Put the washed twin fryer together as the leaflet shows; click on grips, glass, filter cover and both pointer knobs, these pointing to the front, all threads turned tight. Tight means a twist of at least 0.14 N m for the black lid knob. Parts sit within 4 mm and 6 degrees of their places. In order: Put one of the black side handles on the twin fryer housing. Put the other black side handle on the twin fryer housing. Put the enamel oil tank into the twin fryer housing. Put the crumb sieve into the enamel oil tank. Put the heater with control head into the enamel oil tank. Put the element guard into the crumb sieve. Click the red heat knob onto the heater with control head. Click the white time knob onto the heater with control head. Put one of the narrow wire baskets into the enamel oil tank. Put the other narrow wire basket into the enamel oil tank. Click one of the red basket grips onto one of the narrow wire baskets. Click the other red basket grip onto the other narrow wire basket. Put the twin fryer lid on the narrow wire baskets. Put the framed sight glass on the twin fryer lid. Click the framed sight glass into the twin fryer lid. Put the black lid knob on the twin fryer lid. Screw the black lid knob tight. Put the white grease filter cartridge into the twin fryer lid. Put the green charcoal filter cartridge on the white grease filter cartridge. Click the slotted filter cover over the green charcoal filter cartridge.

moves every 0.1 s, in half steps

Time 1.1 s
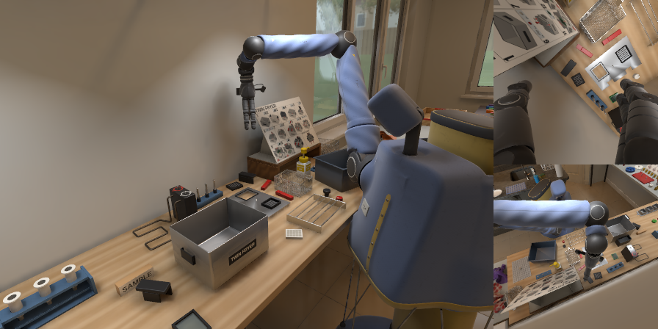C521 R500575591500600500506500400153t500408677i515590678m485590678e611498605

R503498498t500501500i500499500m500499500
R506500494t500509500i500491500m500491500
R512506489t500512500i500488500m500488500e510500501
R523518480t500511499i500489499m500489499e525496498
R533530470t500508499i500490499m500490499e529506512
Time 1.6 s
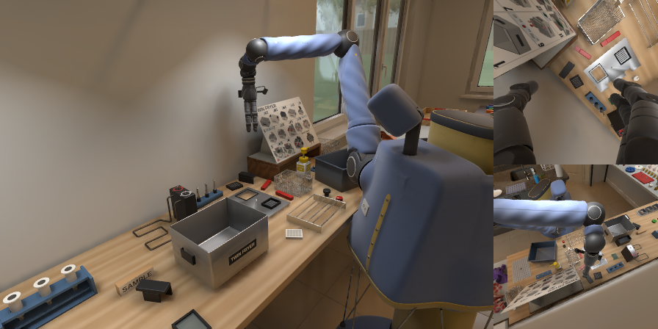C521 R503579588500600501506501400133t500421677i515576678m485576678e614497605

R539538464t500506500i500489500m500489500
R539540464t500506500i500489500m500489500
R533532470t500506500i500495500m500495500
R525520476t500507500i500496500m500496500
R514510486t500499500i500499500m500499500
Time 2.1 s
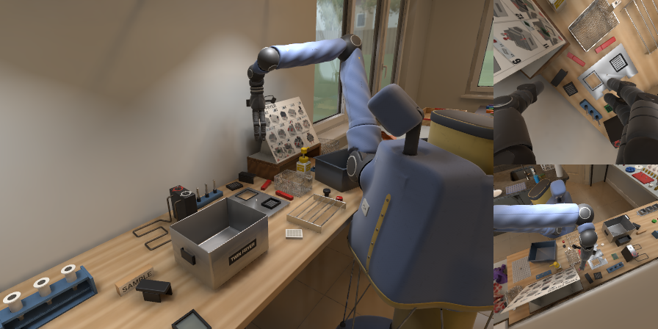C521 R511587581500600501506501400112t500431677i515565678m485565678e619502611

R507502493t500507501i500489500m500489500
Rt500502500i500499500m500499500
Rt500507500i500496500m500496500
Rt500501499i500504500m500504500
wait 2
R504494495
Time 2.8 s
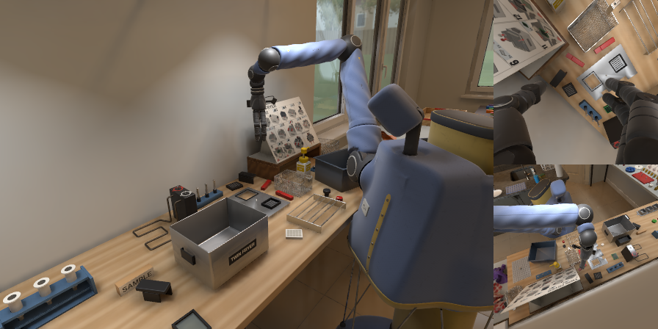C521 R511588581500600500506500400106t500435676i515563678m485563678e619502612

hold
hold
hold
hold
B501504496
B502512489
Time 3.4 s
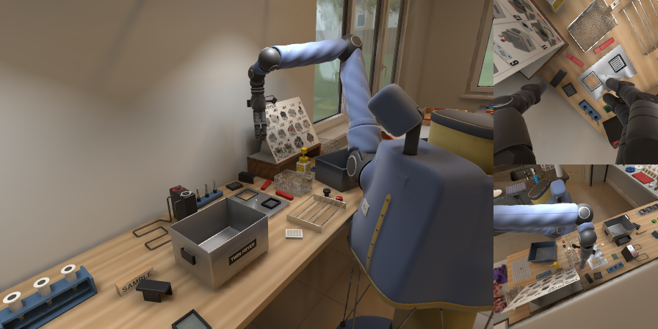C521 R511588581500600500505500400106t500435676i515563678m485563678e620502611

B503521480
B504529472
B505537465
B507544458
R502498499 B509550451
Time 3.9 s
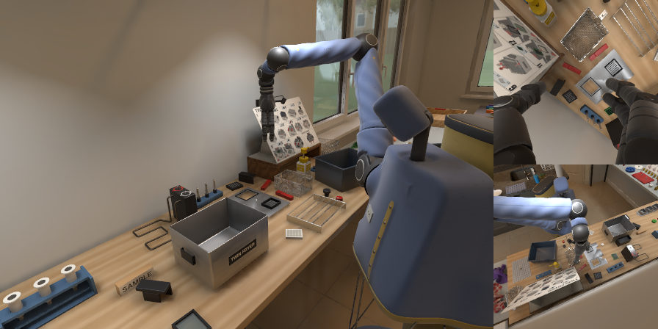C521 R523587577500600500494500400106t500435676i515563678m485563678e634502596

B510556446
B510561441
B511565437
B513568435
B513570433
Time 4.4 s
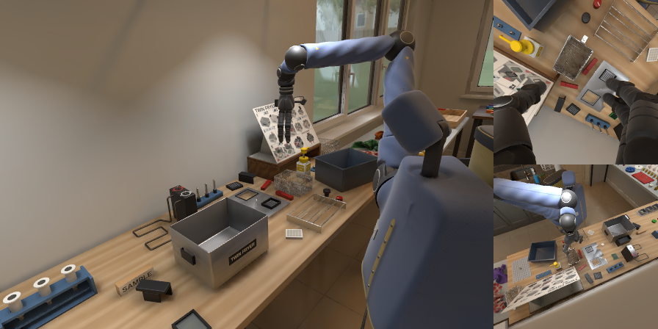C521 R543587568500600500472500404106t500435676i515563678m485563678e656502562

B513571432
B513570432
B513569434
B512566436
B511563439
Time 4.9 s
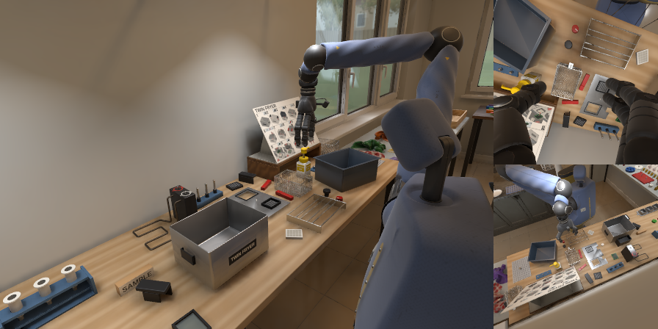C521 R561587553500600500452500412106t500435676i515563678m485563678e671502518

B510558444
B509553449
B508547455
B507540462
B505532470
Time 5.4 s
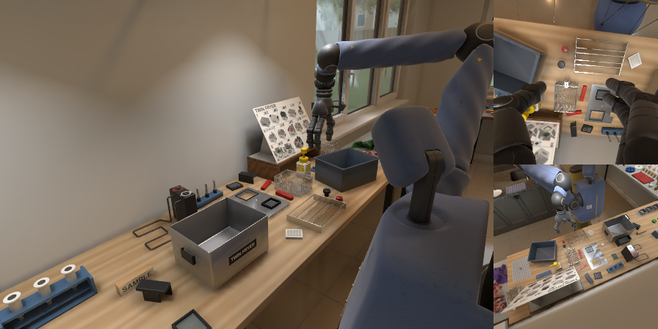C521 R574587538500600500436500423106t500435676i515563678m485563678e675503485

B503523477
B502515485
hold
hold
hold
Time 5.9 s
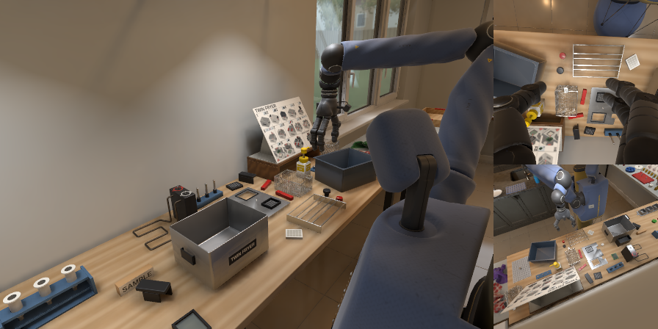C521 R577588533500600500431500427106t500435676i515563678m485563678e675503476

hold
hold
hold
hold
hold
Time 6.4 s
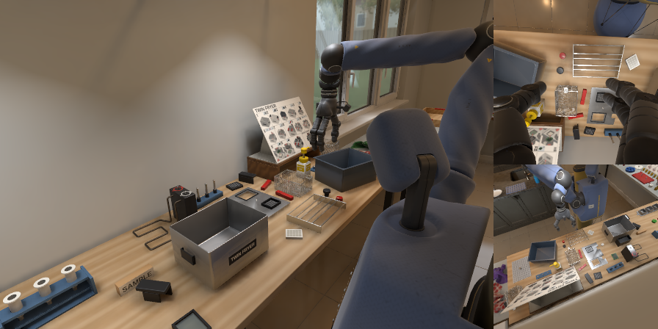C521 R577587533500600500431500427106t500435676i515563678m485563678e674502476

hold
hold
R499498496e508498512
Re510492518
Re512490521
Re513490523
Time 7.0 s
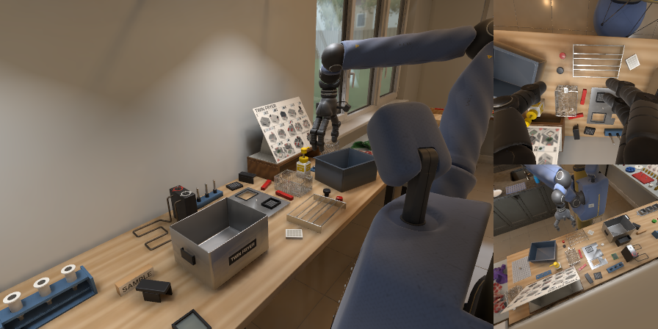C521 R577588533500600500431500427106t500435676i515563678m485563678e676500478

Re513486523
Re512484525
Re513484527
Re513484527
Re512484525
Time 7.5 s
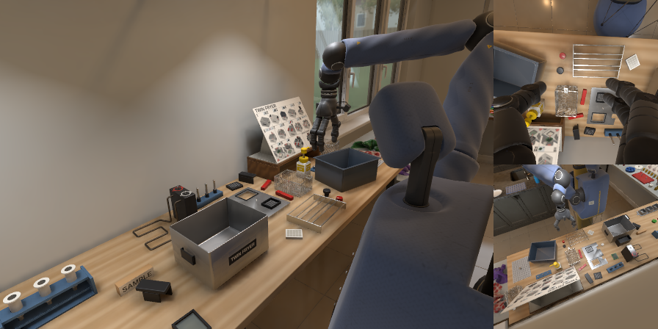C521 R577588533500600500431500427106t500435676i515563678m485563678e678495484

Re512484525
Re512482525
Re511482527
Re510482525
R499496496e510486522
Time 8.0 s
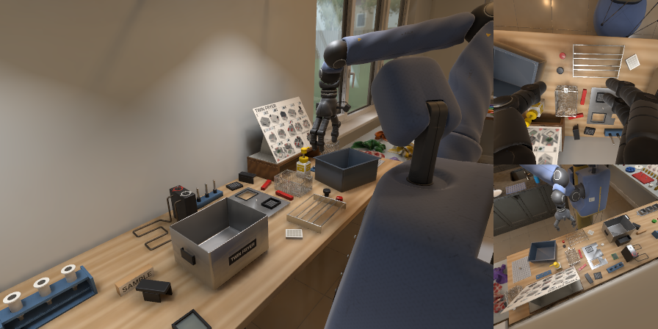C521 R577588533500600500431500427106t500435676i515563678m485563678e680489490

Re508490519
Re507494514
hold
Re506500506
hold
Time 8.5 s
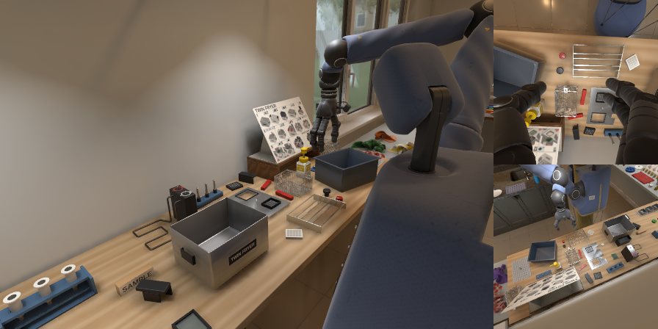C521 R577588533500600500431500427106t500435676i515563678m485563678e680486493

hold
hold
hold
R501494497
R501488497e505496504
R499480496e503486505
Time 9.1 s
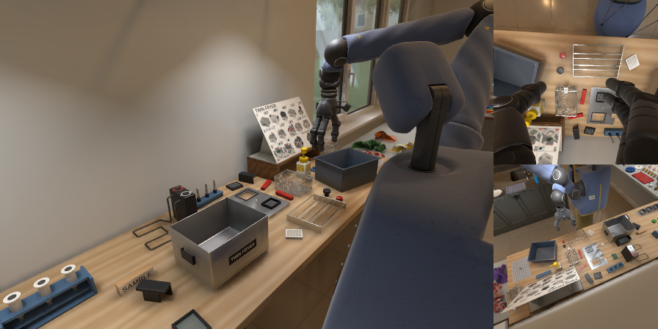C521 R577587533500600500431500427106t500435676i515563678m485563678e680486492

R499470496e503476505
R499460496e504468502
R501450497e503462501
R501444497e503458498
R501448497e503460501
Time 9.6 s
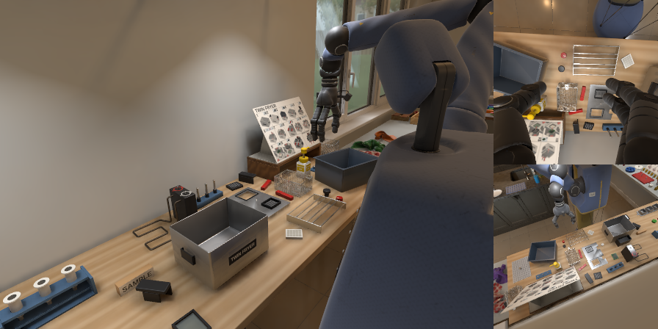C521 R577578533500600500431500427106t500435676i515563678m485563678e680475492

R499452496e504462502
R499458496e503464505
R501458497e503464505
R501456497e502462503
R499456496e502462503
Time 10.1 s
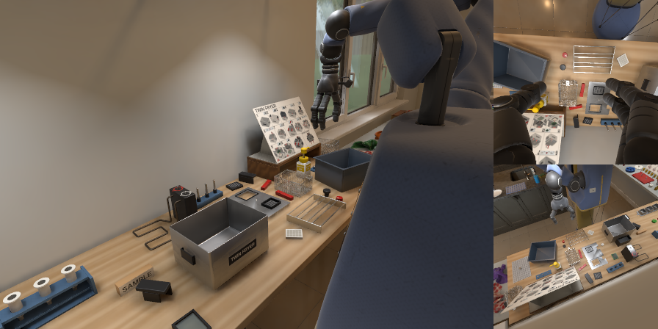C521 R577566533500600500431500427106t500435676i515563678m485563678e680464492

R499454496e504462502
R499456496e503464505
R501456497e503464505
R501454497e504462502
R499456496e504462502
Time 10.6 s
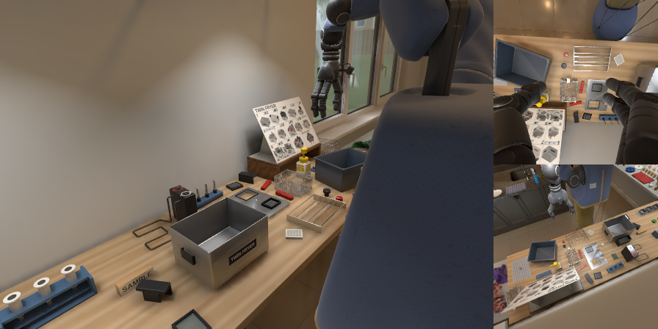C521 R577553534500600500431500427106t500435676i515563678m485563678e680453492

R499456496e503464505
R499456496e503464505
R501456497e505464504
R499454496e504462502
R499454496e504462502
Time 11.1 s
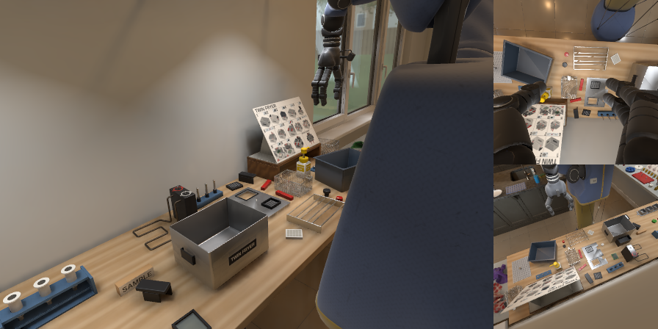C521 R577542533500600500431500427106t500435676i515563678m485563678e680442492

R499456496e503464505
R499458496e503464505
R501458497e503464505
R501462497e504466507
R499470496e504472509
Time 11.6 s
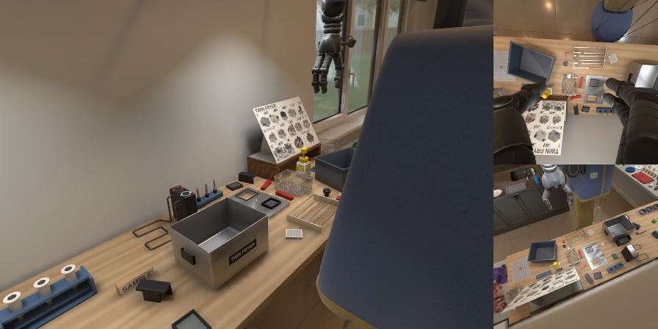C521 R577532533500600500431500427106t500435676i515563678m485563678e680431492

R499482496e504484507
Re505498504
hold
hold
hold
hold
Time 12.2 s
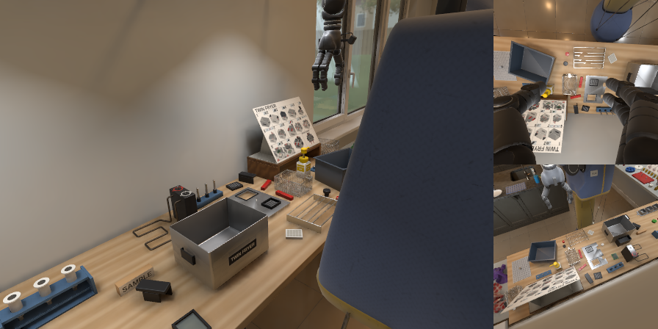C521 R577530533500600500431500427106t500435676i515563678m485563678e680428493

hold
R502496499
R504496499
R506498501499500503500
R507500503
R509500503499500503500
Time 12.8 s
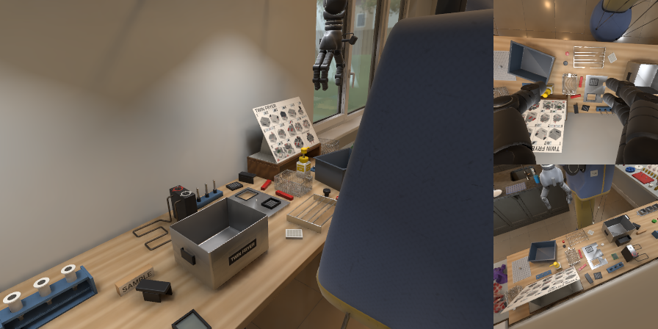C521 R578530535499600500431499427106t500435676i515563678m485563678e682430493

R511500505499500503500
R512500507499500506500
R513502508499500506500
R514504507499500506500
R516504509499500506500e524520500
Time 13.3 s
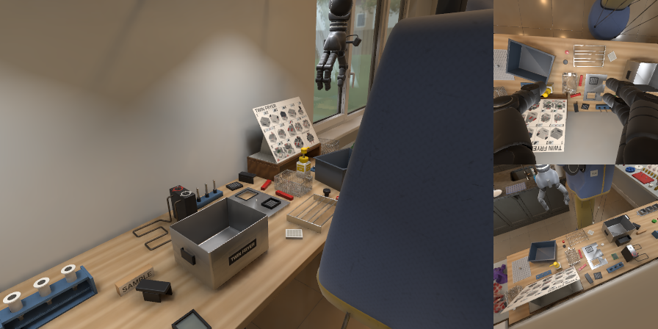C521 R582531537494600499431495427106t500435676i515563678m485563678e688435494

R517506510499500506500e527522501
R518506512499500506500
R518510512499500506500
R519510514498500508500
R520512515498500508500
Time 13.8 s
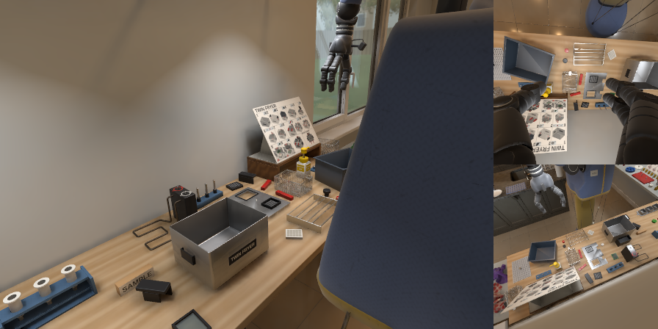C521 R586534542488599497432489428106t500435676i515563678m485563678e696442494

R520516515498500508500
R517518515498500508500
R516520513497498509500
R517522515497498509500
R517524515498498508500
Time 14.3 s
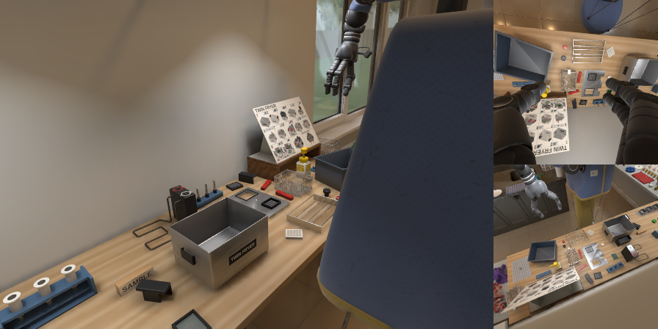C521 R591540547479598493434481427106t500435676i515563678m485563678e705455497

R514526514498496508500
R512528514497496509500
R509534513497496509500e528564517
R506536513497496509500e528570520
R503538512498494511500e524568518
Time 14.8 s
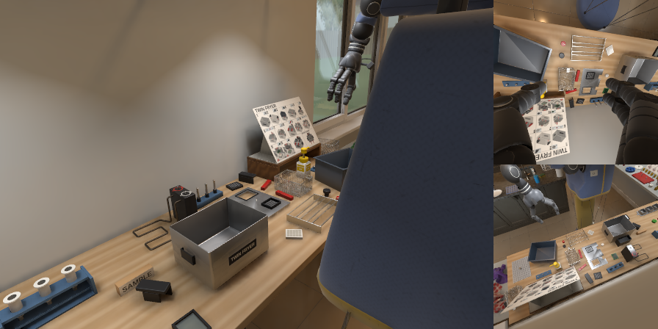C521 R595549551471595489439473426106t500435676i515563678m485563678e712470500

R501538512498494511500e521566517
R497542509497492509500e517568522
R494544509497492509500e513568523
R488546508498492511500e510570522
R483546507498490511500e507570524
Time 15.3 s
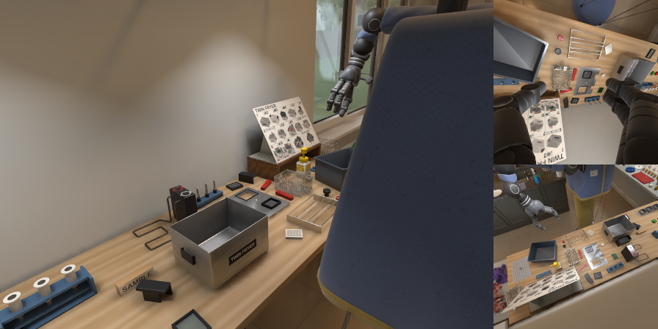C521 R594562555462591484447464423106t500435676i515563678m485563678e717488506

R479546505498490511500e501570526
R473548503497490509500e496570529
R469548501498488508500e490564531
R464550500499486510500e487562531
R460548498499486510500e482562531
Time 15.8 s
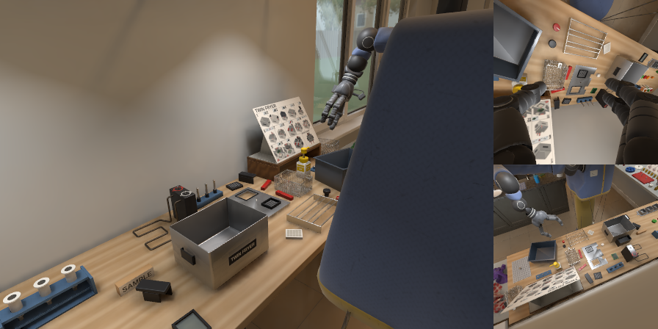C521 R586576557456587477460458419106t500435676i515563678m485563678e715506514

R457548497499486510500e478558532
R453546495501486509500e476560533
R448544491501484509500e470554535
R444542489501482509500e462552537
R442544489500482507500
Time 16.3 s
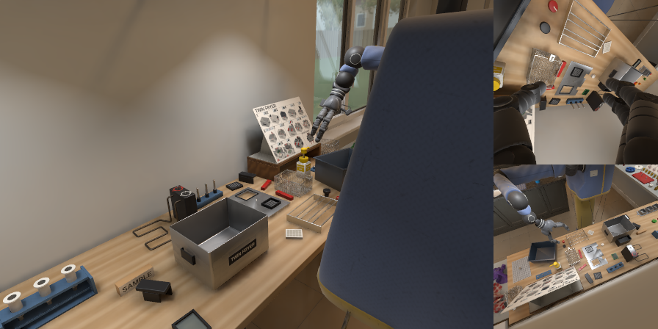C521 R575588556453583470474455415106t500435676i515563678m485563678e707522524

R438540486502482506500
R437538485503482508500e454542536
R436534483504480507500e452532537
R434532481504480507500e446528539
R425532478506476506500e432526546
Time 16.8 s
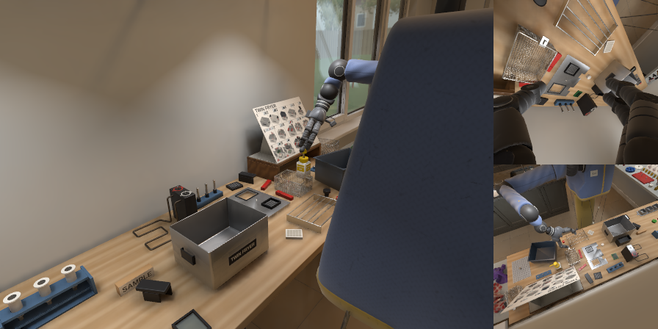C521 R558599553453580463493455411106t500435676i515563678m485563678e694533534

R419532477508476504500e428526544
R426528480508478504500e434522537
R434522477508478504500e435514536
R437518478508478504500e434506535
R438516479509478503500e431500534
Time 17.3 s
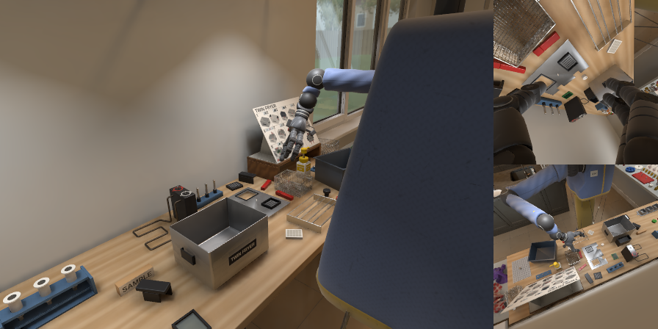C521 R538608548459581458515461409106t500435676i515563678m485563678e675538545

R438516479509478503500e430498533
R439514478510478501500e430496528
R443512480510480501500e430492528
R446508481513480501500e433486526
R449506481513478501500e434482520
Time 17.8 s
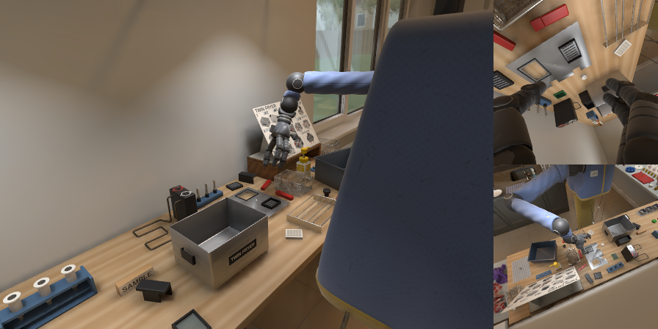C521 R522612544466584458534469411106t500435676i515563678m485563678e656535553

R453506484512478499500e431480520
R455504487513480498500e433470519
R457504490513480498500e435472518
R458498492513480498500e438470515
R463498491513482498500e439468510
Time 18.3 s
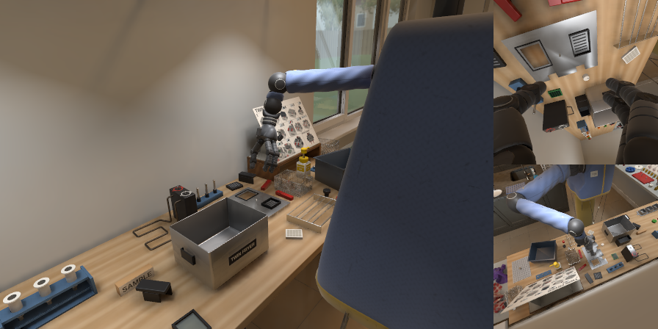C521 R511614541475589461549477416106t500435676i515563678m485563678e638528557

R465496495515482497500e442466510
R467494498515482497500e442458507
R473500499515482497500e445466504
R474492501515484497500e448462501
R475492502515484497500e450462500
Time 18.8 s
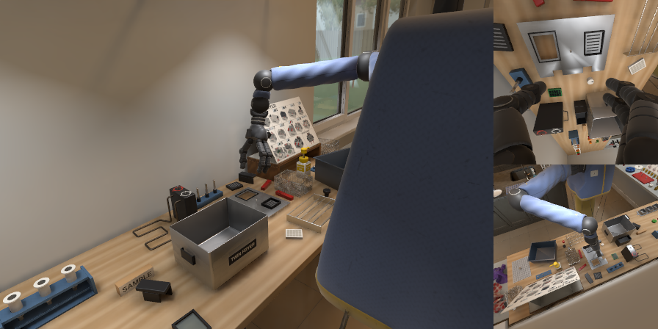C521 R502614542483594470563487424106t500435676i515563678m485563678e623517559

R477490506515484497500e450460497
R480490506514486495500e454458497
R484488508514488495500e456464496
R485486510514488495500e461464495
R487488509512488497500e462466494
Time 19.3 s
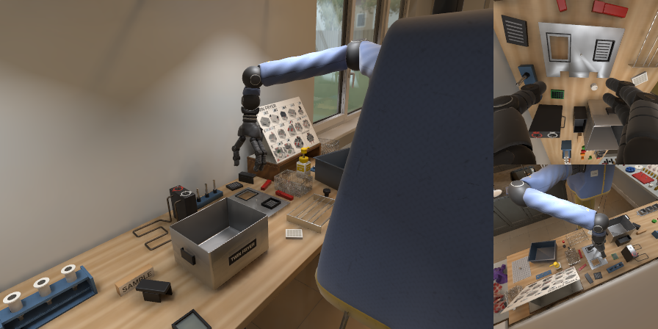C521 R497612545490597480573493432106t500435676i515563678m485563678e611506558

R488486511512488497500e464466493
R488486511512488497500e466466492
R489486512512490497500e467466491
R491486511511492495500e468474492
R493484512509492496500e473474492
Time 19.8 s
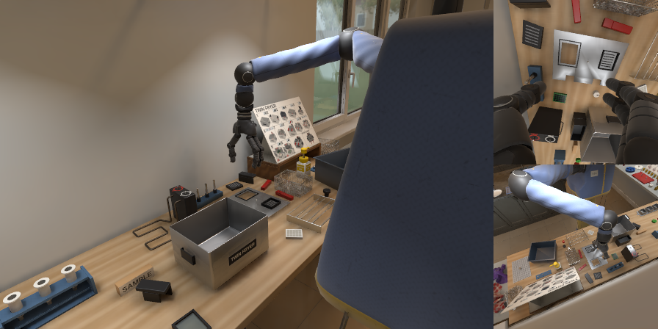C521 R494609549495599489579497439106t500435676i515563678m485563678e603497556

R494486509509492496500e476476492
R497486509509492496500e480474492
R496486508508494497500e481480493
R496486508508496497500e484484494
R497488507506496498500e484486494
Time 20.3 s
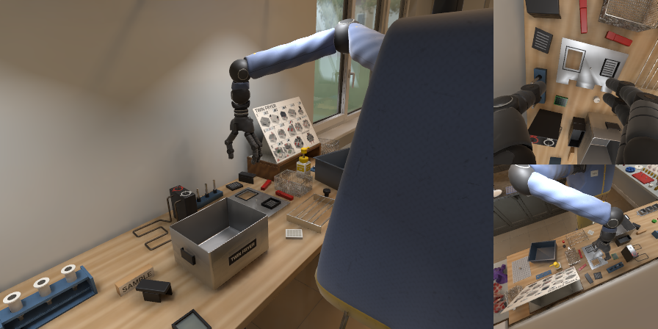C521 R493607552498600495582499443106t500435676i515563678m485563678e598490554

R497490507506496498500
R498490504506496498500
R498492501
R498492501
R500494500502500499500
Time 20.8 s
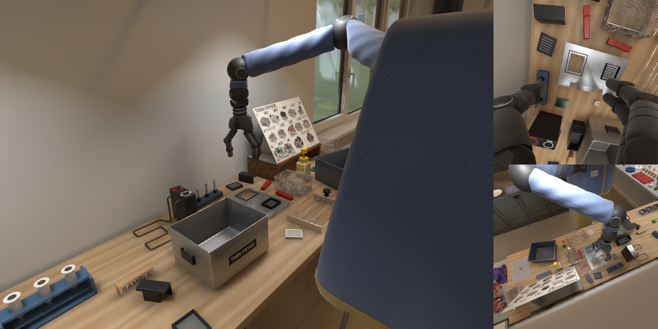C521 R492605554500600499584500446106t500435676i515563678m485563678e596487553

hold
hold
R503504501505504497500
R509512506508508494500e484500498
R521530517508514494500e491510501
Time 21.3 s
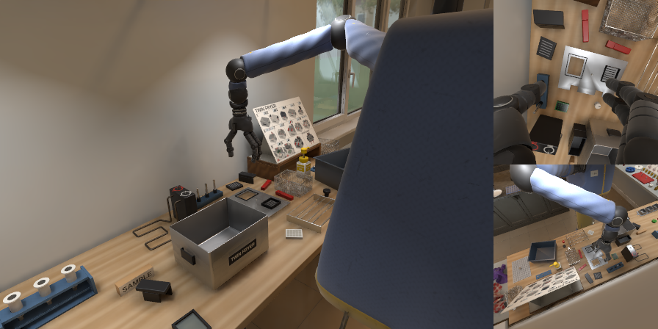C521 R493606556502600502582500443106t500435676i515563678m485563678e594487552

R532544529508518494500
R537548533507518496500
R531540535505516497500
R523540552505510497500
R512540571507502496500
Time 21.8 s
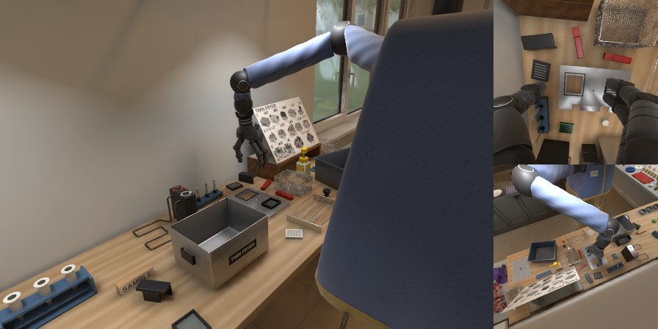C521 R502619566507600507574499432106t500435676i515563678m485563678e595493554

R495528583507496496500e471516500
R483514579507490496500
R478504571506486498500
R476502564504484499500
R475510570504484499500
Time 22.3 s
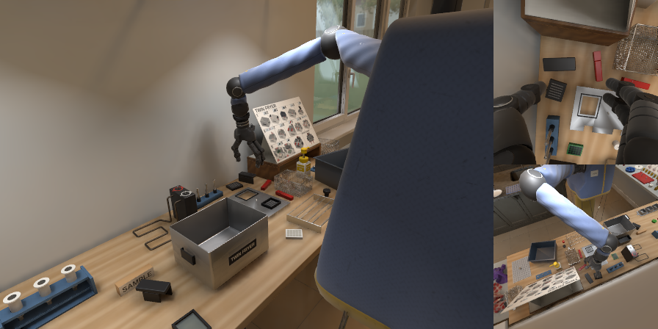C521 R499624586509599511578499438106t500435676i515563678m485563678e587496554

R472522569506484498500
R479528548504488499500
R488524522
R496514505503498501500
R501502497
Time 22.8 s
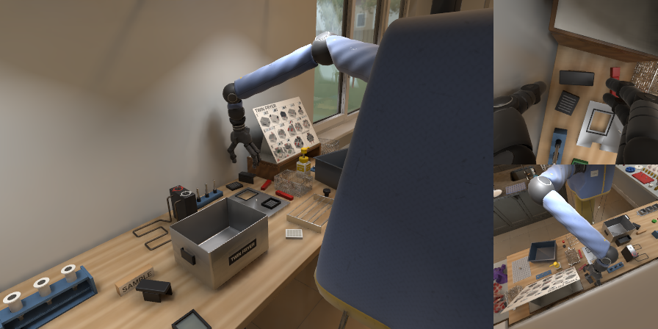C521 R494630599509599514584499446106t500435676i515563678m485563678e580501553

hold
hold
R501512497e487512499
R502528496e486518500
R502548496
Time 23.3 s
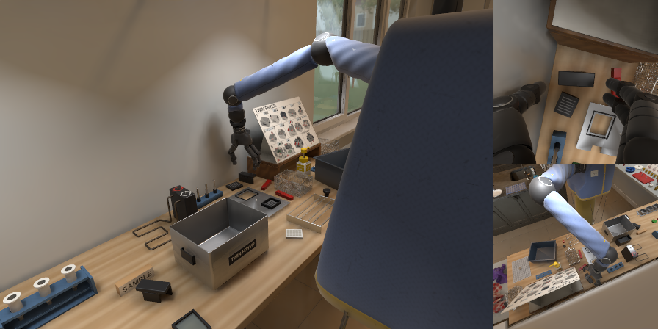C521 R495633599510599514584500446106t500435676i515563678m485563678e579501553

R503558498
R505554497e493558507
R501538497e500554507
R501526497501502502500e496544505
R501518497
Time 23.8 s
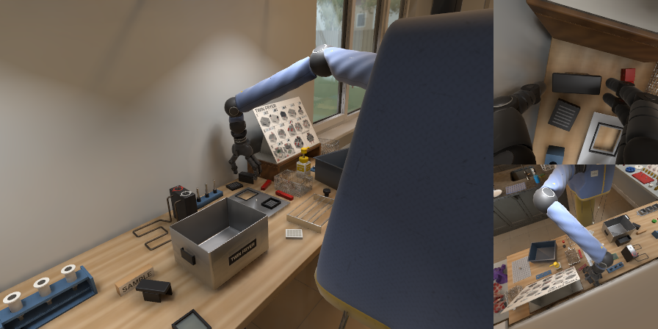C521 R495646599510598514584500446106t500435676i515563678m485563678e578512554

R501510494
hold
R501496497
Rt500506500i500496500m500496500
Rt500514500i500488500m500488500
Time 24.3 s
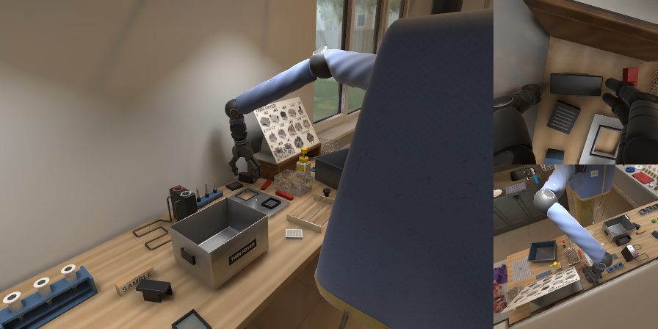C521 R495648599509598515584500445105t500436676i515563678m485563678e579513555

Rt500512500i500488500m500488500
Rt500501500i500498500m500498500
Rt500511500i500491500m500492500
Rt500528496i500479498m500480498
Rt500537492i500470496m500472496
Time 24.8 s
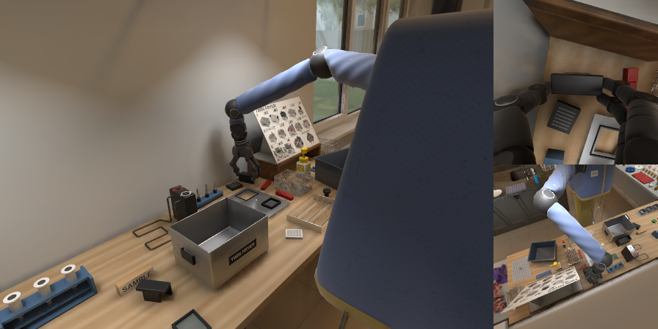C521 R495648599509598515584500445080t500449676i515555678m485548678e579513555

Rt500533493i500471496m500476497
Rt500534492i500465495m500483497
Rt500527495i500469496m500497500
Rt500521497i500473498m500504501
R501494497t500514498i500478498m500509501
R501480497t500507499i500483499m500512501
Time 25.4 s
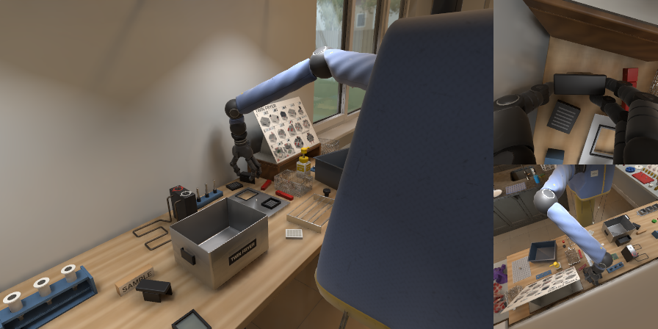C521 R495648599509598515584500445073t500453676i515559678m485537677e579513555

R501458497t500503500i500485499m500513501
R502422492502498499500t500501500i500486499
R505396482502496499500t500501500i500487500m500507501
R514396457500492500500t500502500i500489500
R525418433499486498500t500502500e543452500
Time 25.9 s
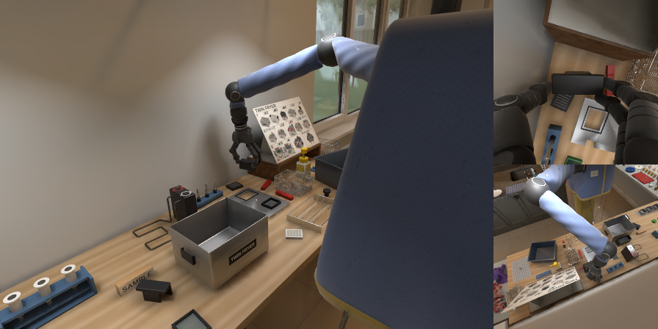C521 R496629595508598516585501448081t500449676i515556678m485547678e586502554

R528462428499486498500t500505500i500488500m500501500e534472501
R522500429499488498500t500509499i500484499m500498500e524496503
R513518416499492498500t500512499i500482499m500496500e509508503
R502510400499500498500i500484499e496506501
R482486391497514499500t500510499i500487499m500498500e475496495
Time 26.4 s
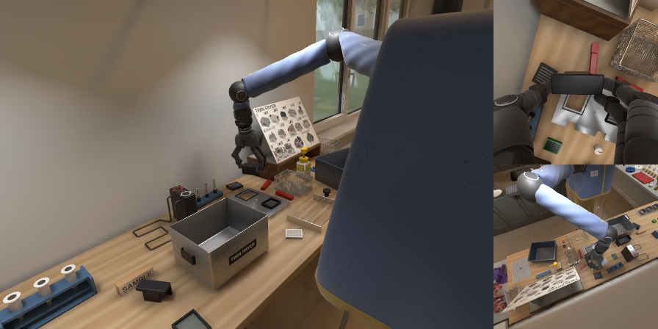C521 R500626574508598516590501455080t500448677i515555678m485546678e592498555

R463466395498526501500t500509500i500488500m500501500e446474484
R454454410500532500500t500507500i500489500e432452474
R455454429499532498500t500506500i500490500m500502500e436464476
R454454435497530499500t500507499i500488499m500501500e438462472
R453456430497528499500t500510499i500484499m500498500e434456467
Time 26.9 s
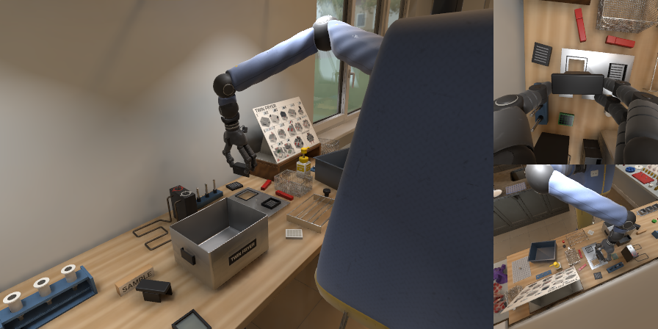C521 R489617552511598513575501434081t500448677i515556678m485547678e577487549

R449456414500524500500t500511499i500483499m500497500e432464466
R447460396500520500500i500486499e427462460
R450468387499516498500t500509499i500487499m500499500e423458453
R453472384499510498500t500508499i500488499m500501500e428470457
R457478382500506500500t500507499i500489499e435488464
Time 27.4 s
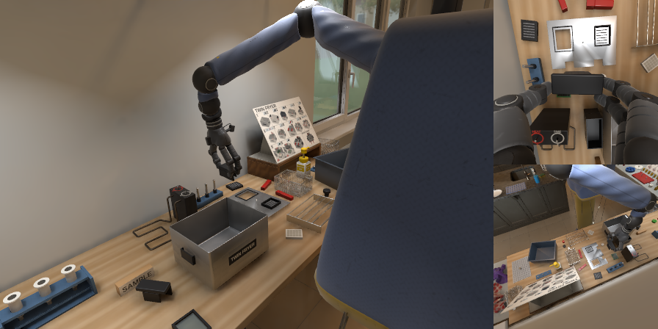C521 R474607522514598511562500421081t500448677i515555678m485546678e558475538

R460484380i500489500e437490463
R461488381e430470446
R462488379e428472443
R463490378497498499500e431486448
R465494376498496501500t500508500i500488500m500499500
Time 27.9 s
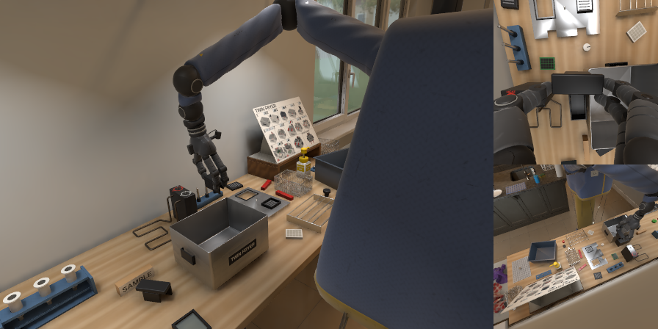C521 R463604490514598511562500422081t500448676i515556678m485547678e540469524

R466496378500494500500
R468496377500492500500
R468496377498492501500t500509499i500487499e432506442
R468496377497494499500i500486499e434504438
R468496377499494498500
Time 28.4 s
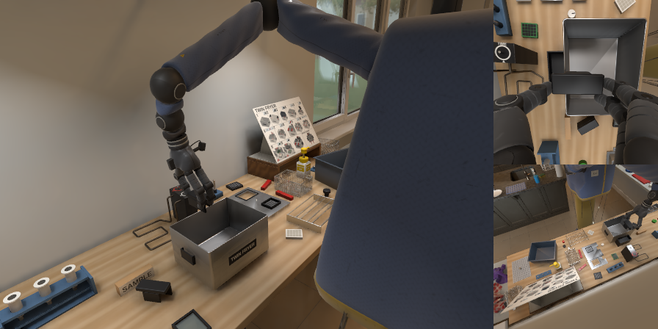C521 R454604458513598512567500426080t500449677i515555678m485547678e521469508

R466496378500492500500i500487499e434490417
R468498377498492501500e440474403
R468496377498494501500e442484407
R468498381498494501500t500508499i500488499e444506417
R472502394498494501500
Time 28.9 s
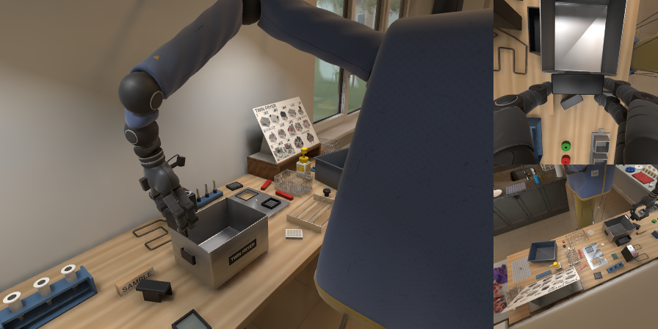C521 R445604426512598513571500430080t500448676i515555678m485546678e504466484

R481516433t500507500m500501500
R493524471500498500500i500489500
R501520494
R503506501t500508499i500487499m500499500
Rt500510499i500484499m500498500
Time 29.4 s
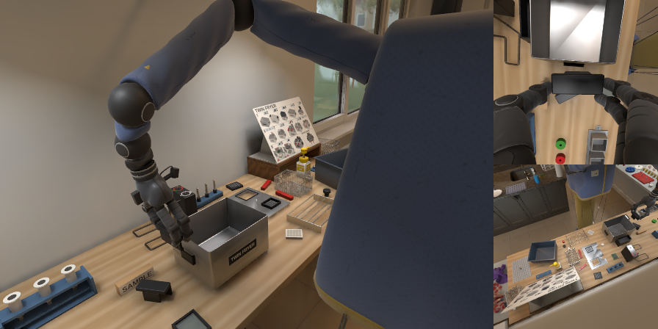C521 R443608420512598513572500431081t500448677i515555678m485547678e499470477

R502496499498500501500
Ri500487499
R503498501t500508499i500488499m500499500
R506506508498502504500t500507499m500501500
R509516520496506505500i500489500
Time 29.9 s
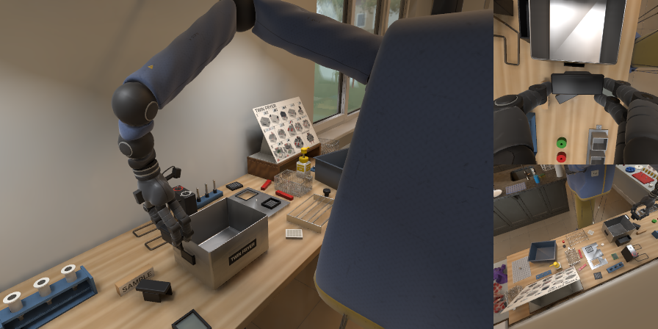C521 R444609422511599511572500430081t500448676i515555678m485546678e500471480

R511528527494508506500
R511536524494506506500
R512542514501504509500t500508500
R511542502509502513500i500488500m500499500e489516495
R507534496511500512500
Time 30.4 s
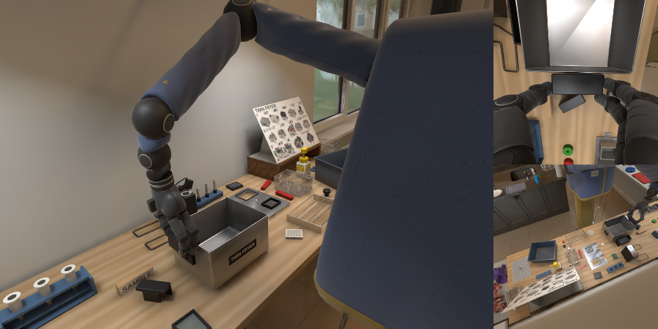C521 R446620426503599512568507427081t500448677i515556678m485547678e501477487

R504524495507498507500t500508499i500487499
R503516498504500502500t500509499i500486499
R503510501
R503504501i500487499
R505500497t500508499i500488499
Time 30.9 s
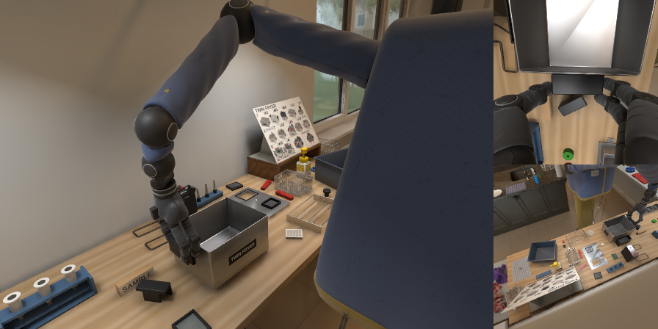C521 R446623426501599514568510428080t500448677i515555678m485547678e499479485

R507498496
R507498496
R503500498497500495500t500508500m500501500
R499500503492500491500t500508500i500489500
R498502504491500490500t500508500
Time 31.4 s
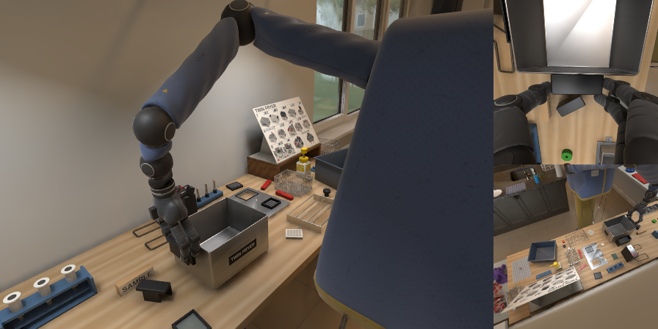C521 R446624426505599511568505427081t500448677i515555678m485546678e500480487

R499504503492498491500
R500512500494500494500t500510499i500486499m500499500
R500520500498500497500t500511499i500485499
R502526499
R502524499t500510499i500487499
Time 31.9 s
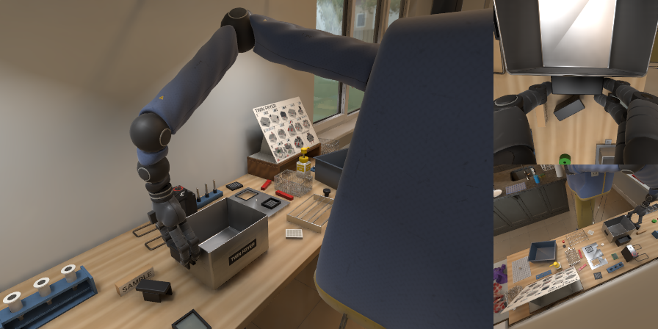C521 R446628426508599508569500427080t500448677i515555678m485546678e499485489

R502514499t500509499i500488499
Rt500508499m500501500
Rt500507500i500489500
R502502499t500506500i500490500m500502500
Rt500505500i500492500m500501500
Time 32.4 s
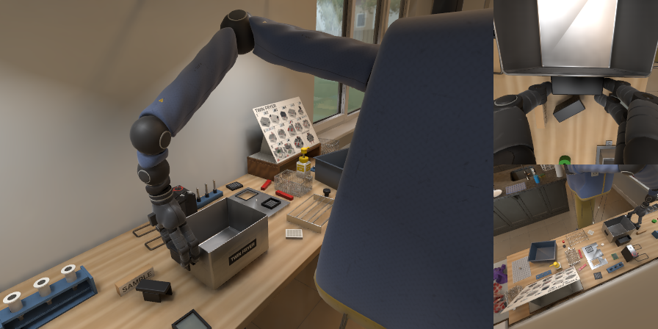C521 R446630426508599508569500427081t500448676i515555678m485547678e498486488

Rt500502500i500497500
Rt500499500i500501500
Rt500498500i500502500m500502500
Rt500497500i500503500m500504500
Rt500496500i500504500m500505500
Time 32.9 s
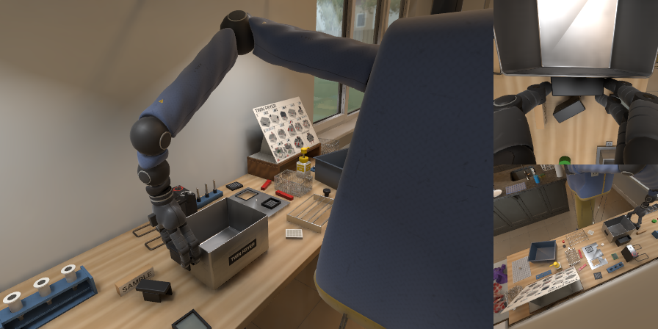C521 R446630427508599508569500427086t500445676i515558678m485548678e498486489

R502498499t500489500i500510500m500518500
Ri500507500m500520500
Ri500502500m500518499
Rm500504500
R501496497m500497500
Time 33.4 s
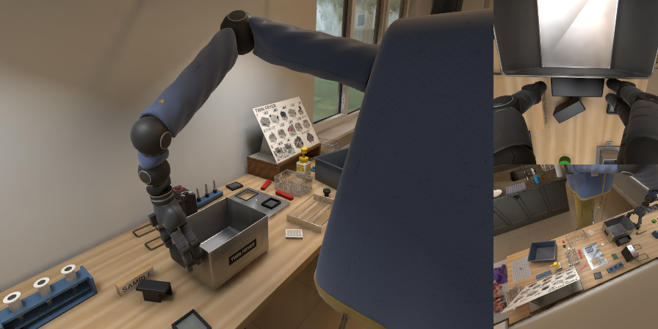C521 R446630427508599508569500427109t500435677i515565678m485569678e498486489

R501488497
R501478497m500497500
R501462497e509474499
R501450497m500499500e513464498
R501434497
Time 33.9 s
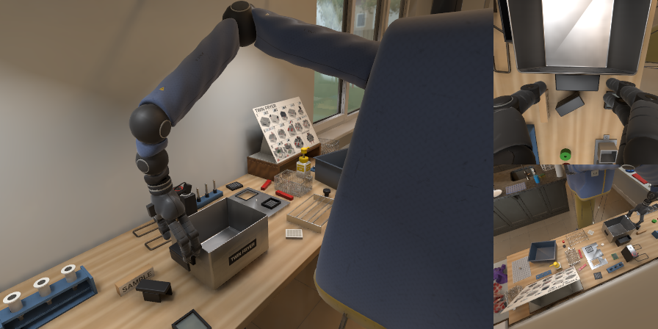C521 R446621427508599508569500428107t500435677i515564678m485564678e500480488

R502428499
R500440500
R501460497
R501482497
hold
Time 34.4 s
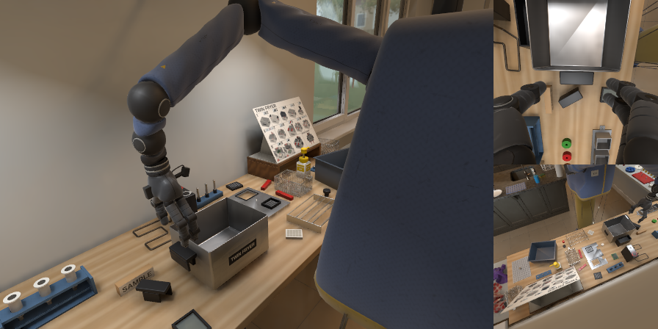C521 R446610427508599508569500428107t500435677i515564678m485564678e504472489

R501498497
hold
R499498496
R493502493498492501500
R484510487498480504500
R469520472493464507500e488510489
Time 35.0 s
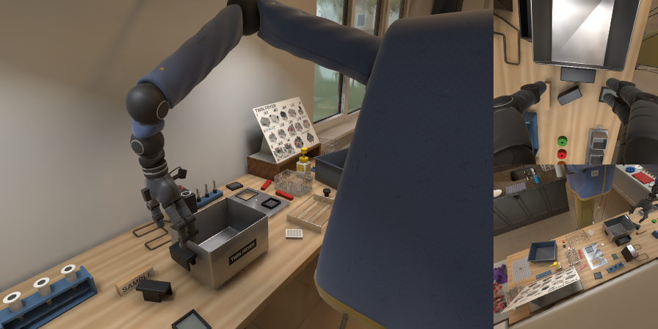C521 R443612425506600507576500435107t500435677i515564678m485564678e504473488

R457528461487448509500e485516488
R450532459484440508500e483522490
R450532459486442507500
R462524468487456506500
R477514480491472504500
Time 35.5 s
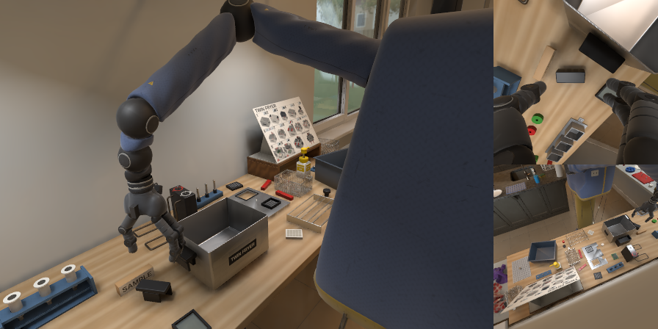C521 R431620416500600496597500476107t500435677i515564678m485564678e499477484

R491504490
R499500496498496501500
hold
hold
R491508494503500501500t500504500i500495500m500495500
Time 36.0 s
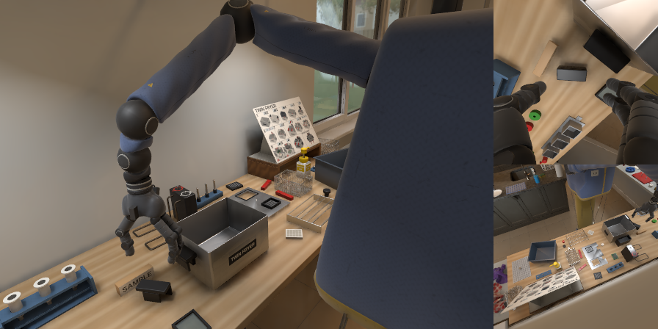C521 R430620415499600495598500479107t500435677i515564678m485564678e499478485

R484518491506500498500m500494500
R481522489509500499500t500504500i500494500m500494500
R483520490507502500500i500494500m500494500
R490512492t500502500i500494500m500494500
Rt500502500i500494500m500494500
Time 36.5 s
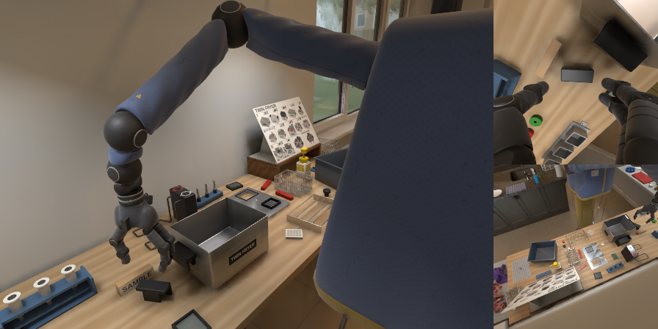C521 R426625413500600500598500479093t500440676i515555678m485554678e494481477

Rt500503500i500495500m500495500
Rt500504500i500495500m500495500
Rt500504500i500495500m500495500
Rt500504500i500495500m500495500
Rt500505500i500495500m500495500
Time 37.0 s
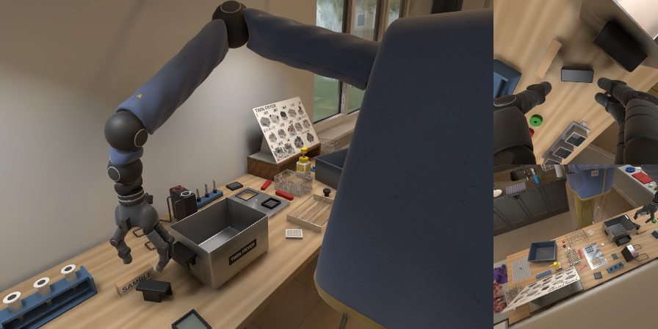C521 R426625414500600500598500479080t500445676i515547678m485547678e494481477

Rt500505500i500495500m500495500
Rt500505500i500495500m500495500
Rt500505500i500495500m500495500
Rt500505500i500495500m500495500
Rt500505500i500495500m500495500
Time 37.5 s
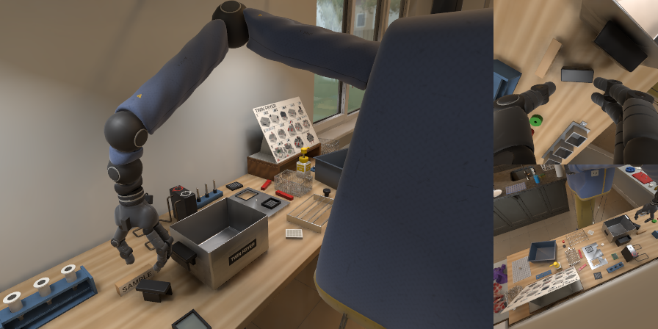C521 R426625414500600500598500479065t500453676i515540678m485540678e494481477

Rt500505500i500495500m500495500
Rt500505500i500495500m500495500
Rt500505500i500495500m500495500
Rt500505500i500495500m500495500
Rt500505500i500495500m500495500
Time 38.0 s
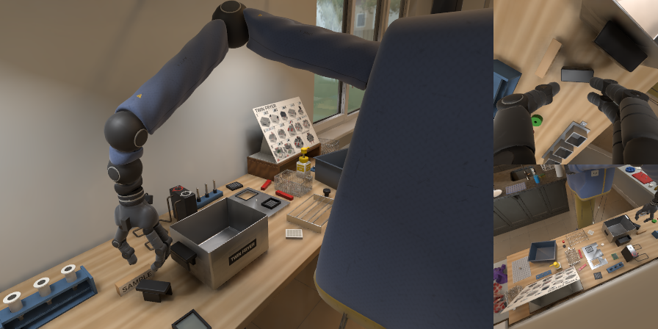C521 R426625414500600500598500479050t500461677i515533678m485532678e494481477

Rt500505500i500495500m500495500
Rt500505500i500495500m500495500
Rt500505500i500495500m500495500
Rt500505500i500495500m500496500
Rt500505500i500495500m500496500
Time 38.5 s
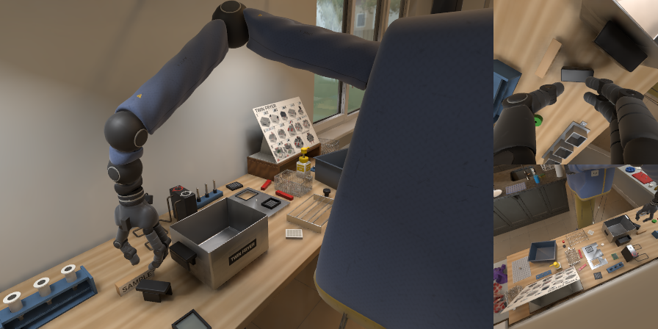C521 R426625414500600500598500479035t500468677i515525678m485525678e494481477

Rt500505500i500495500m500496500
R502498499t500505500i500495500m500496500
Rt500505500i500495500m500496500
Rt500505500i500495500m500496500
R502498499t500505500i500495500m500496500
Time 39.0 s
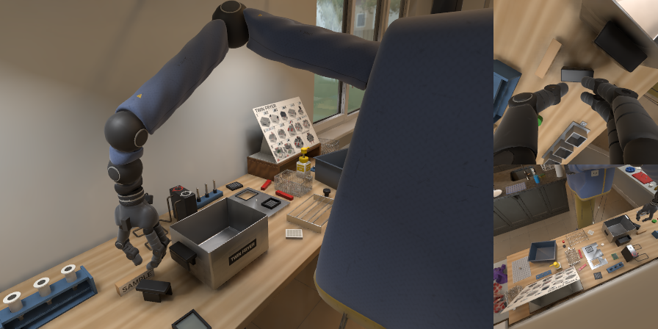C521 R426625414500600500598500479021t500476676i515518678m485520678e494481477

Rt500505500i500495500m500496500
Rt500505500i500495500m500496500
R502500499t500505500i500495500m500496500
R502512499t500505500i500495500m500496500
R502526499t500505500i500495500m500495500
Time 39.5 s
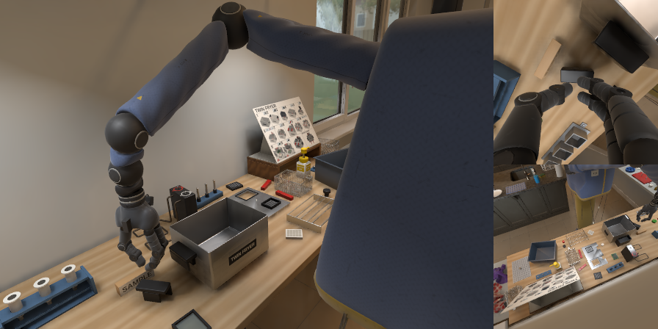C521 R426627414500600500598500479006t500484676i515511678m485514678e494482478

R501546497502500499500t500505500i500495500m500495500
R501560497t500505500m500495500e481554496
R501558497t500505500m500495500e486570514
R502544499t500501500m500499500e492564520
R502530499t500503499i500497499m500498499e494538509
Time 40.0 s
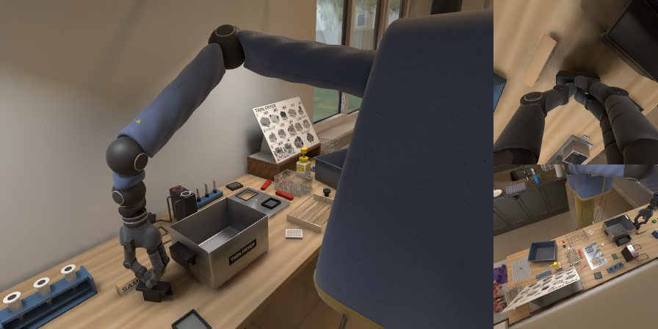C521 R426641414501600500598499478000t500490676i515507678m485508678e490496479

R502520499501498502500t500506497i500495498m500495498
R502508499t500509496i500493497m500493497
R505506497
R505506489
R507504478
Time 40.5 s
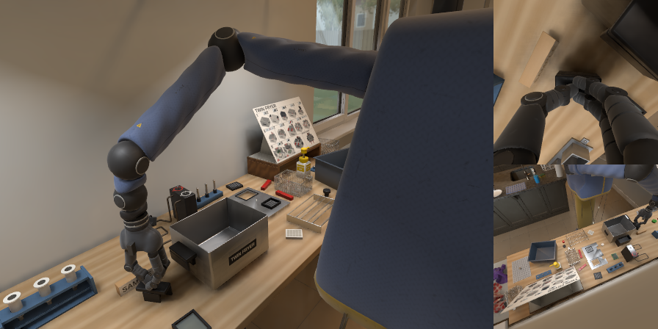C521 R427642413500600501598500479000t500493675i515504677m485505677e489497478

R509504467
R510504462
R510504462
R511504466
R507504478
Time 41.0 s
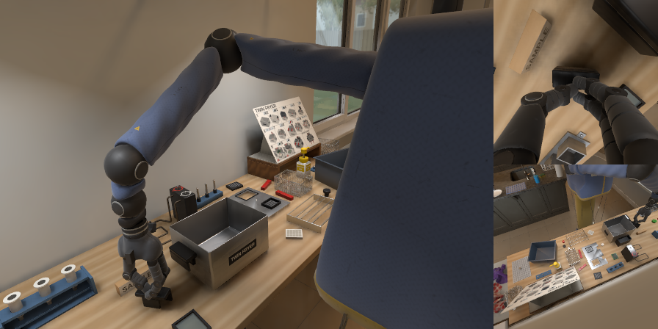C521 R428642406500600501598500479000t500493675i515504677m485505677e487498474

hold
R502498496
R502490496
R502484496
R502480496
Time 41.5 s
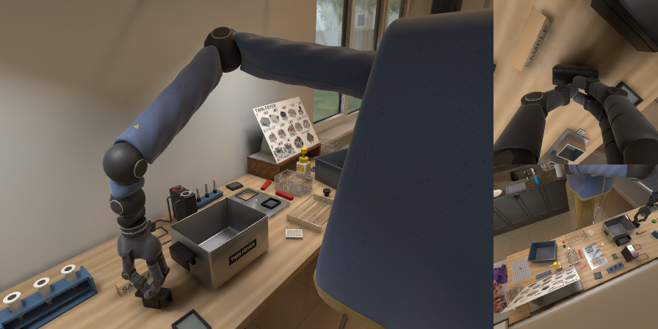C521 R429641404500600501598500479000t500493675i515504677m485505677e487497474

R503486498
hold
hold
R500498500
Rt500504498i500496498m500497499
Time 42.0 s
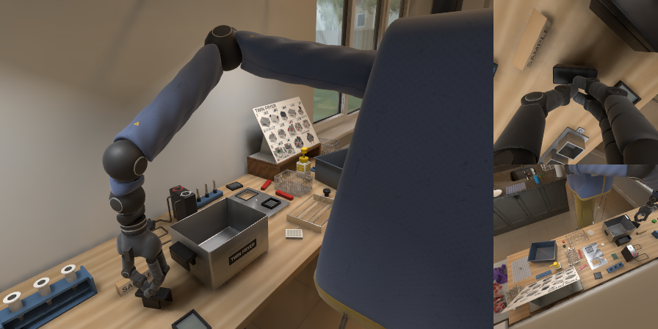C521 R429640404500600500598500479000t500493675i515504677m485505677e488496474

Rt500499500i500500501m500501500
R502494499498500501500t500495501i500504501m500505501
R504486502494500502500t500476504i500524504m500524504
R506474506488502503500t500454503i500546503m500547503
R507460510481502503500t500452500i500547500m500550500
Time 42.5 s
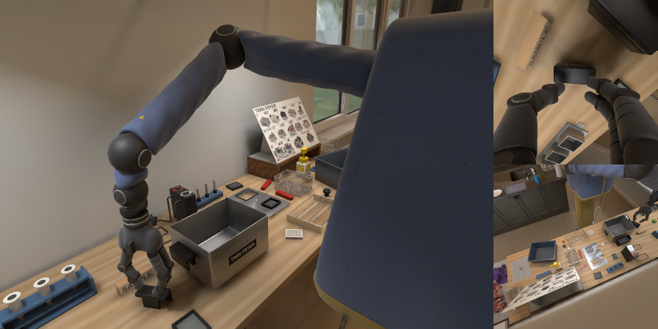C521 R429636405498600494598500479055t500459679i515536682m485538681e490496480

R508456512479500505500t500466497i500536497m500536497
R507466510481500503500t500484498i500520497e537498562
R505480504e523500538
R502490499496500501500m500502500e510504518
hold
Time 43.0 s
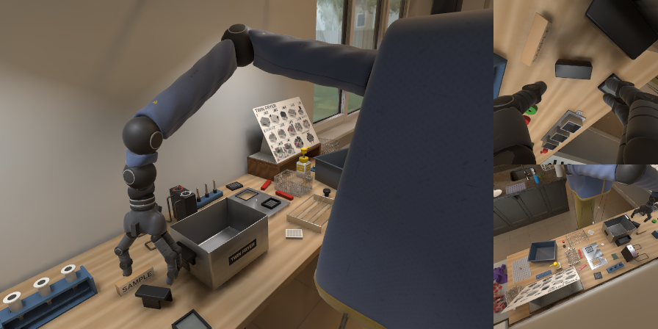C521 R430630407496599483598500479106t500435677i515563678m485564678e498495492

hold
hold
hold
R499512503
R498528508500502500500
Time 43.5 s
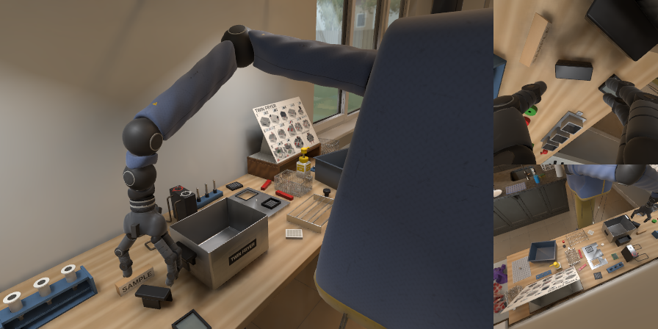C521 R430632407496599483598500478106t500435677i515563678m485564678e498496492

R497550514
R498560518500504500500
R499554513
R501540504
R499528498
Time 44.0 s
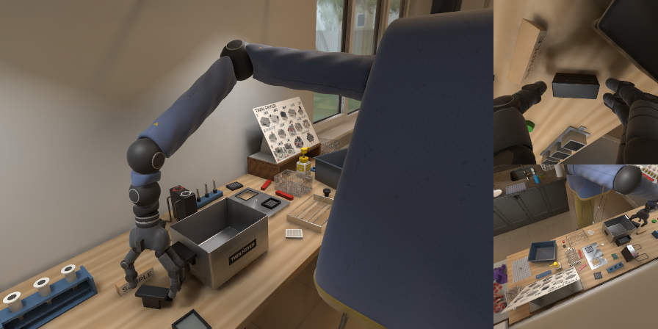C521 R429645411496598483597500477106t500435677i515563678m485564678e496505494

R501522497e496514498
R501512497
hold
hold
Rt500506500i500496500m500496500
Rt500513500i500489500m500488500
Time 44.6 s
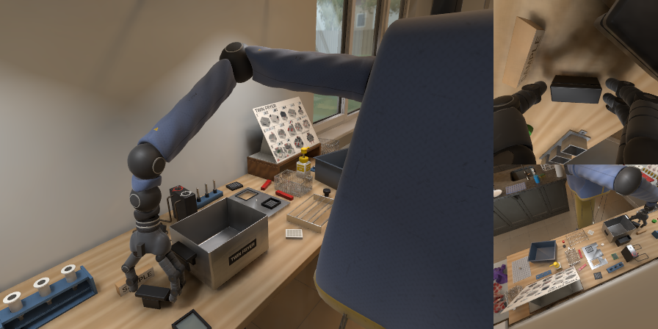C521 R429648411496599483597500476104t500437677i515563678m485563678e496507493

Ri500489500m500488500
Rt500500499i500499500m500498500
Rt500511499i500491500m500491500
Rt500528496i500479498m500479498
Rt500537492i500471496m500470496
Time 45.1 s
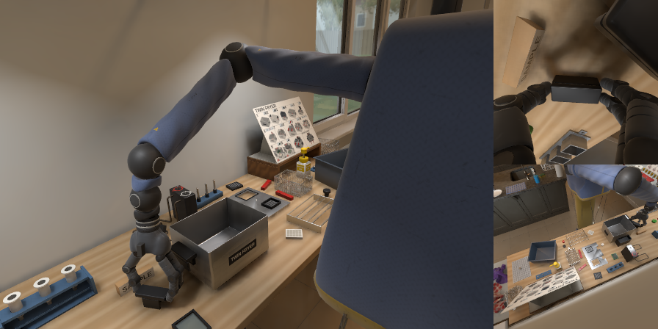C521 R429648411496599483597500476084t500447677i515552678m485554678e496507493

Rt500534493i500474496m500471496
Rt500536492i500471495m500467495
Rt500529495i500477497m500473497
Rt500521496i500499500m500476497
R502496499t500515498i500507501m500481498
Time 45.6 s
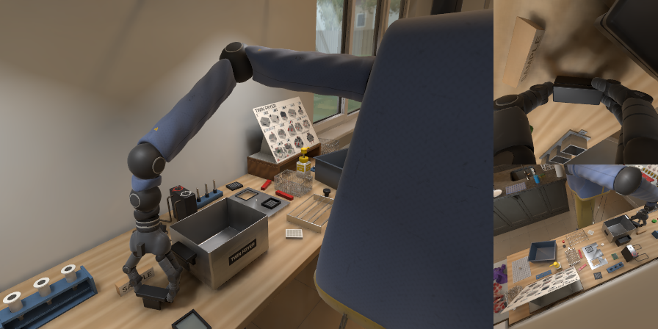C521 R429648411496599483597500476074t500451676i515538677m485556678e496507493

R502482499t500508499i500511501m500486499
R501462502t500503500i500512501m500488499
R502430503500502500500t500501500i500512501m500489500
R502404506t500500501m500490500
R503384508500502500500i500504500m500491500e529426514
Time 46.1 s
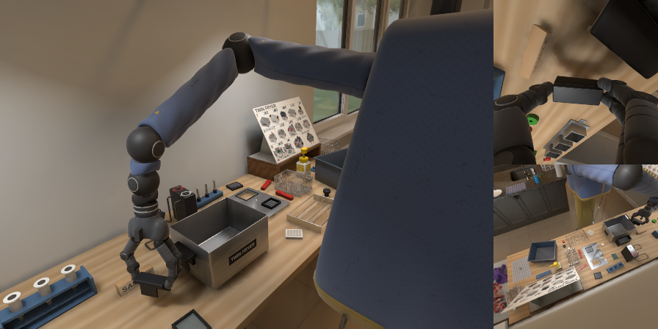C521 R429637411496598483597500476081t500449676i515548678m485557678e499498496

R503380508t500504500i500499500m500487500e530420509
R503384508501502497500t500510499i500494500m500485499e531424506
R502394506t500519497i500489499m500480498e528438505
R499420503500502500500t500523496i500487498m500477497e521454503
R499448503t500519497i500493499m500481498
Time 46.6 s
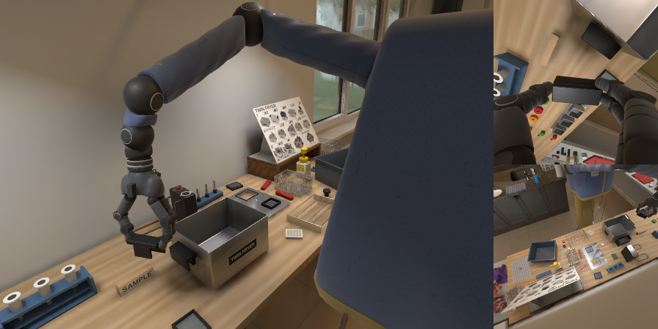C521 R430606414495598483596500474077t500449676i515542677m485555678e507479498

R499476498t500514499i500502501m500483499
R501492497t500510499i500507501m500486499
Rt500507500i500508501m500487500
Rt500504500i500508501m500488500
Rt500503500m500489500
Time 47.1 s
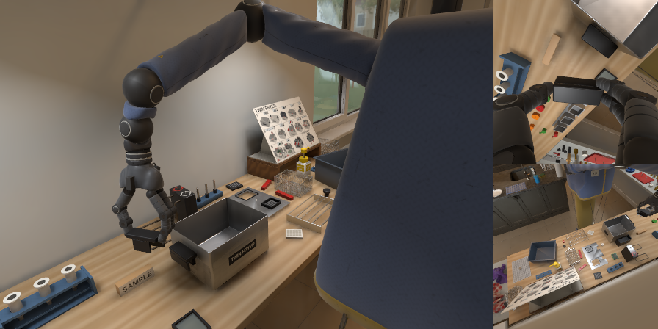C521 R430603414495598483596500474080t500449677i515547678m485557678e508477498

Rt500502500i500503500m500490500
Rt500504500i500500499m500487500
R499498496t500508499i500497499m500484499
Rt500514499i500494500m500482499
Rt500515498m500482498
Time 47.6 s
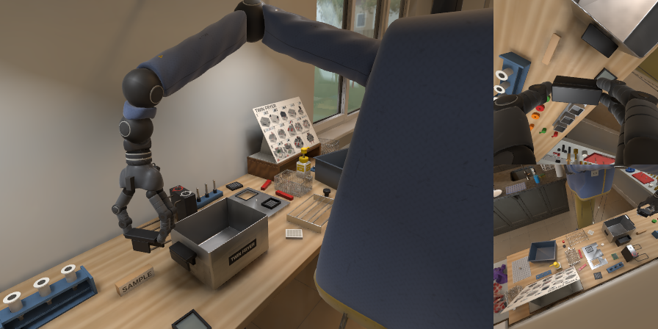C521 R430603414495598483596500474080t500448677i515546678m485555678e508477497

Rt500514498i500497500m500485499
Rt500510499i500501500m500487499
Rt500506499i500505500m500490499 B499498496
Rt500504500m500491500 B495493485
R503498498t500503500i500504500 B490485469
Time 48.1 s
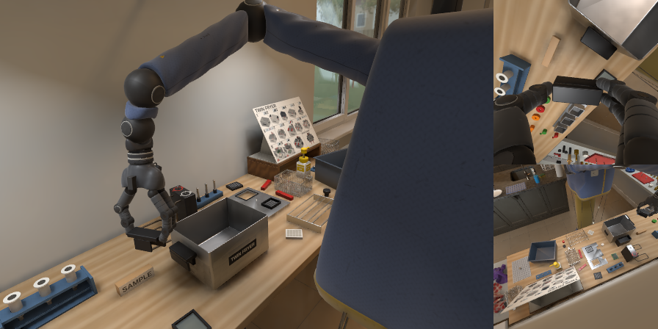C521 R431603417495599483596500472081t500449676i515547678m485556678e512477499

R510494501500500500500m500491500 B486478453
R512492504t500507499i500500501m500486499 B482472442
Rt500511499i500497500m500484499 B479468434
Rt500514499i500494500m500482499 B477466430
Ri500496499m500485499 B478467431
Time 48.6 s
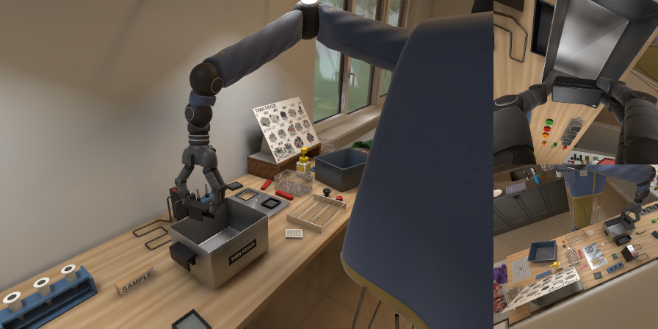C521 R465603452492598485588500452080t500448677i515546678m485555678e560477515

Rt500511499i500499500m500487499 B480470437
Rt500507499i500503500m500489499 B483475447
Rt500505500i500504501m500490500 B488482461
Rt500504500i500504500m500491500 B493489477
Rt500503500m500492500
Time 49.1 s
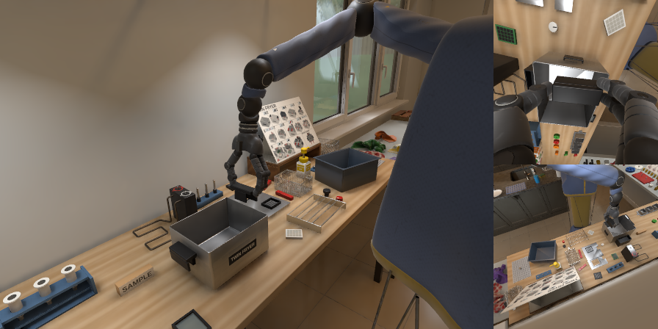C521 R496603474489598486578500438081t500448677i515547678m485556678e599478520

Rt500505500m500487500
Rt500508499i500498500m500485499
Rt500513499i500495500m500483499
Rt500515498i500493500m500482499
Rt500514498i500496499m500485499
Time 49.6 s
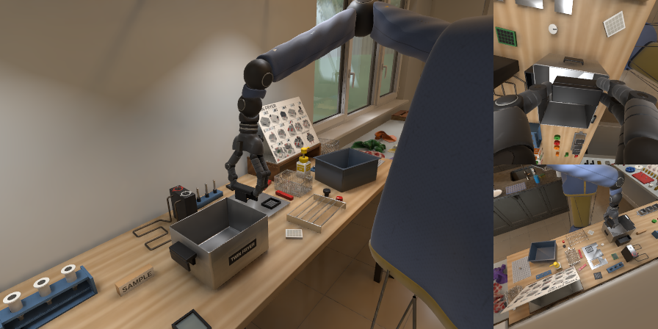C521 R495603475489598486578500438079t500449677i515545678m485555678e600477520

Rt500510499i500501500m500487499
R498500497t500507499i500505500m500489499
Rt500505500i500505501m500490500
Rt500504500i500505500m500490500
R501498497t500503500i500503500m500491500
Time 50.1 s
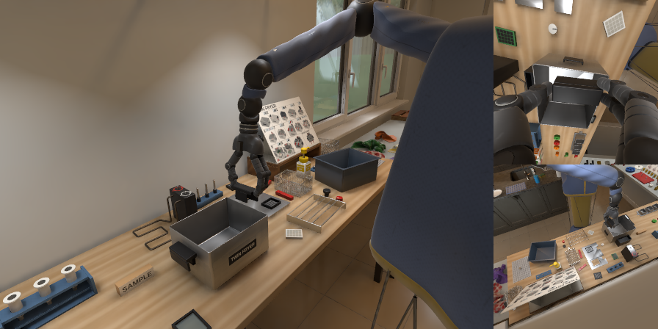C521 R495603474489598486578500438081t500448677i515548678m485556678e600477520

R505502504500502500500t500506500i500500499m500487500
R509506513500504500500t500510499i500496500m500484499
R517512525500508500500t500515498i500493499m500481498
R522518533500512500500i500494500
R520518530500512500500t500513499i500498500m500486499
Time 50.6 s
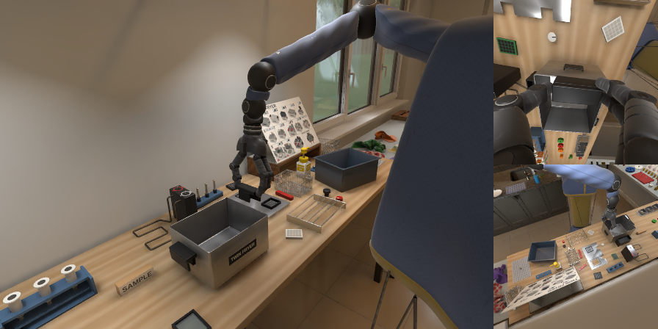C521 R499606480489598487575500433079t500449676i515544678m485555678e604480523

R513512520500508500500t500509499i500503500m500488499
R506504508502504499500t500506500i500505501m500489500
Rt500505500i500505501m500490500
Rt500503500m500491500
Rt500505500i500502500m500490500
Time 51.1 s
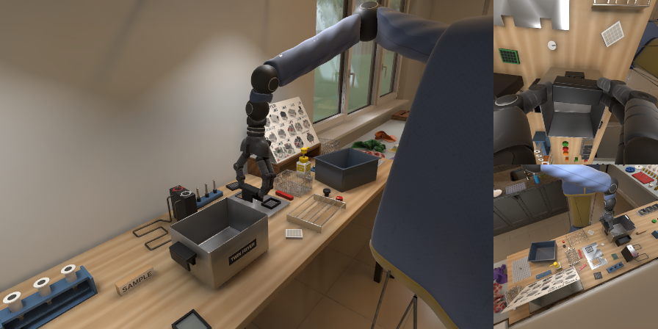C521 R501608483488599488572500430082t500448677i515548679m485556678e606481525

Rt500508499i500498499m500485499
Rt500512498i500495499m500482499
Rt500514498i500494499
R499496498t500512499i500497500m500486499
Rt500509499i500502500m500488499
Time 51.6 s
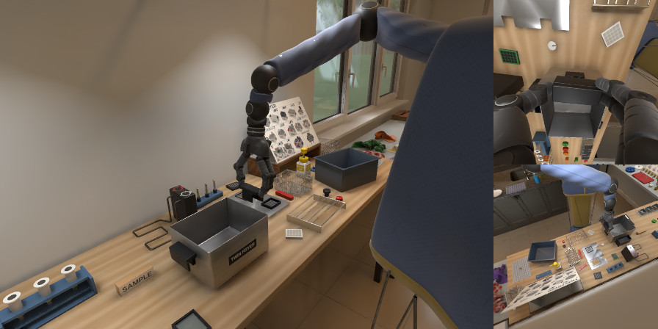C521 R501608483488599488572500430079t500449676i515544678m485555678e606481525

Rt500506500i500505501m500489500
Rt500505500m500490500
Rt500504500m500491500
R499504498502498499500m500488500
R494512499504494495500t500508499i500498499m500486499
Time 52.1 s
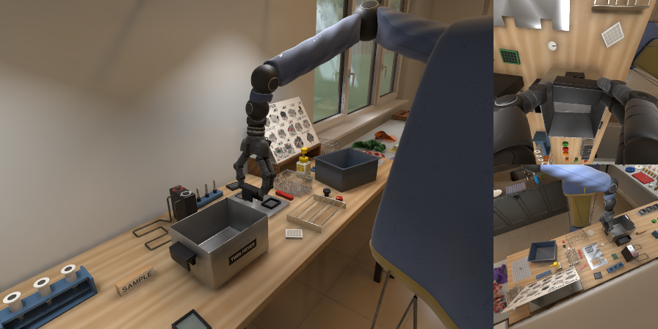C521 R501608483489599488572500431082t500448677i515548679m485555678e606481525

R492526498506490494500t500513499i500495499m500483499
R491538497506492494500
R491544497501494494500t500512499i500498500m500486499
R491542497493498490500t500509499i500502500m500488499e464532490
R491536497489500488500t500507500i500504501m500490500
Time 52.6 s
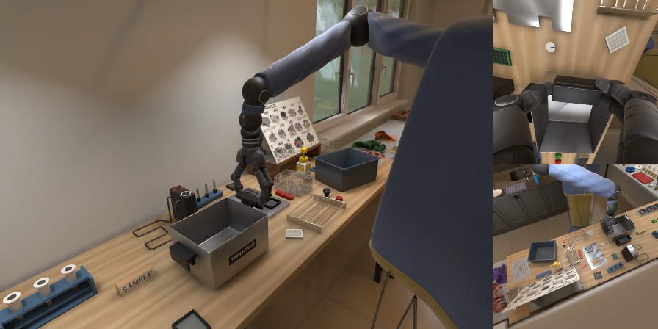C521 R499618483496599488576495435079t500449677i515545678m485555678e597486522

R492526496492500491500t500505500i500504501m500491500
R496518493t500503500m500491500
R497512492t500504500
R496506493t500507499i500500499m500485499
R494502494t500510499i500498500m500484499
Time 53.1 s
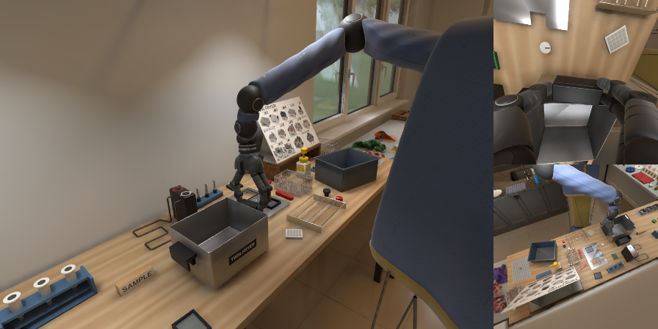C521 R499623484500599484576489436081t500448677i515547678m485556678e593490521

R492500496m500485499
R491498497t500508499i500499500m500488500
R492498496502500503500t500506500i500501500m500489500
R497500492507500507500t500504500m500490500
R501500490509502510500i500501500
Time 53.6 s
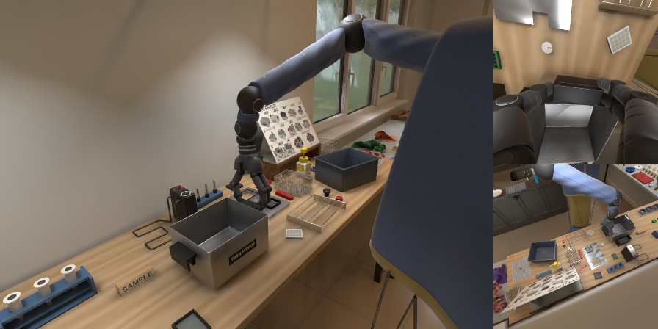C521 R498624484499599486576492436081t500449677i515548678m485557678e593490521

R501500490509502510500t500505500i500499500m500488500
R501504490506502508500t500507499i500498500m500484499
R499514491503502505500t500508499m500484499
R497522492m500487500
R497526492t500507499i500501500m500489500
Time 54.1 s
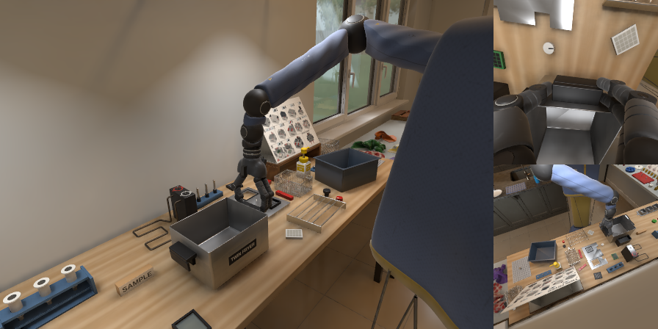C521 R499627483494599491576499435080t500449677i515547678m485555678e595491522

R497520492t500506499i500502500m500490500
R497510492t500505500
Rm500490500
hold
Rt500506500i500501500m500487500
Rt500503500i500501500m500493500
Rt500501500i500500501m500499500
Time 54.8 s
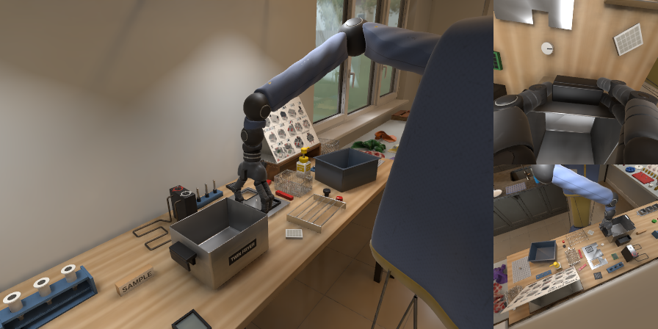C521 R499630483493599491576499435081t500449676i515547678m485556678e595493523

Rt500498500i500502500m500501500
Rt500497500i500503500m500503500
Rt500496500i500504500m500503500
Rt500492500i500512500m500507500
Rt500489500i500518500m500510500
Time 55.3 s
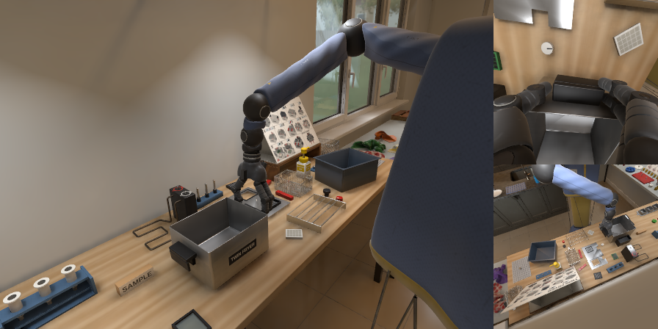C521 R499630483494599491576499435090t500443677i515550678m485561678e594493523

Ri500519499m500506500
Ri500515499m500500501
Ri500502500m500497500
R501494497i500496501
R501484497
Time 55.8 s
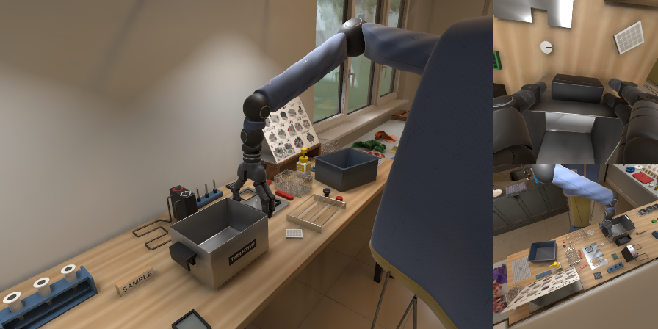C521 R499630483493599491576499435108t500435677i515567678m485564678e595493523

R499470498i500496500
R499458498e507472496
R501444497
R499428498
R499430498
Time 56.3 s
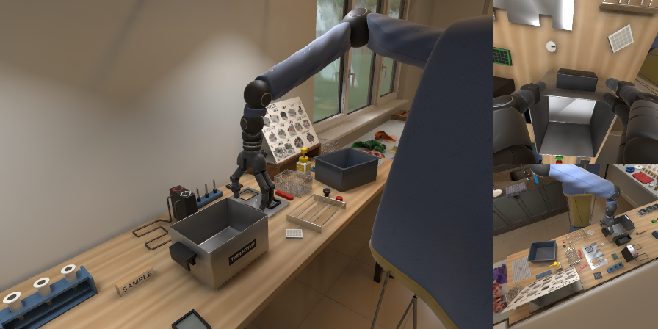C521 R499618483493599491576500435107t500435677i515563678m485564678e598485522

R501448497
R501472497
R499488498
hold
R498498497
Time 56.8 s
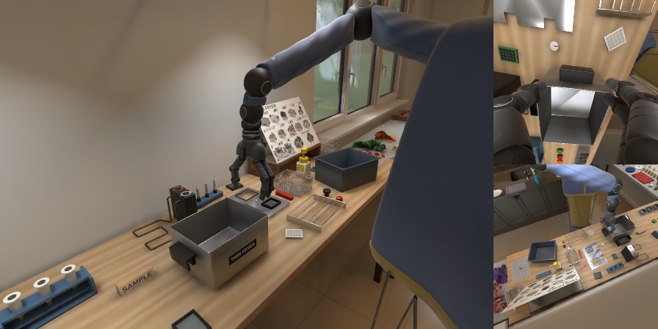C521 R499610483493599491576499435107t500435677i515563678m485564678e599480521

hold
hold
R513498508t500496500i500504500m500504500
R527498523502502499500t500490500i500510500m500510500
R552496545502504499500e549490523
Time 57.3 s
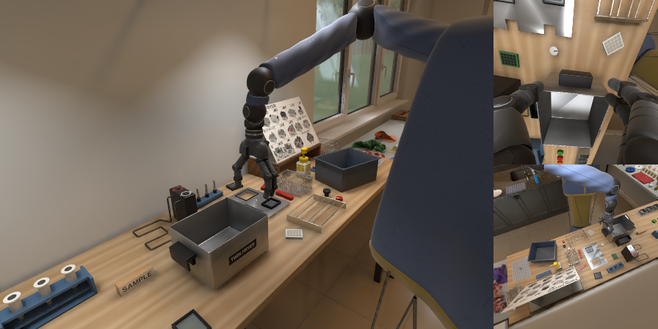C521 R503610486493599492575500434120t500428677i515570678m485570678e602480522

R571496563502506499500i500506500e569488531
R585496576502508499500e587488536
R589496578502508499500
R590496579502508496500
R588496581502508496500
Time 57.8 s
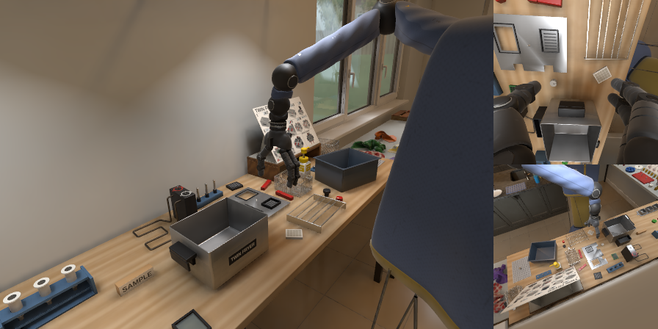C521 R526610507494600493570500429126t500425677i515573678m485573678e625477531

R585496580502508496500e588494523
R587496579503506498500e587492518
R589496578503506498500e588494516
R590496579502508496500e585498512
R588496581502508496500e583498509
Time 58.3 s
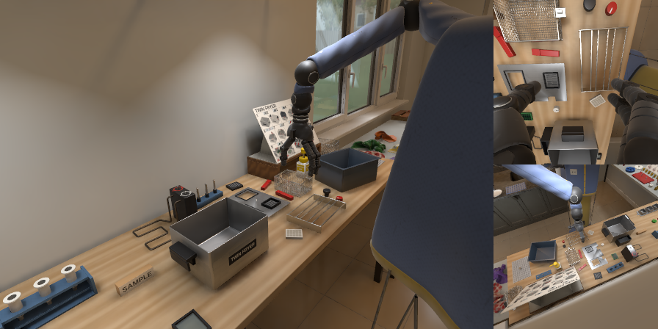C521 R550609529495600495566500424126t500425677i515573678m485573678e649475536

R585496580502508496500e582498507
R587496579502508496500e578500505
R587496579503508498500e579502502
R588494581503508498500e575502500
R588494581503508498500e572508500
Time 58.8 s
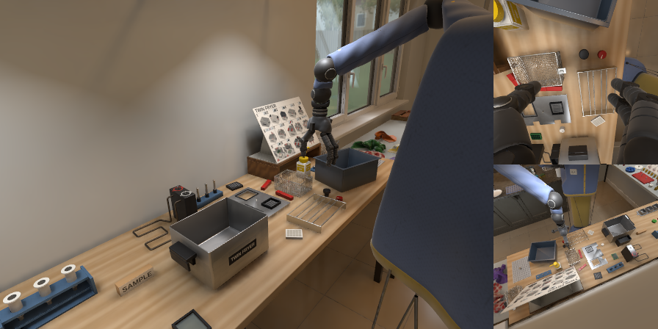C521 R575609551496600497560500420126t500425677i515573678m485573678e672474536

R587494579502508496500e579534507
R587496579502508496500e577540506
R587498579502508496500e567522499
R585494580503508498500e564526498
R587494579503508498500e568538500
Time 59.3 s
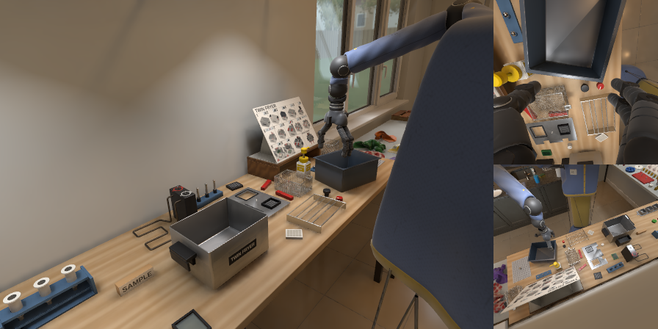C521 R599609573498600498554500416126t500425677i515573678m485573678e692480536

R589496578502508496500e555532499
R583496577502508496500e543516495
R576496570502506496500e530508494
R556494551503504498500
R536496531503504498500
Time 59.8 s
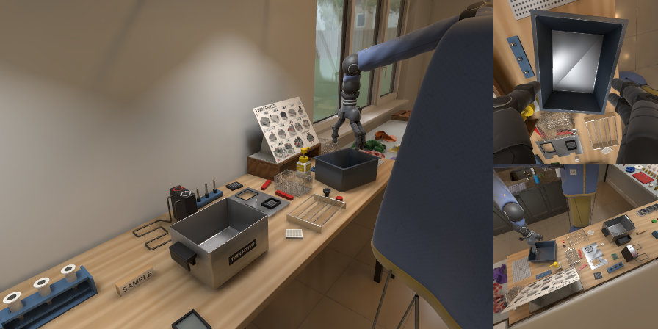C521 R619608591499600499549500413126t500425677i515573678m485573678e704484535

R515496512
R503496501
R498496497
hold
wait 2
R498496497
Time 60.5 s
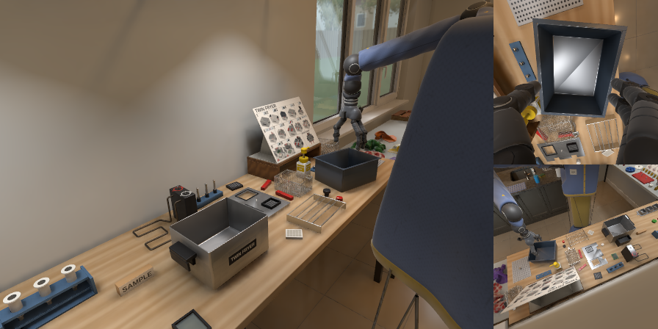C521 R620608592500600500548500413126t500425677i515573678m485573678e705485534

hold
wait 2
R499510496
R498528494
R497552495
R497570495
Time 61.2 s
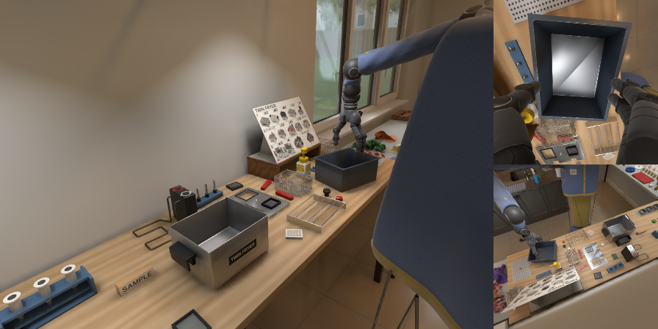C521 R620613592500600500549500413126t500425677i515573678m485573678e704488536

R497578495500502500500e498566518
R497574495e502572518
R498558494
R499538496501500502500
R499526496
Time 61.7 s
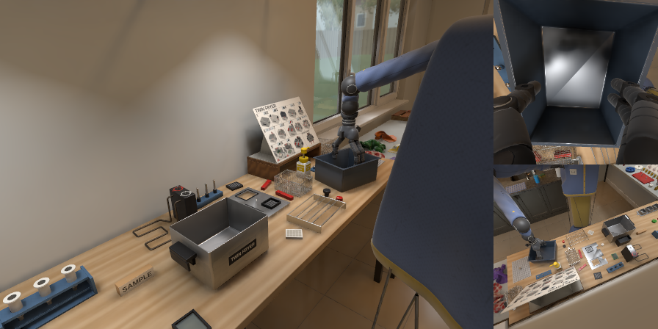C521 R620632591500600499548499412126t500425677i515573678m485573678e704501539

R498518497t500497500i500504500m500504500
R498510497t500490500i500511500m500511500
hold
Rt500493500
R501498497t500492499i500506499m500506499
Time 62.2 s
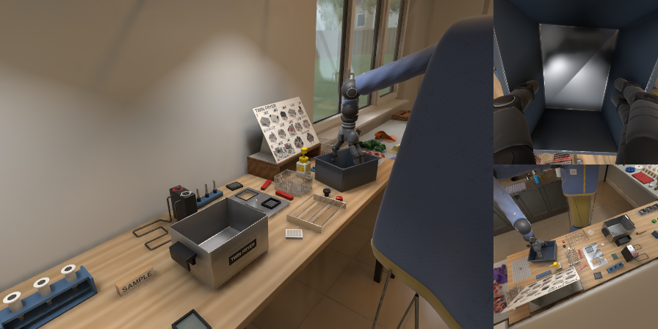C521 R620635591500600500548500412137t500421678i515580679m485580679e703503540

Rt500491497i500506498m500506498
Rt500490497i500507498m500507498
Rt500489495i500507497m500507497
Rt500488495i500508497m500508497
Rt500487495i500509497m500509497
Rt500485494i500510496m500510496
Rt500483494i500510496m500511496
Rt500482493i500511496
R499496498t500481493i500512495m500512495
R499482498i500513495m500513495
R499462498i500514495m500514495
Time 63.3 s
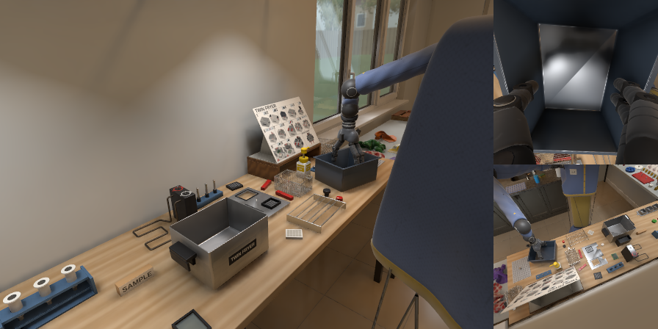C521 R620634591500600499548500412137t500420678i515579680m485579680e703503540

R498428497i500515494m500516494
R498404494t500481493i500516494e507454488
R489396488t500481492i500517493m500517493e501448487
R478400478t500481492i500518493m500518493
R463412467499502498500t500480492
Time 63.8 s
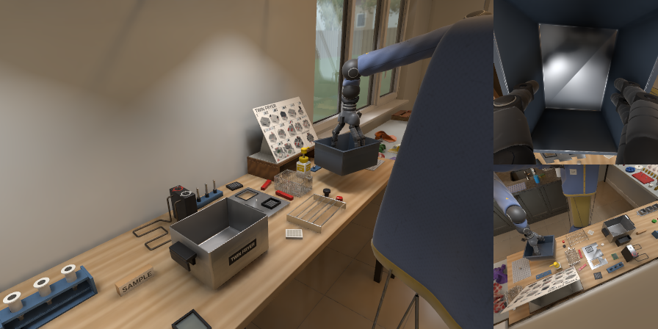C521 R618613589499600500548500412137t500420678i515580679m485580680e706491536

R448424455t500479491i500519492m500519492
R439438445i500519492m500519492
R434448441500502500500t500478491i500520492m500520492e462472501
R433456437i500520492m500520492
R429460434500502500500t500477490i500521491m500520491e453474502
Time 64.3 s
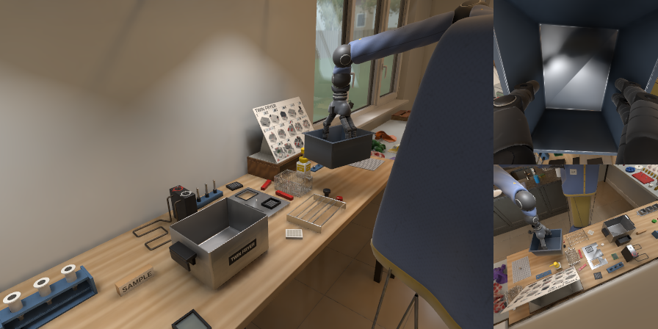C521 R600598574500600500545500411138t500421679i515581679m485582679e698483536

R428470433t500476490m500520491e440458497
R426474434499502498500i500521491e437458496
R426476434t500475489m500521490e442474500
R426478434498502501500t500474489i500521491e446488502
R428482433i500522491m500522491
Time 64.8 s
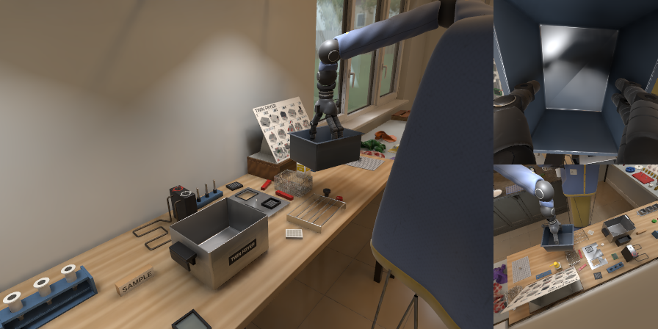C521 R580593557500600500543500410137t500423678i515582679m485581679e682474535

R428484433500502500500i500522490m500523490
R425484432t500472488
R425488432e433494501
R425490432498502501500i500522490m500523490e432494500
R425490432t500471488
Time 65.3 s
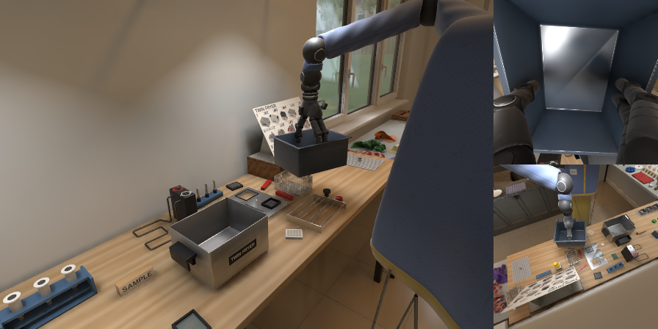C521 R560591540500600500541500409137t500423678i515582679m485582679e665471536

R429490434500502500500t500471487m500524489
R436492442i500523489
R448492451t500470487m500524489
R463494462
R480494477
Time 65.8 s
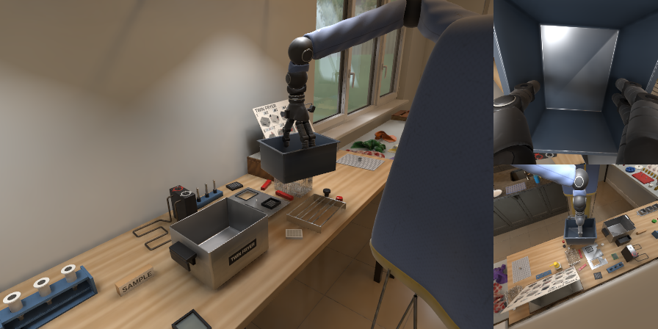C521 R547590528501600500540500409137t500423678i515582679m485582679e649472535

Rt500469486i500524489m500525489
hold
hold
R498494497500502500500t500468486i500525489m500525488
hold
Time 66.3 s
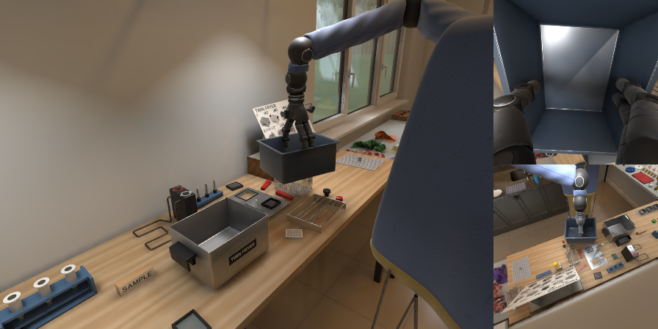C521 R546590528500600500540500408138t500423678i515583679m485583679e649472535

R498494497500500500500i500525488 B500500501
Rt500467485 B500500503
B500500505
B500500506
Rm500525487 B500500508
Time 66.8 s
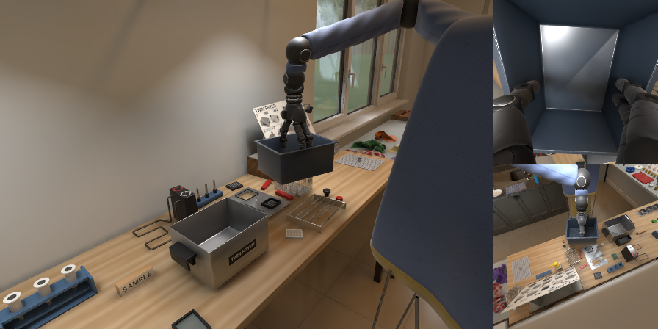C521 R544590527500600500541500409137t500423678i515582679m485583679e646472535

Rm500526487 B500500510
Rt500466485i500526487 B500500512
B500501513
Ri500527487 B500501514
Rm500528487 B500500515
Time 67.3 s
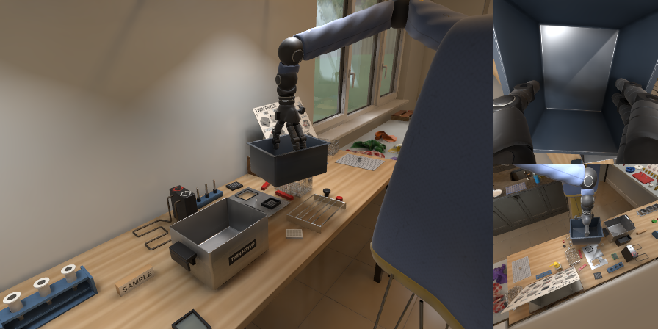C521 R536590523500600500546500411137t500422678i515582679m485582679e639472536

Rt500466484 B500500516
Ri500528487m500528486 B500501517
Rm500528486 B500501517
B500500518
Ri500528486 B500500518
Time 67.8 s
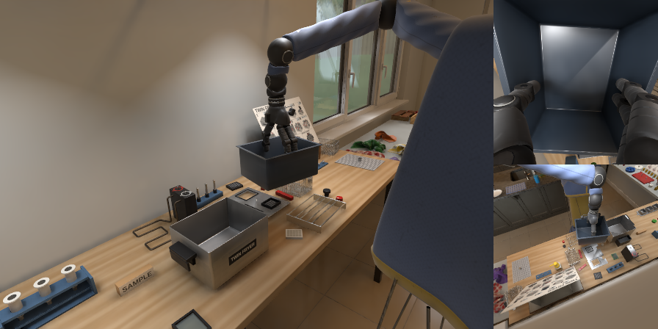C521 R527590517500600500551500414137t500423678i515583679m485582679e628472537

Rm500529486 B500501518
B500501517
Rt500465483 B499500517
Rt500464483 B499500516
B500501515
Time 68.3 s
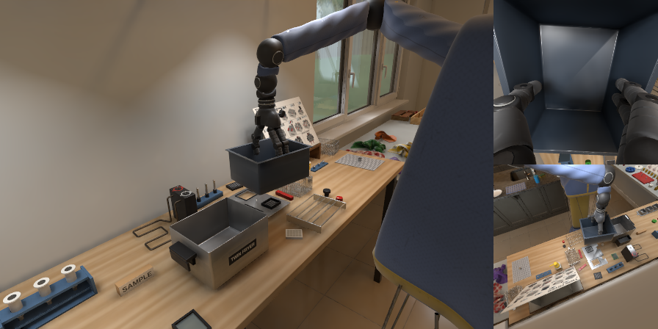C521 R517590510500600500557500418134t500426678i515582679m485582679e617472537

Ri500529486m500530485 B500501514
Rt500461483i500530486 B500500513
B500500511
Rt500460482i500530485 B500500509
Rm500531485 B500500508
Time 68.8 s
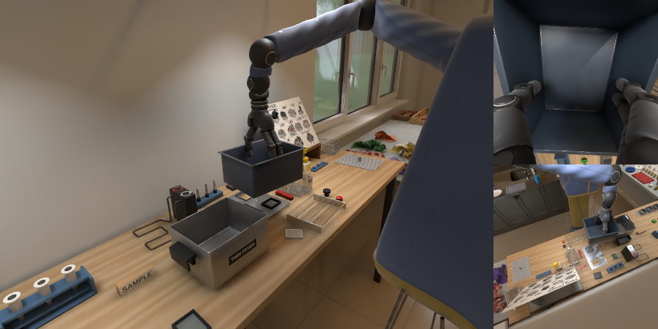C521 R510590506500600500560500420135t500425678i515582679m485582679e609472536

B500500506
Rm500532484 B500500504
Rt500460482i500531484 B500500503
Rt500459482
Rm500532483 B500500502
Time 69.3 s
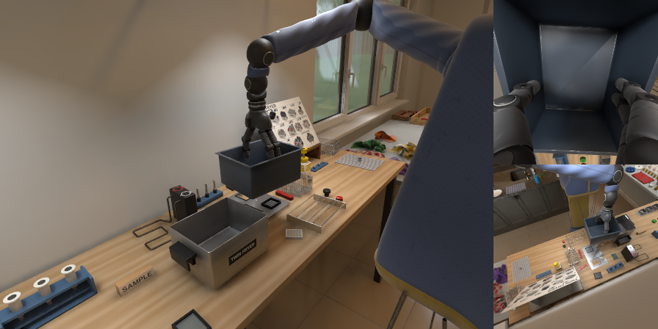C521 R509590504500600500561500421137t500423678i515582679m485582679e607472536

Rt500461481i500532483m500533483 B500500504
Ri500533483 B500501507
B500501509
Ri500534483m500534482 B500500511
B500500513
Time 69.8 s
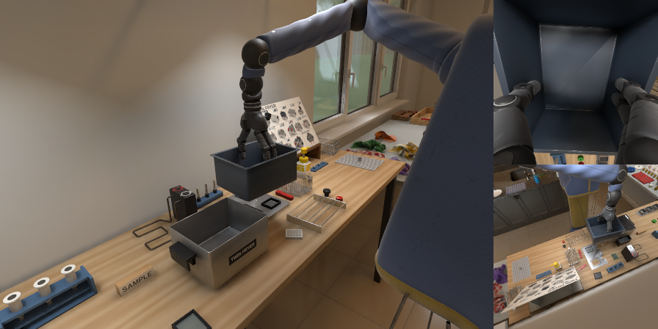C521 R504590501500600500564500423135t500424678i515581679m485581679e602472536

Ri500535482 B500500515
Rm500535481 B500501516
Rt500459481i500535482 B500501517
Ri500536482m500536481 B500500517
Rt500459481i500536481 B500500517
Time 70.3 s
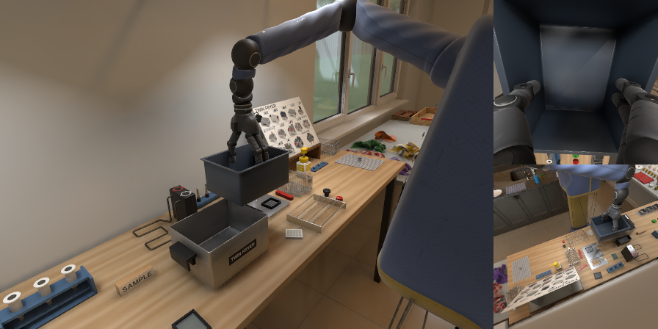C521 R496590493500600500568500427137t500423679i515583679m485582679e592472534

Rm500537481 B500501517
Ri500535481 B500501516
Rt500462481 B500500515
B500500514
Rt500462481 B500500512
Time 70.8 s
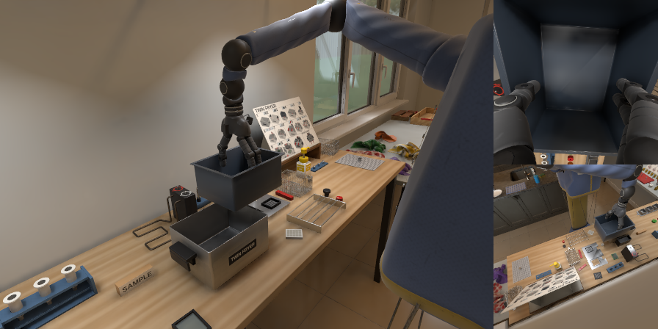C521 R489590486500600500572500431139t500423679i515584679m485584679e582472532

Rt500462481m500535481 B500500510
Rt500463481 B500500508
B500501506
B500501504
hold
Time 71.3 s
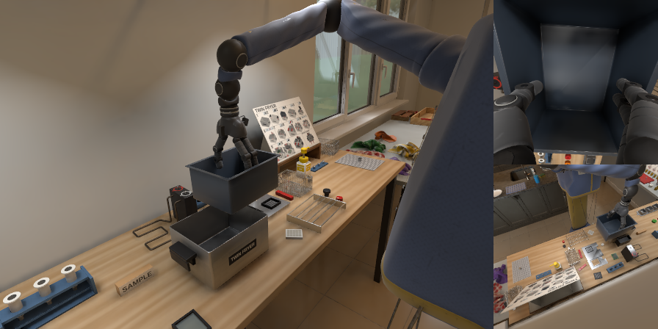C521 R486590483500600500574500432133t500428678i515584679m485584679e577472531

Rt500457482
Rt500456481
hold
hold
hold
R494498484t500458481e491486487
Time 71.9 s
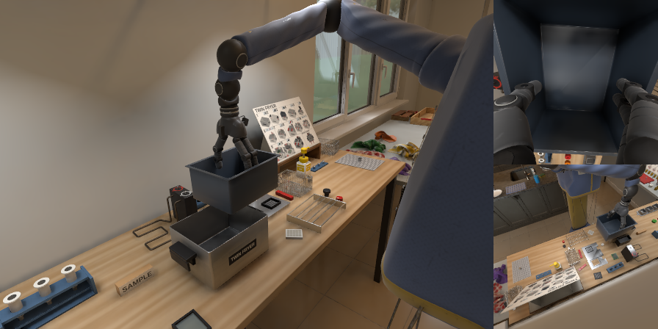C521 R486590483500600500574500432136t500426679i515584679m485584679e577472531

R489498469e480468470
R479496447500502500500e464476464
R470494431
R466498421500502500500
R464500421
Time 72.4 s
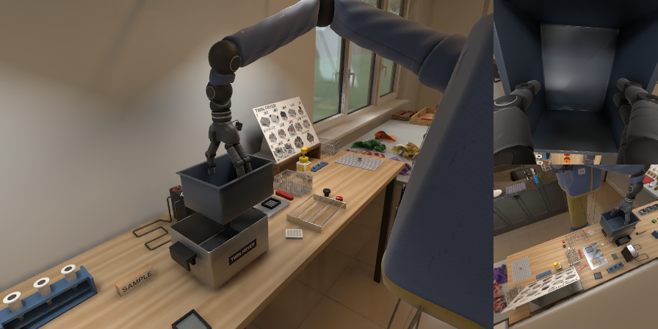C521 R480591469500600500573499431139t500423679i515584678m485584678e566468522

R465504423500502500500t500462481
R469508425e448510458
R478512445t500462481
R488512467t500461481m500534481
R497504488
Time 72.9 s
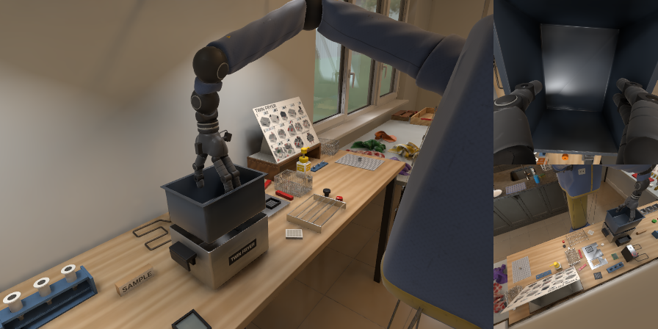C521 R472594454501600500572499430135t500426679i515584678m485584678e555471513

hold
R502494499
Rt500457481
Ri500533482
Rt500456481
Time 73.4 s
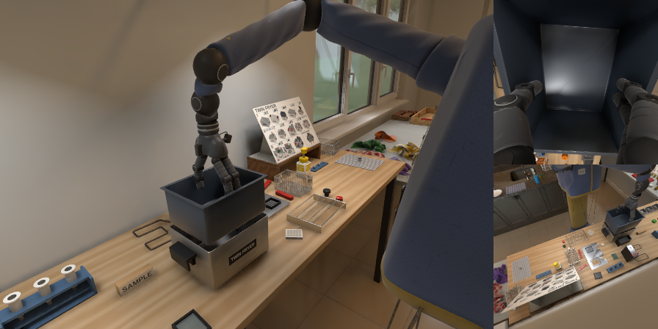C521 R472595454500600499572499431134t500427679i515584678m485583678e554471513

hold
hold
R502494499506500501500
R502496499511498502500
R502502496510498501500
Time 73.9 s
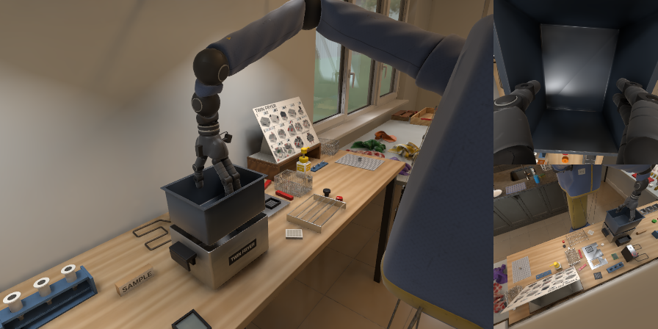C521 R472595454500600503572502431138t500423679i515584678m485583678e553470511

R501508494507498500500t500461481
R501510497t500462481
R501508497
R500502493t500462481
R501498487
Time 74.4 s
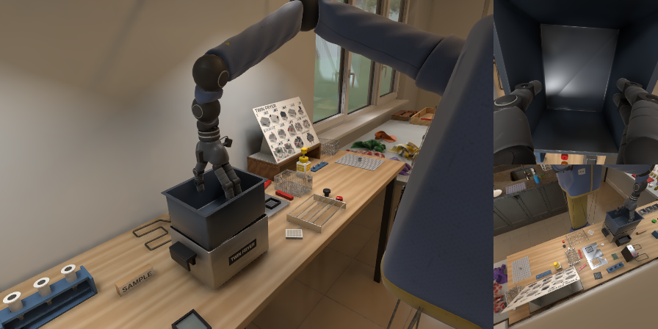C521 R472599454500600506573504432135t500427679i515584678m485583678e551471510

R501494487
R501494490
R499500496497500499500t500458481
R500506500492500498500t500457481
R501506504492500498500
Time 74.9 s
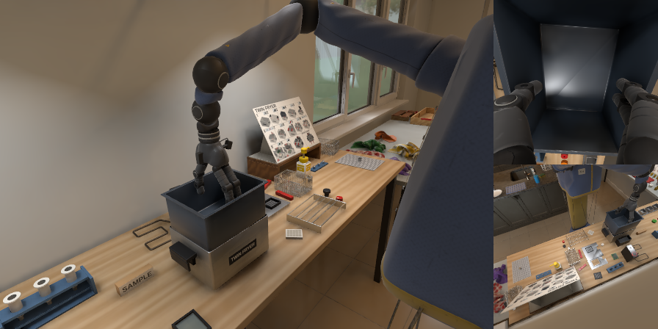C521 R472600453500600503572502431135t500426679i515583678m485583678e551473511

R501506504492498498500t500457481
R499512503
R500520500
R499528498
R499536498m500535481
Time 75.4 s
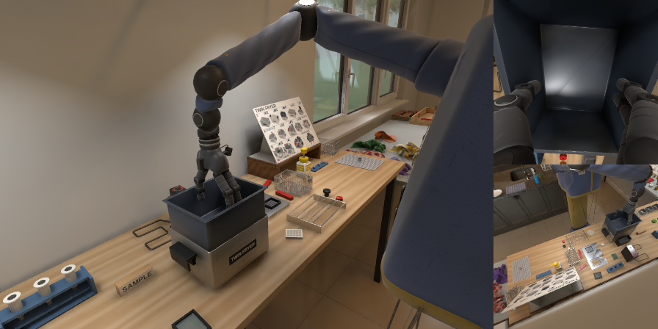C521 R472607454500600500573500432137t500424679i515583678m485583678e551478514

R502548499e484534501
R502560499e485536503
R501564497
R501564497
R499548496
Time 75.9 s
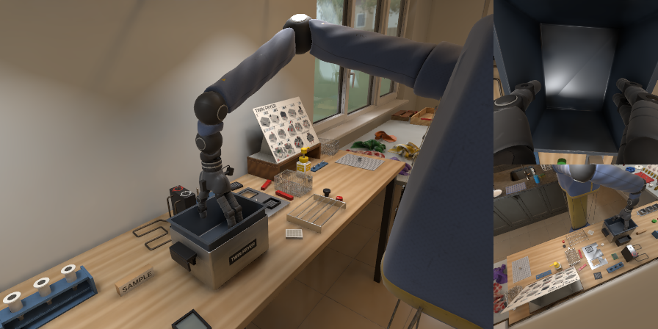C521 R472625454501600500573500431137t500424679i515583678m485583678e547488514

R501532497t500460481m500536482
R501520497
R501514497
Rt500461481
R501500497t500462481
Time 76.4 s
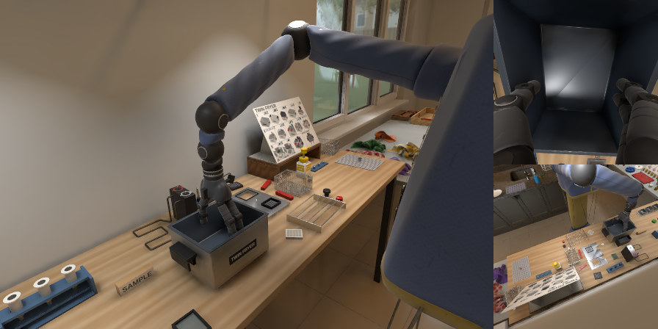C521 R472629454500600501573501431137t500425679i515584678m485584679e546493515

Rt500463481
Rm500534480
Rt500479492i500514493m500517491
R501498497t500488497i500495499m500495498
Rt500492498i500497499m500492499
Rt500496498i500496499m500496499
Rt500500499i500496500m500497500
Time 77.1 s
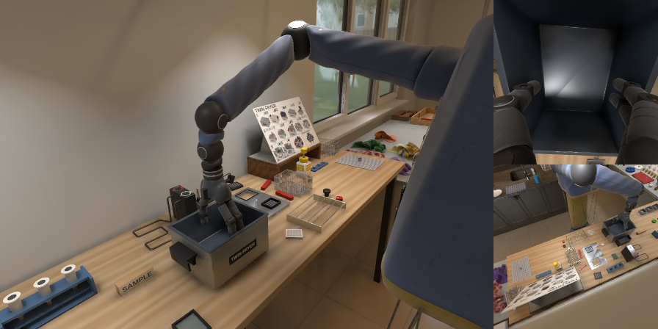C521 R472630454500600500573500432129t500424677i515576678m485576678e545493515

Rt500498500i500498501
Rt500503501i500495501m500493501
Rt500508501i500492501m500491501
R501496497t500510501i500492501m500491501
R501486497t500498498i500503499m500504499
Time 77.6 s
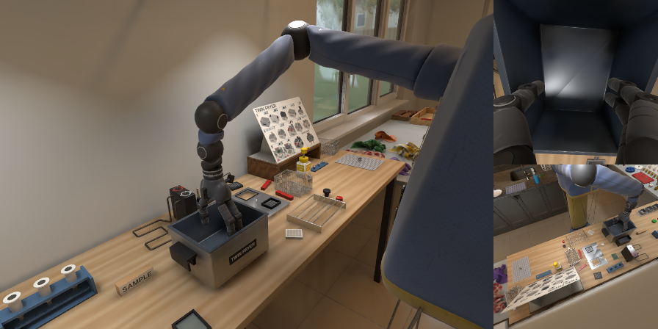C521 R472629454500600500573500432113t500432678i515568679m485566679e546493515

R501472497t500494498m500507499
R501452497i500505499e509472499
R502434496e515456497
R501410497t500499500e518446495
R501396497e524440496
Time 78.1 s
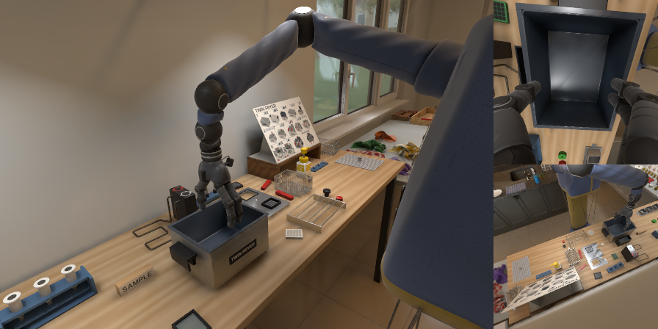C521 R472612455500600500573500432126t500425676i515573678m485573678e549483514

R499392498e524438493
R501400497e523442492
R501424497
R499452496
R499478498
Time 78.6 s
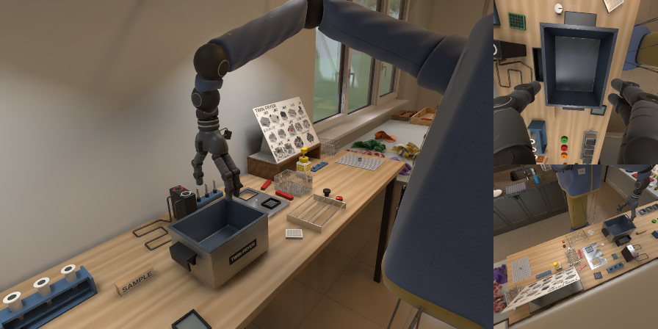C521 R472592454500600500573500432126t500425676i515573678m485573678e555469513

R499492498
hold
hold
hold
B503497493
B507492481
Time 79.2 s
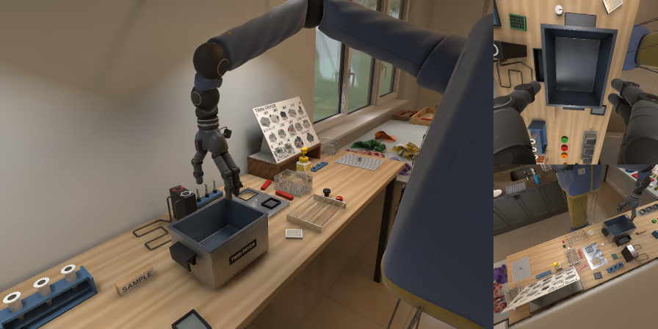C521 R472592455500600500573500432126t500425676i515573678m485573678e556469514

B512486468
B516481456
B519476445
B522471436
B525468429
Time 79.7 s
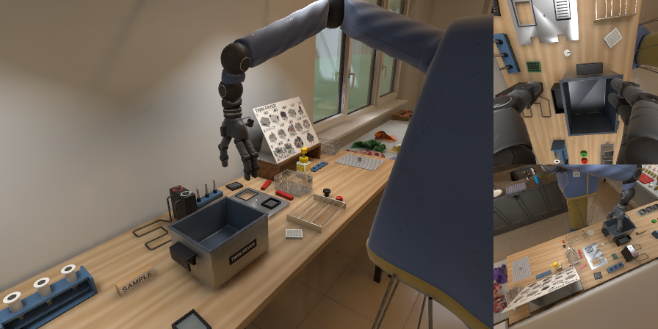C521 R492592494501600500560500420126t500425676i515573678m485573678e584469536

B526466424
B527465423
B526466424
B525468427
B523470433
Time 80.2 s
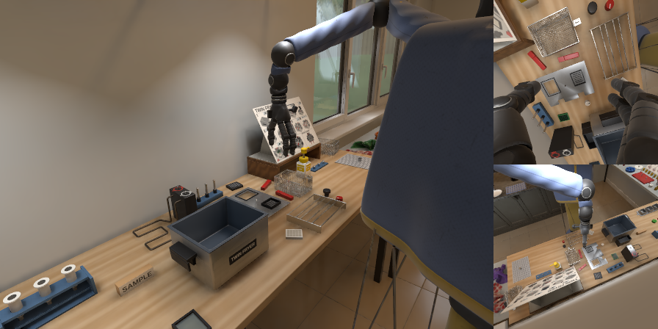C521 R536592546500600500535500406126t500425676i515573678m485573678e636469561

B521474442
B517479452
B513484463
B508489476
hold
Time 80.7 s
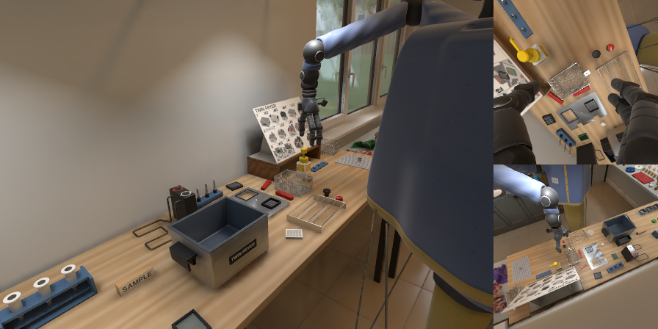C521 R568592570500600500519500402126t500425676i515573678m485573678e669469569

hold
hold
hold
hold
hold
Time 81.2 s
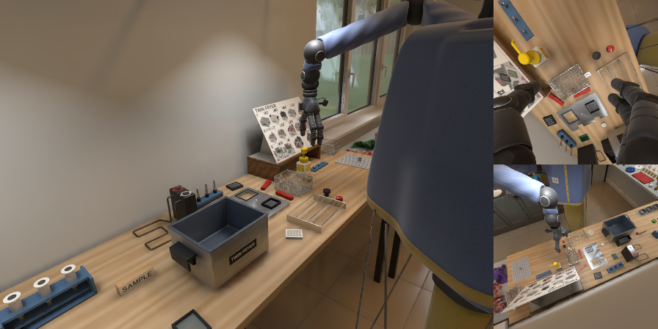C521 R568592570500600500519500402126t500425676i515573678m485573678e670469569

hold
hold
hold
R510502508500510500500t500509500i500492500m500491500
R525508522500520500500t500513500i500488500m500487500
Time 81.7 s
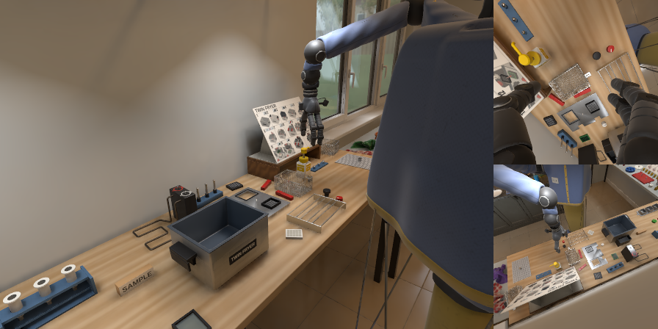C521 R569592571500600500517500401122t500427677i515571678m485572678e670469569

R547518541500538500500i500488500m500487500
R565526557500554500500t500506500i500488500m500487500
R580530572500564500500t500504500i500488500m500487500e577540521
R586532577502568499500t500505500i500488500m500487500e577540518
R586532577502572499500t500507500i500488500m500488500e578542515
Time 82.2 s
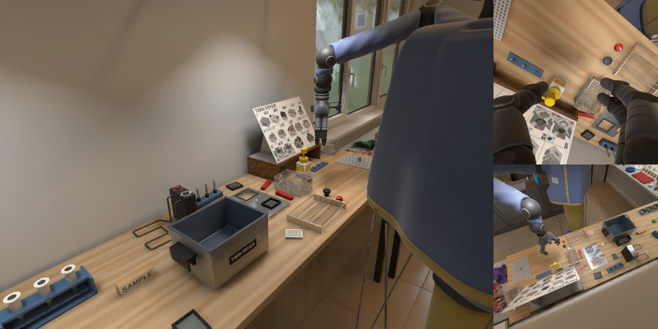C521 R585599585500600499474499403092t500439677i515553678m485552678e688478574

R585532576502572499500t500509500i500488500m500488500e577546514
R586534577502572499500t500509500i500488500m500488500e574546510
R587532579502572499500t500511500i500488500m500488500e575546507
R586534577502572499500t500512500i500488500m500488500e568544505
R584532578502570499500t500512500i500490500m500495500e564544502
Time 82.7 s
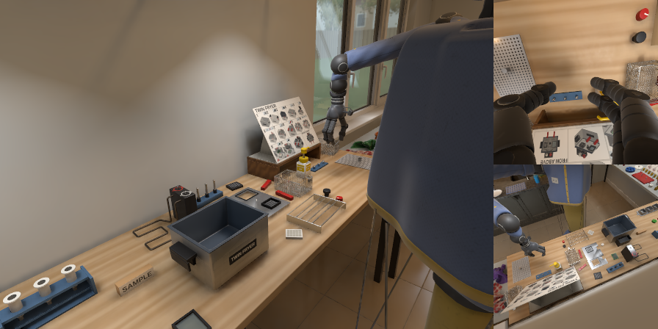C521 R611609609500600499416499446056t500455677i515534678m485532678e708489576

R586534577502570499500t500512500i500495500m500495500e559546501
R586534577502572499500t500512500i500497500e552536499
R586534577502572499500t500501500i500498500e538516496
R587532579502572499500t500503499i500494499m500495499e534518497
R585530580502572499500t500501500i500499500m500501500e535532498
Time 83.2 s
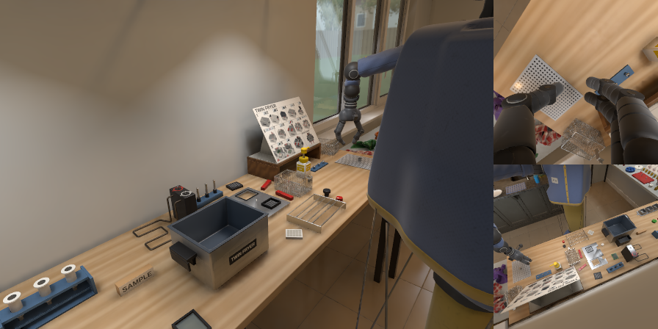C521 R633619628500600499400500504039t500466677i515527678m485527678e721497575

R586532577502570499500t500506499i500498499m500498499e530546502
R581532573502566499500t500502500i500502500m500501500e527546501
R572528565502560499500t500501500i500499500m500499500e518542502
R551518547503544498500t500504499i500497500m500496500
R531510528503528498500t500501500i500500501m500500501
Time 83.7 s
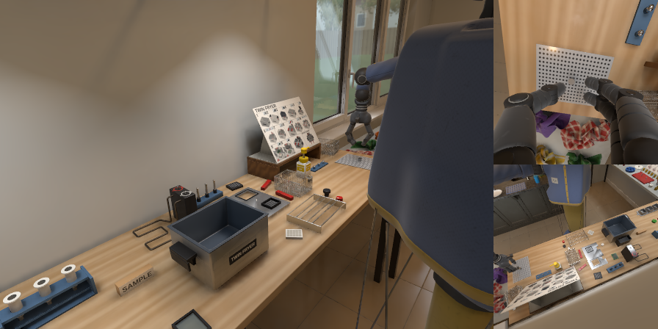C521 R656628648500600499422500562032t500471676i515525678m485525677e727506575

R512502511t500504499i500498499m500498499
R503498501503504501500t500499501i500503500m500503500
hold
Ri500503501m500503501
R498498497
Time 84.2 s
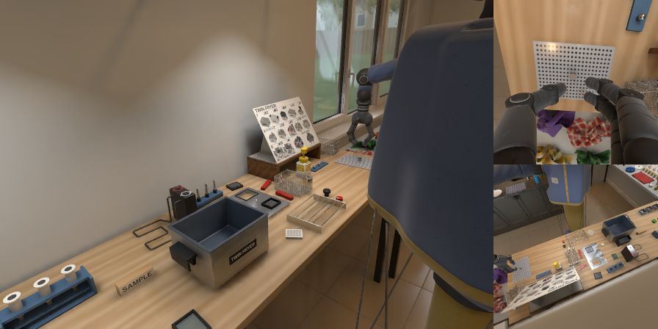C521 R658629650500600500426500567032t500472676i515526678m485526677e729507575

R498508497
R502522496
R506542494
R507558493
R507564493e494542506
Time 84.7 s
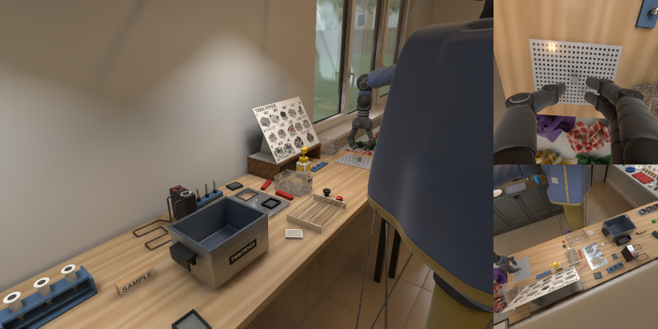C521 R659637649500600500426500567034t500471676i515527678m485527678e729513575

R508560494e492534506
R504544495
R499532496
R498520497
R498516497500502500500
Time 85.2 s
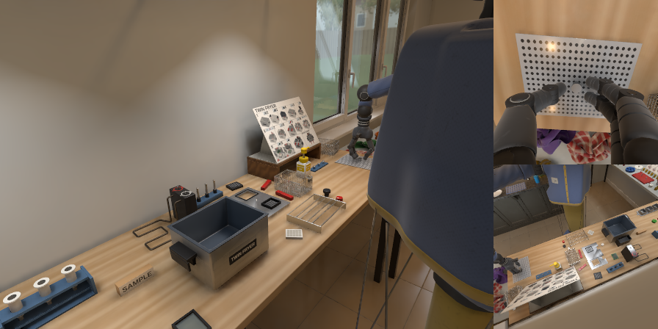C521 R660650649500600500426500567034t500471677i515527678m485527678e728519576

R499508498
R499502498
hold
Rt500504500i500496500m500496500
Rt500505500i500495500m500495500
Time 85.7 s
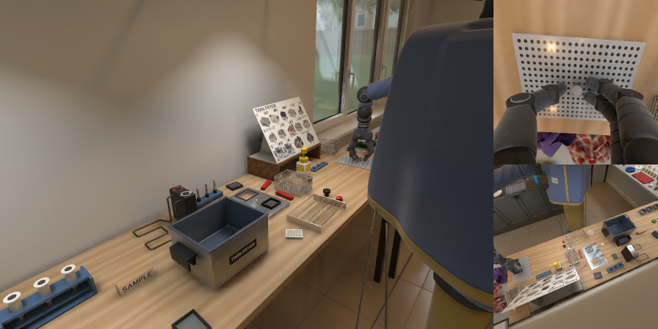C521 R661651649500600500426500567032t500472677i515526678m485527678e728520576

Rt500505500i500495500m500495500
Rt500505500i500495500m500495500
Rt500505500i500495500m500495500
Rt500505500i500495500m500495500
Rt500505500i500495500m500495500
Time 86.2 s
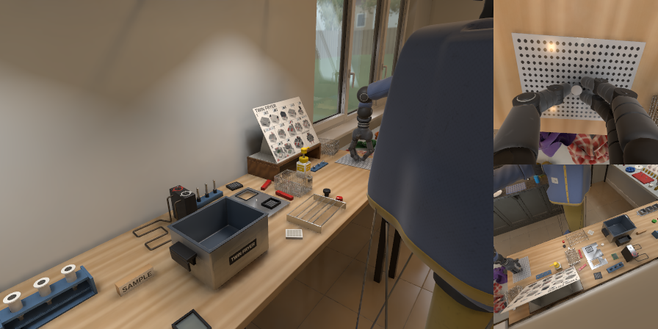C521 R661651649500600500426500567015t500481677i515518678m485518678e728520576

Rt500500501i500495500m500495500
Rt500499500i500495500m500495500
Ri500495500m500500499
Ri500494500m500501500
Rt500502500i500499500m500499500
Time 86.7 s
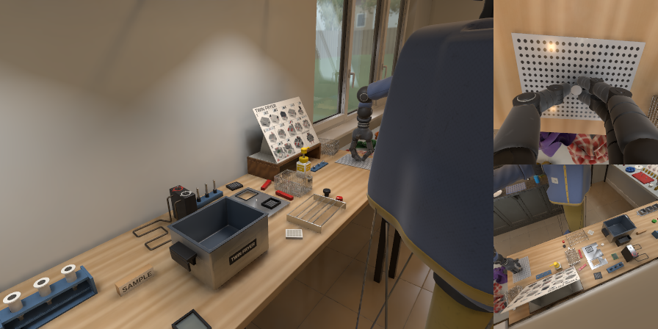C521 R660651649500600500426500567012t500480677i515512679m485516678e728520576

Rt500507498i500497498m500494499
Rt500510497i500495497m500492498
Rt500510496i500493497m500492497
Rm500492497
Rt500510496i500493498m500491497
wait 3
Rt500511496i500494497m500490496
hold
R501494497
Rt500511495m500489496
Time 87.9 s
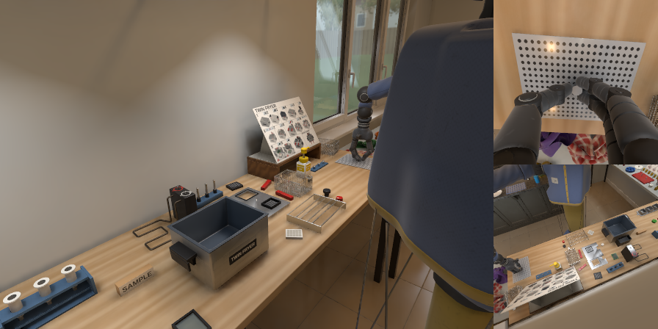C521 R661651649500600500426500567007t500483677i515509677m485514678e728520576

R499496498t500512495i500493497
hold
R498492497
R498478497
R498460497500498500500
R495430489500494500500m500488495
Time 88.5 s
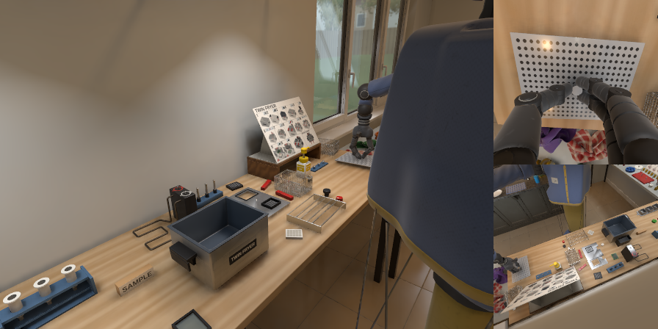C521 R661646649500600500425500567007t500483676i515509677m485514678e729518576

R489402481500492500500t500513495e507446493
R480388467500484500500t500514494i500492496m500487494e508434490
R472388451499476498500e505436489
R465400437499468498500i500492497e507442488
R455412426499462498500m500487495e504446488
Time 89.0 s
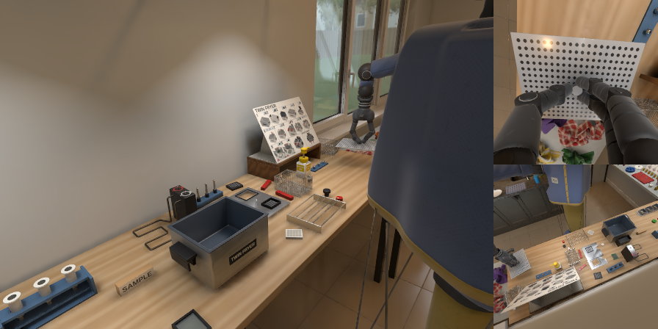C521 R654620637500600501413499550006t500483676i515509677m485514678e734501572

R449428414499454498500e496452491
R444440405499450498500e494458492
R440452400497448499500e489464495
R439462399497446499500e482462495
R437472395497444499500e468442492
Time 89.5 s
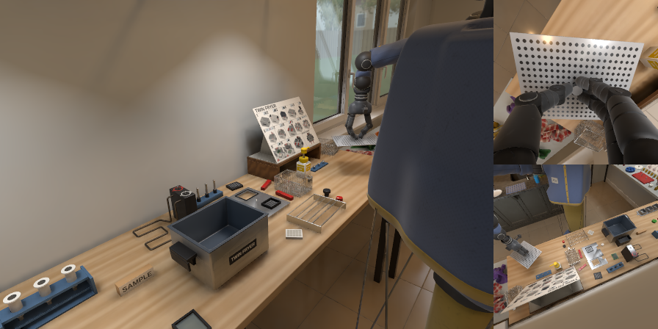C521 R640607616500600501401500510006t500484676i515509678m485514678e732489570

R438478394497444499500e462444494
R439482399497446499500e464466500
R445490407497452499500e466482503
R458496427498464501500e473490503
R473496453498476501500
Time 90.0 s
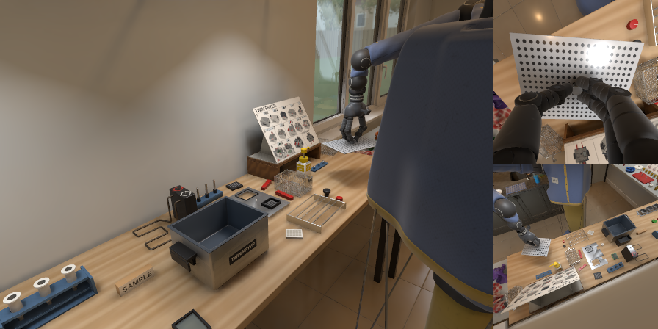C521 R626604592500600501406500466006t500484676i515509678m485514678e723478569

R486496476498488501500
R493498490
Rm500486494
hold
hold
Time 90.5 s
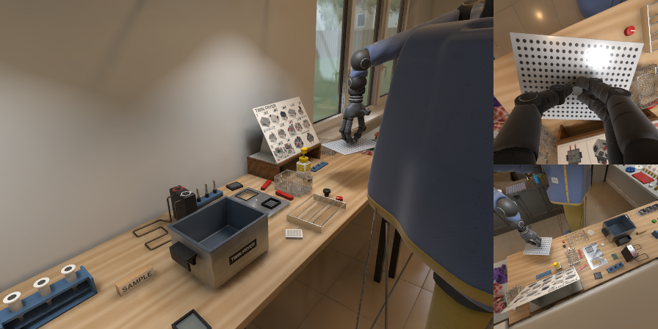C521 R624604589500600500408500461006t500484676i515509678m485514678e722478569

hold
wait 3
B499502502
B495508509
R495496496 B490516518
B485525528
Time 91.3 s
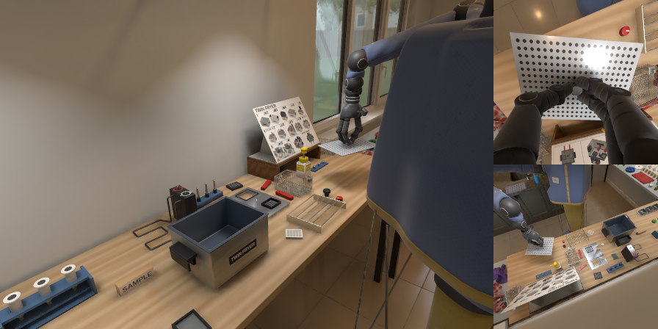C521 R617605586499600500409499459006t500484676i515509678m485514678e715478569

B480533537
B474541545
B470547552
B467551558
B465554563
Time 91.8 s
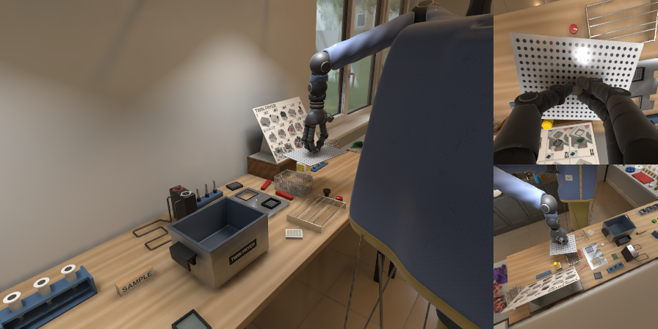C521 R568604561500600500417500444006t500484676i515509678m485514678e668478561

Ri500493497m500485493 B463557565
B462558566
B462558566
B463556564
B466552559
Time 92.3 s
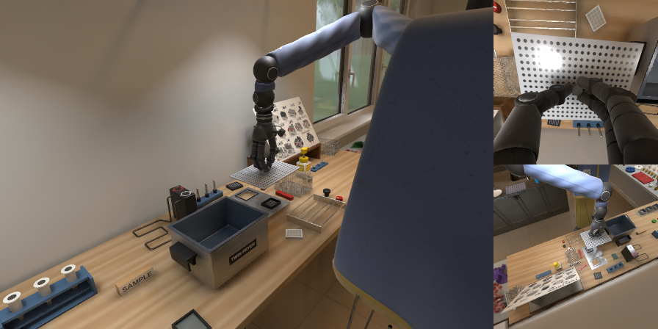C521 R510604514500600500433500426006t500484676i515509678m485514678e608478538

B469548554
B473542548
B478535540
B483528532
B488520522
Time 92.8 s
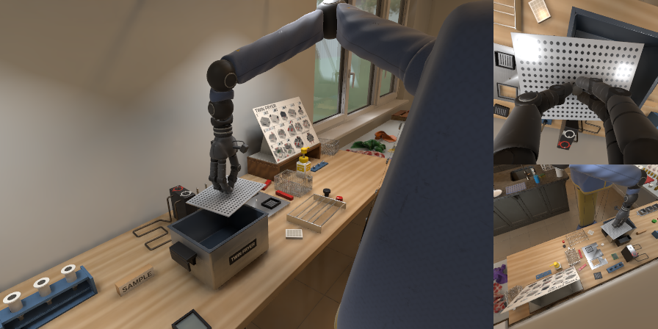C521 R480604476500600500445500416006t500484676i515509678m485514678e571478514

B493511512
hold
hold
hold
hold
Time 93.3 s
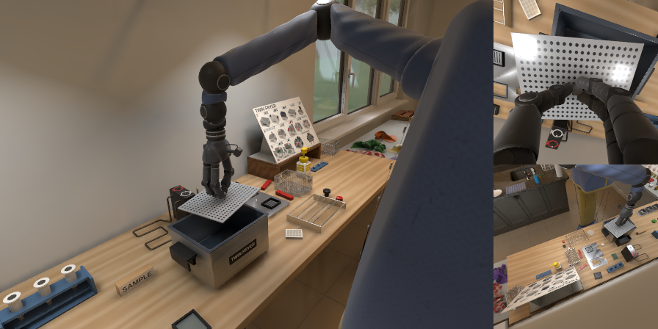C521 R475605469500600500448499415006t500484676i515509678m485514678e566478511

hold
hold
hold
hold
R494500492500506500500
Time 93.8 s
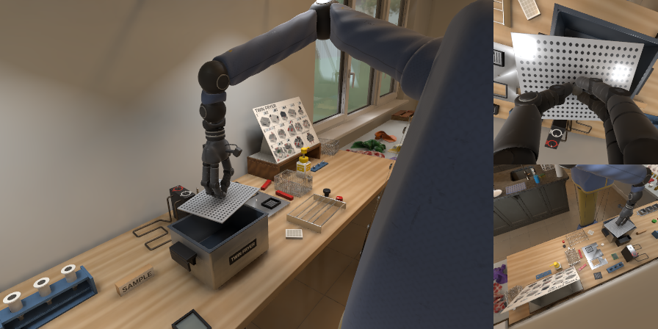C521 R475604469500600500448500415006t500484676i515509678m485514678e566478511

R487506480500512500500
R474514465500520500500
R467520457502526499500i500494498
R470516462502522499500
R480510475500516500500
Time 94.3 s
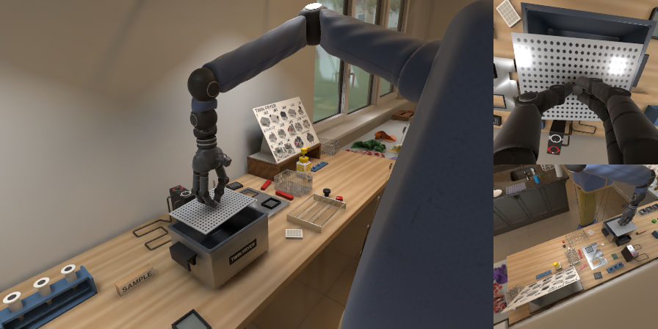C521 R468609461501600500434501425006t500484676i515510678m485514678e556482508

R494502487
hold
hold
R499496496
hold
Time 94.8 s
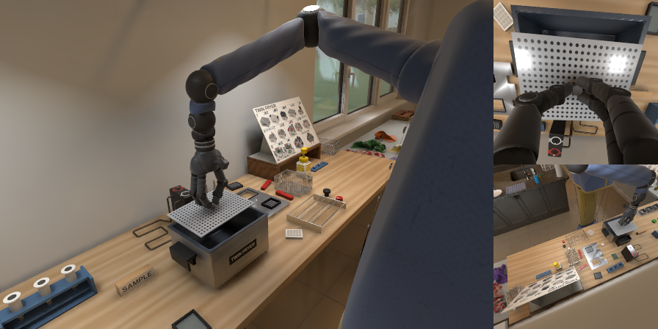C521 R468609460500600500432500427006t500484676i515510678m485514678e555483508

hold
R498496497
hold
hold
hold
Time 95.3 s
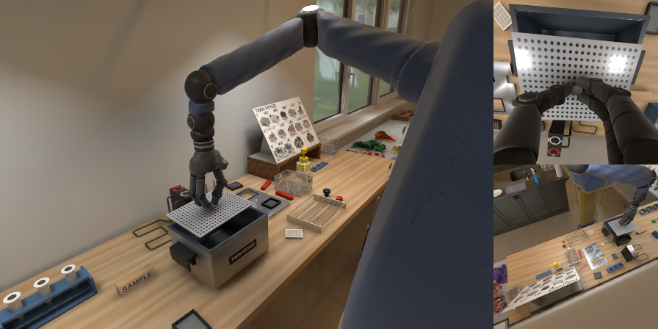C521 R467609460500600500432500427006t500484676i515510678m485514678e555483508

R509504489e502506503
R518510480497500499500e507510507
R525514476496498501500e512516511
R527516475494498502500e517520515
R523522480496498501500e512524514
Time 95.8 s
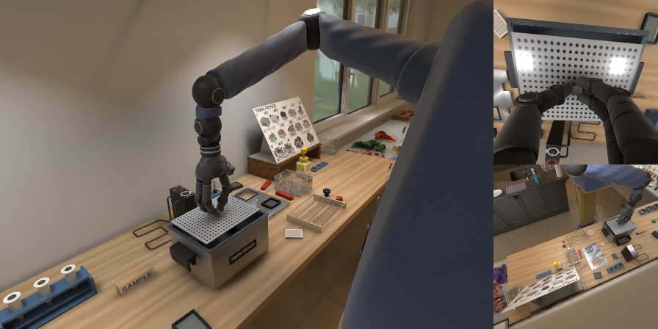C521 R472614455500600497432497427006t500484676i515510678m485514678e557485509

R514528486e501526509
R506534491497500499500e497528507
R501542494e494532506
R501556497e491542508
R501568497e484550506
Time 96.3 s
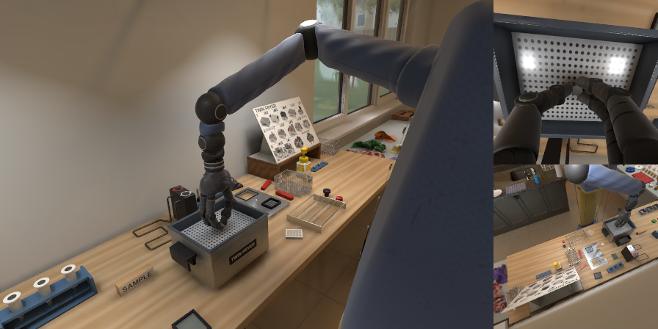C521 R474627454500600495432497426006t500484676i515510678m485514678e555493511

R499570496e484552506
R499570496e487550506
R501558497
R501544497
R501530497
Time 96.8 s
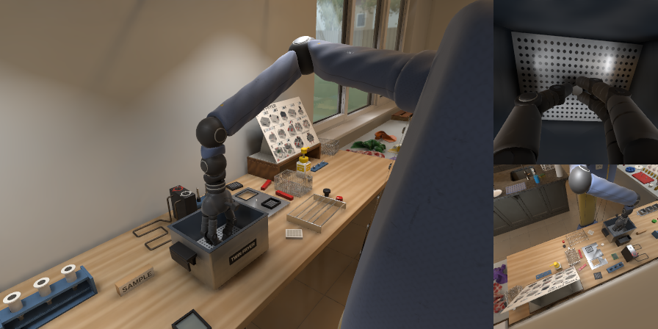C521 R474643454500600495432497426006t500484676i515510678m485514678e551505511

R501518497
R501508497
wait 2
Rt500507497i500497499m500492497
Rt500499500i500499500m500499500
Rt500498500i500502500m500501500
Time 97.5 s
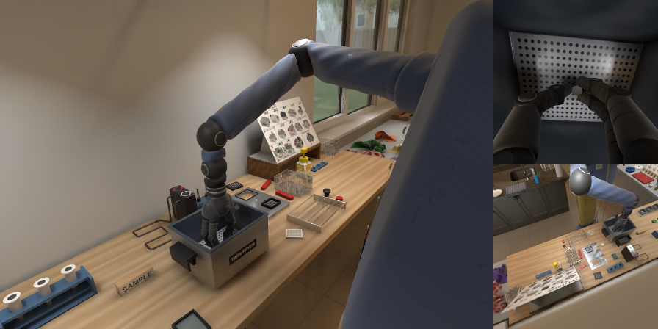C521 R474645454500600495432497426008t500482676i515510678m485515678e551507512

Rt500498500i500503500m500503500
Rt500497500i500504500m500504500
Rt500492500i500513500m500508500
R501498497t500488500i500519500m500513500
Rt500492500i500514500m500510500
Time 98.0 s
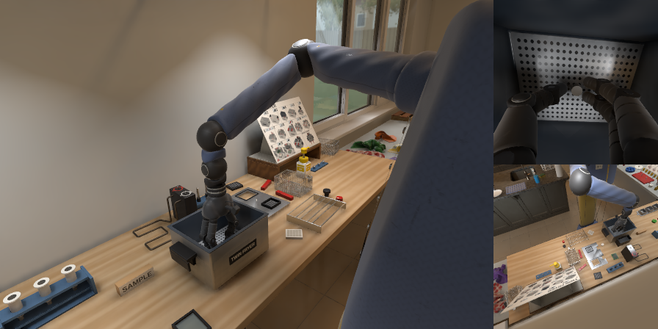C521 R474645454500600495432497426032t500471677i515525678m485525678e551507512

Ri500507500
Ri500501500
R501492497
R501482497
R501468497
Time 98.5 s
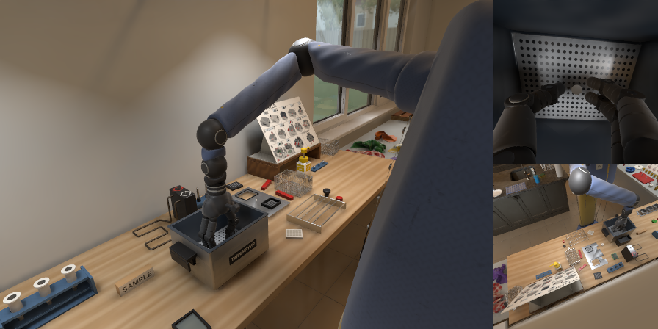C521 R474644454500600495432497426037t500470677i515529678m485529678e551506512

R501452497e509470499
R501434497e513456498
R499414498e521446498
R501404497e521444495
R501400497e523442494
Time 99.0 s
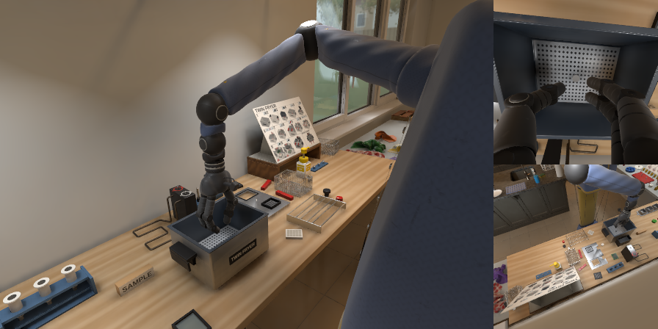C521 R474623454500600495432496426037t500470677i515529678m485529678e555494511

R501402497e522444493
R501406497e522448493
R501422497e516458492
R498446497
R499472498
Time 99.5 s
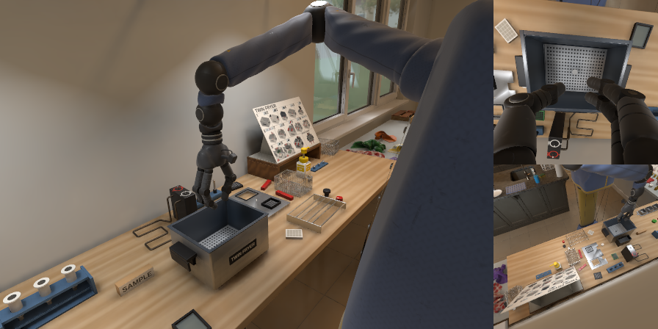C521 R474603454500600495432496426037t500470677i515529678m485529678e561480509

R501488497
hold
hold
hold
R493498504502508499500t500491500i500509500m500508500
R483498518502518499500t500483500i500517500m500517500
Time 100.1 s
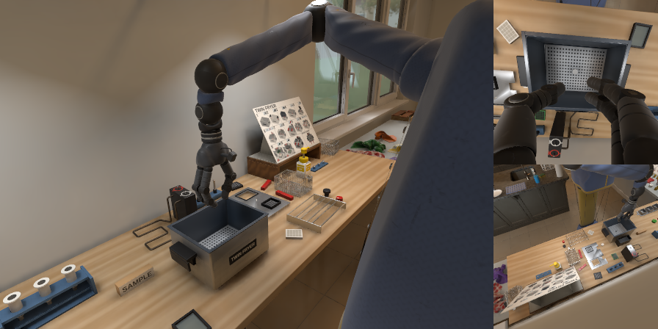C521 R474603454500600495432496427037t500470677i515529678m485529678e561480509

R471500536501532502500t500477500i500524500m500523500
R459500554501546502500t500474500i500526500m500526500
R446500570503562501500t500474500i500527500m500527500e488518501
R437500581503572498500t500476500i500526500m500527500e479520497
R432500585504576499500t500482499e473526496
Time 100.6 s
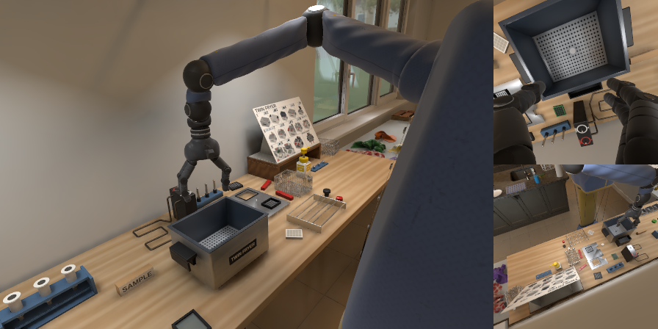C521 R461603471499600496406498467118t500429677i515570679m485570679e558484509

R431502587503576501500i500509499m500509499e469522494
R431502587503578501500e461500481
R431500587504578499500t500499500e453502476
R433500586504576499500e451522480
R434502585504574499500e447536483
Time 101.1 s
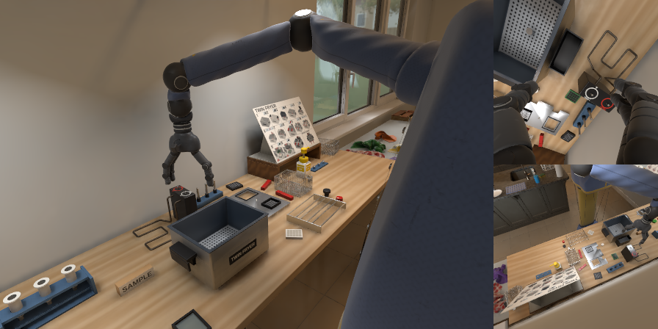C521 R444604496499600499407500537137t500420676i515579678m485579678e548487505

R440502576503568501500e449536481
R450500562503556501500
R466498542503538501500
R480496523503524501500
R491498508503512501500
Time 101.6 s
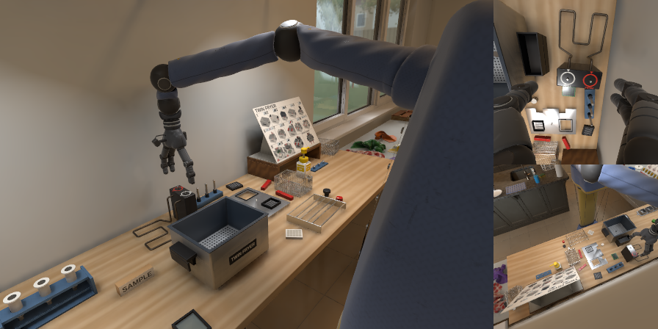C521 R432605512500600499433501574137t500420676i515579678m485579678e538493501

hold
hold
R501496497
hold
hold
hold
R501496497
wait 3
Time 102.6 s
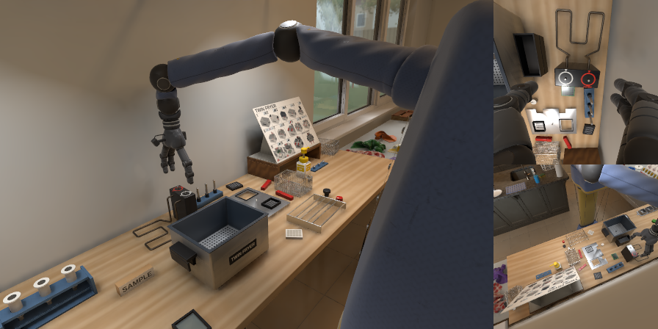C521 R432605512500600500434500575137t500420676i515579678m485579678e538493501

R501508497
R502524499
R501544502
R499560503
R500566500e486542500
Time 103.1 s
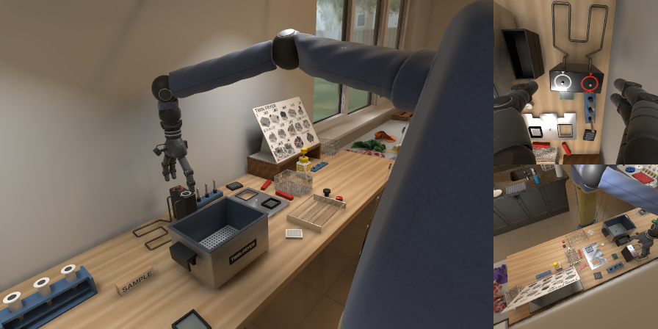C521 R432614513500600500434500575137t500420676i515579678m485579678e537499502

R500560500
R501544497
R501530497
R501520497
R502516496
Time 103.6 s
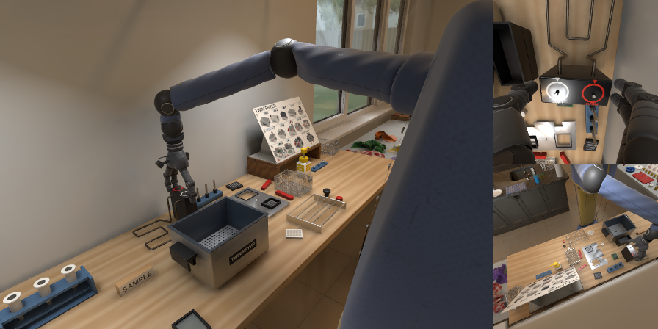C521 R432627513500600500434500575137t500420676i515579678m485579678e535506502

R501508497
R501500497
hold
Rt500505500i500496500m500496500
Rt500506500i500495500m500495500
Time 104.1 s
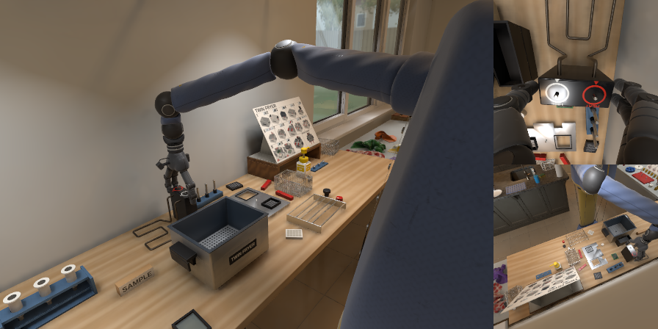C521 R432627513500600500434500575132t500422676i515576678m485576678e535507503

Ri500495500m500495500
Ri500495500m500495500
Rt500501500i500495500m500495500
Rt500502500i500495500m500495500
Rt500503500i500495500m500494500
Rt500504500i500499500m500499500
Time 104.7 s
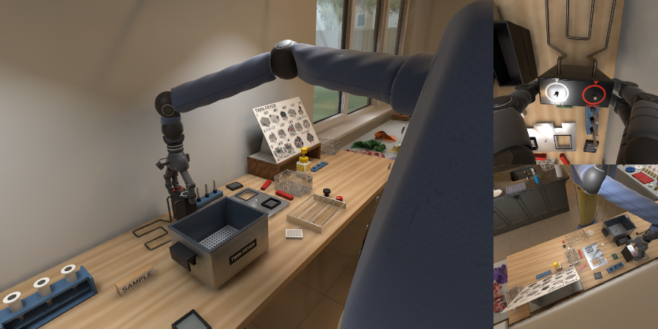C521 R432627514500600500434500575119t500427677i515569678m485569678e535507503

Rt500504500
Rt500506501i500493501m500493501
Rt500522501i500479501m500479501
Rt500538499i500467500m500467500
Rt500543497i500466499m500466499
Rt500545496i500465498m500465498
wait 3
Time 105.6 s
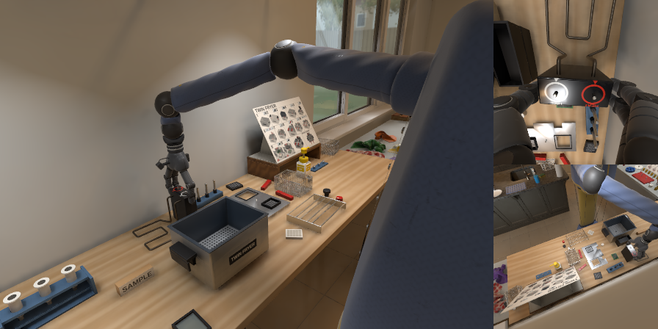C521 R432627513500600500434500575113t500430677i515566678m485566678e535507503

R501480497
R501458497
R499426496501498502500e504462495
R502402492501494502500e503444491
R502388489500490500500e504442488
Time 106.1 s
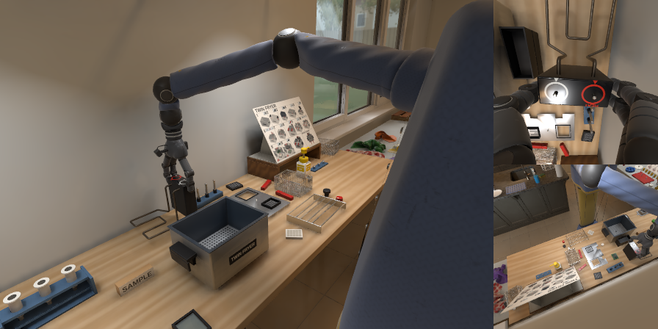C521 R432612513499600501432499573113t500430677i515566678m485566678e538499502

R504390488499486498500e500428478
R506396484499478498500e498418472
R507396478500468500500e501420473
R512402471502454499500e505432475
R514412464501442497500e505438475
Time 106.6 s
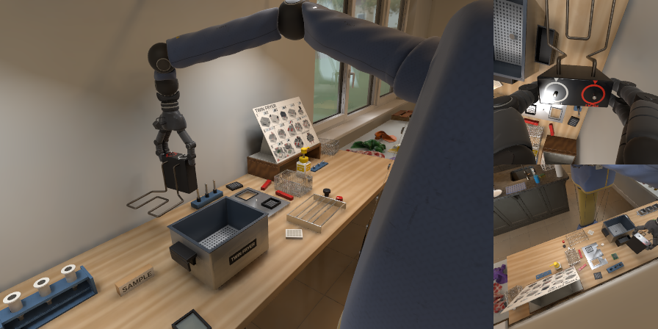C521 R434586508499600501413499549113t500430677i515566678m485566678e541477497

R514434457499434498500e504446478
R514456457499432498500e504456481
R513476462499442498500e500474486
R509488470499454498500e498486489
R510494472499456498500e497490492
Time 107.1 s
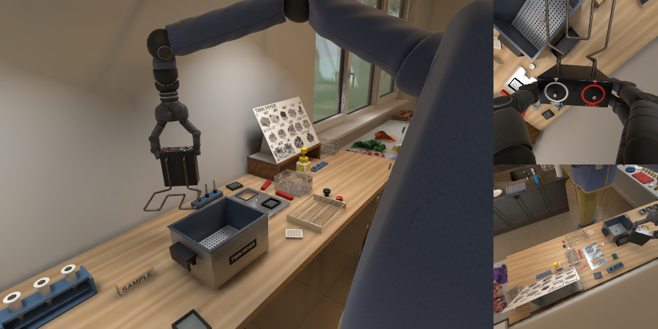C521 R437579499500600500400500497113t500430677i515566678m485566678e544466493

R512496468499450498500
R514498457500436500500
R517502450500426500500
R516510453499428498500
R514518459499438498500
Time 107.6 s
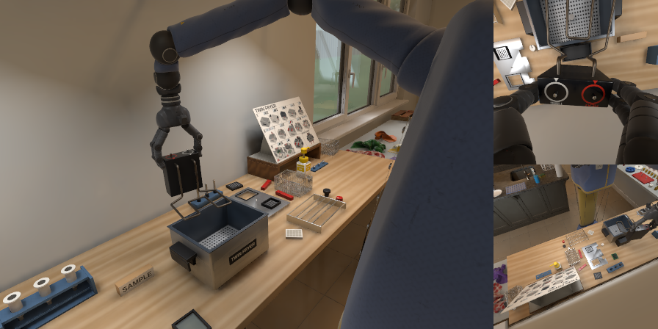C521 R441581488501600500420501440113t500430677i515566678m485566678e545461491

R508524473500458500500
R506524484500476500500
R504514492
R501500494500498500500
hold
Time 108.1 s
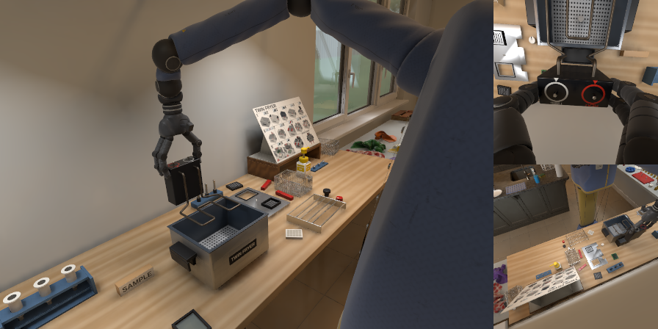C521 R442586486500600501431501428113t500430677i515566678m485566678e545462492

hold
hold
hold
R508498487
R518500476
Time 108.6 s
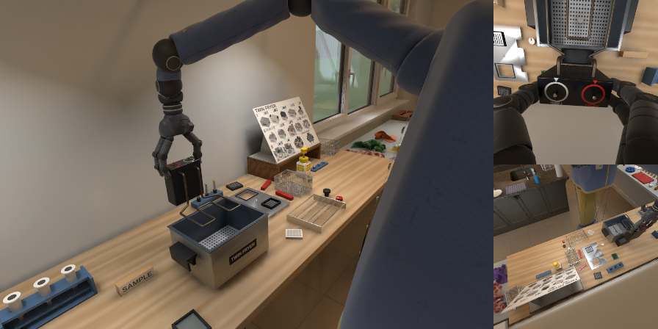C521 R443587484500600501431501428113t500430677i515566678m485566678e545462492

R526502468499498498500
R529504464e506502506
R525514466e502508506
R518526473e498516508
R508542487496500498500e489534512
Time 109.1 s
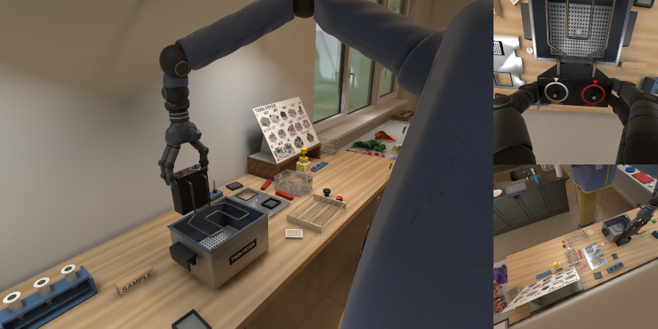C521 R448592477501600500431501427113t500430677i515566678m485566678e548463494

R498552501492500496500e483544514
R494554509488500493500e478550515
R494550509487500495500e480550513
R496536505e485538510
R500522500497500499500e489524505
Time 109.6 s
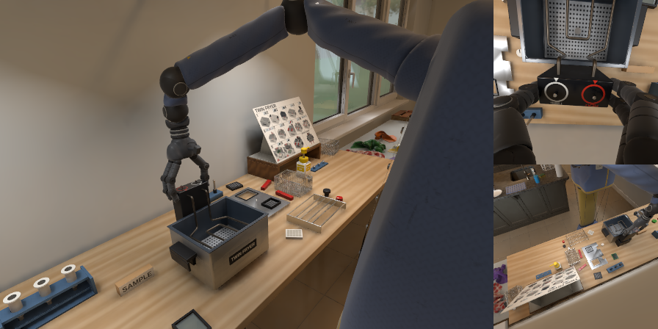C521 R447606479505600491431497427113t500430677i515566678m485566678e543474497

R501508494
R501502494
R500498500
R498496504
R499496506
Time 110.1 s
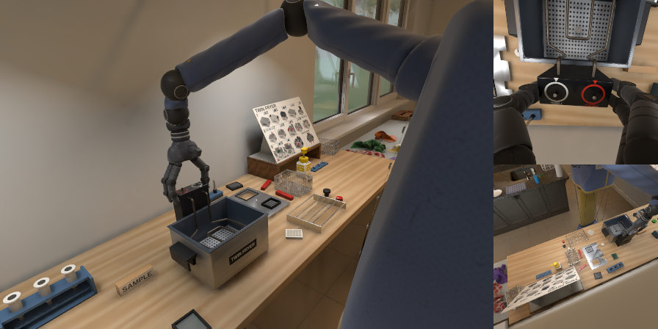C521 R447608479505599491431497427113t500430677i515566678m485566678e543475498

hold
R504496492507500503500
R506498484512500504500
R508498480513500505500
R507498481511500505500
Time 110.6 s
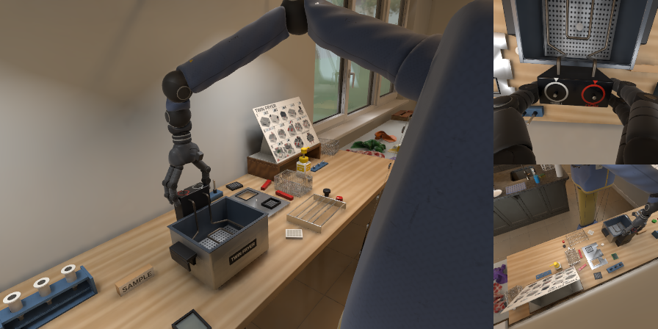C521 R448609478502600499431500427113t500430677i515566678m485566678e543474497

R504502488
R500506493
R499510496
R501512494
R501516494
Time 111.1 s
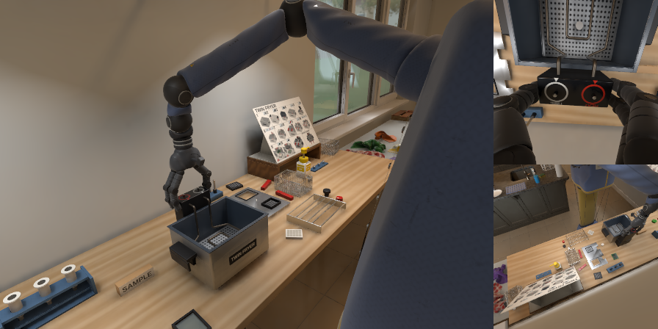C521 R449613477501600500431501427114t500430677i515566678m485566678e543475497

R501518494
R499518496e491516501
R499516496e494514502
Re497512502
hold
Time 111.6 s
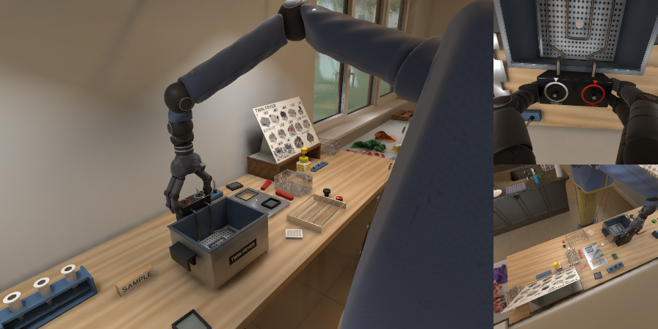C521 R449617477501600500431501427114t500430677i515566678m485566678e541478498

hold
R499498498
R499502498t500534499i500474499m500474499
Rt500512501i500491501m500491501
R501500497t500499500i500501500m500501500
Rt500498500i500502500m500502500
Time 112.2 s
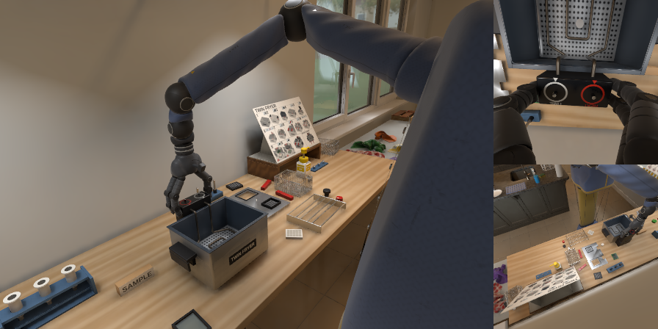C521 R449617477501600500431500427118t500427676i515567678m485567678e542479498

Rt500498500i500503500m500503500
Rt500497500i500504500m500504500
Rt500490500i500511500m500511500
Rt500492500i500509500m500509500
Rt500497500m500506500
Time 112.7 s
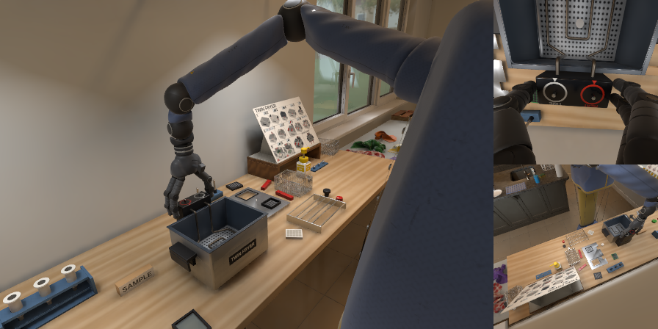C521 R449617477501600500431501427136t500418676i515577678m485576678e541479498

hold
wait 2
R499496496
R499488496
R501478497
R501466497t500501501
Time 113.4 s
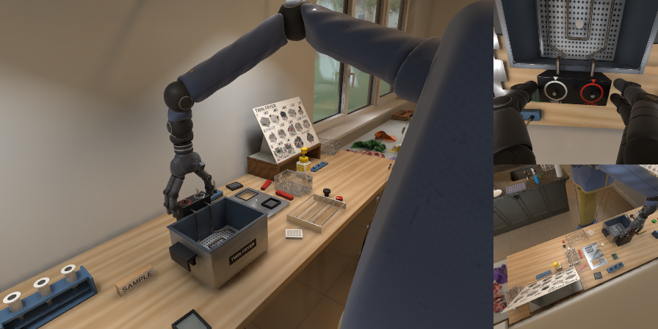C521 R449616477501600500431501427137t500419676i515578678m485578678e542478498

R501456497e508476494
R501442497t500501500e510466491
R501434497e513464491
R502446496
R501464497
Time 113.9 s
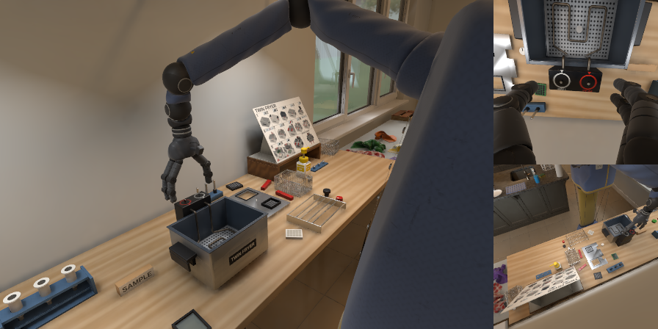C521 R449602477501600500431501427136t500420677i515578678m485578678e545469496

R501484497
hold
hold
R509496499500506500500t500504500i500497500m500496500
R523492502501516502500t500512500i500489500m500489500
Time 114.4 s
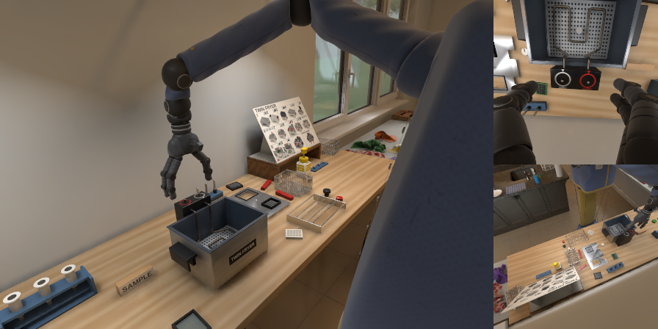C521 R449600477501600500431501428135t500421677i515578678m485578678e546468496

R541488506501526502500i500489500m500489500
R550486510500534500500t500508500i500489500m500489500
R544486509500530500500t500505500i500489500m500489500
R529490504500520500500t500504500i500489500m500488500e522500512
R513494498502510499500t500506500i500496500m500495500
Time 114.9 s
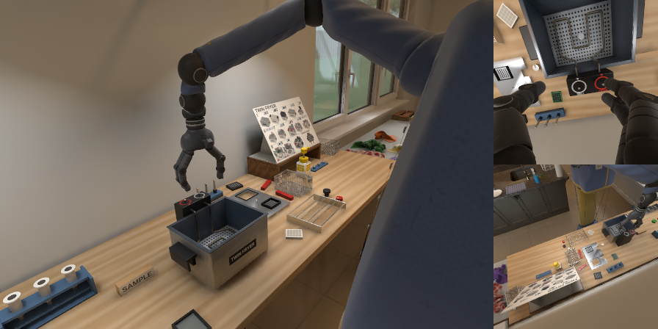C521 R460598479500600500415500447103t500434677i515559678m485559678e557468502

Rt500508500i500495500m500496500
R499498496t500502500i500499500m500499500
Ri500496500m500496500
Rt500501500i500498500m500498500
Rt500505500m500499500
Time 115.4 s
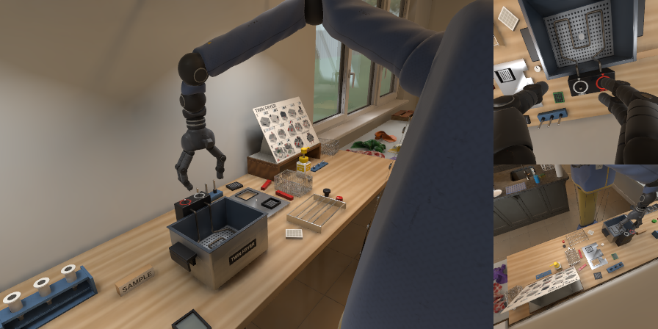C521 R460598479501600500414501449094t500439677i515555678m485554678e557467502

Rt500504500i500498500m500498500
R502498496t500507500i500495500m500495500
Rt500501500i500499500m500499500
R501498497t500501500i500502500m500502500
Rt500499500
hold
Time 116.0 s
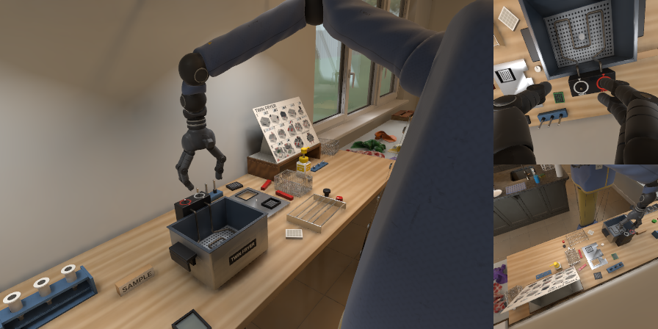C521 R460598479501600500414501449087t500444677i515554678m485554678e557467502

B500500496
B500500485
B501500470
B501499455
B501499443
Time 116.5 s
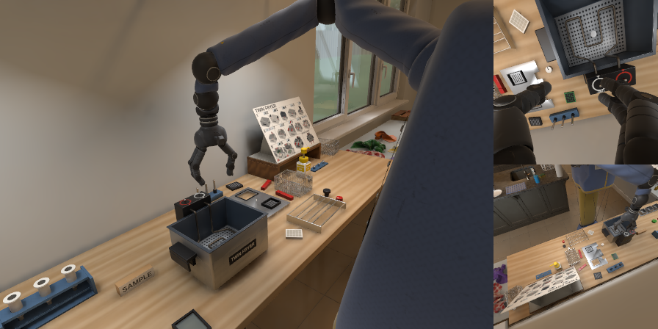C521 R473598489501600501410501456088t500444677i515554678m485554678e571467504

B501498434
B501498430
B501498430
B501499435
B501499444
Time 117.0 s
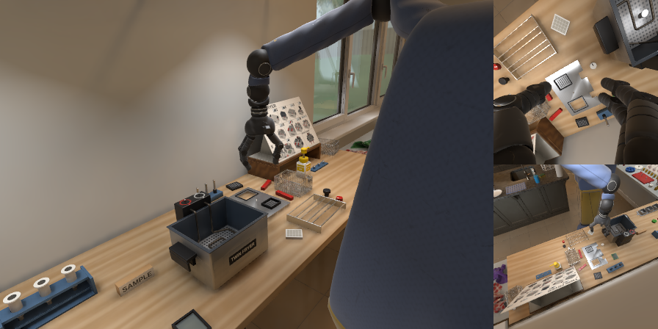C521 R515598514501600500402501479088t500444677i515554678m485554678e614467504

B500499456
B500499471
B500500487
hold
hold
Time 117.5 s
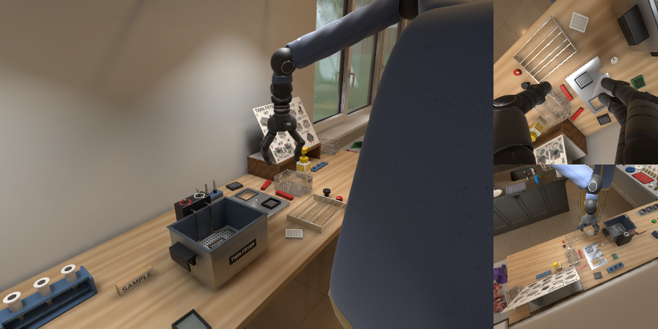C521 R532598520501600500401501488088t500444677i515554678m485554678e629468501

hold
hold
hold
R513508494500508500500
R526524492500520500500
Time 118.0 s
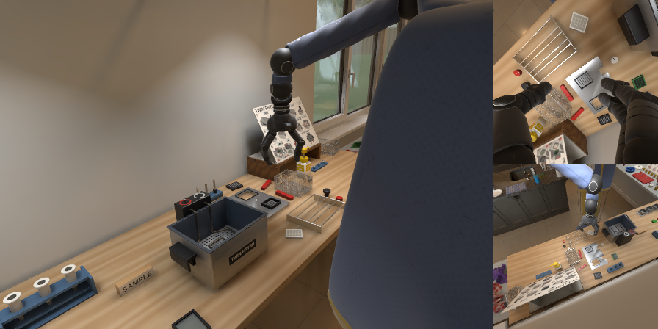C521 R533598520501600500400501490088t500444677i515555678m485554678e630468501

R550548488500536500500
R572566485501552502500e565554521
R586578481501560502500e577562521
R589580481500562500500e580566518
R586580481500560500500e578568515
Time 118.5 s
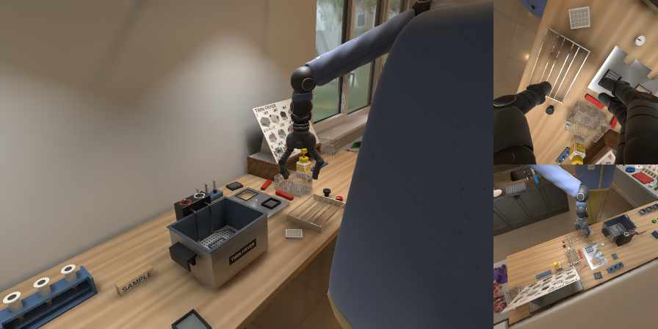C521 R552617516500600500407500536088t500444677i515555678m485554678e647481506

R579572481500556500500e572562510
R559554484500544500500e557544505
R537534490500528500500e534534504
R516514494500512500500e518518502
hold
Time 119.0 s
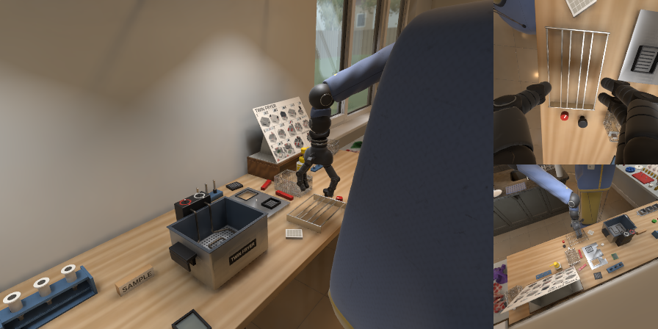C521 R566630513500600500424500565088t500444677i515555678m485554678e660492507

hold
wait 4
R499496498
hold
hold
hold
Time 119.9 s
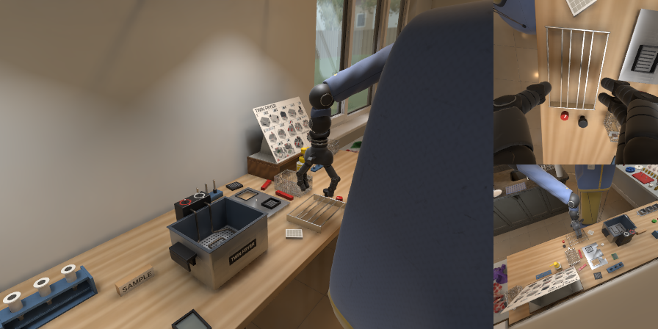C521 R566630514500600500424500565088t500444677i515555678m485554678e660491507

R499514496502502499500
R500532493
R499556491
R500568493501502502500e491546511
R502562492e490544509
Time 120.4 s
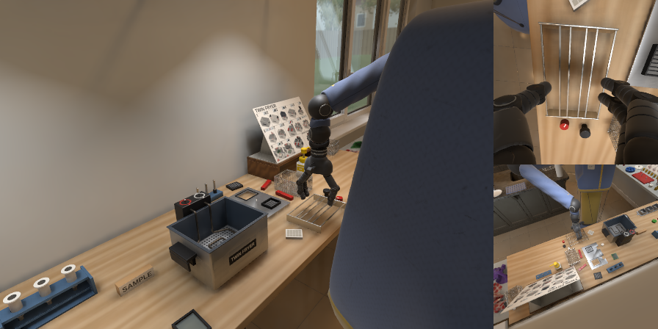C521 R566639513500600500425500566088t500444677i515555678m485554678e657498509

R499544496e506548508
R499530496e512552507
R501524497e511546505
R498510497e507528503
hold
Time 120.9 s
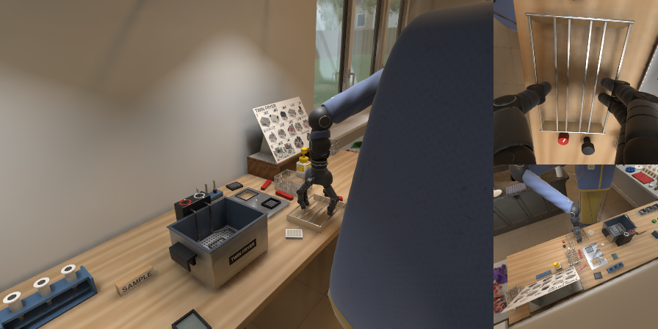C521 R566650512500600500425500566088t500444677i515554678m485554678e658508511

hold
Rt500504500i500496500m500496500
Rt500512500i500488500m500488500
Rt500512500m500488500
Rt500502500i500498500m500498500
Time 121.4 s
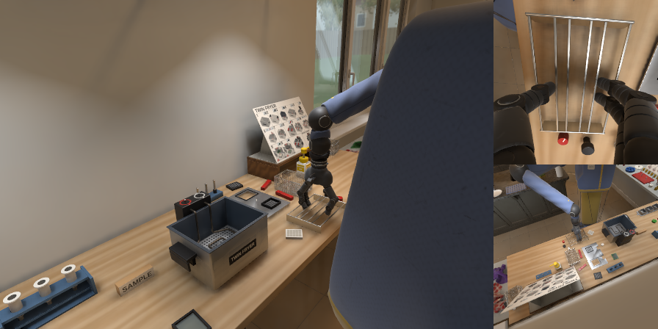C521 R566650512500600500425500566071t500453677i515546678m485546678e658508511

Rt500505499i500497499m500497499
Rt500509499i500494499m500494499
Rt500510499i500493499m500493499
Rt500511498i500492499m500491499
Ri500491499
hold
Rt500510499
R499494498
R499482498
R499462498
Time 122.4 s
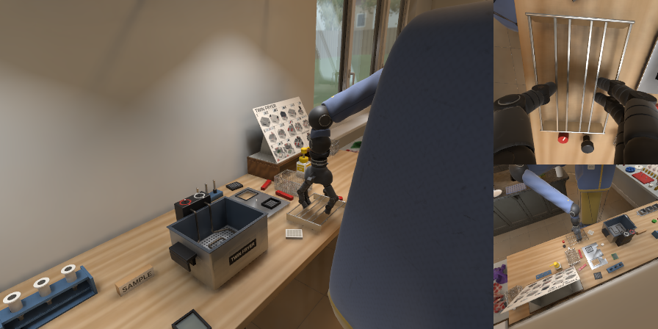C521 R566648512500600500425500566070t500454676i515546678m485546678e659508511

R501428497
R499398496e517444486
R493384493502494499500e513430484
R484380487502486499500e503430483
R468386478499470498500e486432486
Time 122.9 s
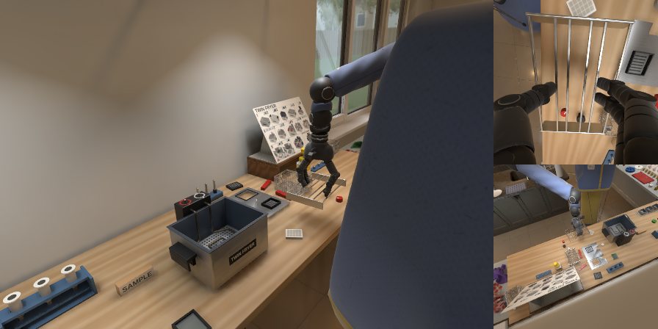C521 R564621511499600501421498561070t500454677i515546678m485546678e663493507

R452394468499454498500e469432487
R435410457499440498500e447438490
R427426448499428498500e434448491
R420444443499422498500e423456494
R418458442499420498500e418462493
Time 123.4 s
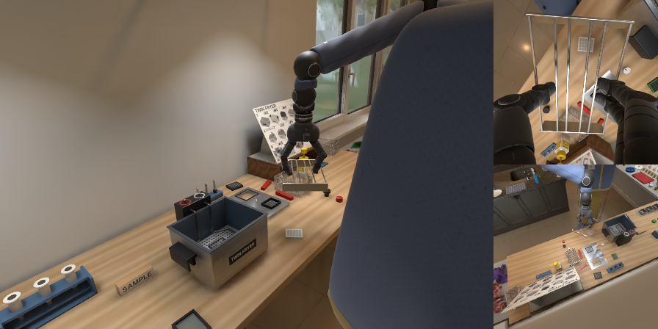C521 R548602500500600501401499510070t500454677i515546678m485546678e648476504

R418470442499420498500e415468492
R419478444500420500500e417474491
R420484445498422501500e418478490
R425490447498428501500e422482488
R438494455500440500500
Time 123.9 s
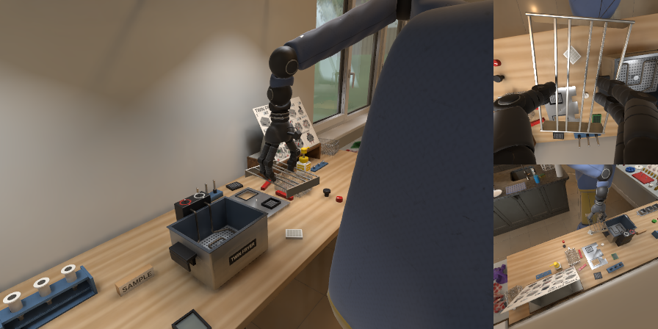C521 R526597486500600500419500442070t500454677i515546678m485546678e624468501

R449494464500452500500
R455496470498456501500
R456498467498454501500
R443498459500444500500e436488483
R428498450501432502500e420484474
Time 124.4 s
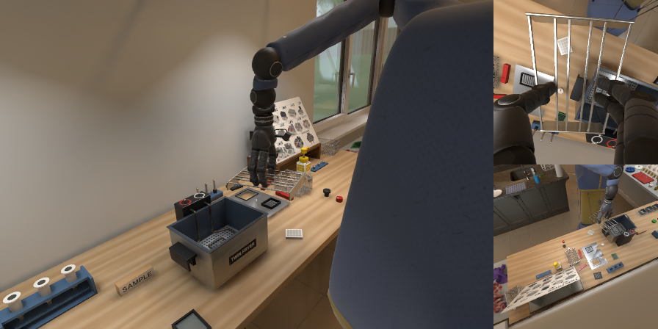C521 R511597476500600500460500408070t500454677i515546678m485546678e609465497

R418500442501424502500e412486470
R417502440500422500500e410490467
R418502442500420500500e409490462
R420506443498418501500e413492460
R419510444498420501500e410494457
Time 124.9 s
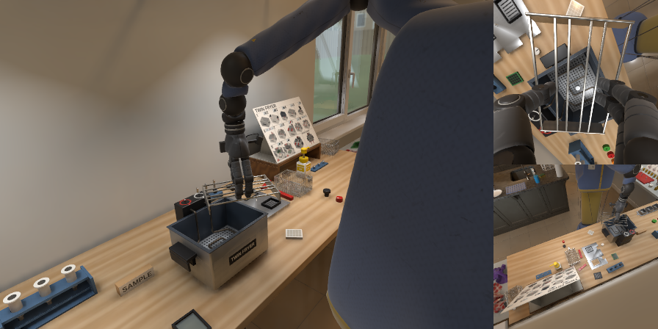C521 R488599461500600499533499406070t500454677i515546678m485546678e584461487

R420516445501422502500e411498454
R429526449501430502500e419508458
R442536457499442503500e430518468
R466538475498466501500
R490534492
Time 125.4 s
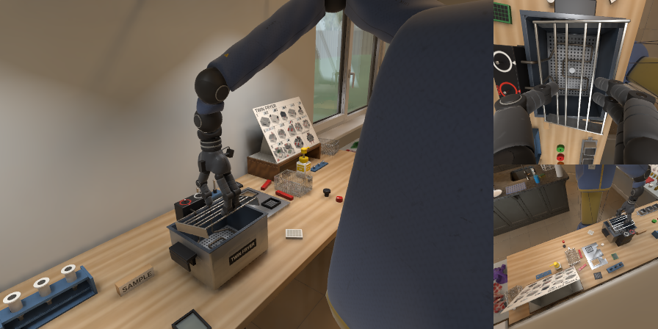C521 R474607452501600500574499433058t500461676i515540677m485540677e564462477

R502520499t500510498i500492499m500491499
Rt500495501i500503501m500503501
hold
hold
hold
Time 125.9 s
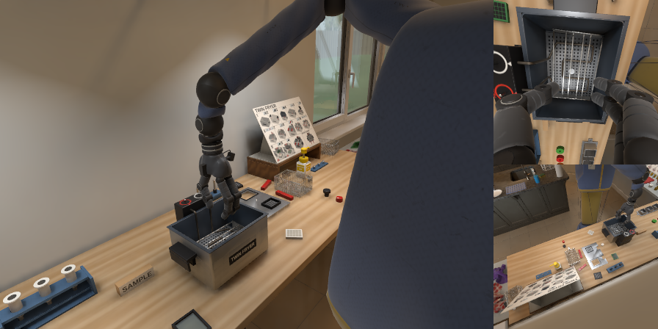C521 R474609452500600500574500432061t500458676i515541678m485541678e563464477

R493510493499500498500t500498500i500501500
R488526489497502495500t500490500i500509500m500510500
R483542482494502492500t500489500i500511500m500511500
R477552477493504490500t500491500
R473556475492504491500
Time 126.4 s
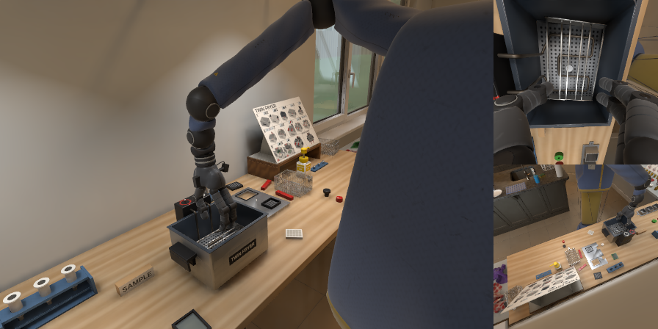C521 R470619448506600495572492431082t500447677i515551678m485551678e556472477

R473556475492504491500
R478558478492504491500
R481558479493502493500e462568497
R487554487497502495500e477572508
R493548493e485564510
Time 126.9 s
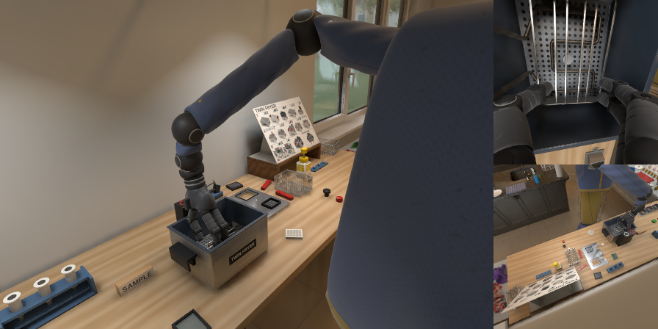C521 R465635444513598488569482430084t500446677i515552678m485552678e545489476

R498540497500500500500
R501532497
R501526497e498532508
R501522497e499536510
R501518497e503534512
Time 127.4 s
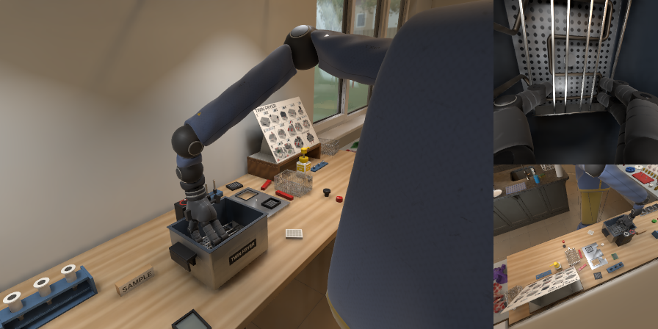C521 R465643443513598488569482430084t500446677i515552678m485552678e544499477

R500514500e502534511
R502510499
R502512499
R504510499t500497501
R509510499
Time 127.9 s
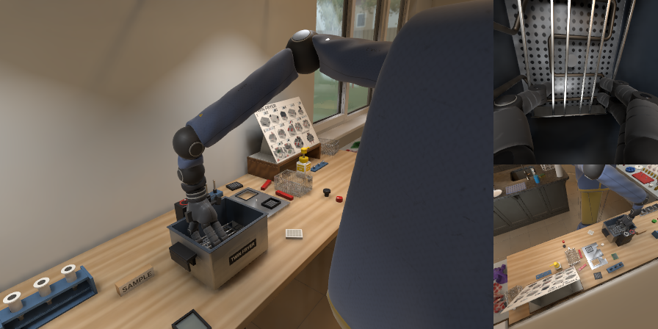C521 R465644444511599489570485430082t500448676i515552678m485552678e545502479

R510510501t500496501m500501500
R512510499t500496501
R510510501m500502500
Rt500496501
R506504498i500501500
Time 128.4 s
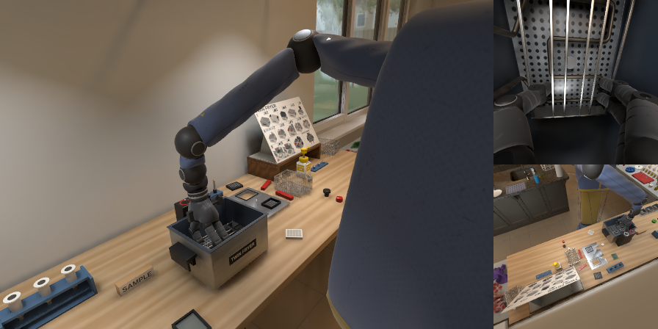C521 R466644444511599490570485430083t500447677i515552678m485551678e546502480

R503496498
R503486498m500503500
R502474496
R501458497i500499500m500500501
R502450499t500508499i500494500m500493500
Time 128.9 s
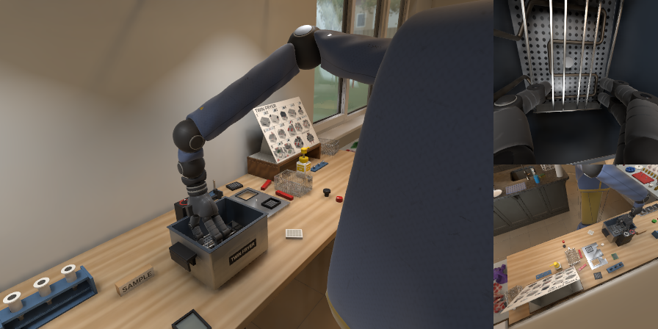C521 R466638444513599488569483430087t500444677i515552678m485553678e547499480

R512456507502500503500t500501499i500501500m500499500
R522470519508500509500i500499500m500499500
R534488533512500514500i500502500m500502500
R538498539513500515500i500502500m500503500
R535504534511502512500t500498500i500504500m500503500e545488528
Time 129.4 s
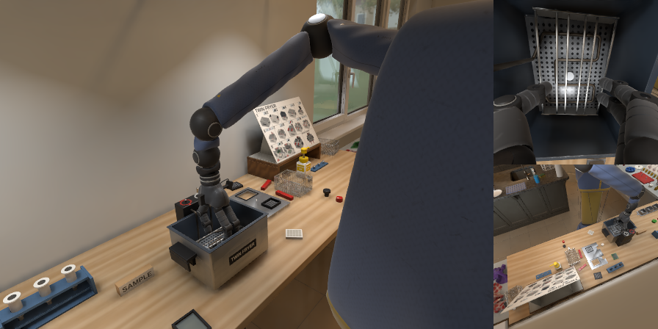C521 R472633450504600496571495429084t500445676i515551678m485552678e557492486

R523504520508502509500m500503500
R512500507505500504500
R503498501
hold
hold
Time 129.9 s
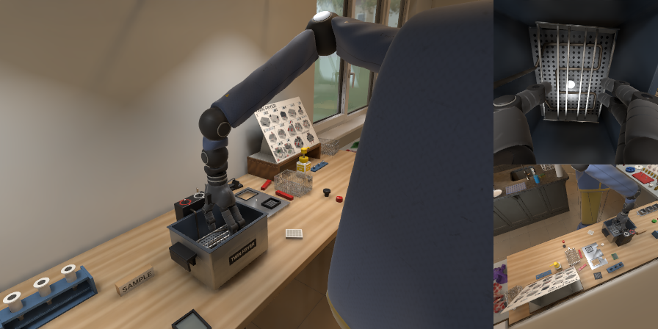C521 R475634454500600500570500429088t500444677i515554678m485554678e561490488

hold
hold
R499498496
hold
R498498497
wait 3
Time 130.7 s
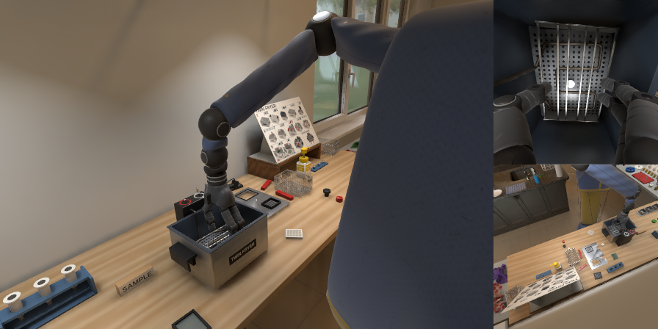C521 R475634453500600500570500429088t500444677i515554678m485554678e560490487

R501482497
R501464497
R499446498500504500500
R499442498499512498500
R498460497495530496500
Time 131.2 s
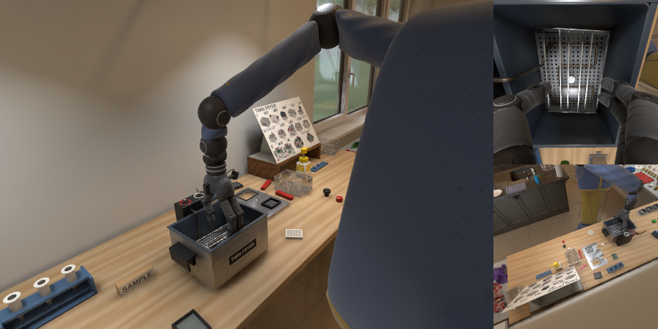C521 R475624453500600500568500426088t500444677i515554678m485554678e563485487

R496484498493550493500e504520509
R494498499490564492500e506536516
R493500497488568493500t500496500i500504500m500504500
R496500498488570496500t500489500i500511500m500511500
R495498496486572497500
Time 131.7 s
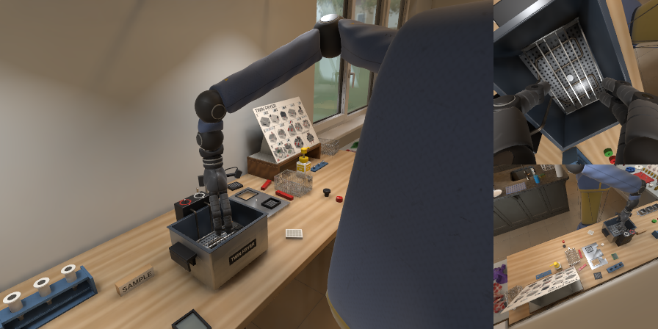C521 R474622453502599489518489402097t500440677i515559678m485559678e567493492

R496496498487572499500t500493500
R498498497487570502500e548552535
R497498495488570503500
R497498495486570505500
R498500494487568506500
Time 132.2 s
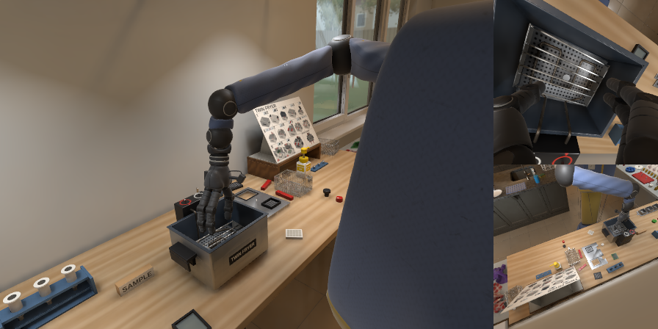C521 R473622452490597479455476414109t500433677i515565678m485565678e580507502

R498506497490560507500
R497526495493538504500
R497546495497518502500e509542506
R498554497
R498550497
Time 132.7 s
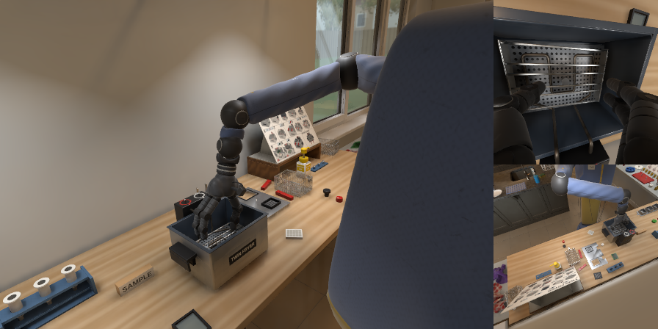C521 R473631452480596478431471434110t500433677i515565678m485565678e587520506

R501542497
R501532497
R501526497
R499524496
R499518498
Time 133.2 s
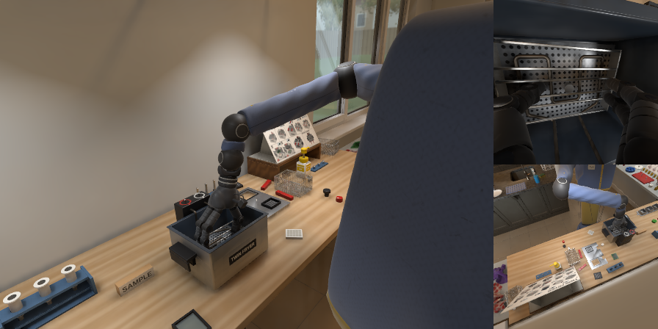C521 R473640452480596478431471433110t500433677i515565678m485565678e586526506

R499512498
R499508498
hold
R498506497
hold
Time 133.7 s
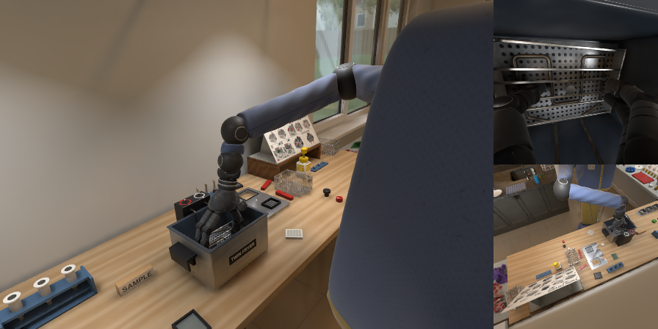C521 R473642452481596480431472433109t500434677i515565678m485565678e585527505

Rt500498500
hold
hold
R501504497
R503504498
R506504498
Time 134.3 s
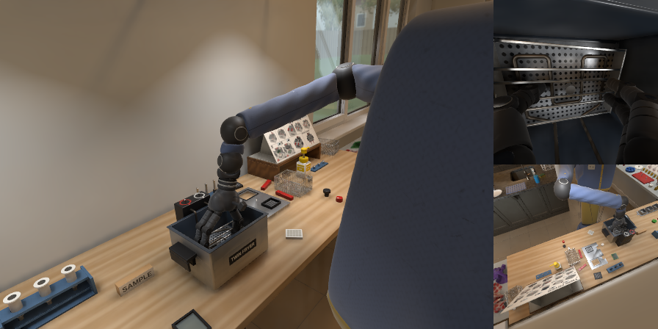C521 R473642453481596480431472433109t500434676i515565678m485565678e585527505

R506504498t500497500
R506504498
Rt500495500
Rt500494500
Rt500493500
hold
Rt500492500
hold
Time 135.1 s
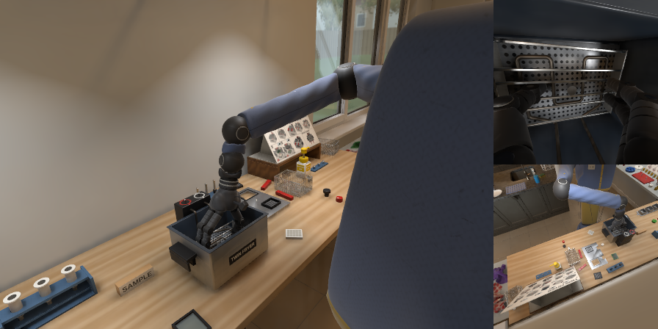C521 R474642453481596480432472433107t500435677i515565678m485565678e586527506

R498496497t500491500e504500502
R494484494t500491499e502492503
R494460494e507482503
R497436495t500503500e508468502
R498422497t500506500e507456500
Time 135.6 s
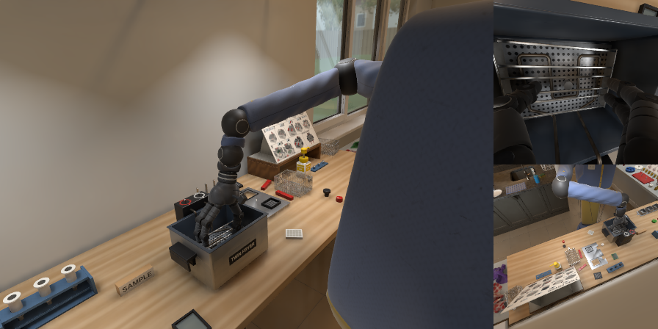C521 R473634452480596479431471433115t500427676i515565678m485565678e587522506

R501424497500496500500t500508500i500496500m500496500e507452500
R499446498503478498500t500513500i500490500m500490500
R498470501507458496500t500511500i500495500
R497490499510442493500t500508500i500495500m500495500
R500496500512432492500t500495500i500499500m500499500
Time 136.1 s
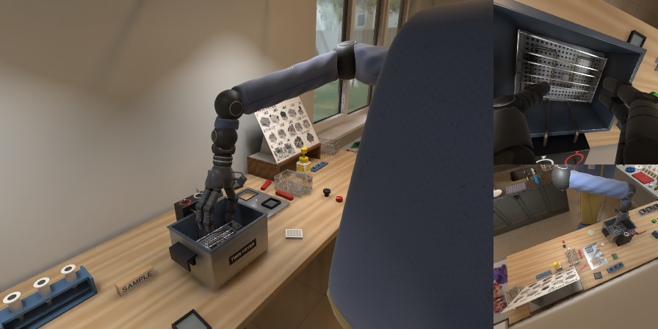C521 R473622453488597479452475416092t500443676i515558678m485556678e582509503

R501498497513430494500t500499500i500494500m500497500e434440460
R502498499515430497500t500501500i500497500m500498500
R503498501516430499500t500502500i500499500m500499500
R503498501514430500500t500506500i500496500m500495500
R502498499513430501500t500502500i500501500m500500499
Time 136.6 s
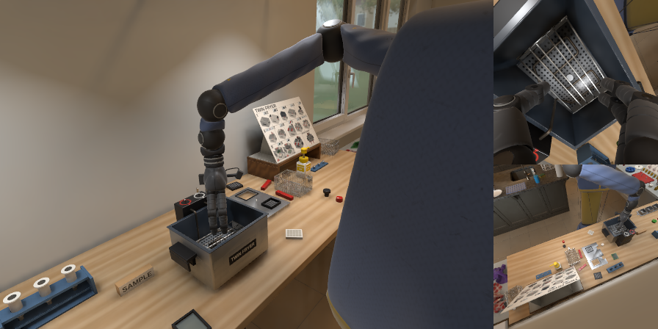C521 R474622453501599488513488402089t500443677i515554678m485554678e568494493

R504500499512430504500t500503500i500497500m500498500
R504498499513432505500t500499500i500502500m500502500e479456473
R503502498512436507500i500501500
R502518496508454504500
R501540497503472505500m500501500
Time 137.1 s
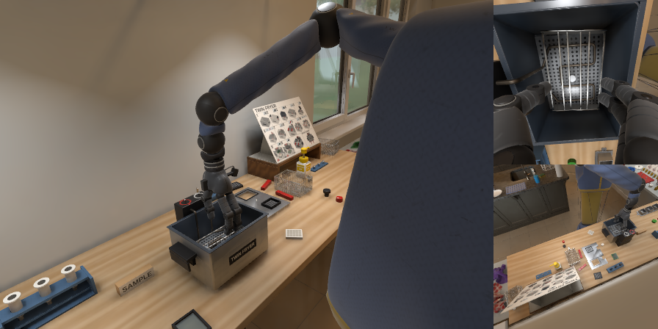C521 R475624454501600499565499424088t500444677i515554678m485554678e563485487

R500558500
R500564500501496502500e483542504
R501556497
R499542496
R499532496
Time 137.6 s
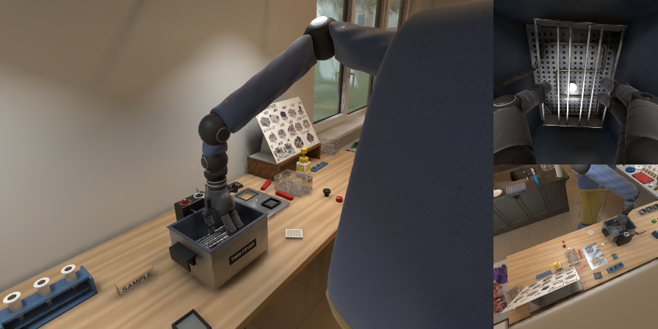C521 R475639454500600500570500429088t500444677i515554678m485554678e559494488

R499524498t500504500i500496500m500496500
R499512498t500512500i500488500m500488500
Rt500512500i500488500m500488500
Rt500502500i500498500m500498500
Rt500504499i500497499m500497499
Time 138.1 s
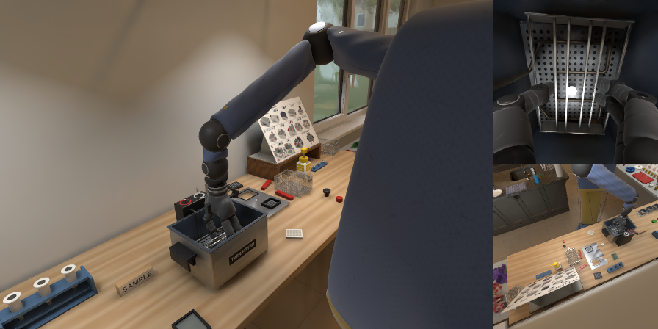C521 R475642454500600500570500428071t500453676i515546678m485545678e559497488

R501498497t500509498i500494499m500494499
Rt500512498i500492499m500492499
Rt500513498i500490499m500490499
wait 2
R499492498i500490499m500490499
R499488498
R501486497
R499488496
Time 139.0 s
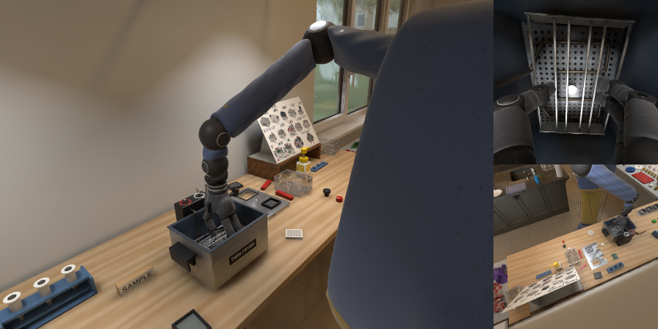C521 R475641454500600500570500428069t500453676i515545678m485545678e559496488

R497492495500498500500
R494496494502494499500
R493500493502494499500
R493500493502494499500
R496500493
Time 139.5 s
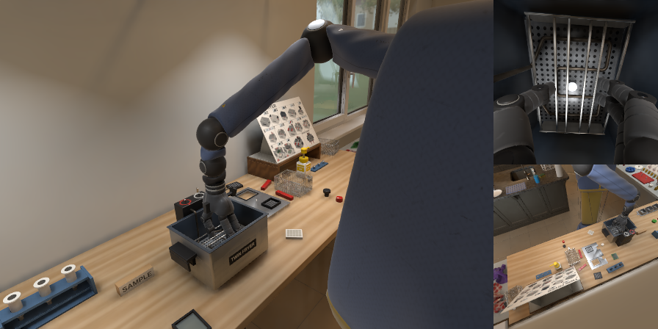C521 R473641453500600501573500431069t500453676i515545678m485545678e557495487

hold
hold
R501496497
hold
R501500497
R501504497500498500500
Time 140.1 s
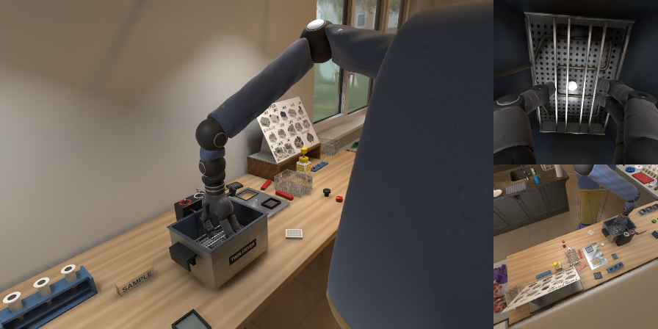C521 R473641453500600501573501432069t500453676i515545678m485545678e557495486

R501506497
R499506498t500509499i500493499m500493499
Rt500503500i500497500m500497500
Rt500499500i500501500m500501500
Rt500498500i500502500m500502500
R501498497t500497500i500503500m500503500
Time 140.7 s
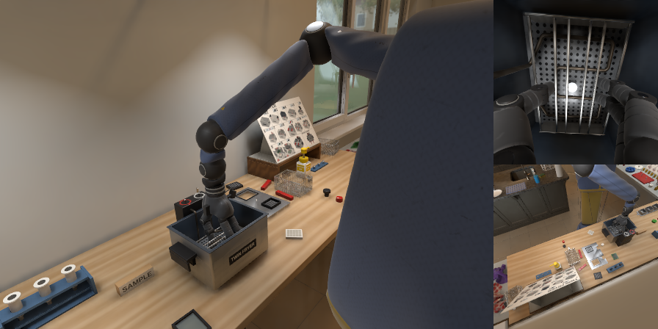C521 R473642453500600501574500432073t500451676i515546678m485546678e556496487

Rt500496500i500504500m500504500
Rt500494500i500506500m500506500
Ri500505500m500505500
hold
Rt500499500
R501496497m500502500
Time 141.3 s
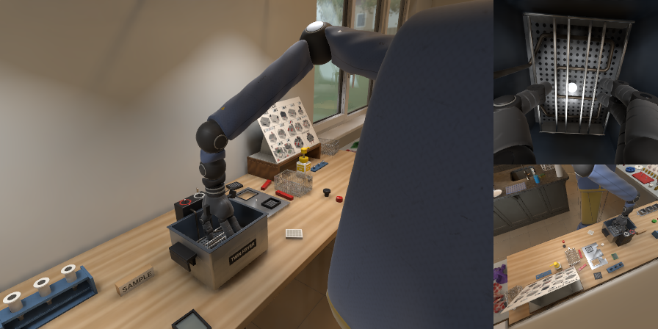C521 R473642453500600501574500432085t500445676i515552678m485552678e556496487

R501484497
R501468497
R499450498e509466496
R500438500e513454494
R500428500
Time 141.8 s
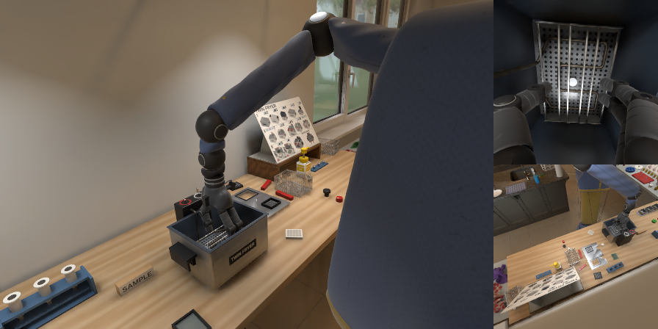C521 R473633453500600501574501432086t500445676i515553678m485554678e559489486

R500426500499494498500
R503450501497474495500
R503478505496452493500
R503496505496438491500
R504500507496432491500t500503500i500498500m500497500e472472469
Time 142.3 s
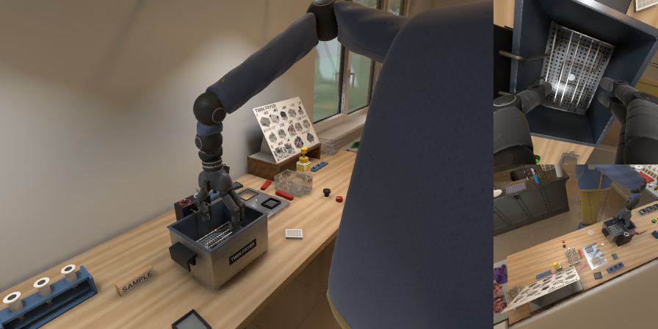C521 R474622454504600499591496458086t500445676i515553678m485554678e559479482

R504502507495430489500t500504500i500497500e466468460
R506500506498430489500t500503500i500498500e464476461
R506500506499428488500t500504500i500496500m500497500e470500477
R504500507502428489500t500500501i500499500m500499500e475516488
R506502506502430489500t500499500e477520491
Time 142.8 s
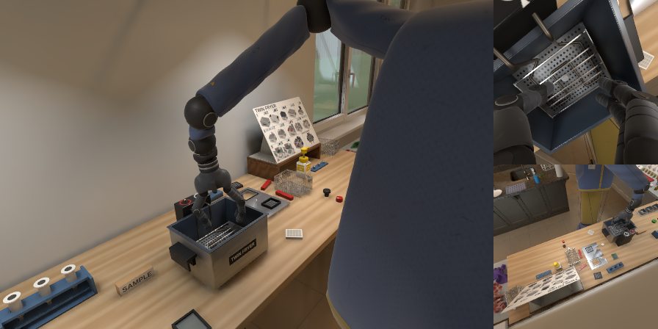C521 R476623457514599503596486522078t500449677i515549678m485550678e552475475

R507502503505430489500i500501500e479524495
R505500504506432491500e481512489
R507506503506440491500e486518497
R506522501504460495500
R503544498503478498500
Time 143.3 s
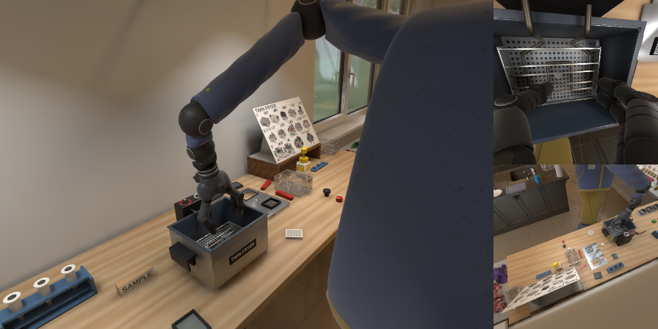C521 R477625458516598515571478567080t500448676i515550678m485550678e548480474

R500546500
R499538498
R499518498500500500500
R502504496
hold
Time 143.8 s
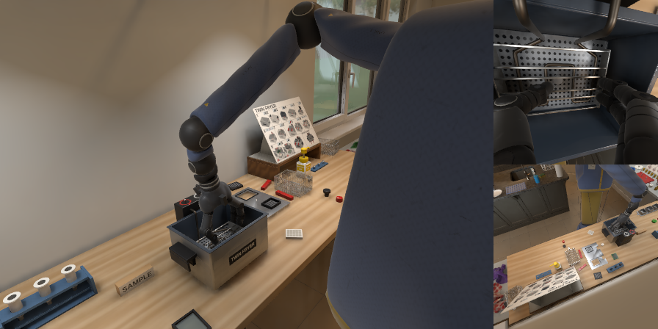C521 R477634458516597517566477571080t500448676i515550678m485550678e545485474

hold
R501510497e503526512
R501520497e503542519
R499524498e503546519
R498518501e504538517
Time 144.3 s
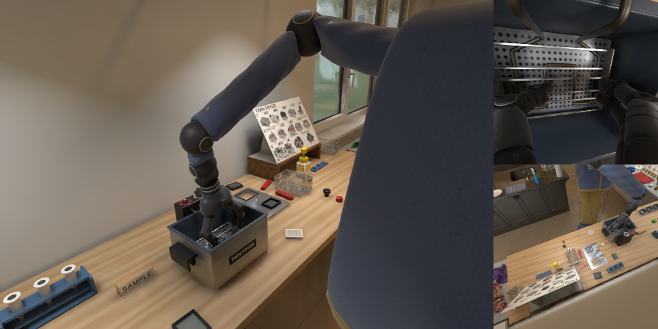C521 R478637458516597517566477571080t500448676i515550678m485550678e545491476

R501514497
R502506499
R503504498
R504502499
R506502501
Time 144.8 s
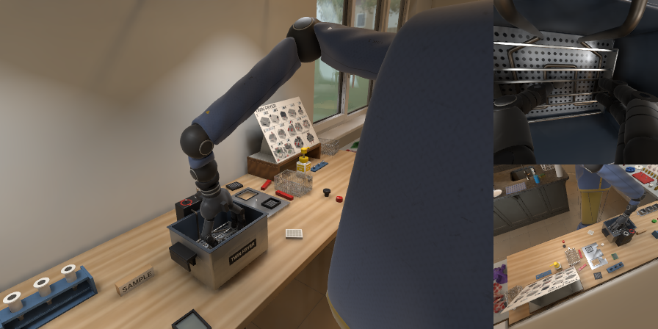C521 R478640458516597517567477571081t500447676i515550678m485550678e546494478

R507502503t500501501
R507500503
R506500501
hold
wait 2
R502496496
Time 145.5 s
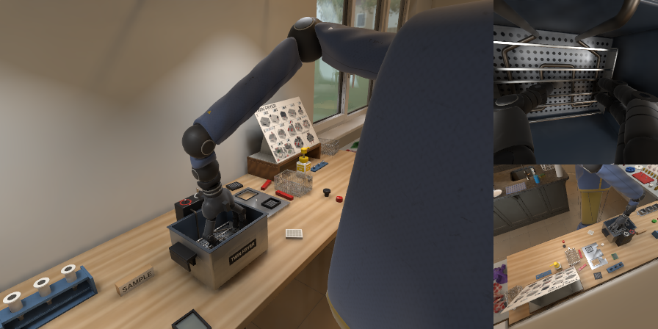C521 R479640459516597517567477571080t500448677i515550678m485550678e547494478

R504496495
R504496492
R504496492
Rt500500499
R502498496
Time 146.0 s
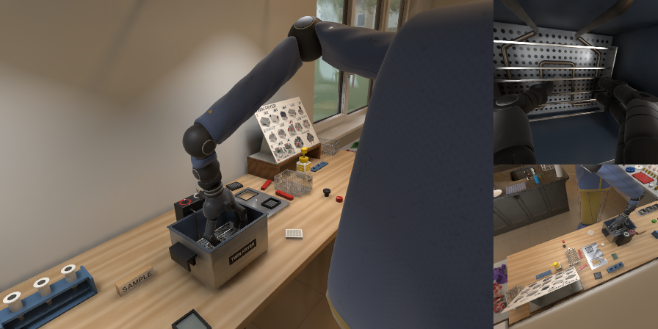C521 R480639458516597517567477571079t500449677i515550678m485550678e547493478

R502498496
hold
R499494498t500499500
R498490501
R498480501
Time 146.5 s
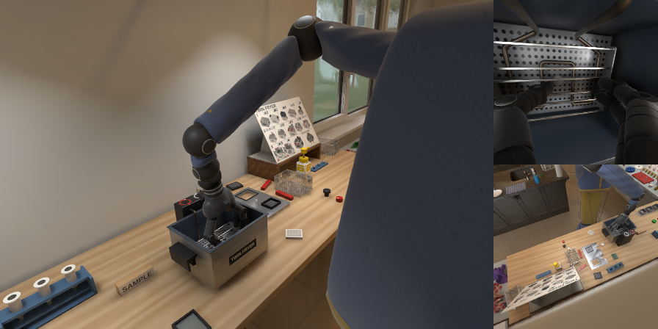C521 R480639458516597517566477571080t500448676i515550678m485550678e547493478

R499468498
R499454496499500503500
R498442494496500505500
R494430492490500509500
R491422487485500513500
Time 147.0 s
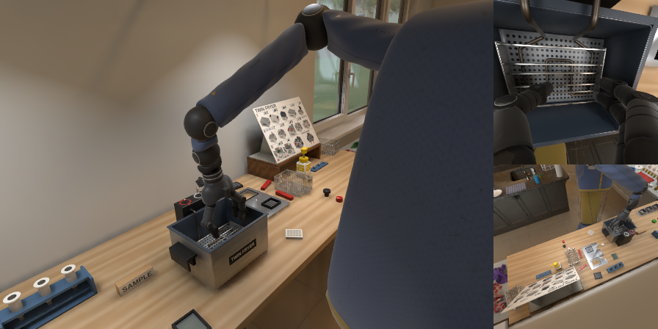C521 R479626457512598514567482572080t500448676i515550678m485550678e553485481

R490416485483500514500
R490418485481500515500
R491434487485500513500
R494456492491500508500
R497480492495500503500
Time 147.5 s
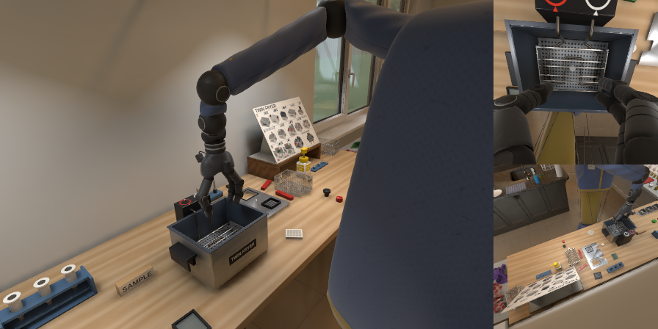C521 R476608454500600501568499573080t500448676i515550678m485550678e568478488

hold
hold
hold
R517498510500516500500t500504500i500496500m500496500
R534498523500530500500t500512500i500488500m500488500
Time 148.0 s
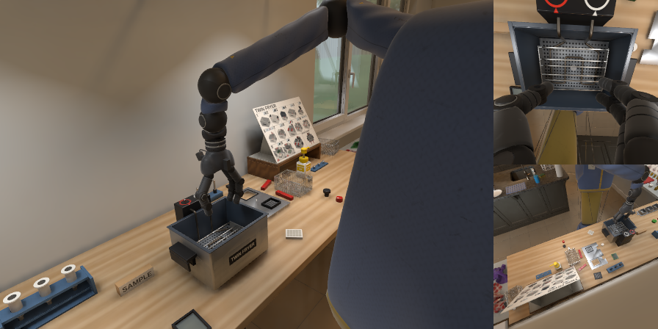C521 R477608455500600500571500570079t500448676i515549678m485550678e571478489

R548498532500540500500t500512500i500488500m500488500
R556498537500548500500t500512500i500488500m500488500e557510531
R568498548500560500500t500503500i500498500m500498500e573514537
R582498558502572499500t500515497i500488498m500488498e592518544
R594500564502580499500t500504500i500495500m500495500e605522545
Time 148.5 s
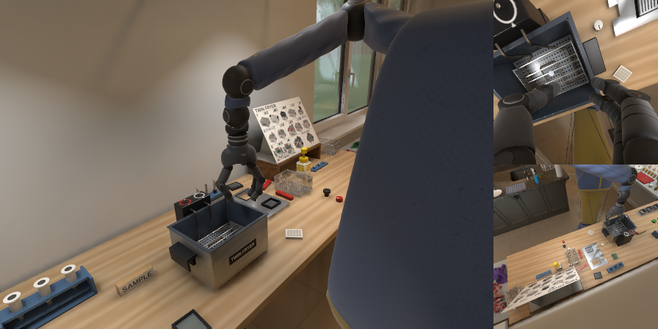C521 R492608465499600500594501534053t500462676i515537678m485537678e590481499

R595502566500584500500t500500501i500499500m500499500e606524539
R594502564499584498500t500512497i500490498m500490498
R595502566501584497500t500500501i500500501m500500501e604516526
R595502566502584499500t500498501i500501501m500501501e599486511
R592504566502584499500e599488508
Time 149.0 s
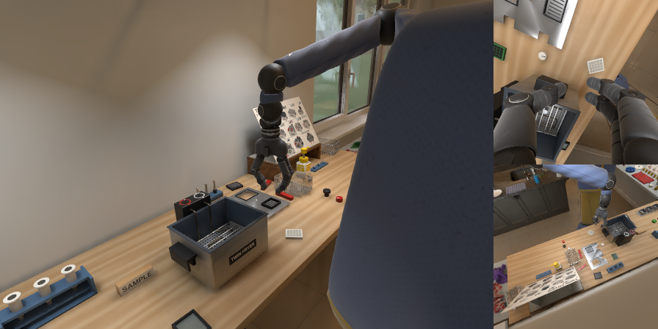C521 R518609483499600500591500458035t500472676i515528678m485528677e619484506

R594504564500582500500e606512511
R595506566499584498500e609526511
R596508568499584498500e605528506
R594510567502584499500e600532502
R592512566502582499500e600530498
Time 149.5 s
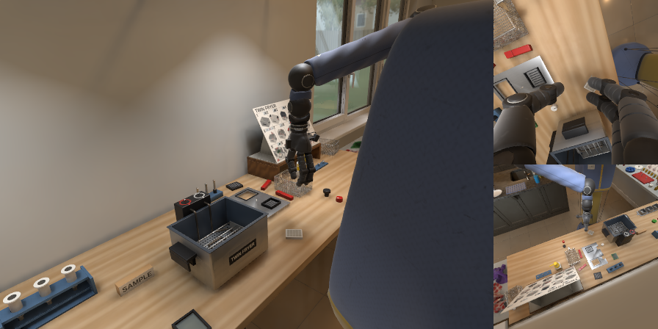C521 R547612504499600500528500404041t500468677i515531678m485531678e648488508

R594512564502582499500e599528493
R594514564501584497500e595532491
R594518567501584497500e590538490
R594524567502584499500e588538487
R592530566502582499500e584538485
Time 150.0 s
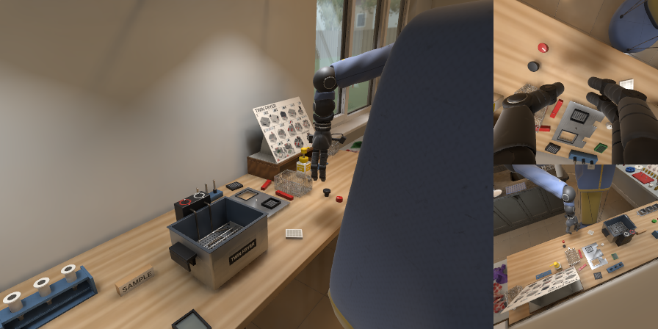C521 R570616520500600499459499409041t500467677i515531678m485531678e673497505

R591538564502580499500e574542484
R587546562502578499500e566544484
R576560552502568499500e553550489
R560568542500554500500e534548494
R534560525502532499500
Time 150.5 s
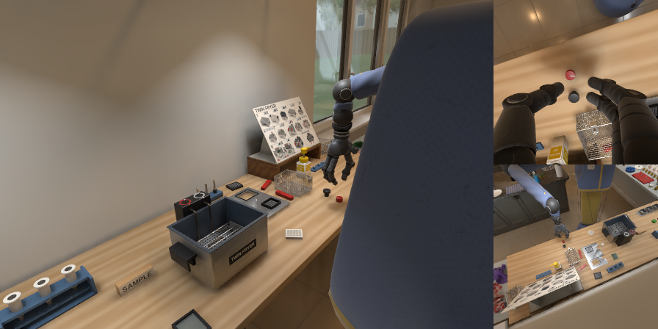C521 R595632537500600499409499460041t500467677i515531678m485531678e689508502

R514542510503514501500
R503520498
hold
hold
hold
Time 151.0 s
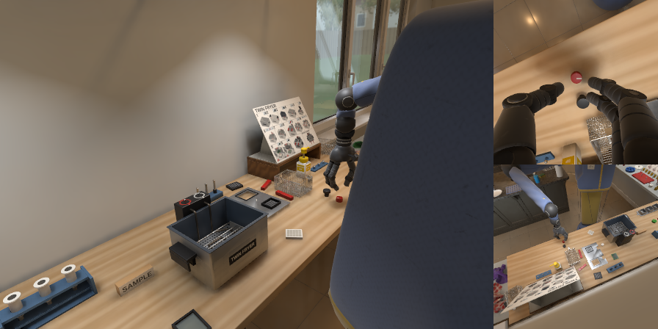C521 R598638539500600500406500466041t500467677i515531678m485531678e690511502

hold
hold
R496496498
hold
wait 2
R499508496
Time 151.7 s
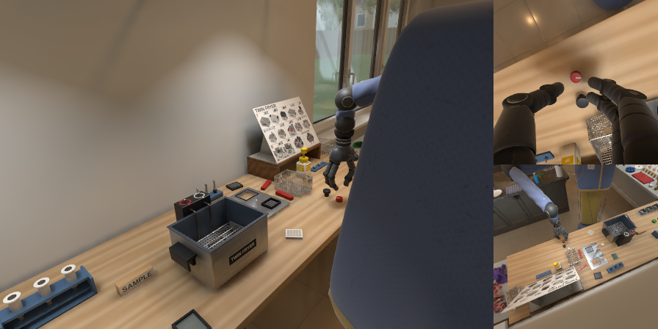C521 R597638539500600500406500465041t500467677i515531678m485531678e690511502

R501522494499496498500
R501540494499494498500
R501548494500494500500
R502542496
R502530496502498499500e495516503
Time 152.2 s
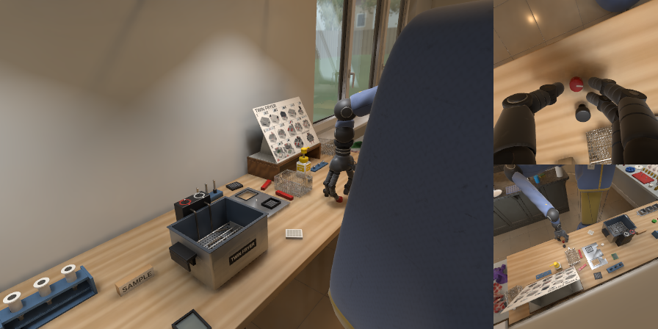C521 R598649538500600499408500462041t500467677i515531678m485531678e688517503

R499522496e495510503
R498516497e495510503
R498508497
hold
hold
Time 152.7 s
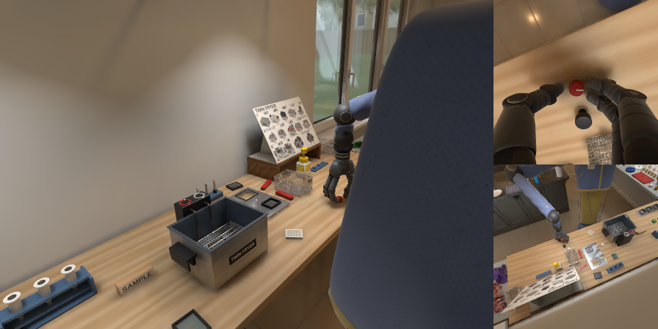C521 R598653538501600500408501461041t500467677i515531678m485531678e687518504

Rt500504500i500496500m500496500
Rt500505500i500495500m500495500
Rt500505500i500495500m500495500
Rt500505500i500495500m500495500
Rt500505500i500495500m500495500
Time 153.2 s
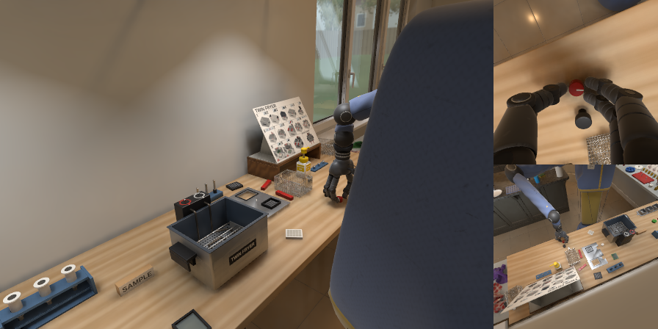C521 R598653538501600500408501461028t500474677i515525678m485525678e687518504

Rt500505500i500495500m500495500
Rt500505500i500495500m500495500
Rt500505500i500495500m500495500
Rt500501500i500495500m500499500
Rt500501500i500499500m500499500
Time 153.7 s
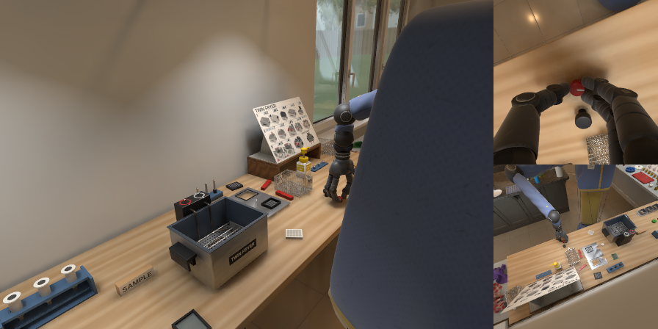C521 R598652538501600500408501461020t500478677i515519679m485521679e687518504

Rt500507497i500496498m500495498
Rt500513495i500492496m500490496
Rt500516494i500489496m500488496
hold
Rt500513495m500488496
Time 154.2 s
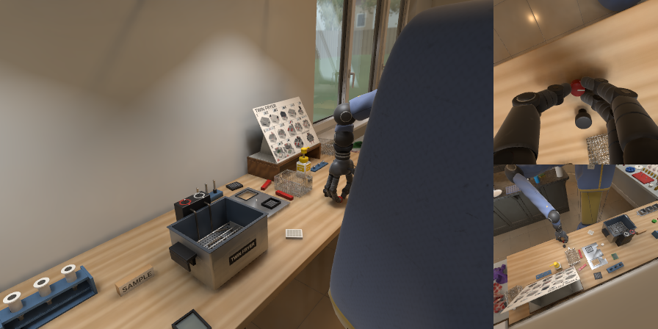C521 R598653538501600500408501461016t500481676i515518678m485520678e687518504

hold
hold
R499480498
R496458498
R487424492500496500500
R474400486500492500500e499450496
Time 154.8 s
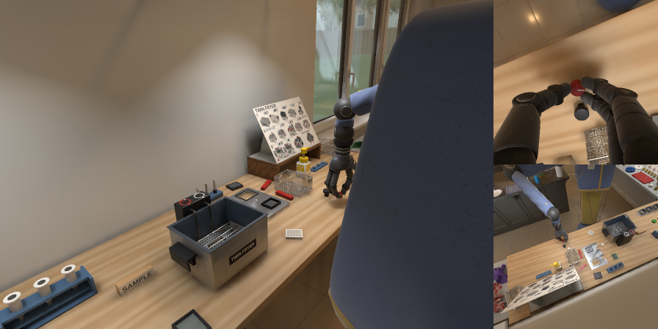C521 R597645537501600500408500460016t500481676i515518678m485520678e688515503

R455390480500488500500e481444501
R439394474499482498500e466446506
R422404466499478498500e446452512
R408416463499474498500e435452515
R400430459499472498500e420462518
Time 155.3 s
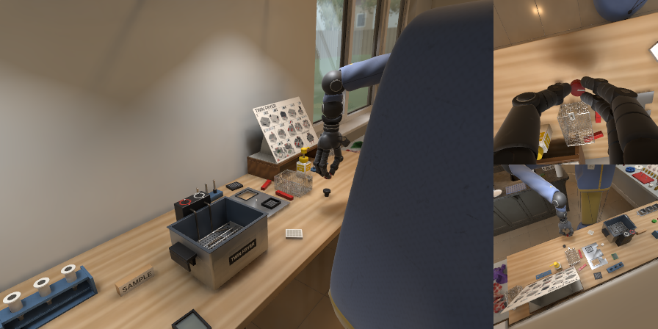C521 R582621532500600500415500447016t500481676i515518678m485520678e677500504

R396442457500470500500e414458515
R392450454500468500500e402436508
R390456451500468500500e395440505
R387464451500468500500e395462505
R387472451500468500500e397478504
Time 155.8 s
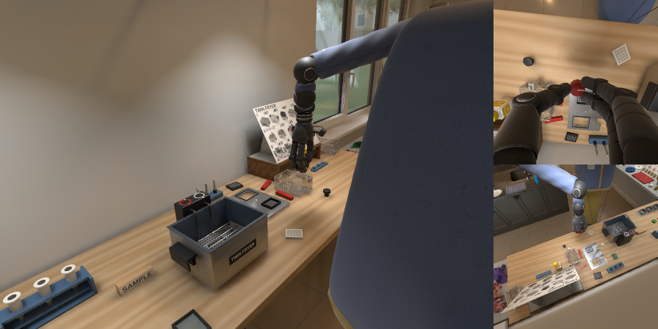C521 R553607521501600501434501425016t500481676i515518678m485520678e650486507

R385476452500466500500e396484503
R385478452498466501500e393488499
R383482451498466501500e393490495
R384486450500468500500e390492490
R383488448501468502500e389496486
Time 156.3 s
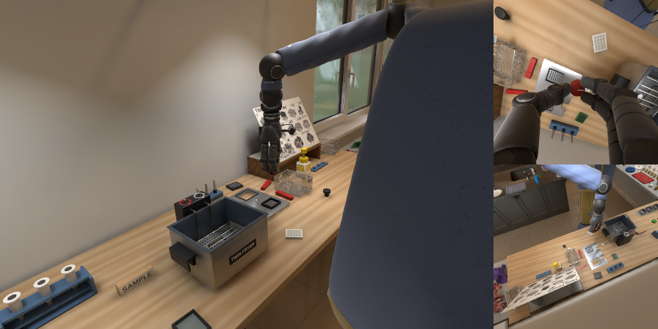C521 R519602508501600500462501407016t500481676i515518678m485520678e620481506

R384490450501466502500e393494481
R395492455500468500500
R406494460500472500500
R424496467499478503500
R444498475501484502500
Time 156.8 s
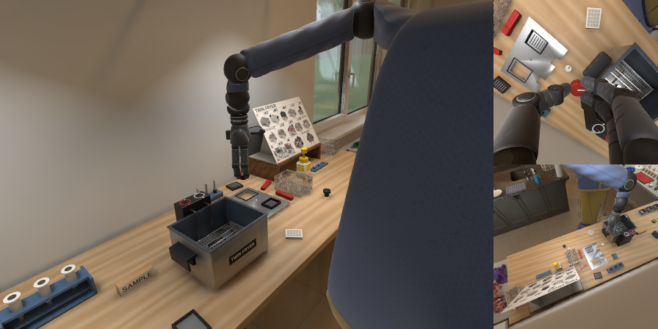C521 R492600497501600500489500401016t500481676i515518678m485520678e594480500

R472498487501492502500
R490498492
hold
hold
B500499501
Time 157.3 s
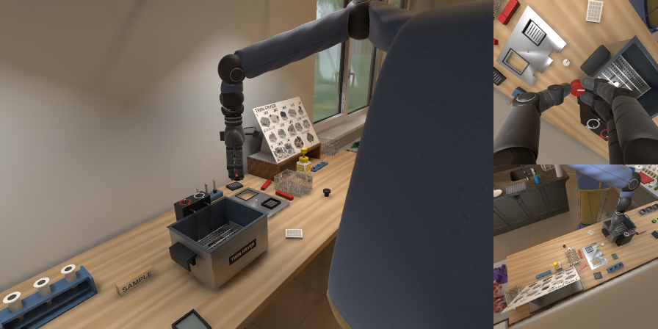C521 R489600496500600500492501400016t500481676i515518678m485520678e591480499

B502492511
B506480528
B510469545
B512462554
B512461554
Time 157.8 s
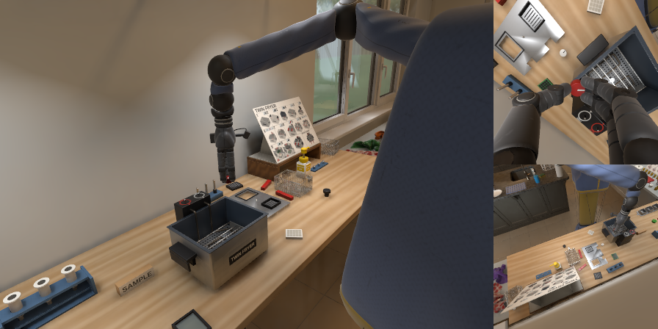C521 R481600491500600501502501400016t500481676i515518678m485520678e581480506

B510467546
B506479530
hold
hold
hold
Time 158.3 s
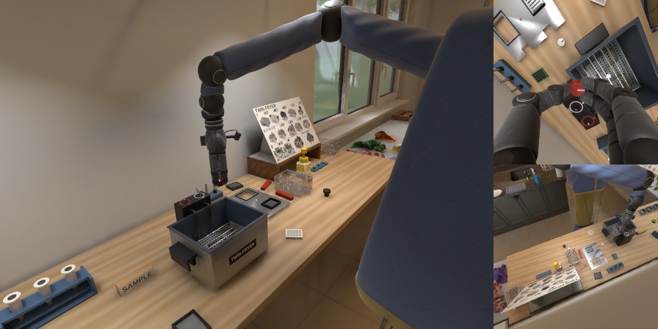C521 R473600486500600501513501401016t500481676i515518678m485520678e572480511

hold
hold
hold
hold
hold
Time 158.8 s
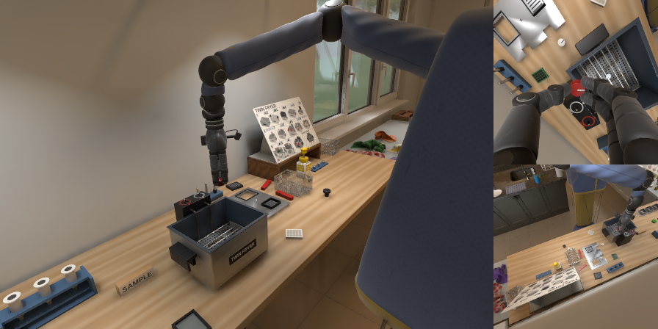C521 R473600487500600500513500401016t500481676i515518678m485520678e573480511

R492488491500496500500
R482480488500490500500
R462480475500476500500
R440484461500462500500
R433490458502460499500
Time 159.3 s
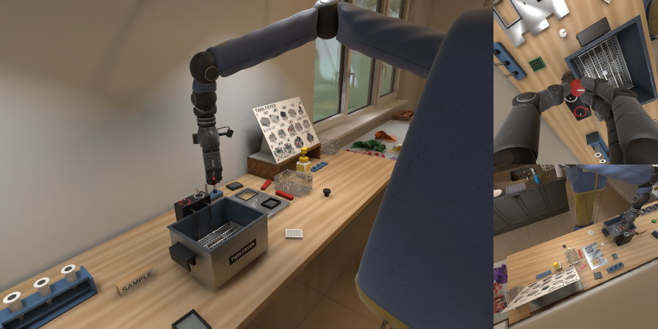C521 R465597483500600500530500404016t500481676i515518678m485520678e566478506

R437494460502462499500
R444498463500464500500e448496455
R445500465499464503500e448496455
R439504464501462502500
R434508460501460502500
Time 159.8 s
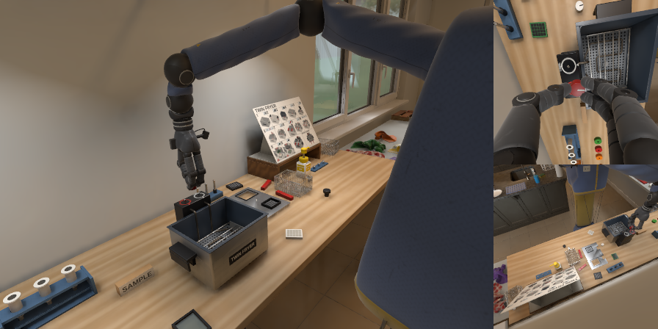C521 R449597474500600500561500421016t500481676i515518678m485520678e551476493

R452516468500470500500
R471516481501484502500
R490508492501494502500
hold
hold
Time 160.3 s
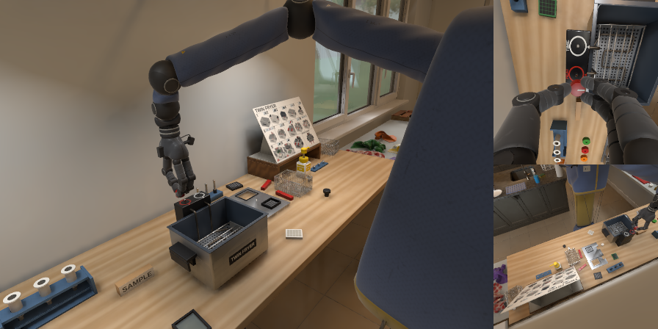C521 R441600469500600501572501431016t500481676i515518678m485520678e544477487

hold
hold
hold
R501500497
hold
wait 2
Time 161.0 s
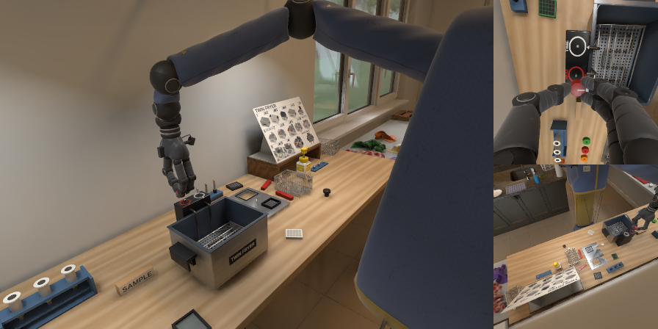C521 R441600469500600501572501431016t500481676i515518678m485520678e544478487

R506506506498500501500
R510516515497502502500
R511522517
R508522512498502501500
R504516502
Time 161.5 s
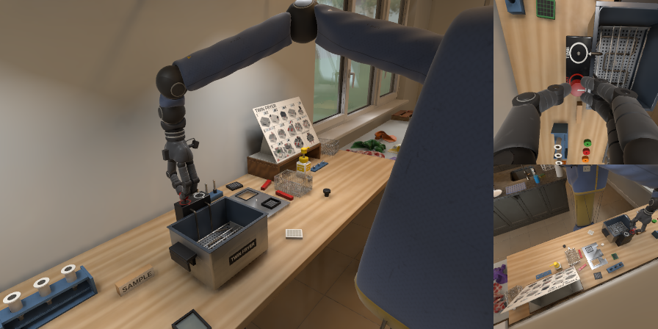C521 R443605473499600499571500430016t500481676i515518678m485520678e546481491

R501510497
R499506496
R501506497
R501506497
R501506497
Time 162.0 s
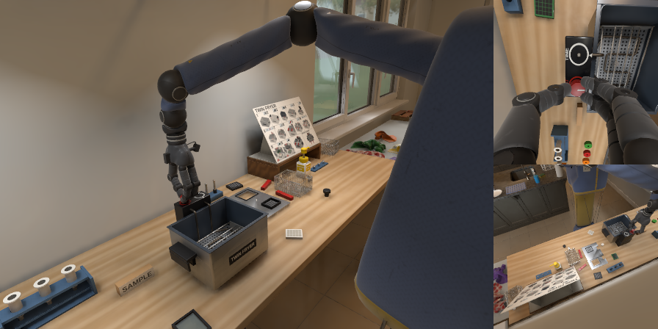C521 R444607473499600499571500430016t500481676i515518678m485520678e546483492

hold
R501500497
hold
hold
R501506497t500516494i500487495m500484494
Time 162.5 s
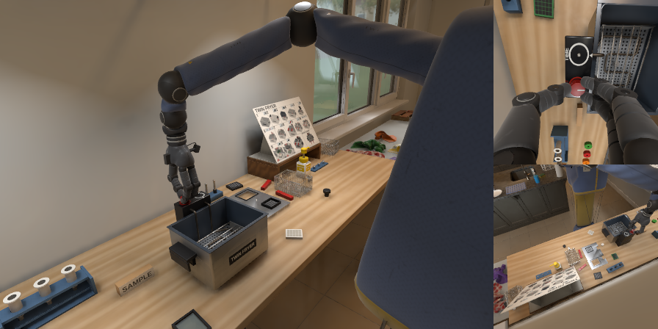C521 R444608473498600499571500430016t500481676i515518678m485520678e546483492

R501512497t500527486i500478490m500476489
R501518497t500534481i500473487m500471486
R501524497i500474488
R501528497t500534481m500472488
R501534497
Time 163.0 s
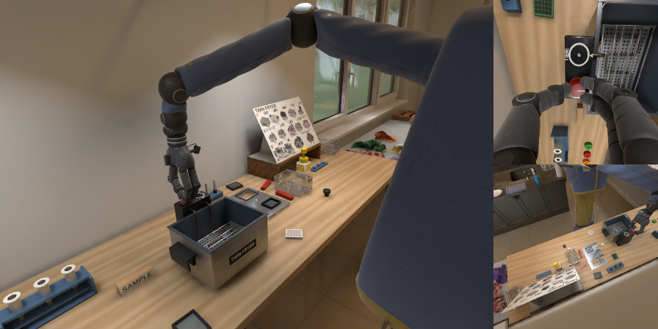C521 R444609473498600499571501430014t500482675i515517676m485519677e545484492

hold
hold
hold
R501520497t500530484i500477490m500475490
R501508497t500528486i500479491m500477491
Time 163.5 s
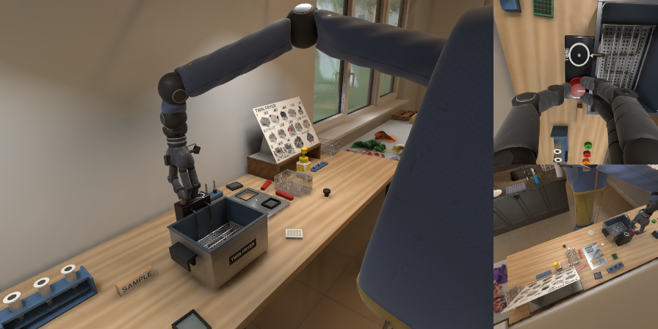C521 R443609473499600498571500430014t500482675i515517676m485519677e545484492

R501498497t500526488i500480493m500478492
R502488496t500525488i500481492m500479492e499490496
R502488496t500524489i500481493m500480492e499490496
Rt500523489i500482493m500480492
hold
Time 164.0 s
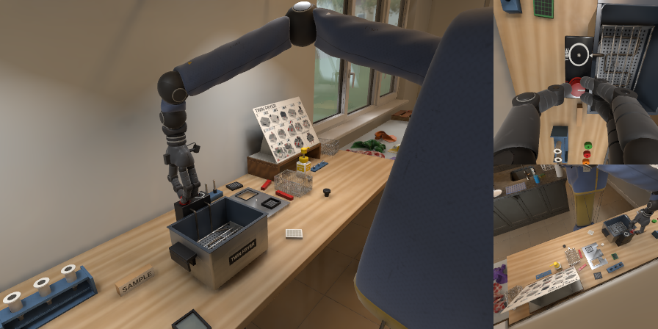C521 R444608473499600499571500429014t500482675i515517677m485519677e546482492

R499492496t500523490m500481493
Rt500522490i500483493
R501496497500500500500t500519492i500485494m500484494
R501500497t500516493i500488495m500486495
R501502497t500513494i500490496m500488496
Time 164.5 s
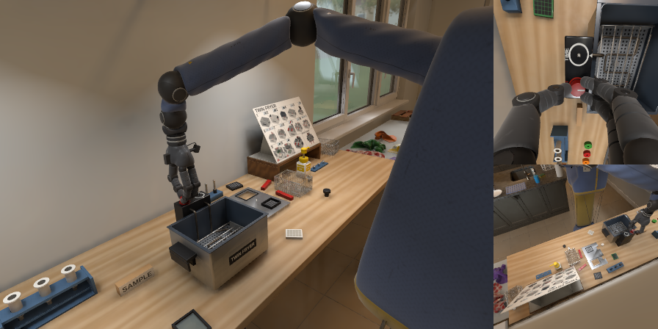C521 R443608473499600499571500430015t500481676i515517677m485519678e546483492

R501504497t500512496i500491497m500489497
Rt500508497i500495498m500494498
R502502499t500502500i500499500m500499500
Rt500499500i500501500m500501500
Rt500498500i500503500m500502500
Rt500497499i500504500m500504500
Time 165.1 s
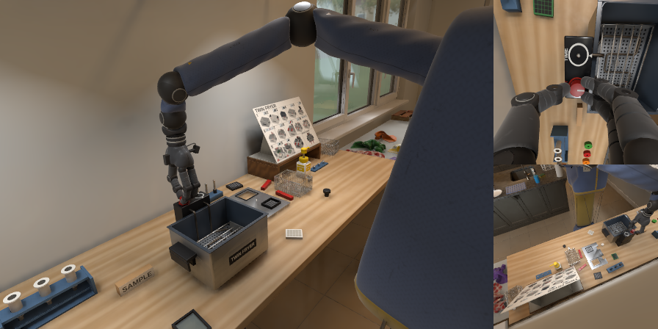C521 R443608473499600499571500430019t500479677i515518677m485521678e546483492

Rt500495499i500508500m500507500
Rt500491500i500509501m500509500
Rt500493501m500506500
hold
Ri500502500
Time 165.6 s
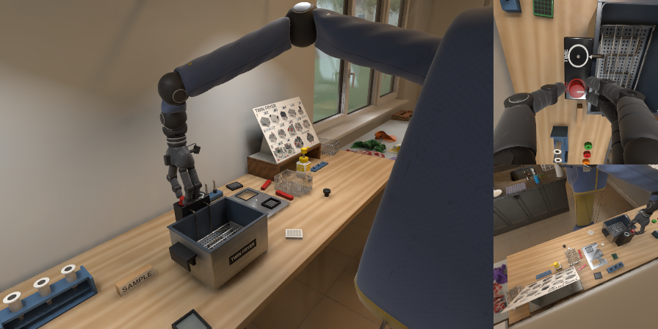C521 R444609473499600499571500429038t500469677i515528678m485530678e546483492

R501494497m500499500
R501484497
R501470497
R501456497
R501448497
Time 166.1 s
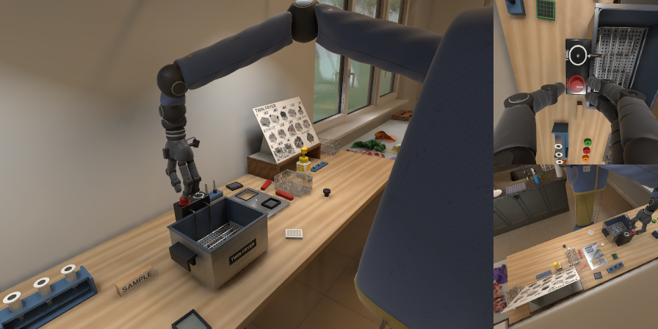C521 R444602473498600499571500430038t500469677i515529678m485529678e547480491

R501454497
R501468497
R499484498
hold
hold
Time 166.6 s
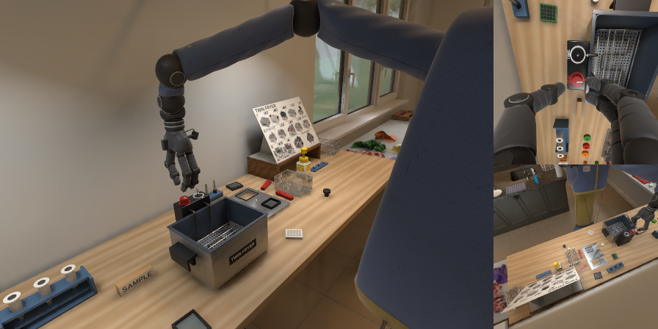C521 R443596473499600499571500430038t500469677i515529678m485529678e548476490

hold
R515498504t500498500i500502500m500502500
R533498516500498500500
R561498536500496500500t500498500i500502500m500502500e547490538
R585500554502496499500e568486551
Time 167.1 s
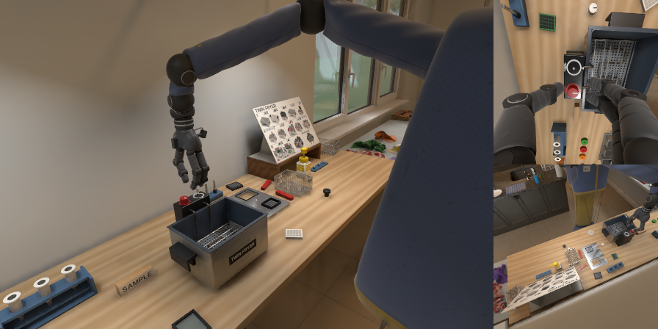C521 R452597478499600499572500431042t500467677i515531678m485531678e554474495

R600506563502494499500e581488559
R603512563499494498500e585496561
R603518563499494498500e582502558
R599526561501494497500e583508555
R595540559502494499500e574516549
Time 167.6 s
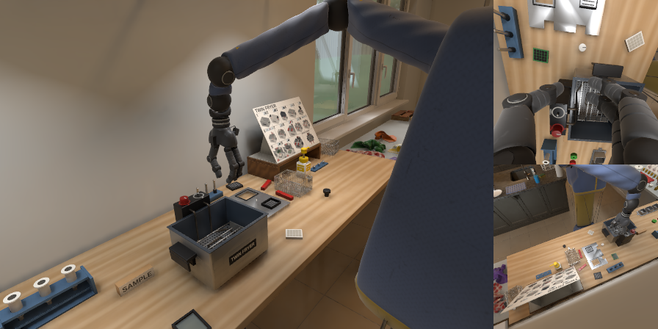C521 R480602496499600499576500435042t500467677i515531678m485531678e577472511

R587554554502494499500e565528546
R572572543e546540539
R553582529501498497500e526548531
R529570514e506546520
R508546504500498500500e495534511
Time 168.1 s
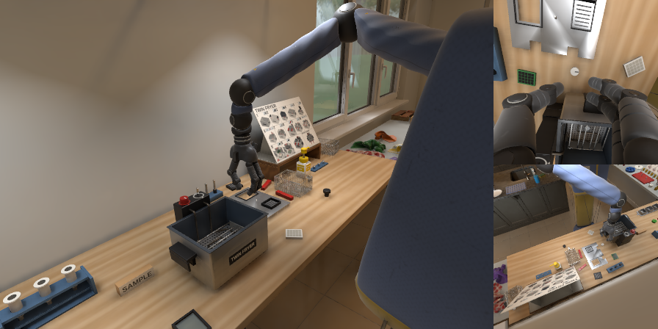C521 R495621505500600500578500437042t500467677i515532678m485531678e589481520

R502522499
hold
hold
hold
hold
hold
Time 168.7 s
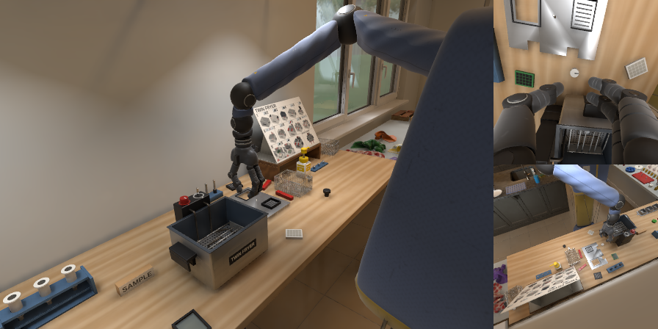C521 R495623505500600500578500438042t500467677i515532678m485531678e589483521

hold
R498496497
hold
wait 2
R499514498
R498532497
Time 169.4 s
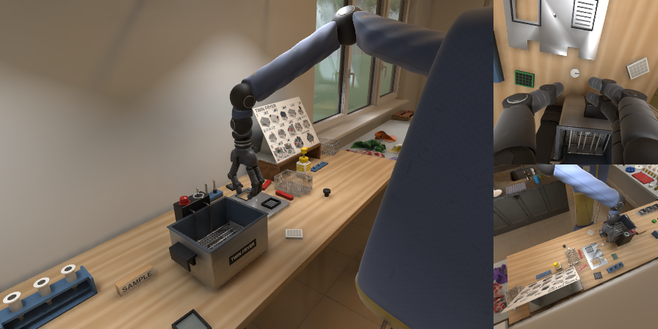C521 R495625505500600500578500438042t500467677i515532678m485531678e588484521

R496558498
R496576501502500499500
R496586501
R496582498e476558504
R498564497e482546502
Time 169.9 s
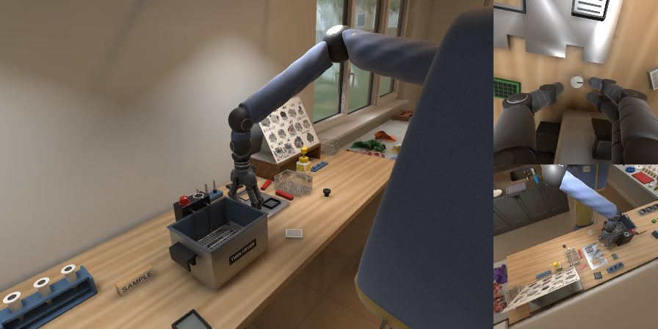C521 R494644506501600500578499438042t500467677i515532678m485531678e582497522

R499544496e489534502
R501530497
R501522497
R501512497
hold
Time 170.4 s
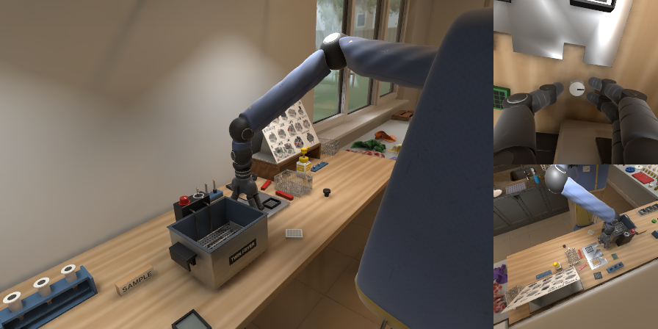C521 R494653506500600500578500438042t500467677i515532678m485531678e580503522

R498498497
Rt500505500i500496500m500496500
Ri500495500m500495500
Rt500505500i500495500m500495500
Rt500505500i500495500m500495500
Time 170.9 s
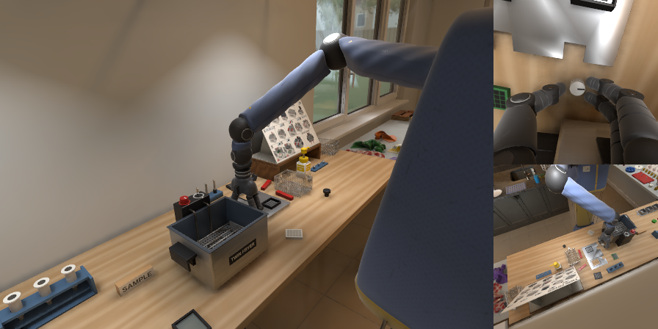C521 R493653506500600500578500438032t500472677i515527678m485526678e580503522

Rt500505500i500495500m500495500
Rt500505500i500495500m500495500
Rt500505500i500495500m500495500
Rt500505500i500495500m500495500
Rt500501500i500499500m500495500
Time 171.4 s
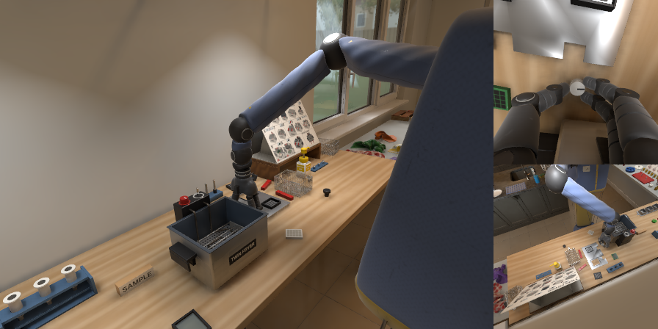C521 R493653506500600500578500438020t500478677i515522679m485520678e580503522

Rm500495500
Rt500507498i500494498m500497499
Rt500513495i500491497m500494497
Ri500491497
Rt500512496i500490497m500493497
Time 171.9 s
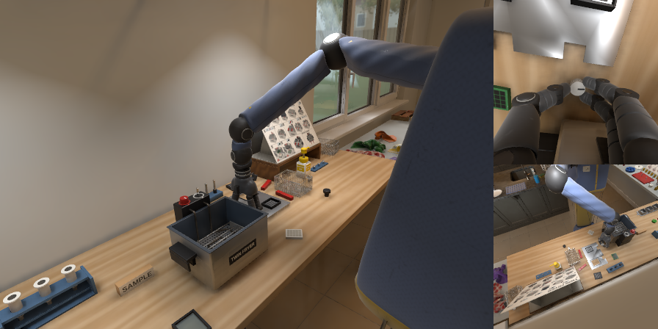C521 R493653506500600500578500438017t500480676i515521678m485518678e580503522

hold
hold
R501480497
R501460497
R501426497
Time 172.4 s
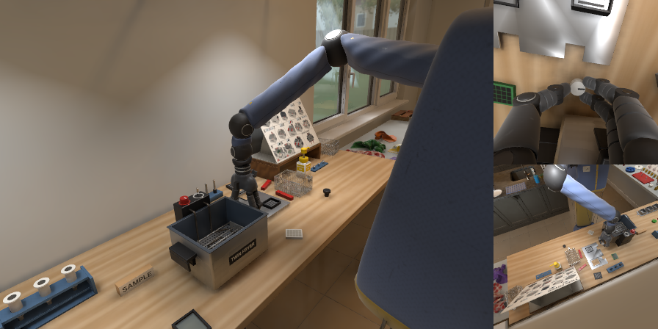C521 R494647506500600500578500438017t500480677i515521678m485518678e581501522

R501402497e521438495
R500382500i500489497m500492498e522424490
R499376498t500513495i500488496m500491497e523424487
R499374498t500514494i500486495m500490496e524426486
R494378494t500515494e519430482
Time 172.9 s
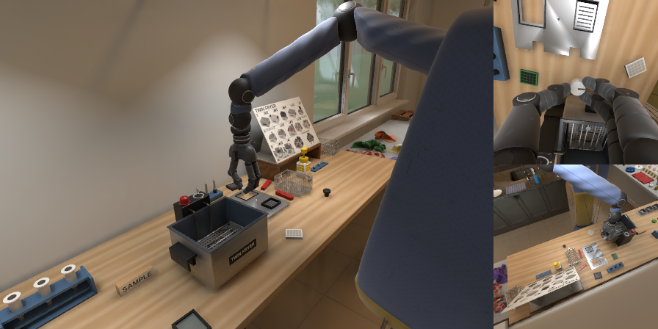C521 R493616506500600500578501438017t500481676i515521678m485518678e588481520

R472392483
R444410468501502497500
R416444450501506497500
R399478440500506500500e408504453
R394498436500506500500
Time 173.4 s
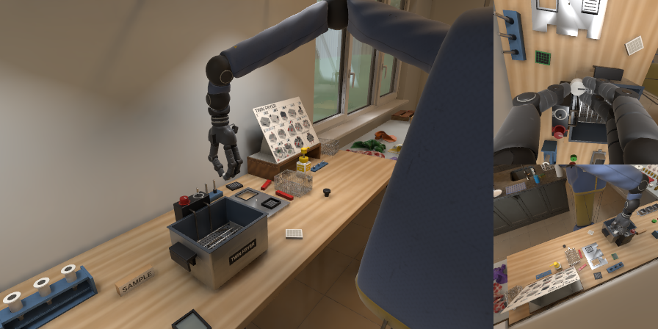C521 R474600495500600500576500435017t500481676i515521678m485518678e577471510

R395500438500506500500t500510496i500489496m500494498
R398498438500506500500t500511496m500493498
R406498443501506502500t500510496
R431498455501504502500t500512496i500488496m500492497e435516454
R457498471t500511496i500489496m500493497
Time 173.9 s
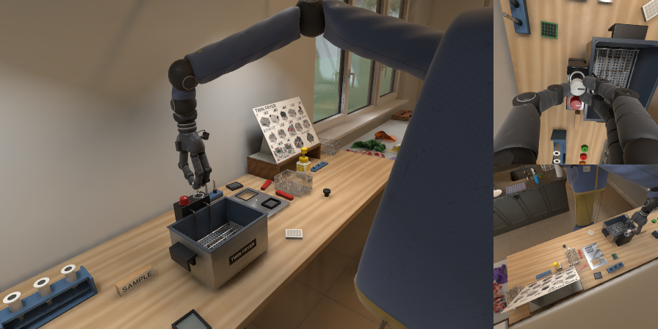C521 R451600482501600500573499431017t500480677i515521678m485518678e554476496

R479496487t500512495i500488496m500492497
Rt500510496i500489496m500494498
hold
hold
hold
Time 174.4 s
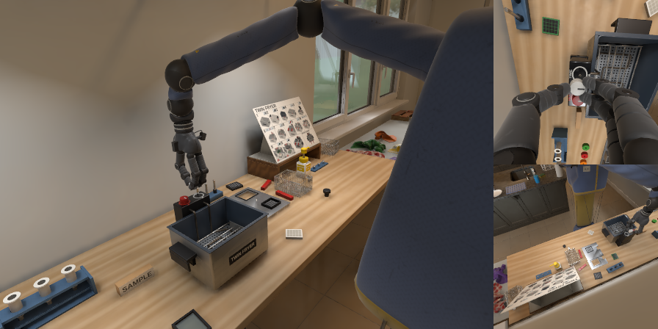C521 R449600481500600500573500431017t500480677i515521678m485518678e552476494

hold
hold
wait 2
R510506501500504500500
R518516505
R518524505497504499500
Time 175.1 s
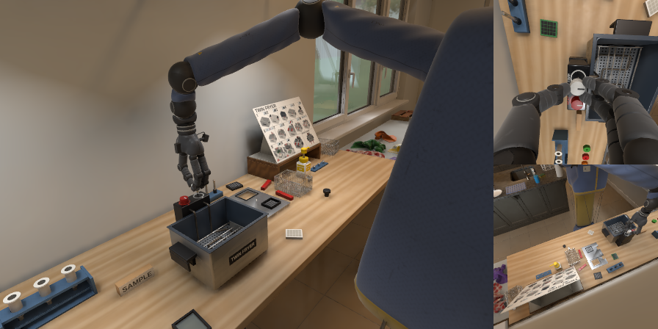C521 R451602482500600500572500430017t500480677i515521678m485518678e553477496

R511524502
R506518498
R502510496
R499506496
R499506496
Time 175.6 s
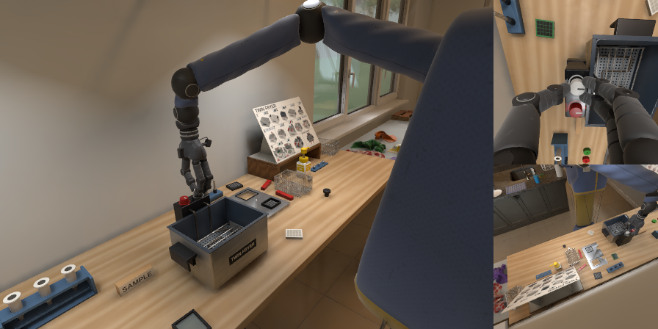C521 R453607483501600499571499429017t500480677i515521678m485518678e554481498

R501506497
R501506497
hold
hold
hold
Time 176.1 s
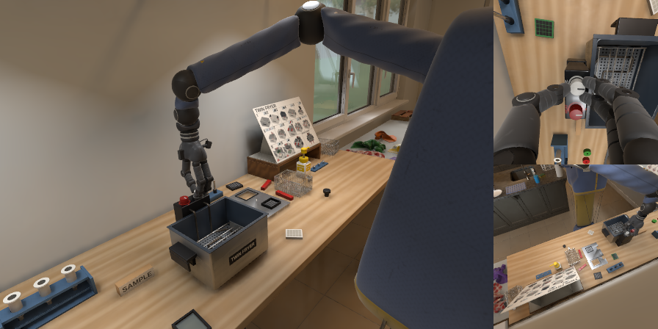C521 R453608483501600499571499429017t500480677i515521678m485518678e554482498

R501504497t500517493i500485494m500489496
R501512497t500526488i500478491m500482493
R501516497t500528486i500476490m500480491
R499522496t500531484i500473489m500478490
R499528496t500534482i500471487m500476489
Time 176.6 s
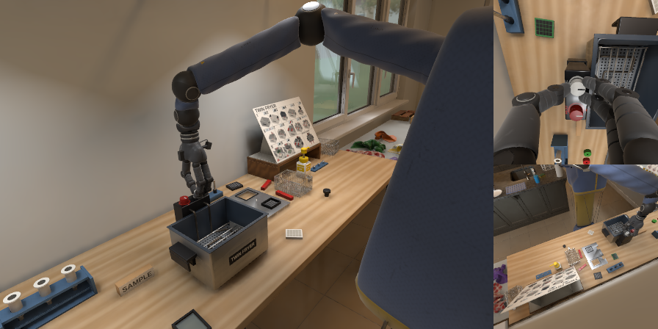C521 R453609483500600499571499429015t500481676i515520678m485516677e553483498

R501532497t500536480i500470487m500474488
R502532496
hold
Rt500535481
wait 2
R502518496t500531484i500472489m500476490
R502508496t500529486i500474490m500478491
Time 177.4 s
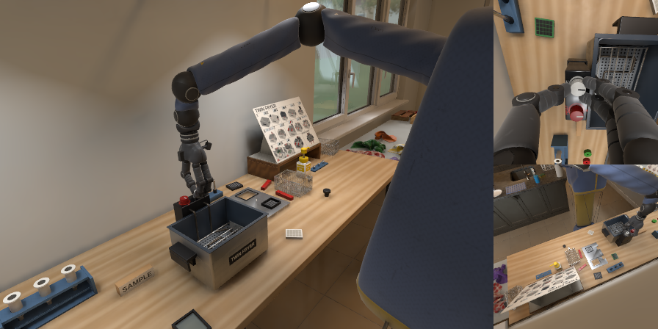C521 R453609483500600499571499429015t500482675i515521678m485516677e553483498

R502496496t500527487i500476491m500480492
R502488496t500526488i500477491m500481492
R501486494t500525488i500478491m500481492
Rt500525489i500478492m500482493
Rt500524489i500479492
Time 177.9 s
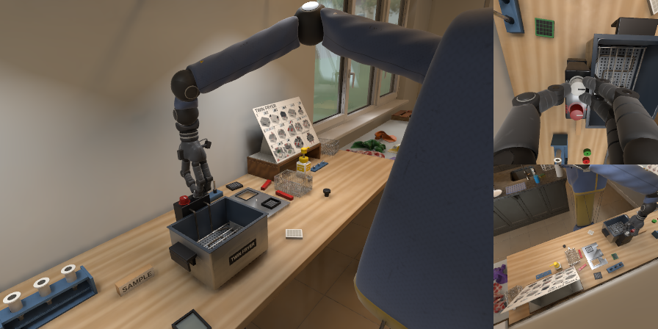C521 R453608483501600499571498429015t500481676i515521678m485517677e553482498

hold
R501494497
Rm500482493
R501496497t500521491i500481493m500485494
R501500497t500517493i500484495m500487495
R501504497t500515494i500486495m500489496
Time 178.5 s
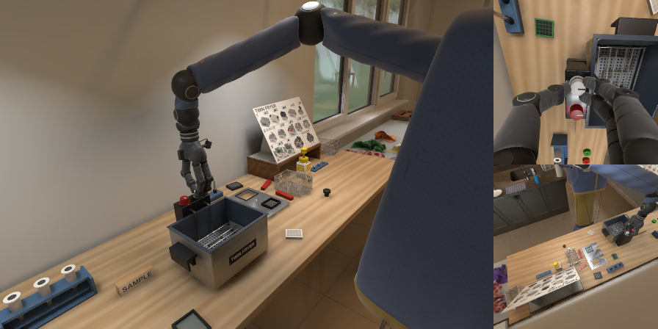C521 R453608483501600499571499429016t500481676i515521678m485517678e553482498

R499504498t500513495i500487496m500490496
Rt500509497i500492498m500494498
R498502494t500502499i500498499m500499499
Rt500499500i500501500m500501500e496502498
Rt500498500i500502500m500503500
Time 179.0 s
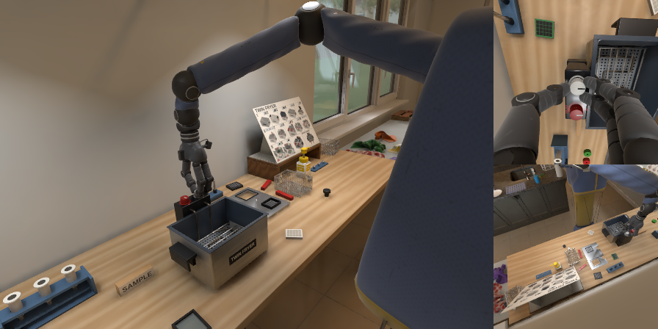C521 R453609483501600499571499429019t500479677i515523679m485518678e553482498

Rt500497499i500503500m500504500
Rt500495499i500505499m500507500
Rt500490500i500508500m500509501
Rt500493501i500506500
Ri500502500m500505500
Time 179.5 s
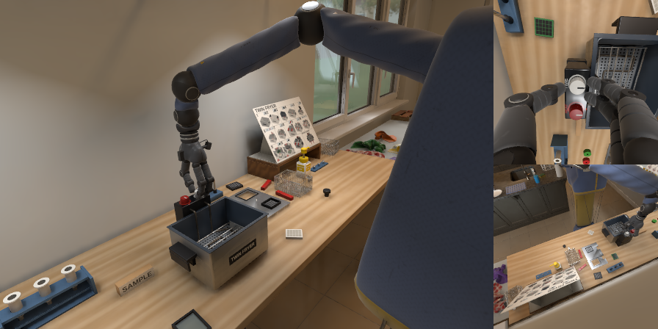C521 R453609483500600499571499429037t500470677i515531678m485528678e553482498

R501498497
R501496497
R501486497i500499500
R501472497
R501454497
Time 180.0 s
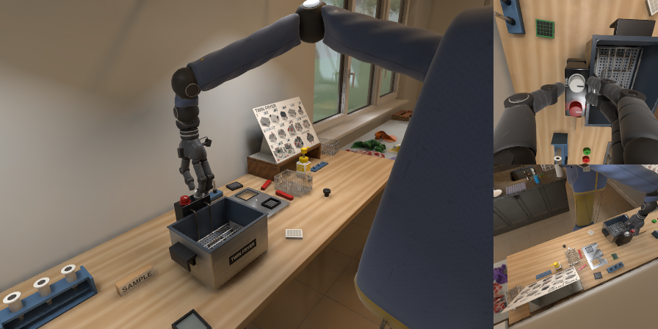C521 R453607483501600499571499429038t500469677i515530678m485529678e554480498

R498446497
R498452497
R501466497
hold
R499494498
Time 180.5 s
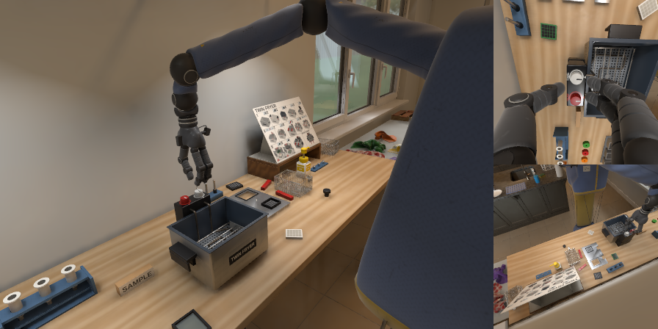C521 R453596483500600499571499429038t500469677i515530678m485529678e556475497

hold
R499498496
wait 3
R499498496
hold
hold
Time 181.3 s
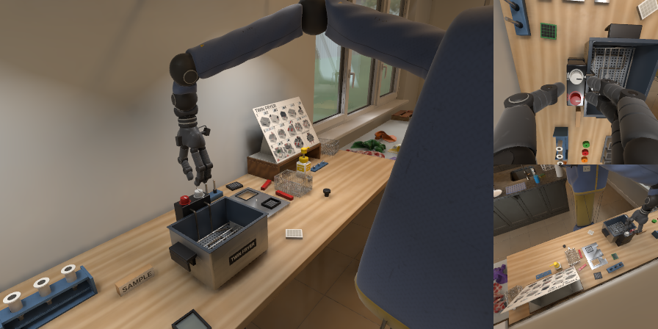C521 R453597483501600499571499429038t500469677i515530678m485529678e555475497

R512502507500510500500t500498500i500501500m500502500
R526504521500520500500t500490500i500510500m500510500
R549510544501536502500t500484500i500516500m500516500e545514542
R569514562501550502500
R584518574500560500500
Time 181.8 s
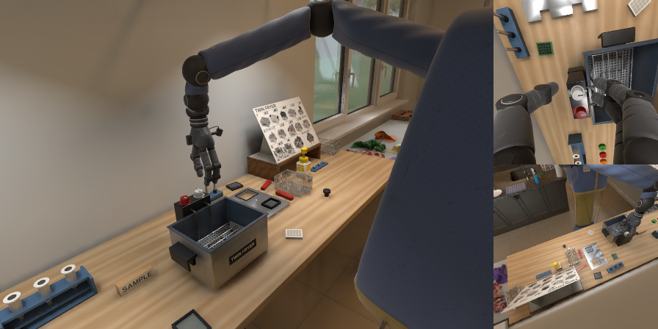C521 R462599491499600499551499414065t500455677i515543678m485543678e566477506

R589520578500566500500
R589520578502566499500e582534561
R586520577502566499500e581528552
R586520577499566498500e584532550
R589520578499566498500e587536547
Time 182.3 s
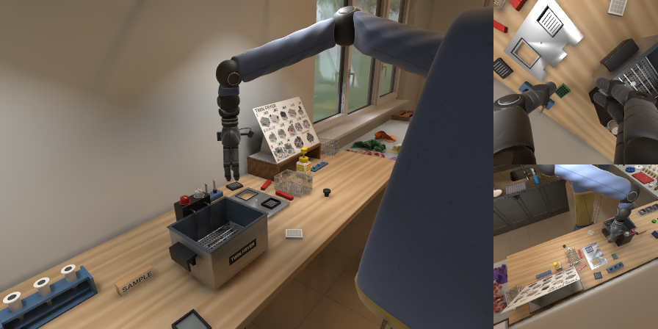C521 R486605513499600499492499400070t500453677i515545678m485545678e590485522

R588520581502566499500e587536543
R587520579502566499500e585532537
R587520579501568497500e582532532
R587520579502568499500e580526526
R587520579502566499500e573502516
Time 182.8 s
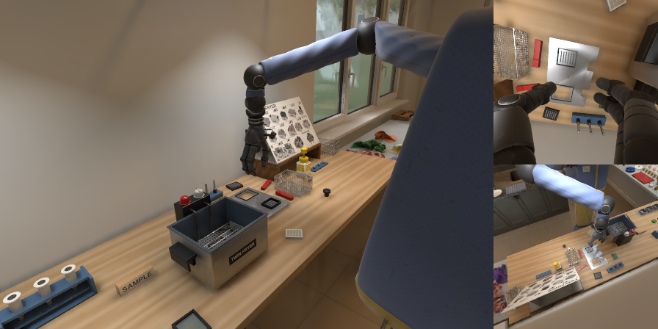C521 R508611533499600499440499420070t500453677i515545678m485545678e614492531

R587520579500566500500e572506514
R587518579500566500500e576522516
R589522578502566499500e576534516
R588520581502566499500e571532512
R587518579502566499500
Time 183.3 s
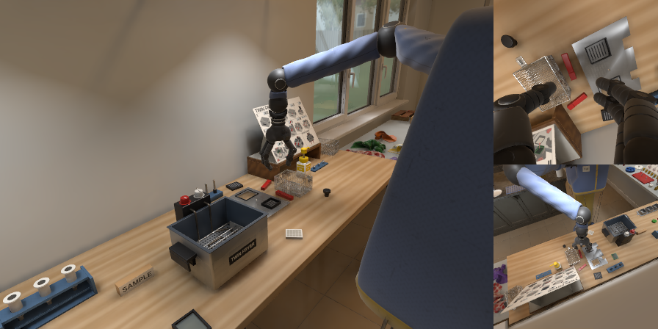C521 R535618557499600500403499476070t500453677i515545678m485545678e635496535

R582518572500562500500
R574516566500556500500
R555512550502542499500e531520503
R535506530502526499500
R514500510502512499500
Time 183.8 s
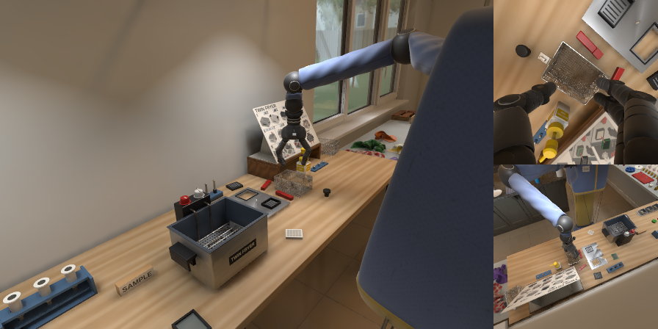C521 R552623573499600500402500520070t500453677i515545678m485545678e648502536

R503498501
hold
hold
R501510497
R502524496
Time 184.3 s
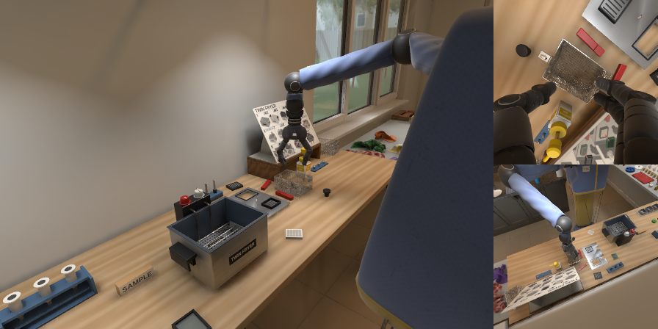C521 R553623573500600500402500522070t500453677i515545678m485545678e648503536

R501546494
R501562494500502500500
R503572493e492542506
R503566493e493538504
R501550494501500502500e495530503
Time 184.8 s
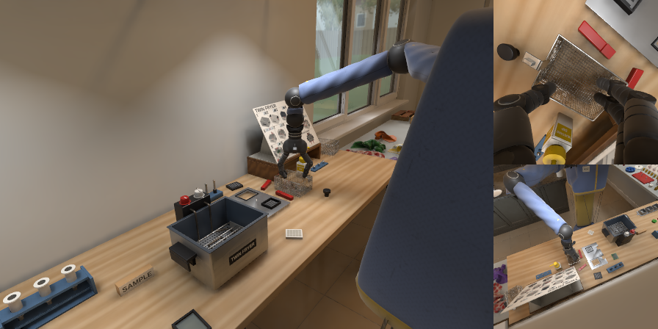C521 R553640572500600500403500523070t500453677i515545678m485545678e646512537

R499534496
R501522497
R501518497t500496500i500504500m500504500
R501508497t500487500i500513500m500513500
Rt500487500i500514500m500513500
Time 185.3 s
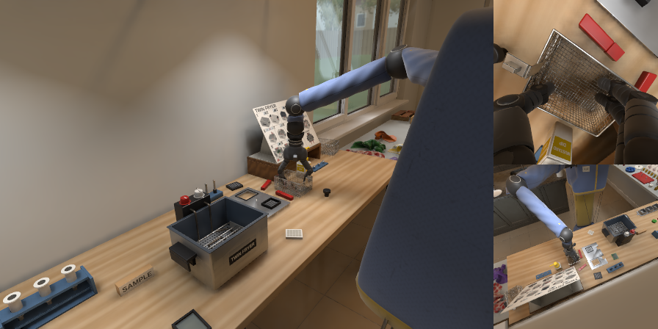C521 R554647572500600500403500523079t500448677i515550678m485550678e646516538

Ri500510500m500511500
Rt500490499i500508499m500511499
Rt500489499i500508499m500513499
Rt500487499i500509499m500514499
Rt500485499i500510499m500515499
Rt500484498i500511498m500516498
Rt500482498i500512498m500518498
Rt500481497i500513498m500519497
Rt500479497i500514498m500520497
Rt500478497i500515498m500521497
Rt500476496i500516498m500523496
Rt500475496i500517498m500524496
Rt500473496i500518498m500525496
Rt500472495i500518497m500526495
Rt500470495i500519497m500528495
Rt500469494m500529494
Rt500467494i500520497m500530494
Rt500466493i500521496m500531493
Rt500464493i500522496m500532493
Rt500463492m500533492
Ri500523495m500534492
Rt500462492i500524495m500536491
Rm500537491
Ri500525495m500538491
Ri500526495m500539490
Rm500540490
Ri500527494m500541489
Ri500527494m500542489
Rt500462492i500528494m500543488
Ri500528493m500544488
Ri500529493m500545487
hold
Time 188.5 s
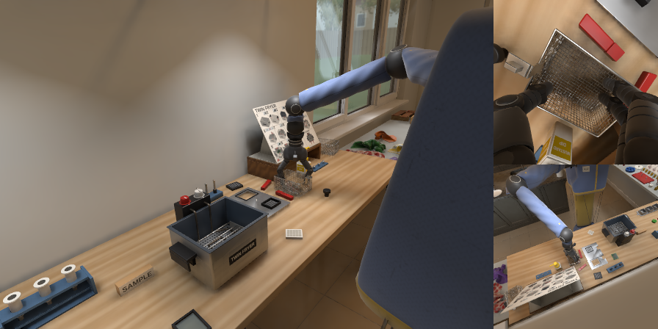C521 R554647572500600500403500523086t500447677i515557679m485554679e646515538

Ri500529493
Rm500544487
Ri500529493m500544487
Rm500545487
Ri500529493
hold
Ri500529493
hold
Ri500530493m500545487
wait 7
Ri500528492m500543486
hold
hold
Rm500543487
hold
R501492497
R501478497
R497452495i500529493
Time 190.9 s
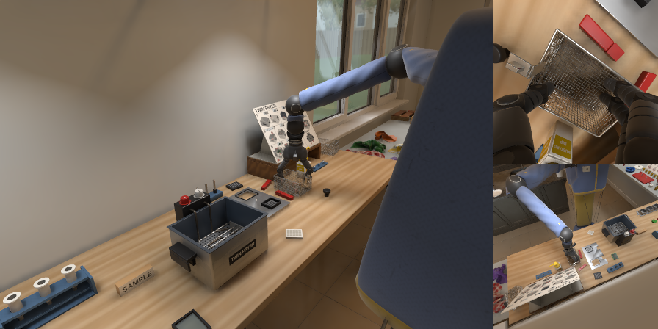C521 R554646572500600500403500523087t500449678i515559678m485557679e646515538

R492420488
R488398479e506450494
R482388469e500444493
R474390457m500542487e493450493
R465398444e483454492
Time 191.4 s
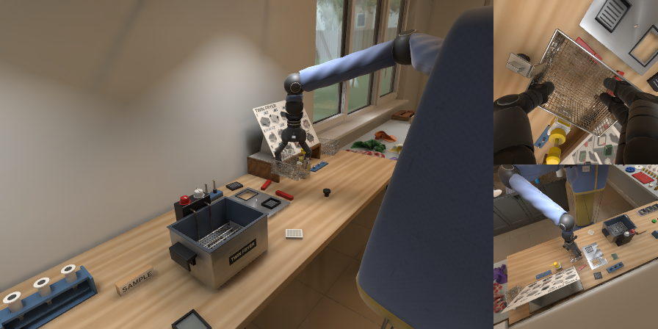C521 R550621566499600500403499523087t500449678i515559678m485557679e649502536

R460410433e476456492
R453422423e468462492
R449434416e455442487
R444444410499500498500e438414476
R441450405e436424476
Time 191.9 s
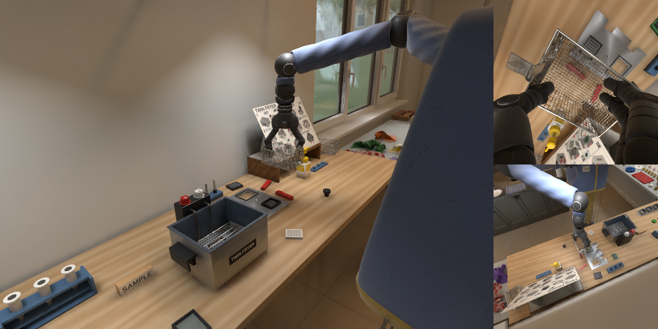C521 R537602547500600500403499523087t500449678i515559678m485557679e639485532

R439462399e441460484
R439472399e440484490
R437478400e436490490
R437484400e428470479
R440486403e426462473
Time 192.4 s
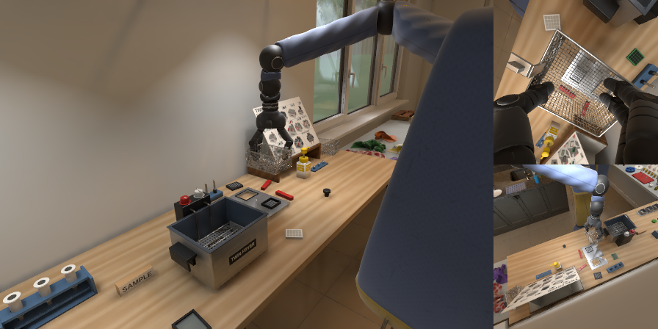C521 R520595521500600500403500523087t500449678i515559678m485557679e622475527

R446490409e432476478
R455494422
R459498431
R455498426
R446498413499500498500e428502479
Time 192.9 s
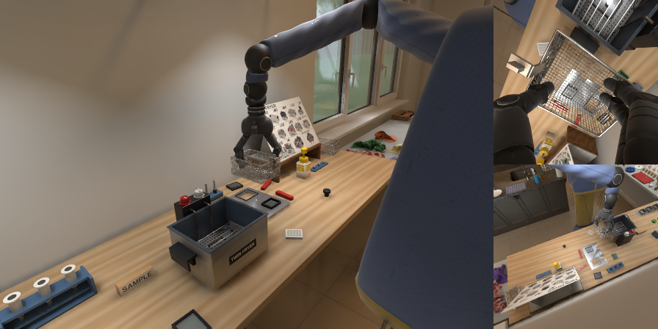C521 R507594500500600500403500523087t500449678i515559678m485557679e606472522

R439498402e416500472
R435500397e415504470
R435502397e417510469
R438506397e417512467
R439506399e415516463
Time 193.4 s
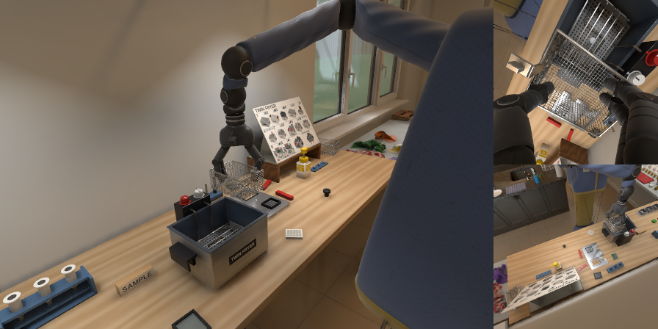C521 R489595474501600500403501523087t500449678i515559678m485557679e582472513

R437508400e414514459
R436514398e414518454
R437520400m500541487e414524452
R442528407i500528493e418532454
R452532421e430534460
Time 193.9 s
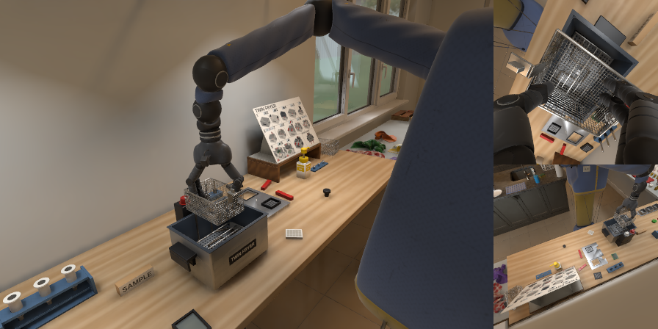C521 R473601448501600500403501523087t500449678i515559678m485557679e558476500

R471534450i500528494e456530477
R488528475
R497512492
Rm500542487
hold
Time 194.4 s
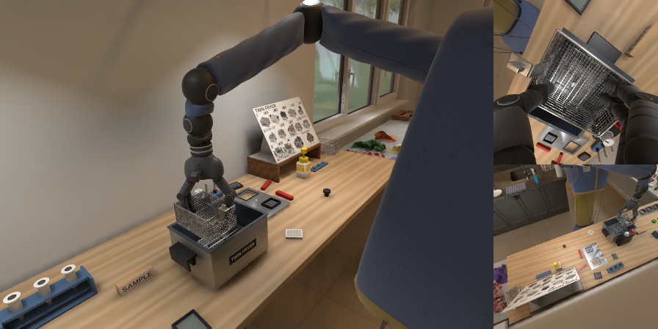C521 R468607442501600500403501523087t500449678i515560679m485557679e552481496

hold
Ri500526493
hold
Rm500543487
R501498497
hold
hold
Ri500526494
hold
hold
Ri500525494
hold
hold
Rm500544487
hold
hold
hold
Ri500524494
hold
hold
hold
hold
Rm500543487
Ri500524494
hold
hold
Ri500524494
hold
hold
Ri500524494
hold
hold
hold
hold
hold
hold
hold
Rm500542487
hold
hold
hold
Ri500524495
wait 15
R499508498501498497500i500523495
R496522498
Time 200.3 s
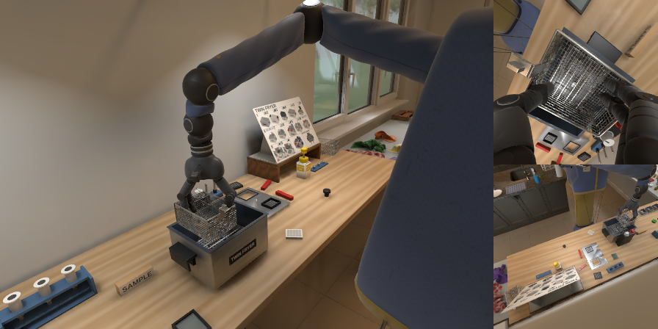C521 R468607442501600500403501523087t500449678i515560678m485558679e551481496

R496536498
R497544499502500499500
R499550498
R499552496e486536500
R502554496e486538500
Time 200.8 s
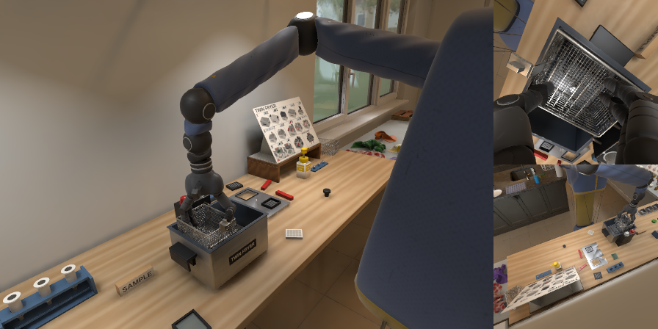C521 R468620442503600500403503522087t500449678i515559678m485557679e547490496

R501552497e491536504
R501544497e493530504
R501530497
R501518497
R501512497
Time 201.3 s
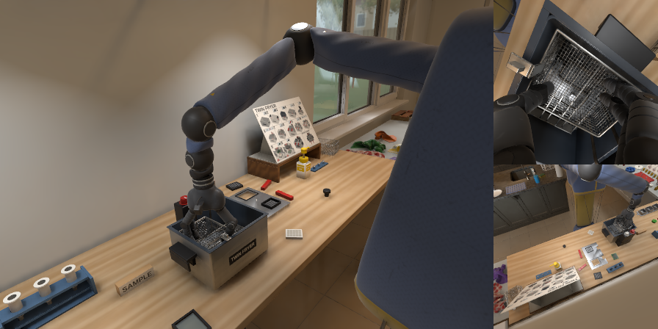C521 R468631442503600500403503522087t500449678i515559678m485557679e545496496

R501506497
hold
hold
hold
Rt500494499i500502499m500509497
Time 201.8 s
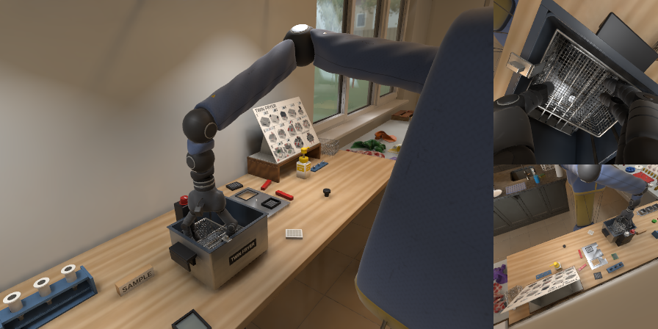C521 R468632442502600500402502522087t500449677i515559678m485557679e545497497

Rt500501499i500490500m500493499
Rt500503500i500489500m500490500
Rt500503500i500488500m500490500
Ri500495500m500495500
Ri500495500m500496500
Rt500504499i500498500
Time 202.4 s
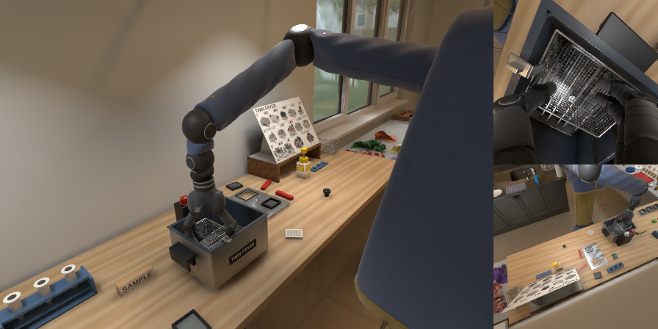C521 R468632442503600500402502522070t500454677i515546678m485546678e545497496

Rt500501500
R499494498i500499500
R499486498t500498500
R501472497t500499500
R501458497
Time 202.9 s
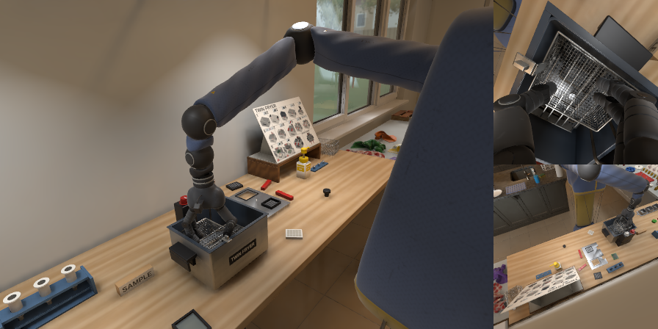C521 R468628442502600500402502522069t500454677i515545678m485545678e545496496

R501444497
R502426499e515454497
R499412498e518442495
R501410497e518444495
R501424497e516456494
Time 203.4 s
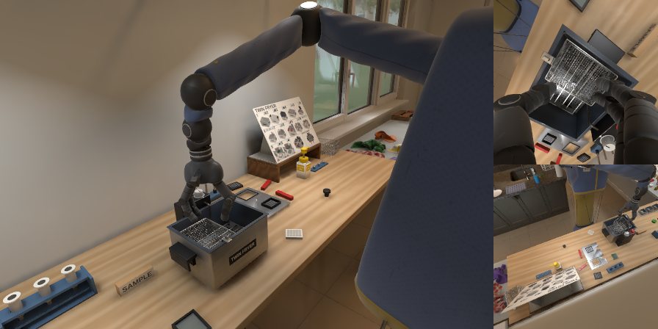C521 R468610442502600500402502522069t500454677i515545678m485545678e550483496

R499446498e509472496
R499470498e505486497
R499486498
hold
hold
R499498496
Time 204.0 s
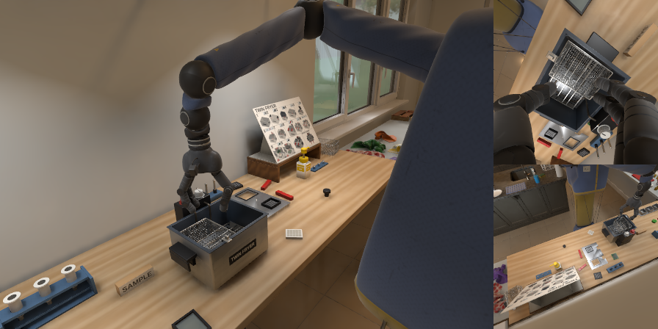C521 R468602442502600500402502522069t500454677i515545678m485545678e552478495

hold
B501497500
R501498497 B503492500
B506485500
B508479500
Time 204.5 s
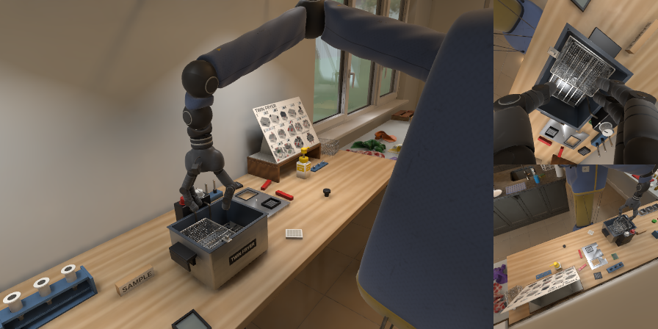C521 R470602446503600501402503522069t500454677i515545678m485545678e554478498

B510472500
B513466500
B515460500
B517455500
B519450500
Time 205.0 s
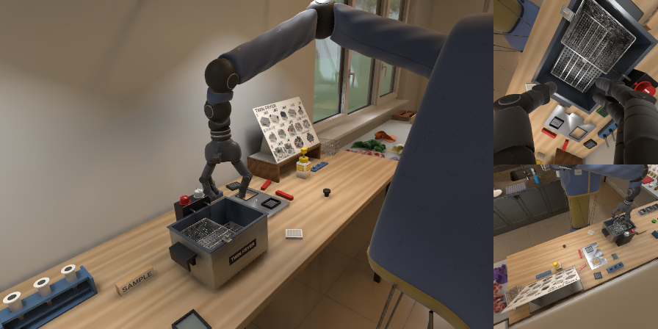C521 R482602464503600500402502522069t500454677i515545678m485545678e565478515

B520445500
B521442500
B522439500
B523437499
B524436499
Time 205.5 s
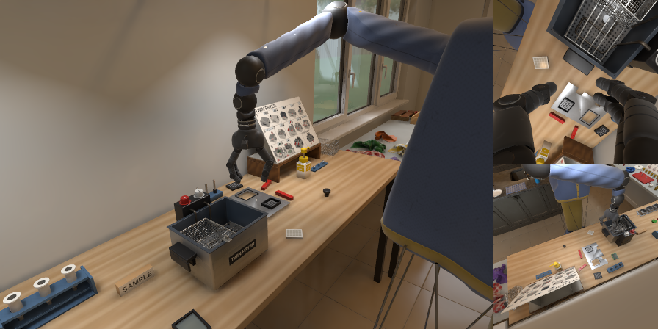C521 R500602489503600500403502522069t500454677i515545678m485545678e584478542

B524436500
B524436500
B524436500
B523438500
B522440500
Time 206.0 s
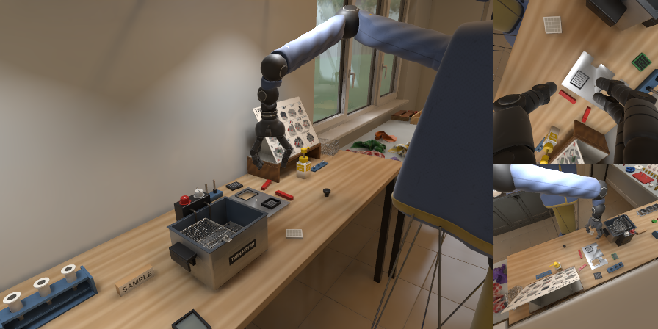C521 R522602523502600500403502522069t500454677i515545678m485545678e604478572

B521443499
B520447500
B518452500
B516456500
B514462500
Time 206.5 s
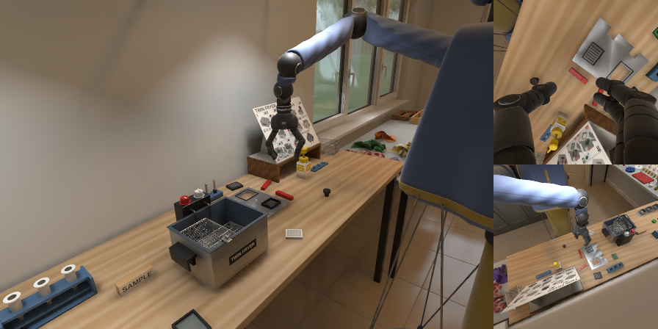C521 R538602546502600500403502522069t500454677i515545678m485545678e620478596

B512468500
B510474500
B508480500
B505487500
B502494500
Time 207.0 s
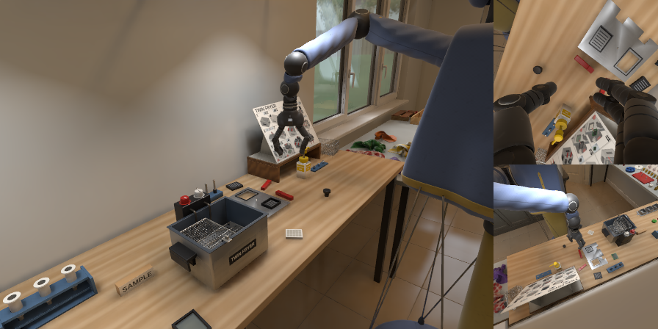C521 R545602556502600500403502522069t500454677i515545678m485545678e628478608

hold
hold
hold
hold
R502482499t500499500i500501500m500501500
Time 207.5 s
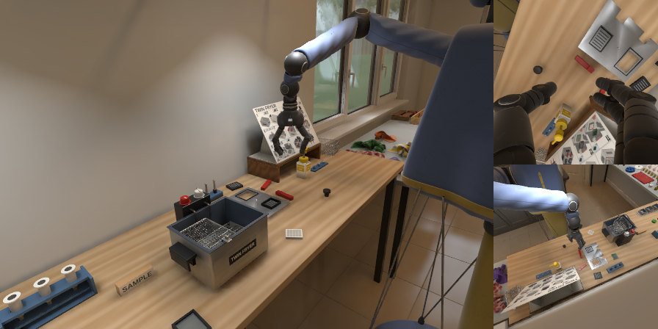C521 R545602556503600500403502522069t500454677i515545678m485545678e629478608

R502460499
R504428507500502500500
R512408518500504500500e537446501
R527410547500508500500
R543426577502514499500e573452530
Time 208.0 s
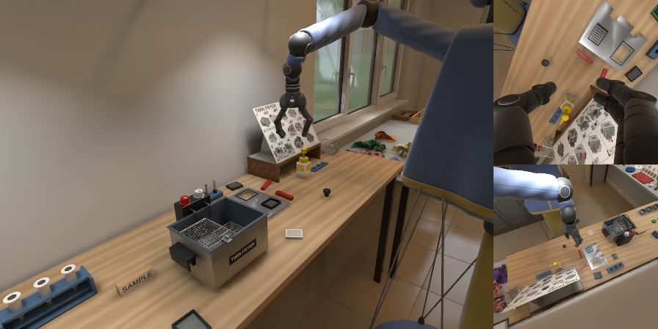C521 R549582563502600500404502527070t500453677i515546678m485545678e637467610

R552448598500518500500e583442526
R553462604500518500500e584452528
R555470603500518500500e583478538
R555476603500518500500e581494542
R556484605502518499500e578502541
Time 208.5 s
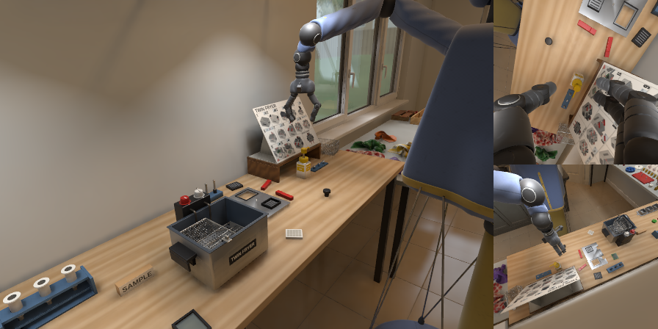C521 R564574591501600499409501542070t500453677i515546678m485545678e661457619

R556486605502518499500e575506539
R556490605502520499500e574506535
R556490605502520499500e572506531
R553494600502518499500e564508527
R548494593500516500500e557510524
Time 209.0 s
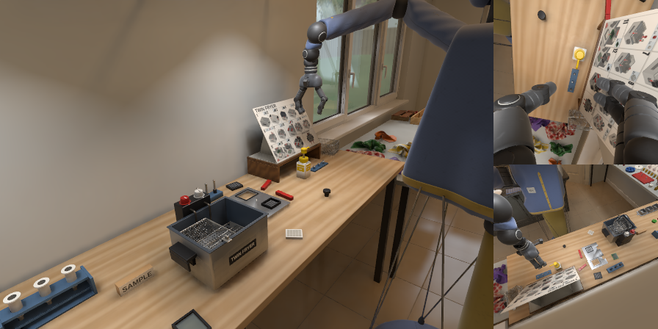C521 R578572617501600499417501556070t500453677i515546678m485545678e681458628

R543498577502514499500e548508518
R537496569503512501500
R540498574503514501500
R548500589502516499500
R553504600502518499500e546516518
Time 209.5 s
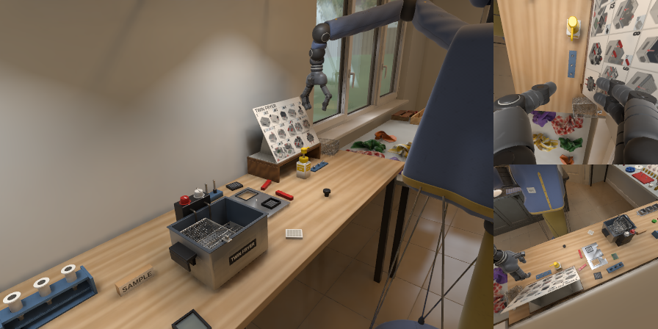C521 R590572640501600499425501567070t500453677i515546678m485545678e695461633

R556506605500518500500e544516516
R556508605501518502500e543520517
R556514605503520501500e537524516
R555520603503520501500e528528517
R554526601503518501500e524534518
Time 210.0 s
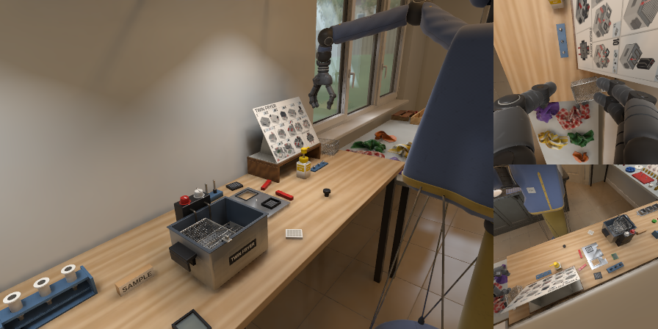C521 R607577672500600499440501580070t500453677i515546678m485545678e707466637

R553536600503518501500e518538519
R550546596503516501500e512544521
R545562588503516501500e506550523
R539576575503514501500e503566527
R531596556503510501500e500578529
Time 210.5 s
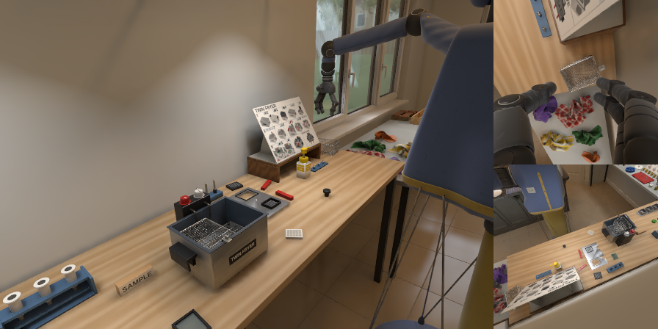C521 R620594696500600499452501588070t500453677i515546678m485545678e711477642

R520608537503506501500e493578526
R508612516e488574522
R502606499e486568519
R497582492e487554513
R497550492
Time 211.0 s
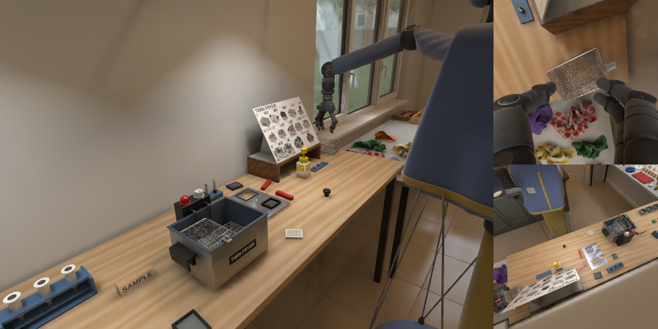C521 R622621700500600500453501588070t500453677i515546678m485545678e710494647

R498520494
R499504496
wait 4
R499496498
hold
hold
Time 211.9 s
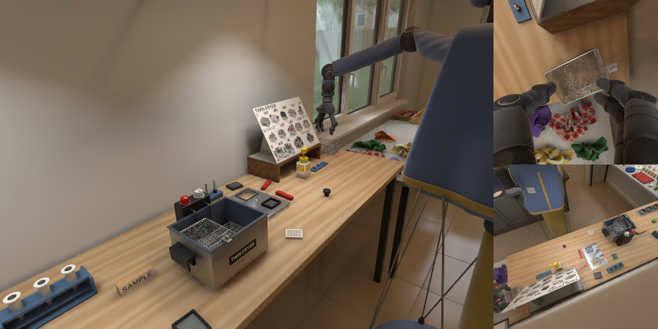C521 R622622700500600500453500588070t500453677i515546678m485545678e710496648

hold
R499508496500502500500
R498524497e493536507
R499548498e493560512
R501566497
R501572497500502500500
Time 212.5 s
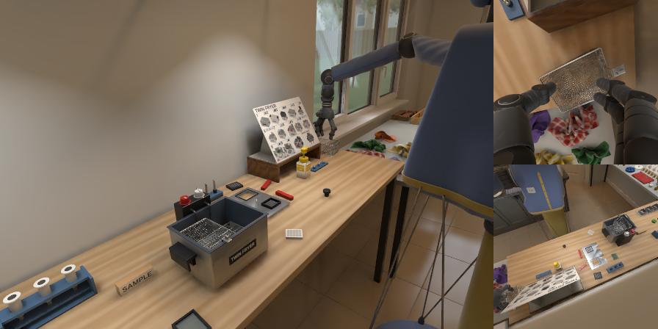C521 R622630700500600500454500589070t500453677i515546678m485545678e709505649

R498566494
R499550496
R499534496
R499522496
R499518496t500496500i500504500m500504500e488516501
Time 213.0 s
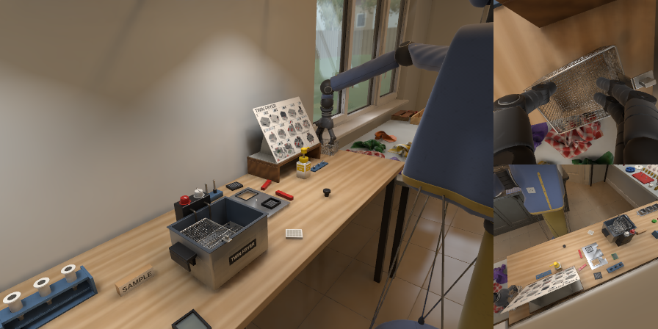C521 R622645699500600500455500589070t500453677i515546678m485545678e708513650

R501510497t500487500i500512500m500513500e490506499
Rt500486500i500514500m500513500e490504499
Rt500489500i500513500
Rt500489499i500513499m500509499
Rt500487499i500513498m500510499
Rt500485499i500514498m500511499
Rt500483499i500515498m500512499
Rt500482498i500517497m500513498
Rt500480498i500518497m500514498
Rt500479497i500519497m500515498
Rt500477497i500520497m500517498
Rt500476496i500521496m500518497
Rt500474496i500523496m500519497
Rt500473495i500524495m500520497
Rt500471495i500525495m500520497
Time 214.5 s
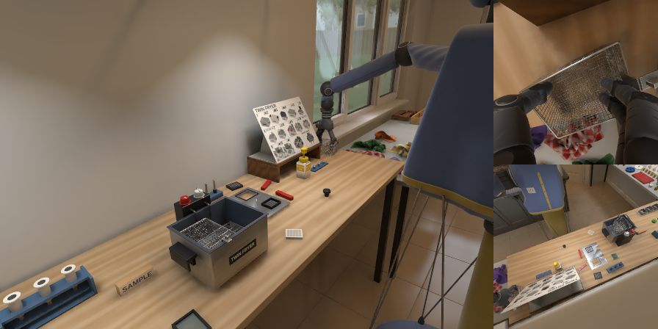C521 R622647699500600499455501589085t500447677i515554679m485555679e707513650

Rt500469495i500526495m500521497
Rt500467494i500527494m500522496
Rt500466493i500528494m500523496
Rt500465493i500529494
Rt500463492i500530493m500524495
Ri500531493m500525495
Rt500462492i500533493m500526495
Ri500534492m500527494
Rt500461492i500535492m500528494
Ri500535491
Ri500536491m500529494
Ri500537490m500530493
Ri500538490
Ri500539490m500531493
Ri500540489m500531492
Rt500461492
Ri500541488m500532492
Ri500541488m500532492
Ri500541488m500532492
Rm500532492
Ri500541488m500532492
Rm500533492
hold
hold
hold
Rm500533491
Ri500541488
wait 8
Ri500541488m500533491
hold
Ri500541487
hold
hold
Rm500533491
hold
hold
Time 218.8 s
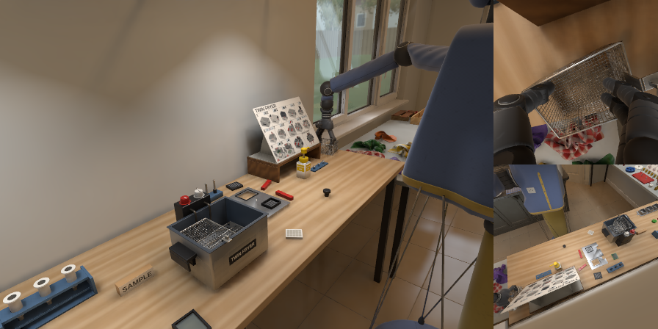C521 R622647699500600499455501589086t500450678i515558679m485559678e707513650

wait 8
Ri500541488
hold
Ri500541487
R499494498i500541487
R499480498
R501456497m500532491
R501418497
R499390496e510446493
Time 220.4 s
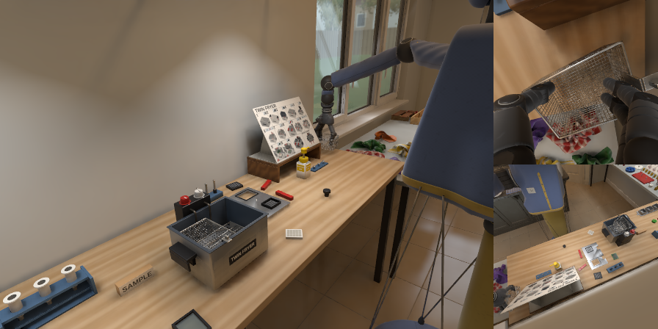C521 R622636699500600500455500589086t500451678i515559679m485559678e709509650

R501374497e506438491
R499372498e505442489
R499372498i500540487e501440487
R499372498e497438485
R499370498e494442484
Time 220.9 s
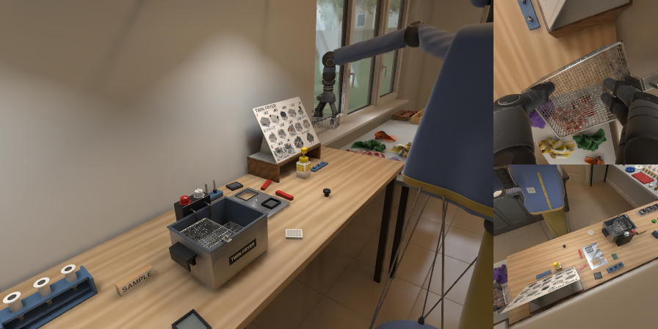C521 R622606699499600500455500589086t500451678i515558679m485559678e714490647

R498370497e490442482
R498370497e487440480
R498368494
R494372484501496497500
R486380468501488497500e478434471
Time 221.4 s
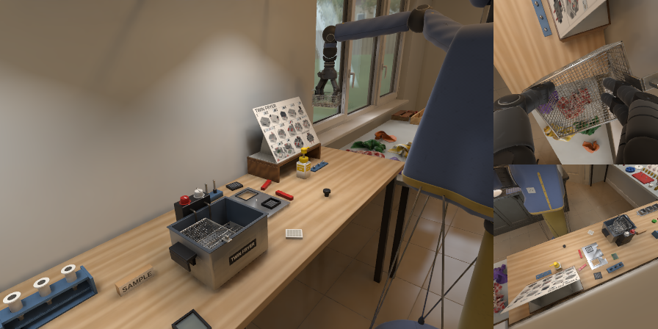C521 R621569698500600500453500588086t500451678i515558679m485560678e714474641

R473398441501478497500m500531492e473408456
R463418416499470498500e469386439
R457446396499462498500e472406444
R453468387500458500500e481446465
R452488385500456500500e483474482
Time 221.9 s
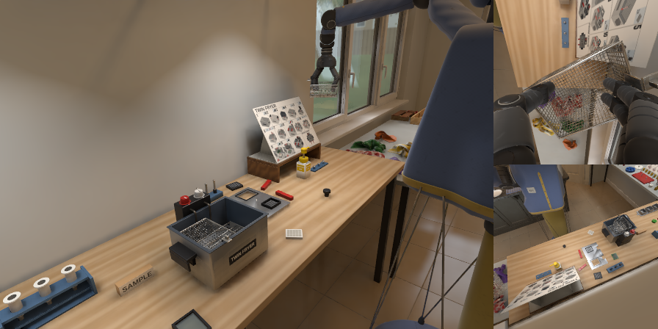C521 R610554673500600501427500568086t500451678i515558679m485560678e709450628

R453496387497456499500e479484487
R449500385497456499500e472486487
R447500382498456501500e469486487
R446496380498456501500m500530492e467486486
R448496380498456501500e461486485
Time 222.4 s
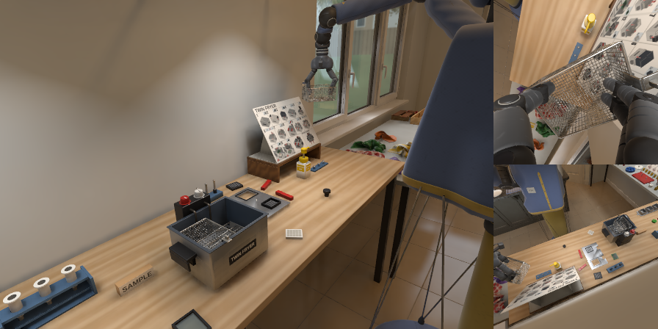C521 R597554647500600500407500538086t500451678i515558679m485560678e702443623

R450498382497454499500e457488483
R448500383498454501500e452488482
R447500382498456501500e448490480
R448502383498456501500e447498485
R448508383498456501500i500541487e441510491
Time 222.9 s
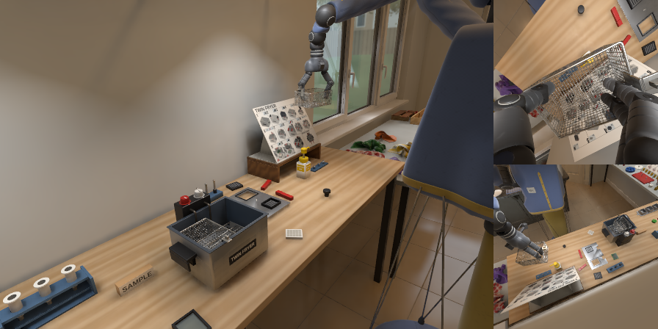C521 R582555613501600501400501493086t500451678i515558679m485560678e689439617

R451522391498458501500
R463554416498468501500
R478586445497480499500e448544516
R489604473m500529492e457556526
R496604491498498501500e469562533
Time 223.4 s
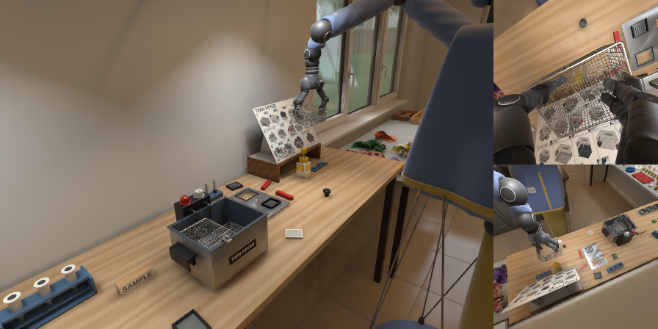C521 R575571597501600500404501472086t500451678i515558679m485560678e675446618

R501580497e481552529
R501548497
R499516496
R501502494m500529493
hold
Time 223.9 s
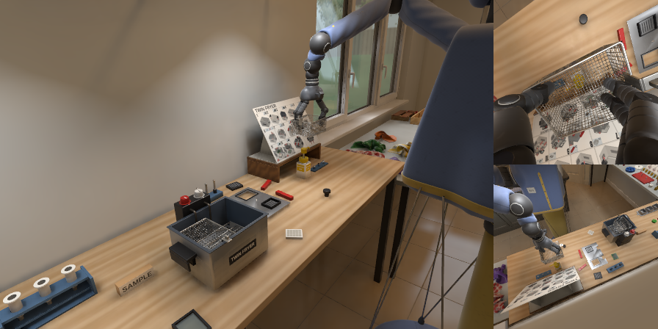C521 R575584597501600500404501472086t500450678i515558679m485559678e671453621

hold
hold
hold
B500500501
B499500503
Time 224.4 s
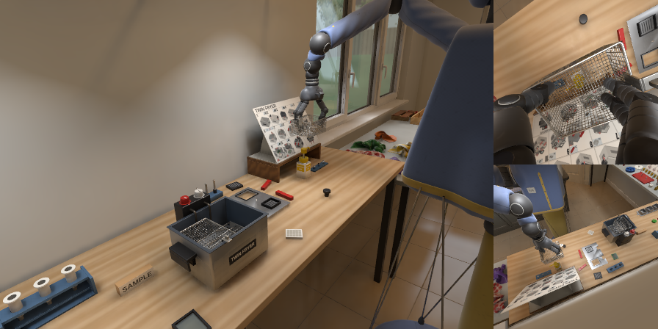C521 R575584597501600500404501472086t500450678i515558679m485560678e671453622

B499500504
B499500506
B499500507
R498498497 B498500509
B497500510
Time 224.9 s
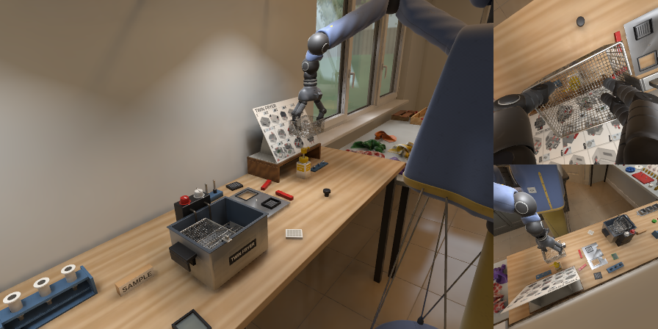C521 R572584594501600500405501469086t500450678i515558679m485560678e668453621

B497500512
B497500513
Rm500528493 B497501513
B497501514
B497500516
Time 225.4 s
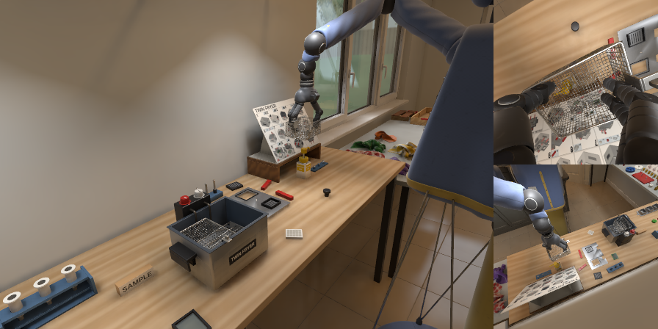C521 R567584588501600500406501465086t500450678i515558679m485560678e661453618

B496500517
B496500517
B496500517
B496501517
B496501518
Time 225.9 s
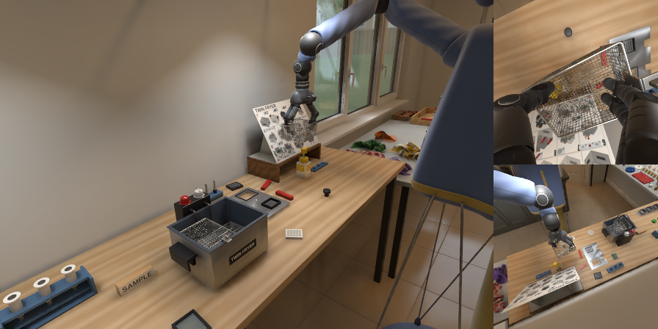C521 R560584578501600500409501460086t500450678i515558679m485560678e653453615

B496500518
B496500518
B496501518
B496501518
B496500517
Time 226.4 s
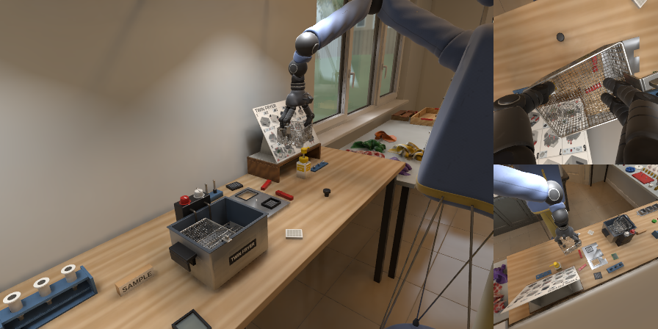C521 R553584567501600500412501453086t500450678i515558679m485560678e643453611

B497500516
B497500516
B497500515
B497500514
Rm500527493 B497501512
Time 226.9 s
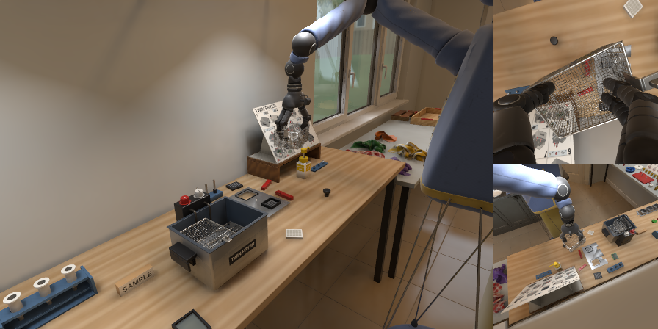C521 R548584559501600500415501448086t500450678i515558679m485559678e636453607

B497501511
Rm500527494 B497500510
B498500510
B498500508
B499500506
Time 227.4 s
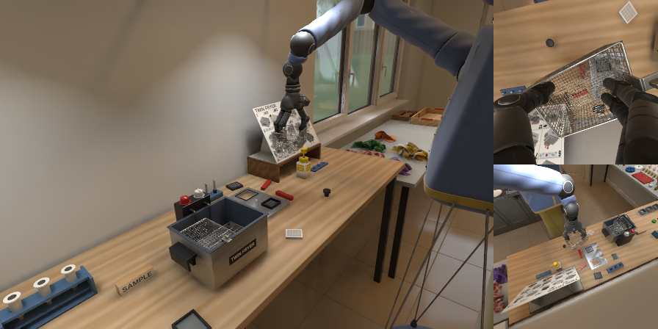C521 R546584553501600500416501445087t500450678i515558679m485560679e631453604

B499500504
B499500503
hold
B500500501
Rm500526494 B500500502
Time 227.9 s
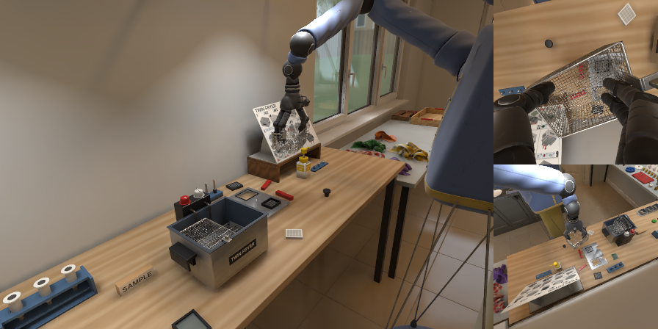C521 R545584552501600500417501444087t500450678i515558679m485560679e630453604

B500500503
B499500505
B498500506
B498500508
Ri500542487 B498501509
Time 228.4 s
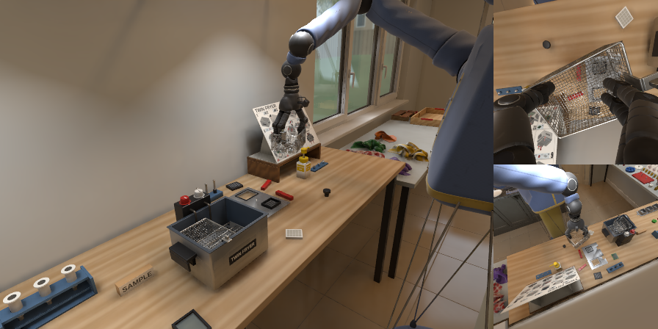C521 R544584548501600500418501443086t500450678i515558679m485560679e628453602

B498501510
B497500512
Rm500525494 B497500513
B497500514
Ri500541487 B497500515
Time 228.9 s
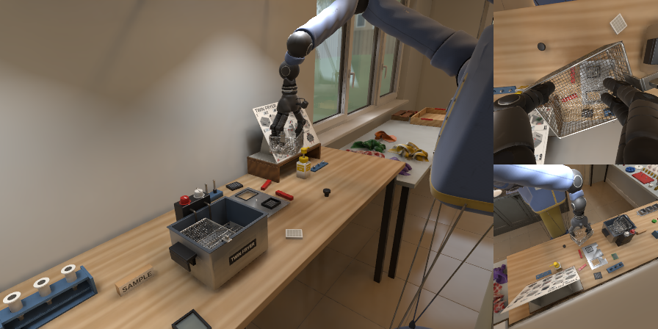C521 R540584540501600500421501439087t500450678i515559679m485560679e622453598

B496500516
B496501516
B496501517
B496500518
B496500518
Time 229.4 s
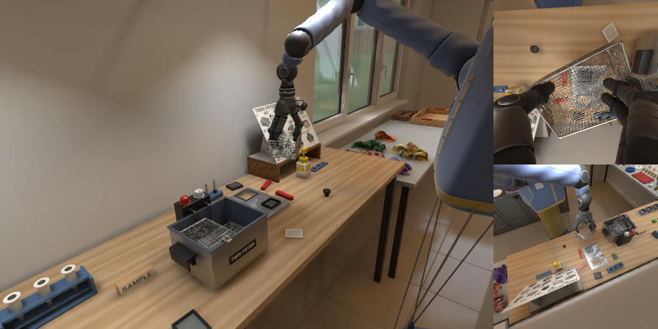C521 R537584529501600500425501434087t500450678i515559679m485560679e615453593

B496501518
B496501518
Rm500524494 B496500518
B496500518
B496500517
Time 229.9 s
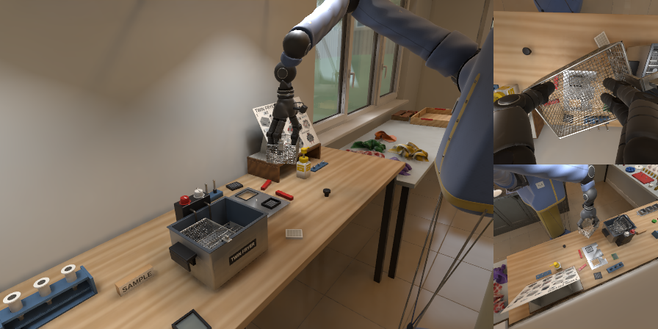C521 R534584518501600500430501429086t500450678i515559679m485559678e607453586

B497500516
B497501516
B497501516
B496500515
B497500513
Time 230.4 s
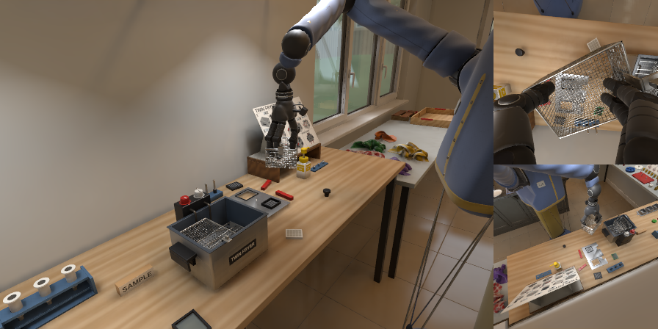C521 R532584508501600500434501425086t500450678i515559679m485559678e601453580

B497500512
B498500511
B498500510
B498501508
B498501507
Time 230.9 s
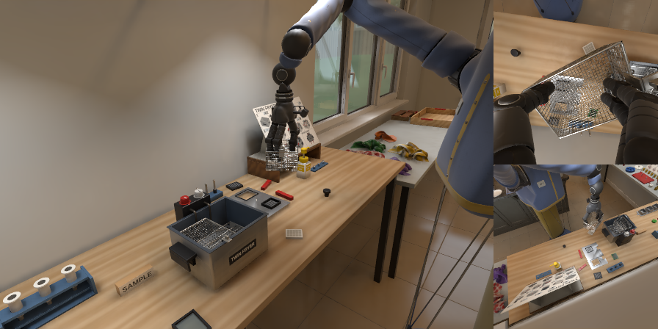C521 R531584501501600500436501423086t500450678i515559679m485559678e597453576

B499500506
B499500504
B499500502
Ri500540487 B500500501
B500500504
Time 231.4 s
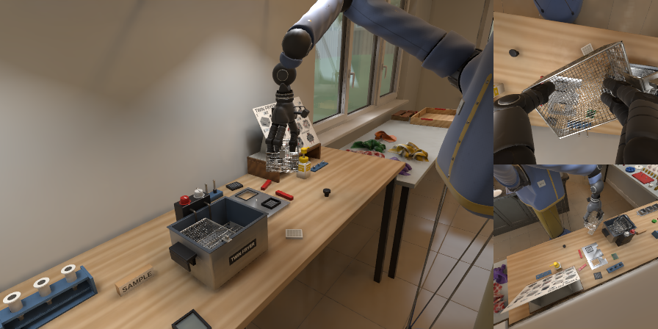C521 R531584499501600500437501422086t500450678i515558679m485559678e596453574

Rm500525495 B499500506
hold
hold
hold
hold
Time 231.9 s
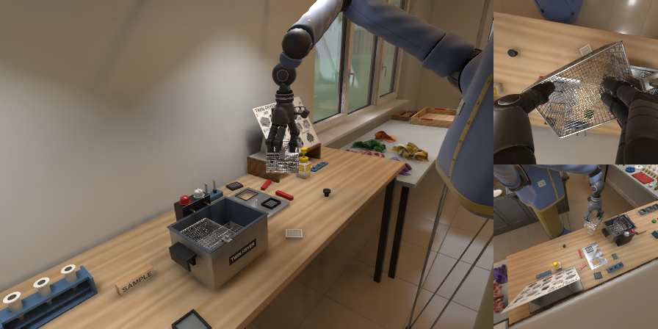C521 R530584497501600500438501421087t500450678i515558679m485560679e595453573

hold
Ri500541487m500524494
hold
hold
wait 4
R489498488500492500500m500524494
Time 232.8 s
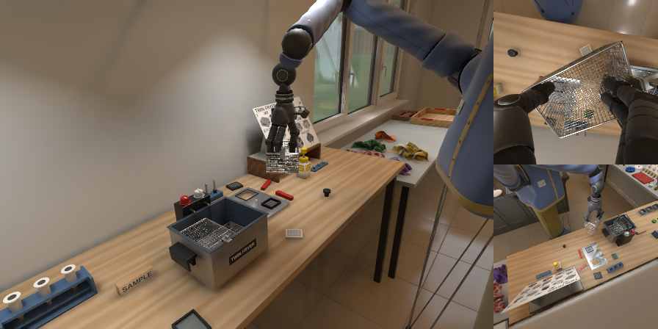C521 R530584497501600500439501421086t500450678i515558679m485559678e595453573

R474498476500484500500
R450500459500470500500
R430502446500456500500e459502424
R418504435501448502500e454502406
R411508429501444502500e453508399
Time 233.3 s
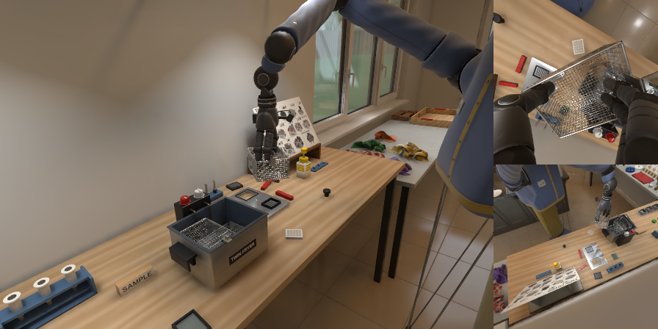C521 R515585487501600501466501406086t500450678i515558679m485559678e586454557

R411514429501444502500e454516396
R411522432499444503500i500542487e456522395
R415532434499446503500
R423546439498450501500
R437562449499460503500e453568430
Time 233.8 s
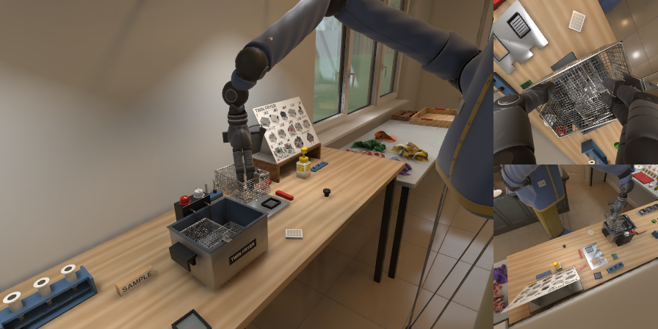C521 R492593470501600501516501401086t500450678i515558679m485559678e574460529

R451570463499470503500e455580458
R473560477499482503500e463576489
R492540491e475560510
R502518499e487536513
Re494518506
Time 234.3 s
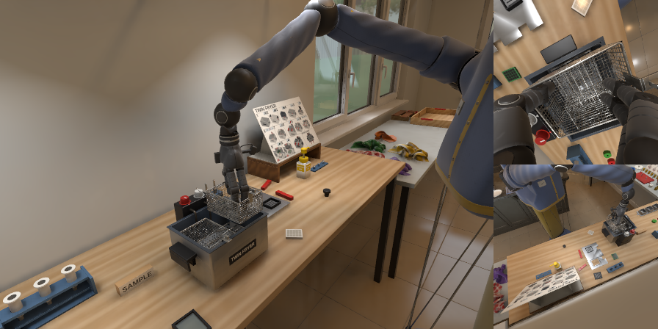C521 R485606465500600501530501405086t500450678i515558679m485559678e567475525

hold
hold
hold
R502498499
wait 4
Rm500524495
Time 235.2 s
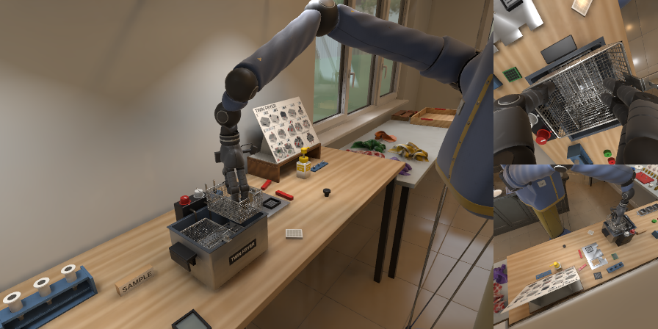C521 R485606465500600501530501405086t500450678i515558679m485559678e567475525

hold
hold
hold
hold
hold
hold
hold
hold
hold
Ri500541487
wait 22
Rm500523494
hold
hold
hold
Rm500524495
hold
hold
hold
hold
hold
Rm500524495
hold
R501506497
R499518498503500501500
R499532498
R501542497503502501500
R501550497e481554501
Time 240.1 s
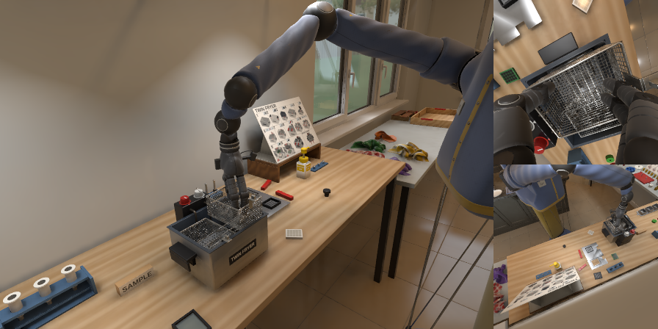C521 R484613465500600503529503404086t500450678i515558679m485559678e565480524

R501552497e480566509
R503554498
R503554498
R503544498
R503532498
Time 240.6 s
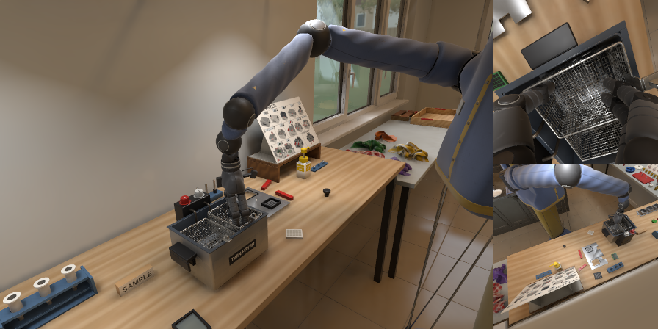C521 R484627465500600503529503404086t500450678i515558679m485559678e561493525

R502520499
R502514499
R502506499
hold
hold
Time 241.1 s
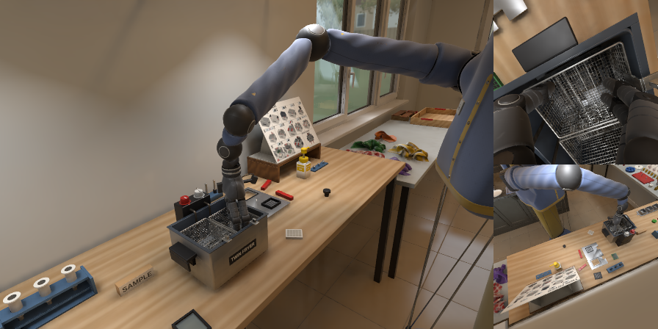C521 R484632465500600503529503404086t500450678i515558679m485559678e560495525

hold
Rt500495499i500504498m500498499
Rt500501499i500492499m500490500
Rt500502499i500489500m500488500
Ri500499500m500499500
Rt500507499i500498500m500499500
Rt500511499i500495500m500496500
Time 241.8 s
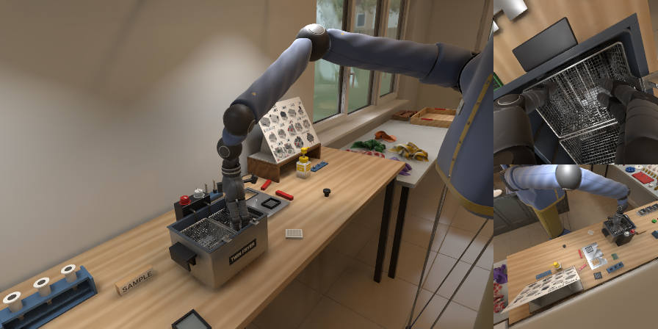C521 R484632465500600503529503404073t500456676i515551678m485551678e560495525

Rt500500501i500495500m500495500
Rt500496501i500495500m500495500
R502494496i500497500m500497500
R503484498
R502470499
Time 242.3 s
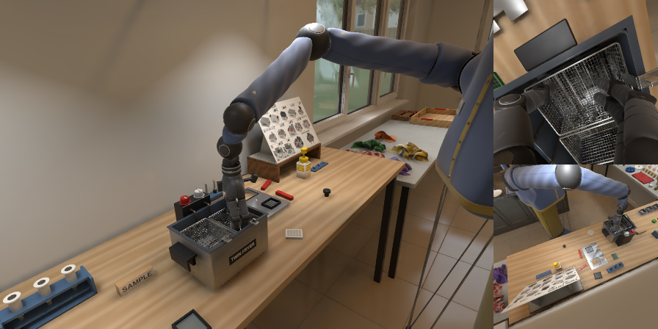C521 R484630465500600503529503404069t500454677i515545678m485546678e561495525

R502456499m500499500
R502438499e509464496
R502420499e514452495
R502410499e515450497
R502412499e514454495
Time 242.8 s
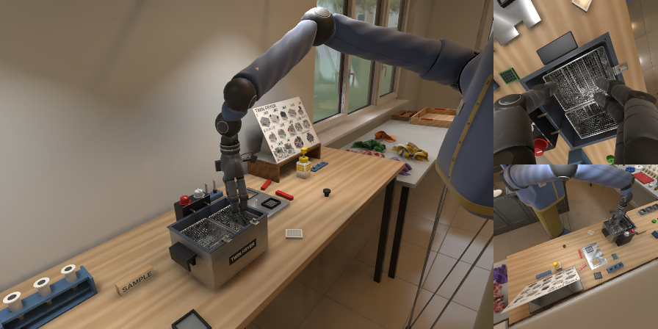C521 R484611465499600503529503404069t500454677i515545678m485545678e564483526

R502428499
R502450499
R502472499
R501488497
hold
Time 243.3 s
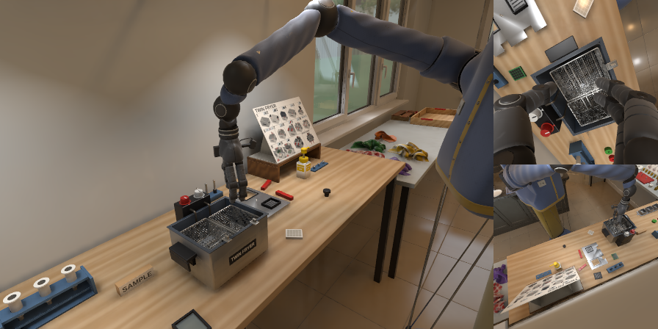C521 R484602465500600503529503404069t500454677i515545678m485545678e566476526

hold
hold
hold
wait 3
R511504512500492500500t500509500i500492500m500492500
R518510531500480500500t500512500i500488500m500488500
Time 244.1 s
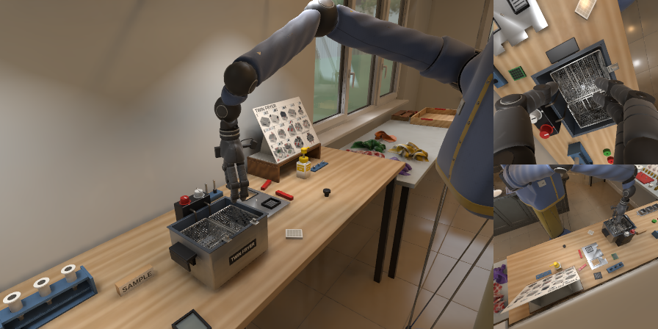C521 R485603467500600503533503406060t500459677i515541678m485541678e567476527

R531518561500464500500t500513500i500488500m500488500
R544526584499450498500t500511500i500488500m500488500e521482570
R553534597497442499500t500506500i500495500m500495500e526480581
R554534601497438499500t500504500i500495500m500495500e529482582
R555536603499436498500t500504499i500498500e526506596
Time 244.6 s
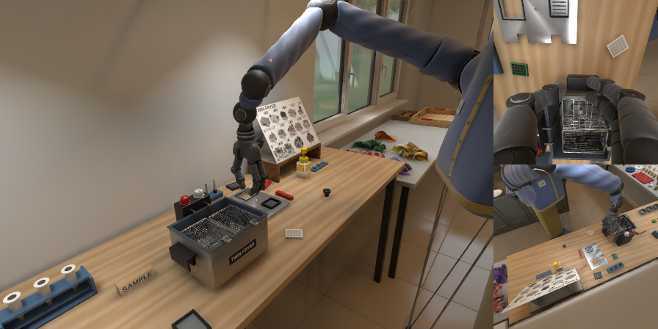C521 R498611490499600502574502433034t500472677i515528678m485528678e573470546

R554536601499436498500t500507498i500496499m500495499e524532611
R554536601499438498500t500500499i500498500m500498500e528538614
R554536601499438498500t500498500e533542610
R553534600500436500500t500497501e537544605
R553536600502436499500e539546601
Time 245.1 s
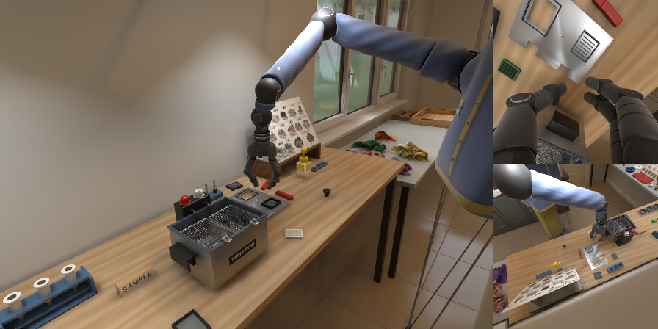C521 R512622518498600500599502485031t500473676i515526678m485526678e583478577

R553536600502436499500e545552602
R554536601501436497500e550552599
R554538601501436497500e554554594
R551536601500436500500e556542583
R550536596500440500500e559544581
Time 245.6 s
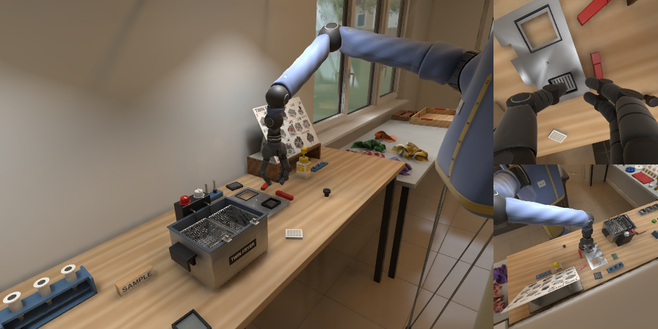C521 R526633546499600499590501543031t500473677i515526678m485526678e597490603

R546528587502444499500e557536570
R536522565502458499500e542538551
R523514538502472499500e531536539
R510504518e513530520
Re506514508
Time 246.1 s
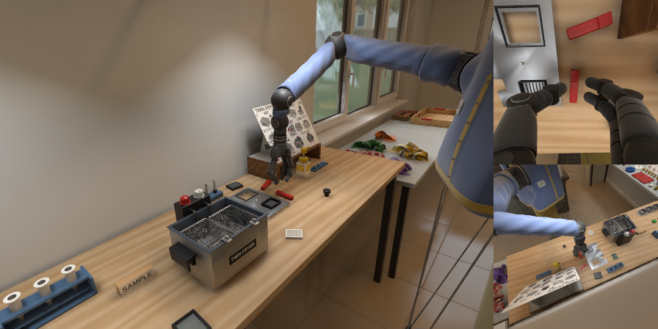C521 R533638559500600500575500566031t500473677i515526678m485526678e608498616

hold
R502498496
hold
R499510498
R497522499
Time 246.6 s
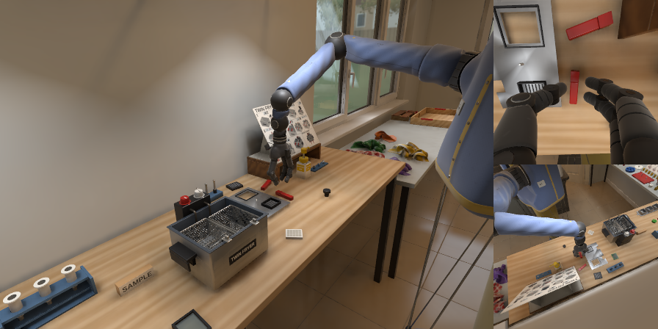C521 R533639559500600500575500566031t500473677i515526678m485526678e608499615

R496540501
R491548501
R494544499
R499532498
R502522496
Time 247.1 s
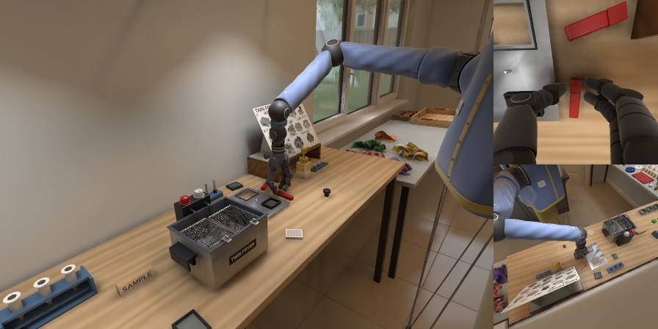C521 R532651560501600500575500566031t500473677i515526678m485526678e605506614

R502516496
R501508497
hold
hold
Rt500504500i500496500m500496500
Rt500505500i500495500m500495500
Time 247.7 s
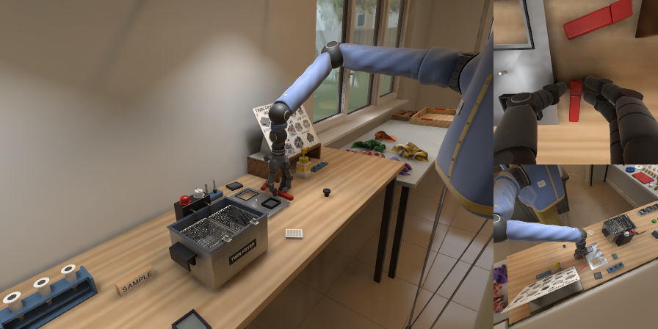C521 R532653560500600500575500566030t500474677i515525678m485525678e604508614

Rt500505500i500495500m500495500
Rt500505500i500495500m500495500
Rt500505500i500495500m500495500
Rt500501500i500495500m500494500
Rt500508497i500494498m500494498
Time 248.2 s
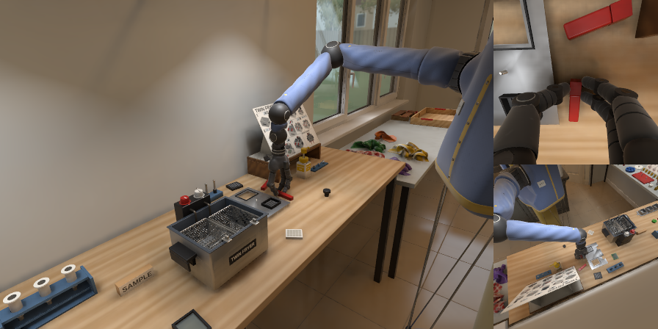C521 R531652560500600500575500566019t500479677i515519679m485519679e604508614

Rt500517493i500488495m500488495
Rt500525488i500483492m500483492
hold
Rt500524489i500482493m500482493
hold
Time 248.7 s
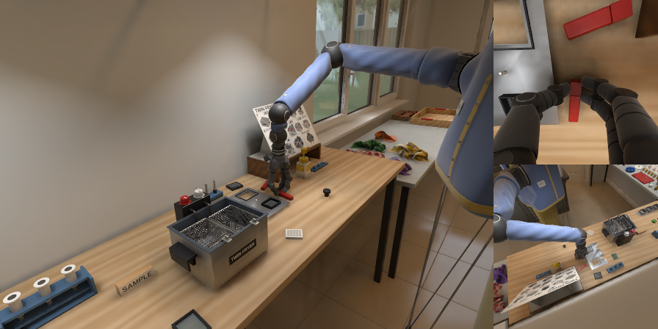C521 R532653560500600500575500566015t500481676i515518678m485518678e604508614

hold
hold
hold
R501496497
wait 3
R501480497e503486501
R500458493
R498426482499500503500
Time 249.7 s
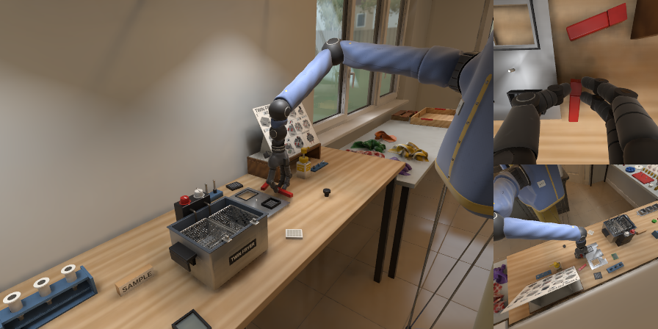C521 R531649559500600500575500566015t500481676i515518678m485518678e605505614

R496406469501498504500
R491396448499498506500
R488404429498498508500e495452482
R484416412498498511500e490456478
R482428401496498512500e481468472
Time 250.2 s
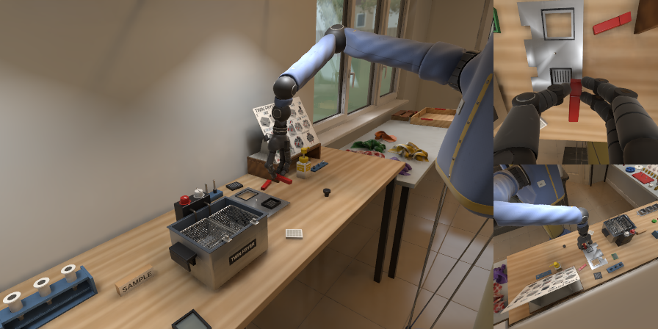C521 R527623541491600498574508567015t500481676i515518678m485518678e605491611

R482442394495496513500e477478470
R478448389496496515500e472482466
R479458386494496516500e466490460
R478464382494496516500e462494458
R478470382494498516500e459498453
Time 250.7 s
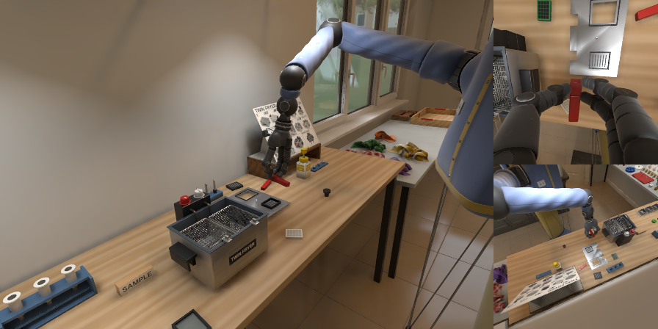C521 R520611512477597494570520569015t500481676i515518678m485518678e597486600

R477474380494498516500e456502450
R476480379494496516500e456502445
R478482378494496516500
R479486379492496517500
R479488379492496517500
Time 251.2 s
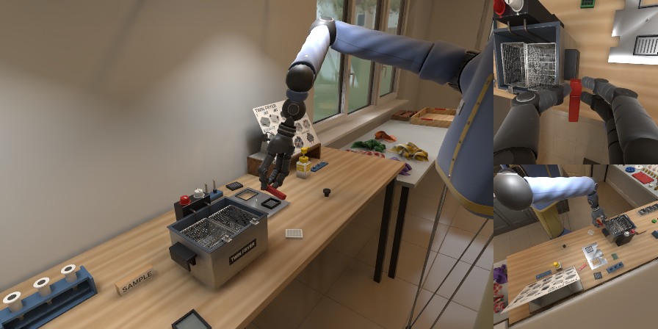C521 R513606480464593488564534569015t500481676i515518678m485518678e584485583

R477490380493496519500e455510429
R477492380495496518500e456508424
R480494388494498516500t500523490m500481492e460514430
R483498403495498513500e466520439
R487498424495498511500e475518456
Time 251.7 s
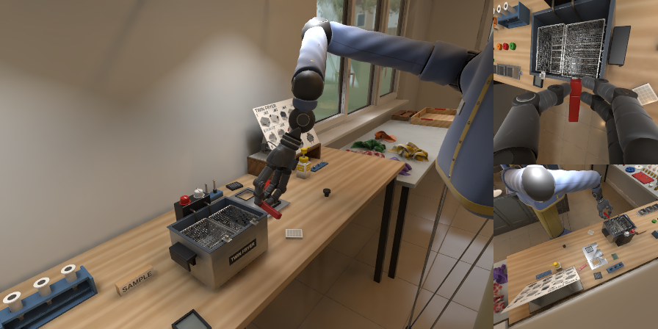C521 R507605453453587484557544569015t500481676i515518678m485518678e572487562

R491498443496498508500e482516466
R495496467497498507500
hold
hold
hold
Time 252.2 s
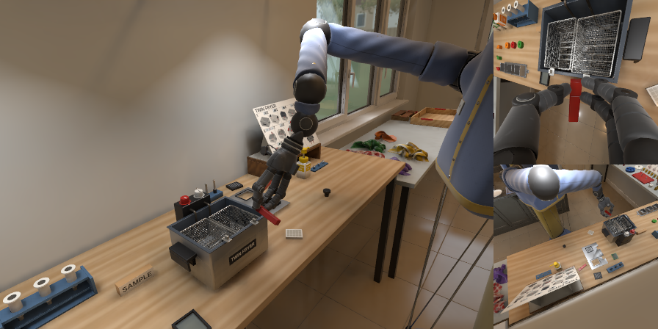C521 R505605446449584482555548569015t500481676i515518678m485518678e570489558

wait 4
R501500497
hold
R502498496
hold
R502502499
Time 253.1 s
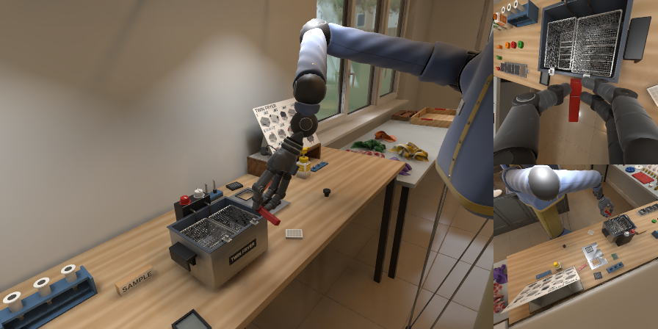C521 R505605446449584482555548569015t500481676i515518678m485518678e570489558

R498510504501500497500
R497518509
R496526512501500497500
R497526509
R499522503
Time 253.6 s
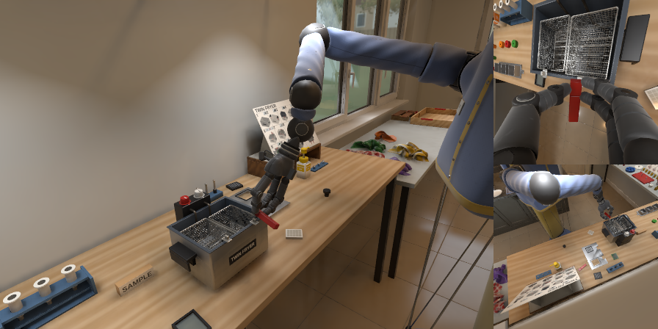C521 R505610448451585482555547569015t500481676i515518678m485518678e569493559

R502514499
R501510497
R501504497
hold
R501498497
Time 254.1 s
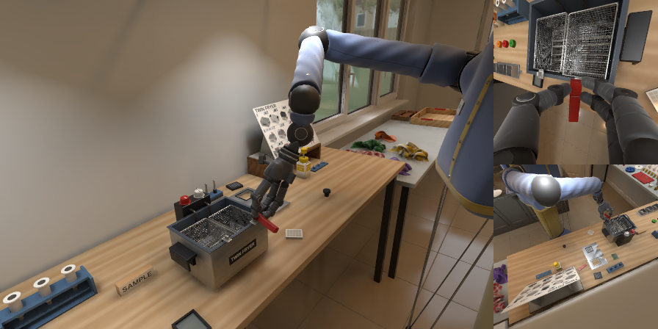C521 R504614448451585482555546569015t500481676i515518678m485518678e569495559

R498498497
R496498498
R494498499
R493498497503500491500
R491498494509500477500
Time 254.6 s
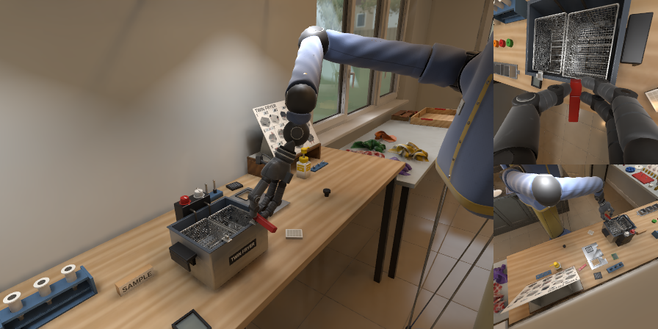C521 R503614449455588483558543570015t500481676i515518678m485518678e568495558

R488496493512500468500
R489496491514500464500
R490494492514500464500
R488494493514500464500
R489496495514500464500e480496410
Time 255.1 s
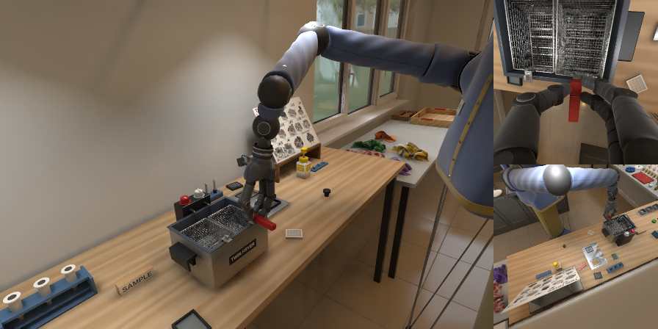C521 R500614448487599494567514573015t500481676i515518678m485518678e564492543

R488500493514500464500
R493500493513500472500t500522491i500481492m500480492
R498504494
R502504499
R503504508
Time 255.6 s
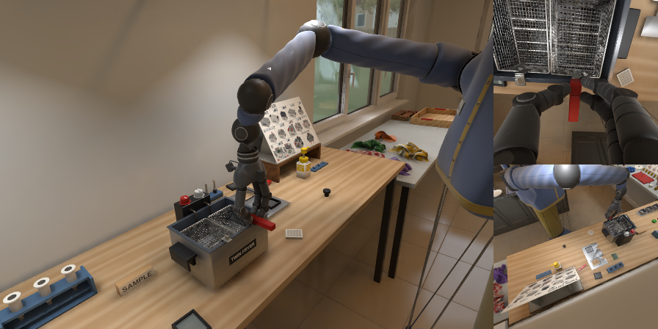C521 R499615447503600500568498574015t500481676i515518678m485518678e561493527

R503502508
hold
R502498499
hold
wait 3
R503498501
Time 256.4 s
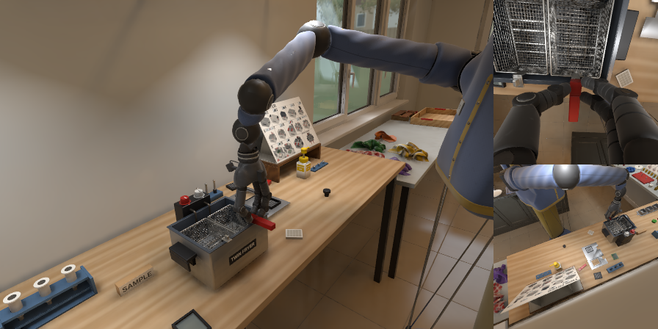C521 R499615448502600500568498574015t500481676i515518678m485518678e561493528

hold
hold
hold
R502502499t500532484i500474488m500473487
R502506499t500534482i500472487m500471486
R502510499t500535481i500471486
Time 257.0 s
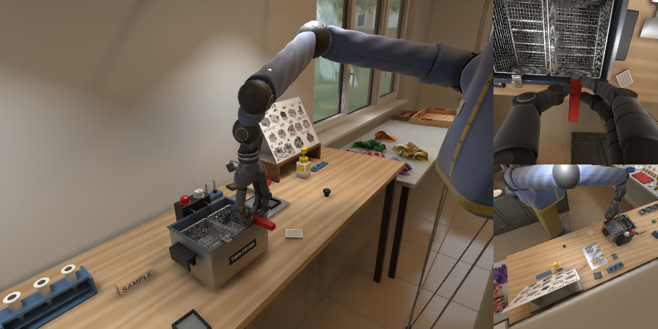C521 R499615448502600500568498574015t500481676i515518677m485518678e561493528

R502516499m500471486
R502520499
R502524499t500535480i500472487m500472487
R500528500
R500530500
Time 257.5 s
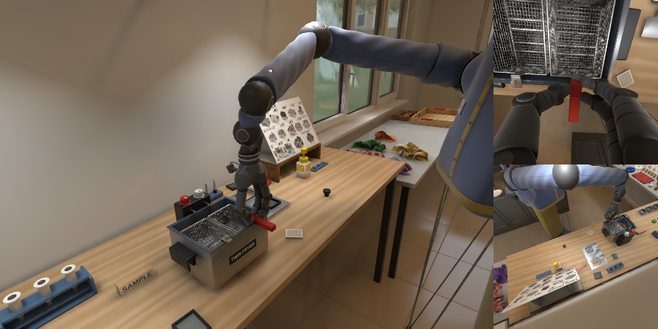C521 R499616448502600500568499574014t500482675i515518677m485518677e561494528

hold
hold
hold
R501520502
R501510502
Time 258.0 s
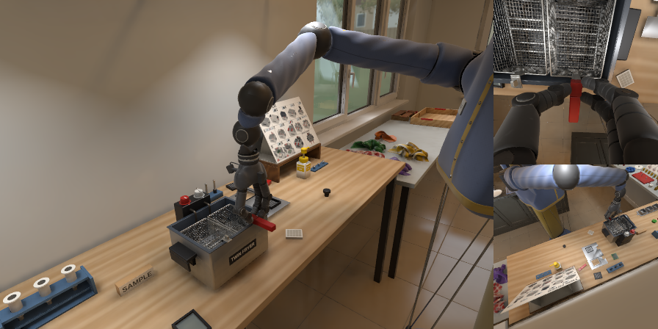C521 R499616448502600500567498574014t500482675i515519677m485518677e561494527

R503500501
R503492501
R504486499
R503482498
R503484498
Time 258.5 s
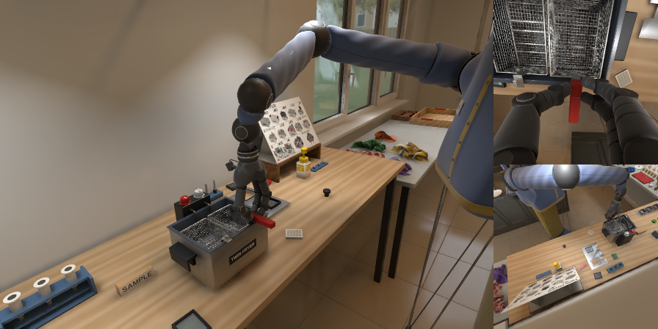C521 R499614449502600500568498574015t500482675i515519677m485518677e562493528

hold
hold
hold
hold
hold
R502502496502500503500
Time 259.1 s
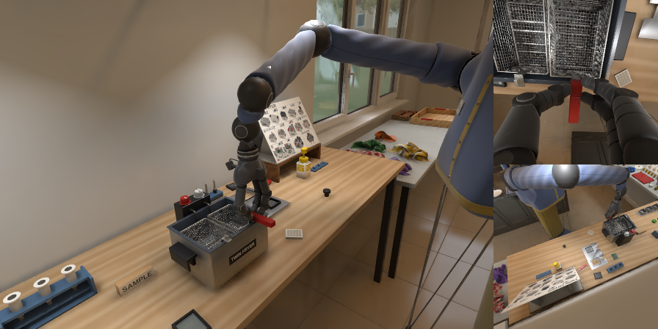C521 R499614449502600500568498574015t500482675i515519678m485519677e562492529

R502506496503498505500
R502508496
R502506499
R502504499501500502500
R502500499
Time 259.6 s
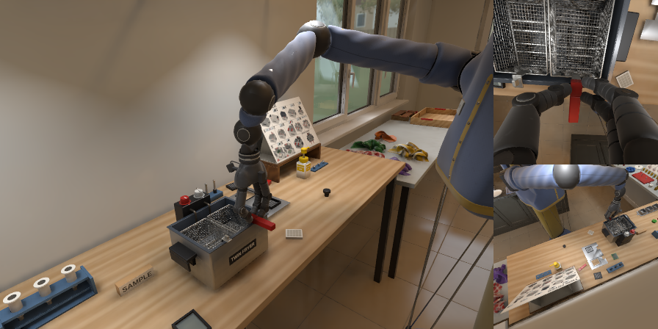C521 R499616448500600501567499574015t500482675i515519678m485518677e561493528

hold
hold
Rt500518492i500484494m500485494
Rt500501500i500499500m500499500
Rt500499500i500501500m500501500
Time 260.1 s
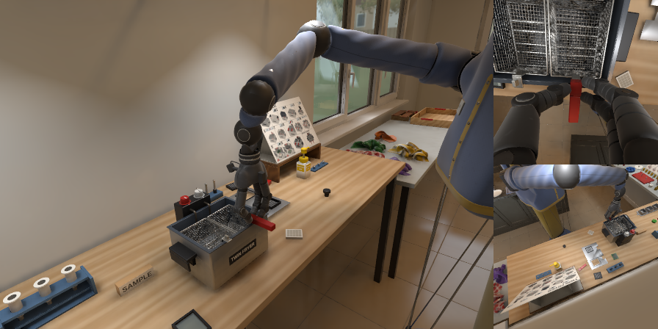C521 R499616448500600502567499574017t500480676i515520678m485519678e561493527

Rt500498500i500503500m500503500
Rt500498499i500504500m500503500
Rt500493500i500507500m500507500
Rt500491500m500507500
Rt500494501
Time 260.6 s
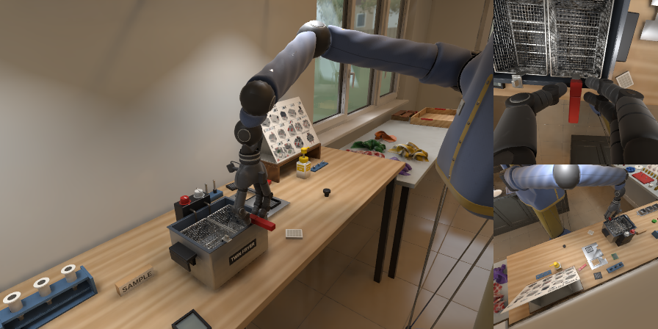C521 R499616448500600502567499574033t500472676i515527678m485527678e561493528

Ri500502500
hold
R502492499
R502482499
R502466499
R503452498
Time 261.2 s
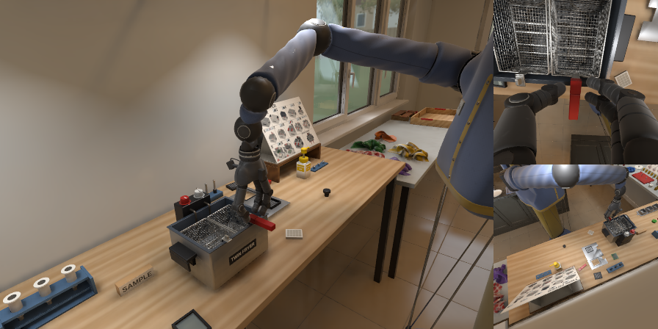C521 R499612448500600502567499574036t500471676i515528678m485528678e562491528

R503448498
R501456497
R502472499
R502486499
hold
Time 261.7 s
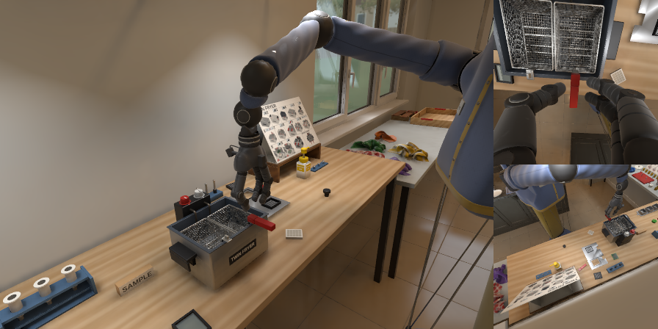C521 R499603448500600501567499574036t500471676i515528678m485528678e564485528

hold
hold
R504500509500510500500t500501500i500499500e499504506
R506502523500522500500t500504499i500497499m500497499e503492512
R507504539500536500500t500501500i500499500m500500501e508488526
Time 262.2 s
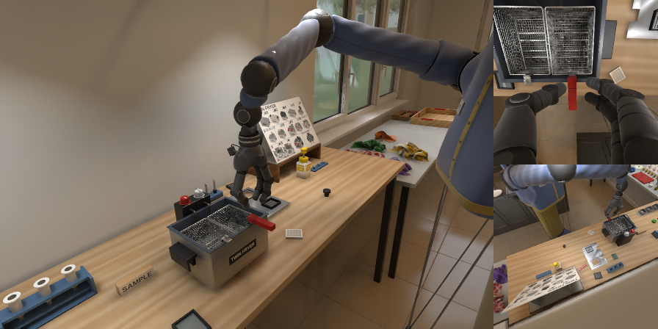C521 R499604451500600502572499569034t500472676i515527678m485528677e564484530

R510504554500548500500t500504499i500497499m500497500e509500545
R513508569500562500500t500500501i500500501m500501500
R514512582500572500500t500504499i500497499m500497499e511514574
R513512588500578500500t500500501i500499500m500499500e518502573
R515508586500580500500t500498501i500500501e518512577
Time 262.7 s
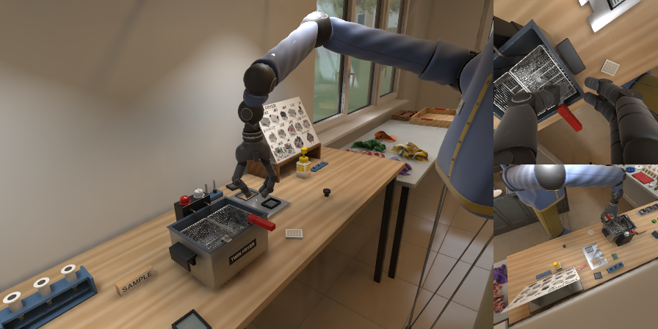C521 R502607472501600501599499510029t500475676i515525677m485526677e568484547

R516510585500580500500i500501501e517530583
R515512586500580500500e521516575
R515514586502580499500e525500563
R514510585502580499500e527512569
R514510585500580500500e527530576
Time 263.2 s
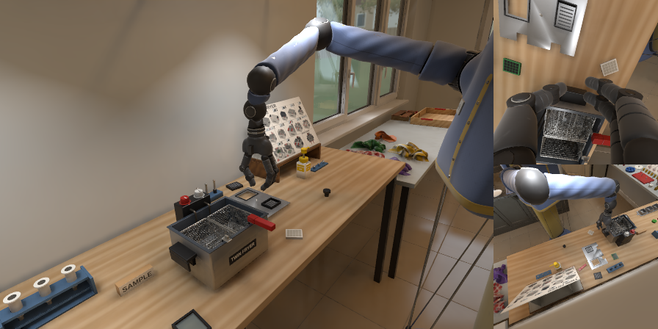C521 R507611496501600500580499440031t500472677i515526678m485526678e575487568

R513510588500580500500
R515510586500578500500e530522566
R514512585503578501500e532502555
R514510585503580501500e534504554
R515508584500580500500e536520560
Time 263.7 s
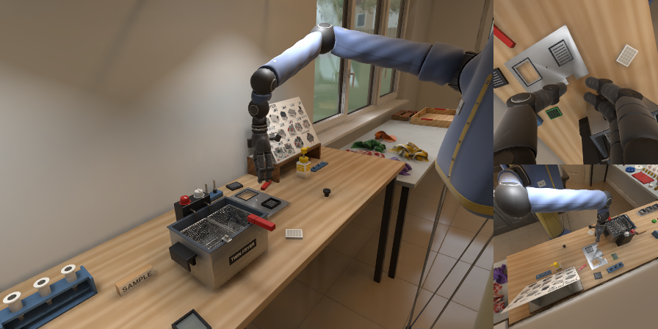C521 R510614518500600499526499403031t500472677i515526678m485526678e584491586

R515510586500580500500
R513512588500580500500
R513512588502580499500e535522551
R514510585502580499500e538494542
R513508583503580501500e538500542
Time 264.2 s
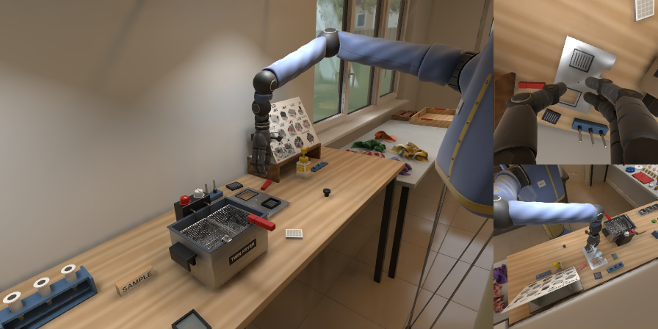C521 R513618542500600499453499412031t500472677i515526678m485526678e595495602

R515510584503580501500e540522548
R515512586500578500500e541532550
R513512588500578500500e542530549
R513510588502580499500e536508536
R514510585502580499500e535500530
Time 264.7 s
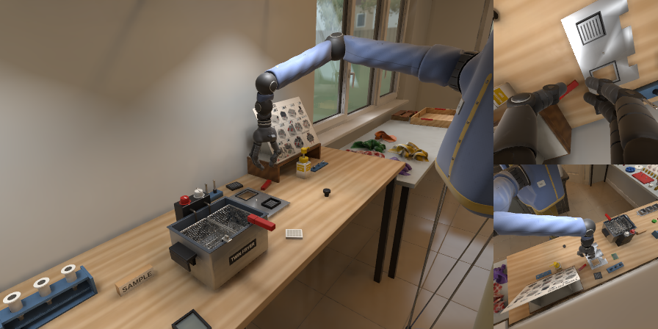C521 R518622568500600499404500473031t500472677i515526678m485526678e607499615

R514508582503580501500e537512533
R514510582501576502500e535526534
R513508573500566500500
R511508560500556500500
R506504542502542499500
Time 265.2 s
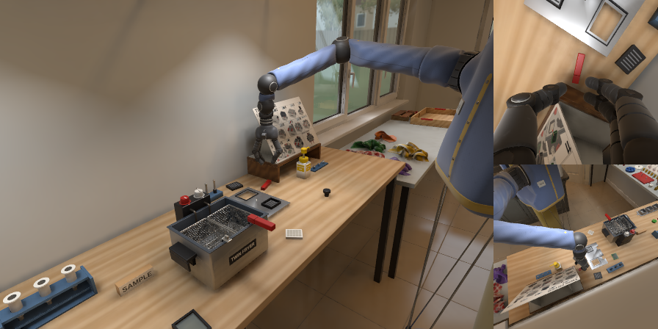C521 R521625588500600499406500534031t500472677i515526678m485526678e616504623

R503500527503528501500
R502498511503514501500
R504498502
hold
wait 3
R499496496
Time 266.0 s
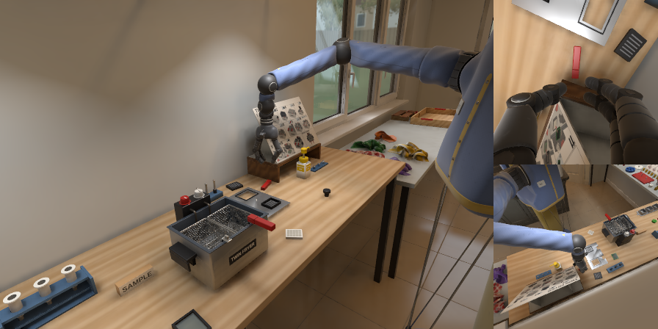C521 R521625591500600500410500543031t500472677i515526678m485526678e618505624

hold
hold
R502496496
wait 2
R501512497
R501530497503500498500
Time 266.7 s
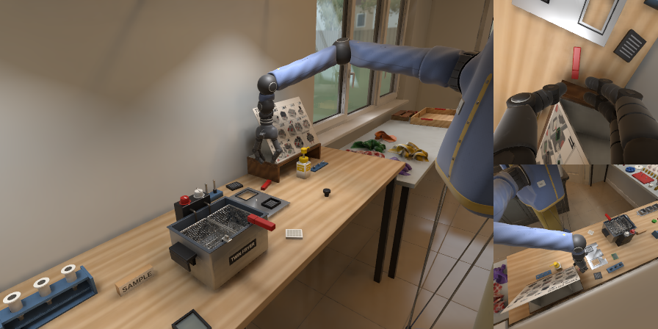C521 R521626590500600500410500543031t500472677i515526678m485526678e617506624

R501554494505502497500e473526485
R502570492508502497500e469534482
R502576492508502497500e464540479
R501574494508502497500
R501556497506502498500
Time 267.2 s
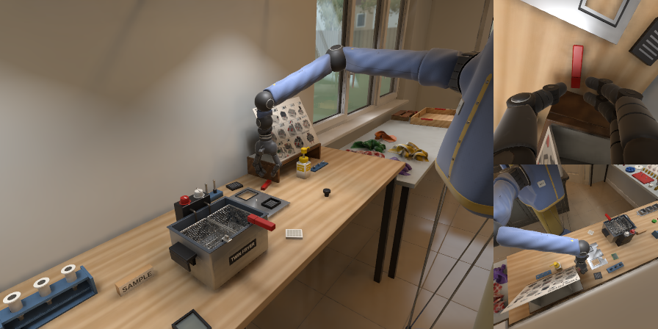C521 R521644590504600506410501544031t500472677i515526678m485526678e609514620

R502540496
R502526496501500502500
R503520498
R501510497
hold
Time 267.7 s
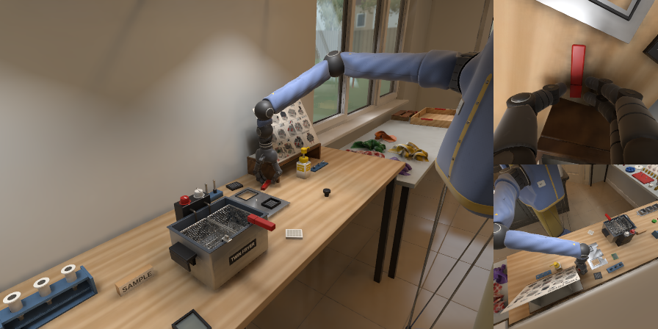C521 R521653590504600507410500544031t500472677i515526678m485526678e608519619

hold
Rt500505500i500495500m500497501
Rt500506500m500496501
Rt500506500i500494500m500495500
Rt500506500i500494500m500494500
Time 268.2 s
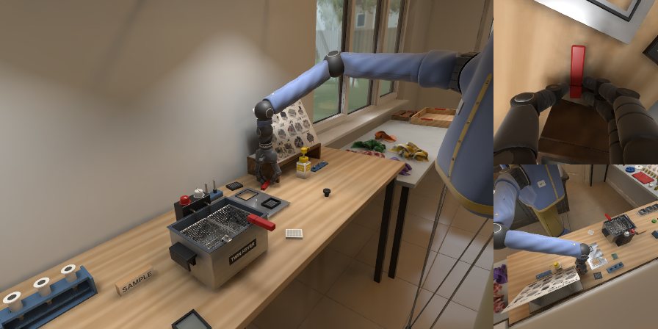C521 R521653589504600507410500544022t500478677i515521678m485522678e608519619

Rt500506500i500494500m500494500
Rt500501500i500499500m500499500
Rt500510496i500493497m500493497
Rt500519491i500486494m500486494
Rt500525488i500481492m500481492
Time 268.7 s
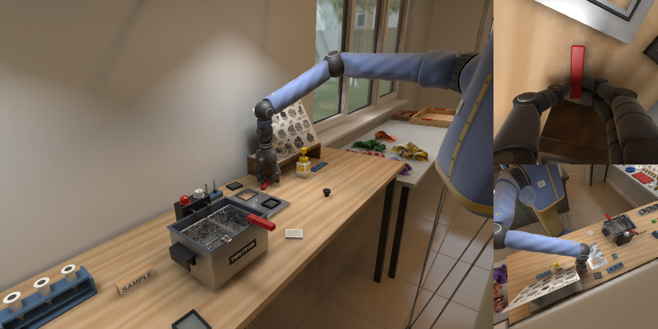C521 R521653590504600507410500544016t500481676i515519678m485519678e608519619

Ri500481492
Ri500480492
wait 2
R502480499
R502460496
R502430492500496500500e504460499
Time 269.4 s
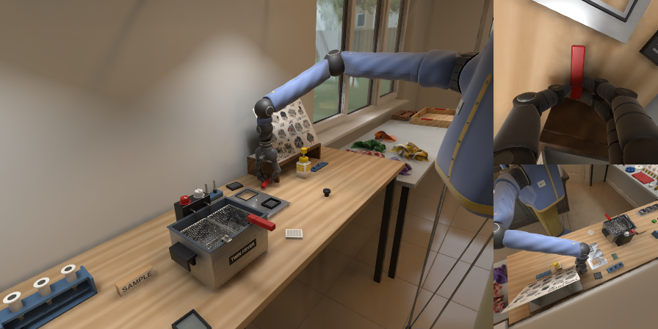C521 R521649590504600507410500544015t500481676i515519678m485519678e609517619

R503408483501492497500
R505392472501488494500
R506390459502482492500e489442481
R506394445503474491500e479436468
R507402432504468488500e469438458
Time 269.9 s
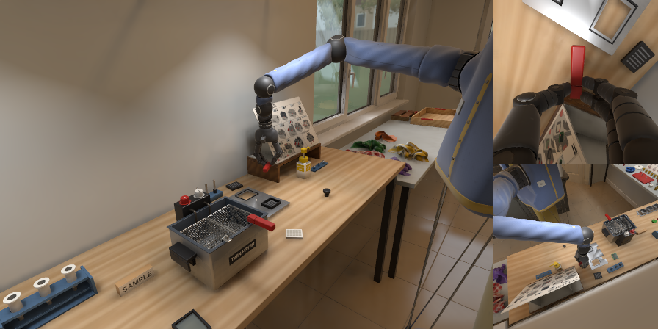C521 R522623581506599509405503531015t500481676i515519678m485519678e608500616

R511418420503462486500e460446447
R514428413504460485500e455422429
R516440405506456484500e445394400
R514446399508452483500e442402389
R517458392510448483500e442436392
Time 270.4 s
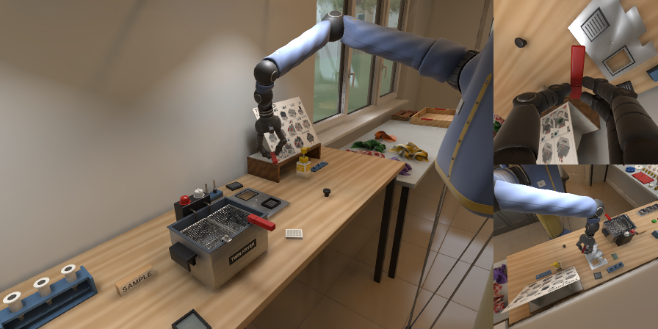C521 R525605558514597518401515493015t500481676i515519678m485519678e597477595

R519466388512446485500e441460395
R518474384514444486500e442466389
R519480381514444486500e443468379
R519486388514448488500e454454367
R518490401513454491500e466450371
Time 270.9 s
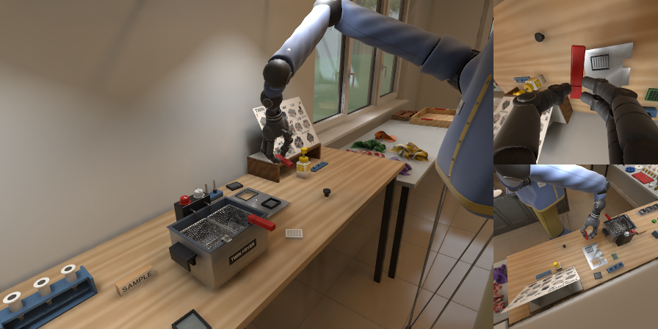C521 R529599532513593535417529453015t500481676i515519678m485519678e583464564

R516494419513462494500e477460388
R511496442509472496500e488464407
R508498466505484497500e495472436
Re500486471
hold
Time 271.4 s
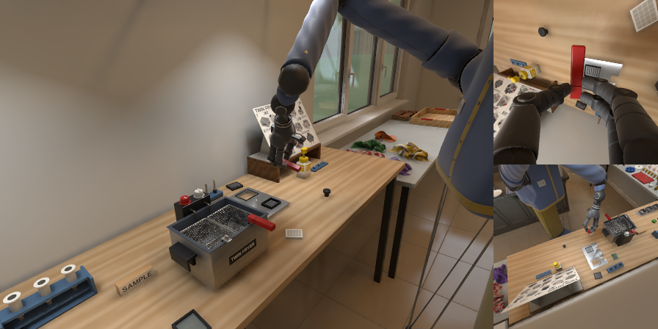C521 R531598516506589546433538436015t500481676i515519678m485519678e580455543

R500498500498500501500
hold
hold
B500502499
B500507497
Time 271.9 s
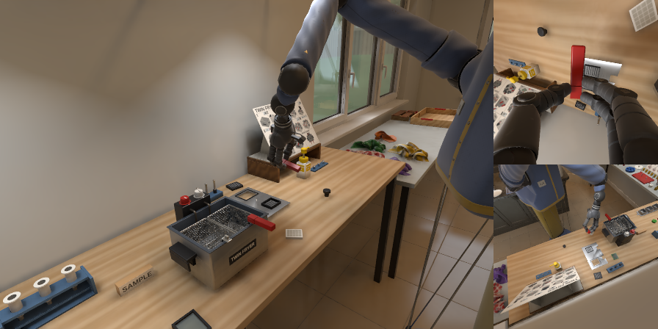C521 R531598516506589545433537435015t500481676i515519678m485519678e581455543

B501514494
B502521491
R500498493 B502528489
B502535486
B503542483
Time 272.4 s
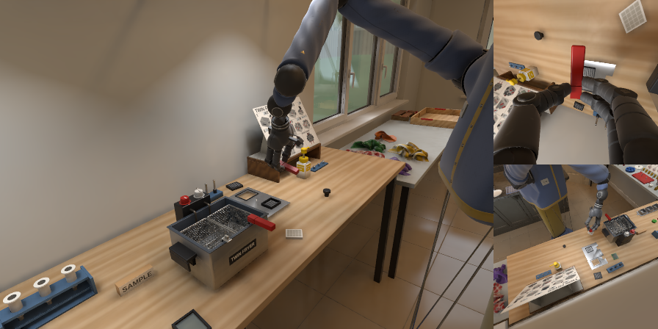C521 R528598510507589544431537438015t500481676i515519678m485519678e579455535

B504548481
B505554479
B505559477
B505563475
B506566473
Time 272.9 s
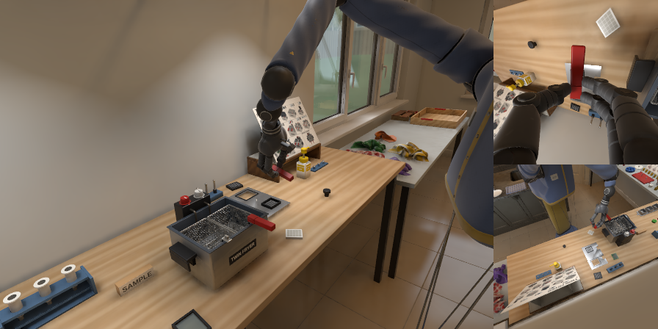C521 R522598496511589544426537443015t500481676i515519678m485519678e574455518

B506569472
B506571472
B506573471
B506574470
B506573471
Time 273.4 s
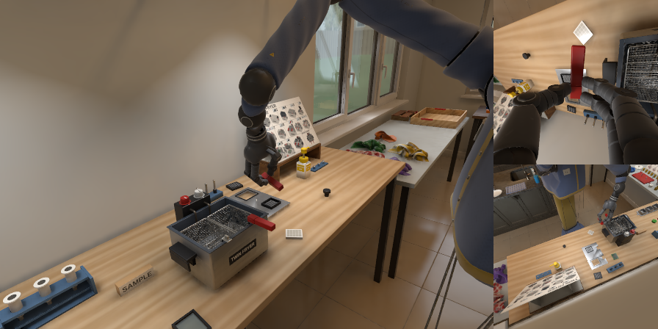C521 R511598480515589542420537452015t500481676i515519678m485519678e566455496

B507571472
B507570472
B506567473
B505564474
B505560476
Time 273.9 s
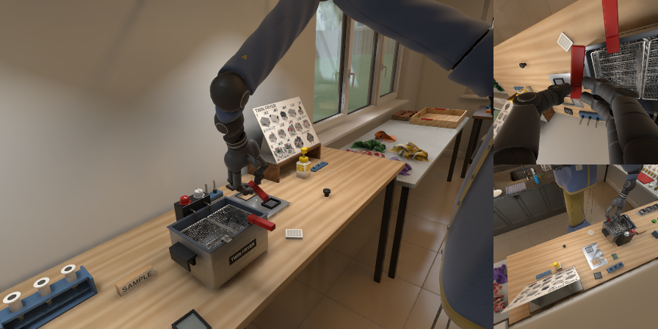C521 R500598465520589541416537460015t500481676i515519678m485519678e556455476

B504555478
B504550481
B504544483
B503537485
B502530487
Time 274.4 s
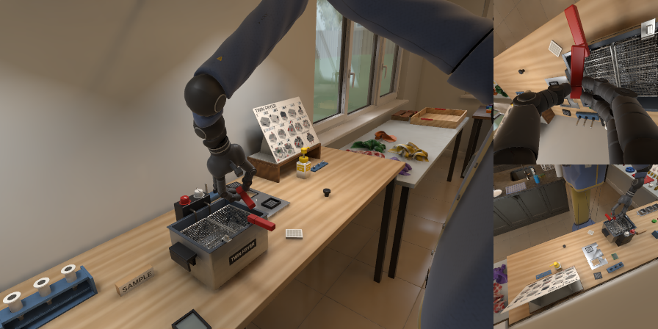C521 R491598456522589539414537466015t500481676i515519678m485519678e547455462

B502524490
B501517494
Rt500522490i500479491m500481492 B500509497
hold
hold
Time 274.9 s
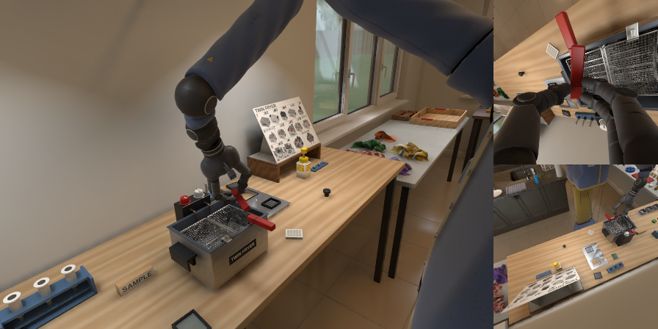C521 R488598453523589539413537468015t500481676i515518678m485519678e545455458

hold
hold
hold
hold
R497502485502494499500e487490473
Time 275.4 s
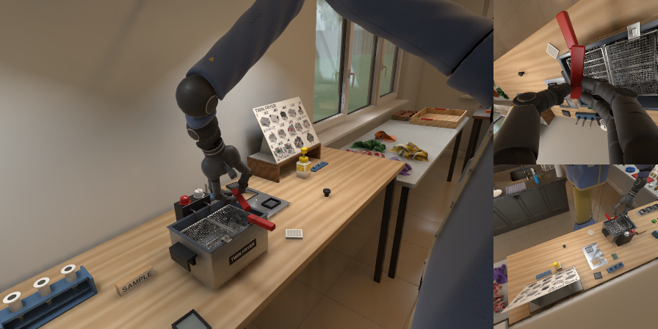C521 R488598453523589539413537468015t500481676i515518678m485519678e545455458

R494506470503486498500e471478440
R486512440508474494500e452486419
R480520417512462492500e438502412
R476526407513458494500e435512407
R478524414513458494500e444516413
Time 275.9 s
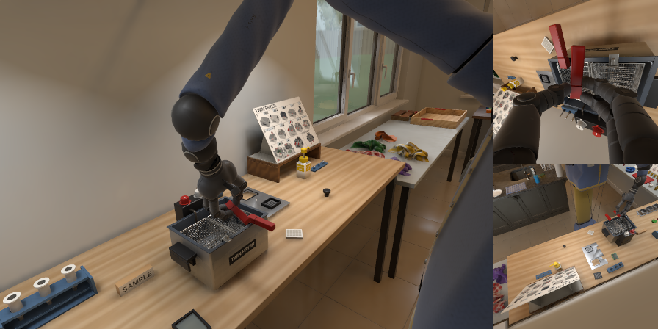C521 R483603438516585551426544450015t500481676i515518678m485519678e532452437

R485518435509468496500e460524447
R494510458506480498500e474522476
R497504481
hold
hold
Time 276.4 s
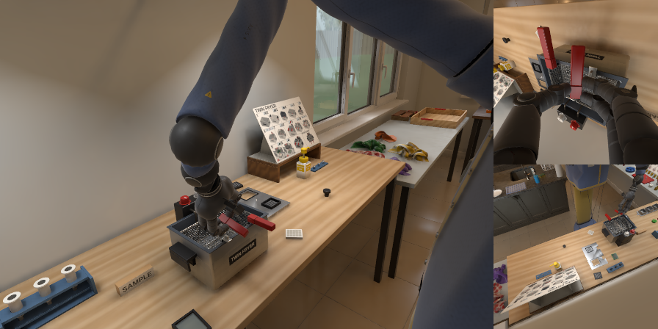C521 R481606428509582557435548441015t500481676i515518678m485519678e526455428

hold
R503504486
R503512476498504501500
R500520468498506501500
R500524468497506499500
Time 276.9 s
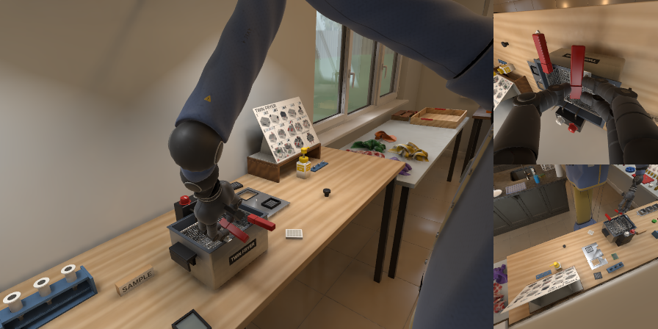C521 R481608424510582556434547442015t500481676i515518678m485519678e524458427

R500526476497504499500
R501522487
R502516496
R502508499
hold
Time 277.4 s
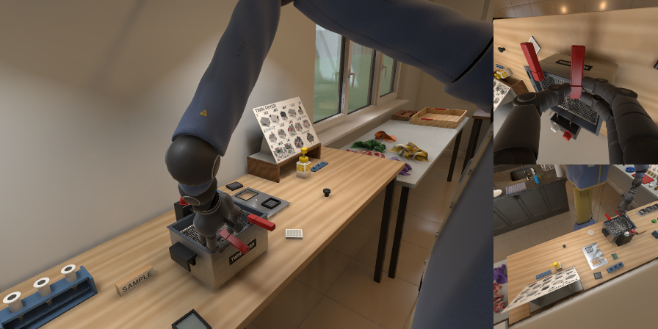C521 R481614421511583555433547443015t500481676i515518678m485519678e521463427

hold
R500498500
R499498503
R501498504
R502498506497500502500
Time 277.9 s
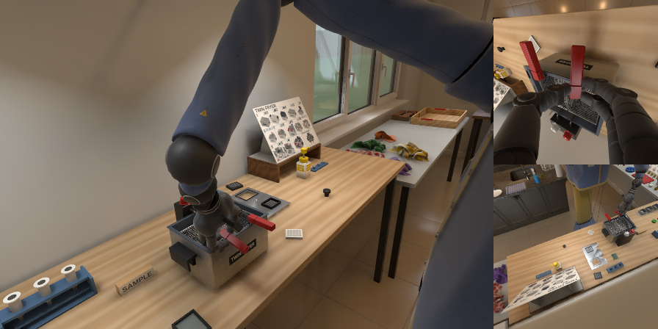C521 R481614422511583555433547442015t500481676i515518678m485519678e521463427

R503496508484500506500e530490555
R504492509472500509500e556484597
R505492511463500510500e574490624
R506494513462500511500
R507496510462500511500
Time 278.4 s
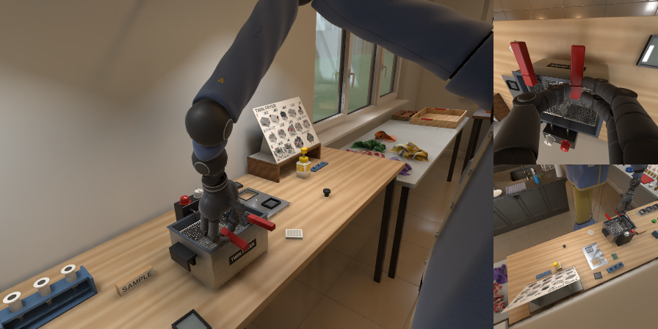C521 R481614425504594534430527434015t500481676i515518678m485519678e535460451

R506496508462500511500
R503498508462500511500
R503498508463500510500e585534609
R502500503476500507500
R502504496
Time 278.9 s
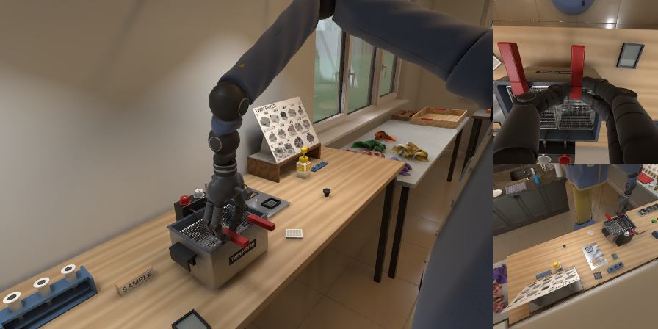C521 R482614427495600504429499430015t500481676i515518678m485519678e556466477

R501504490498496501500
R499502491500492500500
R501500494
hold
hold
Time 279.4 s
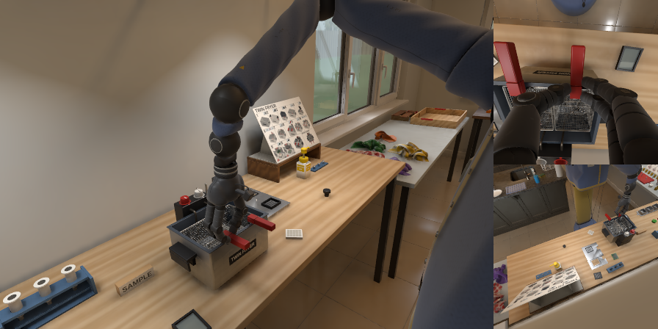C521 R482615426495600503431499427015t500481676i515518678m485519678e556467478

hold
hold
R499504496t500526488i500476490m500478491
R501508497t500533482i500471486m500472487
R501510497t500534481i500470485m500471486
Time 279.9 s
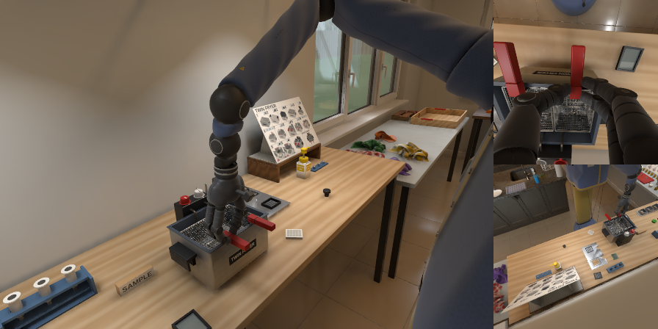C521 R482616426495600503431499427015t500482676i515518678m485519677e556467478

R501516497
R499520498
R499524498m500472487
R499526498t500536480i500472487m500473488
R500530500
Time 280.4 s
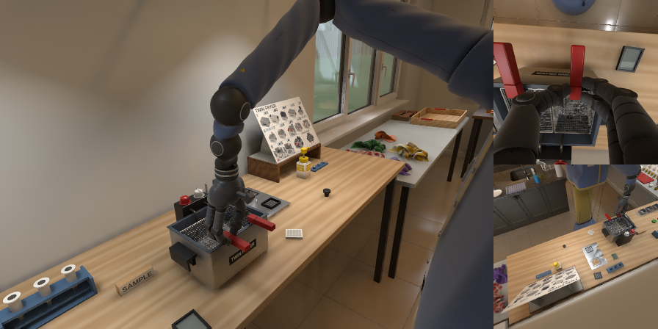C521 R482617426494600503431498427014t500481675i515517677m485518676e555468479

hold
hold
hold
R499520498e493506497
R499510498e495502496
R499502498
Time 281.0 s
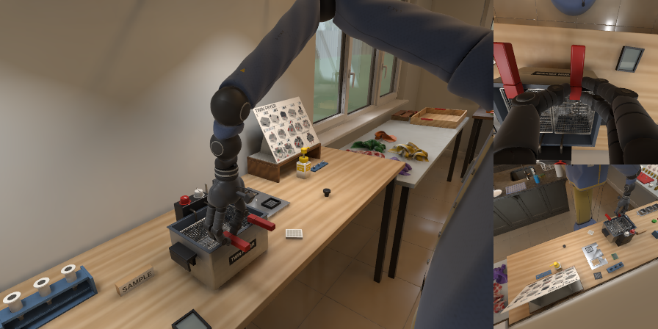C521 R482617426494600503431498427014t500481675i515518677m485518677e555468478

R500494500
R501488497
R502482496
hold
hold
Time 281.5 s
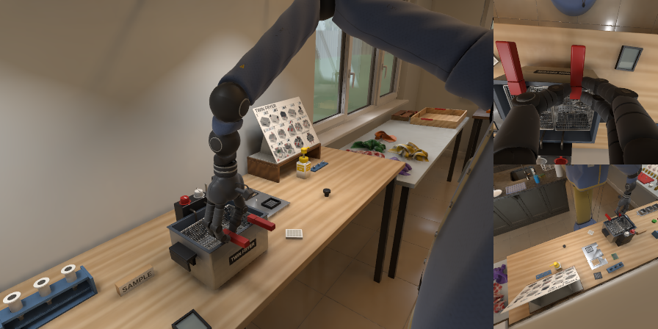C521 R482614426495600503431499427015t500482675i515518677m485519677e556466478

hold
hold
R498500497502500503500
R499504496
R501506497501500504500
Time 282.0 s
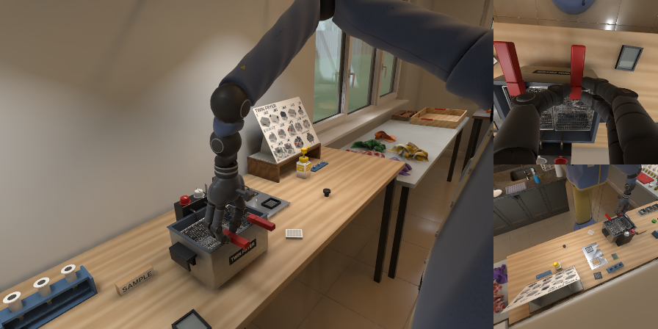C521 R482615426493600504431498427015t500482675i515518677m485519677e556466478

R501506497
R501504497
hold
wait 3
R501500497
Rt500535481i500471487m500471487
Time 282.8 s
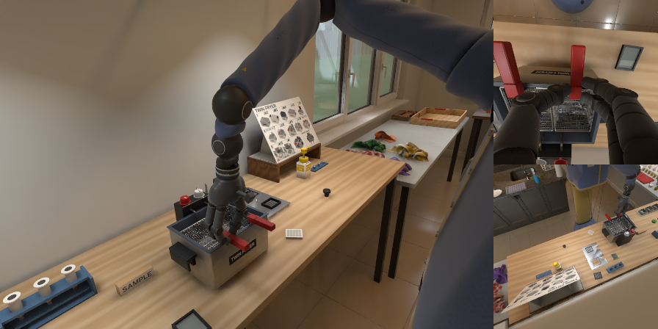C521 R482616426492600503431497427015t500481675i515518677m485518677e556468479

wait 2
Rt500519492i500485494m500485494
Rt500501500i500499500m500500501
Rt500499500i500501500m500501500
Rt500498500i500502500m500503500
Rt500497499i500503500m500503499
Rt500493500i500508500m500508500
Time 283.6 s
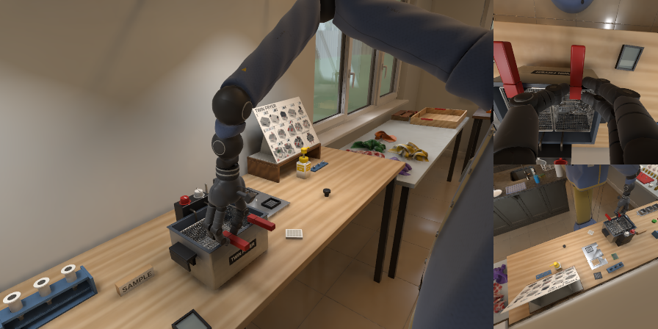C521 R482616426492600503431497427021t500478676i515521677m485521678e556468479

Rt500492500
Rt500495501
R501498497
hold
R501492497i500501501
R501482497t500499500
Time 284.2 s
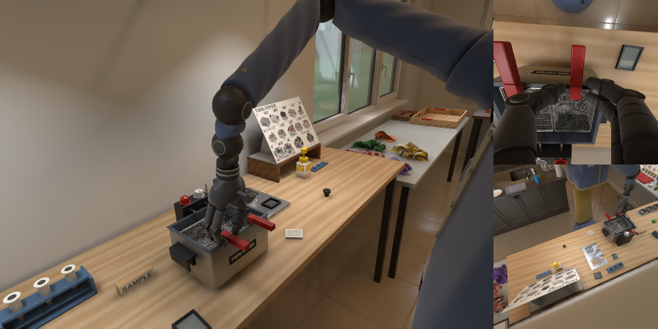C521 R482616426492600503431497427035t500471677i515528678m485528678e556467479

R501466497e511480495
R499452496e516468492
R499448496
R501456497
R499472498
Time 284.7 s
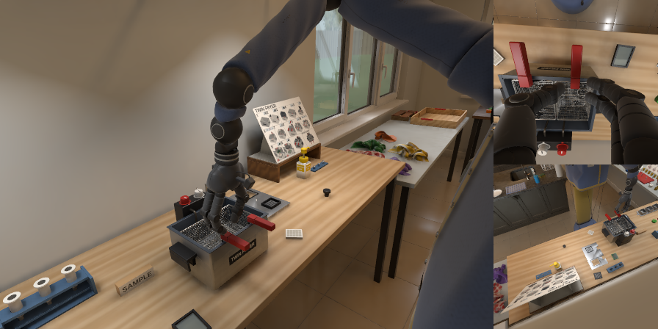C521 R482606426492600504431497427037t500470677i515529678m485528678e561460478

R499488498
hold
hold
hold
R494496509t500492500i500508500m500509500
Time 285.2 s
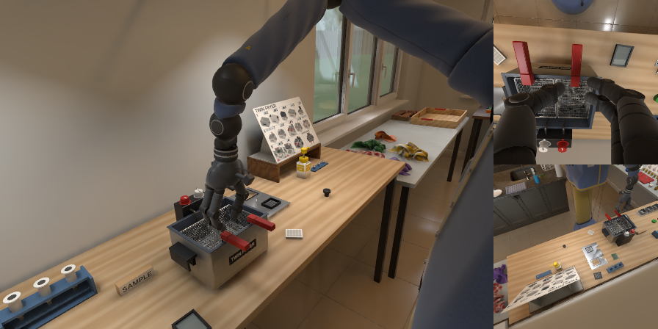C521 R482604426492600503431497427037t500470677i515529678m485528678e561459478

R486494526501500497500t500484500i500517500m500517500
R471492553499500496500t500483500i500517500m500517500e506506508
R459492576498500494500e508506512
R452490593497500495500e505512511
R449490597497500495500e498514508
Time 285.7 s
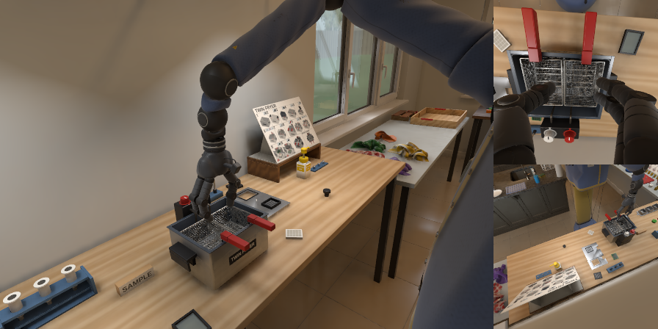C521 R474602442496600501431498427073t500452677i515546678m485546678e563460480

R452490593498500494500
R455488583499500496500m500501500
R466490561501500497500e488526508
R479492536e494534516
R490496514e495528513
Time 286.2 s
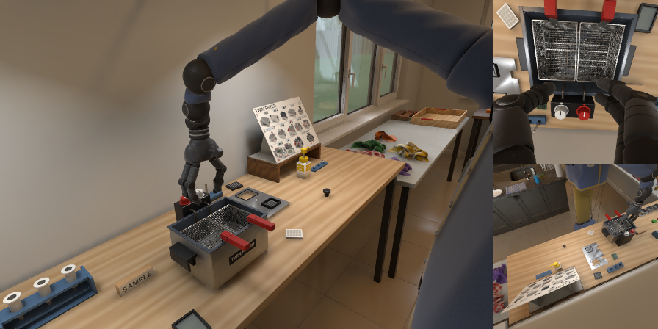C521 R464601463500600499431500427074t500451677i515547678m485547678e561466482

hold
hold
hold
hold
R513498513500510500500
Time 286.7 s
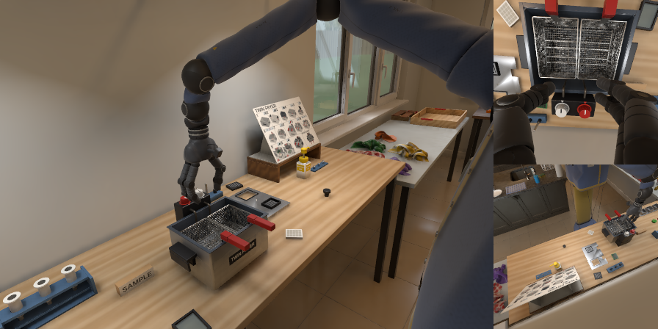C521 R464601463500600500432500427074t500451677i515547678m485547678e561467482

R527498533500522500500
R545498556500536500500
R561498572500548500500e562518550
R571502585500558500500e576520555
R573504591500564500500e580524555
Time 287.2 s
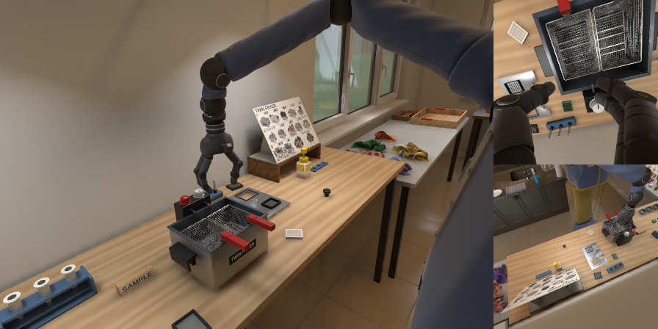C521 R477601479500600500410499456074t500451677i515547678m485547678e576470494

R575506594500564500500e582528553
R575510594500564500500e582532551
R575514594501564502500e579534546
R575520594503564501500e576536541
R574526592502562499500e571540537
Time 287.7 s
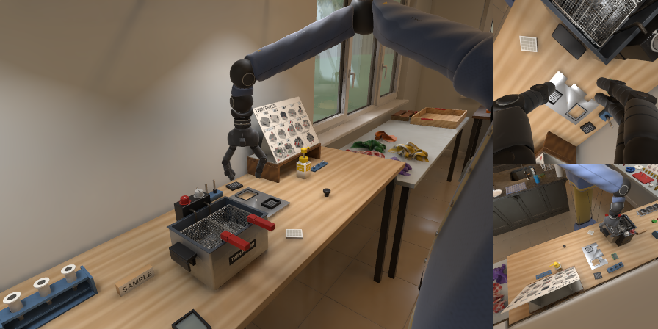C521 R497605505498600500401498515074t500451677i515547678m485547678e599477506

R572534589502560499500e567546535
R569546584502558499500e560550532
R564558577501554502500
R551572565501544502500e546584532
R540582548502532499500e528588527
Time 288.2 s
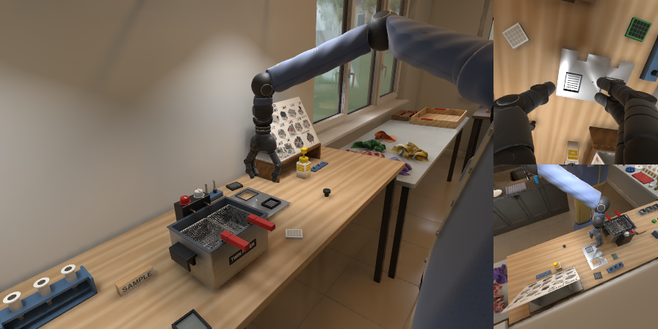C521 R515620527498600500421499561074t500451677i515547678m485547678e616492515

R522572526502520499500e508564516
R507546507
R501520497
hold
hold
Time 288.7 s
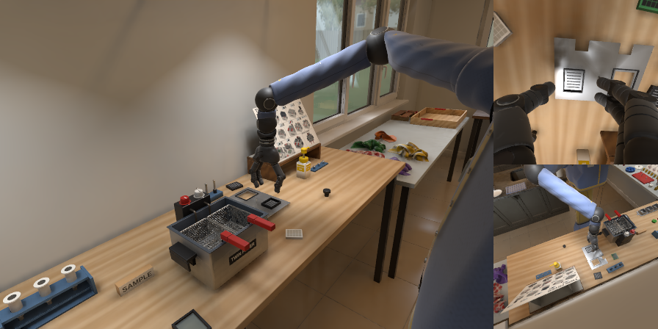C521 R518632531499600501427499568074t500451677i515547678m485547678e617500517

hold
hold
hold
hold
R499494496
hold
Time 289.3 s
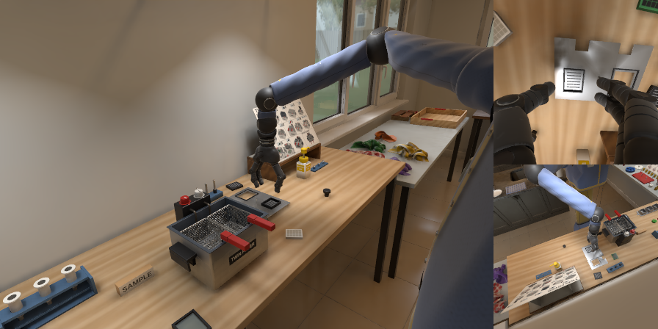C521 R518632531499600501427499568074t500451677i515547678m485547678e617500517

hold
hold
R501512497
R502530496501502502500
R505554497
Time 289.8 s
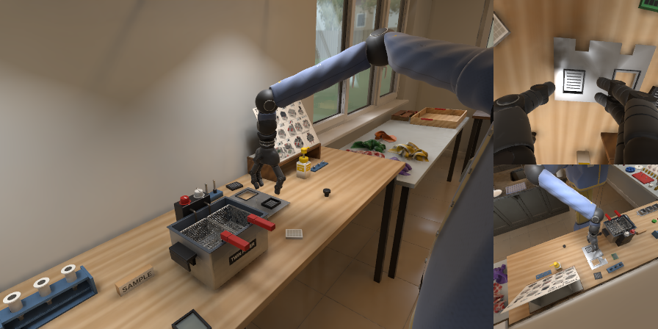C521 R518633531499600501427499568074t500451677i515547678m485547678e617502518

R507566496501502502500e492540506
R504560495
R501542494
R501528494
R501518497
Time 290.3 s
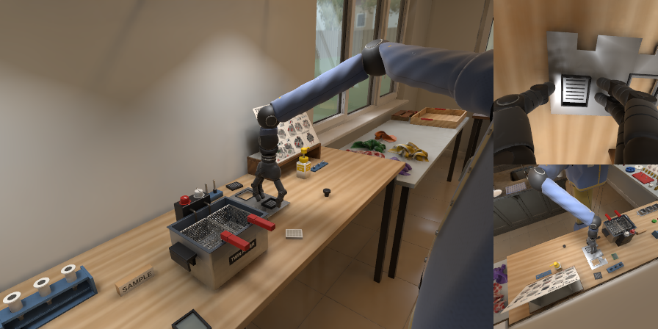C521 R519649531498600501428498569074t500451677i515547678m485547678e615510519

R499508498
R501502497
hold
Rt500504500i500496500m500496500
Rt500505500i500495500m500495500
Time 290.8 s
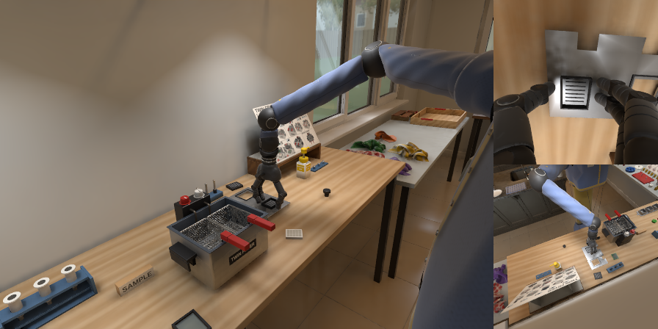C521 R519651531498600501428498569073t500452677i515546678m485547678e615511519

Rt500505500i500495500m500495500
Rt500505500i500495500m500495500
Ri500497499m500498500
Rt500513498i500490498m500490499
R501498497t500504499i500496499m500497499
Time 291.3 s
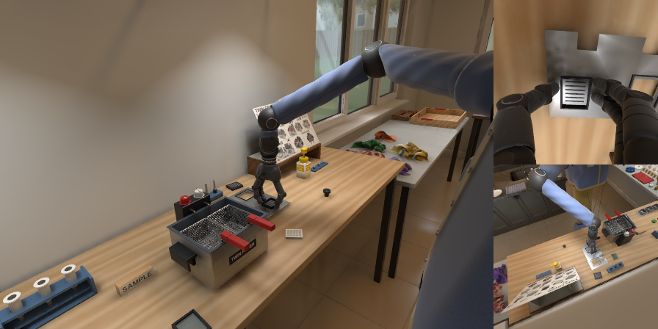C521 R519651531498600501428498569059t500459677i515540678m485541678e615511519

R501504497t500499500i500501500m500500501
R499510498i500501501m500501501
R501510497t500498501i500501501
R501510497t500499501i500497501m500496500
Ri500495500m500494500
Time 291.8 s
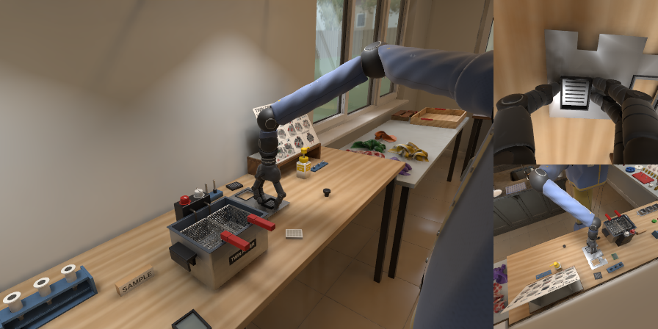C521 R519651531499600501428498569056t500460676i515539678m485539678e614512519

Ri500494500
Ri500499500m500499500
Rt500512498i500492498m500492498
Rt500524494i500483496m500483496
Rt500533490i500476493m500476493
R502504496m500476493
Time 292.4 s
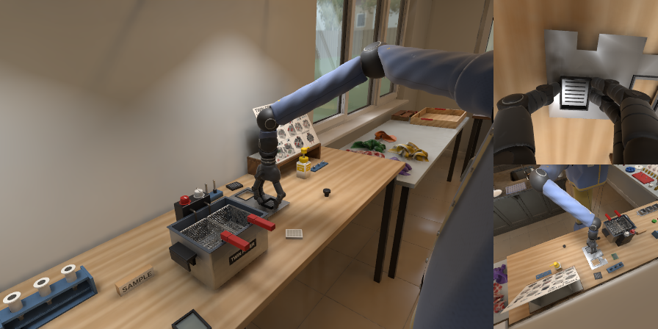C521 R519651531499600501428498569052t500462676i515536678m485536678e614512519

R502500496t500531490i500475493m500475493
hold
hold
R502482496e504490499
R502460496e506478498
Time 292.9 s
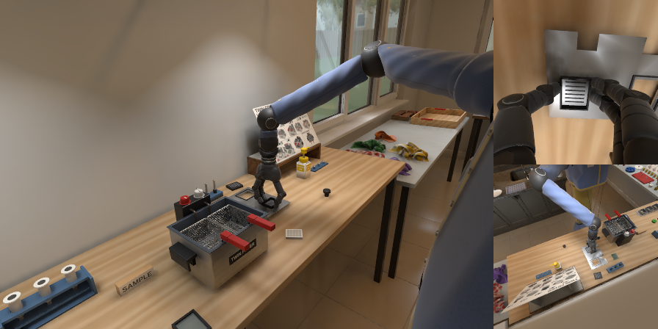C521 R519651531499600501428498569052t500462676i515536678m485536678e614511519

R499426496e515462497
R497402492503498501500
R497392488503494501500
R494392484500490500500e512450492
R492394481500488500500e508446490
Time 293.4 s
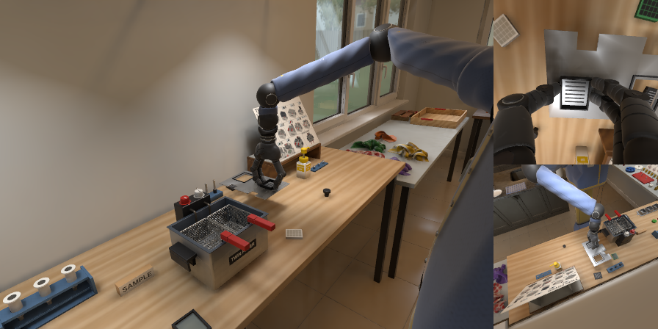C521 R519628529498600501425498566052t500462676i515536678m485536678e619498517

R490396478500486500500e504446488
R486398468500480500500e498450487
R483400461500474500500e494450484
R476406451502468499500e486450483
R473416441502462499500e480454482
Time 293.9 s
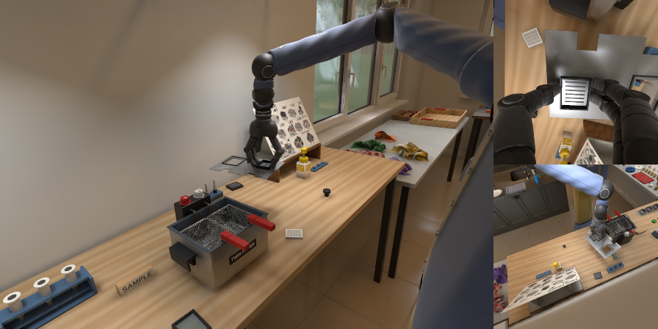C521 R513600519498600501411498546051t500462676i515536678m485536678e619483513

R467430430500454500500e473460482
R465444423500448500500e468462481
R464462421500446500500e461470481
R464476421500448500500e459478482
R467488430498454501500e464488486
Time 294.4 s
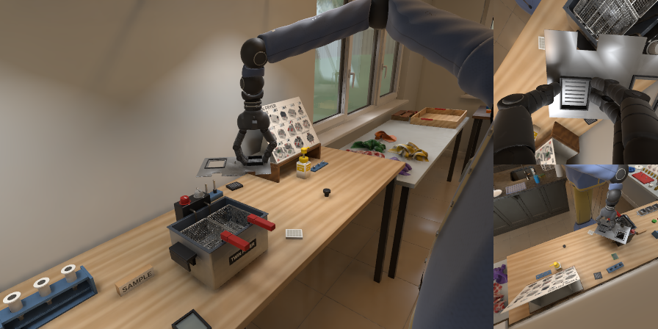C521 R504590500499600501400499500051t500462676i515536678m485536678e610473507

R472494437498460501500e465490487
R470498431498454501500e459492486
R463502416500444500500e446492481
R456508406500438500500e437494478
R456514406498438501500e436496476
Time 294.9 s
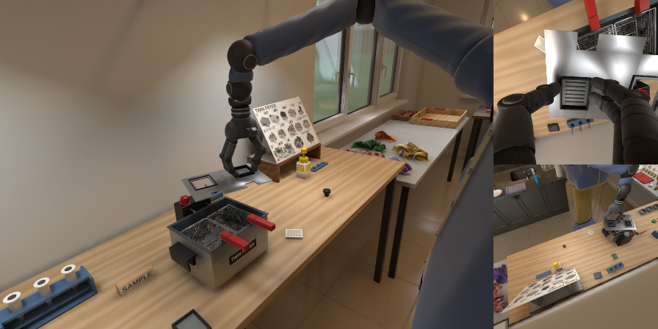C521 R494591479500600500412500453051t500462676i515536678m485536678e595468502

R459526414498442501500e438504479
R467540426498450501500e440516483
R480544449498466501500e458524492
R492536474498484501500e479526502
R499516491e496518508
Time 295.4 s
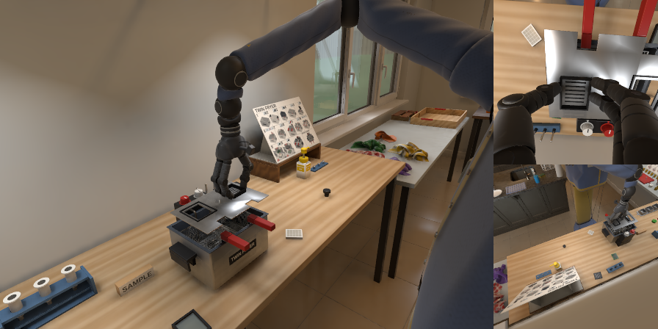C521 R487602466500600500432500427051t500462676i515536678m485536678e582471497

R501502497e503510508
hold
R499496496499500503500
hold
R499496496498500501500
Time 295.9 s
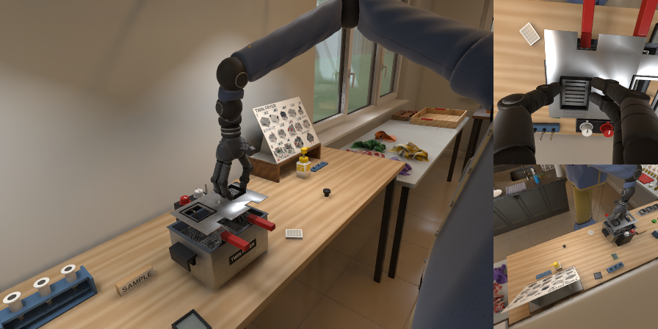C521 R487602466499600500432499427051t500462676i515536678m485536678e582471497

hold
R499506496
R498518497498500501500
R497534495
R497540495497500499500
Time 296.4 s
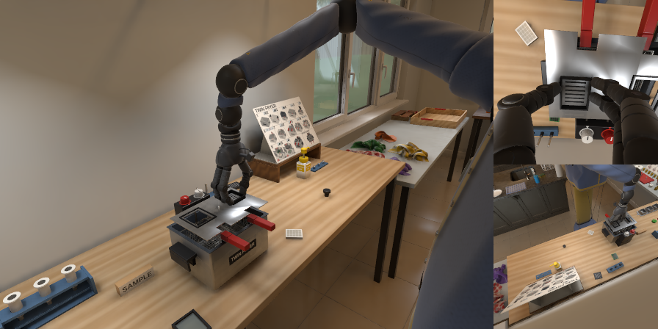C521 R486608466500600499432499427051t500462676i515536678m485536678e580475498

R497540495e487530506
R498532497e491522504
R499520496499500503500
R502512496
R503508498
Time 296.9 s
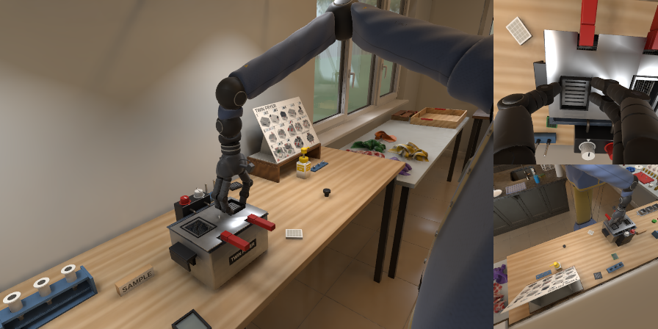C521 R486615465499600498432498427051t500462676i515536678m485536678e578479499

R502508499
hold
hold
hold
R501500497t500524493i500481495m500481495
Rt500508498i500494499m500494499
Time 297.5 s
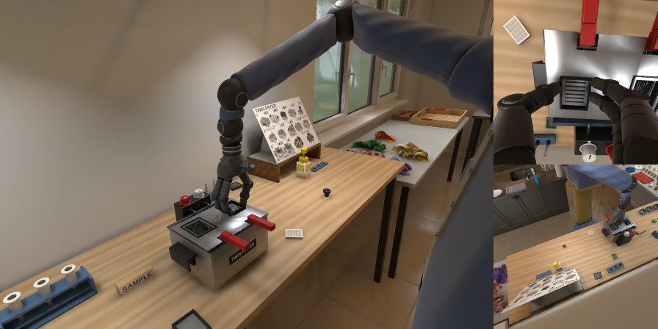C521 R486616466498600497432497427051t500462676i515536678m485536678e579481500

Rt500499500i500501500m500501500
Rt500498500i500502500m500502500
Ri500502500m500502500
hold
Rt500496500i500506500m500506500
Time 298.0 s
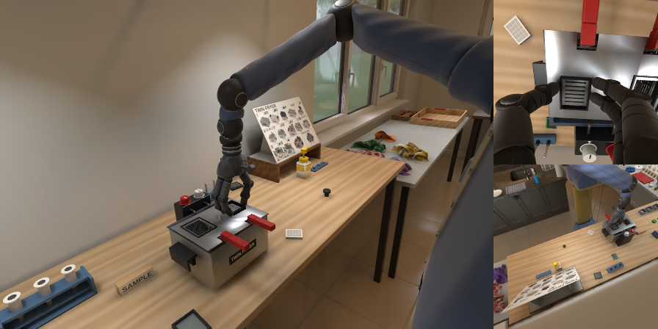C521 R486616466499600497432497427056t500459676i515538678m485538677e578481500

R501498497t500493500i500509500m500509500
R501492497t500495501i500509501m500509501
R499484496i500508501m500508501
R499476496502500499500i500502500m500502500
R499466496i500498500m500499500
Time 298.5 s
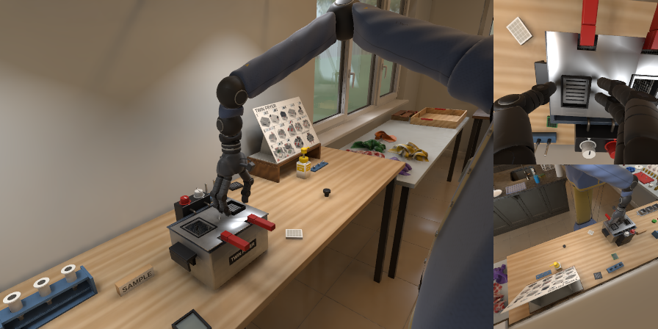C521 R486614466499600498432498427072t500453677i515548678m485548678e579479499

R501454497m500497500
R501442497i500498500e512468492
R501434497e512462489
R499446496
R499464496
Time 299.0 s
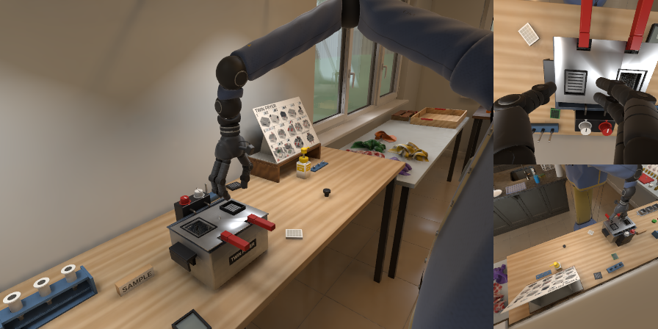C521 R486600466499600498432498427070t500453677i515545678m485545678e582471497

R501484497
hold
hold
hold
hold
hold
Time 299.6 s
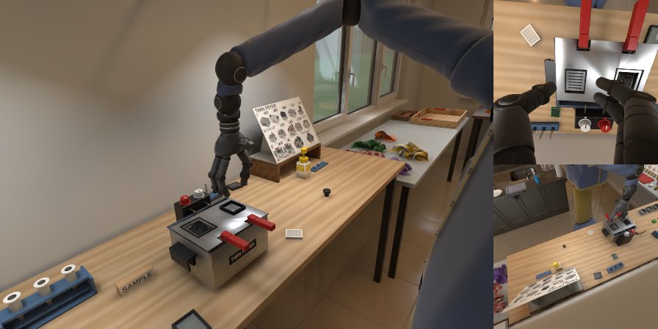C521 R486598466499600498432498427070t500453677i515545678m485545678e582470497

hold
R502498496
hold
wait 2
R499510496
R499526496
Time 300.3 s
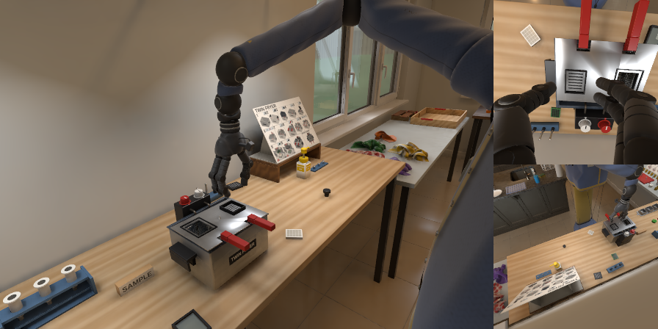C521 R486599466499600498432498427070t500453677i515545678m485545678e582470497

R501544497
R499554498e483534507
R501554497
R499546496
R501534497
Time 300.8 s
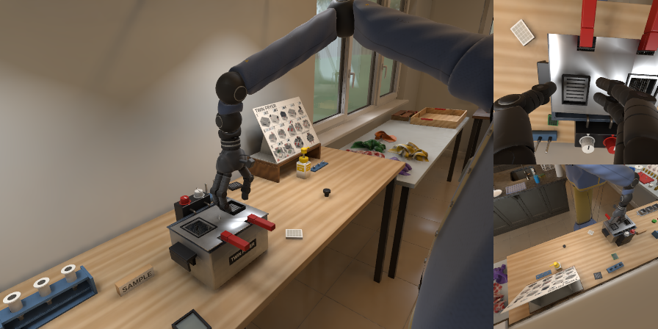C521 R486613466500600498432498427070t500453677i515545678m485545678e578478499

R501522497
R502510499
R503502501
R507498503
R507498503
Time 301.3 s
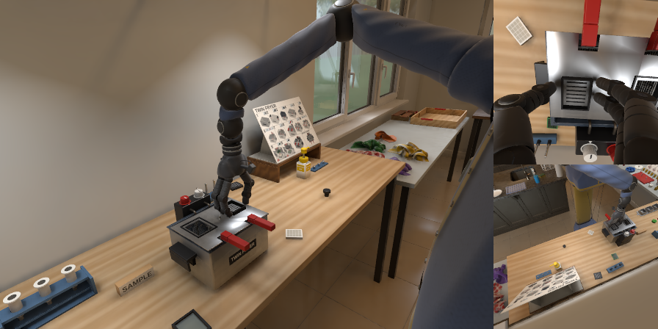C521 R487616466499600498432498427070t500453677i515545678m485545678e579481500

R504498502
R503498501
hold
hold
hold
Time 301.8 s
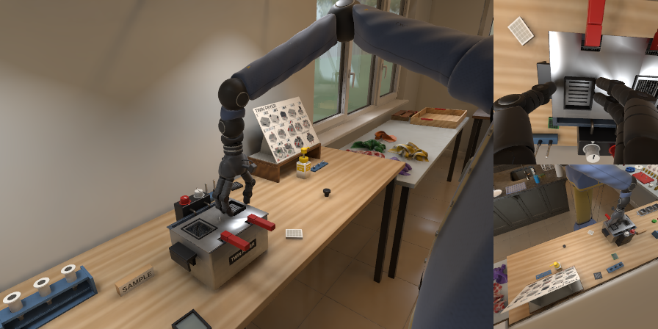C521 R488616467499600498432498427070t500453677i515545678m485545678e579481500

R499490496
R497482492
R497470492e500482493
R499458496
R501440497
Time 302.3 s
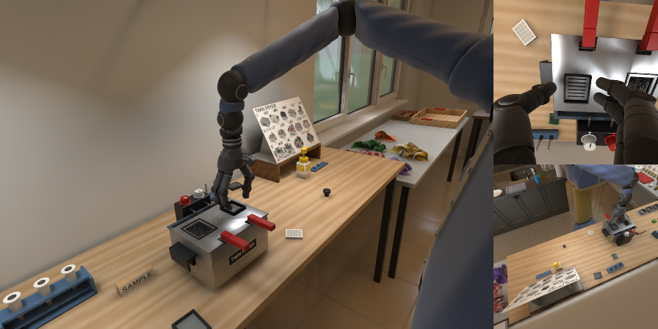C521 R487611466499600498432498427070t500453677i515545678m485545678e580477499

R501430497
R501442497
R501462497
R501482497
hold
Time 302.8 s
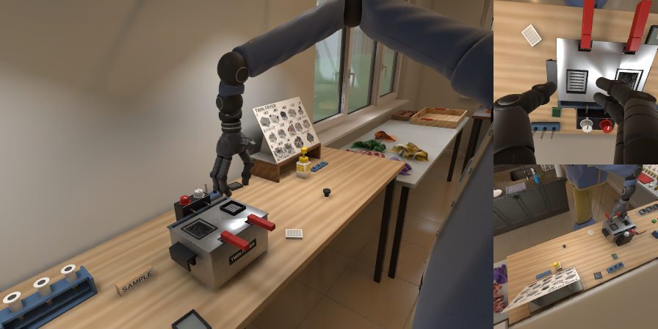C521 R487599466499600498432498427070t500453677i515545678m485545678e584471498

hold
R494498480500490500500t500496500i500504500m500504500e486494490
R488498457500480500500t500487500i500512500m500513500
R479498430502466499500i500513500m500513500
R473500410500454500500
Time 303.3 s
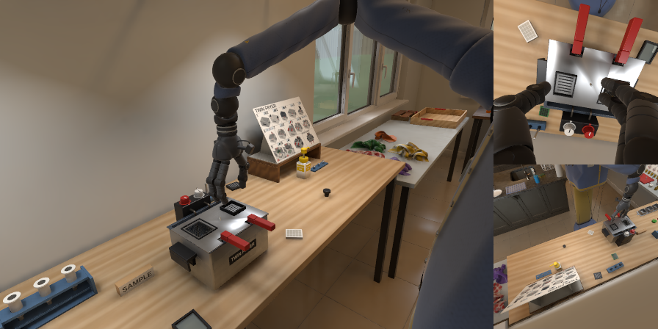C521 R484599456500600498446499416092t500442677i515556678m485556678e578469494

R467502394500444500500e434488455
R466504388500440500500e428486447
R465506384500440500500e426488444
R465508384498440501500e425496442
R465512384498440501500e425500439
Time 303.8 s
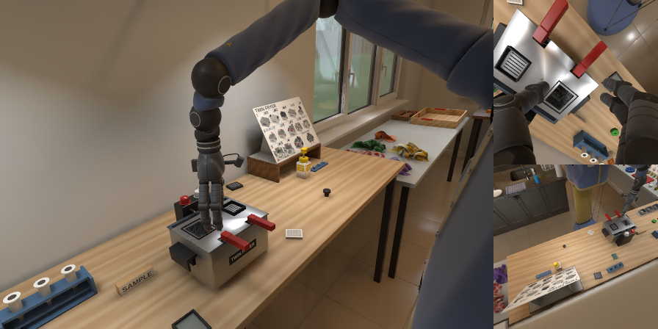C521 R474601427501600499499499400096t500441677i515559678m485558678e559465479

R465518386498440501500e425504435
R465524386498440501500e424506430
R466528388498440501500
R467540390498444501500
R470552398498448501500
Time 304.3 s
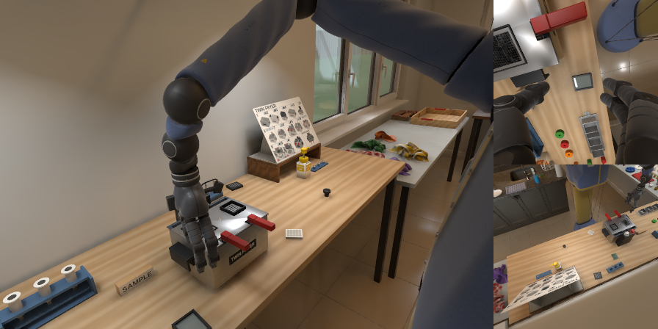C521 R464610397502600499551498414096t500441677i515559678m485558678e538466460

R474572411498454501500e429540434
R480586431498464501500
R489598459499480503500
R496600483499492503500
R501576497e476558497
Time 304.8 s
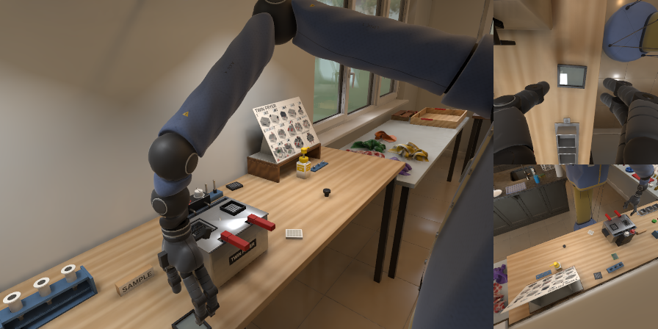C521 R460634385502600499569498428096t500441677i515559678m485558678e522481447

R503546501
R503520501
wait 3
R501498497
hold
R502498499
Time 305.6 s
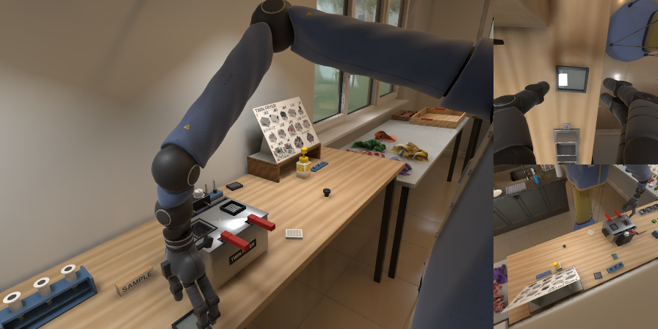C521 R460639385501600498569498428096t500441677i515559678m485558678e521485447

hold
hold
hold
R496510498
R493524500502502499500
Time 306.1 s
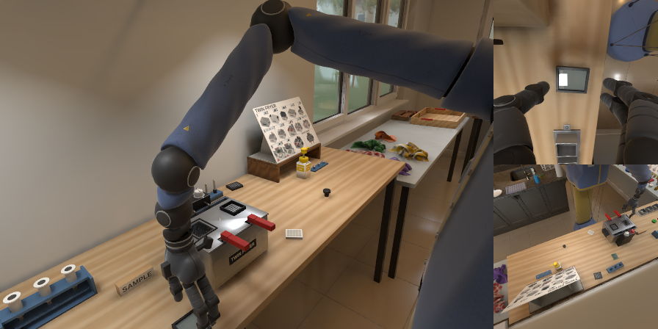C521 R460640386501600498569498428096t500441677i515559678m485558678e520486447

R490540499e487562513
R487548499e488574518
R493546500500502500500
R497534499
R502524499
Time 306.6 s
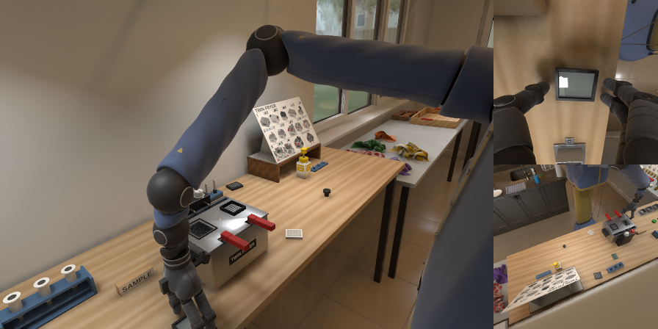C521 R458651386502600499568498427096t500441677i515559678m485558678e517499449

R503518498
hold
hold
Rt500505500i500496500m500495500
R499500498
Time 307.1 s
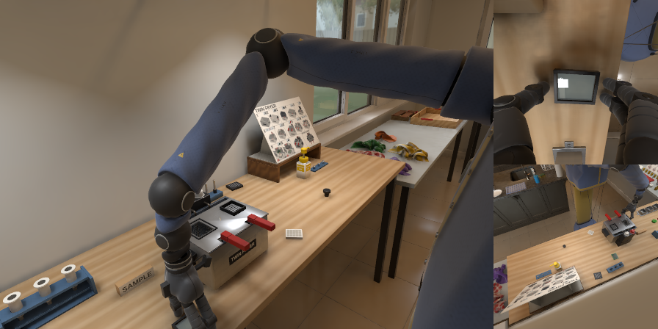C521 R458653386501600499568498427093t500442677i515557678m485556678e517501449

Rt500505500i500495500m500495500
Ri500495500m500495500
Ri500495500m500495500
Rt500504500i500495500m500495500
Rt500505500i500495500m500495500
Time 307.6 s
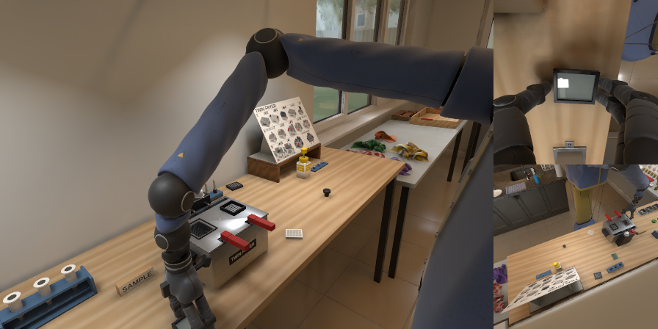C521 R458653386501600499568499427083t500445677i515550678m485549678e517501449

Rt500505500i500495500m500495500
Rt500505500i500495500m500495500
Rt500505500i500495500m500495500
Rt500503500i500498500m500498500
Rt500509499i500495499m500495499
Rt500515499i500490499m500490499
Rt500517498i500489498m500489498
Rt500518498i500488498m500488498
Rm500488498
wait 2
R503482498
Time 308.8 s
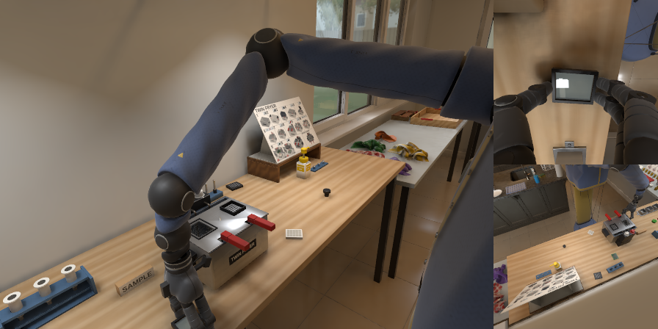C521 R458653386501600499568499427075t500448676i515545678m485545678e517501449

R503460498
R500426500500500500500
R500398500e523430506
R499380506e531416506
R500376517e537416511
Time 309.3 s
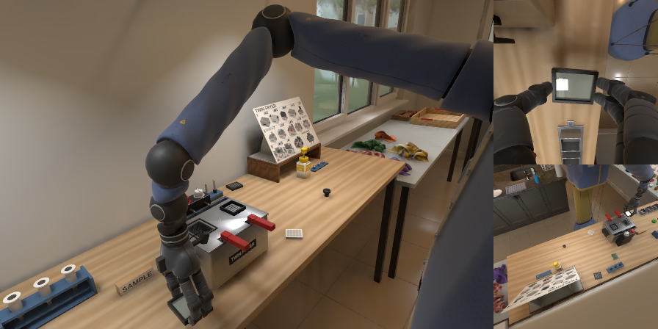C521 R458636386501600499568499427075t500448676i515545678m485545678e522486451

R496382537e543424521
R493394558499498498500e548432525
R491418583502496499500
R488442604502496499500
R488468614500496500500
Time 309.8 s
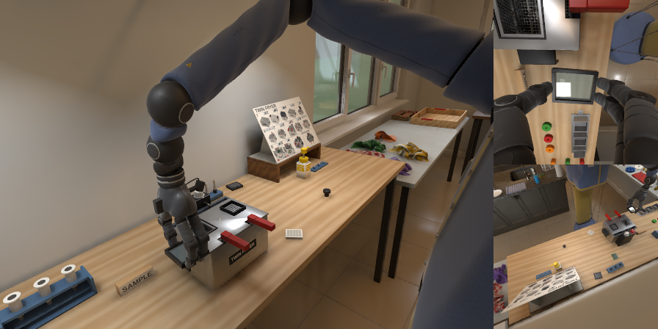C521 R456608405501600499570499428075t500448676i515545678m485545678e535469458

R486486618500494500500
R486498618e527500533
R488498607502496499500
R490496579
R494498548
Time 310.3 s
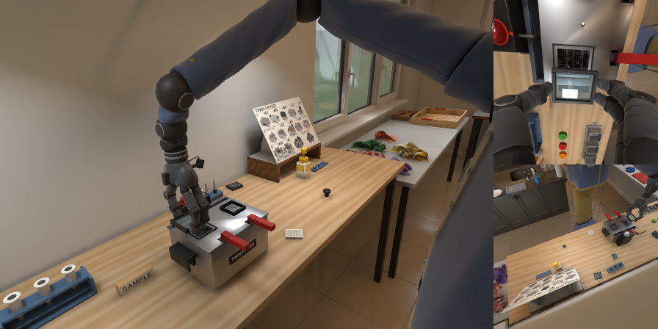C521 R453607435502600499573498431075t500448676i515545678m485545678e544468468

R497498521
hold
hold
hold
hold
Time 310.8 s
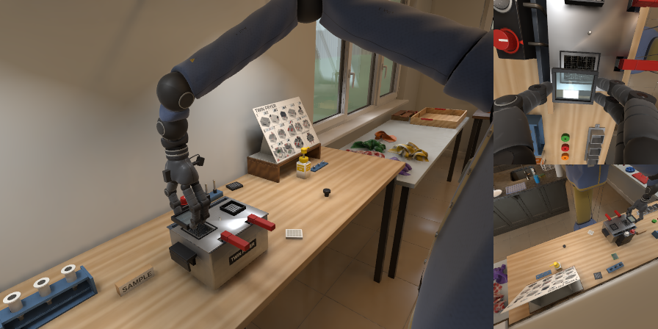C521 R453607438501600499573498431075t500448676i515545678m485545678e544468468

R510506501497498499500
R518514505496496501500
R527520511491496501500
R528522513490498499500
R522524507493498500500
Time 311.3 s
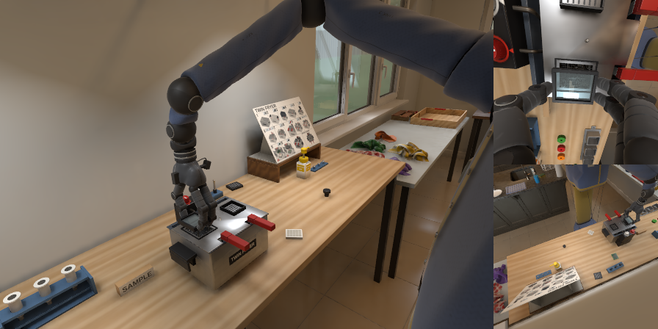C521 R458611440501600494574495433075t500448676i515545678m485545678e549472475

R510524501
R502516496
R501506497e494506499
R499500498500500500500e496502498
R501498502
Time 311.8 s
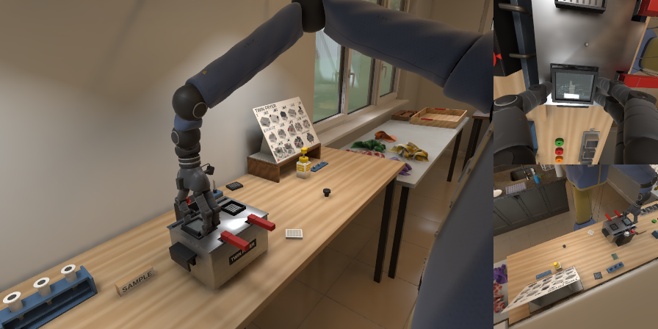C521 R459615441501600492575494434075t500448676i515545678m485545678e549474476

hold
R499496503
R500500500504500499500
R499502496510500501500
R500502493512500499500
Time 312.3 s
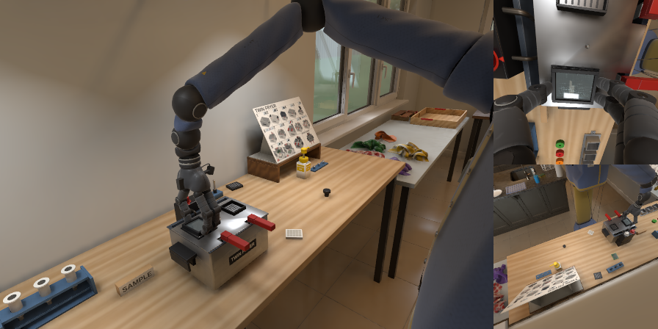C521 R459616442501600495575496434075t500448676i515545678m485545678e548473475

R501502494509500499500
R502502496
R505502497503500501500
hold
hold
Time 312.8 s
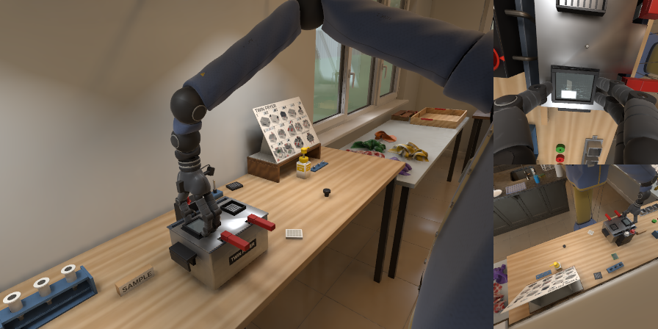C521 R460616441501600500575499433075t500448676i515545678m485545678e546472473

hold
Rt500513499i500491499m500491499
Rt500504500i500497500m500497500
Rt500499500i500501500m500501500
Rt500498500i500502500m500502500
R501502497t500497500i500503500m500503500
Rt500496500i500504500m500504500
Rt500495500i500507500m500509500
Rt500495500m500510500
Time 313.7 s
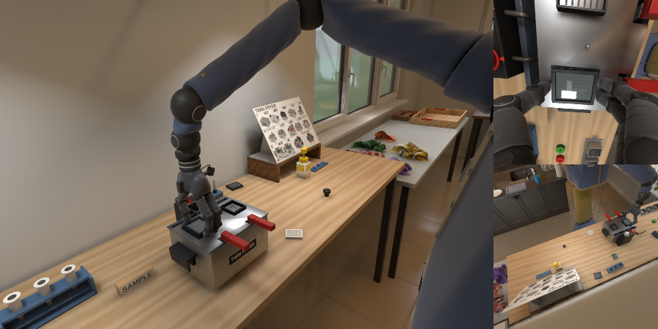C521 R460617441501600500575499433085t500443676i515551678m485550678e546472473

Rm500509500
hold
R502498496
R502492496t500503500i500499500m500499500
R501484497t500508500i500496500m500494500
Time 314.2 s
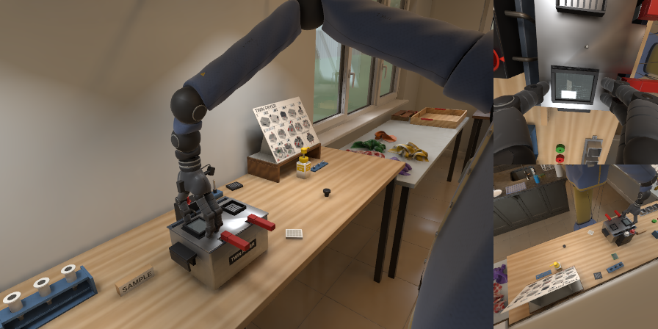C521 R460616441501600500575499433093t500441676i515554678m485558678e547472473

R497474499t500511500i500493500m500491500
R497472502t500501500i500501500m500498500
R499480503
hold
hold
Rt500505500i500495500m500495500
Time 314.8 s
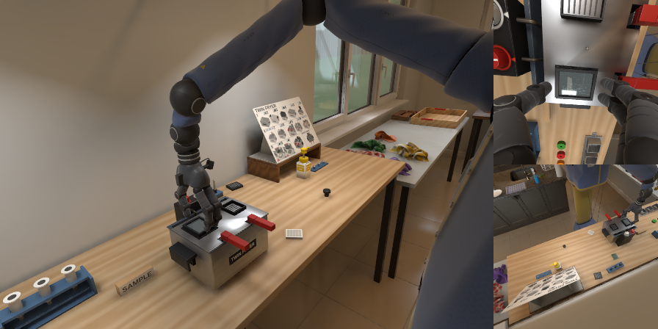C521 R459612442502600500575499433087t500445676i515554678m485554678e548470473

Rt500512500i500488500m500488500
Rt500512500i500488500m500488500
Rt500511500i500488500m500488500
Rt500502500i500498500m500498500
Rt500502500i500498500m500498500
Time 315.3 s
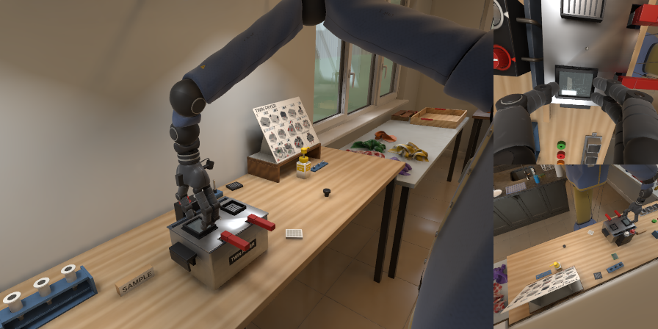C521 R459612442502600500575499433059t500459676i515540678m485540678e548470473

Rt500502500i500498500m500499500
Rt500506499i500495499m500495499
Rt500501500i500499500m500499500
Rt500504500i500497500m500497500
Rt500499501i500501501m500501501
R499502496t500503500i500497500m500497500
R499510496t500499500i500501500m500500501
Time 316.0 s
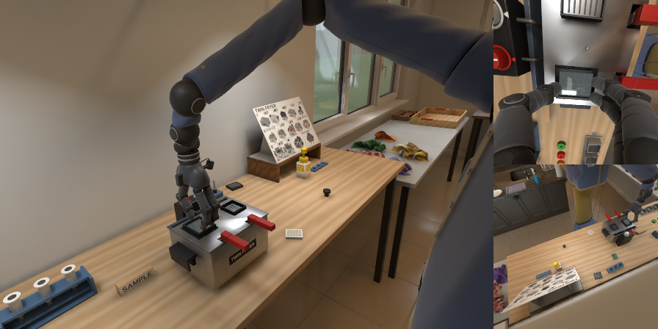C521 R459612442502600500575499433053t500462677i515537678m485538678e548470473

R501514497i500500499
R501516497i500501500m500501500
R501522497
R501528497t500498501
R501532497e486520497
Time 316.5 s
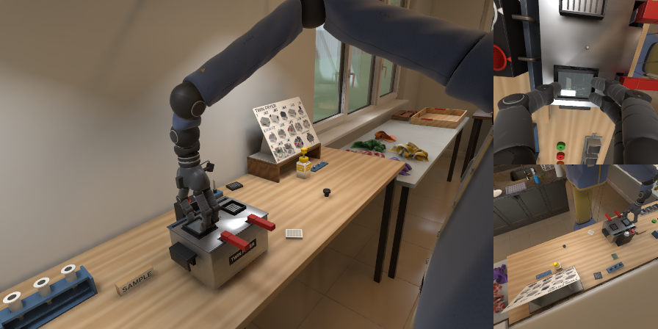C521 R459614442502600499575498433052t500462676i515536677m485536677e547472473

R499536498
R501536497t500498501i500501502m500501502
Rt500497501
Rm500501503
hold
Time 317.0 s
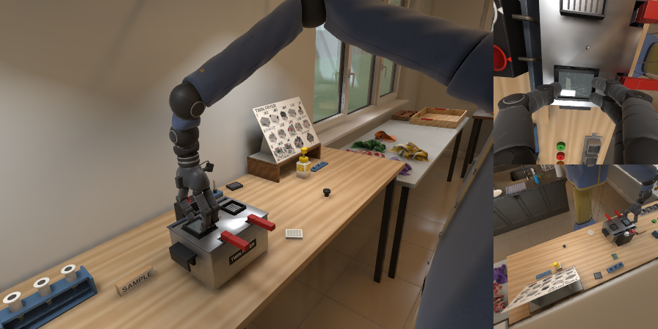C521 R459614442502600499575497433052t500463676i515537677m485537677e546472473

Rt500496502i500500503
Rm500501503
Rt500493502i500503503m500503503
R502524496t500492501m500504503
R502510496t500490501i500506502m500506503
R502494496t500480500i500516501m500517502
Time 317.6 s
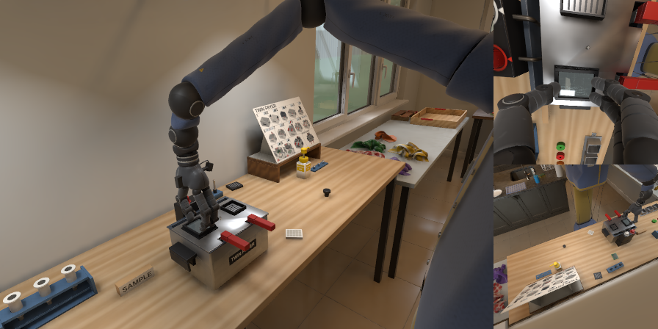C521 R459613442503600498575497434054t500461676i515537678m485537678e547471473

R504480495t500474499i500525500m500526501
R506480494t500487499i500520499m500527499
Rt500499500i500506499m500508498
R503510491i500498499m500497498
R501528490i500496499m500493499
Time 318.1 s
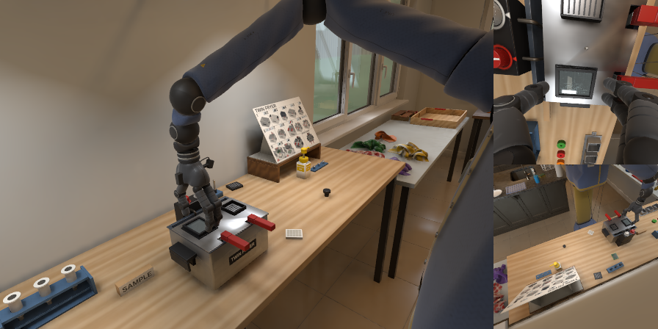C521 R460612442501600500575499433096t500441677i515558678m485560678e548470473

R500530493t500502500
R499518496
hold
R502500496
hold
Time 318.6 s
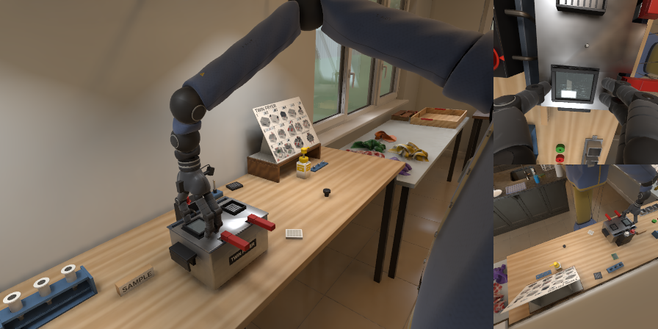C521 R459616441502600500575499433091t500443677i515556678m485556678e546473473

Rt500502500i500495500m500496500
Rm500495500
Rt500503500i500495500m500495500
Rt500505500i500495500m500495500
Ri500495500m500495500
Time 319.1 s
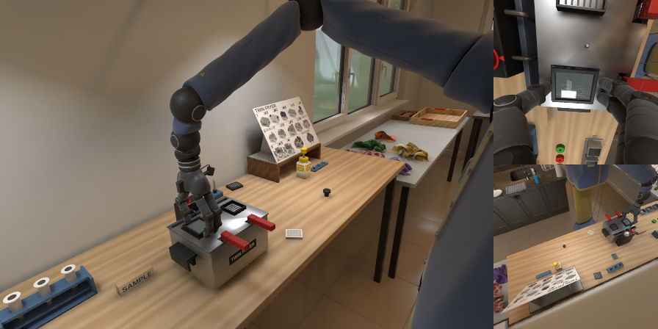C521 R460616441502600500575499433083t500446677i515550678m485551678e546473473

Rt500499500i500495500m500495500
Rt500498500i500495500m500495500
Ri500501500m500495500
Ri500501500m500499500
Rt500507500i500496500m500497500
Rt500513499i500491499m500493499
Rt500517498i500488498m500489498
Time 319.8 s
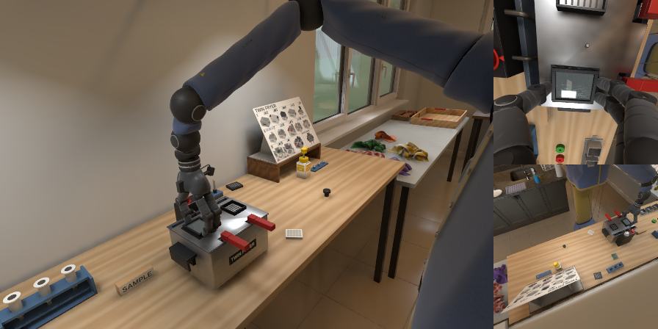C521 R460616441502600500575499433076t500448677i515546678m485545678e546473473

Rm500488498
R501496497t500516498i500487498m500487498
R501492497i500487499
R499488496e497496495
R499486496e497496495
Re498498497
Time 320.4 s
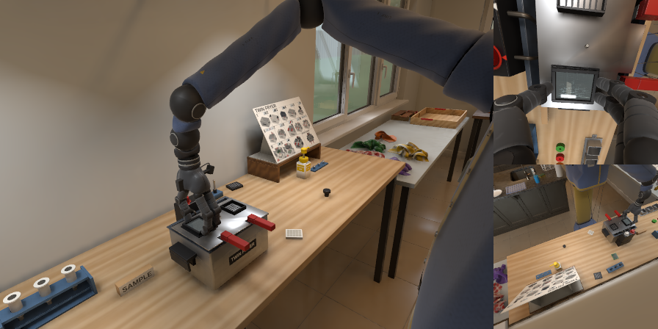C521 R459615441502600500575499433075t500448676i515545678m485545678e547471473

R501494497
hold
hold
R501498497
R501502497t500514499i500489499m500489499
R501504497t500513499
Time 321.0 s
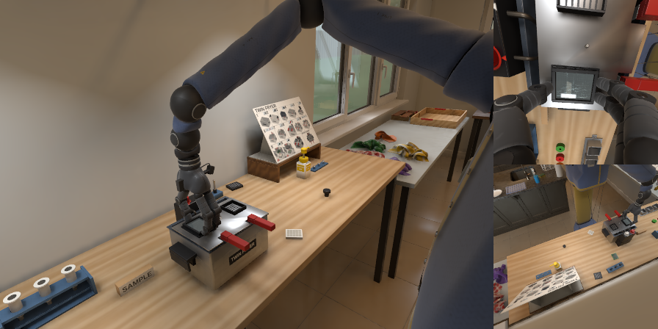C521 R460615441502600500575499433075t500448676i515545678m485545678e547471473

R501504497t500512499i500490499m500490499
R501502497
R501500497t500509499i500493499m500493499
Rt500503500i500497500m500498500
Rt500499500i500501500m500501500
Rt500498500i500502500m500502500
Rt500497500i500503500m500503500
Rt500496500i500504500m500504500
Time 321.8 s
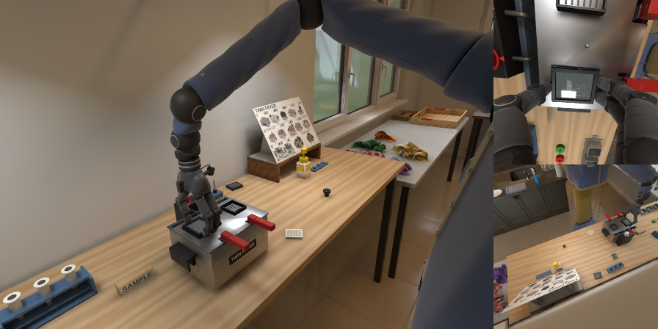C521 R460616441502600500575499433080t500445676i515548678m485547678e546472473

Rt500496500i500507500m500507500
Rt500499500m500506500
Rt500502500
Rt500502500
hold
R501488497
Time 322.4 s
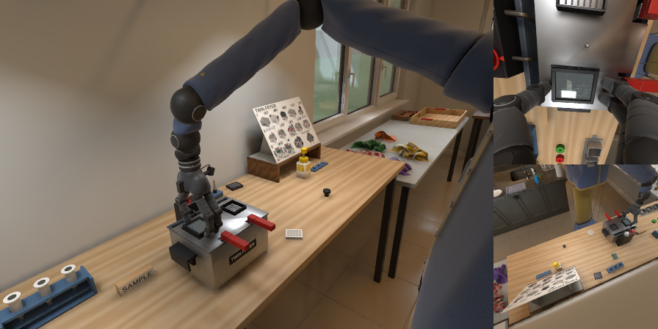C521 R460616441502600500575499433088t500444677i515554678m485554678e546472473

R501474497
R501458497
R501448497
R501450497
R501462497
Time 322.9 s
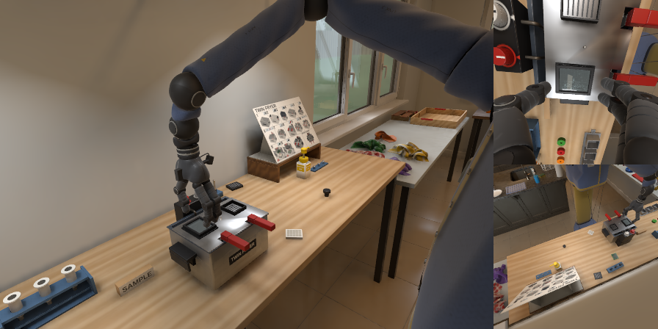C521 R460606441501600500575499433088t500444677i515554678m485554678e550466472

R501480497
R499492498
hold
hold
B500499499
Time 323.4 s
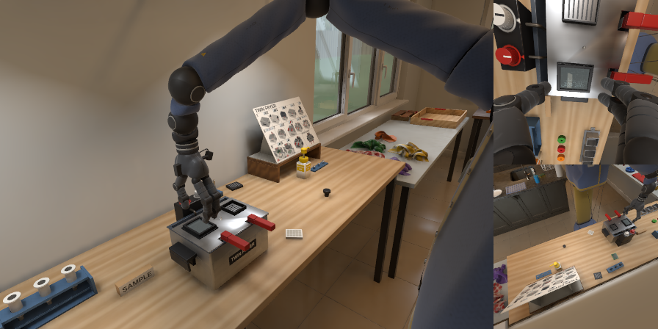C521 R460604441502600500575499433088t500444677i515554678m485554678e550465472

B501492490
B503480473
R506496501500502500500 B504468457
B504460448
B504459447
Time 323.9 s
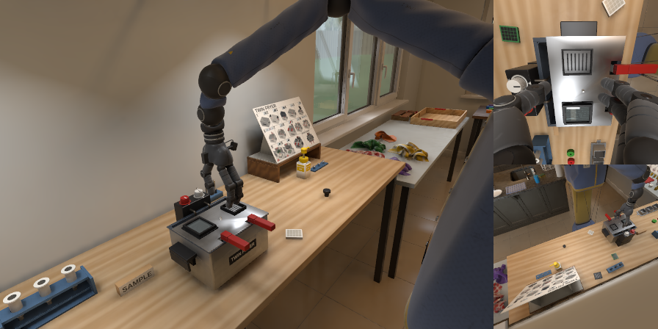C521 R481604467502600500566499425088t500444677i515554678m485554678e575465488

R503496498 B504465455
B502477470
B501491487
hold
hold
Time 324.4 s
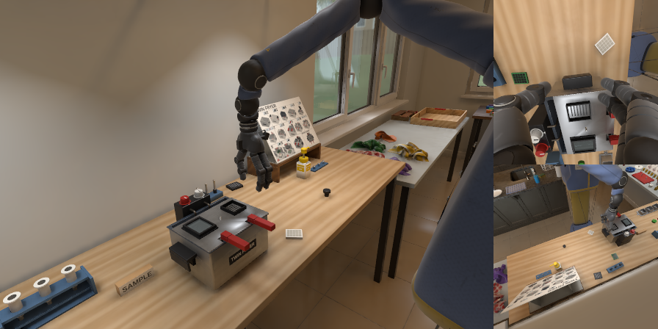C521 R501604487501600499559499419088t500444677i515554678m485554678e594465498

hold
hold
hold
hold
hold
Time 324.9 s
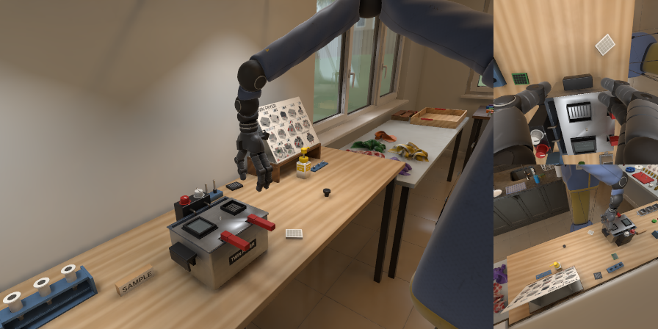C521 R501604487502600499559499419088t500444677i515554678m485554678e596465498

hold
hold
R513502508500496500500t500502500i500498500m500498500
R531508520500490500500t500510500i500490500m500490500
R553516539500482500500t500512500i500488500m500488500
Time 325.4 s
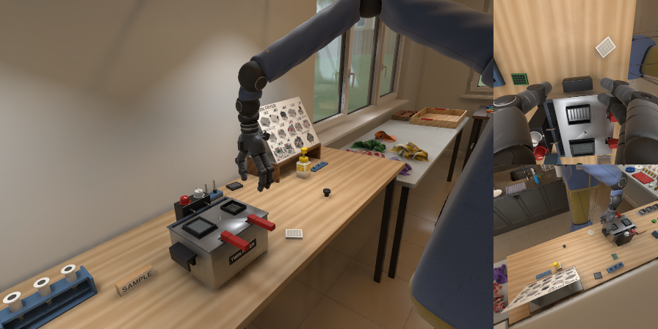C521 R504605489502600500562498421082t500447677i515551678m485551678e598465500

R570524554501476502500t500512500i500488500m500488500
R582530565501470502500t500512500i500488500m500488500e578530556
R587530569498468501500t500502500i500498500m500498500e588552566
R591532571499468498500t500505499i500495499m500496499e591556564
R589532571500468500500t500501500i500499500m500499500e593564560
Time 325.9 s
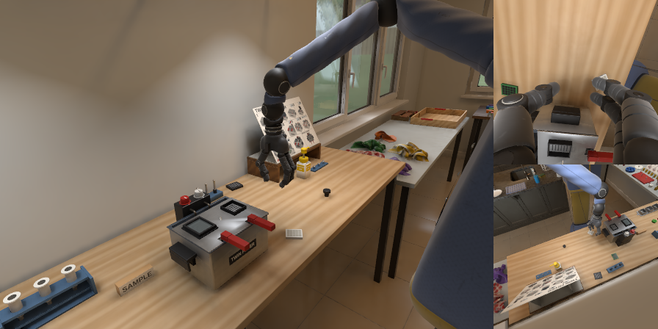C521 R523612504501600500578499438057t500460677i515539678m485538678e619473514

R587532569500468500500t500505499i500496499m500496499e594554550
R589532568500470500500t500502500i500498500m500498500e595558544
R589530568503470501500t500502500i500498500e592550537
R590532569503468501500t500505500i500495500m500496500e596560534
R589530571500468500500t500501500i500499500m500499500e593550527
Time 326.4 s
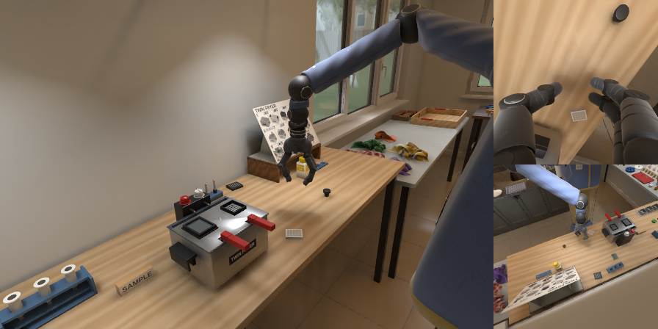C521 R548622524500600500593500463049t500464676i515535678m485535678e646486525

R589534571500468500500
R587530572500468500500e585544515
R587530569500468500500e585548512
R586530567500470500500e578540508
R577526561503474501500e574544506
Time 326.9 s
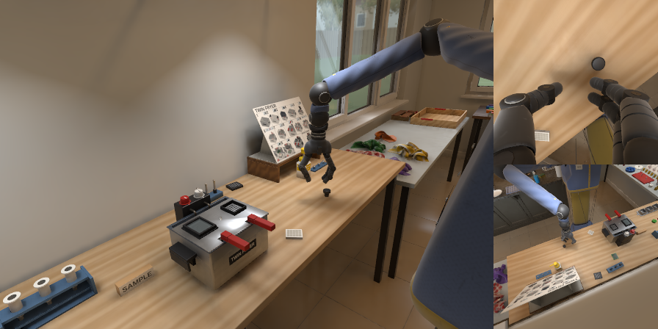C521 R574632545500600499600500495047t500465676i515534678m485534678e669497528

R559520545502480499500e554542505
R538514528502486499500
R513500513
hold
R499496496
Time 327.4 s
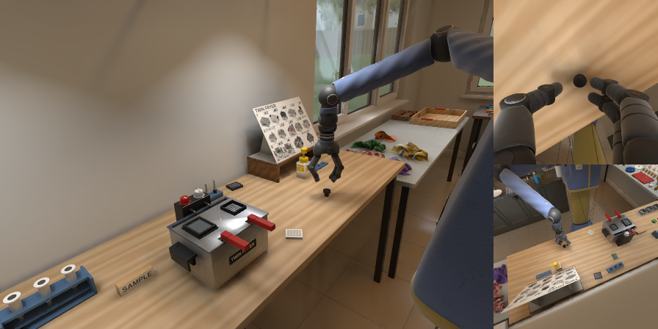C521 R584636552500600500600500506047t500465676i515534678m485534678e678502529

R501498497500500500500
hold
hold
R501508497
R504520495
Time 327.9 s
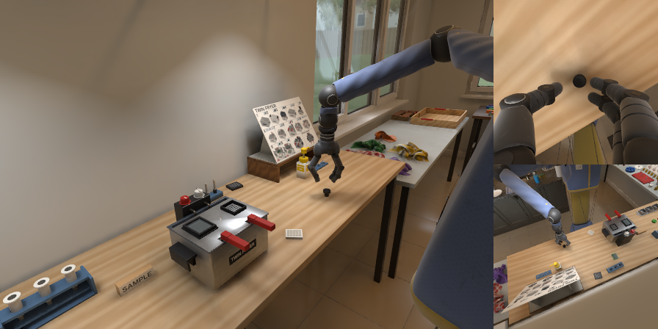C521 R584637552500600500600500506047t500465676i515534678m485534678e678502529

R507538493
R510548493
R507544496
R502532496
R499522496
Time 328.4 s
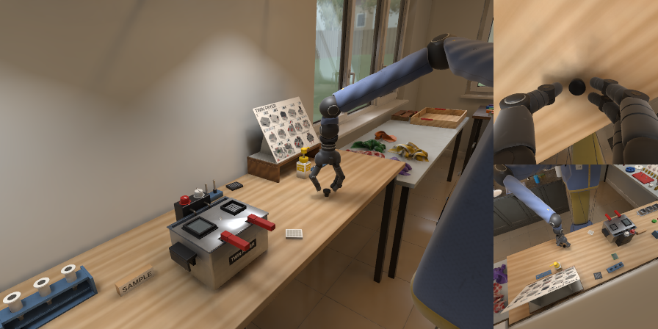C521 R586647552500600500600500506047t500465676i515534678m485534678e677509530

R499516496
R501508497
hold
hold
Rt500503500i500496500m500497500
Rt500504500m500496500
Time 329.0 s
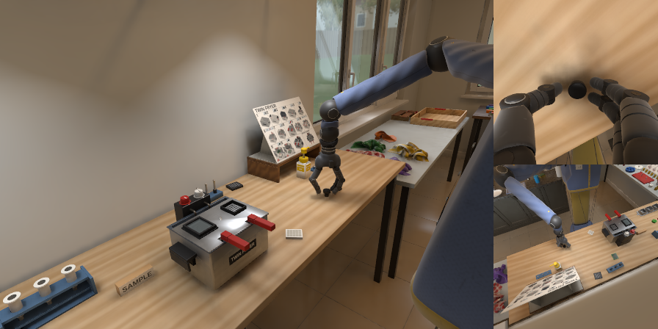C521 R586650552500600500600500506046t500465676i515533678m485534678e677510530

Ri500496500
Rt500504501i500496501m500496501
Rt500504501i500496501m500496501
Rt500504500i500495500m500496500
Rt500505500i500494500m500495500
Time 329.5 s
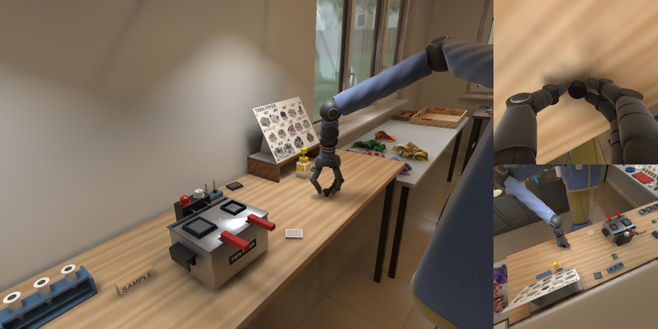C521 R586650552500600500600500506033t500472677i515527679m485528678e677510530

Rt500505500i500494500m500495500
Rt500505500i500494500m500495500
Rt500501500i500494500m500495500
Rt500504499i500496499m500497499
Rt500512496i500492497m500492497
Rt500520492i500487494m500488495
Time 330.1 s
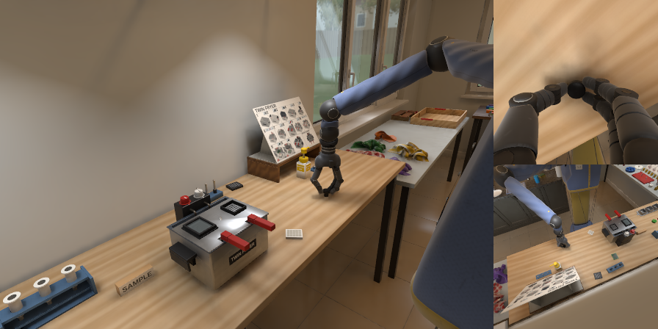C521 R586650552500600500600500506025t500475677i515521679m485523678e677510530

Rt500520492i500486494m500486495
Rt500520492i500485494m500485495
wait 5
R499494498
hold
hold
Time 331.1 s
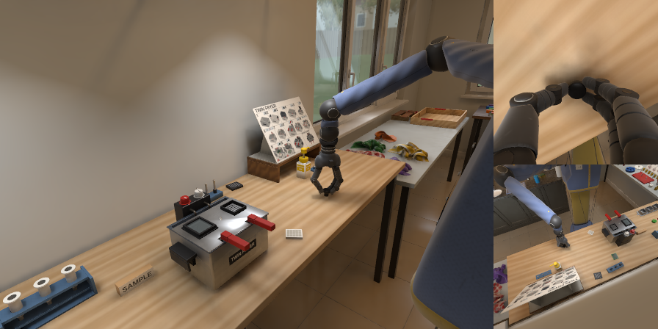C521 R586650552500600500600500506022t500477676i515520678m485522678e677510530

hold
R499480496
R498458494500498500500e505478497
R493424490500496500500e506462494
R486398483500494500500e506450491
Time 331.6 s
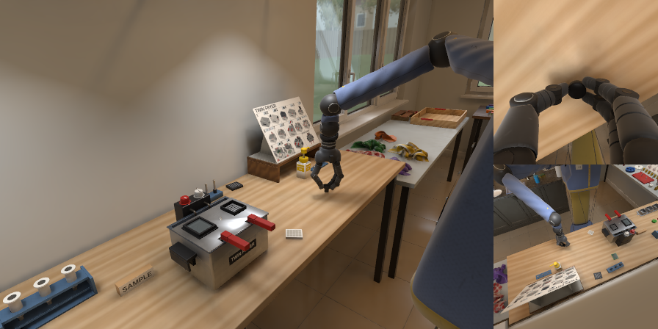C521 R585645551500600500600500507022t500477676i515520678m485522678e678505529

R474386472500490500500e493444490
R460388459499484498500e479442490
R445398448499478498500e463448491
R436410437499474498500e453450491
R428424428499470498500e441454491
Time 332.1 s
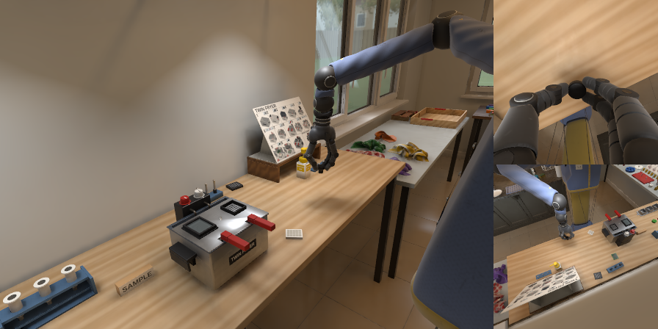C521 R573615540499600500597501523022t500477676i515520678m485522678e673489526

R423438422499466498500e430460492
R417452416500464500500e421466490
R413462414500464500500
R412470412500464500500
R412478412498464501500
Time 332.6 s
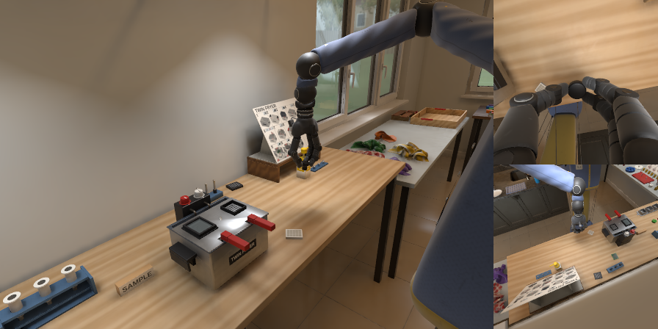C521 R551602519500600501585500553022t500477676i515520678m485522678e652479523

R414486416498464501500e407488483
R419490419500466500500e410488481
R431494430500472500500e423492482
R441498438498476501500
R435496435498474501500
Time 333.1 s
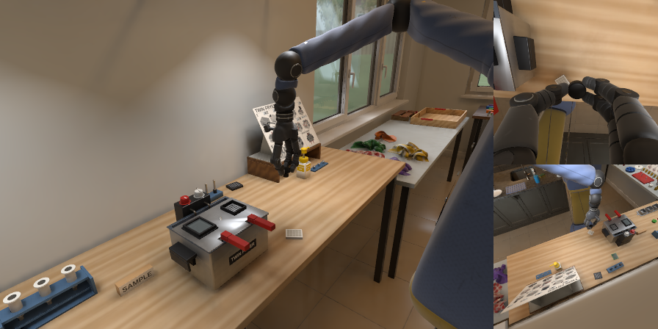C521 R531601500500600500566500575022t500477676i515520678m485522678e629476518

R423498424500468500500
R414500416500464500500
R411500411498464501500e402496458
R410498409498464501500
R411500411501462502500
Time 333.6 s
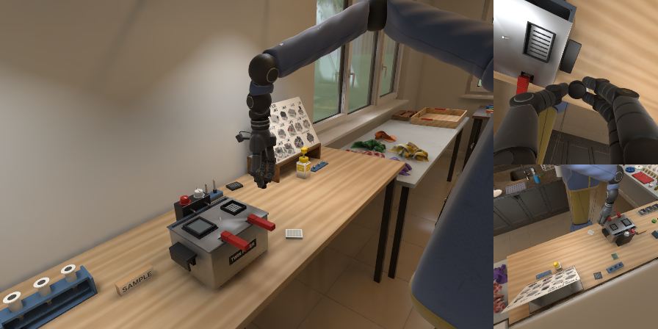C521 R508601478501600500539500592022t500477676i515520678m485522678e603474507

R411502411501462502500
R412504412498462501500
R413506414498464501500
R420508421501468502500
R441510438501476502500
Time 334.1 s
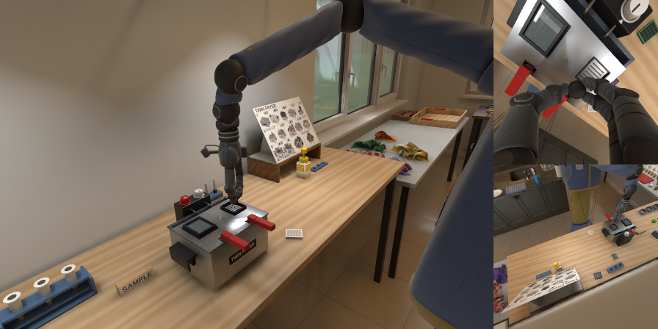C521 R484603457501600500506500600022t500477676i515520678m485522678e578475491

R464510461498484501500
R486506483
hold
R502498499501500502500
hold
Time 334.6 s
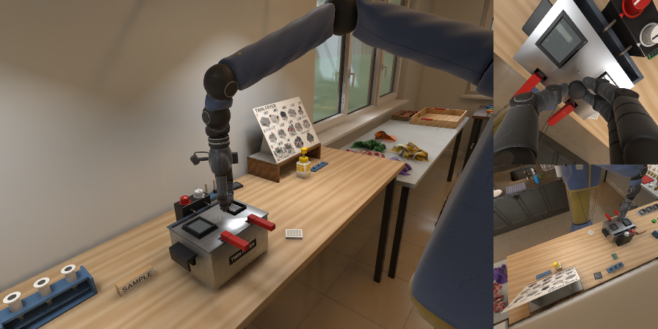C521 R479605452500600499499501600022t500477676i515520678m485522678e573476488

hold
R493502497
R486508500
R479514502
R477516501
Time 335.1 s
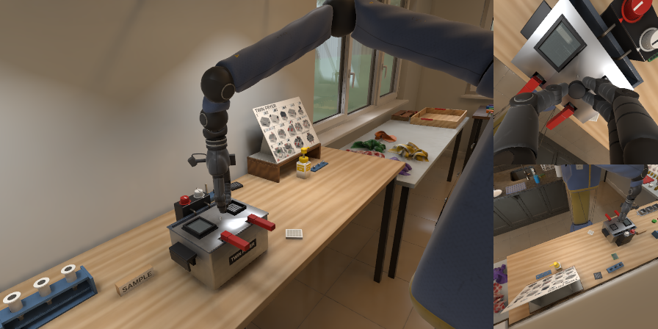C521 R477606452500600500499500600022t500477676i515520678m485522678e571478486

R484518498
R492516498503500501500
R498512497
R499506496
R501506497
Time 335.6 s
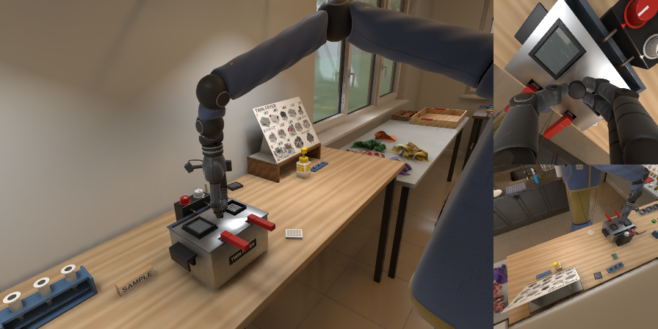C521 R474610453500600501499499600022t500477676i515520678m485522678e568481485

R499506498
R499506498
R501506497
hold
hold
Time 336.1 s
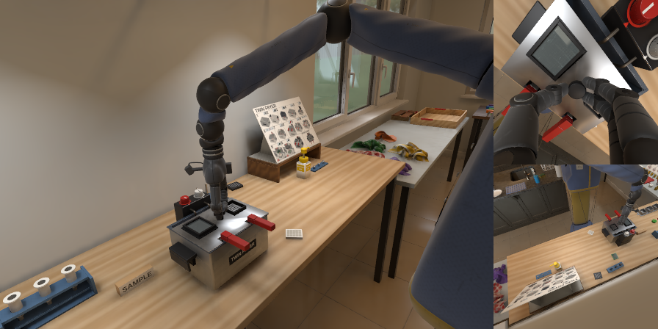C521 R474612453500600501499499600022t500477676i515520678m485522678e568482485

hold
hold
R501500497500544500500
R498500497500588500500
R498500497498604501500e501542519
R499498498500602500500
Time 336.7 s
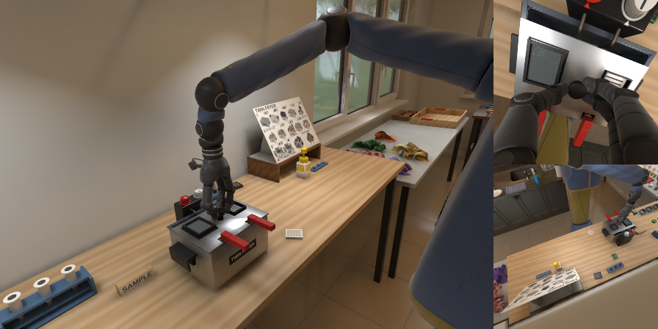C521 R474612453500600500555500584022t500477676i515520678m485522678e568487488

R499498498500602500500
R497498499501602502500
R499498498501602502500
R500498500500602500500
R500498500500600500500
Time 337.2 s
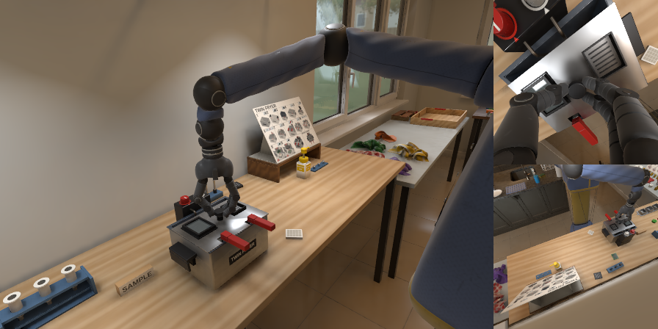C521 R474613453500600500600500505022t500477676i515520678m485522678e569498493

R500498500501600502500
R501498497501602502500
R501498497500602500500
R501498497500602500500
R501498497501598502500e502508503
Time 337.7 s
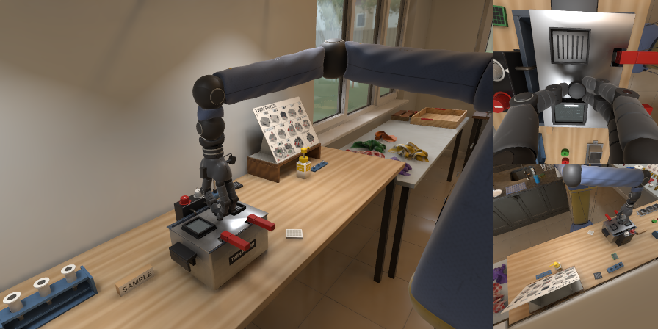C521 R474613454500600500563500422022t500477676i515520678m485522678e570508496

R501498497501592502500e502488499
R501498497500588500500
R502496496500588500500e499516503
R502498496500586500500e498492497
R502498496500586500500e497488495
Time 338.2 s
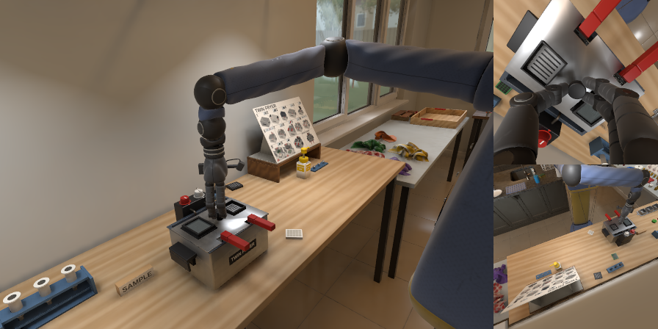C521 R475613454499600500487500401022t500477676i515520678m485522678e571507496

R502498496500586500500
R499498496501586502500e497508499
R499498496500586500500e497490495
R501498494500586500500
R501498494500586500500e498514501
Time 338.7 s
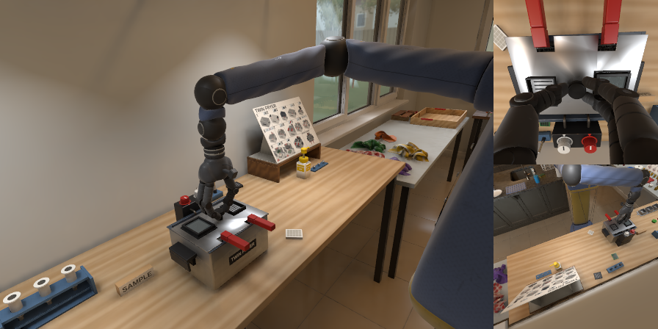C521 R475613453499600500425500434022t500477676i515520678m485522678e571506496

R501498494500586500500e498494497
R501498494500586500500
R499498496500586500500t500517494i500487496m500487496e498514501
R499498496500586500500t500507498i500495499m500495499e495502496
R499498496500586500500t500499500i500501500m500501500e496486493
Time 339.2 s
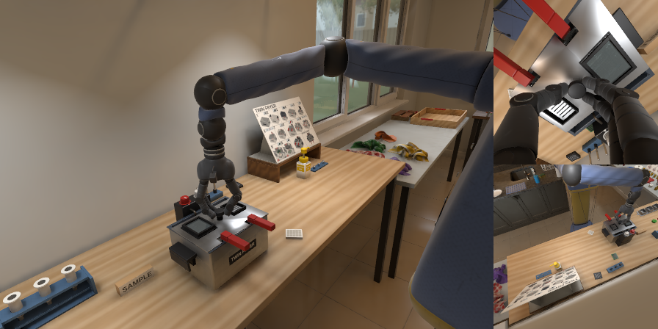C521 R475613453500600501401500515023t500477677i515521678m485523678e570506496

R499498496500578500500t500498500i500502500m500502500
R499498496500548500500t500497500i500503500m500503500
Rt500496500i500504500m500503500
Rt500495500i500507500m500505500
Rm500504500
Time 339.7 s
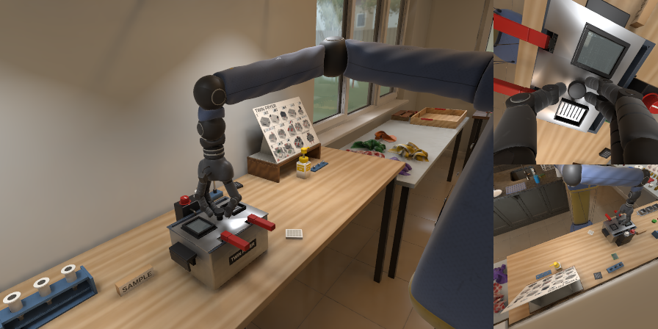C521 R475613453500600500410500543035t500471677i515527678m485528678e570506496

R501498497m500502500
Rt500499500
hold
R501500497
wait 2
R501498497500494500500
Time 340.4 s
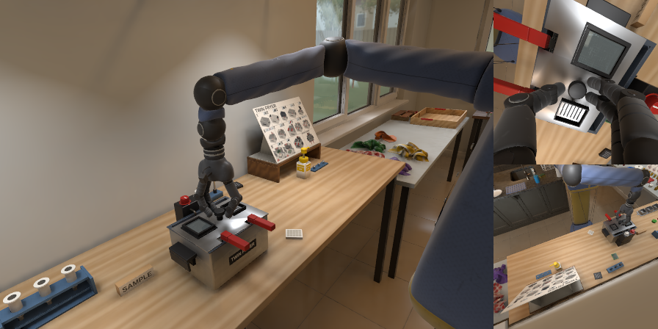C521 R475613453500600500410500543038t500469677i515529678m485529678e570507496

R501496497500460500500
R502494499502422499500e497474492
R500494500502402499500
R499496498500398500500e499468491
R501498497500400500500
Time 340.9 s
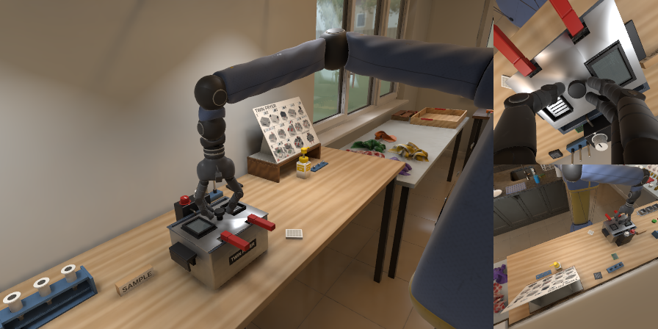C521 R475613453500600501402500478038t500469677i515530678m485529678e570500494

R501498502500400500500e501464490
R500498500500400500500
R500498500500400500500
R499498498499398498500e494470484
R497498499502398499500
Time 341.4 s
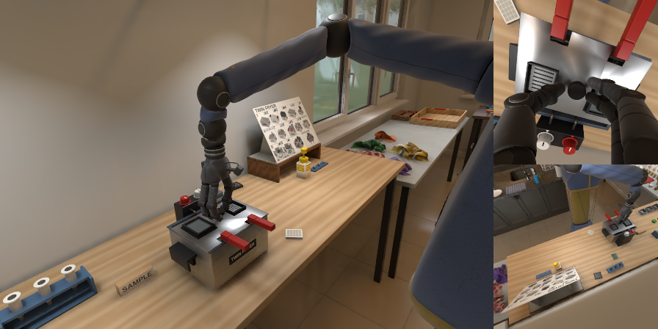C521 R475613454500600500460500408038t500469677i515530678m485529678e570490491

R498498497500400500500e493462478
R501498497500400500500
R499498498500398500500
R499498498500396500500e491462472
R498498497499396498500
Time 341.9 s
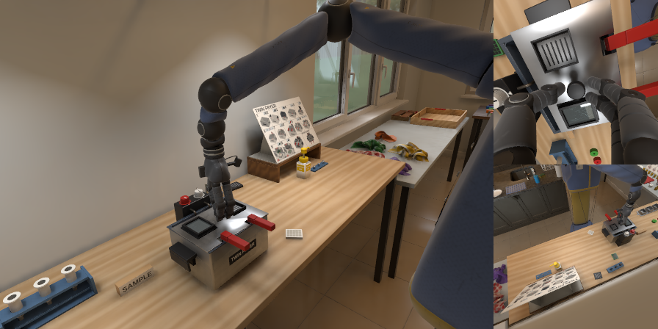C521 R474613454499600500542500409038t500469677i515530678m485529678e568479485

R499498496500394500500
R499498496500394500500e489462466
R501498497500396500500
R498498497500396500500e486460458
R501498497500394500500
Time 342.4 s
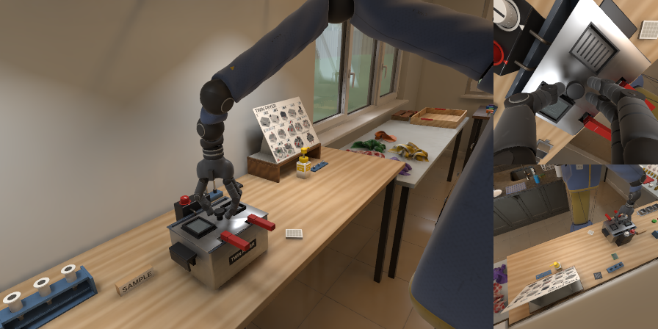C521 R474613453500600500600500493038t500469677i515530678m485529678e566468475

R501498497500390500500
R502498496499390498500
R502498496499390498500e484464448
R502498496500390500500
R502498496500392500500
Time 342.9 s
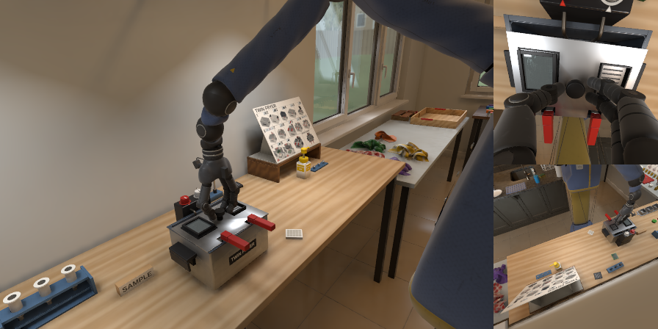C521 R474613453500600501558499582038t500469677i515530678m485529678e562457461

R503498498499398498500t500505500i500495500m500494500
R503498498497406499500e486478451
R503498498498414501500t500505500i500495500m500494500e492490474
R503498498500438500500t500505500i500494500m500494500e498504501
R502498499500472500500t500500499i500499500m500494500
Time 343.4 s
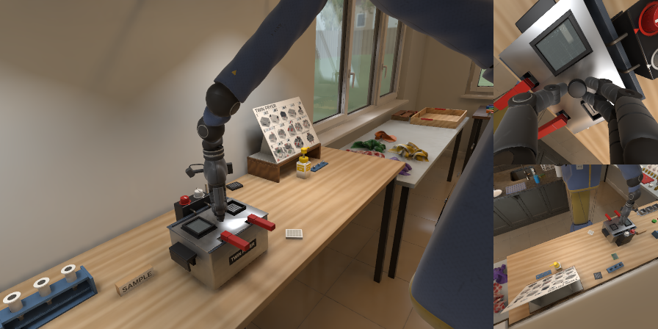C521 R474612452500600501481499598027t500475677i515525679m485522678e560451452

Rt500499500m500494500
Rt500505498i500495498m500497498
Rt500514496i500490497m500494497
Rt500517494i500488496m500491496
R501498497500510500500t500515495
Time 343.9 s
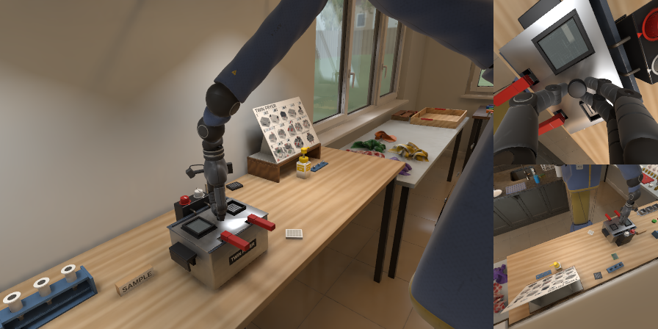C521 R474613452500600501479499598023t500477676i515524678m485520678e561452453

R499498498500550500500
R499500498500590500500t500513496m500490497
R497500499501606502500t500514495i500487496
R498498501501610502500t500517494i500485496m500488496
R500498500500610500500t500519493i500484495m500487495
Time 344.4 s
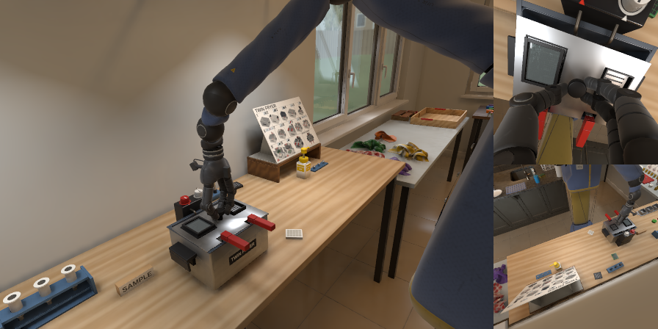C521 R474613453500600500559500581022t500477676i515523678m485519678e563459465

R500498500500610500500m500487495e509544549
R500498500503610501500
R500498500503610501500
R500498500500610500500
R501496502500608500500
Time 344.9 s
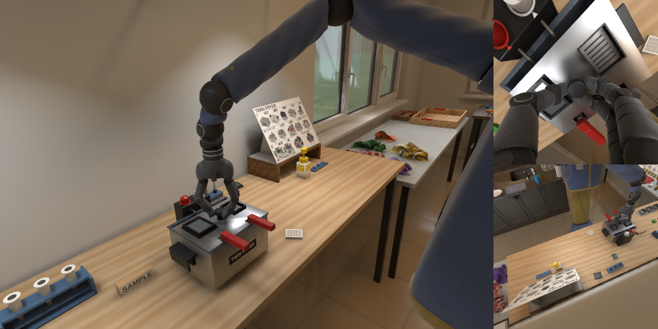C521 R474613453500600500600500492022t500477676i515523678m485519678e566471478

R503496501500606500500e505544533
R502496499500604500500
R503496498502604499500
R503496498503606501500
R503496498501606502500e505544525
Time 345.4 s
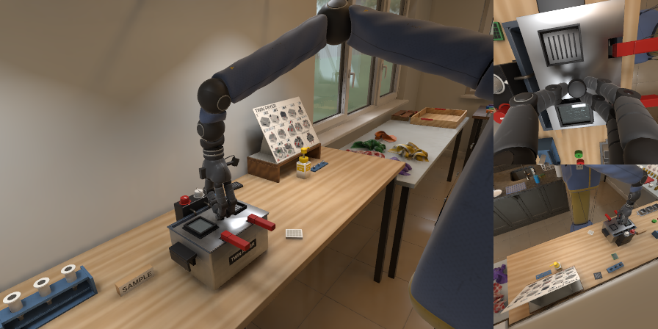C521 R474613454499600500549501413022t500477676i515523678m485519678e569483487

R503496498500604500500
R502496496500602500500
R502496496500600500500
R501494497501600502500e500538514
R502496496500602500500
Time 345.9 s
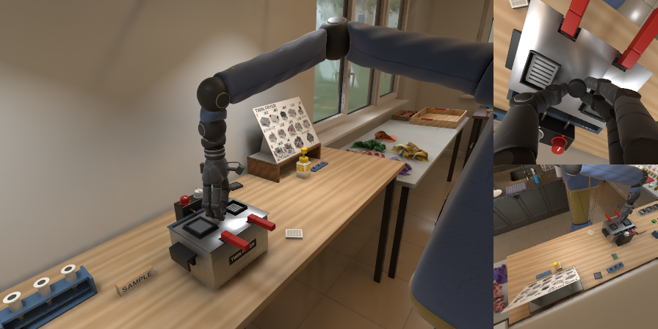C521 R475613454499600500468500405022t500477676i515523678m485519678e570494492

R501496494500602500500
R501496494500600500500e498536508
R498496494500600500500
R498496494500600500500
R498496494500600500500t500517493i500486495m500489496
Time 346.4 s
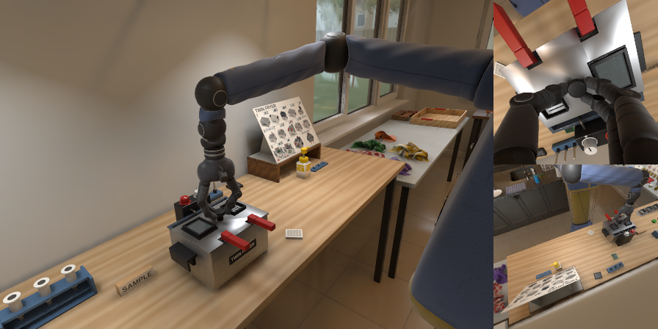C521 R475613453500600500402500479022t500477676i515523678m485519678e571503495

R500496493500602500500t500507498i500494499m500496499e498528504
R498496494501602502500t500499500i500501500m500501500
R498494494501582502500t500498500i500502500m500502500
R498496494500542500500t500498500i500503500m500503500
Rt500497500i500504500m500504500
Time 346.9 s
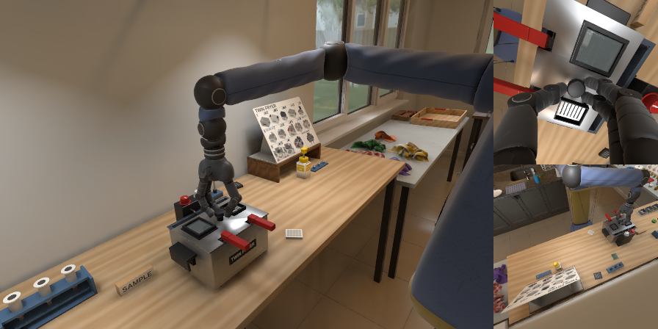C521 R475613453499600501410499543028t500473677i515525679m485521678e571509497

Rt500495500i500505500m500508500
hold
Ri500502500
R499498498500474500500
R502496499500434500500
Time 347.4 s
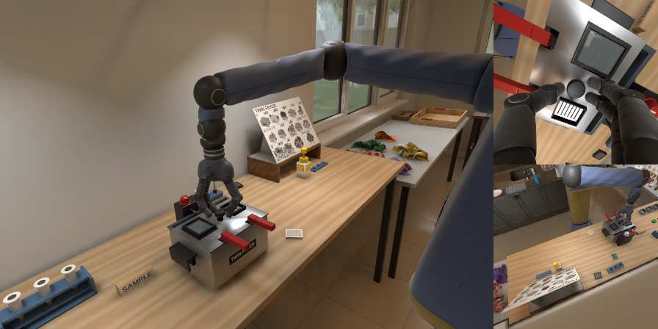C521 R475613453500600500405499530039t500469677i515530679m485529678e570509496

R502494499502408499500e497472492
R502494499502400499500t500501500
R501498497500400500500e500468493
R500500500500400500500
R500498500500400500500
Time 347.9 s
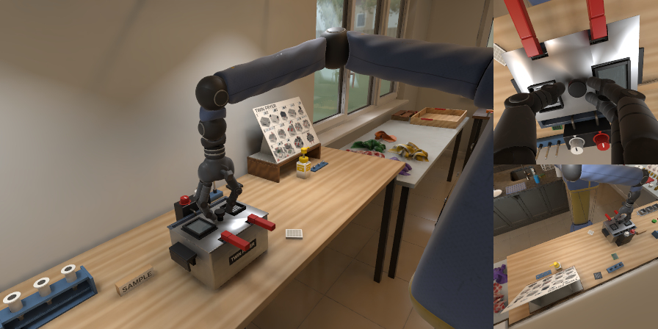C521 R475613453499600501418500442038t500469677i515530679m485529678e571500495

R500498500500400500500e497468488
R499498498499398498500
R499498498502398499500
R499498498500400500500
R499498498500400500500e495462482
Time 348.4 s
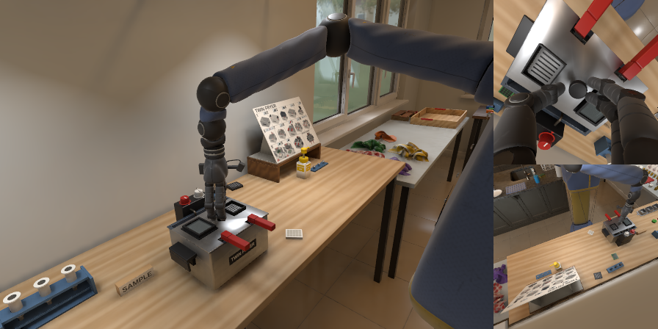C521 R475613454499600500489500401038t500469677i515530679m485529678e570491491

R499498498500400500500
R498498497500400500500
R499498496500398500500
R499496498500398500500e490460471
R501498497500396500500
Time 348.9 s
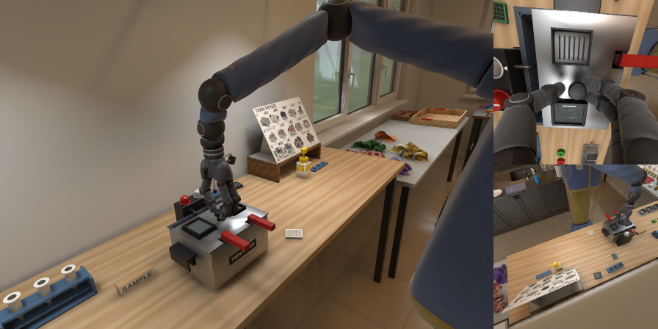C521 R474613454500600500573500432038t500469677i515530679m485529678e569480485

R499498496500394500500
R499498496500396500500e485462464
R499498496500394500500
R499498496500392500500
R501500497500392500500e485462457
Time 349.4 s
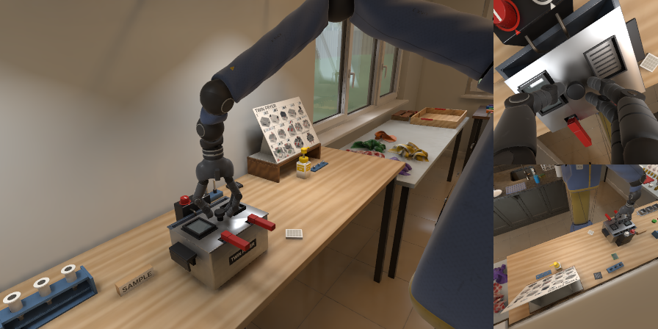C521 R474613453500600500594500533038t500469677i515530679m485529678e566468475

R501498497500390500500
R502496496500390500500
R505498497499390498500
R503500498499390498500t500505500i500495500m500496500
R502498499500392500500t500506500i500494500m500495500e485468445
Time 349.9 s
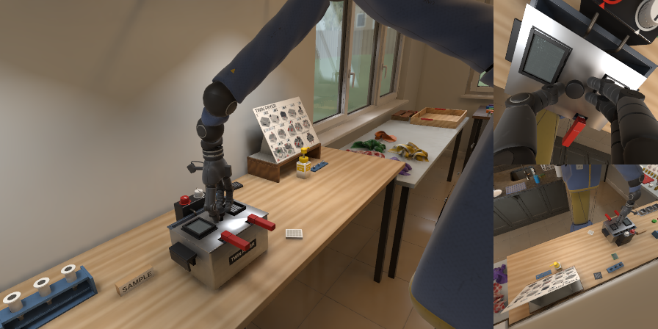C521 R474613453501600501531499595036t500470677i515529679m485528678e562457462

R503498498500394500500t500501499i500494499m500495500
R503498498500426500500t500499499i500494499m500495500
Ri500494500m500495500
Rt500499500m500499500
Rt500505499i500497499m500497499
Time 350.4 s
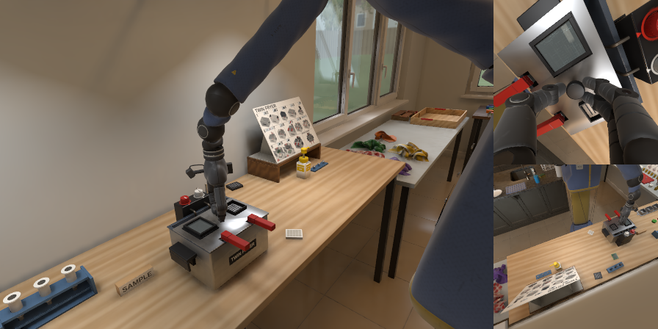C521 R474613453500600501479499598028t500471676i515521679m485522678e561452454

R502498496500502500500t500512497i500493497m500492497
R501498494500536500500t500513496i500493497m500491497
R498498497500580500500i500492497
R497498499500604500500t500512496i500490496m500490497
R498498501501610502500t500514495i500489496m500489496e510542554
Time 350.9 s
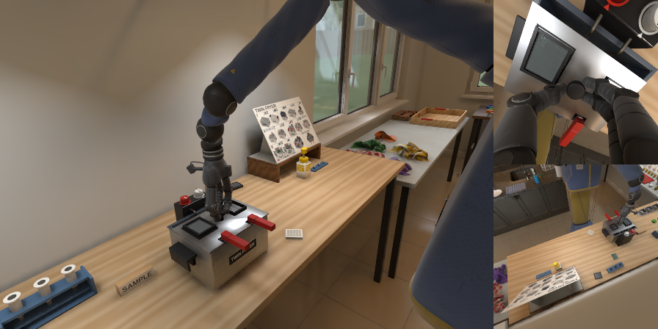C521 R474613452500600500526500596024t500475676i515520678m485521678e562457462

R499498498501610502500t500517494i500487495m500487495
R499498498501610502500
R499496498500610500500t500518493i500486495m500486495
R499496498500610500500e505548543
R499496498501608502500
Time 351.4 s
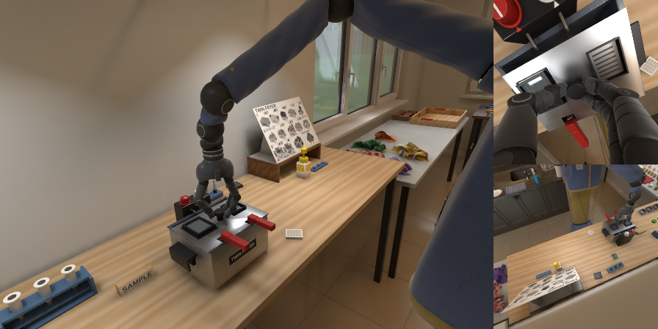C521 R474613453500600500598500518023t500475676i515520677m485520677e566468475

R499496498503608501500
R502496499500606500500
R502496499500606500500e505548533
R502496499500606500500
R501494497501604502500
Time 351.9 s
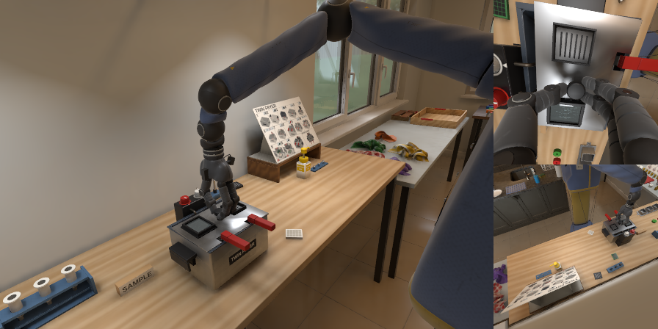C521 R474613454499600500570500428023t500475676i515520677m485520677e568480485

R502496496500602500500e503542522
R502496496500600500500
R501496497502600499500
R501496497502600499500
R502496496500602500500e501540516
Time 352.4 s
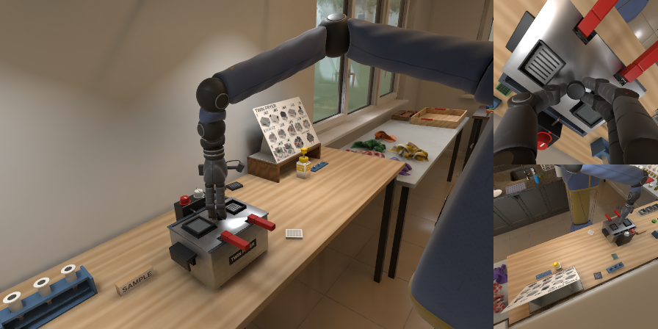C521 R475613454500600500493500400023t500475676i515520677m485520677e570492491

R502496496500602500500
R502494496501600502500
R501496494501600502500
R501496497500602500500e497534507
R499496496500602500500
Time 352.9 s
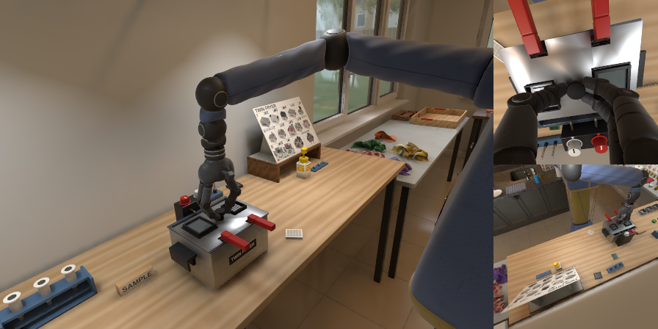C521 R475614453499600500411500455023t500475676i515520677m485520677e571501495

R498494494500600500500
R500496493500598500500t500510497i500492498m500492498
R499496496500592500500t500501500i500499500m500499500e497528502
R499496496500588500500t500499500i500501500m500501500e498516501
R499496496500564500500t500498500i500502500m500502500e499498498
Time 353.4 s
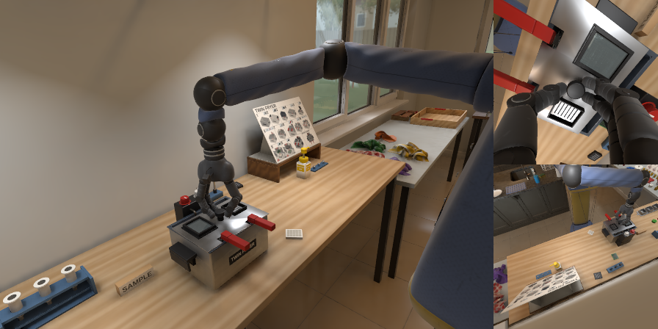C521 R475614453500600500405500531026t500473676i515521678m485522678e570508496

R499496496500530500500t500497499i500504499m500503499
Rt500496500i500508500m500506500
Rt500496500m500506500
Rt500499500
R501498497500474500500
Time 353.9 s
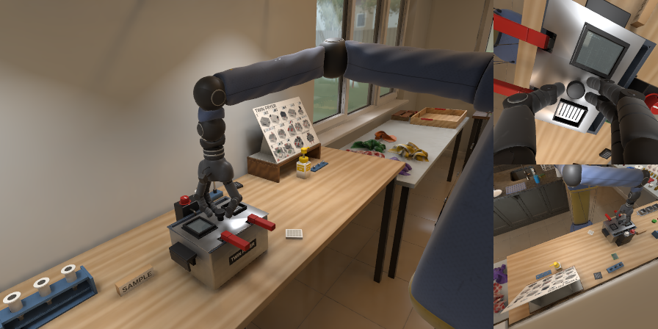C521 R475613453500600500410500543037t500469676i515528678m485528678e570507496

R502496499502434499500
R502494499502408499500
R501494497500400500500e500468493
R502496499500398500500
R502498499500398500500e498466489
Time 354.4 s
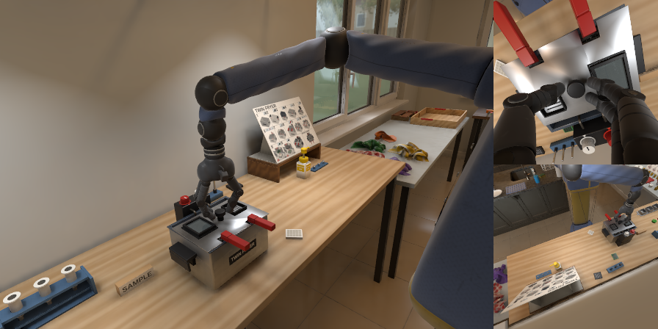C521 R475613453500600501409500458037t500469676i515529678m485529678e570500494

R500500500500400500500
R500498500500400500500
R500498500500400500500e498466487
R500498500500400500500
R499496498500400500500
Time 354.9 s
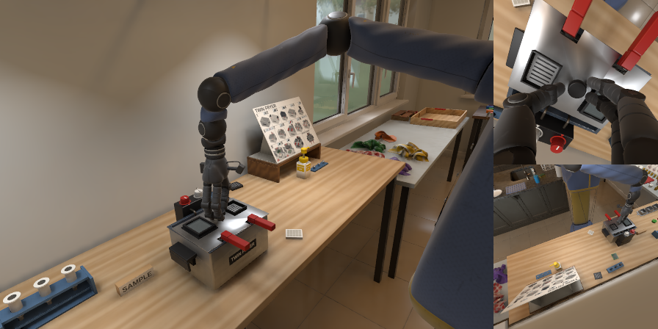C521 R475613454499600500479500402037t500469676i515529678m485529678e570490491

R498498497501398497500e489466476
R498498497502398499500
R498498497500396500500e492460474
R499498498500396500500
R501498497500396500500
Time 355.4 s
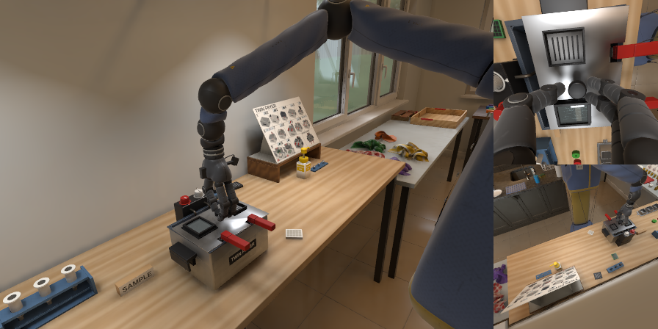C521 R474613454500600500568501426037t500469676i515529678m485529678e568479484

R499498496499396498500e487462466
R498498497499394498500
R498498497500394500500
R499498496500394500500e489462462
R501498497500392500500
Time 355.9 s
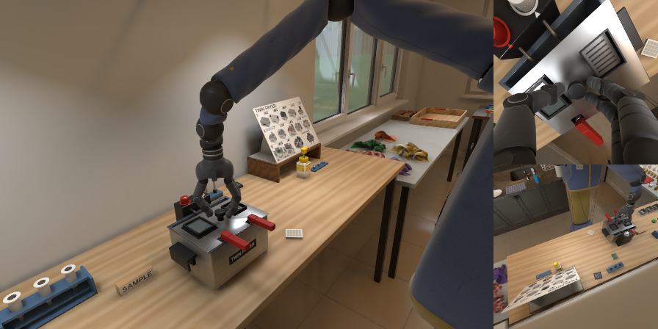C521 R474613453500600501599500516037t500469676i515529678m485529678e566468475

R502498496500390500500e488460453
R502498496499392498500
R502498496499392498500
R503498498497390499500e486466451
R503498498498390501500t500504500i500495500m500496500
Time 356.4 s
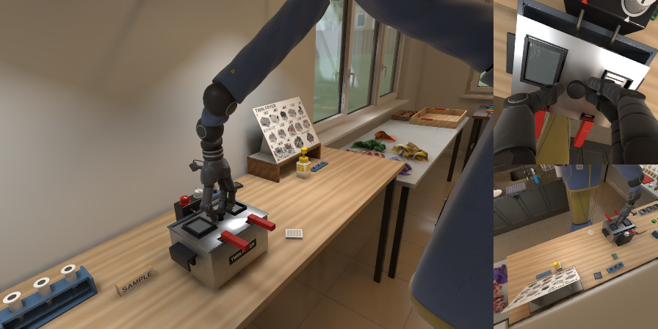C521 R474613453501600500548499588037t500469676i515529678m485529678e562457461

R503498498500388500500
R503500498500394500500i500495500m500496500
R503498498499432498500t500504500i500495500m500496500
Ri500495500m500496500
Rt500498500i500499500m500496500
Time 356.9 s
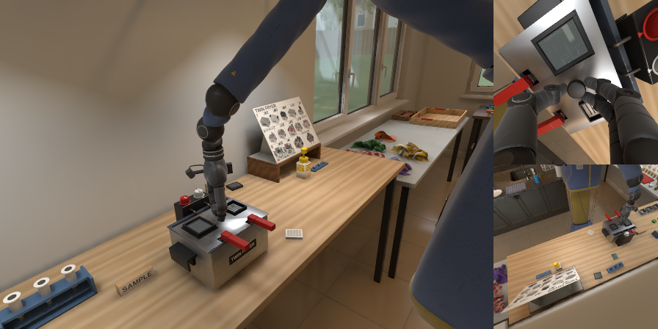C521 R474613452501600501478499598027t500474676i515523678m485523678e560451450

Ri500500499m500496500
R501498497501508502500t500498500m500496500
R499500496501546502500m500496500
R499500496500590500500t500503499i500497499m500498499
R499500498500610500500t500508498i500493499m500494498e511540560
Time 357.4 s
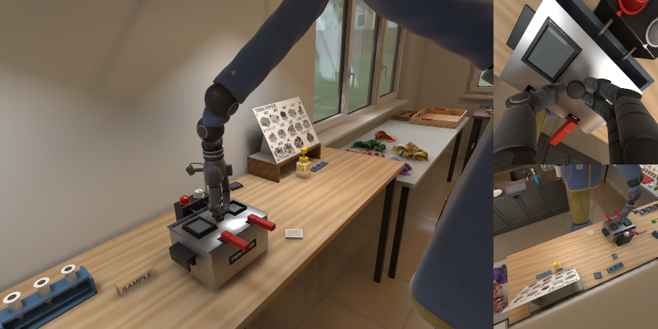C521 R474613453500600500522500598027t500473676i515522677m485521678e561454456

R499498498501612502500t500514496i500489497m500489496
R499496498501610502500t500518494i500487496m500485495
R497498499501610502500
R497498499501610502500t500518493i500487495m500484494e506546549
R499496498500610500500
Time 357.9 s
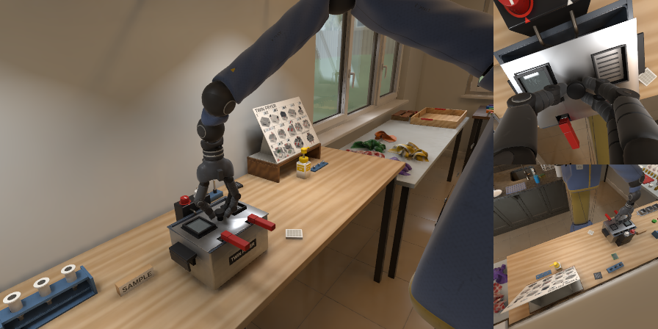C521 R474613453500600500595500532023t500475676i515520677m485520678e565464471

R499496498500610500500
R499496498500608500500
R501496497503606501500e506544534
R502496499503604501500
R501494497500604500500
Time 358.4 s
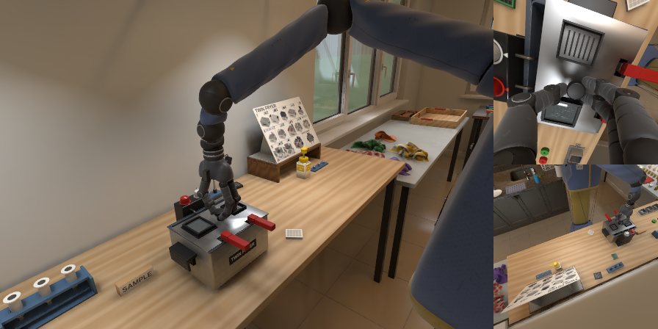C521 R474614454500600500579500439023t500475676i515520677m485520678e567476482

R502494499500606500500e507546532
R502496499501606502500
R502496496501604502500
R502496496500602500500e502544521
R502496496500602500500
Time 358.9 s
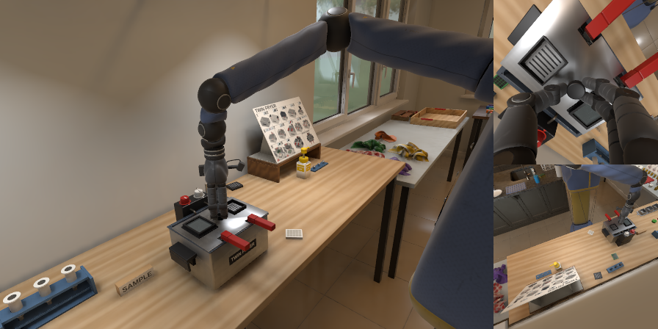C521 R475614454499600500495500400023t500475676i515520677m485520678e570487490

R501496494500600500500
R502496496500600500500e499540513
R501496497500600500500
R501494497500602500500
R501496494500602500500e499536510
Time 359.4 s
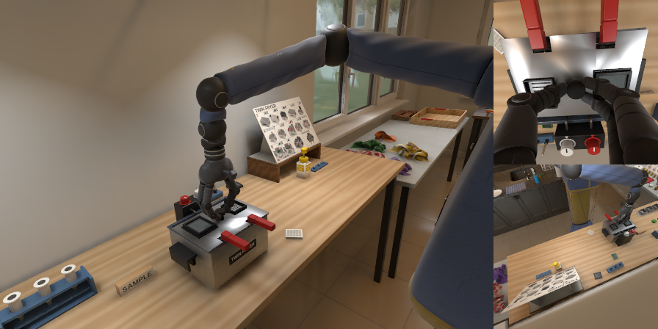C521 R475614453499600500422500437023t500475676i515520677m485520678e571498494

R499496496500600500500
R500496493500600500500t500515495i500489497m500487496
R498494494500602500500t500506498i500495498m500494498
R498496494500602500500t500499500i500501500m500501500e494534502
R499496496502582499500t500498500i500502500m500502500
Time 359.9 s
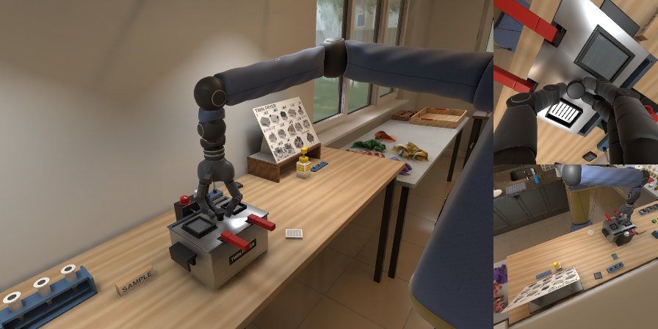C521 R475614453500600500403500526025t500474676i515521677m485521678e570507496

R499496496502542499500t500498500i500503500m500503500
Rt500497500i500504500m500503500
R501498497m500503500
Rt500499500i500505500m500506500
Rt500499500
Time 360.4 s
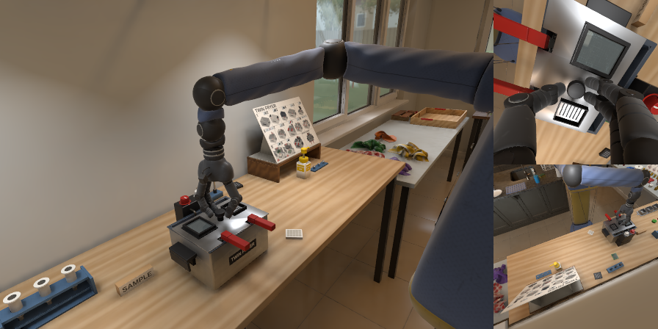C521 R475613453500600501410500543034t500470676i515526678m485526678e570508496

R501498497500474500500i500503500
R501496497500436500500e504480499
R502494499500410500500
R502494499500402500500
R500498500500400500500i500501501e500470493
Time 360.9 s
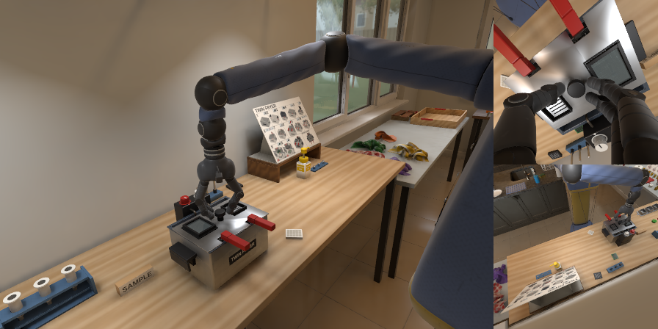C521 R475613453499600501403500477037t500470676i515529678m485530678e570503495

R500498500500400500500
R499498498500402500500
R499498498500402500500e497468488
R500500500502402499500
R500496500502400499500
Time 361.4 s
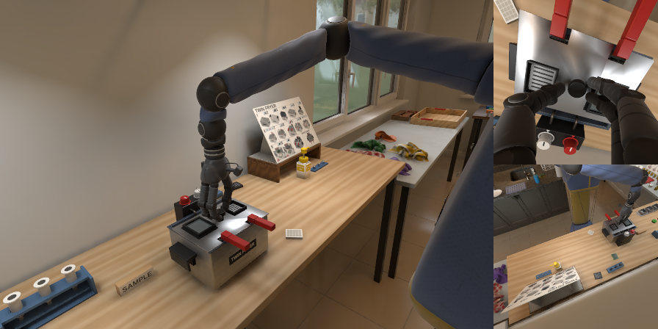C521 R475613454499600501459500409038t500470676i515530679m485530678e570493492

R499498498499398498500e495464482
R499498498500398500500
R499498498500398500500
R498498497500396500500e492464477
R498498497500396500500
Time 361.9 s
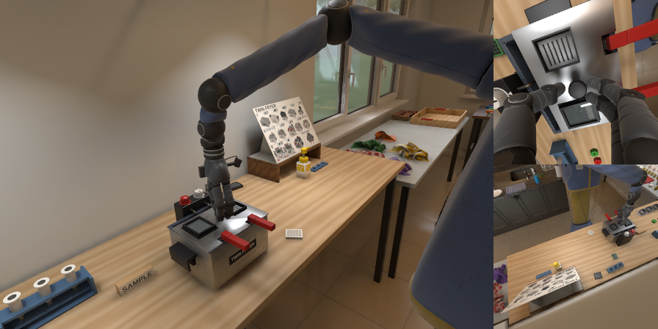C521 R474613454499600500542500409038t500470676i515530679m485530678e569483487

R499498496500398500500
R499498496500396500500e487462466
R501498497499392498500
R501498497500392500500
R499498496500392500500e488460460
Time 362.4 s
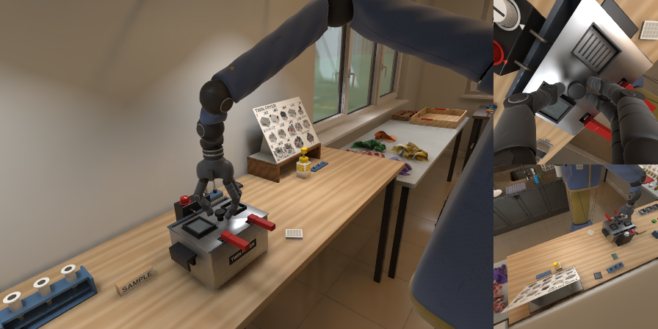C521 R474613453500600500599500484038t500470676i515530679m485530678e567471478

R499498496500392500500
R501498497500392500500
R502500496500392500500e486464454
R502498496500392500500
R502496496499392498500t500504501i500494500m500494500
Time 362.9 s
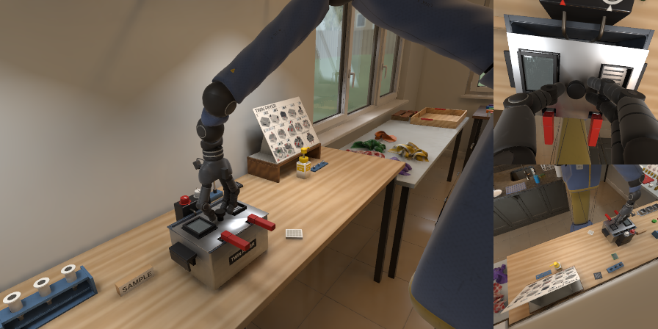C521 R474613453500600501558499581038t500470676i515529679m485530678e563460465

R503498498499390498500
R503498498498408501500t500504500i500494499m500494499e487476456
R501498497498452501500t500501500i500494500m500494500
Ri500494500m500495500
R502498499500500500500i500495500m500495500
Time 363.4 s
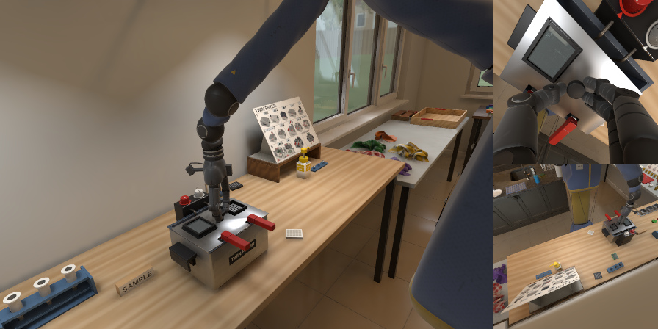C521 R474613453500600500510500600027t500473677i515522679m485522678e561454456

Rt500508498i500496498m500496498
R502500496500520500500t500516494i500491496m500491496
R499500496500564500500t500524490i500485494m500486494
R499500498500598500500t500524490i500483493m500483494
R498500501501612502500i500482493m500483494
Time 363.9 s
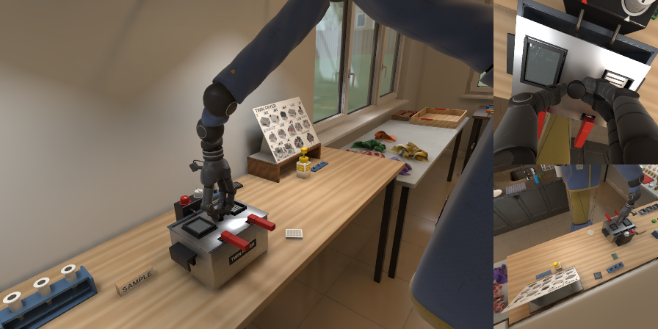C521 R474613453500600500557500582022t500476676i515520678m485520677e563458463

R498498501501612502500
R499498498500610500500e508546548
R499498498500608500500
R499498498503608501500
R500498500501608502500
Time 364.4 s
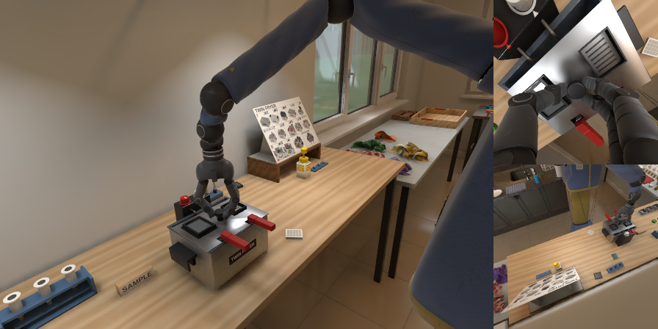C521 R474614453500600500600500505022t500476676i515520678m485520677e566469476

R500498500501606502500e507548539
R502496499500606500500
R502496499500606500500
R502496499500604500500e506548530
R502496499501602502500
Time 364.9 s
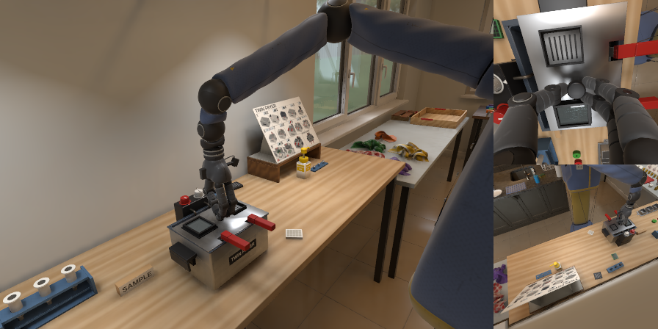C521 R474614454500600499552500414022t500476676i515520678m485520677e569481486

R502496496501602502500
R502496496500602500500e501542519
R502496496502602499500
R501496494502602499500
R499496496501602502500
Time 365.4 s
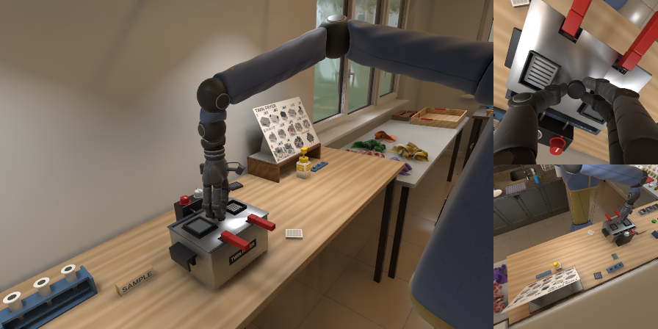C521 R475614454499600500470500405022t500476676i515520678m485520677e570492492

R501496497501604502500e503538515
R502496496500602500500
R501496494500600500500
R500496493500592500500
R499496496500558500500e496518501
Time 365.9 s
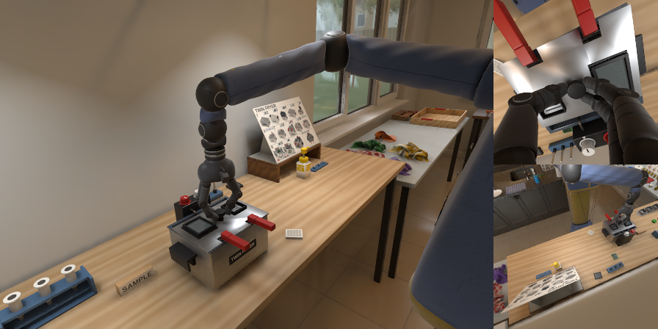C521 R475614453499600500404499472022t500476676i515520678m485520677e571503495

hold
hold
R499496496502500499500
R501496497
hold
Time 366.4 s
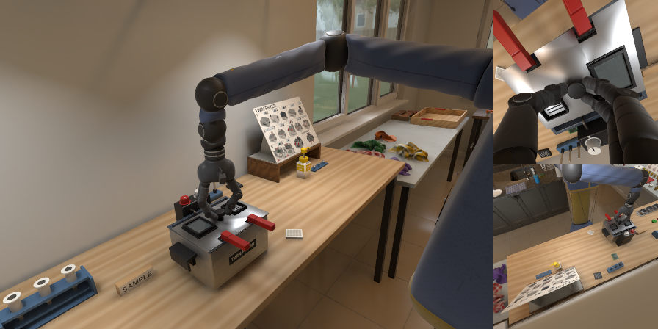C521 R475614453499600501403500475022t500476676i515520678m485520677e570502495

R501496497
hold
hold
R499494496
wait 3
R501496497500524500500e498484494
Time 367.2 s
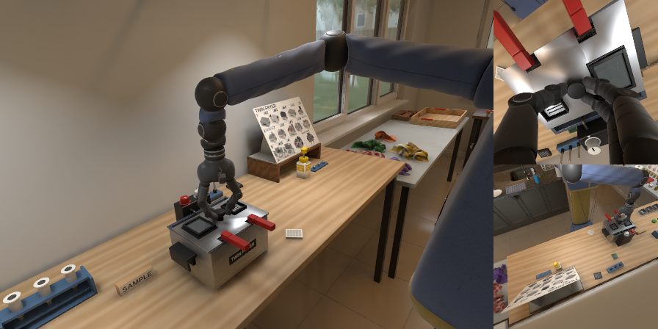C521 R475614453499600501403500477022t500476676i515520678m485520677e570502495

R501496497500542500500e497466488
R499494496500532500500
R499494496e497492495
Re499500498
hold
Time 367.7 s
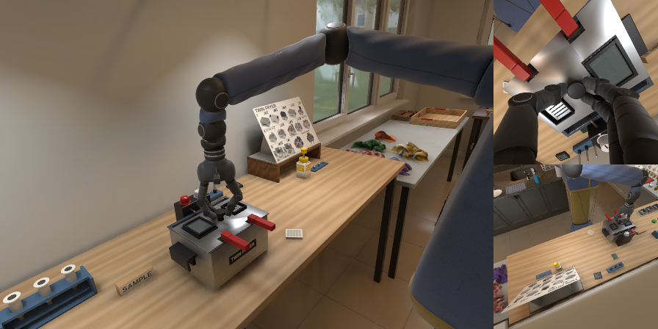C521 R475614453499600501400500495022t500476676i515520678m485520677e570497493

R501496497500506500500
R501496497500524500500e497482492
R501496497500540500500e494466484
R499494496500532500500
R499496496e497494495
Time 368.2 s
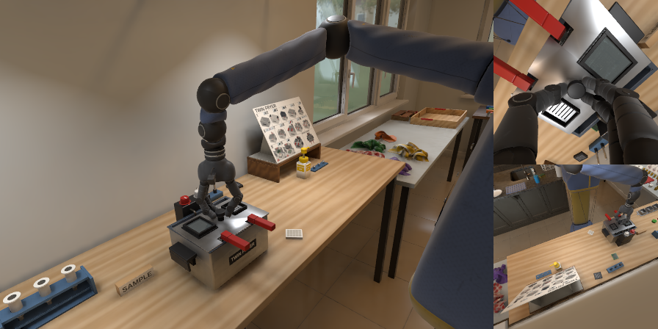C521 R475614453499600501401499516022t500476676i515520678m485520678e570493492

hold
hold
hold
R499496496500524500500
R499496496500544500500
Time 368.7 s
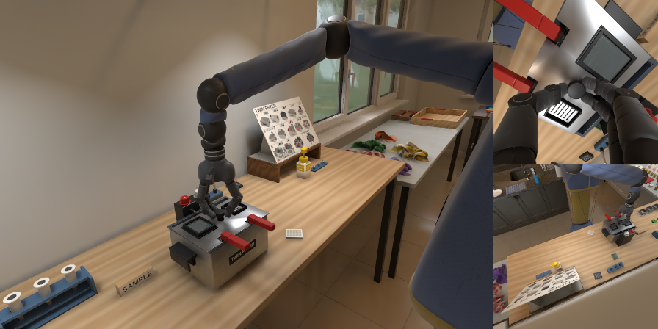C521 R475614453499600501404499527022t500476676i515520678m485520678e570493492

R499496496500534500500
R499496496500514500500
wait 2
Rt500512496i500491497m500491497
Rt500499500i500499500m500499500
Rt500499500i500501500m500501500
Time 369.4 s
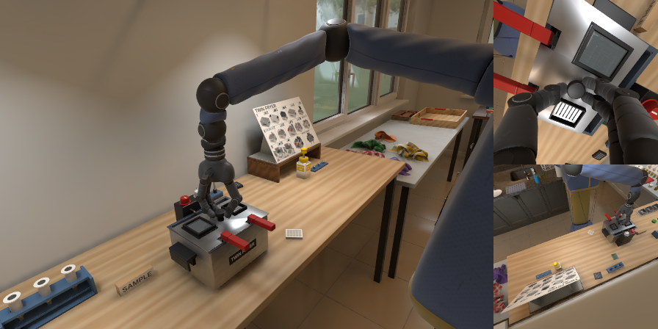C521 R475614453499600501407499536025t500474676i515521678m485521678e570495492

Rt500498500i500503500m500503500
Rt500497500i500504500m500504500
Rt500495500i500507500m500507500
Ri500506500
Rt500499500
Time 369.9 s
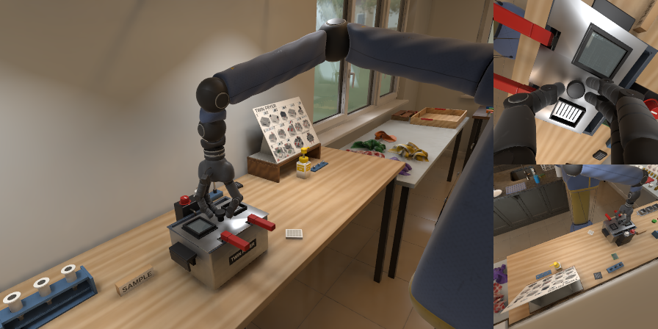C521 R475614453499600501407499536037t500469677i515528678m485528678e570495492

Ri500502500
Rm500501500
R501496497502480499500
R502494499502444499500e497474488
R500494500500416500500t500505500i500495500m500495500
R500494500500406500500
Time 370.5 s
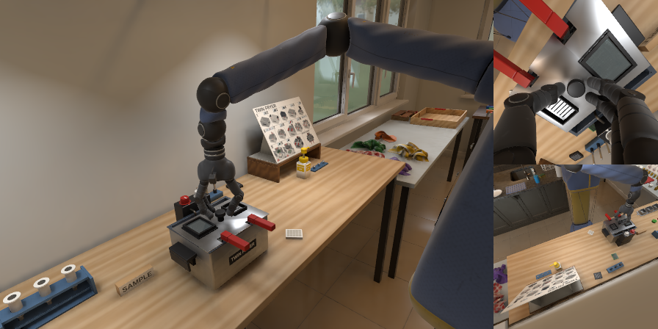C521 R475613453500600501401500510037t500470677i515529678m485529678e570490491

R502498499500426500500t500505500i500495500m500495500e495474486
R502498499500464500500t500505500i500495500m500495500
R501498497t500499500i500495500m500495500
Rt500499500i500499500m500495500
Rm500495500
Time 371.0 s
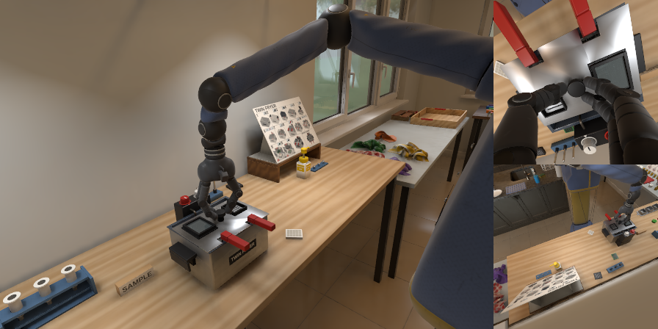C521 R475613453499600501405499468026t500474677i515522678m485522678e570486489

Rt500505499i500496499m500497499
Rt500514495i500489496m500491496
R502500499t500522492i500483494m500485494
Rt500522491i500483494m500484494
Rt500516494i500487496m500488496
Rt500515494
hold
R501500497502502499500
R501502497502522499500
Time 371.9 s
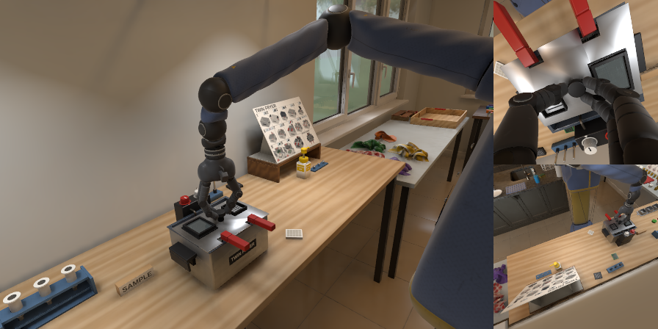C521 R475613453499600501405500469022t500477676i515521678m485520678e569486489

R499504496500540500500t500518493i500485495m500486495
R501504497500532500500t500520492i500484494m500484494
R501504497500514500500t500522491i500483494m500482493
hold
hold
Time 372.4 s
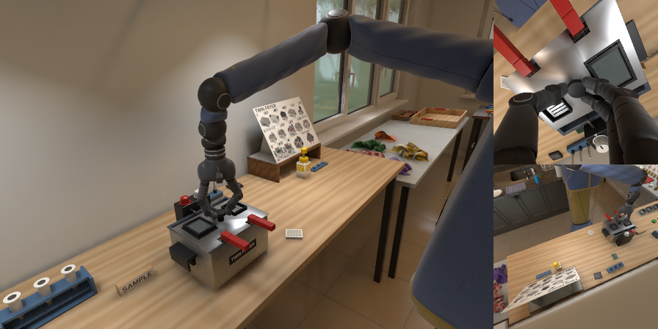C521 R475613453499600500401499487021t500477676i515519677m485520678e570489490

R501500497502492499500t500518492i500487495m500485494
R501498497502482499500t500513495i500491497m500490496
R501498497500488500500t500504499i500496499m500496499
R501498497500496500500t500499500i500501500m500501500
Rt500498500i500501500m500502500
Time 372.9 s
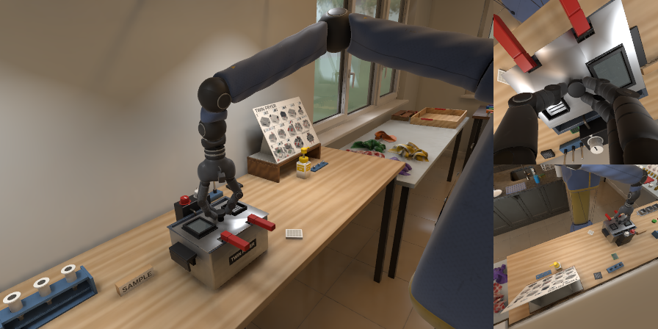C521 R475613453499600500402499478023t500475676i515521678m485520678e570488490

Rt500497500i500502500m500503500
Rt500496500i500503500m500504500
Rt500491500i500511500m500512500
Rt500494500i500512500
Ri500508500m500506500
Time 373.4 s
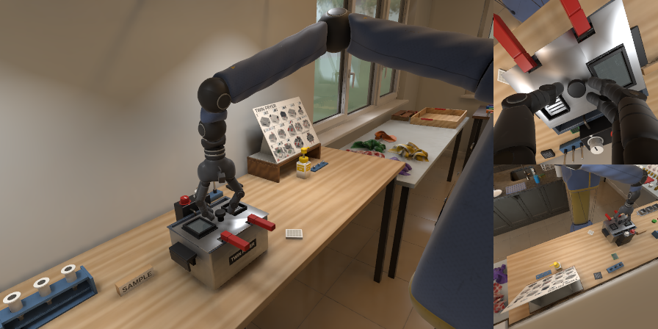C521 R475613453500600501402500478044t500467676i515532678m485532678e570488490

Ri500502500
R501496497
R501486497
R501474497e502486496
R501460497e506474494
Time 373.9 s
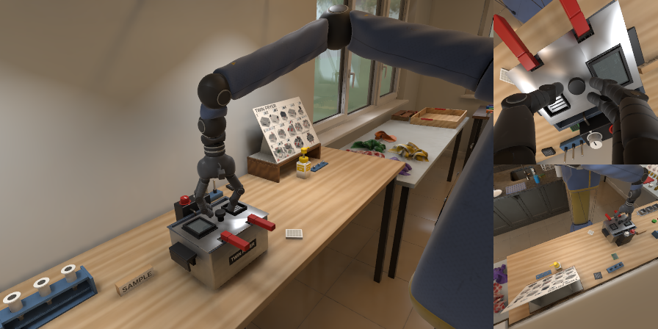C521 R475610453499600501402500478044t500467676i515533678m485533678e570486489

R501450497
R499450498
R499462498
R501480497
hold
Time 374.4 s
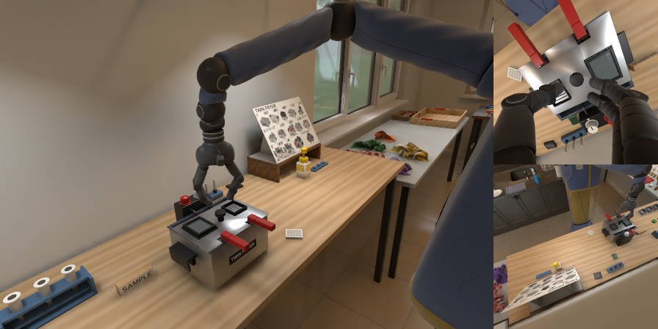C521 R475601453499600501402500478044t500467676i515533678m485533678e572480489

hold
R514498503500502500500t500495500i500504500m500504500
R532498512500506500500t500487500i500513500m500513500
R560498525500510500500t500487500m500513500e548496540
R582500532500512500500
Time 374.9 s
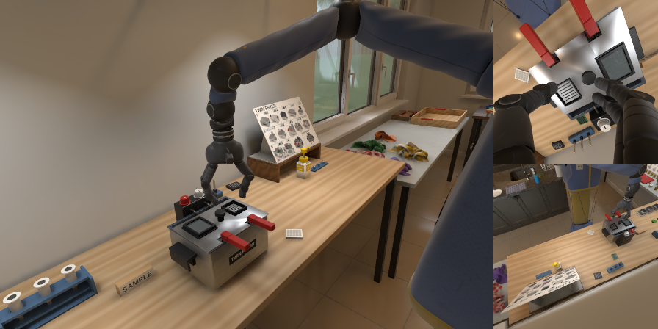C521 R482601456499600501402500482064t500456676i515543678m485542678e578479493

R597502541500514500500
R604506543498516501500e590508565
R604510543500516500500e592508561
R603514542499516498500e590512555
R602522540499516498500e591518552
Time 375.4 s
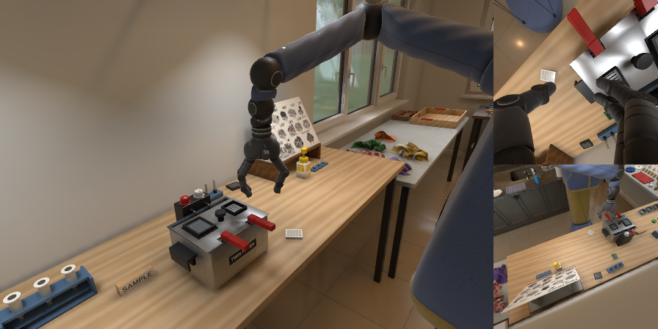C521 R512604469498600500400498498071t500453676i515545678m485546678e602480509

R602528540499516498500e591522549
R596540539500514500500e586530546
R588554535500512500500e578540541
R572574528499510498500e557552534
R555588521499510498500e536562529
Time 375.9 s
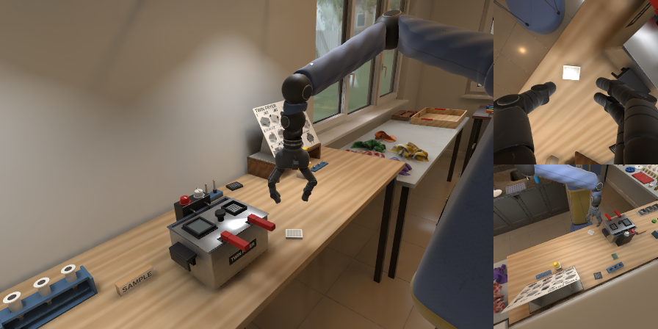C521 R535619478498600500400498510071t500453676i515546678m485546678e624489521

R528596510e509568520
R510594501e493570514
R501572497e488554508
R498542497
R501516497
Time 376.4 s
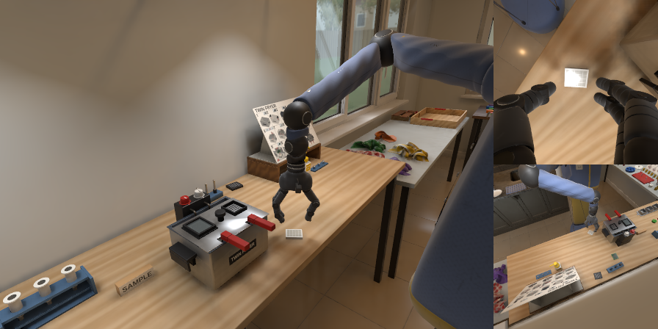C521 R538639479499600500401499512071t500453676i515546678m485546678e623503524

R502504496
hold
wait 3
R499496498
hold
R498496497
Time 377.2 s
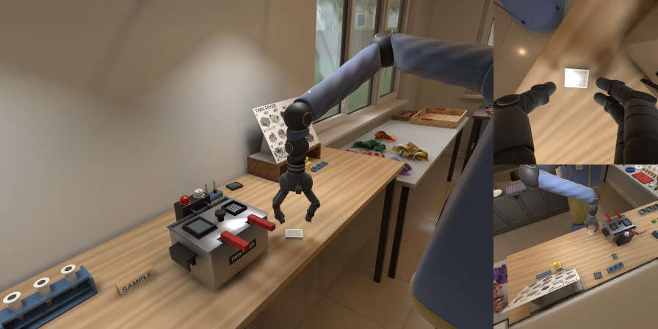C521 R538639479498600500401498511071t500453676i515546678m485546678e623503524

hold
hold
hold
R499510498
R498524497
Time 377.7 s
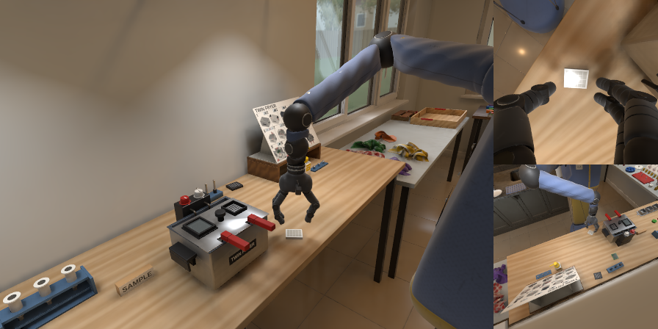C521 R538640479498600500401498511071t500453676i515546678m485546678e623504524

R498542497500502500500
R496550498e486536500
R498546497
R498532497501500502500
R501524497
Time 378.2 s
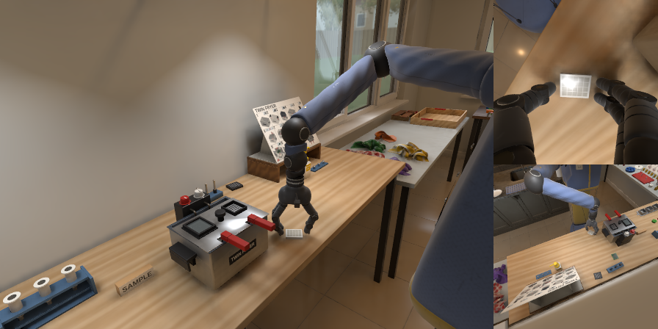C521 R537652479498600500401498512071t500453676i515546678m485546678e620512524

R501518497
hold
hold
hold
Rt500504500i500496500m500496500
R501500497t500505500i500495500m500495500
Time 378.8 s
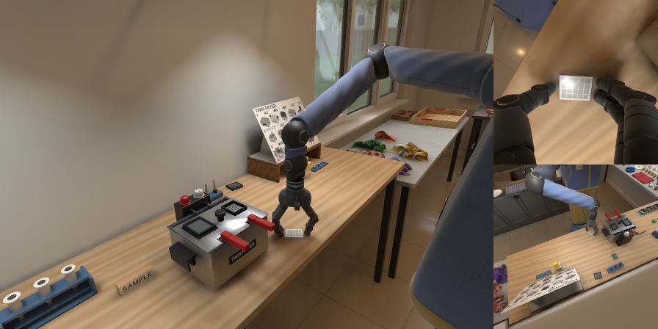C521 R537654479498600500401498512069t500453676i515544678m485544678e619514524

Ri500495500m500495500
Rt500505500i500495500m500495500
Rt500505500i500495500m500495500
Ri500495500m500495500
Rt500505500i500495500m500495500
Ri500495500m500495500
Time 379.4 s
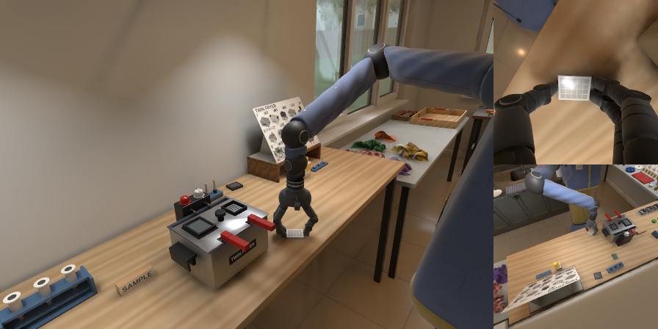C521 R537654479499600500401499512057t500457676i515536678m485536678e619514524

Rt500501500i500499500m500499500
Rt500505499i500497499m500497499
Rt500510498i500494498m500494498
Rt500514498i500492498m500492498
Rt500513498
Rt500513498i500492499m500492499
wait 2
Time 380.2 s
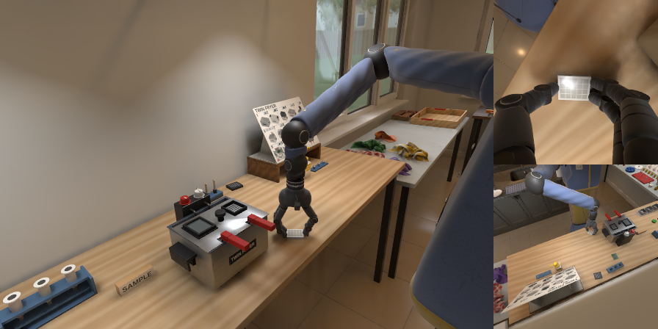C521 R537654479499600500401499512055t500458676i515535678m485535678e619514524

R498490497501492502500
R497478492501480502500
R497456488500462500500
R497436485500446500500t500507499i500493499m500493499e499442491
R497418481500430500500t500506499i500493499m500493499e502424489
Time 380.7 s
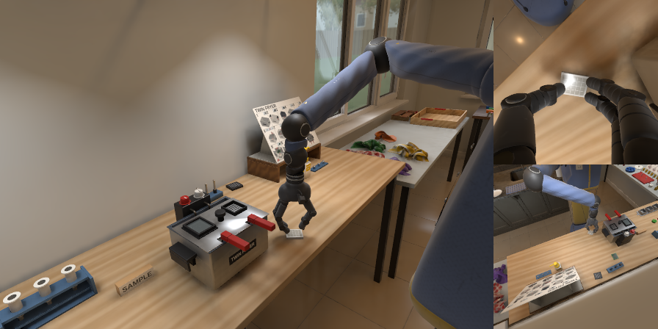C521 R537646478498600500401498486035t500470674i515527677m485527677e619506523

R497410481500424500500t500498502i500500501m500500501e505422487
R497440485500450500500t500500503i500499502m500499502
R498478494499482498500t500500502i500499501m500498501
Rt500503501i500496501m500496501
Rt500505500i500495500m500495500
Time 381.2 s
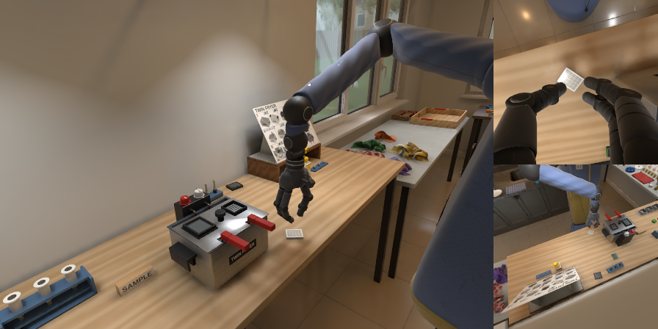C521 R536633475498600499413498452029t500472677i515523678m485523678e619495521

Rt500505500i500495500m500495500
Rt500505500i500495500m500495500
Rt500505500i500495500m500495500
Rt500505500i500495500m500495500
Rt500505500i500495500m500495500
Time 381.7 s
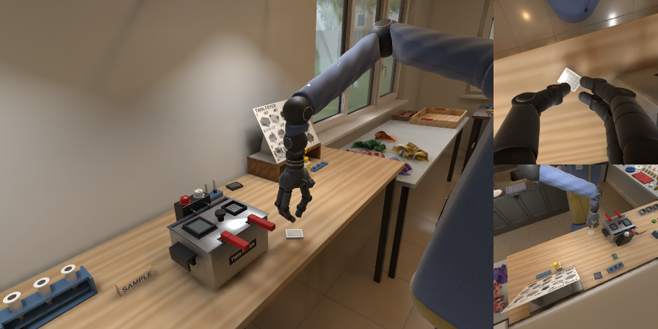C521 R536633475498600499412498452013t500480677i515515678m485516678e619495521

Rt500505500i500495500m500495500
Rt500505500i500495500m500495500
Rt500505500i500495500m500495500
Rt500497500i500506500m500506500
R500500500500508500500t500487500i500516500m500516500
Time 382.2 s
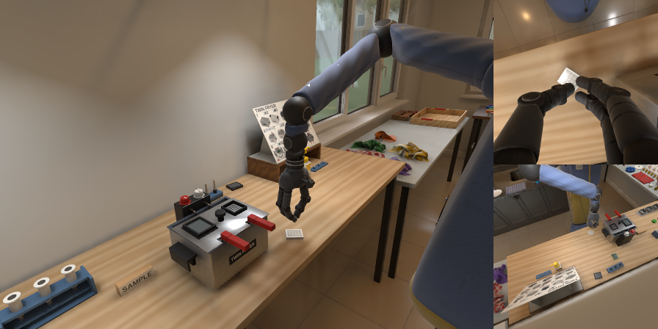C521 R536634475499600499412498452000t500487677i515509678m485509678e619495521

R501504502500518500500t500479500i500524500m500524500
R502508506500532500500t500475500i500527500m500526500
R502512511500546500500t500478500i500522500m500522500
R502516511500554500500i500514500e511526509
R503516508501554502500
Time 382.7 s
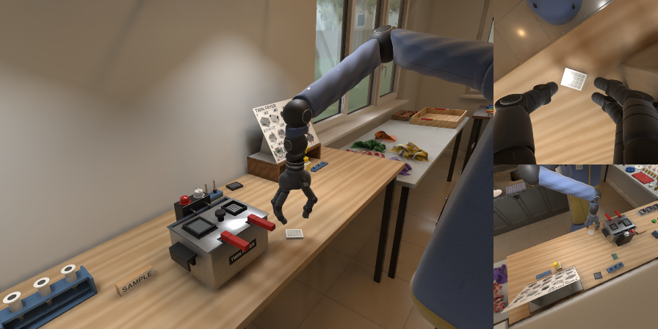C521 R537637478498600499401498483067t500454677i515543678m485543678e621500523

R502510506503540501500m500503500
R501506502502524499500
R500502500500512500500
hold
hold
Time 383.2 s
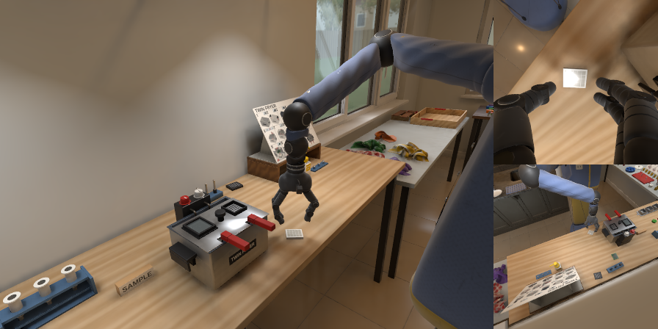C521 R537639479498600500400498505071t500453677i515546678m485546678e623503524

hold
R499510496
R499524496
R501542497502498499500
R501552497e486534500
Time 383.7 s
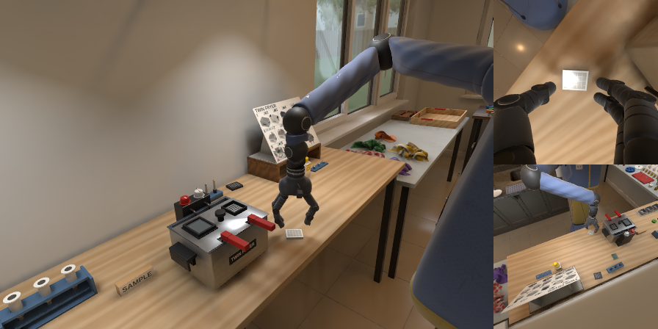C521 R537643479498600500400498504071t500453677i515546678m485546678e621507524

R499548496
R499534496
R501522497
R501518497
R499510498
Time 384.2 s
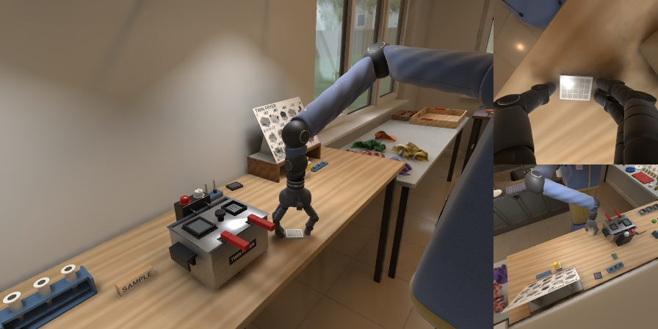C521 R537654479499600500400499504071t500453677i515546678m485546678e619513524

hold
Rt500505500i500495500m500495500
R501504497
Rm500495500
Rt500505500i500495500m500495500
Rt500505500i500495500m500495500
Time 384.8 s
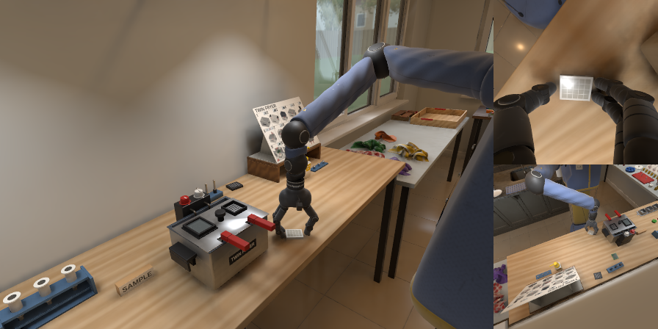C521 R537654479499600500400499504066t500454677i515542678m485541678e619513524

Rt500501500i500495500m500495500
Ri500495500m500495500
Ri500495500m500495500
Ri500495500m500494500
Rt500501500i500494500
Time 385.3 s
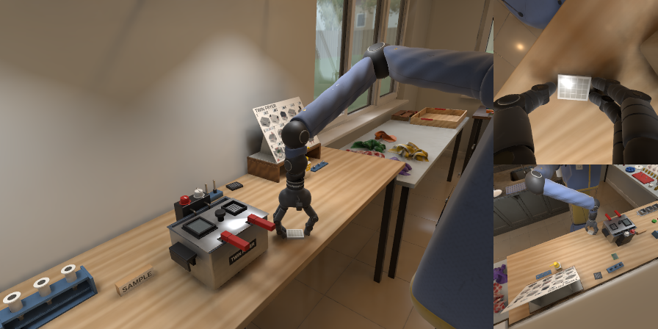C521 R537654479499600500400499504061t500453677i515537678m485535678e619513524

Rm500494500
Ri500494500m500494500
Ri500494500m500494500
Ri500494500m500499500
Rt500502500i500498499m500498499
Rt500507499i500495498m500495498
Rt500512499i500492498m500491498
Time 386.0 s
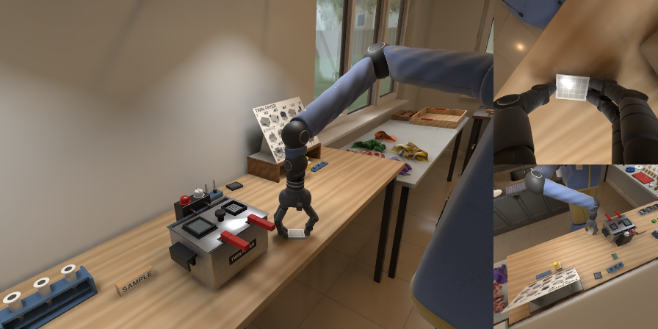C521 R537654479499600500400499504056t500453676i515532678m485531678e619513524

Rt500513498i500491498m500491498
Rm500491498
Ri500491498m500491498
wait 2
R499494496500492500500
R497480492500482500500
R497456488501464502500e502460496
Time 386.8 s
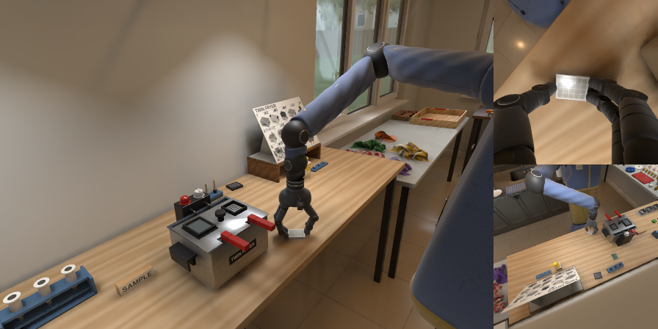C521 R537653479499600500400499500055t500454676i515532678m485530678e618512524

R497434485501448502500e506438494
R498418479500434500500e505426489
R497408478499424498500e505424487
R495402479499420498500e505420482
R494402480499418498500e505418479
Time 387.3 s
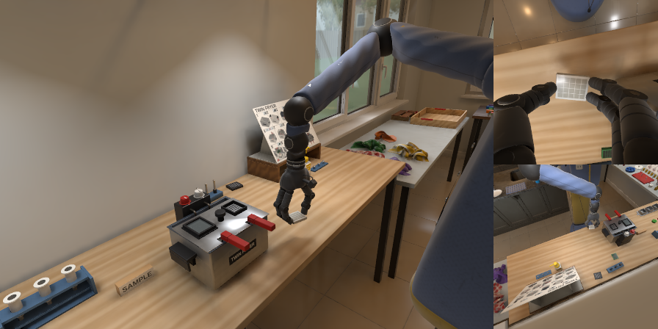C521 R536631474498600499420498440055t500454676i515532678m485530678e619492520

R494404477500418500500e508418476
R495406479502420499500e507422474
R497414481501430497500e508432476
R496428483499440498500e507444478
R497450488499456498500
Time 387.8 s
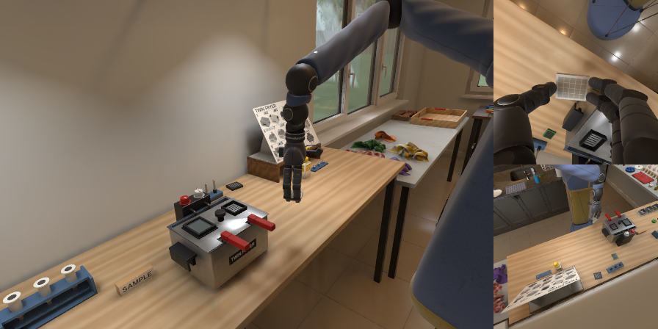C521 R535608470499600499476499403055t500454676i515532678m485530678e621471513

R497468492500474500500
R498484494500488500500
hold
hold
hold
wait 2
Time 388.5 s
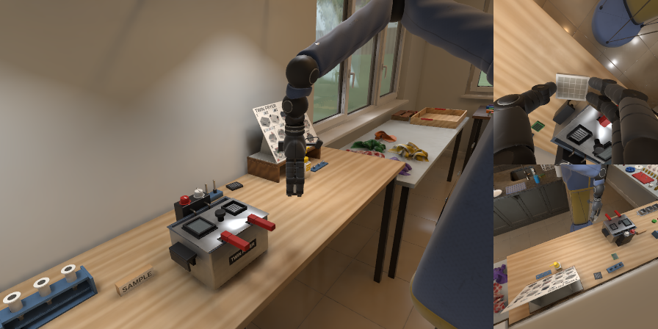C521 R535604469499600498488498401055t500454676i515532678m485530678e622468512

hold
hold
B501497504
B506490515
B512480531
R499502503 B518470546
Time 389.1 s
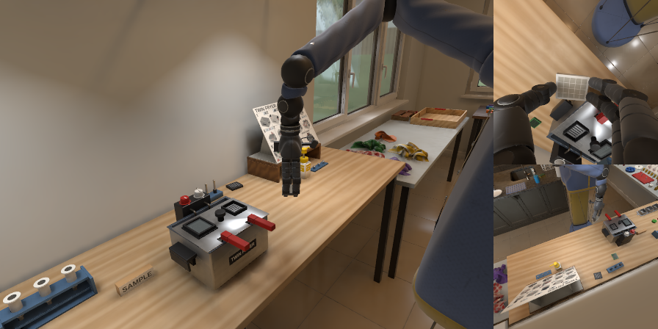C521 R530603468499600499494499400055t500454676i515532678m485530678e616468517

B523461558
B527456566
B528454571
B528455570
B526458565
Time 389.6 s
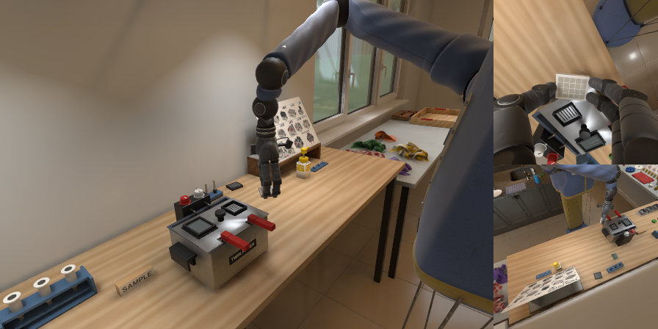C521 R511604468500600498519498402055t500454676i515532678m485530678e583468534

B522464555
B517472543
B511482527
B504492511
hold
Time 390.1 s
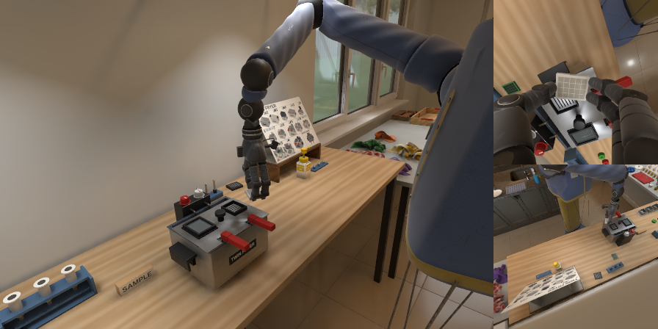C521 R502604466500600498530498405055t500454676i515532678m485530678e563468540

hold
hold
hold
hold
hold
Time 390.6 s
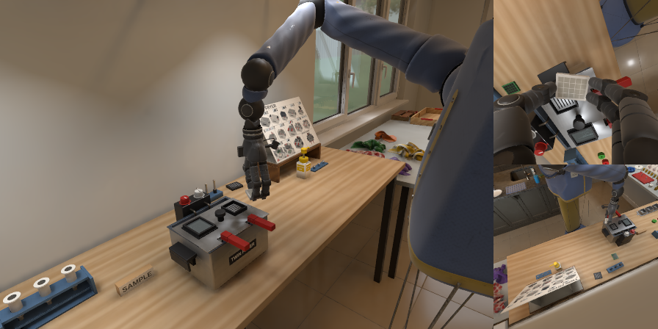C521 R502604466500600498530498404055t500454676i515532678m485530678e564468541

hold
R499496496
R491498497500492500500
R476500497500484500500
R452500494500470500500
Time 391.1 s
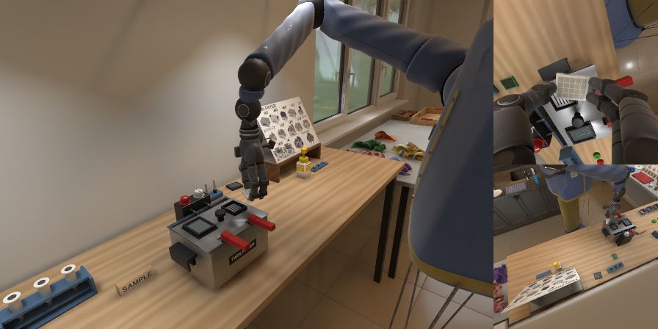C521 R499604466500600498537498407055t500454676i515532678m485530678e563468540

R432502493500456500500
R421508490503450501500e455502455
R424514491503452501500e456502453
R447518492501464502500e468506466
R473518496499480503500
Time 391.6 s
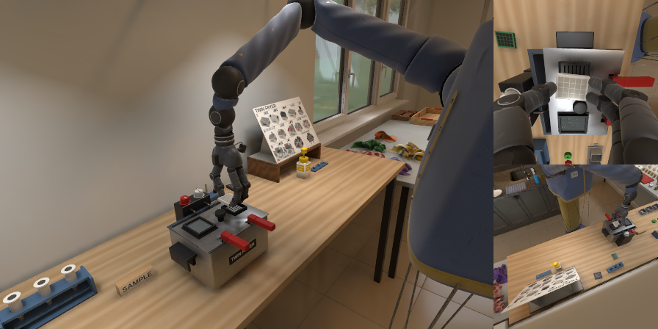C521 R482607464501600499569498427055t500454676i515532678m485530678e553469529

R492510498501492502500
hold
hold
hold
hold
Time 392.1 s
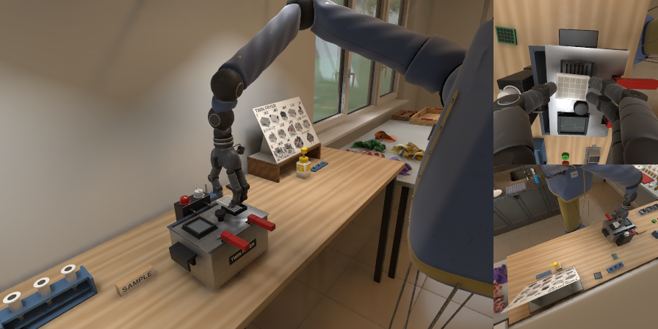C521 R481609465501600499571499430055t500454676i515532678m485530678e551469528

R512500504492496503500
R524502508483494504500
R527510511483494504500
R519516507489496502500
R509516499494498499500
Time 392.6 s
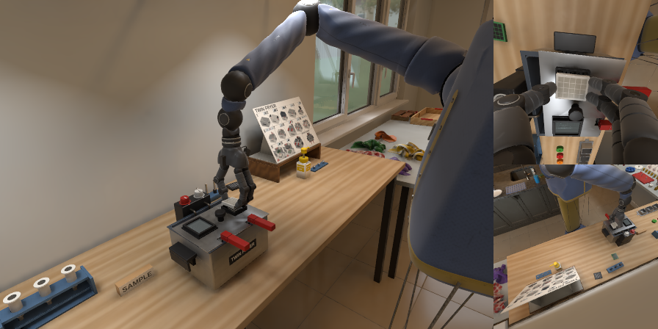C521 R485612467498599489574494433055t500454676i515532678m485530678e558474538

R501508494497500499500
R499502498
hold
R502498503
R502498503502500499500
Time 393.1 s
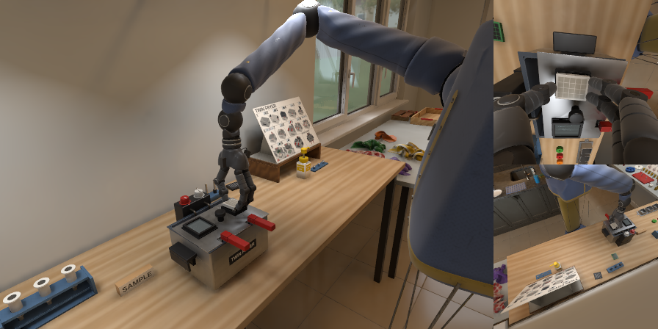C521 R485613467499599488574493433055t500454676i515532678m485530678e559475540

R500500500507500500500
R498502494513500498500
R500502493514500500500
R500502493512500499500
R499502496507500500500
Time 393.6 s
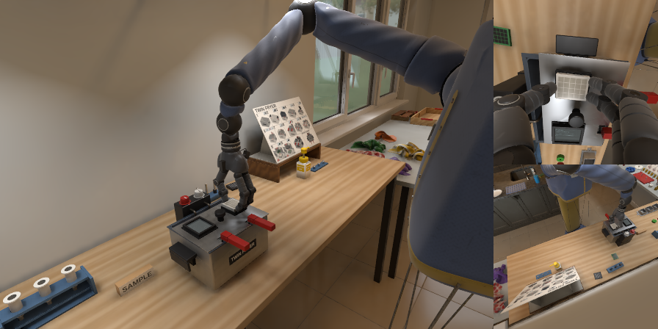C521 R485614467499600498574499433055t500454676i515532678m485530678e554473534

R498502497
R499502498
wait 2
Rt500506499i500496499m500495499
Rt500499500i500499500m500499500
Rt500498500i500501500m500501500
Rt500497500i500503500m500503500
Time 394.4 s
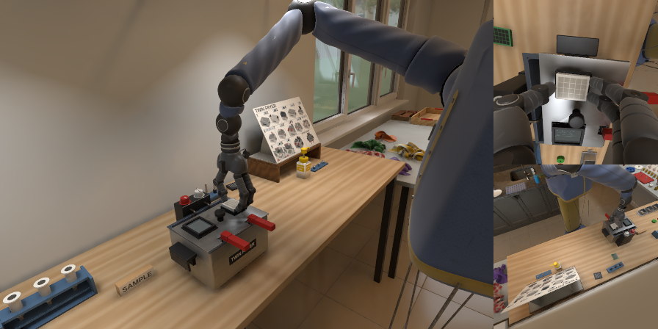C521 R485614467499600498574499433058t500452676i515533678m485532678e553473533

Rt500497500i500504500m500504500
Rt500493500i500512500m500512500
Rt500493500i500515500m500516500
Rt500497500
Rt500502500i500506500
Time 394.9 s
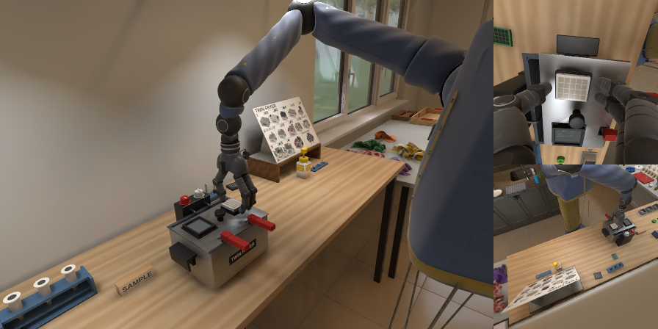C521 R485614467499600498574499433081t500446676i515549678m485548678e553473533

Rt500504500
R501494497
R501488497
R499482498
R494478502e504484495
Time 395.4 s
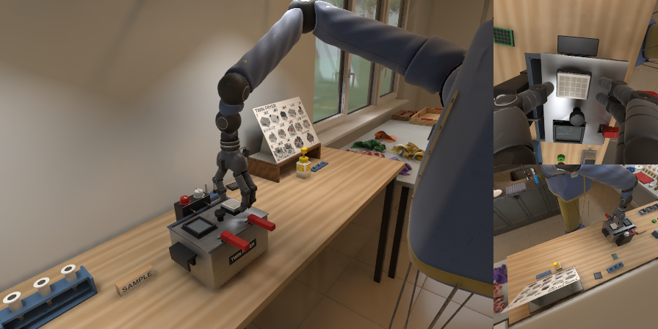C521 R485613467499600498574499433078t500449676i515549678m485549678e554472533

R492480503e502488496
R496488501
hold
hold
Rt500509500i500492500m500492500
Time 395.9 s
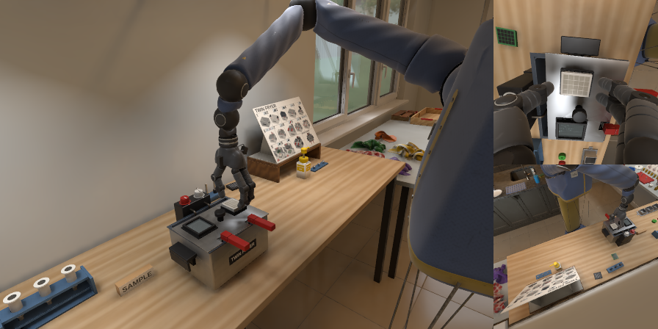C521 R483610468499600498574499433078t500449676i515549678m485549678e555470532

Rt500512500i500488500m500488500
Rt500512500i500488500m500488500
Rt500511500i500488500m500488500
Rt500511500i500488500m500488500
Rt500511500i500488500m500488500
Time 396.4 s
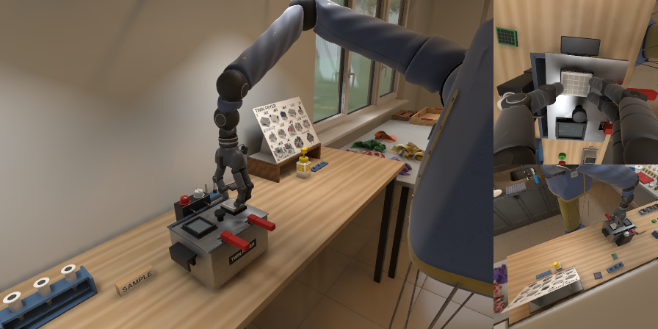C521 R483610468499600498574499433040t500468676i515530678m485531678e555470532

Rt500511500i500488500m500488500
Rt500501500i500499500m500499500
Rt500504499i500497499m500497499
Rt500504500i500495500m500495500
Rt500504500i500495500m500496500
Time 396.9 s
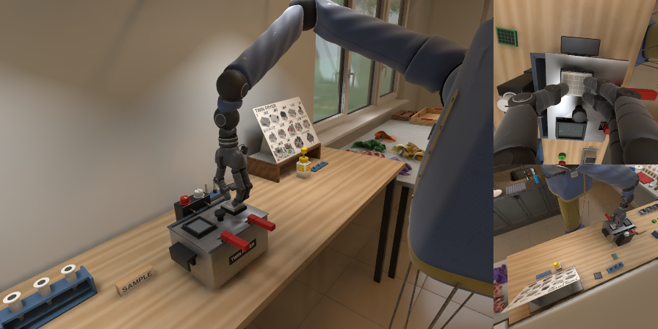C521 R483610468499600498574499433022t500477676i515521678m485522678e555470532

Rt500503501m500496501
Rt500502500m500498500
Rt500506498i500495498m500495498
R501504497t500501500i500499500m500498500
R501518497m500501501
R501526497m500502501
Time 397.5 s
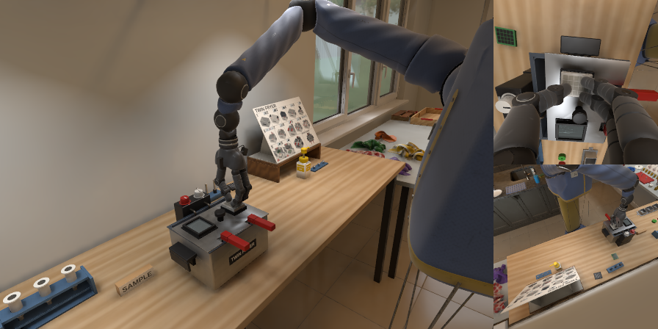C521 R483612468499600498574499433015t500481676i515518677m485517678e554471532

R501526497
R501528497t500498501
R501528497i500502501m500502501
R503528498t500497502m500502501
R503534498i500502502m500502501
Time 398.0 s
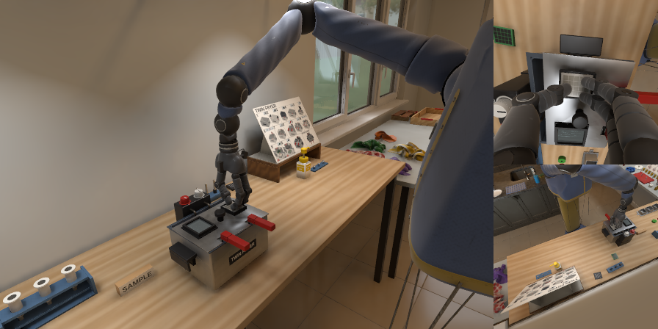C521 R483614468499600499574500433015t500481675i515518677m485518677e553473532

R503538498t500499501i500500501m500499500
Rt500503499i500497499m500497499
Rt500507498i500495499m500494499
Rm500494499
hold
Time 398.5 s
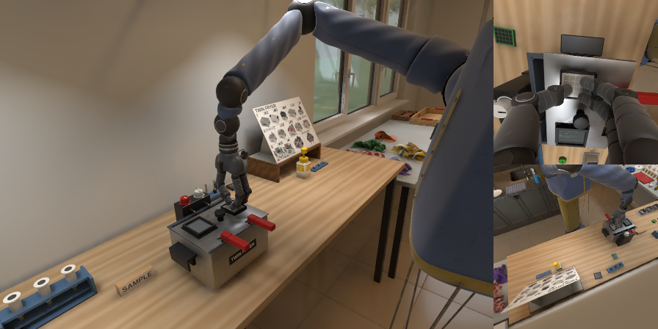C521 R483615468499600499574501433010t500483674i515516675m485514676e552473532

hold
hold
R507518496t500503500i500499501m500500501
R507502496t500499502i500502502m500504502
R505490497t500493503i500507503m500510503e508494504
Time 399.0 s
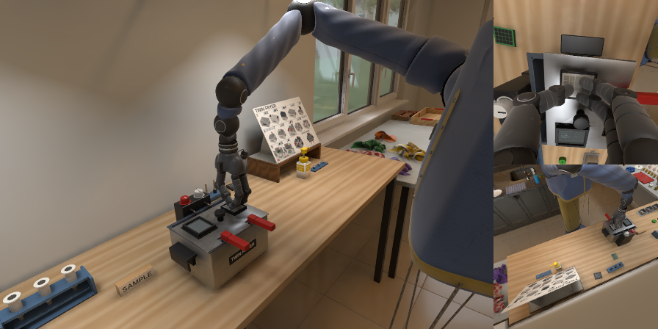C521 R483615468499600499574500433006t500485674i515514675m485512676e553473532

R505478497t500491503i500508502m500511502
R504458495t500492502i500507501
R504446495t500496501i500503501
R502450496
R501462497
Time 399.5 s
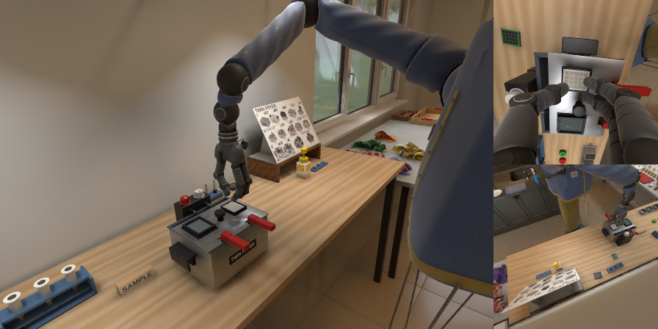C521 R484605468499600498574500433025t500476677i515523678m485523678e557467532

R501480497
hold
hold
hold
R496498508500492500500t500496500i500504500m500504500
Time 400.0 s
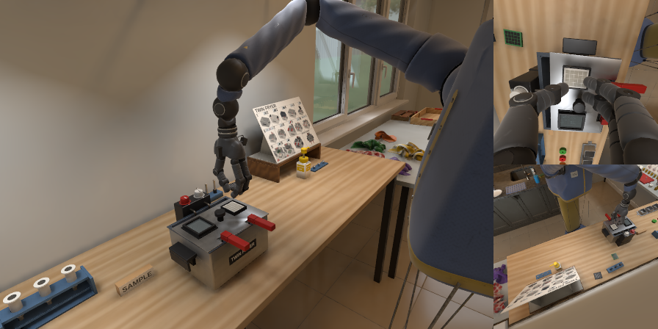C521 R483603468499600498574499433025t500476677i515523678m485523678e557466532

R489498519500482500500t500487500i500512500m500512500e502496499
R479498541502468499500t500482500i500518500m500517501
R468498560502452499500m500514500
R460500577500438500500t500493500
R454498589500430500500e503488493
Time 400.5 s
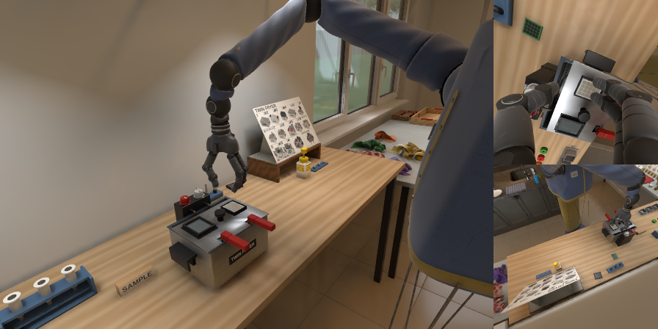C521 R477603481501600498593499463060t500458677i515540678m485540678e559463532

R451498596502426499500e496484483
R448498595502422499500e488488479
R449508597500422500500e484498480
R449518597501424502500e478510481
R452536590502428503500e473544503
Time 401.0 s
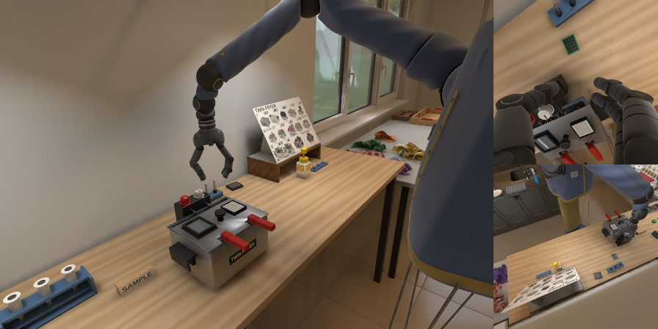C521 R463605508502600499595498532061t500458677i515541678m485541678e556461527

R458556581502434503500e473578528
R469582562501450502500e472612545
R479598541501466502500e475628548
R488606518501482502500e481636547
R497600502502492503500e490634546
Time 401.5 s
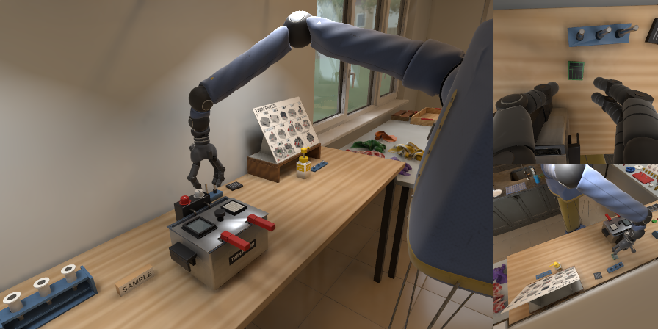C521 R456627524502600500574499567061t500458677i515541678m485541678e551487537

R501576494e496614537
R503548493e495582521
R504522495e497546509
R502506496e497522502
Re497510499
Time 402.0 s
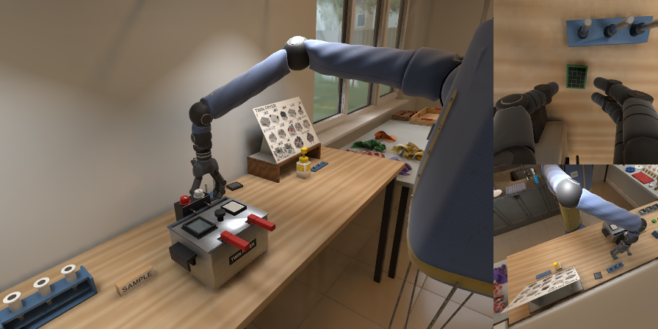C521 R456639524501600501574499568061t500458677i515541678m485541678e551503543

hold
hold
hold
R500508500
R500522500502502499500
R499540503
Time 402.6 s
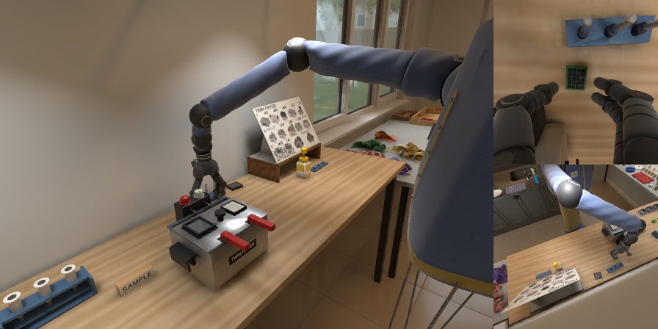C521 R456642524501600501574498567061t500458677i515541678m485541678e550505543

R498550501500502500500
R502546499
R501532497
R501522497
R502518496
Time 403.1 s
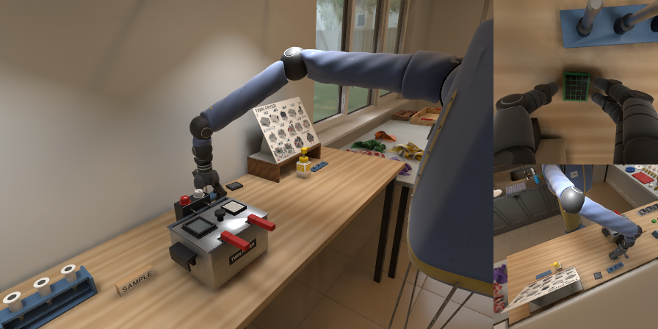C521 R456653525502600501575498567061t500458677i515541678m485541678e548513542

hold
hold
R502504499t500505500i500495500m500495500
hold
Ri500495500m500495500
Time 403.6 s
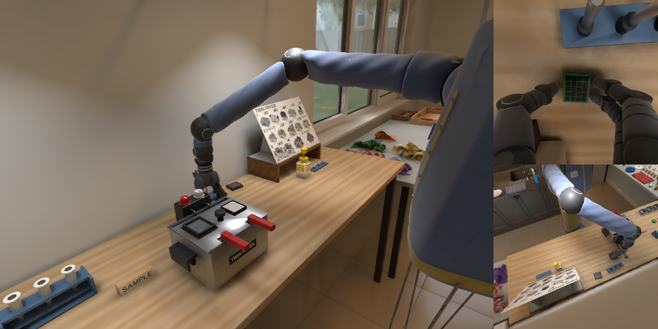C521 R455653525501600501575499567057t500459677i515539678m485538678e548513542

Rt500505500i500494500m500495500
R503504498t500505500m500495500
Rt500505500i500494500m500495500
Rt500505500i500494500m500495500
Rt500505500i500494500m500495500
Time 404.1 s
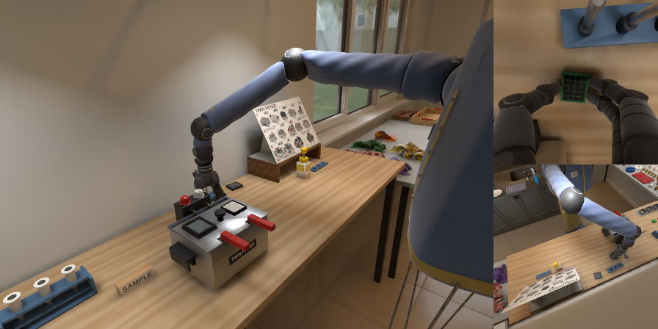C521 R455653525500600501575499567048t500462677i515533678m485531678e549513542

Rt500501500i500494500m500499500
Rt500503499i500498499m500499499
Rt500508498i500495498m500496499
Rt500513497i500493498m500492498
Rt500514497i500492498m500492498
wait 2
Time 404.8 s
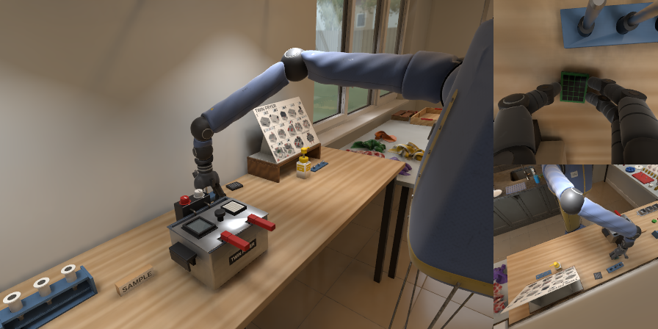C521 R455653525501600501575499567045t500463676i515530678m485529678e549513543

R503486498
R503464498
R503426493
R505396489
R510380483
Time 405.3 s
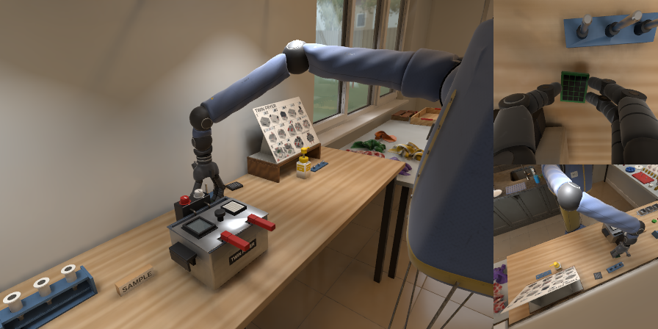C521 R456640524501600501575499567044t500463676i515530678m485529678e551505544

R515378476
R520380462
R526388449501498497500e516432492
R535402433e515438490
R543420418499496498500e514450493
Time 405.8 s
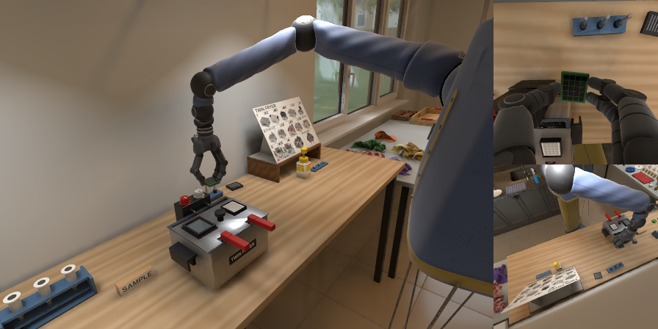C521 R461613515501600502574499567044t500463676i515530678m485529678e558485544

R549444409e511466495
R548466407499496498500
R543486418
R537496427499498498500
R542500416499498498500
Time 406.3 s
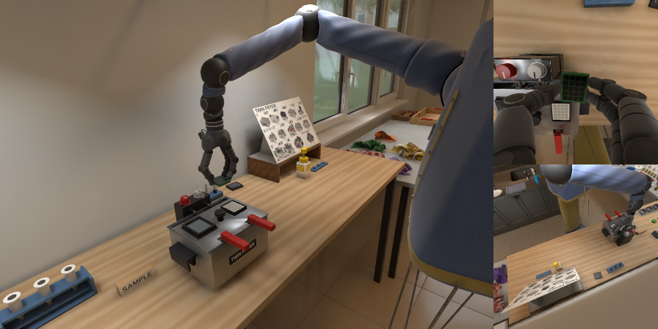C521 R473602491501600501572499569044t500463676i515530678m485529678e560479542

R553502399499496498500
R557506394500496500500e482502483
R553508399498496501500e479504480
R539512425
R523514456
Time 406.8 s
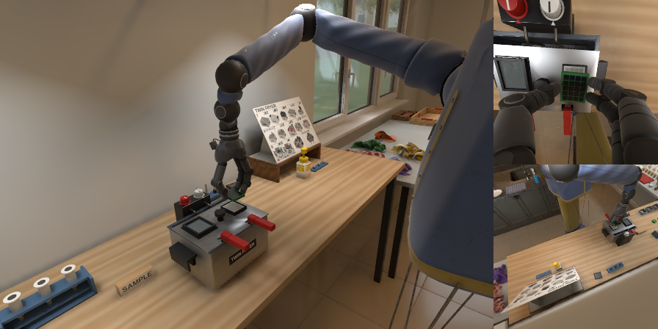C521 R485604468500600501570499571044t500463676i515530678m485529678e555479538

R509510482
R503504493
hold
hold
R498502504497498499500
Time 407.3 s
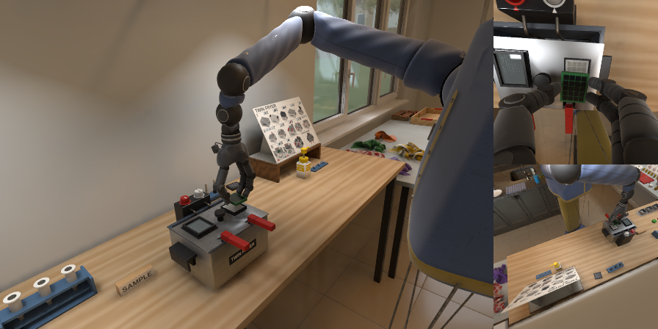C521 R487606465500600501570499571044t500463676i515530678m485529678e554480537

R495508511492496498500
R491516516487494499500
R488520518486494500500
R492520513488496501500
R497516502
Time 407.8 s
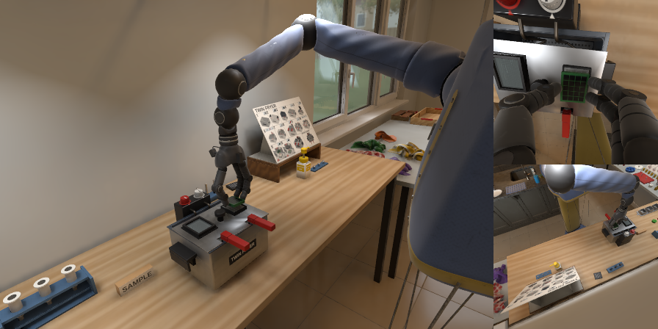C521 R484611469501600491567506574044t500463676i515530678m485529678e558487544

R501510497
R501504494
R501500497
R501500502
R501500504
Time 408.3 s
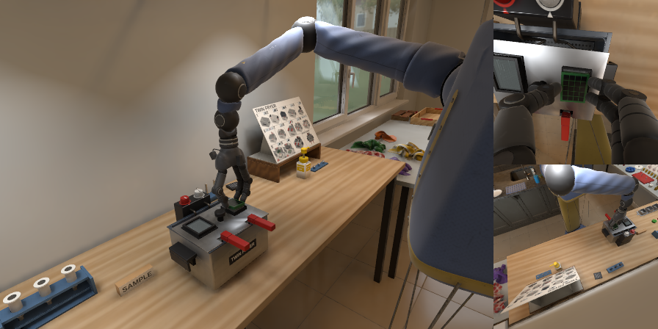C521 R484613469501600490567507574044t500463676i515530678m485529678e558488545

R501498502
R501498497507500500500
R501500494514500500500
R500502493516500499500
R500502493513500498500
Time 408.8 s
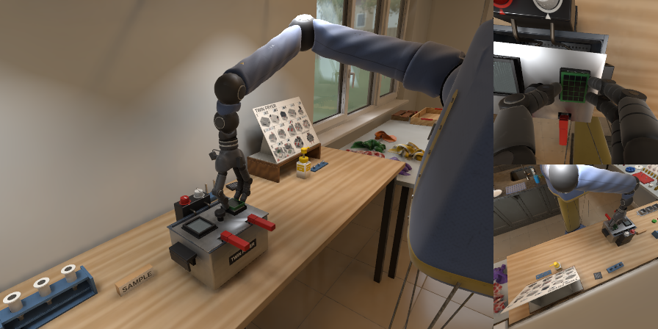C521 R484613469501600497567501574044t500463676i515531678m485529678e554486541

R501502494
R502502496
hold
hold
Rt500506499i500496499m500496499
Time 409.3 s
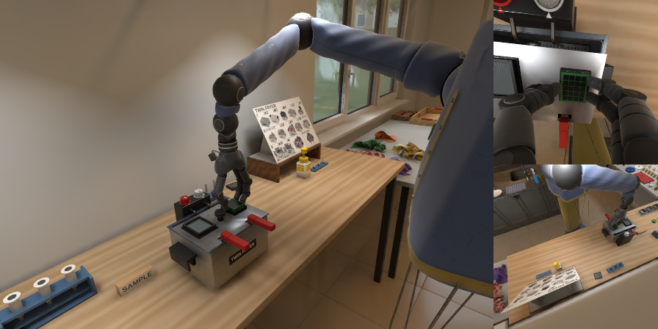C521 R484614469502600500567499574045t500463676i515531678m485529678e553485539

Rt500501500i500499500m500499500
Rt500498500i500501500m500501500
Rt500497500i500503500m500503500
Rt500497500i500504500m500504500
Rt500495500i500508500m500509500
Rt500495500
Rt500499500
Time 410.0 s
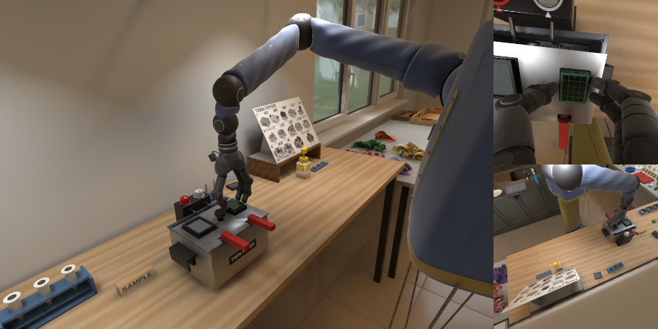C521 R484614469502600500567498574057t500457676i515537678m485536678e553485538

Rt500502500
Rt500502500m500501500
R501494497
R501488497
R501482494
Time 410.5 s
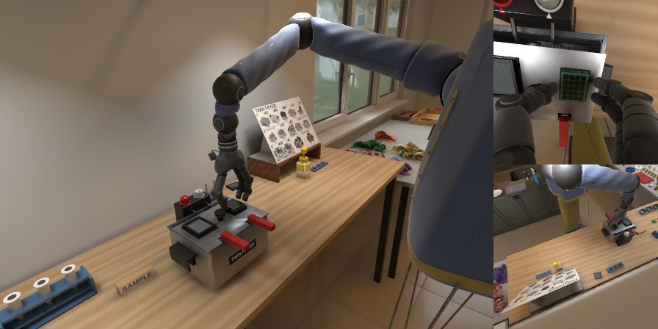C521 R484613469502600500567499574060t500458676i515540678m485540678e553485539

R499478491
R499480491
hold
hold
R501498497t500504500i500496500m500496500
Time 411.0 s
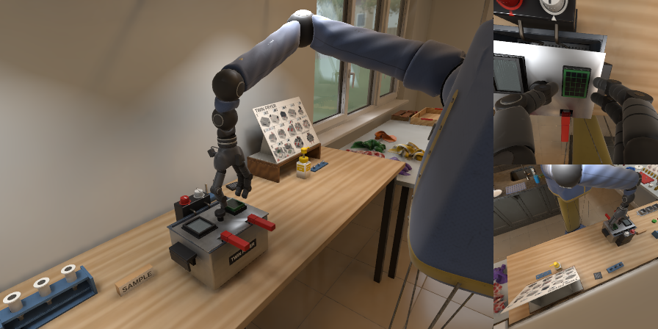C521 R484610468502600500567499574060t500458676i515540678m485540678e553483538

Rt500512500i500488500m500489500
Rt500512500i500488500m500489500
Rt500512500i500488500m500489500
Rt500512500i500488500m500489500
Rt500501500i500499500m500499500
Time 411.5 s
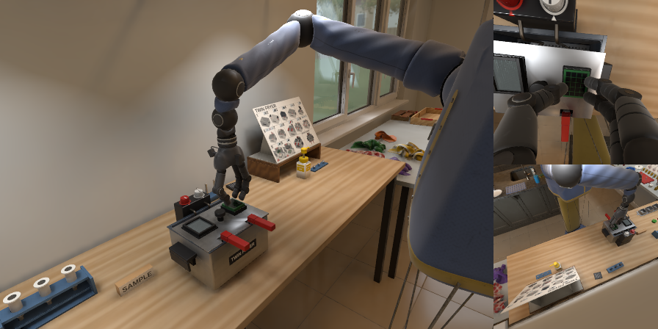C521 R484610468502600500567499574025t500476676i515523678m485524678e553483538

Rt500504499i500496499m500497499
Rt500504500i500496500m500496500
Rt500504500m500496500
Rt500503500m500497500
Rm500499500
Rt500505498i500496498m500497499
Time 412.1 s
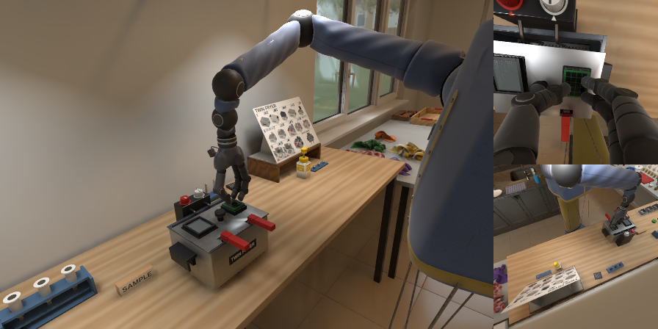C521 R484610468502600500567499574018t500480676i515519678m485521678e553483538

Rt500501500i500499499m500500501
R501504497t500503499i500497499m500498499
R501510497t500505499i500495499m500495499
R501514497t500498501i500502501m500499500e494510499
R501514497e494510499
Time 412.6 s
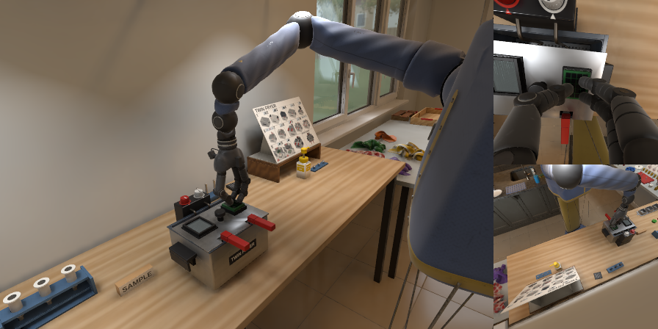C521 R484612468502600500567499574009t500485675i515514677m485517677e553484538

R501518497t500495502e496512501
R501524497t500494503i500505502m500502502
R502530499t500493503i500505502m500502502
R502534499t500492503
R502536499t500491504i500506503
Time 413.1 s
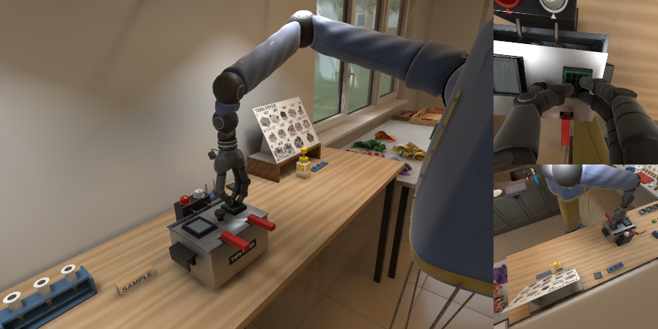C521 R484612468501600500567499574010t500485674i515516676m485518677e552484537

Rt500490505i500507503m500502503
Rt500492504i500505503m500503502
Rt500498502i500500501m500499501
Rt500503500i500497500m500496500
Rt500504499i500496499m500495499
R502532499t500503499
R503518501t500500501i500499500m500498500
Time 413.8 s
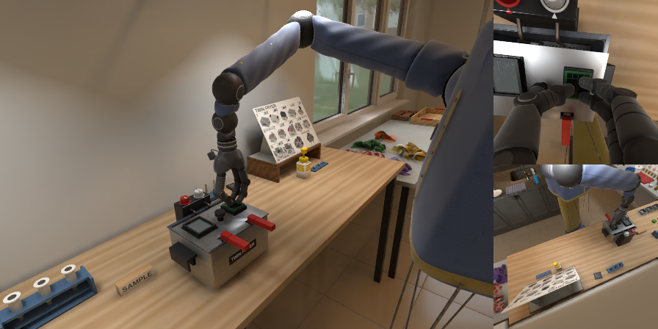C521 R483613468501600500567499574006t500487673i515514675m485516676e552484537

R506502501t500495503i500504502m500502502
R504488499t500491504i500507503m500506503
R504476499t500490503i500508502
R503458498t500493502i500505501
R504446495t500498500i500502500
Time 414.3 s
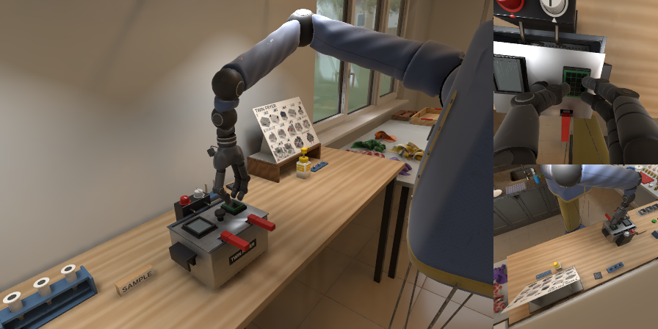C521 R484608468502600500567499574021t500478676i515521678m485520678e554482538

R502450496
R501462497
R501480497
hold
hold
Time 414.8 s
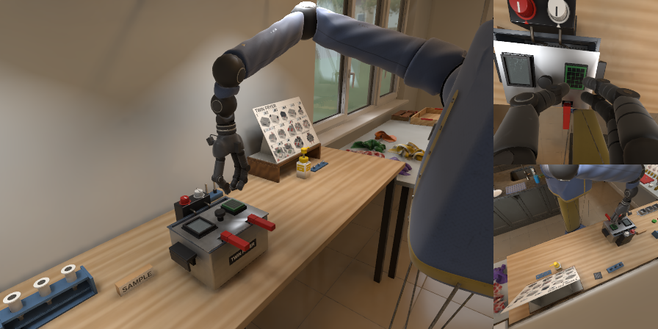C521 R484600468502600500567499574021t500478676i515521678m485521678e556477538

R501500504500508500500t500495500i500504500m500505499
R501500516500520500500t500487500i500513500m500513499
R500500536500536500500t500480500i500520500m500521500e518510524
R501502555501552502500t500476500i500525500m500525500
R499504570501568502500m500518500
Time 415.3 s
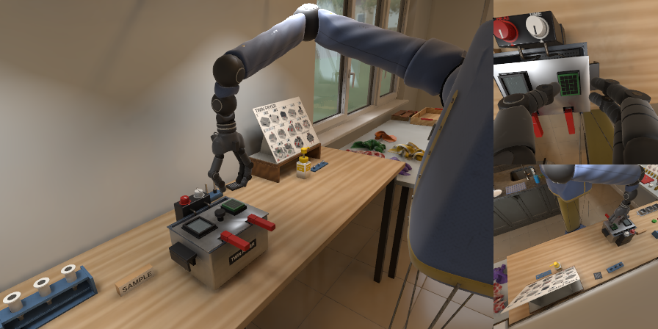C521 R484601476502600500583499555060t500458676i515540678m485540678e560479542

R500508579500578500500t500490500e535502534
R501508584502582499500i500504500m500504500e536494529
R500504582502582499500e536510536
R500506582500582500500e535532541
R500506587501580502500e539532544
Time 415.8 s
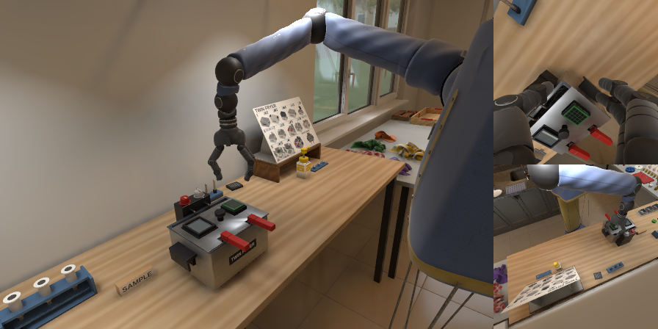C521 R484603496502600498600498491080t500448676i515550678m485550678e570481553

R503508590503580501500
R505508590503582501500e538514532
R507508592502582499500e538500525
R509506595502580499500e542510530
R513510598503576501500e542524534
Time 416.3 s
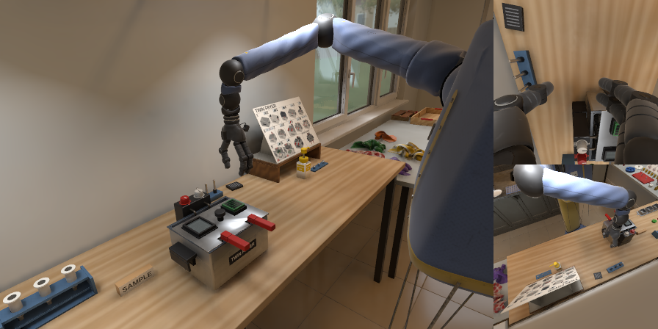C521 R485606524501600498561498421080t500448676i515550678m485550678e581485561

R516512595503568501500
R515508579500554500500
R512506562500542500500
R512506564503544501500
R511508577503552501500
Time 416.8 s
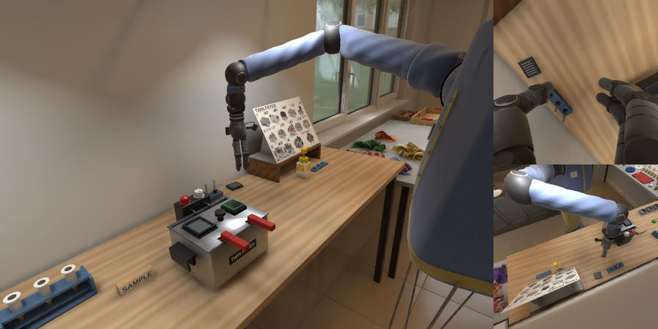C521 R489609546500600498514498401080t500448676i515550678m485550678e591491569

R502506595502564499500e517524515
R491506608500576500500e504526509
R472502606500580500500e483516497
R461500599502580499500e466508485
R449494590503580501500e448510477
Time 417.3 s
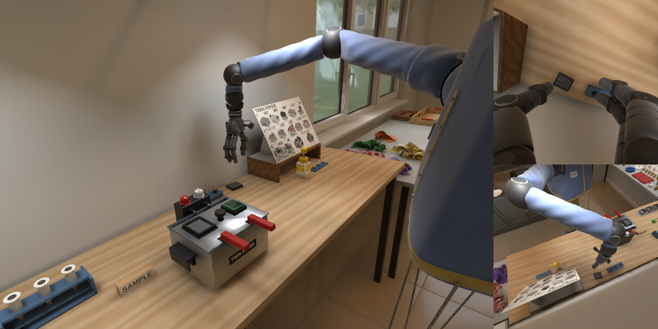C521 R487611571499600497455497411080t500448676i515550678m485550678e590495570

R451502581503574501500
R467544551503548501500
R485588520503522501500
R497610502
R499606496
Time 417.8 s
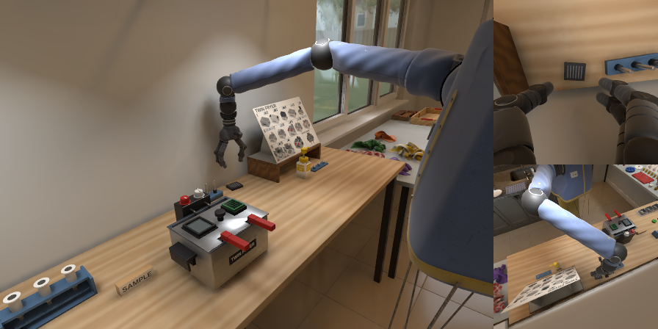C521 R479626587500600498420499441080t500448676i515550678m485550678e581508567

R500580493
R501548494
R501518494
hold
hold
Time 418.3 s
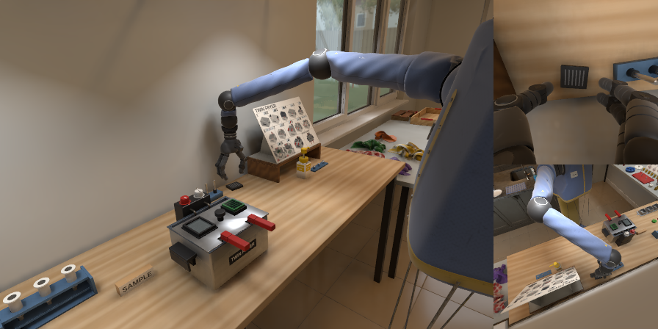C521 R478639587499600499420499440080t500448676i515550678m485550678e580515568

R501498497
R501500497
R502510496
R503520498
R505538497
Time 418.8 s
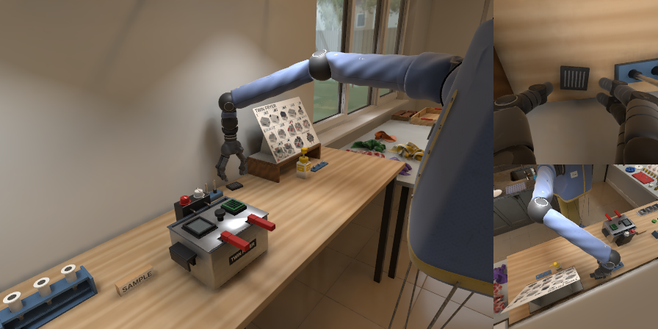C521 R479642587499600499420499440080t500448676i515550678m485550678e580517568

R505550497499502503500
R505544497
R505532497
R501520497
R502516496
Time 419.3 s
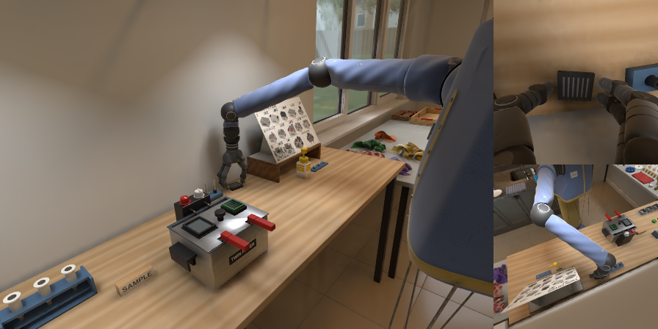C521 R479653587498600499420498440080t500448676i515550678m485550678e580524568

R502508496
hold
hold
Rt500504500i500496500m500496500
Rt500505500i500495500m500495500
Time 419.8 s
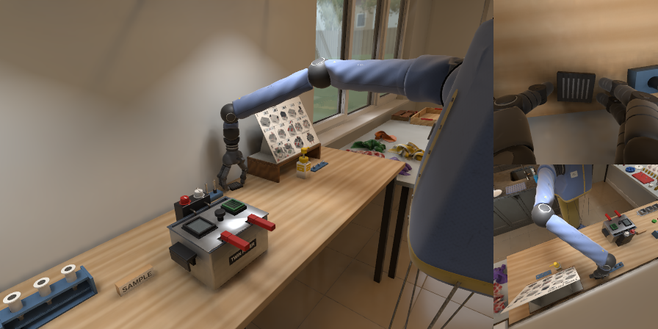C521 R479654587499600499420498440079t500448676i515550678m485550678e579524568

R501502497t500505500i500495500m500495500
Rt500505500i500495500m500495500
Rt500505500i500495500m500495500
Ri500495500m500495500
Rt500500501i500495500m500495500
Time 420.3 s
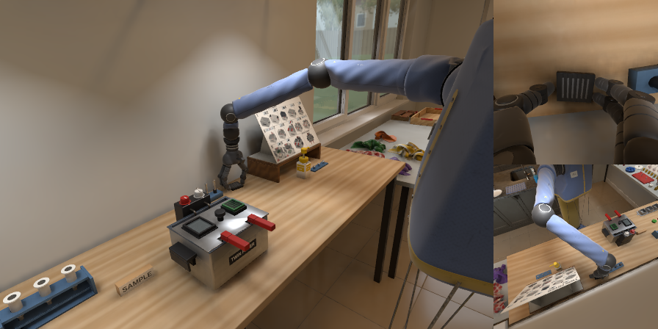C521 R480654587499600499420499441070t500450676i515542678m485542678e579524568

Ri500495500m500495500
Ri500495500m500495500
Ri500495500m500495500
Ri500495500m500495500
Rt500503500i500499500m500499500
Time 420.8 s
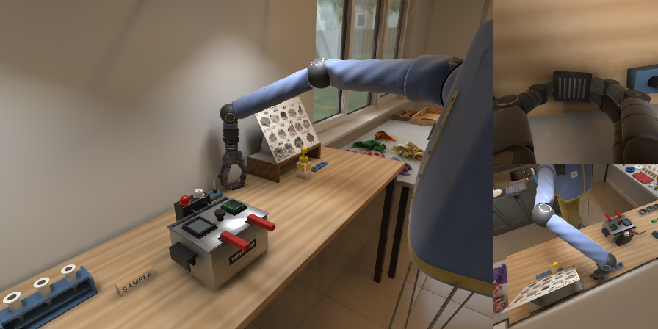C521 R479653587499600500420499441065t500449677i515536678m485536678e579524568

Rt500509499i500496499m500496499
Rt500514498i500492498m500492498
Rt500516498i500490498m500490498
Rt500516498i500489498m500489498
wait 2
R499484496
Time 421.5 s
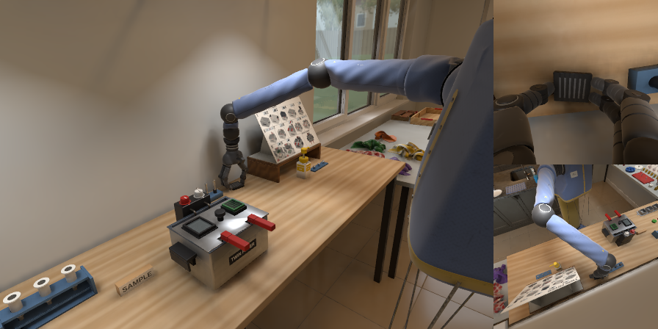C521 R480653587499600499420499441063t500451676i515536678m485535678e579524568

R499462496
R501424497e506464501
R503392498500500500500e507442500
R503372498
R502370496
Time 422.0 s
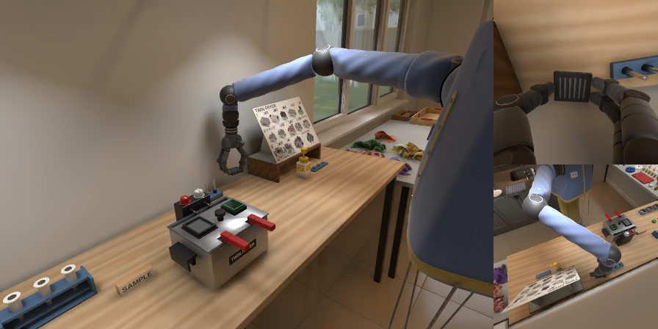C521 R480630587498600499420498440063t500451676i515536678m485536678e584512569

R504370495
R505376487499498498500e504440492
R520396455499490498500e518440498
R537418422501482497500e531446503
R550448399502476499500e536444503
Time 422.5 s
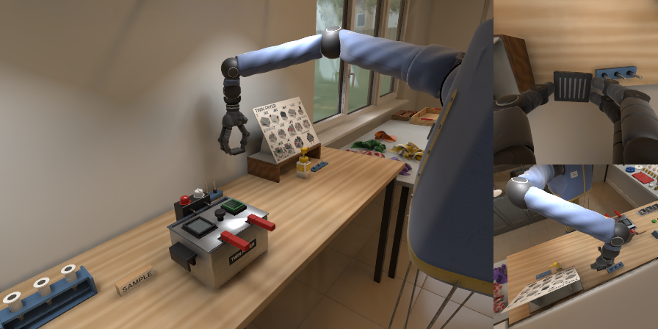C521 R485603575498600499425498433063t500451676i515536678m485536678e591495570

R554470387499474498500e533454502
R556488383499472498500e528476505
R554496384499472498500e524490508
R554498384499472498500e518494505
R553498382499472498500e513488501
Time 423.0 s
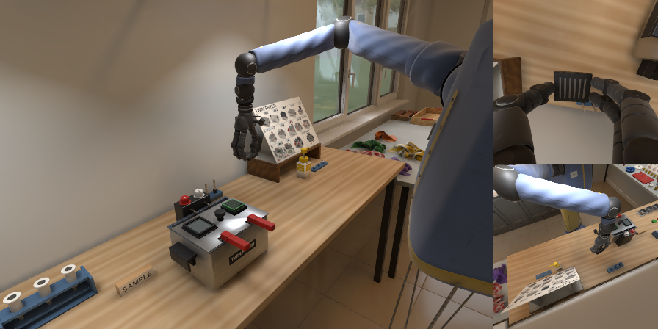C521 R498601545498600500444499417063t500451676i515536678m485536678e600487572

R555498381499472498500e502466489
R555498378498472497500e499464488
R551498379496470498500e492478488
R548500378496470498500e483490490
R541500378499466498500e470492484
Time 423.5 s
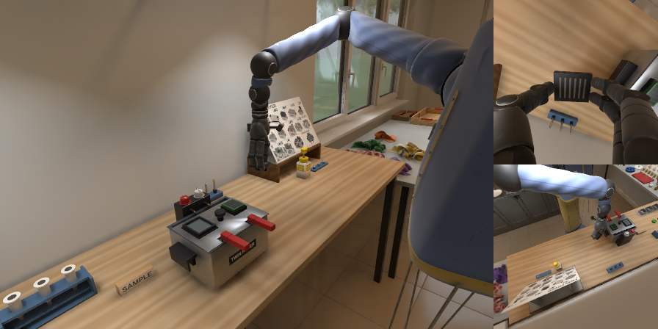C521 R510601517499600499466499406063t500451676i515536678m485536678e599479568

R534500376499462498500e458492477
R522500372499458498500e443492469
R509498371499452498500e429488459
R484500376499444498500e417488448
R461500389499442498500e411490439
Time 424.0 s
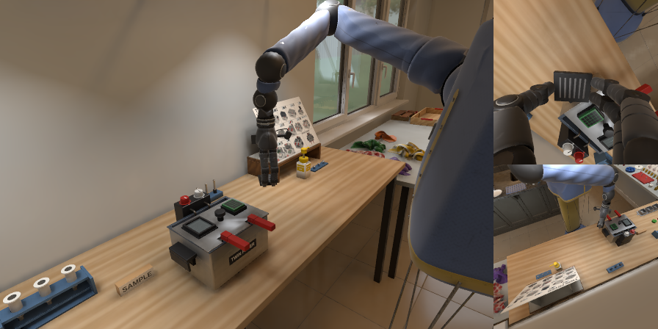C521 R512601482500600499513499401063t500451676i515536678m485536678e582474557

R446500416499448498500e422498444
R436498444497454499500e440498454
R427498460497456499500
R415498463498454501500
R402500458499450503500e433512444
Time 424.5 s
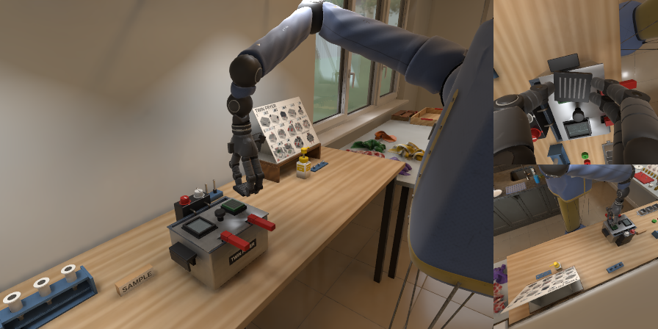C521 R492601468501600498554498416063t500451676i515536678m485536678e563472542

R402502458501450502500e432518442
R431512469501464502500
R470520484501482502500
R495516496
hold
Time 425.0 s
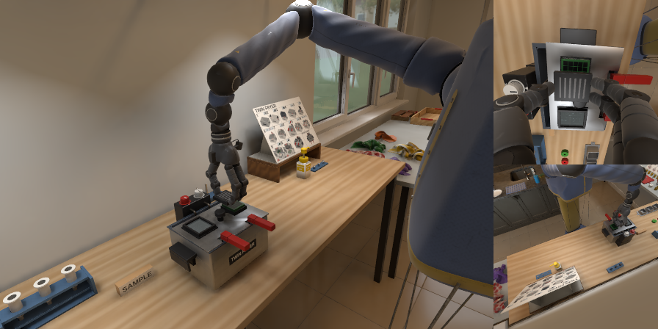C521 R480605464501600499572499430063t500451676i515536678m485536678e551476532

hold
hold
hold
hold
R506502501499500496500
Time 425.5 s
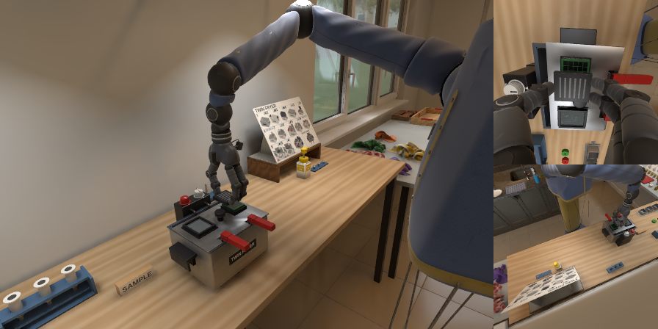C521 R480605464501600499571499430063t500451676i515536678m485536678e551476532

R512506507500500493500
R515512512502500489500
R516516513503498486500
R512518507
R506516501501500494500
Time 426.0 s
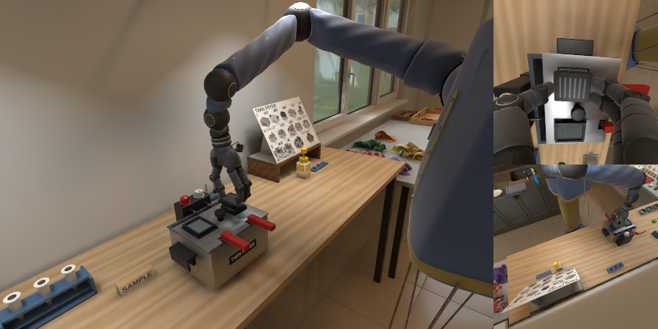C521 R483609467510600500572493431063t500451676i515536678m485536678e550478532

R503510498
R502506496
hold
R503498498
R505498497
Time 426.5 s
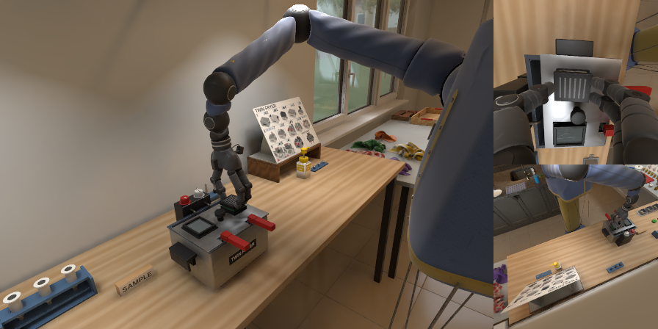C521 R484611467511599500571492430063t500451676i515536678m485536678e549480531

R507498496499500503500
R508500497500500507500
R506502498499500513500
R505502497499500513500
R505502497498500511500
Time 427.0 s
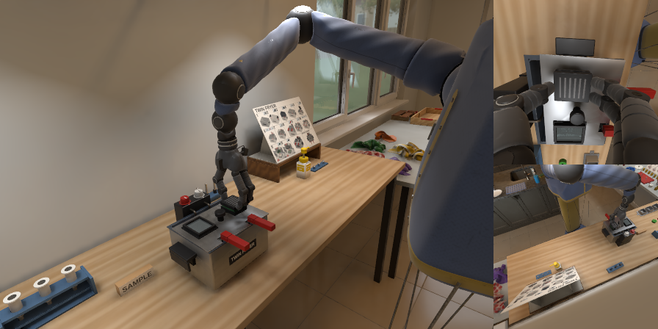C521 R485612467503600499572498430063t500451676i515536678m485535678e552480535

R501504497
R498508497e498506501
R498510497
R499508496
R501508497
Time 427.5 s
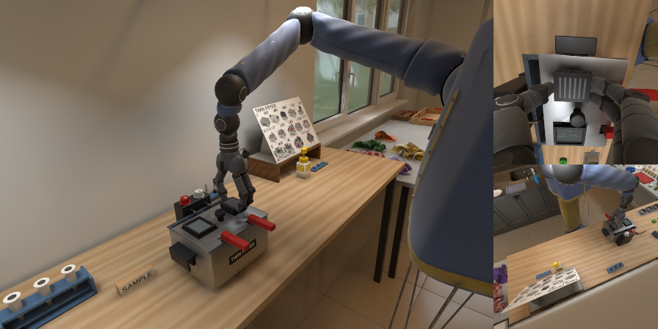C521 R485614467501600499572499430063t500451676i515536678m485536678e553481536

R501512497
hold
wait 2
Rt500519498i500486497m500486497
Rt500532493i500476493m500476493
R499510496t500540489i500470491m500470491
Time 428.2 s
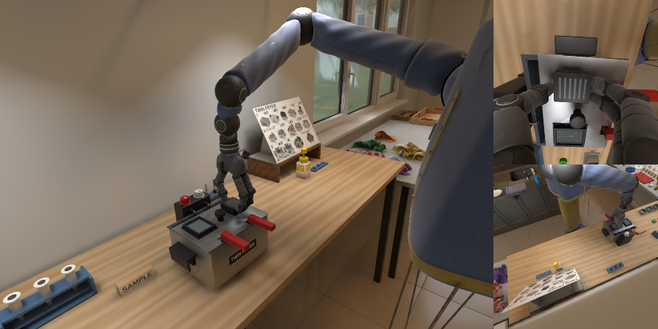C521 R485614467501600499572499430061t500452676i515535677m485535677e552482537

R499516496t500541488i500470490m500470490
R499520496t500541488i500470491
R499522496m500470491
R499528496
R501530497
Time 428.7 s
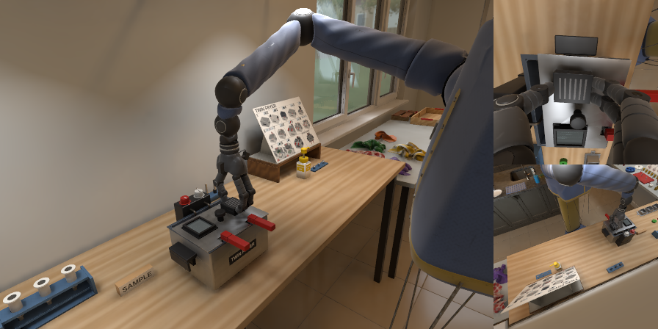C521 R485615467501600499572499430061t500452676i515535677m485535677e552482536

R501532497
hold
hold
R499522496t500535491i500473493m500473493
R501516494t500529494i500477495m500477495
R501508494t500525496i500480496m500480496
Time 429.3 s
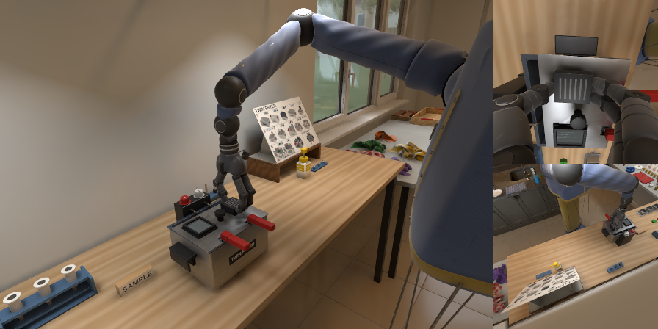C521 R485615467501600499572498430061t500452675i515536677m485536677e552483537

R502500496t500522497i500482497m500482497
R501492497t500521497i500484497m500484497
R499488496t500520497i500485497m500485497
Rt500519497
R504490495t500518497i500486497m500486497
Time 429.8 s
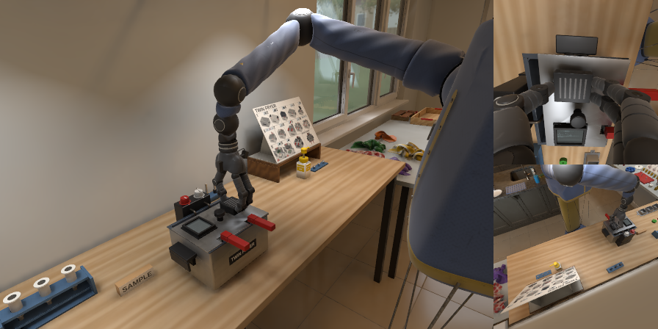C521 R484614467501600499572498430062t500452676i515536678m485536678e552482537

hold
Rt500517498
Ri500487498m500487498
R499498498t500522496i500483496m500483496
R500498500501496502500t500531493i500477494m500477494
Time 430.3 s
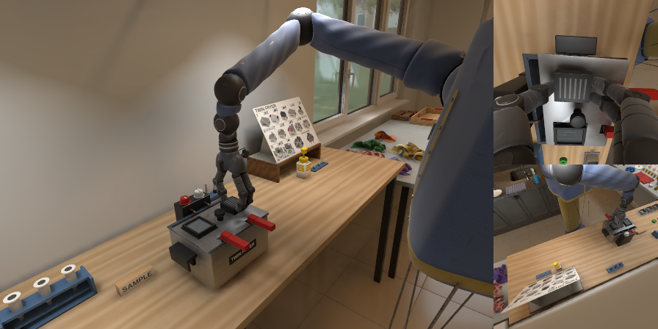C521 R484613467501600499572498431062t500452676i515536678m485536678e553481537

R500500500t500532493i500476494m500476494
R501500497
R501502497500498500500e497500495
R501502497
R501502497
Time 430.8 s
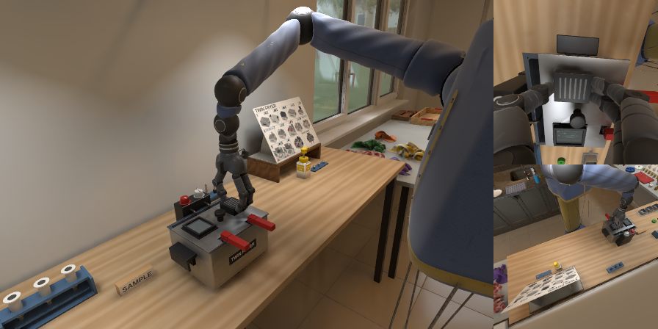C521 R484614467501600499573498432062t500452676i515536678m485535678e553481536

R502504496
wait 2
R502502496
R503500498
R506500501
R509500503
hold
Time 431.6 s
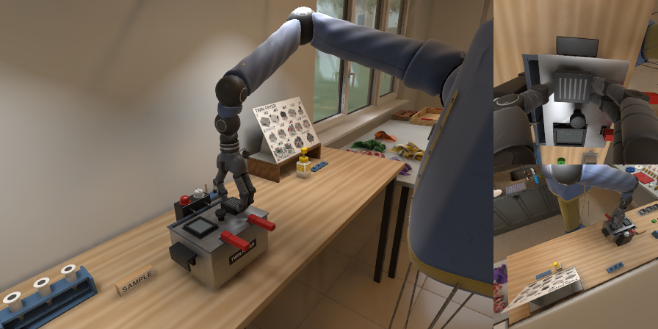C521 R485614468501600499573498432061t500452676i515536678m485535678e553481537

hold
R504500499503500501500
hold
R501498497
R498496494
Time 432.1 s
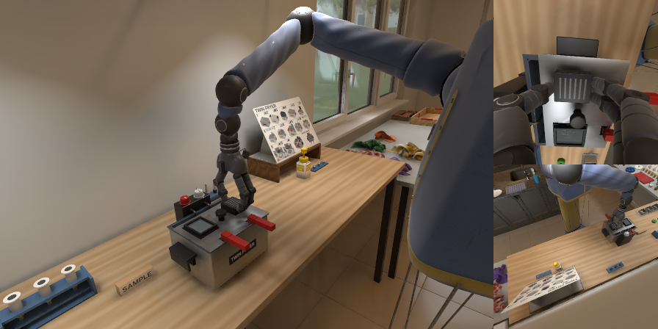C521 R485614467501600499573499432061t500452676i515536678m485535678e553481537

R498496494
hold
R499500496
R499504496
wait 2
Rt500524496i500482496m500482496
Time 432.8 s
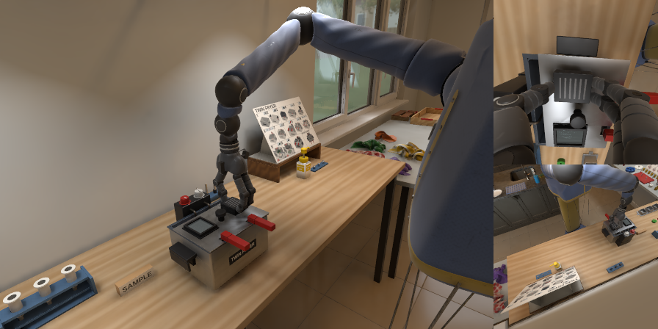C521 R485614467501600499573499432062t500451676i515536678m485536678e552481536

Rt500508499i500494499m500494499
Rt500499500i500501500m500501500
Rt500498500i500502500m500502500
Rt500497500i500503500m500503500
Rt500496500i500504500m500504500
Rt500490500i500516500m500516500
Rt500493500i500514500
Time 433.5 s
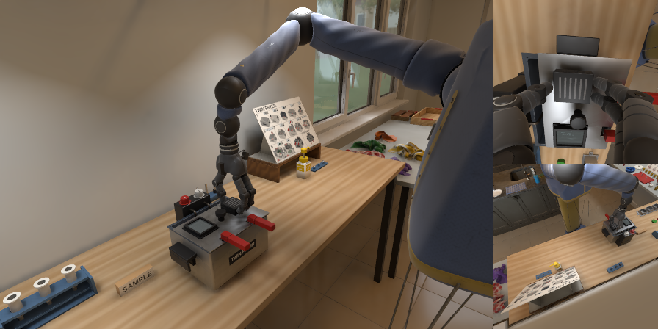C521 R485615467501600500573499432072t500447676i515541678m485541678e552481536

Rt500498500m500510500
Rt500503500
R501496497
R501486497
R501470497
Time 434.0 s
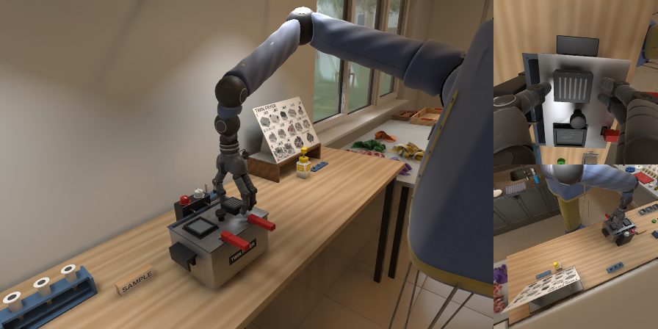C521 R485615467501600500573499432087t500444676i515553678m485553678e553481536

R501448497t500501500
R502428496
R503408498e527446497
R502402499e529440493
R499420496
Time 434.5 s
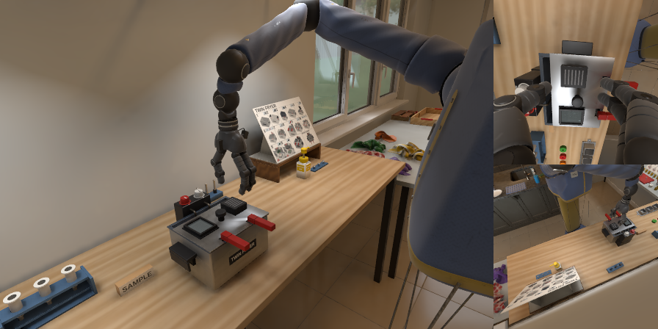C521 R485594467500600499573500432086t500445676i515553678m485553678e559468536

R499448496
R501474497
hold
hold
hold
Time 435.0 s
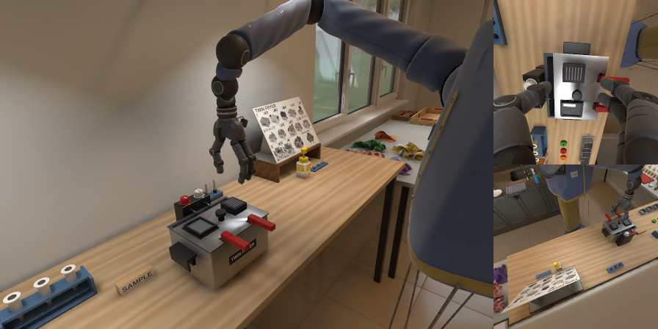C521 R485588467500600499573499432086t500445676i515553678m485553678e561465535

hold
hold
hold
hold
hold
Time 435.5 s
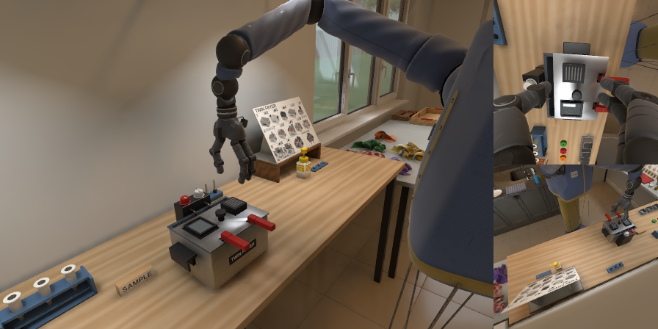C521 R485588467500600499573499432086t500445676i515553678m485553678e561465535

hold
hold
hold
hold
hold
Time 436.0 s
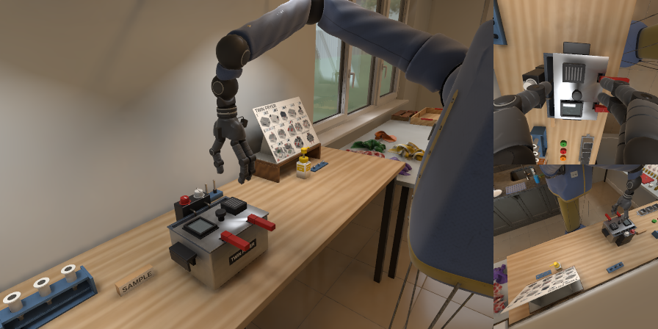C521 R485588467500600499573499432086t500445676i515553678m485553678e561465535

done
